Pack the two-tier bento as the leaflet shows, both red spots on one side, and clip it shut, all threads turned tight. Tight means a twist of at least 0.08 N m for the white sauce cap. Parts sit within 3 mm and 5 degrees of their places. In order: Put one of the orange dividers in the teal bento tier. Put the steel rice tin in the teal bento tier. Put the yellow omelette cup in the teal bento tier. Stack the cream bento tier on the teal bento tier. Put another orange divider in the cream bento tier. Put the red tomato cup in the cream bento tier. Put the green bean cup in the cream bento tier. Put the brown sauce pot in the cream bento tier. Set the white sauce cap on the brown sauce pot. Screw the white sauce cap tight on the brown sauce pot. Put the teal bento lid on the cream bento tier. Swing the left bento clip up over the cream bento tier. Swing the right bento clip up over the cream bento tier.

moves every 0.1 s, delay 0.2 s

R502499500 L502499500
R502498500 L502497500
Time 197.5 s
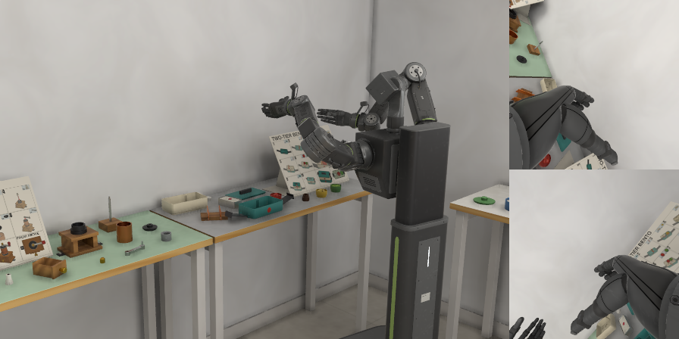C514 R575612930404486475474504597081t513490603i518589604m503590605r489590602l476588586e670576952 L523597904498493600594466500081t513510603i518411604m503411605r489410602l476412586e557614791

R502493500e499493500 L502492500e500493500
R501485499e499485500 L501485499e500486500
R501477499e499477500 L501477499e500478500
R501470499e502473499 L502470499e500473500
R502467500e504471499 L502466500e500470501
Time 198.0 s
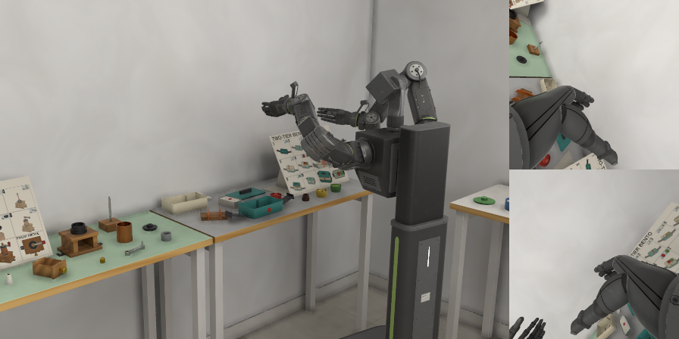C514 R575610930404486475474504597081t513490603i518589604m503590605r489590602l476588586e670574952 L523595904498493600594466500081t513510603i518411604m503411605r489410602l476412586e557612791

R502468500e503471500 L502467500e500471501
R502469500e502472500 L502469500e500471500
R502470500e501472500 L502470500e500472500
R502471500e500472500 L502471499e500472500
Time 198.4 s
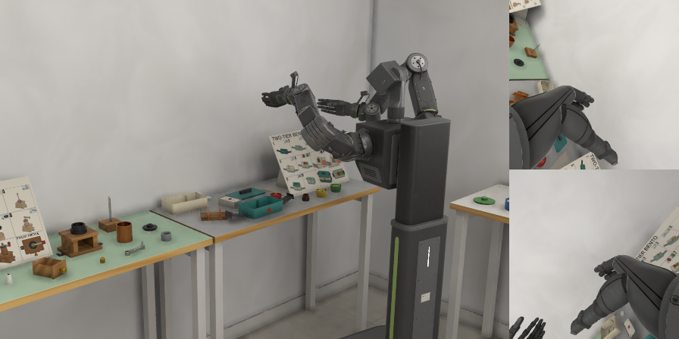C514 R575600930404486475474504597081t513490603i518589604m503590605r489590602l476588586e671565951 L523585904498493600594466500081t513510603i518411604m503411605r489410602l476412586e557603791

R502472499e499472500 L502472499e500473499
R502472500e499472500 L502472500e500473500
R502472500e499472500 L502472500e500472500
R502471500e499472500 L502471500e500472500
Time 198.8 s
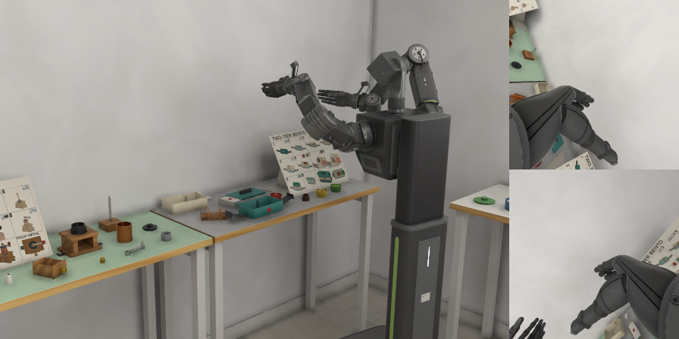C514 R575591930404486475474504597081t513490603i518589604m503590605r489590602l476588586e671556951 L523575904498493600594466500081t513510603i518411604m503411605r489410602l476412586e557594791

R502472500e499472500 L502472500e501472500
R502475499e496473500 L502475499e501474499
R502482499e494477500 L502481499e501478499
hold
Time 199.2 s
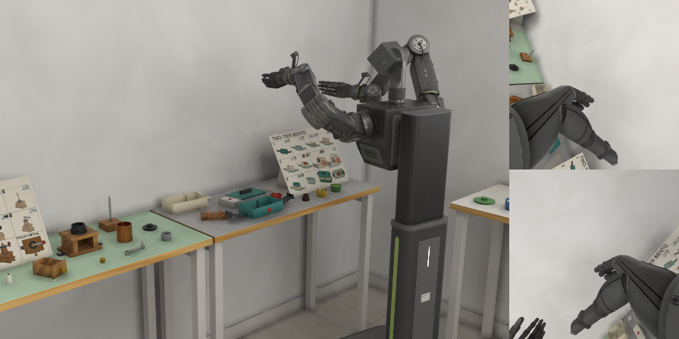C514 R575582930404486475474504597081t513490603i518589604m503590605r489590602l476588586e671547951 L523566904498493600594466500081t513510603i518411604m503411605r489410602l476412586e557585791

hold
R501498500
hold
hold
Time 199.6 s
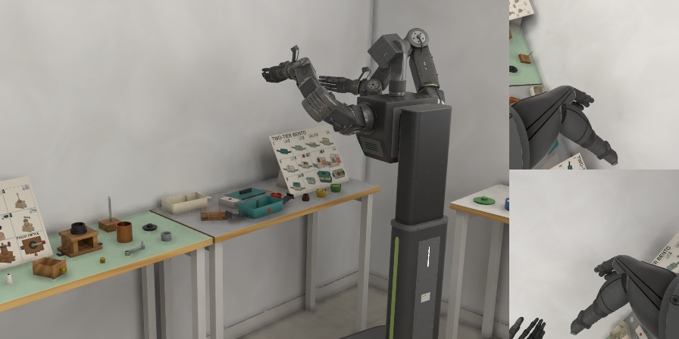C514 R575577930404486475474504597081t513490603i518589604m503590605r489590602l476588586e670541952 L523562904498493600594466500081t513510603i518411604m503411605r489410602l476412586e557580791

hold
hold
B501503501
B505511505
B510521510
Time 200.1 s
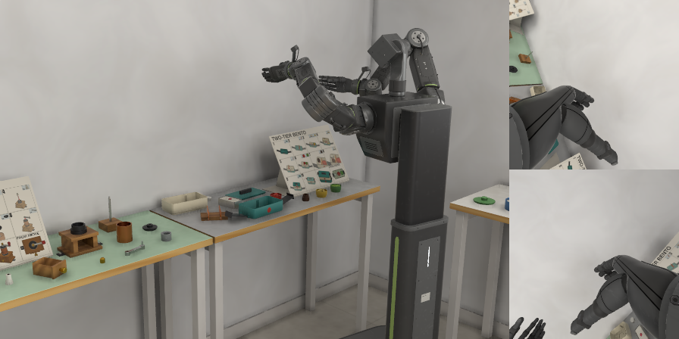C514 R575577930404486475474504597081t513490603i518589604m503590605r489590602l476588586e670541952 L523562904498493600594466500081t513510603i518411604m503411605r489410602l476412586e557579791

B515531515
B519541519
B522548523
B524553526
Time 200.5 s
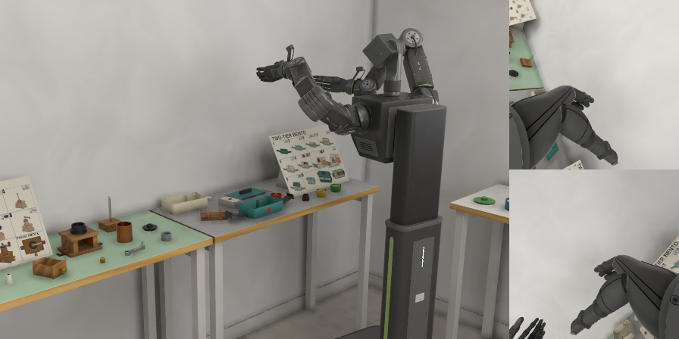C514 R566577927405485473472504596081t513490603i518589604m503590605r489590602l476588586e659541951 L515561900495493600594466503081t513510603i518411604m503411605r489410602l476412586e550579787

B525557527
B526558527
L502499499 B525556526
B524553525
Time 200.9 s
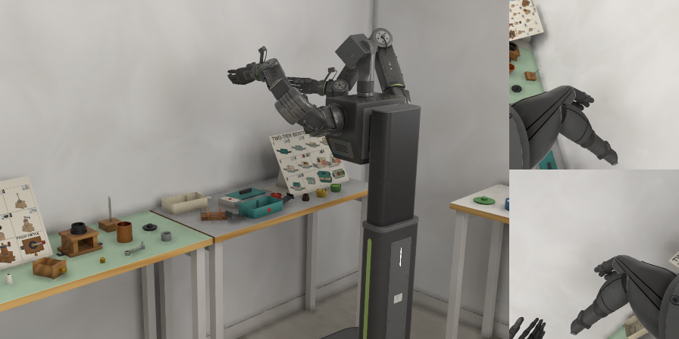C514 R535577917407486465465504593081t513490603i518589604m503590605r489590602l476588586e628541948 L487562886487493599593466510081t513510603i518411604m503411605r489410602l476412586e532579777

B521548523
B518541520
B515532515
B511522510
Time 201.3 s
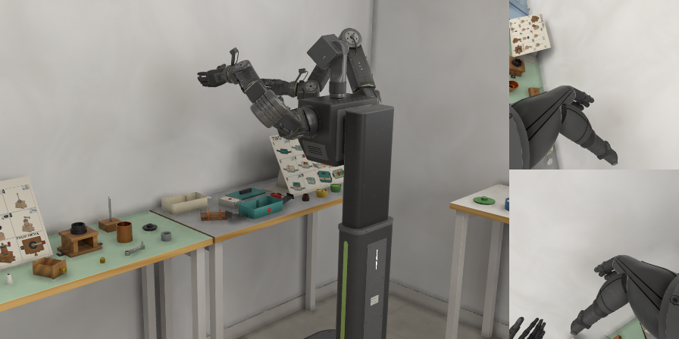C514 R506577905410486459458504591081t513490603i518589604m503590605r489590602l476588586e597541943 L460562870480493598592465517081t513510603i518411604m503411605r489410602l476412586e514579765

B505511505
hold
hold
hold
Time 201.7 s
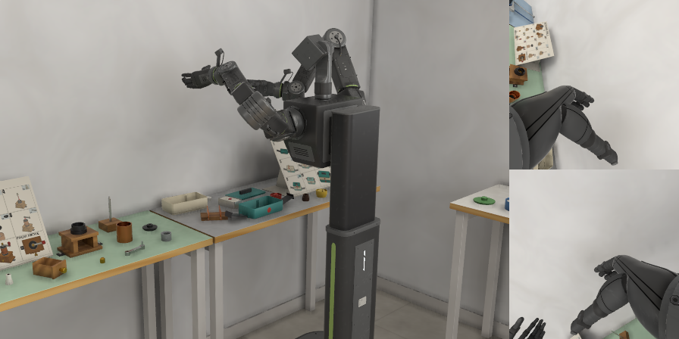C514 R493577898412486456455504589081t513490603i518589604m503590605r489590602l476588586e584541940 L449562862477493597592465520081t513510603i518411604m503411605r489410602l476412586e507579759

hold
hold
hold
hold
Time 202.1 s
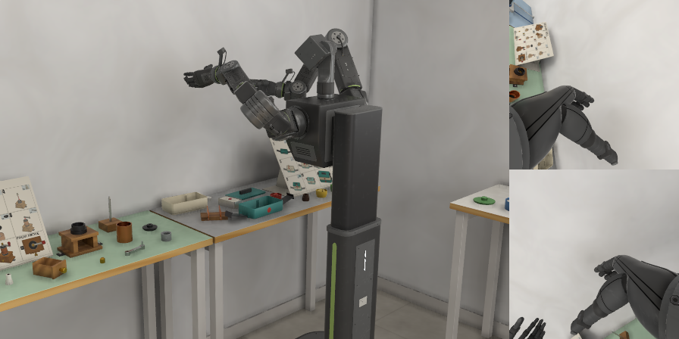C514 R495577899412485456455504589081t513490603i518589604m503590605r489590602l476588586e583541940 L451561863477493597592466520081t513510603i518411604m503411605r489410602l476412586e507579759

hold
R504499501
hold
hold
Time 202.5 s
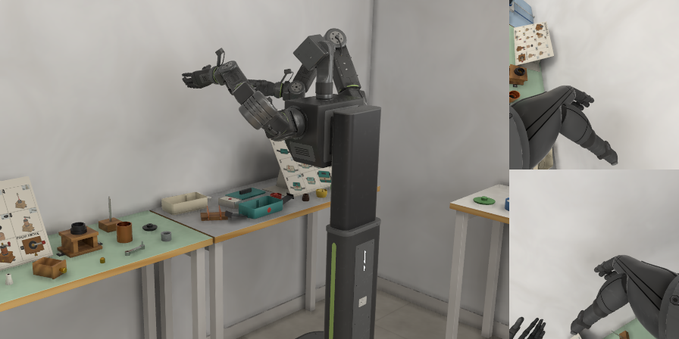C514 R494577899412486456455504589081t513490603i518589604m503590605r489590602l476588586e583541940 L450562863477493597592466520081t513510603i518411604m503411605r489410602l476412586e507579759

hold
hold
hold
Li499500500m500507500r500502500
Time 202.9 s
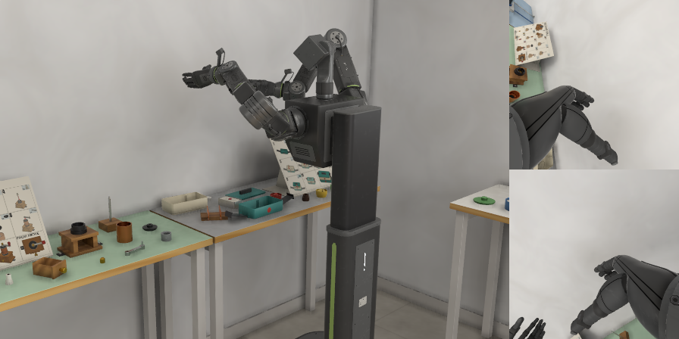C514 R494577899412486456455504589081t513490603i518589604m503590605r489590602l476588586e583541940 L450562863477493597592466520081t513510603i518411604m503411605r489410602l476412586e507579759

Li497500500m500525495r500521501l501508504
Li496500500m501544478r501546487l503534504
Li496500500m502542461r502549465l506552486
Lm501524465r502531455l505542464
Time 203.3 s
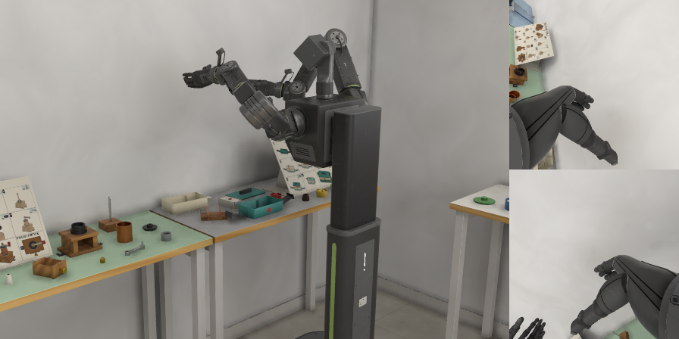C514 R495577899412486456455504589081t513490603i518589604m503590605r489590602l476588586e583541940 L450562863477493597592466520081t513510603i516411604m503421604r489417603l477414587e507579759

Lr501510469l502519464
Ll501503480
Lm500501498r500500496l500500495
Lm500500499l501500498
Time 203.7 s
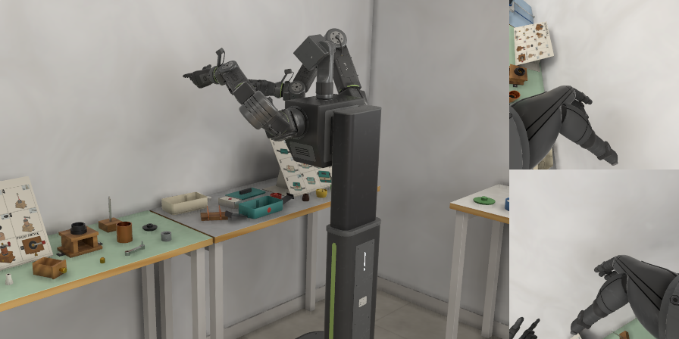C514 R495577899412486456455504589081t513490603i518589604m503590605r489590602l476588586e583541940 L450562863477493597592466520061t513511603i513411604m505463564r492466559l482468558e507579759

L502500501500501499500
L502503503501502497500l500500498
L503507507502505493500
L504511510503508489500
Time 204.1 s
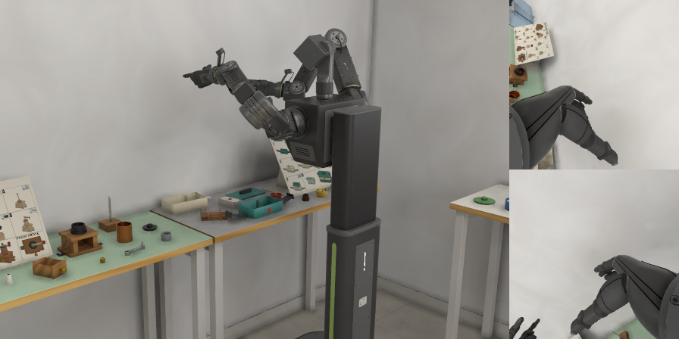C514 R495577899412486456455504589081t513490603i518589604m503590605r489590602l476588586e583541940 L450562863477493597592465519061t513511603i513411604m505463562r492466555l482468552e507579759

L505514514504512485500l500499499
L507516518506515482500
L509517521509517478500e481509504
L511516524512519475500e478510506
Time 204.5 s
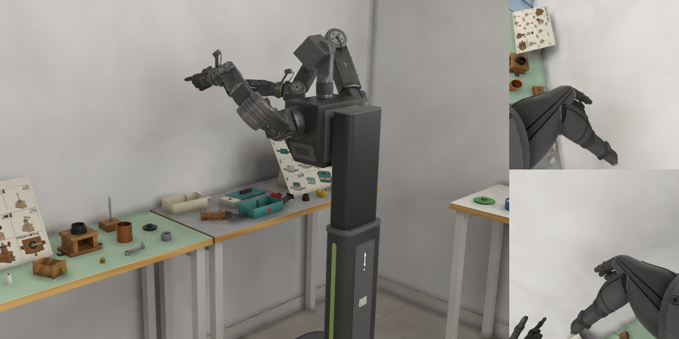C514 R495577899412486456455504589081t513490603i518589604m503590605r489590602l476588586e583541940 L451565866484493598589455511061t513511603i513411604m505463562r492466555l482468551e504581759

L512513526515520472500e475511508
L511509526518521469500e472514509
L508505526521520466500e469517511
L503501525524519464500e468519512
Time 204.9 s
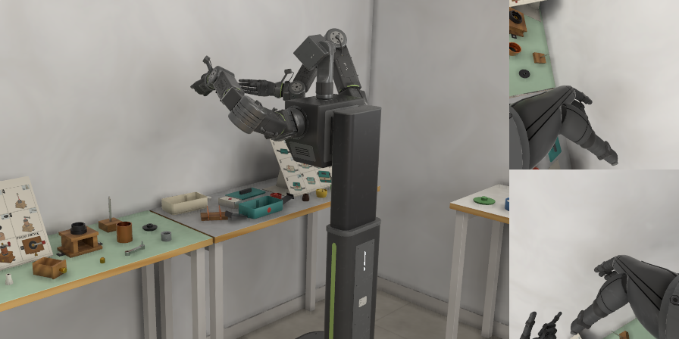C514 R495577899412486456455504589081t513490603i518589604m503590605r489590602l476588586e583541940 L454570873501482598573433487061t513511603i513411604m505463562r492466555l482467550e497584761

L495498524526516461500e466521515
L486498522527511459500e466522518
L475502522527506456500e467522518
L465511522524501453500e467523522
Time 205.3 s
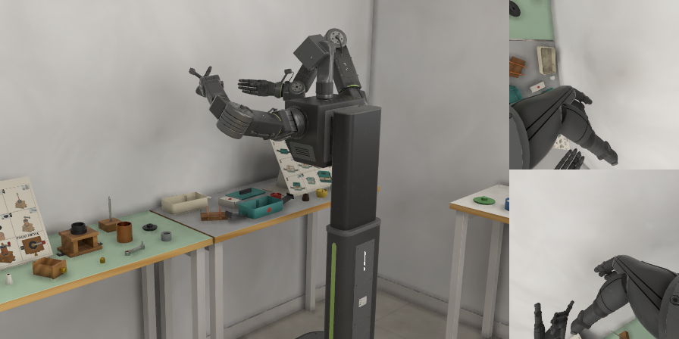C514 R495577899412486456455504589081t513490603i518589604m503590605r489590602l476588586e583541940 L455570881509455589537418455061t513511603i513411604m505463562r492466555l482467550e487589765

L456524524520497450500e468522524
L451539526514493449500
L451556528507490447500
L456574531500489447500
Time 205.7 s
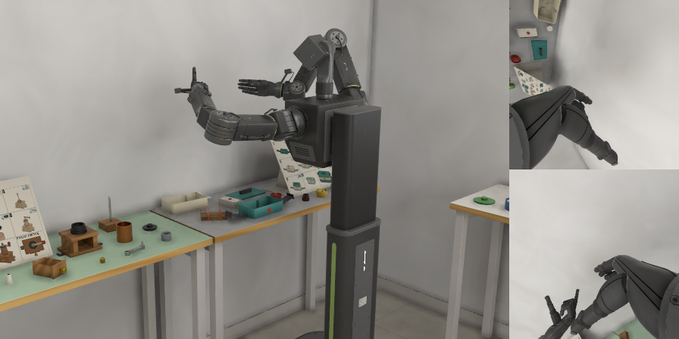C514 R495577899412486456455504589081t513490603i518589604m503590605r489590602l476588586e583541940 L444572888484433573493427432061t513511603i513411604m505463562r492466555l482467550e476597771

L465590532493489446500
L477604531486491447500
L490613529478493449500
L503619524473496451500
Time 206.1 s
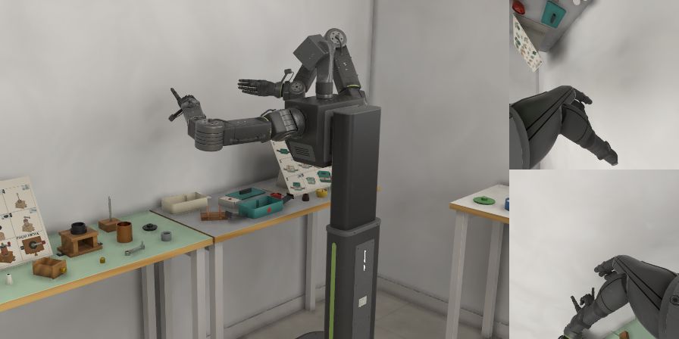C514 R495577899412486456455504589081t513490603i518589604m503590605r489590602l476588586e583541940 L426594897440453565463445425061t513511603i513411604m505463562r492466555l482467550e466605781

L515618518468499454500e482518534
L525613511466502457500e483515537
L534603503465506460500e485513536
L540590497466510462500e487512535
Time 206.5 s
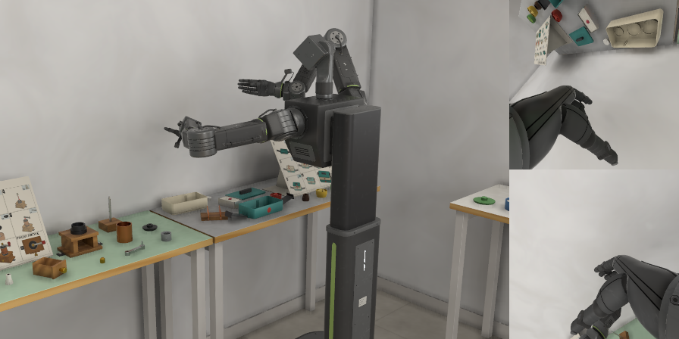C514 R495577899412486456455504589081t513490603i518589604m503590605r489590602l476588586e583541940 L423634906425509565439454435061t513511603i513411604m505463562r492466555l482467550e459613792

L544574492469513465500e489510533
L544558489473514467500e490506532
L542543489477514470500e492504528
L538530490482513474500e493503526
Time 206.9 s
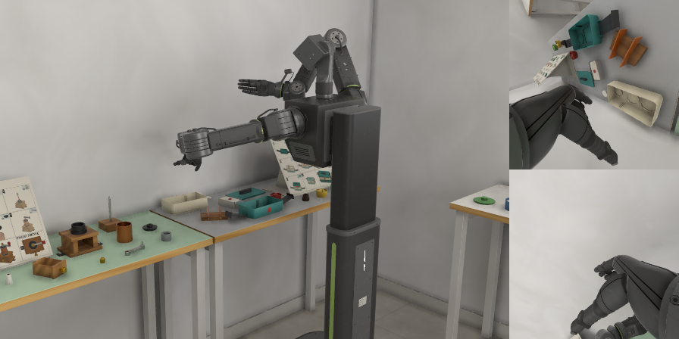C514 R495577899412486456455504589081t513490603i518589604m503590605r489590602l476588586e583541940 L435667906446561557416465458061t513511603i513411604m505463562r492466555l482467550e455617802

L533520491486512477500e495503522
L527513493490510481500e496500518
L521507495493508485500e497501515
L515504497496506489500e498501511
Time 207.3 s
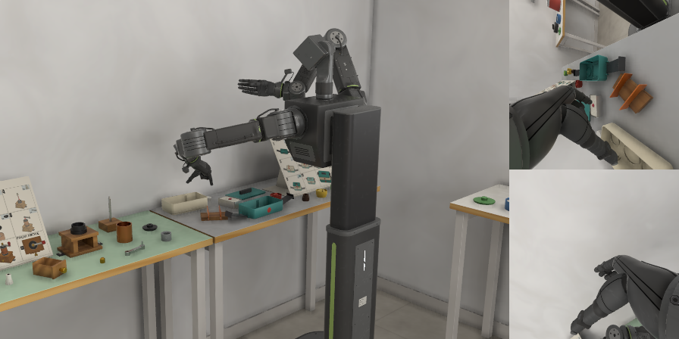C514 R495577899412486456455504589081t513490603i518589604m503590605r489590602l476588586e583541940 L449681902477585547404486478061t513511603i513411604m505463562r492466555l482467550e453618810

L509501498
L505500499499502497500
hold
hold
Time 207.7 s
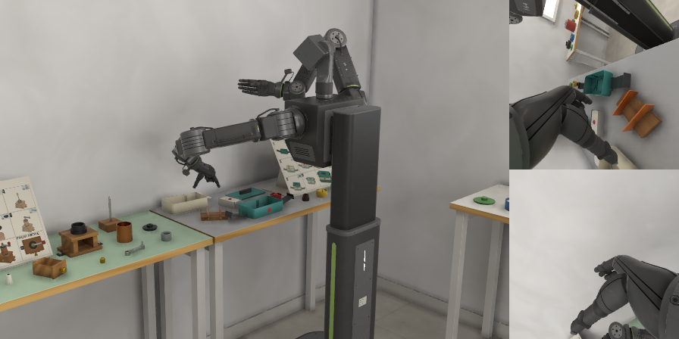C514 R495577899412486456455504589081t513490603i518589604m503590605r489590602l476588586e583541940 L454683901493590542401499486061t513511603i513411604m505463562r492466555l482467550e452618814

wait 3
L502499500
hold
L502498500
hold
hold
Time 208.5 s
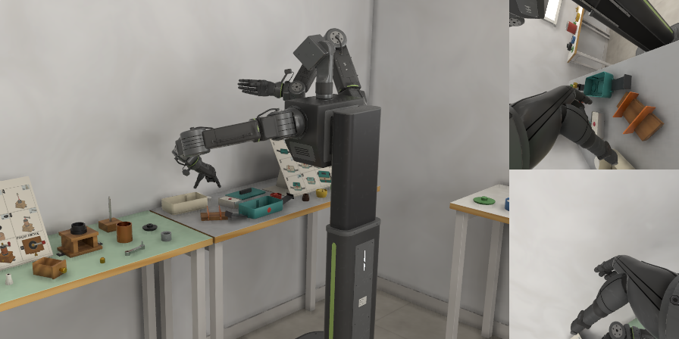C514 R495577899412486456455504589081t513490603i518589604m503590605r489590602l476588586e583541940 L455683901494590542401500487061t513511603i513411604m505463562r492466555l482467550e452618814

hold
L502508499t500499501i500506502
L502518499t500493501i500512501
L502533499499500500500t500488501i500515501
L502542500t500488501i500511500
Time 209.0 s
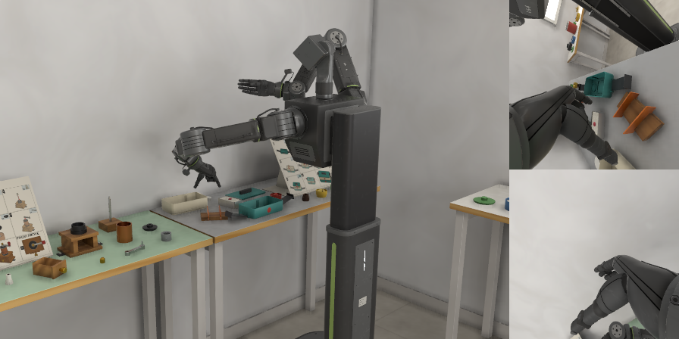C514 R495577899412486456455504589081t513490603i518589604m503590605r489590602l476588586e583541940 L455683900494590542401500487060t513510603i513412604m505463562r492466555l482467550e452618814

L502541500i500510500
L502533499t500496499i500511500e502514510
L502520499t500496499i500511500e501507507
Lt500492499i500512500
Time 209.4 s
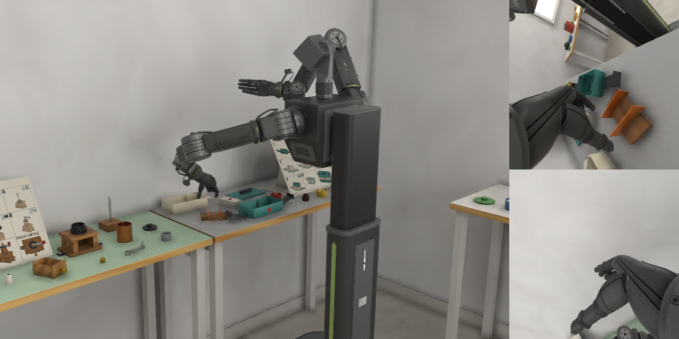C514 R495577899412486456455504589081t513490603i518589604m503590605r489590602l476588586e583541940 L455695900495591541401500487038t513497606i513429606m505463562r492466555l482467550e453624818

Lt500491500i500506500
Lt500491500i500506500
Lt500489500
Lt500489500
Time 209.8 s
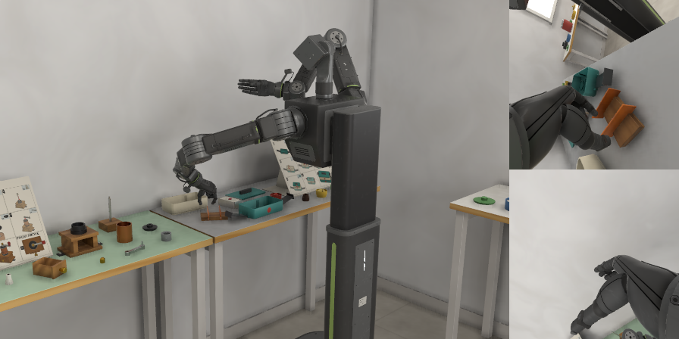C514 R495577899412486456455504589081t513490603i518589604m503590605r489590602l476588586e583541940 L455701900495591541401500487024t513489605i513443606m505463562r492466555l482467550e453625819

Lt500496499i501506498
Lt501488496i502515495m500500498r500500498l500500498
L501502500t500498500i499500500m500501500r500500501l501500500
L499507501t500494499i500502500m500500499r500500499l501500500
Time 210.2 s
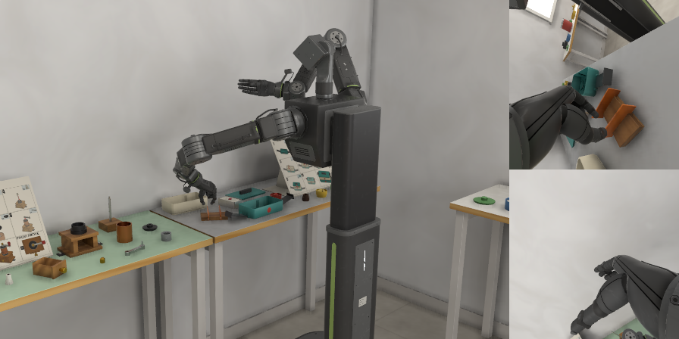C514 R495577899412486456455504589081t513490603i518589604m503590605r489590602l476588586e583541940 L455701900494591541401500487010t513478605i513447605m505463562r492466555l482467550e453625819

L498513501500499500500t500491498i501505498m500500497r500500498l500500498
L498520501t499501501i499495501m500500501r500500501l500500501
L499522500i499493502m500500502l500500501
L500520500i499491502r500500502
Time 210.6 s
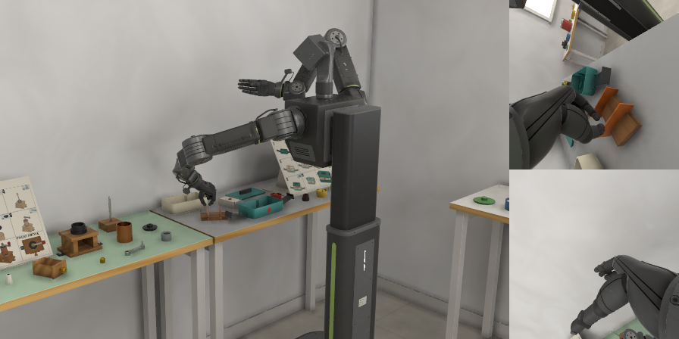C514 R495577899412486456455504589081t513490603i518589604m503590605r489590602l476588586e583541940 L455703900495591542401500487000t513470603i514455603m505463561r492466554l482467549e453627820

L501514500
hold
L502503500
hold
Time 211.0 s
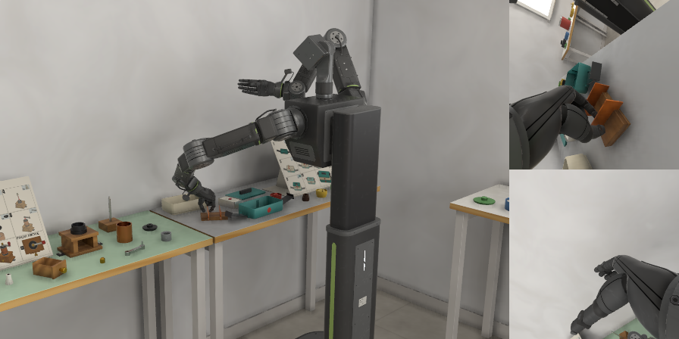C514 R495577899412486456455504589081t513490603i518589604m503590605r489590602l476588586e583541940 L454709901494591541401500486006t512474605i513447605m505463563r492467556l482467550e454630822

Lt501494500i500503500
hold
Lt500494500i500504500
Lt500495500i500504500
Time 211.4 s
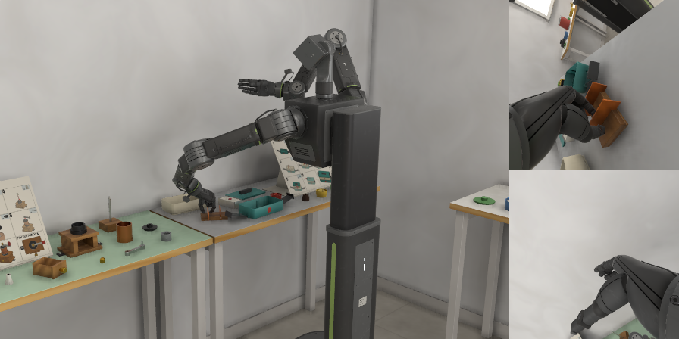C514 R495577899412486456455504589081t513490603i518589604m503590605r489590602l476588586e583541940 L454710901494591541401500486005t512473605i513447605m505463563r492467556l482467550e454631823

Lt500495500i500504500
Lt500495500i501504501
Li501504500
Lt500496498i501504498m500500499r500500499
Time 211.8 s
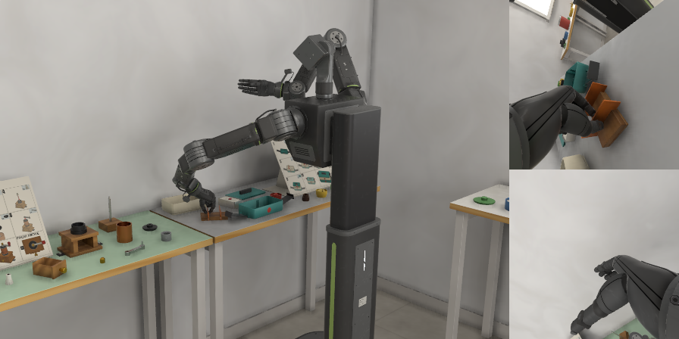C514 R495577899412486456455504589081t513490603i518589604m503590605r489590602l476588586e583541940 L454710901494591541401500486000t513466605i513452605m505463563r492467556l482467550e454631823

Lm500500498r500500498l500500498
Lm500500497
Lr500500498l500500498
Lm500500498
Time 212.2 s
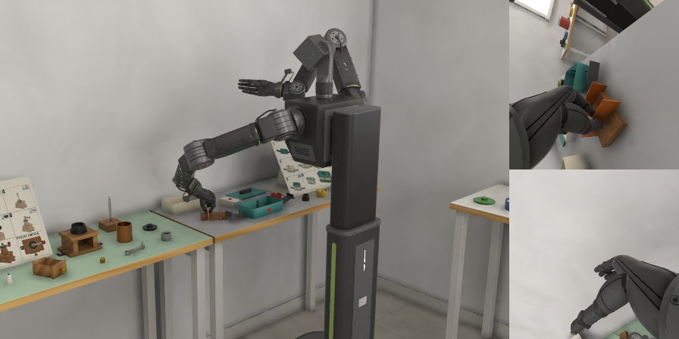C514 R495577899412486456455504589081t513490603i518589604m503590605r489590602l476588586e583541940 L454710901494591541401500486000t513465605i514452606m505463562r492467555l482467549e454631823

hold
Lr500499499
L501498500
L501491500
L501483500
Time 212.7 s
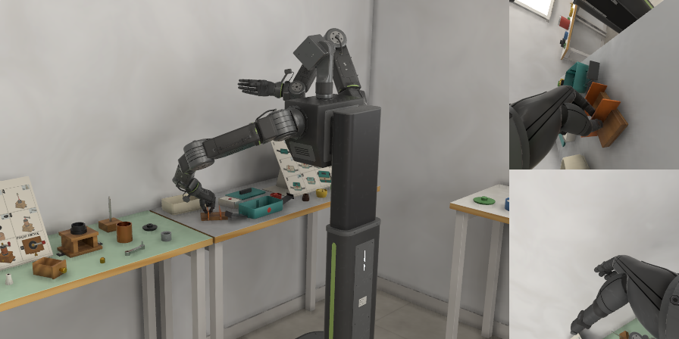C514 R495577899412486456455504589081t513490603i518589604m503590605r489590602l476588586e583541940 L454710901494591541401500486000t513465604i514452605m505463559r492466553l482467548e454631823

L504473501501499500500
L508467502501498500500e496482488
L518465506502495499500e496482488
L529469510503492497500e497485490
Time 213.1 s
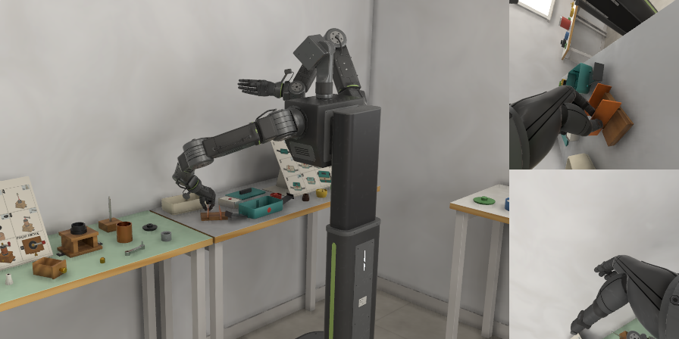C514 R495577899412486456455504589081t513490603i518589604m503590605r489590602l476588586e583541940 L454706901494591542401500485000t513465604i514452605m505463559r492466552l482467548e454629821

L543478516504488495500t501498500m500500499l500499499
L554487520505485494500
L562494523506483494500
L563497523507482493500e499501509
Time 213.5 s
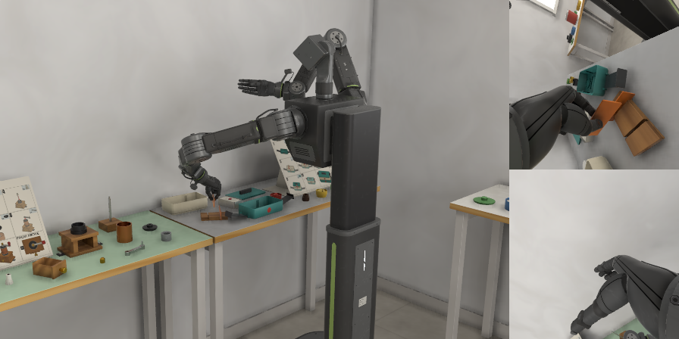C514 R495577899412486456455504589081t513490603i518589604m503590605r489590602l476588586e583541940 L462696904492590543403503477000t513465604i514452605m505463559r492466552l482467547e453624817

L554498519506485494500t501496499
L543498515505488495500
L534498512504491496500
L531498510503493496500e496489523
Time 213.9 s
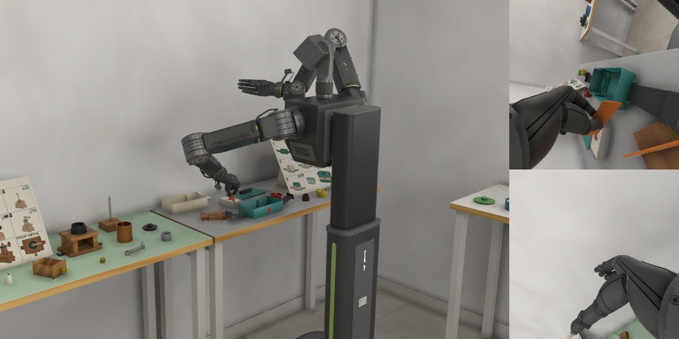C514 R495577899412486456455504589081t513490603i518589604m503590605r489590602l476588586e583541940 L480695911489588547409510460000t513465605i514452605m505463558r492466552l482466547e452623819

L532499509503494496500e501508511
L539499512504492496500e512542495
L546499515505488496500e525570486
L548499518505484496500
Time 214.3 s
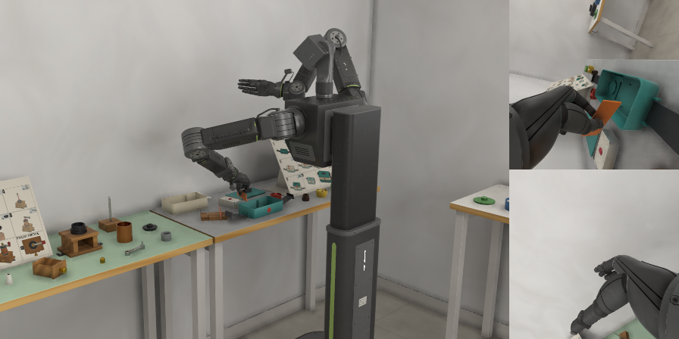C514 R495577899412486456455504589081t513490603i518589604m503590605r489590602l476588586e583541940 L490695915488586549414516452000t513465605i514452605m505463558r492466552l482466547e451621825

L547499520506482496500
L540503517505484496500
L527508512504488497500
L515510506
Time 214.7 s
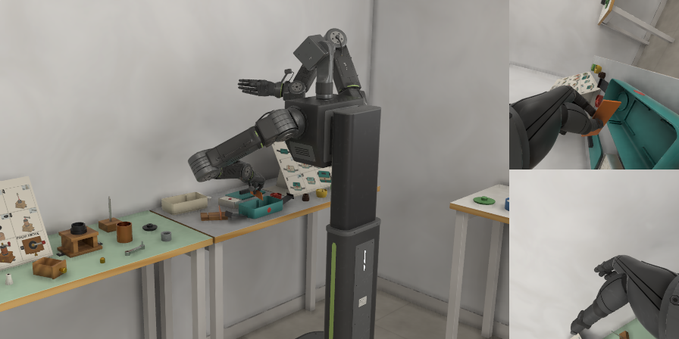C514 R495577899412486456455504589081t513490603i518589604m503590605r489590602l476588586e584541940 L506695920486585551422522442000t513465605i514452605m505463558r492466552l482466547e460644822

L507508502
hold
hold
hold
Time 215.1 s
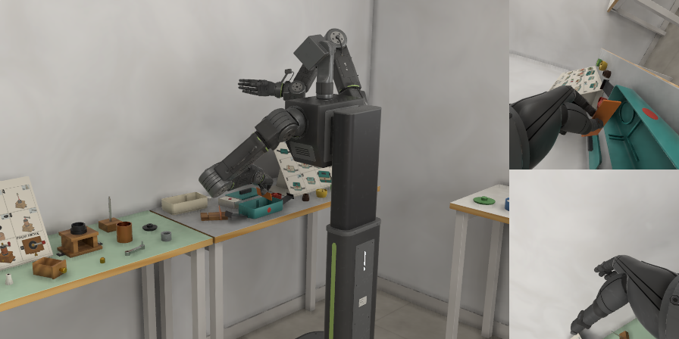C514 R495577899412486456455504589081t513490603i518589604m503590605r489590602l476588586e583541940 L513697924483584552429526435000t513465605i514452605m505463558r492466552l482466547e469656822

L501500500
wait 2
L501502499500497501500
L501504499499495502500
L502506499
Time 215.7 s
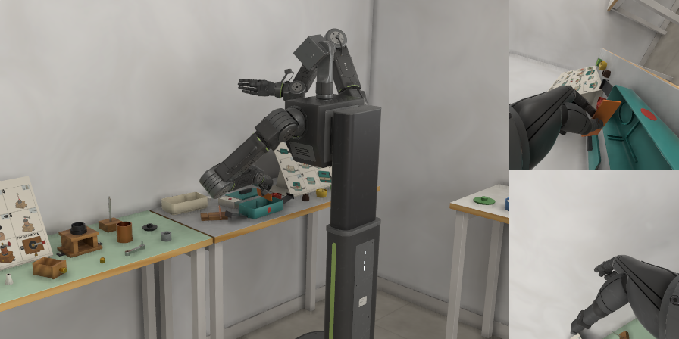C514 R495577899412486456455504589081t513490603i518589604m503590605r489590602l476588586e583541940 L513698924483583552429526435000t513465605i514452605m505463558r492466552l482466547e469656821

L502506499499497501500
L502505499
L502503498499499499500
L501502498497500498500
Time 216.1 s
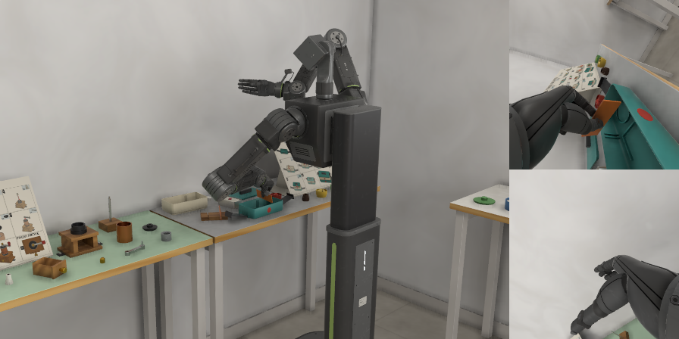C514 R495577899412486456455504589081t513490603i518589604m503590605r489590602l476588586e583541940 L513699923480584551431525432000t513465605i514452605m505463558r492466552l482466547e472659821

L500502500495500496500
L499502501495500495500
L499503502495500495500
L500503501
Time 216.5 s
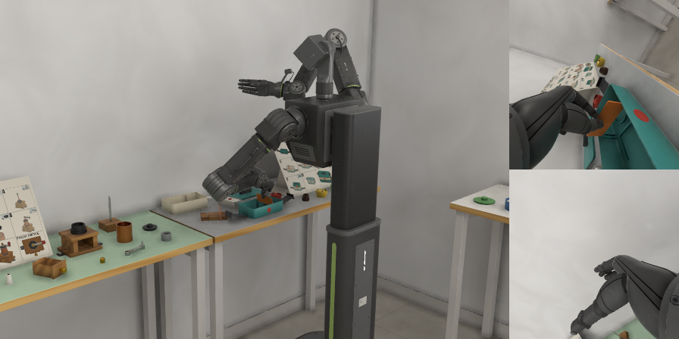C514 R495577899412486456455504589081t513490603i518589604m503590605r489590602l476588586e583541940 L513701923481585548432524431000t513465605i514452605m505463558r492466552l482466547e471659821

L500503500499500499500
hold
L500502499
hold
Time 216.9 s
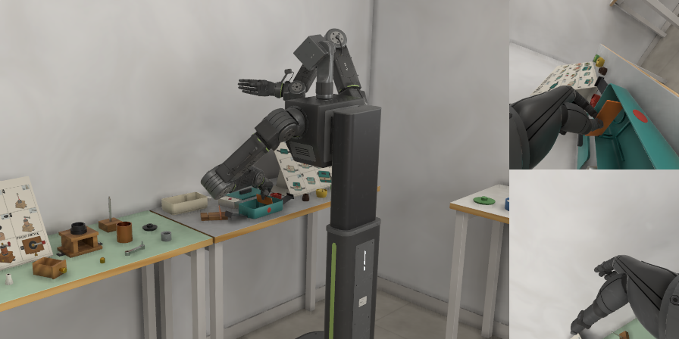C514 R495577899412486456455504589081t513490603i518589604m503590605r489590602l476588586e583541940 L513702924485588545433524430000t513464605i514452605m505463558r492466552l482466547e470657823

L500502499499500501500
L502501500495500505500
L504501502490500510500
L506501504486500514500
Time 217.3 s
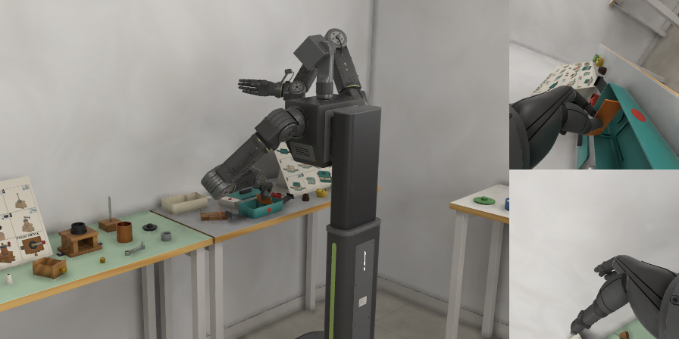C514 R495577899412486456455504589081t513490603i518589604m503590605r489590602l476588586e583541940 L513703923485588545433524430000t514464605i514451605m505463558r492466552l482466547e470658823

L506501505485500516500
L505500504489500512500
hold
hold
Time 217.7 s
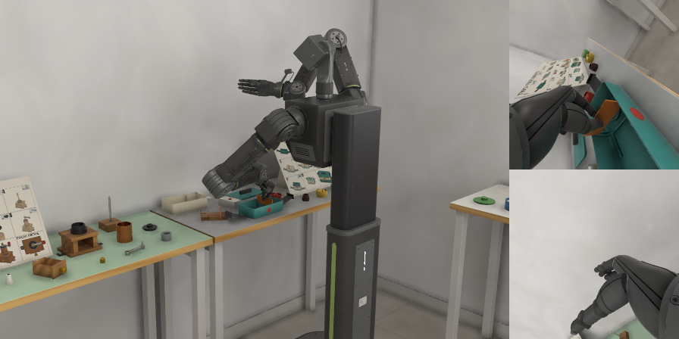C514 R495577899412486456455504589081t513490603i518589604m503590605r489590602l476588586e583541940 L513703924473590534431506428000t514464605i514452605m505463558r492466552l482466547e471658830

hold
hold
hold
L501495500501500499500
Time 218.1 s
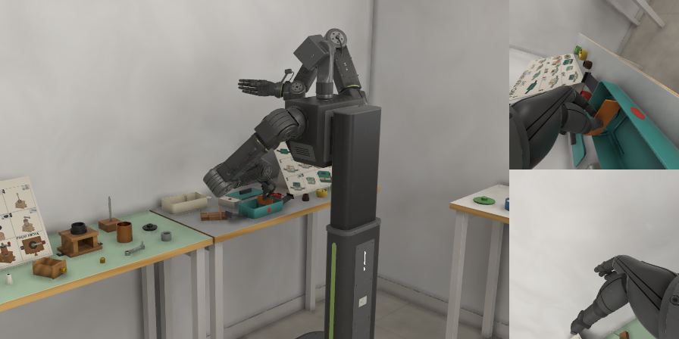C514 R495577899412486456455504589081t513490603i518589604m503590605r489590602l476588586e583541940 L514703925468590529431499428000t514464605i514452605m505463558r492466552l482466547e471659834

L500490499503500497500
L498490498508500493500
L497493497512500488500
L496497497514501486500
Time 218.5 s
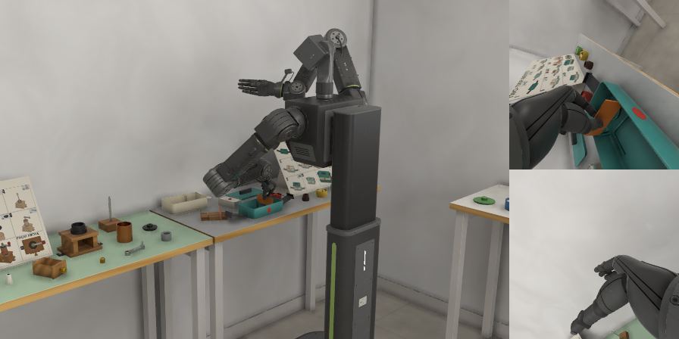C514 R495577899412486456455504589081t513490603i518589604m503590605r489590602l476588586e583541940 L514702925469590530431500428000t514464605i514452605m505463558r492466552l482466547e471658833

L496499497514501486500
L497499498510500491500
Lt499498499i500505499
hold
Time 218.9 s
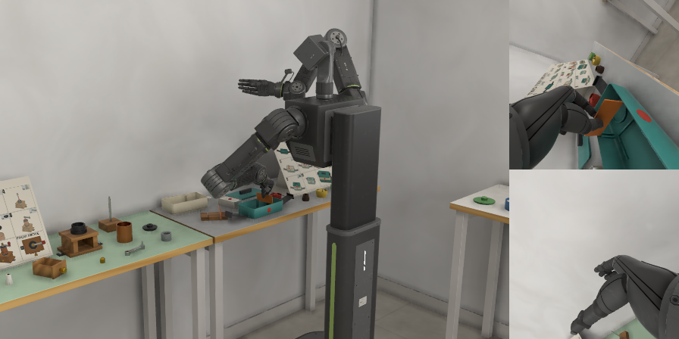C514 R495577899412486456455504589081t513490603i518589604m503590605r489590602l476588586e583541940 L513700924481589542432519429000t514464605i514452605m505463558r492466552l482466547e470657825

hold
hold
hold
L501496500
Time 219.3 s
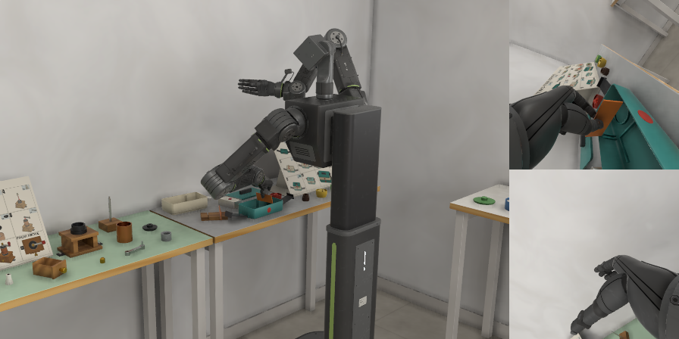C514 R495577899412486456455504589081t513490603i518589604m503590605r489590602l476588586e583541940 L513700924485587546433525430000t513465605i513453605m505463558r492466552l482466547e470657823

L501493500501500500500
L501492499505500502500
L502494497510501504500
L503496496513501505500
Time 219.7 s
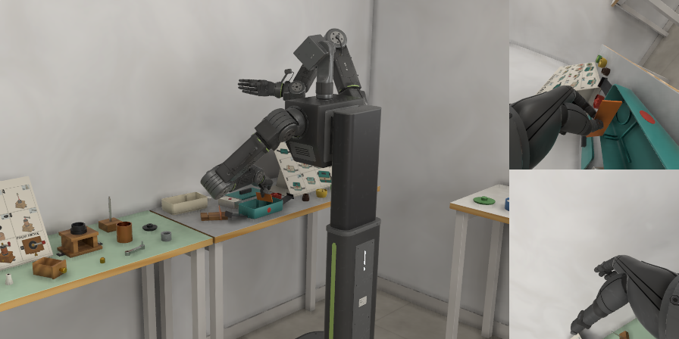C514 R495577899412486456455504589081t513490603i518589604m503590605r489590602l476588586e583541940 L513699924485587547433526430000t513466605i513453605m505463558r492466552l482466547e470657823

L503498496512500505500
L502499497508500504500
hold
L501500499502500501500
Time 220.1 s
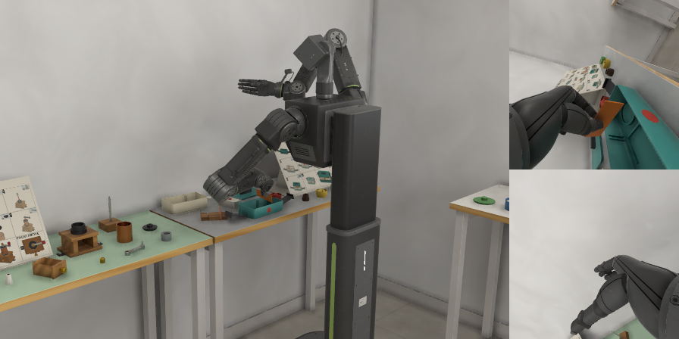C514 R495577899412486456455504589081t513490603i518589604m503590605r489590602l476588586e583541940 L513698924481580557431531434000t513466605i513453605m505463558r492466552l482466547e473659818

hold
hold
hold
L501499499497500498500
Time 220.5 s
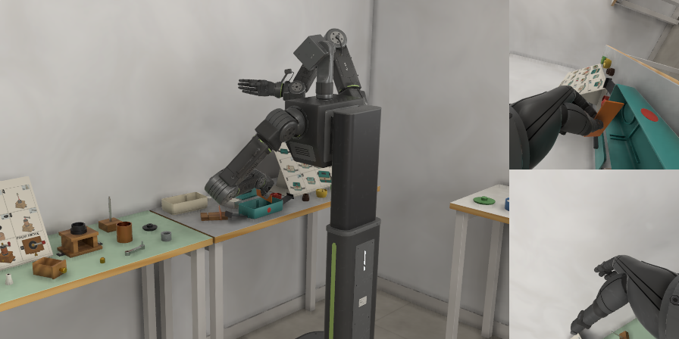C514 R495577899412486456455504589081t513490603i518589604m503590605r489590602l476588586e583541940 L513698923480578559431532435000t513466605i513453605m505463558r492466552l482466547e474660816

L501500499495500496500
L500503500495500496500
L501505500
L502505499498500498500
L503503498498500499500
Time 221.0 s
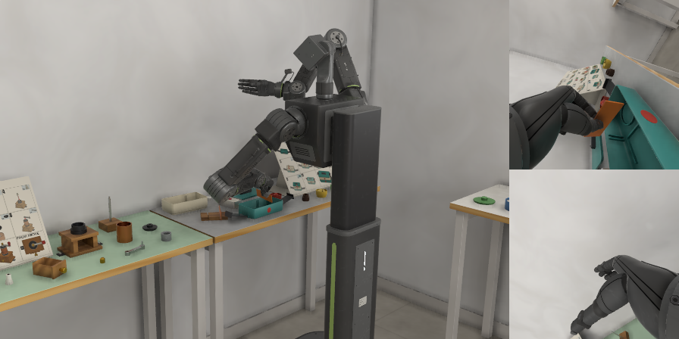C514 R495577899412486456455504589081t513490603i518589604m503590605r489590602l476588586e583541940 L513698923482581556432531434000t513466605i513453605m505463558r492466552l482466547e473659818

L502502499497500497500
L500501500496500496500
L499502501495500495500
L499503502495500495500
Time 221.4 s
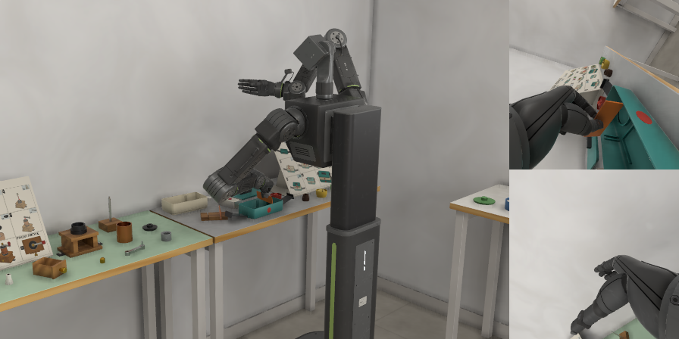C514 R495577899412486456455504589081t513490603i518589604m503590605r489590602l476588586e583541940 L513700923484583554433531433000t513466605i513453605m505463558r492466552l482466547e472659818

L499503501
L500502501499500499500
L501502499
L501502499
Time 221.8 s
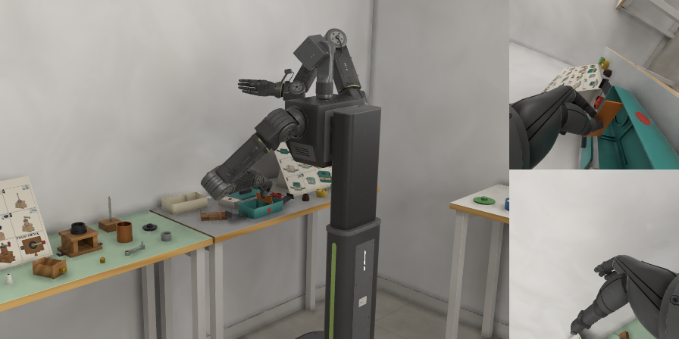C514 R495577899412486456455504589081t513490603i518589604m503590605r489590602l476588586e583541940 L513701923489586550435531431000t513466605i513453605m505463558r492466552l482466547e470657820

L500502499
L500502499499500501500
L502501501495500506500
L505500503490500511500
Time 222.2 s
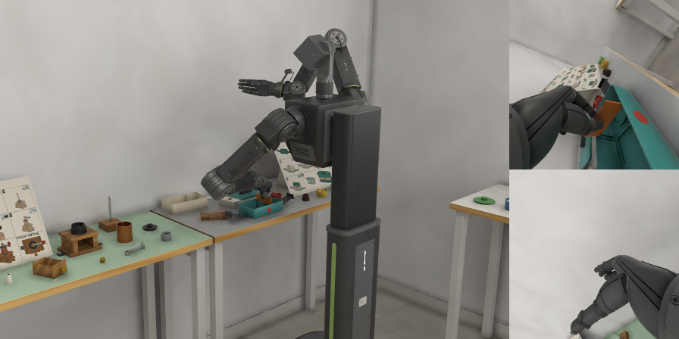C514 R495577899412486456455504589081t513490603i518589604m503590605r489590602l476588586e583541940 L513701923489586550434531431000t513466605i513453605m505463558r492466552l482466547e470657820

L507500505486500514500
L507500506485500515500
L506500504489500511500
L504499502494500507500
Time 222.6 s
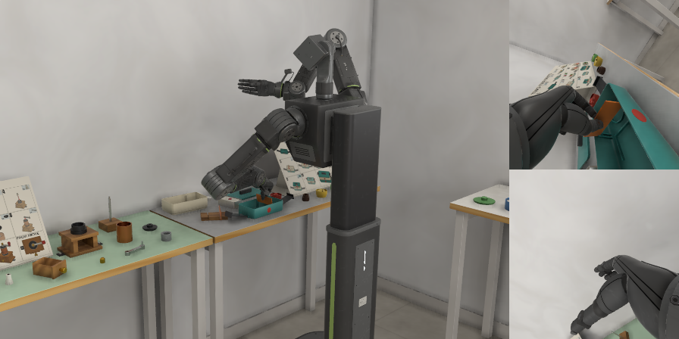C514 R495577899412486456455504589081t513490603i518589604m503590605r489590602l476588586e583541940 L513702924481588542432519429000t513466605i513453605m505463558r492466552l482466547e471658825

L502499500
hold
hold
hold
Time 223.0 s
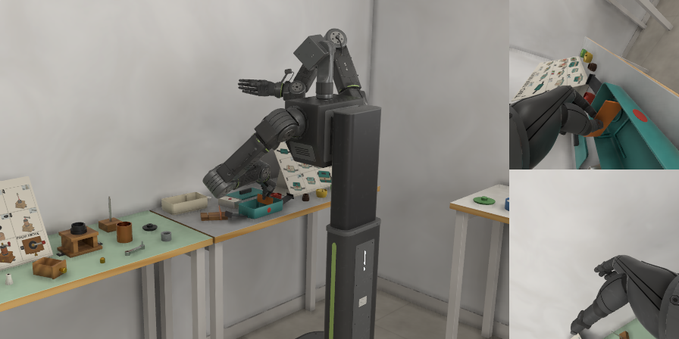C514 R495577899412486456455504589081t513490603i518589604m503590605r489590602l476588586e583541940 L514702925472590534431506428000t513466605i513453605m505463558r492466552l482466547e471659831

L500504499501500499500
L500509499501500498500
L500515499501500498500
L501518499
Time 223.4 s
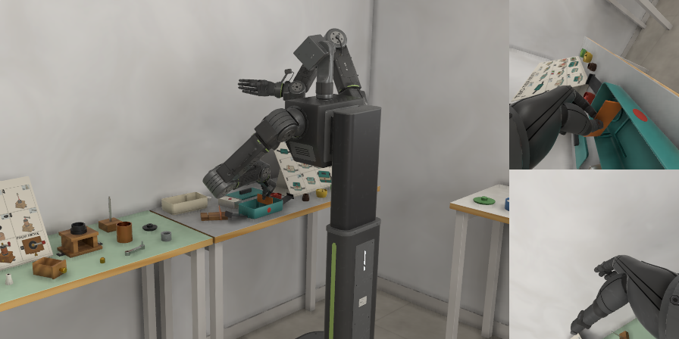C514 R495577899412486456455504589081t513490603i518589604m503590605r489590602l476588586e583541940 L514702925472590534431506428000t513466605i513453605m505463558r492466552l482466547e471659831

L501516499
L501513499
L501508500
hold
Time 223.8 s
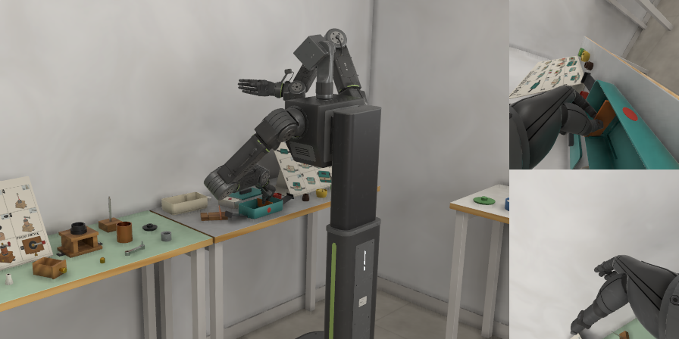C514 R495577899412486456455504589081t513490603i518589604m503590605r489590602l476588586e583541940 L514708924474590535431507428000t513466605i513453605m505463558r492466552l482466547e472660830

hold
hold
Lt501497499i500502499
Lt500499500i500501500
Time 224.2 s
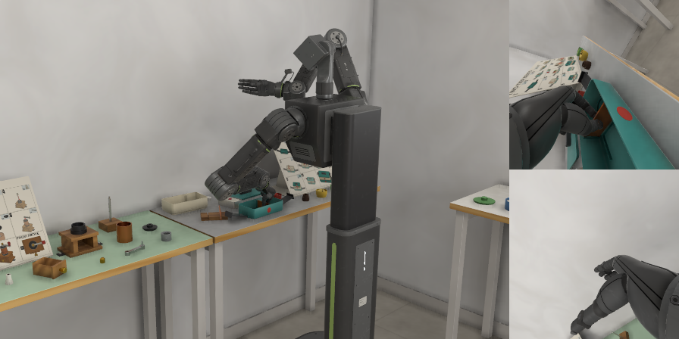C514 R495577899412486456455504589081t513490603i518589604m503590605r489590602l476588586e583541940 L514710924474590535431507428000t512465605i513453605m505463558r492466552l482466547e473661829

Lt500501500i500499500
Lt500502500i500499500
L501499499t500502500i500498500
Lt500503500i499497500
Lt500507500i499494500m500500501r500500501l500500501
Li499496500m500500502r500500502
Li500498500m500501503l500500501
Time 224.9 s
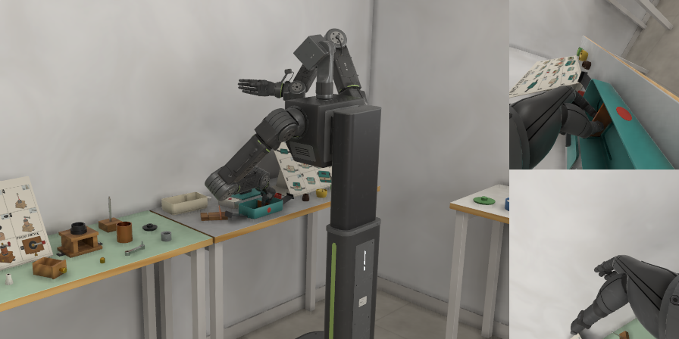C514 R495577899412486456455504589081t513490603i518589604m503590605r489590602l476588586e583541940 L514710924474590535431507428000t512469605i513450606m505463558r492466552l482466547e473661829

Lr500500502l500500501
Lm500500502
hold
Ll501501502
L501499500m500500501
L501498500
L501491500
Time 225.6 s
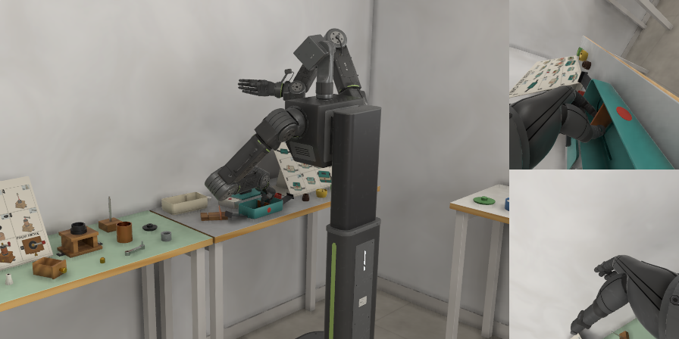C514 R495577899412486456455504589081t513490603i518589604m503590605r489590602l476588586e583541940 L514710924474590535431507428006t512474605i513447606m505463562r492466555l482467549e473661829

L500483499
L497473498500498500500
L491468495501496500500e488487496
L479470488501490500500
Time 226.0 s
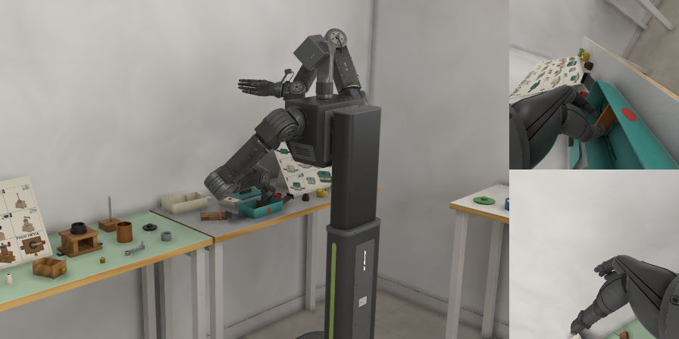C514 R495577899412486456455504589081t513490603i518589604m503590605r489590602l476588586e583541940 L514707924474590535431507428006t512474605i513447606m505464562r492466555l482467550e472660829

L466477481502484500500
L456483475503479500500
L452487472503476500500
L450488471504475500500
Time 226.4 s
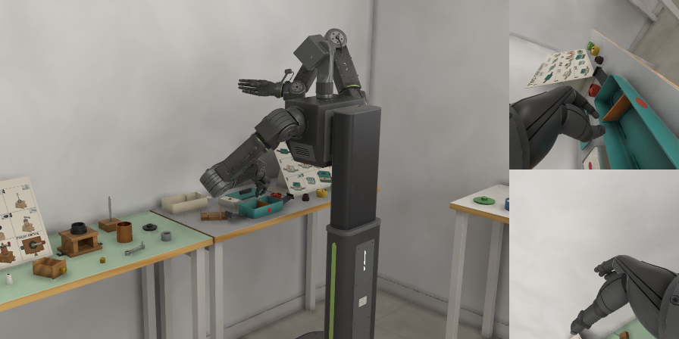C514 R495577899412486456455504589081t513490603i518589604m503590605r489590602l476588586e583541940 L506697920470590533440509420006t512474605i513447606m505464562r492466555l482467550e469656825

L449488472503475500500
L448489472503475500500
L449489472503475501500
L449489472503475501500
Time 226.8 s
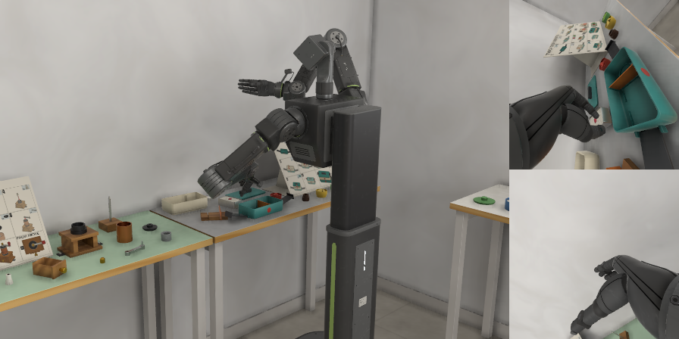C514 R495577899412486455455504589081t513490603i518589604m503590605r489590602l476588586e583541940 L490693911463589527464513407006t512474605i513447606m505464562r492466555l482467550e468653811

L449488472503475501500
L448488472503475501500
L448488472503475501500
L448488472504475500500
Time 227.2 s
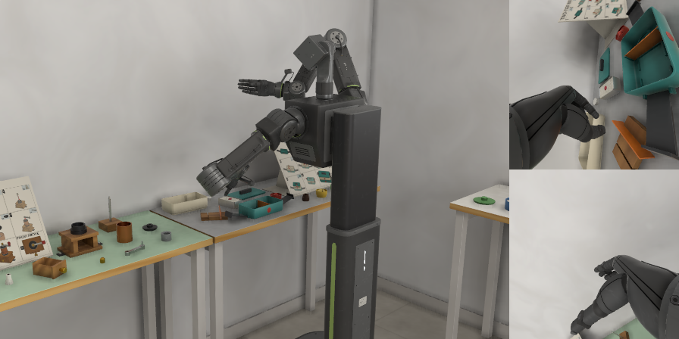C514 R495577899412486456455504589081t513490603i518589604m503590605r489590602l476588586e583541940 L472690902456588518491516402006t512474605i513447606m505464562r492466555l482467550e468647800

L448488472504475500500e497478483
L448489472503475500500
L449488472503475501500
L450489473503476501500
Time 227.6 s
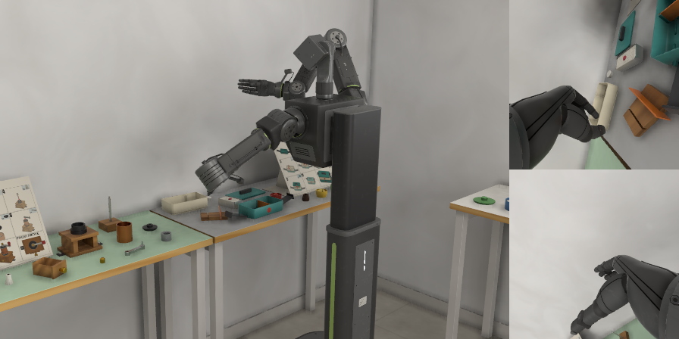C514 R495577899412486456455504589081t513490603i518589604m503590605r489590602l476588586e583541940 L455686892453588509519520404006t512474605i513447606m505464562r492466555l482467550e468641793

L454491475503477501500
L465499480502482500500
L478506487501489500500
L489507493500494501500
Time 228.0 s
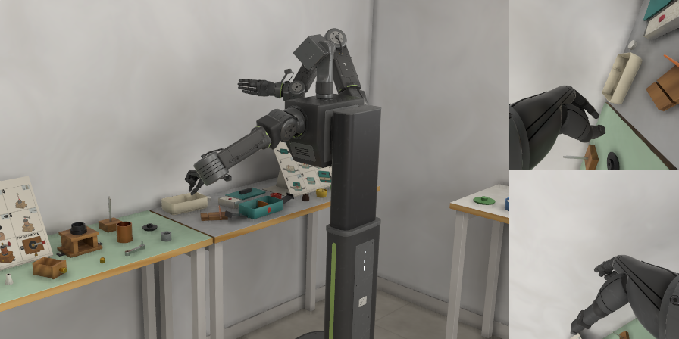C514 R495577899412486456455504589081t513490603i518589604m503590605r489590602l476588586e583541940 L438683883452588499543523413006t512474605i513447606m505464562r492466555l482467550e467635789

hold
hold
hold
L502500500500500500500
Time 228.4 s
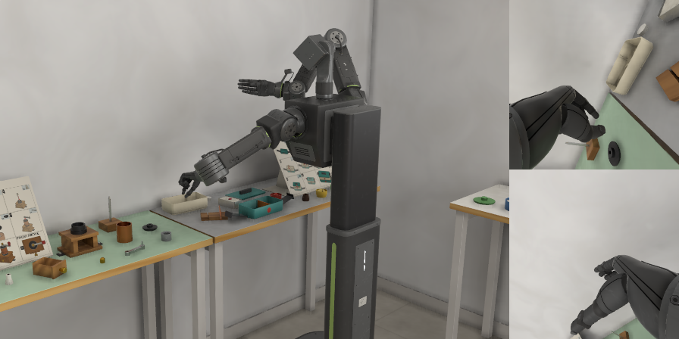C514 R495577899412486456455504589081t513490603i518589604m503590605r489590602l476588586e583541940 L434685881452588496549524416006t512474605i513447606m505464562r492466555l482467550e468635789

hold
Rm500499500
Ri498500500m500487500r500493501l500499501 L501499500
Ri497500500m500460488r500468497l501483506
Ri496500500m501454471r501447475l505457499
Rm502466461r502456458l506448476
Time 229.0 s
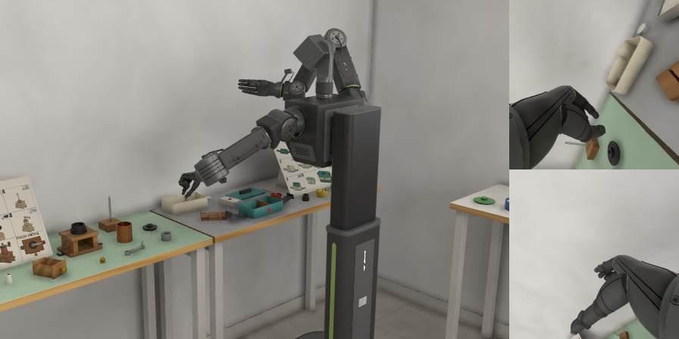C514 R495577899412486456455504589081t513490603i517589604m503580605r489584603l476586587e583541940 L434685881452588496550524416006t512474605i513447606m505464562r492466555l482467550e468635789

Ri498500500m502486470r501479463l504467460
Rm501496486r501497481
Rm500499495r500500495l500501485
Rr500500498l500500496
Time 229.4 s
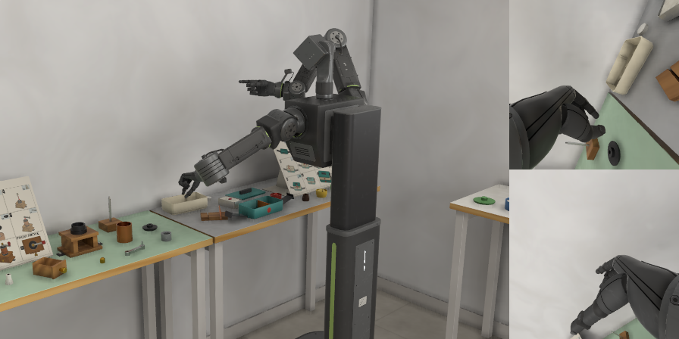C514 R495577899412486456455504589061t513490603i513589604m505537565r491533562l482532558e583541940 L434685881452588496550524416006t512474605i513447606m505464562r492466555l482467550e468635789

Rr500500498l500500498
R501502502499501499500
R499507507498503496500r500500498
R496513512497505492500r500500498
R494520518495508488500
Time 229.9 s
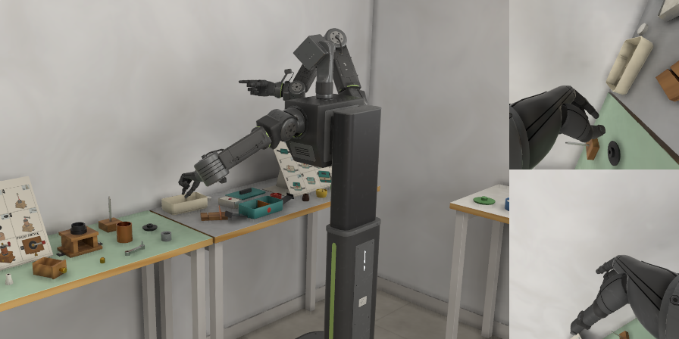C514 R495577899411486456455504589061t513489603i513589604m505536562r491533558l482533550e583541940 L434685881452588496550524416006t512474605i513447606m505464562r492466555l482467550e468635789

R493528522493510484500
R493536526491512480500
R495544528489513476500e492510510
R498551528486514472500e491511512
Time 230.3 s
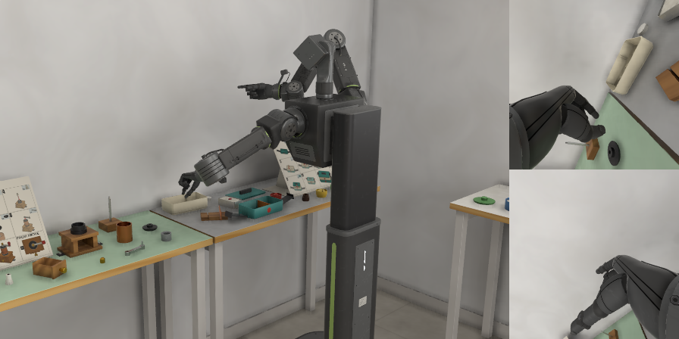C514 R492583904407494463463513592061t513489603i513589604m505536562r491533556l482533550e582542941 L434685881452588496550524416006t512474605i513447606m505464562r492466555l482467550e468635789

R502558527482515468500
R507563523478515466500
R513566516474515464500e489515513
R518567507469514464500e488516513
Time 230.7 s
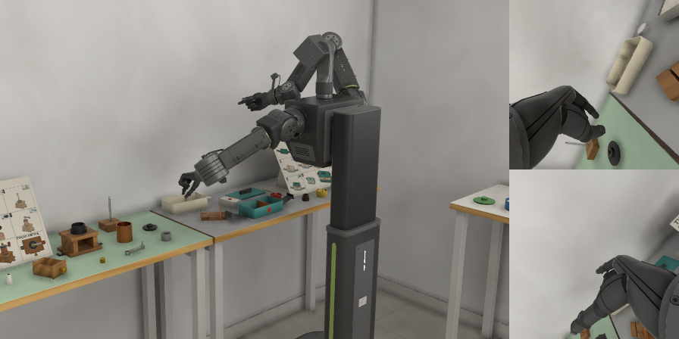C514 R490600914404518477484535592061t513489603i513589604m505536562r491533556l482533550e579546945 L434685881452588496550524416006t512474605i513447606m505464562r492466555l482467550e468635789

R522565497465514464500e488517513
R523560487460514465500e487519514
R522552477455515467500e487522515
R518542467451516471500e487524516
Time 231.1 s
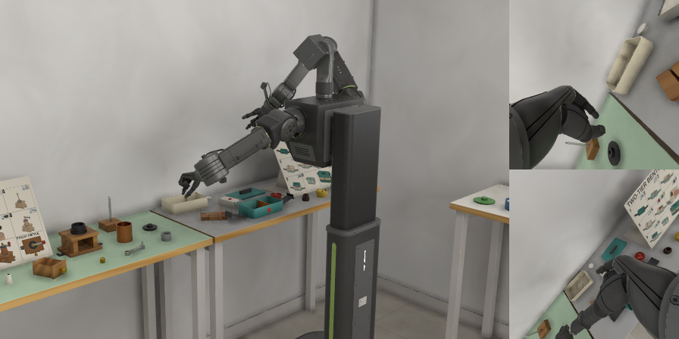C514 R495623918415548481518562576061t513489603i513589604m505536562r491533556l482533550e576551949 L434685881452588496550524416006t512474605i513447606m505464562r492466555l482467550e468635789

R511530461448519475500e487526516
R502518460447522480500e488527516
R490508463446525484500e488529517
R478500470447529488500e489531517
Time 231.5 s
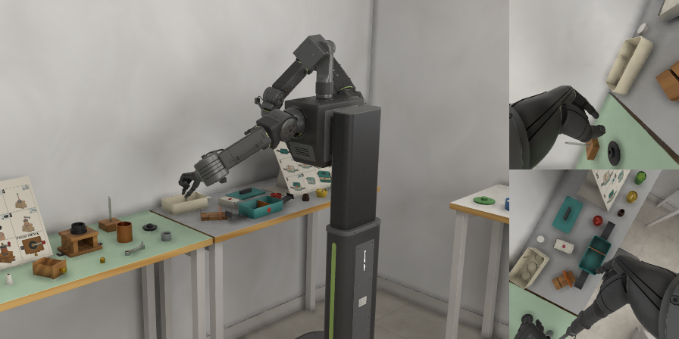C514 R501639908429561465553579531061t513489603i513589604m505536562r491533556l482533550e571558953 L434685881452588496550523416006t512474605i513447606m505464562r492466555l482467550e468635789

R467495481449534490500e490532516
R458493494453538492500e491533515
R452495508457542493500e491533514
R449501523462545493500e493533514
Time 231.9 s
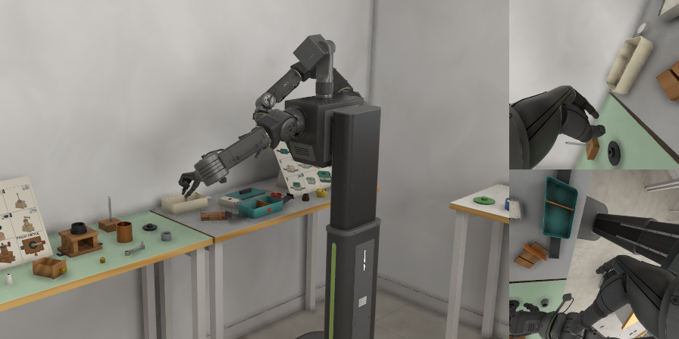C514 R495641897426549455565568466061t513489603i513589604m505536562r491533556l482533550e567566958 L434685881452588496550524416006t512474605i513447606m505464562r492466555l482467550e468635789

R451509535467547492500e493532512
R456519546472547489500e495531511
R463528552476547487500e495532510
R472536556479545484500e496531509
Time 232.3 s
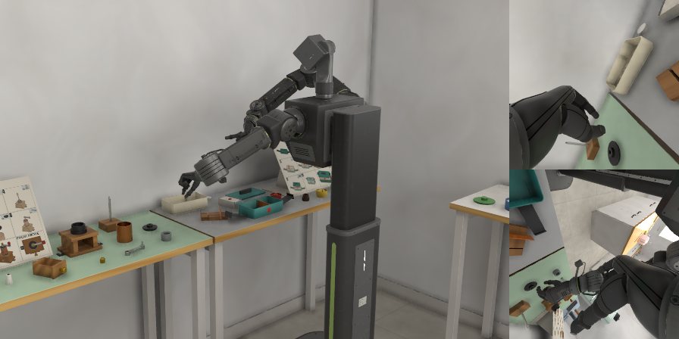C514 R478640902412540475540535415061t513489603i513589604m505536562r491533556l482533550e564576962 L434685881452588496550524416006t512474605i513447606m505464562r492466555l482467550e468635789

R482542555482542482500e497530508
R492546552485539480500e498528507
R500548547486535479500
R507548541487531479500
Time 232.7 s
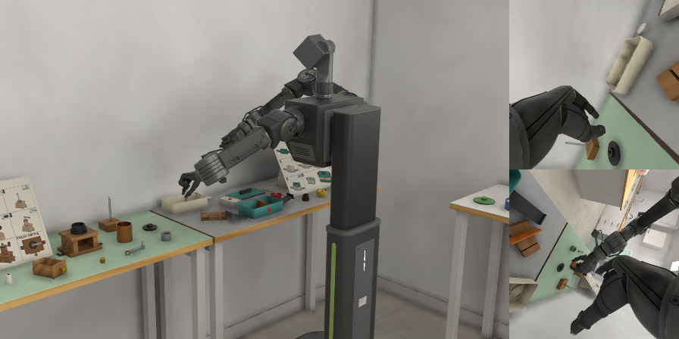C514 R467651921416553509495508400061t513489603i513589604m505536562r491533556l482533550e563586965 L434685881452588496550524416006t512474605i513447606m505464562r492466555l482467550e468635789

R511546534488527480500e498522503
R514543527490523481500e499522503
R517539521490520482500e500520503
R517533515491516484500
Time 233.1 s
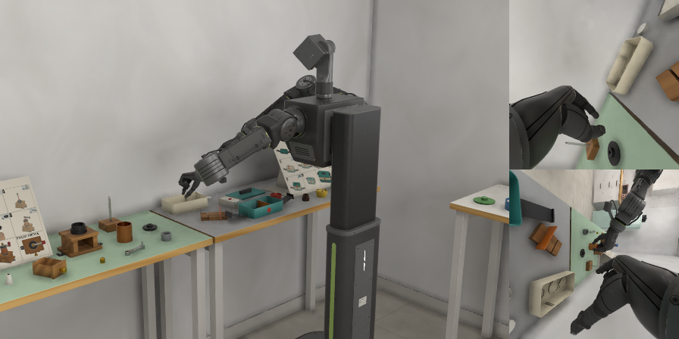C514 R468667936438573526459498409061t513489603i513589604m505536562r491533556l482533550e562593966 L434685881452588496550524416006t512474605i513447606m505464562r492466555l482467550e468635789

R516526511492513486500
R514521507494510489500
R511515505495507492500e499507500
R508509502497505495500e497505499
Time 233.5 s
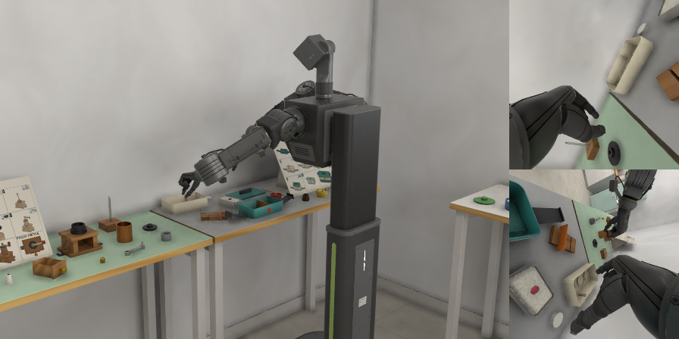C514 R474680942458586528442499419061t513489603i513589604m505536562r491533556l482533550e562599967 L434685881452588496550524416006t512474605i513447606m505464562r492466555l482467550e468635789

Re500502500
R503501499
hold
hold
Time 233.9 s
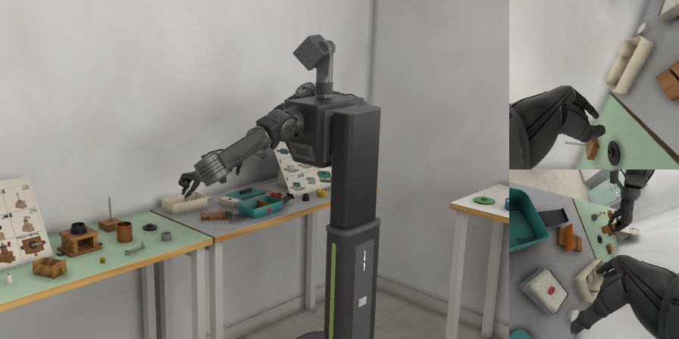C514 R476684943467590527436500423061t513489603i513589604m505536562r491533556l482533550e562600967 L434685881452588496550523416006t512474605i513447606m505464562r492466555l482467550e468635789

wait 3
R502499499
R503499499
hold
R503499499
hold
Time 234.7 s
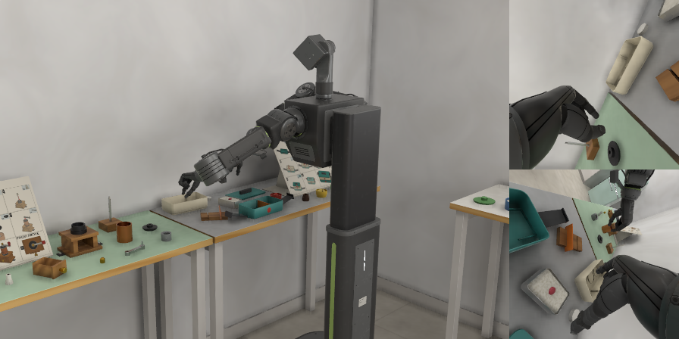C514 R476684943467591527436500423061t513489603i513589604m505536562r491533556l482533550e562600967 L434685881452588496550524416006t512474605i513447606m505464562r492466555l482467550e468635789

hold
R502499499
Rt500502501i500498501
R502504499t500505501i500495501
R502511499
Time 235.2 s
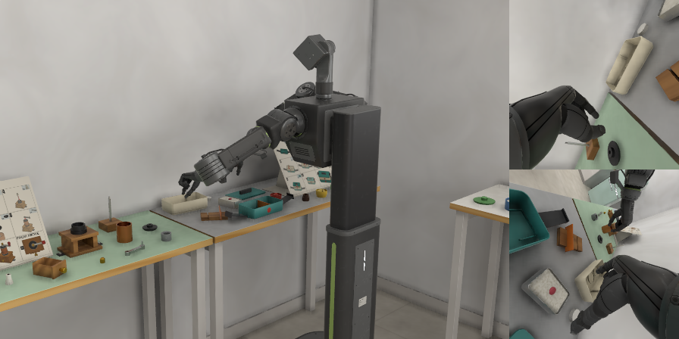C514 R477684943467591527436500423061t513489603i513589604m505536562r491533556l482533550e562600967 L434685881452588496550524416006t512474605i513447606m505464562r492466555l482467550e468635789

R501523499t500505501i500495501e500526501 Le500501500
R501532499e501541501
R501538500500500500500i500497500e506550501
R502540500e505547498
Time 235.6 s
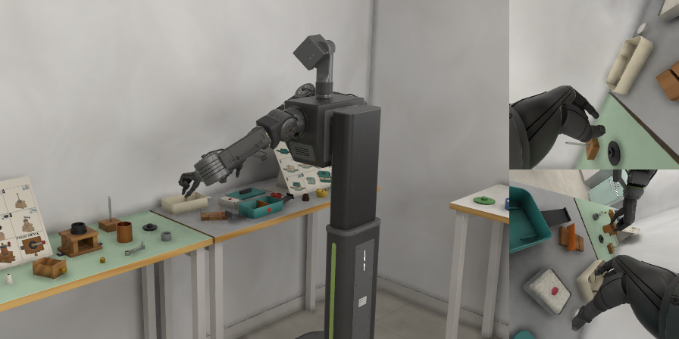C514 R477687943467591527436500423053t513494604i513583605m505536562r491533556l482533550e562602967 L434685881452588496550524416006t512474605i513447606m505464562r492466555l482467550e468635789

R502534500t500501500
R502525499t500499500i500498500
R501515499t500506501i500492501m500500499r500500498l500500499
Rt500501499i500501500m500500501r500500499l501500500
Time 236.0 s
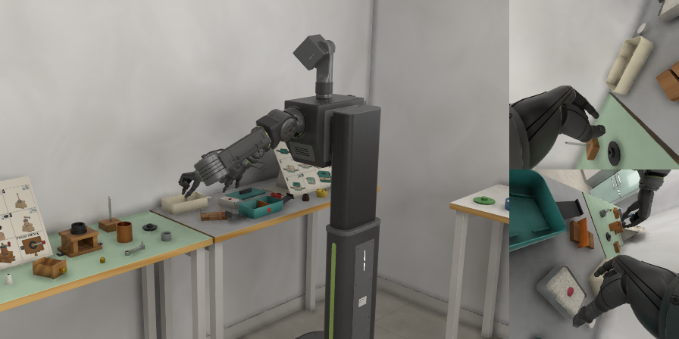C514 R477700943468591527436500423049t513497605i513580605m505536562r491533556l482533550e563617967 L434685881452588496550523416006t512474605i513447606m505464562r492466555l482467550e468635789

Rm500500501
Rl500500501
hold
hold
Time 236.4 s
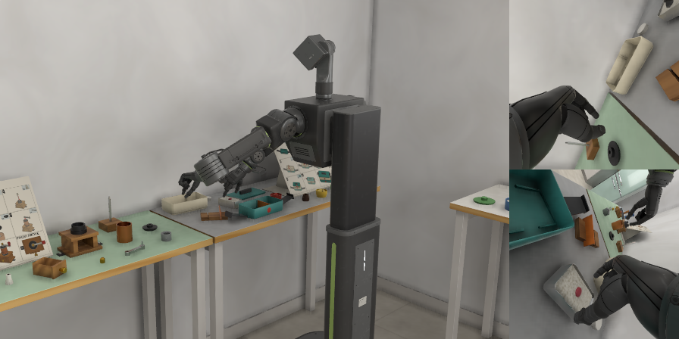C514 R476704943467591527436500423046t513499605i513579606m505536563r491533555l482533550e563620966 L434685881452588496550524416006t512474605i513447606m505464562r492466555l482467550e468635789

R502507500
R502515501
R502521501
R501521501
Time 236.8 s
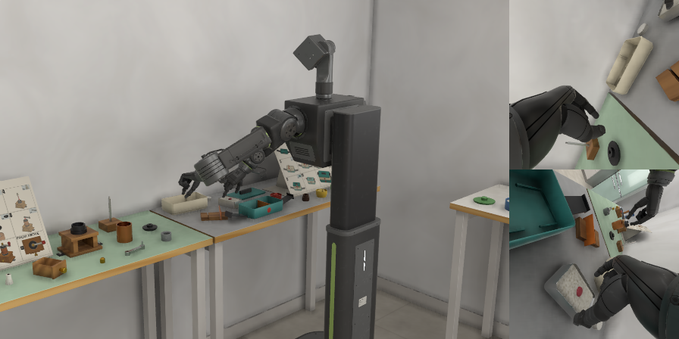C514 R476705943468591527436500423048t513498604i513580605m505536563r491533555l482533550e563621966 L434685881452588496550524416006t512474605i513447606m505464562r492466555l482467550e468635789

R501515500
hold
hold
Rt500504500i500497500
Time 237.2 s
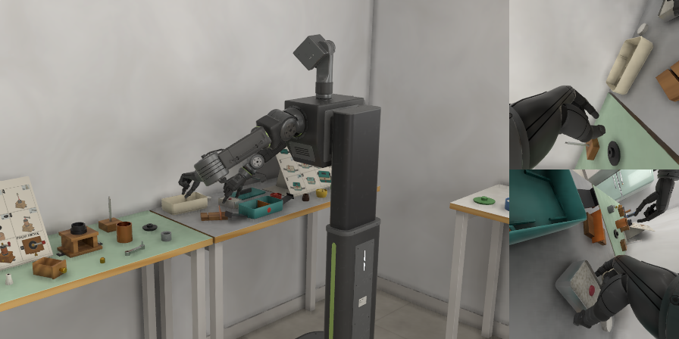C514 R476711943468591527436500423048t513498604i513580605m505536563r491533555l482533550e563627964 L434685881452588496550523416006t512474605i513447606m505464562r492466555l482467550e468635789

Rt500507500i500495500
Ri500495500
Rt500506500i500495500
Rt500505500i500495500
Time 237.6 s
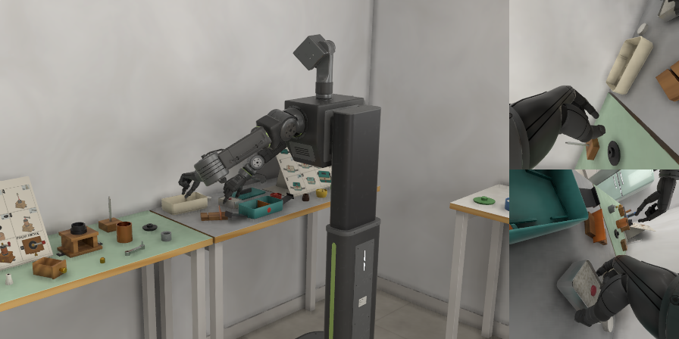C514 R476712943467591527436500423041t513503604i513577605m505536563r491533555l482533550e563628964 L434685881452588496550524416006t512474605i513447606m505464562r492466555l482467550e468635789

Rt500505500i500495500
Rt500499500i500499500
Rt500504500i500495500m500500499l501500499
Rt500509500i500490500m500500497r500500498l501500498
Rt501513500i501487500
Rm500500497r500500497l501500498
Rt501513499i501487499m500500497l501500498
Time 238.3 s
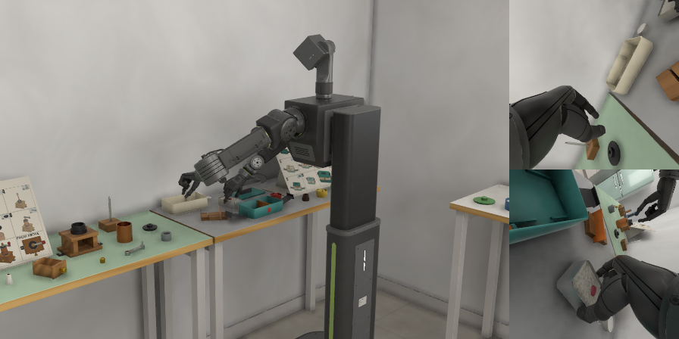C514 R476712943467591527436500423035t513507604i513572605m505536561r491533555l482533549e563628964 L434685881452588496550524416006t512474605i513447606m505464562r492466555l482467550e468635789

Rt500513499r500500498
Rm500500497r500500498l500500498
hold
Rm500500497r500500498l500500498
hold
R502495499
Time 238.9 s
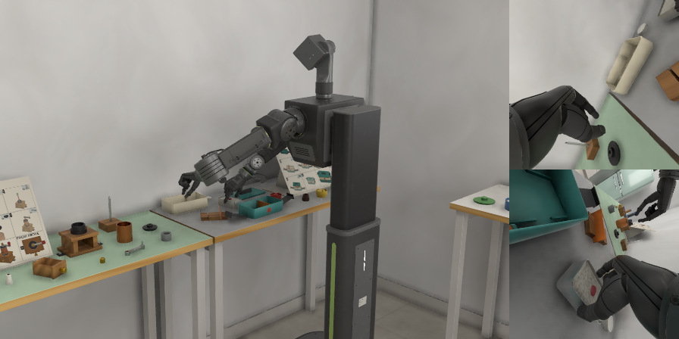C514 R476712943467591527436500423034t513508605i513571606m505536556r492533551l482533546e563628964 L434685881452588496550524416006t512474605i513447606m505464562r492466555l482467550e468635789

R502488499m500501499r500501498l500501499
R502477500
R502467499e500473508
R504461497500497500500e505472510
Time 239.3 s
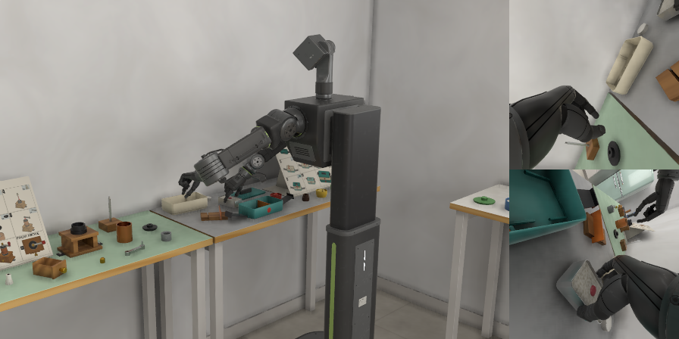C514 R476710944467591527436500423034t513507605i513571606m505537554r492534548l482534544e563627964 L434685881452588496550523416006t512474605i513447606m505464562r492466555l482467550e468635789

R508459493500491500500e513479512
R514464488500483500500m500500499r500501499l500501499e520495512
R520471482500473500500e524512510
R525481478499466500500e524522507
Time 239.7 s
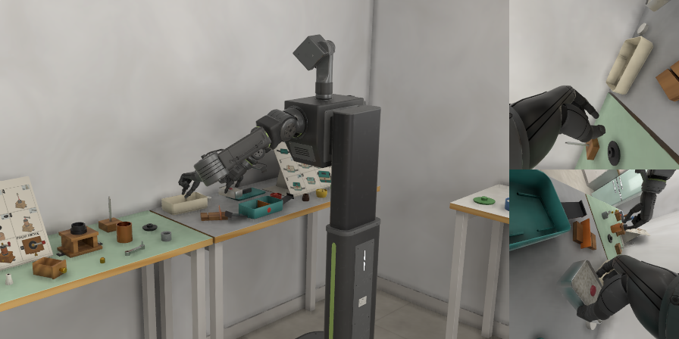C514 R477698943466591526440500420034t513507605i513571606m505537553r492534548l482534544e564618967 L434685881452588496550524416006t512474605i513447606m505464562r492466555l482467550e468635789

R528489476499461500500e519524503
R528494475499459500500r499501500
R528497475499459500500
R528499474499459500500
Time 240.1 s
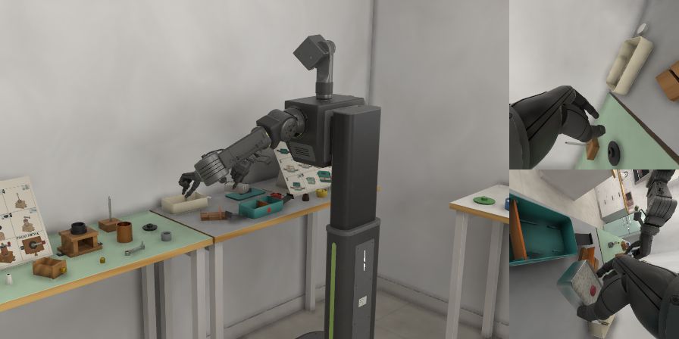C514 R485692936460591512473501404034t513507605i513571606m505537553r492535547l482535543e572622970 L434685881452588496550523416006t512474605i513447606m505464562r492466555l482467550e468635789

R528499475499459500500
R527499474499459500500e487508492
R527499474499459499500e483504491
R526502475499460499500e481502490
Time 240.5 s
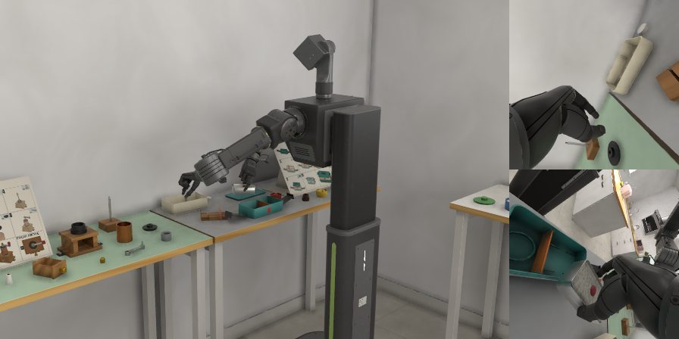C514 R493692927459591493518501402034t513507605i513571606m505537553r491535547l482535543e573627969 L434685881452588496550524416006t512474605i513447606m505464562r492466555l482467550e468635789

R525507476499461499500e480504488
R521512480499468500500
R515516486499478500500
R509515492500488500500
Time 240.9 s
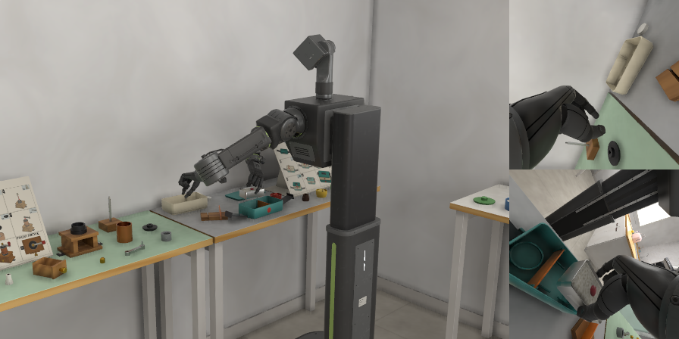C514 R501693919466591476559500419034t513507605i513571606m505537553r491535547l482535543e568628967 L434685881452588496550523416006t512474605i513447606m505464562r492466555l482467550e468635789

hold
hold
hold
hold
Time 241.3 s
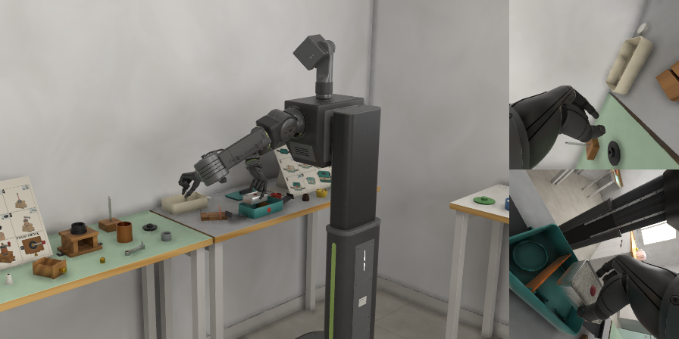C514 R504698916470591471570500428034t513507605i513571606m505537553r491535547l482535543e565631964 L434685881452588496550523416006t512474605i513447606m505464562r492466555l482467550e468635789

hold
hold
hold
R501499501
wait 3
R501505499
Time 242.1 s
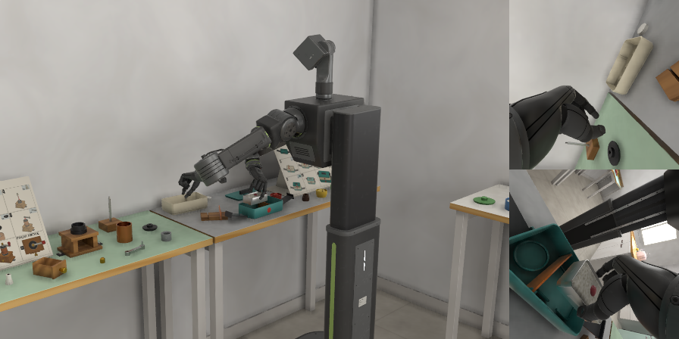C514 R504698916470591471570500428034t513507605i513571606m505537553r491535547l482535543e565631964 L434685881452588496550524416006t512474605i513447606m505464562r492466555l482467550e468635789

R501511498501501500500
R501520498
R501526499
R501526500
R501522500e496510492
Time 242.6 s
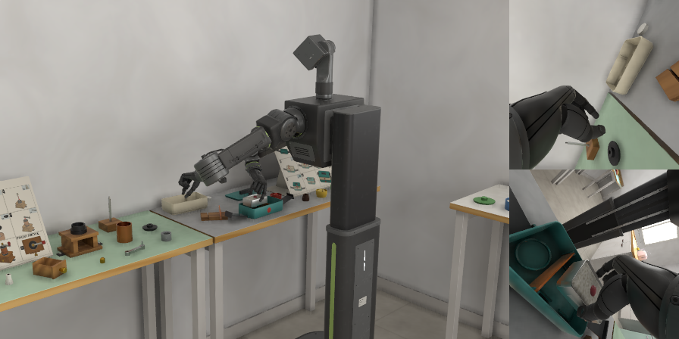C514 R504701915470591472569500428034t513507605i513571606m505537553r491535547l482535543e564633963 L434685881452588496550524416006t512474605i513447606m505464562r492466555l482467550e468635789

R502516500501500500500e495506494
R502511499
hold
R501502500
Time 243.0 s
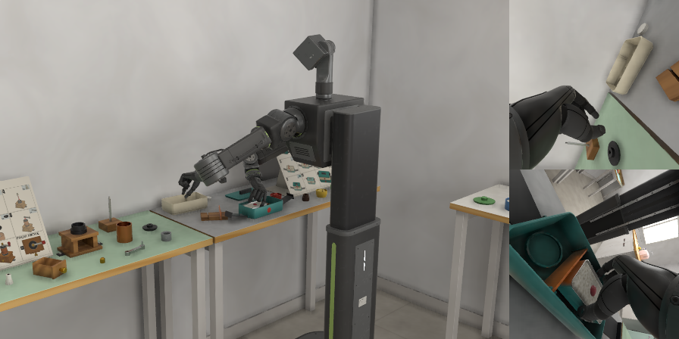C514 R504709915470591472569500428034t513507605i513571606m505537553r491535547l482535543e563637960 L434685881452588496550523416006t512474605i513447606m505464562r492466555l482467550e468635789

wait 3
R501501500t500507500i500493500
R501500500t501500500i500499500
Rt500499500i500501500
Rt500498500i500501500
Rt500498500i500502500
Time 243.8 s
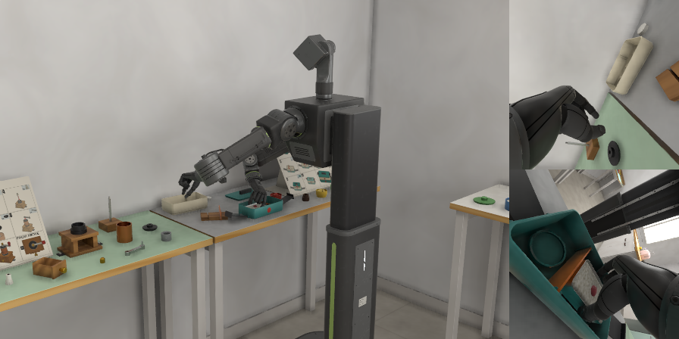C514 R504711915470591472569501428036t513506605i512572605m505537553r491535547l482535543e563638959 L434685881452588496550524416006t512474605i513447606m505464562r492466555l482467550e468635789

Rt500497500i500502500
Rt500497500i500503500
hold
Rt500498500
Rt500498500
Rt500497500
hold
R501495500
R501487500
R502476501
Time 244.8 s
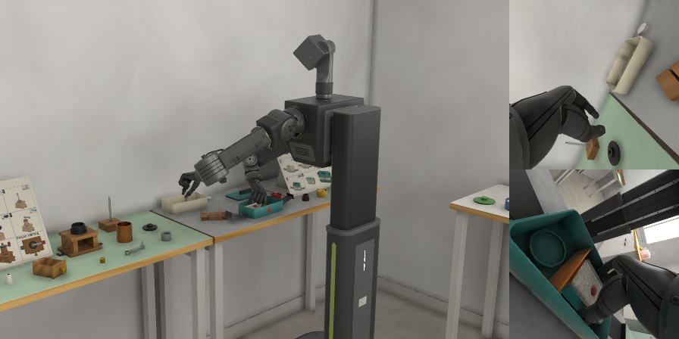C514 R504711915470591472569501428041t513503605i512576605m505537553r491535547l482535543e563638959 L434685881452588496550524416006t512474605i513447606m505464562r492466555l482467550e468635789

R504466502500501500500t500497499
R510462506499505500500i500502500m500499504r500500503l501498502e516479519
R518463513499511500500t500499500m500498506r500499503l501498503e529477525
R531471523499520500500m500499507r500499506l500500504e547480530
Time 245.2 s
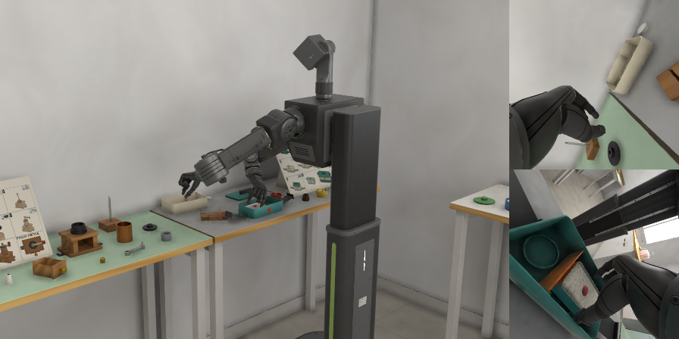C514 R504705916470591473569501428044t512501605i512576605m505537553r491535547l482535543e564635962 L434685881452588496550524416006t512474605i513447606m505464562r492466555l482467550e468635789

R543481533499528500500m500500505l500499503e570483532
R553490540499534500500m500501504l500500501e584486528
R557495543499537500500r500500502l500500501e591487520
R559498544499538500500l500500501e593486511
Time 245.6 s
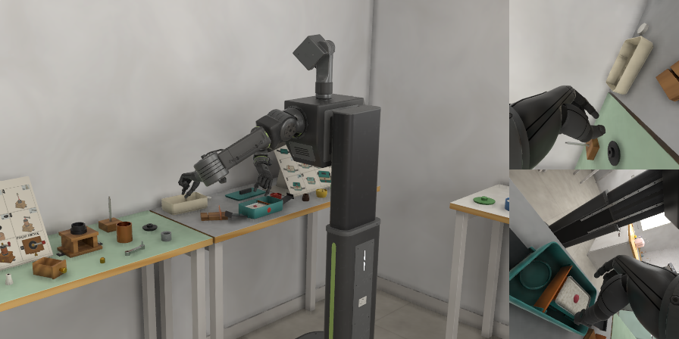C514 R512695922465591479554501416045t513500605i512578605m505536560r491534553l482534547e578628971 L434685881452588496550524416006t512474605i513447606m505464562r492466555l482467550e468635789

R559499544500539500500l501499502
R558500544500539500500
R558500544500539501500
R557500544500539501500r500500501l500500501
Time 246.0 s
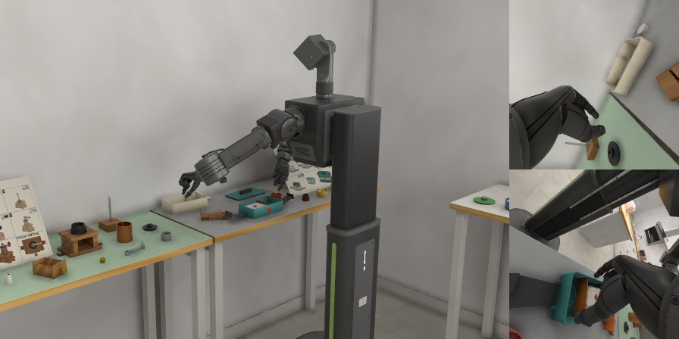C514 R530694937459591495514501401045t513500605i512578605m505537562r491534555l482533549e608623976 L434685881452588496549524416006t512474605i513447606m505464562r492466555l482467550e468635789

R557500545500539501500
R557499545500539500500
R557500545500538500500
R557500544500538500500
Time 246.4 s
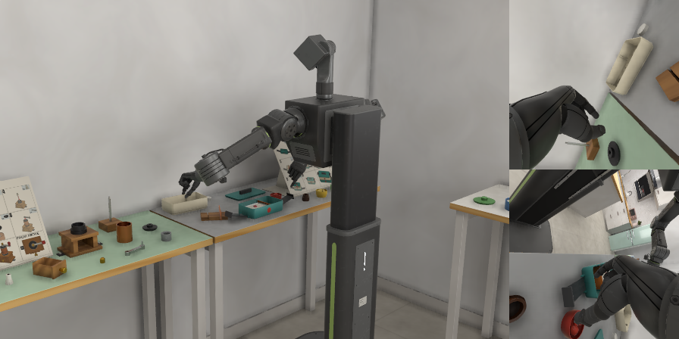C514 R548694953460591513470501405045t513500605i512578605m505537562r491534556l482532550e635618970 L434685881452588496549524416006t512474605i513447606m505464562r492466555l482467550e468635789

R557501545500539500500
R552507542500536500500
R545519536500531500500
R533527526501523500500
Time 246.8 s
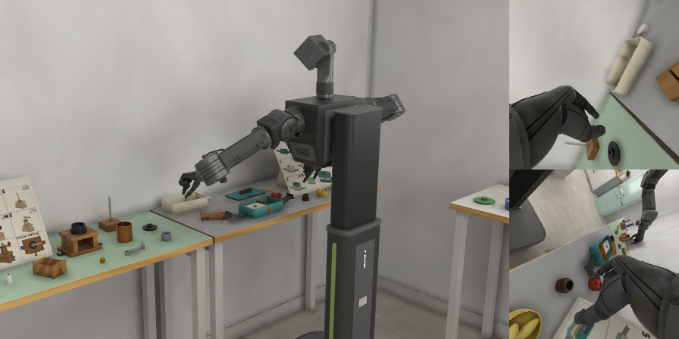C514 R567694968469591528432500426045t513500605i512578605m505537562r491534556l482532550e653610959 L434685881452588496550524416006t512474605i513447606m505464562r492466555l482467550e468635789

R521529516
R511523507501507499500
R505514502
hold
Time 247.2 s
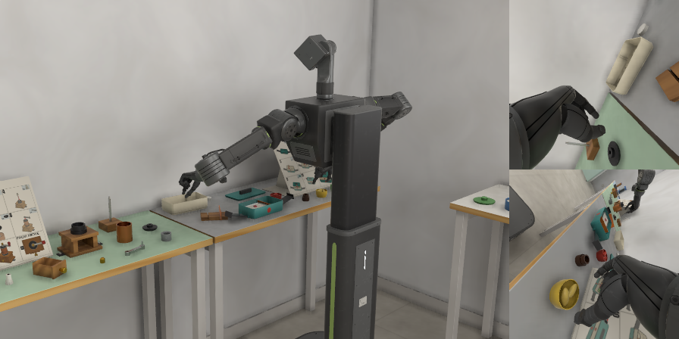C514 R579701978478591536414500449045t513500605i512578605m505537562r491534556l482532550e657609956 L434685881452588496550523416006t512474605i513447606m505464562r492466555l482467550e468635789

hold
hold
hold
hold
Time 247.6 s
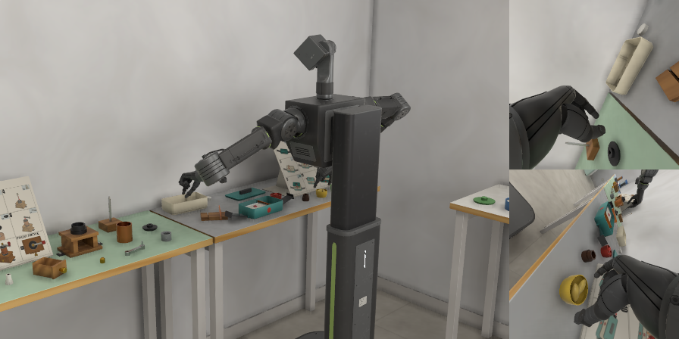C514 R580704979480591537413500451045t513500605i512578605m505537562r491534556l482532550e656610957 L434685881452588496550524416006t512474605i513447606m505464562r492466555l482467550e468635789

hold
R499499499
R498499498
hold
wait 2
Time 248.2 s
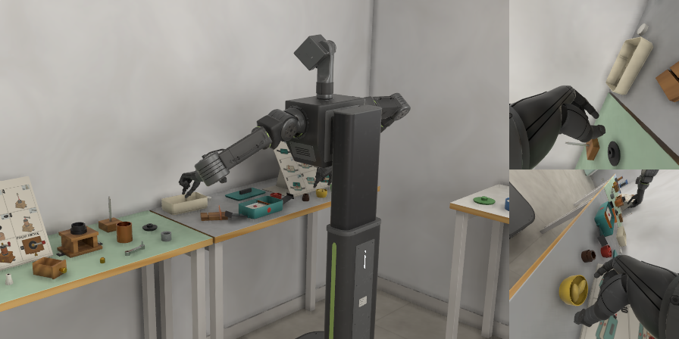C514 R580704979480591537413501451045t513500605i512578605m505537562r491534556l482532550e655610957 L434685881452588496550523416006t512474605i513447606m505464562r492466555l482467550e468635789

hold
R501507499
R501514500
R501519500500499501500
R501519499
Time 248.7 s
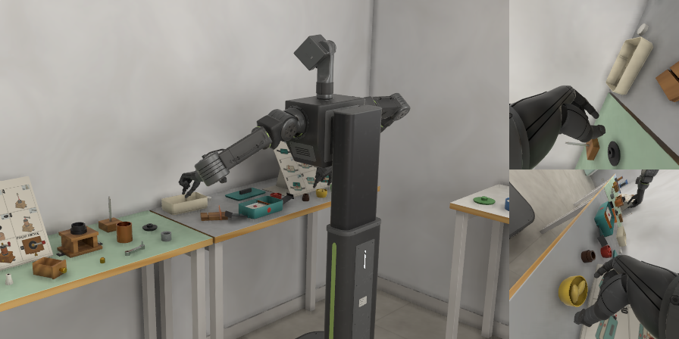C514 R580705979480591537413500451045t513500605i512578605m505537562r491534556l482532550e655610957 L434685881452588496550524416006t512474605i513447606m505464562r492466555l482467550e468635789

R501515499
hold
R501503499500501500500
hold
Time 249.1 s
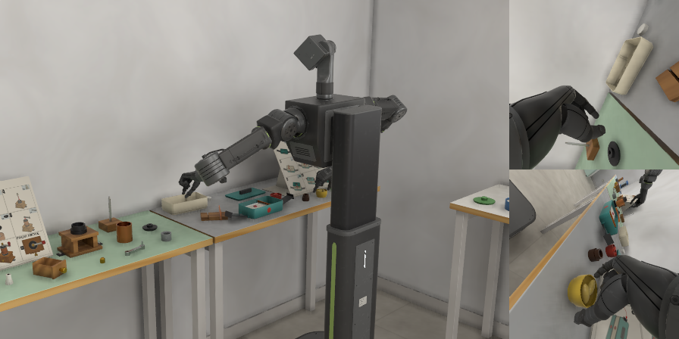C514 R580711979479591536413500450045t513500605i512578605m505537562r491534556l482532550e652613960 L434685881452588496550523416006t512474605i513447606m505464562r492466555l482467550e468635789

Rt500504500i500496500
hold
Rt500504500i500496500
Rt500504500i500496500
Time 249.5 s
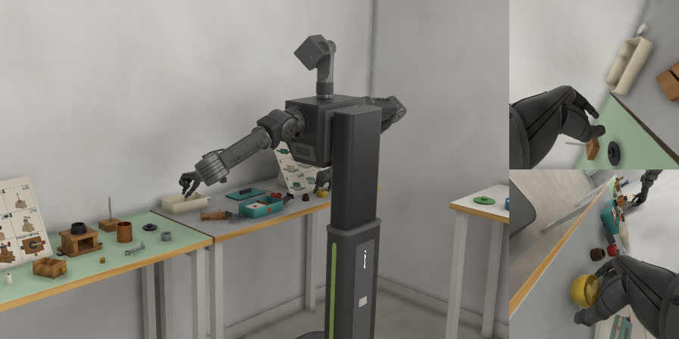C514 R580712979479591536413500451044t513500605i512577605m505537562r491534556l482532550e652614960 L434685881452588496550523416006t512474605i513447606m505464562r492466555l482467550e468635789

Rt500504500i500496500
Ri500496500
Rt500503500i500495500
Rt500503500i500495500
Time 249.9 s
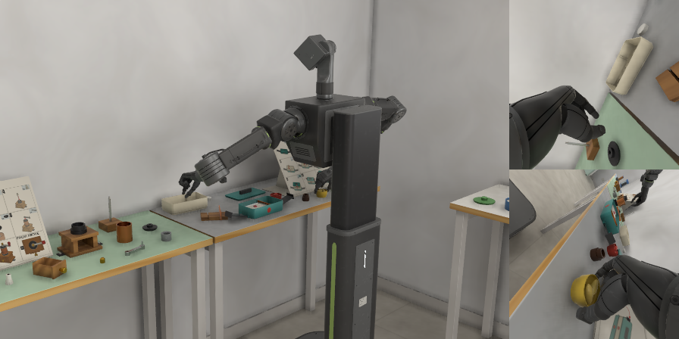C514 R580712979479591536413500451036t512506605i512572605m505537562r491534556l482532550e652614960 L434685881452588496550523416006t512474605i513447606m505464562r492466555l482467550e468635789

Rt500499500i501500500
Rt501504500i501496500r500500499
Rt501509499i501491499m500500498r500500497l501501498
Rt501513499i501488499m500500497
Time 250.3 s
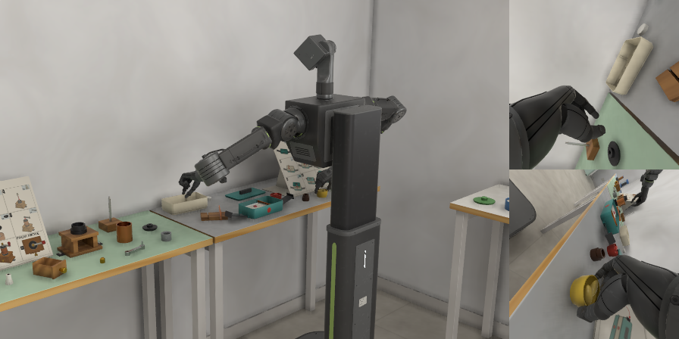C514 R580712979479591537413500451034t512507605i513569605m505537562r491534556l482532550e652614960 L434685881452588496550523416006t512474605i513447606m505464562r492466555l482467550e468635789

Rl501500498
Rt500513499i500487498m500500497r500500498l500500498
Rr500500498l500500498
Ri501487498m500500497r500500498l500500498
Rr500500498l500500498
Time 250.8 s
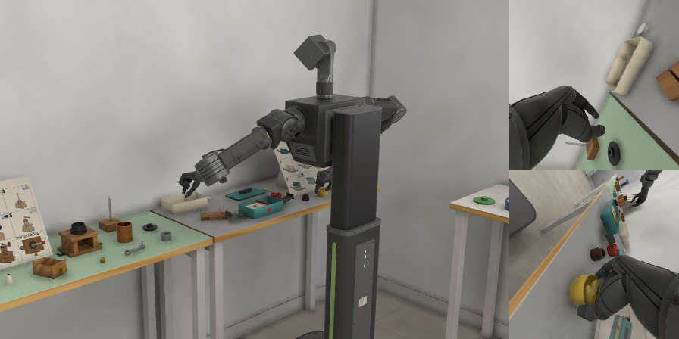C514 R580712979479591537413500451031t513508604i512567605m505537558r491534552l482533547e652614960 L434685881452588496550523416006t512474605i513447606m505464562r492466555l482467550e468635789

hold
R500498499m500500498r500501498l500501498
R500491499
R499483498500499500500
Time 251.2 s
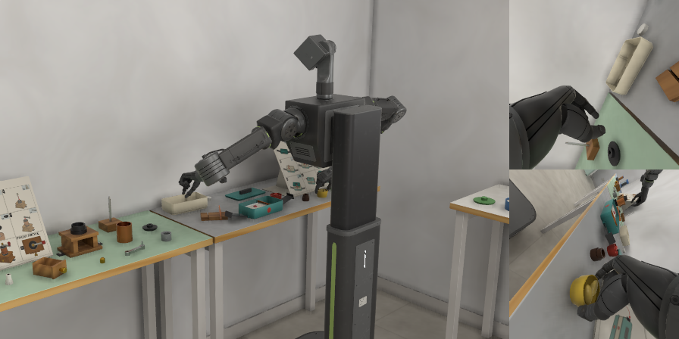C514 R580712979479591537413500451031t513508604i513567605m505537556r491534550l482533545e652614960 L434685881452588496550523416006t512474605i513447606m505464562r492466555l482467550e468635789

R496473496500496500500m500501498r500501498l500501499
R491468491500492500500
R481469483500484500500
R471474475500477500500
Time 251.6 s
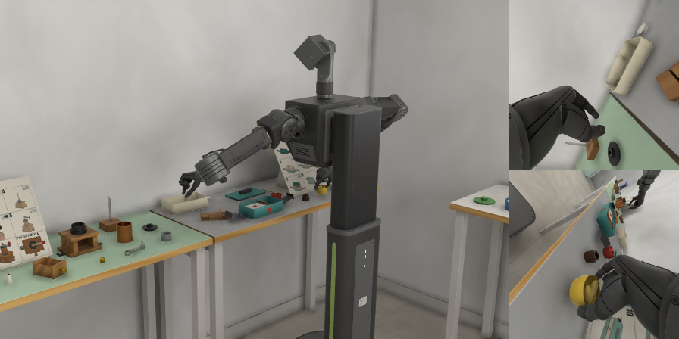C514 R579706978478591536414500449031t513508604i513567605m505537553r492536548l482535543e654611958 L434685881452588496550523416006t512474605i513447606m505464562r492466555l482467550e468635789

R461482468500469500500
R455489464501464500500
R451494461500462500500
R450495459500461501500
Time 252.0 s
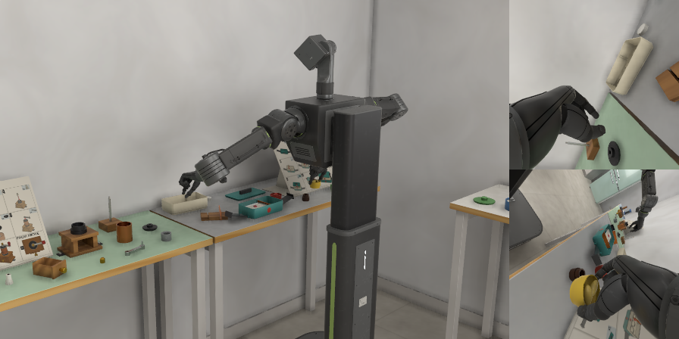C514 R569698970469591529430500428031t513508604i513567605m505538553r492536547l482535543e653611959 L434685881452588496550524416006t512474605i513447606m505464562r492466555l482467550e468635789

R449495458500460501500
R449495458500460501500
R448496459500460500500
R448496459500461500500
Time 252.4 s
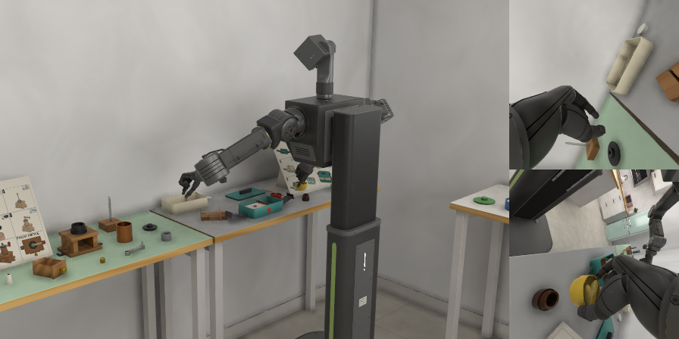C514 R552697956459590513468500405031t513508604i513567605m505538553r492536547l482535543e640618967 L434685881452588496550523416006t512474605i513447606m505464562r492466555l482467550e468635789

R448495459500461500500
R449495459500461501500
R452496461500463501500
R457499465500467501500
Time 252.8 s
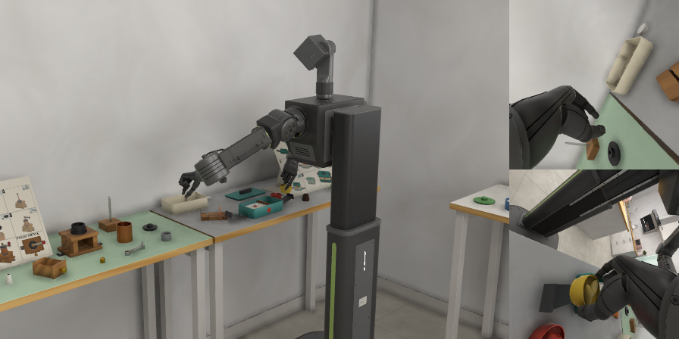C514 R535696943458590494513499401031t513508604i513567605m505538553r492536547l482535543e618625974 L434685881452588496550523416006t512474605i513447606m505464562r492466555l482467550e468635789

R469505475500477500500
R482509484500486500500
R493508493
R499505497
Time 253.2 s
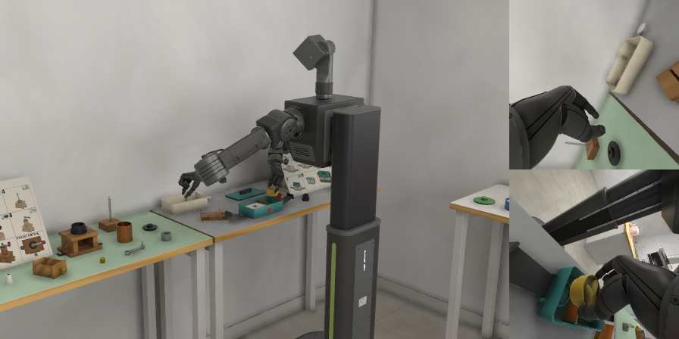C514 R522696932462590480546499411031t513508604i513567605m505538553r492536547l482535543e595631974 L434685881452588496550523416006t512474605i513447606m505464562r492466555l482467550e468635789

hold
hold
L501499500
hold
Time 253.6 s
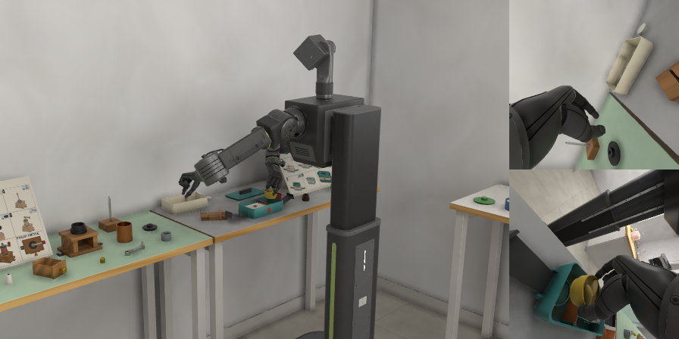C514 R520698931463590478549499413031t513508604i513567605m505538553r492536547l482535543e591633973 L434685881452588496550523416006t512474605i513447606m505464562r492466555l482467550e468635789

hold
hold
R502499501
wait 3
R500505499
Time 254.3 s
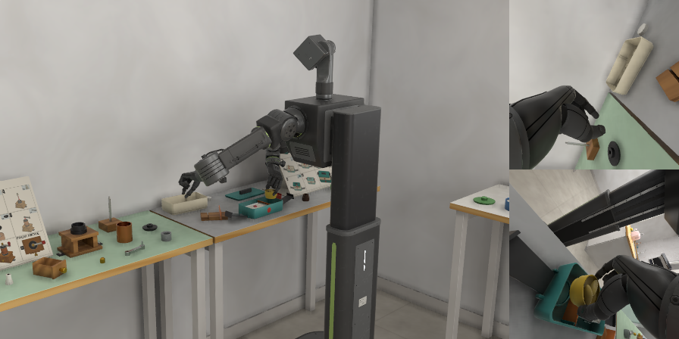C514 R521698931463590478549499413031t513508604i513567605m505538553r492536547l482535543e591633973 L434685881452588496550524416006t512474605i513447606m505464562r492466555l482467550e468635789

R500511498501500499500
R500521498
R500527498
R501527499e492510494
R501522499500500500500e493509494
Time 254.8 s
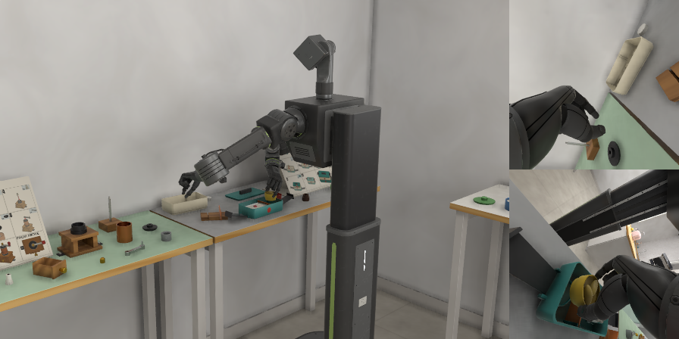C514 R520701931463591479549499413031t513508604i513567605m505538553r492536547l482535543e590634972 L434685881452588496550524416006t512474605i513447606m505464562r492466555l482467550e468635789

R501516500e495506496
R501512500
hold
hold
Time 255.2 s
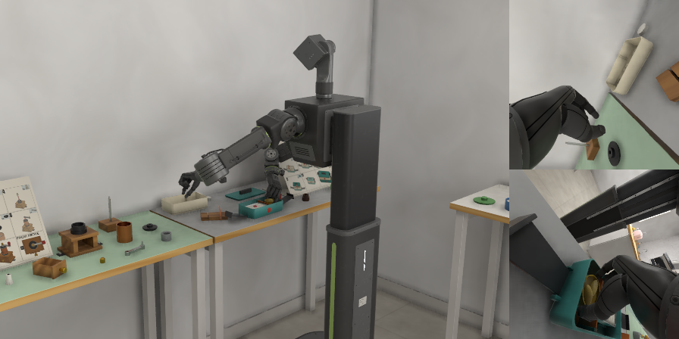C514 R520709930464591479549499413031t513508604i513567605m505538553r492536547l482535543e588638970 L434685881452588496550523416006t512474605i513447606m505464562r492466555l482467550e468635789

R502501500
hold
hold
Rt501507500i500494500 L500501507499500500500
Rt501500500i501500500 L499502515498499499500
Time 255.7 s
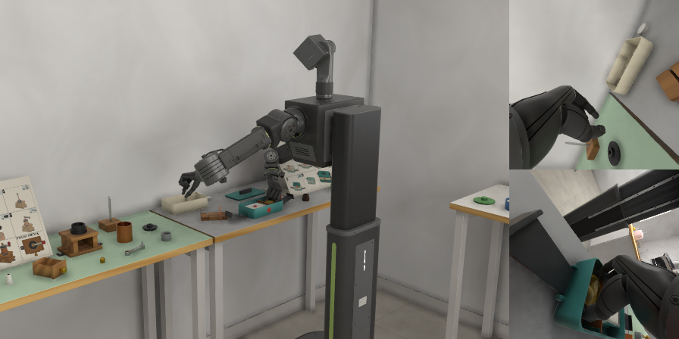C514 R520711930464591479549499413031t511508604i512567605m505538553r492536547l482535543e588638969 L434685881452588496550524416006t512474605i513447606m505464562r492466555l482467550e468635789

Rt500499500i500501500 L498505528497498498500
R501500500t500499500i500501500 L496507540496498497500
Rt500498500i500502500 L495509552495497496500
R501498500t500497500i500503500 L495510560494497496500e496533568
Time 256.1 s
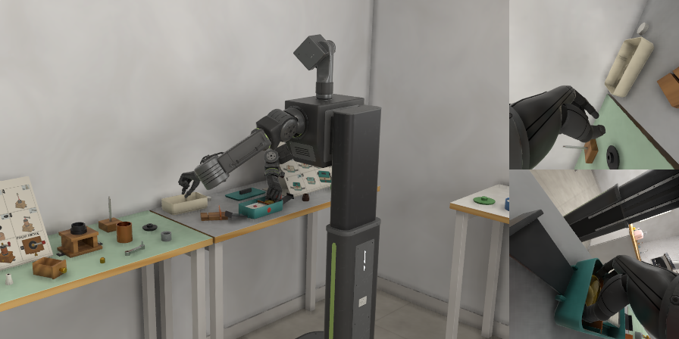C514 R520711930464591479549499413034t511507604i512569605m505538553r492536547l482535543e588638969 L433687886453588493551521417006t512474605i513447606m505464562r492466555l482467550e467639793

R501491500t501496500i500506500m500499503r500500501l500500502 L495510564494497495500
R502482499t501504500i500496500m500499510r500498508l501498507 L495510566494497495500
R505472496t501511500i500489500m500499509 L495511566494496495500
R510466490t501512500i501488500 L495511564494496496500
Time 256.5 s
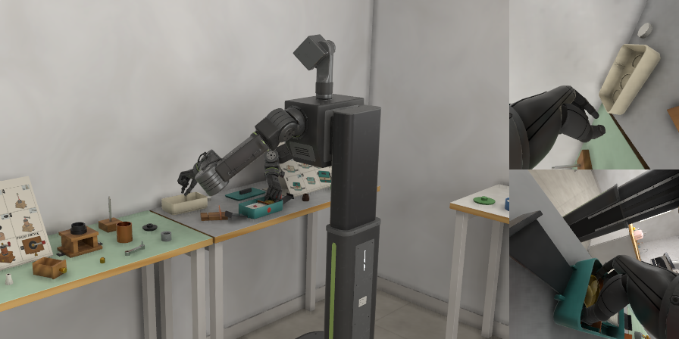C514 R520710931464591479549499413039t512503604i512573605m505537555r492536548l482535544e588638970 L431691905459590486555512417006t512474605i513447606m505464562r492466555l482467550e466651813

R522468478t500511500i500488500 L495511559494497496500
R534474465t500509500i500495500e523487508 L496511552495498497500
R543479455t500509500i500495500e526488507 L498513536497498498500
R548482450t500500499i500496499 L500514521
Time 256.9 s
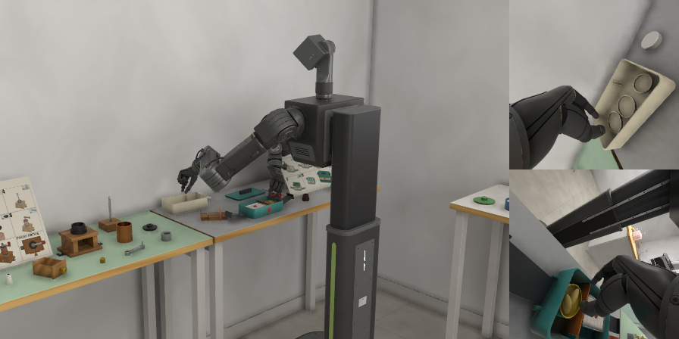C514 R524700926463591479549500413018t512517605i513558605m505536562r492534555l482533550e592634972 L429695925465591477559503419006t512474605i513447606m505464562r492466555l482467550e468654838

R548484449t501504499i501490498m500500499r500500499l500500499 L500511508
R545487453t500503500i500498500m500501500r500500501l500500501
R534496464t500504500i500499500r500500501l500500501
R522504477t500499501i500503501m500500501
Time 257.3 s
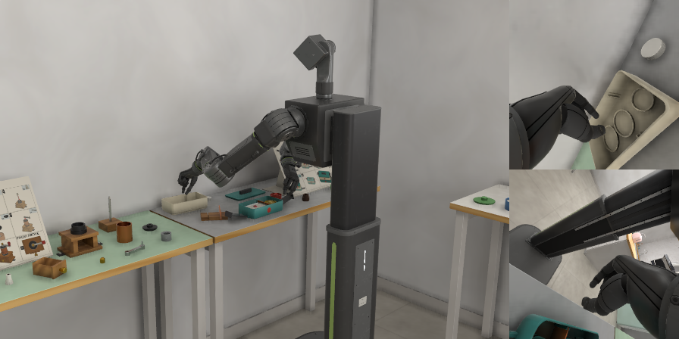C514 R539694911463591480549500413009t513522604i513551604m505536562r492534555l482533549e601630974 L428699932466591475560500420006t512474605i513447606m505464562r492466555l482467550e471654850

R512507487t500501500i500499500
R505505494t500505499i500494499m500500499r500500499l500500499
Rt500501500i500501500m500500499
Rm500500501
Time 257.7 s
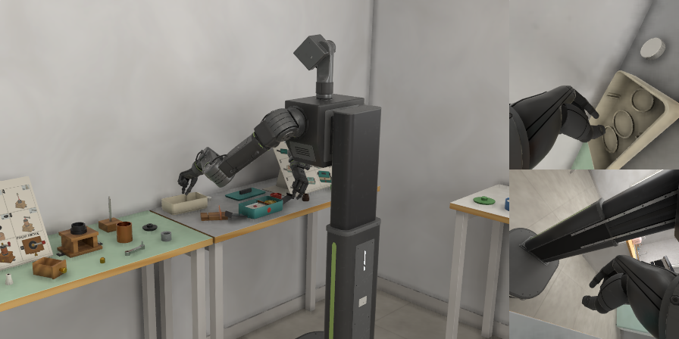C514 R546695904463591479549500413007t513524604i513552605m505536563r492534556l482533551e605632974 L428699933466591475560501420006t512474605i513447606m505464562r492466555l482467550e471654851

Rm500500501
Rr500500501
Ri499500500
hold
R500500499 L500499499
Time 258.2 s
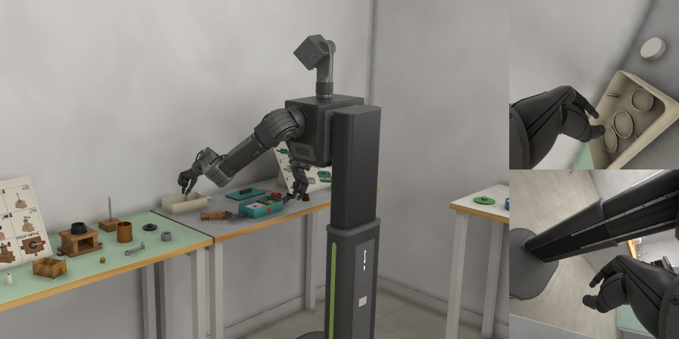C514 R546695904464591479549499413007t513525604i513553605m505537563r492534556l482533550e605632974 L428699933466591475560501420006t512474605i513447606m505464562r492466555l482467550e471654850

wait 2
L500499499t500502500i499497500
Lt500514502i499484501m499497509r500500503l500500501
Lt498535498i500462495m498477529r498493525l500500513
Lt499546490i501452487m497445532r496464541l497483534
Lt500539486i504464486m499434516r495432529l493447531
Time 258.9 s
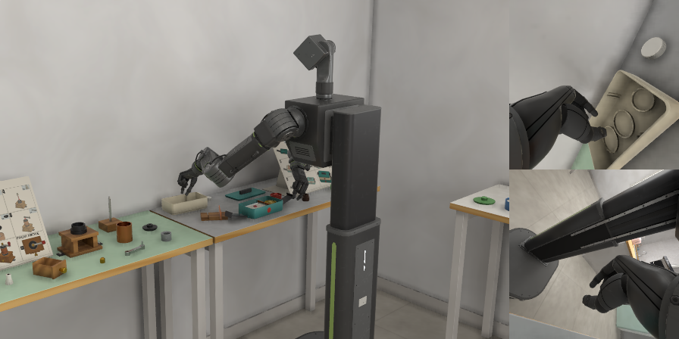C514 R546695904464591479549499413007t513525604i513553605m505537563r492534556l482533550e605632974 L428699933466591475560501420021t512483606i512437606m505462569r492466558l482467551e471654850

Lt501525486m500453500r499434506l491430504
Lt501511491i504491494m501479495r502460492l495450488
Lt501504495m500491496r503487494l500479486
Lm500495497r501494497l500493492
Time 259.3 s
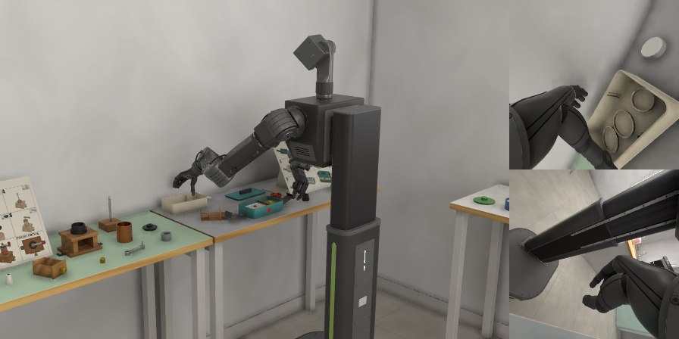C514 R546695904464591479549499413007t513525604i513553605m505537563r492534556l482533550e605632974 L428699933466591475560501420081t512529592i516394593m503396594r488399593l474407581e471654851

L500504499t500496503i500504503m500502502r501502502l501499500
L500511499t500497503i500504503m500502502
L500518499t500499501r500502502l500499500
L500521499t500499501i500502501m500501500r500501501l501501501
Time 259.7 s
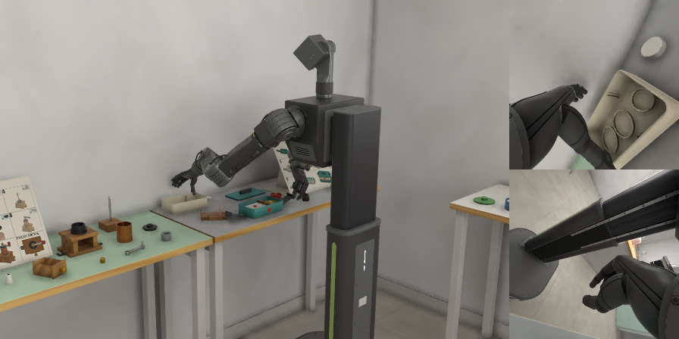C514 R546695904464591479549499413007t513525604i513553605m505537563r492534556l482533550e605632974 L428700933466591475560501420081t513529591i518392592m503392593r490392590l475397572e471654851

L500519498t500493505i500505503m500503501
Lt500499501i500501500m501500500
Lt500496502i500503502m500502501
L501501499t500502499i500498499m500500501
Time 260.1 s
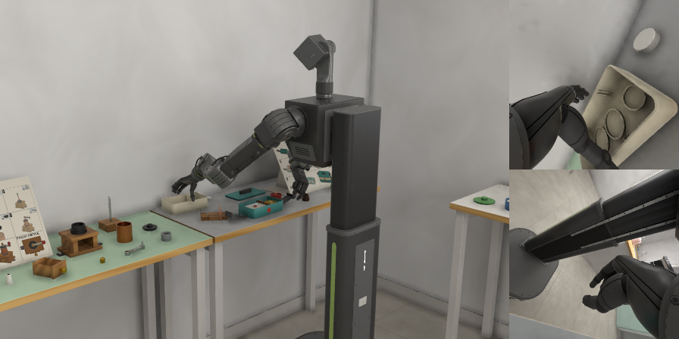C514 R546695904464591479549499413007t513525604i513553605m505537563r492534556l482533550e605632974 L428706932466591475560500420081t513525594i517397595m503394594r490394592l476400576e473655851

Lt500499501i500501501m499500500r500505504l500502502
Lt500502499m500501501r500502502l500503503
Lt500497502i500504503m500504503r500505504l500505504
Lt500497503i500504503r500506504l500505504
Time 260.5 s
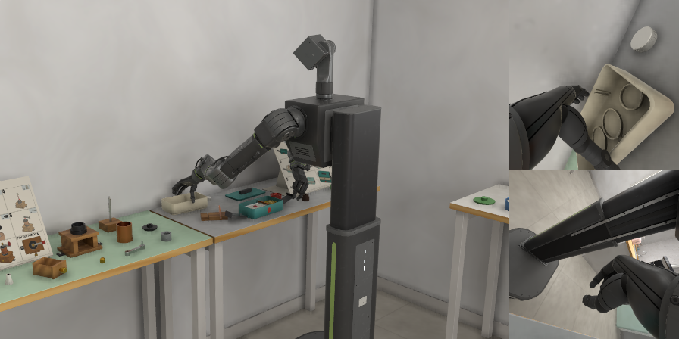C514 R546695904464591479549499413007t513525604i513553605m505537563r492534556l482533550e605632974 L428707932466591475560501420081t513525595i517397595m503394595r490396594l476402578e473656851

Li500504503m500504504r500507504l500505503
Lt500497502i500504503m500504503r500507504l500506504
Lt500497501i500504503m500505503r500506503l500506504
Lt500496502i500505503m500506503r500505503l500505503
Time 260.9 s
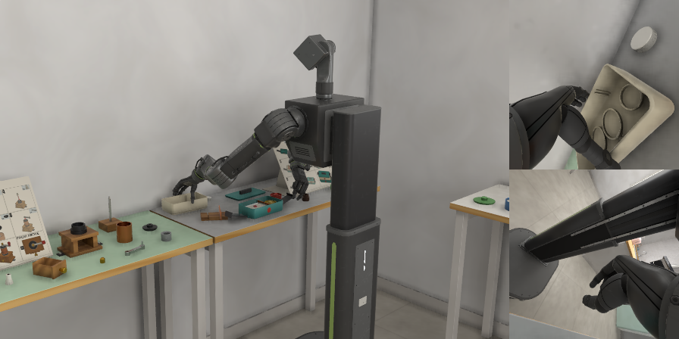C514 R546695904464591479549499413007t513525604i513553605m505537563r492534556l482533550e605632974 L428707932466591475560501420081t513522598i517401598m503399599r490403598l477410585e473656851

Lt500496502i500506503m500505503r500505502l500504502
L501499499499500500500t500501500i500501501m500504503r500505501l500504502
Lm500504503r499500500
Lt500501499m500505502r500499500l500503501
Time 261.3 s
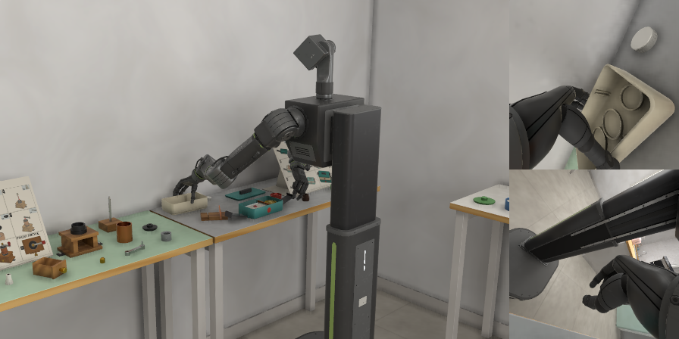C514 R546695904464591479549499413007t513525604i513553605m505537563r492534556l482533550e605632974 L428707932466591475560501420081t512519599i517405601m503406603r490409601l477418589e473656852

Lm500506501l500504502
Lt500492503i500507503m500502500r500501500l500495497
Lt500484505i500511504m500503500r500502501
Lt500476506i500515505m500506501r500503501
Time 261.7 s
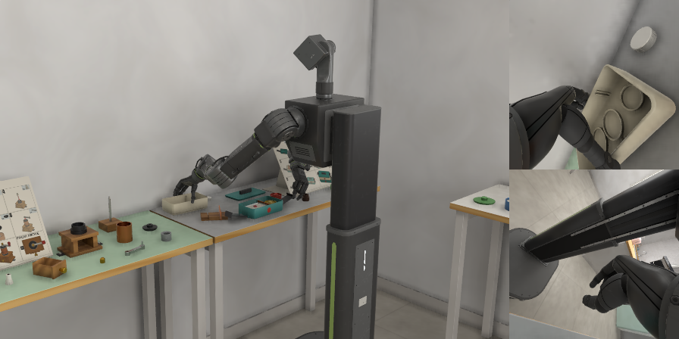C514 R546695904464591479549499413007t513525604i513553605m505537563r492534556l482533550e605632974 L428707932466590474560500420081t513520598i517404601m503409604r490408601l477421590e473656852

Lt500478505i500516505m500509502r500503501
Lt500480504m500511502r500505501
Li500517505
Lr501503501
Lr501505501
hold
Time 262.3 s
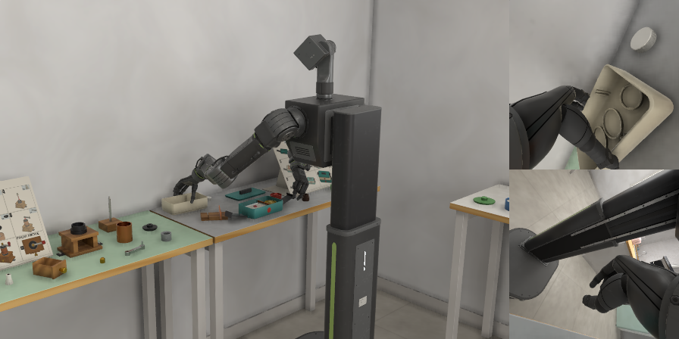C514 R546695904464591479549499413007t513525604i513553605m505537563r492534556l482533550e605632974 L428707932466590474560500420081t513515601i517406602m503407604r489411602l477415587e473656852

L500500499
L500493499
L501484499501502500500
L506472498501506500500
L514465497500513500500
L523467494500523500500t498481504m499512502e484491472
L532473493500532500500e483491465
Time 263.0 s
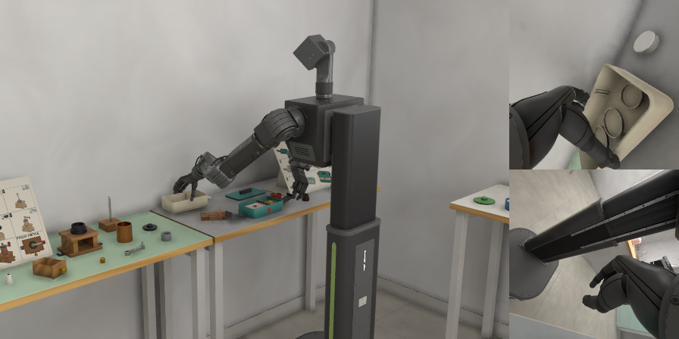C514 R546695904464591479549499413007t513525604i513553605m505537563r492534556l482533550e605632974 L428703932466591475559500419081t514515601i517405602m504407604r489413602l477415587e472655850

L537483492500538500500e484490462
L540490491500541500500
L541495491500542499500
L540496491500542499500t497481504i501516505m500511501
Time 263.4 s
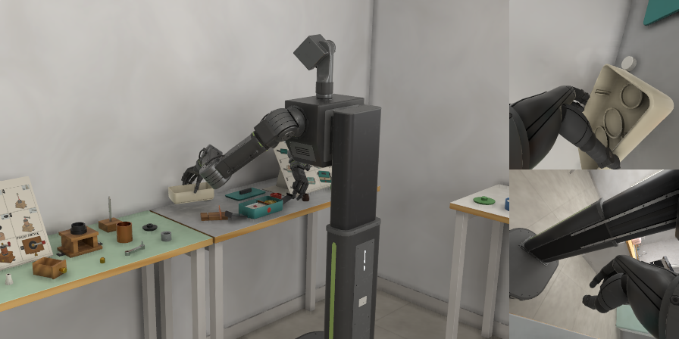C514 R546695904464591479549499413007t513525604i513553605m505537563r492534556l482533550e605632974 L437694931459590487531500405081t514516601i517406602m503408605r489414602l477415587e467653840

L540497491500542499500
L540497491500542499500
L539496491500542499500
L539496492500542499500
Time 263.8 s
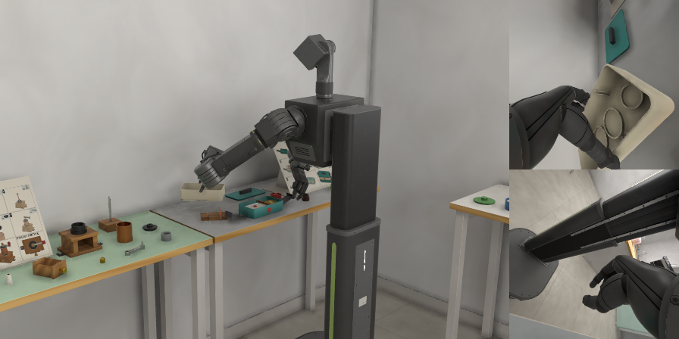C514 R546695904464591479549499413007t513525604i513553605m505537563r492534556l482533550e605632974 L449693929458590506485500401081t513516601i518406602m504408605r490414602l477415587e463649829

L539496492500542499500
L539496492501542499500
L538496492501542500500
L538496493501543499500
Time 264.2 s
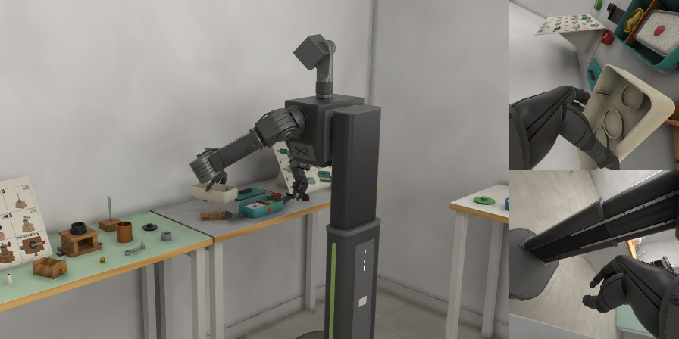C514 R546695903464591479549499413007t513525604i513553605m505537563r492534556l482533550e605632974 L462692927465591524441499419081t513516601i518406602m504408605r490414602l477415587e460643825

L538496494500543499500
L538496494500543499500
L538496494500543499500
L538496494500542499500t499482504i499516505
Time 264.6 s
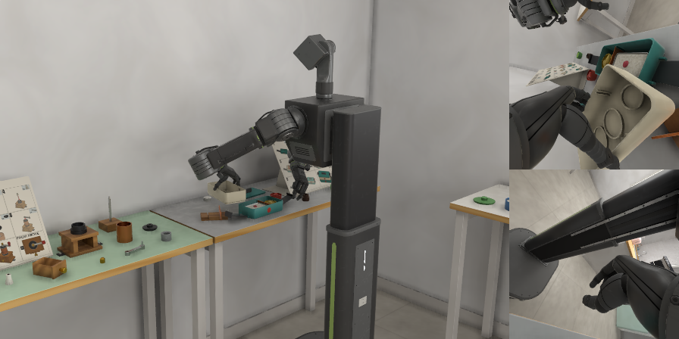C514 R546695903464591479549499413007t513525604i513553605m505537563r492534556l482533550e605632974 L475691925480590538411499455081t513516601i518406602m504408605r490414602l477415587e458641827

L539496494500542500500
L538496494500542500500e502496535
L538496495500543500500e499486539
L538497495500543500500e498478545
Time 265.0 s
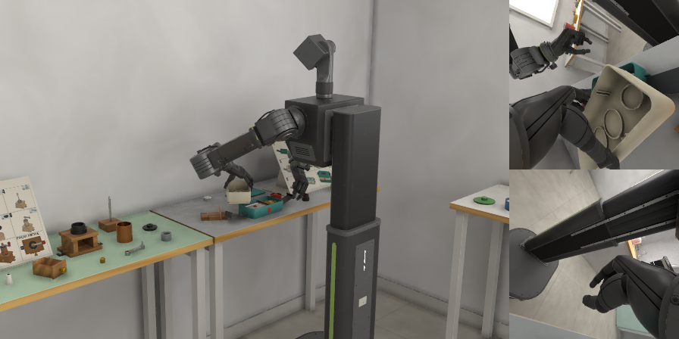C514 R546695904464591479549499413007t513525604i513553605m505537563r492534556l482533550e605632974 L488691923500590543400500501081t513516601i518406602m504408605r490414602l477415587e459642835

L538497495500543500500e500473548
L536499495500541500500e503472549
L528504496499532500500e506477542
L520509497499522500500e507485533
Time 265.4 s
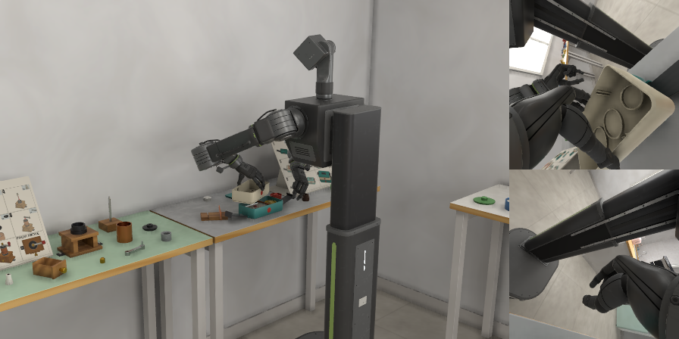C514 R546695904464591479549499413007t513525604i513553605m505537563r492534556l482533550e605632974 L501690922520590538412499547081t513516601i518406602m504408605r490414602l477415587e459637848

L511509498499512500500t499483504m499512502r501501500e505491520
L505505498
hold
hold
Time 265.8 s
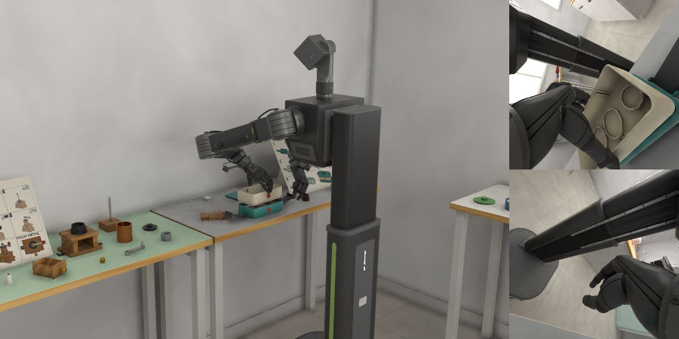C514 R546695904464591479549499413007t513525604i513553605m505537563r492534556l482533550e605632974 L509692921530591530430500571081t513516601i518406602m504408605r490414602l477415587e461631859

hold
L501501498504500501500
L502502496507500502500e496496494
L502503496507500502500e496494495
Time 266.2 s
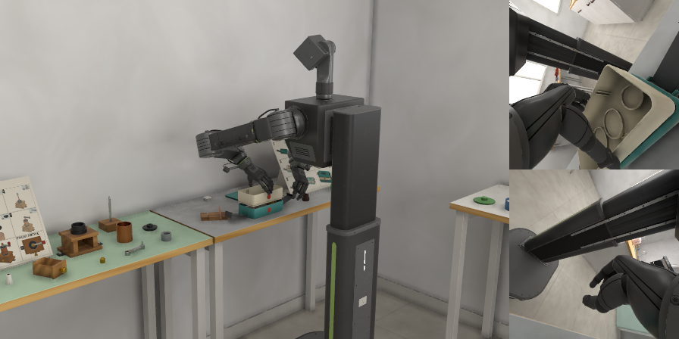C514 R546695904464591479549499413007t513525604i513553605m505537563r492534556l482533550e605633974 L509693921531591529431500572081t513517601i518406602m504408605r490414602l477415587e461630860

L501504496e497493498
L501503496e498496499
L501502496501500500500e499498500
L500500495t498483503m499511501r501501500
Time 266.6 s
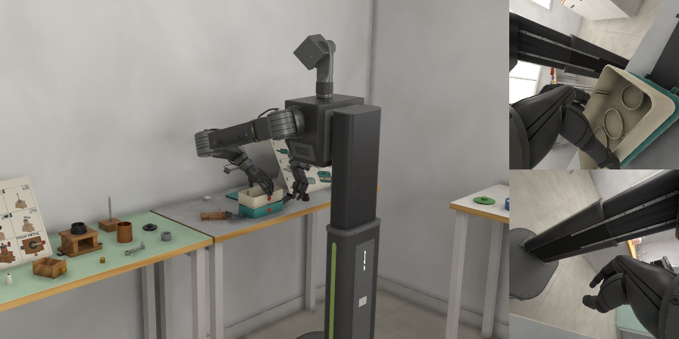C514 R546695904464591479549499413007t513525604i513553605m505537563r492534556l482533550e605632973 L510694920529589535431494572081t513517601i518406602m504408605r490414602l477415587e459629858

L500500495
L500501496498500499500
L500502498496500499500
L500503500495500498500
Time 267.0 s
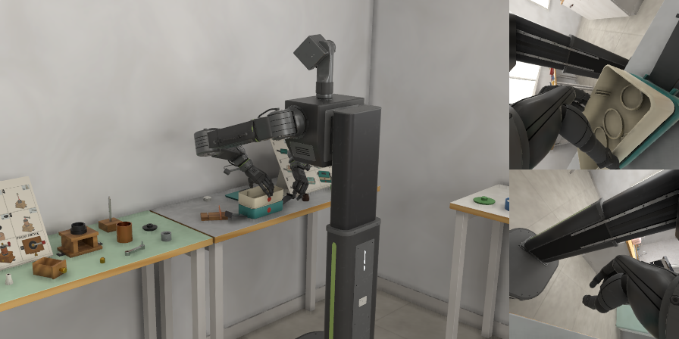C514 R546695904464591479549499413007t513525604i513553605m505537563r492534556l482533550e605632974 L510695919529589536431493572081t512516601i517406602m503408605r490414602l477415587e459628857

L500504501494501498500
L500503501
L500502501
L500501500499500500500
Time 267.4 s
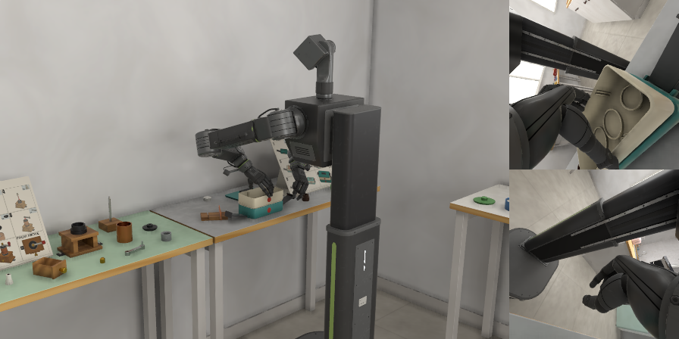C514 R546695904464591479549499413007t513525604i513553605m505537563r492534556l482533550e605632974 L509696920531590531431499573081t512516601i517406602m503408605r490414602l477415587e460629859

L500500499
Lt499485503m500513501r500502501
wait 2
Lt499492502i500508503m500506501r500501500
Lt500499500i499500500m499500500r500500499e500497503
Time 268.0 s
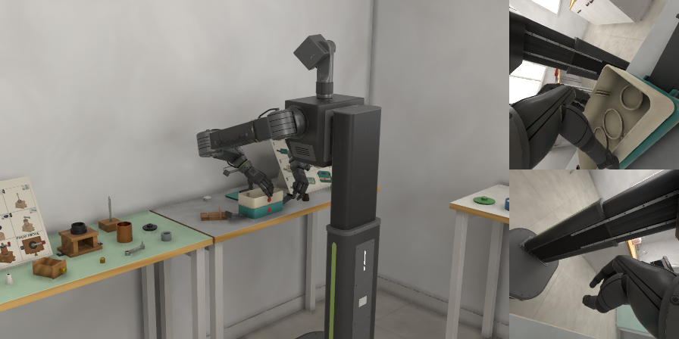C514 R546695904464591479549499413007t513525604i513553605m505537563r492534556l482533550e605632974 L509696920531590529431500573081t513516601i517406602m503408605r490414603l477415587e461630861

Lt500501499i500499499m500499499r500499500l500499499
Lt500502499i500499499m500499499r501498500l500498499
Lt499502499i501499499m500498499r501497500l500497498
Lt498502499i500498499m500497499r501497500l500497498
Lt501506497i500494496m500491494r500490496l500491494
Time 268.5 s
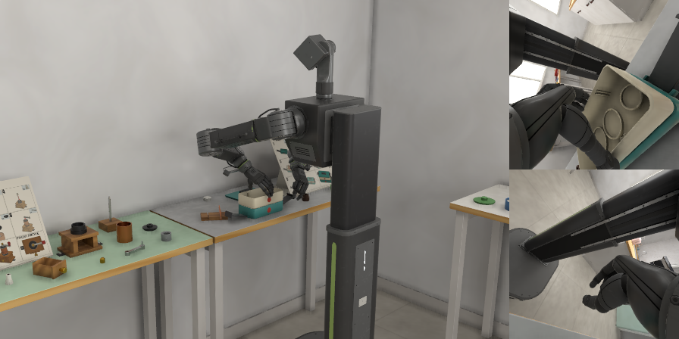C514 R546695904464591479549499413007t513525604i513553605m505537563r492534556l482533550e605632974 L509696920531590529431500573081t513518599i517404600m503406604r490413602l477414586e461629861

Lt501504497i500495496m500493494r500485491l500491494
Lt501502498l500493495
Li501500500r500494496l500496497
Lt501500500r500499500
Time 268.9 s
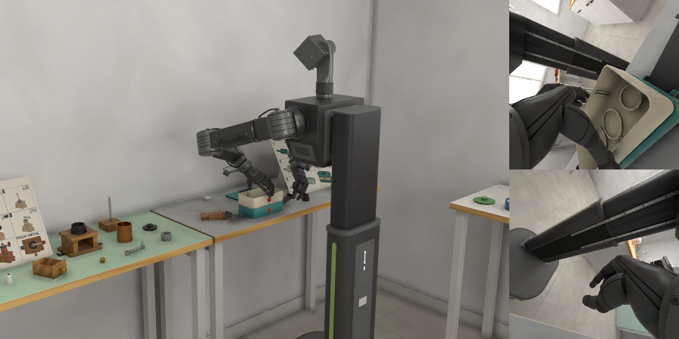C514 R546695904464591479549499413007t513525604i513553605m505537563r492534556l482533550e605632974 L509696920531590529431500573081t513523596i517399597m503398598r490400596l477404580e461629861

hold
Lt498499500
Lt499500500
hold
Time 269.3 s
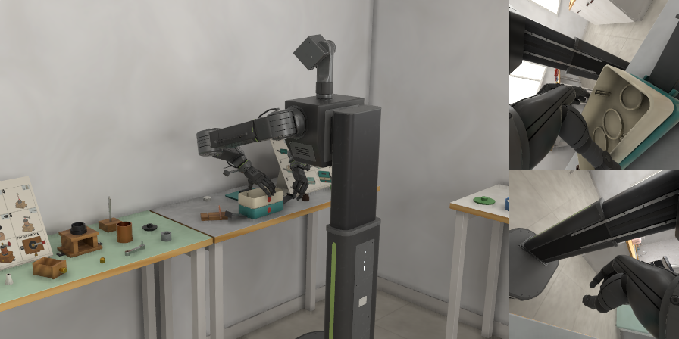C514 R546695904464591479549499413007t513525604i513553605m505537563r492534556l482533550e605632974 L509696920531590529431500573081t512523597i518399597m503398598r490398595l476402578e461629861

Le500495504
hold
hold
L501495499
L501488499
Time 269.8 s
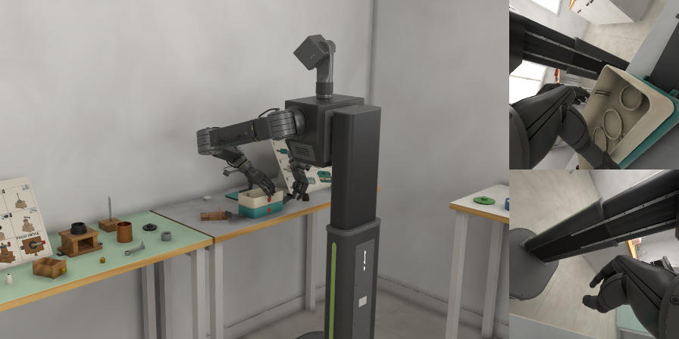C514 R546695904464591479549499413007t513525604i513553605m505537563r492534556l482533550e605632974 L509696920531590529431500573081t512523597i518399597m503398598r490398595l476402578e461628861

L497480496499496500500
L492474492497489499500e488484483
L485475485495479499500
L479482480492471498500
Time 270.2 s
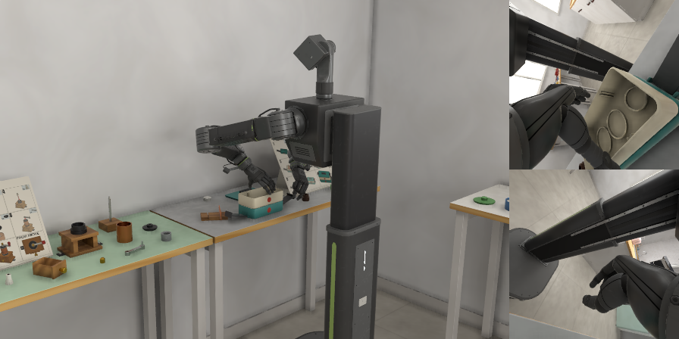C514 R546695904464591479549499413007t513525604i513553605m505537563r492534556l482533550e605632974 L509692920530591530430500571081t512523597i518399597m503398598r490398595l476402578e460626861

L475490476490465497500
L473494474490462496500
L472496473489461496500
L472496473489461496500
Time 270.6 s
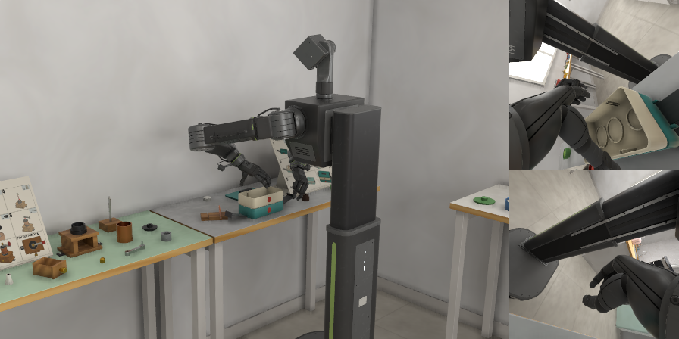C514 R546695904464591479549499413007t513525604i513553605m505537563r492534556l482533550e605632974 L502687914522593530411507545081t512523597i518399597m503398598r490398595l476402578e454621849

L472497474489461496500
L472497474490461496500
R498500495500503500500 L472497474491462495500e501490449
R493500489500507499500 L472497474492461494500e503487451
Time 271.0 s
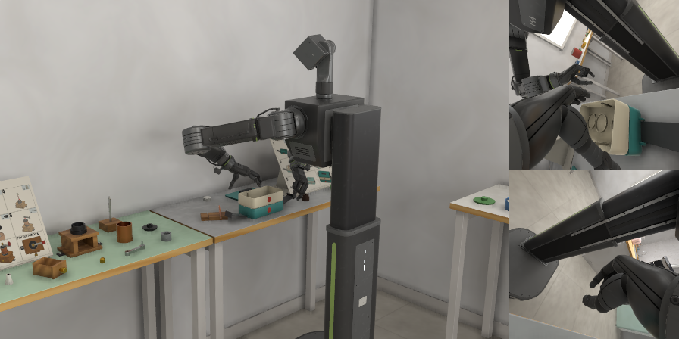C514 R546695903464591479549499413007t513525604i513553605m505537563r492534556l482533550e605632974 L492686905513595527401514500081t512523597i518399597m503398598r490398595l476402578e451620831

R484501479500515499500 L472496474492461493500e506488451
R472502469500524498500 L471497474493461493500
R461502463499532498500 L471497474494461492500
R451502461498537498500 L471497474495461492500
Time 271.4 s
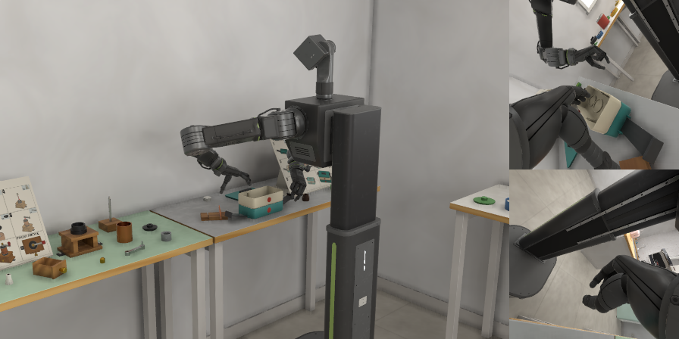C514 R543696900463591483540499408007t513525604i513553605m505537563r492534556l482533550e603634973 L482685896509597522412518456081t512523597i518399597m503398598r490398595l476402578e452616814

R442501465498540498500 L471497474496461491500
R436500470497542498500 L471497474498461490500
R431500476498543499500 L472497473499461490500
R429500481498543499500 L472497474500461490500
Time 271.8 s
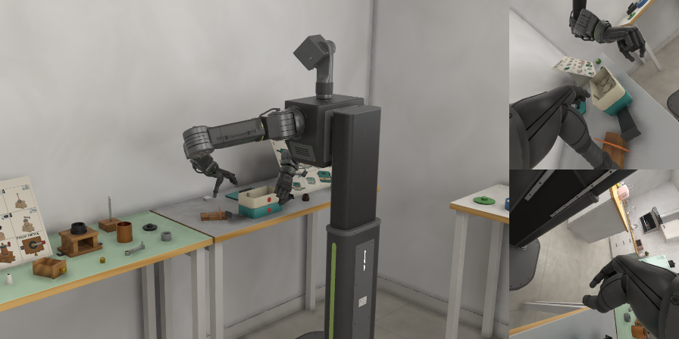C514 R527697889463593498501498400007t513525604i513553605m505537563r492534556l482533550e592643968 L473684888509597520442522422081t512523597i518399597m503398598r490398595l476402578e456614798

R429500485499543499500 L473497474500461490500
R429500488499543499500 L472497474501461489500
R435500494499541499500 L474497476502463490500
R445499502499536499500 L477497478502468491500
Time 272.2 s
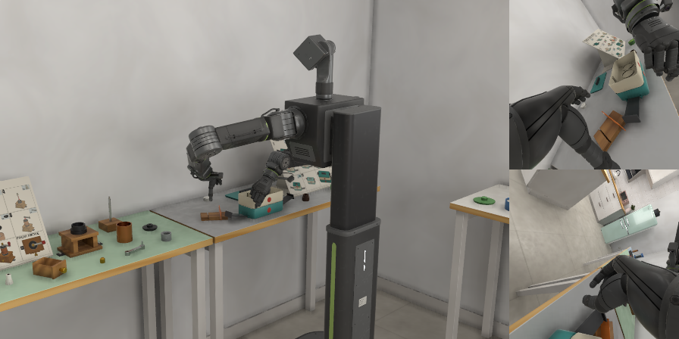C514 R504698883468594513455497411007t513525604i513553605m505537563r492534556l482533550e580657954 L463683880510596524484526405081t512523597i518399597m503398598r490398595l476402578e463611785

R454499508499532499500 L481497481502472493500
R462499514500528499500 L483497484501475494500
R469500519500525500500e484503479 L486498486501477494500e511498488
R474500522500522500500e491502489 L488498487501479495500e513504487
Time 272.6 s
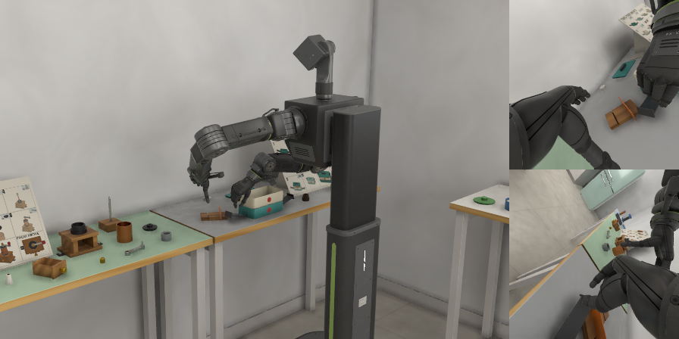C514 R486698883478595522424498435007t513525604i513553605m505537563r492534556l482533550e570664939 L455683872510595530522527406081t512523597i518399597m503398598r490398595l476402578e469609777

R477501524500521500500 L489499488500480495500
R476499527500522499500 L488500489501480496500
R472500533500526498500e479490492 L489505492501482497500
R471503536500527498500e474481500 L493510494501487497500
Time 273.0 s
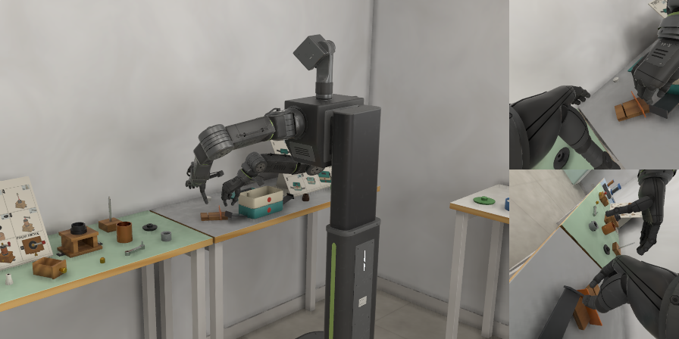C514 R477698890485595526410498456007t513525604i513553605m505537563r492534556l482533550e565665933 L450683868510594533544526414081t512523597i518399597m503398598r490398595l476402578e473608773

R477508531500522499500e477479505 L496509497
R485511521500514500500e484484506
R494509511e491491504
hold
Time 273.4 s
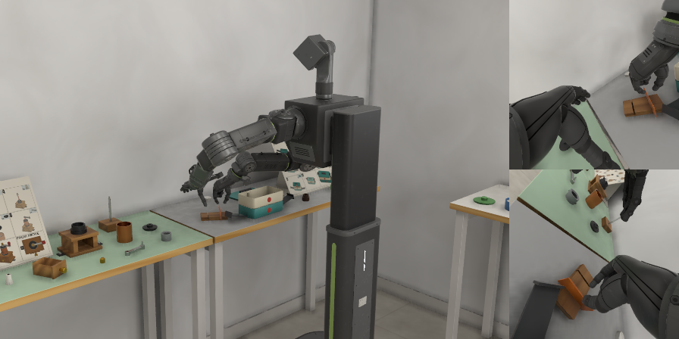C514 R468700900495596529402500482007t513525604i513553605m505537563r492534556l482533550e558661932 L447685866508593535556525421081t512523597i518399597m503398598r490398595l476402578e476613771

hold
hold
hold
hold
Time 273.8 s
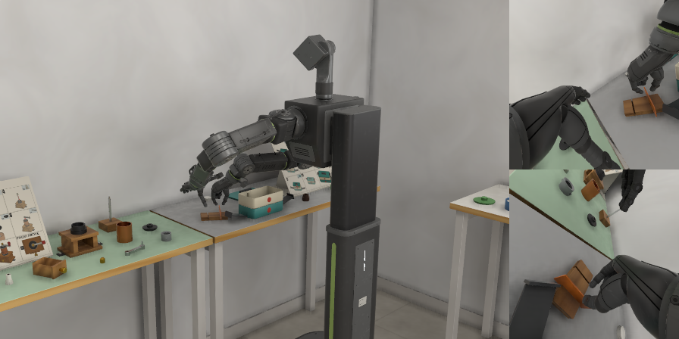C514 R467702902496596529401500486007t513525604i513553605m505537563r492534556l482533550e556658933 L447685866508593535557525421081t512523597i518399597m503398598r490398595l476402578e476613771

hold
hold
R502498501 L503499500
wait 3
R502504500 L501499500
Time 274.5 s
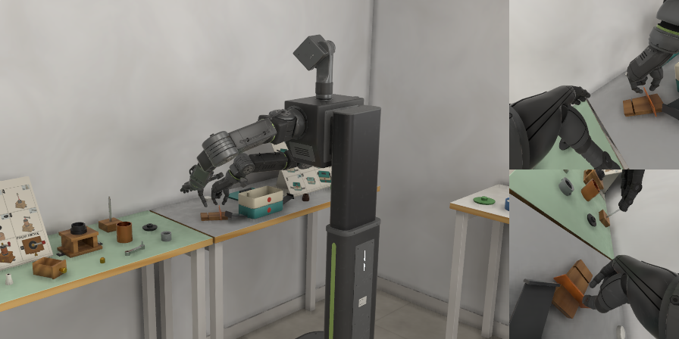C514 R467702903496596529401500485007t513525604i513553605m505537563r492534556l482533550e556658933 L448685866508593535556525421081t512523597i518399597m503398598r490398595l476402578e476613771

R502509500e498497500
R502516500e496495502
R501520500e494493503
R501520501500501500500e494494502
R501515501e495495501
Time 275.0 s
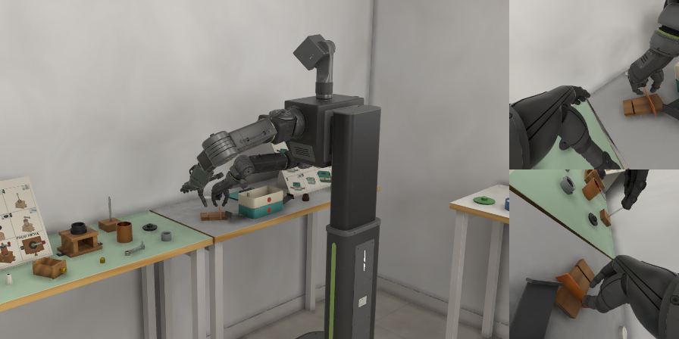C514 R467704902496596529401500485007t513525604i513553605m505537563r492534556l482533550e556658934 L448685866508593535556525421081t512523597i518399597m503398598r490398595l476402578e476613771

R502509500e497496501
R502504500e498498500
hold
Rt500503500i500498500
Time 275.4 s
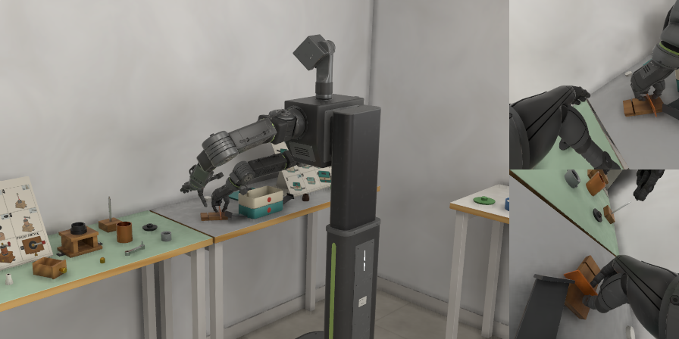C514 R467710903496596529401500486007t513525604i513553605m505537563r492534556l482533550e555656934 L448685866508593535556525421081t512523597i518399597m503398598r490398595l476402578e476613771

Rt500505500i500496500
Rt500505500
Rt500505500i501496500
Rt500505500i501496500
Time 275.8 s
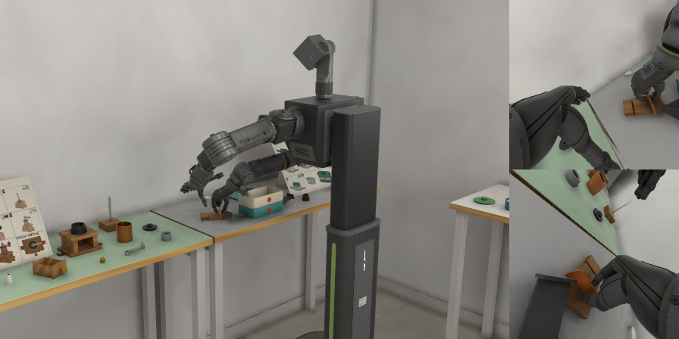C514 R467710903496596529401500486003t513528605i513551605m505537563r492534556l482533550e555656934 L448685866508593535557525421081t512523597i518399597m503398598r490398595l476402578e476613771

Rt500505500i501496500
Rt500505500i500496500
Rt500502500
Rt500504498i500496498m500500498r500500499
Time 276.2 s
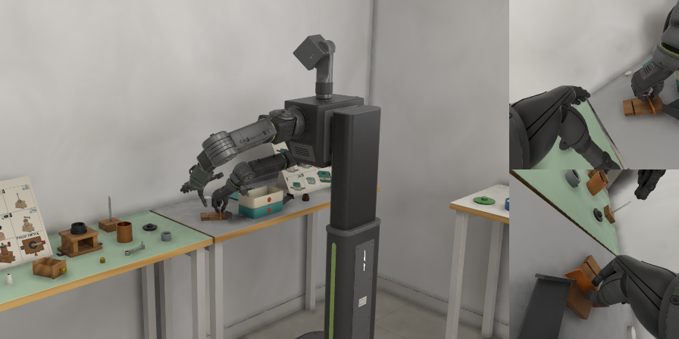C514 R467710903496596529401500486000t513533605i514547606m505537563r492534556l482533550e555656934 L448685866508593535556525421081t512523597i518399597m503398598r490398595l476402578e476613771

Rm500500497r500500498l500500499
Rt501506498i501495498r500500497l500500498
Ri501495499m500500498
hold
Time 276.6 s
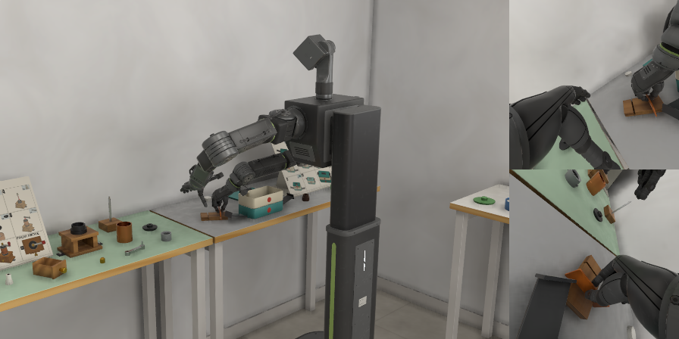C514 R467710903496596529401500486000t513534604i514546605m505537561r492534554l482533549e555656934 L448685866508593535557525421081t512523597i518399597m503398598r490398595l476402578e476613771

hold
hold
R501491500
R501482500t500505499m500500499r500501499l501501499
R501471500
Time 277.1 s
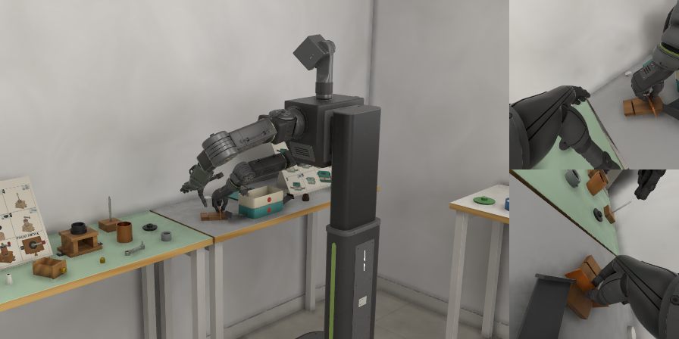C514 R467710903496596529401500486000t513534605i514546606m505537559r492534553l482533548e555656934 L448685866508593535556525421081t512523597i518399597m503398598r490398595l476402578e476613771

R502464500
R501459500e490478515
R502457500e488473517
R504456501500498500500e491474518
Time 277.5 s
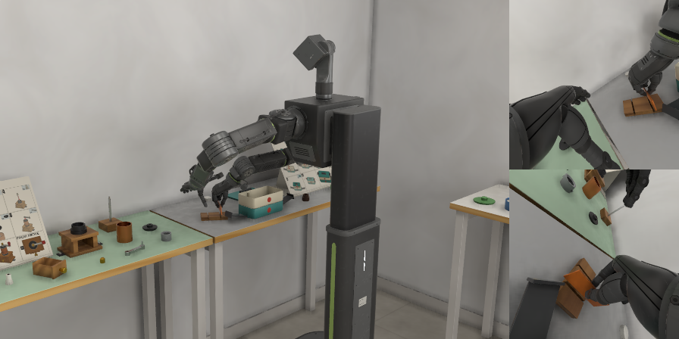C514 R467703903496596529401500486000t512534605i514546606m505537558r492535552l482534547e554654937 L448685866508593535556525421081t512523597i518399597m503398598r490398595l476402578e476613771

R509458503500496501500e499480519
R520463507499492504500e513487527
R531471511499487507500
R541482514498483509500
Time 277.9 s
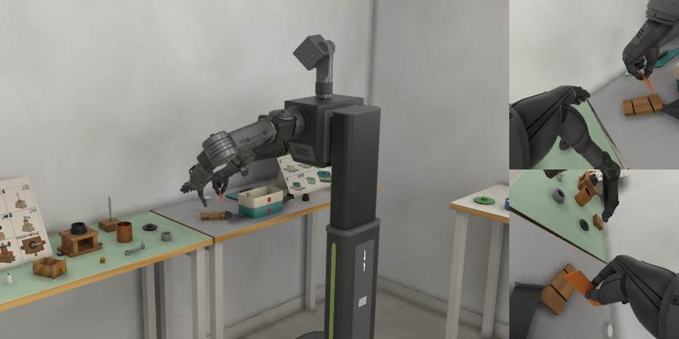C514 R468689903495596529401499485000t512534605i514546606m505537558r492535552l482534547e552646943 L448685866508593535556525421081t512523597i518399597m503398598r490398595l476402578e476613771

R546490516498480511500e555504539
R549496517497479511500e563505537
R550499517497479511500e566501534
R550500517497478511500e567493532
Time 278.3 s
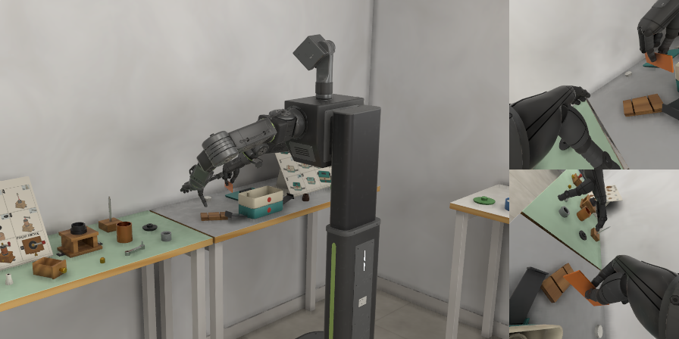C514 R478682907481595526406490468000t512534605i514546606m505537558r492535552l482534547e564645955 L448685866508593535556525421081t512523597i518399597m503398598r490398595l476402578e476613771

R550501517498478511500e567486529
R549504516498479511500e565482525
R546507515497480511500
R535512511497485508500
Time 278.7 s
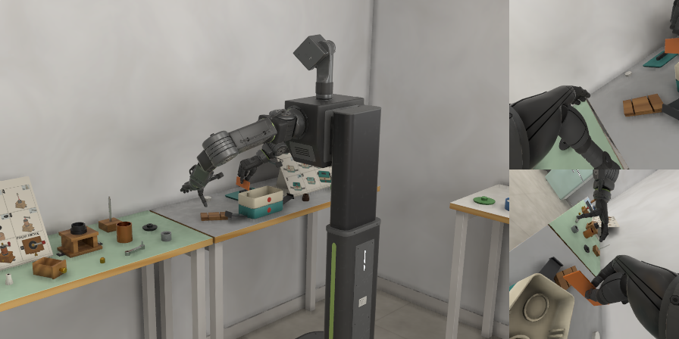C514 R493681912464592517418478447000t512534605i514546606m505537558r492535552l482534547e585644966 L448685866508593535557525421081t512523597i518399597m503398598r490398595l476402578e476613771

R522515508498491505500
R511513504
hold
R502503500500499500500
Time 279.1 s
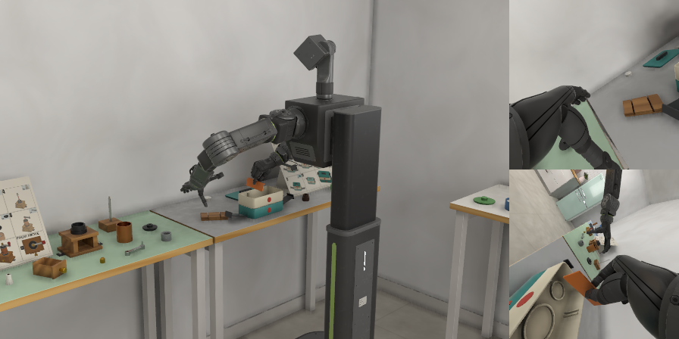C514 R505684916453588507432469434000t512534605i514546606m505537558r492535552l482534547e601639971 L448685866508593535556525421081t512523597i518399597m503398598r490398595l476402578e476613771

hold
hold
hold
R501501500499503500500
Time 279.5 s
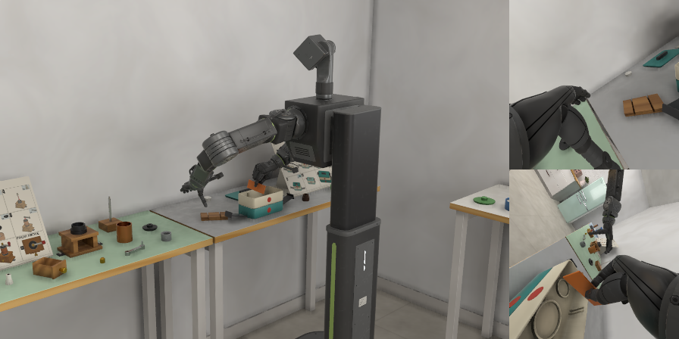C514 R506686916453588506433468433000t512534605i514546606m505537558r492535552l482534547e602640971 L448685866508593535556525421081t512523597i518399597m503398598r490398595l476402578e476613771

R501502499497505501500
R501502499496507501500
R501503499497507501500
R501504500t502505498
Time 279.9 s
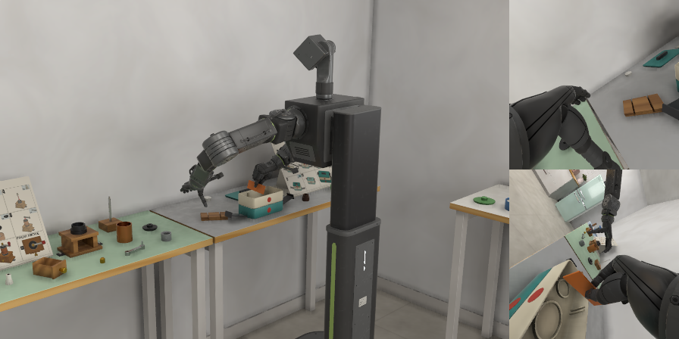C514 R506687916453588506431467436000t512534605i514546606m505537558r492535552l482534547e603641970 L448685866508593535556525421081t512523597i518399597m503398598r490398595l476402578e476613771

R501505500499503500500
R502504499
R503503498499501499500
R502502499497500498500
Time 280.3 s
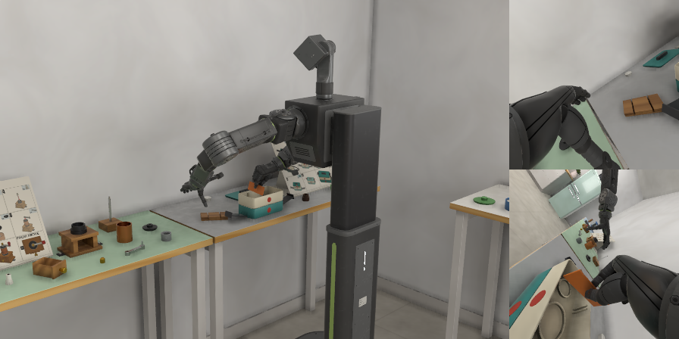C514 R506688916453588506427465441000t513534605i514546606m505537558r492535552l482534547e605645968 L448685866508593535557525421081t512523597i518399597m503398598r490398595l476402578e476613771

R501502500495500496500
R499503502494500495500
R499503502495500495500
hold
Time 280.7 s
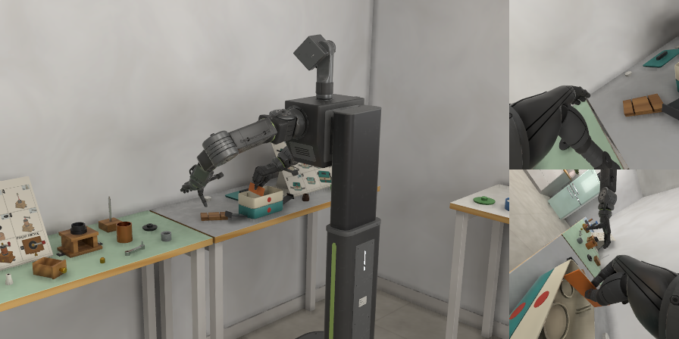C514 R506689916455589503426465442000t513534605i514546606m505537558r492535552l482534547e604645968 L448685866508593535556525421081t512523597i518399597m503398598r490398595l476402578e476613771

R501502500499500499500
R502502500
R502502500
R502502501
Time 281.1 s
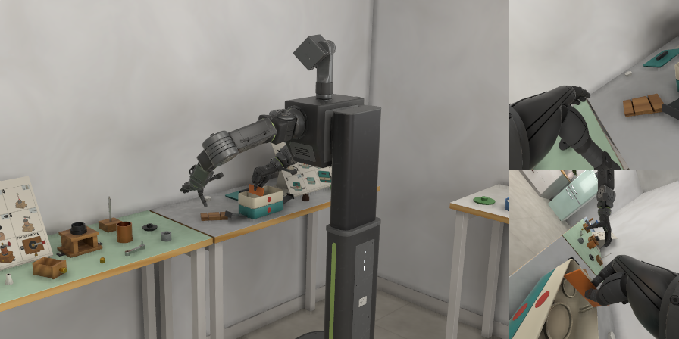C514 R505690916458591500425466443000t513534605i514546606m505537558r492535552l482534547e603643969 L448685866508593535556525421081t512523597i518399597m503398598r490398595l476402578e476613771

R502502501501500500500
R500501499505500495500
R498500497510500490500
R496500495514500486500
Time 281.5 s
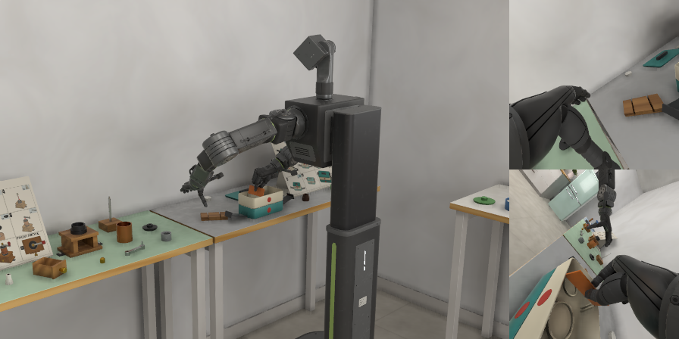C514 R506691916459591501425466443000t513534605i514546606m505537558r492535552l482534547e603644968 L448685866508593535557525421081t512523597i518399597m503398598r490398595l476402578e476613771

R496501494515500485500
R497502495511500488500
hold
hold
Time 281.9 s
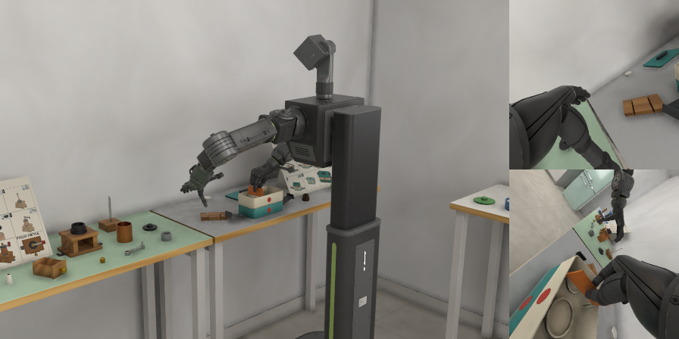C514 R505691915472595514422486440000t513534604i514546606m505537558r492535552l482534547e594642969 L448685866508593535557525421081t512523597i518399597m503398598r490398595l476402578e476613771

hold
hold
hold
R503497500499499505500
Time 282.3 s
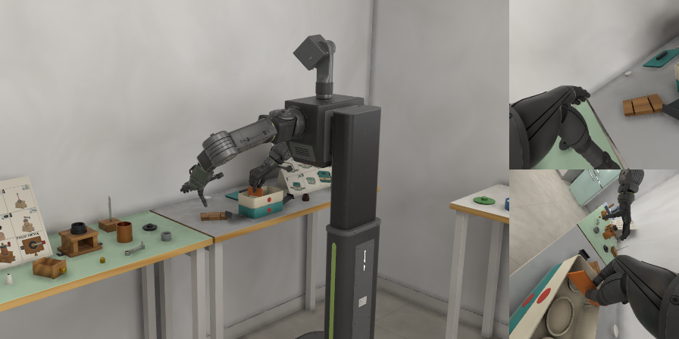C514 R504692915476595517421491439000t512534604i514546606m505537558r492535552l482534547e590641969 L448685866508593535556525421081t512523597i518399597m503398598r490398595l476402578e476613771

R505495501498499511500
R507495502497499516500
R508496503497498518500
R507498502498498514500
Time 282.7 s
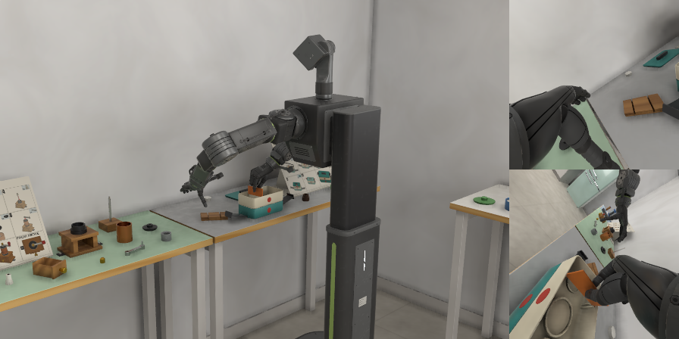C514 R505691915470594516422485439000t513534604i514546606m505537558r492535552l482534547e593642969 L448686866508593535557525421081t512523597i518399597m503398598r490398595l476402578e476613771

hold
hold
hold
hold
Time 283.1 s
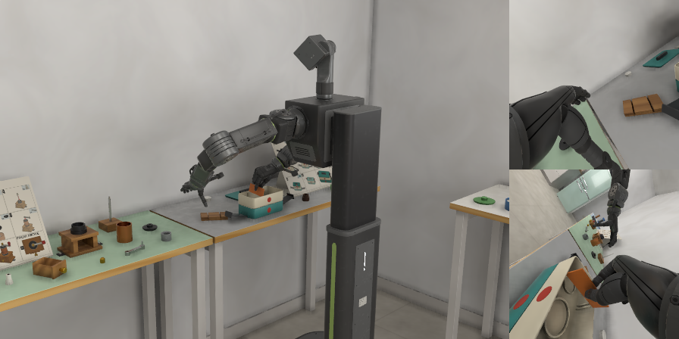C514 R506690916456589513426473438000t513534605i514546606m505537558r492535552l482534547e601645968 L448685866508593535556525421081t512523597i518399597m503398598r490398595l476402578e476613771

hold
R501499501498498500500
R501499501496496500500
R500499501494494501500t500504499i501494498
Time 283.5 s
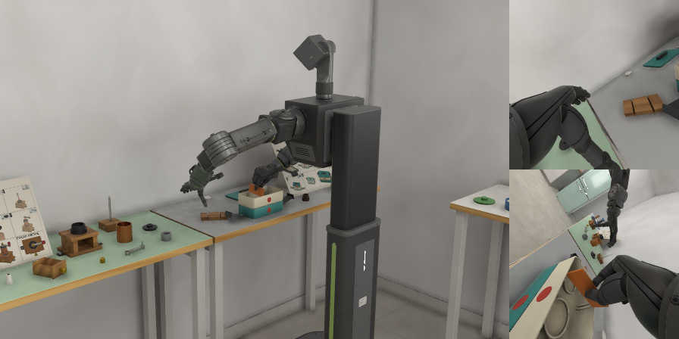C514 R506690916456589513426473438000t513534605i514546606m505537558r492535552l482534547e602645967 L448685866508593535556525421081t512523597i518399597m503398598r490398595l476402578e476613771

R500499502494494501500
hold
hold
R502499500499499500500
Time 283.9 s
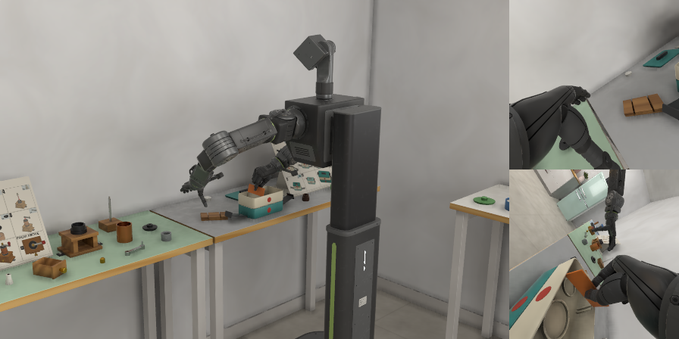C514 R505690916455589505430469435000t513534605i514546606m505537558r492535552l482534547e601642969 L448685866508593535556525421081t512523597i518399597m503398598r490398595l476402578e476613771

hold
R501499500
hold
R501499499500501500500
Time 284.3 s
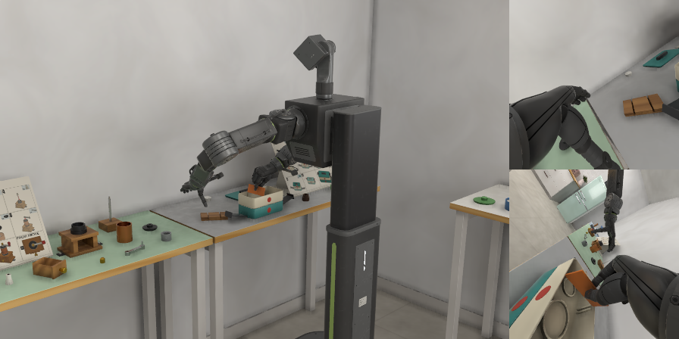C514 R506690916455589504431468435000t513534605i514546606m505537558r492535552l482534547e601640970 L448685866508593535556525421081t512523597i518399597m503398598r490398595l476402578e476613771

R501499499501504501500
R502499499501506501500
hold
hold
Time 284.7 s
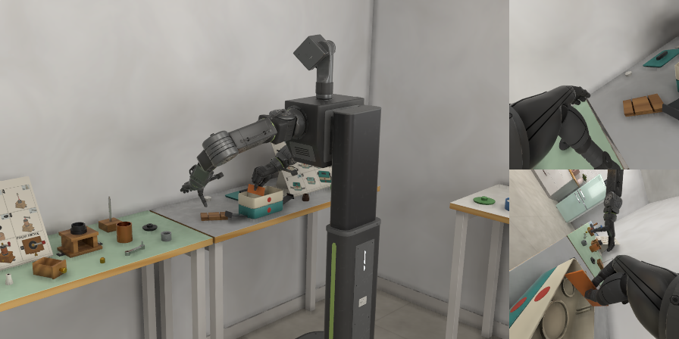C514 R505690916455589505430468436000t513534605i514546606m505537558r492535552l482534547e601641970 L448685866508593535557525421081t512523597i518399597m503398598r490398595l476402578e476613771

hold
hold
R501500500
R501500500499501500500
R501501500
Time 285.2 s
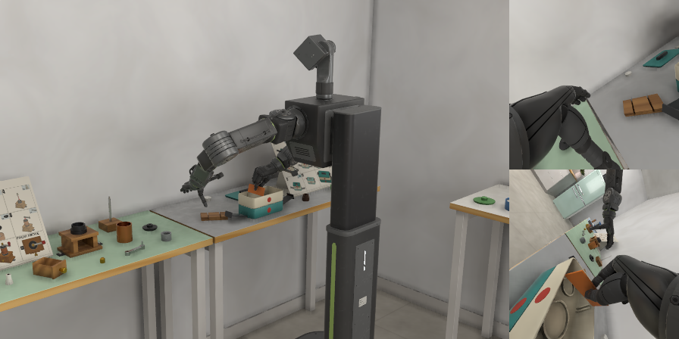C514 R506690916455589507428468438000t513534605i514546606m505537558r492535552l482534547e603644968 L448685866508593535557525421081t512523597i518399597m503398598r490398595l476402578e476613771

R501502500
R501503500
hold
R502502501
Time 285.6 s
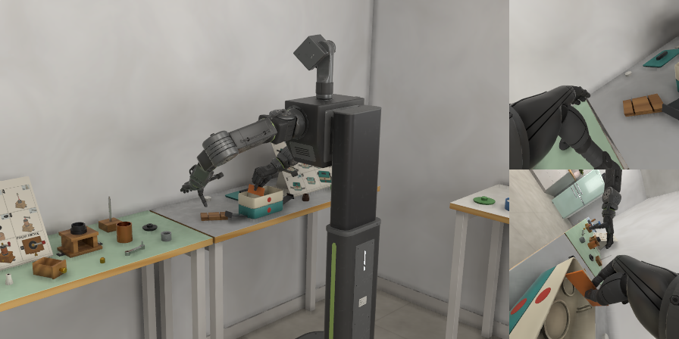C514 R505690916455589506427468439000t513534605i514546606m505537558r492535552l482534547e603644968 L448685866508593535556525421081t512523597i518399597m503398598r490398595l476402578e476613771

R502501501501500499500
R500501499505500494500
R498500497510500489500
R496501495514500486500
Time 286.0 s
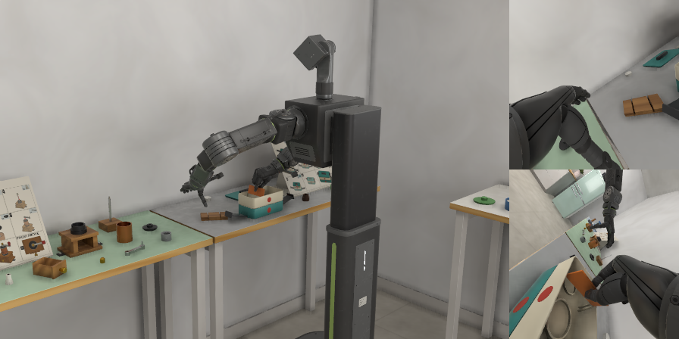C514 R506691916456589507427468439000t513534605i514546606m505537558r492535552l482534547e603645968 L448685866508593535556525421081t512523597i518399597m503398598r490398595l476402578e476613771

R496501494515500485500e460488502
R498500496511500489500
R500499498
hold
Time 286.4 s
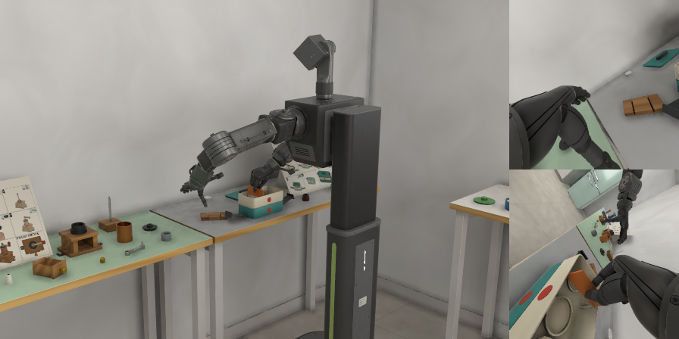C514 R504692915469593520424488436000t513534605i514546606m505537558r492535552l482534547e594642969 L448685866508593535557525421081t512523597i518399597m503398598r490398595l476402578e476613771

hold
hold
hold
R501504499501500499500 L501499500
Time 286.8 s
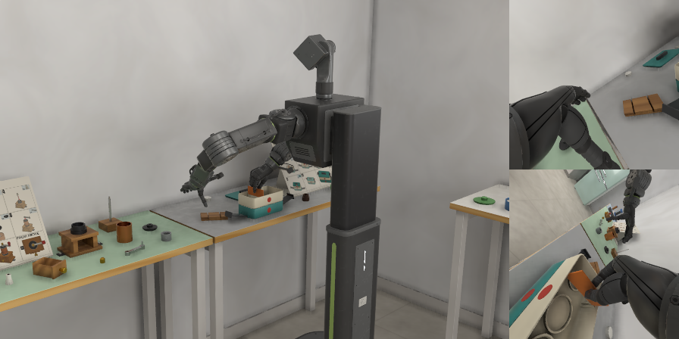C514 R505692915472593523424493436000t513534605i514546606m505537558r492535552l482534547e590641969 L448685866508593535556525421081t512523597i518399597m503398598r490398595l476402578e476613771

R501509499502501498500
R501515499
R501518500
R501517500
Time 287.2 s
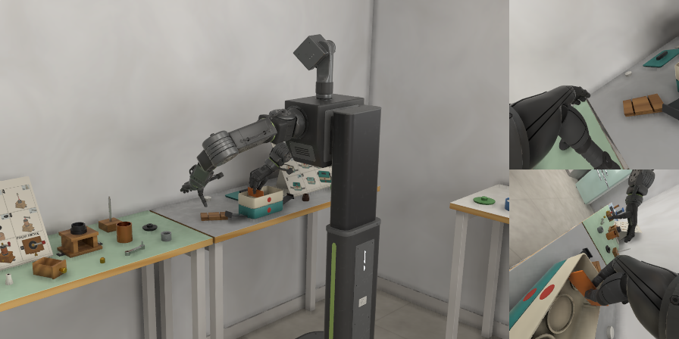C514 R504694915474593524423495436000t513534605i514546606m505537558r492535552l482534547e589641968 L448685866508593535557525421081t512523597i518399597m503398598r490398595l476402578e476613771

R502514500
R502508500
hold
hold
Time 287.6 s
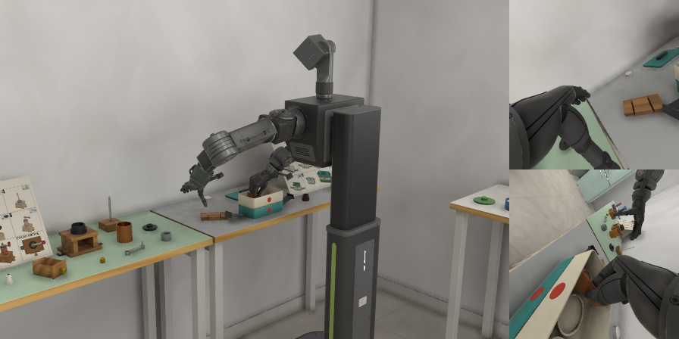C514 R504699915474593525423496436000t513534605i514546606m505537558r492535552l482534547e589644967 L448685866508593535556525421081t512523597i518399597m503398598r490398595l476402578e476613771

Rt501505499
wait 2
R501500500t501503499i500497499
Rt500500499i500499500
Rt500499500i500501500
Rt500498500i500502500
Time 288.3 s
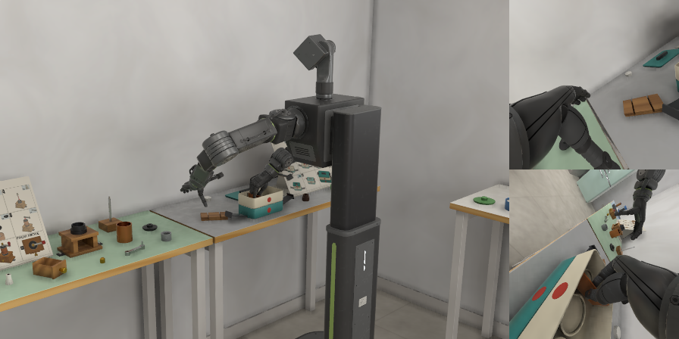C514 R505700915474593525423496436000t512534605i514546606m505537558r492535552l482534547e589644966 L448685866508593535556525421081t512523597i518399597m503398598r490398595l476402578e476613771

Rt500498500i500502500
Rt500497500i500503500
Rt500493500i499505500m500500502r500500501l500500501
Rt500494500r500500502
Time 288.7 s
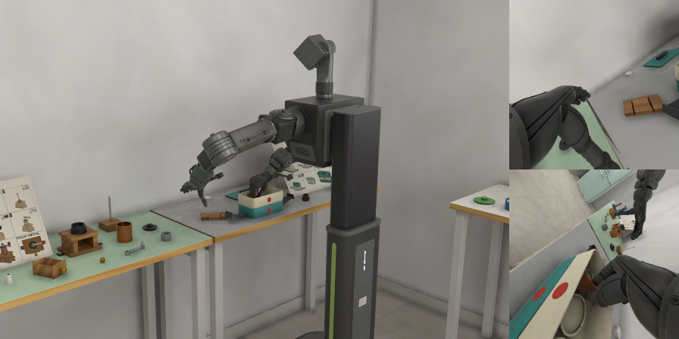C514 R504700915474593525423496436000t512532605i514548606m505537558r492535552l482534547e589644966 L448685866508593535556525421081t512523597i518399597m503398598r490398595l476402578e476613771

Rt500497500m500500503l500499502
Rr500500502l500499502
hold
Rm500500501l500500501
Rr500499501
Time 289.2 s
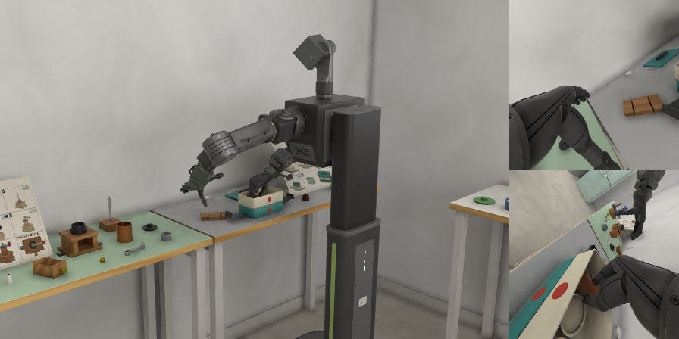C514 R504700915474593525423496436006t512526605i513553606m505537562r492534555l482533549e589644966 L448685866508593535556525421081t512523597i518399597m503398598r490398595l476402578e476613771

R501499500
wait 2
R501495500
R501489500
R502480501
R503471503500499500500
R507469511501497501500t501496500i500504500
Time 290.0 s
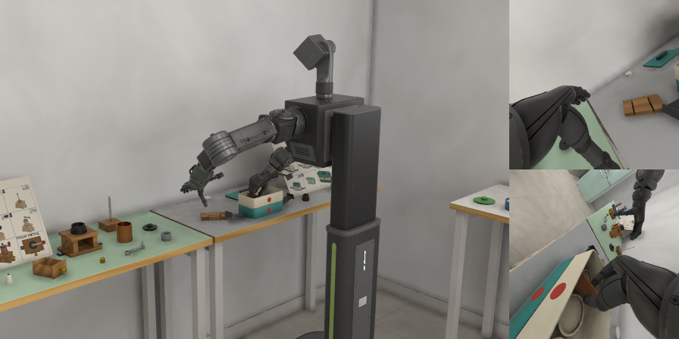C514 R504698915474593525423496436006t512526605i513553606m505537562r492533556l482533550e589644967 L448685866508593535556525421081t512523597i518399597m503398598r490398595l476402578e476613771

R513473523501495501500t501490500i500509500
R520481537502492501500t500485500i499514500
R526490549503490501500t500483500i500517500
R529496556503488500500t500483499i500517499
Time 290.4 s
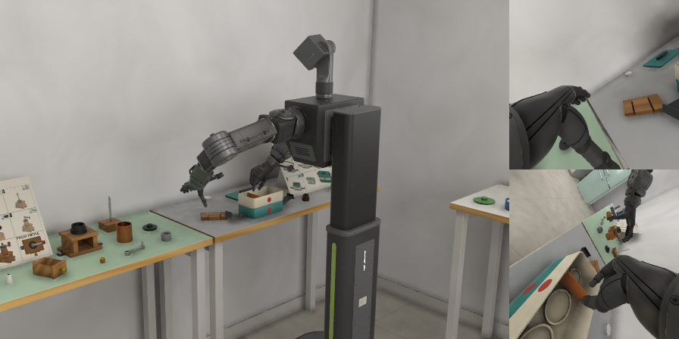C514 R506689918473593525425496434012t513522605i513557606m505537562r492533556l482533550e591638970 L448685866508593535556525421081t512523597i518399597m503398598r490398595l476402578e476613771

R531499559503488500500e538450514
R531499560502488501500e535450510
R531499561502488501500i500502500e532454506
R529505560503489501500t500499500e529473501
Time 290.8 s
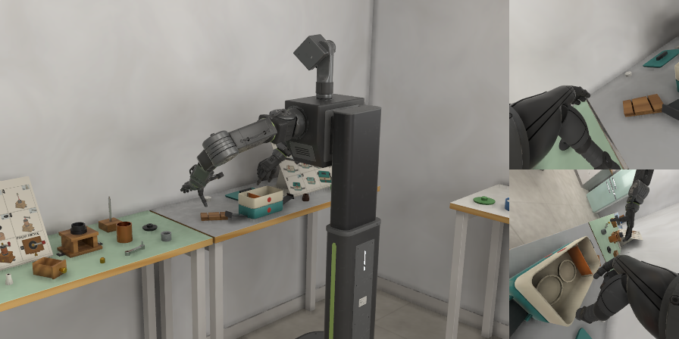C514 R514687934470592524434498425042t513503604i513577605m505537562r492533556l482533550e604624976 L448685866508593535556525421081t512523597i518399597m503398598r490398595l476402578e476613771

R526516557503490501500e526495497
R522529546502492501500e519514495
R516539531501494501500e508523495
R510541517e498524496
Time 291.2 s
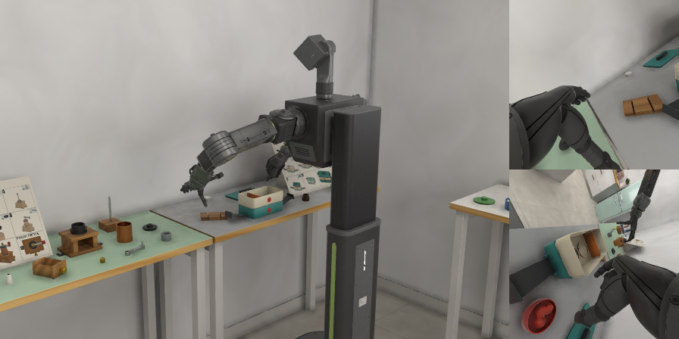C514 R524689954466591523444500417045t513500604i513579605m505537562r492533556l482533550e614614977 L448685866508593535556525421081t512523597i518399597m503398598r490398595l476402578e476613771

R504534507
R502523502
hold
hold
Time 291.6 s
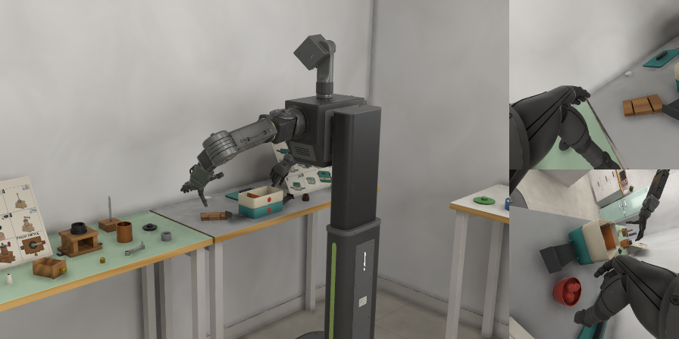C514 R527701962464591521449499414045t513500604i513579605m505537562r492533556l482533550e616621976 L448685866508593535556525421081t512523597i518399597m503398598r490398595l476402578e476613771

R501501500
hold
hold
hold
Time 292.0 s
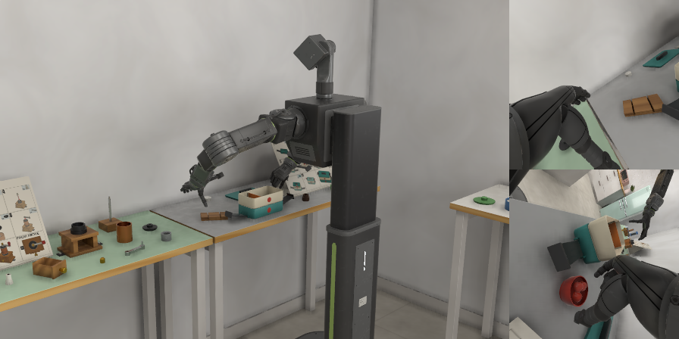C514 R527704962464591521449500414045t513500604i513579605m505537562r492533556l482533550e615623975 L448685866508593535556525421081t512523597i518399597m503398598r490398595l476402578e476613771

hold
R501507499
R501514499
R501519499
R501518499
R501513499
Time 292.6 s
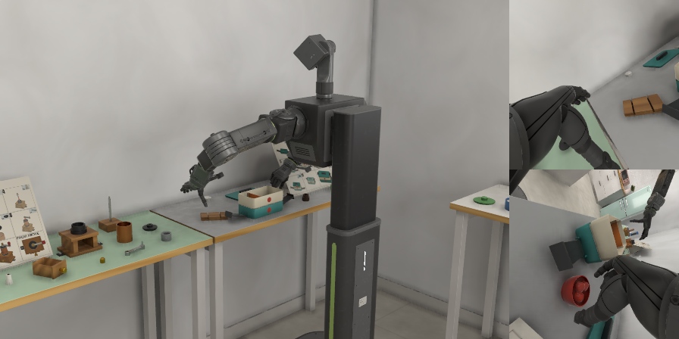C514 R527706962464591521449500414045t513500604i513579605m505537562r492533556l482533550e614624975 L448685866508593535556525421081t512523597i518399597m503398598r490398595l476402578e476613771

R501507500
R501502500501500500500
Rt500504500i500496500
Rt500506500i500494500
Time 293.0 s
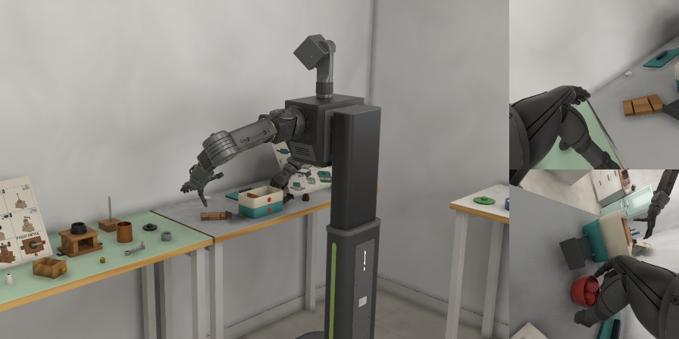C514 R527711962464591521449500414045t513500604i513579605m505537562r492533556l482533550e613628974 L448685866508593535556525421081t512523597i518399597m503398598r490398595l476402578e476613771

Ri500494500
Rt500505500i500494500
Rt500505500i500494500
Ri500495500
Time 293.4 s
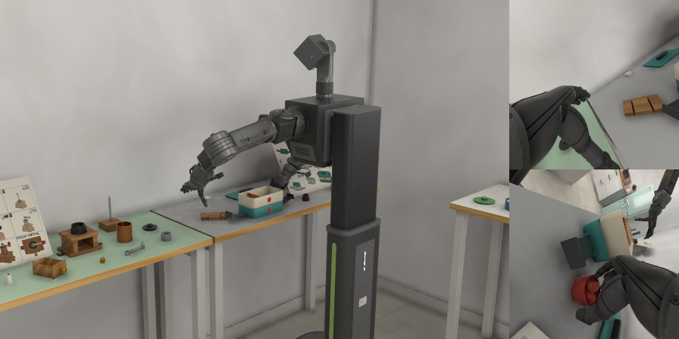C514 R527711962464591522449500414037t513505604i513573605m505537562r492533556l482533550e613628974 L448685866508593535556525421081t512523597i518399597m503398598r490398595l476402578e476613771

Rt500499500i500499500
Rt500504500i500495500r500500499
Rt500509500i500490500m500500497r500500498l500500498
Rt501513499i501488499r500500497l501500498
Rm500500497
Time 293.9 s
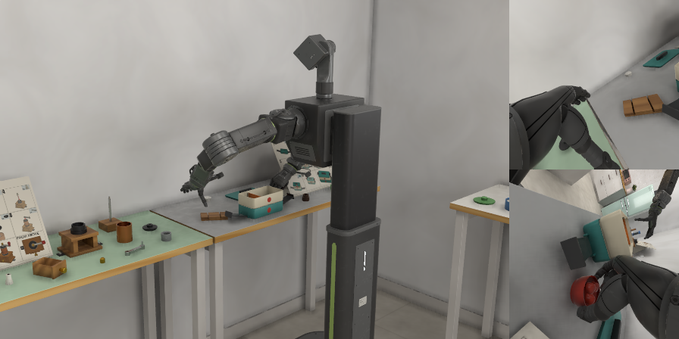C514 R527711962464591522449500414033t513507604i513569605m505537562r492533555l482533550e613628974 L448685866508593535556525421081t512523597i518399597m503398598r490398595l476402578e476613771

Rt500514499i501487498m500500497r500500498l501500498
Rr500500498
Rm500500497r500500498l500500498
hold
Rm500500498r500500498l500500498
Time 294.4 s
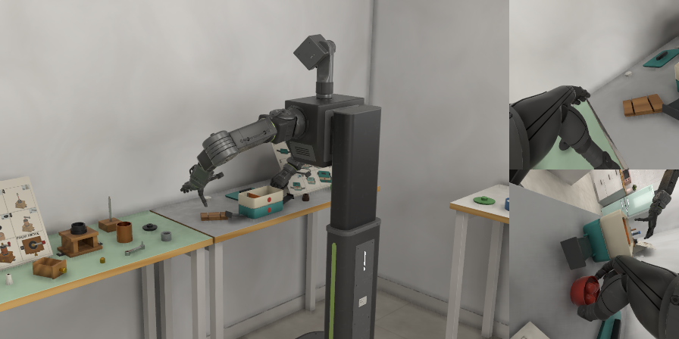C514 R527711962464591522449500414031t513509604i512568605m505537557r492533551l483533546e613628974 L448685866508593535556525421081t512523597i518399597m503398598r490398595l476402578e476613771

Rm500500498r500500498
R501496500
R501488500
R501478500m500501499r500501499l500501499
R501468499e507480504
R501462499e507475505
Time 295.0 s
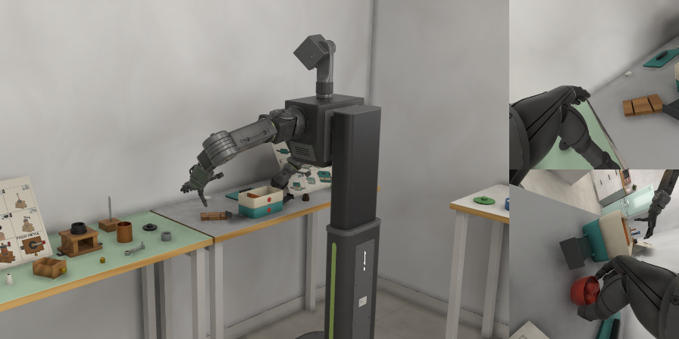C514 R527710962464591522449500414031t512509604i512568605m505537554r492533549l482533544e613627975 L448685866508593535556525421081t512523597i518399597m503398598r490398595l476402578e476613771

R501459499
R500458496500499500500m500500499r499501499l500501499
R498459492500497500500
R494463483500494500500
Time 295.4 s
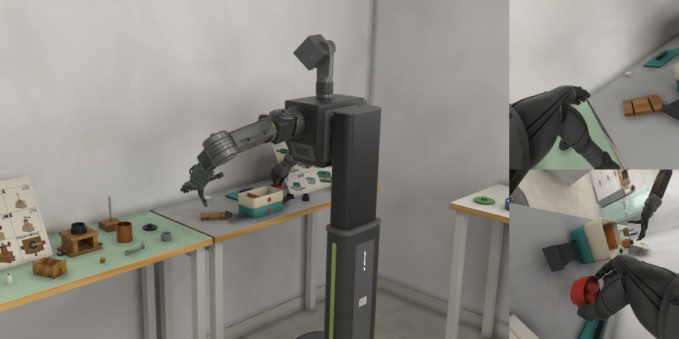C514 R527699962464590522449501414032t512509604i512568605m505538553r492534548l482534543e616620976 L448685866508593535557525421081t512523597i518399597m503398598r490398595l476402578e476613771

R489470470500489500500
R483478457500484500500e475492505
R479487447500480500500r500501499e463497505
R477493441500478500500e454500504
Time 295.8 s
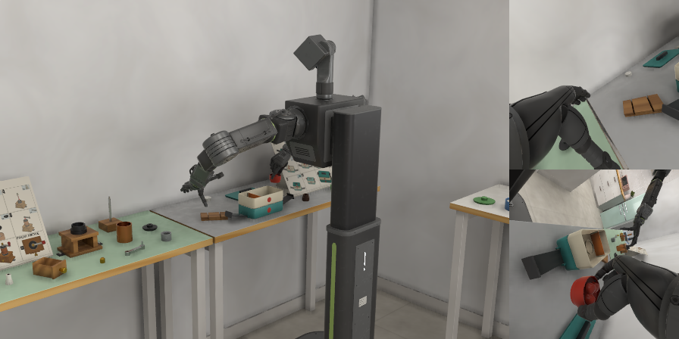C514 R526687957462590520454501411032t512509604i512568605m505538552r491535547l482535543e617614977 L448685866508593535556525421081t512523597i518399597m503398598r490398595l476402578e476613771

R476496438500477500500e450503502
R477497438500478500500e448505499
R478498442500479500500e448506496
R483502453500483500500e456507494
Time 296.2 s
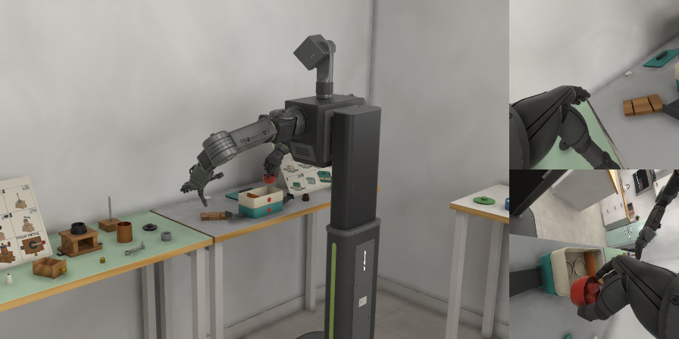C514 R518684939459591511476501403032t512509604i512568605m505538552r491536547l482535542e604613978 L448685866508593535556525421081t512523597i518399597m503398598r490398595l476402578e476613771

R489508468500489500500e469509494
R494510483499494501500e483508496
Re492508497
hold
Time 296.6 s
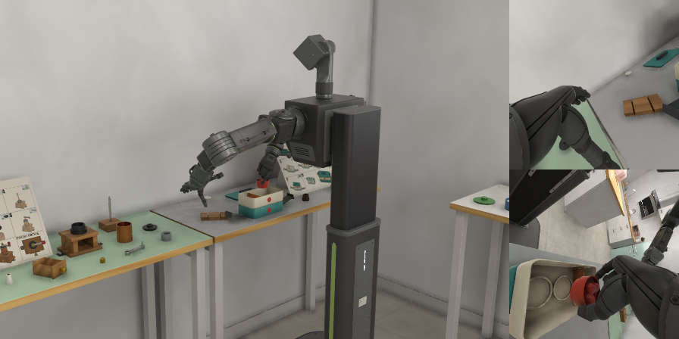C514 R511684922458591503496502400032t512509604i512568605m505538552r491536547l482535542e589615977 L448685866508593535556525421081t512523597i518399597m503398598r490398595l476402578e476613771

hold
hold
hold
R502505500
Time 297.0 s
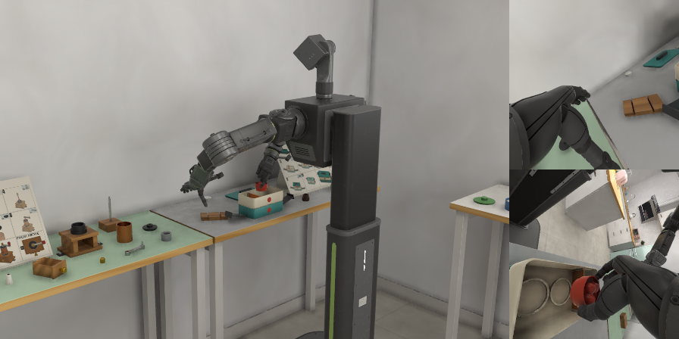C514 R511686921457591502498501400032t512509604i512568605m505538552r491536547l482535542e587617976 L448685866508593535556525421081t512523597i518399597m503398598r490398595l476402578e476613771

R502512500501500500500
R502521499
R501527499
R501526499
R501522499
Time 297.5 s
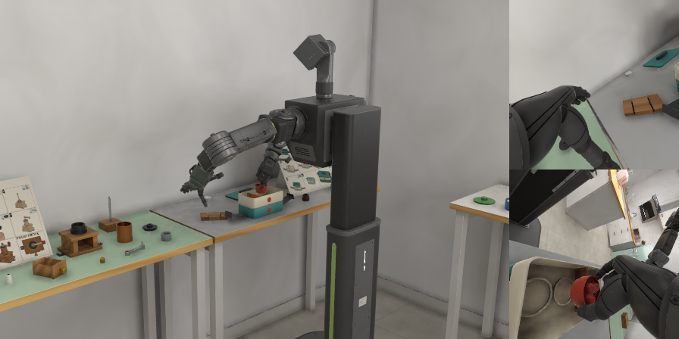C514 R511690921458591502498501400032t512509604i512568605m505538552r491536547l482535542e586619976 L448685866508593535557525421081t512523597i518399597m503398598r490398595l476402578e476613771

R502516500
R502511500
R502507500
R502503500500500499500
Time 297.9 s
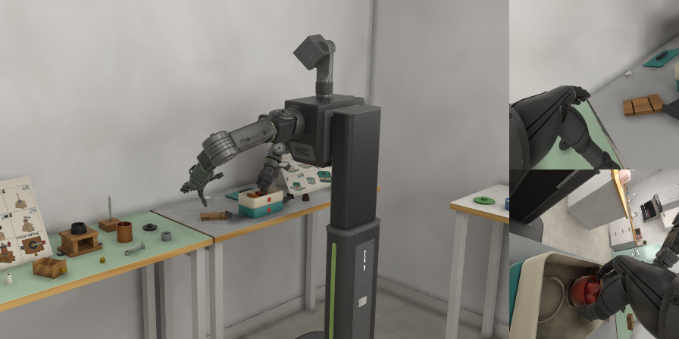C514 R510698920458591502498502400032t512509604i512568605m505538552r491536547l482535542e585624974 L448685866508593535556525421081t512523597i518399597m503398598r490398595l476402578e476613771

hold
hold
hold
Rt501510499i502490499
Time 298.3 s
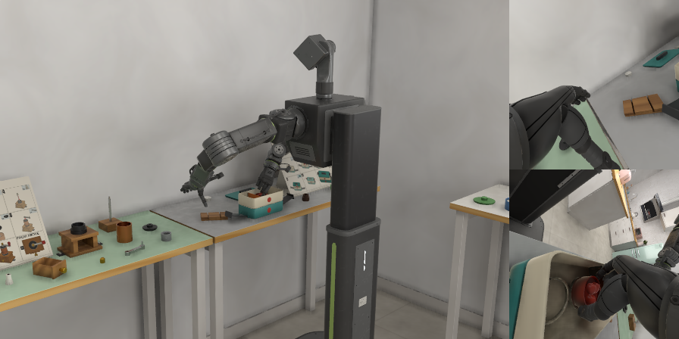C514 R511699920458591502498502400032t512509604i512568605m505538552r491536547l482535542e585625974 L448685866508593535556525421081t512523597i518399597m503398598r490398595l476402578e476613771

R501500500t500503500i501497500
Rt500499500i500501500
Rt500499500
Rt500498500i500501500
Rt500498500i500502500
Rt500495500i500506500m500500502r500499501l500500501
Rt500497500m500499505r500498503l501498502
Rt501499500r500499505l500499503
Ri501501500m500500505l501498504
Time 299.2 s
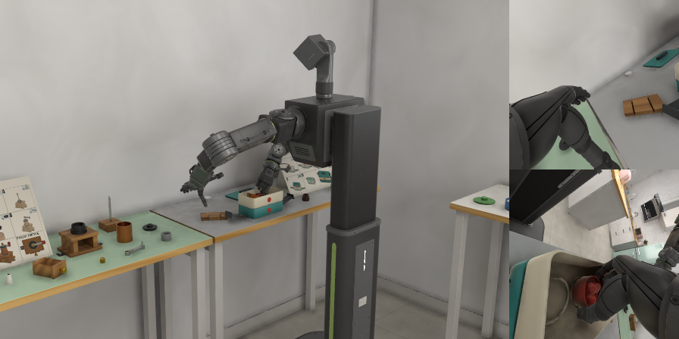C514 R511699921459591502498502400038t512505604i512572605m505538553r492535547l482535543e585625974 L448685866508593535556525421081t512523597i518399597m503398598r490398595l476402578e476613771

Rm500500505r500500502l500499505
Rm500500504r500500502
hold
Rm500500501r500500502
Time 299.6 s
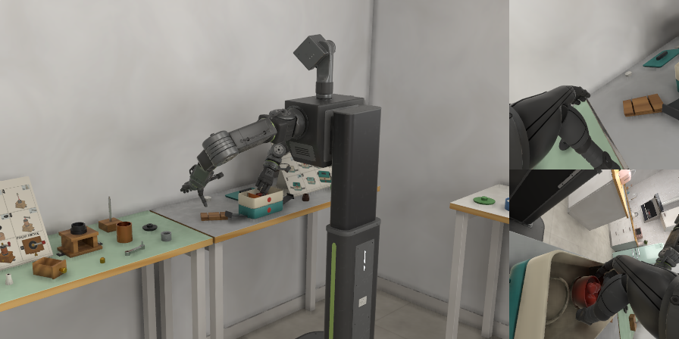C514 R511699921459591502498502400040t512503604i513575605m505537559r492534552l482532547e585625974 L448685866508593535556525421081t512523597i518399597m503398598r490398595l476402578e476613771

R501498500r500500502
R501491500m500500501e499492502
R502483500l500500501
R504473502500501500500r500500501
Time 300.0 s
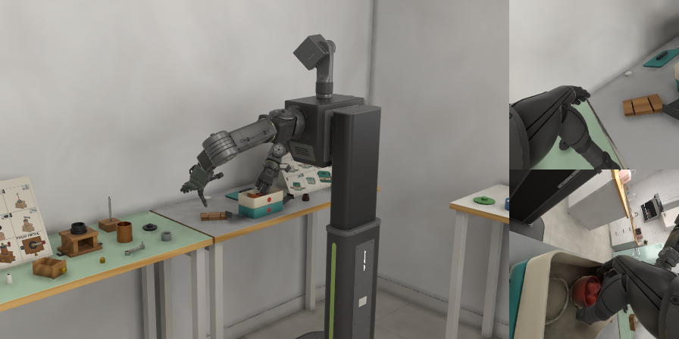C514 R511699921459591502498502400040t513504604i513575605m505537562r492534554l482532549e585625974 L448685866508593535556525421081t512523597i518399597m503398598r490398595l476402578e476613771

R508467505500504500500t500497500i500503500
R519471515500511501500
R531479525500518501500t500497500e543477509
R542489535500524501500i500501500e559480507
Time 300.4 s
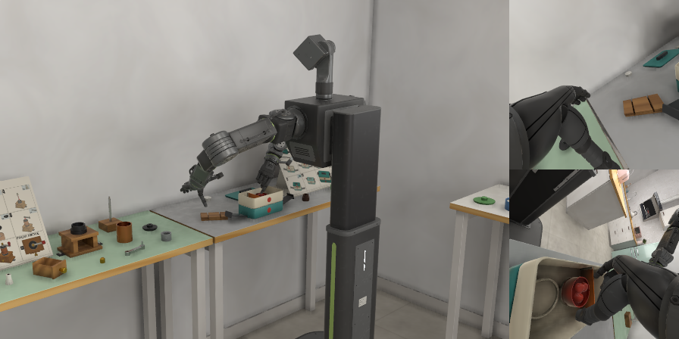C514 R512691922458591503496502400042t512502604i513577605m505537563r492534555l482532550e587620976 L448685866508593535557525421081t512523597i518399597m503398598r490398595l476402578e476613771

R549494541500528500500e568484502
R553498543499530500500e576489496
R553499544499531500500
R553500544500532500500
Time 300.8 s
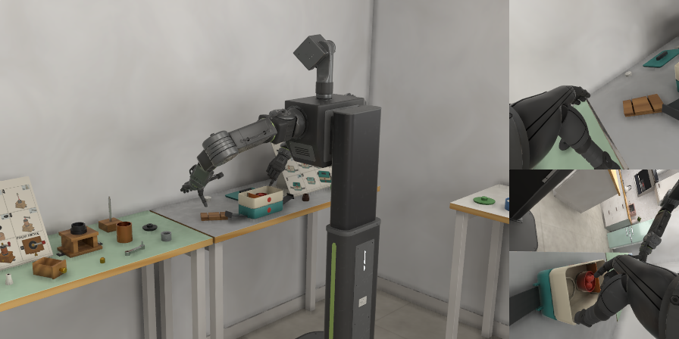C514 R525687934460591515469502405045t513500604i513578605m505537563r492534555l482532550e604613978 L448685866508593535556525421081t512523597i518399597m503398598r490398595l476402578e476613771

R553500545500532500500
R554500545500532500500
R554499546500532500500
R553500546500532500500
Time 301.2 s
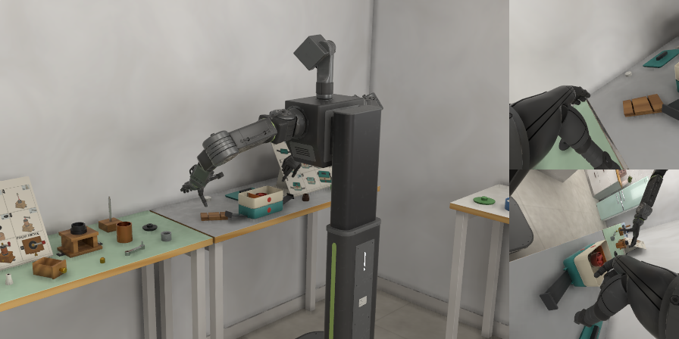C514 R542687949467591527437501422045t513500604i513578605m505537563r492534555l482532550e630612973 L448685866508593535556525421081t512523597i518399597m503398598r490398595l476402578e476613771

R553500547501532500500
R553500547501531500500
R553499547501531500500
R553499547500532500500
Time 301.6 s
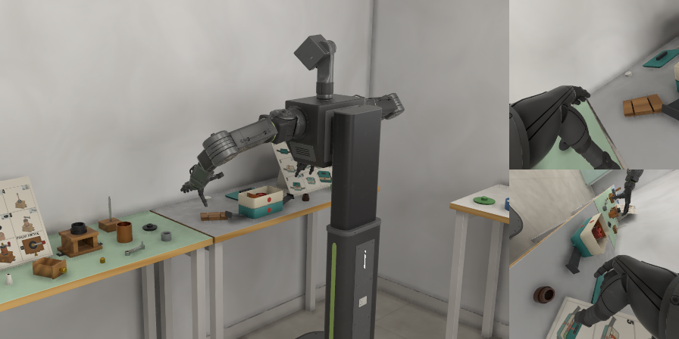C514 R559687964479591537414500449045t513500604i513578605m505537563r492534555l482532550e650610961 L448685866508593535556525421081t512523597i518399597m503398598r490398595l476402578e476613771

R553499547500532500500e528498465
R553500547500532500500
R552501547500532500500
R550509545500531500500
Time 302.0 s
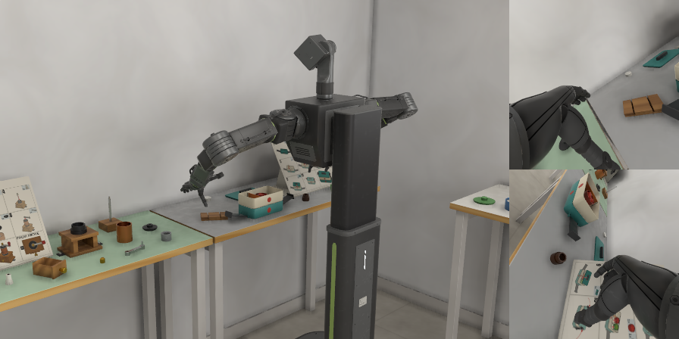C514 R577687980493591542402500483045t513500604i513578605m505537563r492534555l482532550e662608950 L448685866508593535556525421081t512523597i518399597m503398598r490398595l476402578e476613771

R547519542501529500500
R537533533501522500500
R526542524501515500500e492517509
R515540514501509500500e488511516
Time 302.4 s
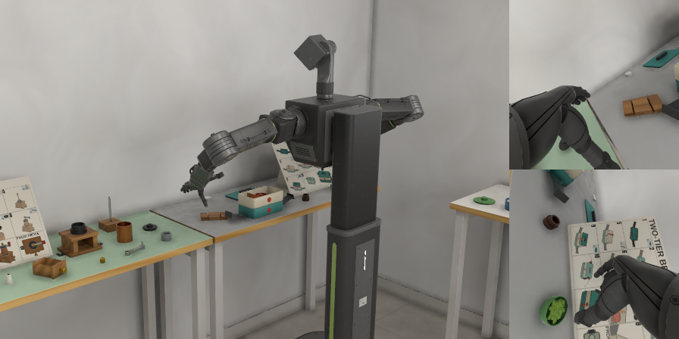C514 R593690994507591542401500517045t513500604i513578605m505537563r492534555l482532550e667610943 L448685866508593535556525421081t512523597i518399597m503398598r490398595l476402578e476613771

R507531506e486503519
R502519502e489498515
Re493497510
R500503499
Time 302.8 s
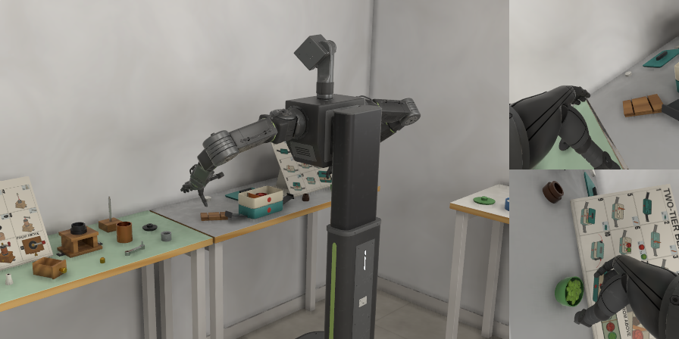C514 R599703999511590541404499527045t513500604i513578605m505537563r492534555l482532550e664614946 L448685866508593535556525421081t512523597i518399597m503398598r490398595l476402578e476613771

hold
hold
hold
R501507500
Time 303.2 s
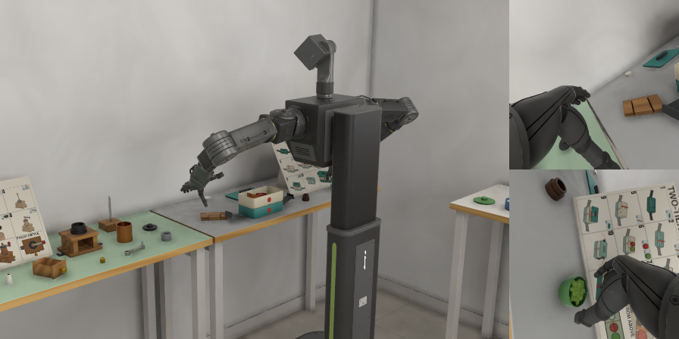C514 R598704999511590541404499527045t513500604i513578605m505537563r492534555l482532550e663613949 L448685866508593535556525421081t512523597i518399597m503398598r490398595l476402578e476613771

R501514500
R500520499499500500500
R499520499
R499514499
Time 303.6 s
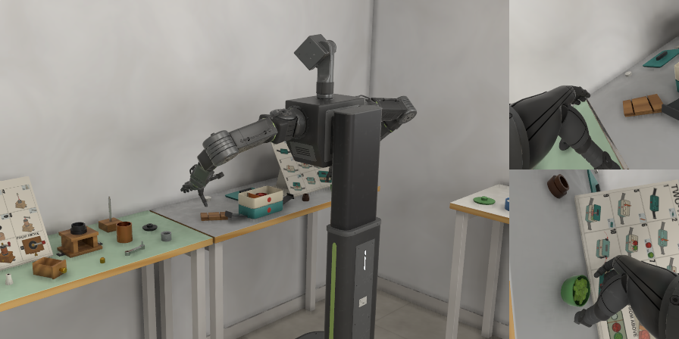C514 R599707999511590542404500527045t513500604i513578605m505537563r492534555l482532550e661612951 L448685866508593535556525421081t512523597i518399597m503398598r490398595l476402578e476613771

R500508498
hold
Rt500503500i500497500
Rt500505500i500495500
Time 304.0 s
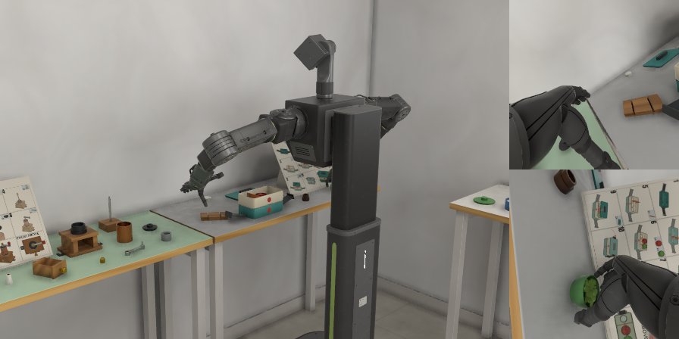C514 R598711999511591541404500527045t513500604i513578605m505537563r492534555l482532550e656611957 L448685866508593535556525421081t512523597i518399597m503398598r490398595l476402578e476613771

Rt500505500i500495500
Rt500505500i500495500
Rt500504500i500495500
Rt500504500i500495500
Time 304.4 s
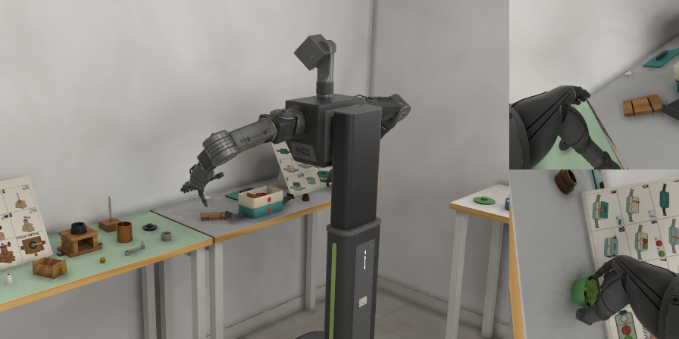C514 R598712999511591541404500527038t513505604i513573605m505537563r492534555l482532550e656611957 L448685866508593535556525421081t512523597i518399597m503398598r490398595l476402578e476613771

Rt500503500i500495500
Rt501500500i500499500
Rt500505500i500494500m500500499r500500499l501500499
Rt501510499i501490499m500500497r500500497l501500498
Rt500513499i501488499
Rm500500497r500500498l501500498
Rt500514499i501487498m500500497r500500498l501500498
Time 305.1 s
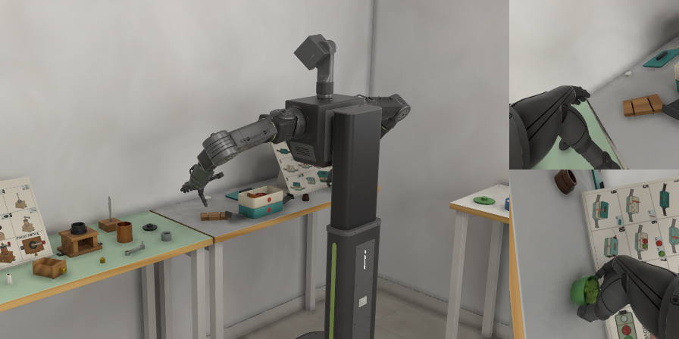C514 R598712999511591541404500527032t513508604i513568605m505537561r492534554l482532549e656611957 L448685866508593535556525421081t512523597i518399597m503398598r490398595l476402578e476613771

Rr500500498
Rm500500497r500500498l500500498
hold
Rm500500498r500500498l500500498
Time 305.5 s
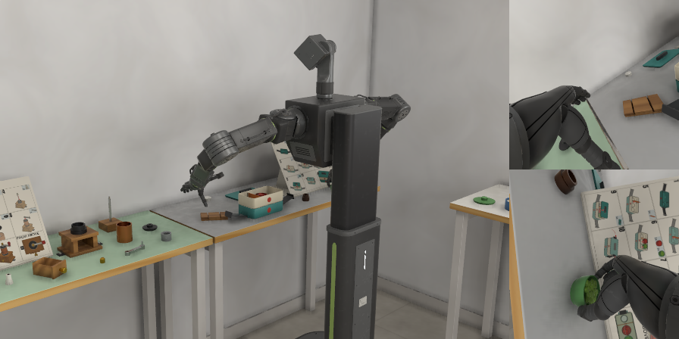C514 R598712999511591541404500527031t512509604i513568605m505537557r492534551l483532547e656611957 L448685866508593535556525421081t512523597i518399597m503398598r490398595l476402578e476613771

Rm500500498r500500498
hold
R500499499
Rm500501498r500501499l500501499
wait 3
Rt501513499r499501499l500501499
hold
hold
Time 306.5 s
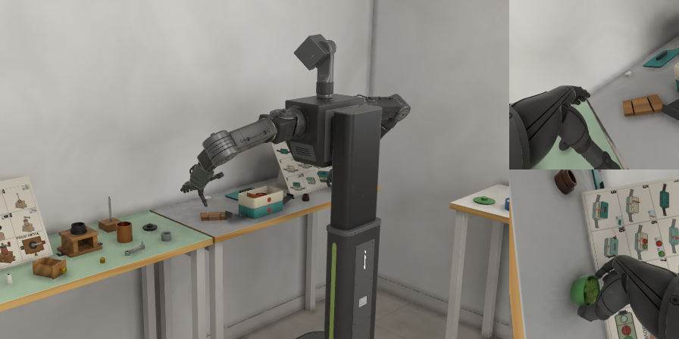C514 R598712999511591541404500527032t512508604i513568605m505538552r492535548l482534543e656611957 L448685866508593535556525421081t512523597i518399597m503398598r490398595l476402578e476613771

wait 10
Re498499503
hold
hold
hold
hold
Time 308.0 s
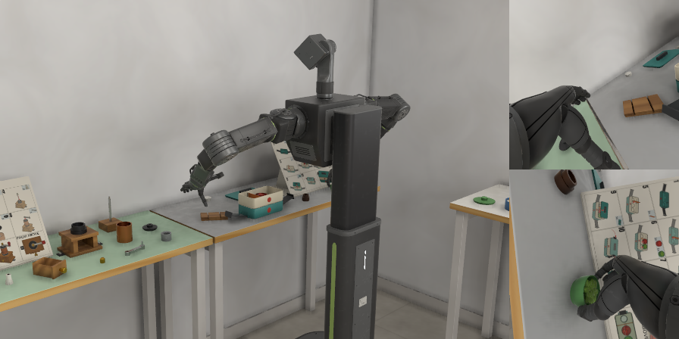C514 R598711999511591541404500527032t512508604i513568605m505538552r491535547l482534543e655611957 L448685866508593535557525421081t512523597i518399597m503398598r490398595l476402578e476613771

R500499499
Re502501498
R500492499e507500494
R500484499500499500500e490476510
R498473497500498500500e483458516
R495463494500495500500e476443520
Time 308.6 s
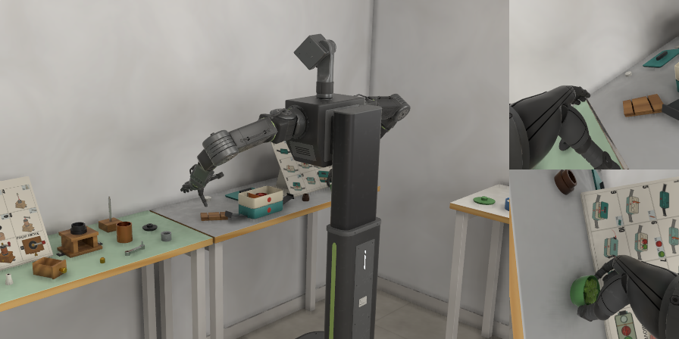C514 R598711999511591541404500527032t512508604i513568605m505538552r491535547l482534543e656611957 L448685866508593535556525421081t512523597i518399597m503398598r490398595l476402578e476613771

R484452489500488500500e469433523
R468443482500479500500
R445441470500465500500
R424447456499453500500
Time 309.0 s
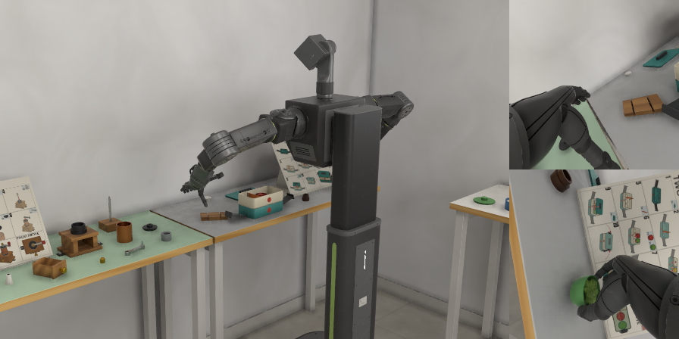C514 R604707999514591540405500532032t512508604i513568605m505538552r491535547l482534543e659606954 L448685866508593535556525421081t512523597i518399597m503398598r490398595l476402578e476613771

R421464450497450500500
R441481456498459500500
R466492470499472500500
R477496477500478501500
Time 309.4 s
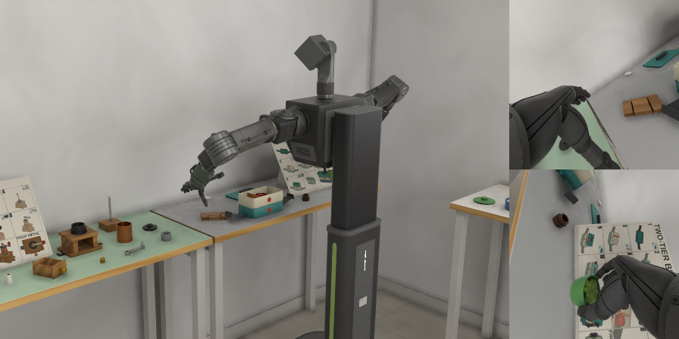C514 R589692991499590543400500498032t512508604i513567605m505538552r491535547l482534543e651590959 L448685866508593535557525421081t512523597i518399597m503398598r490398595l476402578e476613771

R476497476500477501500e517532492
R467496469499470501500e512539495
R457495463499463501500e503543501
R452494458499459501500
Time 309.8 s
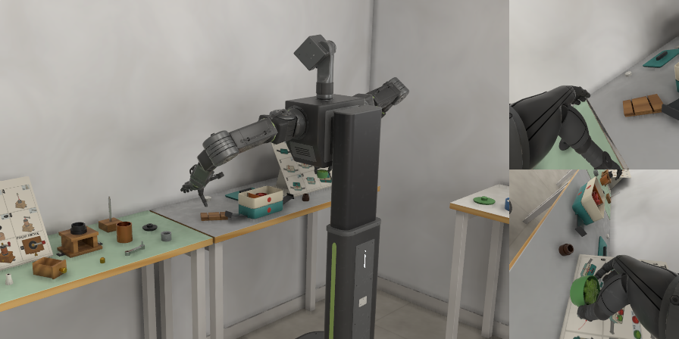C514 R579690982486590541405500469032t512508604i513567605m505538552r491535547l482534543e654595958 L448685866508593535556525421081t512523597i518399597m503398598r490398595l476402578e476613771

R451494457500457501500
R452493458500457501500
R453493458500457501500
R453493458500457501500
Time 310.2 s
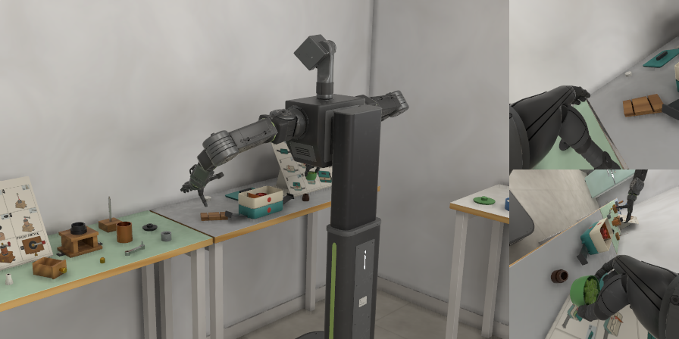C514 R564688969470591530427499432032t512508604i513567605m505538552r491535547l482534543e654609959 L448685866508593535556525421081t512523597i518399597m503398598r490398595l476402578e476613771

R453493459500457501500
R452493459500457500500
R452493459500458500500e429545514
R452493458500458500500e421530515
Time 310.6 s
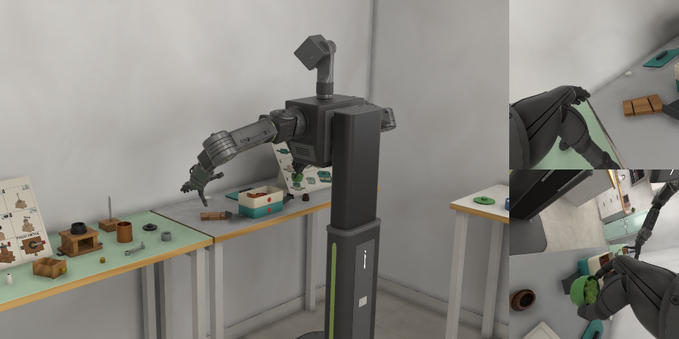C514 R548686955459590513468499405032t512508604i513567605m505538552r491535547l482534543e642628964 L448685866508593535556525421081t512523597i518399597m503398598r490398595l476402578e476613771

R452493458500458501500e416514516
R453494459500459501500e413499516
R460498466500465500500e422490512
R473505476500475500500e442488507
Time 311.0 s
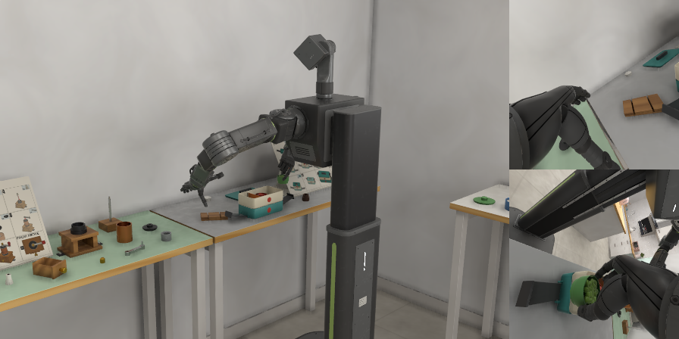C514 R532685941457590492515498401032t512508604i513567605m505538552r491535547l482534543e618640968 L448685866508593535556525421081t512523597i518399597m503398598r490398595l476402578e476613771

R485509486500485500500e465490503
hold
hold
hold
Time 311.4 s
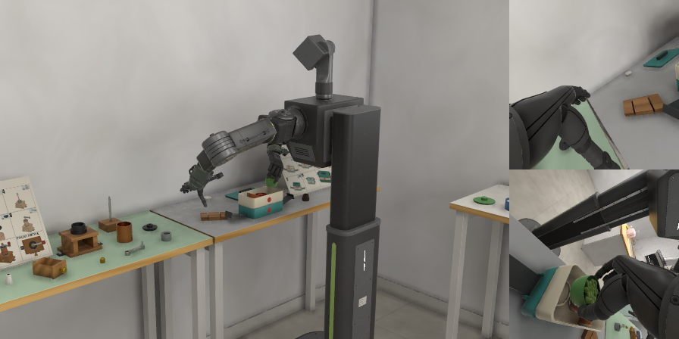C514 R521686931462590478547498412032t512508604i513567605m505538552r491535547l482534543e596637971 L447686866508593535557525421081t512523597i518399597m503398598r490398595l476402578e476613771

hold
hold
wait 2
R502500501
hold
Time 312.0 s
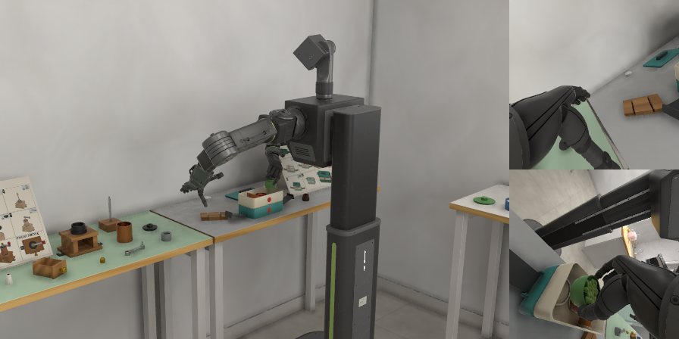C514 R520687931462590477548498413032t512508604i513567605m505538552r491535547l482534543e595637971 L448685866508593535557525421081t512523597i518399597m503398598r490398595l476402578e476613771

hold
hold
R501505499501500500500
R501511499502500500500e496499500
R501520498502500499500e493498500
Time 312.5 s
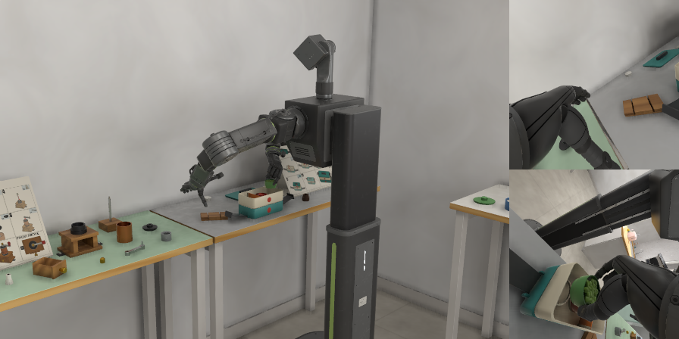C514 R520687931462590477548498413032t512508604i513567605m505538552r491535547l482534543e595637971 L448685866508593535556525421081t512523597i518399597m503398598r490398595l476402578e476613771

R500526499503500499500e491497500
R501526499e491498500
R501521499e492498500
R501515499502500500500
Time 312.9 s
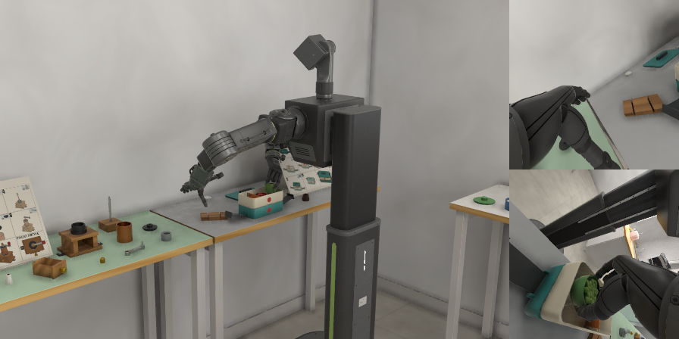C514 R520692930463591479548499413032t512508604i513567605m505538552r491535547l482534543e593636971 L448685866508593535556525421081t512523597i518399597m503398598r490398595l476402578e476613771

R501511500
R501507500
R502503500500500500500
R502501500
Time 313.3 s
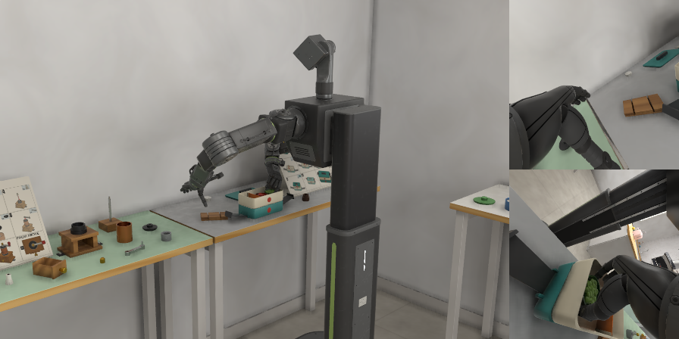C514 R520699930464591481548501413032t512508604i513567605m505538552r491535547l482534543e591636971 L448685866508593535556525421081t512523597i518399597m503398598r490398595l476402578e476613771

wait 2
Rt501507500i501494500
Rt501500500i500499500
R501500500t500499500i500501500
Rt500499500i500501500
Rt500498500i500502500
Rt500497500i500503500
Rt500496500i500505500m500499504r500500502l500500502
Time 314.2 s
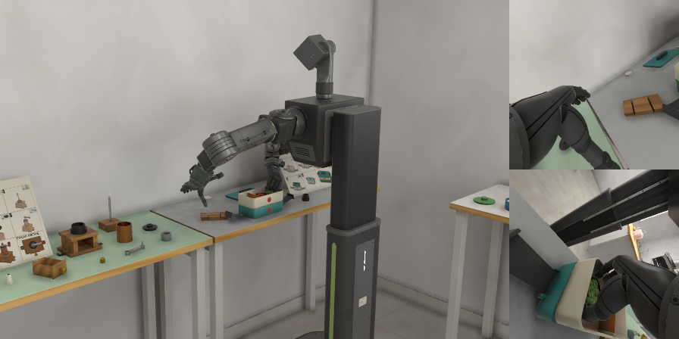C514 R520699930464591481548501413035t512506604i512570605m505538552r491535547l482534543e591636971 L448685866508593535556525421081t512523597i518399597m503398598r490398595l476402578e476613771

Rt500498500m500498506r500499503l500499502
Rm500499507r501498504l501499505
Rm500500505r500499505l500500503
Ri500501500m500500504l500500503
Rr500501503
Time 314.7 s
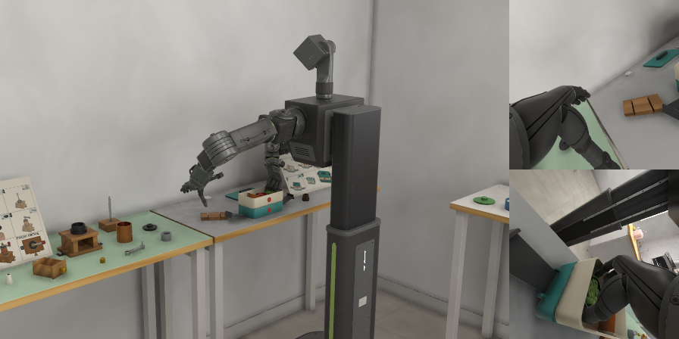C514 R520699930464591481548501413040t512503604i512574605m505536558r492534550l482533546e591636971 L448685866508593535556525421081t512523597i518399597m503398598r490398595l476402578e476613771

Rr500500502
Rl500500501
R502495500
R502487500
R503477501500502500500t500505500i500494500l501499501
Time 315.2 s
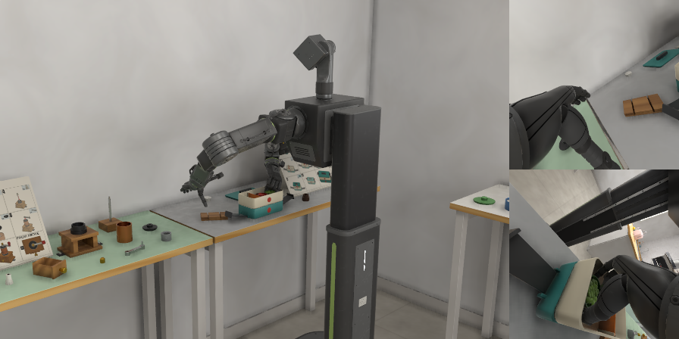C514 R520699930464591481548501413040t512503604i512575605m505536562r492534555l482533549e591636971 L448685866508593535556525421081t512523597i518399597m503398598r490398595l476402578e476613771

R506468503500504500500
R514468510500512500500i500494500
R527476519500523501500t500504500i500496500
R538486528500533501500i500498500
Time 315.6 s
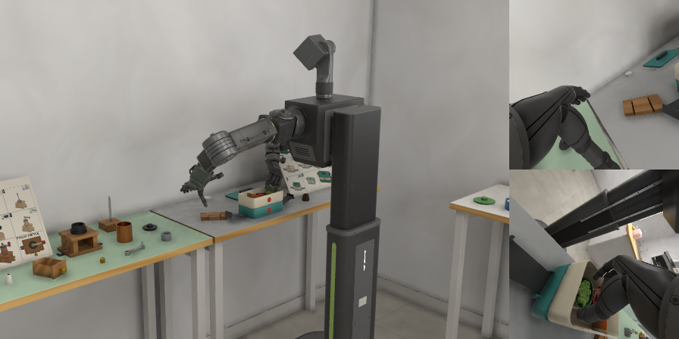C514 R521693931463591482547501412034t512506604i512570605m505536562r492534555l482533550e593634972 L448685866508593535556525421081t512523597i518399597m503398598r490398595l476402578e476613771

R545493532499539501500t500504500
R547497534499541501500t501503500i501496500
R548499534499542501500t501507499i501491499m500500498r500500498l500501498
R547500535499542501500t500501500i500501500m500500501r500500501l500501500
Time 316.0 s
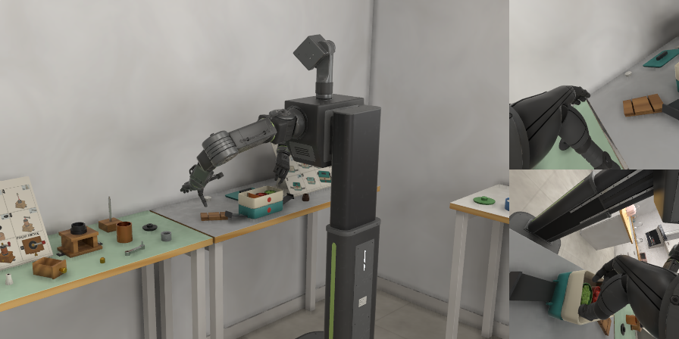C514 R530687939459591494517502401029t512510604i512567605m505536562r492534555l482533550e612628974 L448685866508593535556525421081t512523597i518399597m503398598r490398595l476402578e476613771

R546499535499542501500t500499500r500500501l500500501
R546504535500541501500r500500501
R546511534500541500500
R540524530500536500500
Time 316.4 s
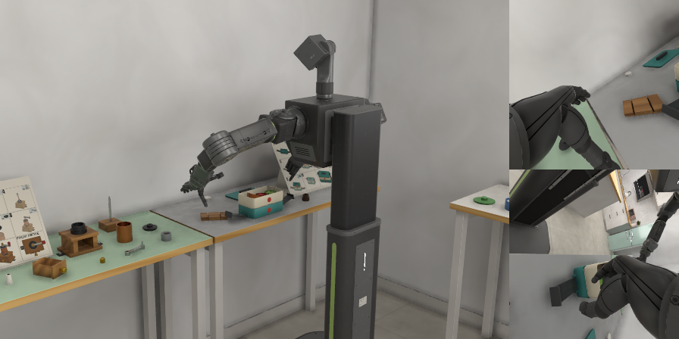C514 R546687951460591513470501405025t513513604i513565605m505536562r492534556l482533550e637620969 L448685866508593535556525421081t512523597i518399597m503398598r490398595l476402578e476613771

R530538522500527501500
R518543514500517501500
R510539507
R505527502
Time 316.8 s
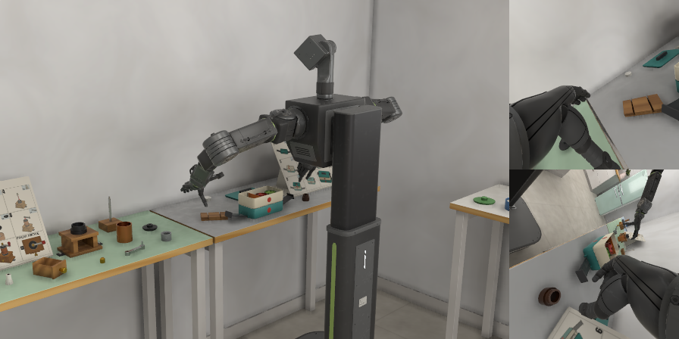C514 R559694962468591528434500425027t512512604i513567605m505536563r492534556l482533550e649615962 L448685866508593535556525421081t512523597i518399597m503398598r490398595l476402578e476613771

R503515500
hold
hold
hold
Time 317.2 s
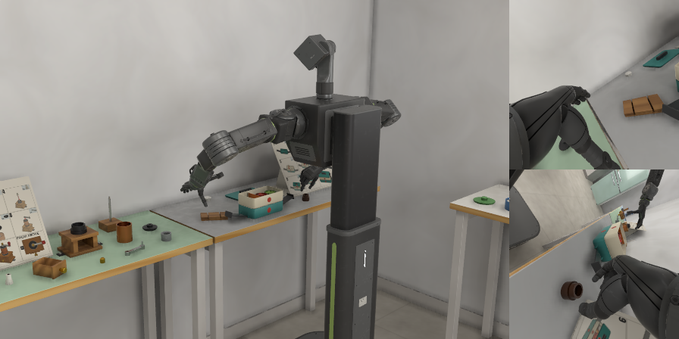C514 R561704964470590530428500430027t512512604i513567605m505536563r492534556l482533550e647618963 L448685866508593535556525421081t512523597i518399597m503398598r490398595l476402578e476613771

hold
R500506499
R500512499
R500517499
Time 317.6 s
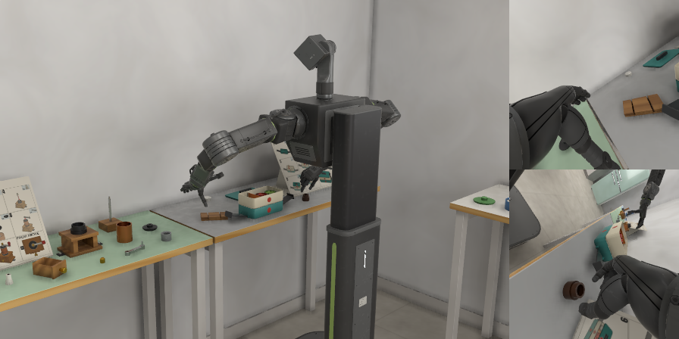C514 R561705964470590530428500430027t512512604i513567605m505536563r492534556l482533550e647618963 L448685866508593535556525421081t512523597i518399597m503398598r490398595l476402578e476613771

R500517500
R501512500
hold
hold
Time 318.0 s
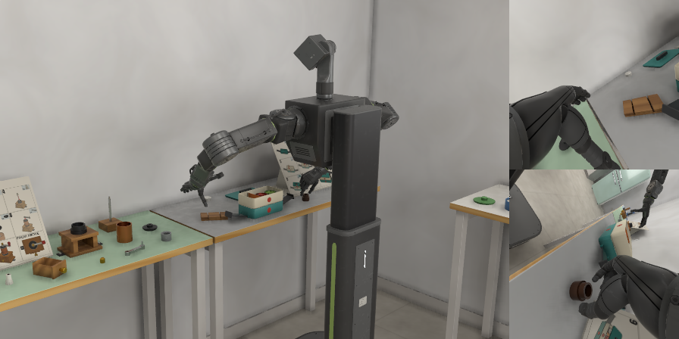C514 R561710964470590530428500430027t512512604i513567605m505536563r492534556l482533550e645621963 L448685866508593535556525421081t512523597i518399597m503398598r490398595l476402578e476613771

Rt500504500i500497500
Rt500506500i500495500
Ri500495500
Rt500504500i500495500
Rt500504500i500495500
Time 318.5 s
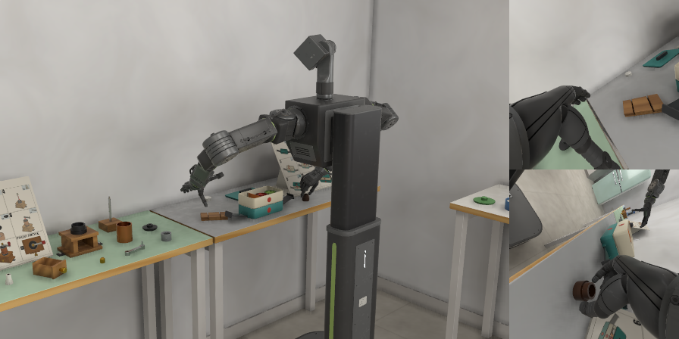C514 R561711964470590530428500430022t513515604i513564605m505536563r492534556l482533550e645622964 L448685866508593535556525421081t512523597i518399597m503398598r490398595l476402578e476613771

Ri500495500
Rt500504500i500495500
Rt500504500i500495500
Rt500501500i500498500
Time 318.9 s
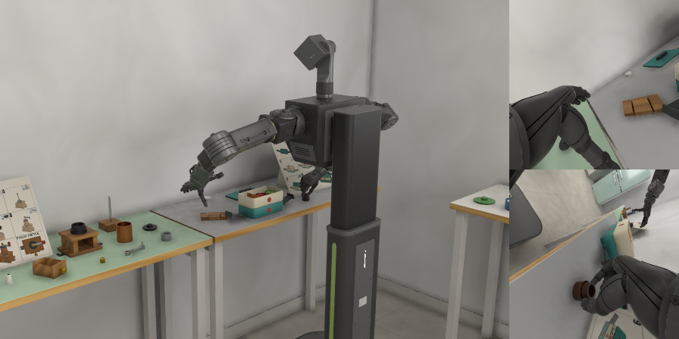C514 R561711964470590530428500430015t513520604i513558605m505536563r492534556l482533550e645622964 L448685866508593535556525421081t512523597i518399597m503398598r490398595l476402578e476613771

Rt501505499i501494499m500500499r500500499l500500499
Rt501510497i502490497m500500497r500500497l500500498
Rt501512497i502488496l501500498
Rt500513497i501487496m500500497r500500497l501500498
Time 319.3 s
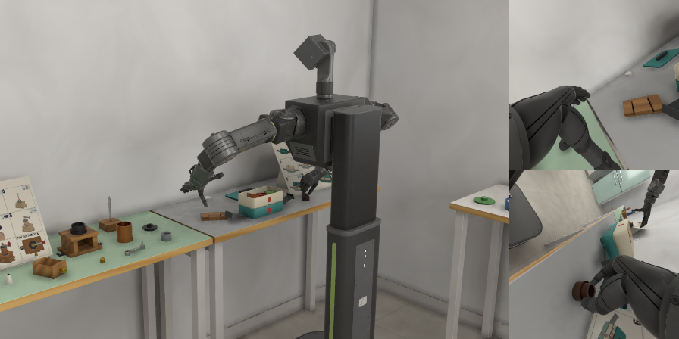C514 R561711964470590530428500430013t513521605i513557606m505536563r492534556l482533550e645622964 L448685866508593535556525421081t512523597i518399597m503398598r490398595l476402578e476613771

Rm500500497l501501498
Rt501513497i501488497r500500498
Rm500500497r500500498l500500498
hold
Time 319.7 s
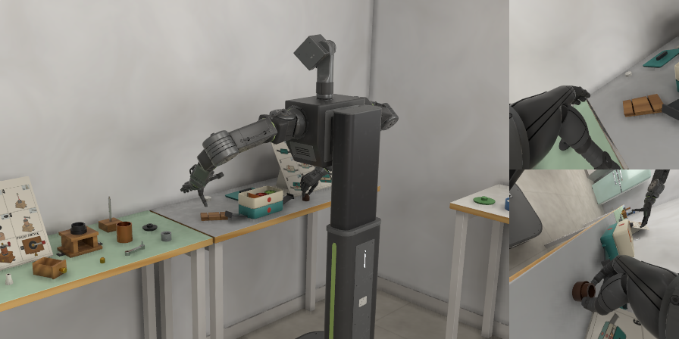C514 R561711964470590530428500430012t512522604i512555605m505536559r492534552l482533547e645622964 L448685866508593535556525421081t512523597i518399597m503398598r490398595l476402578e476613771

Rt501512497m500500497r500500498l500500498
hold
R500495499
R500487499m500501499r500501498l500501499
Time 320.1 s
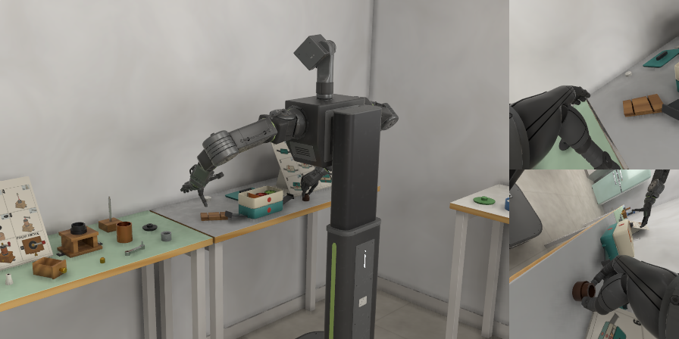C514 R561711964470590530428500430011t513522604i512556605m506536555r492533550l482534545e645622964 L448685866508593535556525421081t512523597i518399597m503398598r490398595l476402578e476613771

R501476499
R501466499
R499459498500499500500
R496456496500497500500
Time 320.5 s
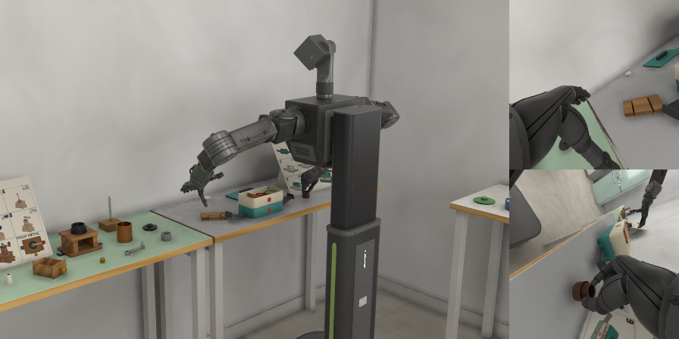C514 R561706963470590531428500430012t513522604i512556605m506537554r492534548l482534544e646620963 L448685866508593535556525421081t512523597i518399597m503398598r490398595l476402578e476613771

R491457492500494500500
R485460486500490500500
R478466480500486500500
R470474473500481500500
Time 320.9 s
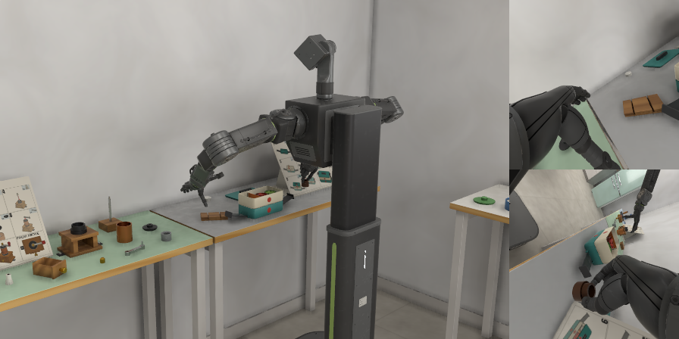C514 R559692962469590529431500428012t513522604i512556605m506537553r492534548l482535544e650614962 L448685866508593535556525421081t512523597i518399597m503398598r490398595l476402578e476613771

R464482468500477500500e469515519
R460490465500475500500e460520522
R459494465500474500500e454519523
R459497464500475500500
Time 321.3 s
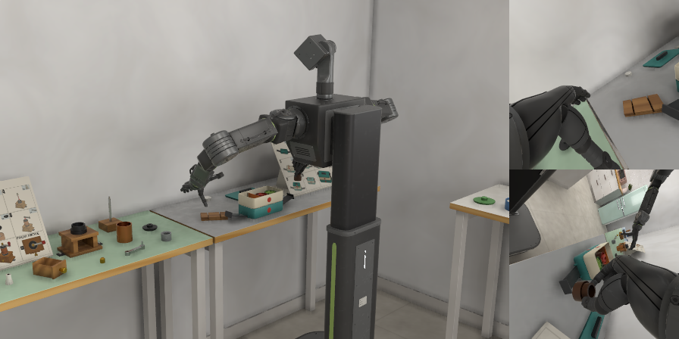C514 R549684953464591522448500415012t513522604i512556605m506537553r492534548l482535544e645616965 L448685866508593535556525421081t512523597i518399597m503398598r490398595l476402578e476613771

R459498464500475500500
R459498463500475500500
R459498464500474500500
R459498464500474500500
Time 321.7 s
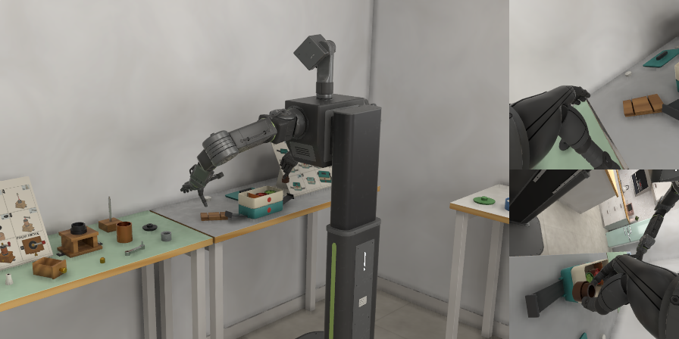C514 R535684942459591511474501403012t513522604i512556605m506537553r492534548l482535544e629623972 L448685866508593535556525421081t512523597i518399597m503398598r490398595l476402578e476613771

R459498465500474500500
R459498464500475500500
R459498464499475500500
R459498464500475501500
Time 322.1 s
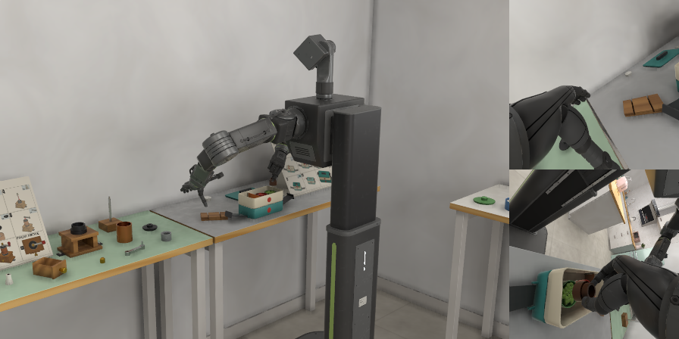C514 R521683930458591499504500400012t513522604i512556605m506537553r492534548l482535544e608629975 L448685866508593535556525421081t512523597i518399597m503398598r490398595l476402578e476613771

R460498465500475501500
R460499465500475501500
R466502470500479500500
R476508478500485500500
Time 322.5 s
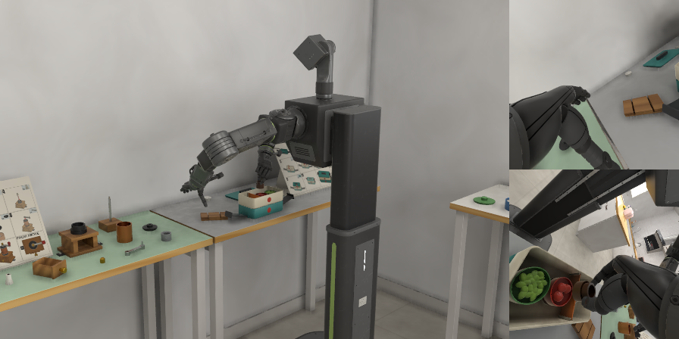C514 R508683918460591487532500405012t513522604i512556605m506537553r492534548l482535544e586633972 L448685866508593535557525421081t512523597i518399597m503398598r490398595l476402578e476613771

R487510487500491500500
R495508494500496501500
hold
R501501500
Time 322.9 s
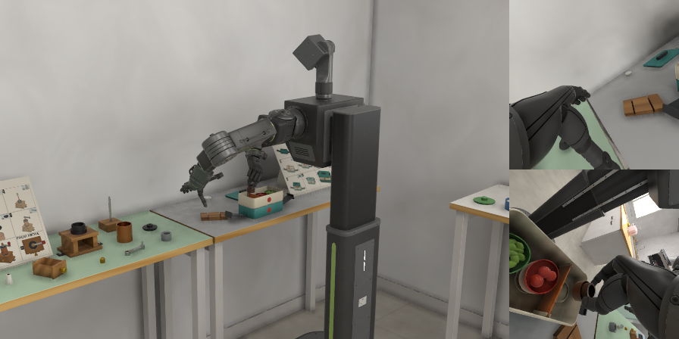C514 R499685910464591480548499412012t513522604i512556605m506537553r492534548l482535544e570635965 L448685866508593535556525421081t512523597i518399597m503398598r490398595l476402578e476613771

hold
hold
R501505500
R502512500
R502521500t499512497i502487496m500501499r500501499l500501499
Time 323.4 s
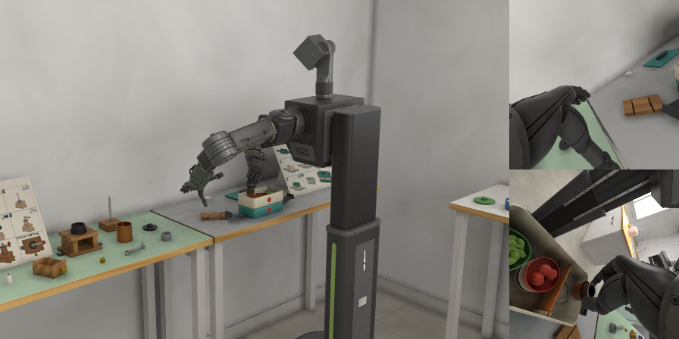C514 R499686910463591480548500412012t513522604i512556605m506537553r492534548l482535544e570635964 L448685866508593535557525421081t512523597i518399597m503398598r490398595l476402578e476613771

R501526500
R501526500
R501522500
R502516500501500501500
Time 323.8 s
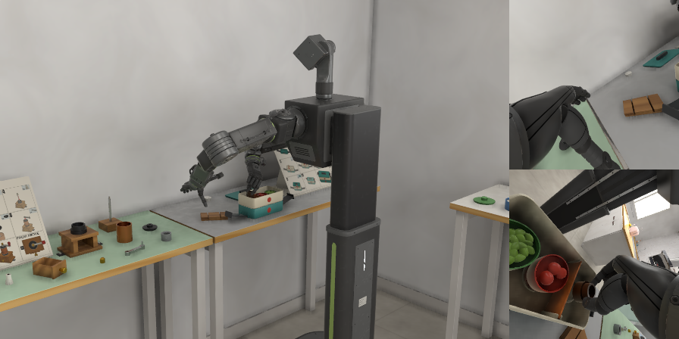C514 R499693910463591480548500412012t511522604i512556605m506538553r492535547l482535543e570638963 L448685866508593535556525421081t512523597i518399597m503398598r490398595l476402578e476613771

R501511500t502512497r499501500
R502506500
R501503500
hold
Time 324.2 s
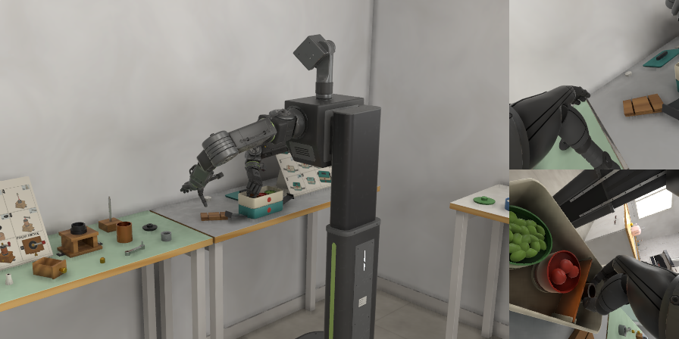C514 R499698910463591480548501412012t511522604i512556605m506538553r491536547l482536543e570641961 L448685866508593535556525421081t512523597i518399597m503398598r490398595l476402578e476613771

hold
hold
Rt501509498i501491498 L496496505499498500500e492495506
Rt500503499i500497499 L488492511498496500500e486492512
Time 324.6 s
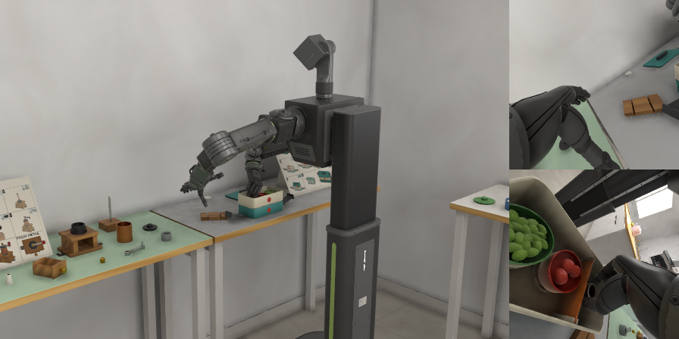C514 R499699910463591480548501412012t512522604i512556605m506538553r491536547l481536543e569641961 L448685866508593535556525421081t512523597i518399597m503398598r490398595l476402578e476613771

Rt500499500i500501500 L476486521495494501500
Rt500499500i500501500 L467480529493492501500
Rt500498500i500502500 L461477534492491500500
R501498500t500498500i500502500 L461477534492490500500e472491537
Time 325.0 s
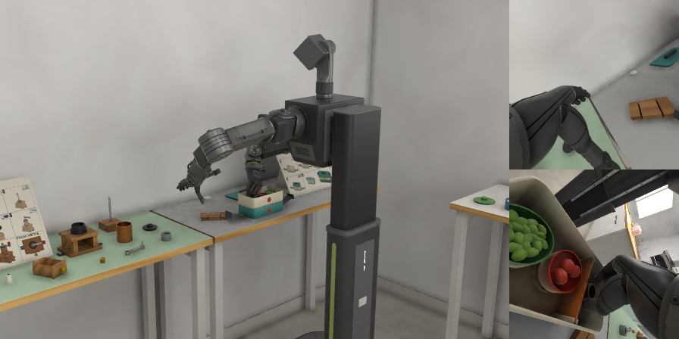C514 R499699910463591480548501412015t511520604i512557605m506538553r491536547l481536543e569641961 L443683870506594532560522423081t512523597i518399597m503398598r490398595l476402578e472611774

R502491500t500495500i500506500m500499501r500499501l500499501e499495503 L470487527494492500500e477495531
R502482500499501500500t500498500i500504500m500499504 L481498518496495501500
R500472499497508498500t501494500i500507500m500500505r500499505l501498504 L491503509498497501500
R499467497494516495500t501491500i500508500m500500505r500499505l500499503
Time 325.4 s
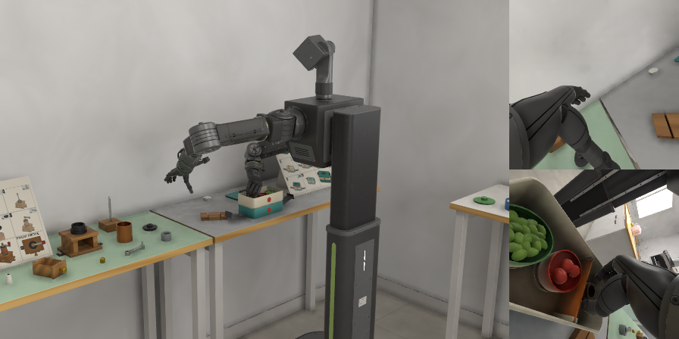C514 R499698910463591480548501412020t511517604i512561605m506538553r491535547l481535543e569641962 L430678880504597525567516428081t512523597i518399597m503398598r490398595l476402578e463608785

R497466496490526493500t501492500m500500505r500499503
R496468496487533491500m500499504r500500502l501499502
R495470496485537490500r500500502l501499503
R495471496485538490500m500500502
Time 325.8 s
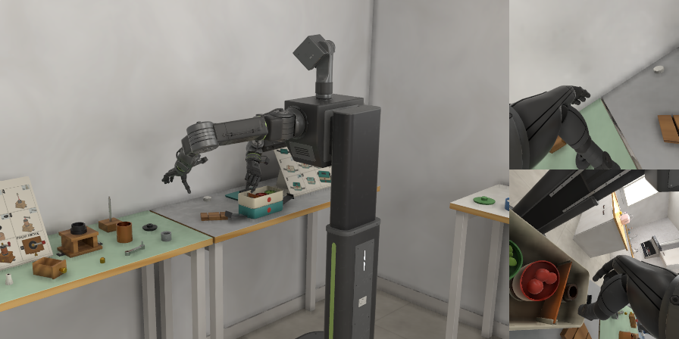C514 R498688909464591481530492405032t512509604i512569605m506537560r491534552l481534546e572637964 L429679881503597524569515429081t512523597i518399597m503398598r490398595l476402578e461608788

R495472495484538490500r500500502
R495472495485537490500l500500501
R496477495486532492500
R498484496489526494500
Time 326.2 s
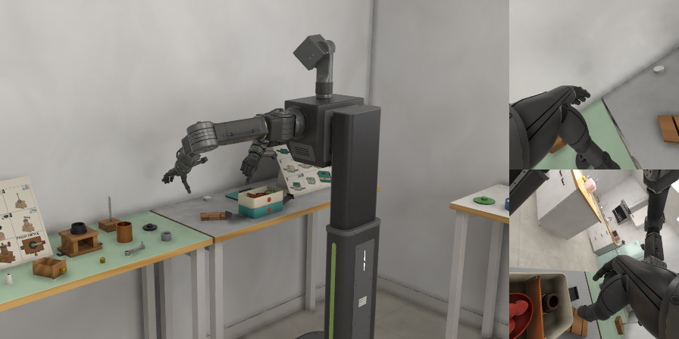C514 R496678908467592481486476404033t512508604i512570605m506537562r491534555l482533549e578636968 L429679882503597524569515429081t512523597i518399597m503398598r490398595l476402578e461608788

R500491498493516496500
R500495499
hold
R501499499499501500500
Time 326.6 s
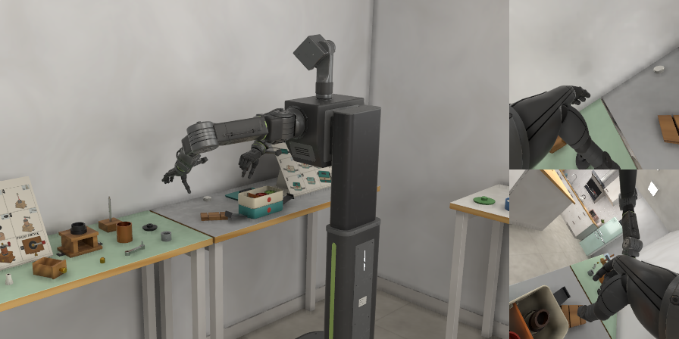C514 R495673907468593480459467415033t512508604i512570605m506537563r491534555l482533550e582633970 L429679881503597524569515429081t512523597i518399597m503398598r490398595l476402578e461608788

hold
hold
R502500500
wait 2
R502500500
hold
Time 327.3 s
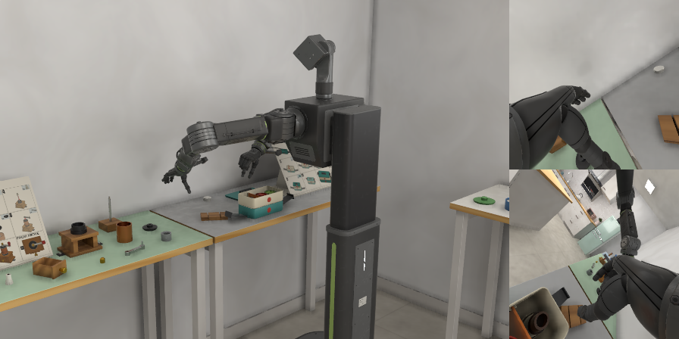C514 R495673907468593479457467416033t512508604i512570605m506537563r491534555l482533550e582632971 L429679882503597524569515429081t512523597i518399597m503398598r490398595l476402578e461608788

R502500500
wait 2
B500497500
B500489500
B499478500
B499466500
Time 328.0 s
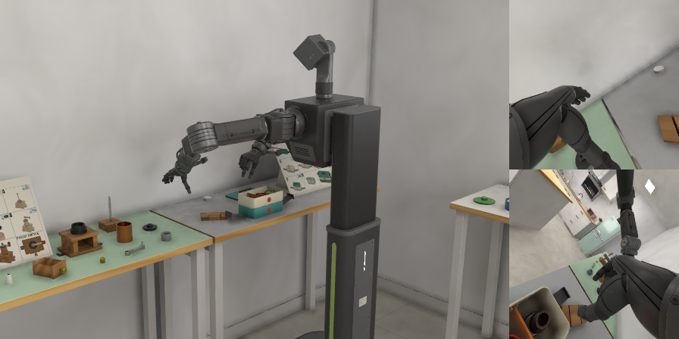C514 R495674907468593480457467416033t512508604i512570605m506537563r491534555l482533550e582633971 L429679882503597524569515429081t512523597i518399597m503398598r490398595l476402578e461608789

R505499503 B499456500
B499447500
B499441499
B498437499
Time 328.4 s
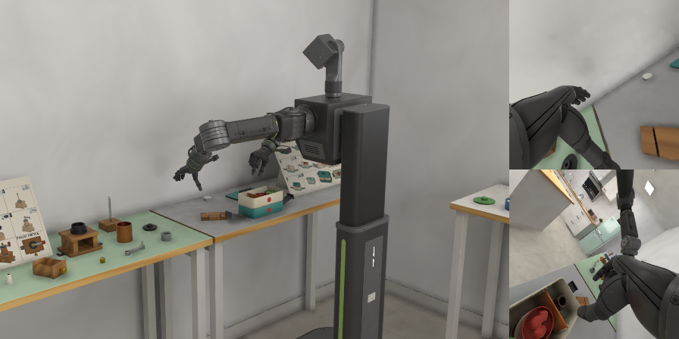C514 R507674919468593479457467416033t512508604i512570605m506537563r491534555l482533550e593633980 L441679893503597524569515429081t512523597i518399597m503398598r490398595l476402578e471608798

B498435500
B498435500
B499437500
B499442500
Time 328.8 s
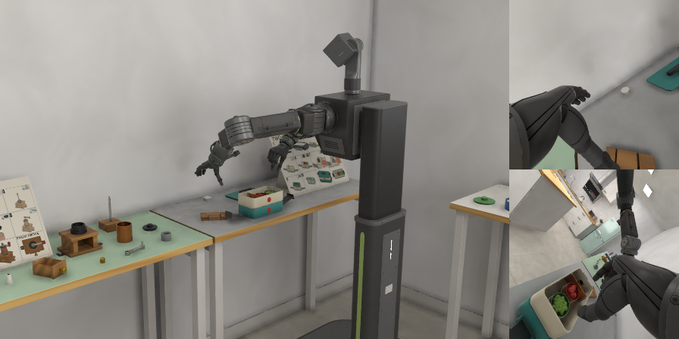C514 R528674937468593479457467416033t512508604i512570605m506537563r491534555l482533550e613633998 L461679912503597524569515429081t512523597i518399597m503398598r490398595l476402578e491608816

B499449500
B499457500
B499467500
B499479500
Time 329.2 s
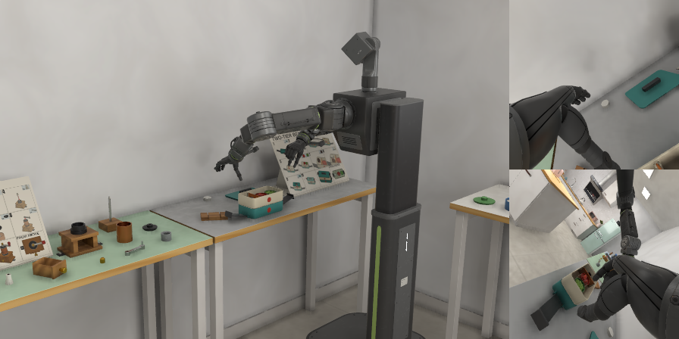C514 R546674954468592479457466416033t512508604i512570605m506537563r491534555l482533550e631633999 L480678929503597523569515429081t512523597i518399597m503398598r490398595l476402578e509608833

hold
hold
hold
hold
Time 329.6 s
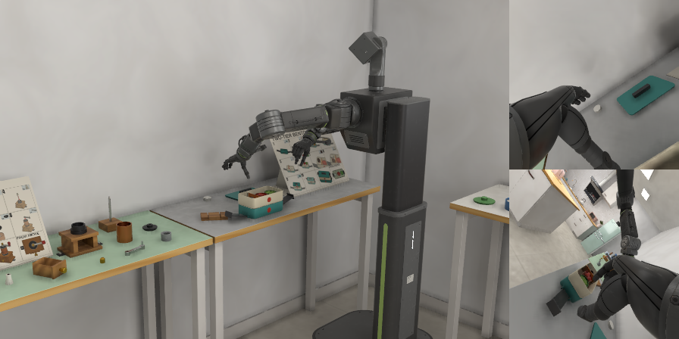C514 R552673959468592479457466416033t512508604i512570605m506537563r491534555l482533550e638633999 L485678934503597524569515429081t512523597i518399597m503398598r490398595l476402578e517608840

hold
hold
Lt500499500m500501501
Lt500497502i498503502m500513504r500506502
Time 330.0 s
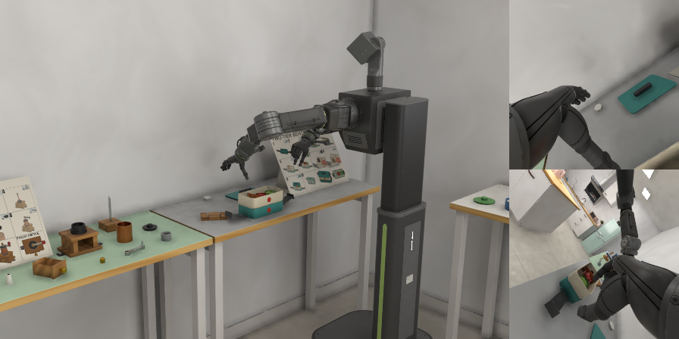C514 R551674958468593480457467416033t512508604i512570605m506537563r491534555l482533550e638633999 L485679933503597524569515429081t512523597i518399597m503398598r490398595l476402578e517608840

Lt501494504i497507504m500544497r499533504l501515509
Lt502491506i496510506m501556479r501561485l504545509
Lt502491505i497509505m502545466r502557464l505561487
Lt500493503m501522472r500531460l504546462
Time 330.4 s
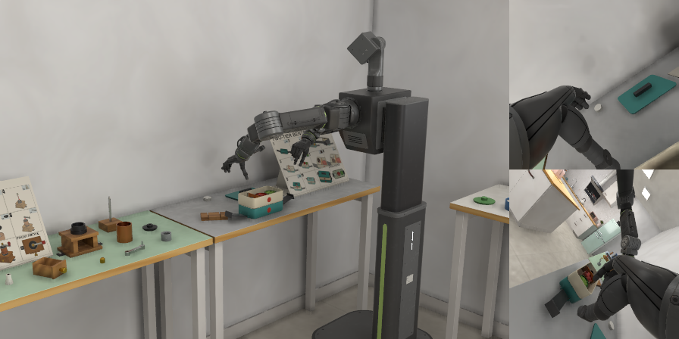C514 R551674958468593480457467416033t512508604i512570605m506537563r491534555l482533550e638633999 L484679933503597524569515429081t513519599i515404600m503430599r490421599l477411585e517608840

Lt499496501m501507486r500507477l501517466
Lm501502494r500501492l501502482
Lt499500500m500501496r501501497l501500498
Lr501500498l500500498
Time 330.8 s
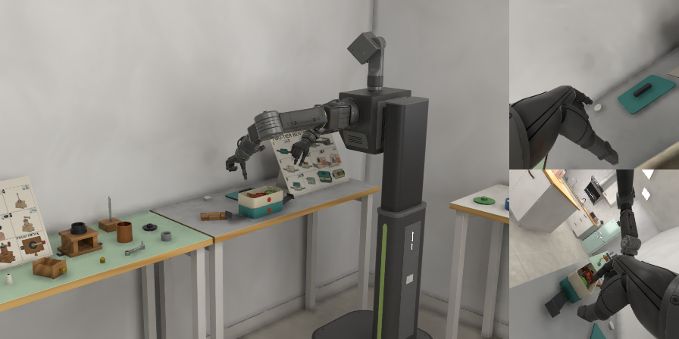C514 R551674958468593480457467416033t512508604i512570605m506537563r491534555l482533550e638633999 L485679933503597524569515429060t513510603i513412604m505463566r491466558l482467554e517608840

Ll500500498
Lr500500499l500500498
L499501502t500495501i499505501
L495504506499499500500t500490501i499511501
L488509512497497500500t500488501i500512500
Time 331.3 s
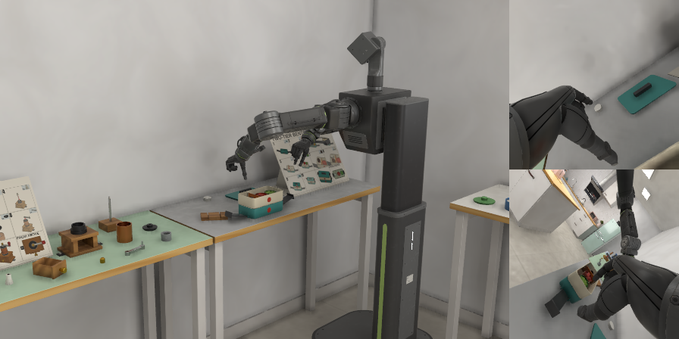C514 R551674958468593480457467416033t512508604i512570605m506537563r491534555l482533550e638633999 L485679933503597524569515429060t513511603i513412604m505464563r492466556l482467550e517608840

L480515520495495500500t500487500i500508499
L472520527494493500500t500494500i500500499
L465525533493491501500t500492500i500506500m500500499r500500499l500500499
L462528537492490501500t500498500i500502500r499500500l501500500
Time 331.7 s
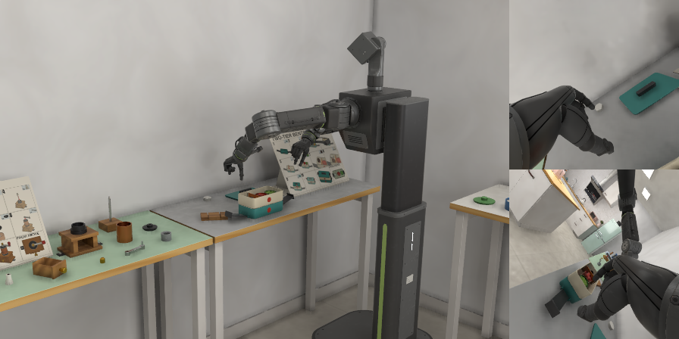C514 R551674958468593480457467416033t512508604i512570605m506537563r491534555l482533550e638633999 L481681936503598521570513430040t513497605i513426605m505464563r492466555l482467550e514608845

L460529539491490501500t500496500i500504500r499500500e484507574
L459529539491490501500t501488499i501512499m500500498r500500499l500499499
L458528539491490502500t500499500i500502500m500500501r501500500l500499500
L460528538492490502500i500497500m500500501e504527576
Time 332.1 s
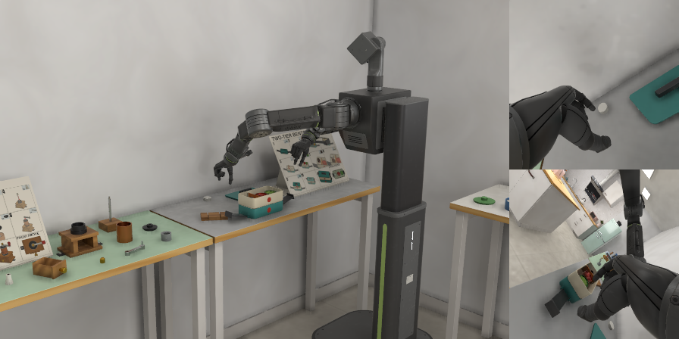C514 R551674958468593480457467416033t512508604i512570605m506537563r491534555l482533550e638633999 L469691947502599513577507436033t513492604i513429605m505464562r491466555l482468550e507610865

L464526535493491502500r500500501l500500501e511533572
L472525528494493501500
L483522518496495501500
L492517509
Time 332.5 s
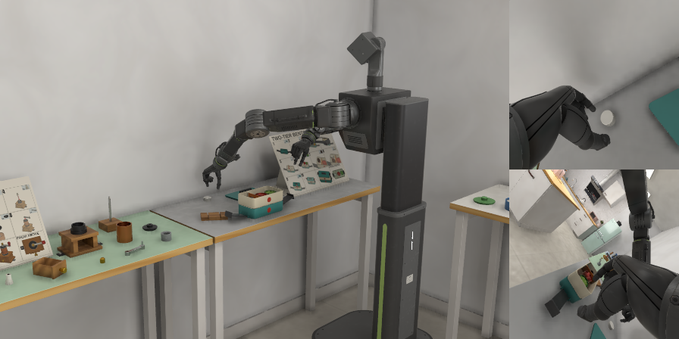C514 R551674959468593480457467416033t512508604i512570605m506537563r491534555l482533550e638633999 L455701959501600503583501444030t513490604i513431605m505464562r492466555l482467550e507616889

hold
L500504500
hold
hold
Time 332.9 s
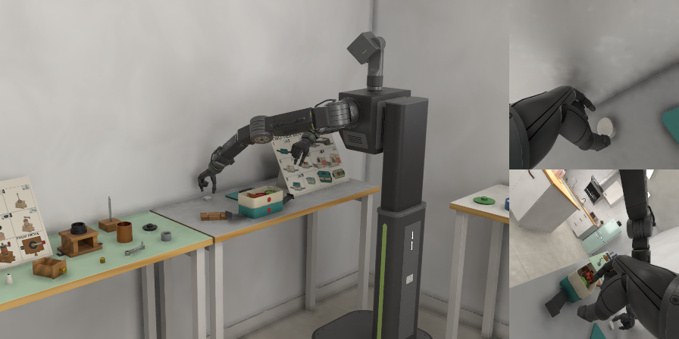C514 R551674959468593480457467416033t512508604i512570605m506537563r491534555l482533550e638632999 L450707963501600500585499448031t513491605i513430605m505464562r492466556l482467550e511624900

hold
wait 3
L502498498
hold
hold
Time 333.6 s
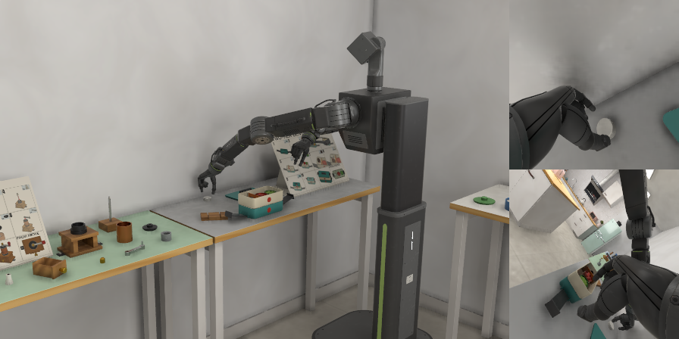C514 R551674958468593479457467416033t512508604i512570605m506537563r491534555l482533550e638633999 L450707963500600500585500448031t513491605i513430605m505464562r492466556l482467550e511625901

hold
L502505497
L501512496
L501518496
L501518497
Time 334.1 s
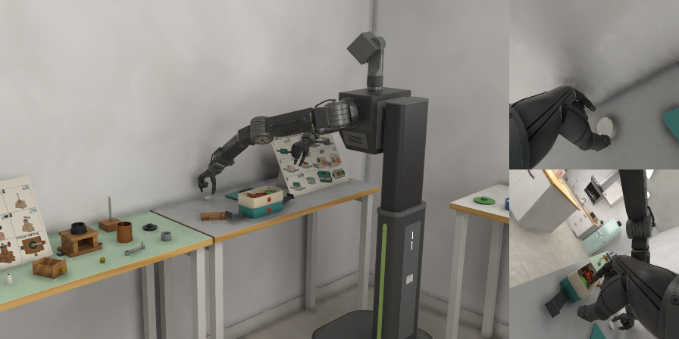C514 R551674959468593479457467416033t512508604i512570605m506537563r491534555l482533550e638633999 L450708963500600500585500448031t513491605i513430605m505464562r492466556l482467550e511625901

L502513499
L502506499
hold
Lt500496500i500503500
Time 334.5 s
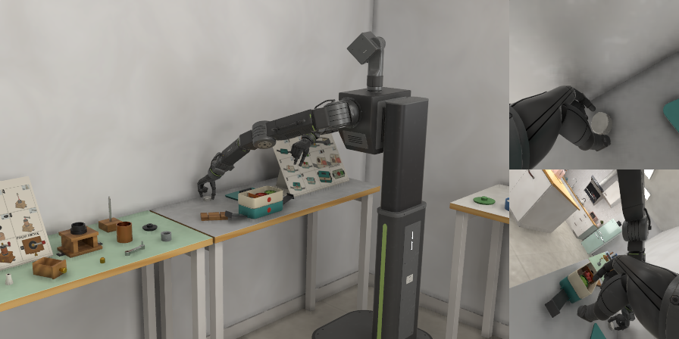C514 R551674959468593480457467416033t512508604i512570605m506537563r491534555l482533550e638633999 L449714962500600500585500448031t513491605i513430605m505464562r492466556l482467550e513630903

Lt500494500i500505500
Lt500494500i500505500
Lt500495500i500505500
Lt500496500i500505500
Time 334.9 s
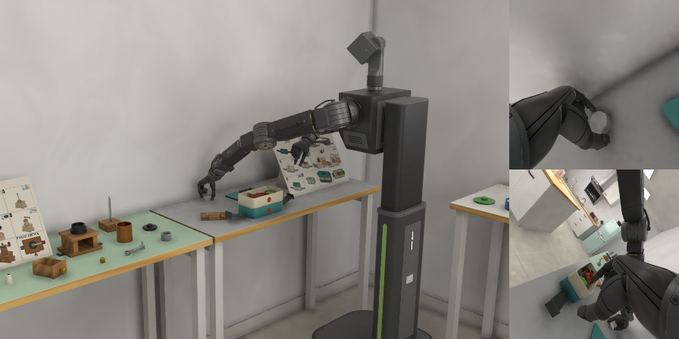C514 R551674958468593480457467416033t512508604i512570605m506537563r491534555l482533550e638633999 L449714962500600500585500448027t513488605i513433605m505464562r492466556l482467550e514631903

Lt500496500i500504500
Lt500496500i500504500
Lt500497499
Lt501491498i501509498m500500498r500500498l500500498
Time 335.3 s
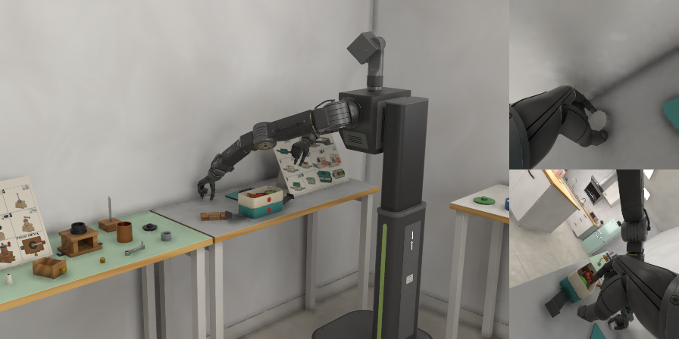C514 R551674959468593479457467416033t512508604i512570605m506537563r491534555l482533550e638633999 L449714962500600500585500448019t513483605i513438605m505464562r492466556l482467550e514631904

Lt501486497i502514497m500500497l501500498
Lt501486497i502514497r500500497l501500498
Lt501485497i501515497m500500497l501500498
Lr500500498
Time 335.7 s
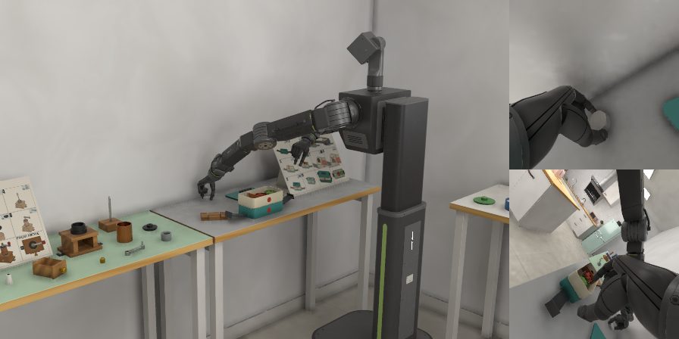C514 R551674959468593479457467416033t512508604i512570605m506537563r491534555l482533550e638633999 L449714962500600500585500448017t513481604i513439605m505464560r492466554l482467549e514631904

Lm500500497r500500498l500500498
hold
Lm500500497r500500498l500500498
hold
L503494499i502515496m500500498r500500498l500499498
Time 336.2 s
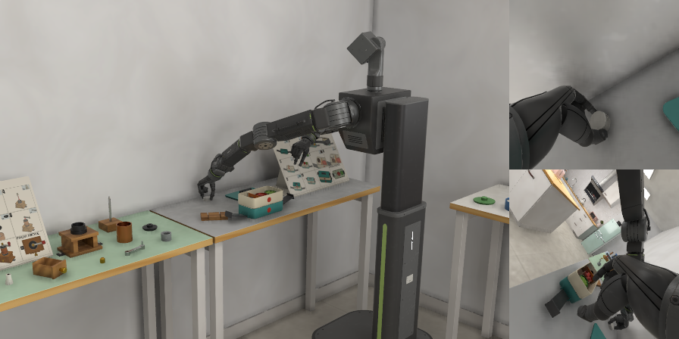C514 R551674959468593479457467416033t512508604i512570605m506537563r491534555l482533550e638633999 L449714962500600500585500448017t513481604i512439605m505464556r492467551l482467546e514631903

L503487499
L502477499m500499499r500499498
L502467499
L503460498
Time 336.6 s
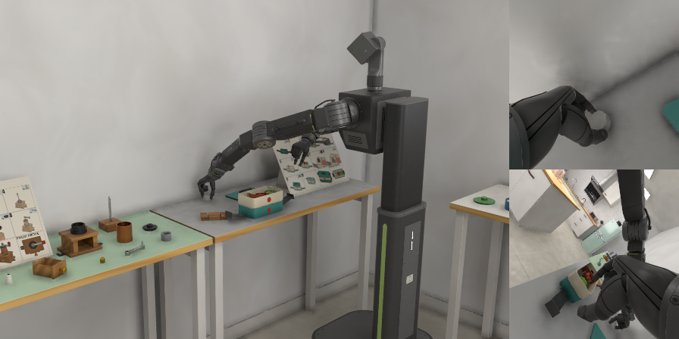C514 R551674959468593479457467416033t512508604i512570605m506537563r491534555l482533550e638633999 L450712962500600500585500448017t513481605i512440605m505463554r492467549l482466544e513630903

L506457496500499500500e487466482
L509458493r500499499l500499499
L514460488500498500500
L521464480500498500500
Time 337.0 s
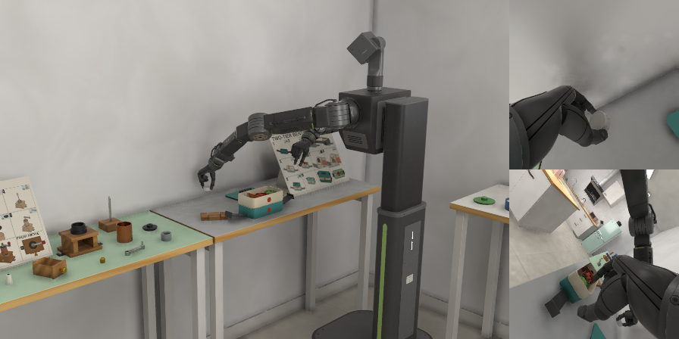C514 R551674958468593479457467416033t512508604i512570605m506537563r491534555l482533550e638633999 L450700962499600500586501448018t513481605i512440605m505463553r492466548l482466544e509620897

L530469469500497500500t500485496r499499500
L539477460500496500500
L545486453500495500500e500486443
L548492451500494500500e505491444
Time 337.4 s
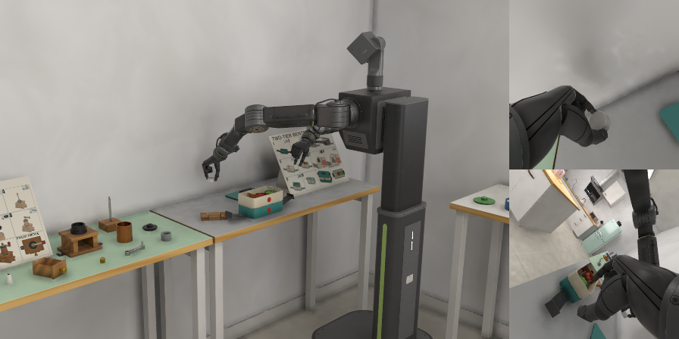C514 R551674959468592479457467416033t512508604i512570605m506537563r491534555l482533550e638633999 L457689955499600500587501451018t512481604i512440605m505463553r492465547l482465543e506610885

L550496449500494500500
L550498449500494499500
L551499449500494499500
L551499449500494499500
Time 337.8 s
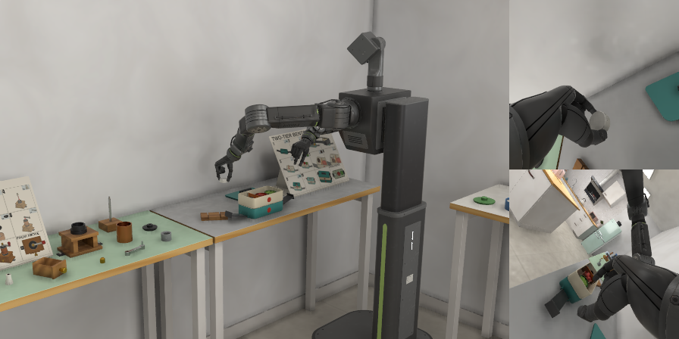C514 R551674958468593479457467416033t512508604i512570605m506537563r491534555l482533550e638633999 L471686939497600500590502457018t512481604i512440605m505463553r491464547l482465543e507606865

L550499448500494500500
L548499450500495500500
L545500453500495500500
L537503462500496500500
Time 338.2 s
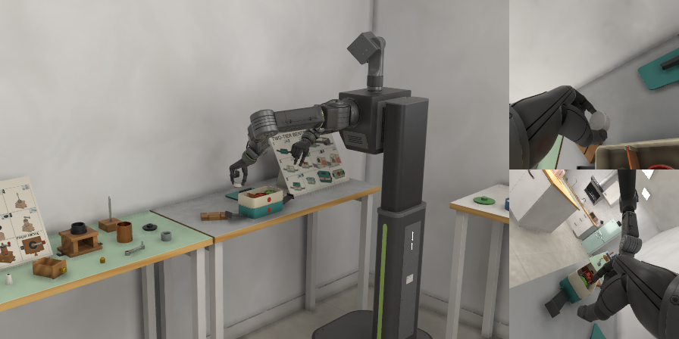C514 R551674958468593479457467416033t512508604i512570605m506537563r491534555l482533550e638633999 L487686923497600501593503463018t512481604i512440605m505463553r491464547l482465543e513608847

L526509474
L515511486499498499500
L507509494
hold
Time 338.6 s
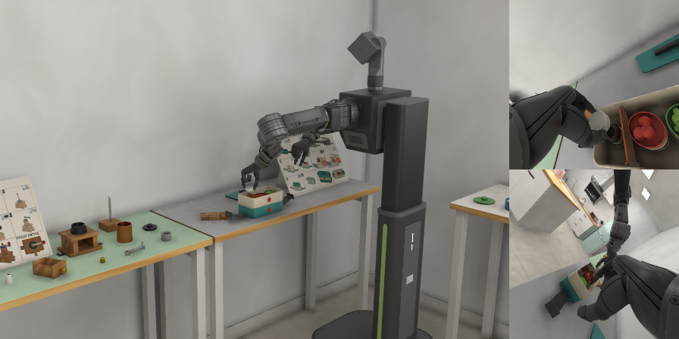C514 R551674958468593480457467416033t512508604i512570605m506537563r491534555l482533550e638633999 L498687911497600501594504467018t512481604i512440605m505463553r491464547l482465543e520610835

hold
hold
hold
L501505499
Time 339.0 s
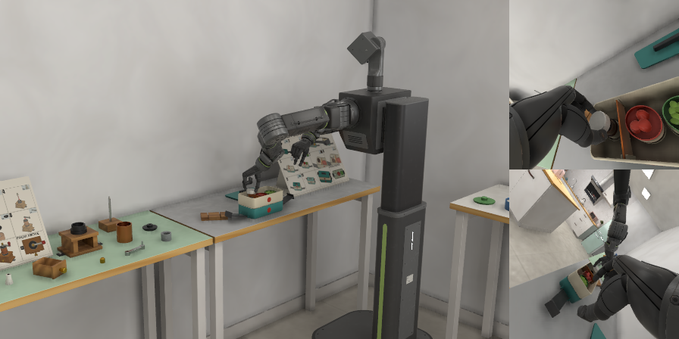C514 R551674958468593479457467416033t512508604i512570605m506537563r491534555l482533550e638633999 L499689910498600501594502467018t512481604i512440605m505463553r491464547l482465543e520610835

L500511500
L500515500
L500515500
L501513500
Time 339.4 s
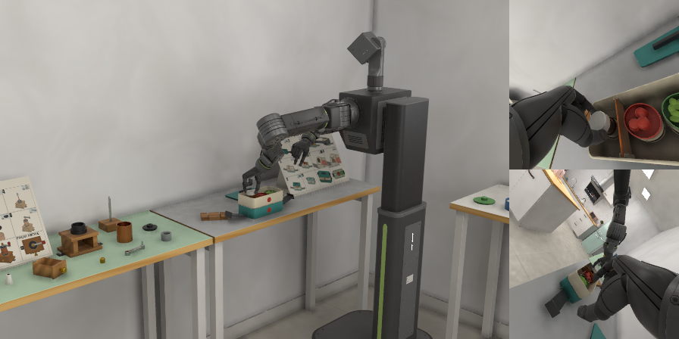C514 R551674958468593480457467416033t512508604i512570605m506537563r491534555l482533550e638633999 L499692910498600500594502467018t512481604i512440605m505463553r491464547l482465543e520610836

L501511500501500500500
hold
hold
hold
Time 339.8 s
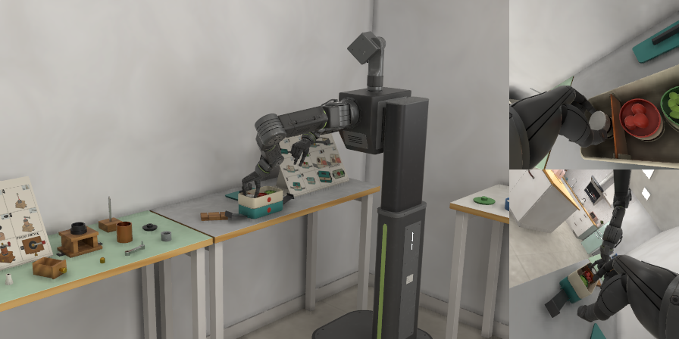C514 R551674958468593480457467416033t512508604i512570605m506537563r491534555l482533550e638633999 L499696910498600501594502467018t512481604i512440605m505463553r491464547l482465543e518611838

hold
L501499499499500499500t503477493i503522493
L500498499499500498500t504469488i505529488
L500499499t504469488i505530488
L500501499499502499500t504468487i506531487
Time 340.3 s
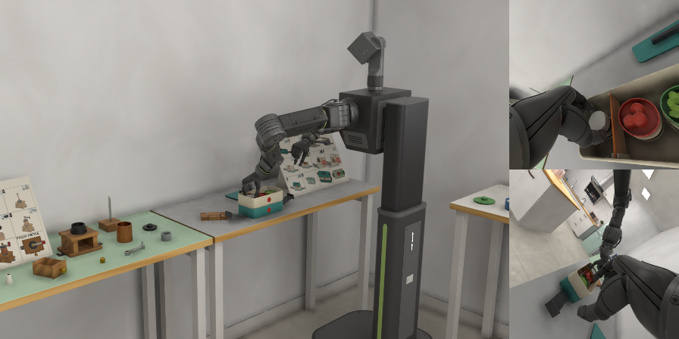C514 R551674958468593480457467416033t512508604i512570605m506537563r491534555l482533550e638633999 L499696910499600501594502467017t512481604i512440605m505463553r491464547l482465543e518611838

L501502499499510500500
L501502500499521500500
L501503499500537500500
L501502499500549499500
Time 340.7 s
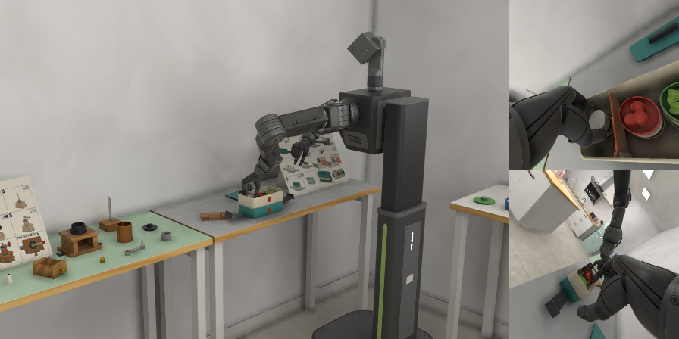C514 R551674958468593480457467416033t512508604i512570605m506537563r491534555l482533550e638633999 L499697910500600500592500462016t513480604i512440605m505463553r491464547l482465543e518611838

L501502499500552500500
L501502499501548500500
L501502499501544500500t502469488
L500502500501540500500
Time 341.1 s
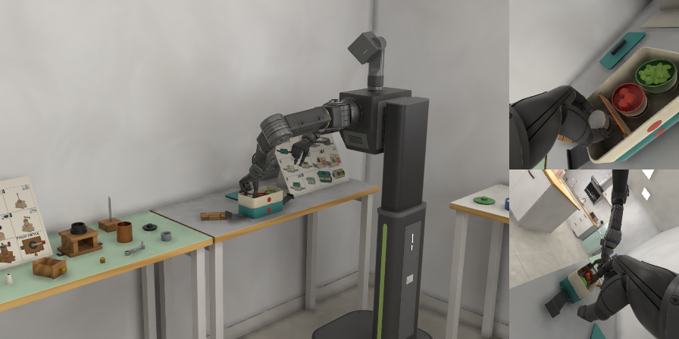C514 R551674958468593480457467416033t512508604i512570605m506537563r491534555l482533550e638633999 L499697910500600498562499422016t513480604i512440605m505463553r491464547l482465543e523610831

L499501500501538500500t501473490i505529489
L499501500502529501500t501487497i502514497
Lt501500500i499500500
Lt501501500i498499500
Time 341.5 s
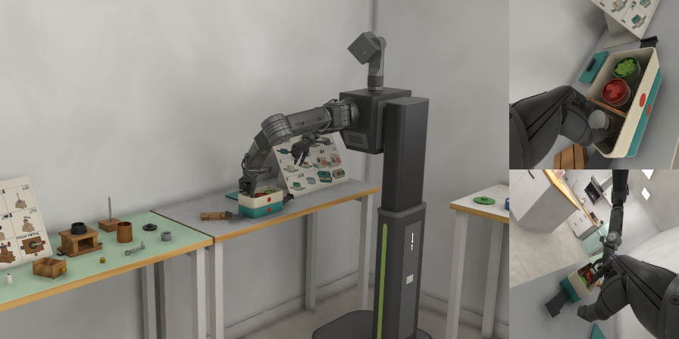C514 R551674958468593479457467416033t512508604i512570605m506537563r491534555l482533550e638633999 L498697910500600499522499402016t512480604i514439605m505463553r491464547l482465543e523610830

Lt500501500i499498500
Lt500501500i500498500
Lt500503500i500497500
Lt499506500i500496500m500501504r500500503l501502502
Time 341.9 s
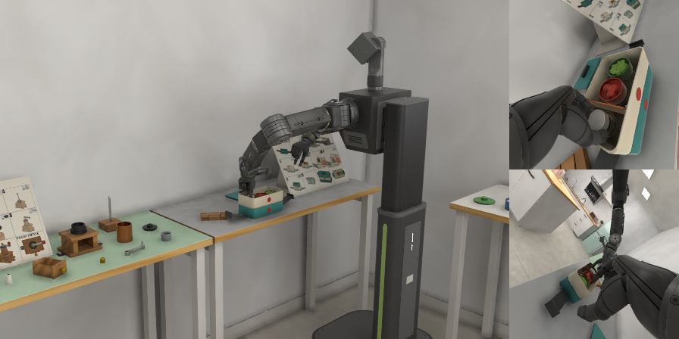C514 R551674958468593480457467416033t512508604i512570605m506537563r491534555l482533550e638633999 L498697910499600500512500401020t513482604i512437605m505463553r491464547l482465543e523610831

Li500498500m500500505r500501503l501503503
Lt499505500i501501500m500500505r500502506l500501504
L501499500m500500505r500501504l500500503
Ll500500502
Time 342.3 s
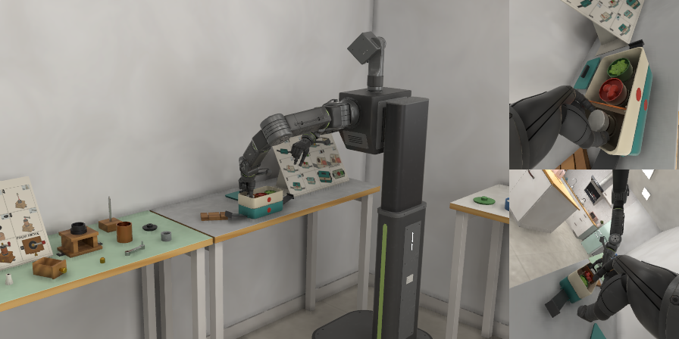C514 R551674959468593480457467416033t512508604i512570605m506537563r491534555l482533550e638633999 L498697910499600500512500401025t514485604i512433605m505463557r491465550l482467545e523610831

Lt498505500i500499500m500500503r500500502
L502498499500498500500t498507500i500497500l500500501
L502497499500495500500r500500502l500500501
L502497499500487500500t497506500l500500501
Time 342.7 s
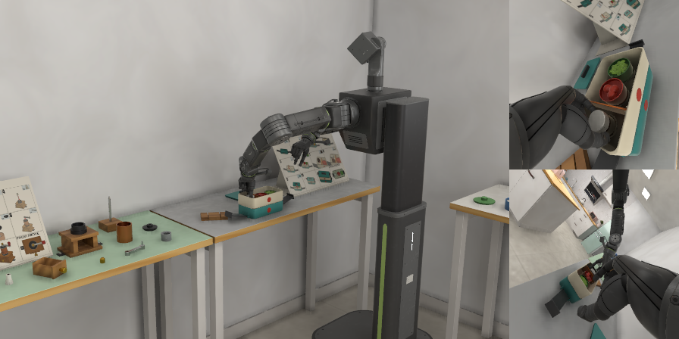C514 R551674958468593480457467416033t512508604i512570605m506537563r491534555l482533550e638633999 L498697910499600500512500401026t514487604i513434605m505463562r491466554l482467548e523610831

L502498499500478500500l501500501
L502498500500469500500l501500501
L502498500500462500500
L501497502501458501500t501498500l500500501
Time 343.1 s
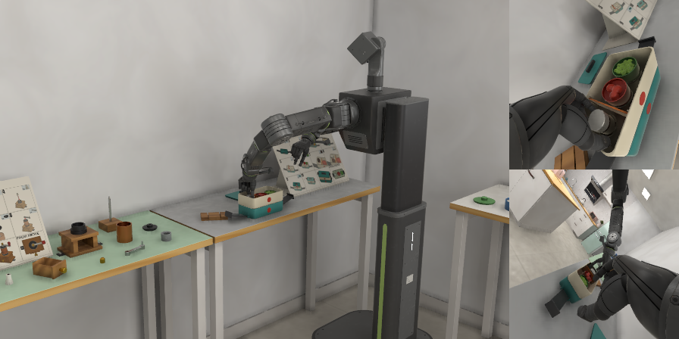C514 R551674958468593480457467416033t512508604i512570605m506537563r491534555l482533550e638633999 L498697909500600499528499404032t512492605i513432605m505463562r491466555l482467549e524610830

L500497502501452501500t502495500i500503500
L500497502502444502500
L500497502502440502500t501495500
L500497501502443502500t500494500i500506500
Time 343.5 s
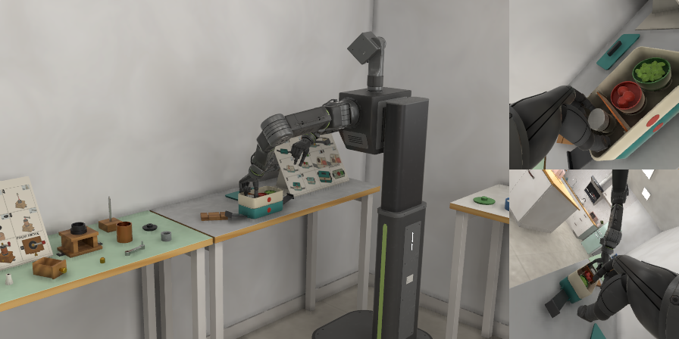C514 R551674958468593480457467416033t512508604i512570605m506537563r491534555l482533550e638633999 L499697909501600498569498428029t512490604i513434605m505463562r491466556l482467550e523610831

L501498501501455502500t500499500i500501500e479504532
L502499501500473501500t500499500i500499500
L502499500499487501500t500496500i500504500
Li500505500
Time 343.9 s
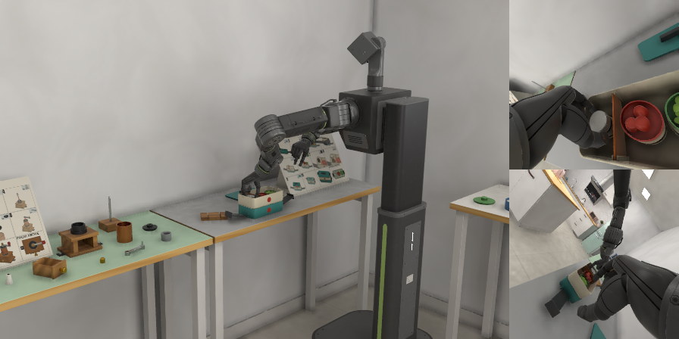C514 R551674958468593480457467416033t512508604i512570605m506537563r491534555l482533550e638633999 L498696910500600501598500478023t513486605i513437605m505463562r491466556l482467550e518612839

L501500499t500495500i500505500
Lt500496499i500505499
Lt501483496i502517495m500500498r500500498l500500498
Lt502472491i504527490m500500497
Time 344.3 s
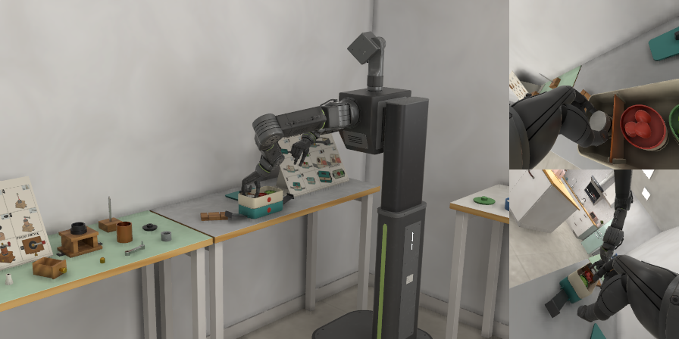C514 R551674958468593480457467416033t512508604i512570605m506537563r491534555l482533550e638633999 L498696910499600500599501485020t513483605i513439606m505463562r491466556l482467550e516612842

Lt503468488i505530487r500500497l501500498
Li503530487m500500497l501499498
L502500500r500500498
L502502500m500500497r500500498l500500498
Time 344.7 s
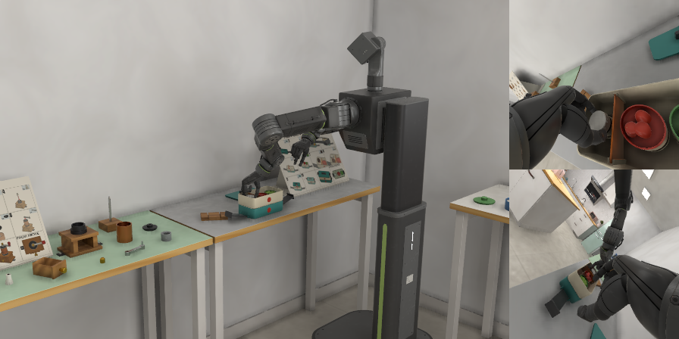C514 R551674958468593480457467416033t512508604i512570605m506537563r491534555l482533550e638633999 L498697910500600500599500485017t512481604i513441605m505463559r491466553l482467548e516612842

L501503500500504500500i502531487r500500498l500500498
L501504500500512500500
L501504500500524500500t506470488m500500498r500500498l500499498
L501504499500538500500
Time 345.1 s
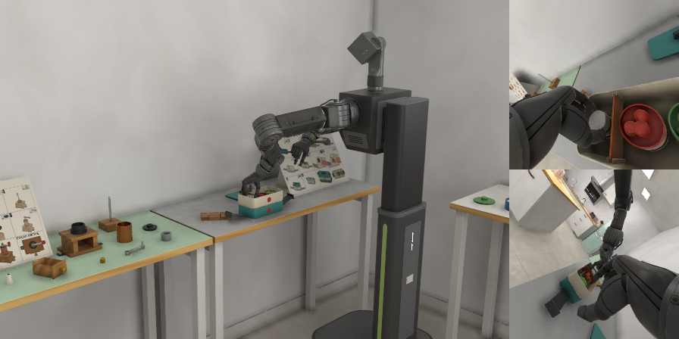C514 R551674958468593480457467416033t512508604i512570605m506537563r491534555l482533550e638633999 L499697910499600500599501483016t511481604i515441605m505463556r492466551l482466545e515612842

L501504499500548500500t506469488m500500498r500499498l500499498
L501504498499554499500
L501504499500554500500
L501503499500549500500t504470489i504530488m500499499r500499499
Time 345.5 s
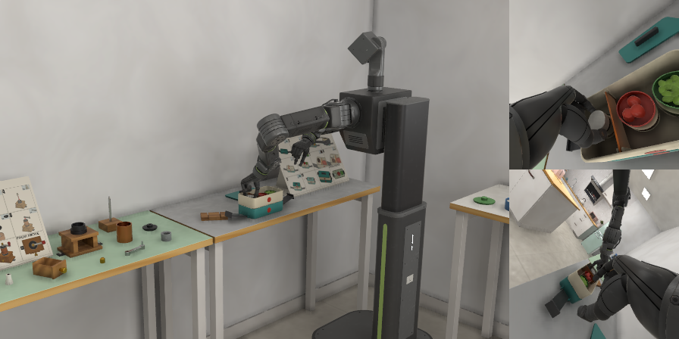C514 R551674958468592480457467416033t512508604i512570605m506537563r491534555l482533550e638633999 L499697910500600500583500445016t513481604i513440605m505463554r492466548l482465543e520611836

L501502499501544500500
L500502499501539500500
L499502499501536500500
L499502500502530501500
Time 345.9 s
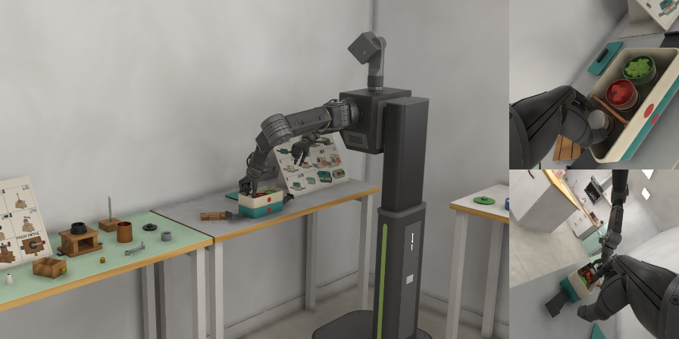C514 R551674959468593479457467416033t512508604i512570605m506537563r491534555l482533550e638633999 L499698910500600498542498409017t513481604i514440605m505462553r492465547l482465543e523610831

L500502500502520501500
hold
hold
hold
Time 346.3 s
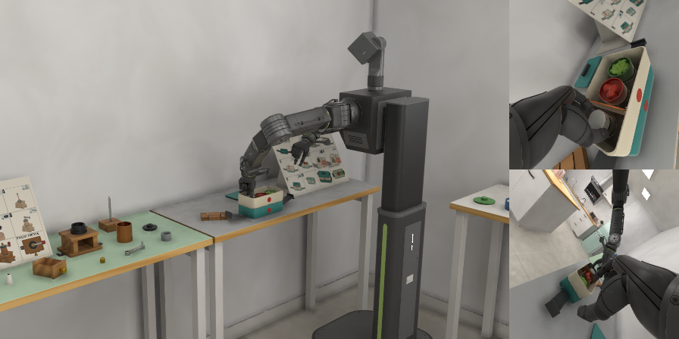C514 R551674958468593480457467416033t512508604i512570605m506537563r491534555l482533550e638633999 L498698910499600500513500401017t515481604i514441605m505462553r492465547l482465543e523610831

hold
hold
L501501499t501475492i502525491
L502500499t500490498i500510498
Lt500501500i502500500
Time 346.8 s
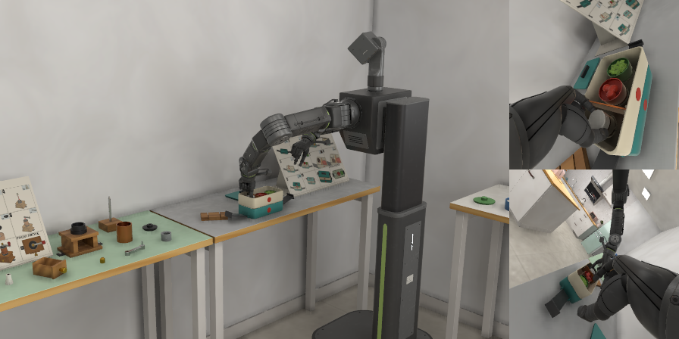C514 R551674958468593480457467416033t512508604i512570605m506537563r491534555l482533550e638633999 L498698910499600500511500401017t515481604i514441605m505462553r492465547l482465543e523610832

L502500499t500501500i501499500
Lt500501500i501499500
L502499499500499500500t500501500i501499500
L501497499500497500500t500504499i501497500
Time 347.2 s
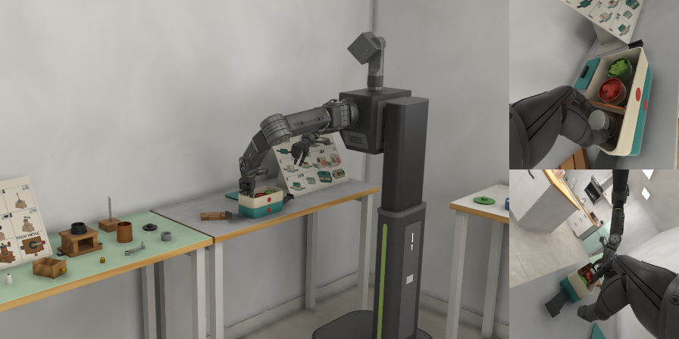C514 R551674958468593479457467416033t512508604i512570605m506537563r491534555l482533550e638633999 L498698910499600500511500401020t515483604i513438605m505462553r492465547l482465543e523610831

L501496499499493500500t499508500i500492500m500501504r500500501l500501503
L501497499499484500500t499506500m500500505r500501505
L502498500499475500500t498503500i499497500m500500505r500500504l501502505
L502498500500466500500t498501500i499501500m500500505r500500502l500500503
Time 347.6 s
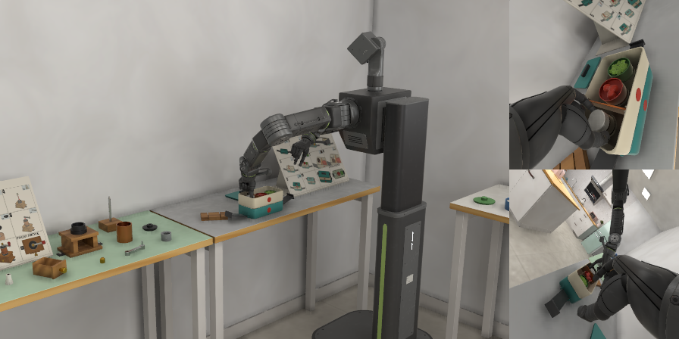C514 R551674958468593480457467416033t512508604i512570605m506537563r491534555l482533550e638633999 L498697910500600500514500401026t515487604i514434605m505463554r492465548l482465543e523610831

L502498501501461501500t499500500r500500502l500500502
L501498501502457501500t500498500m500501503r500501504l500500503
L500497502502450502500t500497500i500502500l501501502
L500497502502441502500t500490500i501509500m500501500r500501501l501500500
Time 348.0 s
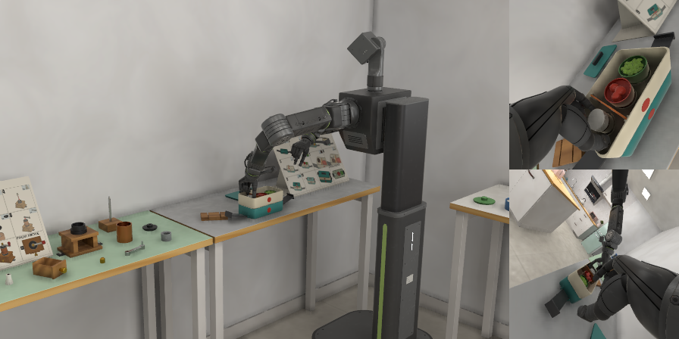C514 R551674958468593480457467416033t512508604i512570605m506537563r491534555l482533550e638633999 L499697909501600498545498411030t513490604i512432605m505463561r492465552l482466548e524610830

L500497502501440502500t500498500i500503500m500500501r500500501l501500500
L501497502501445502500
L501498501500460502500l500500501
L502499500500477501500t500501500i500501500
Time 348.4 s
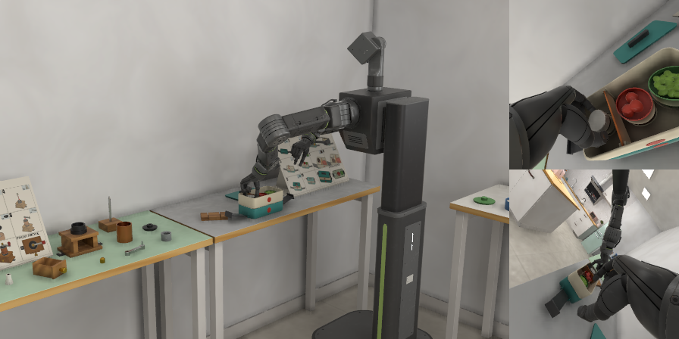C514 R551674958468593480457467416033t512508604i512570605m506537563r491534555l482533550e638633999 L499697909501600499588499452020t513484604i513437605m505464562r492466555l482467549e520611835

Lt500496500i500505500
hold
Lt500496500i500505500
L501500500t500499500i500502500
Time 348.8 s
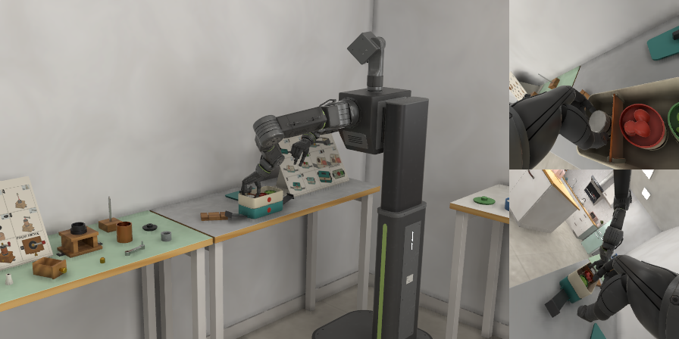C514 R551674959468593480457467416033t512508604i512570605m506537563r491534555l482533550e638633999 L499697910500600500599500485022t513485604i513437605m505464563r492466556l482467550e516613841

Lt501487498i502514497m500500498r500500498l500500499
Lt502475493i504525492m500500497l500500498
Lt503469489i505531487r500500497
Lm500500497l501500498
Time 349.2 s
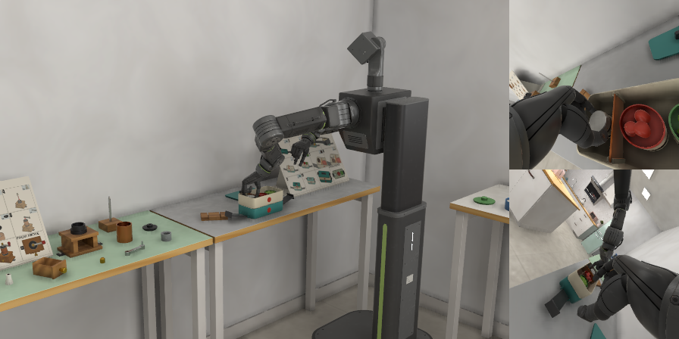C514 R551674958468593480457467416033t512508604i512570605m506537563r491534555l482533550e638633999 L499697910500600500599500486018t513483604i513440605m505464562r492466555l482467550e516613841

Lt503469488i504531486r500500498l501500498
Li506531487m500500497r500500498
L502501500r500500498l500500498
L501503500m500500497r500500498l500500498
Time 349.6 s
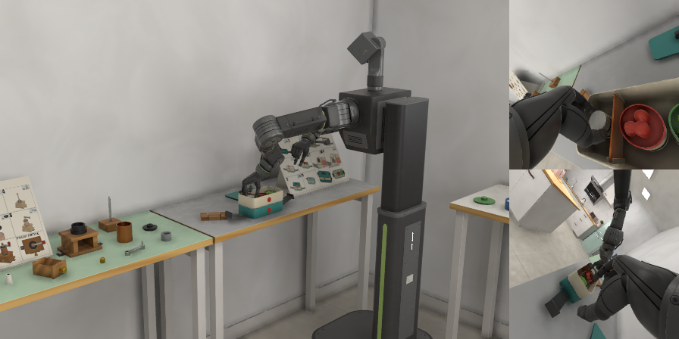C514 R551674958468593480457467416033t512508604i512570605m506537563r491534555l482533550e638633999 L499697910500600500599500486016t513481604i512441605m505464558r492466552l483467547e516613842

L501504500500506500500
L501505500500515500500m500500498r500500498l500500498
L501505499500529500500
L501504499500541500500m500499498r500499498l500499499
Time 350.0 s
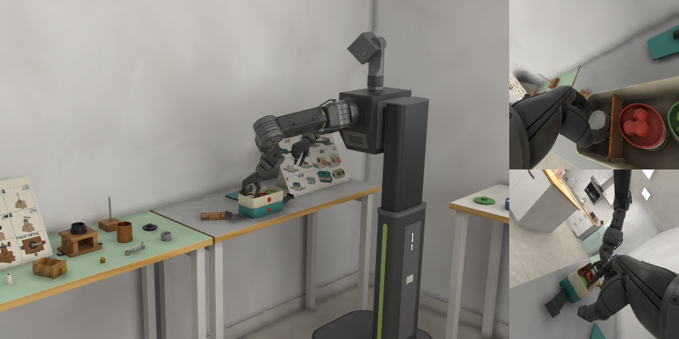C514 R551674958468593480457467416033t512508604i512570605m506537563r491534555l482533550e638633999 L499697910500600500598500482016t513481604i512441605m505464555r492466550l482467545e516613842

L501504499500550500500
L501504499500554500500
L501504498500552500500
L501503498500547500500r499499499l500499499
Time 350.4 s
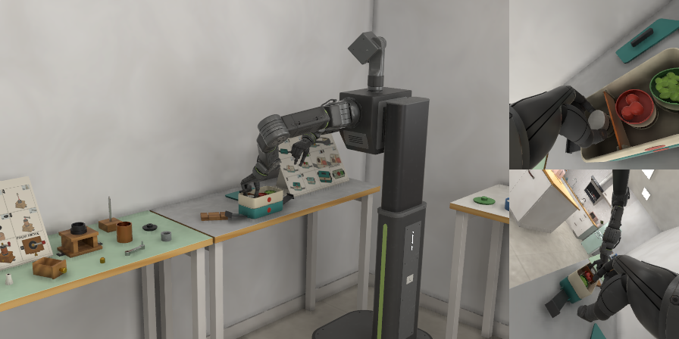C514 R551674958468592480457467416033t512508604i512570605m506537563r491534555l482533550e638633999 L499698910500600499581500442016t513481604i512441605m505463553r492465548l482466544e520611835

L501503499501542500500
L500503499501538500500
L500502499501535500500t503475491i505528490
L499501500501526500500t501489498i502512498
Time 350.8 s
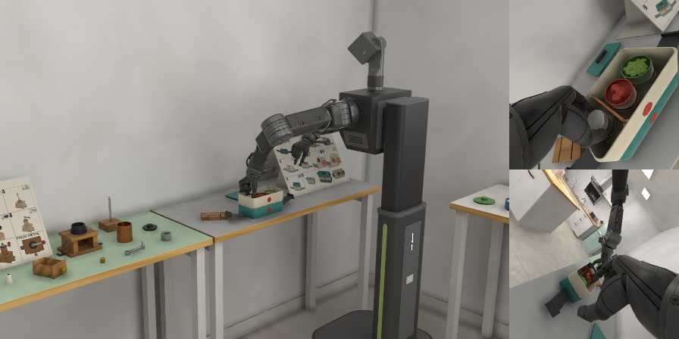C514 R551674959468593479457467416033t512508604i512570605m506537563r491534555l482533550e638633999 L499698910500600499540499409016t512480604i512440605m505463553r491465547l482465543e523610831

L500500500t500501500i500499500
L500500500501507500500
L501499500t500501500i500499500
Lt500501500i500499500
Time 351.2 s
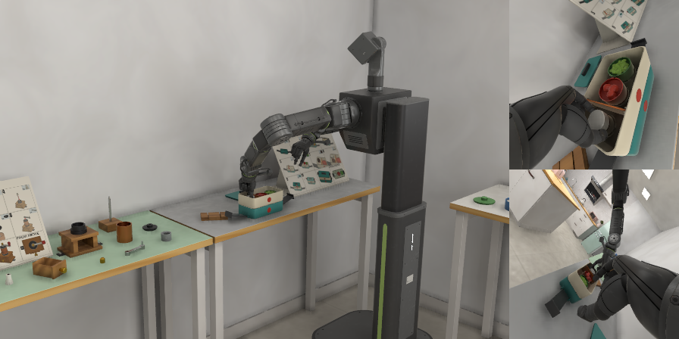C514 R551674958468593480457467416033t512508604i512570605m506537563r491534555l482533550e638633999 L499698910500600499515500401019t513482604i512438605m505463553r491464547l482465543e523610831

Lt499503500i500497500
L502498499500497500500t499509500i500492500m500501504r500500501l501502502
L501497499500494500500t499509500i500494500m500500505r500501505l501502503
L501497499500486500500t500509500i501498500m500500506r500501504l500500504
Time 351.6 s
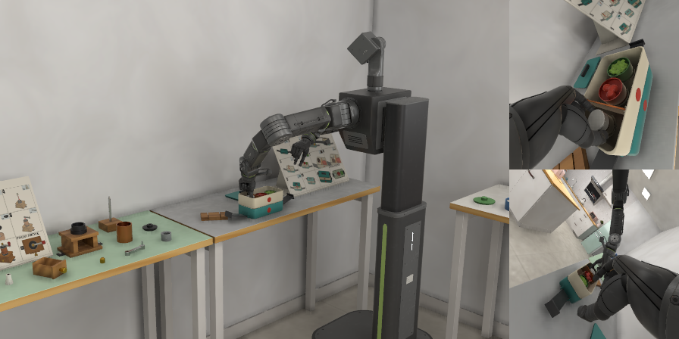C514 R551674958468593480457467416033t512508604i512570605m506537563r491534555l482533550e638633999 L499698910500600500513500401022t513484604i512435605m505463553r491464547l482465543e523610831

L502498499500477500500t499506500m500500505l500501503
L502498500500468500500t499504500m500500504r500502503l500500501
L502498501500461501500t499499500l500500501
L501497502501457501500t500499500m500500502r500500504l500500503
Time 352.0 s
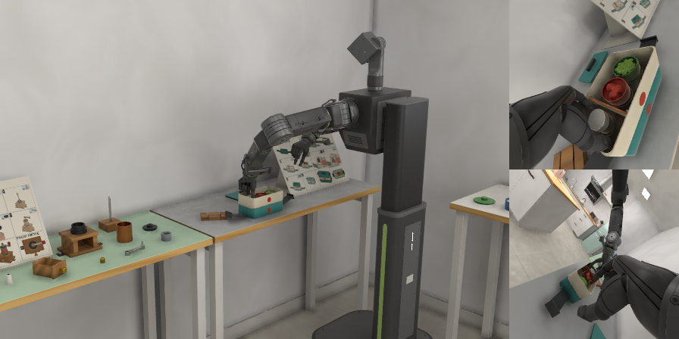C514 R551674958468593480457467416033t512508604i512570605m506537563r491534555l482533550e638633999 L499697909500600499530499405033t513493604i513432605m505463560r491466551l482467547e524610830

L500497502501450502500t500494500i500503500
L500497502502442502500
L500498502502440502500i500504500e478507530
L501498501501445502500t501487498i501513498m500500498r500500498l501500499
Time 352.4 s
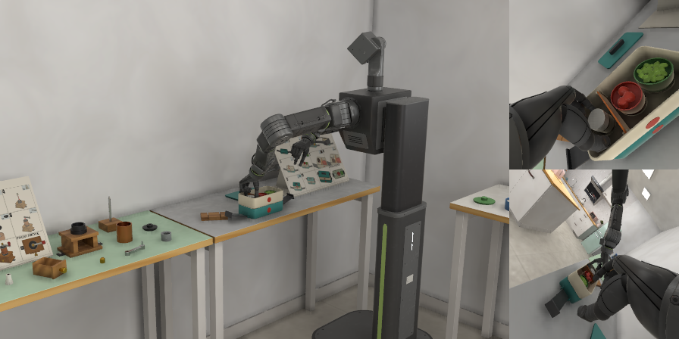C514 R551674958468593480457467416033t512508604i512570605m506537563r491534555l482533550e638633999 L499697909501600498572498431029t512490604i513433605m505463563r491466556l482467550e523610831

L501498500500460502500t500497500i500504500m500500499r500500499l501500500
L501498500499477501500t500501500i500499500m500500501
L501499499t500494500i500506499m500500501
Lt501481496i502520495m500500498r500500498l500500498
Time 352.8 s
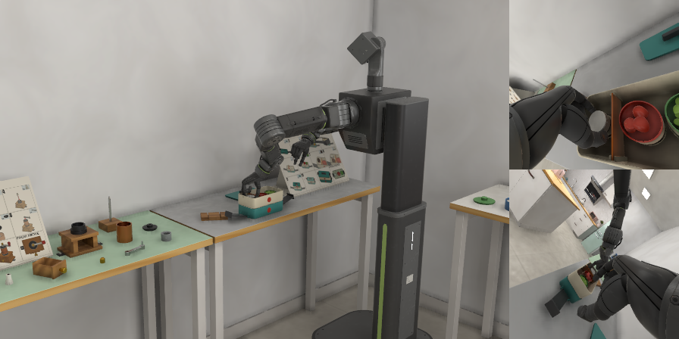C514 R551674959468593480457467416033t512508604i512570605m506537563r491534555l482533550e638633999 L499697910500600501598500480021t513484604i513439605m505463561r492466555l482467550e517612840

L502500499t503470490i504529489
L502500500t503470489i504529488m500500497r500500497
Lt504469489i504530488m500500497l501500498
Li501531487r500500498
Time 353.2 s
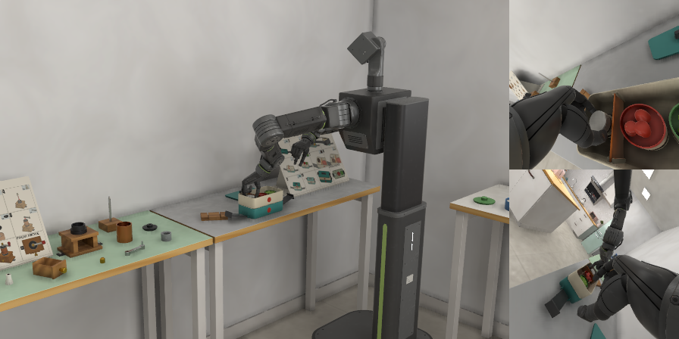C514 R551674958468593480457467416033t512508604i512570605m506537563r491534555l482533550e638633999 L499697909500600500599500485017t512482604i515441605m505463560r492466553l482467548e516613842

L502501500m500500497r500500498l501500498
L502503500t506470489r500500498l500500498
L502504500500505500500
L502505500500513500500i504530487m500500498r500500498l500500498
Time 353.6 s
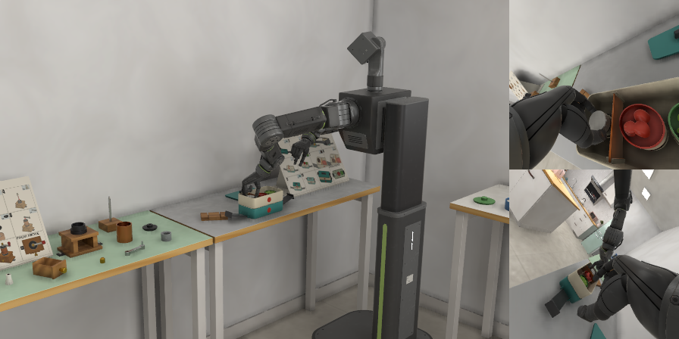C514 R551674958468593480457467416033t512508604i512570605m506537563r491534555l482533550e638633999 L499697910500600500599500485016t511481604i514441605m505463557r492466551l483467546e516613842

L501505499500526500500
L501504499500539500500
L501504499500549500500m500499498r500499499l500499499
L501504499500554500500
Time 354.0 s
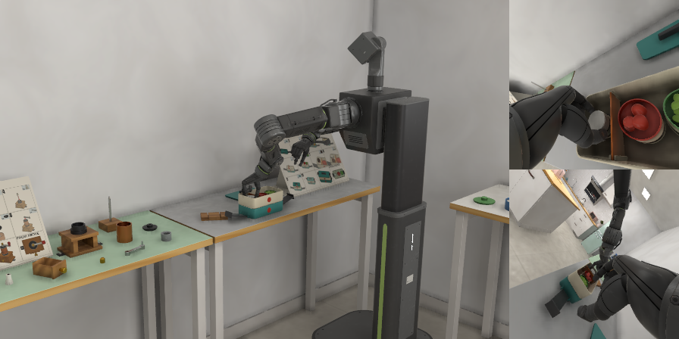C514 R551674958468592480457467416033t512508604i512570605m506537563r491534555l482533550e638633999 L499698910500600500595500468017t513481604i512441605m505463554r492467549l482467544e517612840

L501504498500552500500
L501503498500547500500
L501503498501543500500t503470489r500499499l500499500
L501502499501539500500
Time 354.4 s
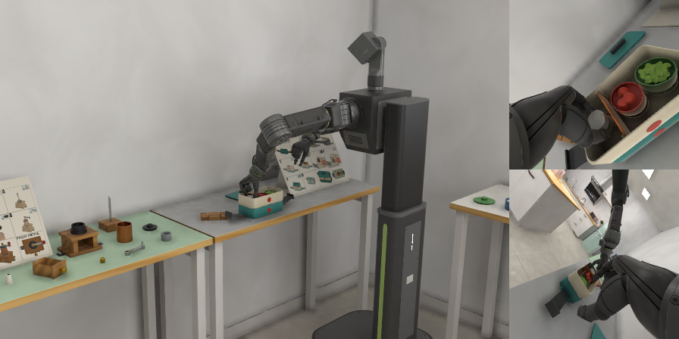C514 R551674958468593480457467416033t512508604i512570605m506537563r491534555l482533550e638633999 L499698910500600499562499422017t514481604i512441605m505462553r492466548l482466543e522610832

L500502499501535500500
L500502499502526501500
hold
hold
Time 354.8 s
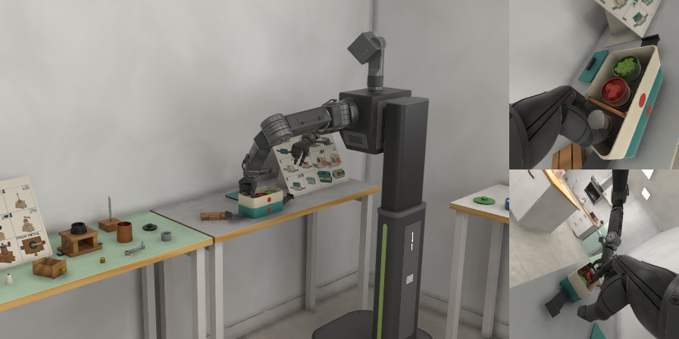C514 R551674959468593479457467416033t512508604i512570605m506537563r491534555l482533550e638633999 L499698910500600499524499403017t514481604i512440605m505462553r492465547l482465543e523610831

L501502499500502500500t501470489r499499500
hold
hold
L501501499t500481495i503520494
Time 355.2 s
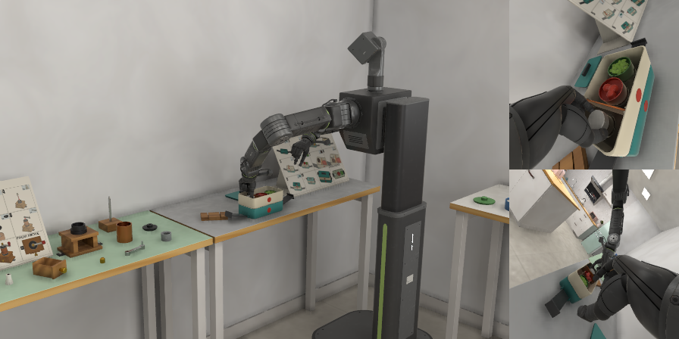C514 R551674958468593480457467416033t512508604i512570605m506537563r491534555l482533550e638633999 L499698910499600500515500401017t514481604i512441605m505462553r491464547l482465543e523610831

L501500499t500497500i500504500
Lt501501500i500499500
L501500499t501501500i500499500
Lt500501500i500499500
hold
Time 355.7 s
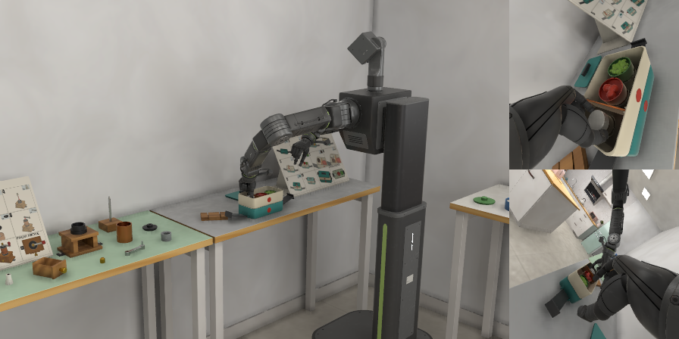C514 R551674958468593479457467416033t512508604i512570605m506537563r491534555l482533550e638633999 L499698910500600500515500401020t514483604i512438605m505462553r491464547l482465543e523610831

L501497500500497500500t500506500i500495500m500500501r500501501l500501501
L501496500500493500500t500506500i501493500m500501505r500500501l500500502
L502496499500484500500t499505500m500502506r500501505l501501504
L502498499499475500500t498503500i500499500m500501506r500501504l500501502
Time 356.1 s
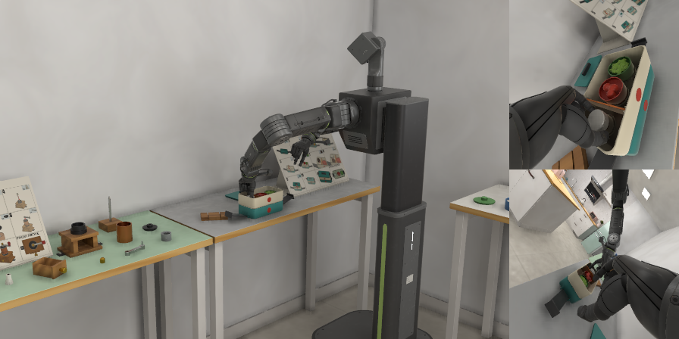C514 R551674958468593480457467416033t512508604i512570605m506537563r491534555l482533550e638633999 L498698910500600500517500401024t514486604i512435605m505462553r491465548l481465544e523610831

L502498500500466500500i500501500m500500505r500500502l501502503
L501498501500460501500r500500502l501501503
L500498502501456501500t500497500i500502500r500501504l501501503
L500497502502448502500t500496500i500504500l500500502
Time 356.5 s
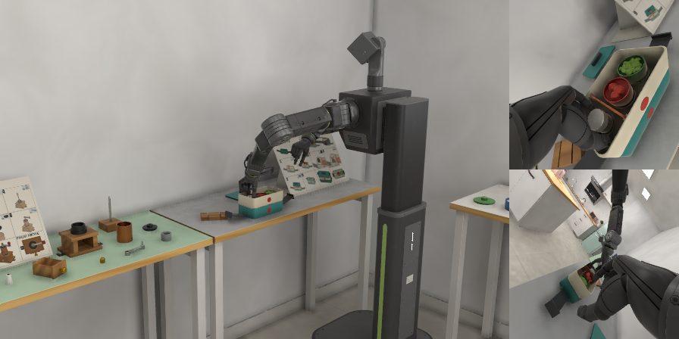C514 R551674958468593480457467416033t512508604i512570605m506537563r491534555l482533550e638633999 L499698909501600498543498410029t513490604i512432605m505464561r491465552l482467547e524610830

L500497502502441502500t501488499i501511499m500500499r501500500l500499500e481506525
L500497501501441502500t500499500i500502500m500500501r500500501l500500501
L501497501501449502500i500498500m500500501
L501498500500465502500r500500501
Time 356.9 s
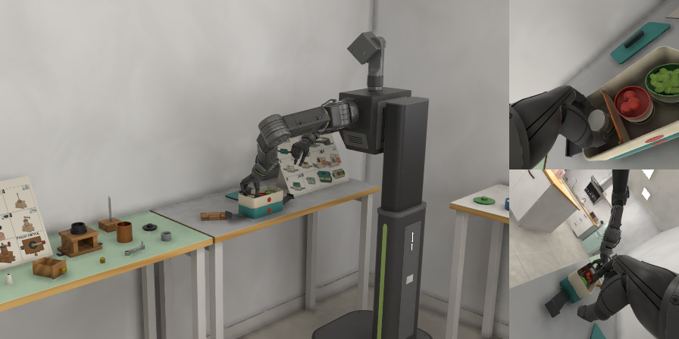C514 R551674958468593480457467416033t512508604i512570605m506537563r491534555l482533550e638633999 L499697909501600500586499449019t513483604i513438605m505464561r492466555l482467549e521611833

Lt500499500i500502500
L502500499t500495500i500504500
Li500504500
Lt500495500i500504500
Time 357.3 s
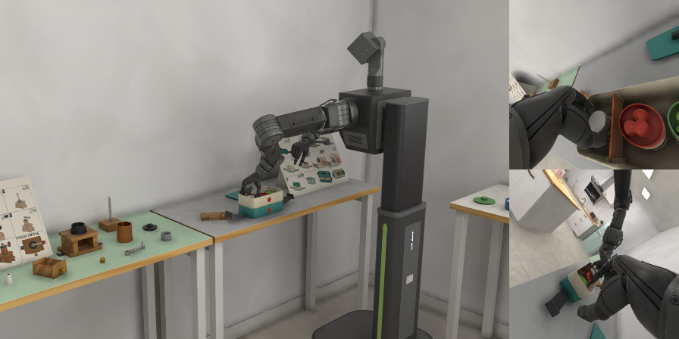C514 R551674959468593480457467416033t512508604i512570605m506537563r491534555l482533550e638633999 L499697910500600500599501484022t513485604i513437605m505464563r492466556l482468551e516613841

L501500500t500496499i501505499l500500499
Lt501484496i502518496m500500498r500500498l500500498
Lt502472490i504528490m500500497l501500498
Lt503469488i504530488r500500497l501500498
Lt503468488i505531488m500500497l501500498
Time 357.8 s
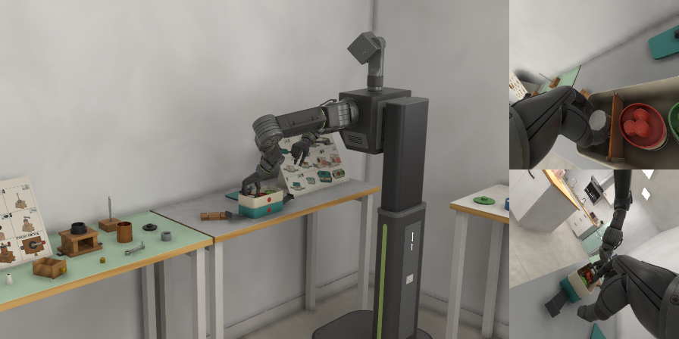C514 R551674958468593480457467416033t512508604i512570605m506537563r491534555l482533550e638633999 L499697909499600500599501485017t513482604i513440605m505464561r492466555l482467549e516613842

Lt504469488r500500498l501500498
L502500500i503531487m500500497r500500498l500500498
L502502500r500500498l500500498
L501503500m500500497r500500498l500500498
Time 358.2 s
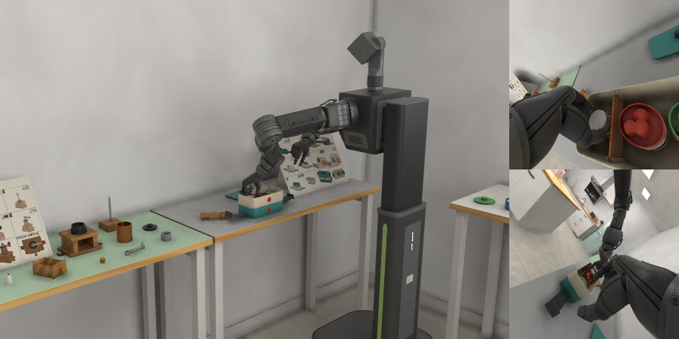C514 R551674958468593480457467416033t512508604i512570605m506537563r491534555l482533550e638633999 L499697910499600500599501485016t512481604i512440605m505464558r492466552l483467547e516613842

L501504500500507500500
L501505500500516500500m500500498r500500498l500499499
L501505500500530499500
L501504499499541499500
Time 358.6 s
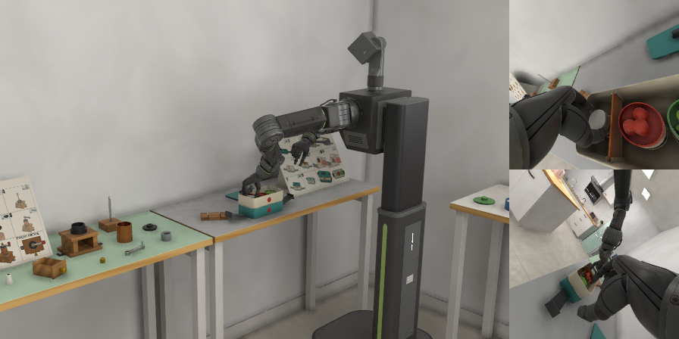C514 R551674958468593480457467416033t512508604i512570605m506537563r491534555l482533550e638633999 L499698910499600500598501482016t512480604i512440605m505464555r492466550l483467545e516613842

L501504499500549500500m500499499r499499499l500499499
L501504499500552500500
L502503499500551500500
L502503499500547500500
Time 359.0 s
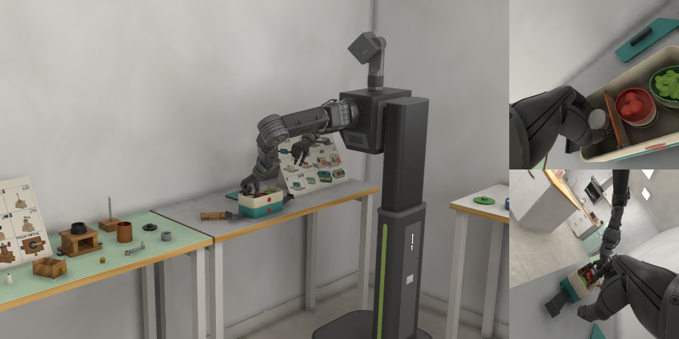C514 R551674958468593480457467416033t512508604i512570605m506537563r491534555l482533550e638633999 L499698910500600499581500441016t512480604i512440605m505463553r492466548l482466544e520611835

L502502499501543500500t504471489r500499499l500499499
L501502499501538500500
L501501500502531500500t503482495i503520495
L501500500501520500500t501497500i501504500r500501501l500501501
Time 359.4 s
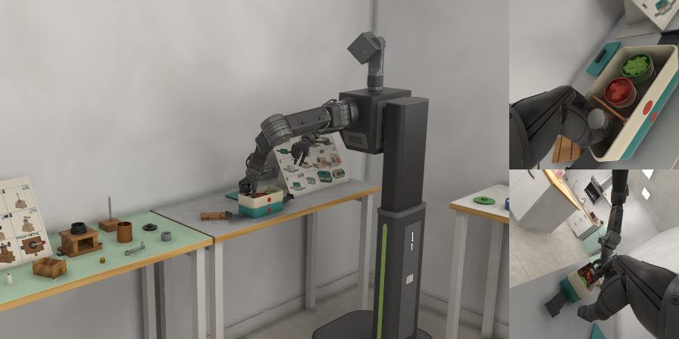C514 R551674959468593479457467416033t512508604i512570605m506537563r491534555l482533550e638633999 L499698910500600498540499408015t511479604i512439605m505463553r491465547l482465543e523610831

L501499500501510500500t500501500i500499500
L501499500t500501500i500499500
Lt500501500i500499500
Lt500502500i500498500
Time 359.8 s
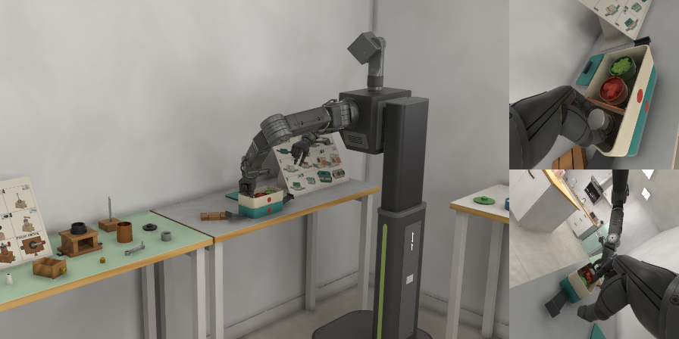C514 R551674958468593480457467416033t512508604i512570605m506537563r491534555l482533550e638633999 L499698910500600500519500402019t511481604i512437605m505463553r492466548l481466543e523610831

L502498500500499500500t500507500i500495500m500500501r500500501l501500501
L502497500500496500500t501510500i501494500m500501505r500500503l500500501
L502496499500491500500t501510500i501497500m500500505r500501503l501501504
L501497499500482500500t501507500i501500500m500500505r500500505
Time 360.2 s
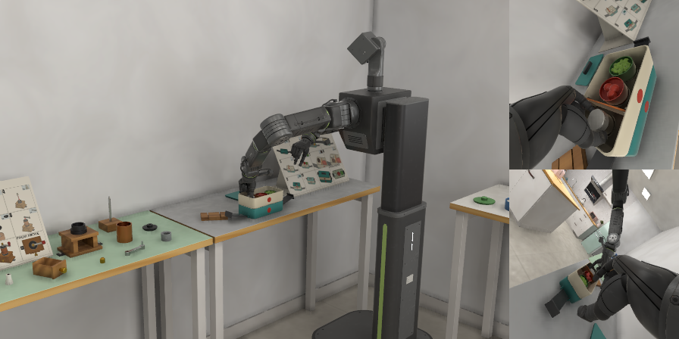C514 R551674958468593480457467416033t512508604i512570605m506537563r491534555l482533550e638633999 L499698910500600500519500402024t512485604i512433605m505463554r492466549l482466544e523610831

L502498499500473500500t501504500m500500504l500500503
L502499500500463501500t500499500m500500504l500500502
L501498501500457501500t500497500r500500502
L500497502501449502500t500494500i500503500l500501502
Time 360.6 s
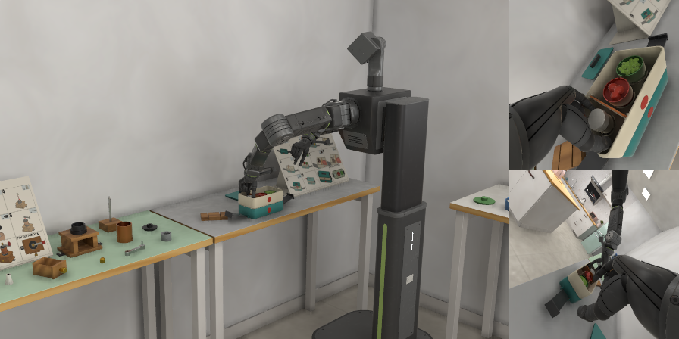C514 R551674958468593480457467416033t512508604i512570605m506537563r491534555l482533550e638633999 L499698909501600499539499408033t513493604i513432605m505463561r492466554l482467548e524610830

L500497502502442502500t501491500i501509499m500500499l500500501
L500497502502441502500t501481497i502519496m500500497r500500498l500500499
L501498501501446502500t502474494i503526493l501500498e478507533
L501498501500460502500t499503501i499495501m500500502r500500501l501500501
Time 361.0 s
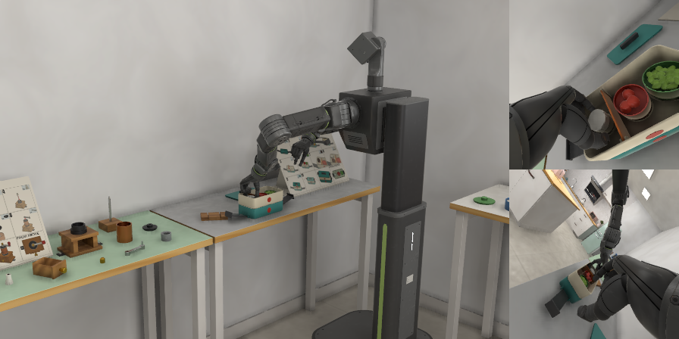C514 R551674958468593480457467416033t512508604i512570605m506537563r491534555l482533550e638633999 L499698909501600499583499444022t513485604i513438605m505463562r492466555l482467550e522611833

L502499500499476501500t499505501i499493501
L501499499499489501500t500491499i500509499m500500501r500500501l500500501
L502500499t502476493i503524493m500500497r500500498l500500498
Lt503467488i504532487
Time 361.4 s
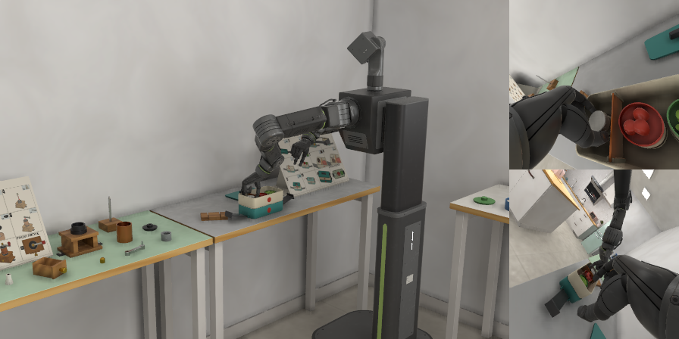C514 R551674959468593480457467416033t512508604i512570605m506537563r491534555l482533550e638632999 L499697910500600500599500483023t513485605i513436605m505463562r492466556l483467550e516613841

Lm500500497r500500497l501500498
Lt503469488i503531487m500500497l501500498
Lt505469488r500500498
L501501500m500500497r500500498l500500498
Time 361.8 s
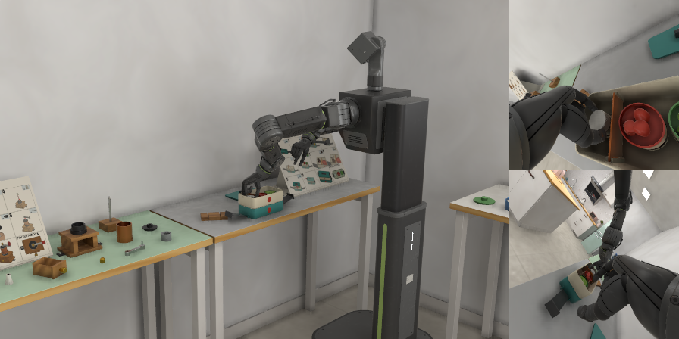C514 R551674958468593480457467416033t512508604i512570605m506537563r491534555l482533550e638633999 L499697909499600500599501485016t511480604i517440605m505463559r492466553l483467548e516613842

L501503500t506469488r500500498l500500498
L501504500500504500500
L501504499500512500500m500500498r500500498l500499498
L501504499500524500500
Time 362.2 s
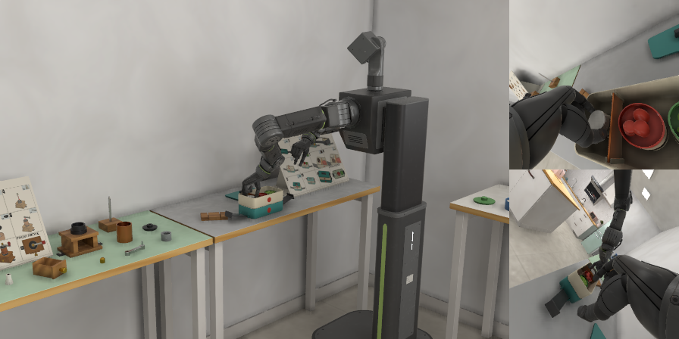C514 R551674958468593480457467416033t512508604i512570605m506537563r491534555l482533550e638633999 L499698910499600500599501485016t513481604i512440605m505463555r492467550l482467545e516613842

L501504499500537500500
L501504499500546500500m500499499r500499499l500499499
L501504499500552500500
L501504499500551499500
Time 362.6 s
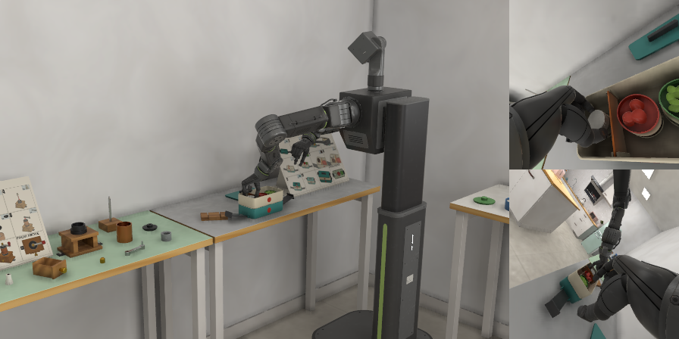C514 R551674958468592480457467416033t512508604i512570605m506537563r491534555l482533550e638633999 L499698910499600500591500458016t514481604i512440605m506463554r492467549l482466544e518612838

L501503499500548499500
L501503499500544500500t502470488r499499499
L501502499501540500500
L500502499502535501500
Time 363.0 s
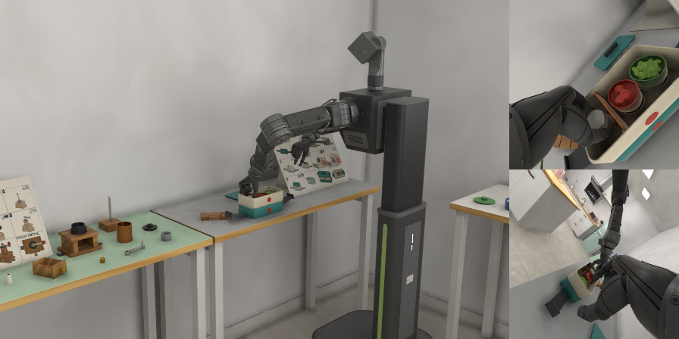C514 R551674958468593479457467416033t512508604i512570605m506537563r491534555l482533550e638633999 L499699910501600498555498416016t514480604i512440605m505462553r492466548l482465543e523610832

L499502499502525501500
hold
L500502500
hold
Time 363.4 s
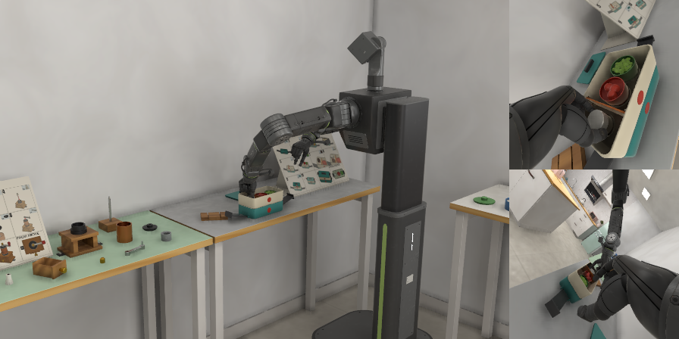C514 R551674958468593480457467416033t512508604i512570605m506537563r491534555l482533550e638633999 L499699910500600500521500402017t514480604i512440605m505462553r491465547l482465543e523610831

Lt501470488r500499499
hold
L501502499
Lt500482495i503518495
L501501499t500498500i500502500
L501500499t500501500i500499500
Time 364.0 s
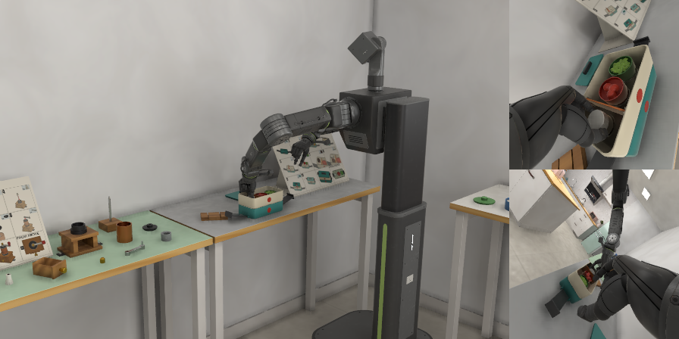C514 R551674958468593480457467416033t512508604i512570605m506537563r491534555l482533550e638633999 L499698910499600500519500402017t514481604i512440605m505462553r491464547l482465543e523610832

Lt500501500i500499500
L501499500t500501500i500499500
Lt500502500i500498500
L502498500500499500500t499508500i500494500m500501502r500500501l500500501
L502497500500496500500i501493500m500501505r500503503l500501503
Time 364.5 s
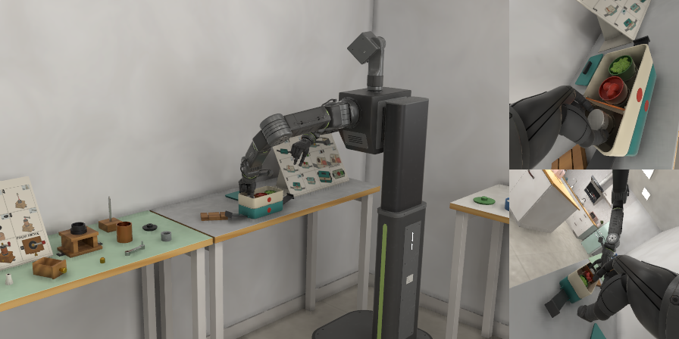C514 R551674958468593480457467416033t512508604i512570605m506537563r491534555l482533550e638633999 L498699910500600500519500402021t514483604i512437605m505462553r491464547l482465543e523610831

L502496499500490500500t499504500i501497500r500502505
L502497499500481500500t499502500m500500505r500501503l500501504
L502498499500471500500t499500500m500500505r500500502
L502498501500462500500r500499503l500500502
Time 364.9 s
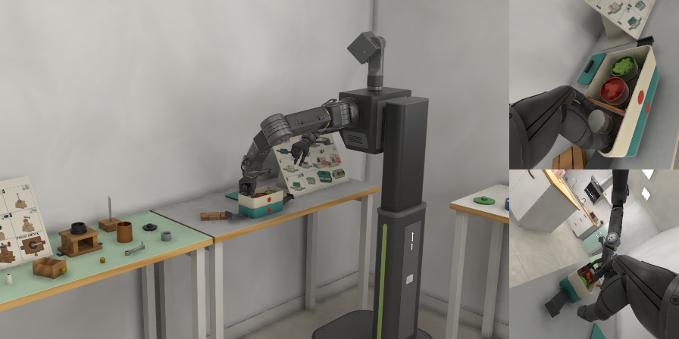C514 R551674958468593480457467416033t512508604i512570605m506537563r491534555l482533550e638633999 L499698909500600500525500403030t513490604i513432605m505463558r491467551l482466546e523610831

L501498501500456501500t500499500i500501500r500500504l501501503
L500497502501449502500t500498500i500502500
L500497502502442502500t500491499i500509499m500500499r500500501l501500500
L500497502502441502500t500497500i500502500m500500501r500500501l500499500
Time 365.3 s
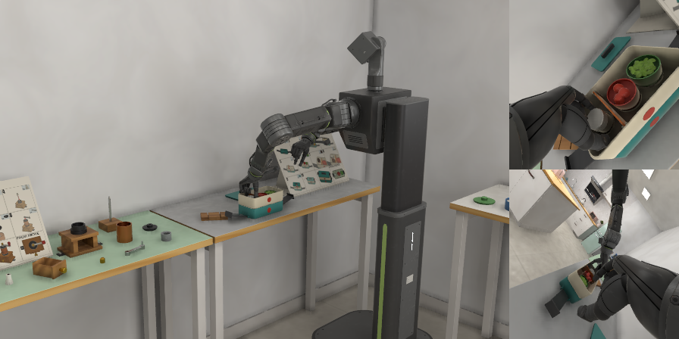C514 R551674958468593480457467416033t512508604i512570605m506537563r491534555l482533550e638633999 L499698909501600498562498421029t513489604i513432605m505463562r492466554l482467549e523610831

L501498501501447502500t500492499i501507499m499500500r500499500e479509532
L501499500500461502500t500502501i500498501m500500501r500500501l500500501
L501499500499477501500
Lt500503500i500497500
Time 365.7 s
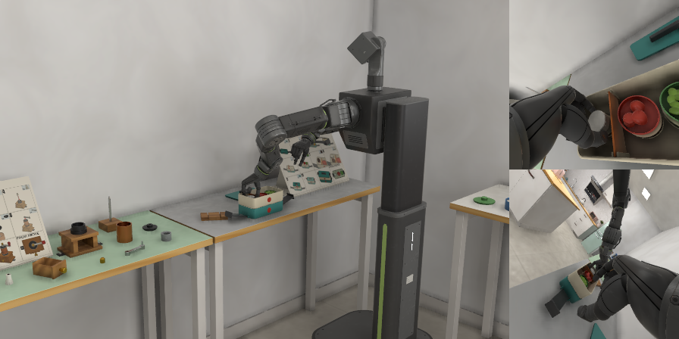C514 R551674958468593480457467416033t512508604i512570605m506537563r491534555l482533550e638633999 L499698910500600500596500472020t513483604i513438605m505463562r492466555l482467550e518612838

Li500499500
hold
Lt500499500
Lt500495500i500505500
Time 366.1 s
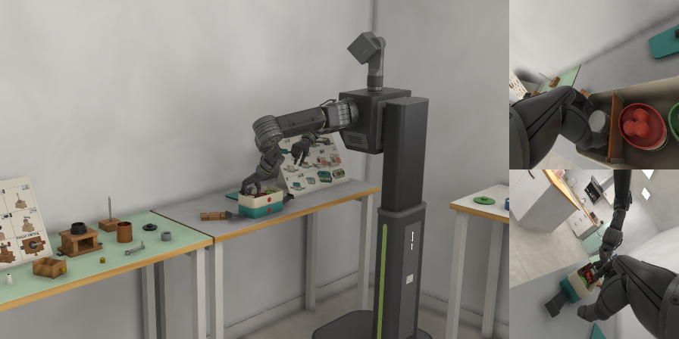C514 R551674958468593480457467416033t512508604i512570605m506537563r491534555l482533550e638633999 L499698910500600500599500486025t513486604i513435605m505463563r492466556l482467550e516613842

L502500500
Lt500496500i500506500
Lt500499500i500502500
Lt501487498i502514497m500500498r500500498l500500499
Lt502475493i503525492m500500497l500500498
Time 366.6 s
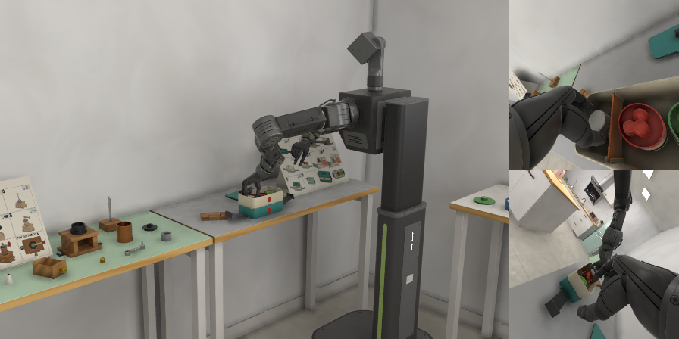C514 R551674958468593480457467416033t512508604i512570605m506537563r491534555l482533550e638633999 L499698910500600500599500486020t513483604i513438606m505463563r492466556l482467550e516613842

Lt503469488i505531487r500500497l501500498
Lm500500497l501500498
Lt503468487i506532486r500500498l501500498
Lm500500497r500500498l500500498
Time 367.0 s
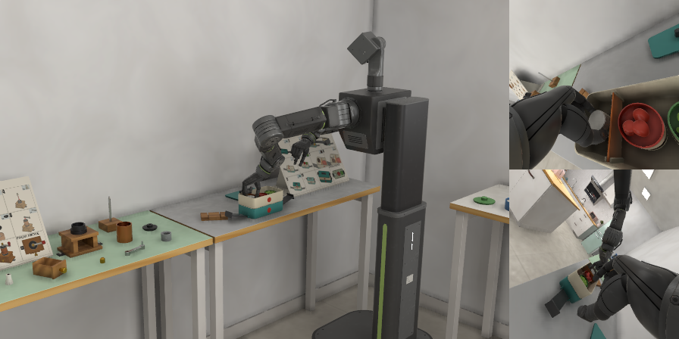C514 R551674958468593480457467416033t512508604i512570605m506537563r491534555l482533550e638633999 L499698910500600500599500486016t513481604i512440605m506463560r492466554l482467549e516613842

L501501500t502469488r500500498l500500498
L501503500
L501504500500505500500m500500498r500500498l500500498
L501504499500513500500
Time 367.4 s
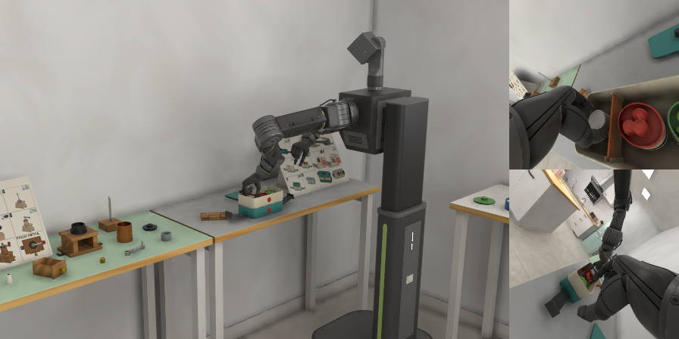C514 R551674958468593480457467416033t512508604i512570605m506537563r491534555l482533550e638633999 L499698910500600500599500486016t513481604i513440605m506463557r492466551l482467546e516613842

L501504499500526500500
L501504499500538500500m500500498r500499498l500499499
L501504499500547500500
L501504499500551500500
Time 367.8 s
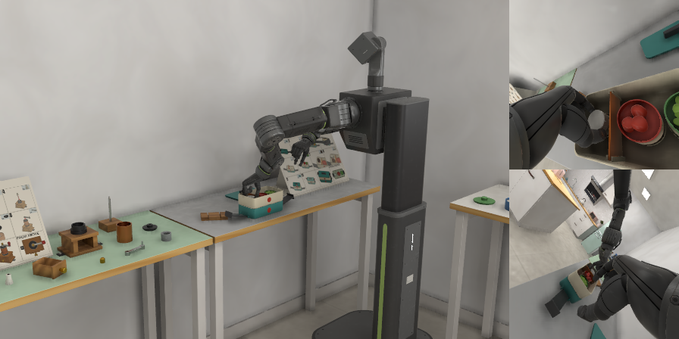C514 R551674958468592479457467416033t512508604i512570605m506537563r491534555l482533550e638633999 L499698910500600500597500474016t512481604i513440605m506463555r492467549l482467544e517613840

L501504498500551500500
L501504498500548499500
L500503498501544499500t506469488i505532487m500499499r500499499l500499499
L500503498501539500500
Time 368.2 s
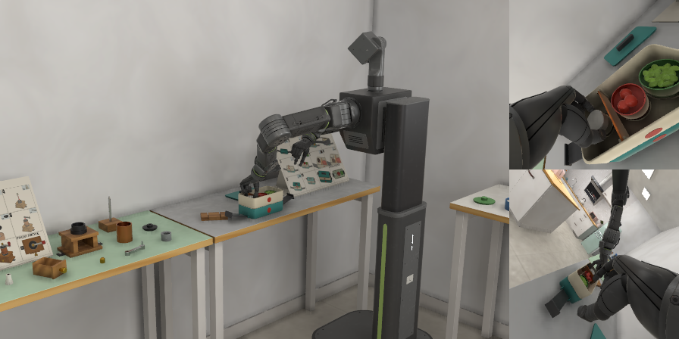C514 R551674958468592480457467416033t512508604i512570605m506537563r491534555l482533550e638633999 L499699910500600499569499428016t511480604i513440605m506463553r492466548l482466544e522611833

L499502499502533501500t504477493i503524492
L499501499502522501500t501493499i500507499m500501501r500500501l500501501
L499499500t499500500i500499500r500501501
L500499500t499501500i501499500
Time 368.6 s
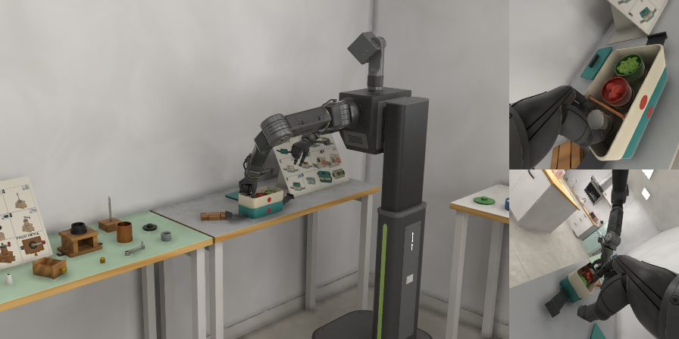C514 R551674959468593479457467416033t512508604i512570605m506537563r491534555l482533550e638633999 L499699910500600499530499405017t511480604i512440605m506462552r492465547l482465543e523610831

Lt499501500i501499500
L501499500t499502500i500498500
Lt499505499i500496500
L502497499500497500500t501509499i500493500m500500504r500500502l501501502
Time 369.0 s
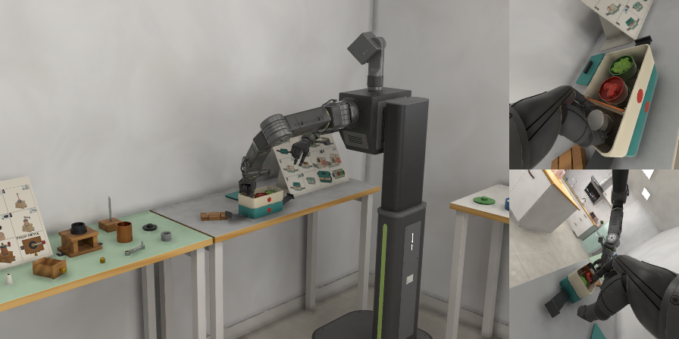C514 R551674958468593480457467416033t512508604i512570605m506537563r491534555l482533550e638633999 L499699910500600500521500402020t511483604i513437605m506463553r492466548l481466544e523610831

L502496499499492500500t501509500i500496500m500500505r500499504l501501504
L502497499499484500500t501508500i500499500m500500505r500500504
L502498499500475500500m500500505l500500503
L502499500500465500500t500501500r500500502l500500502
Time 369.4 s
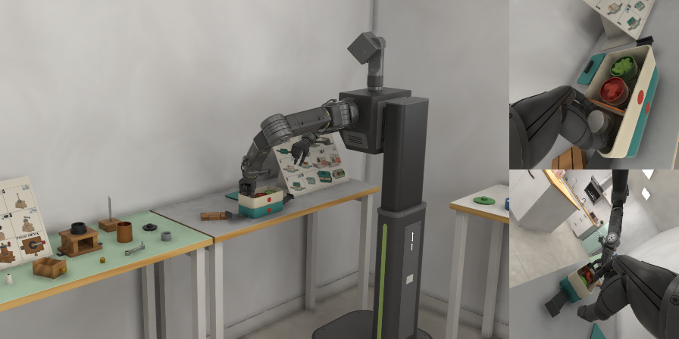C514 R551674959468593479457467416033t512508604i512570605m506537563r491534555l482533550e638633999 L499698910500600500523500403029t512489604i513431605m506463557r492466550l482467546e523610831

L501498501501457501500t500497500
L500497502501450501500t500494501i500503500m500500501r500500503l500500502
L500497502502443502500t501492500i501508499r500501501l500500501
L501497502502441502500t502483498i502518497m500500498r500500499l500500499e479507530
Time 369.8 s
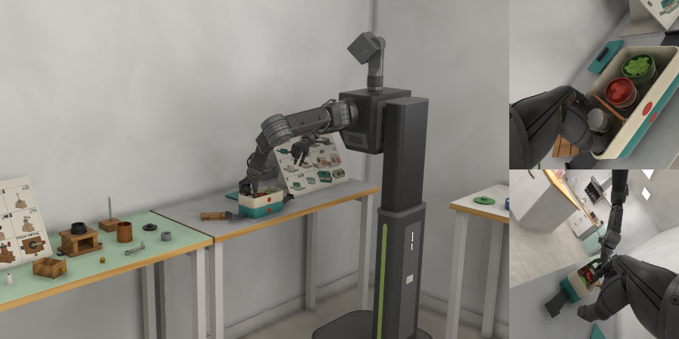C514 R551674958468593480457467416033t512508604i512570605m506537563r491534555l482533550e638633999 L499698909501600498554498416030t512491604i513432605m506464561r492466553l482467549e523610830

L501498501501446502500t502476494i503524494m500500497r500500497l501500498
L501498501500458502500t500503500i499495501m500500501r500500501l500500501
L501499500499474501500t500505501i499493501
Lt500506501i499493501l500500501
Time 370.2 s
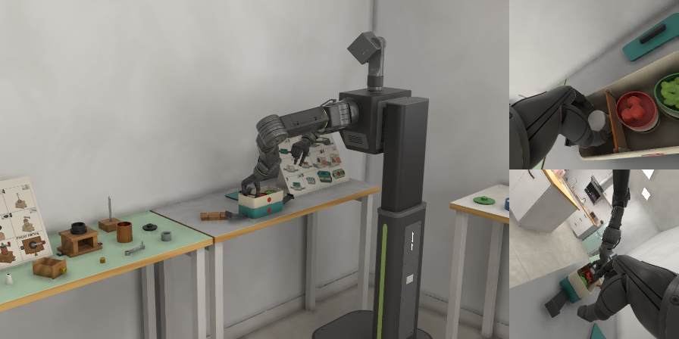C514 R551674958468593480457467416033t512508604i512570605m506537563r491534555l482533550e638633999 L499698910501600500593499464018t513482604i514441605m506464560r492466553l482467549e518612837

L502499499t500503500i500497500
Lt499500500i500501500
Lt500499500
Lt500494500i500505500
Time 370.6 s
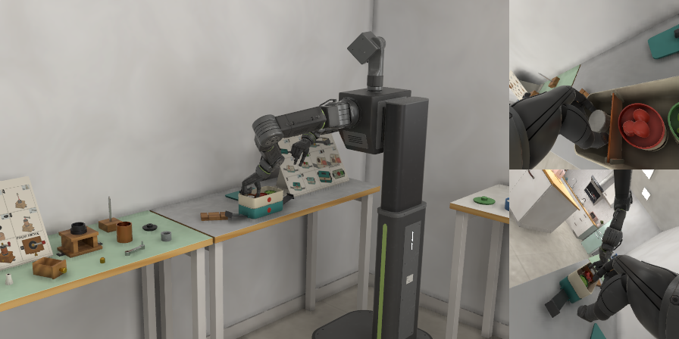C514 R551674958468593480457467416033t512508604i512570605m506537563r491534555l482533550e638633999 L499698910500600500599500486026t513487605i513433606m506464562r492466555l482467550e516613842

Li500506500
L501500500t500495500i500506500
Lt500500499i500502500
Lt501489498i501512497m500500499r500500499
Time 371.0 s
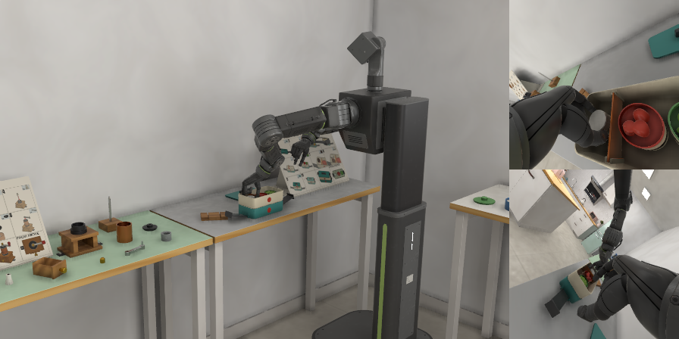C514 R551674958468593480457467416033t512508604i512570605m506537563r491534555l482533550e638633999 L499698910500600500599500486019t513483605i513439606m506464562r492466555l482467550e516613842

Lt502477493i503523492m500500497r500500498l500500498
Lt503468488i505531487r500500497
L502499500t503468488m500500497l501500498
Lt503468488i505530487m500500497r500500498l501499498
Lr500500498
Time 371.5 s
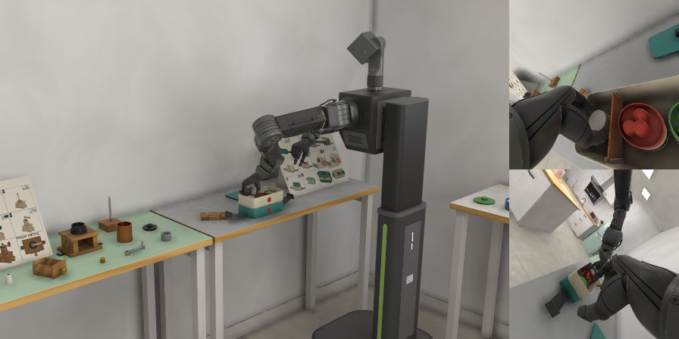C514 R551674958468593480457467416033t512508604i512570605m506537563r491534555l482533550e638633999 L499698910500600500599500486017t513482604i512441605m506464560r492466553l482467548e515613843

L501500500m500500497r500500498l500500498
L502502500
L502504500500504500500i503531487m500500497r499500498l500500498
L502504500500512500500
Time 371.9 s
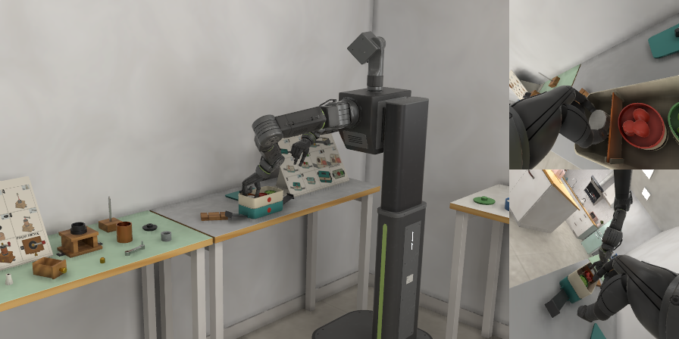C514 R551674958468593480457467416033t512508604i512570605m506537563r491534555l482533550e638633999 L499698910500600500599500486016t512481604i514441605m506463556r492466551l483466546e515613843

L501504499500523500500
L501504499500535500500t506469488m500499499r500499498l500499499
L501504499500545500500
L501504499500550500500
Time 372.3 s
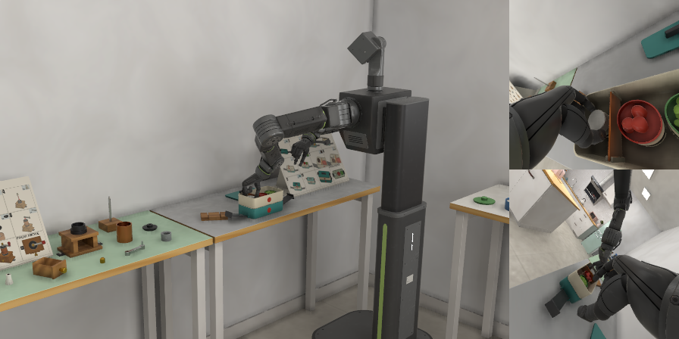C514 R551674958468593480457467416033t512508604i512570605m506537563r491534555l482533550e638633999 L499698910500600500597500475016t510481604i514441605m506463554r491466549l482466544e517613841

L501504498500551500500
L501504498500549500500
L501503498500545500500
L501503499501541500500
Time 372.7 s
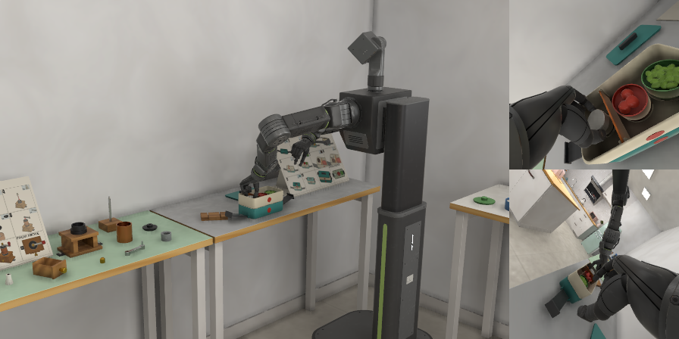C514 R551674958468593480457467416033t512508604i512570605m506537563r491534555l482533550e638633999 L499699910500600499572499430016t511480604i514440605m506462553r492465547l482466544e522611833

L500502499501535500500t507470489r500499499l500499499
L500502499502524500500
hold
L501502500501506500500
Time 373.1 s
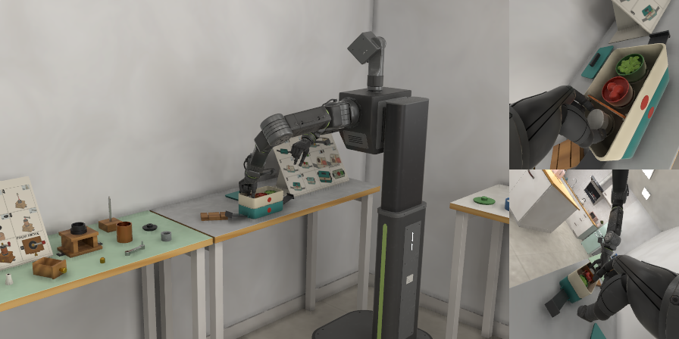C514 R551674959468593479457467416033t512508604i512570605m506537563r491534555l482533550e638633999 L499699910500600499532499405016t513480604i514440605m506462553r492465547l482465543e523610831

hold
hold
hold
hold
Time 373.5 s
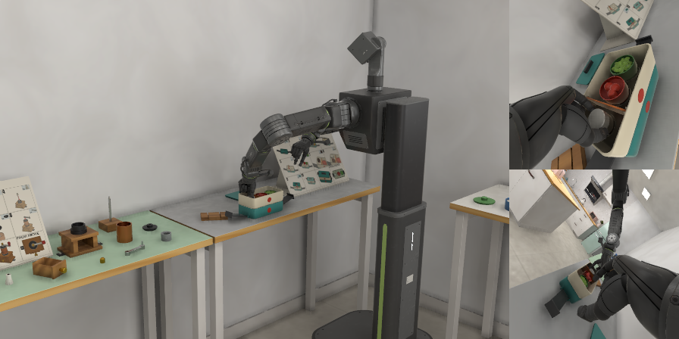C514 R551674958468593480457467416033t512508604i512570605m506537563r491534555l482533550e638633999 L498699910500600500521500402016t515480604i514440605m506462553r492465547l482465543e523610832

L502501499t501482495i502519494
L502500500t500498500i500502500
Lt500501500i500499500
Lt500501500i500499500
L501499500t500501500i500499500
hold
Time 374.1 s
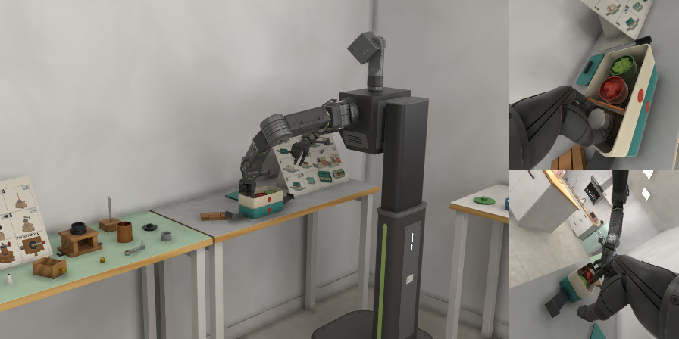C514 R551674958468593480457467416033t512508604i512570605m506537563r491534555l482533550e638633999 L498699910500600500520500402019t515482604i513438606m506462553r492465547l482465543e523610832

L501497500500497501500t500508500i500494500m500501502r500500501l500500501
L502496499500493501500t499508500i500493500m500500505r500501503l501503503
L502497499500486500500t498505500i499495500m500500505r500502506l500501503
L502498499499479500500i499500500m500500505r500500504l500501504
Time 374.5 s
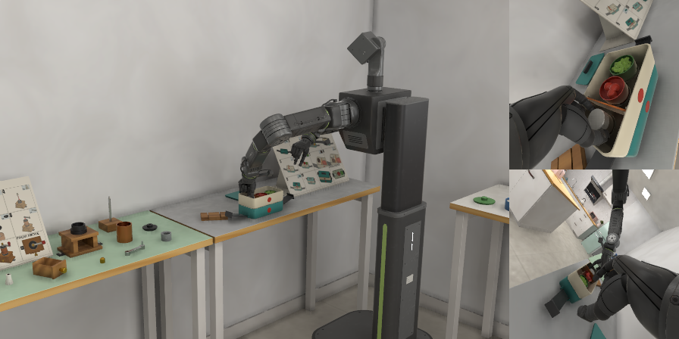C514 R551674958468593480457467416033t512508604i512570605m506537563r491534555l482533550e638633999 L498699910500600500521500402023t515485604i513436606m506463553r492465547l482465543e523610831

L502499500499470500500m499500504r500500502l500501503
L502498500500462500500t499498500i500501500m499500504r500500504l501501503
L501498501501455501500i500501500l501500503
L500497501502450502500t500491499i501508499m500501500r500500502l500500501
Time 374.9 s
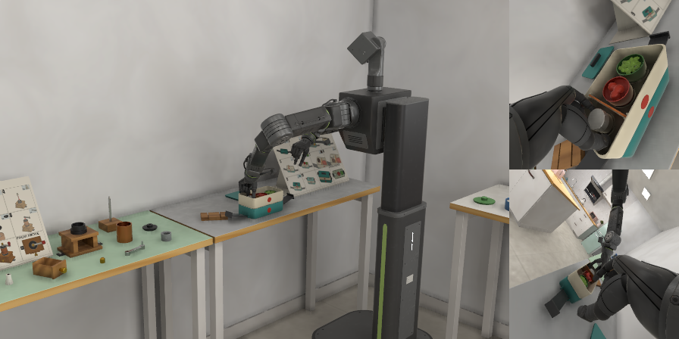C514 R551674958468593480457467416033t512508604i512570605m506537563r491534555l482533550e638633999 L499699909500600498540498408030t513490604i512432606m505463560r492466552l482467547e523610830

L500497501502451502500t500498500i500503500m501500500r500500501l500500501
L501497501501456502500t500493499i500507499r500500499
L501498500501468501500t500502500i500498500m500500501r500500501
L502499500500482501500i500498500
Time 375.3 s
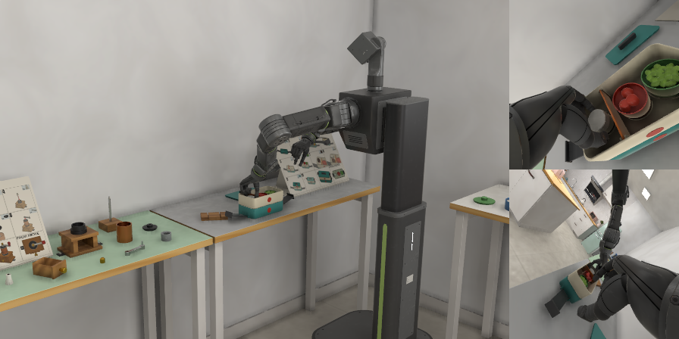C514 R551674958468593480457467416033t512508604i512570605m506537563r491534555l482533550e638633999 L499698909501600499580499440021t513484604i513437605m505464562r492466555l482467550e521611833

L502500500t500503501
hold
hold
Lt500498500r500500499
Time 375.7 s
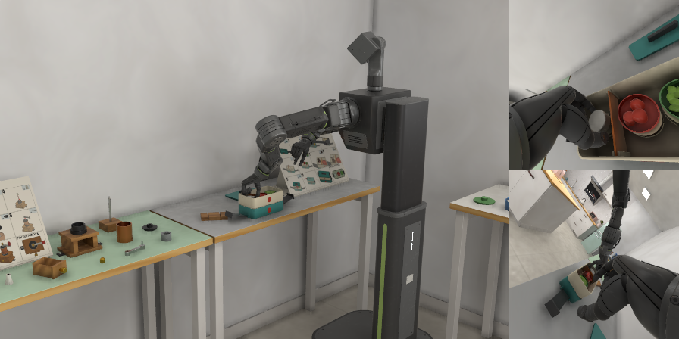C514 R551674958468593480457467416033t512508604i512570605m506537563r491534555l482533550e638633999 L499698909500600500594500465024t513486604i513436605m505464563r492466556l482467550e519612837

Lt500494500i500505500
Lt500494500
Lt500495500i500505500
Lt500493499i500506499
Lt501481495i502518496m500500498r500500498l500500498
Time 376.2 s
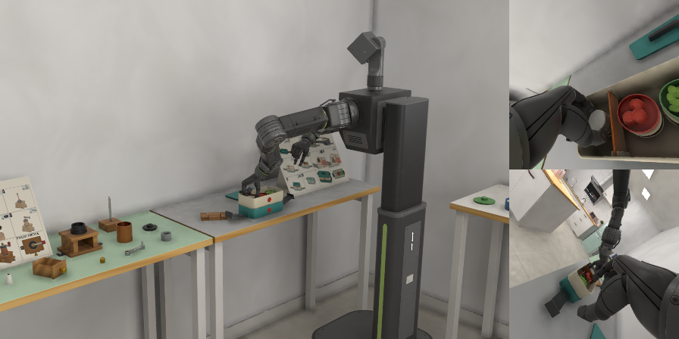C514 R551674958468593480457467416033t512508604i512570605m506537563r491534555l482533550e638633999 L499698909500600500594500465019t513483605i513438605m505464563r492466555l482467550e518613838

Lt503470489i504528490m500500497
L501501500t504469487i505531487r500500497l501500498
L501503500t503468487i505532487m500500497l501499498
L501504500r500500498e496499505
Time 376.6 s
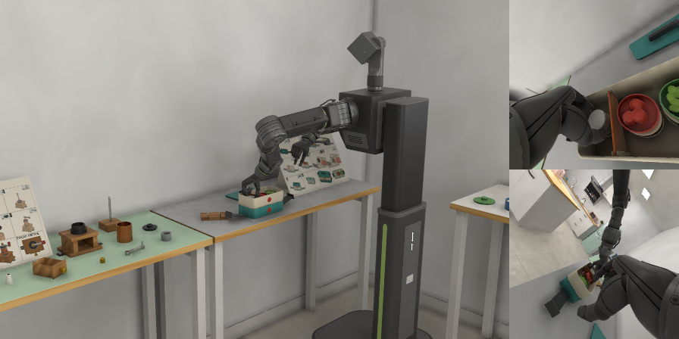C514 R551674958468593480457467416033t512508604i512570605m506537563r491534555l482533550e638633999 L499698909500600500594500465016t513480604i512439605m505464560r492466553l482467548e518613838

L501506500m500500497r500500498l500500498
L501507500r500500498l500500498
L501508499
L501508499500504500500t505469488m500500498r500500498l500500498
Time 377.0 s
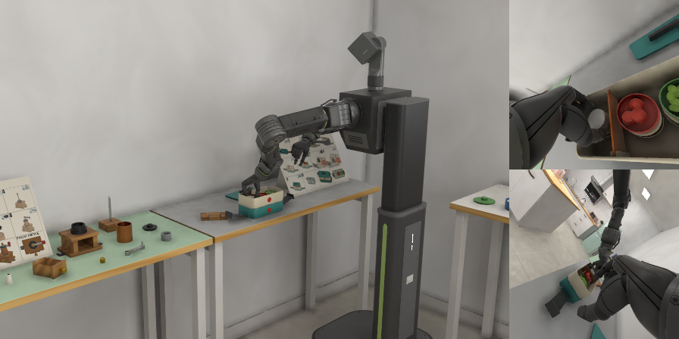C514 R551674958468593480457467416033t512508604i512570605m506537563r491534555l482533550e638633999 L499699910499600500594501465015t512479604i514439605m505464557r492466551l482467546e518612838

L501506499500511500500
L501505499500522499500
L500505499499533499500t507469488m500499498r499499499l500499499
L500505499499540499500
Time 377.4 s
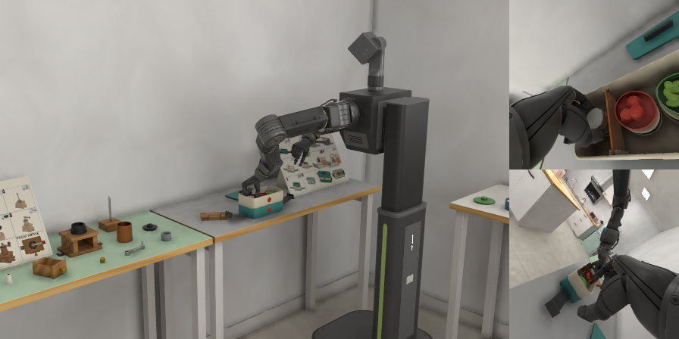C514 R551674958468592480457467416033t512508604i512570605m506537563r491534555l482533550e638633999 L499700910499600500591501459015t511479604i515439605m505464555r492466549l482467544e518612838

L500505499499544500500
L501504499500542500500
L501502500501537500500t503469487r500499499l500499499
L501502500501527500500
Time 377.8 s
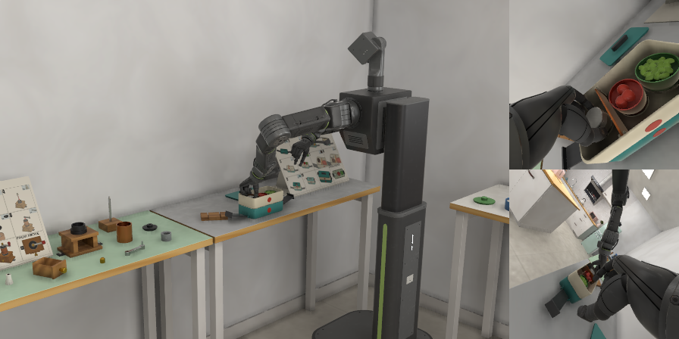C514 R551674958468593479457467416033t512508604i512570605m506537563r491534555l482533550e638633999 L499701910500600499565499424016t515479604i514440605m505463553r491465548l482466543e521611833

L500502500501516500500
hold
hold
hold
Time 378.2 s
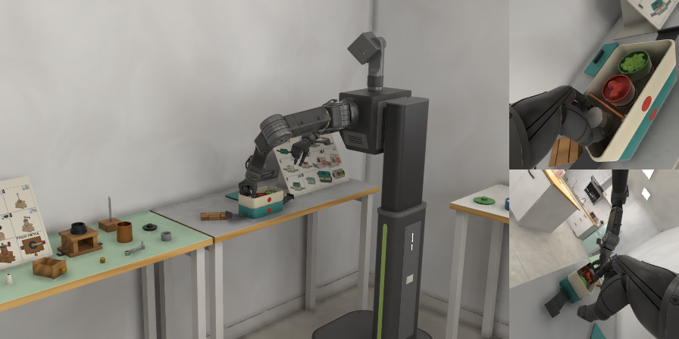C514 R551674958468593480457467416033t512508604i512570605m506537563r491534555l482533550e638633999 L498700910500600500541500409016t515479604i514440605m505463553r491465547l482465542e523610832

hold
L502499500t501477493i502523493
L502497500t500493499i500507499
L501496500t500501500i500499500
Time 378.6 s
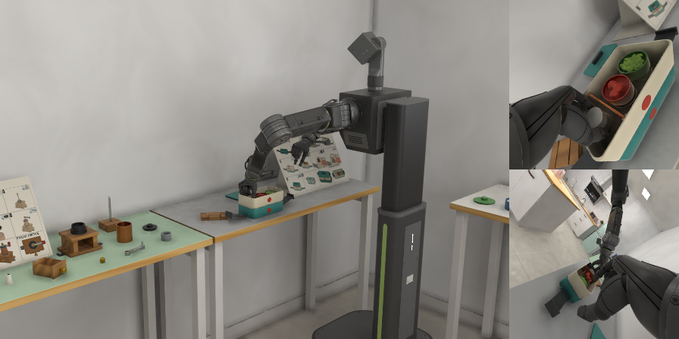C514 R551674958468593480457467416033t512508604i512570605m506537563r491534555l482533550e638633999 L498700910500600500540500408016t515479604i514440605m505463553r491465547l482465542e523610832

L501496500t500501500i500499500
Lt500501500i500499500
L502497500
L502496500500497500500t500504499i500496500
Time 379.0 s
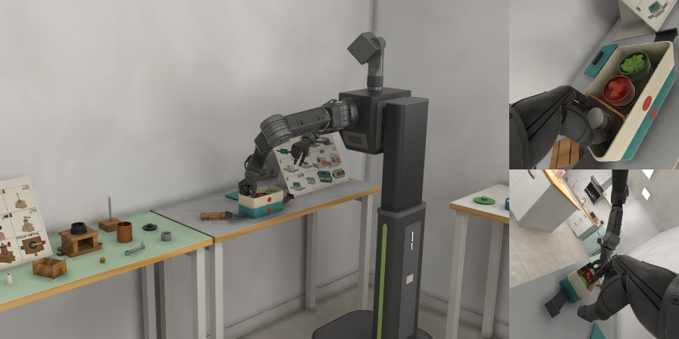C514 R551674958468593480457467416033t512508604i512570605m506537563r491534555l482533550e638633999 L498700910500600500540500408020t514482605i514437605m505463553r491465547l482465542e523610831

L502495500500493500500t499509499i499492500m500501504r500502502l500501501
L502495500500485500500t499507500i499493500m500501506r500501505l501502504
L502497499500476500500t499501500i499501500m500501506l501503504
L502498500500462500500i499505500m500500505r500500503l500501505
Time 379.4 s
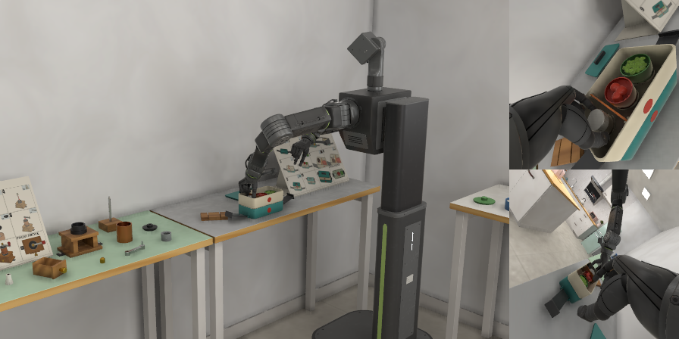C514 R551674958468593480457467416033t512508604i512570605m506537563r491534555l482533550e638633999 L499699910500600500544500410028t514488604i514431606m505463555r492466548l482465543e523610831

L501498500500451501500t499497500r500500502l500500503
L501497501501450502500r500500502l500500502
L501497501501456502500m500500501l500500501
L501498501501470502500r500500502l500500501
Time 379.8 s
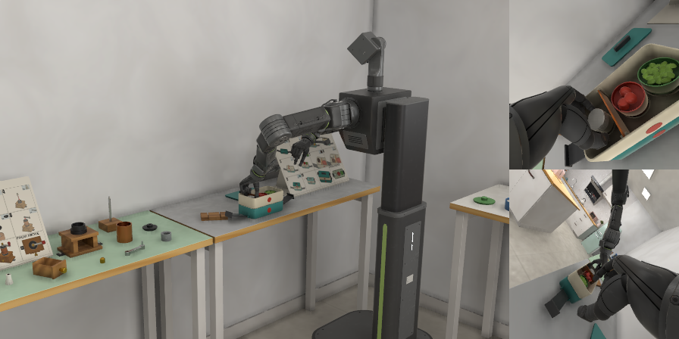C514 R551674958468593480457467416033t512508604i512570605m506537563r491534555l482533550e638633999 L499698909501600499577498436025t513487604i513435606m505464561r492466553l482467548e522611832

L501500500
Ll501500501
hold
hold
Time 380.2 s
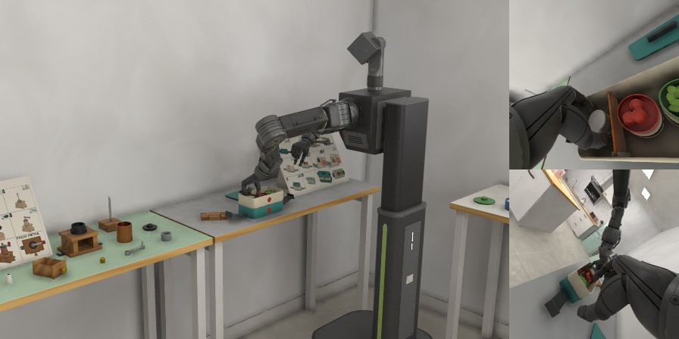C514 R551674958468593480457467416033t512508604i512570605m506537563r491534555l482533550e638633999 L499698910499600500593501464024t512487604i513435606m505464562r492466555l482467550e519612837

Lt500498500i500504500
Lt500495500i500506500
Li500506500
Lt500496500i500506500
Lt501494499i501508498
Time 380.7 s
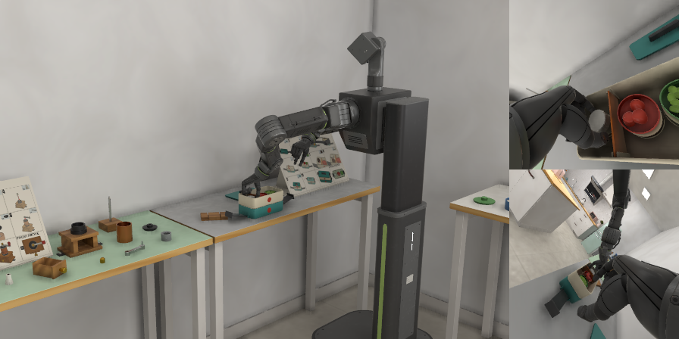C514 R551674958468593480457467416033t512508604i512570605m506537563r491534555l482533550e638633999 L499698910499600500594501465021t513485604i513438606m505464562r492466555l482467550e518612838

Lt502482496i503519494m500500498r500500498l500500498
Lt503471490i505529488m500500497
Lt503468488i505530487r500500498
Lt503467488i506531487m500500497r500500498l501500498
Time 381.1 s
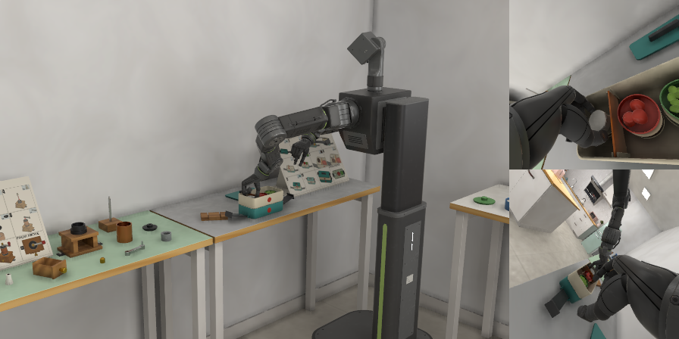C514 R551674958468593480457467416033t512508604i512570605m506537563r491534555l482533550e638633999 L499698910499600500594501465018t513483604i513441605m505464562r492466555l482467550e518612838

L502501500r500500498
L502503500m500500497r500500498l501500498
L502505500r500500498l500500498
L501506500
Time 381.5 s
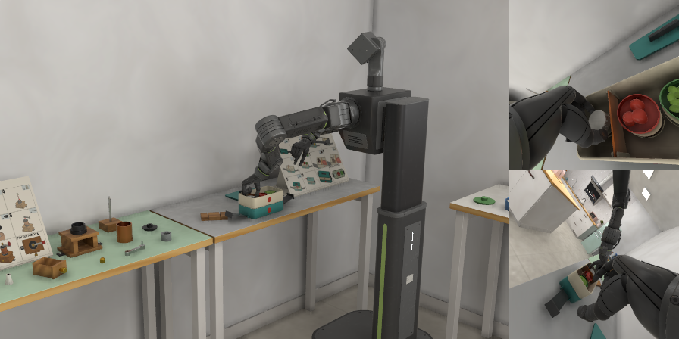C514 R551674958468593480457467416033t512508604i512570605m506537563r491534555l482533550e638633999 L499698910499600500594501465017t513482604i512442605m505464558r492466552l483467547e518612838

L501507500t503469488i506532486m500500498r500500498l500500498
L501508499500501499500
L501508499500507499500
L501507499499515499500m500499498r500499498l500499499
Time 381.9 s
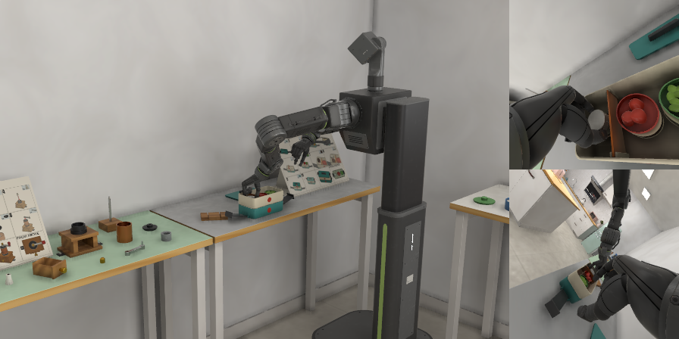C514 R551673958468593480457467416033t512508604i512570605m506537563r491534555l482533550e638633999 L499699910499600500594501465016t513482604i512441605m505464555r492466550l482467545e518613839

L501506499499526500500
L501505499500536500500
L501505499500542500500
L501504499500544500500
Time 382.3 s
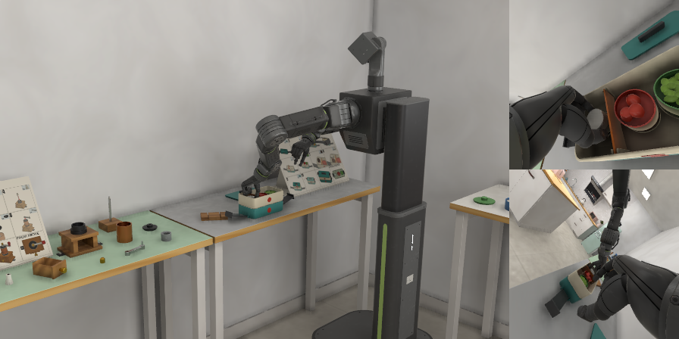C514 R551674958468592479457467416033t512508604i512570605m506537563r491534555l482533550e638633999 L499700910500600500588500453017t514481604i512441605m505463553r492465548l482466543e519612837

L501502499500541500500
L500502499501534500500t501470488r500499499l500499499
L500502500501522500500
hold
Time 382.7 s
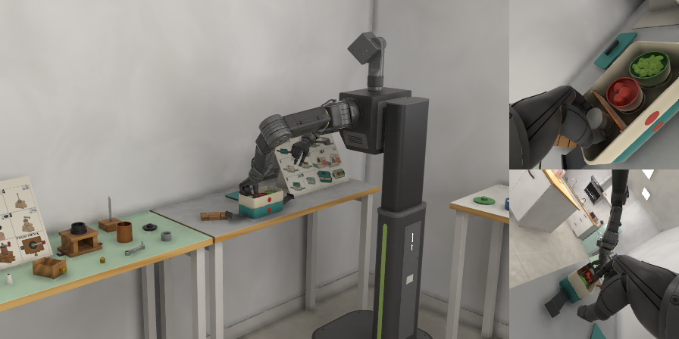C514 R551674958468593480457467416033t512508604i512570605m506537563r491534555l482533550e638633999 L499701910500600499557499418016t514481604i512441605m505463553r492465547l482466543e522611832

hold
hold
hold
hold
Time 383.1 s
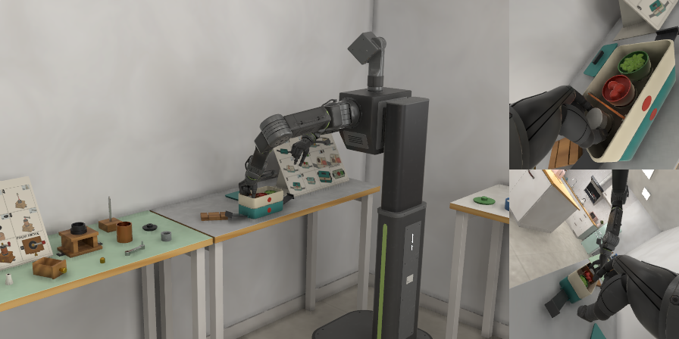C514 R551674958468593480457467416033t512508604i512570605m506537563r491534555l482533550e638633999 L498701910499600500541501409016t514481604i512442605m505463553r492464547l482465542e522611832

L501499499t500484496i503517495
L502497499t501500500i500501500
L502496499t500501500i500499500
L502496499t500501500i499499500
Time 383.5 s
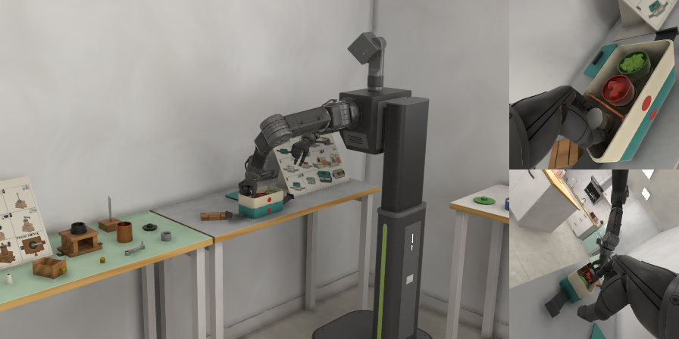C514 R551674958468593480457467416033t512508604i512570605m506537563r491534555l482533550e638633999 L498700910500600500541500409017t513481604i512441605m505463553r492464547l482465542e523611832

L501496499t500501500i500499500
hold
L501496500500498500500t500506500i501493500m500501502r500500501l500500501
L501495500500494500500i501493500m500500505r500501503l500501502
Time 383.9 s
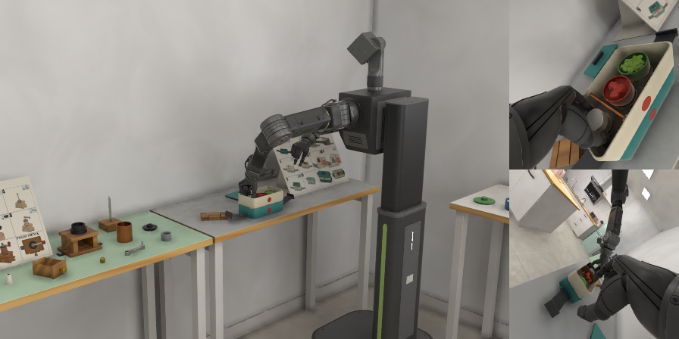C514 R551674958468593480457467416033t512508604i512570605m506537563r491534555l482533550e638633999 L499700910500600500540500409021t513484604i512439605m505463553r492464547l482465542e523610831

L502495500500485500500i500495500m500500506r500502506l500502505
L502497499500476500500t499498500i500502500m500500505l500501503
L503498500500462500500m500500505
L502498500500451501500r500500503l501500503
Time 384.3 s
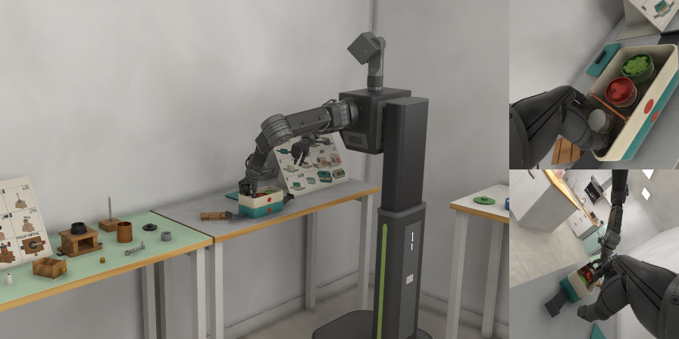C514 R551674958468593480457467416033t512508604i512570605m506537563r491534555l482533550e638633999 L498698909500600500546500411029t513489604i513432605m505463557r492466550l482466545e524610830

L501497501501449501500
L501497501501455502500
L501498500501470502500r500500501l500500501
L501500500500484501500
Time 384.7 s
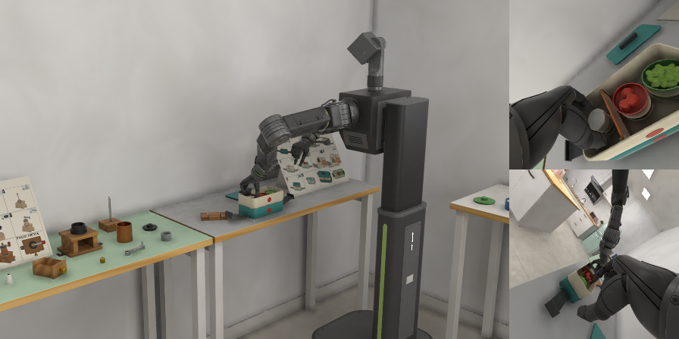C514 R551674958468593480457467416033t512508604i512570605m506537563r491534555l482533550e638633999 L499698909501600499581499442025t512487604i513435605m505463562r492467554l482467549e521611833

hold
hold
hold
Lt500498500i500503500
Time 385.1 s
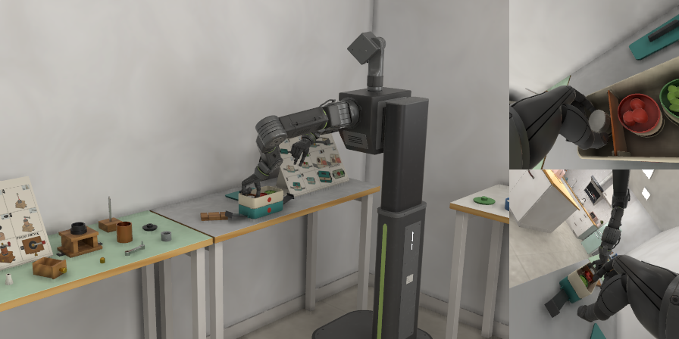C514 R551674958468593480457467416033t512508604i512570605m506537563r491534555l482533550e638633999 L499698909500600500594500465025t512486604i513435605m505463562r492467555l482467550e519613837

Lt500495500i500505500
Li500505500
Lt500496500i500505500
Lt501496500i501506499
Lt501483496i502518495m500500498r500499498l500500499
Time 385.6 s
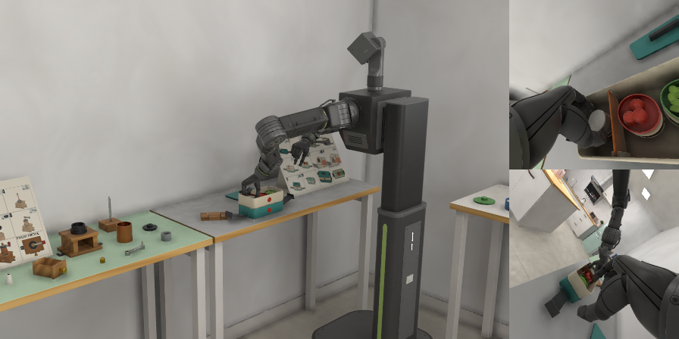C514 R551674958468593480457467416033t512508604i512570605m506537563r491534555l482533550e638633999 L499698909500600500594500465020t512483604i513438606m505463562r492467555l482467550e519613837

Lt503472491i504528489m500500497r500500497l500500498
Lt503469488i505530487
Lt503468488i505531487m500500497r500500498l501500498
L502501500r500500498l501499498
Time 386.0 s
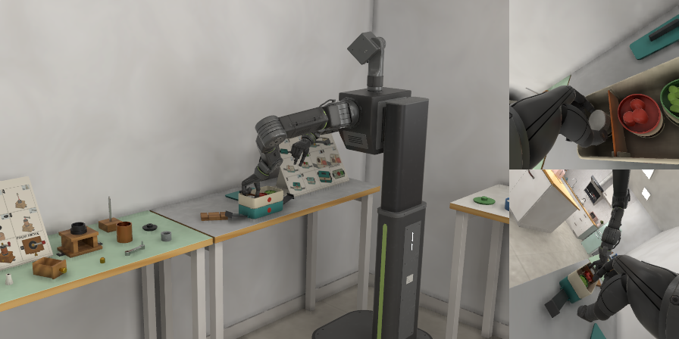C514 R551674958468593480457467416033t512508604i512570605m506537563r491534555l482533550e638633999 L499698909500600500594500465017t513482604i512441605m506463560r492466554l482467549e519613837

L502503500m500500497r500500498
L502505500r500500498l500500498
L501507500
L501508499t504469488m500500498r499500498l500500498
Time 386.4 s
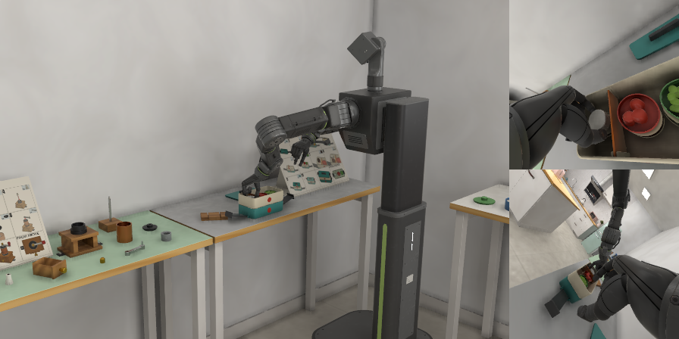C514 R551674958468593480457467416033t512508604i512570605m506537563r491534555l482533550e638633999 L499698909500600500594500465016t512481604i514441605m506463557r492466551l483466546e518613838

L501509499500501500500
L501508499500507500500
L501507499499515500500t505469488m500499498r500499499l500499499
L501506499499527500500
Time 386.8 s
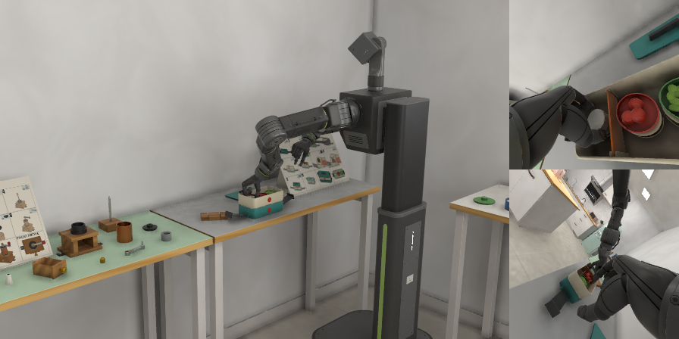C514 R551673958468592480457467416033t512508604i512570605m506537563r491534555l482533550e638633999 L499699910499600500594501465016t512481604i514441605m506463555r492466549l482466544e518613838

L501506499499536499500
L501506499500543499500
L501505499500545499500r500499499
L501503499500541500500
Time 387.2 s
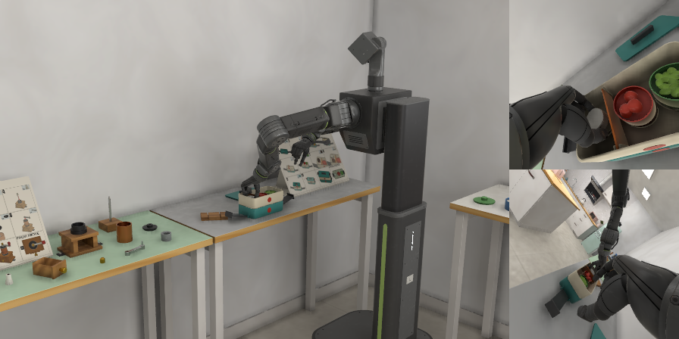C514 R551674958468592479457467416033t512508604i512570605m506537563r491534555l482533550e638633999 L499700910499600500583500444017t514481604i513440605m506462553r492466548l482465543e520612835

L501503499501533500500
L500502500501522500500
hold
hold
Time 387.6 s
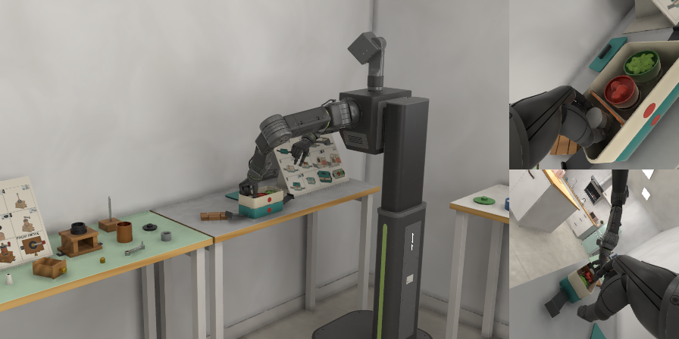C514 R551674958468593480457467416033t512508604i512570605m506537563r491534555l482533550e638633999 L499701910500600499549500413016t515480604i513441605m506462553r492465547l482465543e522611832

hold
hold
Lt501470488r500499500
L501501499t500484496i501517496
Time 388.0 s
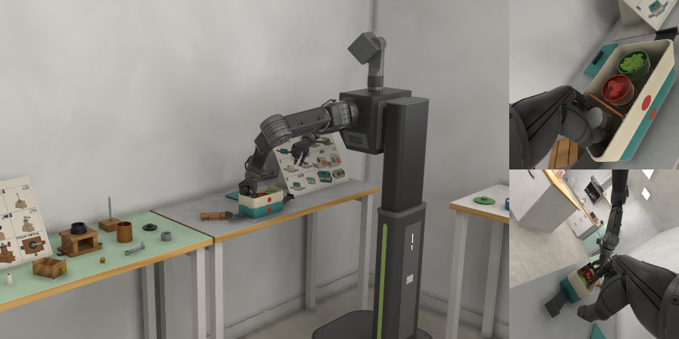C514 R551674958468593480457467416033t512508604i512570605m506537563r491534555l482533550e638633999 L499701910500600500540500409016t515480604i514441605m506462553r492465547l482465543e523611832

L502498499t501500500i500501500r500501500
L502496500t500501500i500499500r500501500
L501496500t500501500i501499500
L501496500t500501500i501499500
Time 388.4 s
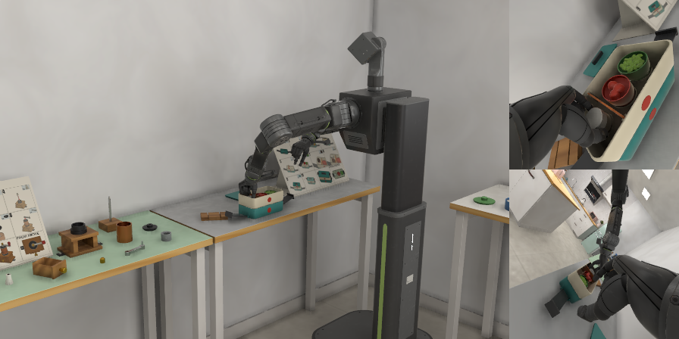C514 R551674958468593480457467416033t512508604i512570605m506537563r491534555l482533550e638633999 L499700910500600500540500408018t514481604i513440605m506462553r492464547l482465543e523611832

Lt500502500i500498500
L502496500500498500500t500508500i500494500m500501502r500500502l500500501
L502495500500496500500t499507500i499493500m500500505r500502503l500501503
L502495500500490500500t498504500i499496500m500500505r500501505l500501502
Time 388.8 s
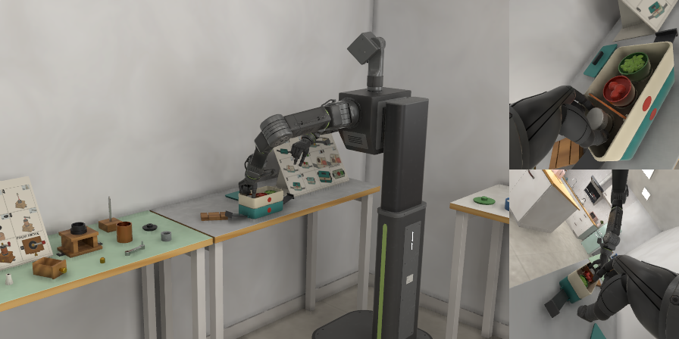C514 R551674958468593480457467416033t512508604i512570605m506537563r491534555l482533550e638633999 L499700910500600500540500408021t515484604i514437606m506462553r492465547l482465543e523610831

L501496499500481501500i499500500m500500505r500500503l500501504
L502498499500469500500t499497500m500501505r500500505l501501505
L502498500500456501500t500490499i500508499m500501503r500500503l501501503
L502498501501450501500t500498500i500502500m500500502r500500503l500500502
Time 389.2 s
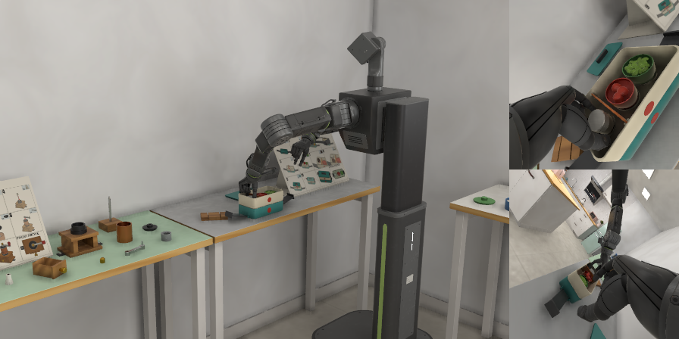C514 R551674958468593480457467416033t512508604i512570605m506537563r491534555l482533550e638633999 L499698910500600500549500413030t513490604i513432606m506463558r492466552l482466546e523610830

L501497501501451502500t500494499i500506499r500500501
L501498501501462501500t500502500i500499500
L501499500500477501500
Lt500503501
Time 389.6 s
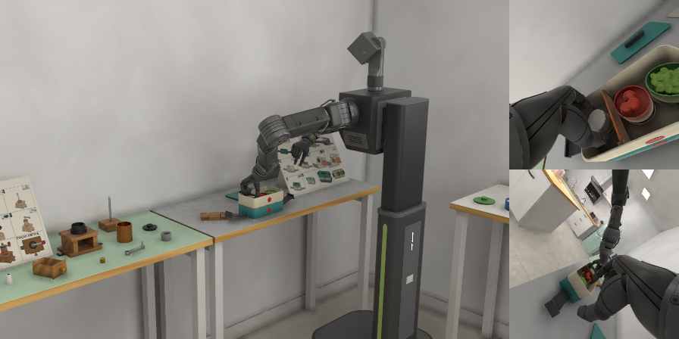C514 R551674958468593480457467416033t512508604i512570605m506537563r491534555l482533550e638633999 L499698909500600500585500447022t513484604i513436605m506463562r492466555l482467550e521612834

hold
hold
hold
Lt500494500i500505500
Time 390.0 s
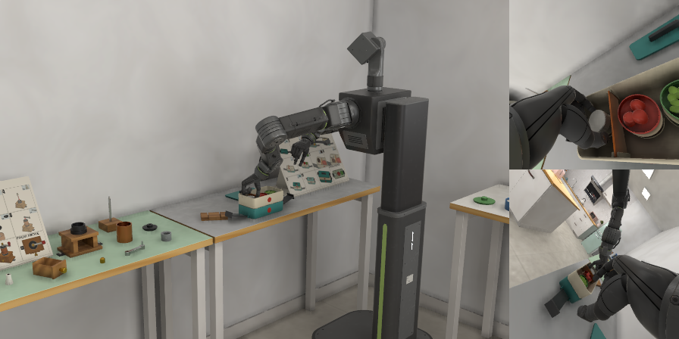C514 R551674958468593480457467416033t512508604i512570605m506537563r491534555l482533550e638633999 L499698910500600500594500465024t513486605i513435605m506463562r492466556l482467550e519613837

hold
Lt500494499i500505500
Lt500494499i500505500
Lt501482496i502517496m500500498r500500498l501500498
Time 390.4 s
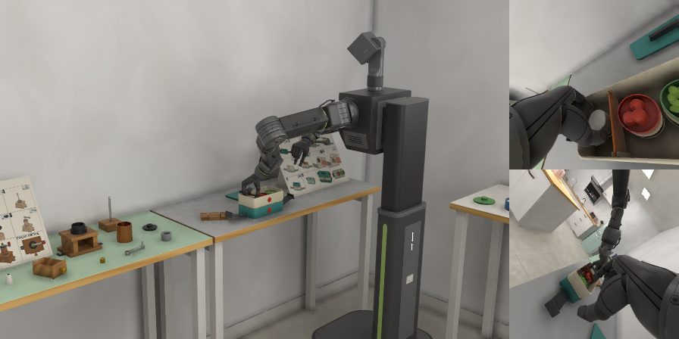C514 R551674958468593480457467416033t512508604i512570605m506537563r491534555l482533550e638633999 L499698909500600500594500465020t513483605i512438605m506463562r492466556l482467550e519613837

Lt503472490i505528490m500500497
L502500500t503468488i505531487r500500497l501500498
L502503500t504468487i501532486m500500497l500500498
L502505500t508470488r500500498l500500498
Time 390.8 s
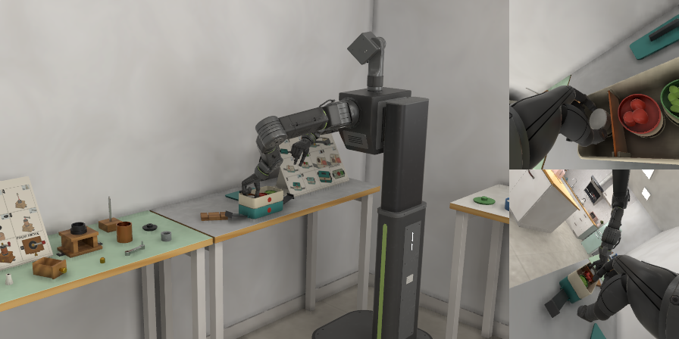C514 R551674958468593480457467416033t512508604i512570605m506537563r491534555l482533550e638633999 L499698909499600500594500465015t511479604i521440606m506463560r492466554l483467548e519613837

L501506500t510470488m500500497r500500498l500500498
L501507500t510469487i503531487r500500498l500500498
L501509500
L501508500500504500500m500500498r500500498l500499498
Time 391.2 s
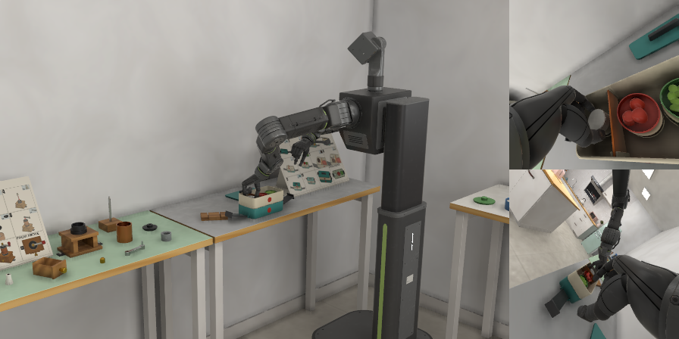C514 R551673958468592480457467416033t512508604i512570605m506537563r491534555l482533550e638633999 L499699910499600500594501465015t510480604i513440605m506463556r492467551l482467546e518613838

L501507500500511500500
L501506501500521499500
L501505501500532499500t507470488i503530487m500499498r499499499l500499499
L501504501500540499500
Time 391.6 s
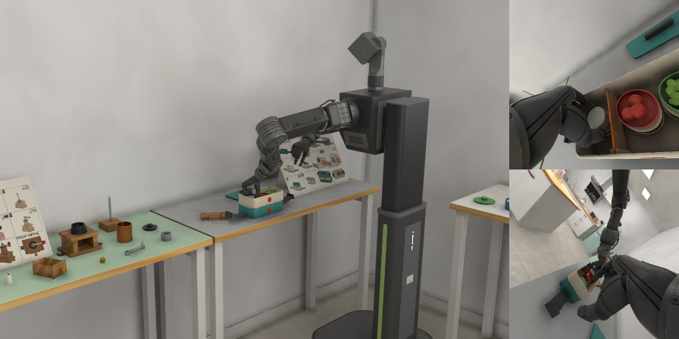C514 R551674958468593480457467416033t512508604i512570605m506537563r491534555l482533550e638633999 L499700909499600500591501459015t512479604i514440605m506463554r492467549l482466544e519614838

L502503501500544500500
L503503501500543500500
L503503502500538500500t501470488i505529488r500499499
L503502502501528500500
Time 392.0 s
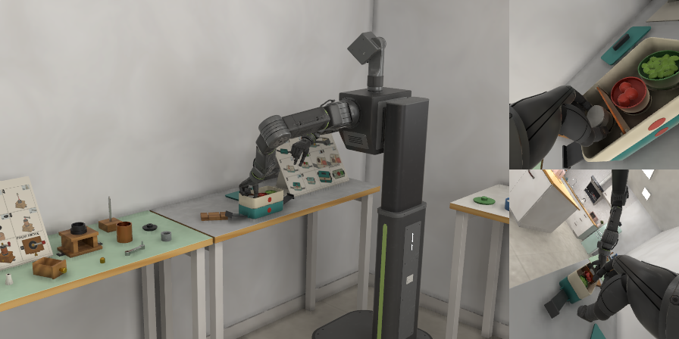C514 R551674958468593480457467416033t512508604i512570605m506537563r491534555l482533550e638633999 L498701909500600499566500425015t517479604i512441605m506462553r491466548l482465543e522612833

L503502502501517500500
hold
hold
hold
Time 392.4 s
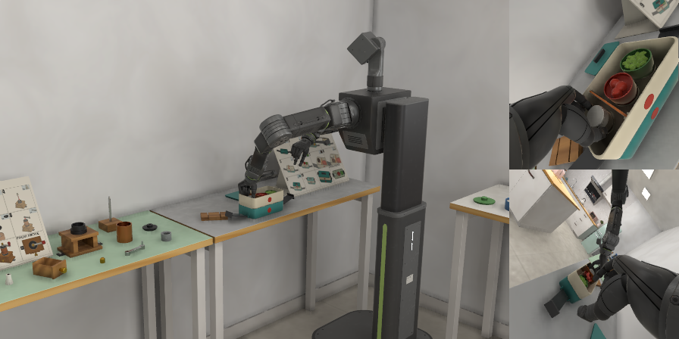C514 R551674958468593480457467416033t512508604i512570605m506537563r491534555l482533550e638633999 L498701909499600500542500409015t515479604i513440605m506462553r491465547l482465543e523611832

hold
L504499501t502477492i503523492r500499500
L505497502t501492498i501508498
L504496502t501500500i500499500r500501500
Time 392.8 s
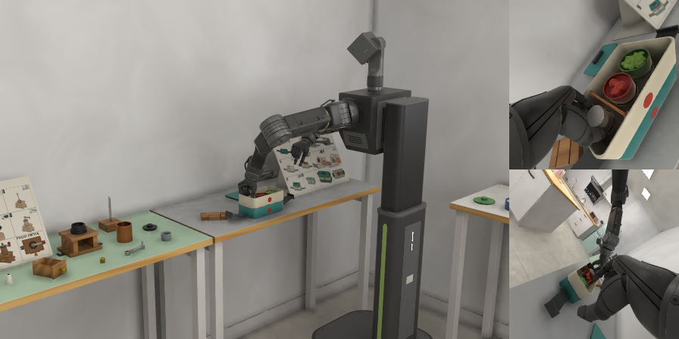C514 R551674958468593480457467416033t512508604i512570605m506537563r491534555l482533550e638633999 L498701910499600500540501409015t514479604i514440605m506462553r491465547l482465543e523611832

L504496502t501501500r500501500
L503497501t501501500i500499500
L502497500t501501500i500499500
L501496500500497500500t500505500i500496500m500500501r500500501l500500501
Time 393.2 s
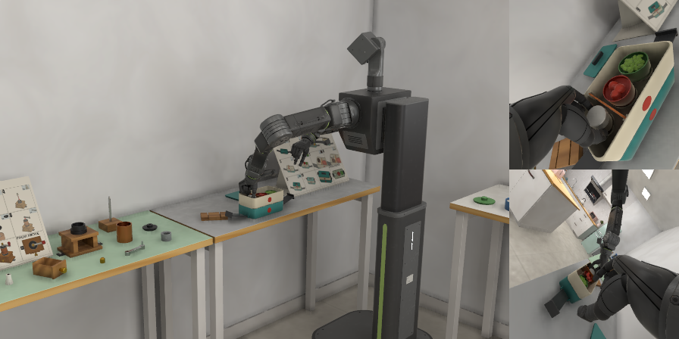C514 R551674958468593480457467416033t512508604i512570605m506537563r491534555l482533550e638633999 L499700910500600500540500408019t514481604i513438605m506462553r492465548l482465543e523610831

L501495500500493500500t500510500i500492500m500501504r500501503
L501495500500485500500t499507500m500502506l500502504
L502497499500476500500t499501500i500501500m500501506r500500505l500501503
L502498499500462500500t499497500i500505500m500500505r500500504
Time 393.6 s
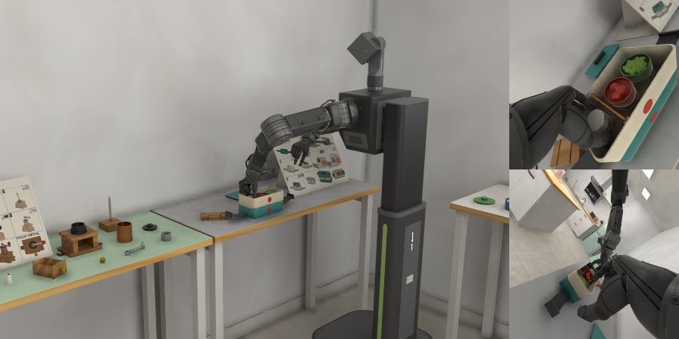C514 R551674958468593480457467416033t512508604i512570605m506537563r491534555l482533550e638633999 L499699910500600500544500410028t514488604i513432605m506463555r492466549l482465544e523610831

L502498500500451501500m500500504r500500503l501501503
L501498501501450501500r500500502
L501497501501456502500r500500502e484507523
L501498500501470502500l500500501
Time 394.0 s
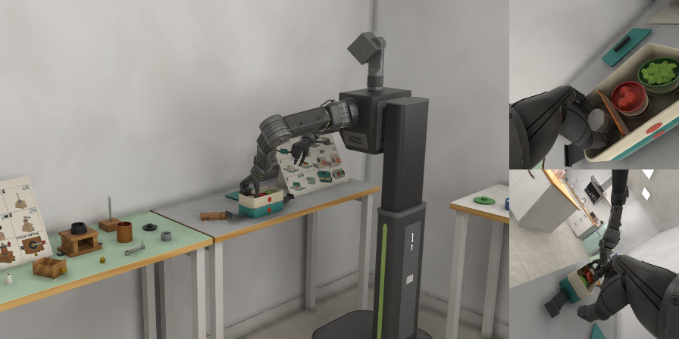C514 R551674958468593480457467416033t512508604i512570605m506537563r491534555l482533550e638633999 L499698910501600499577499436024t513486604i513435605m506464562r492466554l482467548e522611832

L501499500500484501500
hold
hold
hold
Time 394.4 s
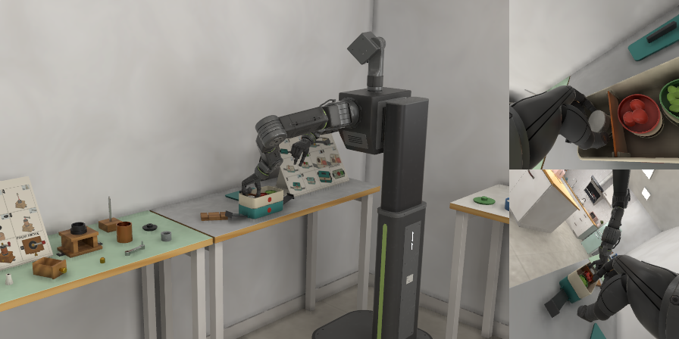C514 R551674959468593480457467416033t512508604i512570605m506537563r491534555l482533550e638633999 L499698910500600500593500464024t513486604i513435605m506464562r492466556l482467550e519613837

Lt500498500i500502500
Lt500496500i500504500
Lt500496500
Lt500496500i500504500
Lt499500500i499500500
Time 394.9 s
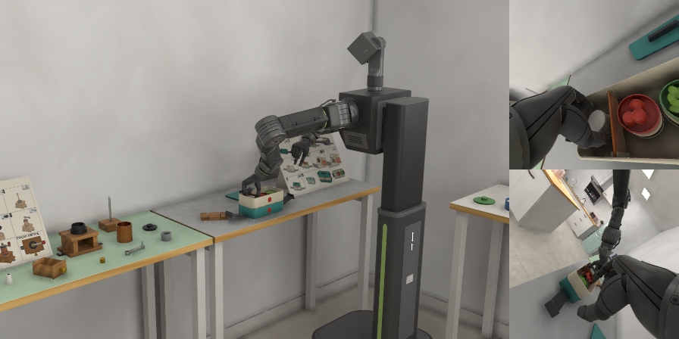C514 R551674958468593480457467416033t512508604i512570605m506537563r491534555l482533550e638633999 L499698910500600500594500465020t513484604i513438605m506464562r492466556l482467550e518613838

Lt501488498i501512498m500500499r500500499l500500499
Lt502477493i503523493m500500497r500500497l500500498
Lt503469489i505530488l501500498
Li504529488m500500497r500500498l501499498
L502501500t503469488i506531487m500500497r500500498l501499498
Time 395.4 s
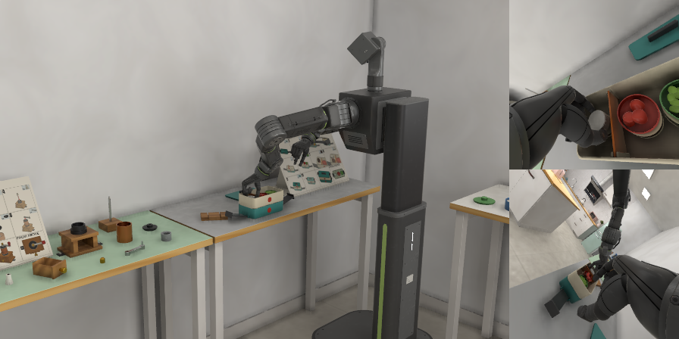C514 R551674958468593480457467416033t512508604i512570605m506537563r491534555l482533550e638633999 L499698910500600500594500465017t513481604i513440605m506464561r492466554l482467549e518613838

L502503500r500500498l500500498
L502505500m500500497r500500498l500500498
L501507499
L501508499m500500497r500500498l500500498
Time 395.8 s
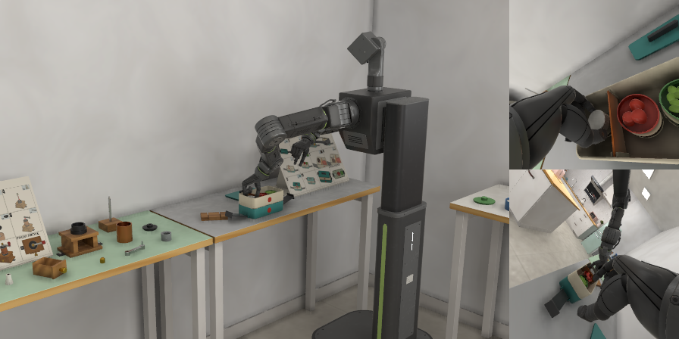C514 R551674958468593480457467416033t512508604i512570605m506537563r491534555l482533550e638633999 L499698910500600500594500465016t513481604i512440605m506464557r492466552l483467546e518613838

L501509499500501500500
L501509499499507500500
L500508499499515500500m500499499r500499498l500499499
L500506499499526500500
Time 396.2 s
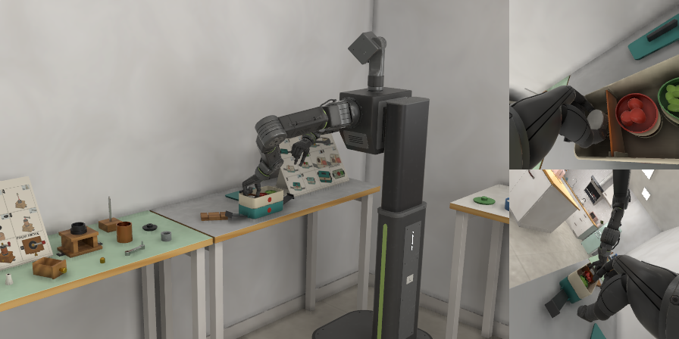C514 R551673958468592480457467416033t512508604i512570605m506537563r491534555l482533550e638633999 L499699910499600500594501465016t512480604i512440605m506464554r492466549l482467544e518613839

L500505499500536499500
L500505499500542499500
L501503498500544499500
L501503498500540500500t500470488i505530488r499499499l500499500
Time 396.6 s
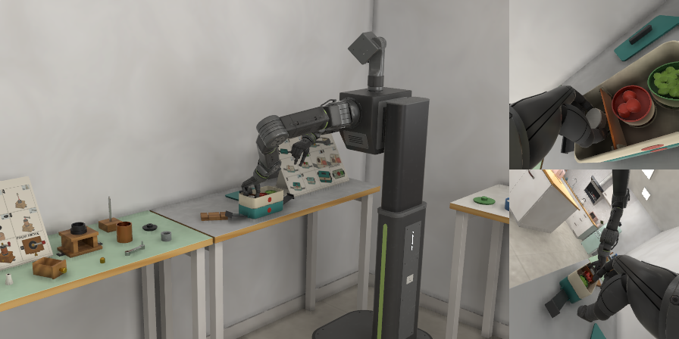C514 R551674958468592479457467416033t512508604i512570605m506537563r491534555l482533550e638633999 L499701910499600499582500443015t514480604i512441604m506463553r492466548l482466543e520612836

L500502499501534500500
L500502500501522500500
hold
hold
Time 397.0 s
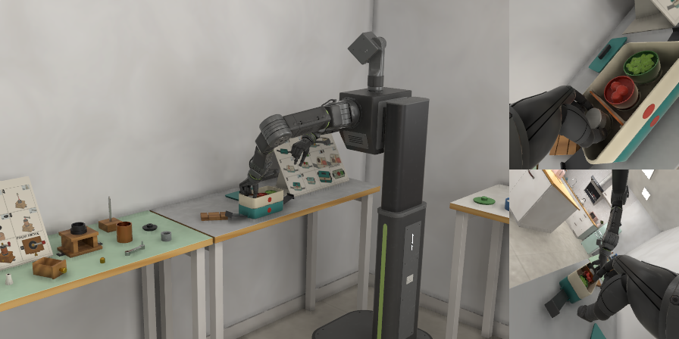C514 R551674958468593480457467416033t512508604i512570605m506537563r491534555l482533550e638633999 L499701910500600499549499413016t513480604i514441605m506463553r491465547l482465543e522611832

Lt505470489r500499500
hold
hold
L501499499t503484496i500516496
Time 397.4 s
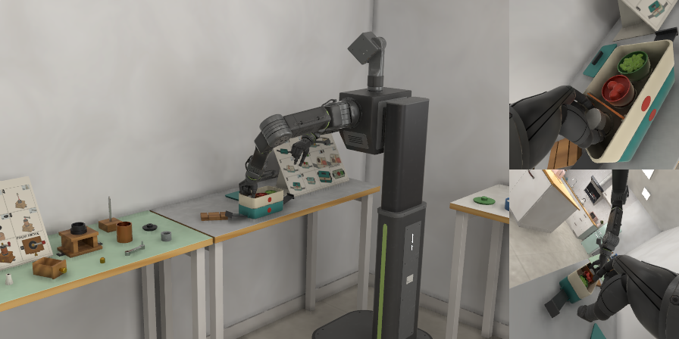C514 R551674958468593480457467416033t512508604i512570605m506537563r491534555l482533550e638633999 L499701910500600500541500409016t510480604i515441605m506463553r491464547l482465543e522611832

L501497499t499500500i500500501r500501500
L500496499t500501500i500499500
L500496499t500501500i501499500
L501496499t500501499i500499499
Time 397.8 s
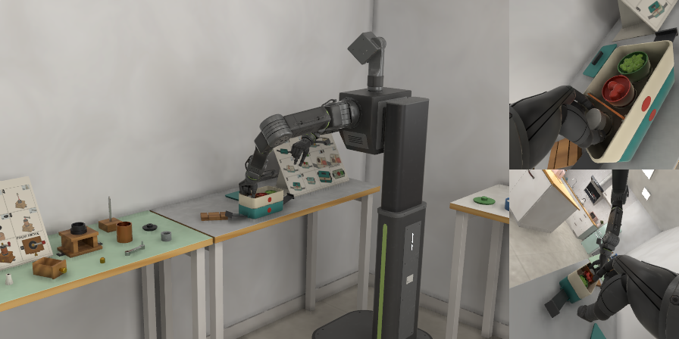C514 R551674958468593480457467416033t512508604i512570605m506537563r491534555l482533550e638633999 L499700910500600500540500409017t510481604i515440605m506463553r491464547l482465543e522611832

Lt500501500
L502496500500497500500t501509500i499493500m500501502r500500501l500500501
L502495500500493500500t502507500i499492500m500500505r500502503l500502504
L502495500500485500500t502505500i498494500m500501506r500501505l500501503
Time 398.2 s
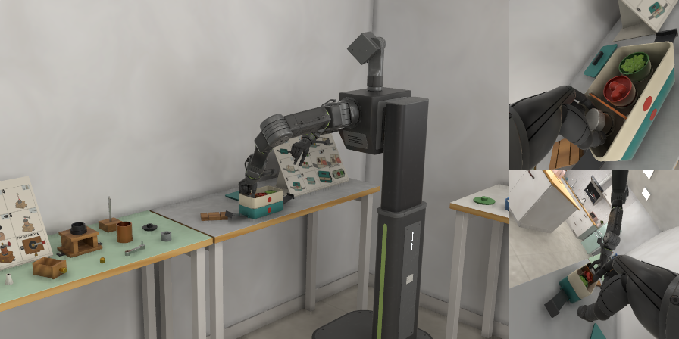C514 R551674958468593480457467416033t512508604i512570605m506537563r491534555l482533550e638633999 L499699910500600500540500409020t509483604i515438605m506463553r491465547l482465543e523610831

L502496499500476501500t502498501i498503500m499500507r500501507l501502506
L502498500500462501500t502492500i499506500r500500505l501501504
L501498500500452501500t501497500i499502500
L501498501501450501500t501495500i500504500m500500501
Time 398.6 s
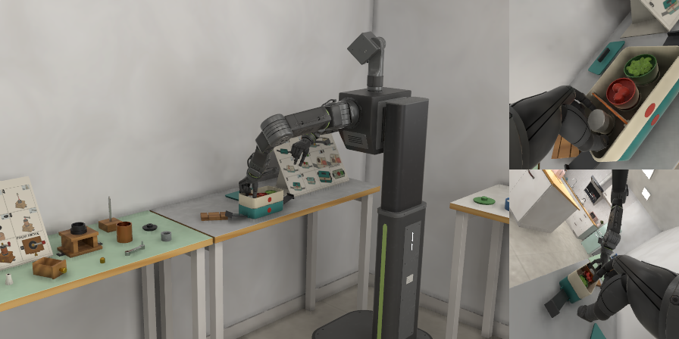C514 R551674958468593480457467416033t512508604i512570605m506537563r491534555l482533550e638633999 L499698910500600499553499415029t511489604i513431605m505464560r491466553l482467547e523610831

L501498501501456501500t500502500i499500500
L501498500501470501500e487504520
L502499500500484501500i500499500
hold
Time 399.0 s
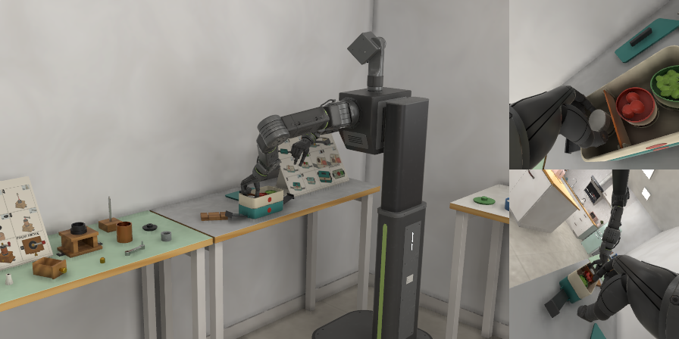C514 R551674958468593480457467416033t512508604i512570605m506537563r491534555l482533550e638633999 L499698910500600500588500452021t513484604i513436605m505464562r491466555l482467550e520612835

hold
hold
Lt500497500i500502500
Lt500495500i500505500
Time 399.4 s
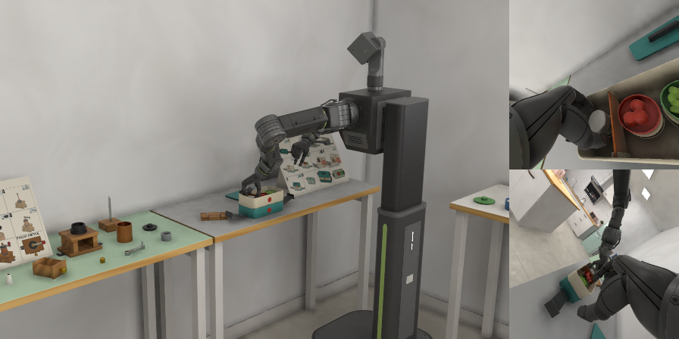C514 R551674958468593480457467416033t512508604i512570605m506537563r491534555l482533550e638633999 L499698910500600500594500465024t512486604i513435605m505464562r491466555l482467550e518612838

hold
Lt500496500i500505500
Lt500495499i500506499
Lt501483496i502517495m500500498r500500498l500500499
Lt503472491i504528490m500500497l500500498
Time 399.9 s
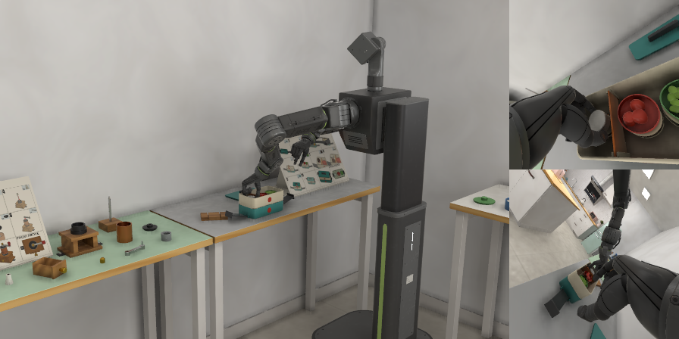C514 R551674958468593480457467416033t512508604i512570605m506537563r491534555l482533550e638633999 L499698910500600500594500465019t512483604i513438605m505464562r491466555l482467550e518612838

Lt503469489i504530488r500500497l501500498
Lt504468488i505530488m500500497l501499498
L501501500r500500498l501499498
L501504500m500500497r500500498l500500498
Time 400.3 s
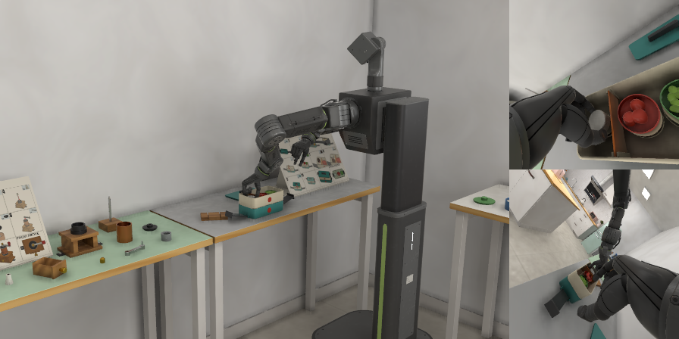C514 R551674958468593480457467416033t512508604i512570605m506537563r491534555l482533550e638633999 L499698910500600500594500465016t512481604i514441605m505464560r492466553l482467548e518612838

L501506500r500500498l500500498
L501507499m500500497r500500498l500500498
L501508499
L501509499500501500500m500500498r500499498l500499498
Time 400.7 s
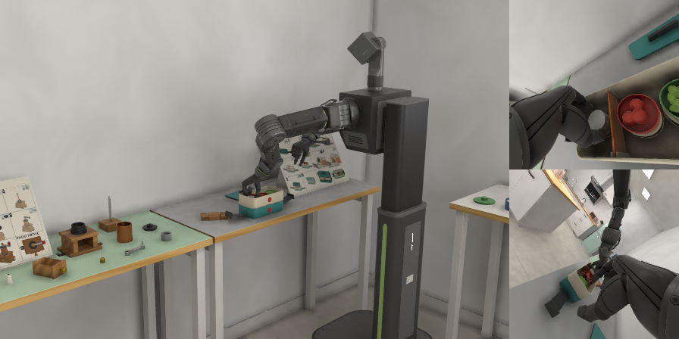C514 R551673958468593480457467416033t512508604i512570605m506537563r491534555l482533550e638633999 L499699910500600500594500465016t512481604i512440605m505464556r492466551l482467546e518612839

L501509499500507500500
L500507499500515500500
L500505499500526500500m500499499r500499499l500499499
L500505499499536499500
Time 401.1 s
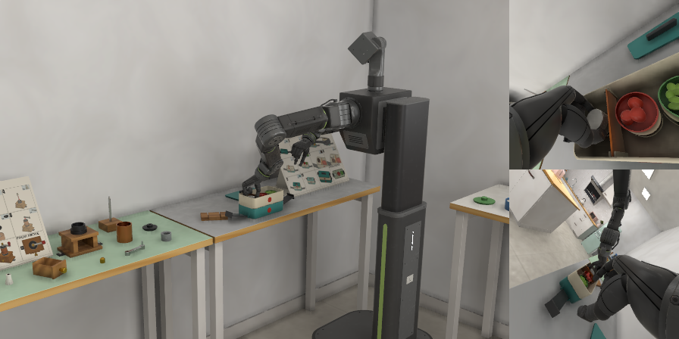C514 R551674959468592479457467416033t512508604i512570605m506537563r491534555l482533550e638633999 L499700910499600500593501463016t512481604i512440605m505464554r492466548l482466543e517613839

L500503500500542499500
L501503499500544500500
L501503499500540500500t501470489r500499499
L500503500501533500500
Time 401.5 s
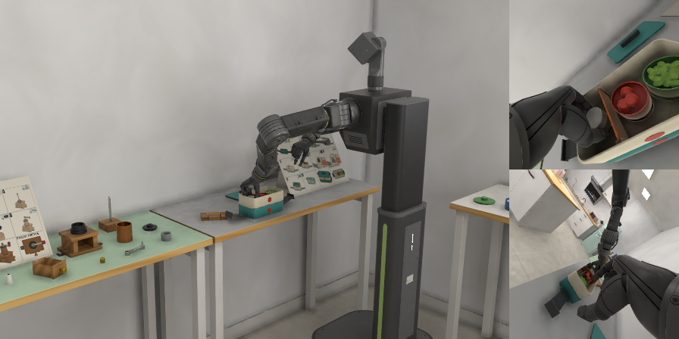C514 R551674958468593480457467416033t512508604i512570605m506537563r491534555l482533550e638633999 L499701910500600499575499434016t515480604i512441605m505463553r492465547l482465543e520611834

L500502500501522500500
hold
Lt500470488
hold
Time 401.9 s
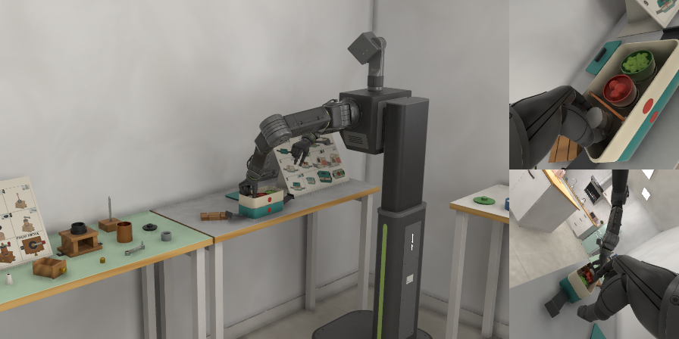C514 R551674958468593480457467416033t512508604i512570605m506537563r491534555l482533550e638633999 L499701910500600500544500410016t515480604i512441605m505463553r492464547l482465542e522611832

hold
hold
L501499500t500484496i503516496
L501497499t501500500i500501500
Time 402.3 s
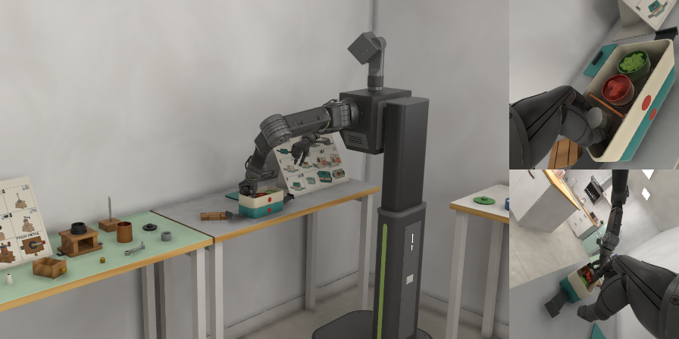C514 R551674958468593480457467416033t512508604i512570605m506537563r491534555l482533550e638633999 L499701910499600500540500409016t514480604i512441605m505463553r492464547l482465542e522611832

L501496500t500501500i500499500
L501496500t500501500i500499500
L502496500t500501500i500499500
L502496500
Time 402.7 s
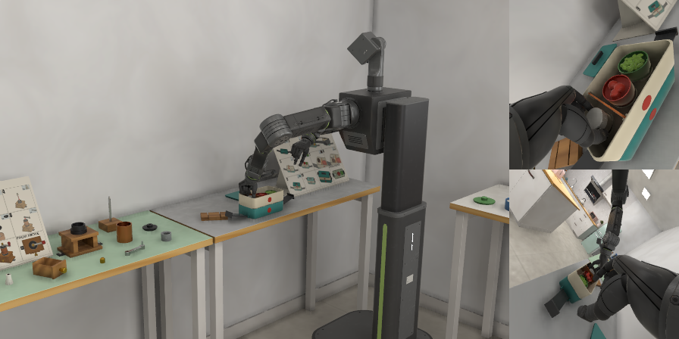C514 R551674958468593480457467416033t512508604i512570605m506537563r491534555l482533550e638633999 L499700910500600500540500408019t514482604i512439605m505463553r492464547l482465542e523610832

L501495500500497500500t500508500i500493500m500501502r500500501l500500501
L501494500500494500500t499505500i500496500m500501504
L501491500500488500500i501496500m500501506r500502505l500502504
L502490500500485500500i501500500m500500505r500501503l501502505
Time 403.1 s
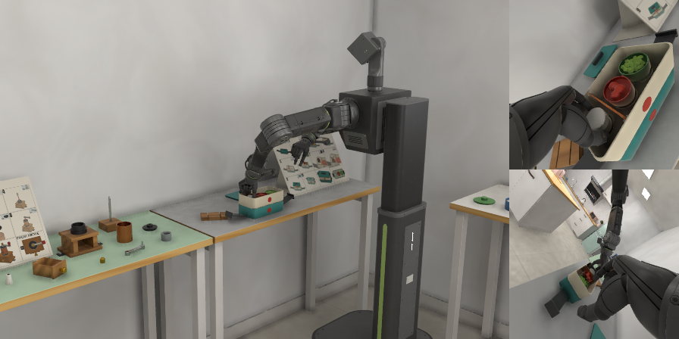C514 R551673958468593480457467416033t512508604i512570605m506537563r491534555l482533550e638633999 L499699910500600500541500409023t514485604i512436605m505463553r492464547l482465543e523610831

L502491500500487501500t499500500m500500505r500501505l500501503
Li500501500r500501504
Lr500501504l500500501
Ll501501503
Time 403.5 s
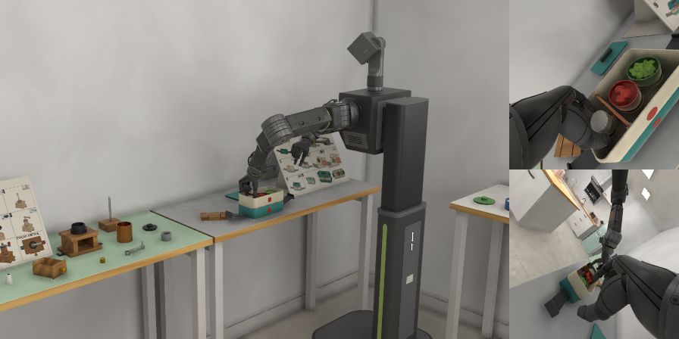C514 R551674958468593480457467416033t512508604i512570605m506537563r491534555l482533550e638633999 L499697910500600500553500415027t513488604i513433605m505464560r492466551l482467547e524610830

hold
hold
hold
hold
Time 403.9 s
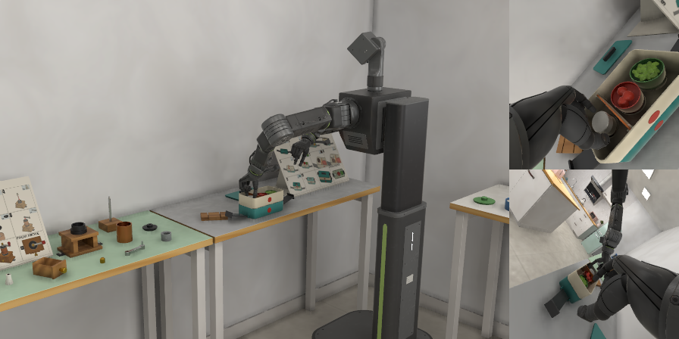C514 R551674958468593480457467416033t512508604i512570605m506537563r491534555l482533550e638633999 L499696910499600500555500417027t513488604i513434605m505464562r492467555l482467550e524610830

L501500500
hold
L501500501
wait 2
L501499500
hold
L502500499500494500500t500501500i500499500
L502501499500483499500
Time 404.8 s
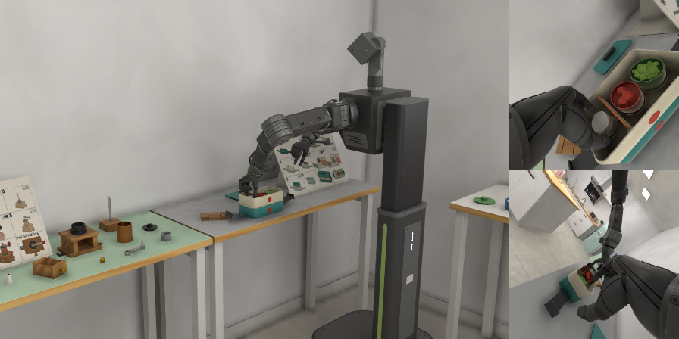C514 R551674958468593480457467416033t512508604i512570605m506537563r491534555l482533550e638633999 L499696910499600500555500417027t513488604i513434605m505464562r492467555l482467550e524610830

L502501500500472499500t500497500i500502500
L502501500501463500500t501491499i501508499m500500499r500500499l500500499
L502500500501462501500t500497500i500503500m500500501r499500500l500499500
L501500500500466501500t500501500i500499500
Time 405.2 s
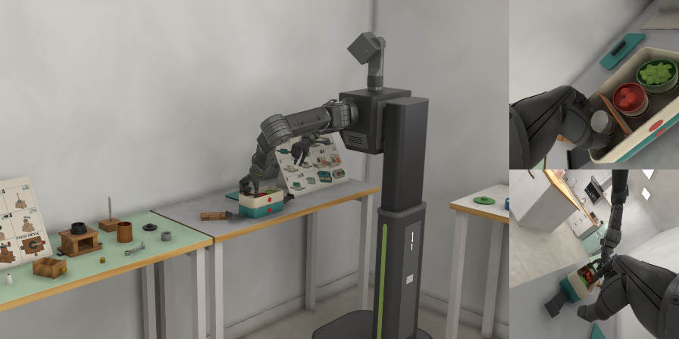C514 R551674958468593480457467416033t512508604i512570605m506537563r491534555l482533550e638633999 L499697910501600499571499429025t513487604i513435605m505464562r492467555l482467550e523610831

L501500500500475501500i499497501r500500501l500500501
L502500500500485501500
Lt500495500i500505500
L502499500
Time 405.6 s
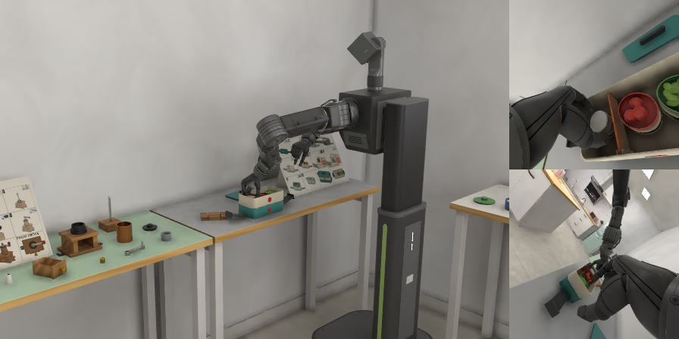C514 R551674958468593480457467416033t512508604i512570605m506537563r491534555l482533550e638633999 L499697910500600500591500459024t513486604i513435605m505464563r491467556l482467550e520612836

Li500506500
Lt500496499i500505499
Lt501485497i502516496m500500498r500500498l500500498
Lt502475493i504525492m500500497l501500498
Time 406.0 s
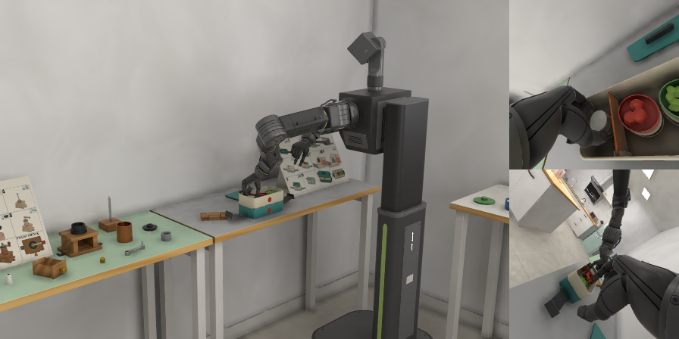C514 R551674958468593480457467416033t512508604i512570605m506537563r491534555l482533550e638633999 L499697910500600500593501462019t513483604i512438606m505464563r492467556l482467550e519612837

L501500500t502472491i504527490r500500497l501500498
L501501500t503470489i504528489m500500497l501500498
L501503500i504529489r500500498
L501504500i505529488m500500497r500500498l500500498
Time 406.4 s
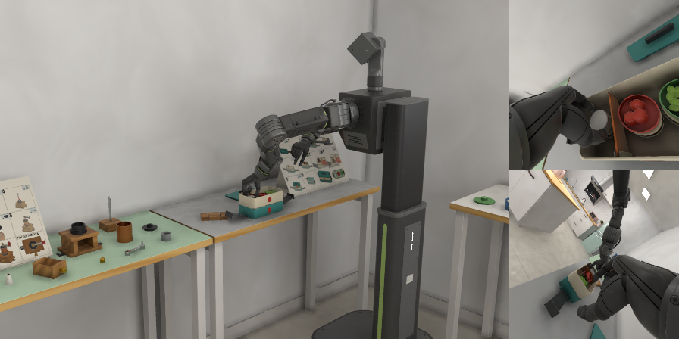C514 R551674958468593480457467416033t512508604i512570605m506537563r491534555l482533550e638633999 L499697910500600500593501462016t512481604i512441605m505464560r492467553l483467548e519612837

Lt504469488i506531487r500500498l500500498
Lm500500497r500500498
Lr500500498l500500498
L502503500m500500498r500500498
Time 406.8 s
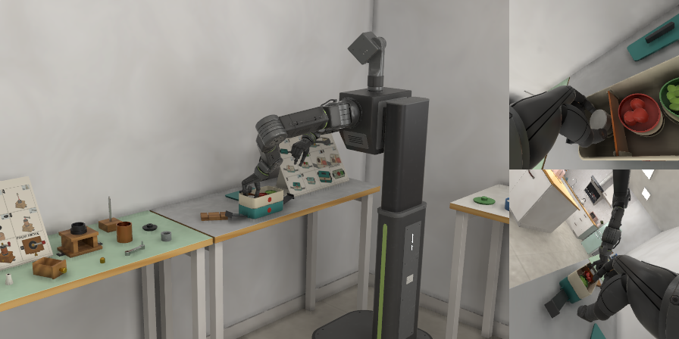C514 R551673958468593480457467416033t512508604i512570605m506537563r491534555l482533550e638633999 L499698910499600500593501462015t513480604i513441605m505464556r492467551l482467546e518612837

hold
hold
L501504500m500499499r500499499l500499499
L501505500
hold
L502505500
Lm500499499r499499499l500499499
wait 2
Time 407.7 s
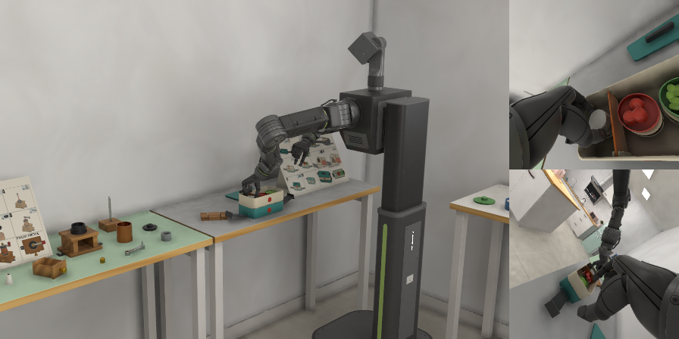C514 R551674958468593480457467416033t512508604i512570605m506537563r491534555l482533550e638633999 L499698910499600500593501462016t512480604i512441605m505463553r492466548l482466543e518612838

L501504500499505499500
L501503500499510499500t504471489i505529489r500499500
L501503500500516499500
L500503499500521500500
L500504500500524500500t504472490i504528489r500499500
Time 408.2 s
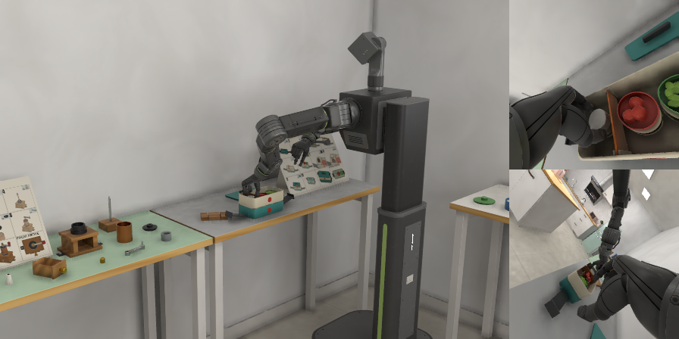C514 R551674958468593480457467416033t512508604i512570605m506537563r491534555l482533550e638633999 L499698910500600500591500458016t512480604i512441605m505462552r491465547l482465542e519612837

L501504500500525500500t504473490
L501505500500525500500
L501505500500525500500i504527490
L501505500500525499500
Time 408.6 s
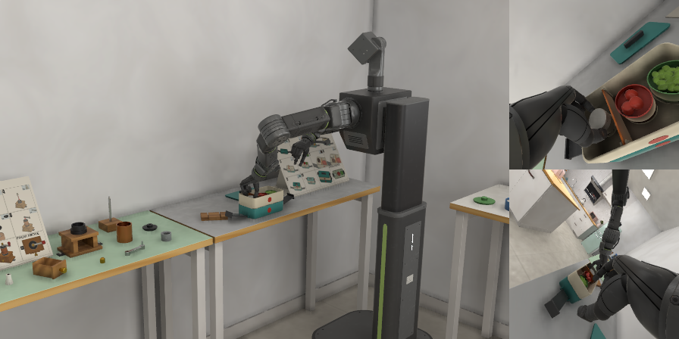C514 R551674958468593480457467416033t512508604i512570605m506537563r491534555l482533550e638633999 L498699910500600500578500438016t513480604i513441605m505462552r491464547l482465542e521611834

L502505501500525499500
L502504501500525500500
L502503501500523500500
L502503501500520500500t510474491i497528489
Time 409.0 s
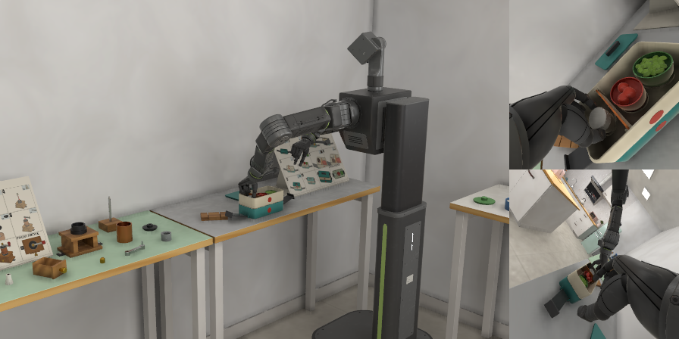C514 R551674958468593480457467416033t512508604i512570605m506537563r491534555l482533550e638633999 L498700910500600500558500419015t510479604i520441605m505462552r491464547l482465542e523611832

L502503500500516500500
hold
L501503500500505500500t509473490i504526490
hold
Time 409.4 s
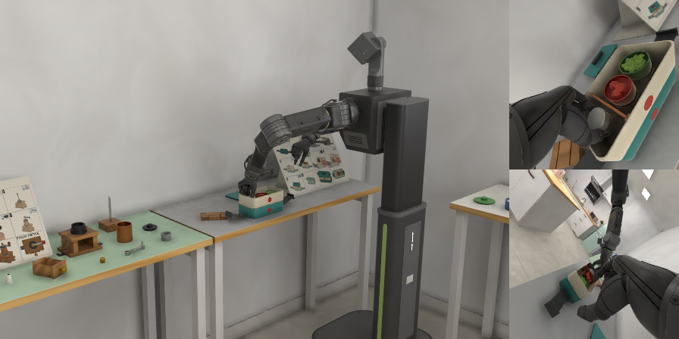C514 R551674958468593480457467416033t512508604i512570605m506537563r491534555l482533550e638633999 L498700910500600500538500407016t510480604i512441605m505462552r491464547l482465542e523610832

hold
hold
hold
Rt504502501i501504500
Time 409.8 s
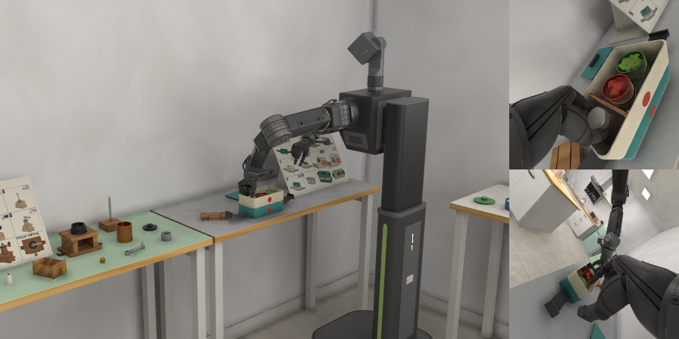C514 R551674958468593480457467416033t512508604i512570605m506537563r491534555l482533550e638633999 L498700910500600500534500406016t513480604i512441605m505462552r491464547l482465542e522610832

Rt524514500i502516498m499501514r500499506l501500501
Rt542534489i505531491m498522537r499506527l500499511
Rt541552474i506538482m498566537r496540545l493518534
Rt517559463i507529483m499583511r494577527l485554531
Rt492548468i505516489m500567484r496575500l482565510
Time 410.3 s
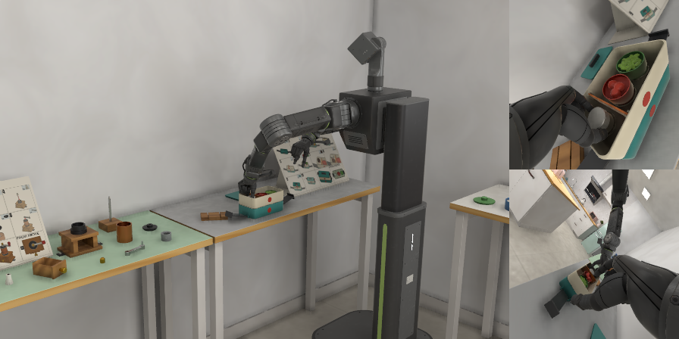C514 R551674958468593480457467416029t538521604i514587603m504539581r492533566l482532553e638633999 L498700910500600500534500406016t513480604i512441605m505462552r491464547l482465542e522610832

Rt486527482i503508493l489548490
Rt490509495i502502498m500509492l498515492
Rt496498505i502495504m500482512r500495503l500503497
Rt494491511i502487511m501433516r502455514l503482509
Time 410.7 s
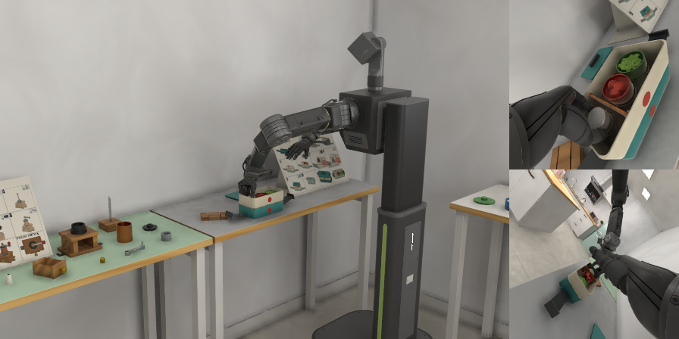C514 R551674958468593480457467416025t553584564i522617585m503626589r486613590l465595580e638633999 L498700910500600500534500406016t514480604i512441605m505462552r491464547l482465542e522610832

Rt487486513i502483513m501411483r505421492l511448504
Rt482485510i501482512m501434452r505430459l515437476
Rt485489505m500474456r504464453l510458459
Rt491496502i500492504
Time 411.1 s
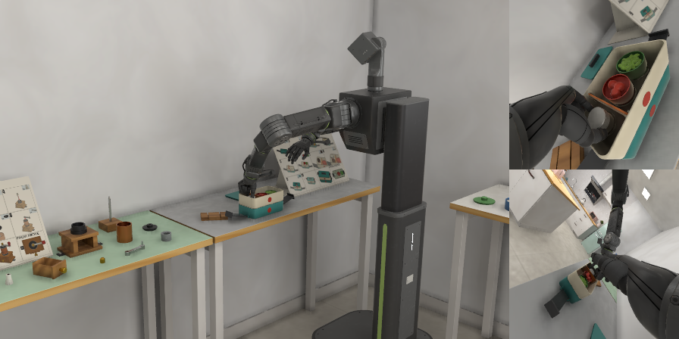C514 R551674958468593480457467416000t543577575i524606595m504559601r488566600l471573588e638633999 L498700910500600500534500406016t514480604i512441605m505462552r491464547l482465542e522610832

Rt497498500m500500494r500500492l502500487
Rt500498500i500498500m500500496r500501495l501500496 Lt504473490i504525491
R498501497500501500500 L502502500t502486497i502513497
R493504493500503499500t500499500 L502501500t501500500i501500500
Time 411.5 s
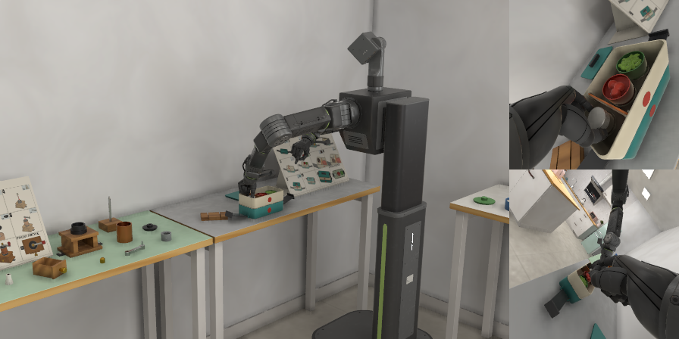C514 R551674958468593480457467416000t528568579i524593602m504533557r492531553l481531547e638633999 L498700910500600500534500406016t514480604i512441605m505462552r491464547l482465542e522610832

R484508485500507497500r500500499 L503500500t500501500i500499500
R474513475500511495500 Lt501501500i500499500
R465518467499514494500 L503499500t501501500i500499500
R459521460499516494500e454519468 L503498500t501502500i500498500
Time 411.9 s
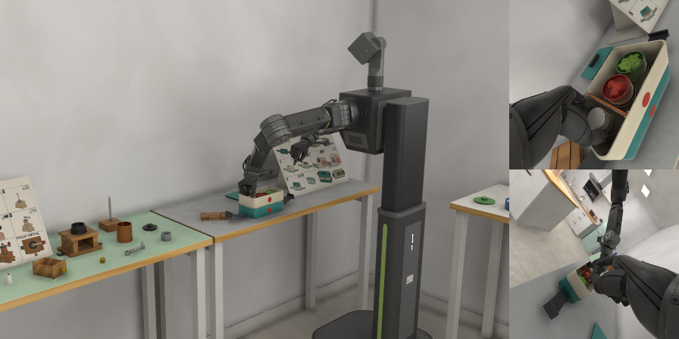C514 R549675956469593480454467417000t528566579i524592602m504533554r492532550l481531546e635633999 L498700910500600500534500406019t513483604i512439605m505462552r491464547l482465542e522610832

R455523457499518494500e457536456 L503496501500499500500t500508500i500493500m500501502r500500501l500500501
R453523456500519494500e463552442 L503492501500496500500t500506500m500500505r500500503l500501502
R455523459500517494500e470555434 L502491501500489500500t499503500m500500505r500502505l501502505
R460523463500514495500e475546435 L502492500500480500500i501500500m500500505r500501503l500501503
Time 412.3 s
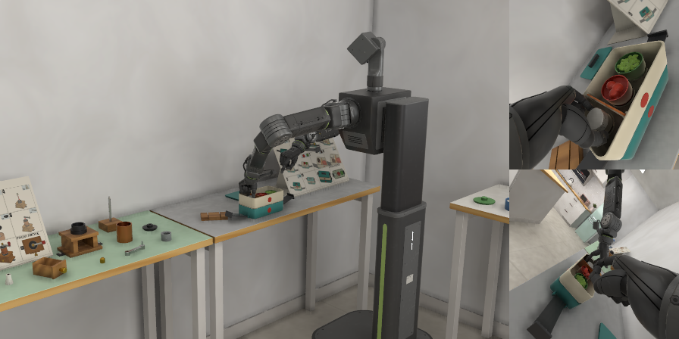C514 R536682945474595484439471426000t528566579i524592602m504533554r492531550l481531546e621638999 L499700910500600500534500406024t513486604i512436605m505462553r491464547l482465543e523610831

R464523468500510497500e476530442 L502495500500468500500t500498500i501502500m500501504r500502503
R467523471500507499500e476515451 L502497500500457501500m500501504r500501503l500500501
R472521476 L501497502501450501500t500498500r500501504l501501504
R478517481 L500497502501449502500t500492499i500507499m500500501r500500501l501500502
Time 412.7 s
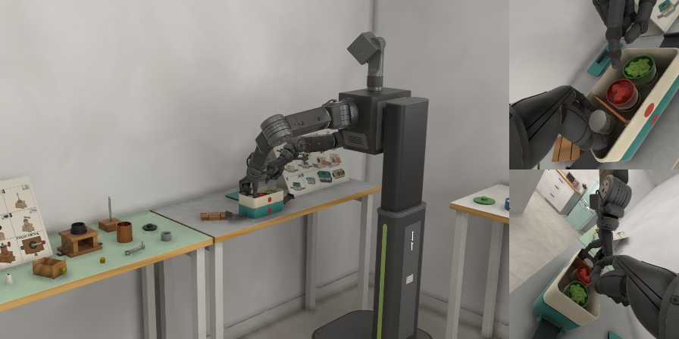C514 R522689932478597488426475437000t528566579i524592602m504533554r492531550l481531546e612652992 L499698910501600499551499414028t513489604i513433605m505463559r492466552l481467546e523610830

R485511487 L501497502501458502500t500498500i500502500m500500501r500500501l500500502
L502499501501474501500t500501500l500500501
R498502497 L502499500i500498501
hold
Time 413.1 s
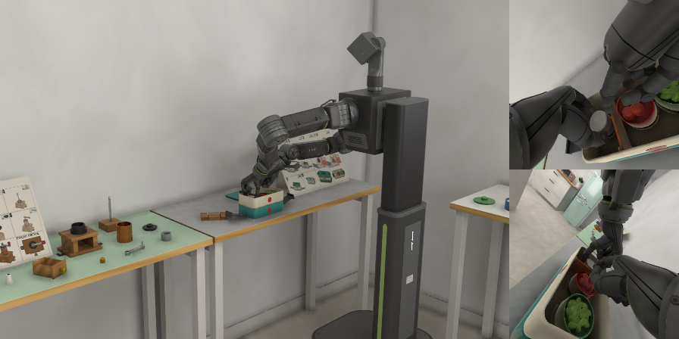C514 R513696926478597488424475440000t528566579i524592602m504533554r492531550l481531546e605653981 L499697910500600500588499452021t513484604i513437604m505463562r492466555l482467549e520612836

hold
hold
hold
hold
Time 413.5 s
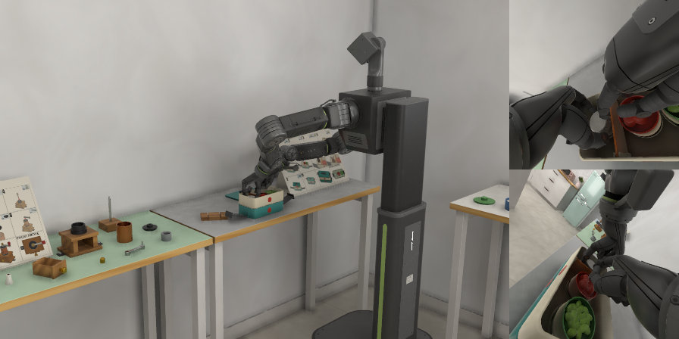C514 R512696925477597489424475440000t528566579i524592602m504533554r492531550l481531546e605654980 L499697910500600500592500462024t513486604i513435605m505463562r492466555l482467550e519612837

R501499500
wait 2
R497500496
R493501493 L501499501t500497500i500503500
R490503490 Lt500495500i500505500
R489504490501500500500 Li500505500
R492505493 Lt500496500i500505500
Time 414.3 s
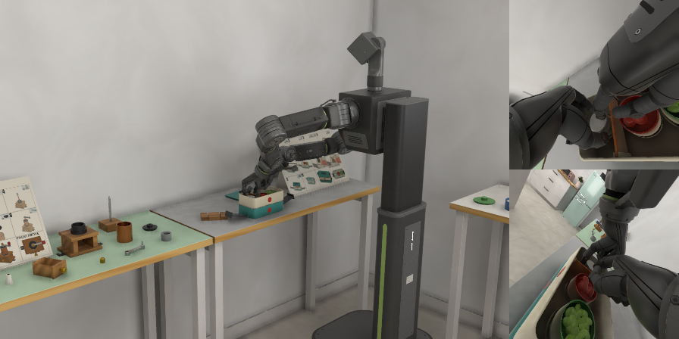C514 R511697923477597488424475440000t528566579i524592602m504533554r492531550l481531546e604653978 L499697910500600500592500462022t513485604i513437605m505463562r492466555l482467550e519612837

R496506496 Lt500494499i500507498
R500507498 Lt501482496i502519495m500500498r500500498l500500498
R501507500 Lt502471490i504529489m500500497l501500498
R502505500 Lt503469489i505530488r500500497
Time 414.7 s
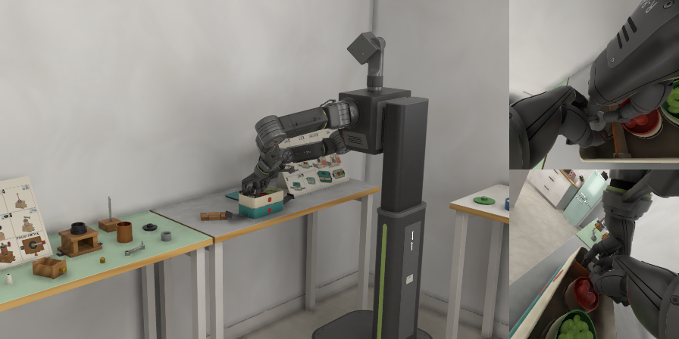C514 R508699921478597489424476439000t528566579i524592602m504533554r492531550l481531546e601652974 L499697910500600500592500462019t513483604i513440605m505463562r492466555l482467550e519612837

Ri500499501 Lt504468488i503531487m500500497l501499498
Lr500500498
Lt507469488m500500497r500500498l500500498
Ri500496502 Lr500500498l500500498
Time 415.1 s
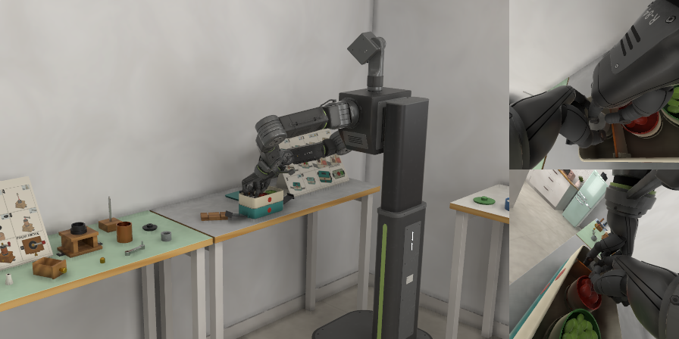C514 R508700921477597489424475440000t528566579i524595601m504533554r492531550l481531546e601653973 L499697910500600500592500462016t510481604i514441605m505463559r492466552l483467547e519612837

hold
Lm500500498r500500498l500500498
hold
hold
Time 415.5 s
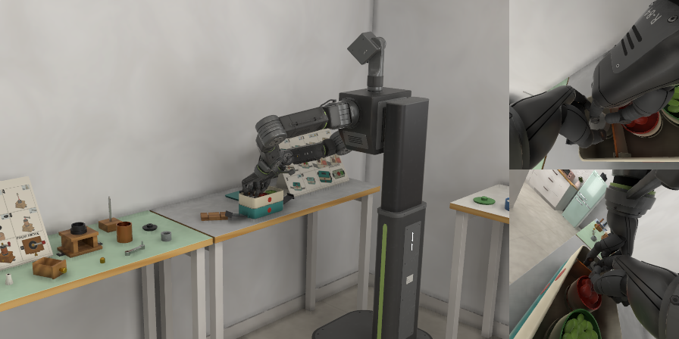C514 R508700921477597488424475440000t528566579i524595601m504533554r492531550l481531546e601653973 L499697910500600500592500462016t511481604i513440605m505463556r492467550l482467545e519612837

Lm500499498r500499499l500499499
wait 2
Ri501496501
Ri501495501 Lt507469488r500499499l500499499
Ri500494502
Ri500493502
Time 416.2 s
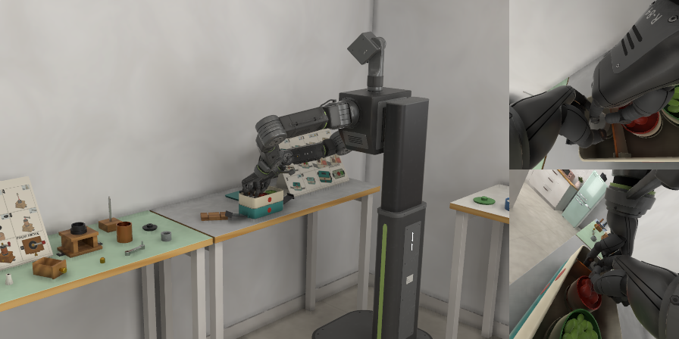C514 R508700921477597488424474440000t528566579i524594601m504533554r492531550l481531546e601653973 L499697910500600500592500462017t512481604i513440605m505462553r492466548l482466543e519612837

hold
R501503501 Lr499499499
R501506501i500493502 L501500500
R501507502
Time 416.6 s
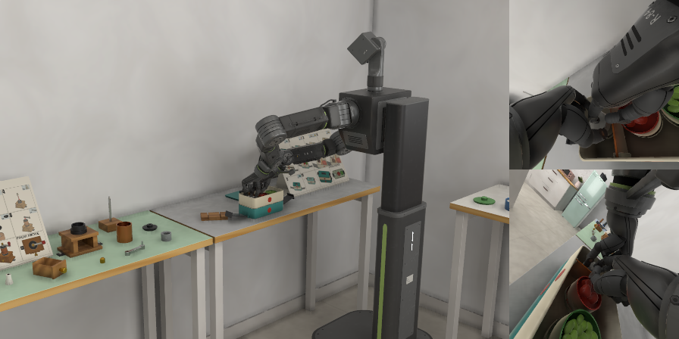C514 R508700921477597488424474440000t528566579i524593601m504533554r492531550l481531546e601653973 L499697910500600500592500462017t513481604i513441605m505462553r492465547l482465542e519612837

R502509502i500494502 L501501500
R502509502i500494503
Ri500494503
hold
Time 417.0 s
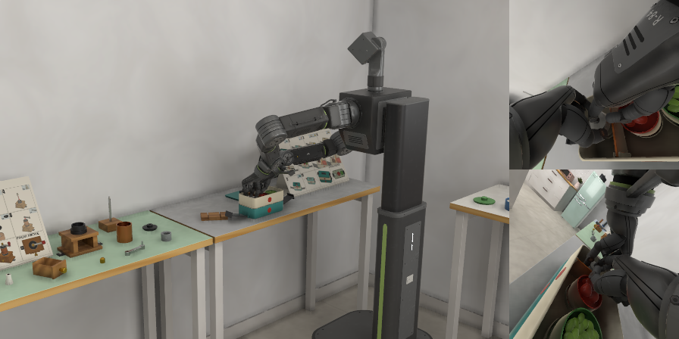C514 R508700921476596488425473440000t528566579i525595600m504533554r492531550l481531546e601653973 L499697910500600500592500462017t513481604i513440605m505462553r491464547l482465542e518612837

R501507500i500490504
hold
Ri499489504
Ri499488505
hold
Ri500487505 L501500501500503500500
Ri500486505 L501500501500508500500
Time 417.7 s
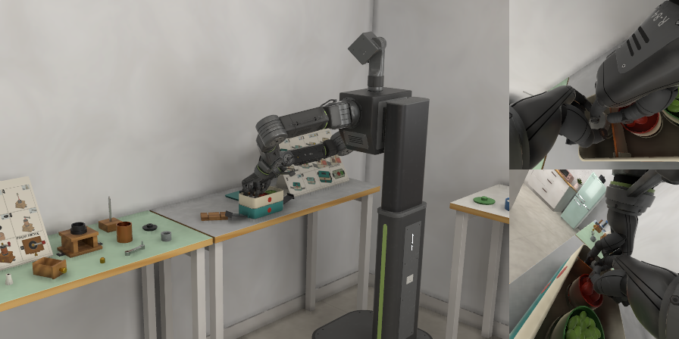C514 R508701921475596487425473440000t528566579i524597600m504533554r492531550l481531546e602654973 L499697910500600500592500462017t513481604i513440605m505462553r491464547l482465542e518612837

L501500500500515500500
Ri499485505 L501500500500520500500
Ri499485505 L501501500500523500500
Ri499484505 L501500501500524500500
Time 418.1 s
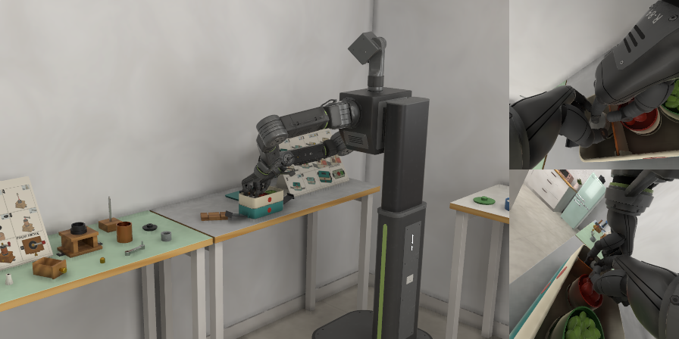C514 R508700921475596487425472440000t528566579i524596601m504533554r492531550l481531546e602654973 L499697910500600500589500455017t515481604i513440605m505462553r491464547l482465542e519612836

L502500501500525500500t499470488
Ri500483505 L502500501500525500500
L501501500500525500500
Ri499483505 L501501500500525500500
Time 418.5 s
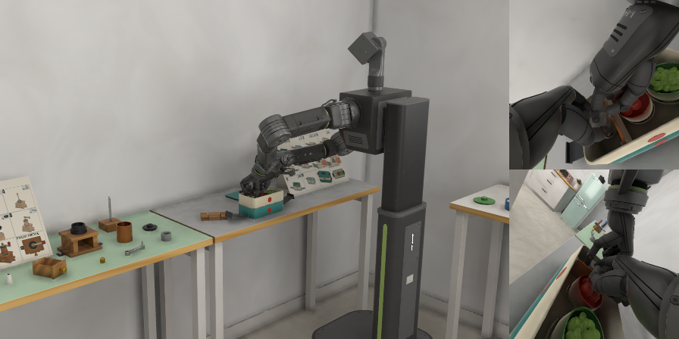C514 R508700921475596487425472440000t528566579i524595601m504533554r492531550l481531546e602654973 L499697910500600500575500434016t519480604i512441605m505462553r491464547l482465542e522611833

Ri499483504 L501501500500525500500t497470489
Ri499482504 L501500500501524500500
Ri499482504 L501500500501521500500t496470489
L501500501501517500500
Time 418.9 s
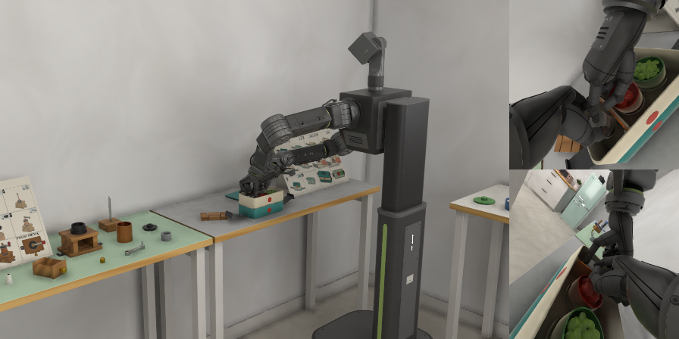C514 R508700921475596487425472440000t528566579i524594601m504533554r492531550l481531546e602654973 L499698910500600499554499416016t519480604i512440605m505462553r491464547l482465542e523610831

Ri499482505 L501500501500511500500t495470488i506532486
L501500501500506500500
Ri499481505
hold
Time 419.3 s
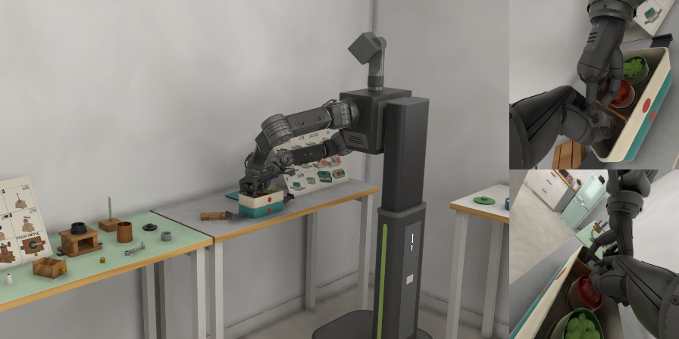C514 R508700921475596487425472440000t528566579i524594601m504533554r492531550l481531546e602654973 L499698910500600500536500407016t518480604i512441605m505462553r491464547l482465542e523610831

Ri499480505 Lt495470488
hold
L500500500500500500500t497481495i504520494
Ri499479505 L500500500500498500500t500497499i501504499
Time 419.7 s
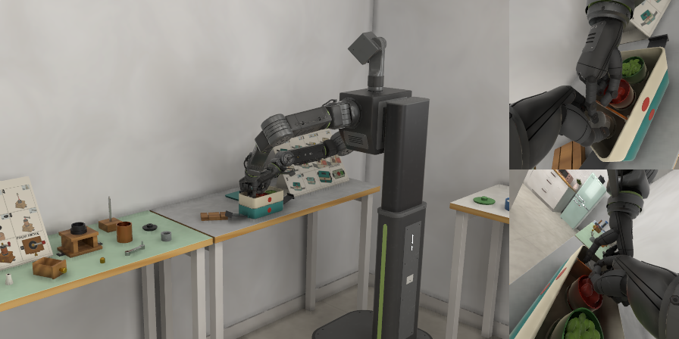C514 R508700921475596487425472440000t528566579i524594601m504533554r492531550l481531546e602654973 L499698910500600500534500406016t517481604i512441605m505462553r491464547l482465542e523610831

L500500500500496500500t501501500i500499500
L501500500500494500500t500501500i499499500
Ri499478505 L501500500500493500500t500501500i500498500
L501500500500492500500t500501500i500498500
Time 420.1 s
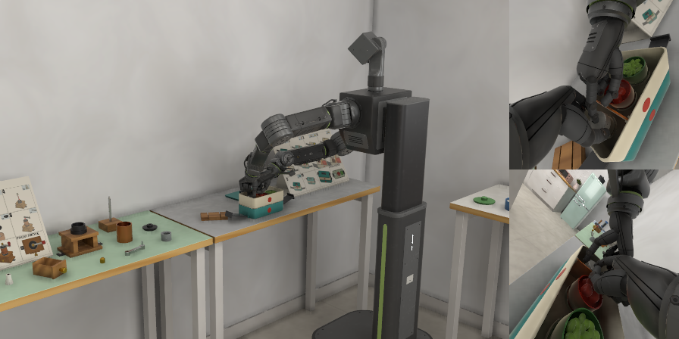C514 R508700921475596487425472440000t528566579i524594601m504533554r492531550l481531546e602654973 L499697910500600500536500407019t517483604i512439605m505462553r491464547l482465542e523610831

L501499500500492500500t499506500i500494500m500500502r500500501l500500501
L501499500500490500500t497506500i500495500m500501505r500501503l500501503
Ri499478506 L501499500500482500500t497503500i501498500m500501506r500502506l501502505
Ri499477506 L501500500499468500500m500501506r500500504l500501503
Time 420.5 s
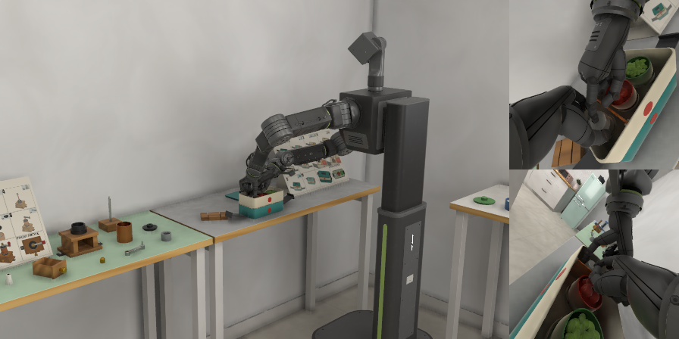C514 R508700921475596487425472440000t528566579i524593601m504533554r492531550l481531546e602654973 L499698910500600500544500410023t517485604i512436605m505462554r491464547l481465542e523610831

L500499501500455500500t498497500i500502500m500500505r500501505l501501505
Ri500479505 L499498501501449501500t499492499i501506499m500500502l501501503e485505520
L499498501501453502500t499498500i500501500m500500501
L499498500501468502500r500500501l500500501
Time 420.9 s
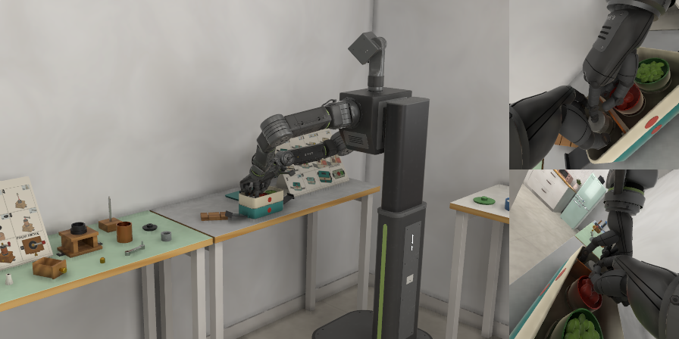C514 R508700921475596487425472440000t528566579i524593602m504533554r492531550l481531546e602654973 L500698910501600499568498427026t514488604i513434605m505464561r491466553l482467548e522611832

L500499500
hold
Ri498480504 Lt500501500
hold
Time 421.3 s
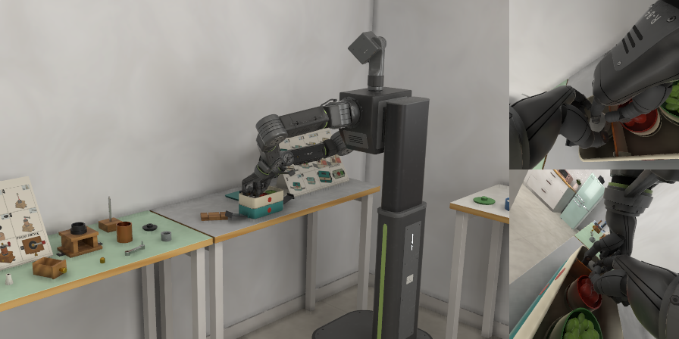C514 R508700921475596486425472440000t528566579i525593602m504533554r492531550l481531546e602653973 L499697910500600500592500461023t513485604i513435605m505464562r491466555l482467550e518612838

Lt500496500i500504500
Ri498479504 Lt500495500i500505500
Lt500495500i500505500
Lt500501500
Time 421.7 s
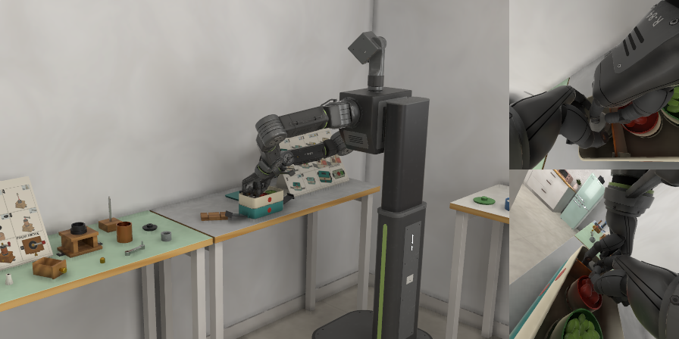C514 R508700921475596486425472440000t528566579i525593602m504533554r492531550l481531546e602653972 L499697910499600500593501462021t513484604i513437605m505464562r491466555l482467550e518612838

Ri498478504 Lt501490498i501510498l500500499
Lt502478494i503522494m500500498r500500498l501500498
Lt503467488i504531487m500500497
Lr500500497l501500498
Li503531487m500500497l501500498
Ri499479504 L501500501t504468488r500500498
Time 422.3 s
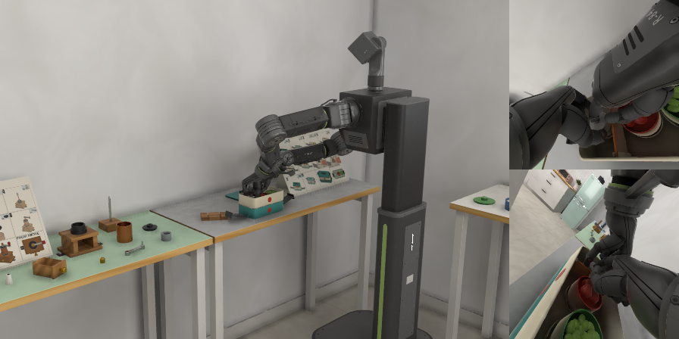C514 R508700921475596486425472440000t528566579i524592602m504533554r492531550l481531546e602653972 L499697910499600500593501462016t513481604i516440605m505464560r491466554l483467548e518612838

L501501501500502500500m500500497r500500498l500500498
L501501500500506500500
L501500500500512500500m500500497r500500498l500500498
L500500500500518500500
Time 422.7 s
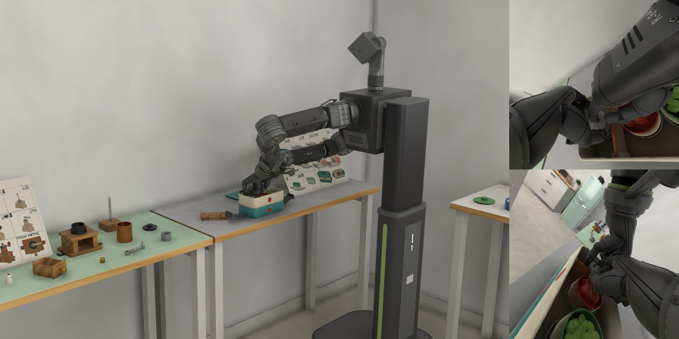C514 R508700921475596486425472440000t528566579i524592602m504533554r492531550l481531546e602653973 L499697910499600500592501461016t512481604i514441605m505464556r492466551l482467546e518612838

L500500500500522500500r500499498l500499498
L500500500500524500500m500499499
L501501500500524500500
L501501501500525500500
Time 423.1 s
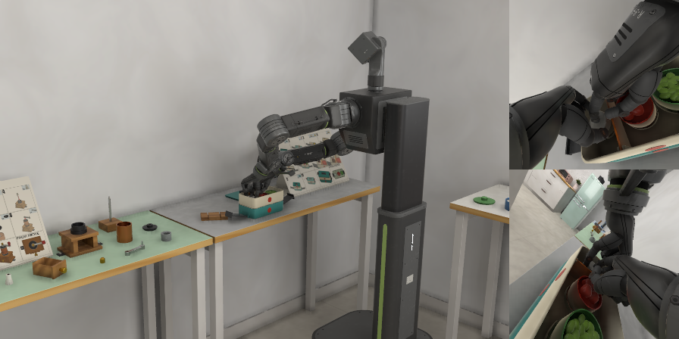C514 R508700921475596486425472440000t528566579i524592602m504533554r492531550l481531546e602653973 L499697910499600500583500444016t516481604i513441605m505464554r492466549l482467544e520611835

L501501501500525499500t499468487m500499499r500499499l500499499
L501501500500524499500
L500501500500522500500t497469488
Ri499479505 L500500499500519500500
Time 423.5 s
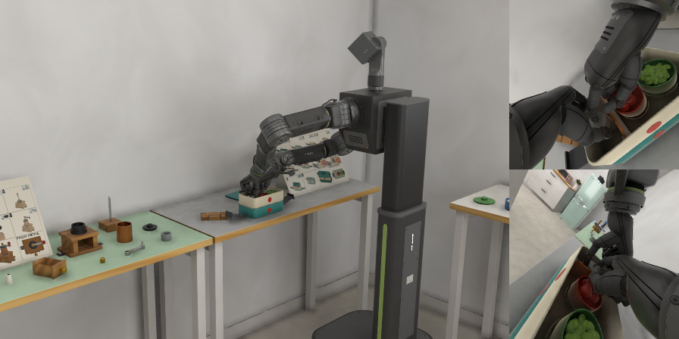C514 R508700921475596486425472440000t528566579i524592602m504533554r492531550l481531546e602653973 L499698911500600500565500424016t518480604i513441605m505462553r492465548l482466543e522610832

L499500500500515500500
L499500500501510500500
Lt495470488i505531487r500499499
hold
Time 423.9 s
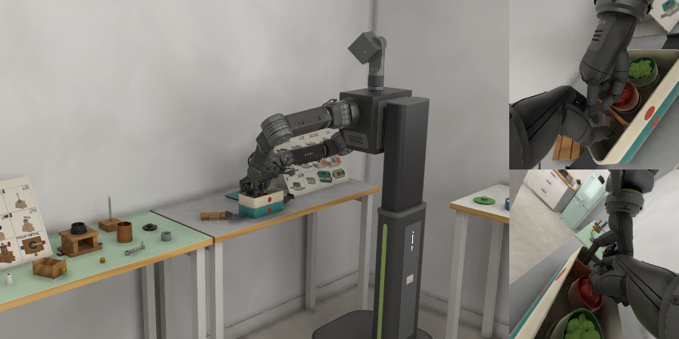C514 R508700921475596487425472440000t528566579i524593602m504533554r492531550l481531546e602653972 L499698911500600500548500412016t519480604i513441605m505462553r492465547l482465543e523610831

Ri499478505
Lt494470488
hold
Lt493469488
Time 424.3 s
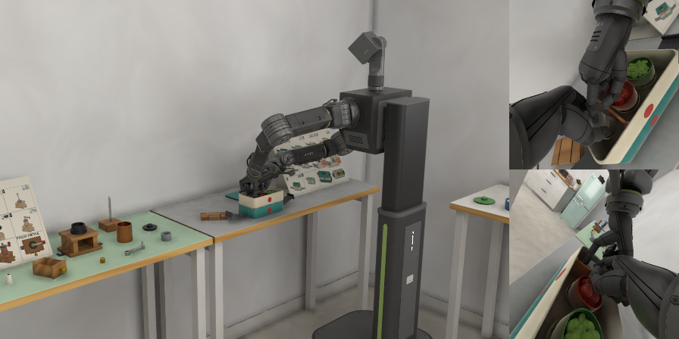C514 R508700921475596487425472440000t528566579i524593602m504533554r492531550l481531546e602653972 L499698911500600500545500411016t518480604i512441605m505462553r492464547l482465542e523610831

Ri499477504 L500501500499503500500
L500501499499507500500
L500501499499510500500t494470488i506532486
L500501499500512500500
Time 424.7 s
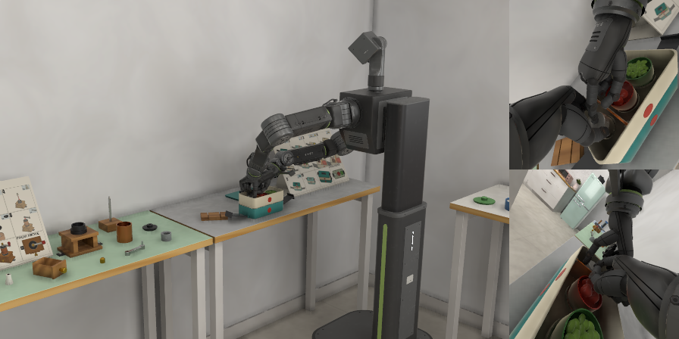C514 R508700921475596487425472440000t528566579i524593602m504533554r492531550l481531546e602653972 L499698911500600500544500410016t517480604i512441605m505462553r492464547l482465542e523610831

L499500500500509500500
Lt494470488
hold
hold
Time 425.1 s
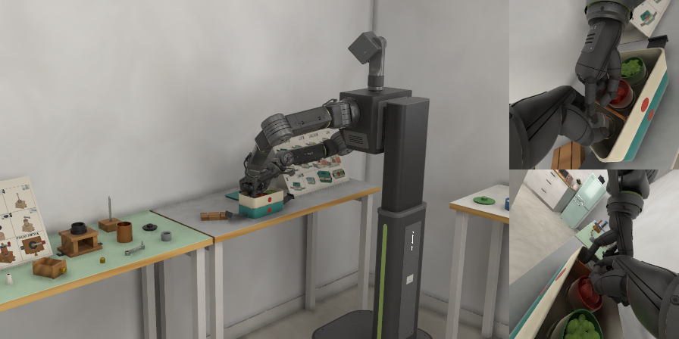C514 R508700921475596487425472440000t528566579i524593602m504533554r492531550l481531546e601653972 L499698910500600500534500406016t516480604i512441605m505462553r492464547l482465542e523610831

L500501500500501501500
Ri500476505 Lt493469488
hold
hold
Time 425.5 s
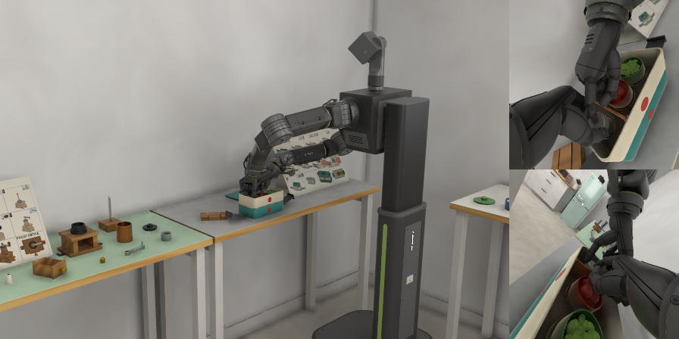C514 R508700921475596487425472440000t528566579i524593602m504533554r492531550l481531546e601653972 L499698910500600500533500405016t515481604i512441605m505462553r492464547l482465542e523610831

hold
hold
R502506502i499475505
R502503501
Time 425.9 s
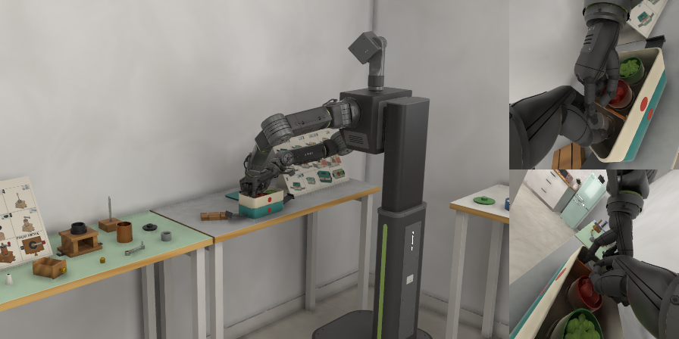C514 R508700921475596487425472441000t528566579i524593602m504533554r492531550l481531546e601653972 L500698911500600500532500405017t512481604i512441605m505462553r492464547l482465542e523610831

R501499501 L499500500
R502496501 Lt498476492i504525491
R505493504 L499500500500499500500t499492498i501509498
R509491507i499482503 L499500500500498500500t502501500i499500500
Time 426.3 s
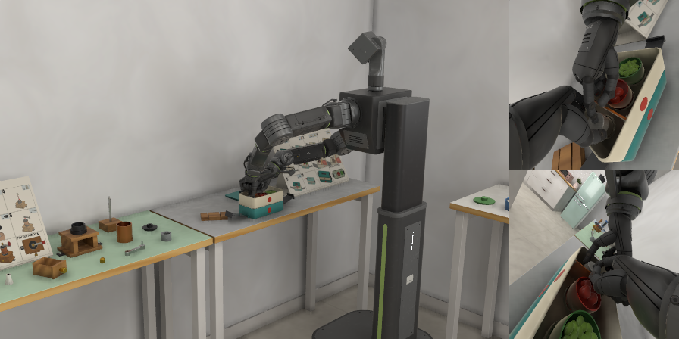C514 R508699921476596487424473440000t528566579i525589603m504533554r492531550l481531546e601653972 L500698911500600500532500405017t511481604i513441605m505462553r492464547l482465542e523610831

R516488513i499487502 L500500499500497500500t501501500i498499500
R524485518i499492500e515502530 L501500499500497500500t501501500i499498500
R532477524i500499500e522503538 L502499499500497500500t500501500i500498500
R539471529500499500500i500508498e530507538 L502499500500496500500t500504500i500496500
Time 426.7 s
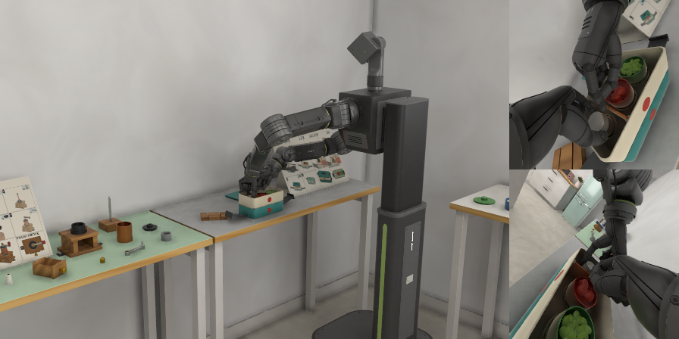C514 R510696923477597489424475440000t528565580i524575606m504533554r492531550l481531546e603653976 L499698910500600500534500406020t512483604i512439605m505462553r492464547l482465542e523610831

R544469533500498501500i501516497e538513534 L502498500500493500500t500507500i500493500m500501504r500501501l500501503
R547470535501496503500i500514497e543512534 L502498500500489500500t500504500i500495500m500500505r500502505l501502503
R550473538501493504500i500510497e545506538 L502497500500482500500i500499500m500500505r500501504l500501505
R551476538501491505500e548504537 L502496500500477500500m500500505r500501503l500500503
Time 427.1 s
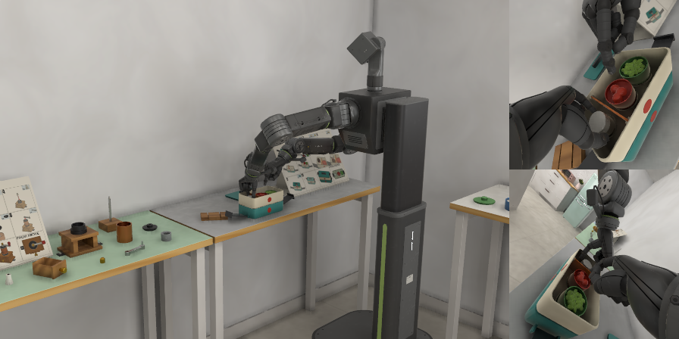C514 R522687932476597489425475439000t528566579i525585604m504533554r492531550l481531546e612656988 L499697910500600500539500408028t512488604i512433605m505463555r492465548l482466544e523610830

R552478539501491506500e551503533 L501497500500481501500t500499500m500501504r500502503l500500502
R552479539502491506500i500501500e552499532 L501497501m500501503l500500501
R549480536502491506500 Lr500500502l500500501
R544482532501491505500 Lm500500501l500500501
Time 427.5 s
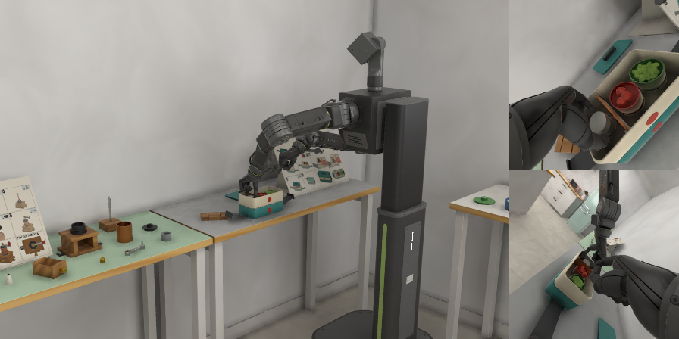C514 R538680945471595488432471432000t528566579i524592602m504533554r492531550l481531546e628658999 L499697910500600500558500419028t512488604i512433605m505463561r492467553l482467548e524610830

R535485525501493504500 Lr500499502l501500502
R526489518500495502500
R516493511500497501500
hold
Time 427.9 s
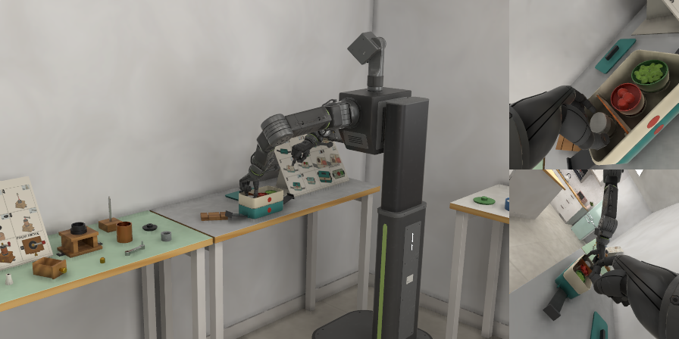C514 R551674955467593487440468426000t528566579i524592602m504533554r492531550l481531546e643656999 L499696911500600500560500420027t512488604i512433605m505463562r492467555l482467549e523610830

hold
hold
hold
L502492500
L501484501t500497500i500503500
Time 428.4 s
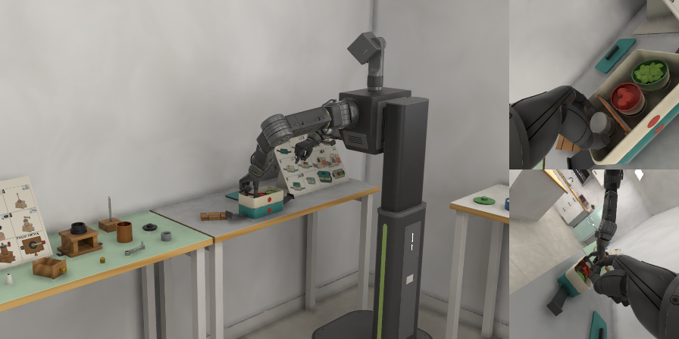C514 R554673957466593486442468425000t528566579i524592602m504533554r492531550l481531546e647654999 L499696910500600500560500420027t512488604i512433605m505463562r492466555l482467550e523610830

L500476508501499499500t500495500i500505500
L499474518502499497500i500505500
L497479535504498495500
L496488550506497493500t501488498i501512498m500500499r500500499l500500499
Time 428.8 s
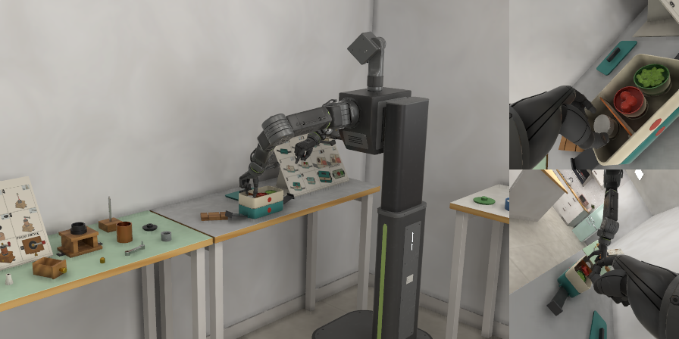C514 R554673957467593486442468425000t528566579i524592602m504533554r492531550l481531546e647654999 L499693911500600500560500420024t512486604i512436605m505463562r492466555l482467550e525609829

L495495560507496492500t500499500i500503500m500500501r499500500l500501500e468502546
L494497565508496492500t501492498i501508498m500500499r500500499l500500499e468501554
L494498566508496492500t500504501i500495501m500500501r500500501l500500501
L494498566508496492500
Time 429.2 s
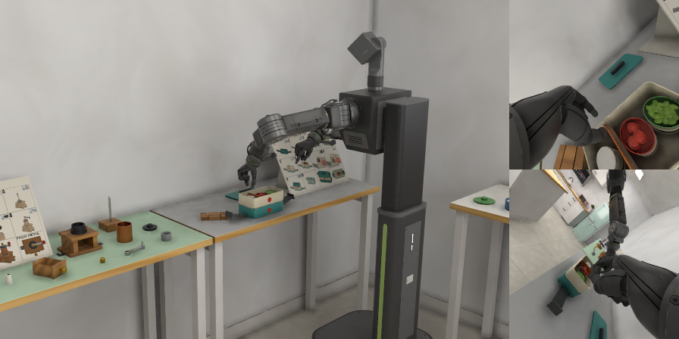C514 R554673957467593486442468425000t528566579i524592602m504533554r492531550l481531546e647654999 L498688925507600506562500422011t513478604i513444605m505463562r492466555l482467550e518610838

L494499567508496491500
L494499567508496491500
L494500568508496492500
L494502567509496492500
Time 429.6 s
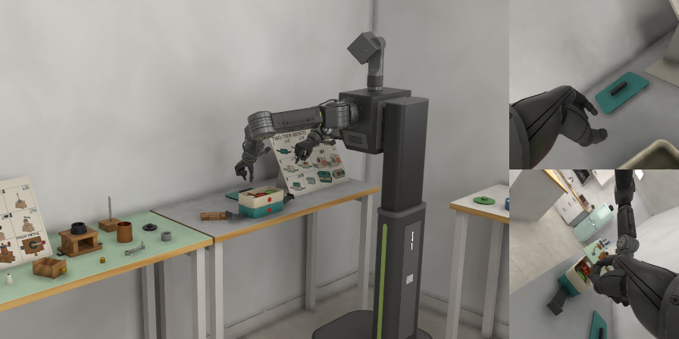C514 R554673957467593486442468425000t528566579i524592602m504533554r492531550l481531546e647654999 L495688947516598514566500424017t513481604i513440606m505463563r492466556l482467550e509611856

L495511564508496492500e496514560
L495522558508496493500e501518558
L497534545506497495500
L498541530504498497500
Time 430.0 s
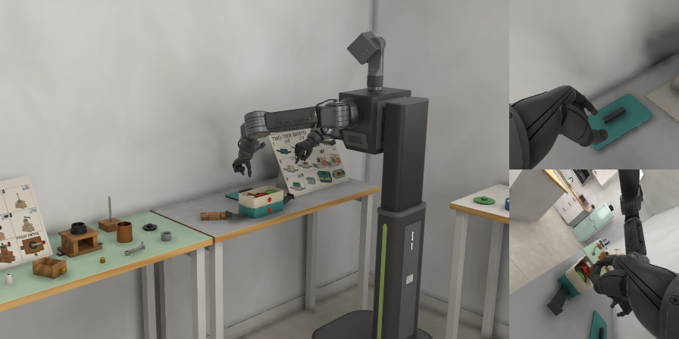C514 R554673957467593486442468425000t528566579i524592602m504533554r492531550l481531546e647654999 L493689969526594523569500427018t513482605i513439606m505463563r492466556l482467551e506614875

L499539516
L500530506502499500500
L500519501
hold
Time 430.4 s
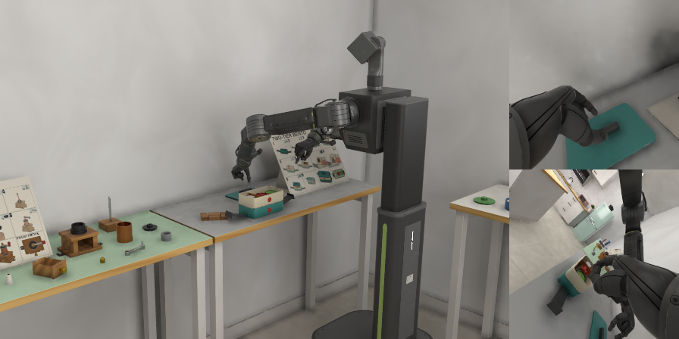C514 R554673957467593486442468425000t528566579i524592602m504533554r492531550l481531546e647654999 L492700982530591529570499429018t513482605i513439606m505463563r492466556l482467551e508621889

hold
hold
hold
hold
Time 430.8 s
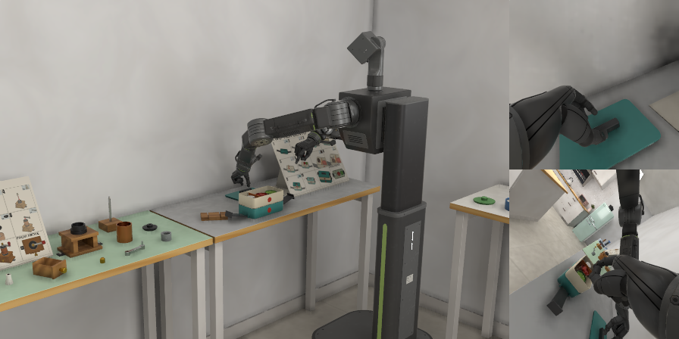C514 R554673957467593486442468425000t528566579i524592602m504533554r492531550l481531546e647654999 L492705982530591530571500429018t513482605i513439606m505463563r492466556l482467551e509625891

hold
L502499499
hold
L502499499
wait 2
L502506499
L502514499
L502519499
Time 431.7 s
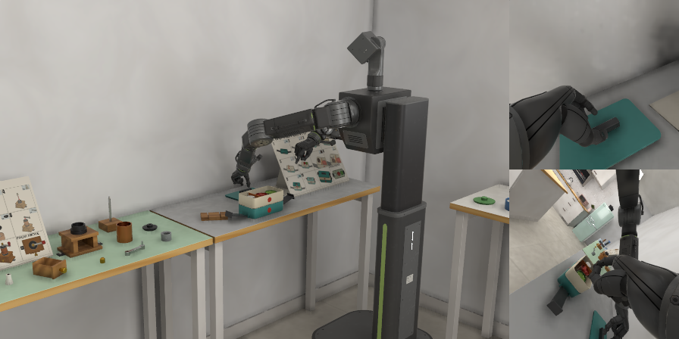C514 R554673957467593486442468425000t528566579i524592602m504533554r492531550l481531546e647654999 L492705982530591530571500429018t513482605i513439606m505463563r492466556l482467551e509625891

L501519499
L502513500
L502506500500500500500
hold
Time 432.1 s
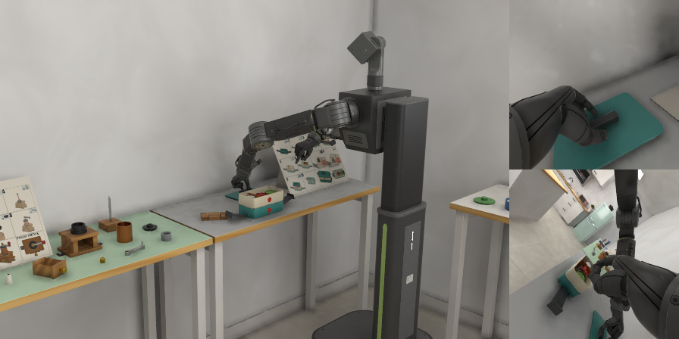C514 R554673957467593486442468425000t528566579i524592602m504533554r492531550l481531546e647654999 L492711982530591530571500429018t513482605i513439606m505463563r492466556l482467551e510628892

Lt500496500i500504500
Lt500494500i500506500
Li500506500
Lt500495500i500506500
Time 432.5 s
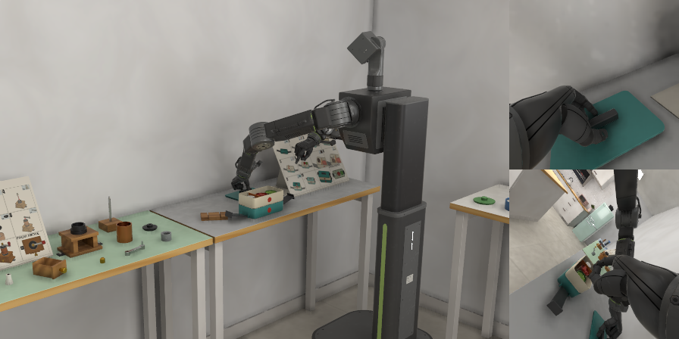C514 R554673957467593486442468425000t528566579i524592602m504533554r492531550l481531546e647654999 L492712982530591530571500429015t513480605i513441606m505463563r492466556l482467551e511629893

Lt500496500i500506500
Lt499495500i500507500
Lt500495500i501507500
Lt500498499i501504498
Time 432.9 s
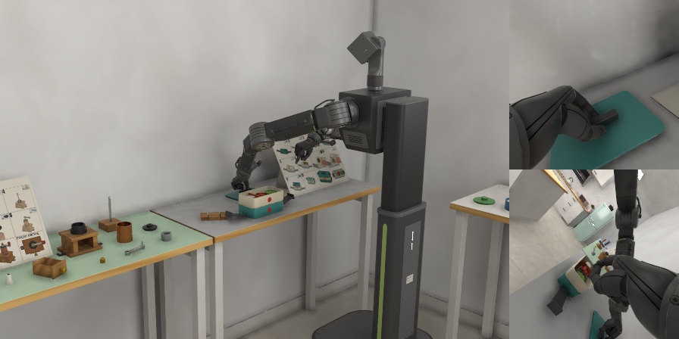C514 R554673957467593486442468425000t528566579i524592602m504533554r492531550l481531546e647654999 L492712982530591530571500429005t513474605i513449606m505463563r492466556l482467551e511629893

Lt501494498i502508497m500500498r500500498l500500498
Lt501492497i501509496m500500497
Lt501491497r500500497l501500498
Lm500500497l501500498
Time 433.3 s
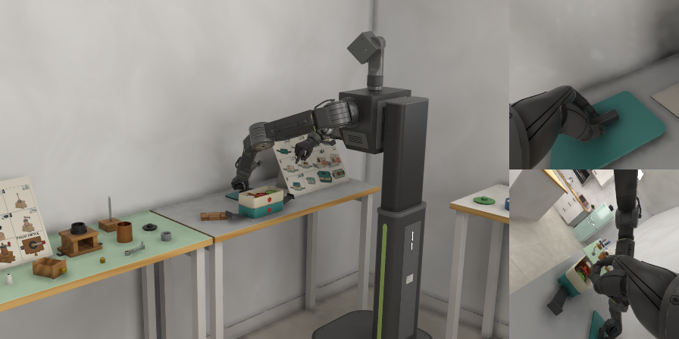C514 R554673957467593486442468425000t528566579i524592602m504533554r492531550l481531546e647654999 L492712982530591530571500429003t513473605i514451606m505463561r492466554l482467549e511629893

Li501508498r500500498
Lm500500497r500500498l500500498
hold
Lm500500497r500500498l500500498
hold
L502495499
L502487499
L501476499t501492498m500499499r500499499l500499499
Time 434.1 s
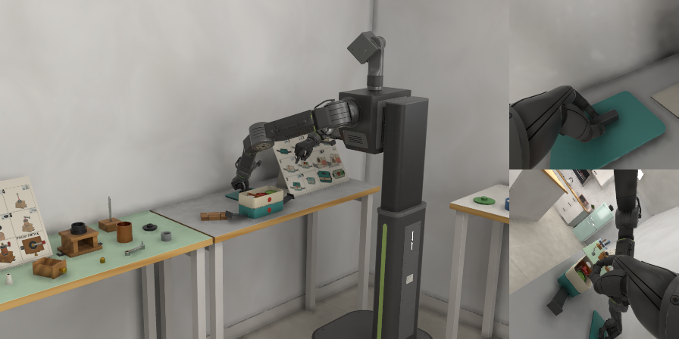C514 R554673957467593486442468425000t528566579i524592602m504533554r492531550l481531546e647654999 L492712982530591530571500429003t513473604i513451606m505463555r492467550l482467545e511629893

L501466499
L502459498e491474489
L503456496
L505456491r499499499
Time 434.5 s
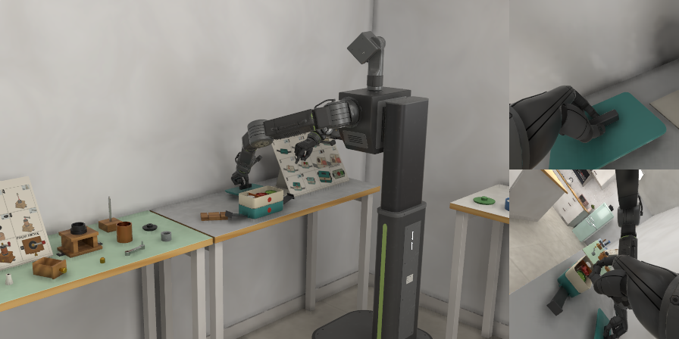C514 R554673957467593486442468425000t528566579i524592602m504533554r492531550l481531546e647654999 L492705982530591530571500429004t513473604i513451606m505462554r492466549l482466544e509626891

L507458484
L511464471
L515471456
L518480443
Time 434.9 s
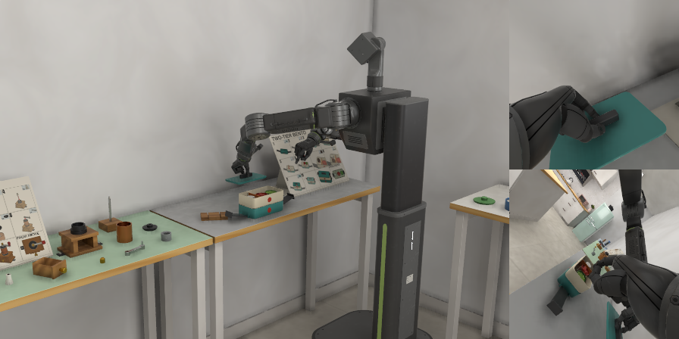C514 R554673957467593486442468425000t528566579i524592602m504533554r492531550l481531546e647654999 L492691979529591530571500429004t513473604i513451606m506462554r491465548l482466544e507618884

L520487435500501499500e508488437
L521493432500502499500
L522496430
L523498430
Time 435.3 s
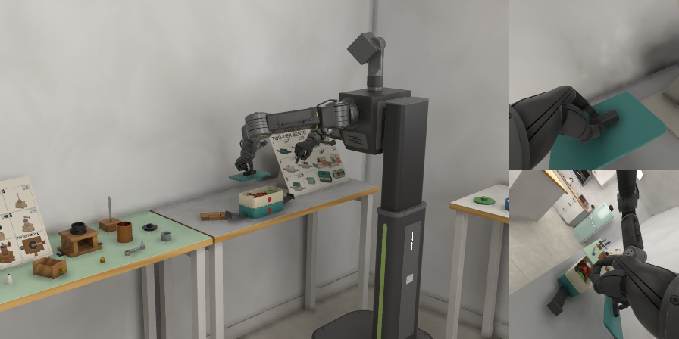C514 R554673957467593486442468425000t528566579i524592602m504533554r492531550l481531546e647654999 L497684961529591530571501429004t513473604i513451606m506462554r491465548l482466544e507614866

L523498430
L522498432
L521499435499502499500
L518503447
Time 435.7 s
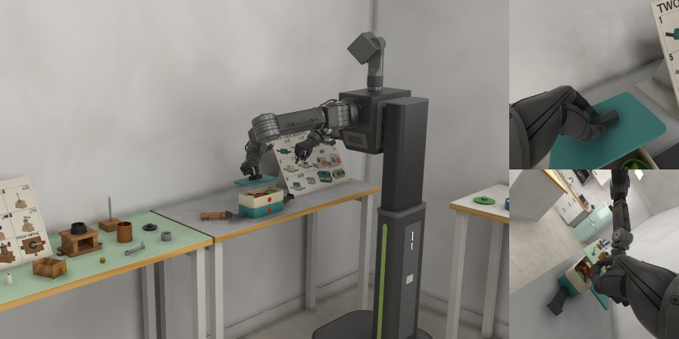C514 R554673957467593486442468425000t528566579i524592602m504533554r492531550l481531546e647654999 L504683938530591530570501429004t513473604i513451606m506462554r491465548l482466544e514611844

L513509464
L508511480
hold
L502504497
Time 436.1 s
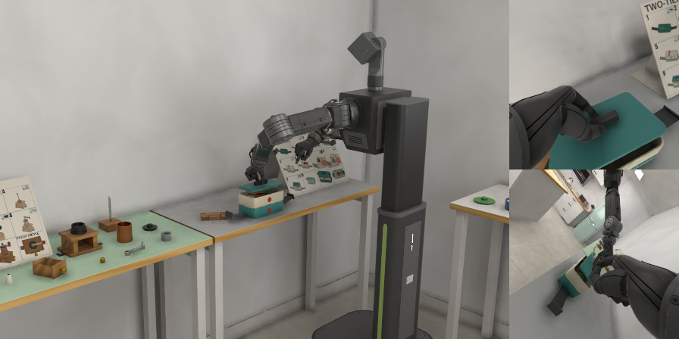C514 R554673957467593486442468425000t528566579i524592602m504533554r492531550l481531546e647654999 L509685922531591529569500428004t513473604i513451606m506462554r491465548l482466544e525609829

hold
hold
hold
hold
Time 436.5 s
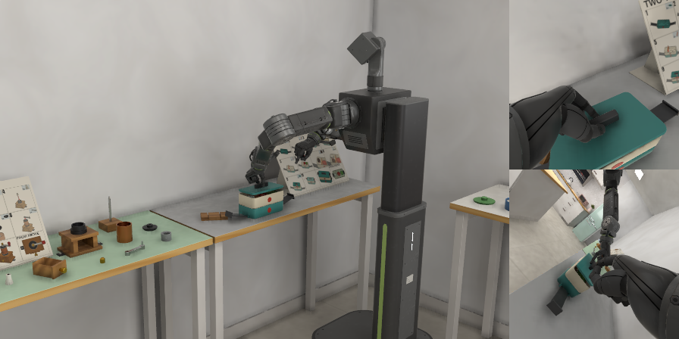C514 R554673957467593486442468425000t528566579i524592602m504533554r492531550l481531546e647654999 L509687921531591529569500427004t513473604i513451606m506462554r491465548l482466544e526609828

hold
L501499501
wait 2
L502499501
hold
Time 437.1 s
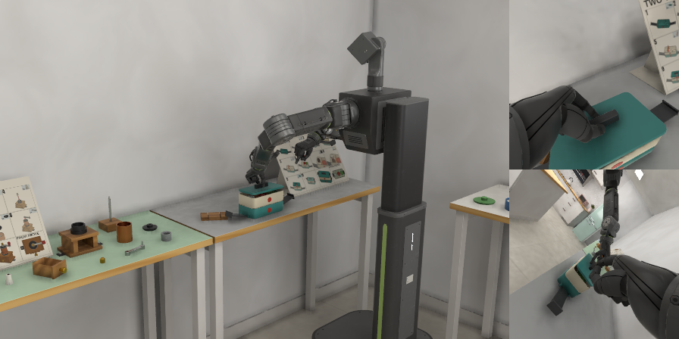C514 R554673957467593486442468425000t528566579i524592602m504533554r492531550l481531546e647654999 L509687921531591529569499427004t513473604i513451606m506462554r491465548l482466544e525609828

hold
hold
L501500499504499502500
L501501499507499503500
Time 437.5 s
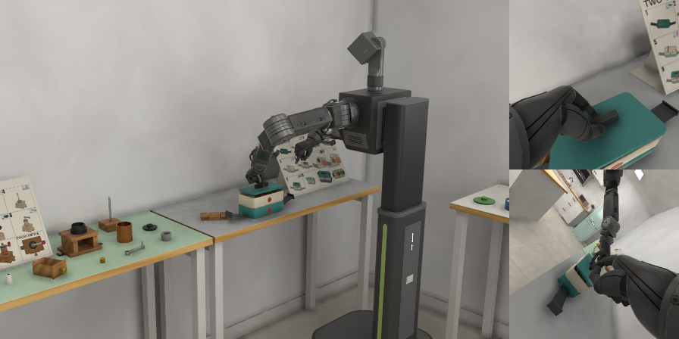C514 R554673957467593486442468425000t528566579i524592602m504533554r492531550l481531546e647654999 L509687921531591529569499427004t513473604i513451606m506462554r491465548l482466544e525609828

L501502498509498504500
L503503498508499503500
L504504499506500502500
L504504499
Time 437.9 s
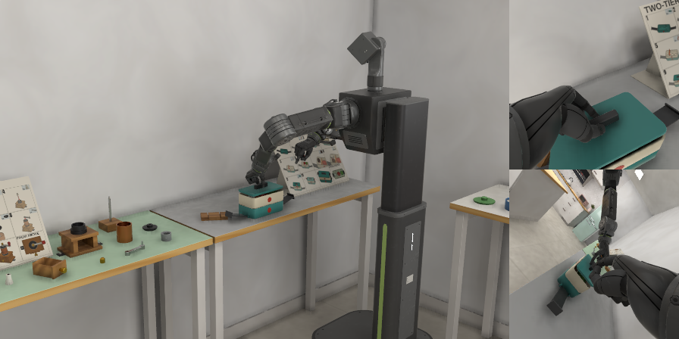C514 R554673957467593486442468425000t528566579i524592602m504533554r492531550l481531546e647654999 L509687921527589536570507429004t513473604i513451606m506462554r491465548l482466544e526609827

L503503498502500500500
L502502497
L501500496
L501500496
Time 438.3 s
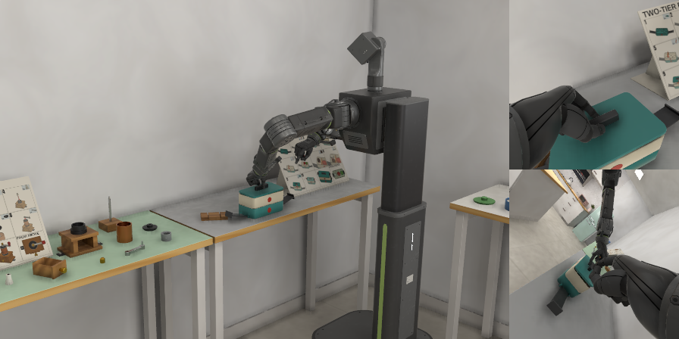C514 R554673957467593486442468425000t528566579i524592602m504533554r492531550l481531546e647654999 L509689920527588539570510429004t513473604i513451606m506462554r491465548l482466544e526610827

L500501497498500500500
L501502499496500500500
L501503501495500499500
L501504502494500499500
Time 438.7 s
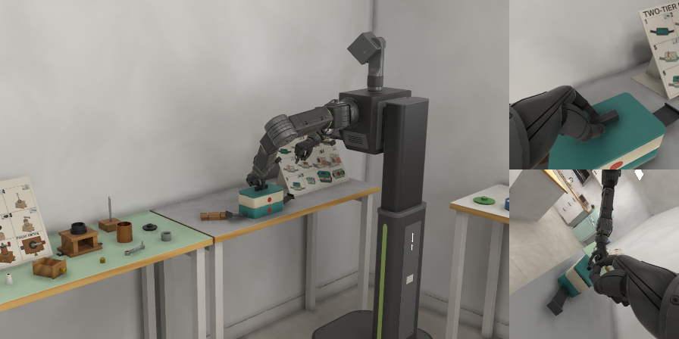C514 R554673957467593486442468425000t528566579i524592602m504533554r492531550l481531546e647654999 L509689920527588539570510429004t513473604i513450606m506462554r491465548l482466544e527610826

L501503502
L502502502
hold
hold
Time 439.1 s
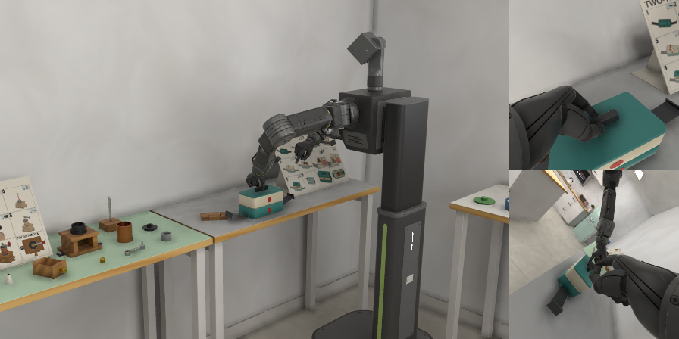C514 R554673957467593486442468425000t528566579i524592602m504533554r492531550l481531546e647654999 L509690920528590534570505429004t513473604i513451606m506462554r491465548l482466544e525610828

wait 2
Rt500498502i499500500
Rt498487513i496500501m500501501
Rt494460526i492498501m501501504r500500501l500501501
Rt490438523i491497502m501502506r500501503l501501502 Li502509497
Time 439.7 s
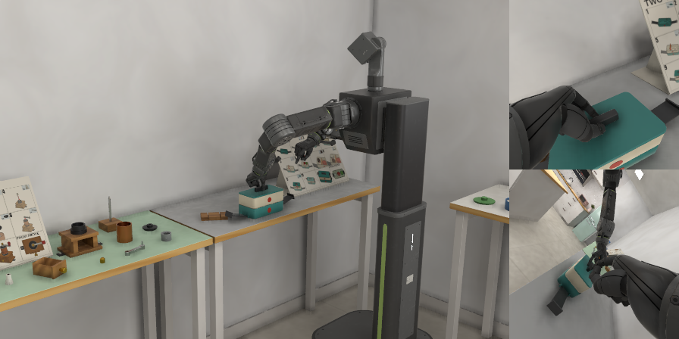C514 R554673957467593486442468425000t528565580i524592602m504533554r492531550l481531546e647654999 L509690920528590534570505429004t513473604i513451606m506462554r491465548l482466544e525610829

Rt488445511i493497501m501501505r500502505l501501503
Rt490461499m500502504r500502505l501501503 L501500500
Rt494480496m500502503
hold
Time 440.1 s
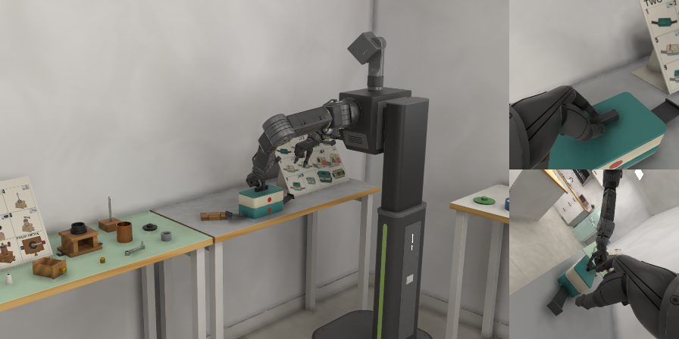C514 R554673957467593486442468425041t519509607i515590603m505535560r492532552l482532548e647654999 L509690920528590534570505429004t513473604i514451606m506462554r491465548l482466544e525610829

Rl500500501
R501499499500500501500
R500495493497498502500e497497502
R498488481493496505500e493495503
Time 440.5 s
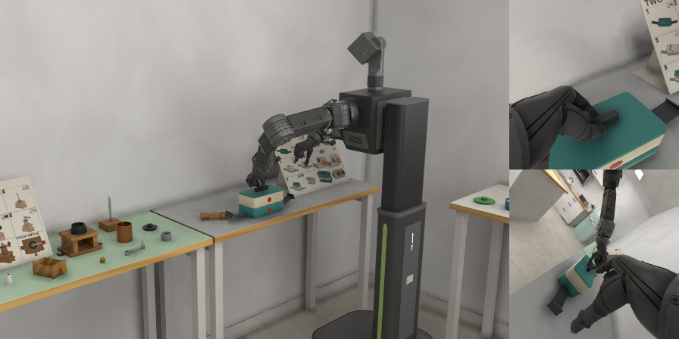C514 R554673957467593486442468425060t513490603i513589604m505537562r492534556l482533550e647654999 L509690920528590534570505429004t514473604i514451606m505462554r491465548l482466544e525610829

R496478467487492507500e487492504
R496467454480490510500e482489504
R496457444474489511500e477486504
R497449439468491511500e473482505
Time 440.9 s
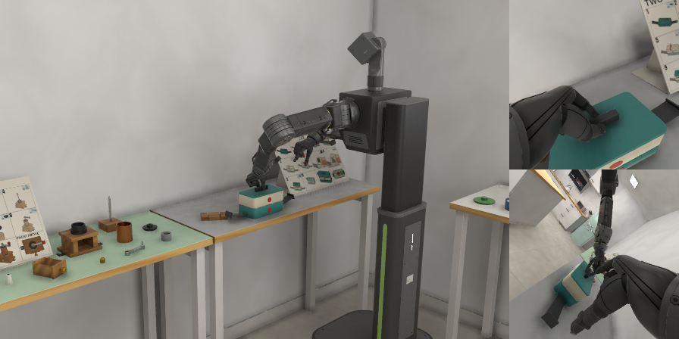C514 R553670952463591479446461425061t513489603i513589604m505537562r492534556l482533550e645653999 L509690920528590534570505429004t514473604i514451606m505462554r491465548l482466544e525610829

R497445440464494508500e469477505
R494446447462499504500e466473505
R488454458463507499500e464468504
R480469473467516492500e463465502
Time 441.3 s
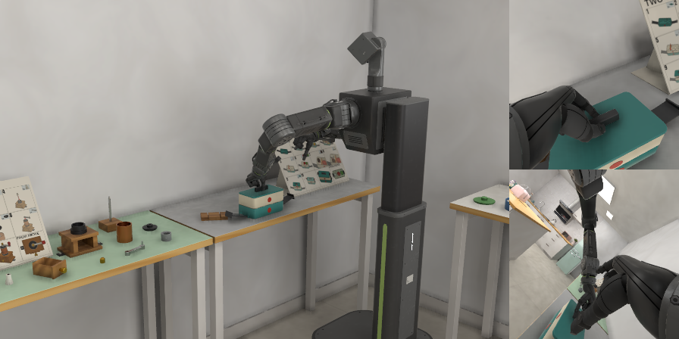C514 R551654932458574448460433437061t513489603i513589604m505537562r492534556l482533550e636647999 L509690920528590534570505429004t514473604i514451606m506462554r491465548l482466544e525610829

R473491489474526484500e464462501
R471512507480532474500
R475528524483536463500
R484537538485537456500e481452504
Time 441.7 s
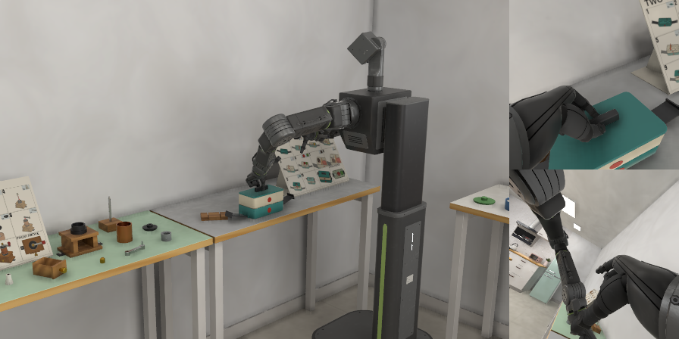C514 R545641920453552429450418472061t513489603i513589604m505537562r492534556l482533550e624636999 L509690920528590534570505429004t514473604i514451606m505462554r491465548l482466544e525610829

R494544547487539454500e486452505
R504548554491540455500e489452504
R514549557496541458500e490454502
R523545558501539461500e493458501
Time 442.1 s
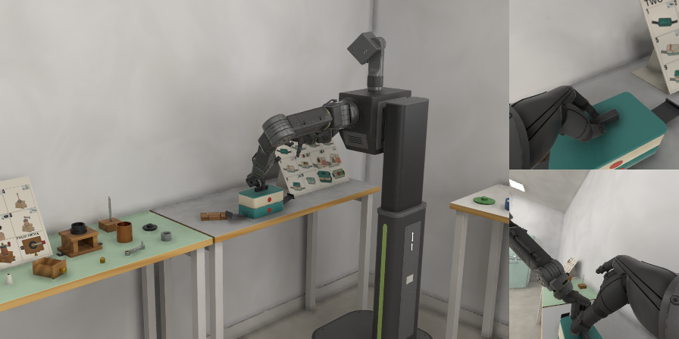C514 R538651929451561437416447513061t513489603i513589604m505537562r492534556l482533550e618622999 L509690920528590534570505429004t514473604i514451606m505462554r491465548l482466544e525610829

R529539556504536466500e493463499
R531532551506531471500e496468499
R530524543507526477500e496475497
R525516533506519483500e497481497
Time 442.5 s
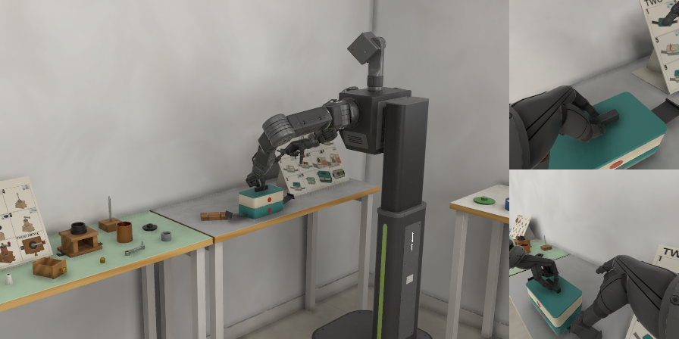C514 R543667948459579455416486552061t513489603i513589604m505537562r492534556l482533550e616609999 L509690920528590534570505429004t514473604i514451606m506462554r491465548l482466544e525610829

R517509521505512489500e497488497
R510504511503507494500e497492498
hold
hold
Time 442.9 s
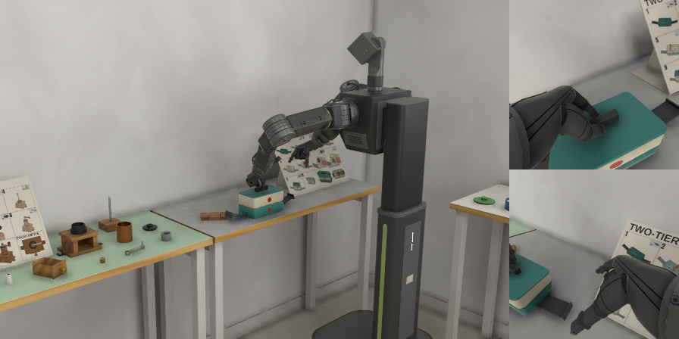C514 R552674961468589469429499570061t513489603i513589604m505537562r492534556l482533550e616603999 L509690920528590534570505429004t514473604i514451606m506462554r491465548l482466544e525610829

hold
R501500500
Lt500493498
R500503499t500506501i500494501 Lt500497499i500504499
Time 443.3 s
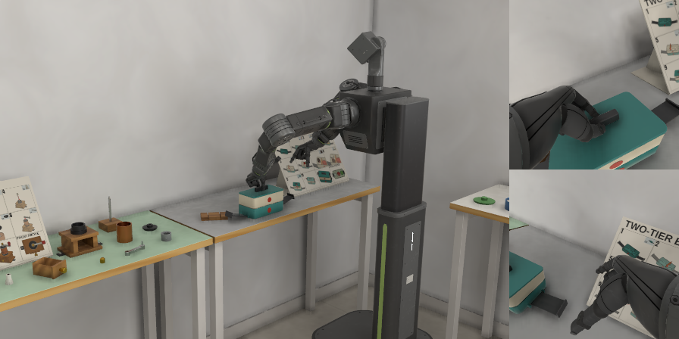C514 R553674962469591471431500572061t513489603i513589604m505537562r492534556l482533550e615602999 L509690920528590534570505429004t514473604i514451606m505462554r491465548l482466544e525609829

R498508497t500511501i500489501 Lt500501500i500499500
R495518493t500513501i500488501e493521496
R491528490t500508501i500494501e494538495 Lt500501500i500498500
R488538486t500510501i500489501m500500499r500500499l500500499e495556491 Lt500502500i500498500
R485545484500500500500t500502500i500497500m500499500r499500500l500501500 Lt500504500i500497500
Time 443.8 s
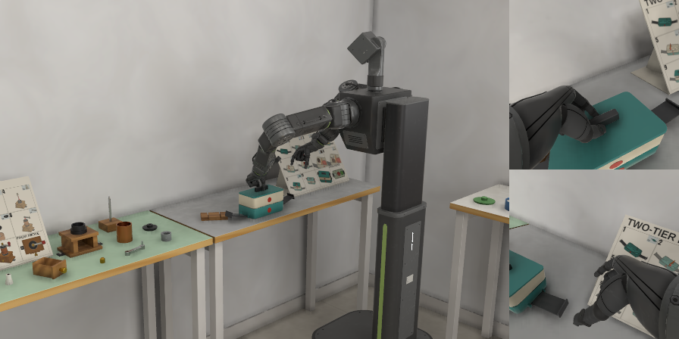C514 R552677961469591471431500572045t513500605i513578605m505537562r492534556l482533550e614604999 L509690920528590533570505429006t514474604i514449606m505462554r491465548l482466544e525610829

R485547483t500501499e493555482 L502494500t499507500i499493500m500501503r500501502l500501502
R486545485t500500499i500501499e496550481 L502487500i499494499r500502503l500501503
R490534488t500503500i500495500e498538485 L502485500t499502500i499497499m500502504r500501505
R495520493t501517499i501481498m500500498r501500498l500500498e499522491 L502489500t500499500m500501504e501494498
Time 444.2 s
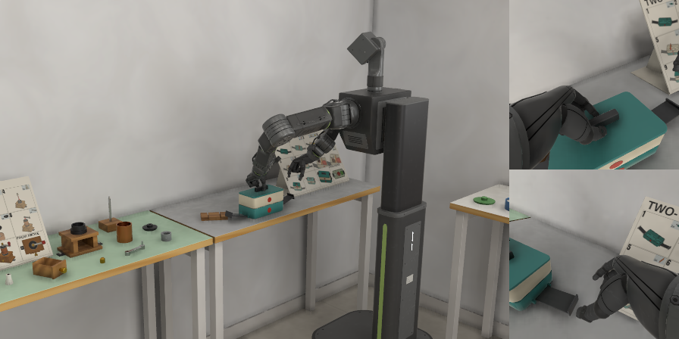C514 R547690956470591471431500572036t513506605i513572606m505536562r491534555l482533550e611621999 L509690920528590533570505429012t513478604i514446606m506462555r491465549l482466545e525610828

Rt500501500i499501500m500501500r501500500l500499500e500510496 L501494500t500498500m500501503r500499503l501500501e498494502
Rt499496500i499507500 Lm500500502r500500502l501500501e496495503
Rt499492500m500500501r500500501 Lm500500502l500500501
Rt500496500 Lr500500501l500500501
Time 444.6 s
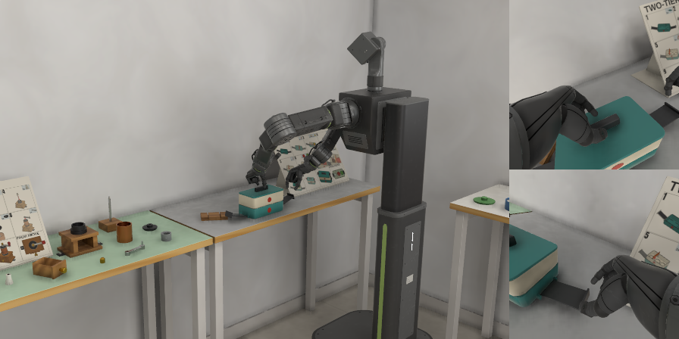C514 R544699953470591471431500572021t513515604i513562605m505536561r492534555l482533549e611631999 L509687920528590533570505429014t513480604i513442605m506464560r491466554l482467547e526608827

Re499500500 Lm500499501l500500501e497496503
Ll500500501
hold
Re499500499 Ll501500501e496495504
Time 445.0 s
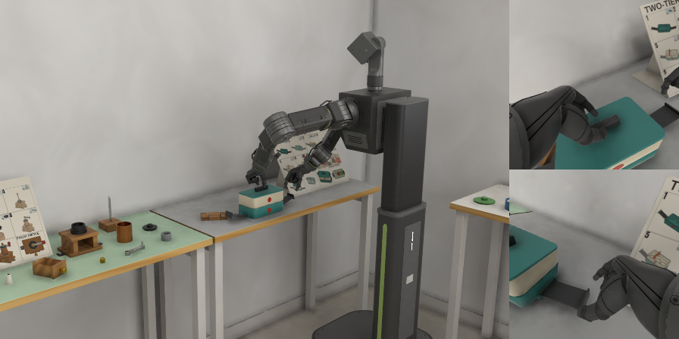C514 R544699953469591471431500572034t512507605i512572605m505536562r492534556l482532550e611631999 L509686920528590534570505429013t513479604i513442605m506464562r491466555l482467549e526607828

hold
Re500500500 Le496494505
hold
Re500500500 Le496494505
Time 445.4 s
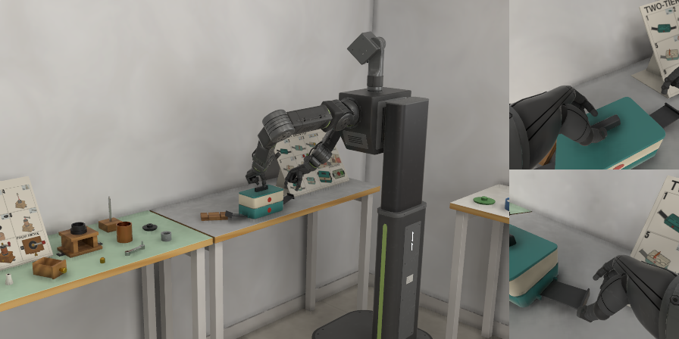C514 R544699953469591471431500572034t513507605i512572605m505536562r492534556l482532550e611631999 L509686920528590533570505429013t513479604i513442605m506464562r491466555l482467550e525605829

hold
Lt500502500i500498500e495491506
R501503500 L496495494t500507500i500493500
R500508499e503510498 L488490486499500499500t500512500i500488500
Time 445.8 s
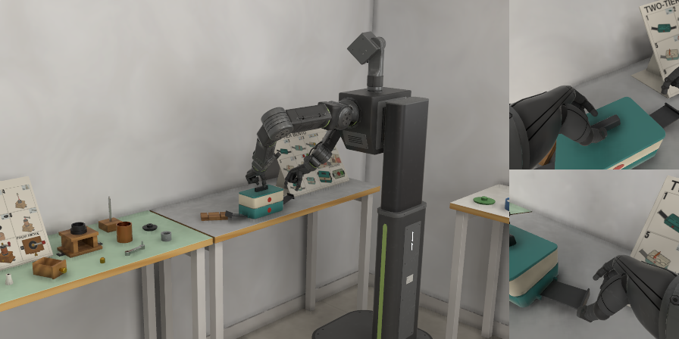C514 R544699953469591471431500572034t513507605i512572605m505536562r492534556l482532550e611631999 L509686920528590533570505429013t513479604i513442605m506464562r491466555l482467550e524604830

R500509499e504513497 L475491475t500511500i500489500
R501507499 L464498464499501499500
L456505456499501499500
L452510451498501499500
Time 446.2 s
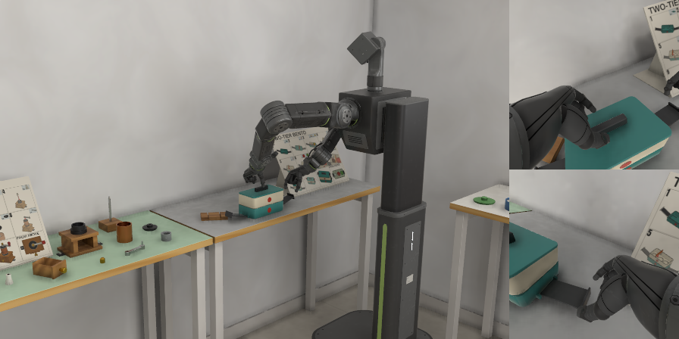C514 R543701953470591471431500572034t513507605i512572605m505536562r492534556l482532550e612633999 L505685917528590533570504429029t513489605i513431605m506464562r491466555l482467550e523597831

L451513450t500501500
L451515452497500500500
L457523458
L466532467498500500500
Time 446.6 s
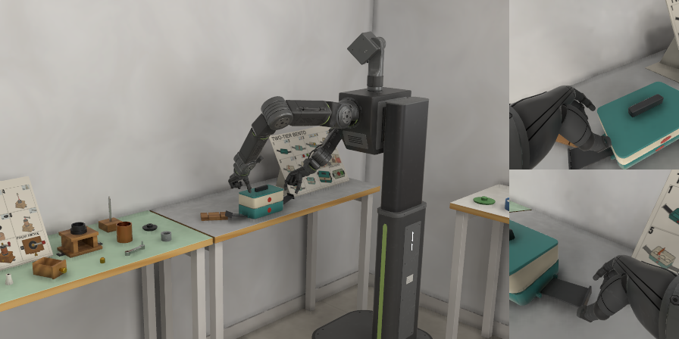C514 R543702953469591471431500572034t513507605i512572605m505536562r492534556l482532550e612635999 L490687902530590532569502428034t513493605i513429605m506464562r491466555l482467550e524595831

L479535477
L489532486
L497522493
L501511497499499501500
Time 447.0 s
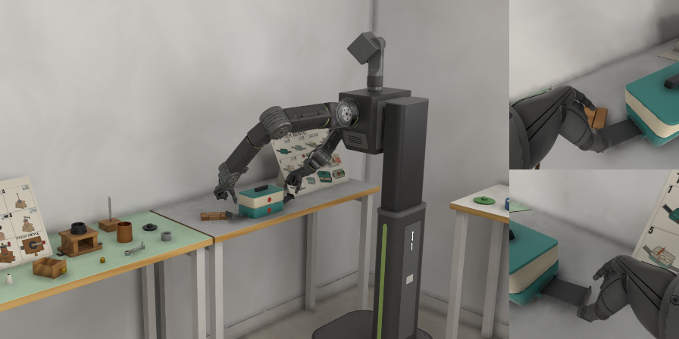C514 R543702953469591471431500572034t513507605i512572605m505536562r492534556l482532550e612635999 L477696891531590530569501427034t513493605i513429605m506464562r491466555l482467550e523605831

hold
L502500500
hold
hold
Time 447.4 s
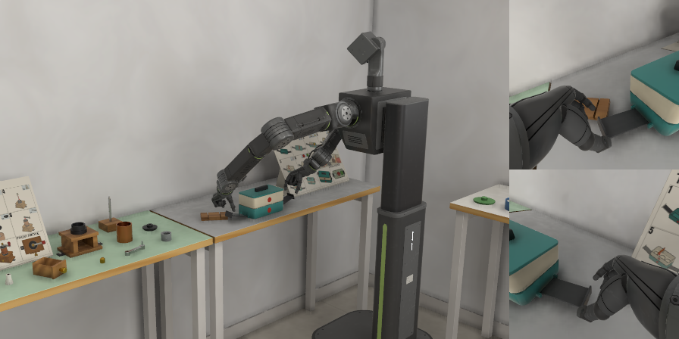C514 R543702953469591471431500572034t513507605i512572605m505536562r492534556l482532550e612635999 L476702889530591529569500428034t513493605i513429605m506464562r491466555l482467550e524613830

hold
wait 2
L502498499
L502497499
hold
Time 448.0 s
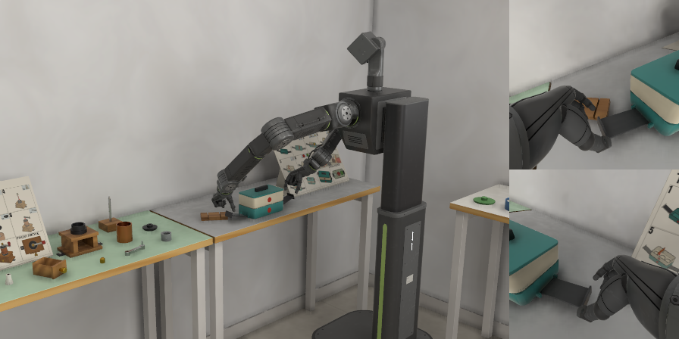C514 R543702953469591471431500572034t513507605i512572605m505536562r492534556l482532550e612635999 L476702889530591529569500428034t513493605i513429605m506464562r491466555l482467550e524613830

hold
hold
R501506500t500501500i500499500 L502506500t500499500i500501500
R501514500t500505500i500496500e505513497 L503514500
R502520500t500501500i501500500e509521495 L503520500
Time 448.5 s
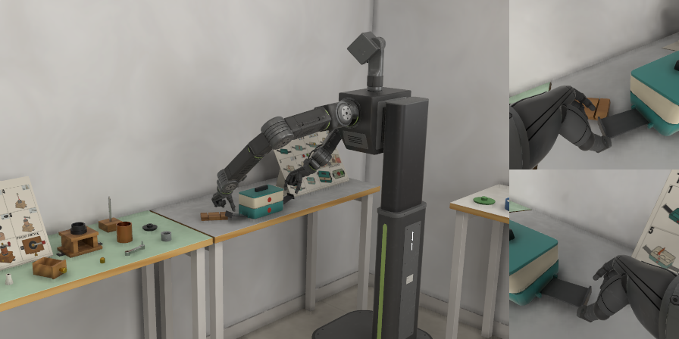C514 R543702953469591471431500572034t513507605i512572605m505536562r492534556l482532550e612635999 L476702889530591529569500428034t513493605i513429605m506464562r491466555l482467550e524612830

R502520501i500501500e509521495 L502520500
R502514501i500501500 L502514500
R501507500 L502508500500500500500
hold
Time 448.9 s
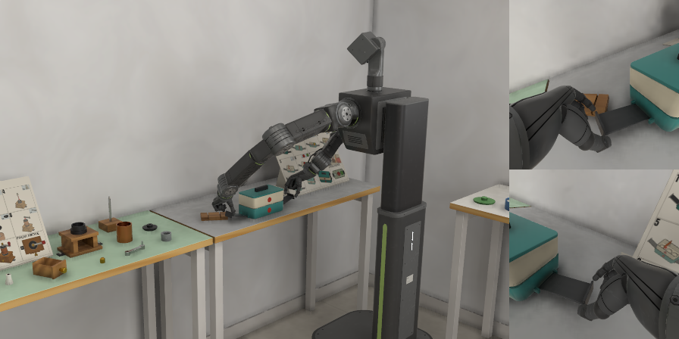C514 R544708953470591471431500572032t513509605i513571605m505536562r492534556l482532550e614640999 L476707889530591529569500428033t513492605i513430605m506464562r491466555l482467550e526619830

Rt500502500i500497500 Lt500498500i500503500
Rt500508500i500492500 Lt500492500i500509500
Rt500512500i500488500 Lt500488500i500512500
Rt500501500i500497500 Lt500489500i500505500
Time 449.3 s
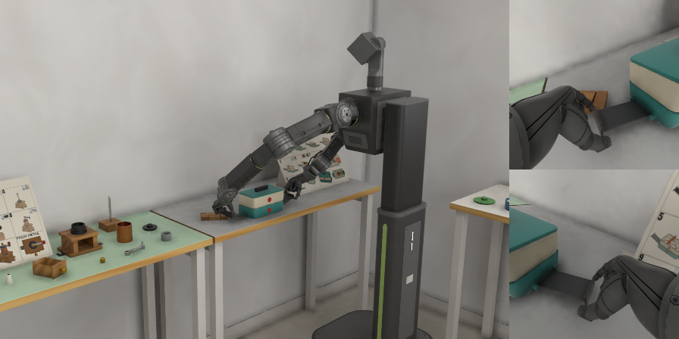C514 R543710953469591471431500572032t512509605i513570605m505536562r492534556l482532550e615642999 L476710889531591529569500428032t513492605i513430605m506464562r491466555l482467550e526622830

Rt501505499i501494499m500500499r500500499l501500499 Lt500499500i500503500
Rt501512497i502488497m500500497r500500497l501500498 Lt500493498i501510498m500500499r500500498l500500499
Rt501518496i502483496 Lt501486497i502517496m500500497l500500498
Rm500500497r500500497l501500498 Lt501484497i502518496r500500497
Rt501519496i501482496m500500497l501500498 Lt501482496i502519495m500500497l501500498
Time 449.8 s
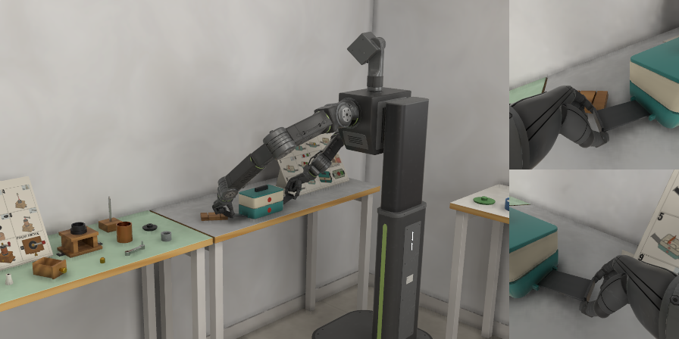C514 R543710953469591471431500572022t513515604i513563605m505536560r492534554l482532549e615642999 L476710889530591529569500428022t513485604i513437605m506463561r492466555l482467549e526622830

Rr500500498 Lm500500497r500500498l501500498
Ri502482496m500500497r500500498l500500498 Lr500500498
Lm500500497r500500498l500500498
Rm500500498r500500498l500500498
Rm500500498r500501498l500501498 Lm500500498r500500498l500500498
hold
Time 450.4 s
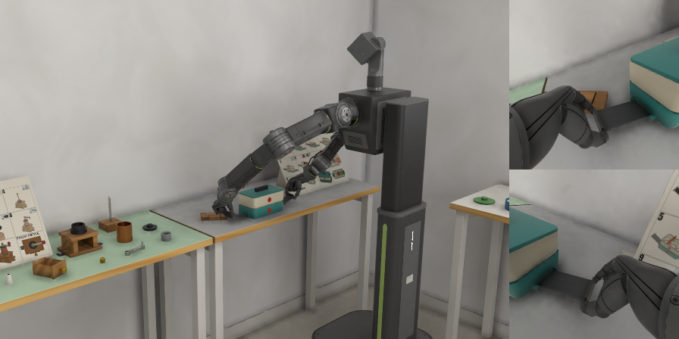C514 R543710953469591471431500572021t513515604i513563605m505536555r492533550l483533545e615642999 L476710889530591529569500428021t513485604i512438605m506463556r492467551l482467546e526622830

Lm500499498r500499498l500499499
Rm500501499r499501499l500501499 L501498499
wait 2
R501495499 L502495499r500499499l500499499
R500491499r500501499l500501500 L503491500
R499487497 L504486502
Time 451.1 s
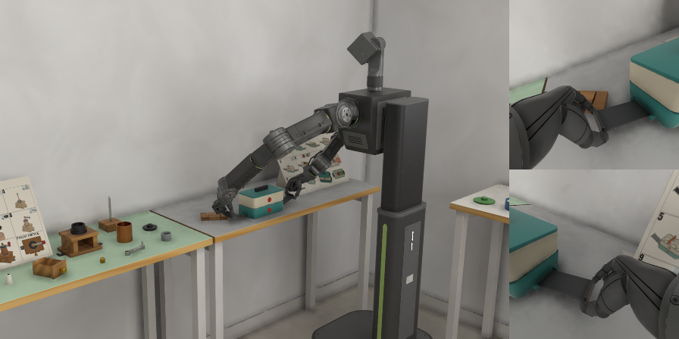C514 R543710953469591471431500572022t513515604i513563605m505537553r491535548l482534543e615642999 L476709889531591529569500428022t513485604i512438605m506462553r492466548l482466544e526622830

R498484496 L505483503
R496482495 L507481505
R494481493 L509479506
R492480491e489489497 L511478508
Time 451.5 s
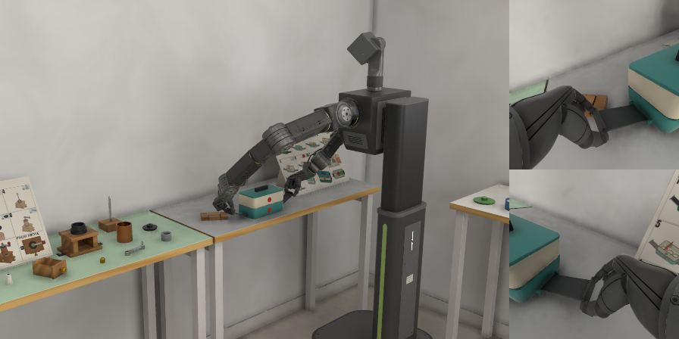C514 R543706952469591471431500572022t513516604i513563605m505538553r491536547l482535543e614640999 L477706890530591529569500428022t513485604i512438605m506462553r492465547l482465543e525618830

R491480490 L512478509
R489480488 L514479511
R488482487 L516480512
R487483486 L517482513
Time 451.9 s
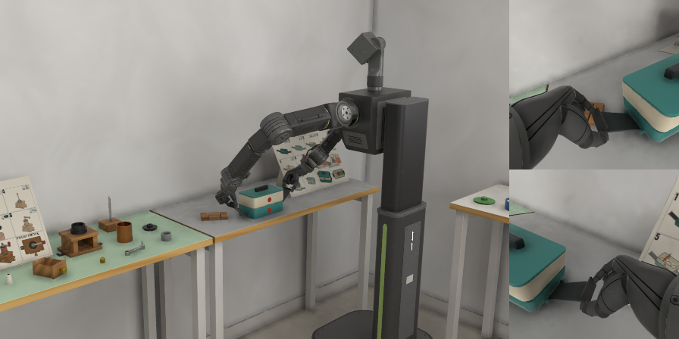C514 R540699949469591471431500572022t513516604i513563605m505538553r491536547l482535543e611637999 L480700892530591529569500428022t513485604i512438605m506462553r492465547l482465543e523608831

R486485485 L518485513
R486487485e485494487 L518487514
R486490485 L518489514
R487492486 L517491513
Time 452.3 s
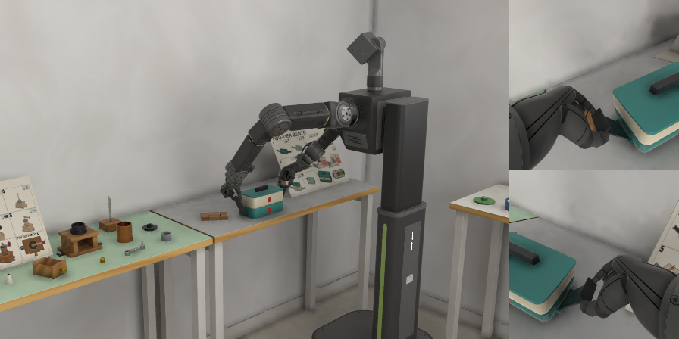C514 R535694945470591471431500572022t513516604i513563605m505538553r491536547l482535543e607636999 L485694897530591529569500428022t512485604i512438605m506462553r492465547l482465543e522601832

R488494487e491505486 L516494512
R490496488e495509488 L515495510
R491497490e497511489 L513496509
hold
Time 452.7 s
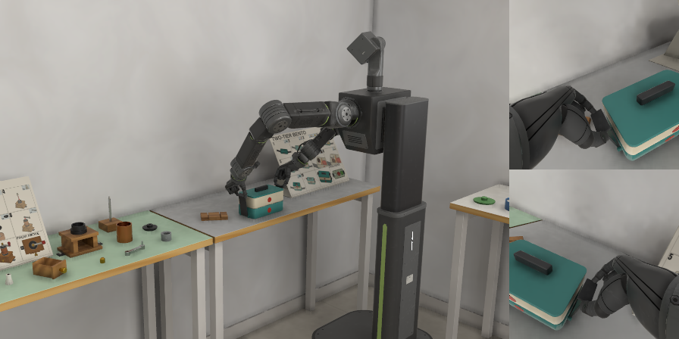C514 R530692940470591471431500572022t512515604i513562605m505538553r491536547l482535543e603635997 L489692902530591529569500428022t512485604i512438605m506462553r492465547l482465543e522598832

hold
L503498501
R501498499
hold
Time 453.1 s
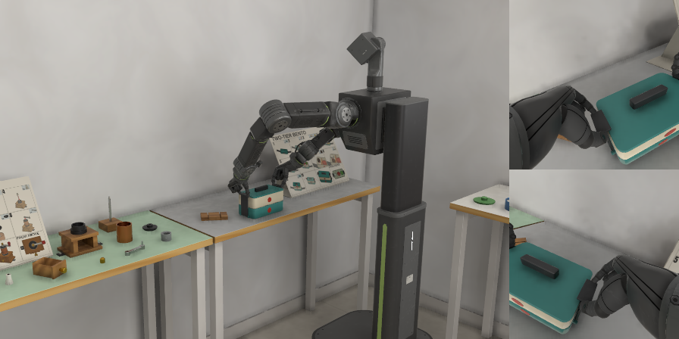C514 R528692938470591471431500572022t512515604i513562605m505538553r491536547l482535543e602638994 L492692903530591529569500428022t512485604i512438605m506462553r492465547l482465543e522598832

hold
Rt501509499i501491499 L502499499t500491499i501509499
Rt501500500i501500500 Lt500499500i500500501
Rt500499500i500501500 Lt500501500i500499500
Rt500498500i500501500 Lt500501500i500499500
R501500500t500498500i500501500 Lt500502500i500499499
Rt500497500i500502500 Lt500503500i500498500
Rt500494500i500507500m500499503r500500502l500498502 Lt500506500i500493500m500501504r500501503l500501502
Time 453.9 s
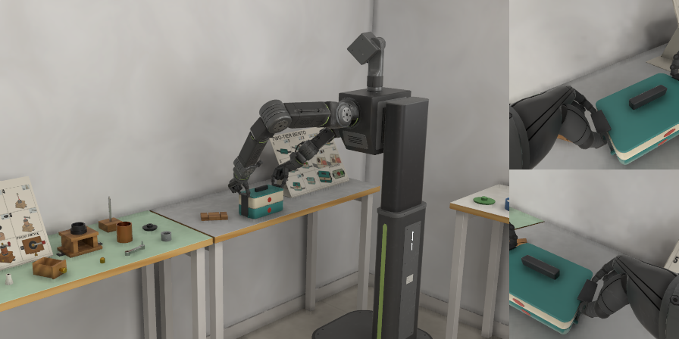C514 R528692938469591471431500572026t512513604i512565605m505538553r491536547l482535543e602638994 L492692904530591529569500428026t512487605i512436605m506462553r492465547l482465543e522598832

Rt501495500i500506500m500500505r500499503l501498503 Li501493500m500501506l501502503
Rm500500505r500498506l500498505 Lm500501506l500502504
Rm500500505 Lm500500505r500500505
R503495501m500500504r500500503l500499502 L500495498
R506489504m500500503r500500502l501500501e507505505 L498489495m500500502l501500501
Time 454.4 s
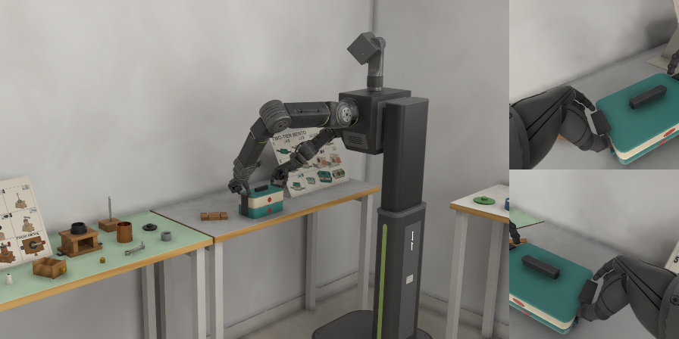C514 R528692938469591471431500572034t513508605i512571606m505537558r492535551l482533546e602638994 L492692903530591529569500428034t512493605i512429605m506464558r492466550l482467546e522598832

R513480506t500494500i500506500r500500502l501500501e512504511 L495479488t500505500i500495500r500500502l501500501
R524470508t500491500i500509500e513496518 L493469479t500509500i500491500m500500501l500500501
R532463508t500492500l500500501e505470525 L493462470l500500502
R538461507e496443527 L493460463
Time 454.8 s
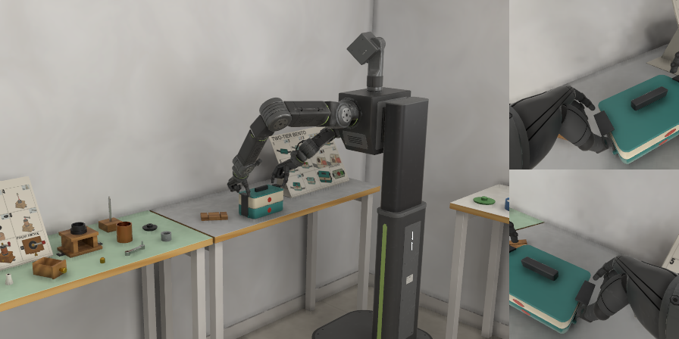C514 R529689939469591471431500572036t513506605i512573606m505537562r492534554l482532549e604639995 L491689902531591529569500428036t512494605i513427605m506464562r492466555l482467548e523595832

R537466506e492434522 L494465464
R531474505e493442514 L496473470
R521483504e496460508 L498482480
Re498477504
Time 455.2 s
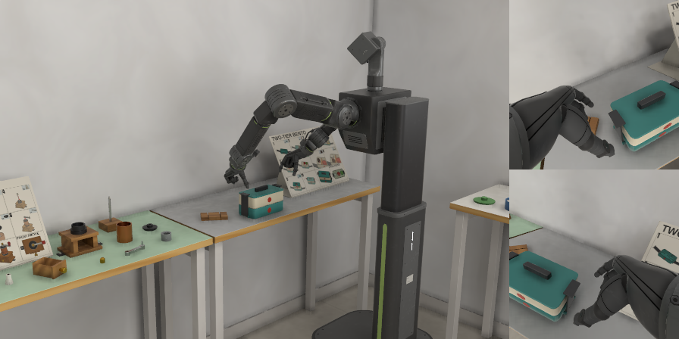C514 R540677941468590471431499572048t513498605i512580606m505537562r492534555l482532549e604626999 L488677892530591529569500428048t512502605i512419605m506464562r492466556l482467550e528582831

R506496501
L501498499
hold
hold
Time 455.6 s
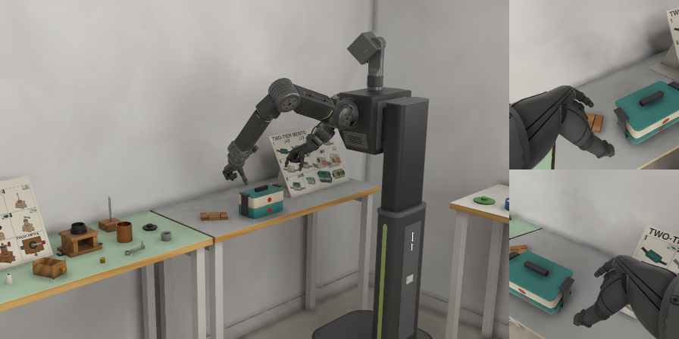C514 R545673942469591471431500572048t513498605i512580606m505537562r492534555l482532550e603616999 L487673887530591529569500428048t512502605i512419605m506464562r492466556l482467550e530578830

hold
hold
hold
hold
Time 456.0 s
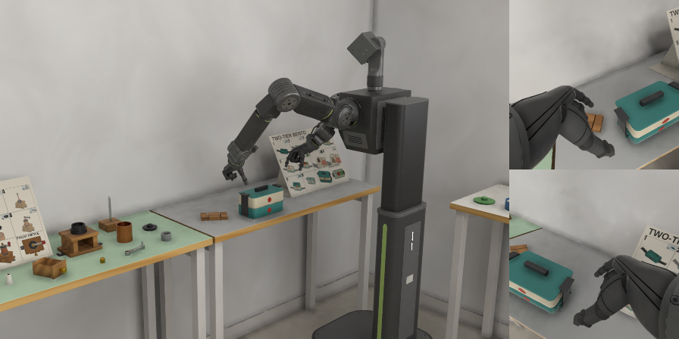C514 R545673942469591471431500572048t513498605i512580606m505537562r492534555l482532550e603615999 L487673887530591529569500428048t512502605i512419605m506464562r492466556l482467550e530578830

hold
hold
hold
hold
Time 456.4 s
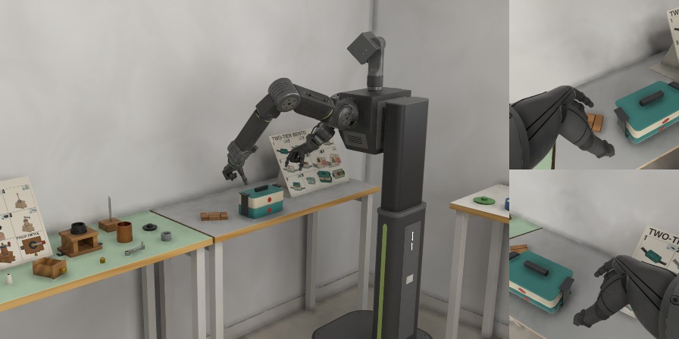C514 R545673942469591471431500572048t513498605i512580606m505537562r492534555l482532550e603615999 L487673887530591529569500428048t512502605i512419605m506464562r492466556l482467550e530578830

done
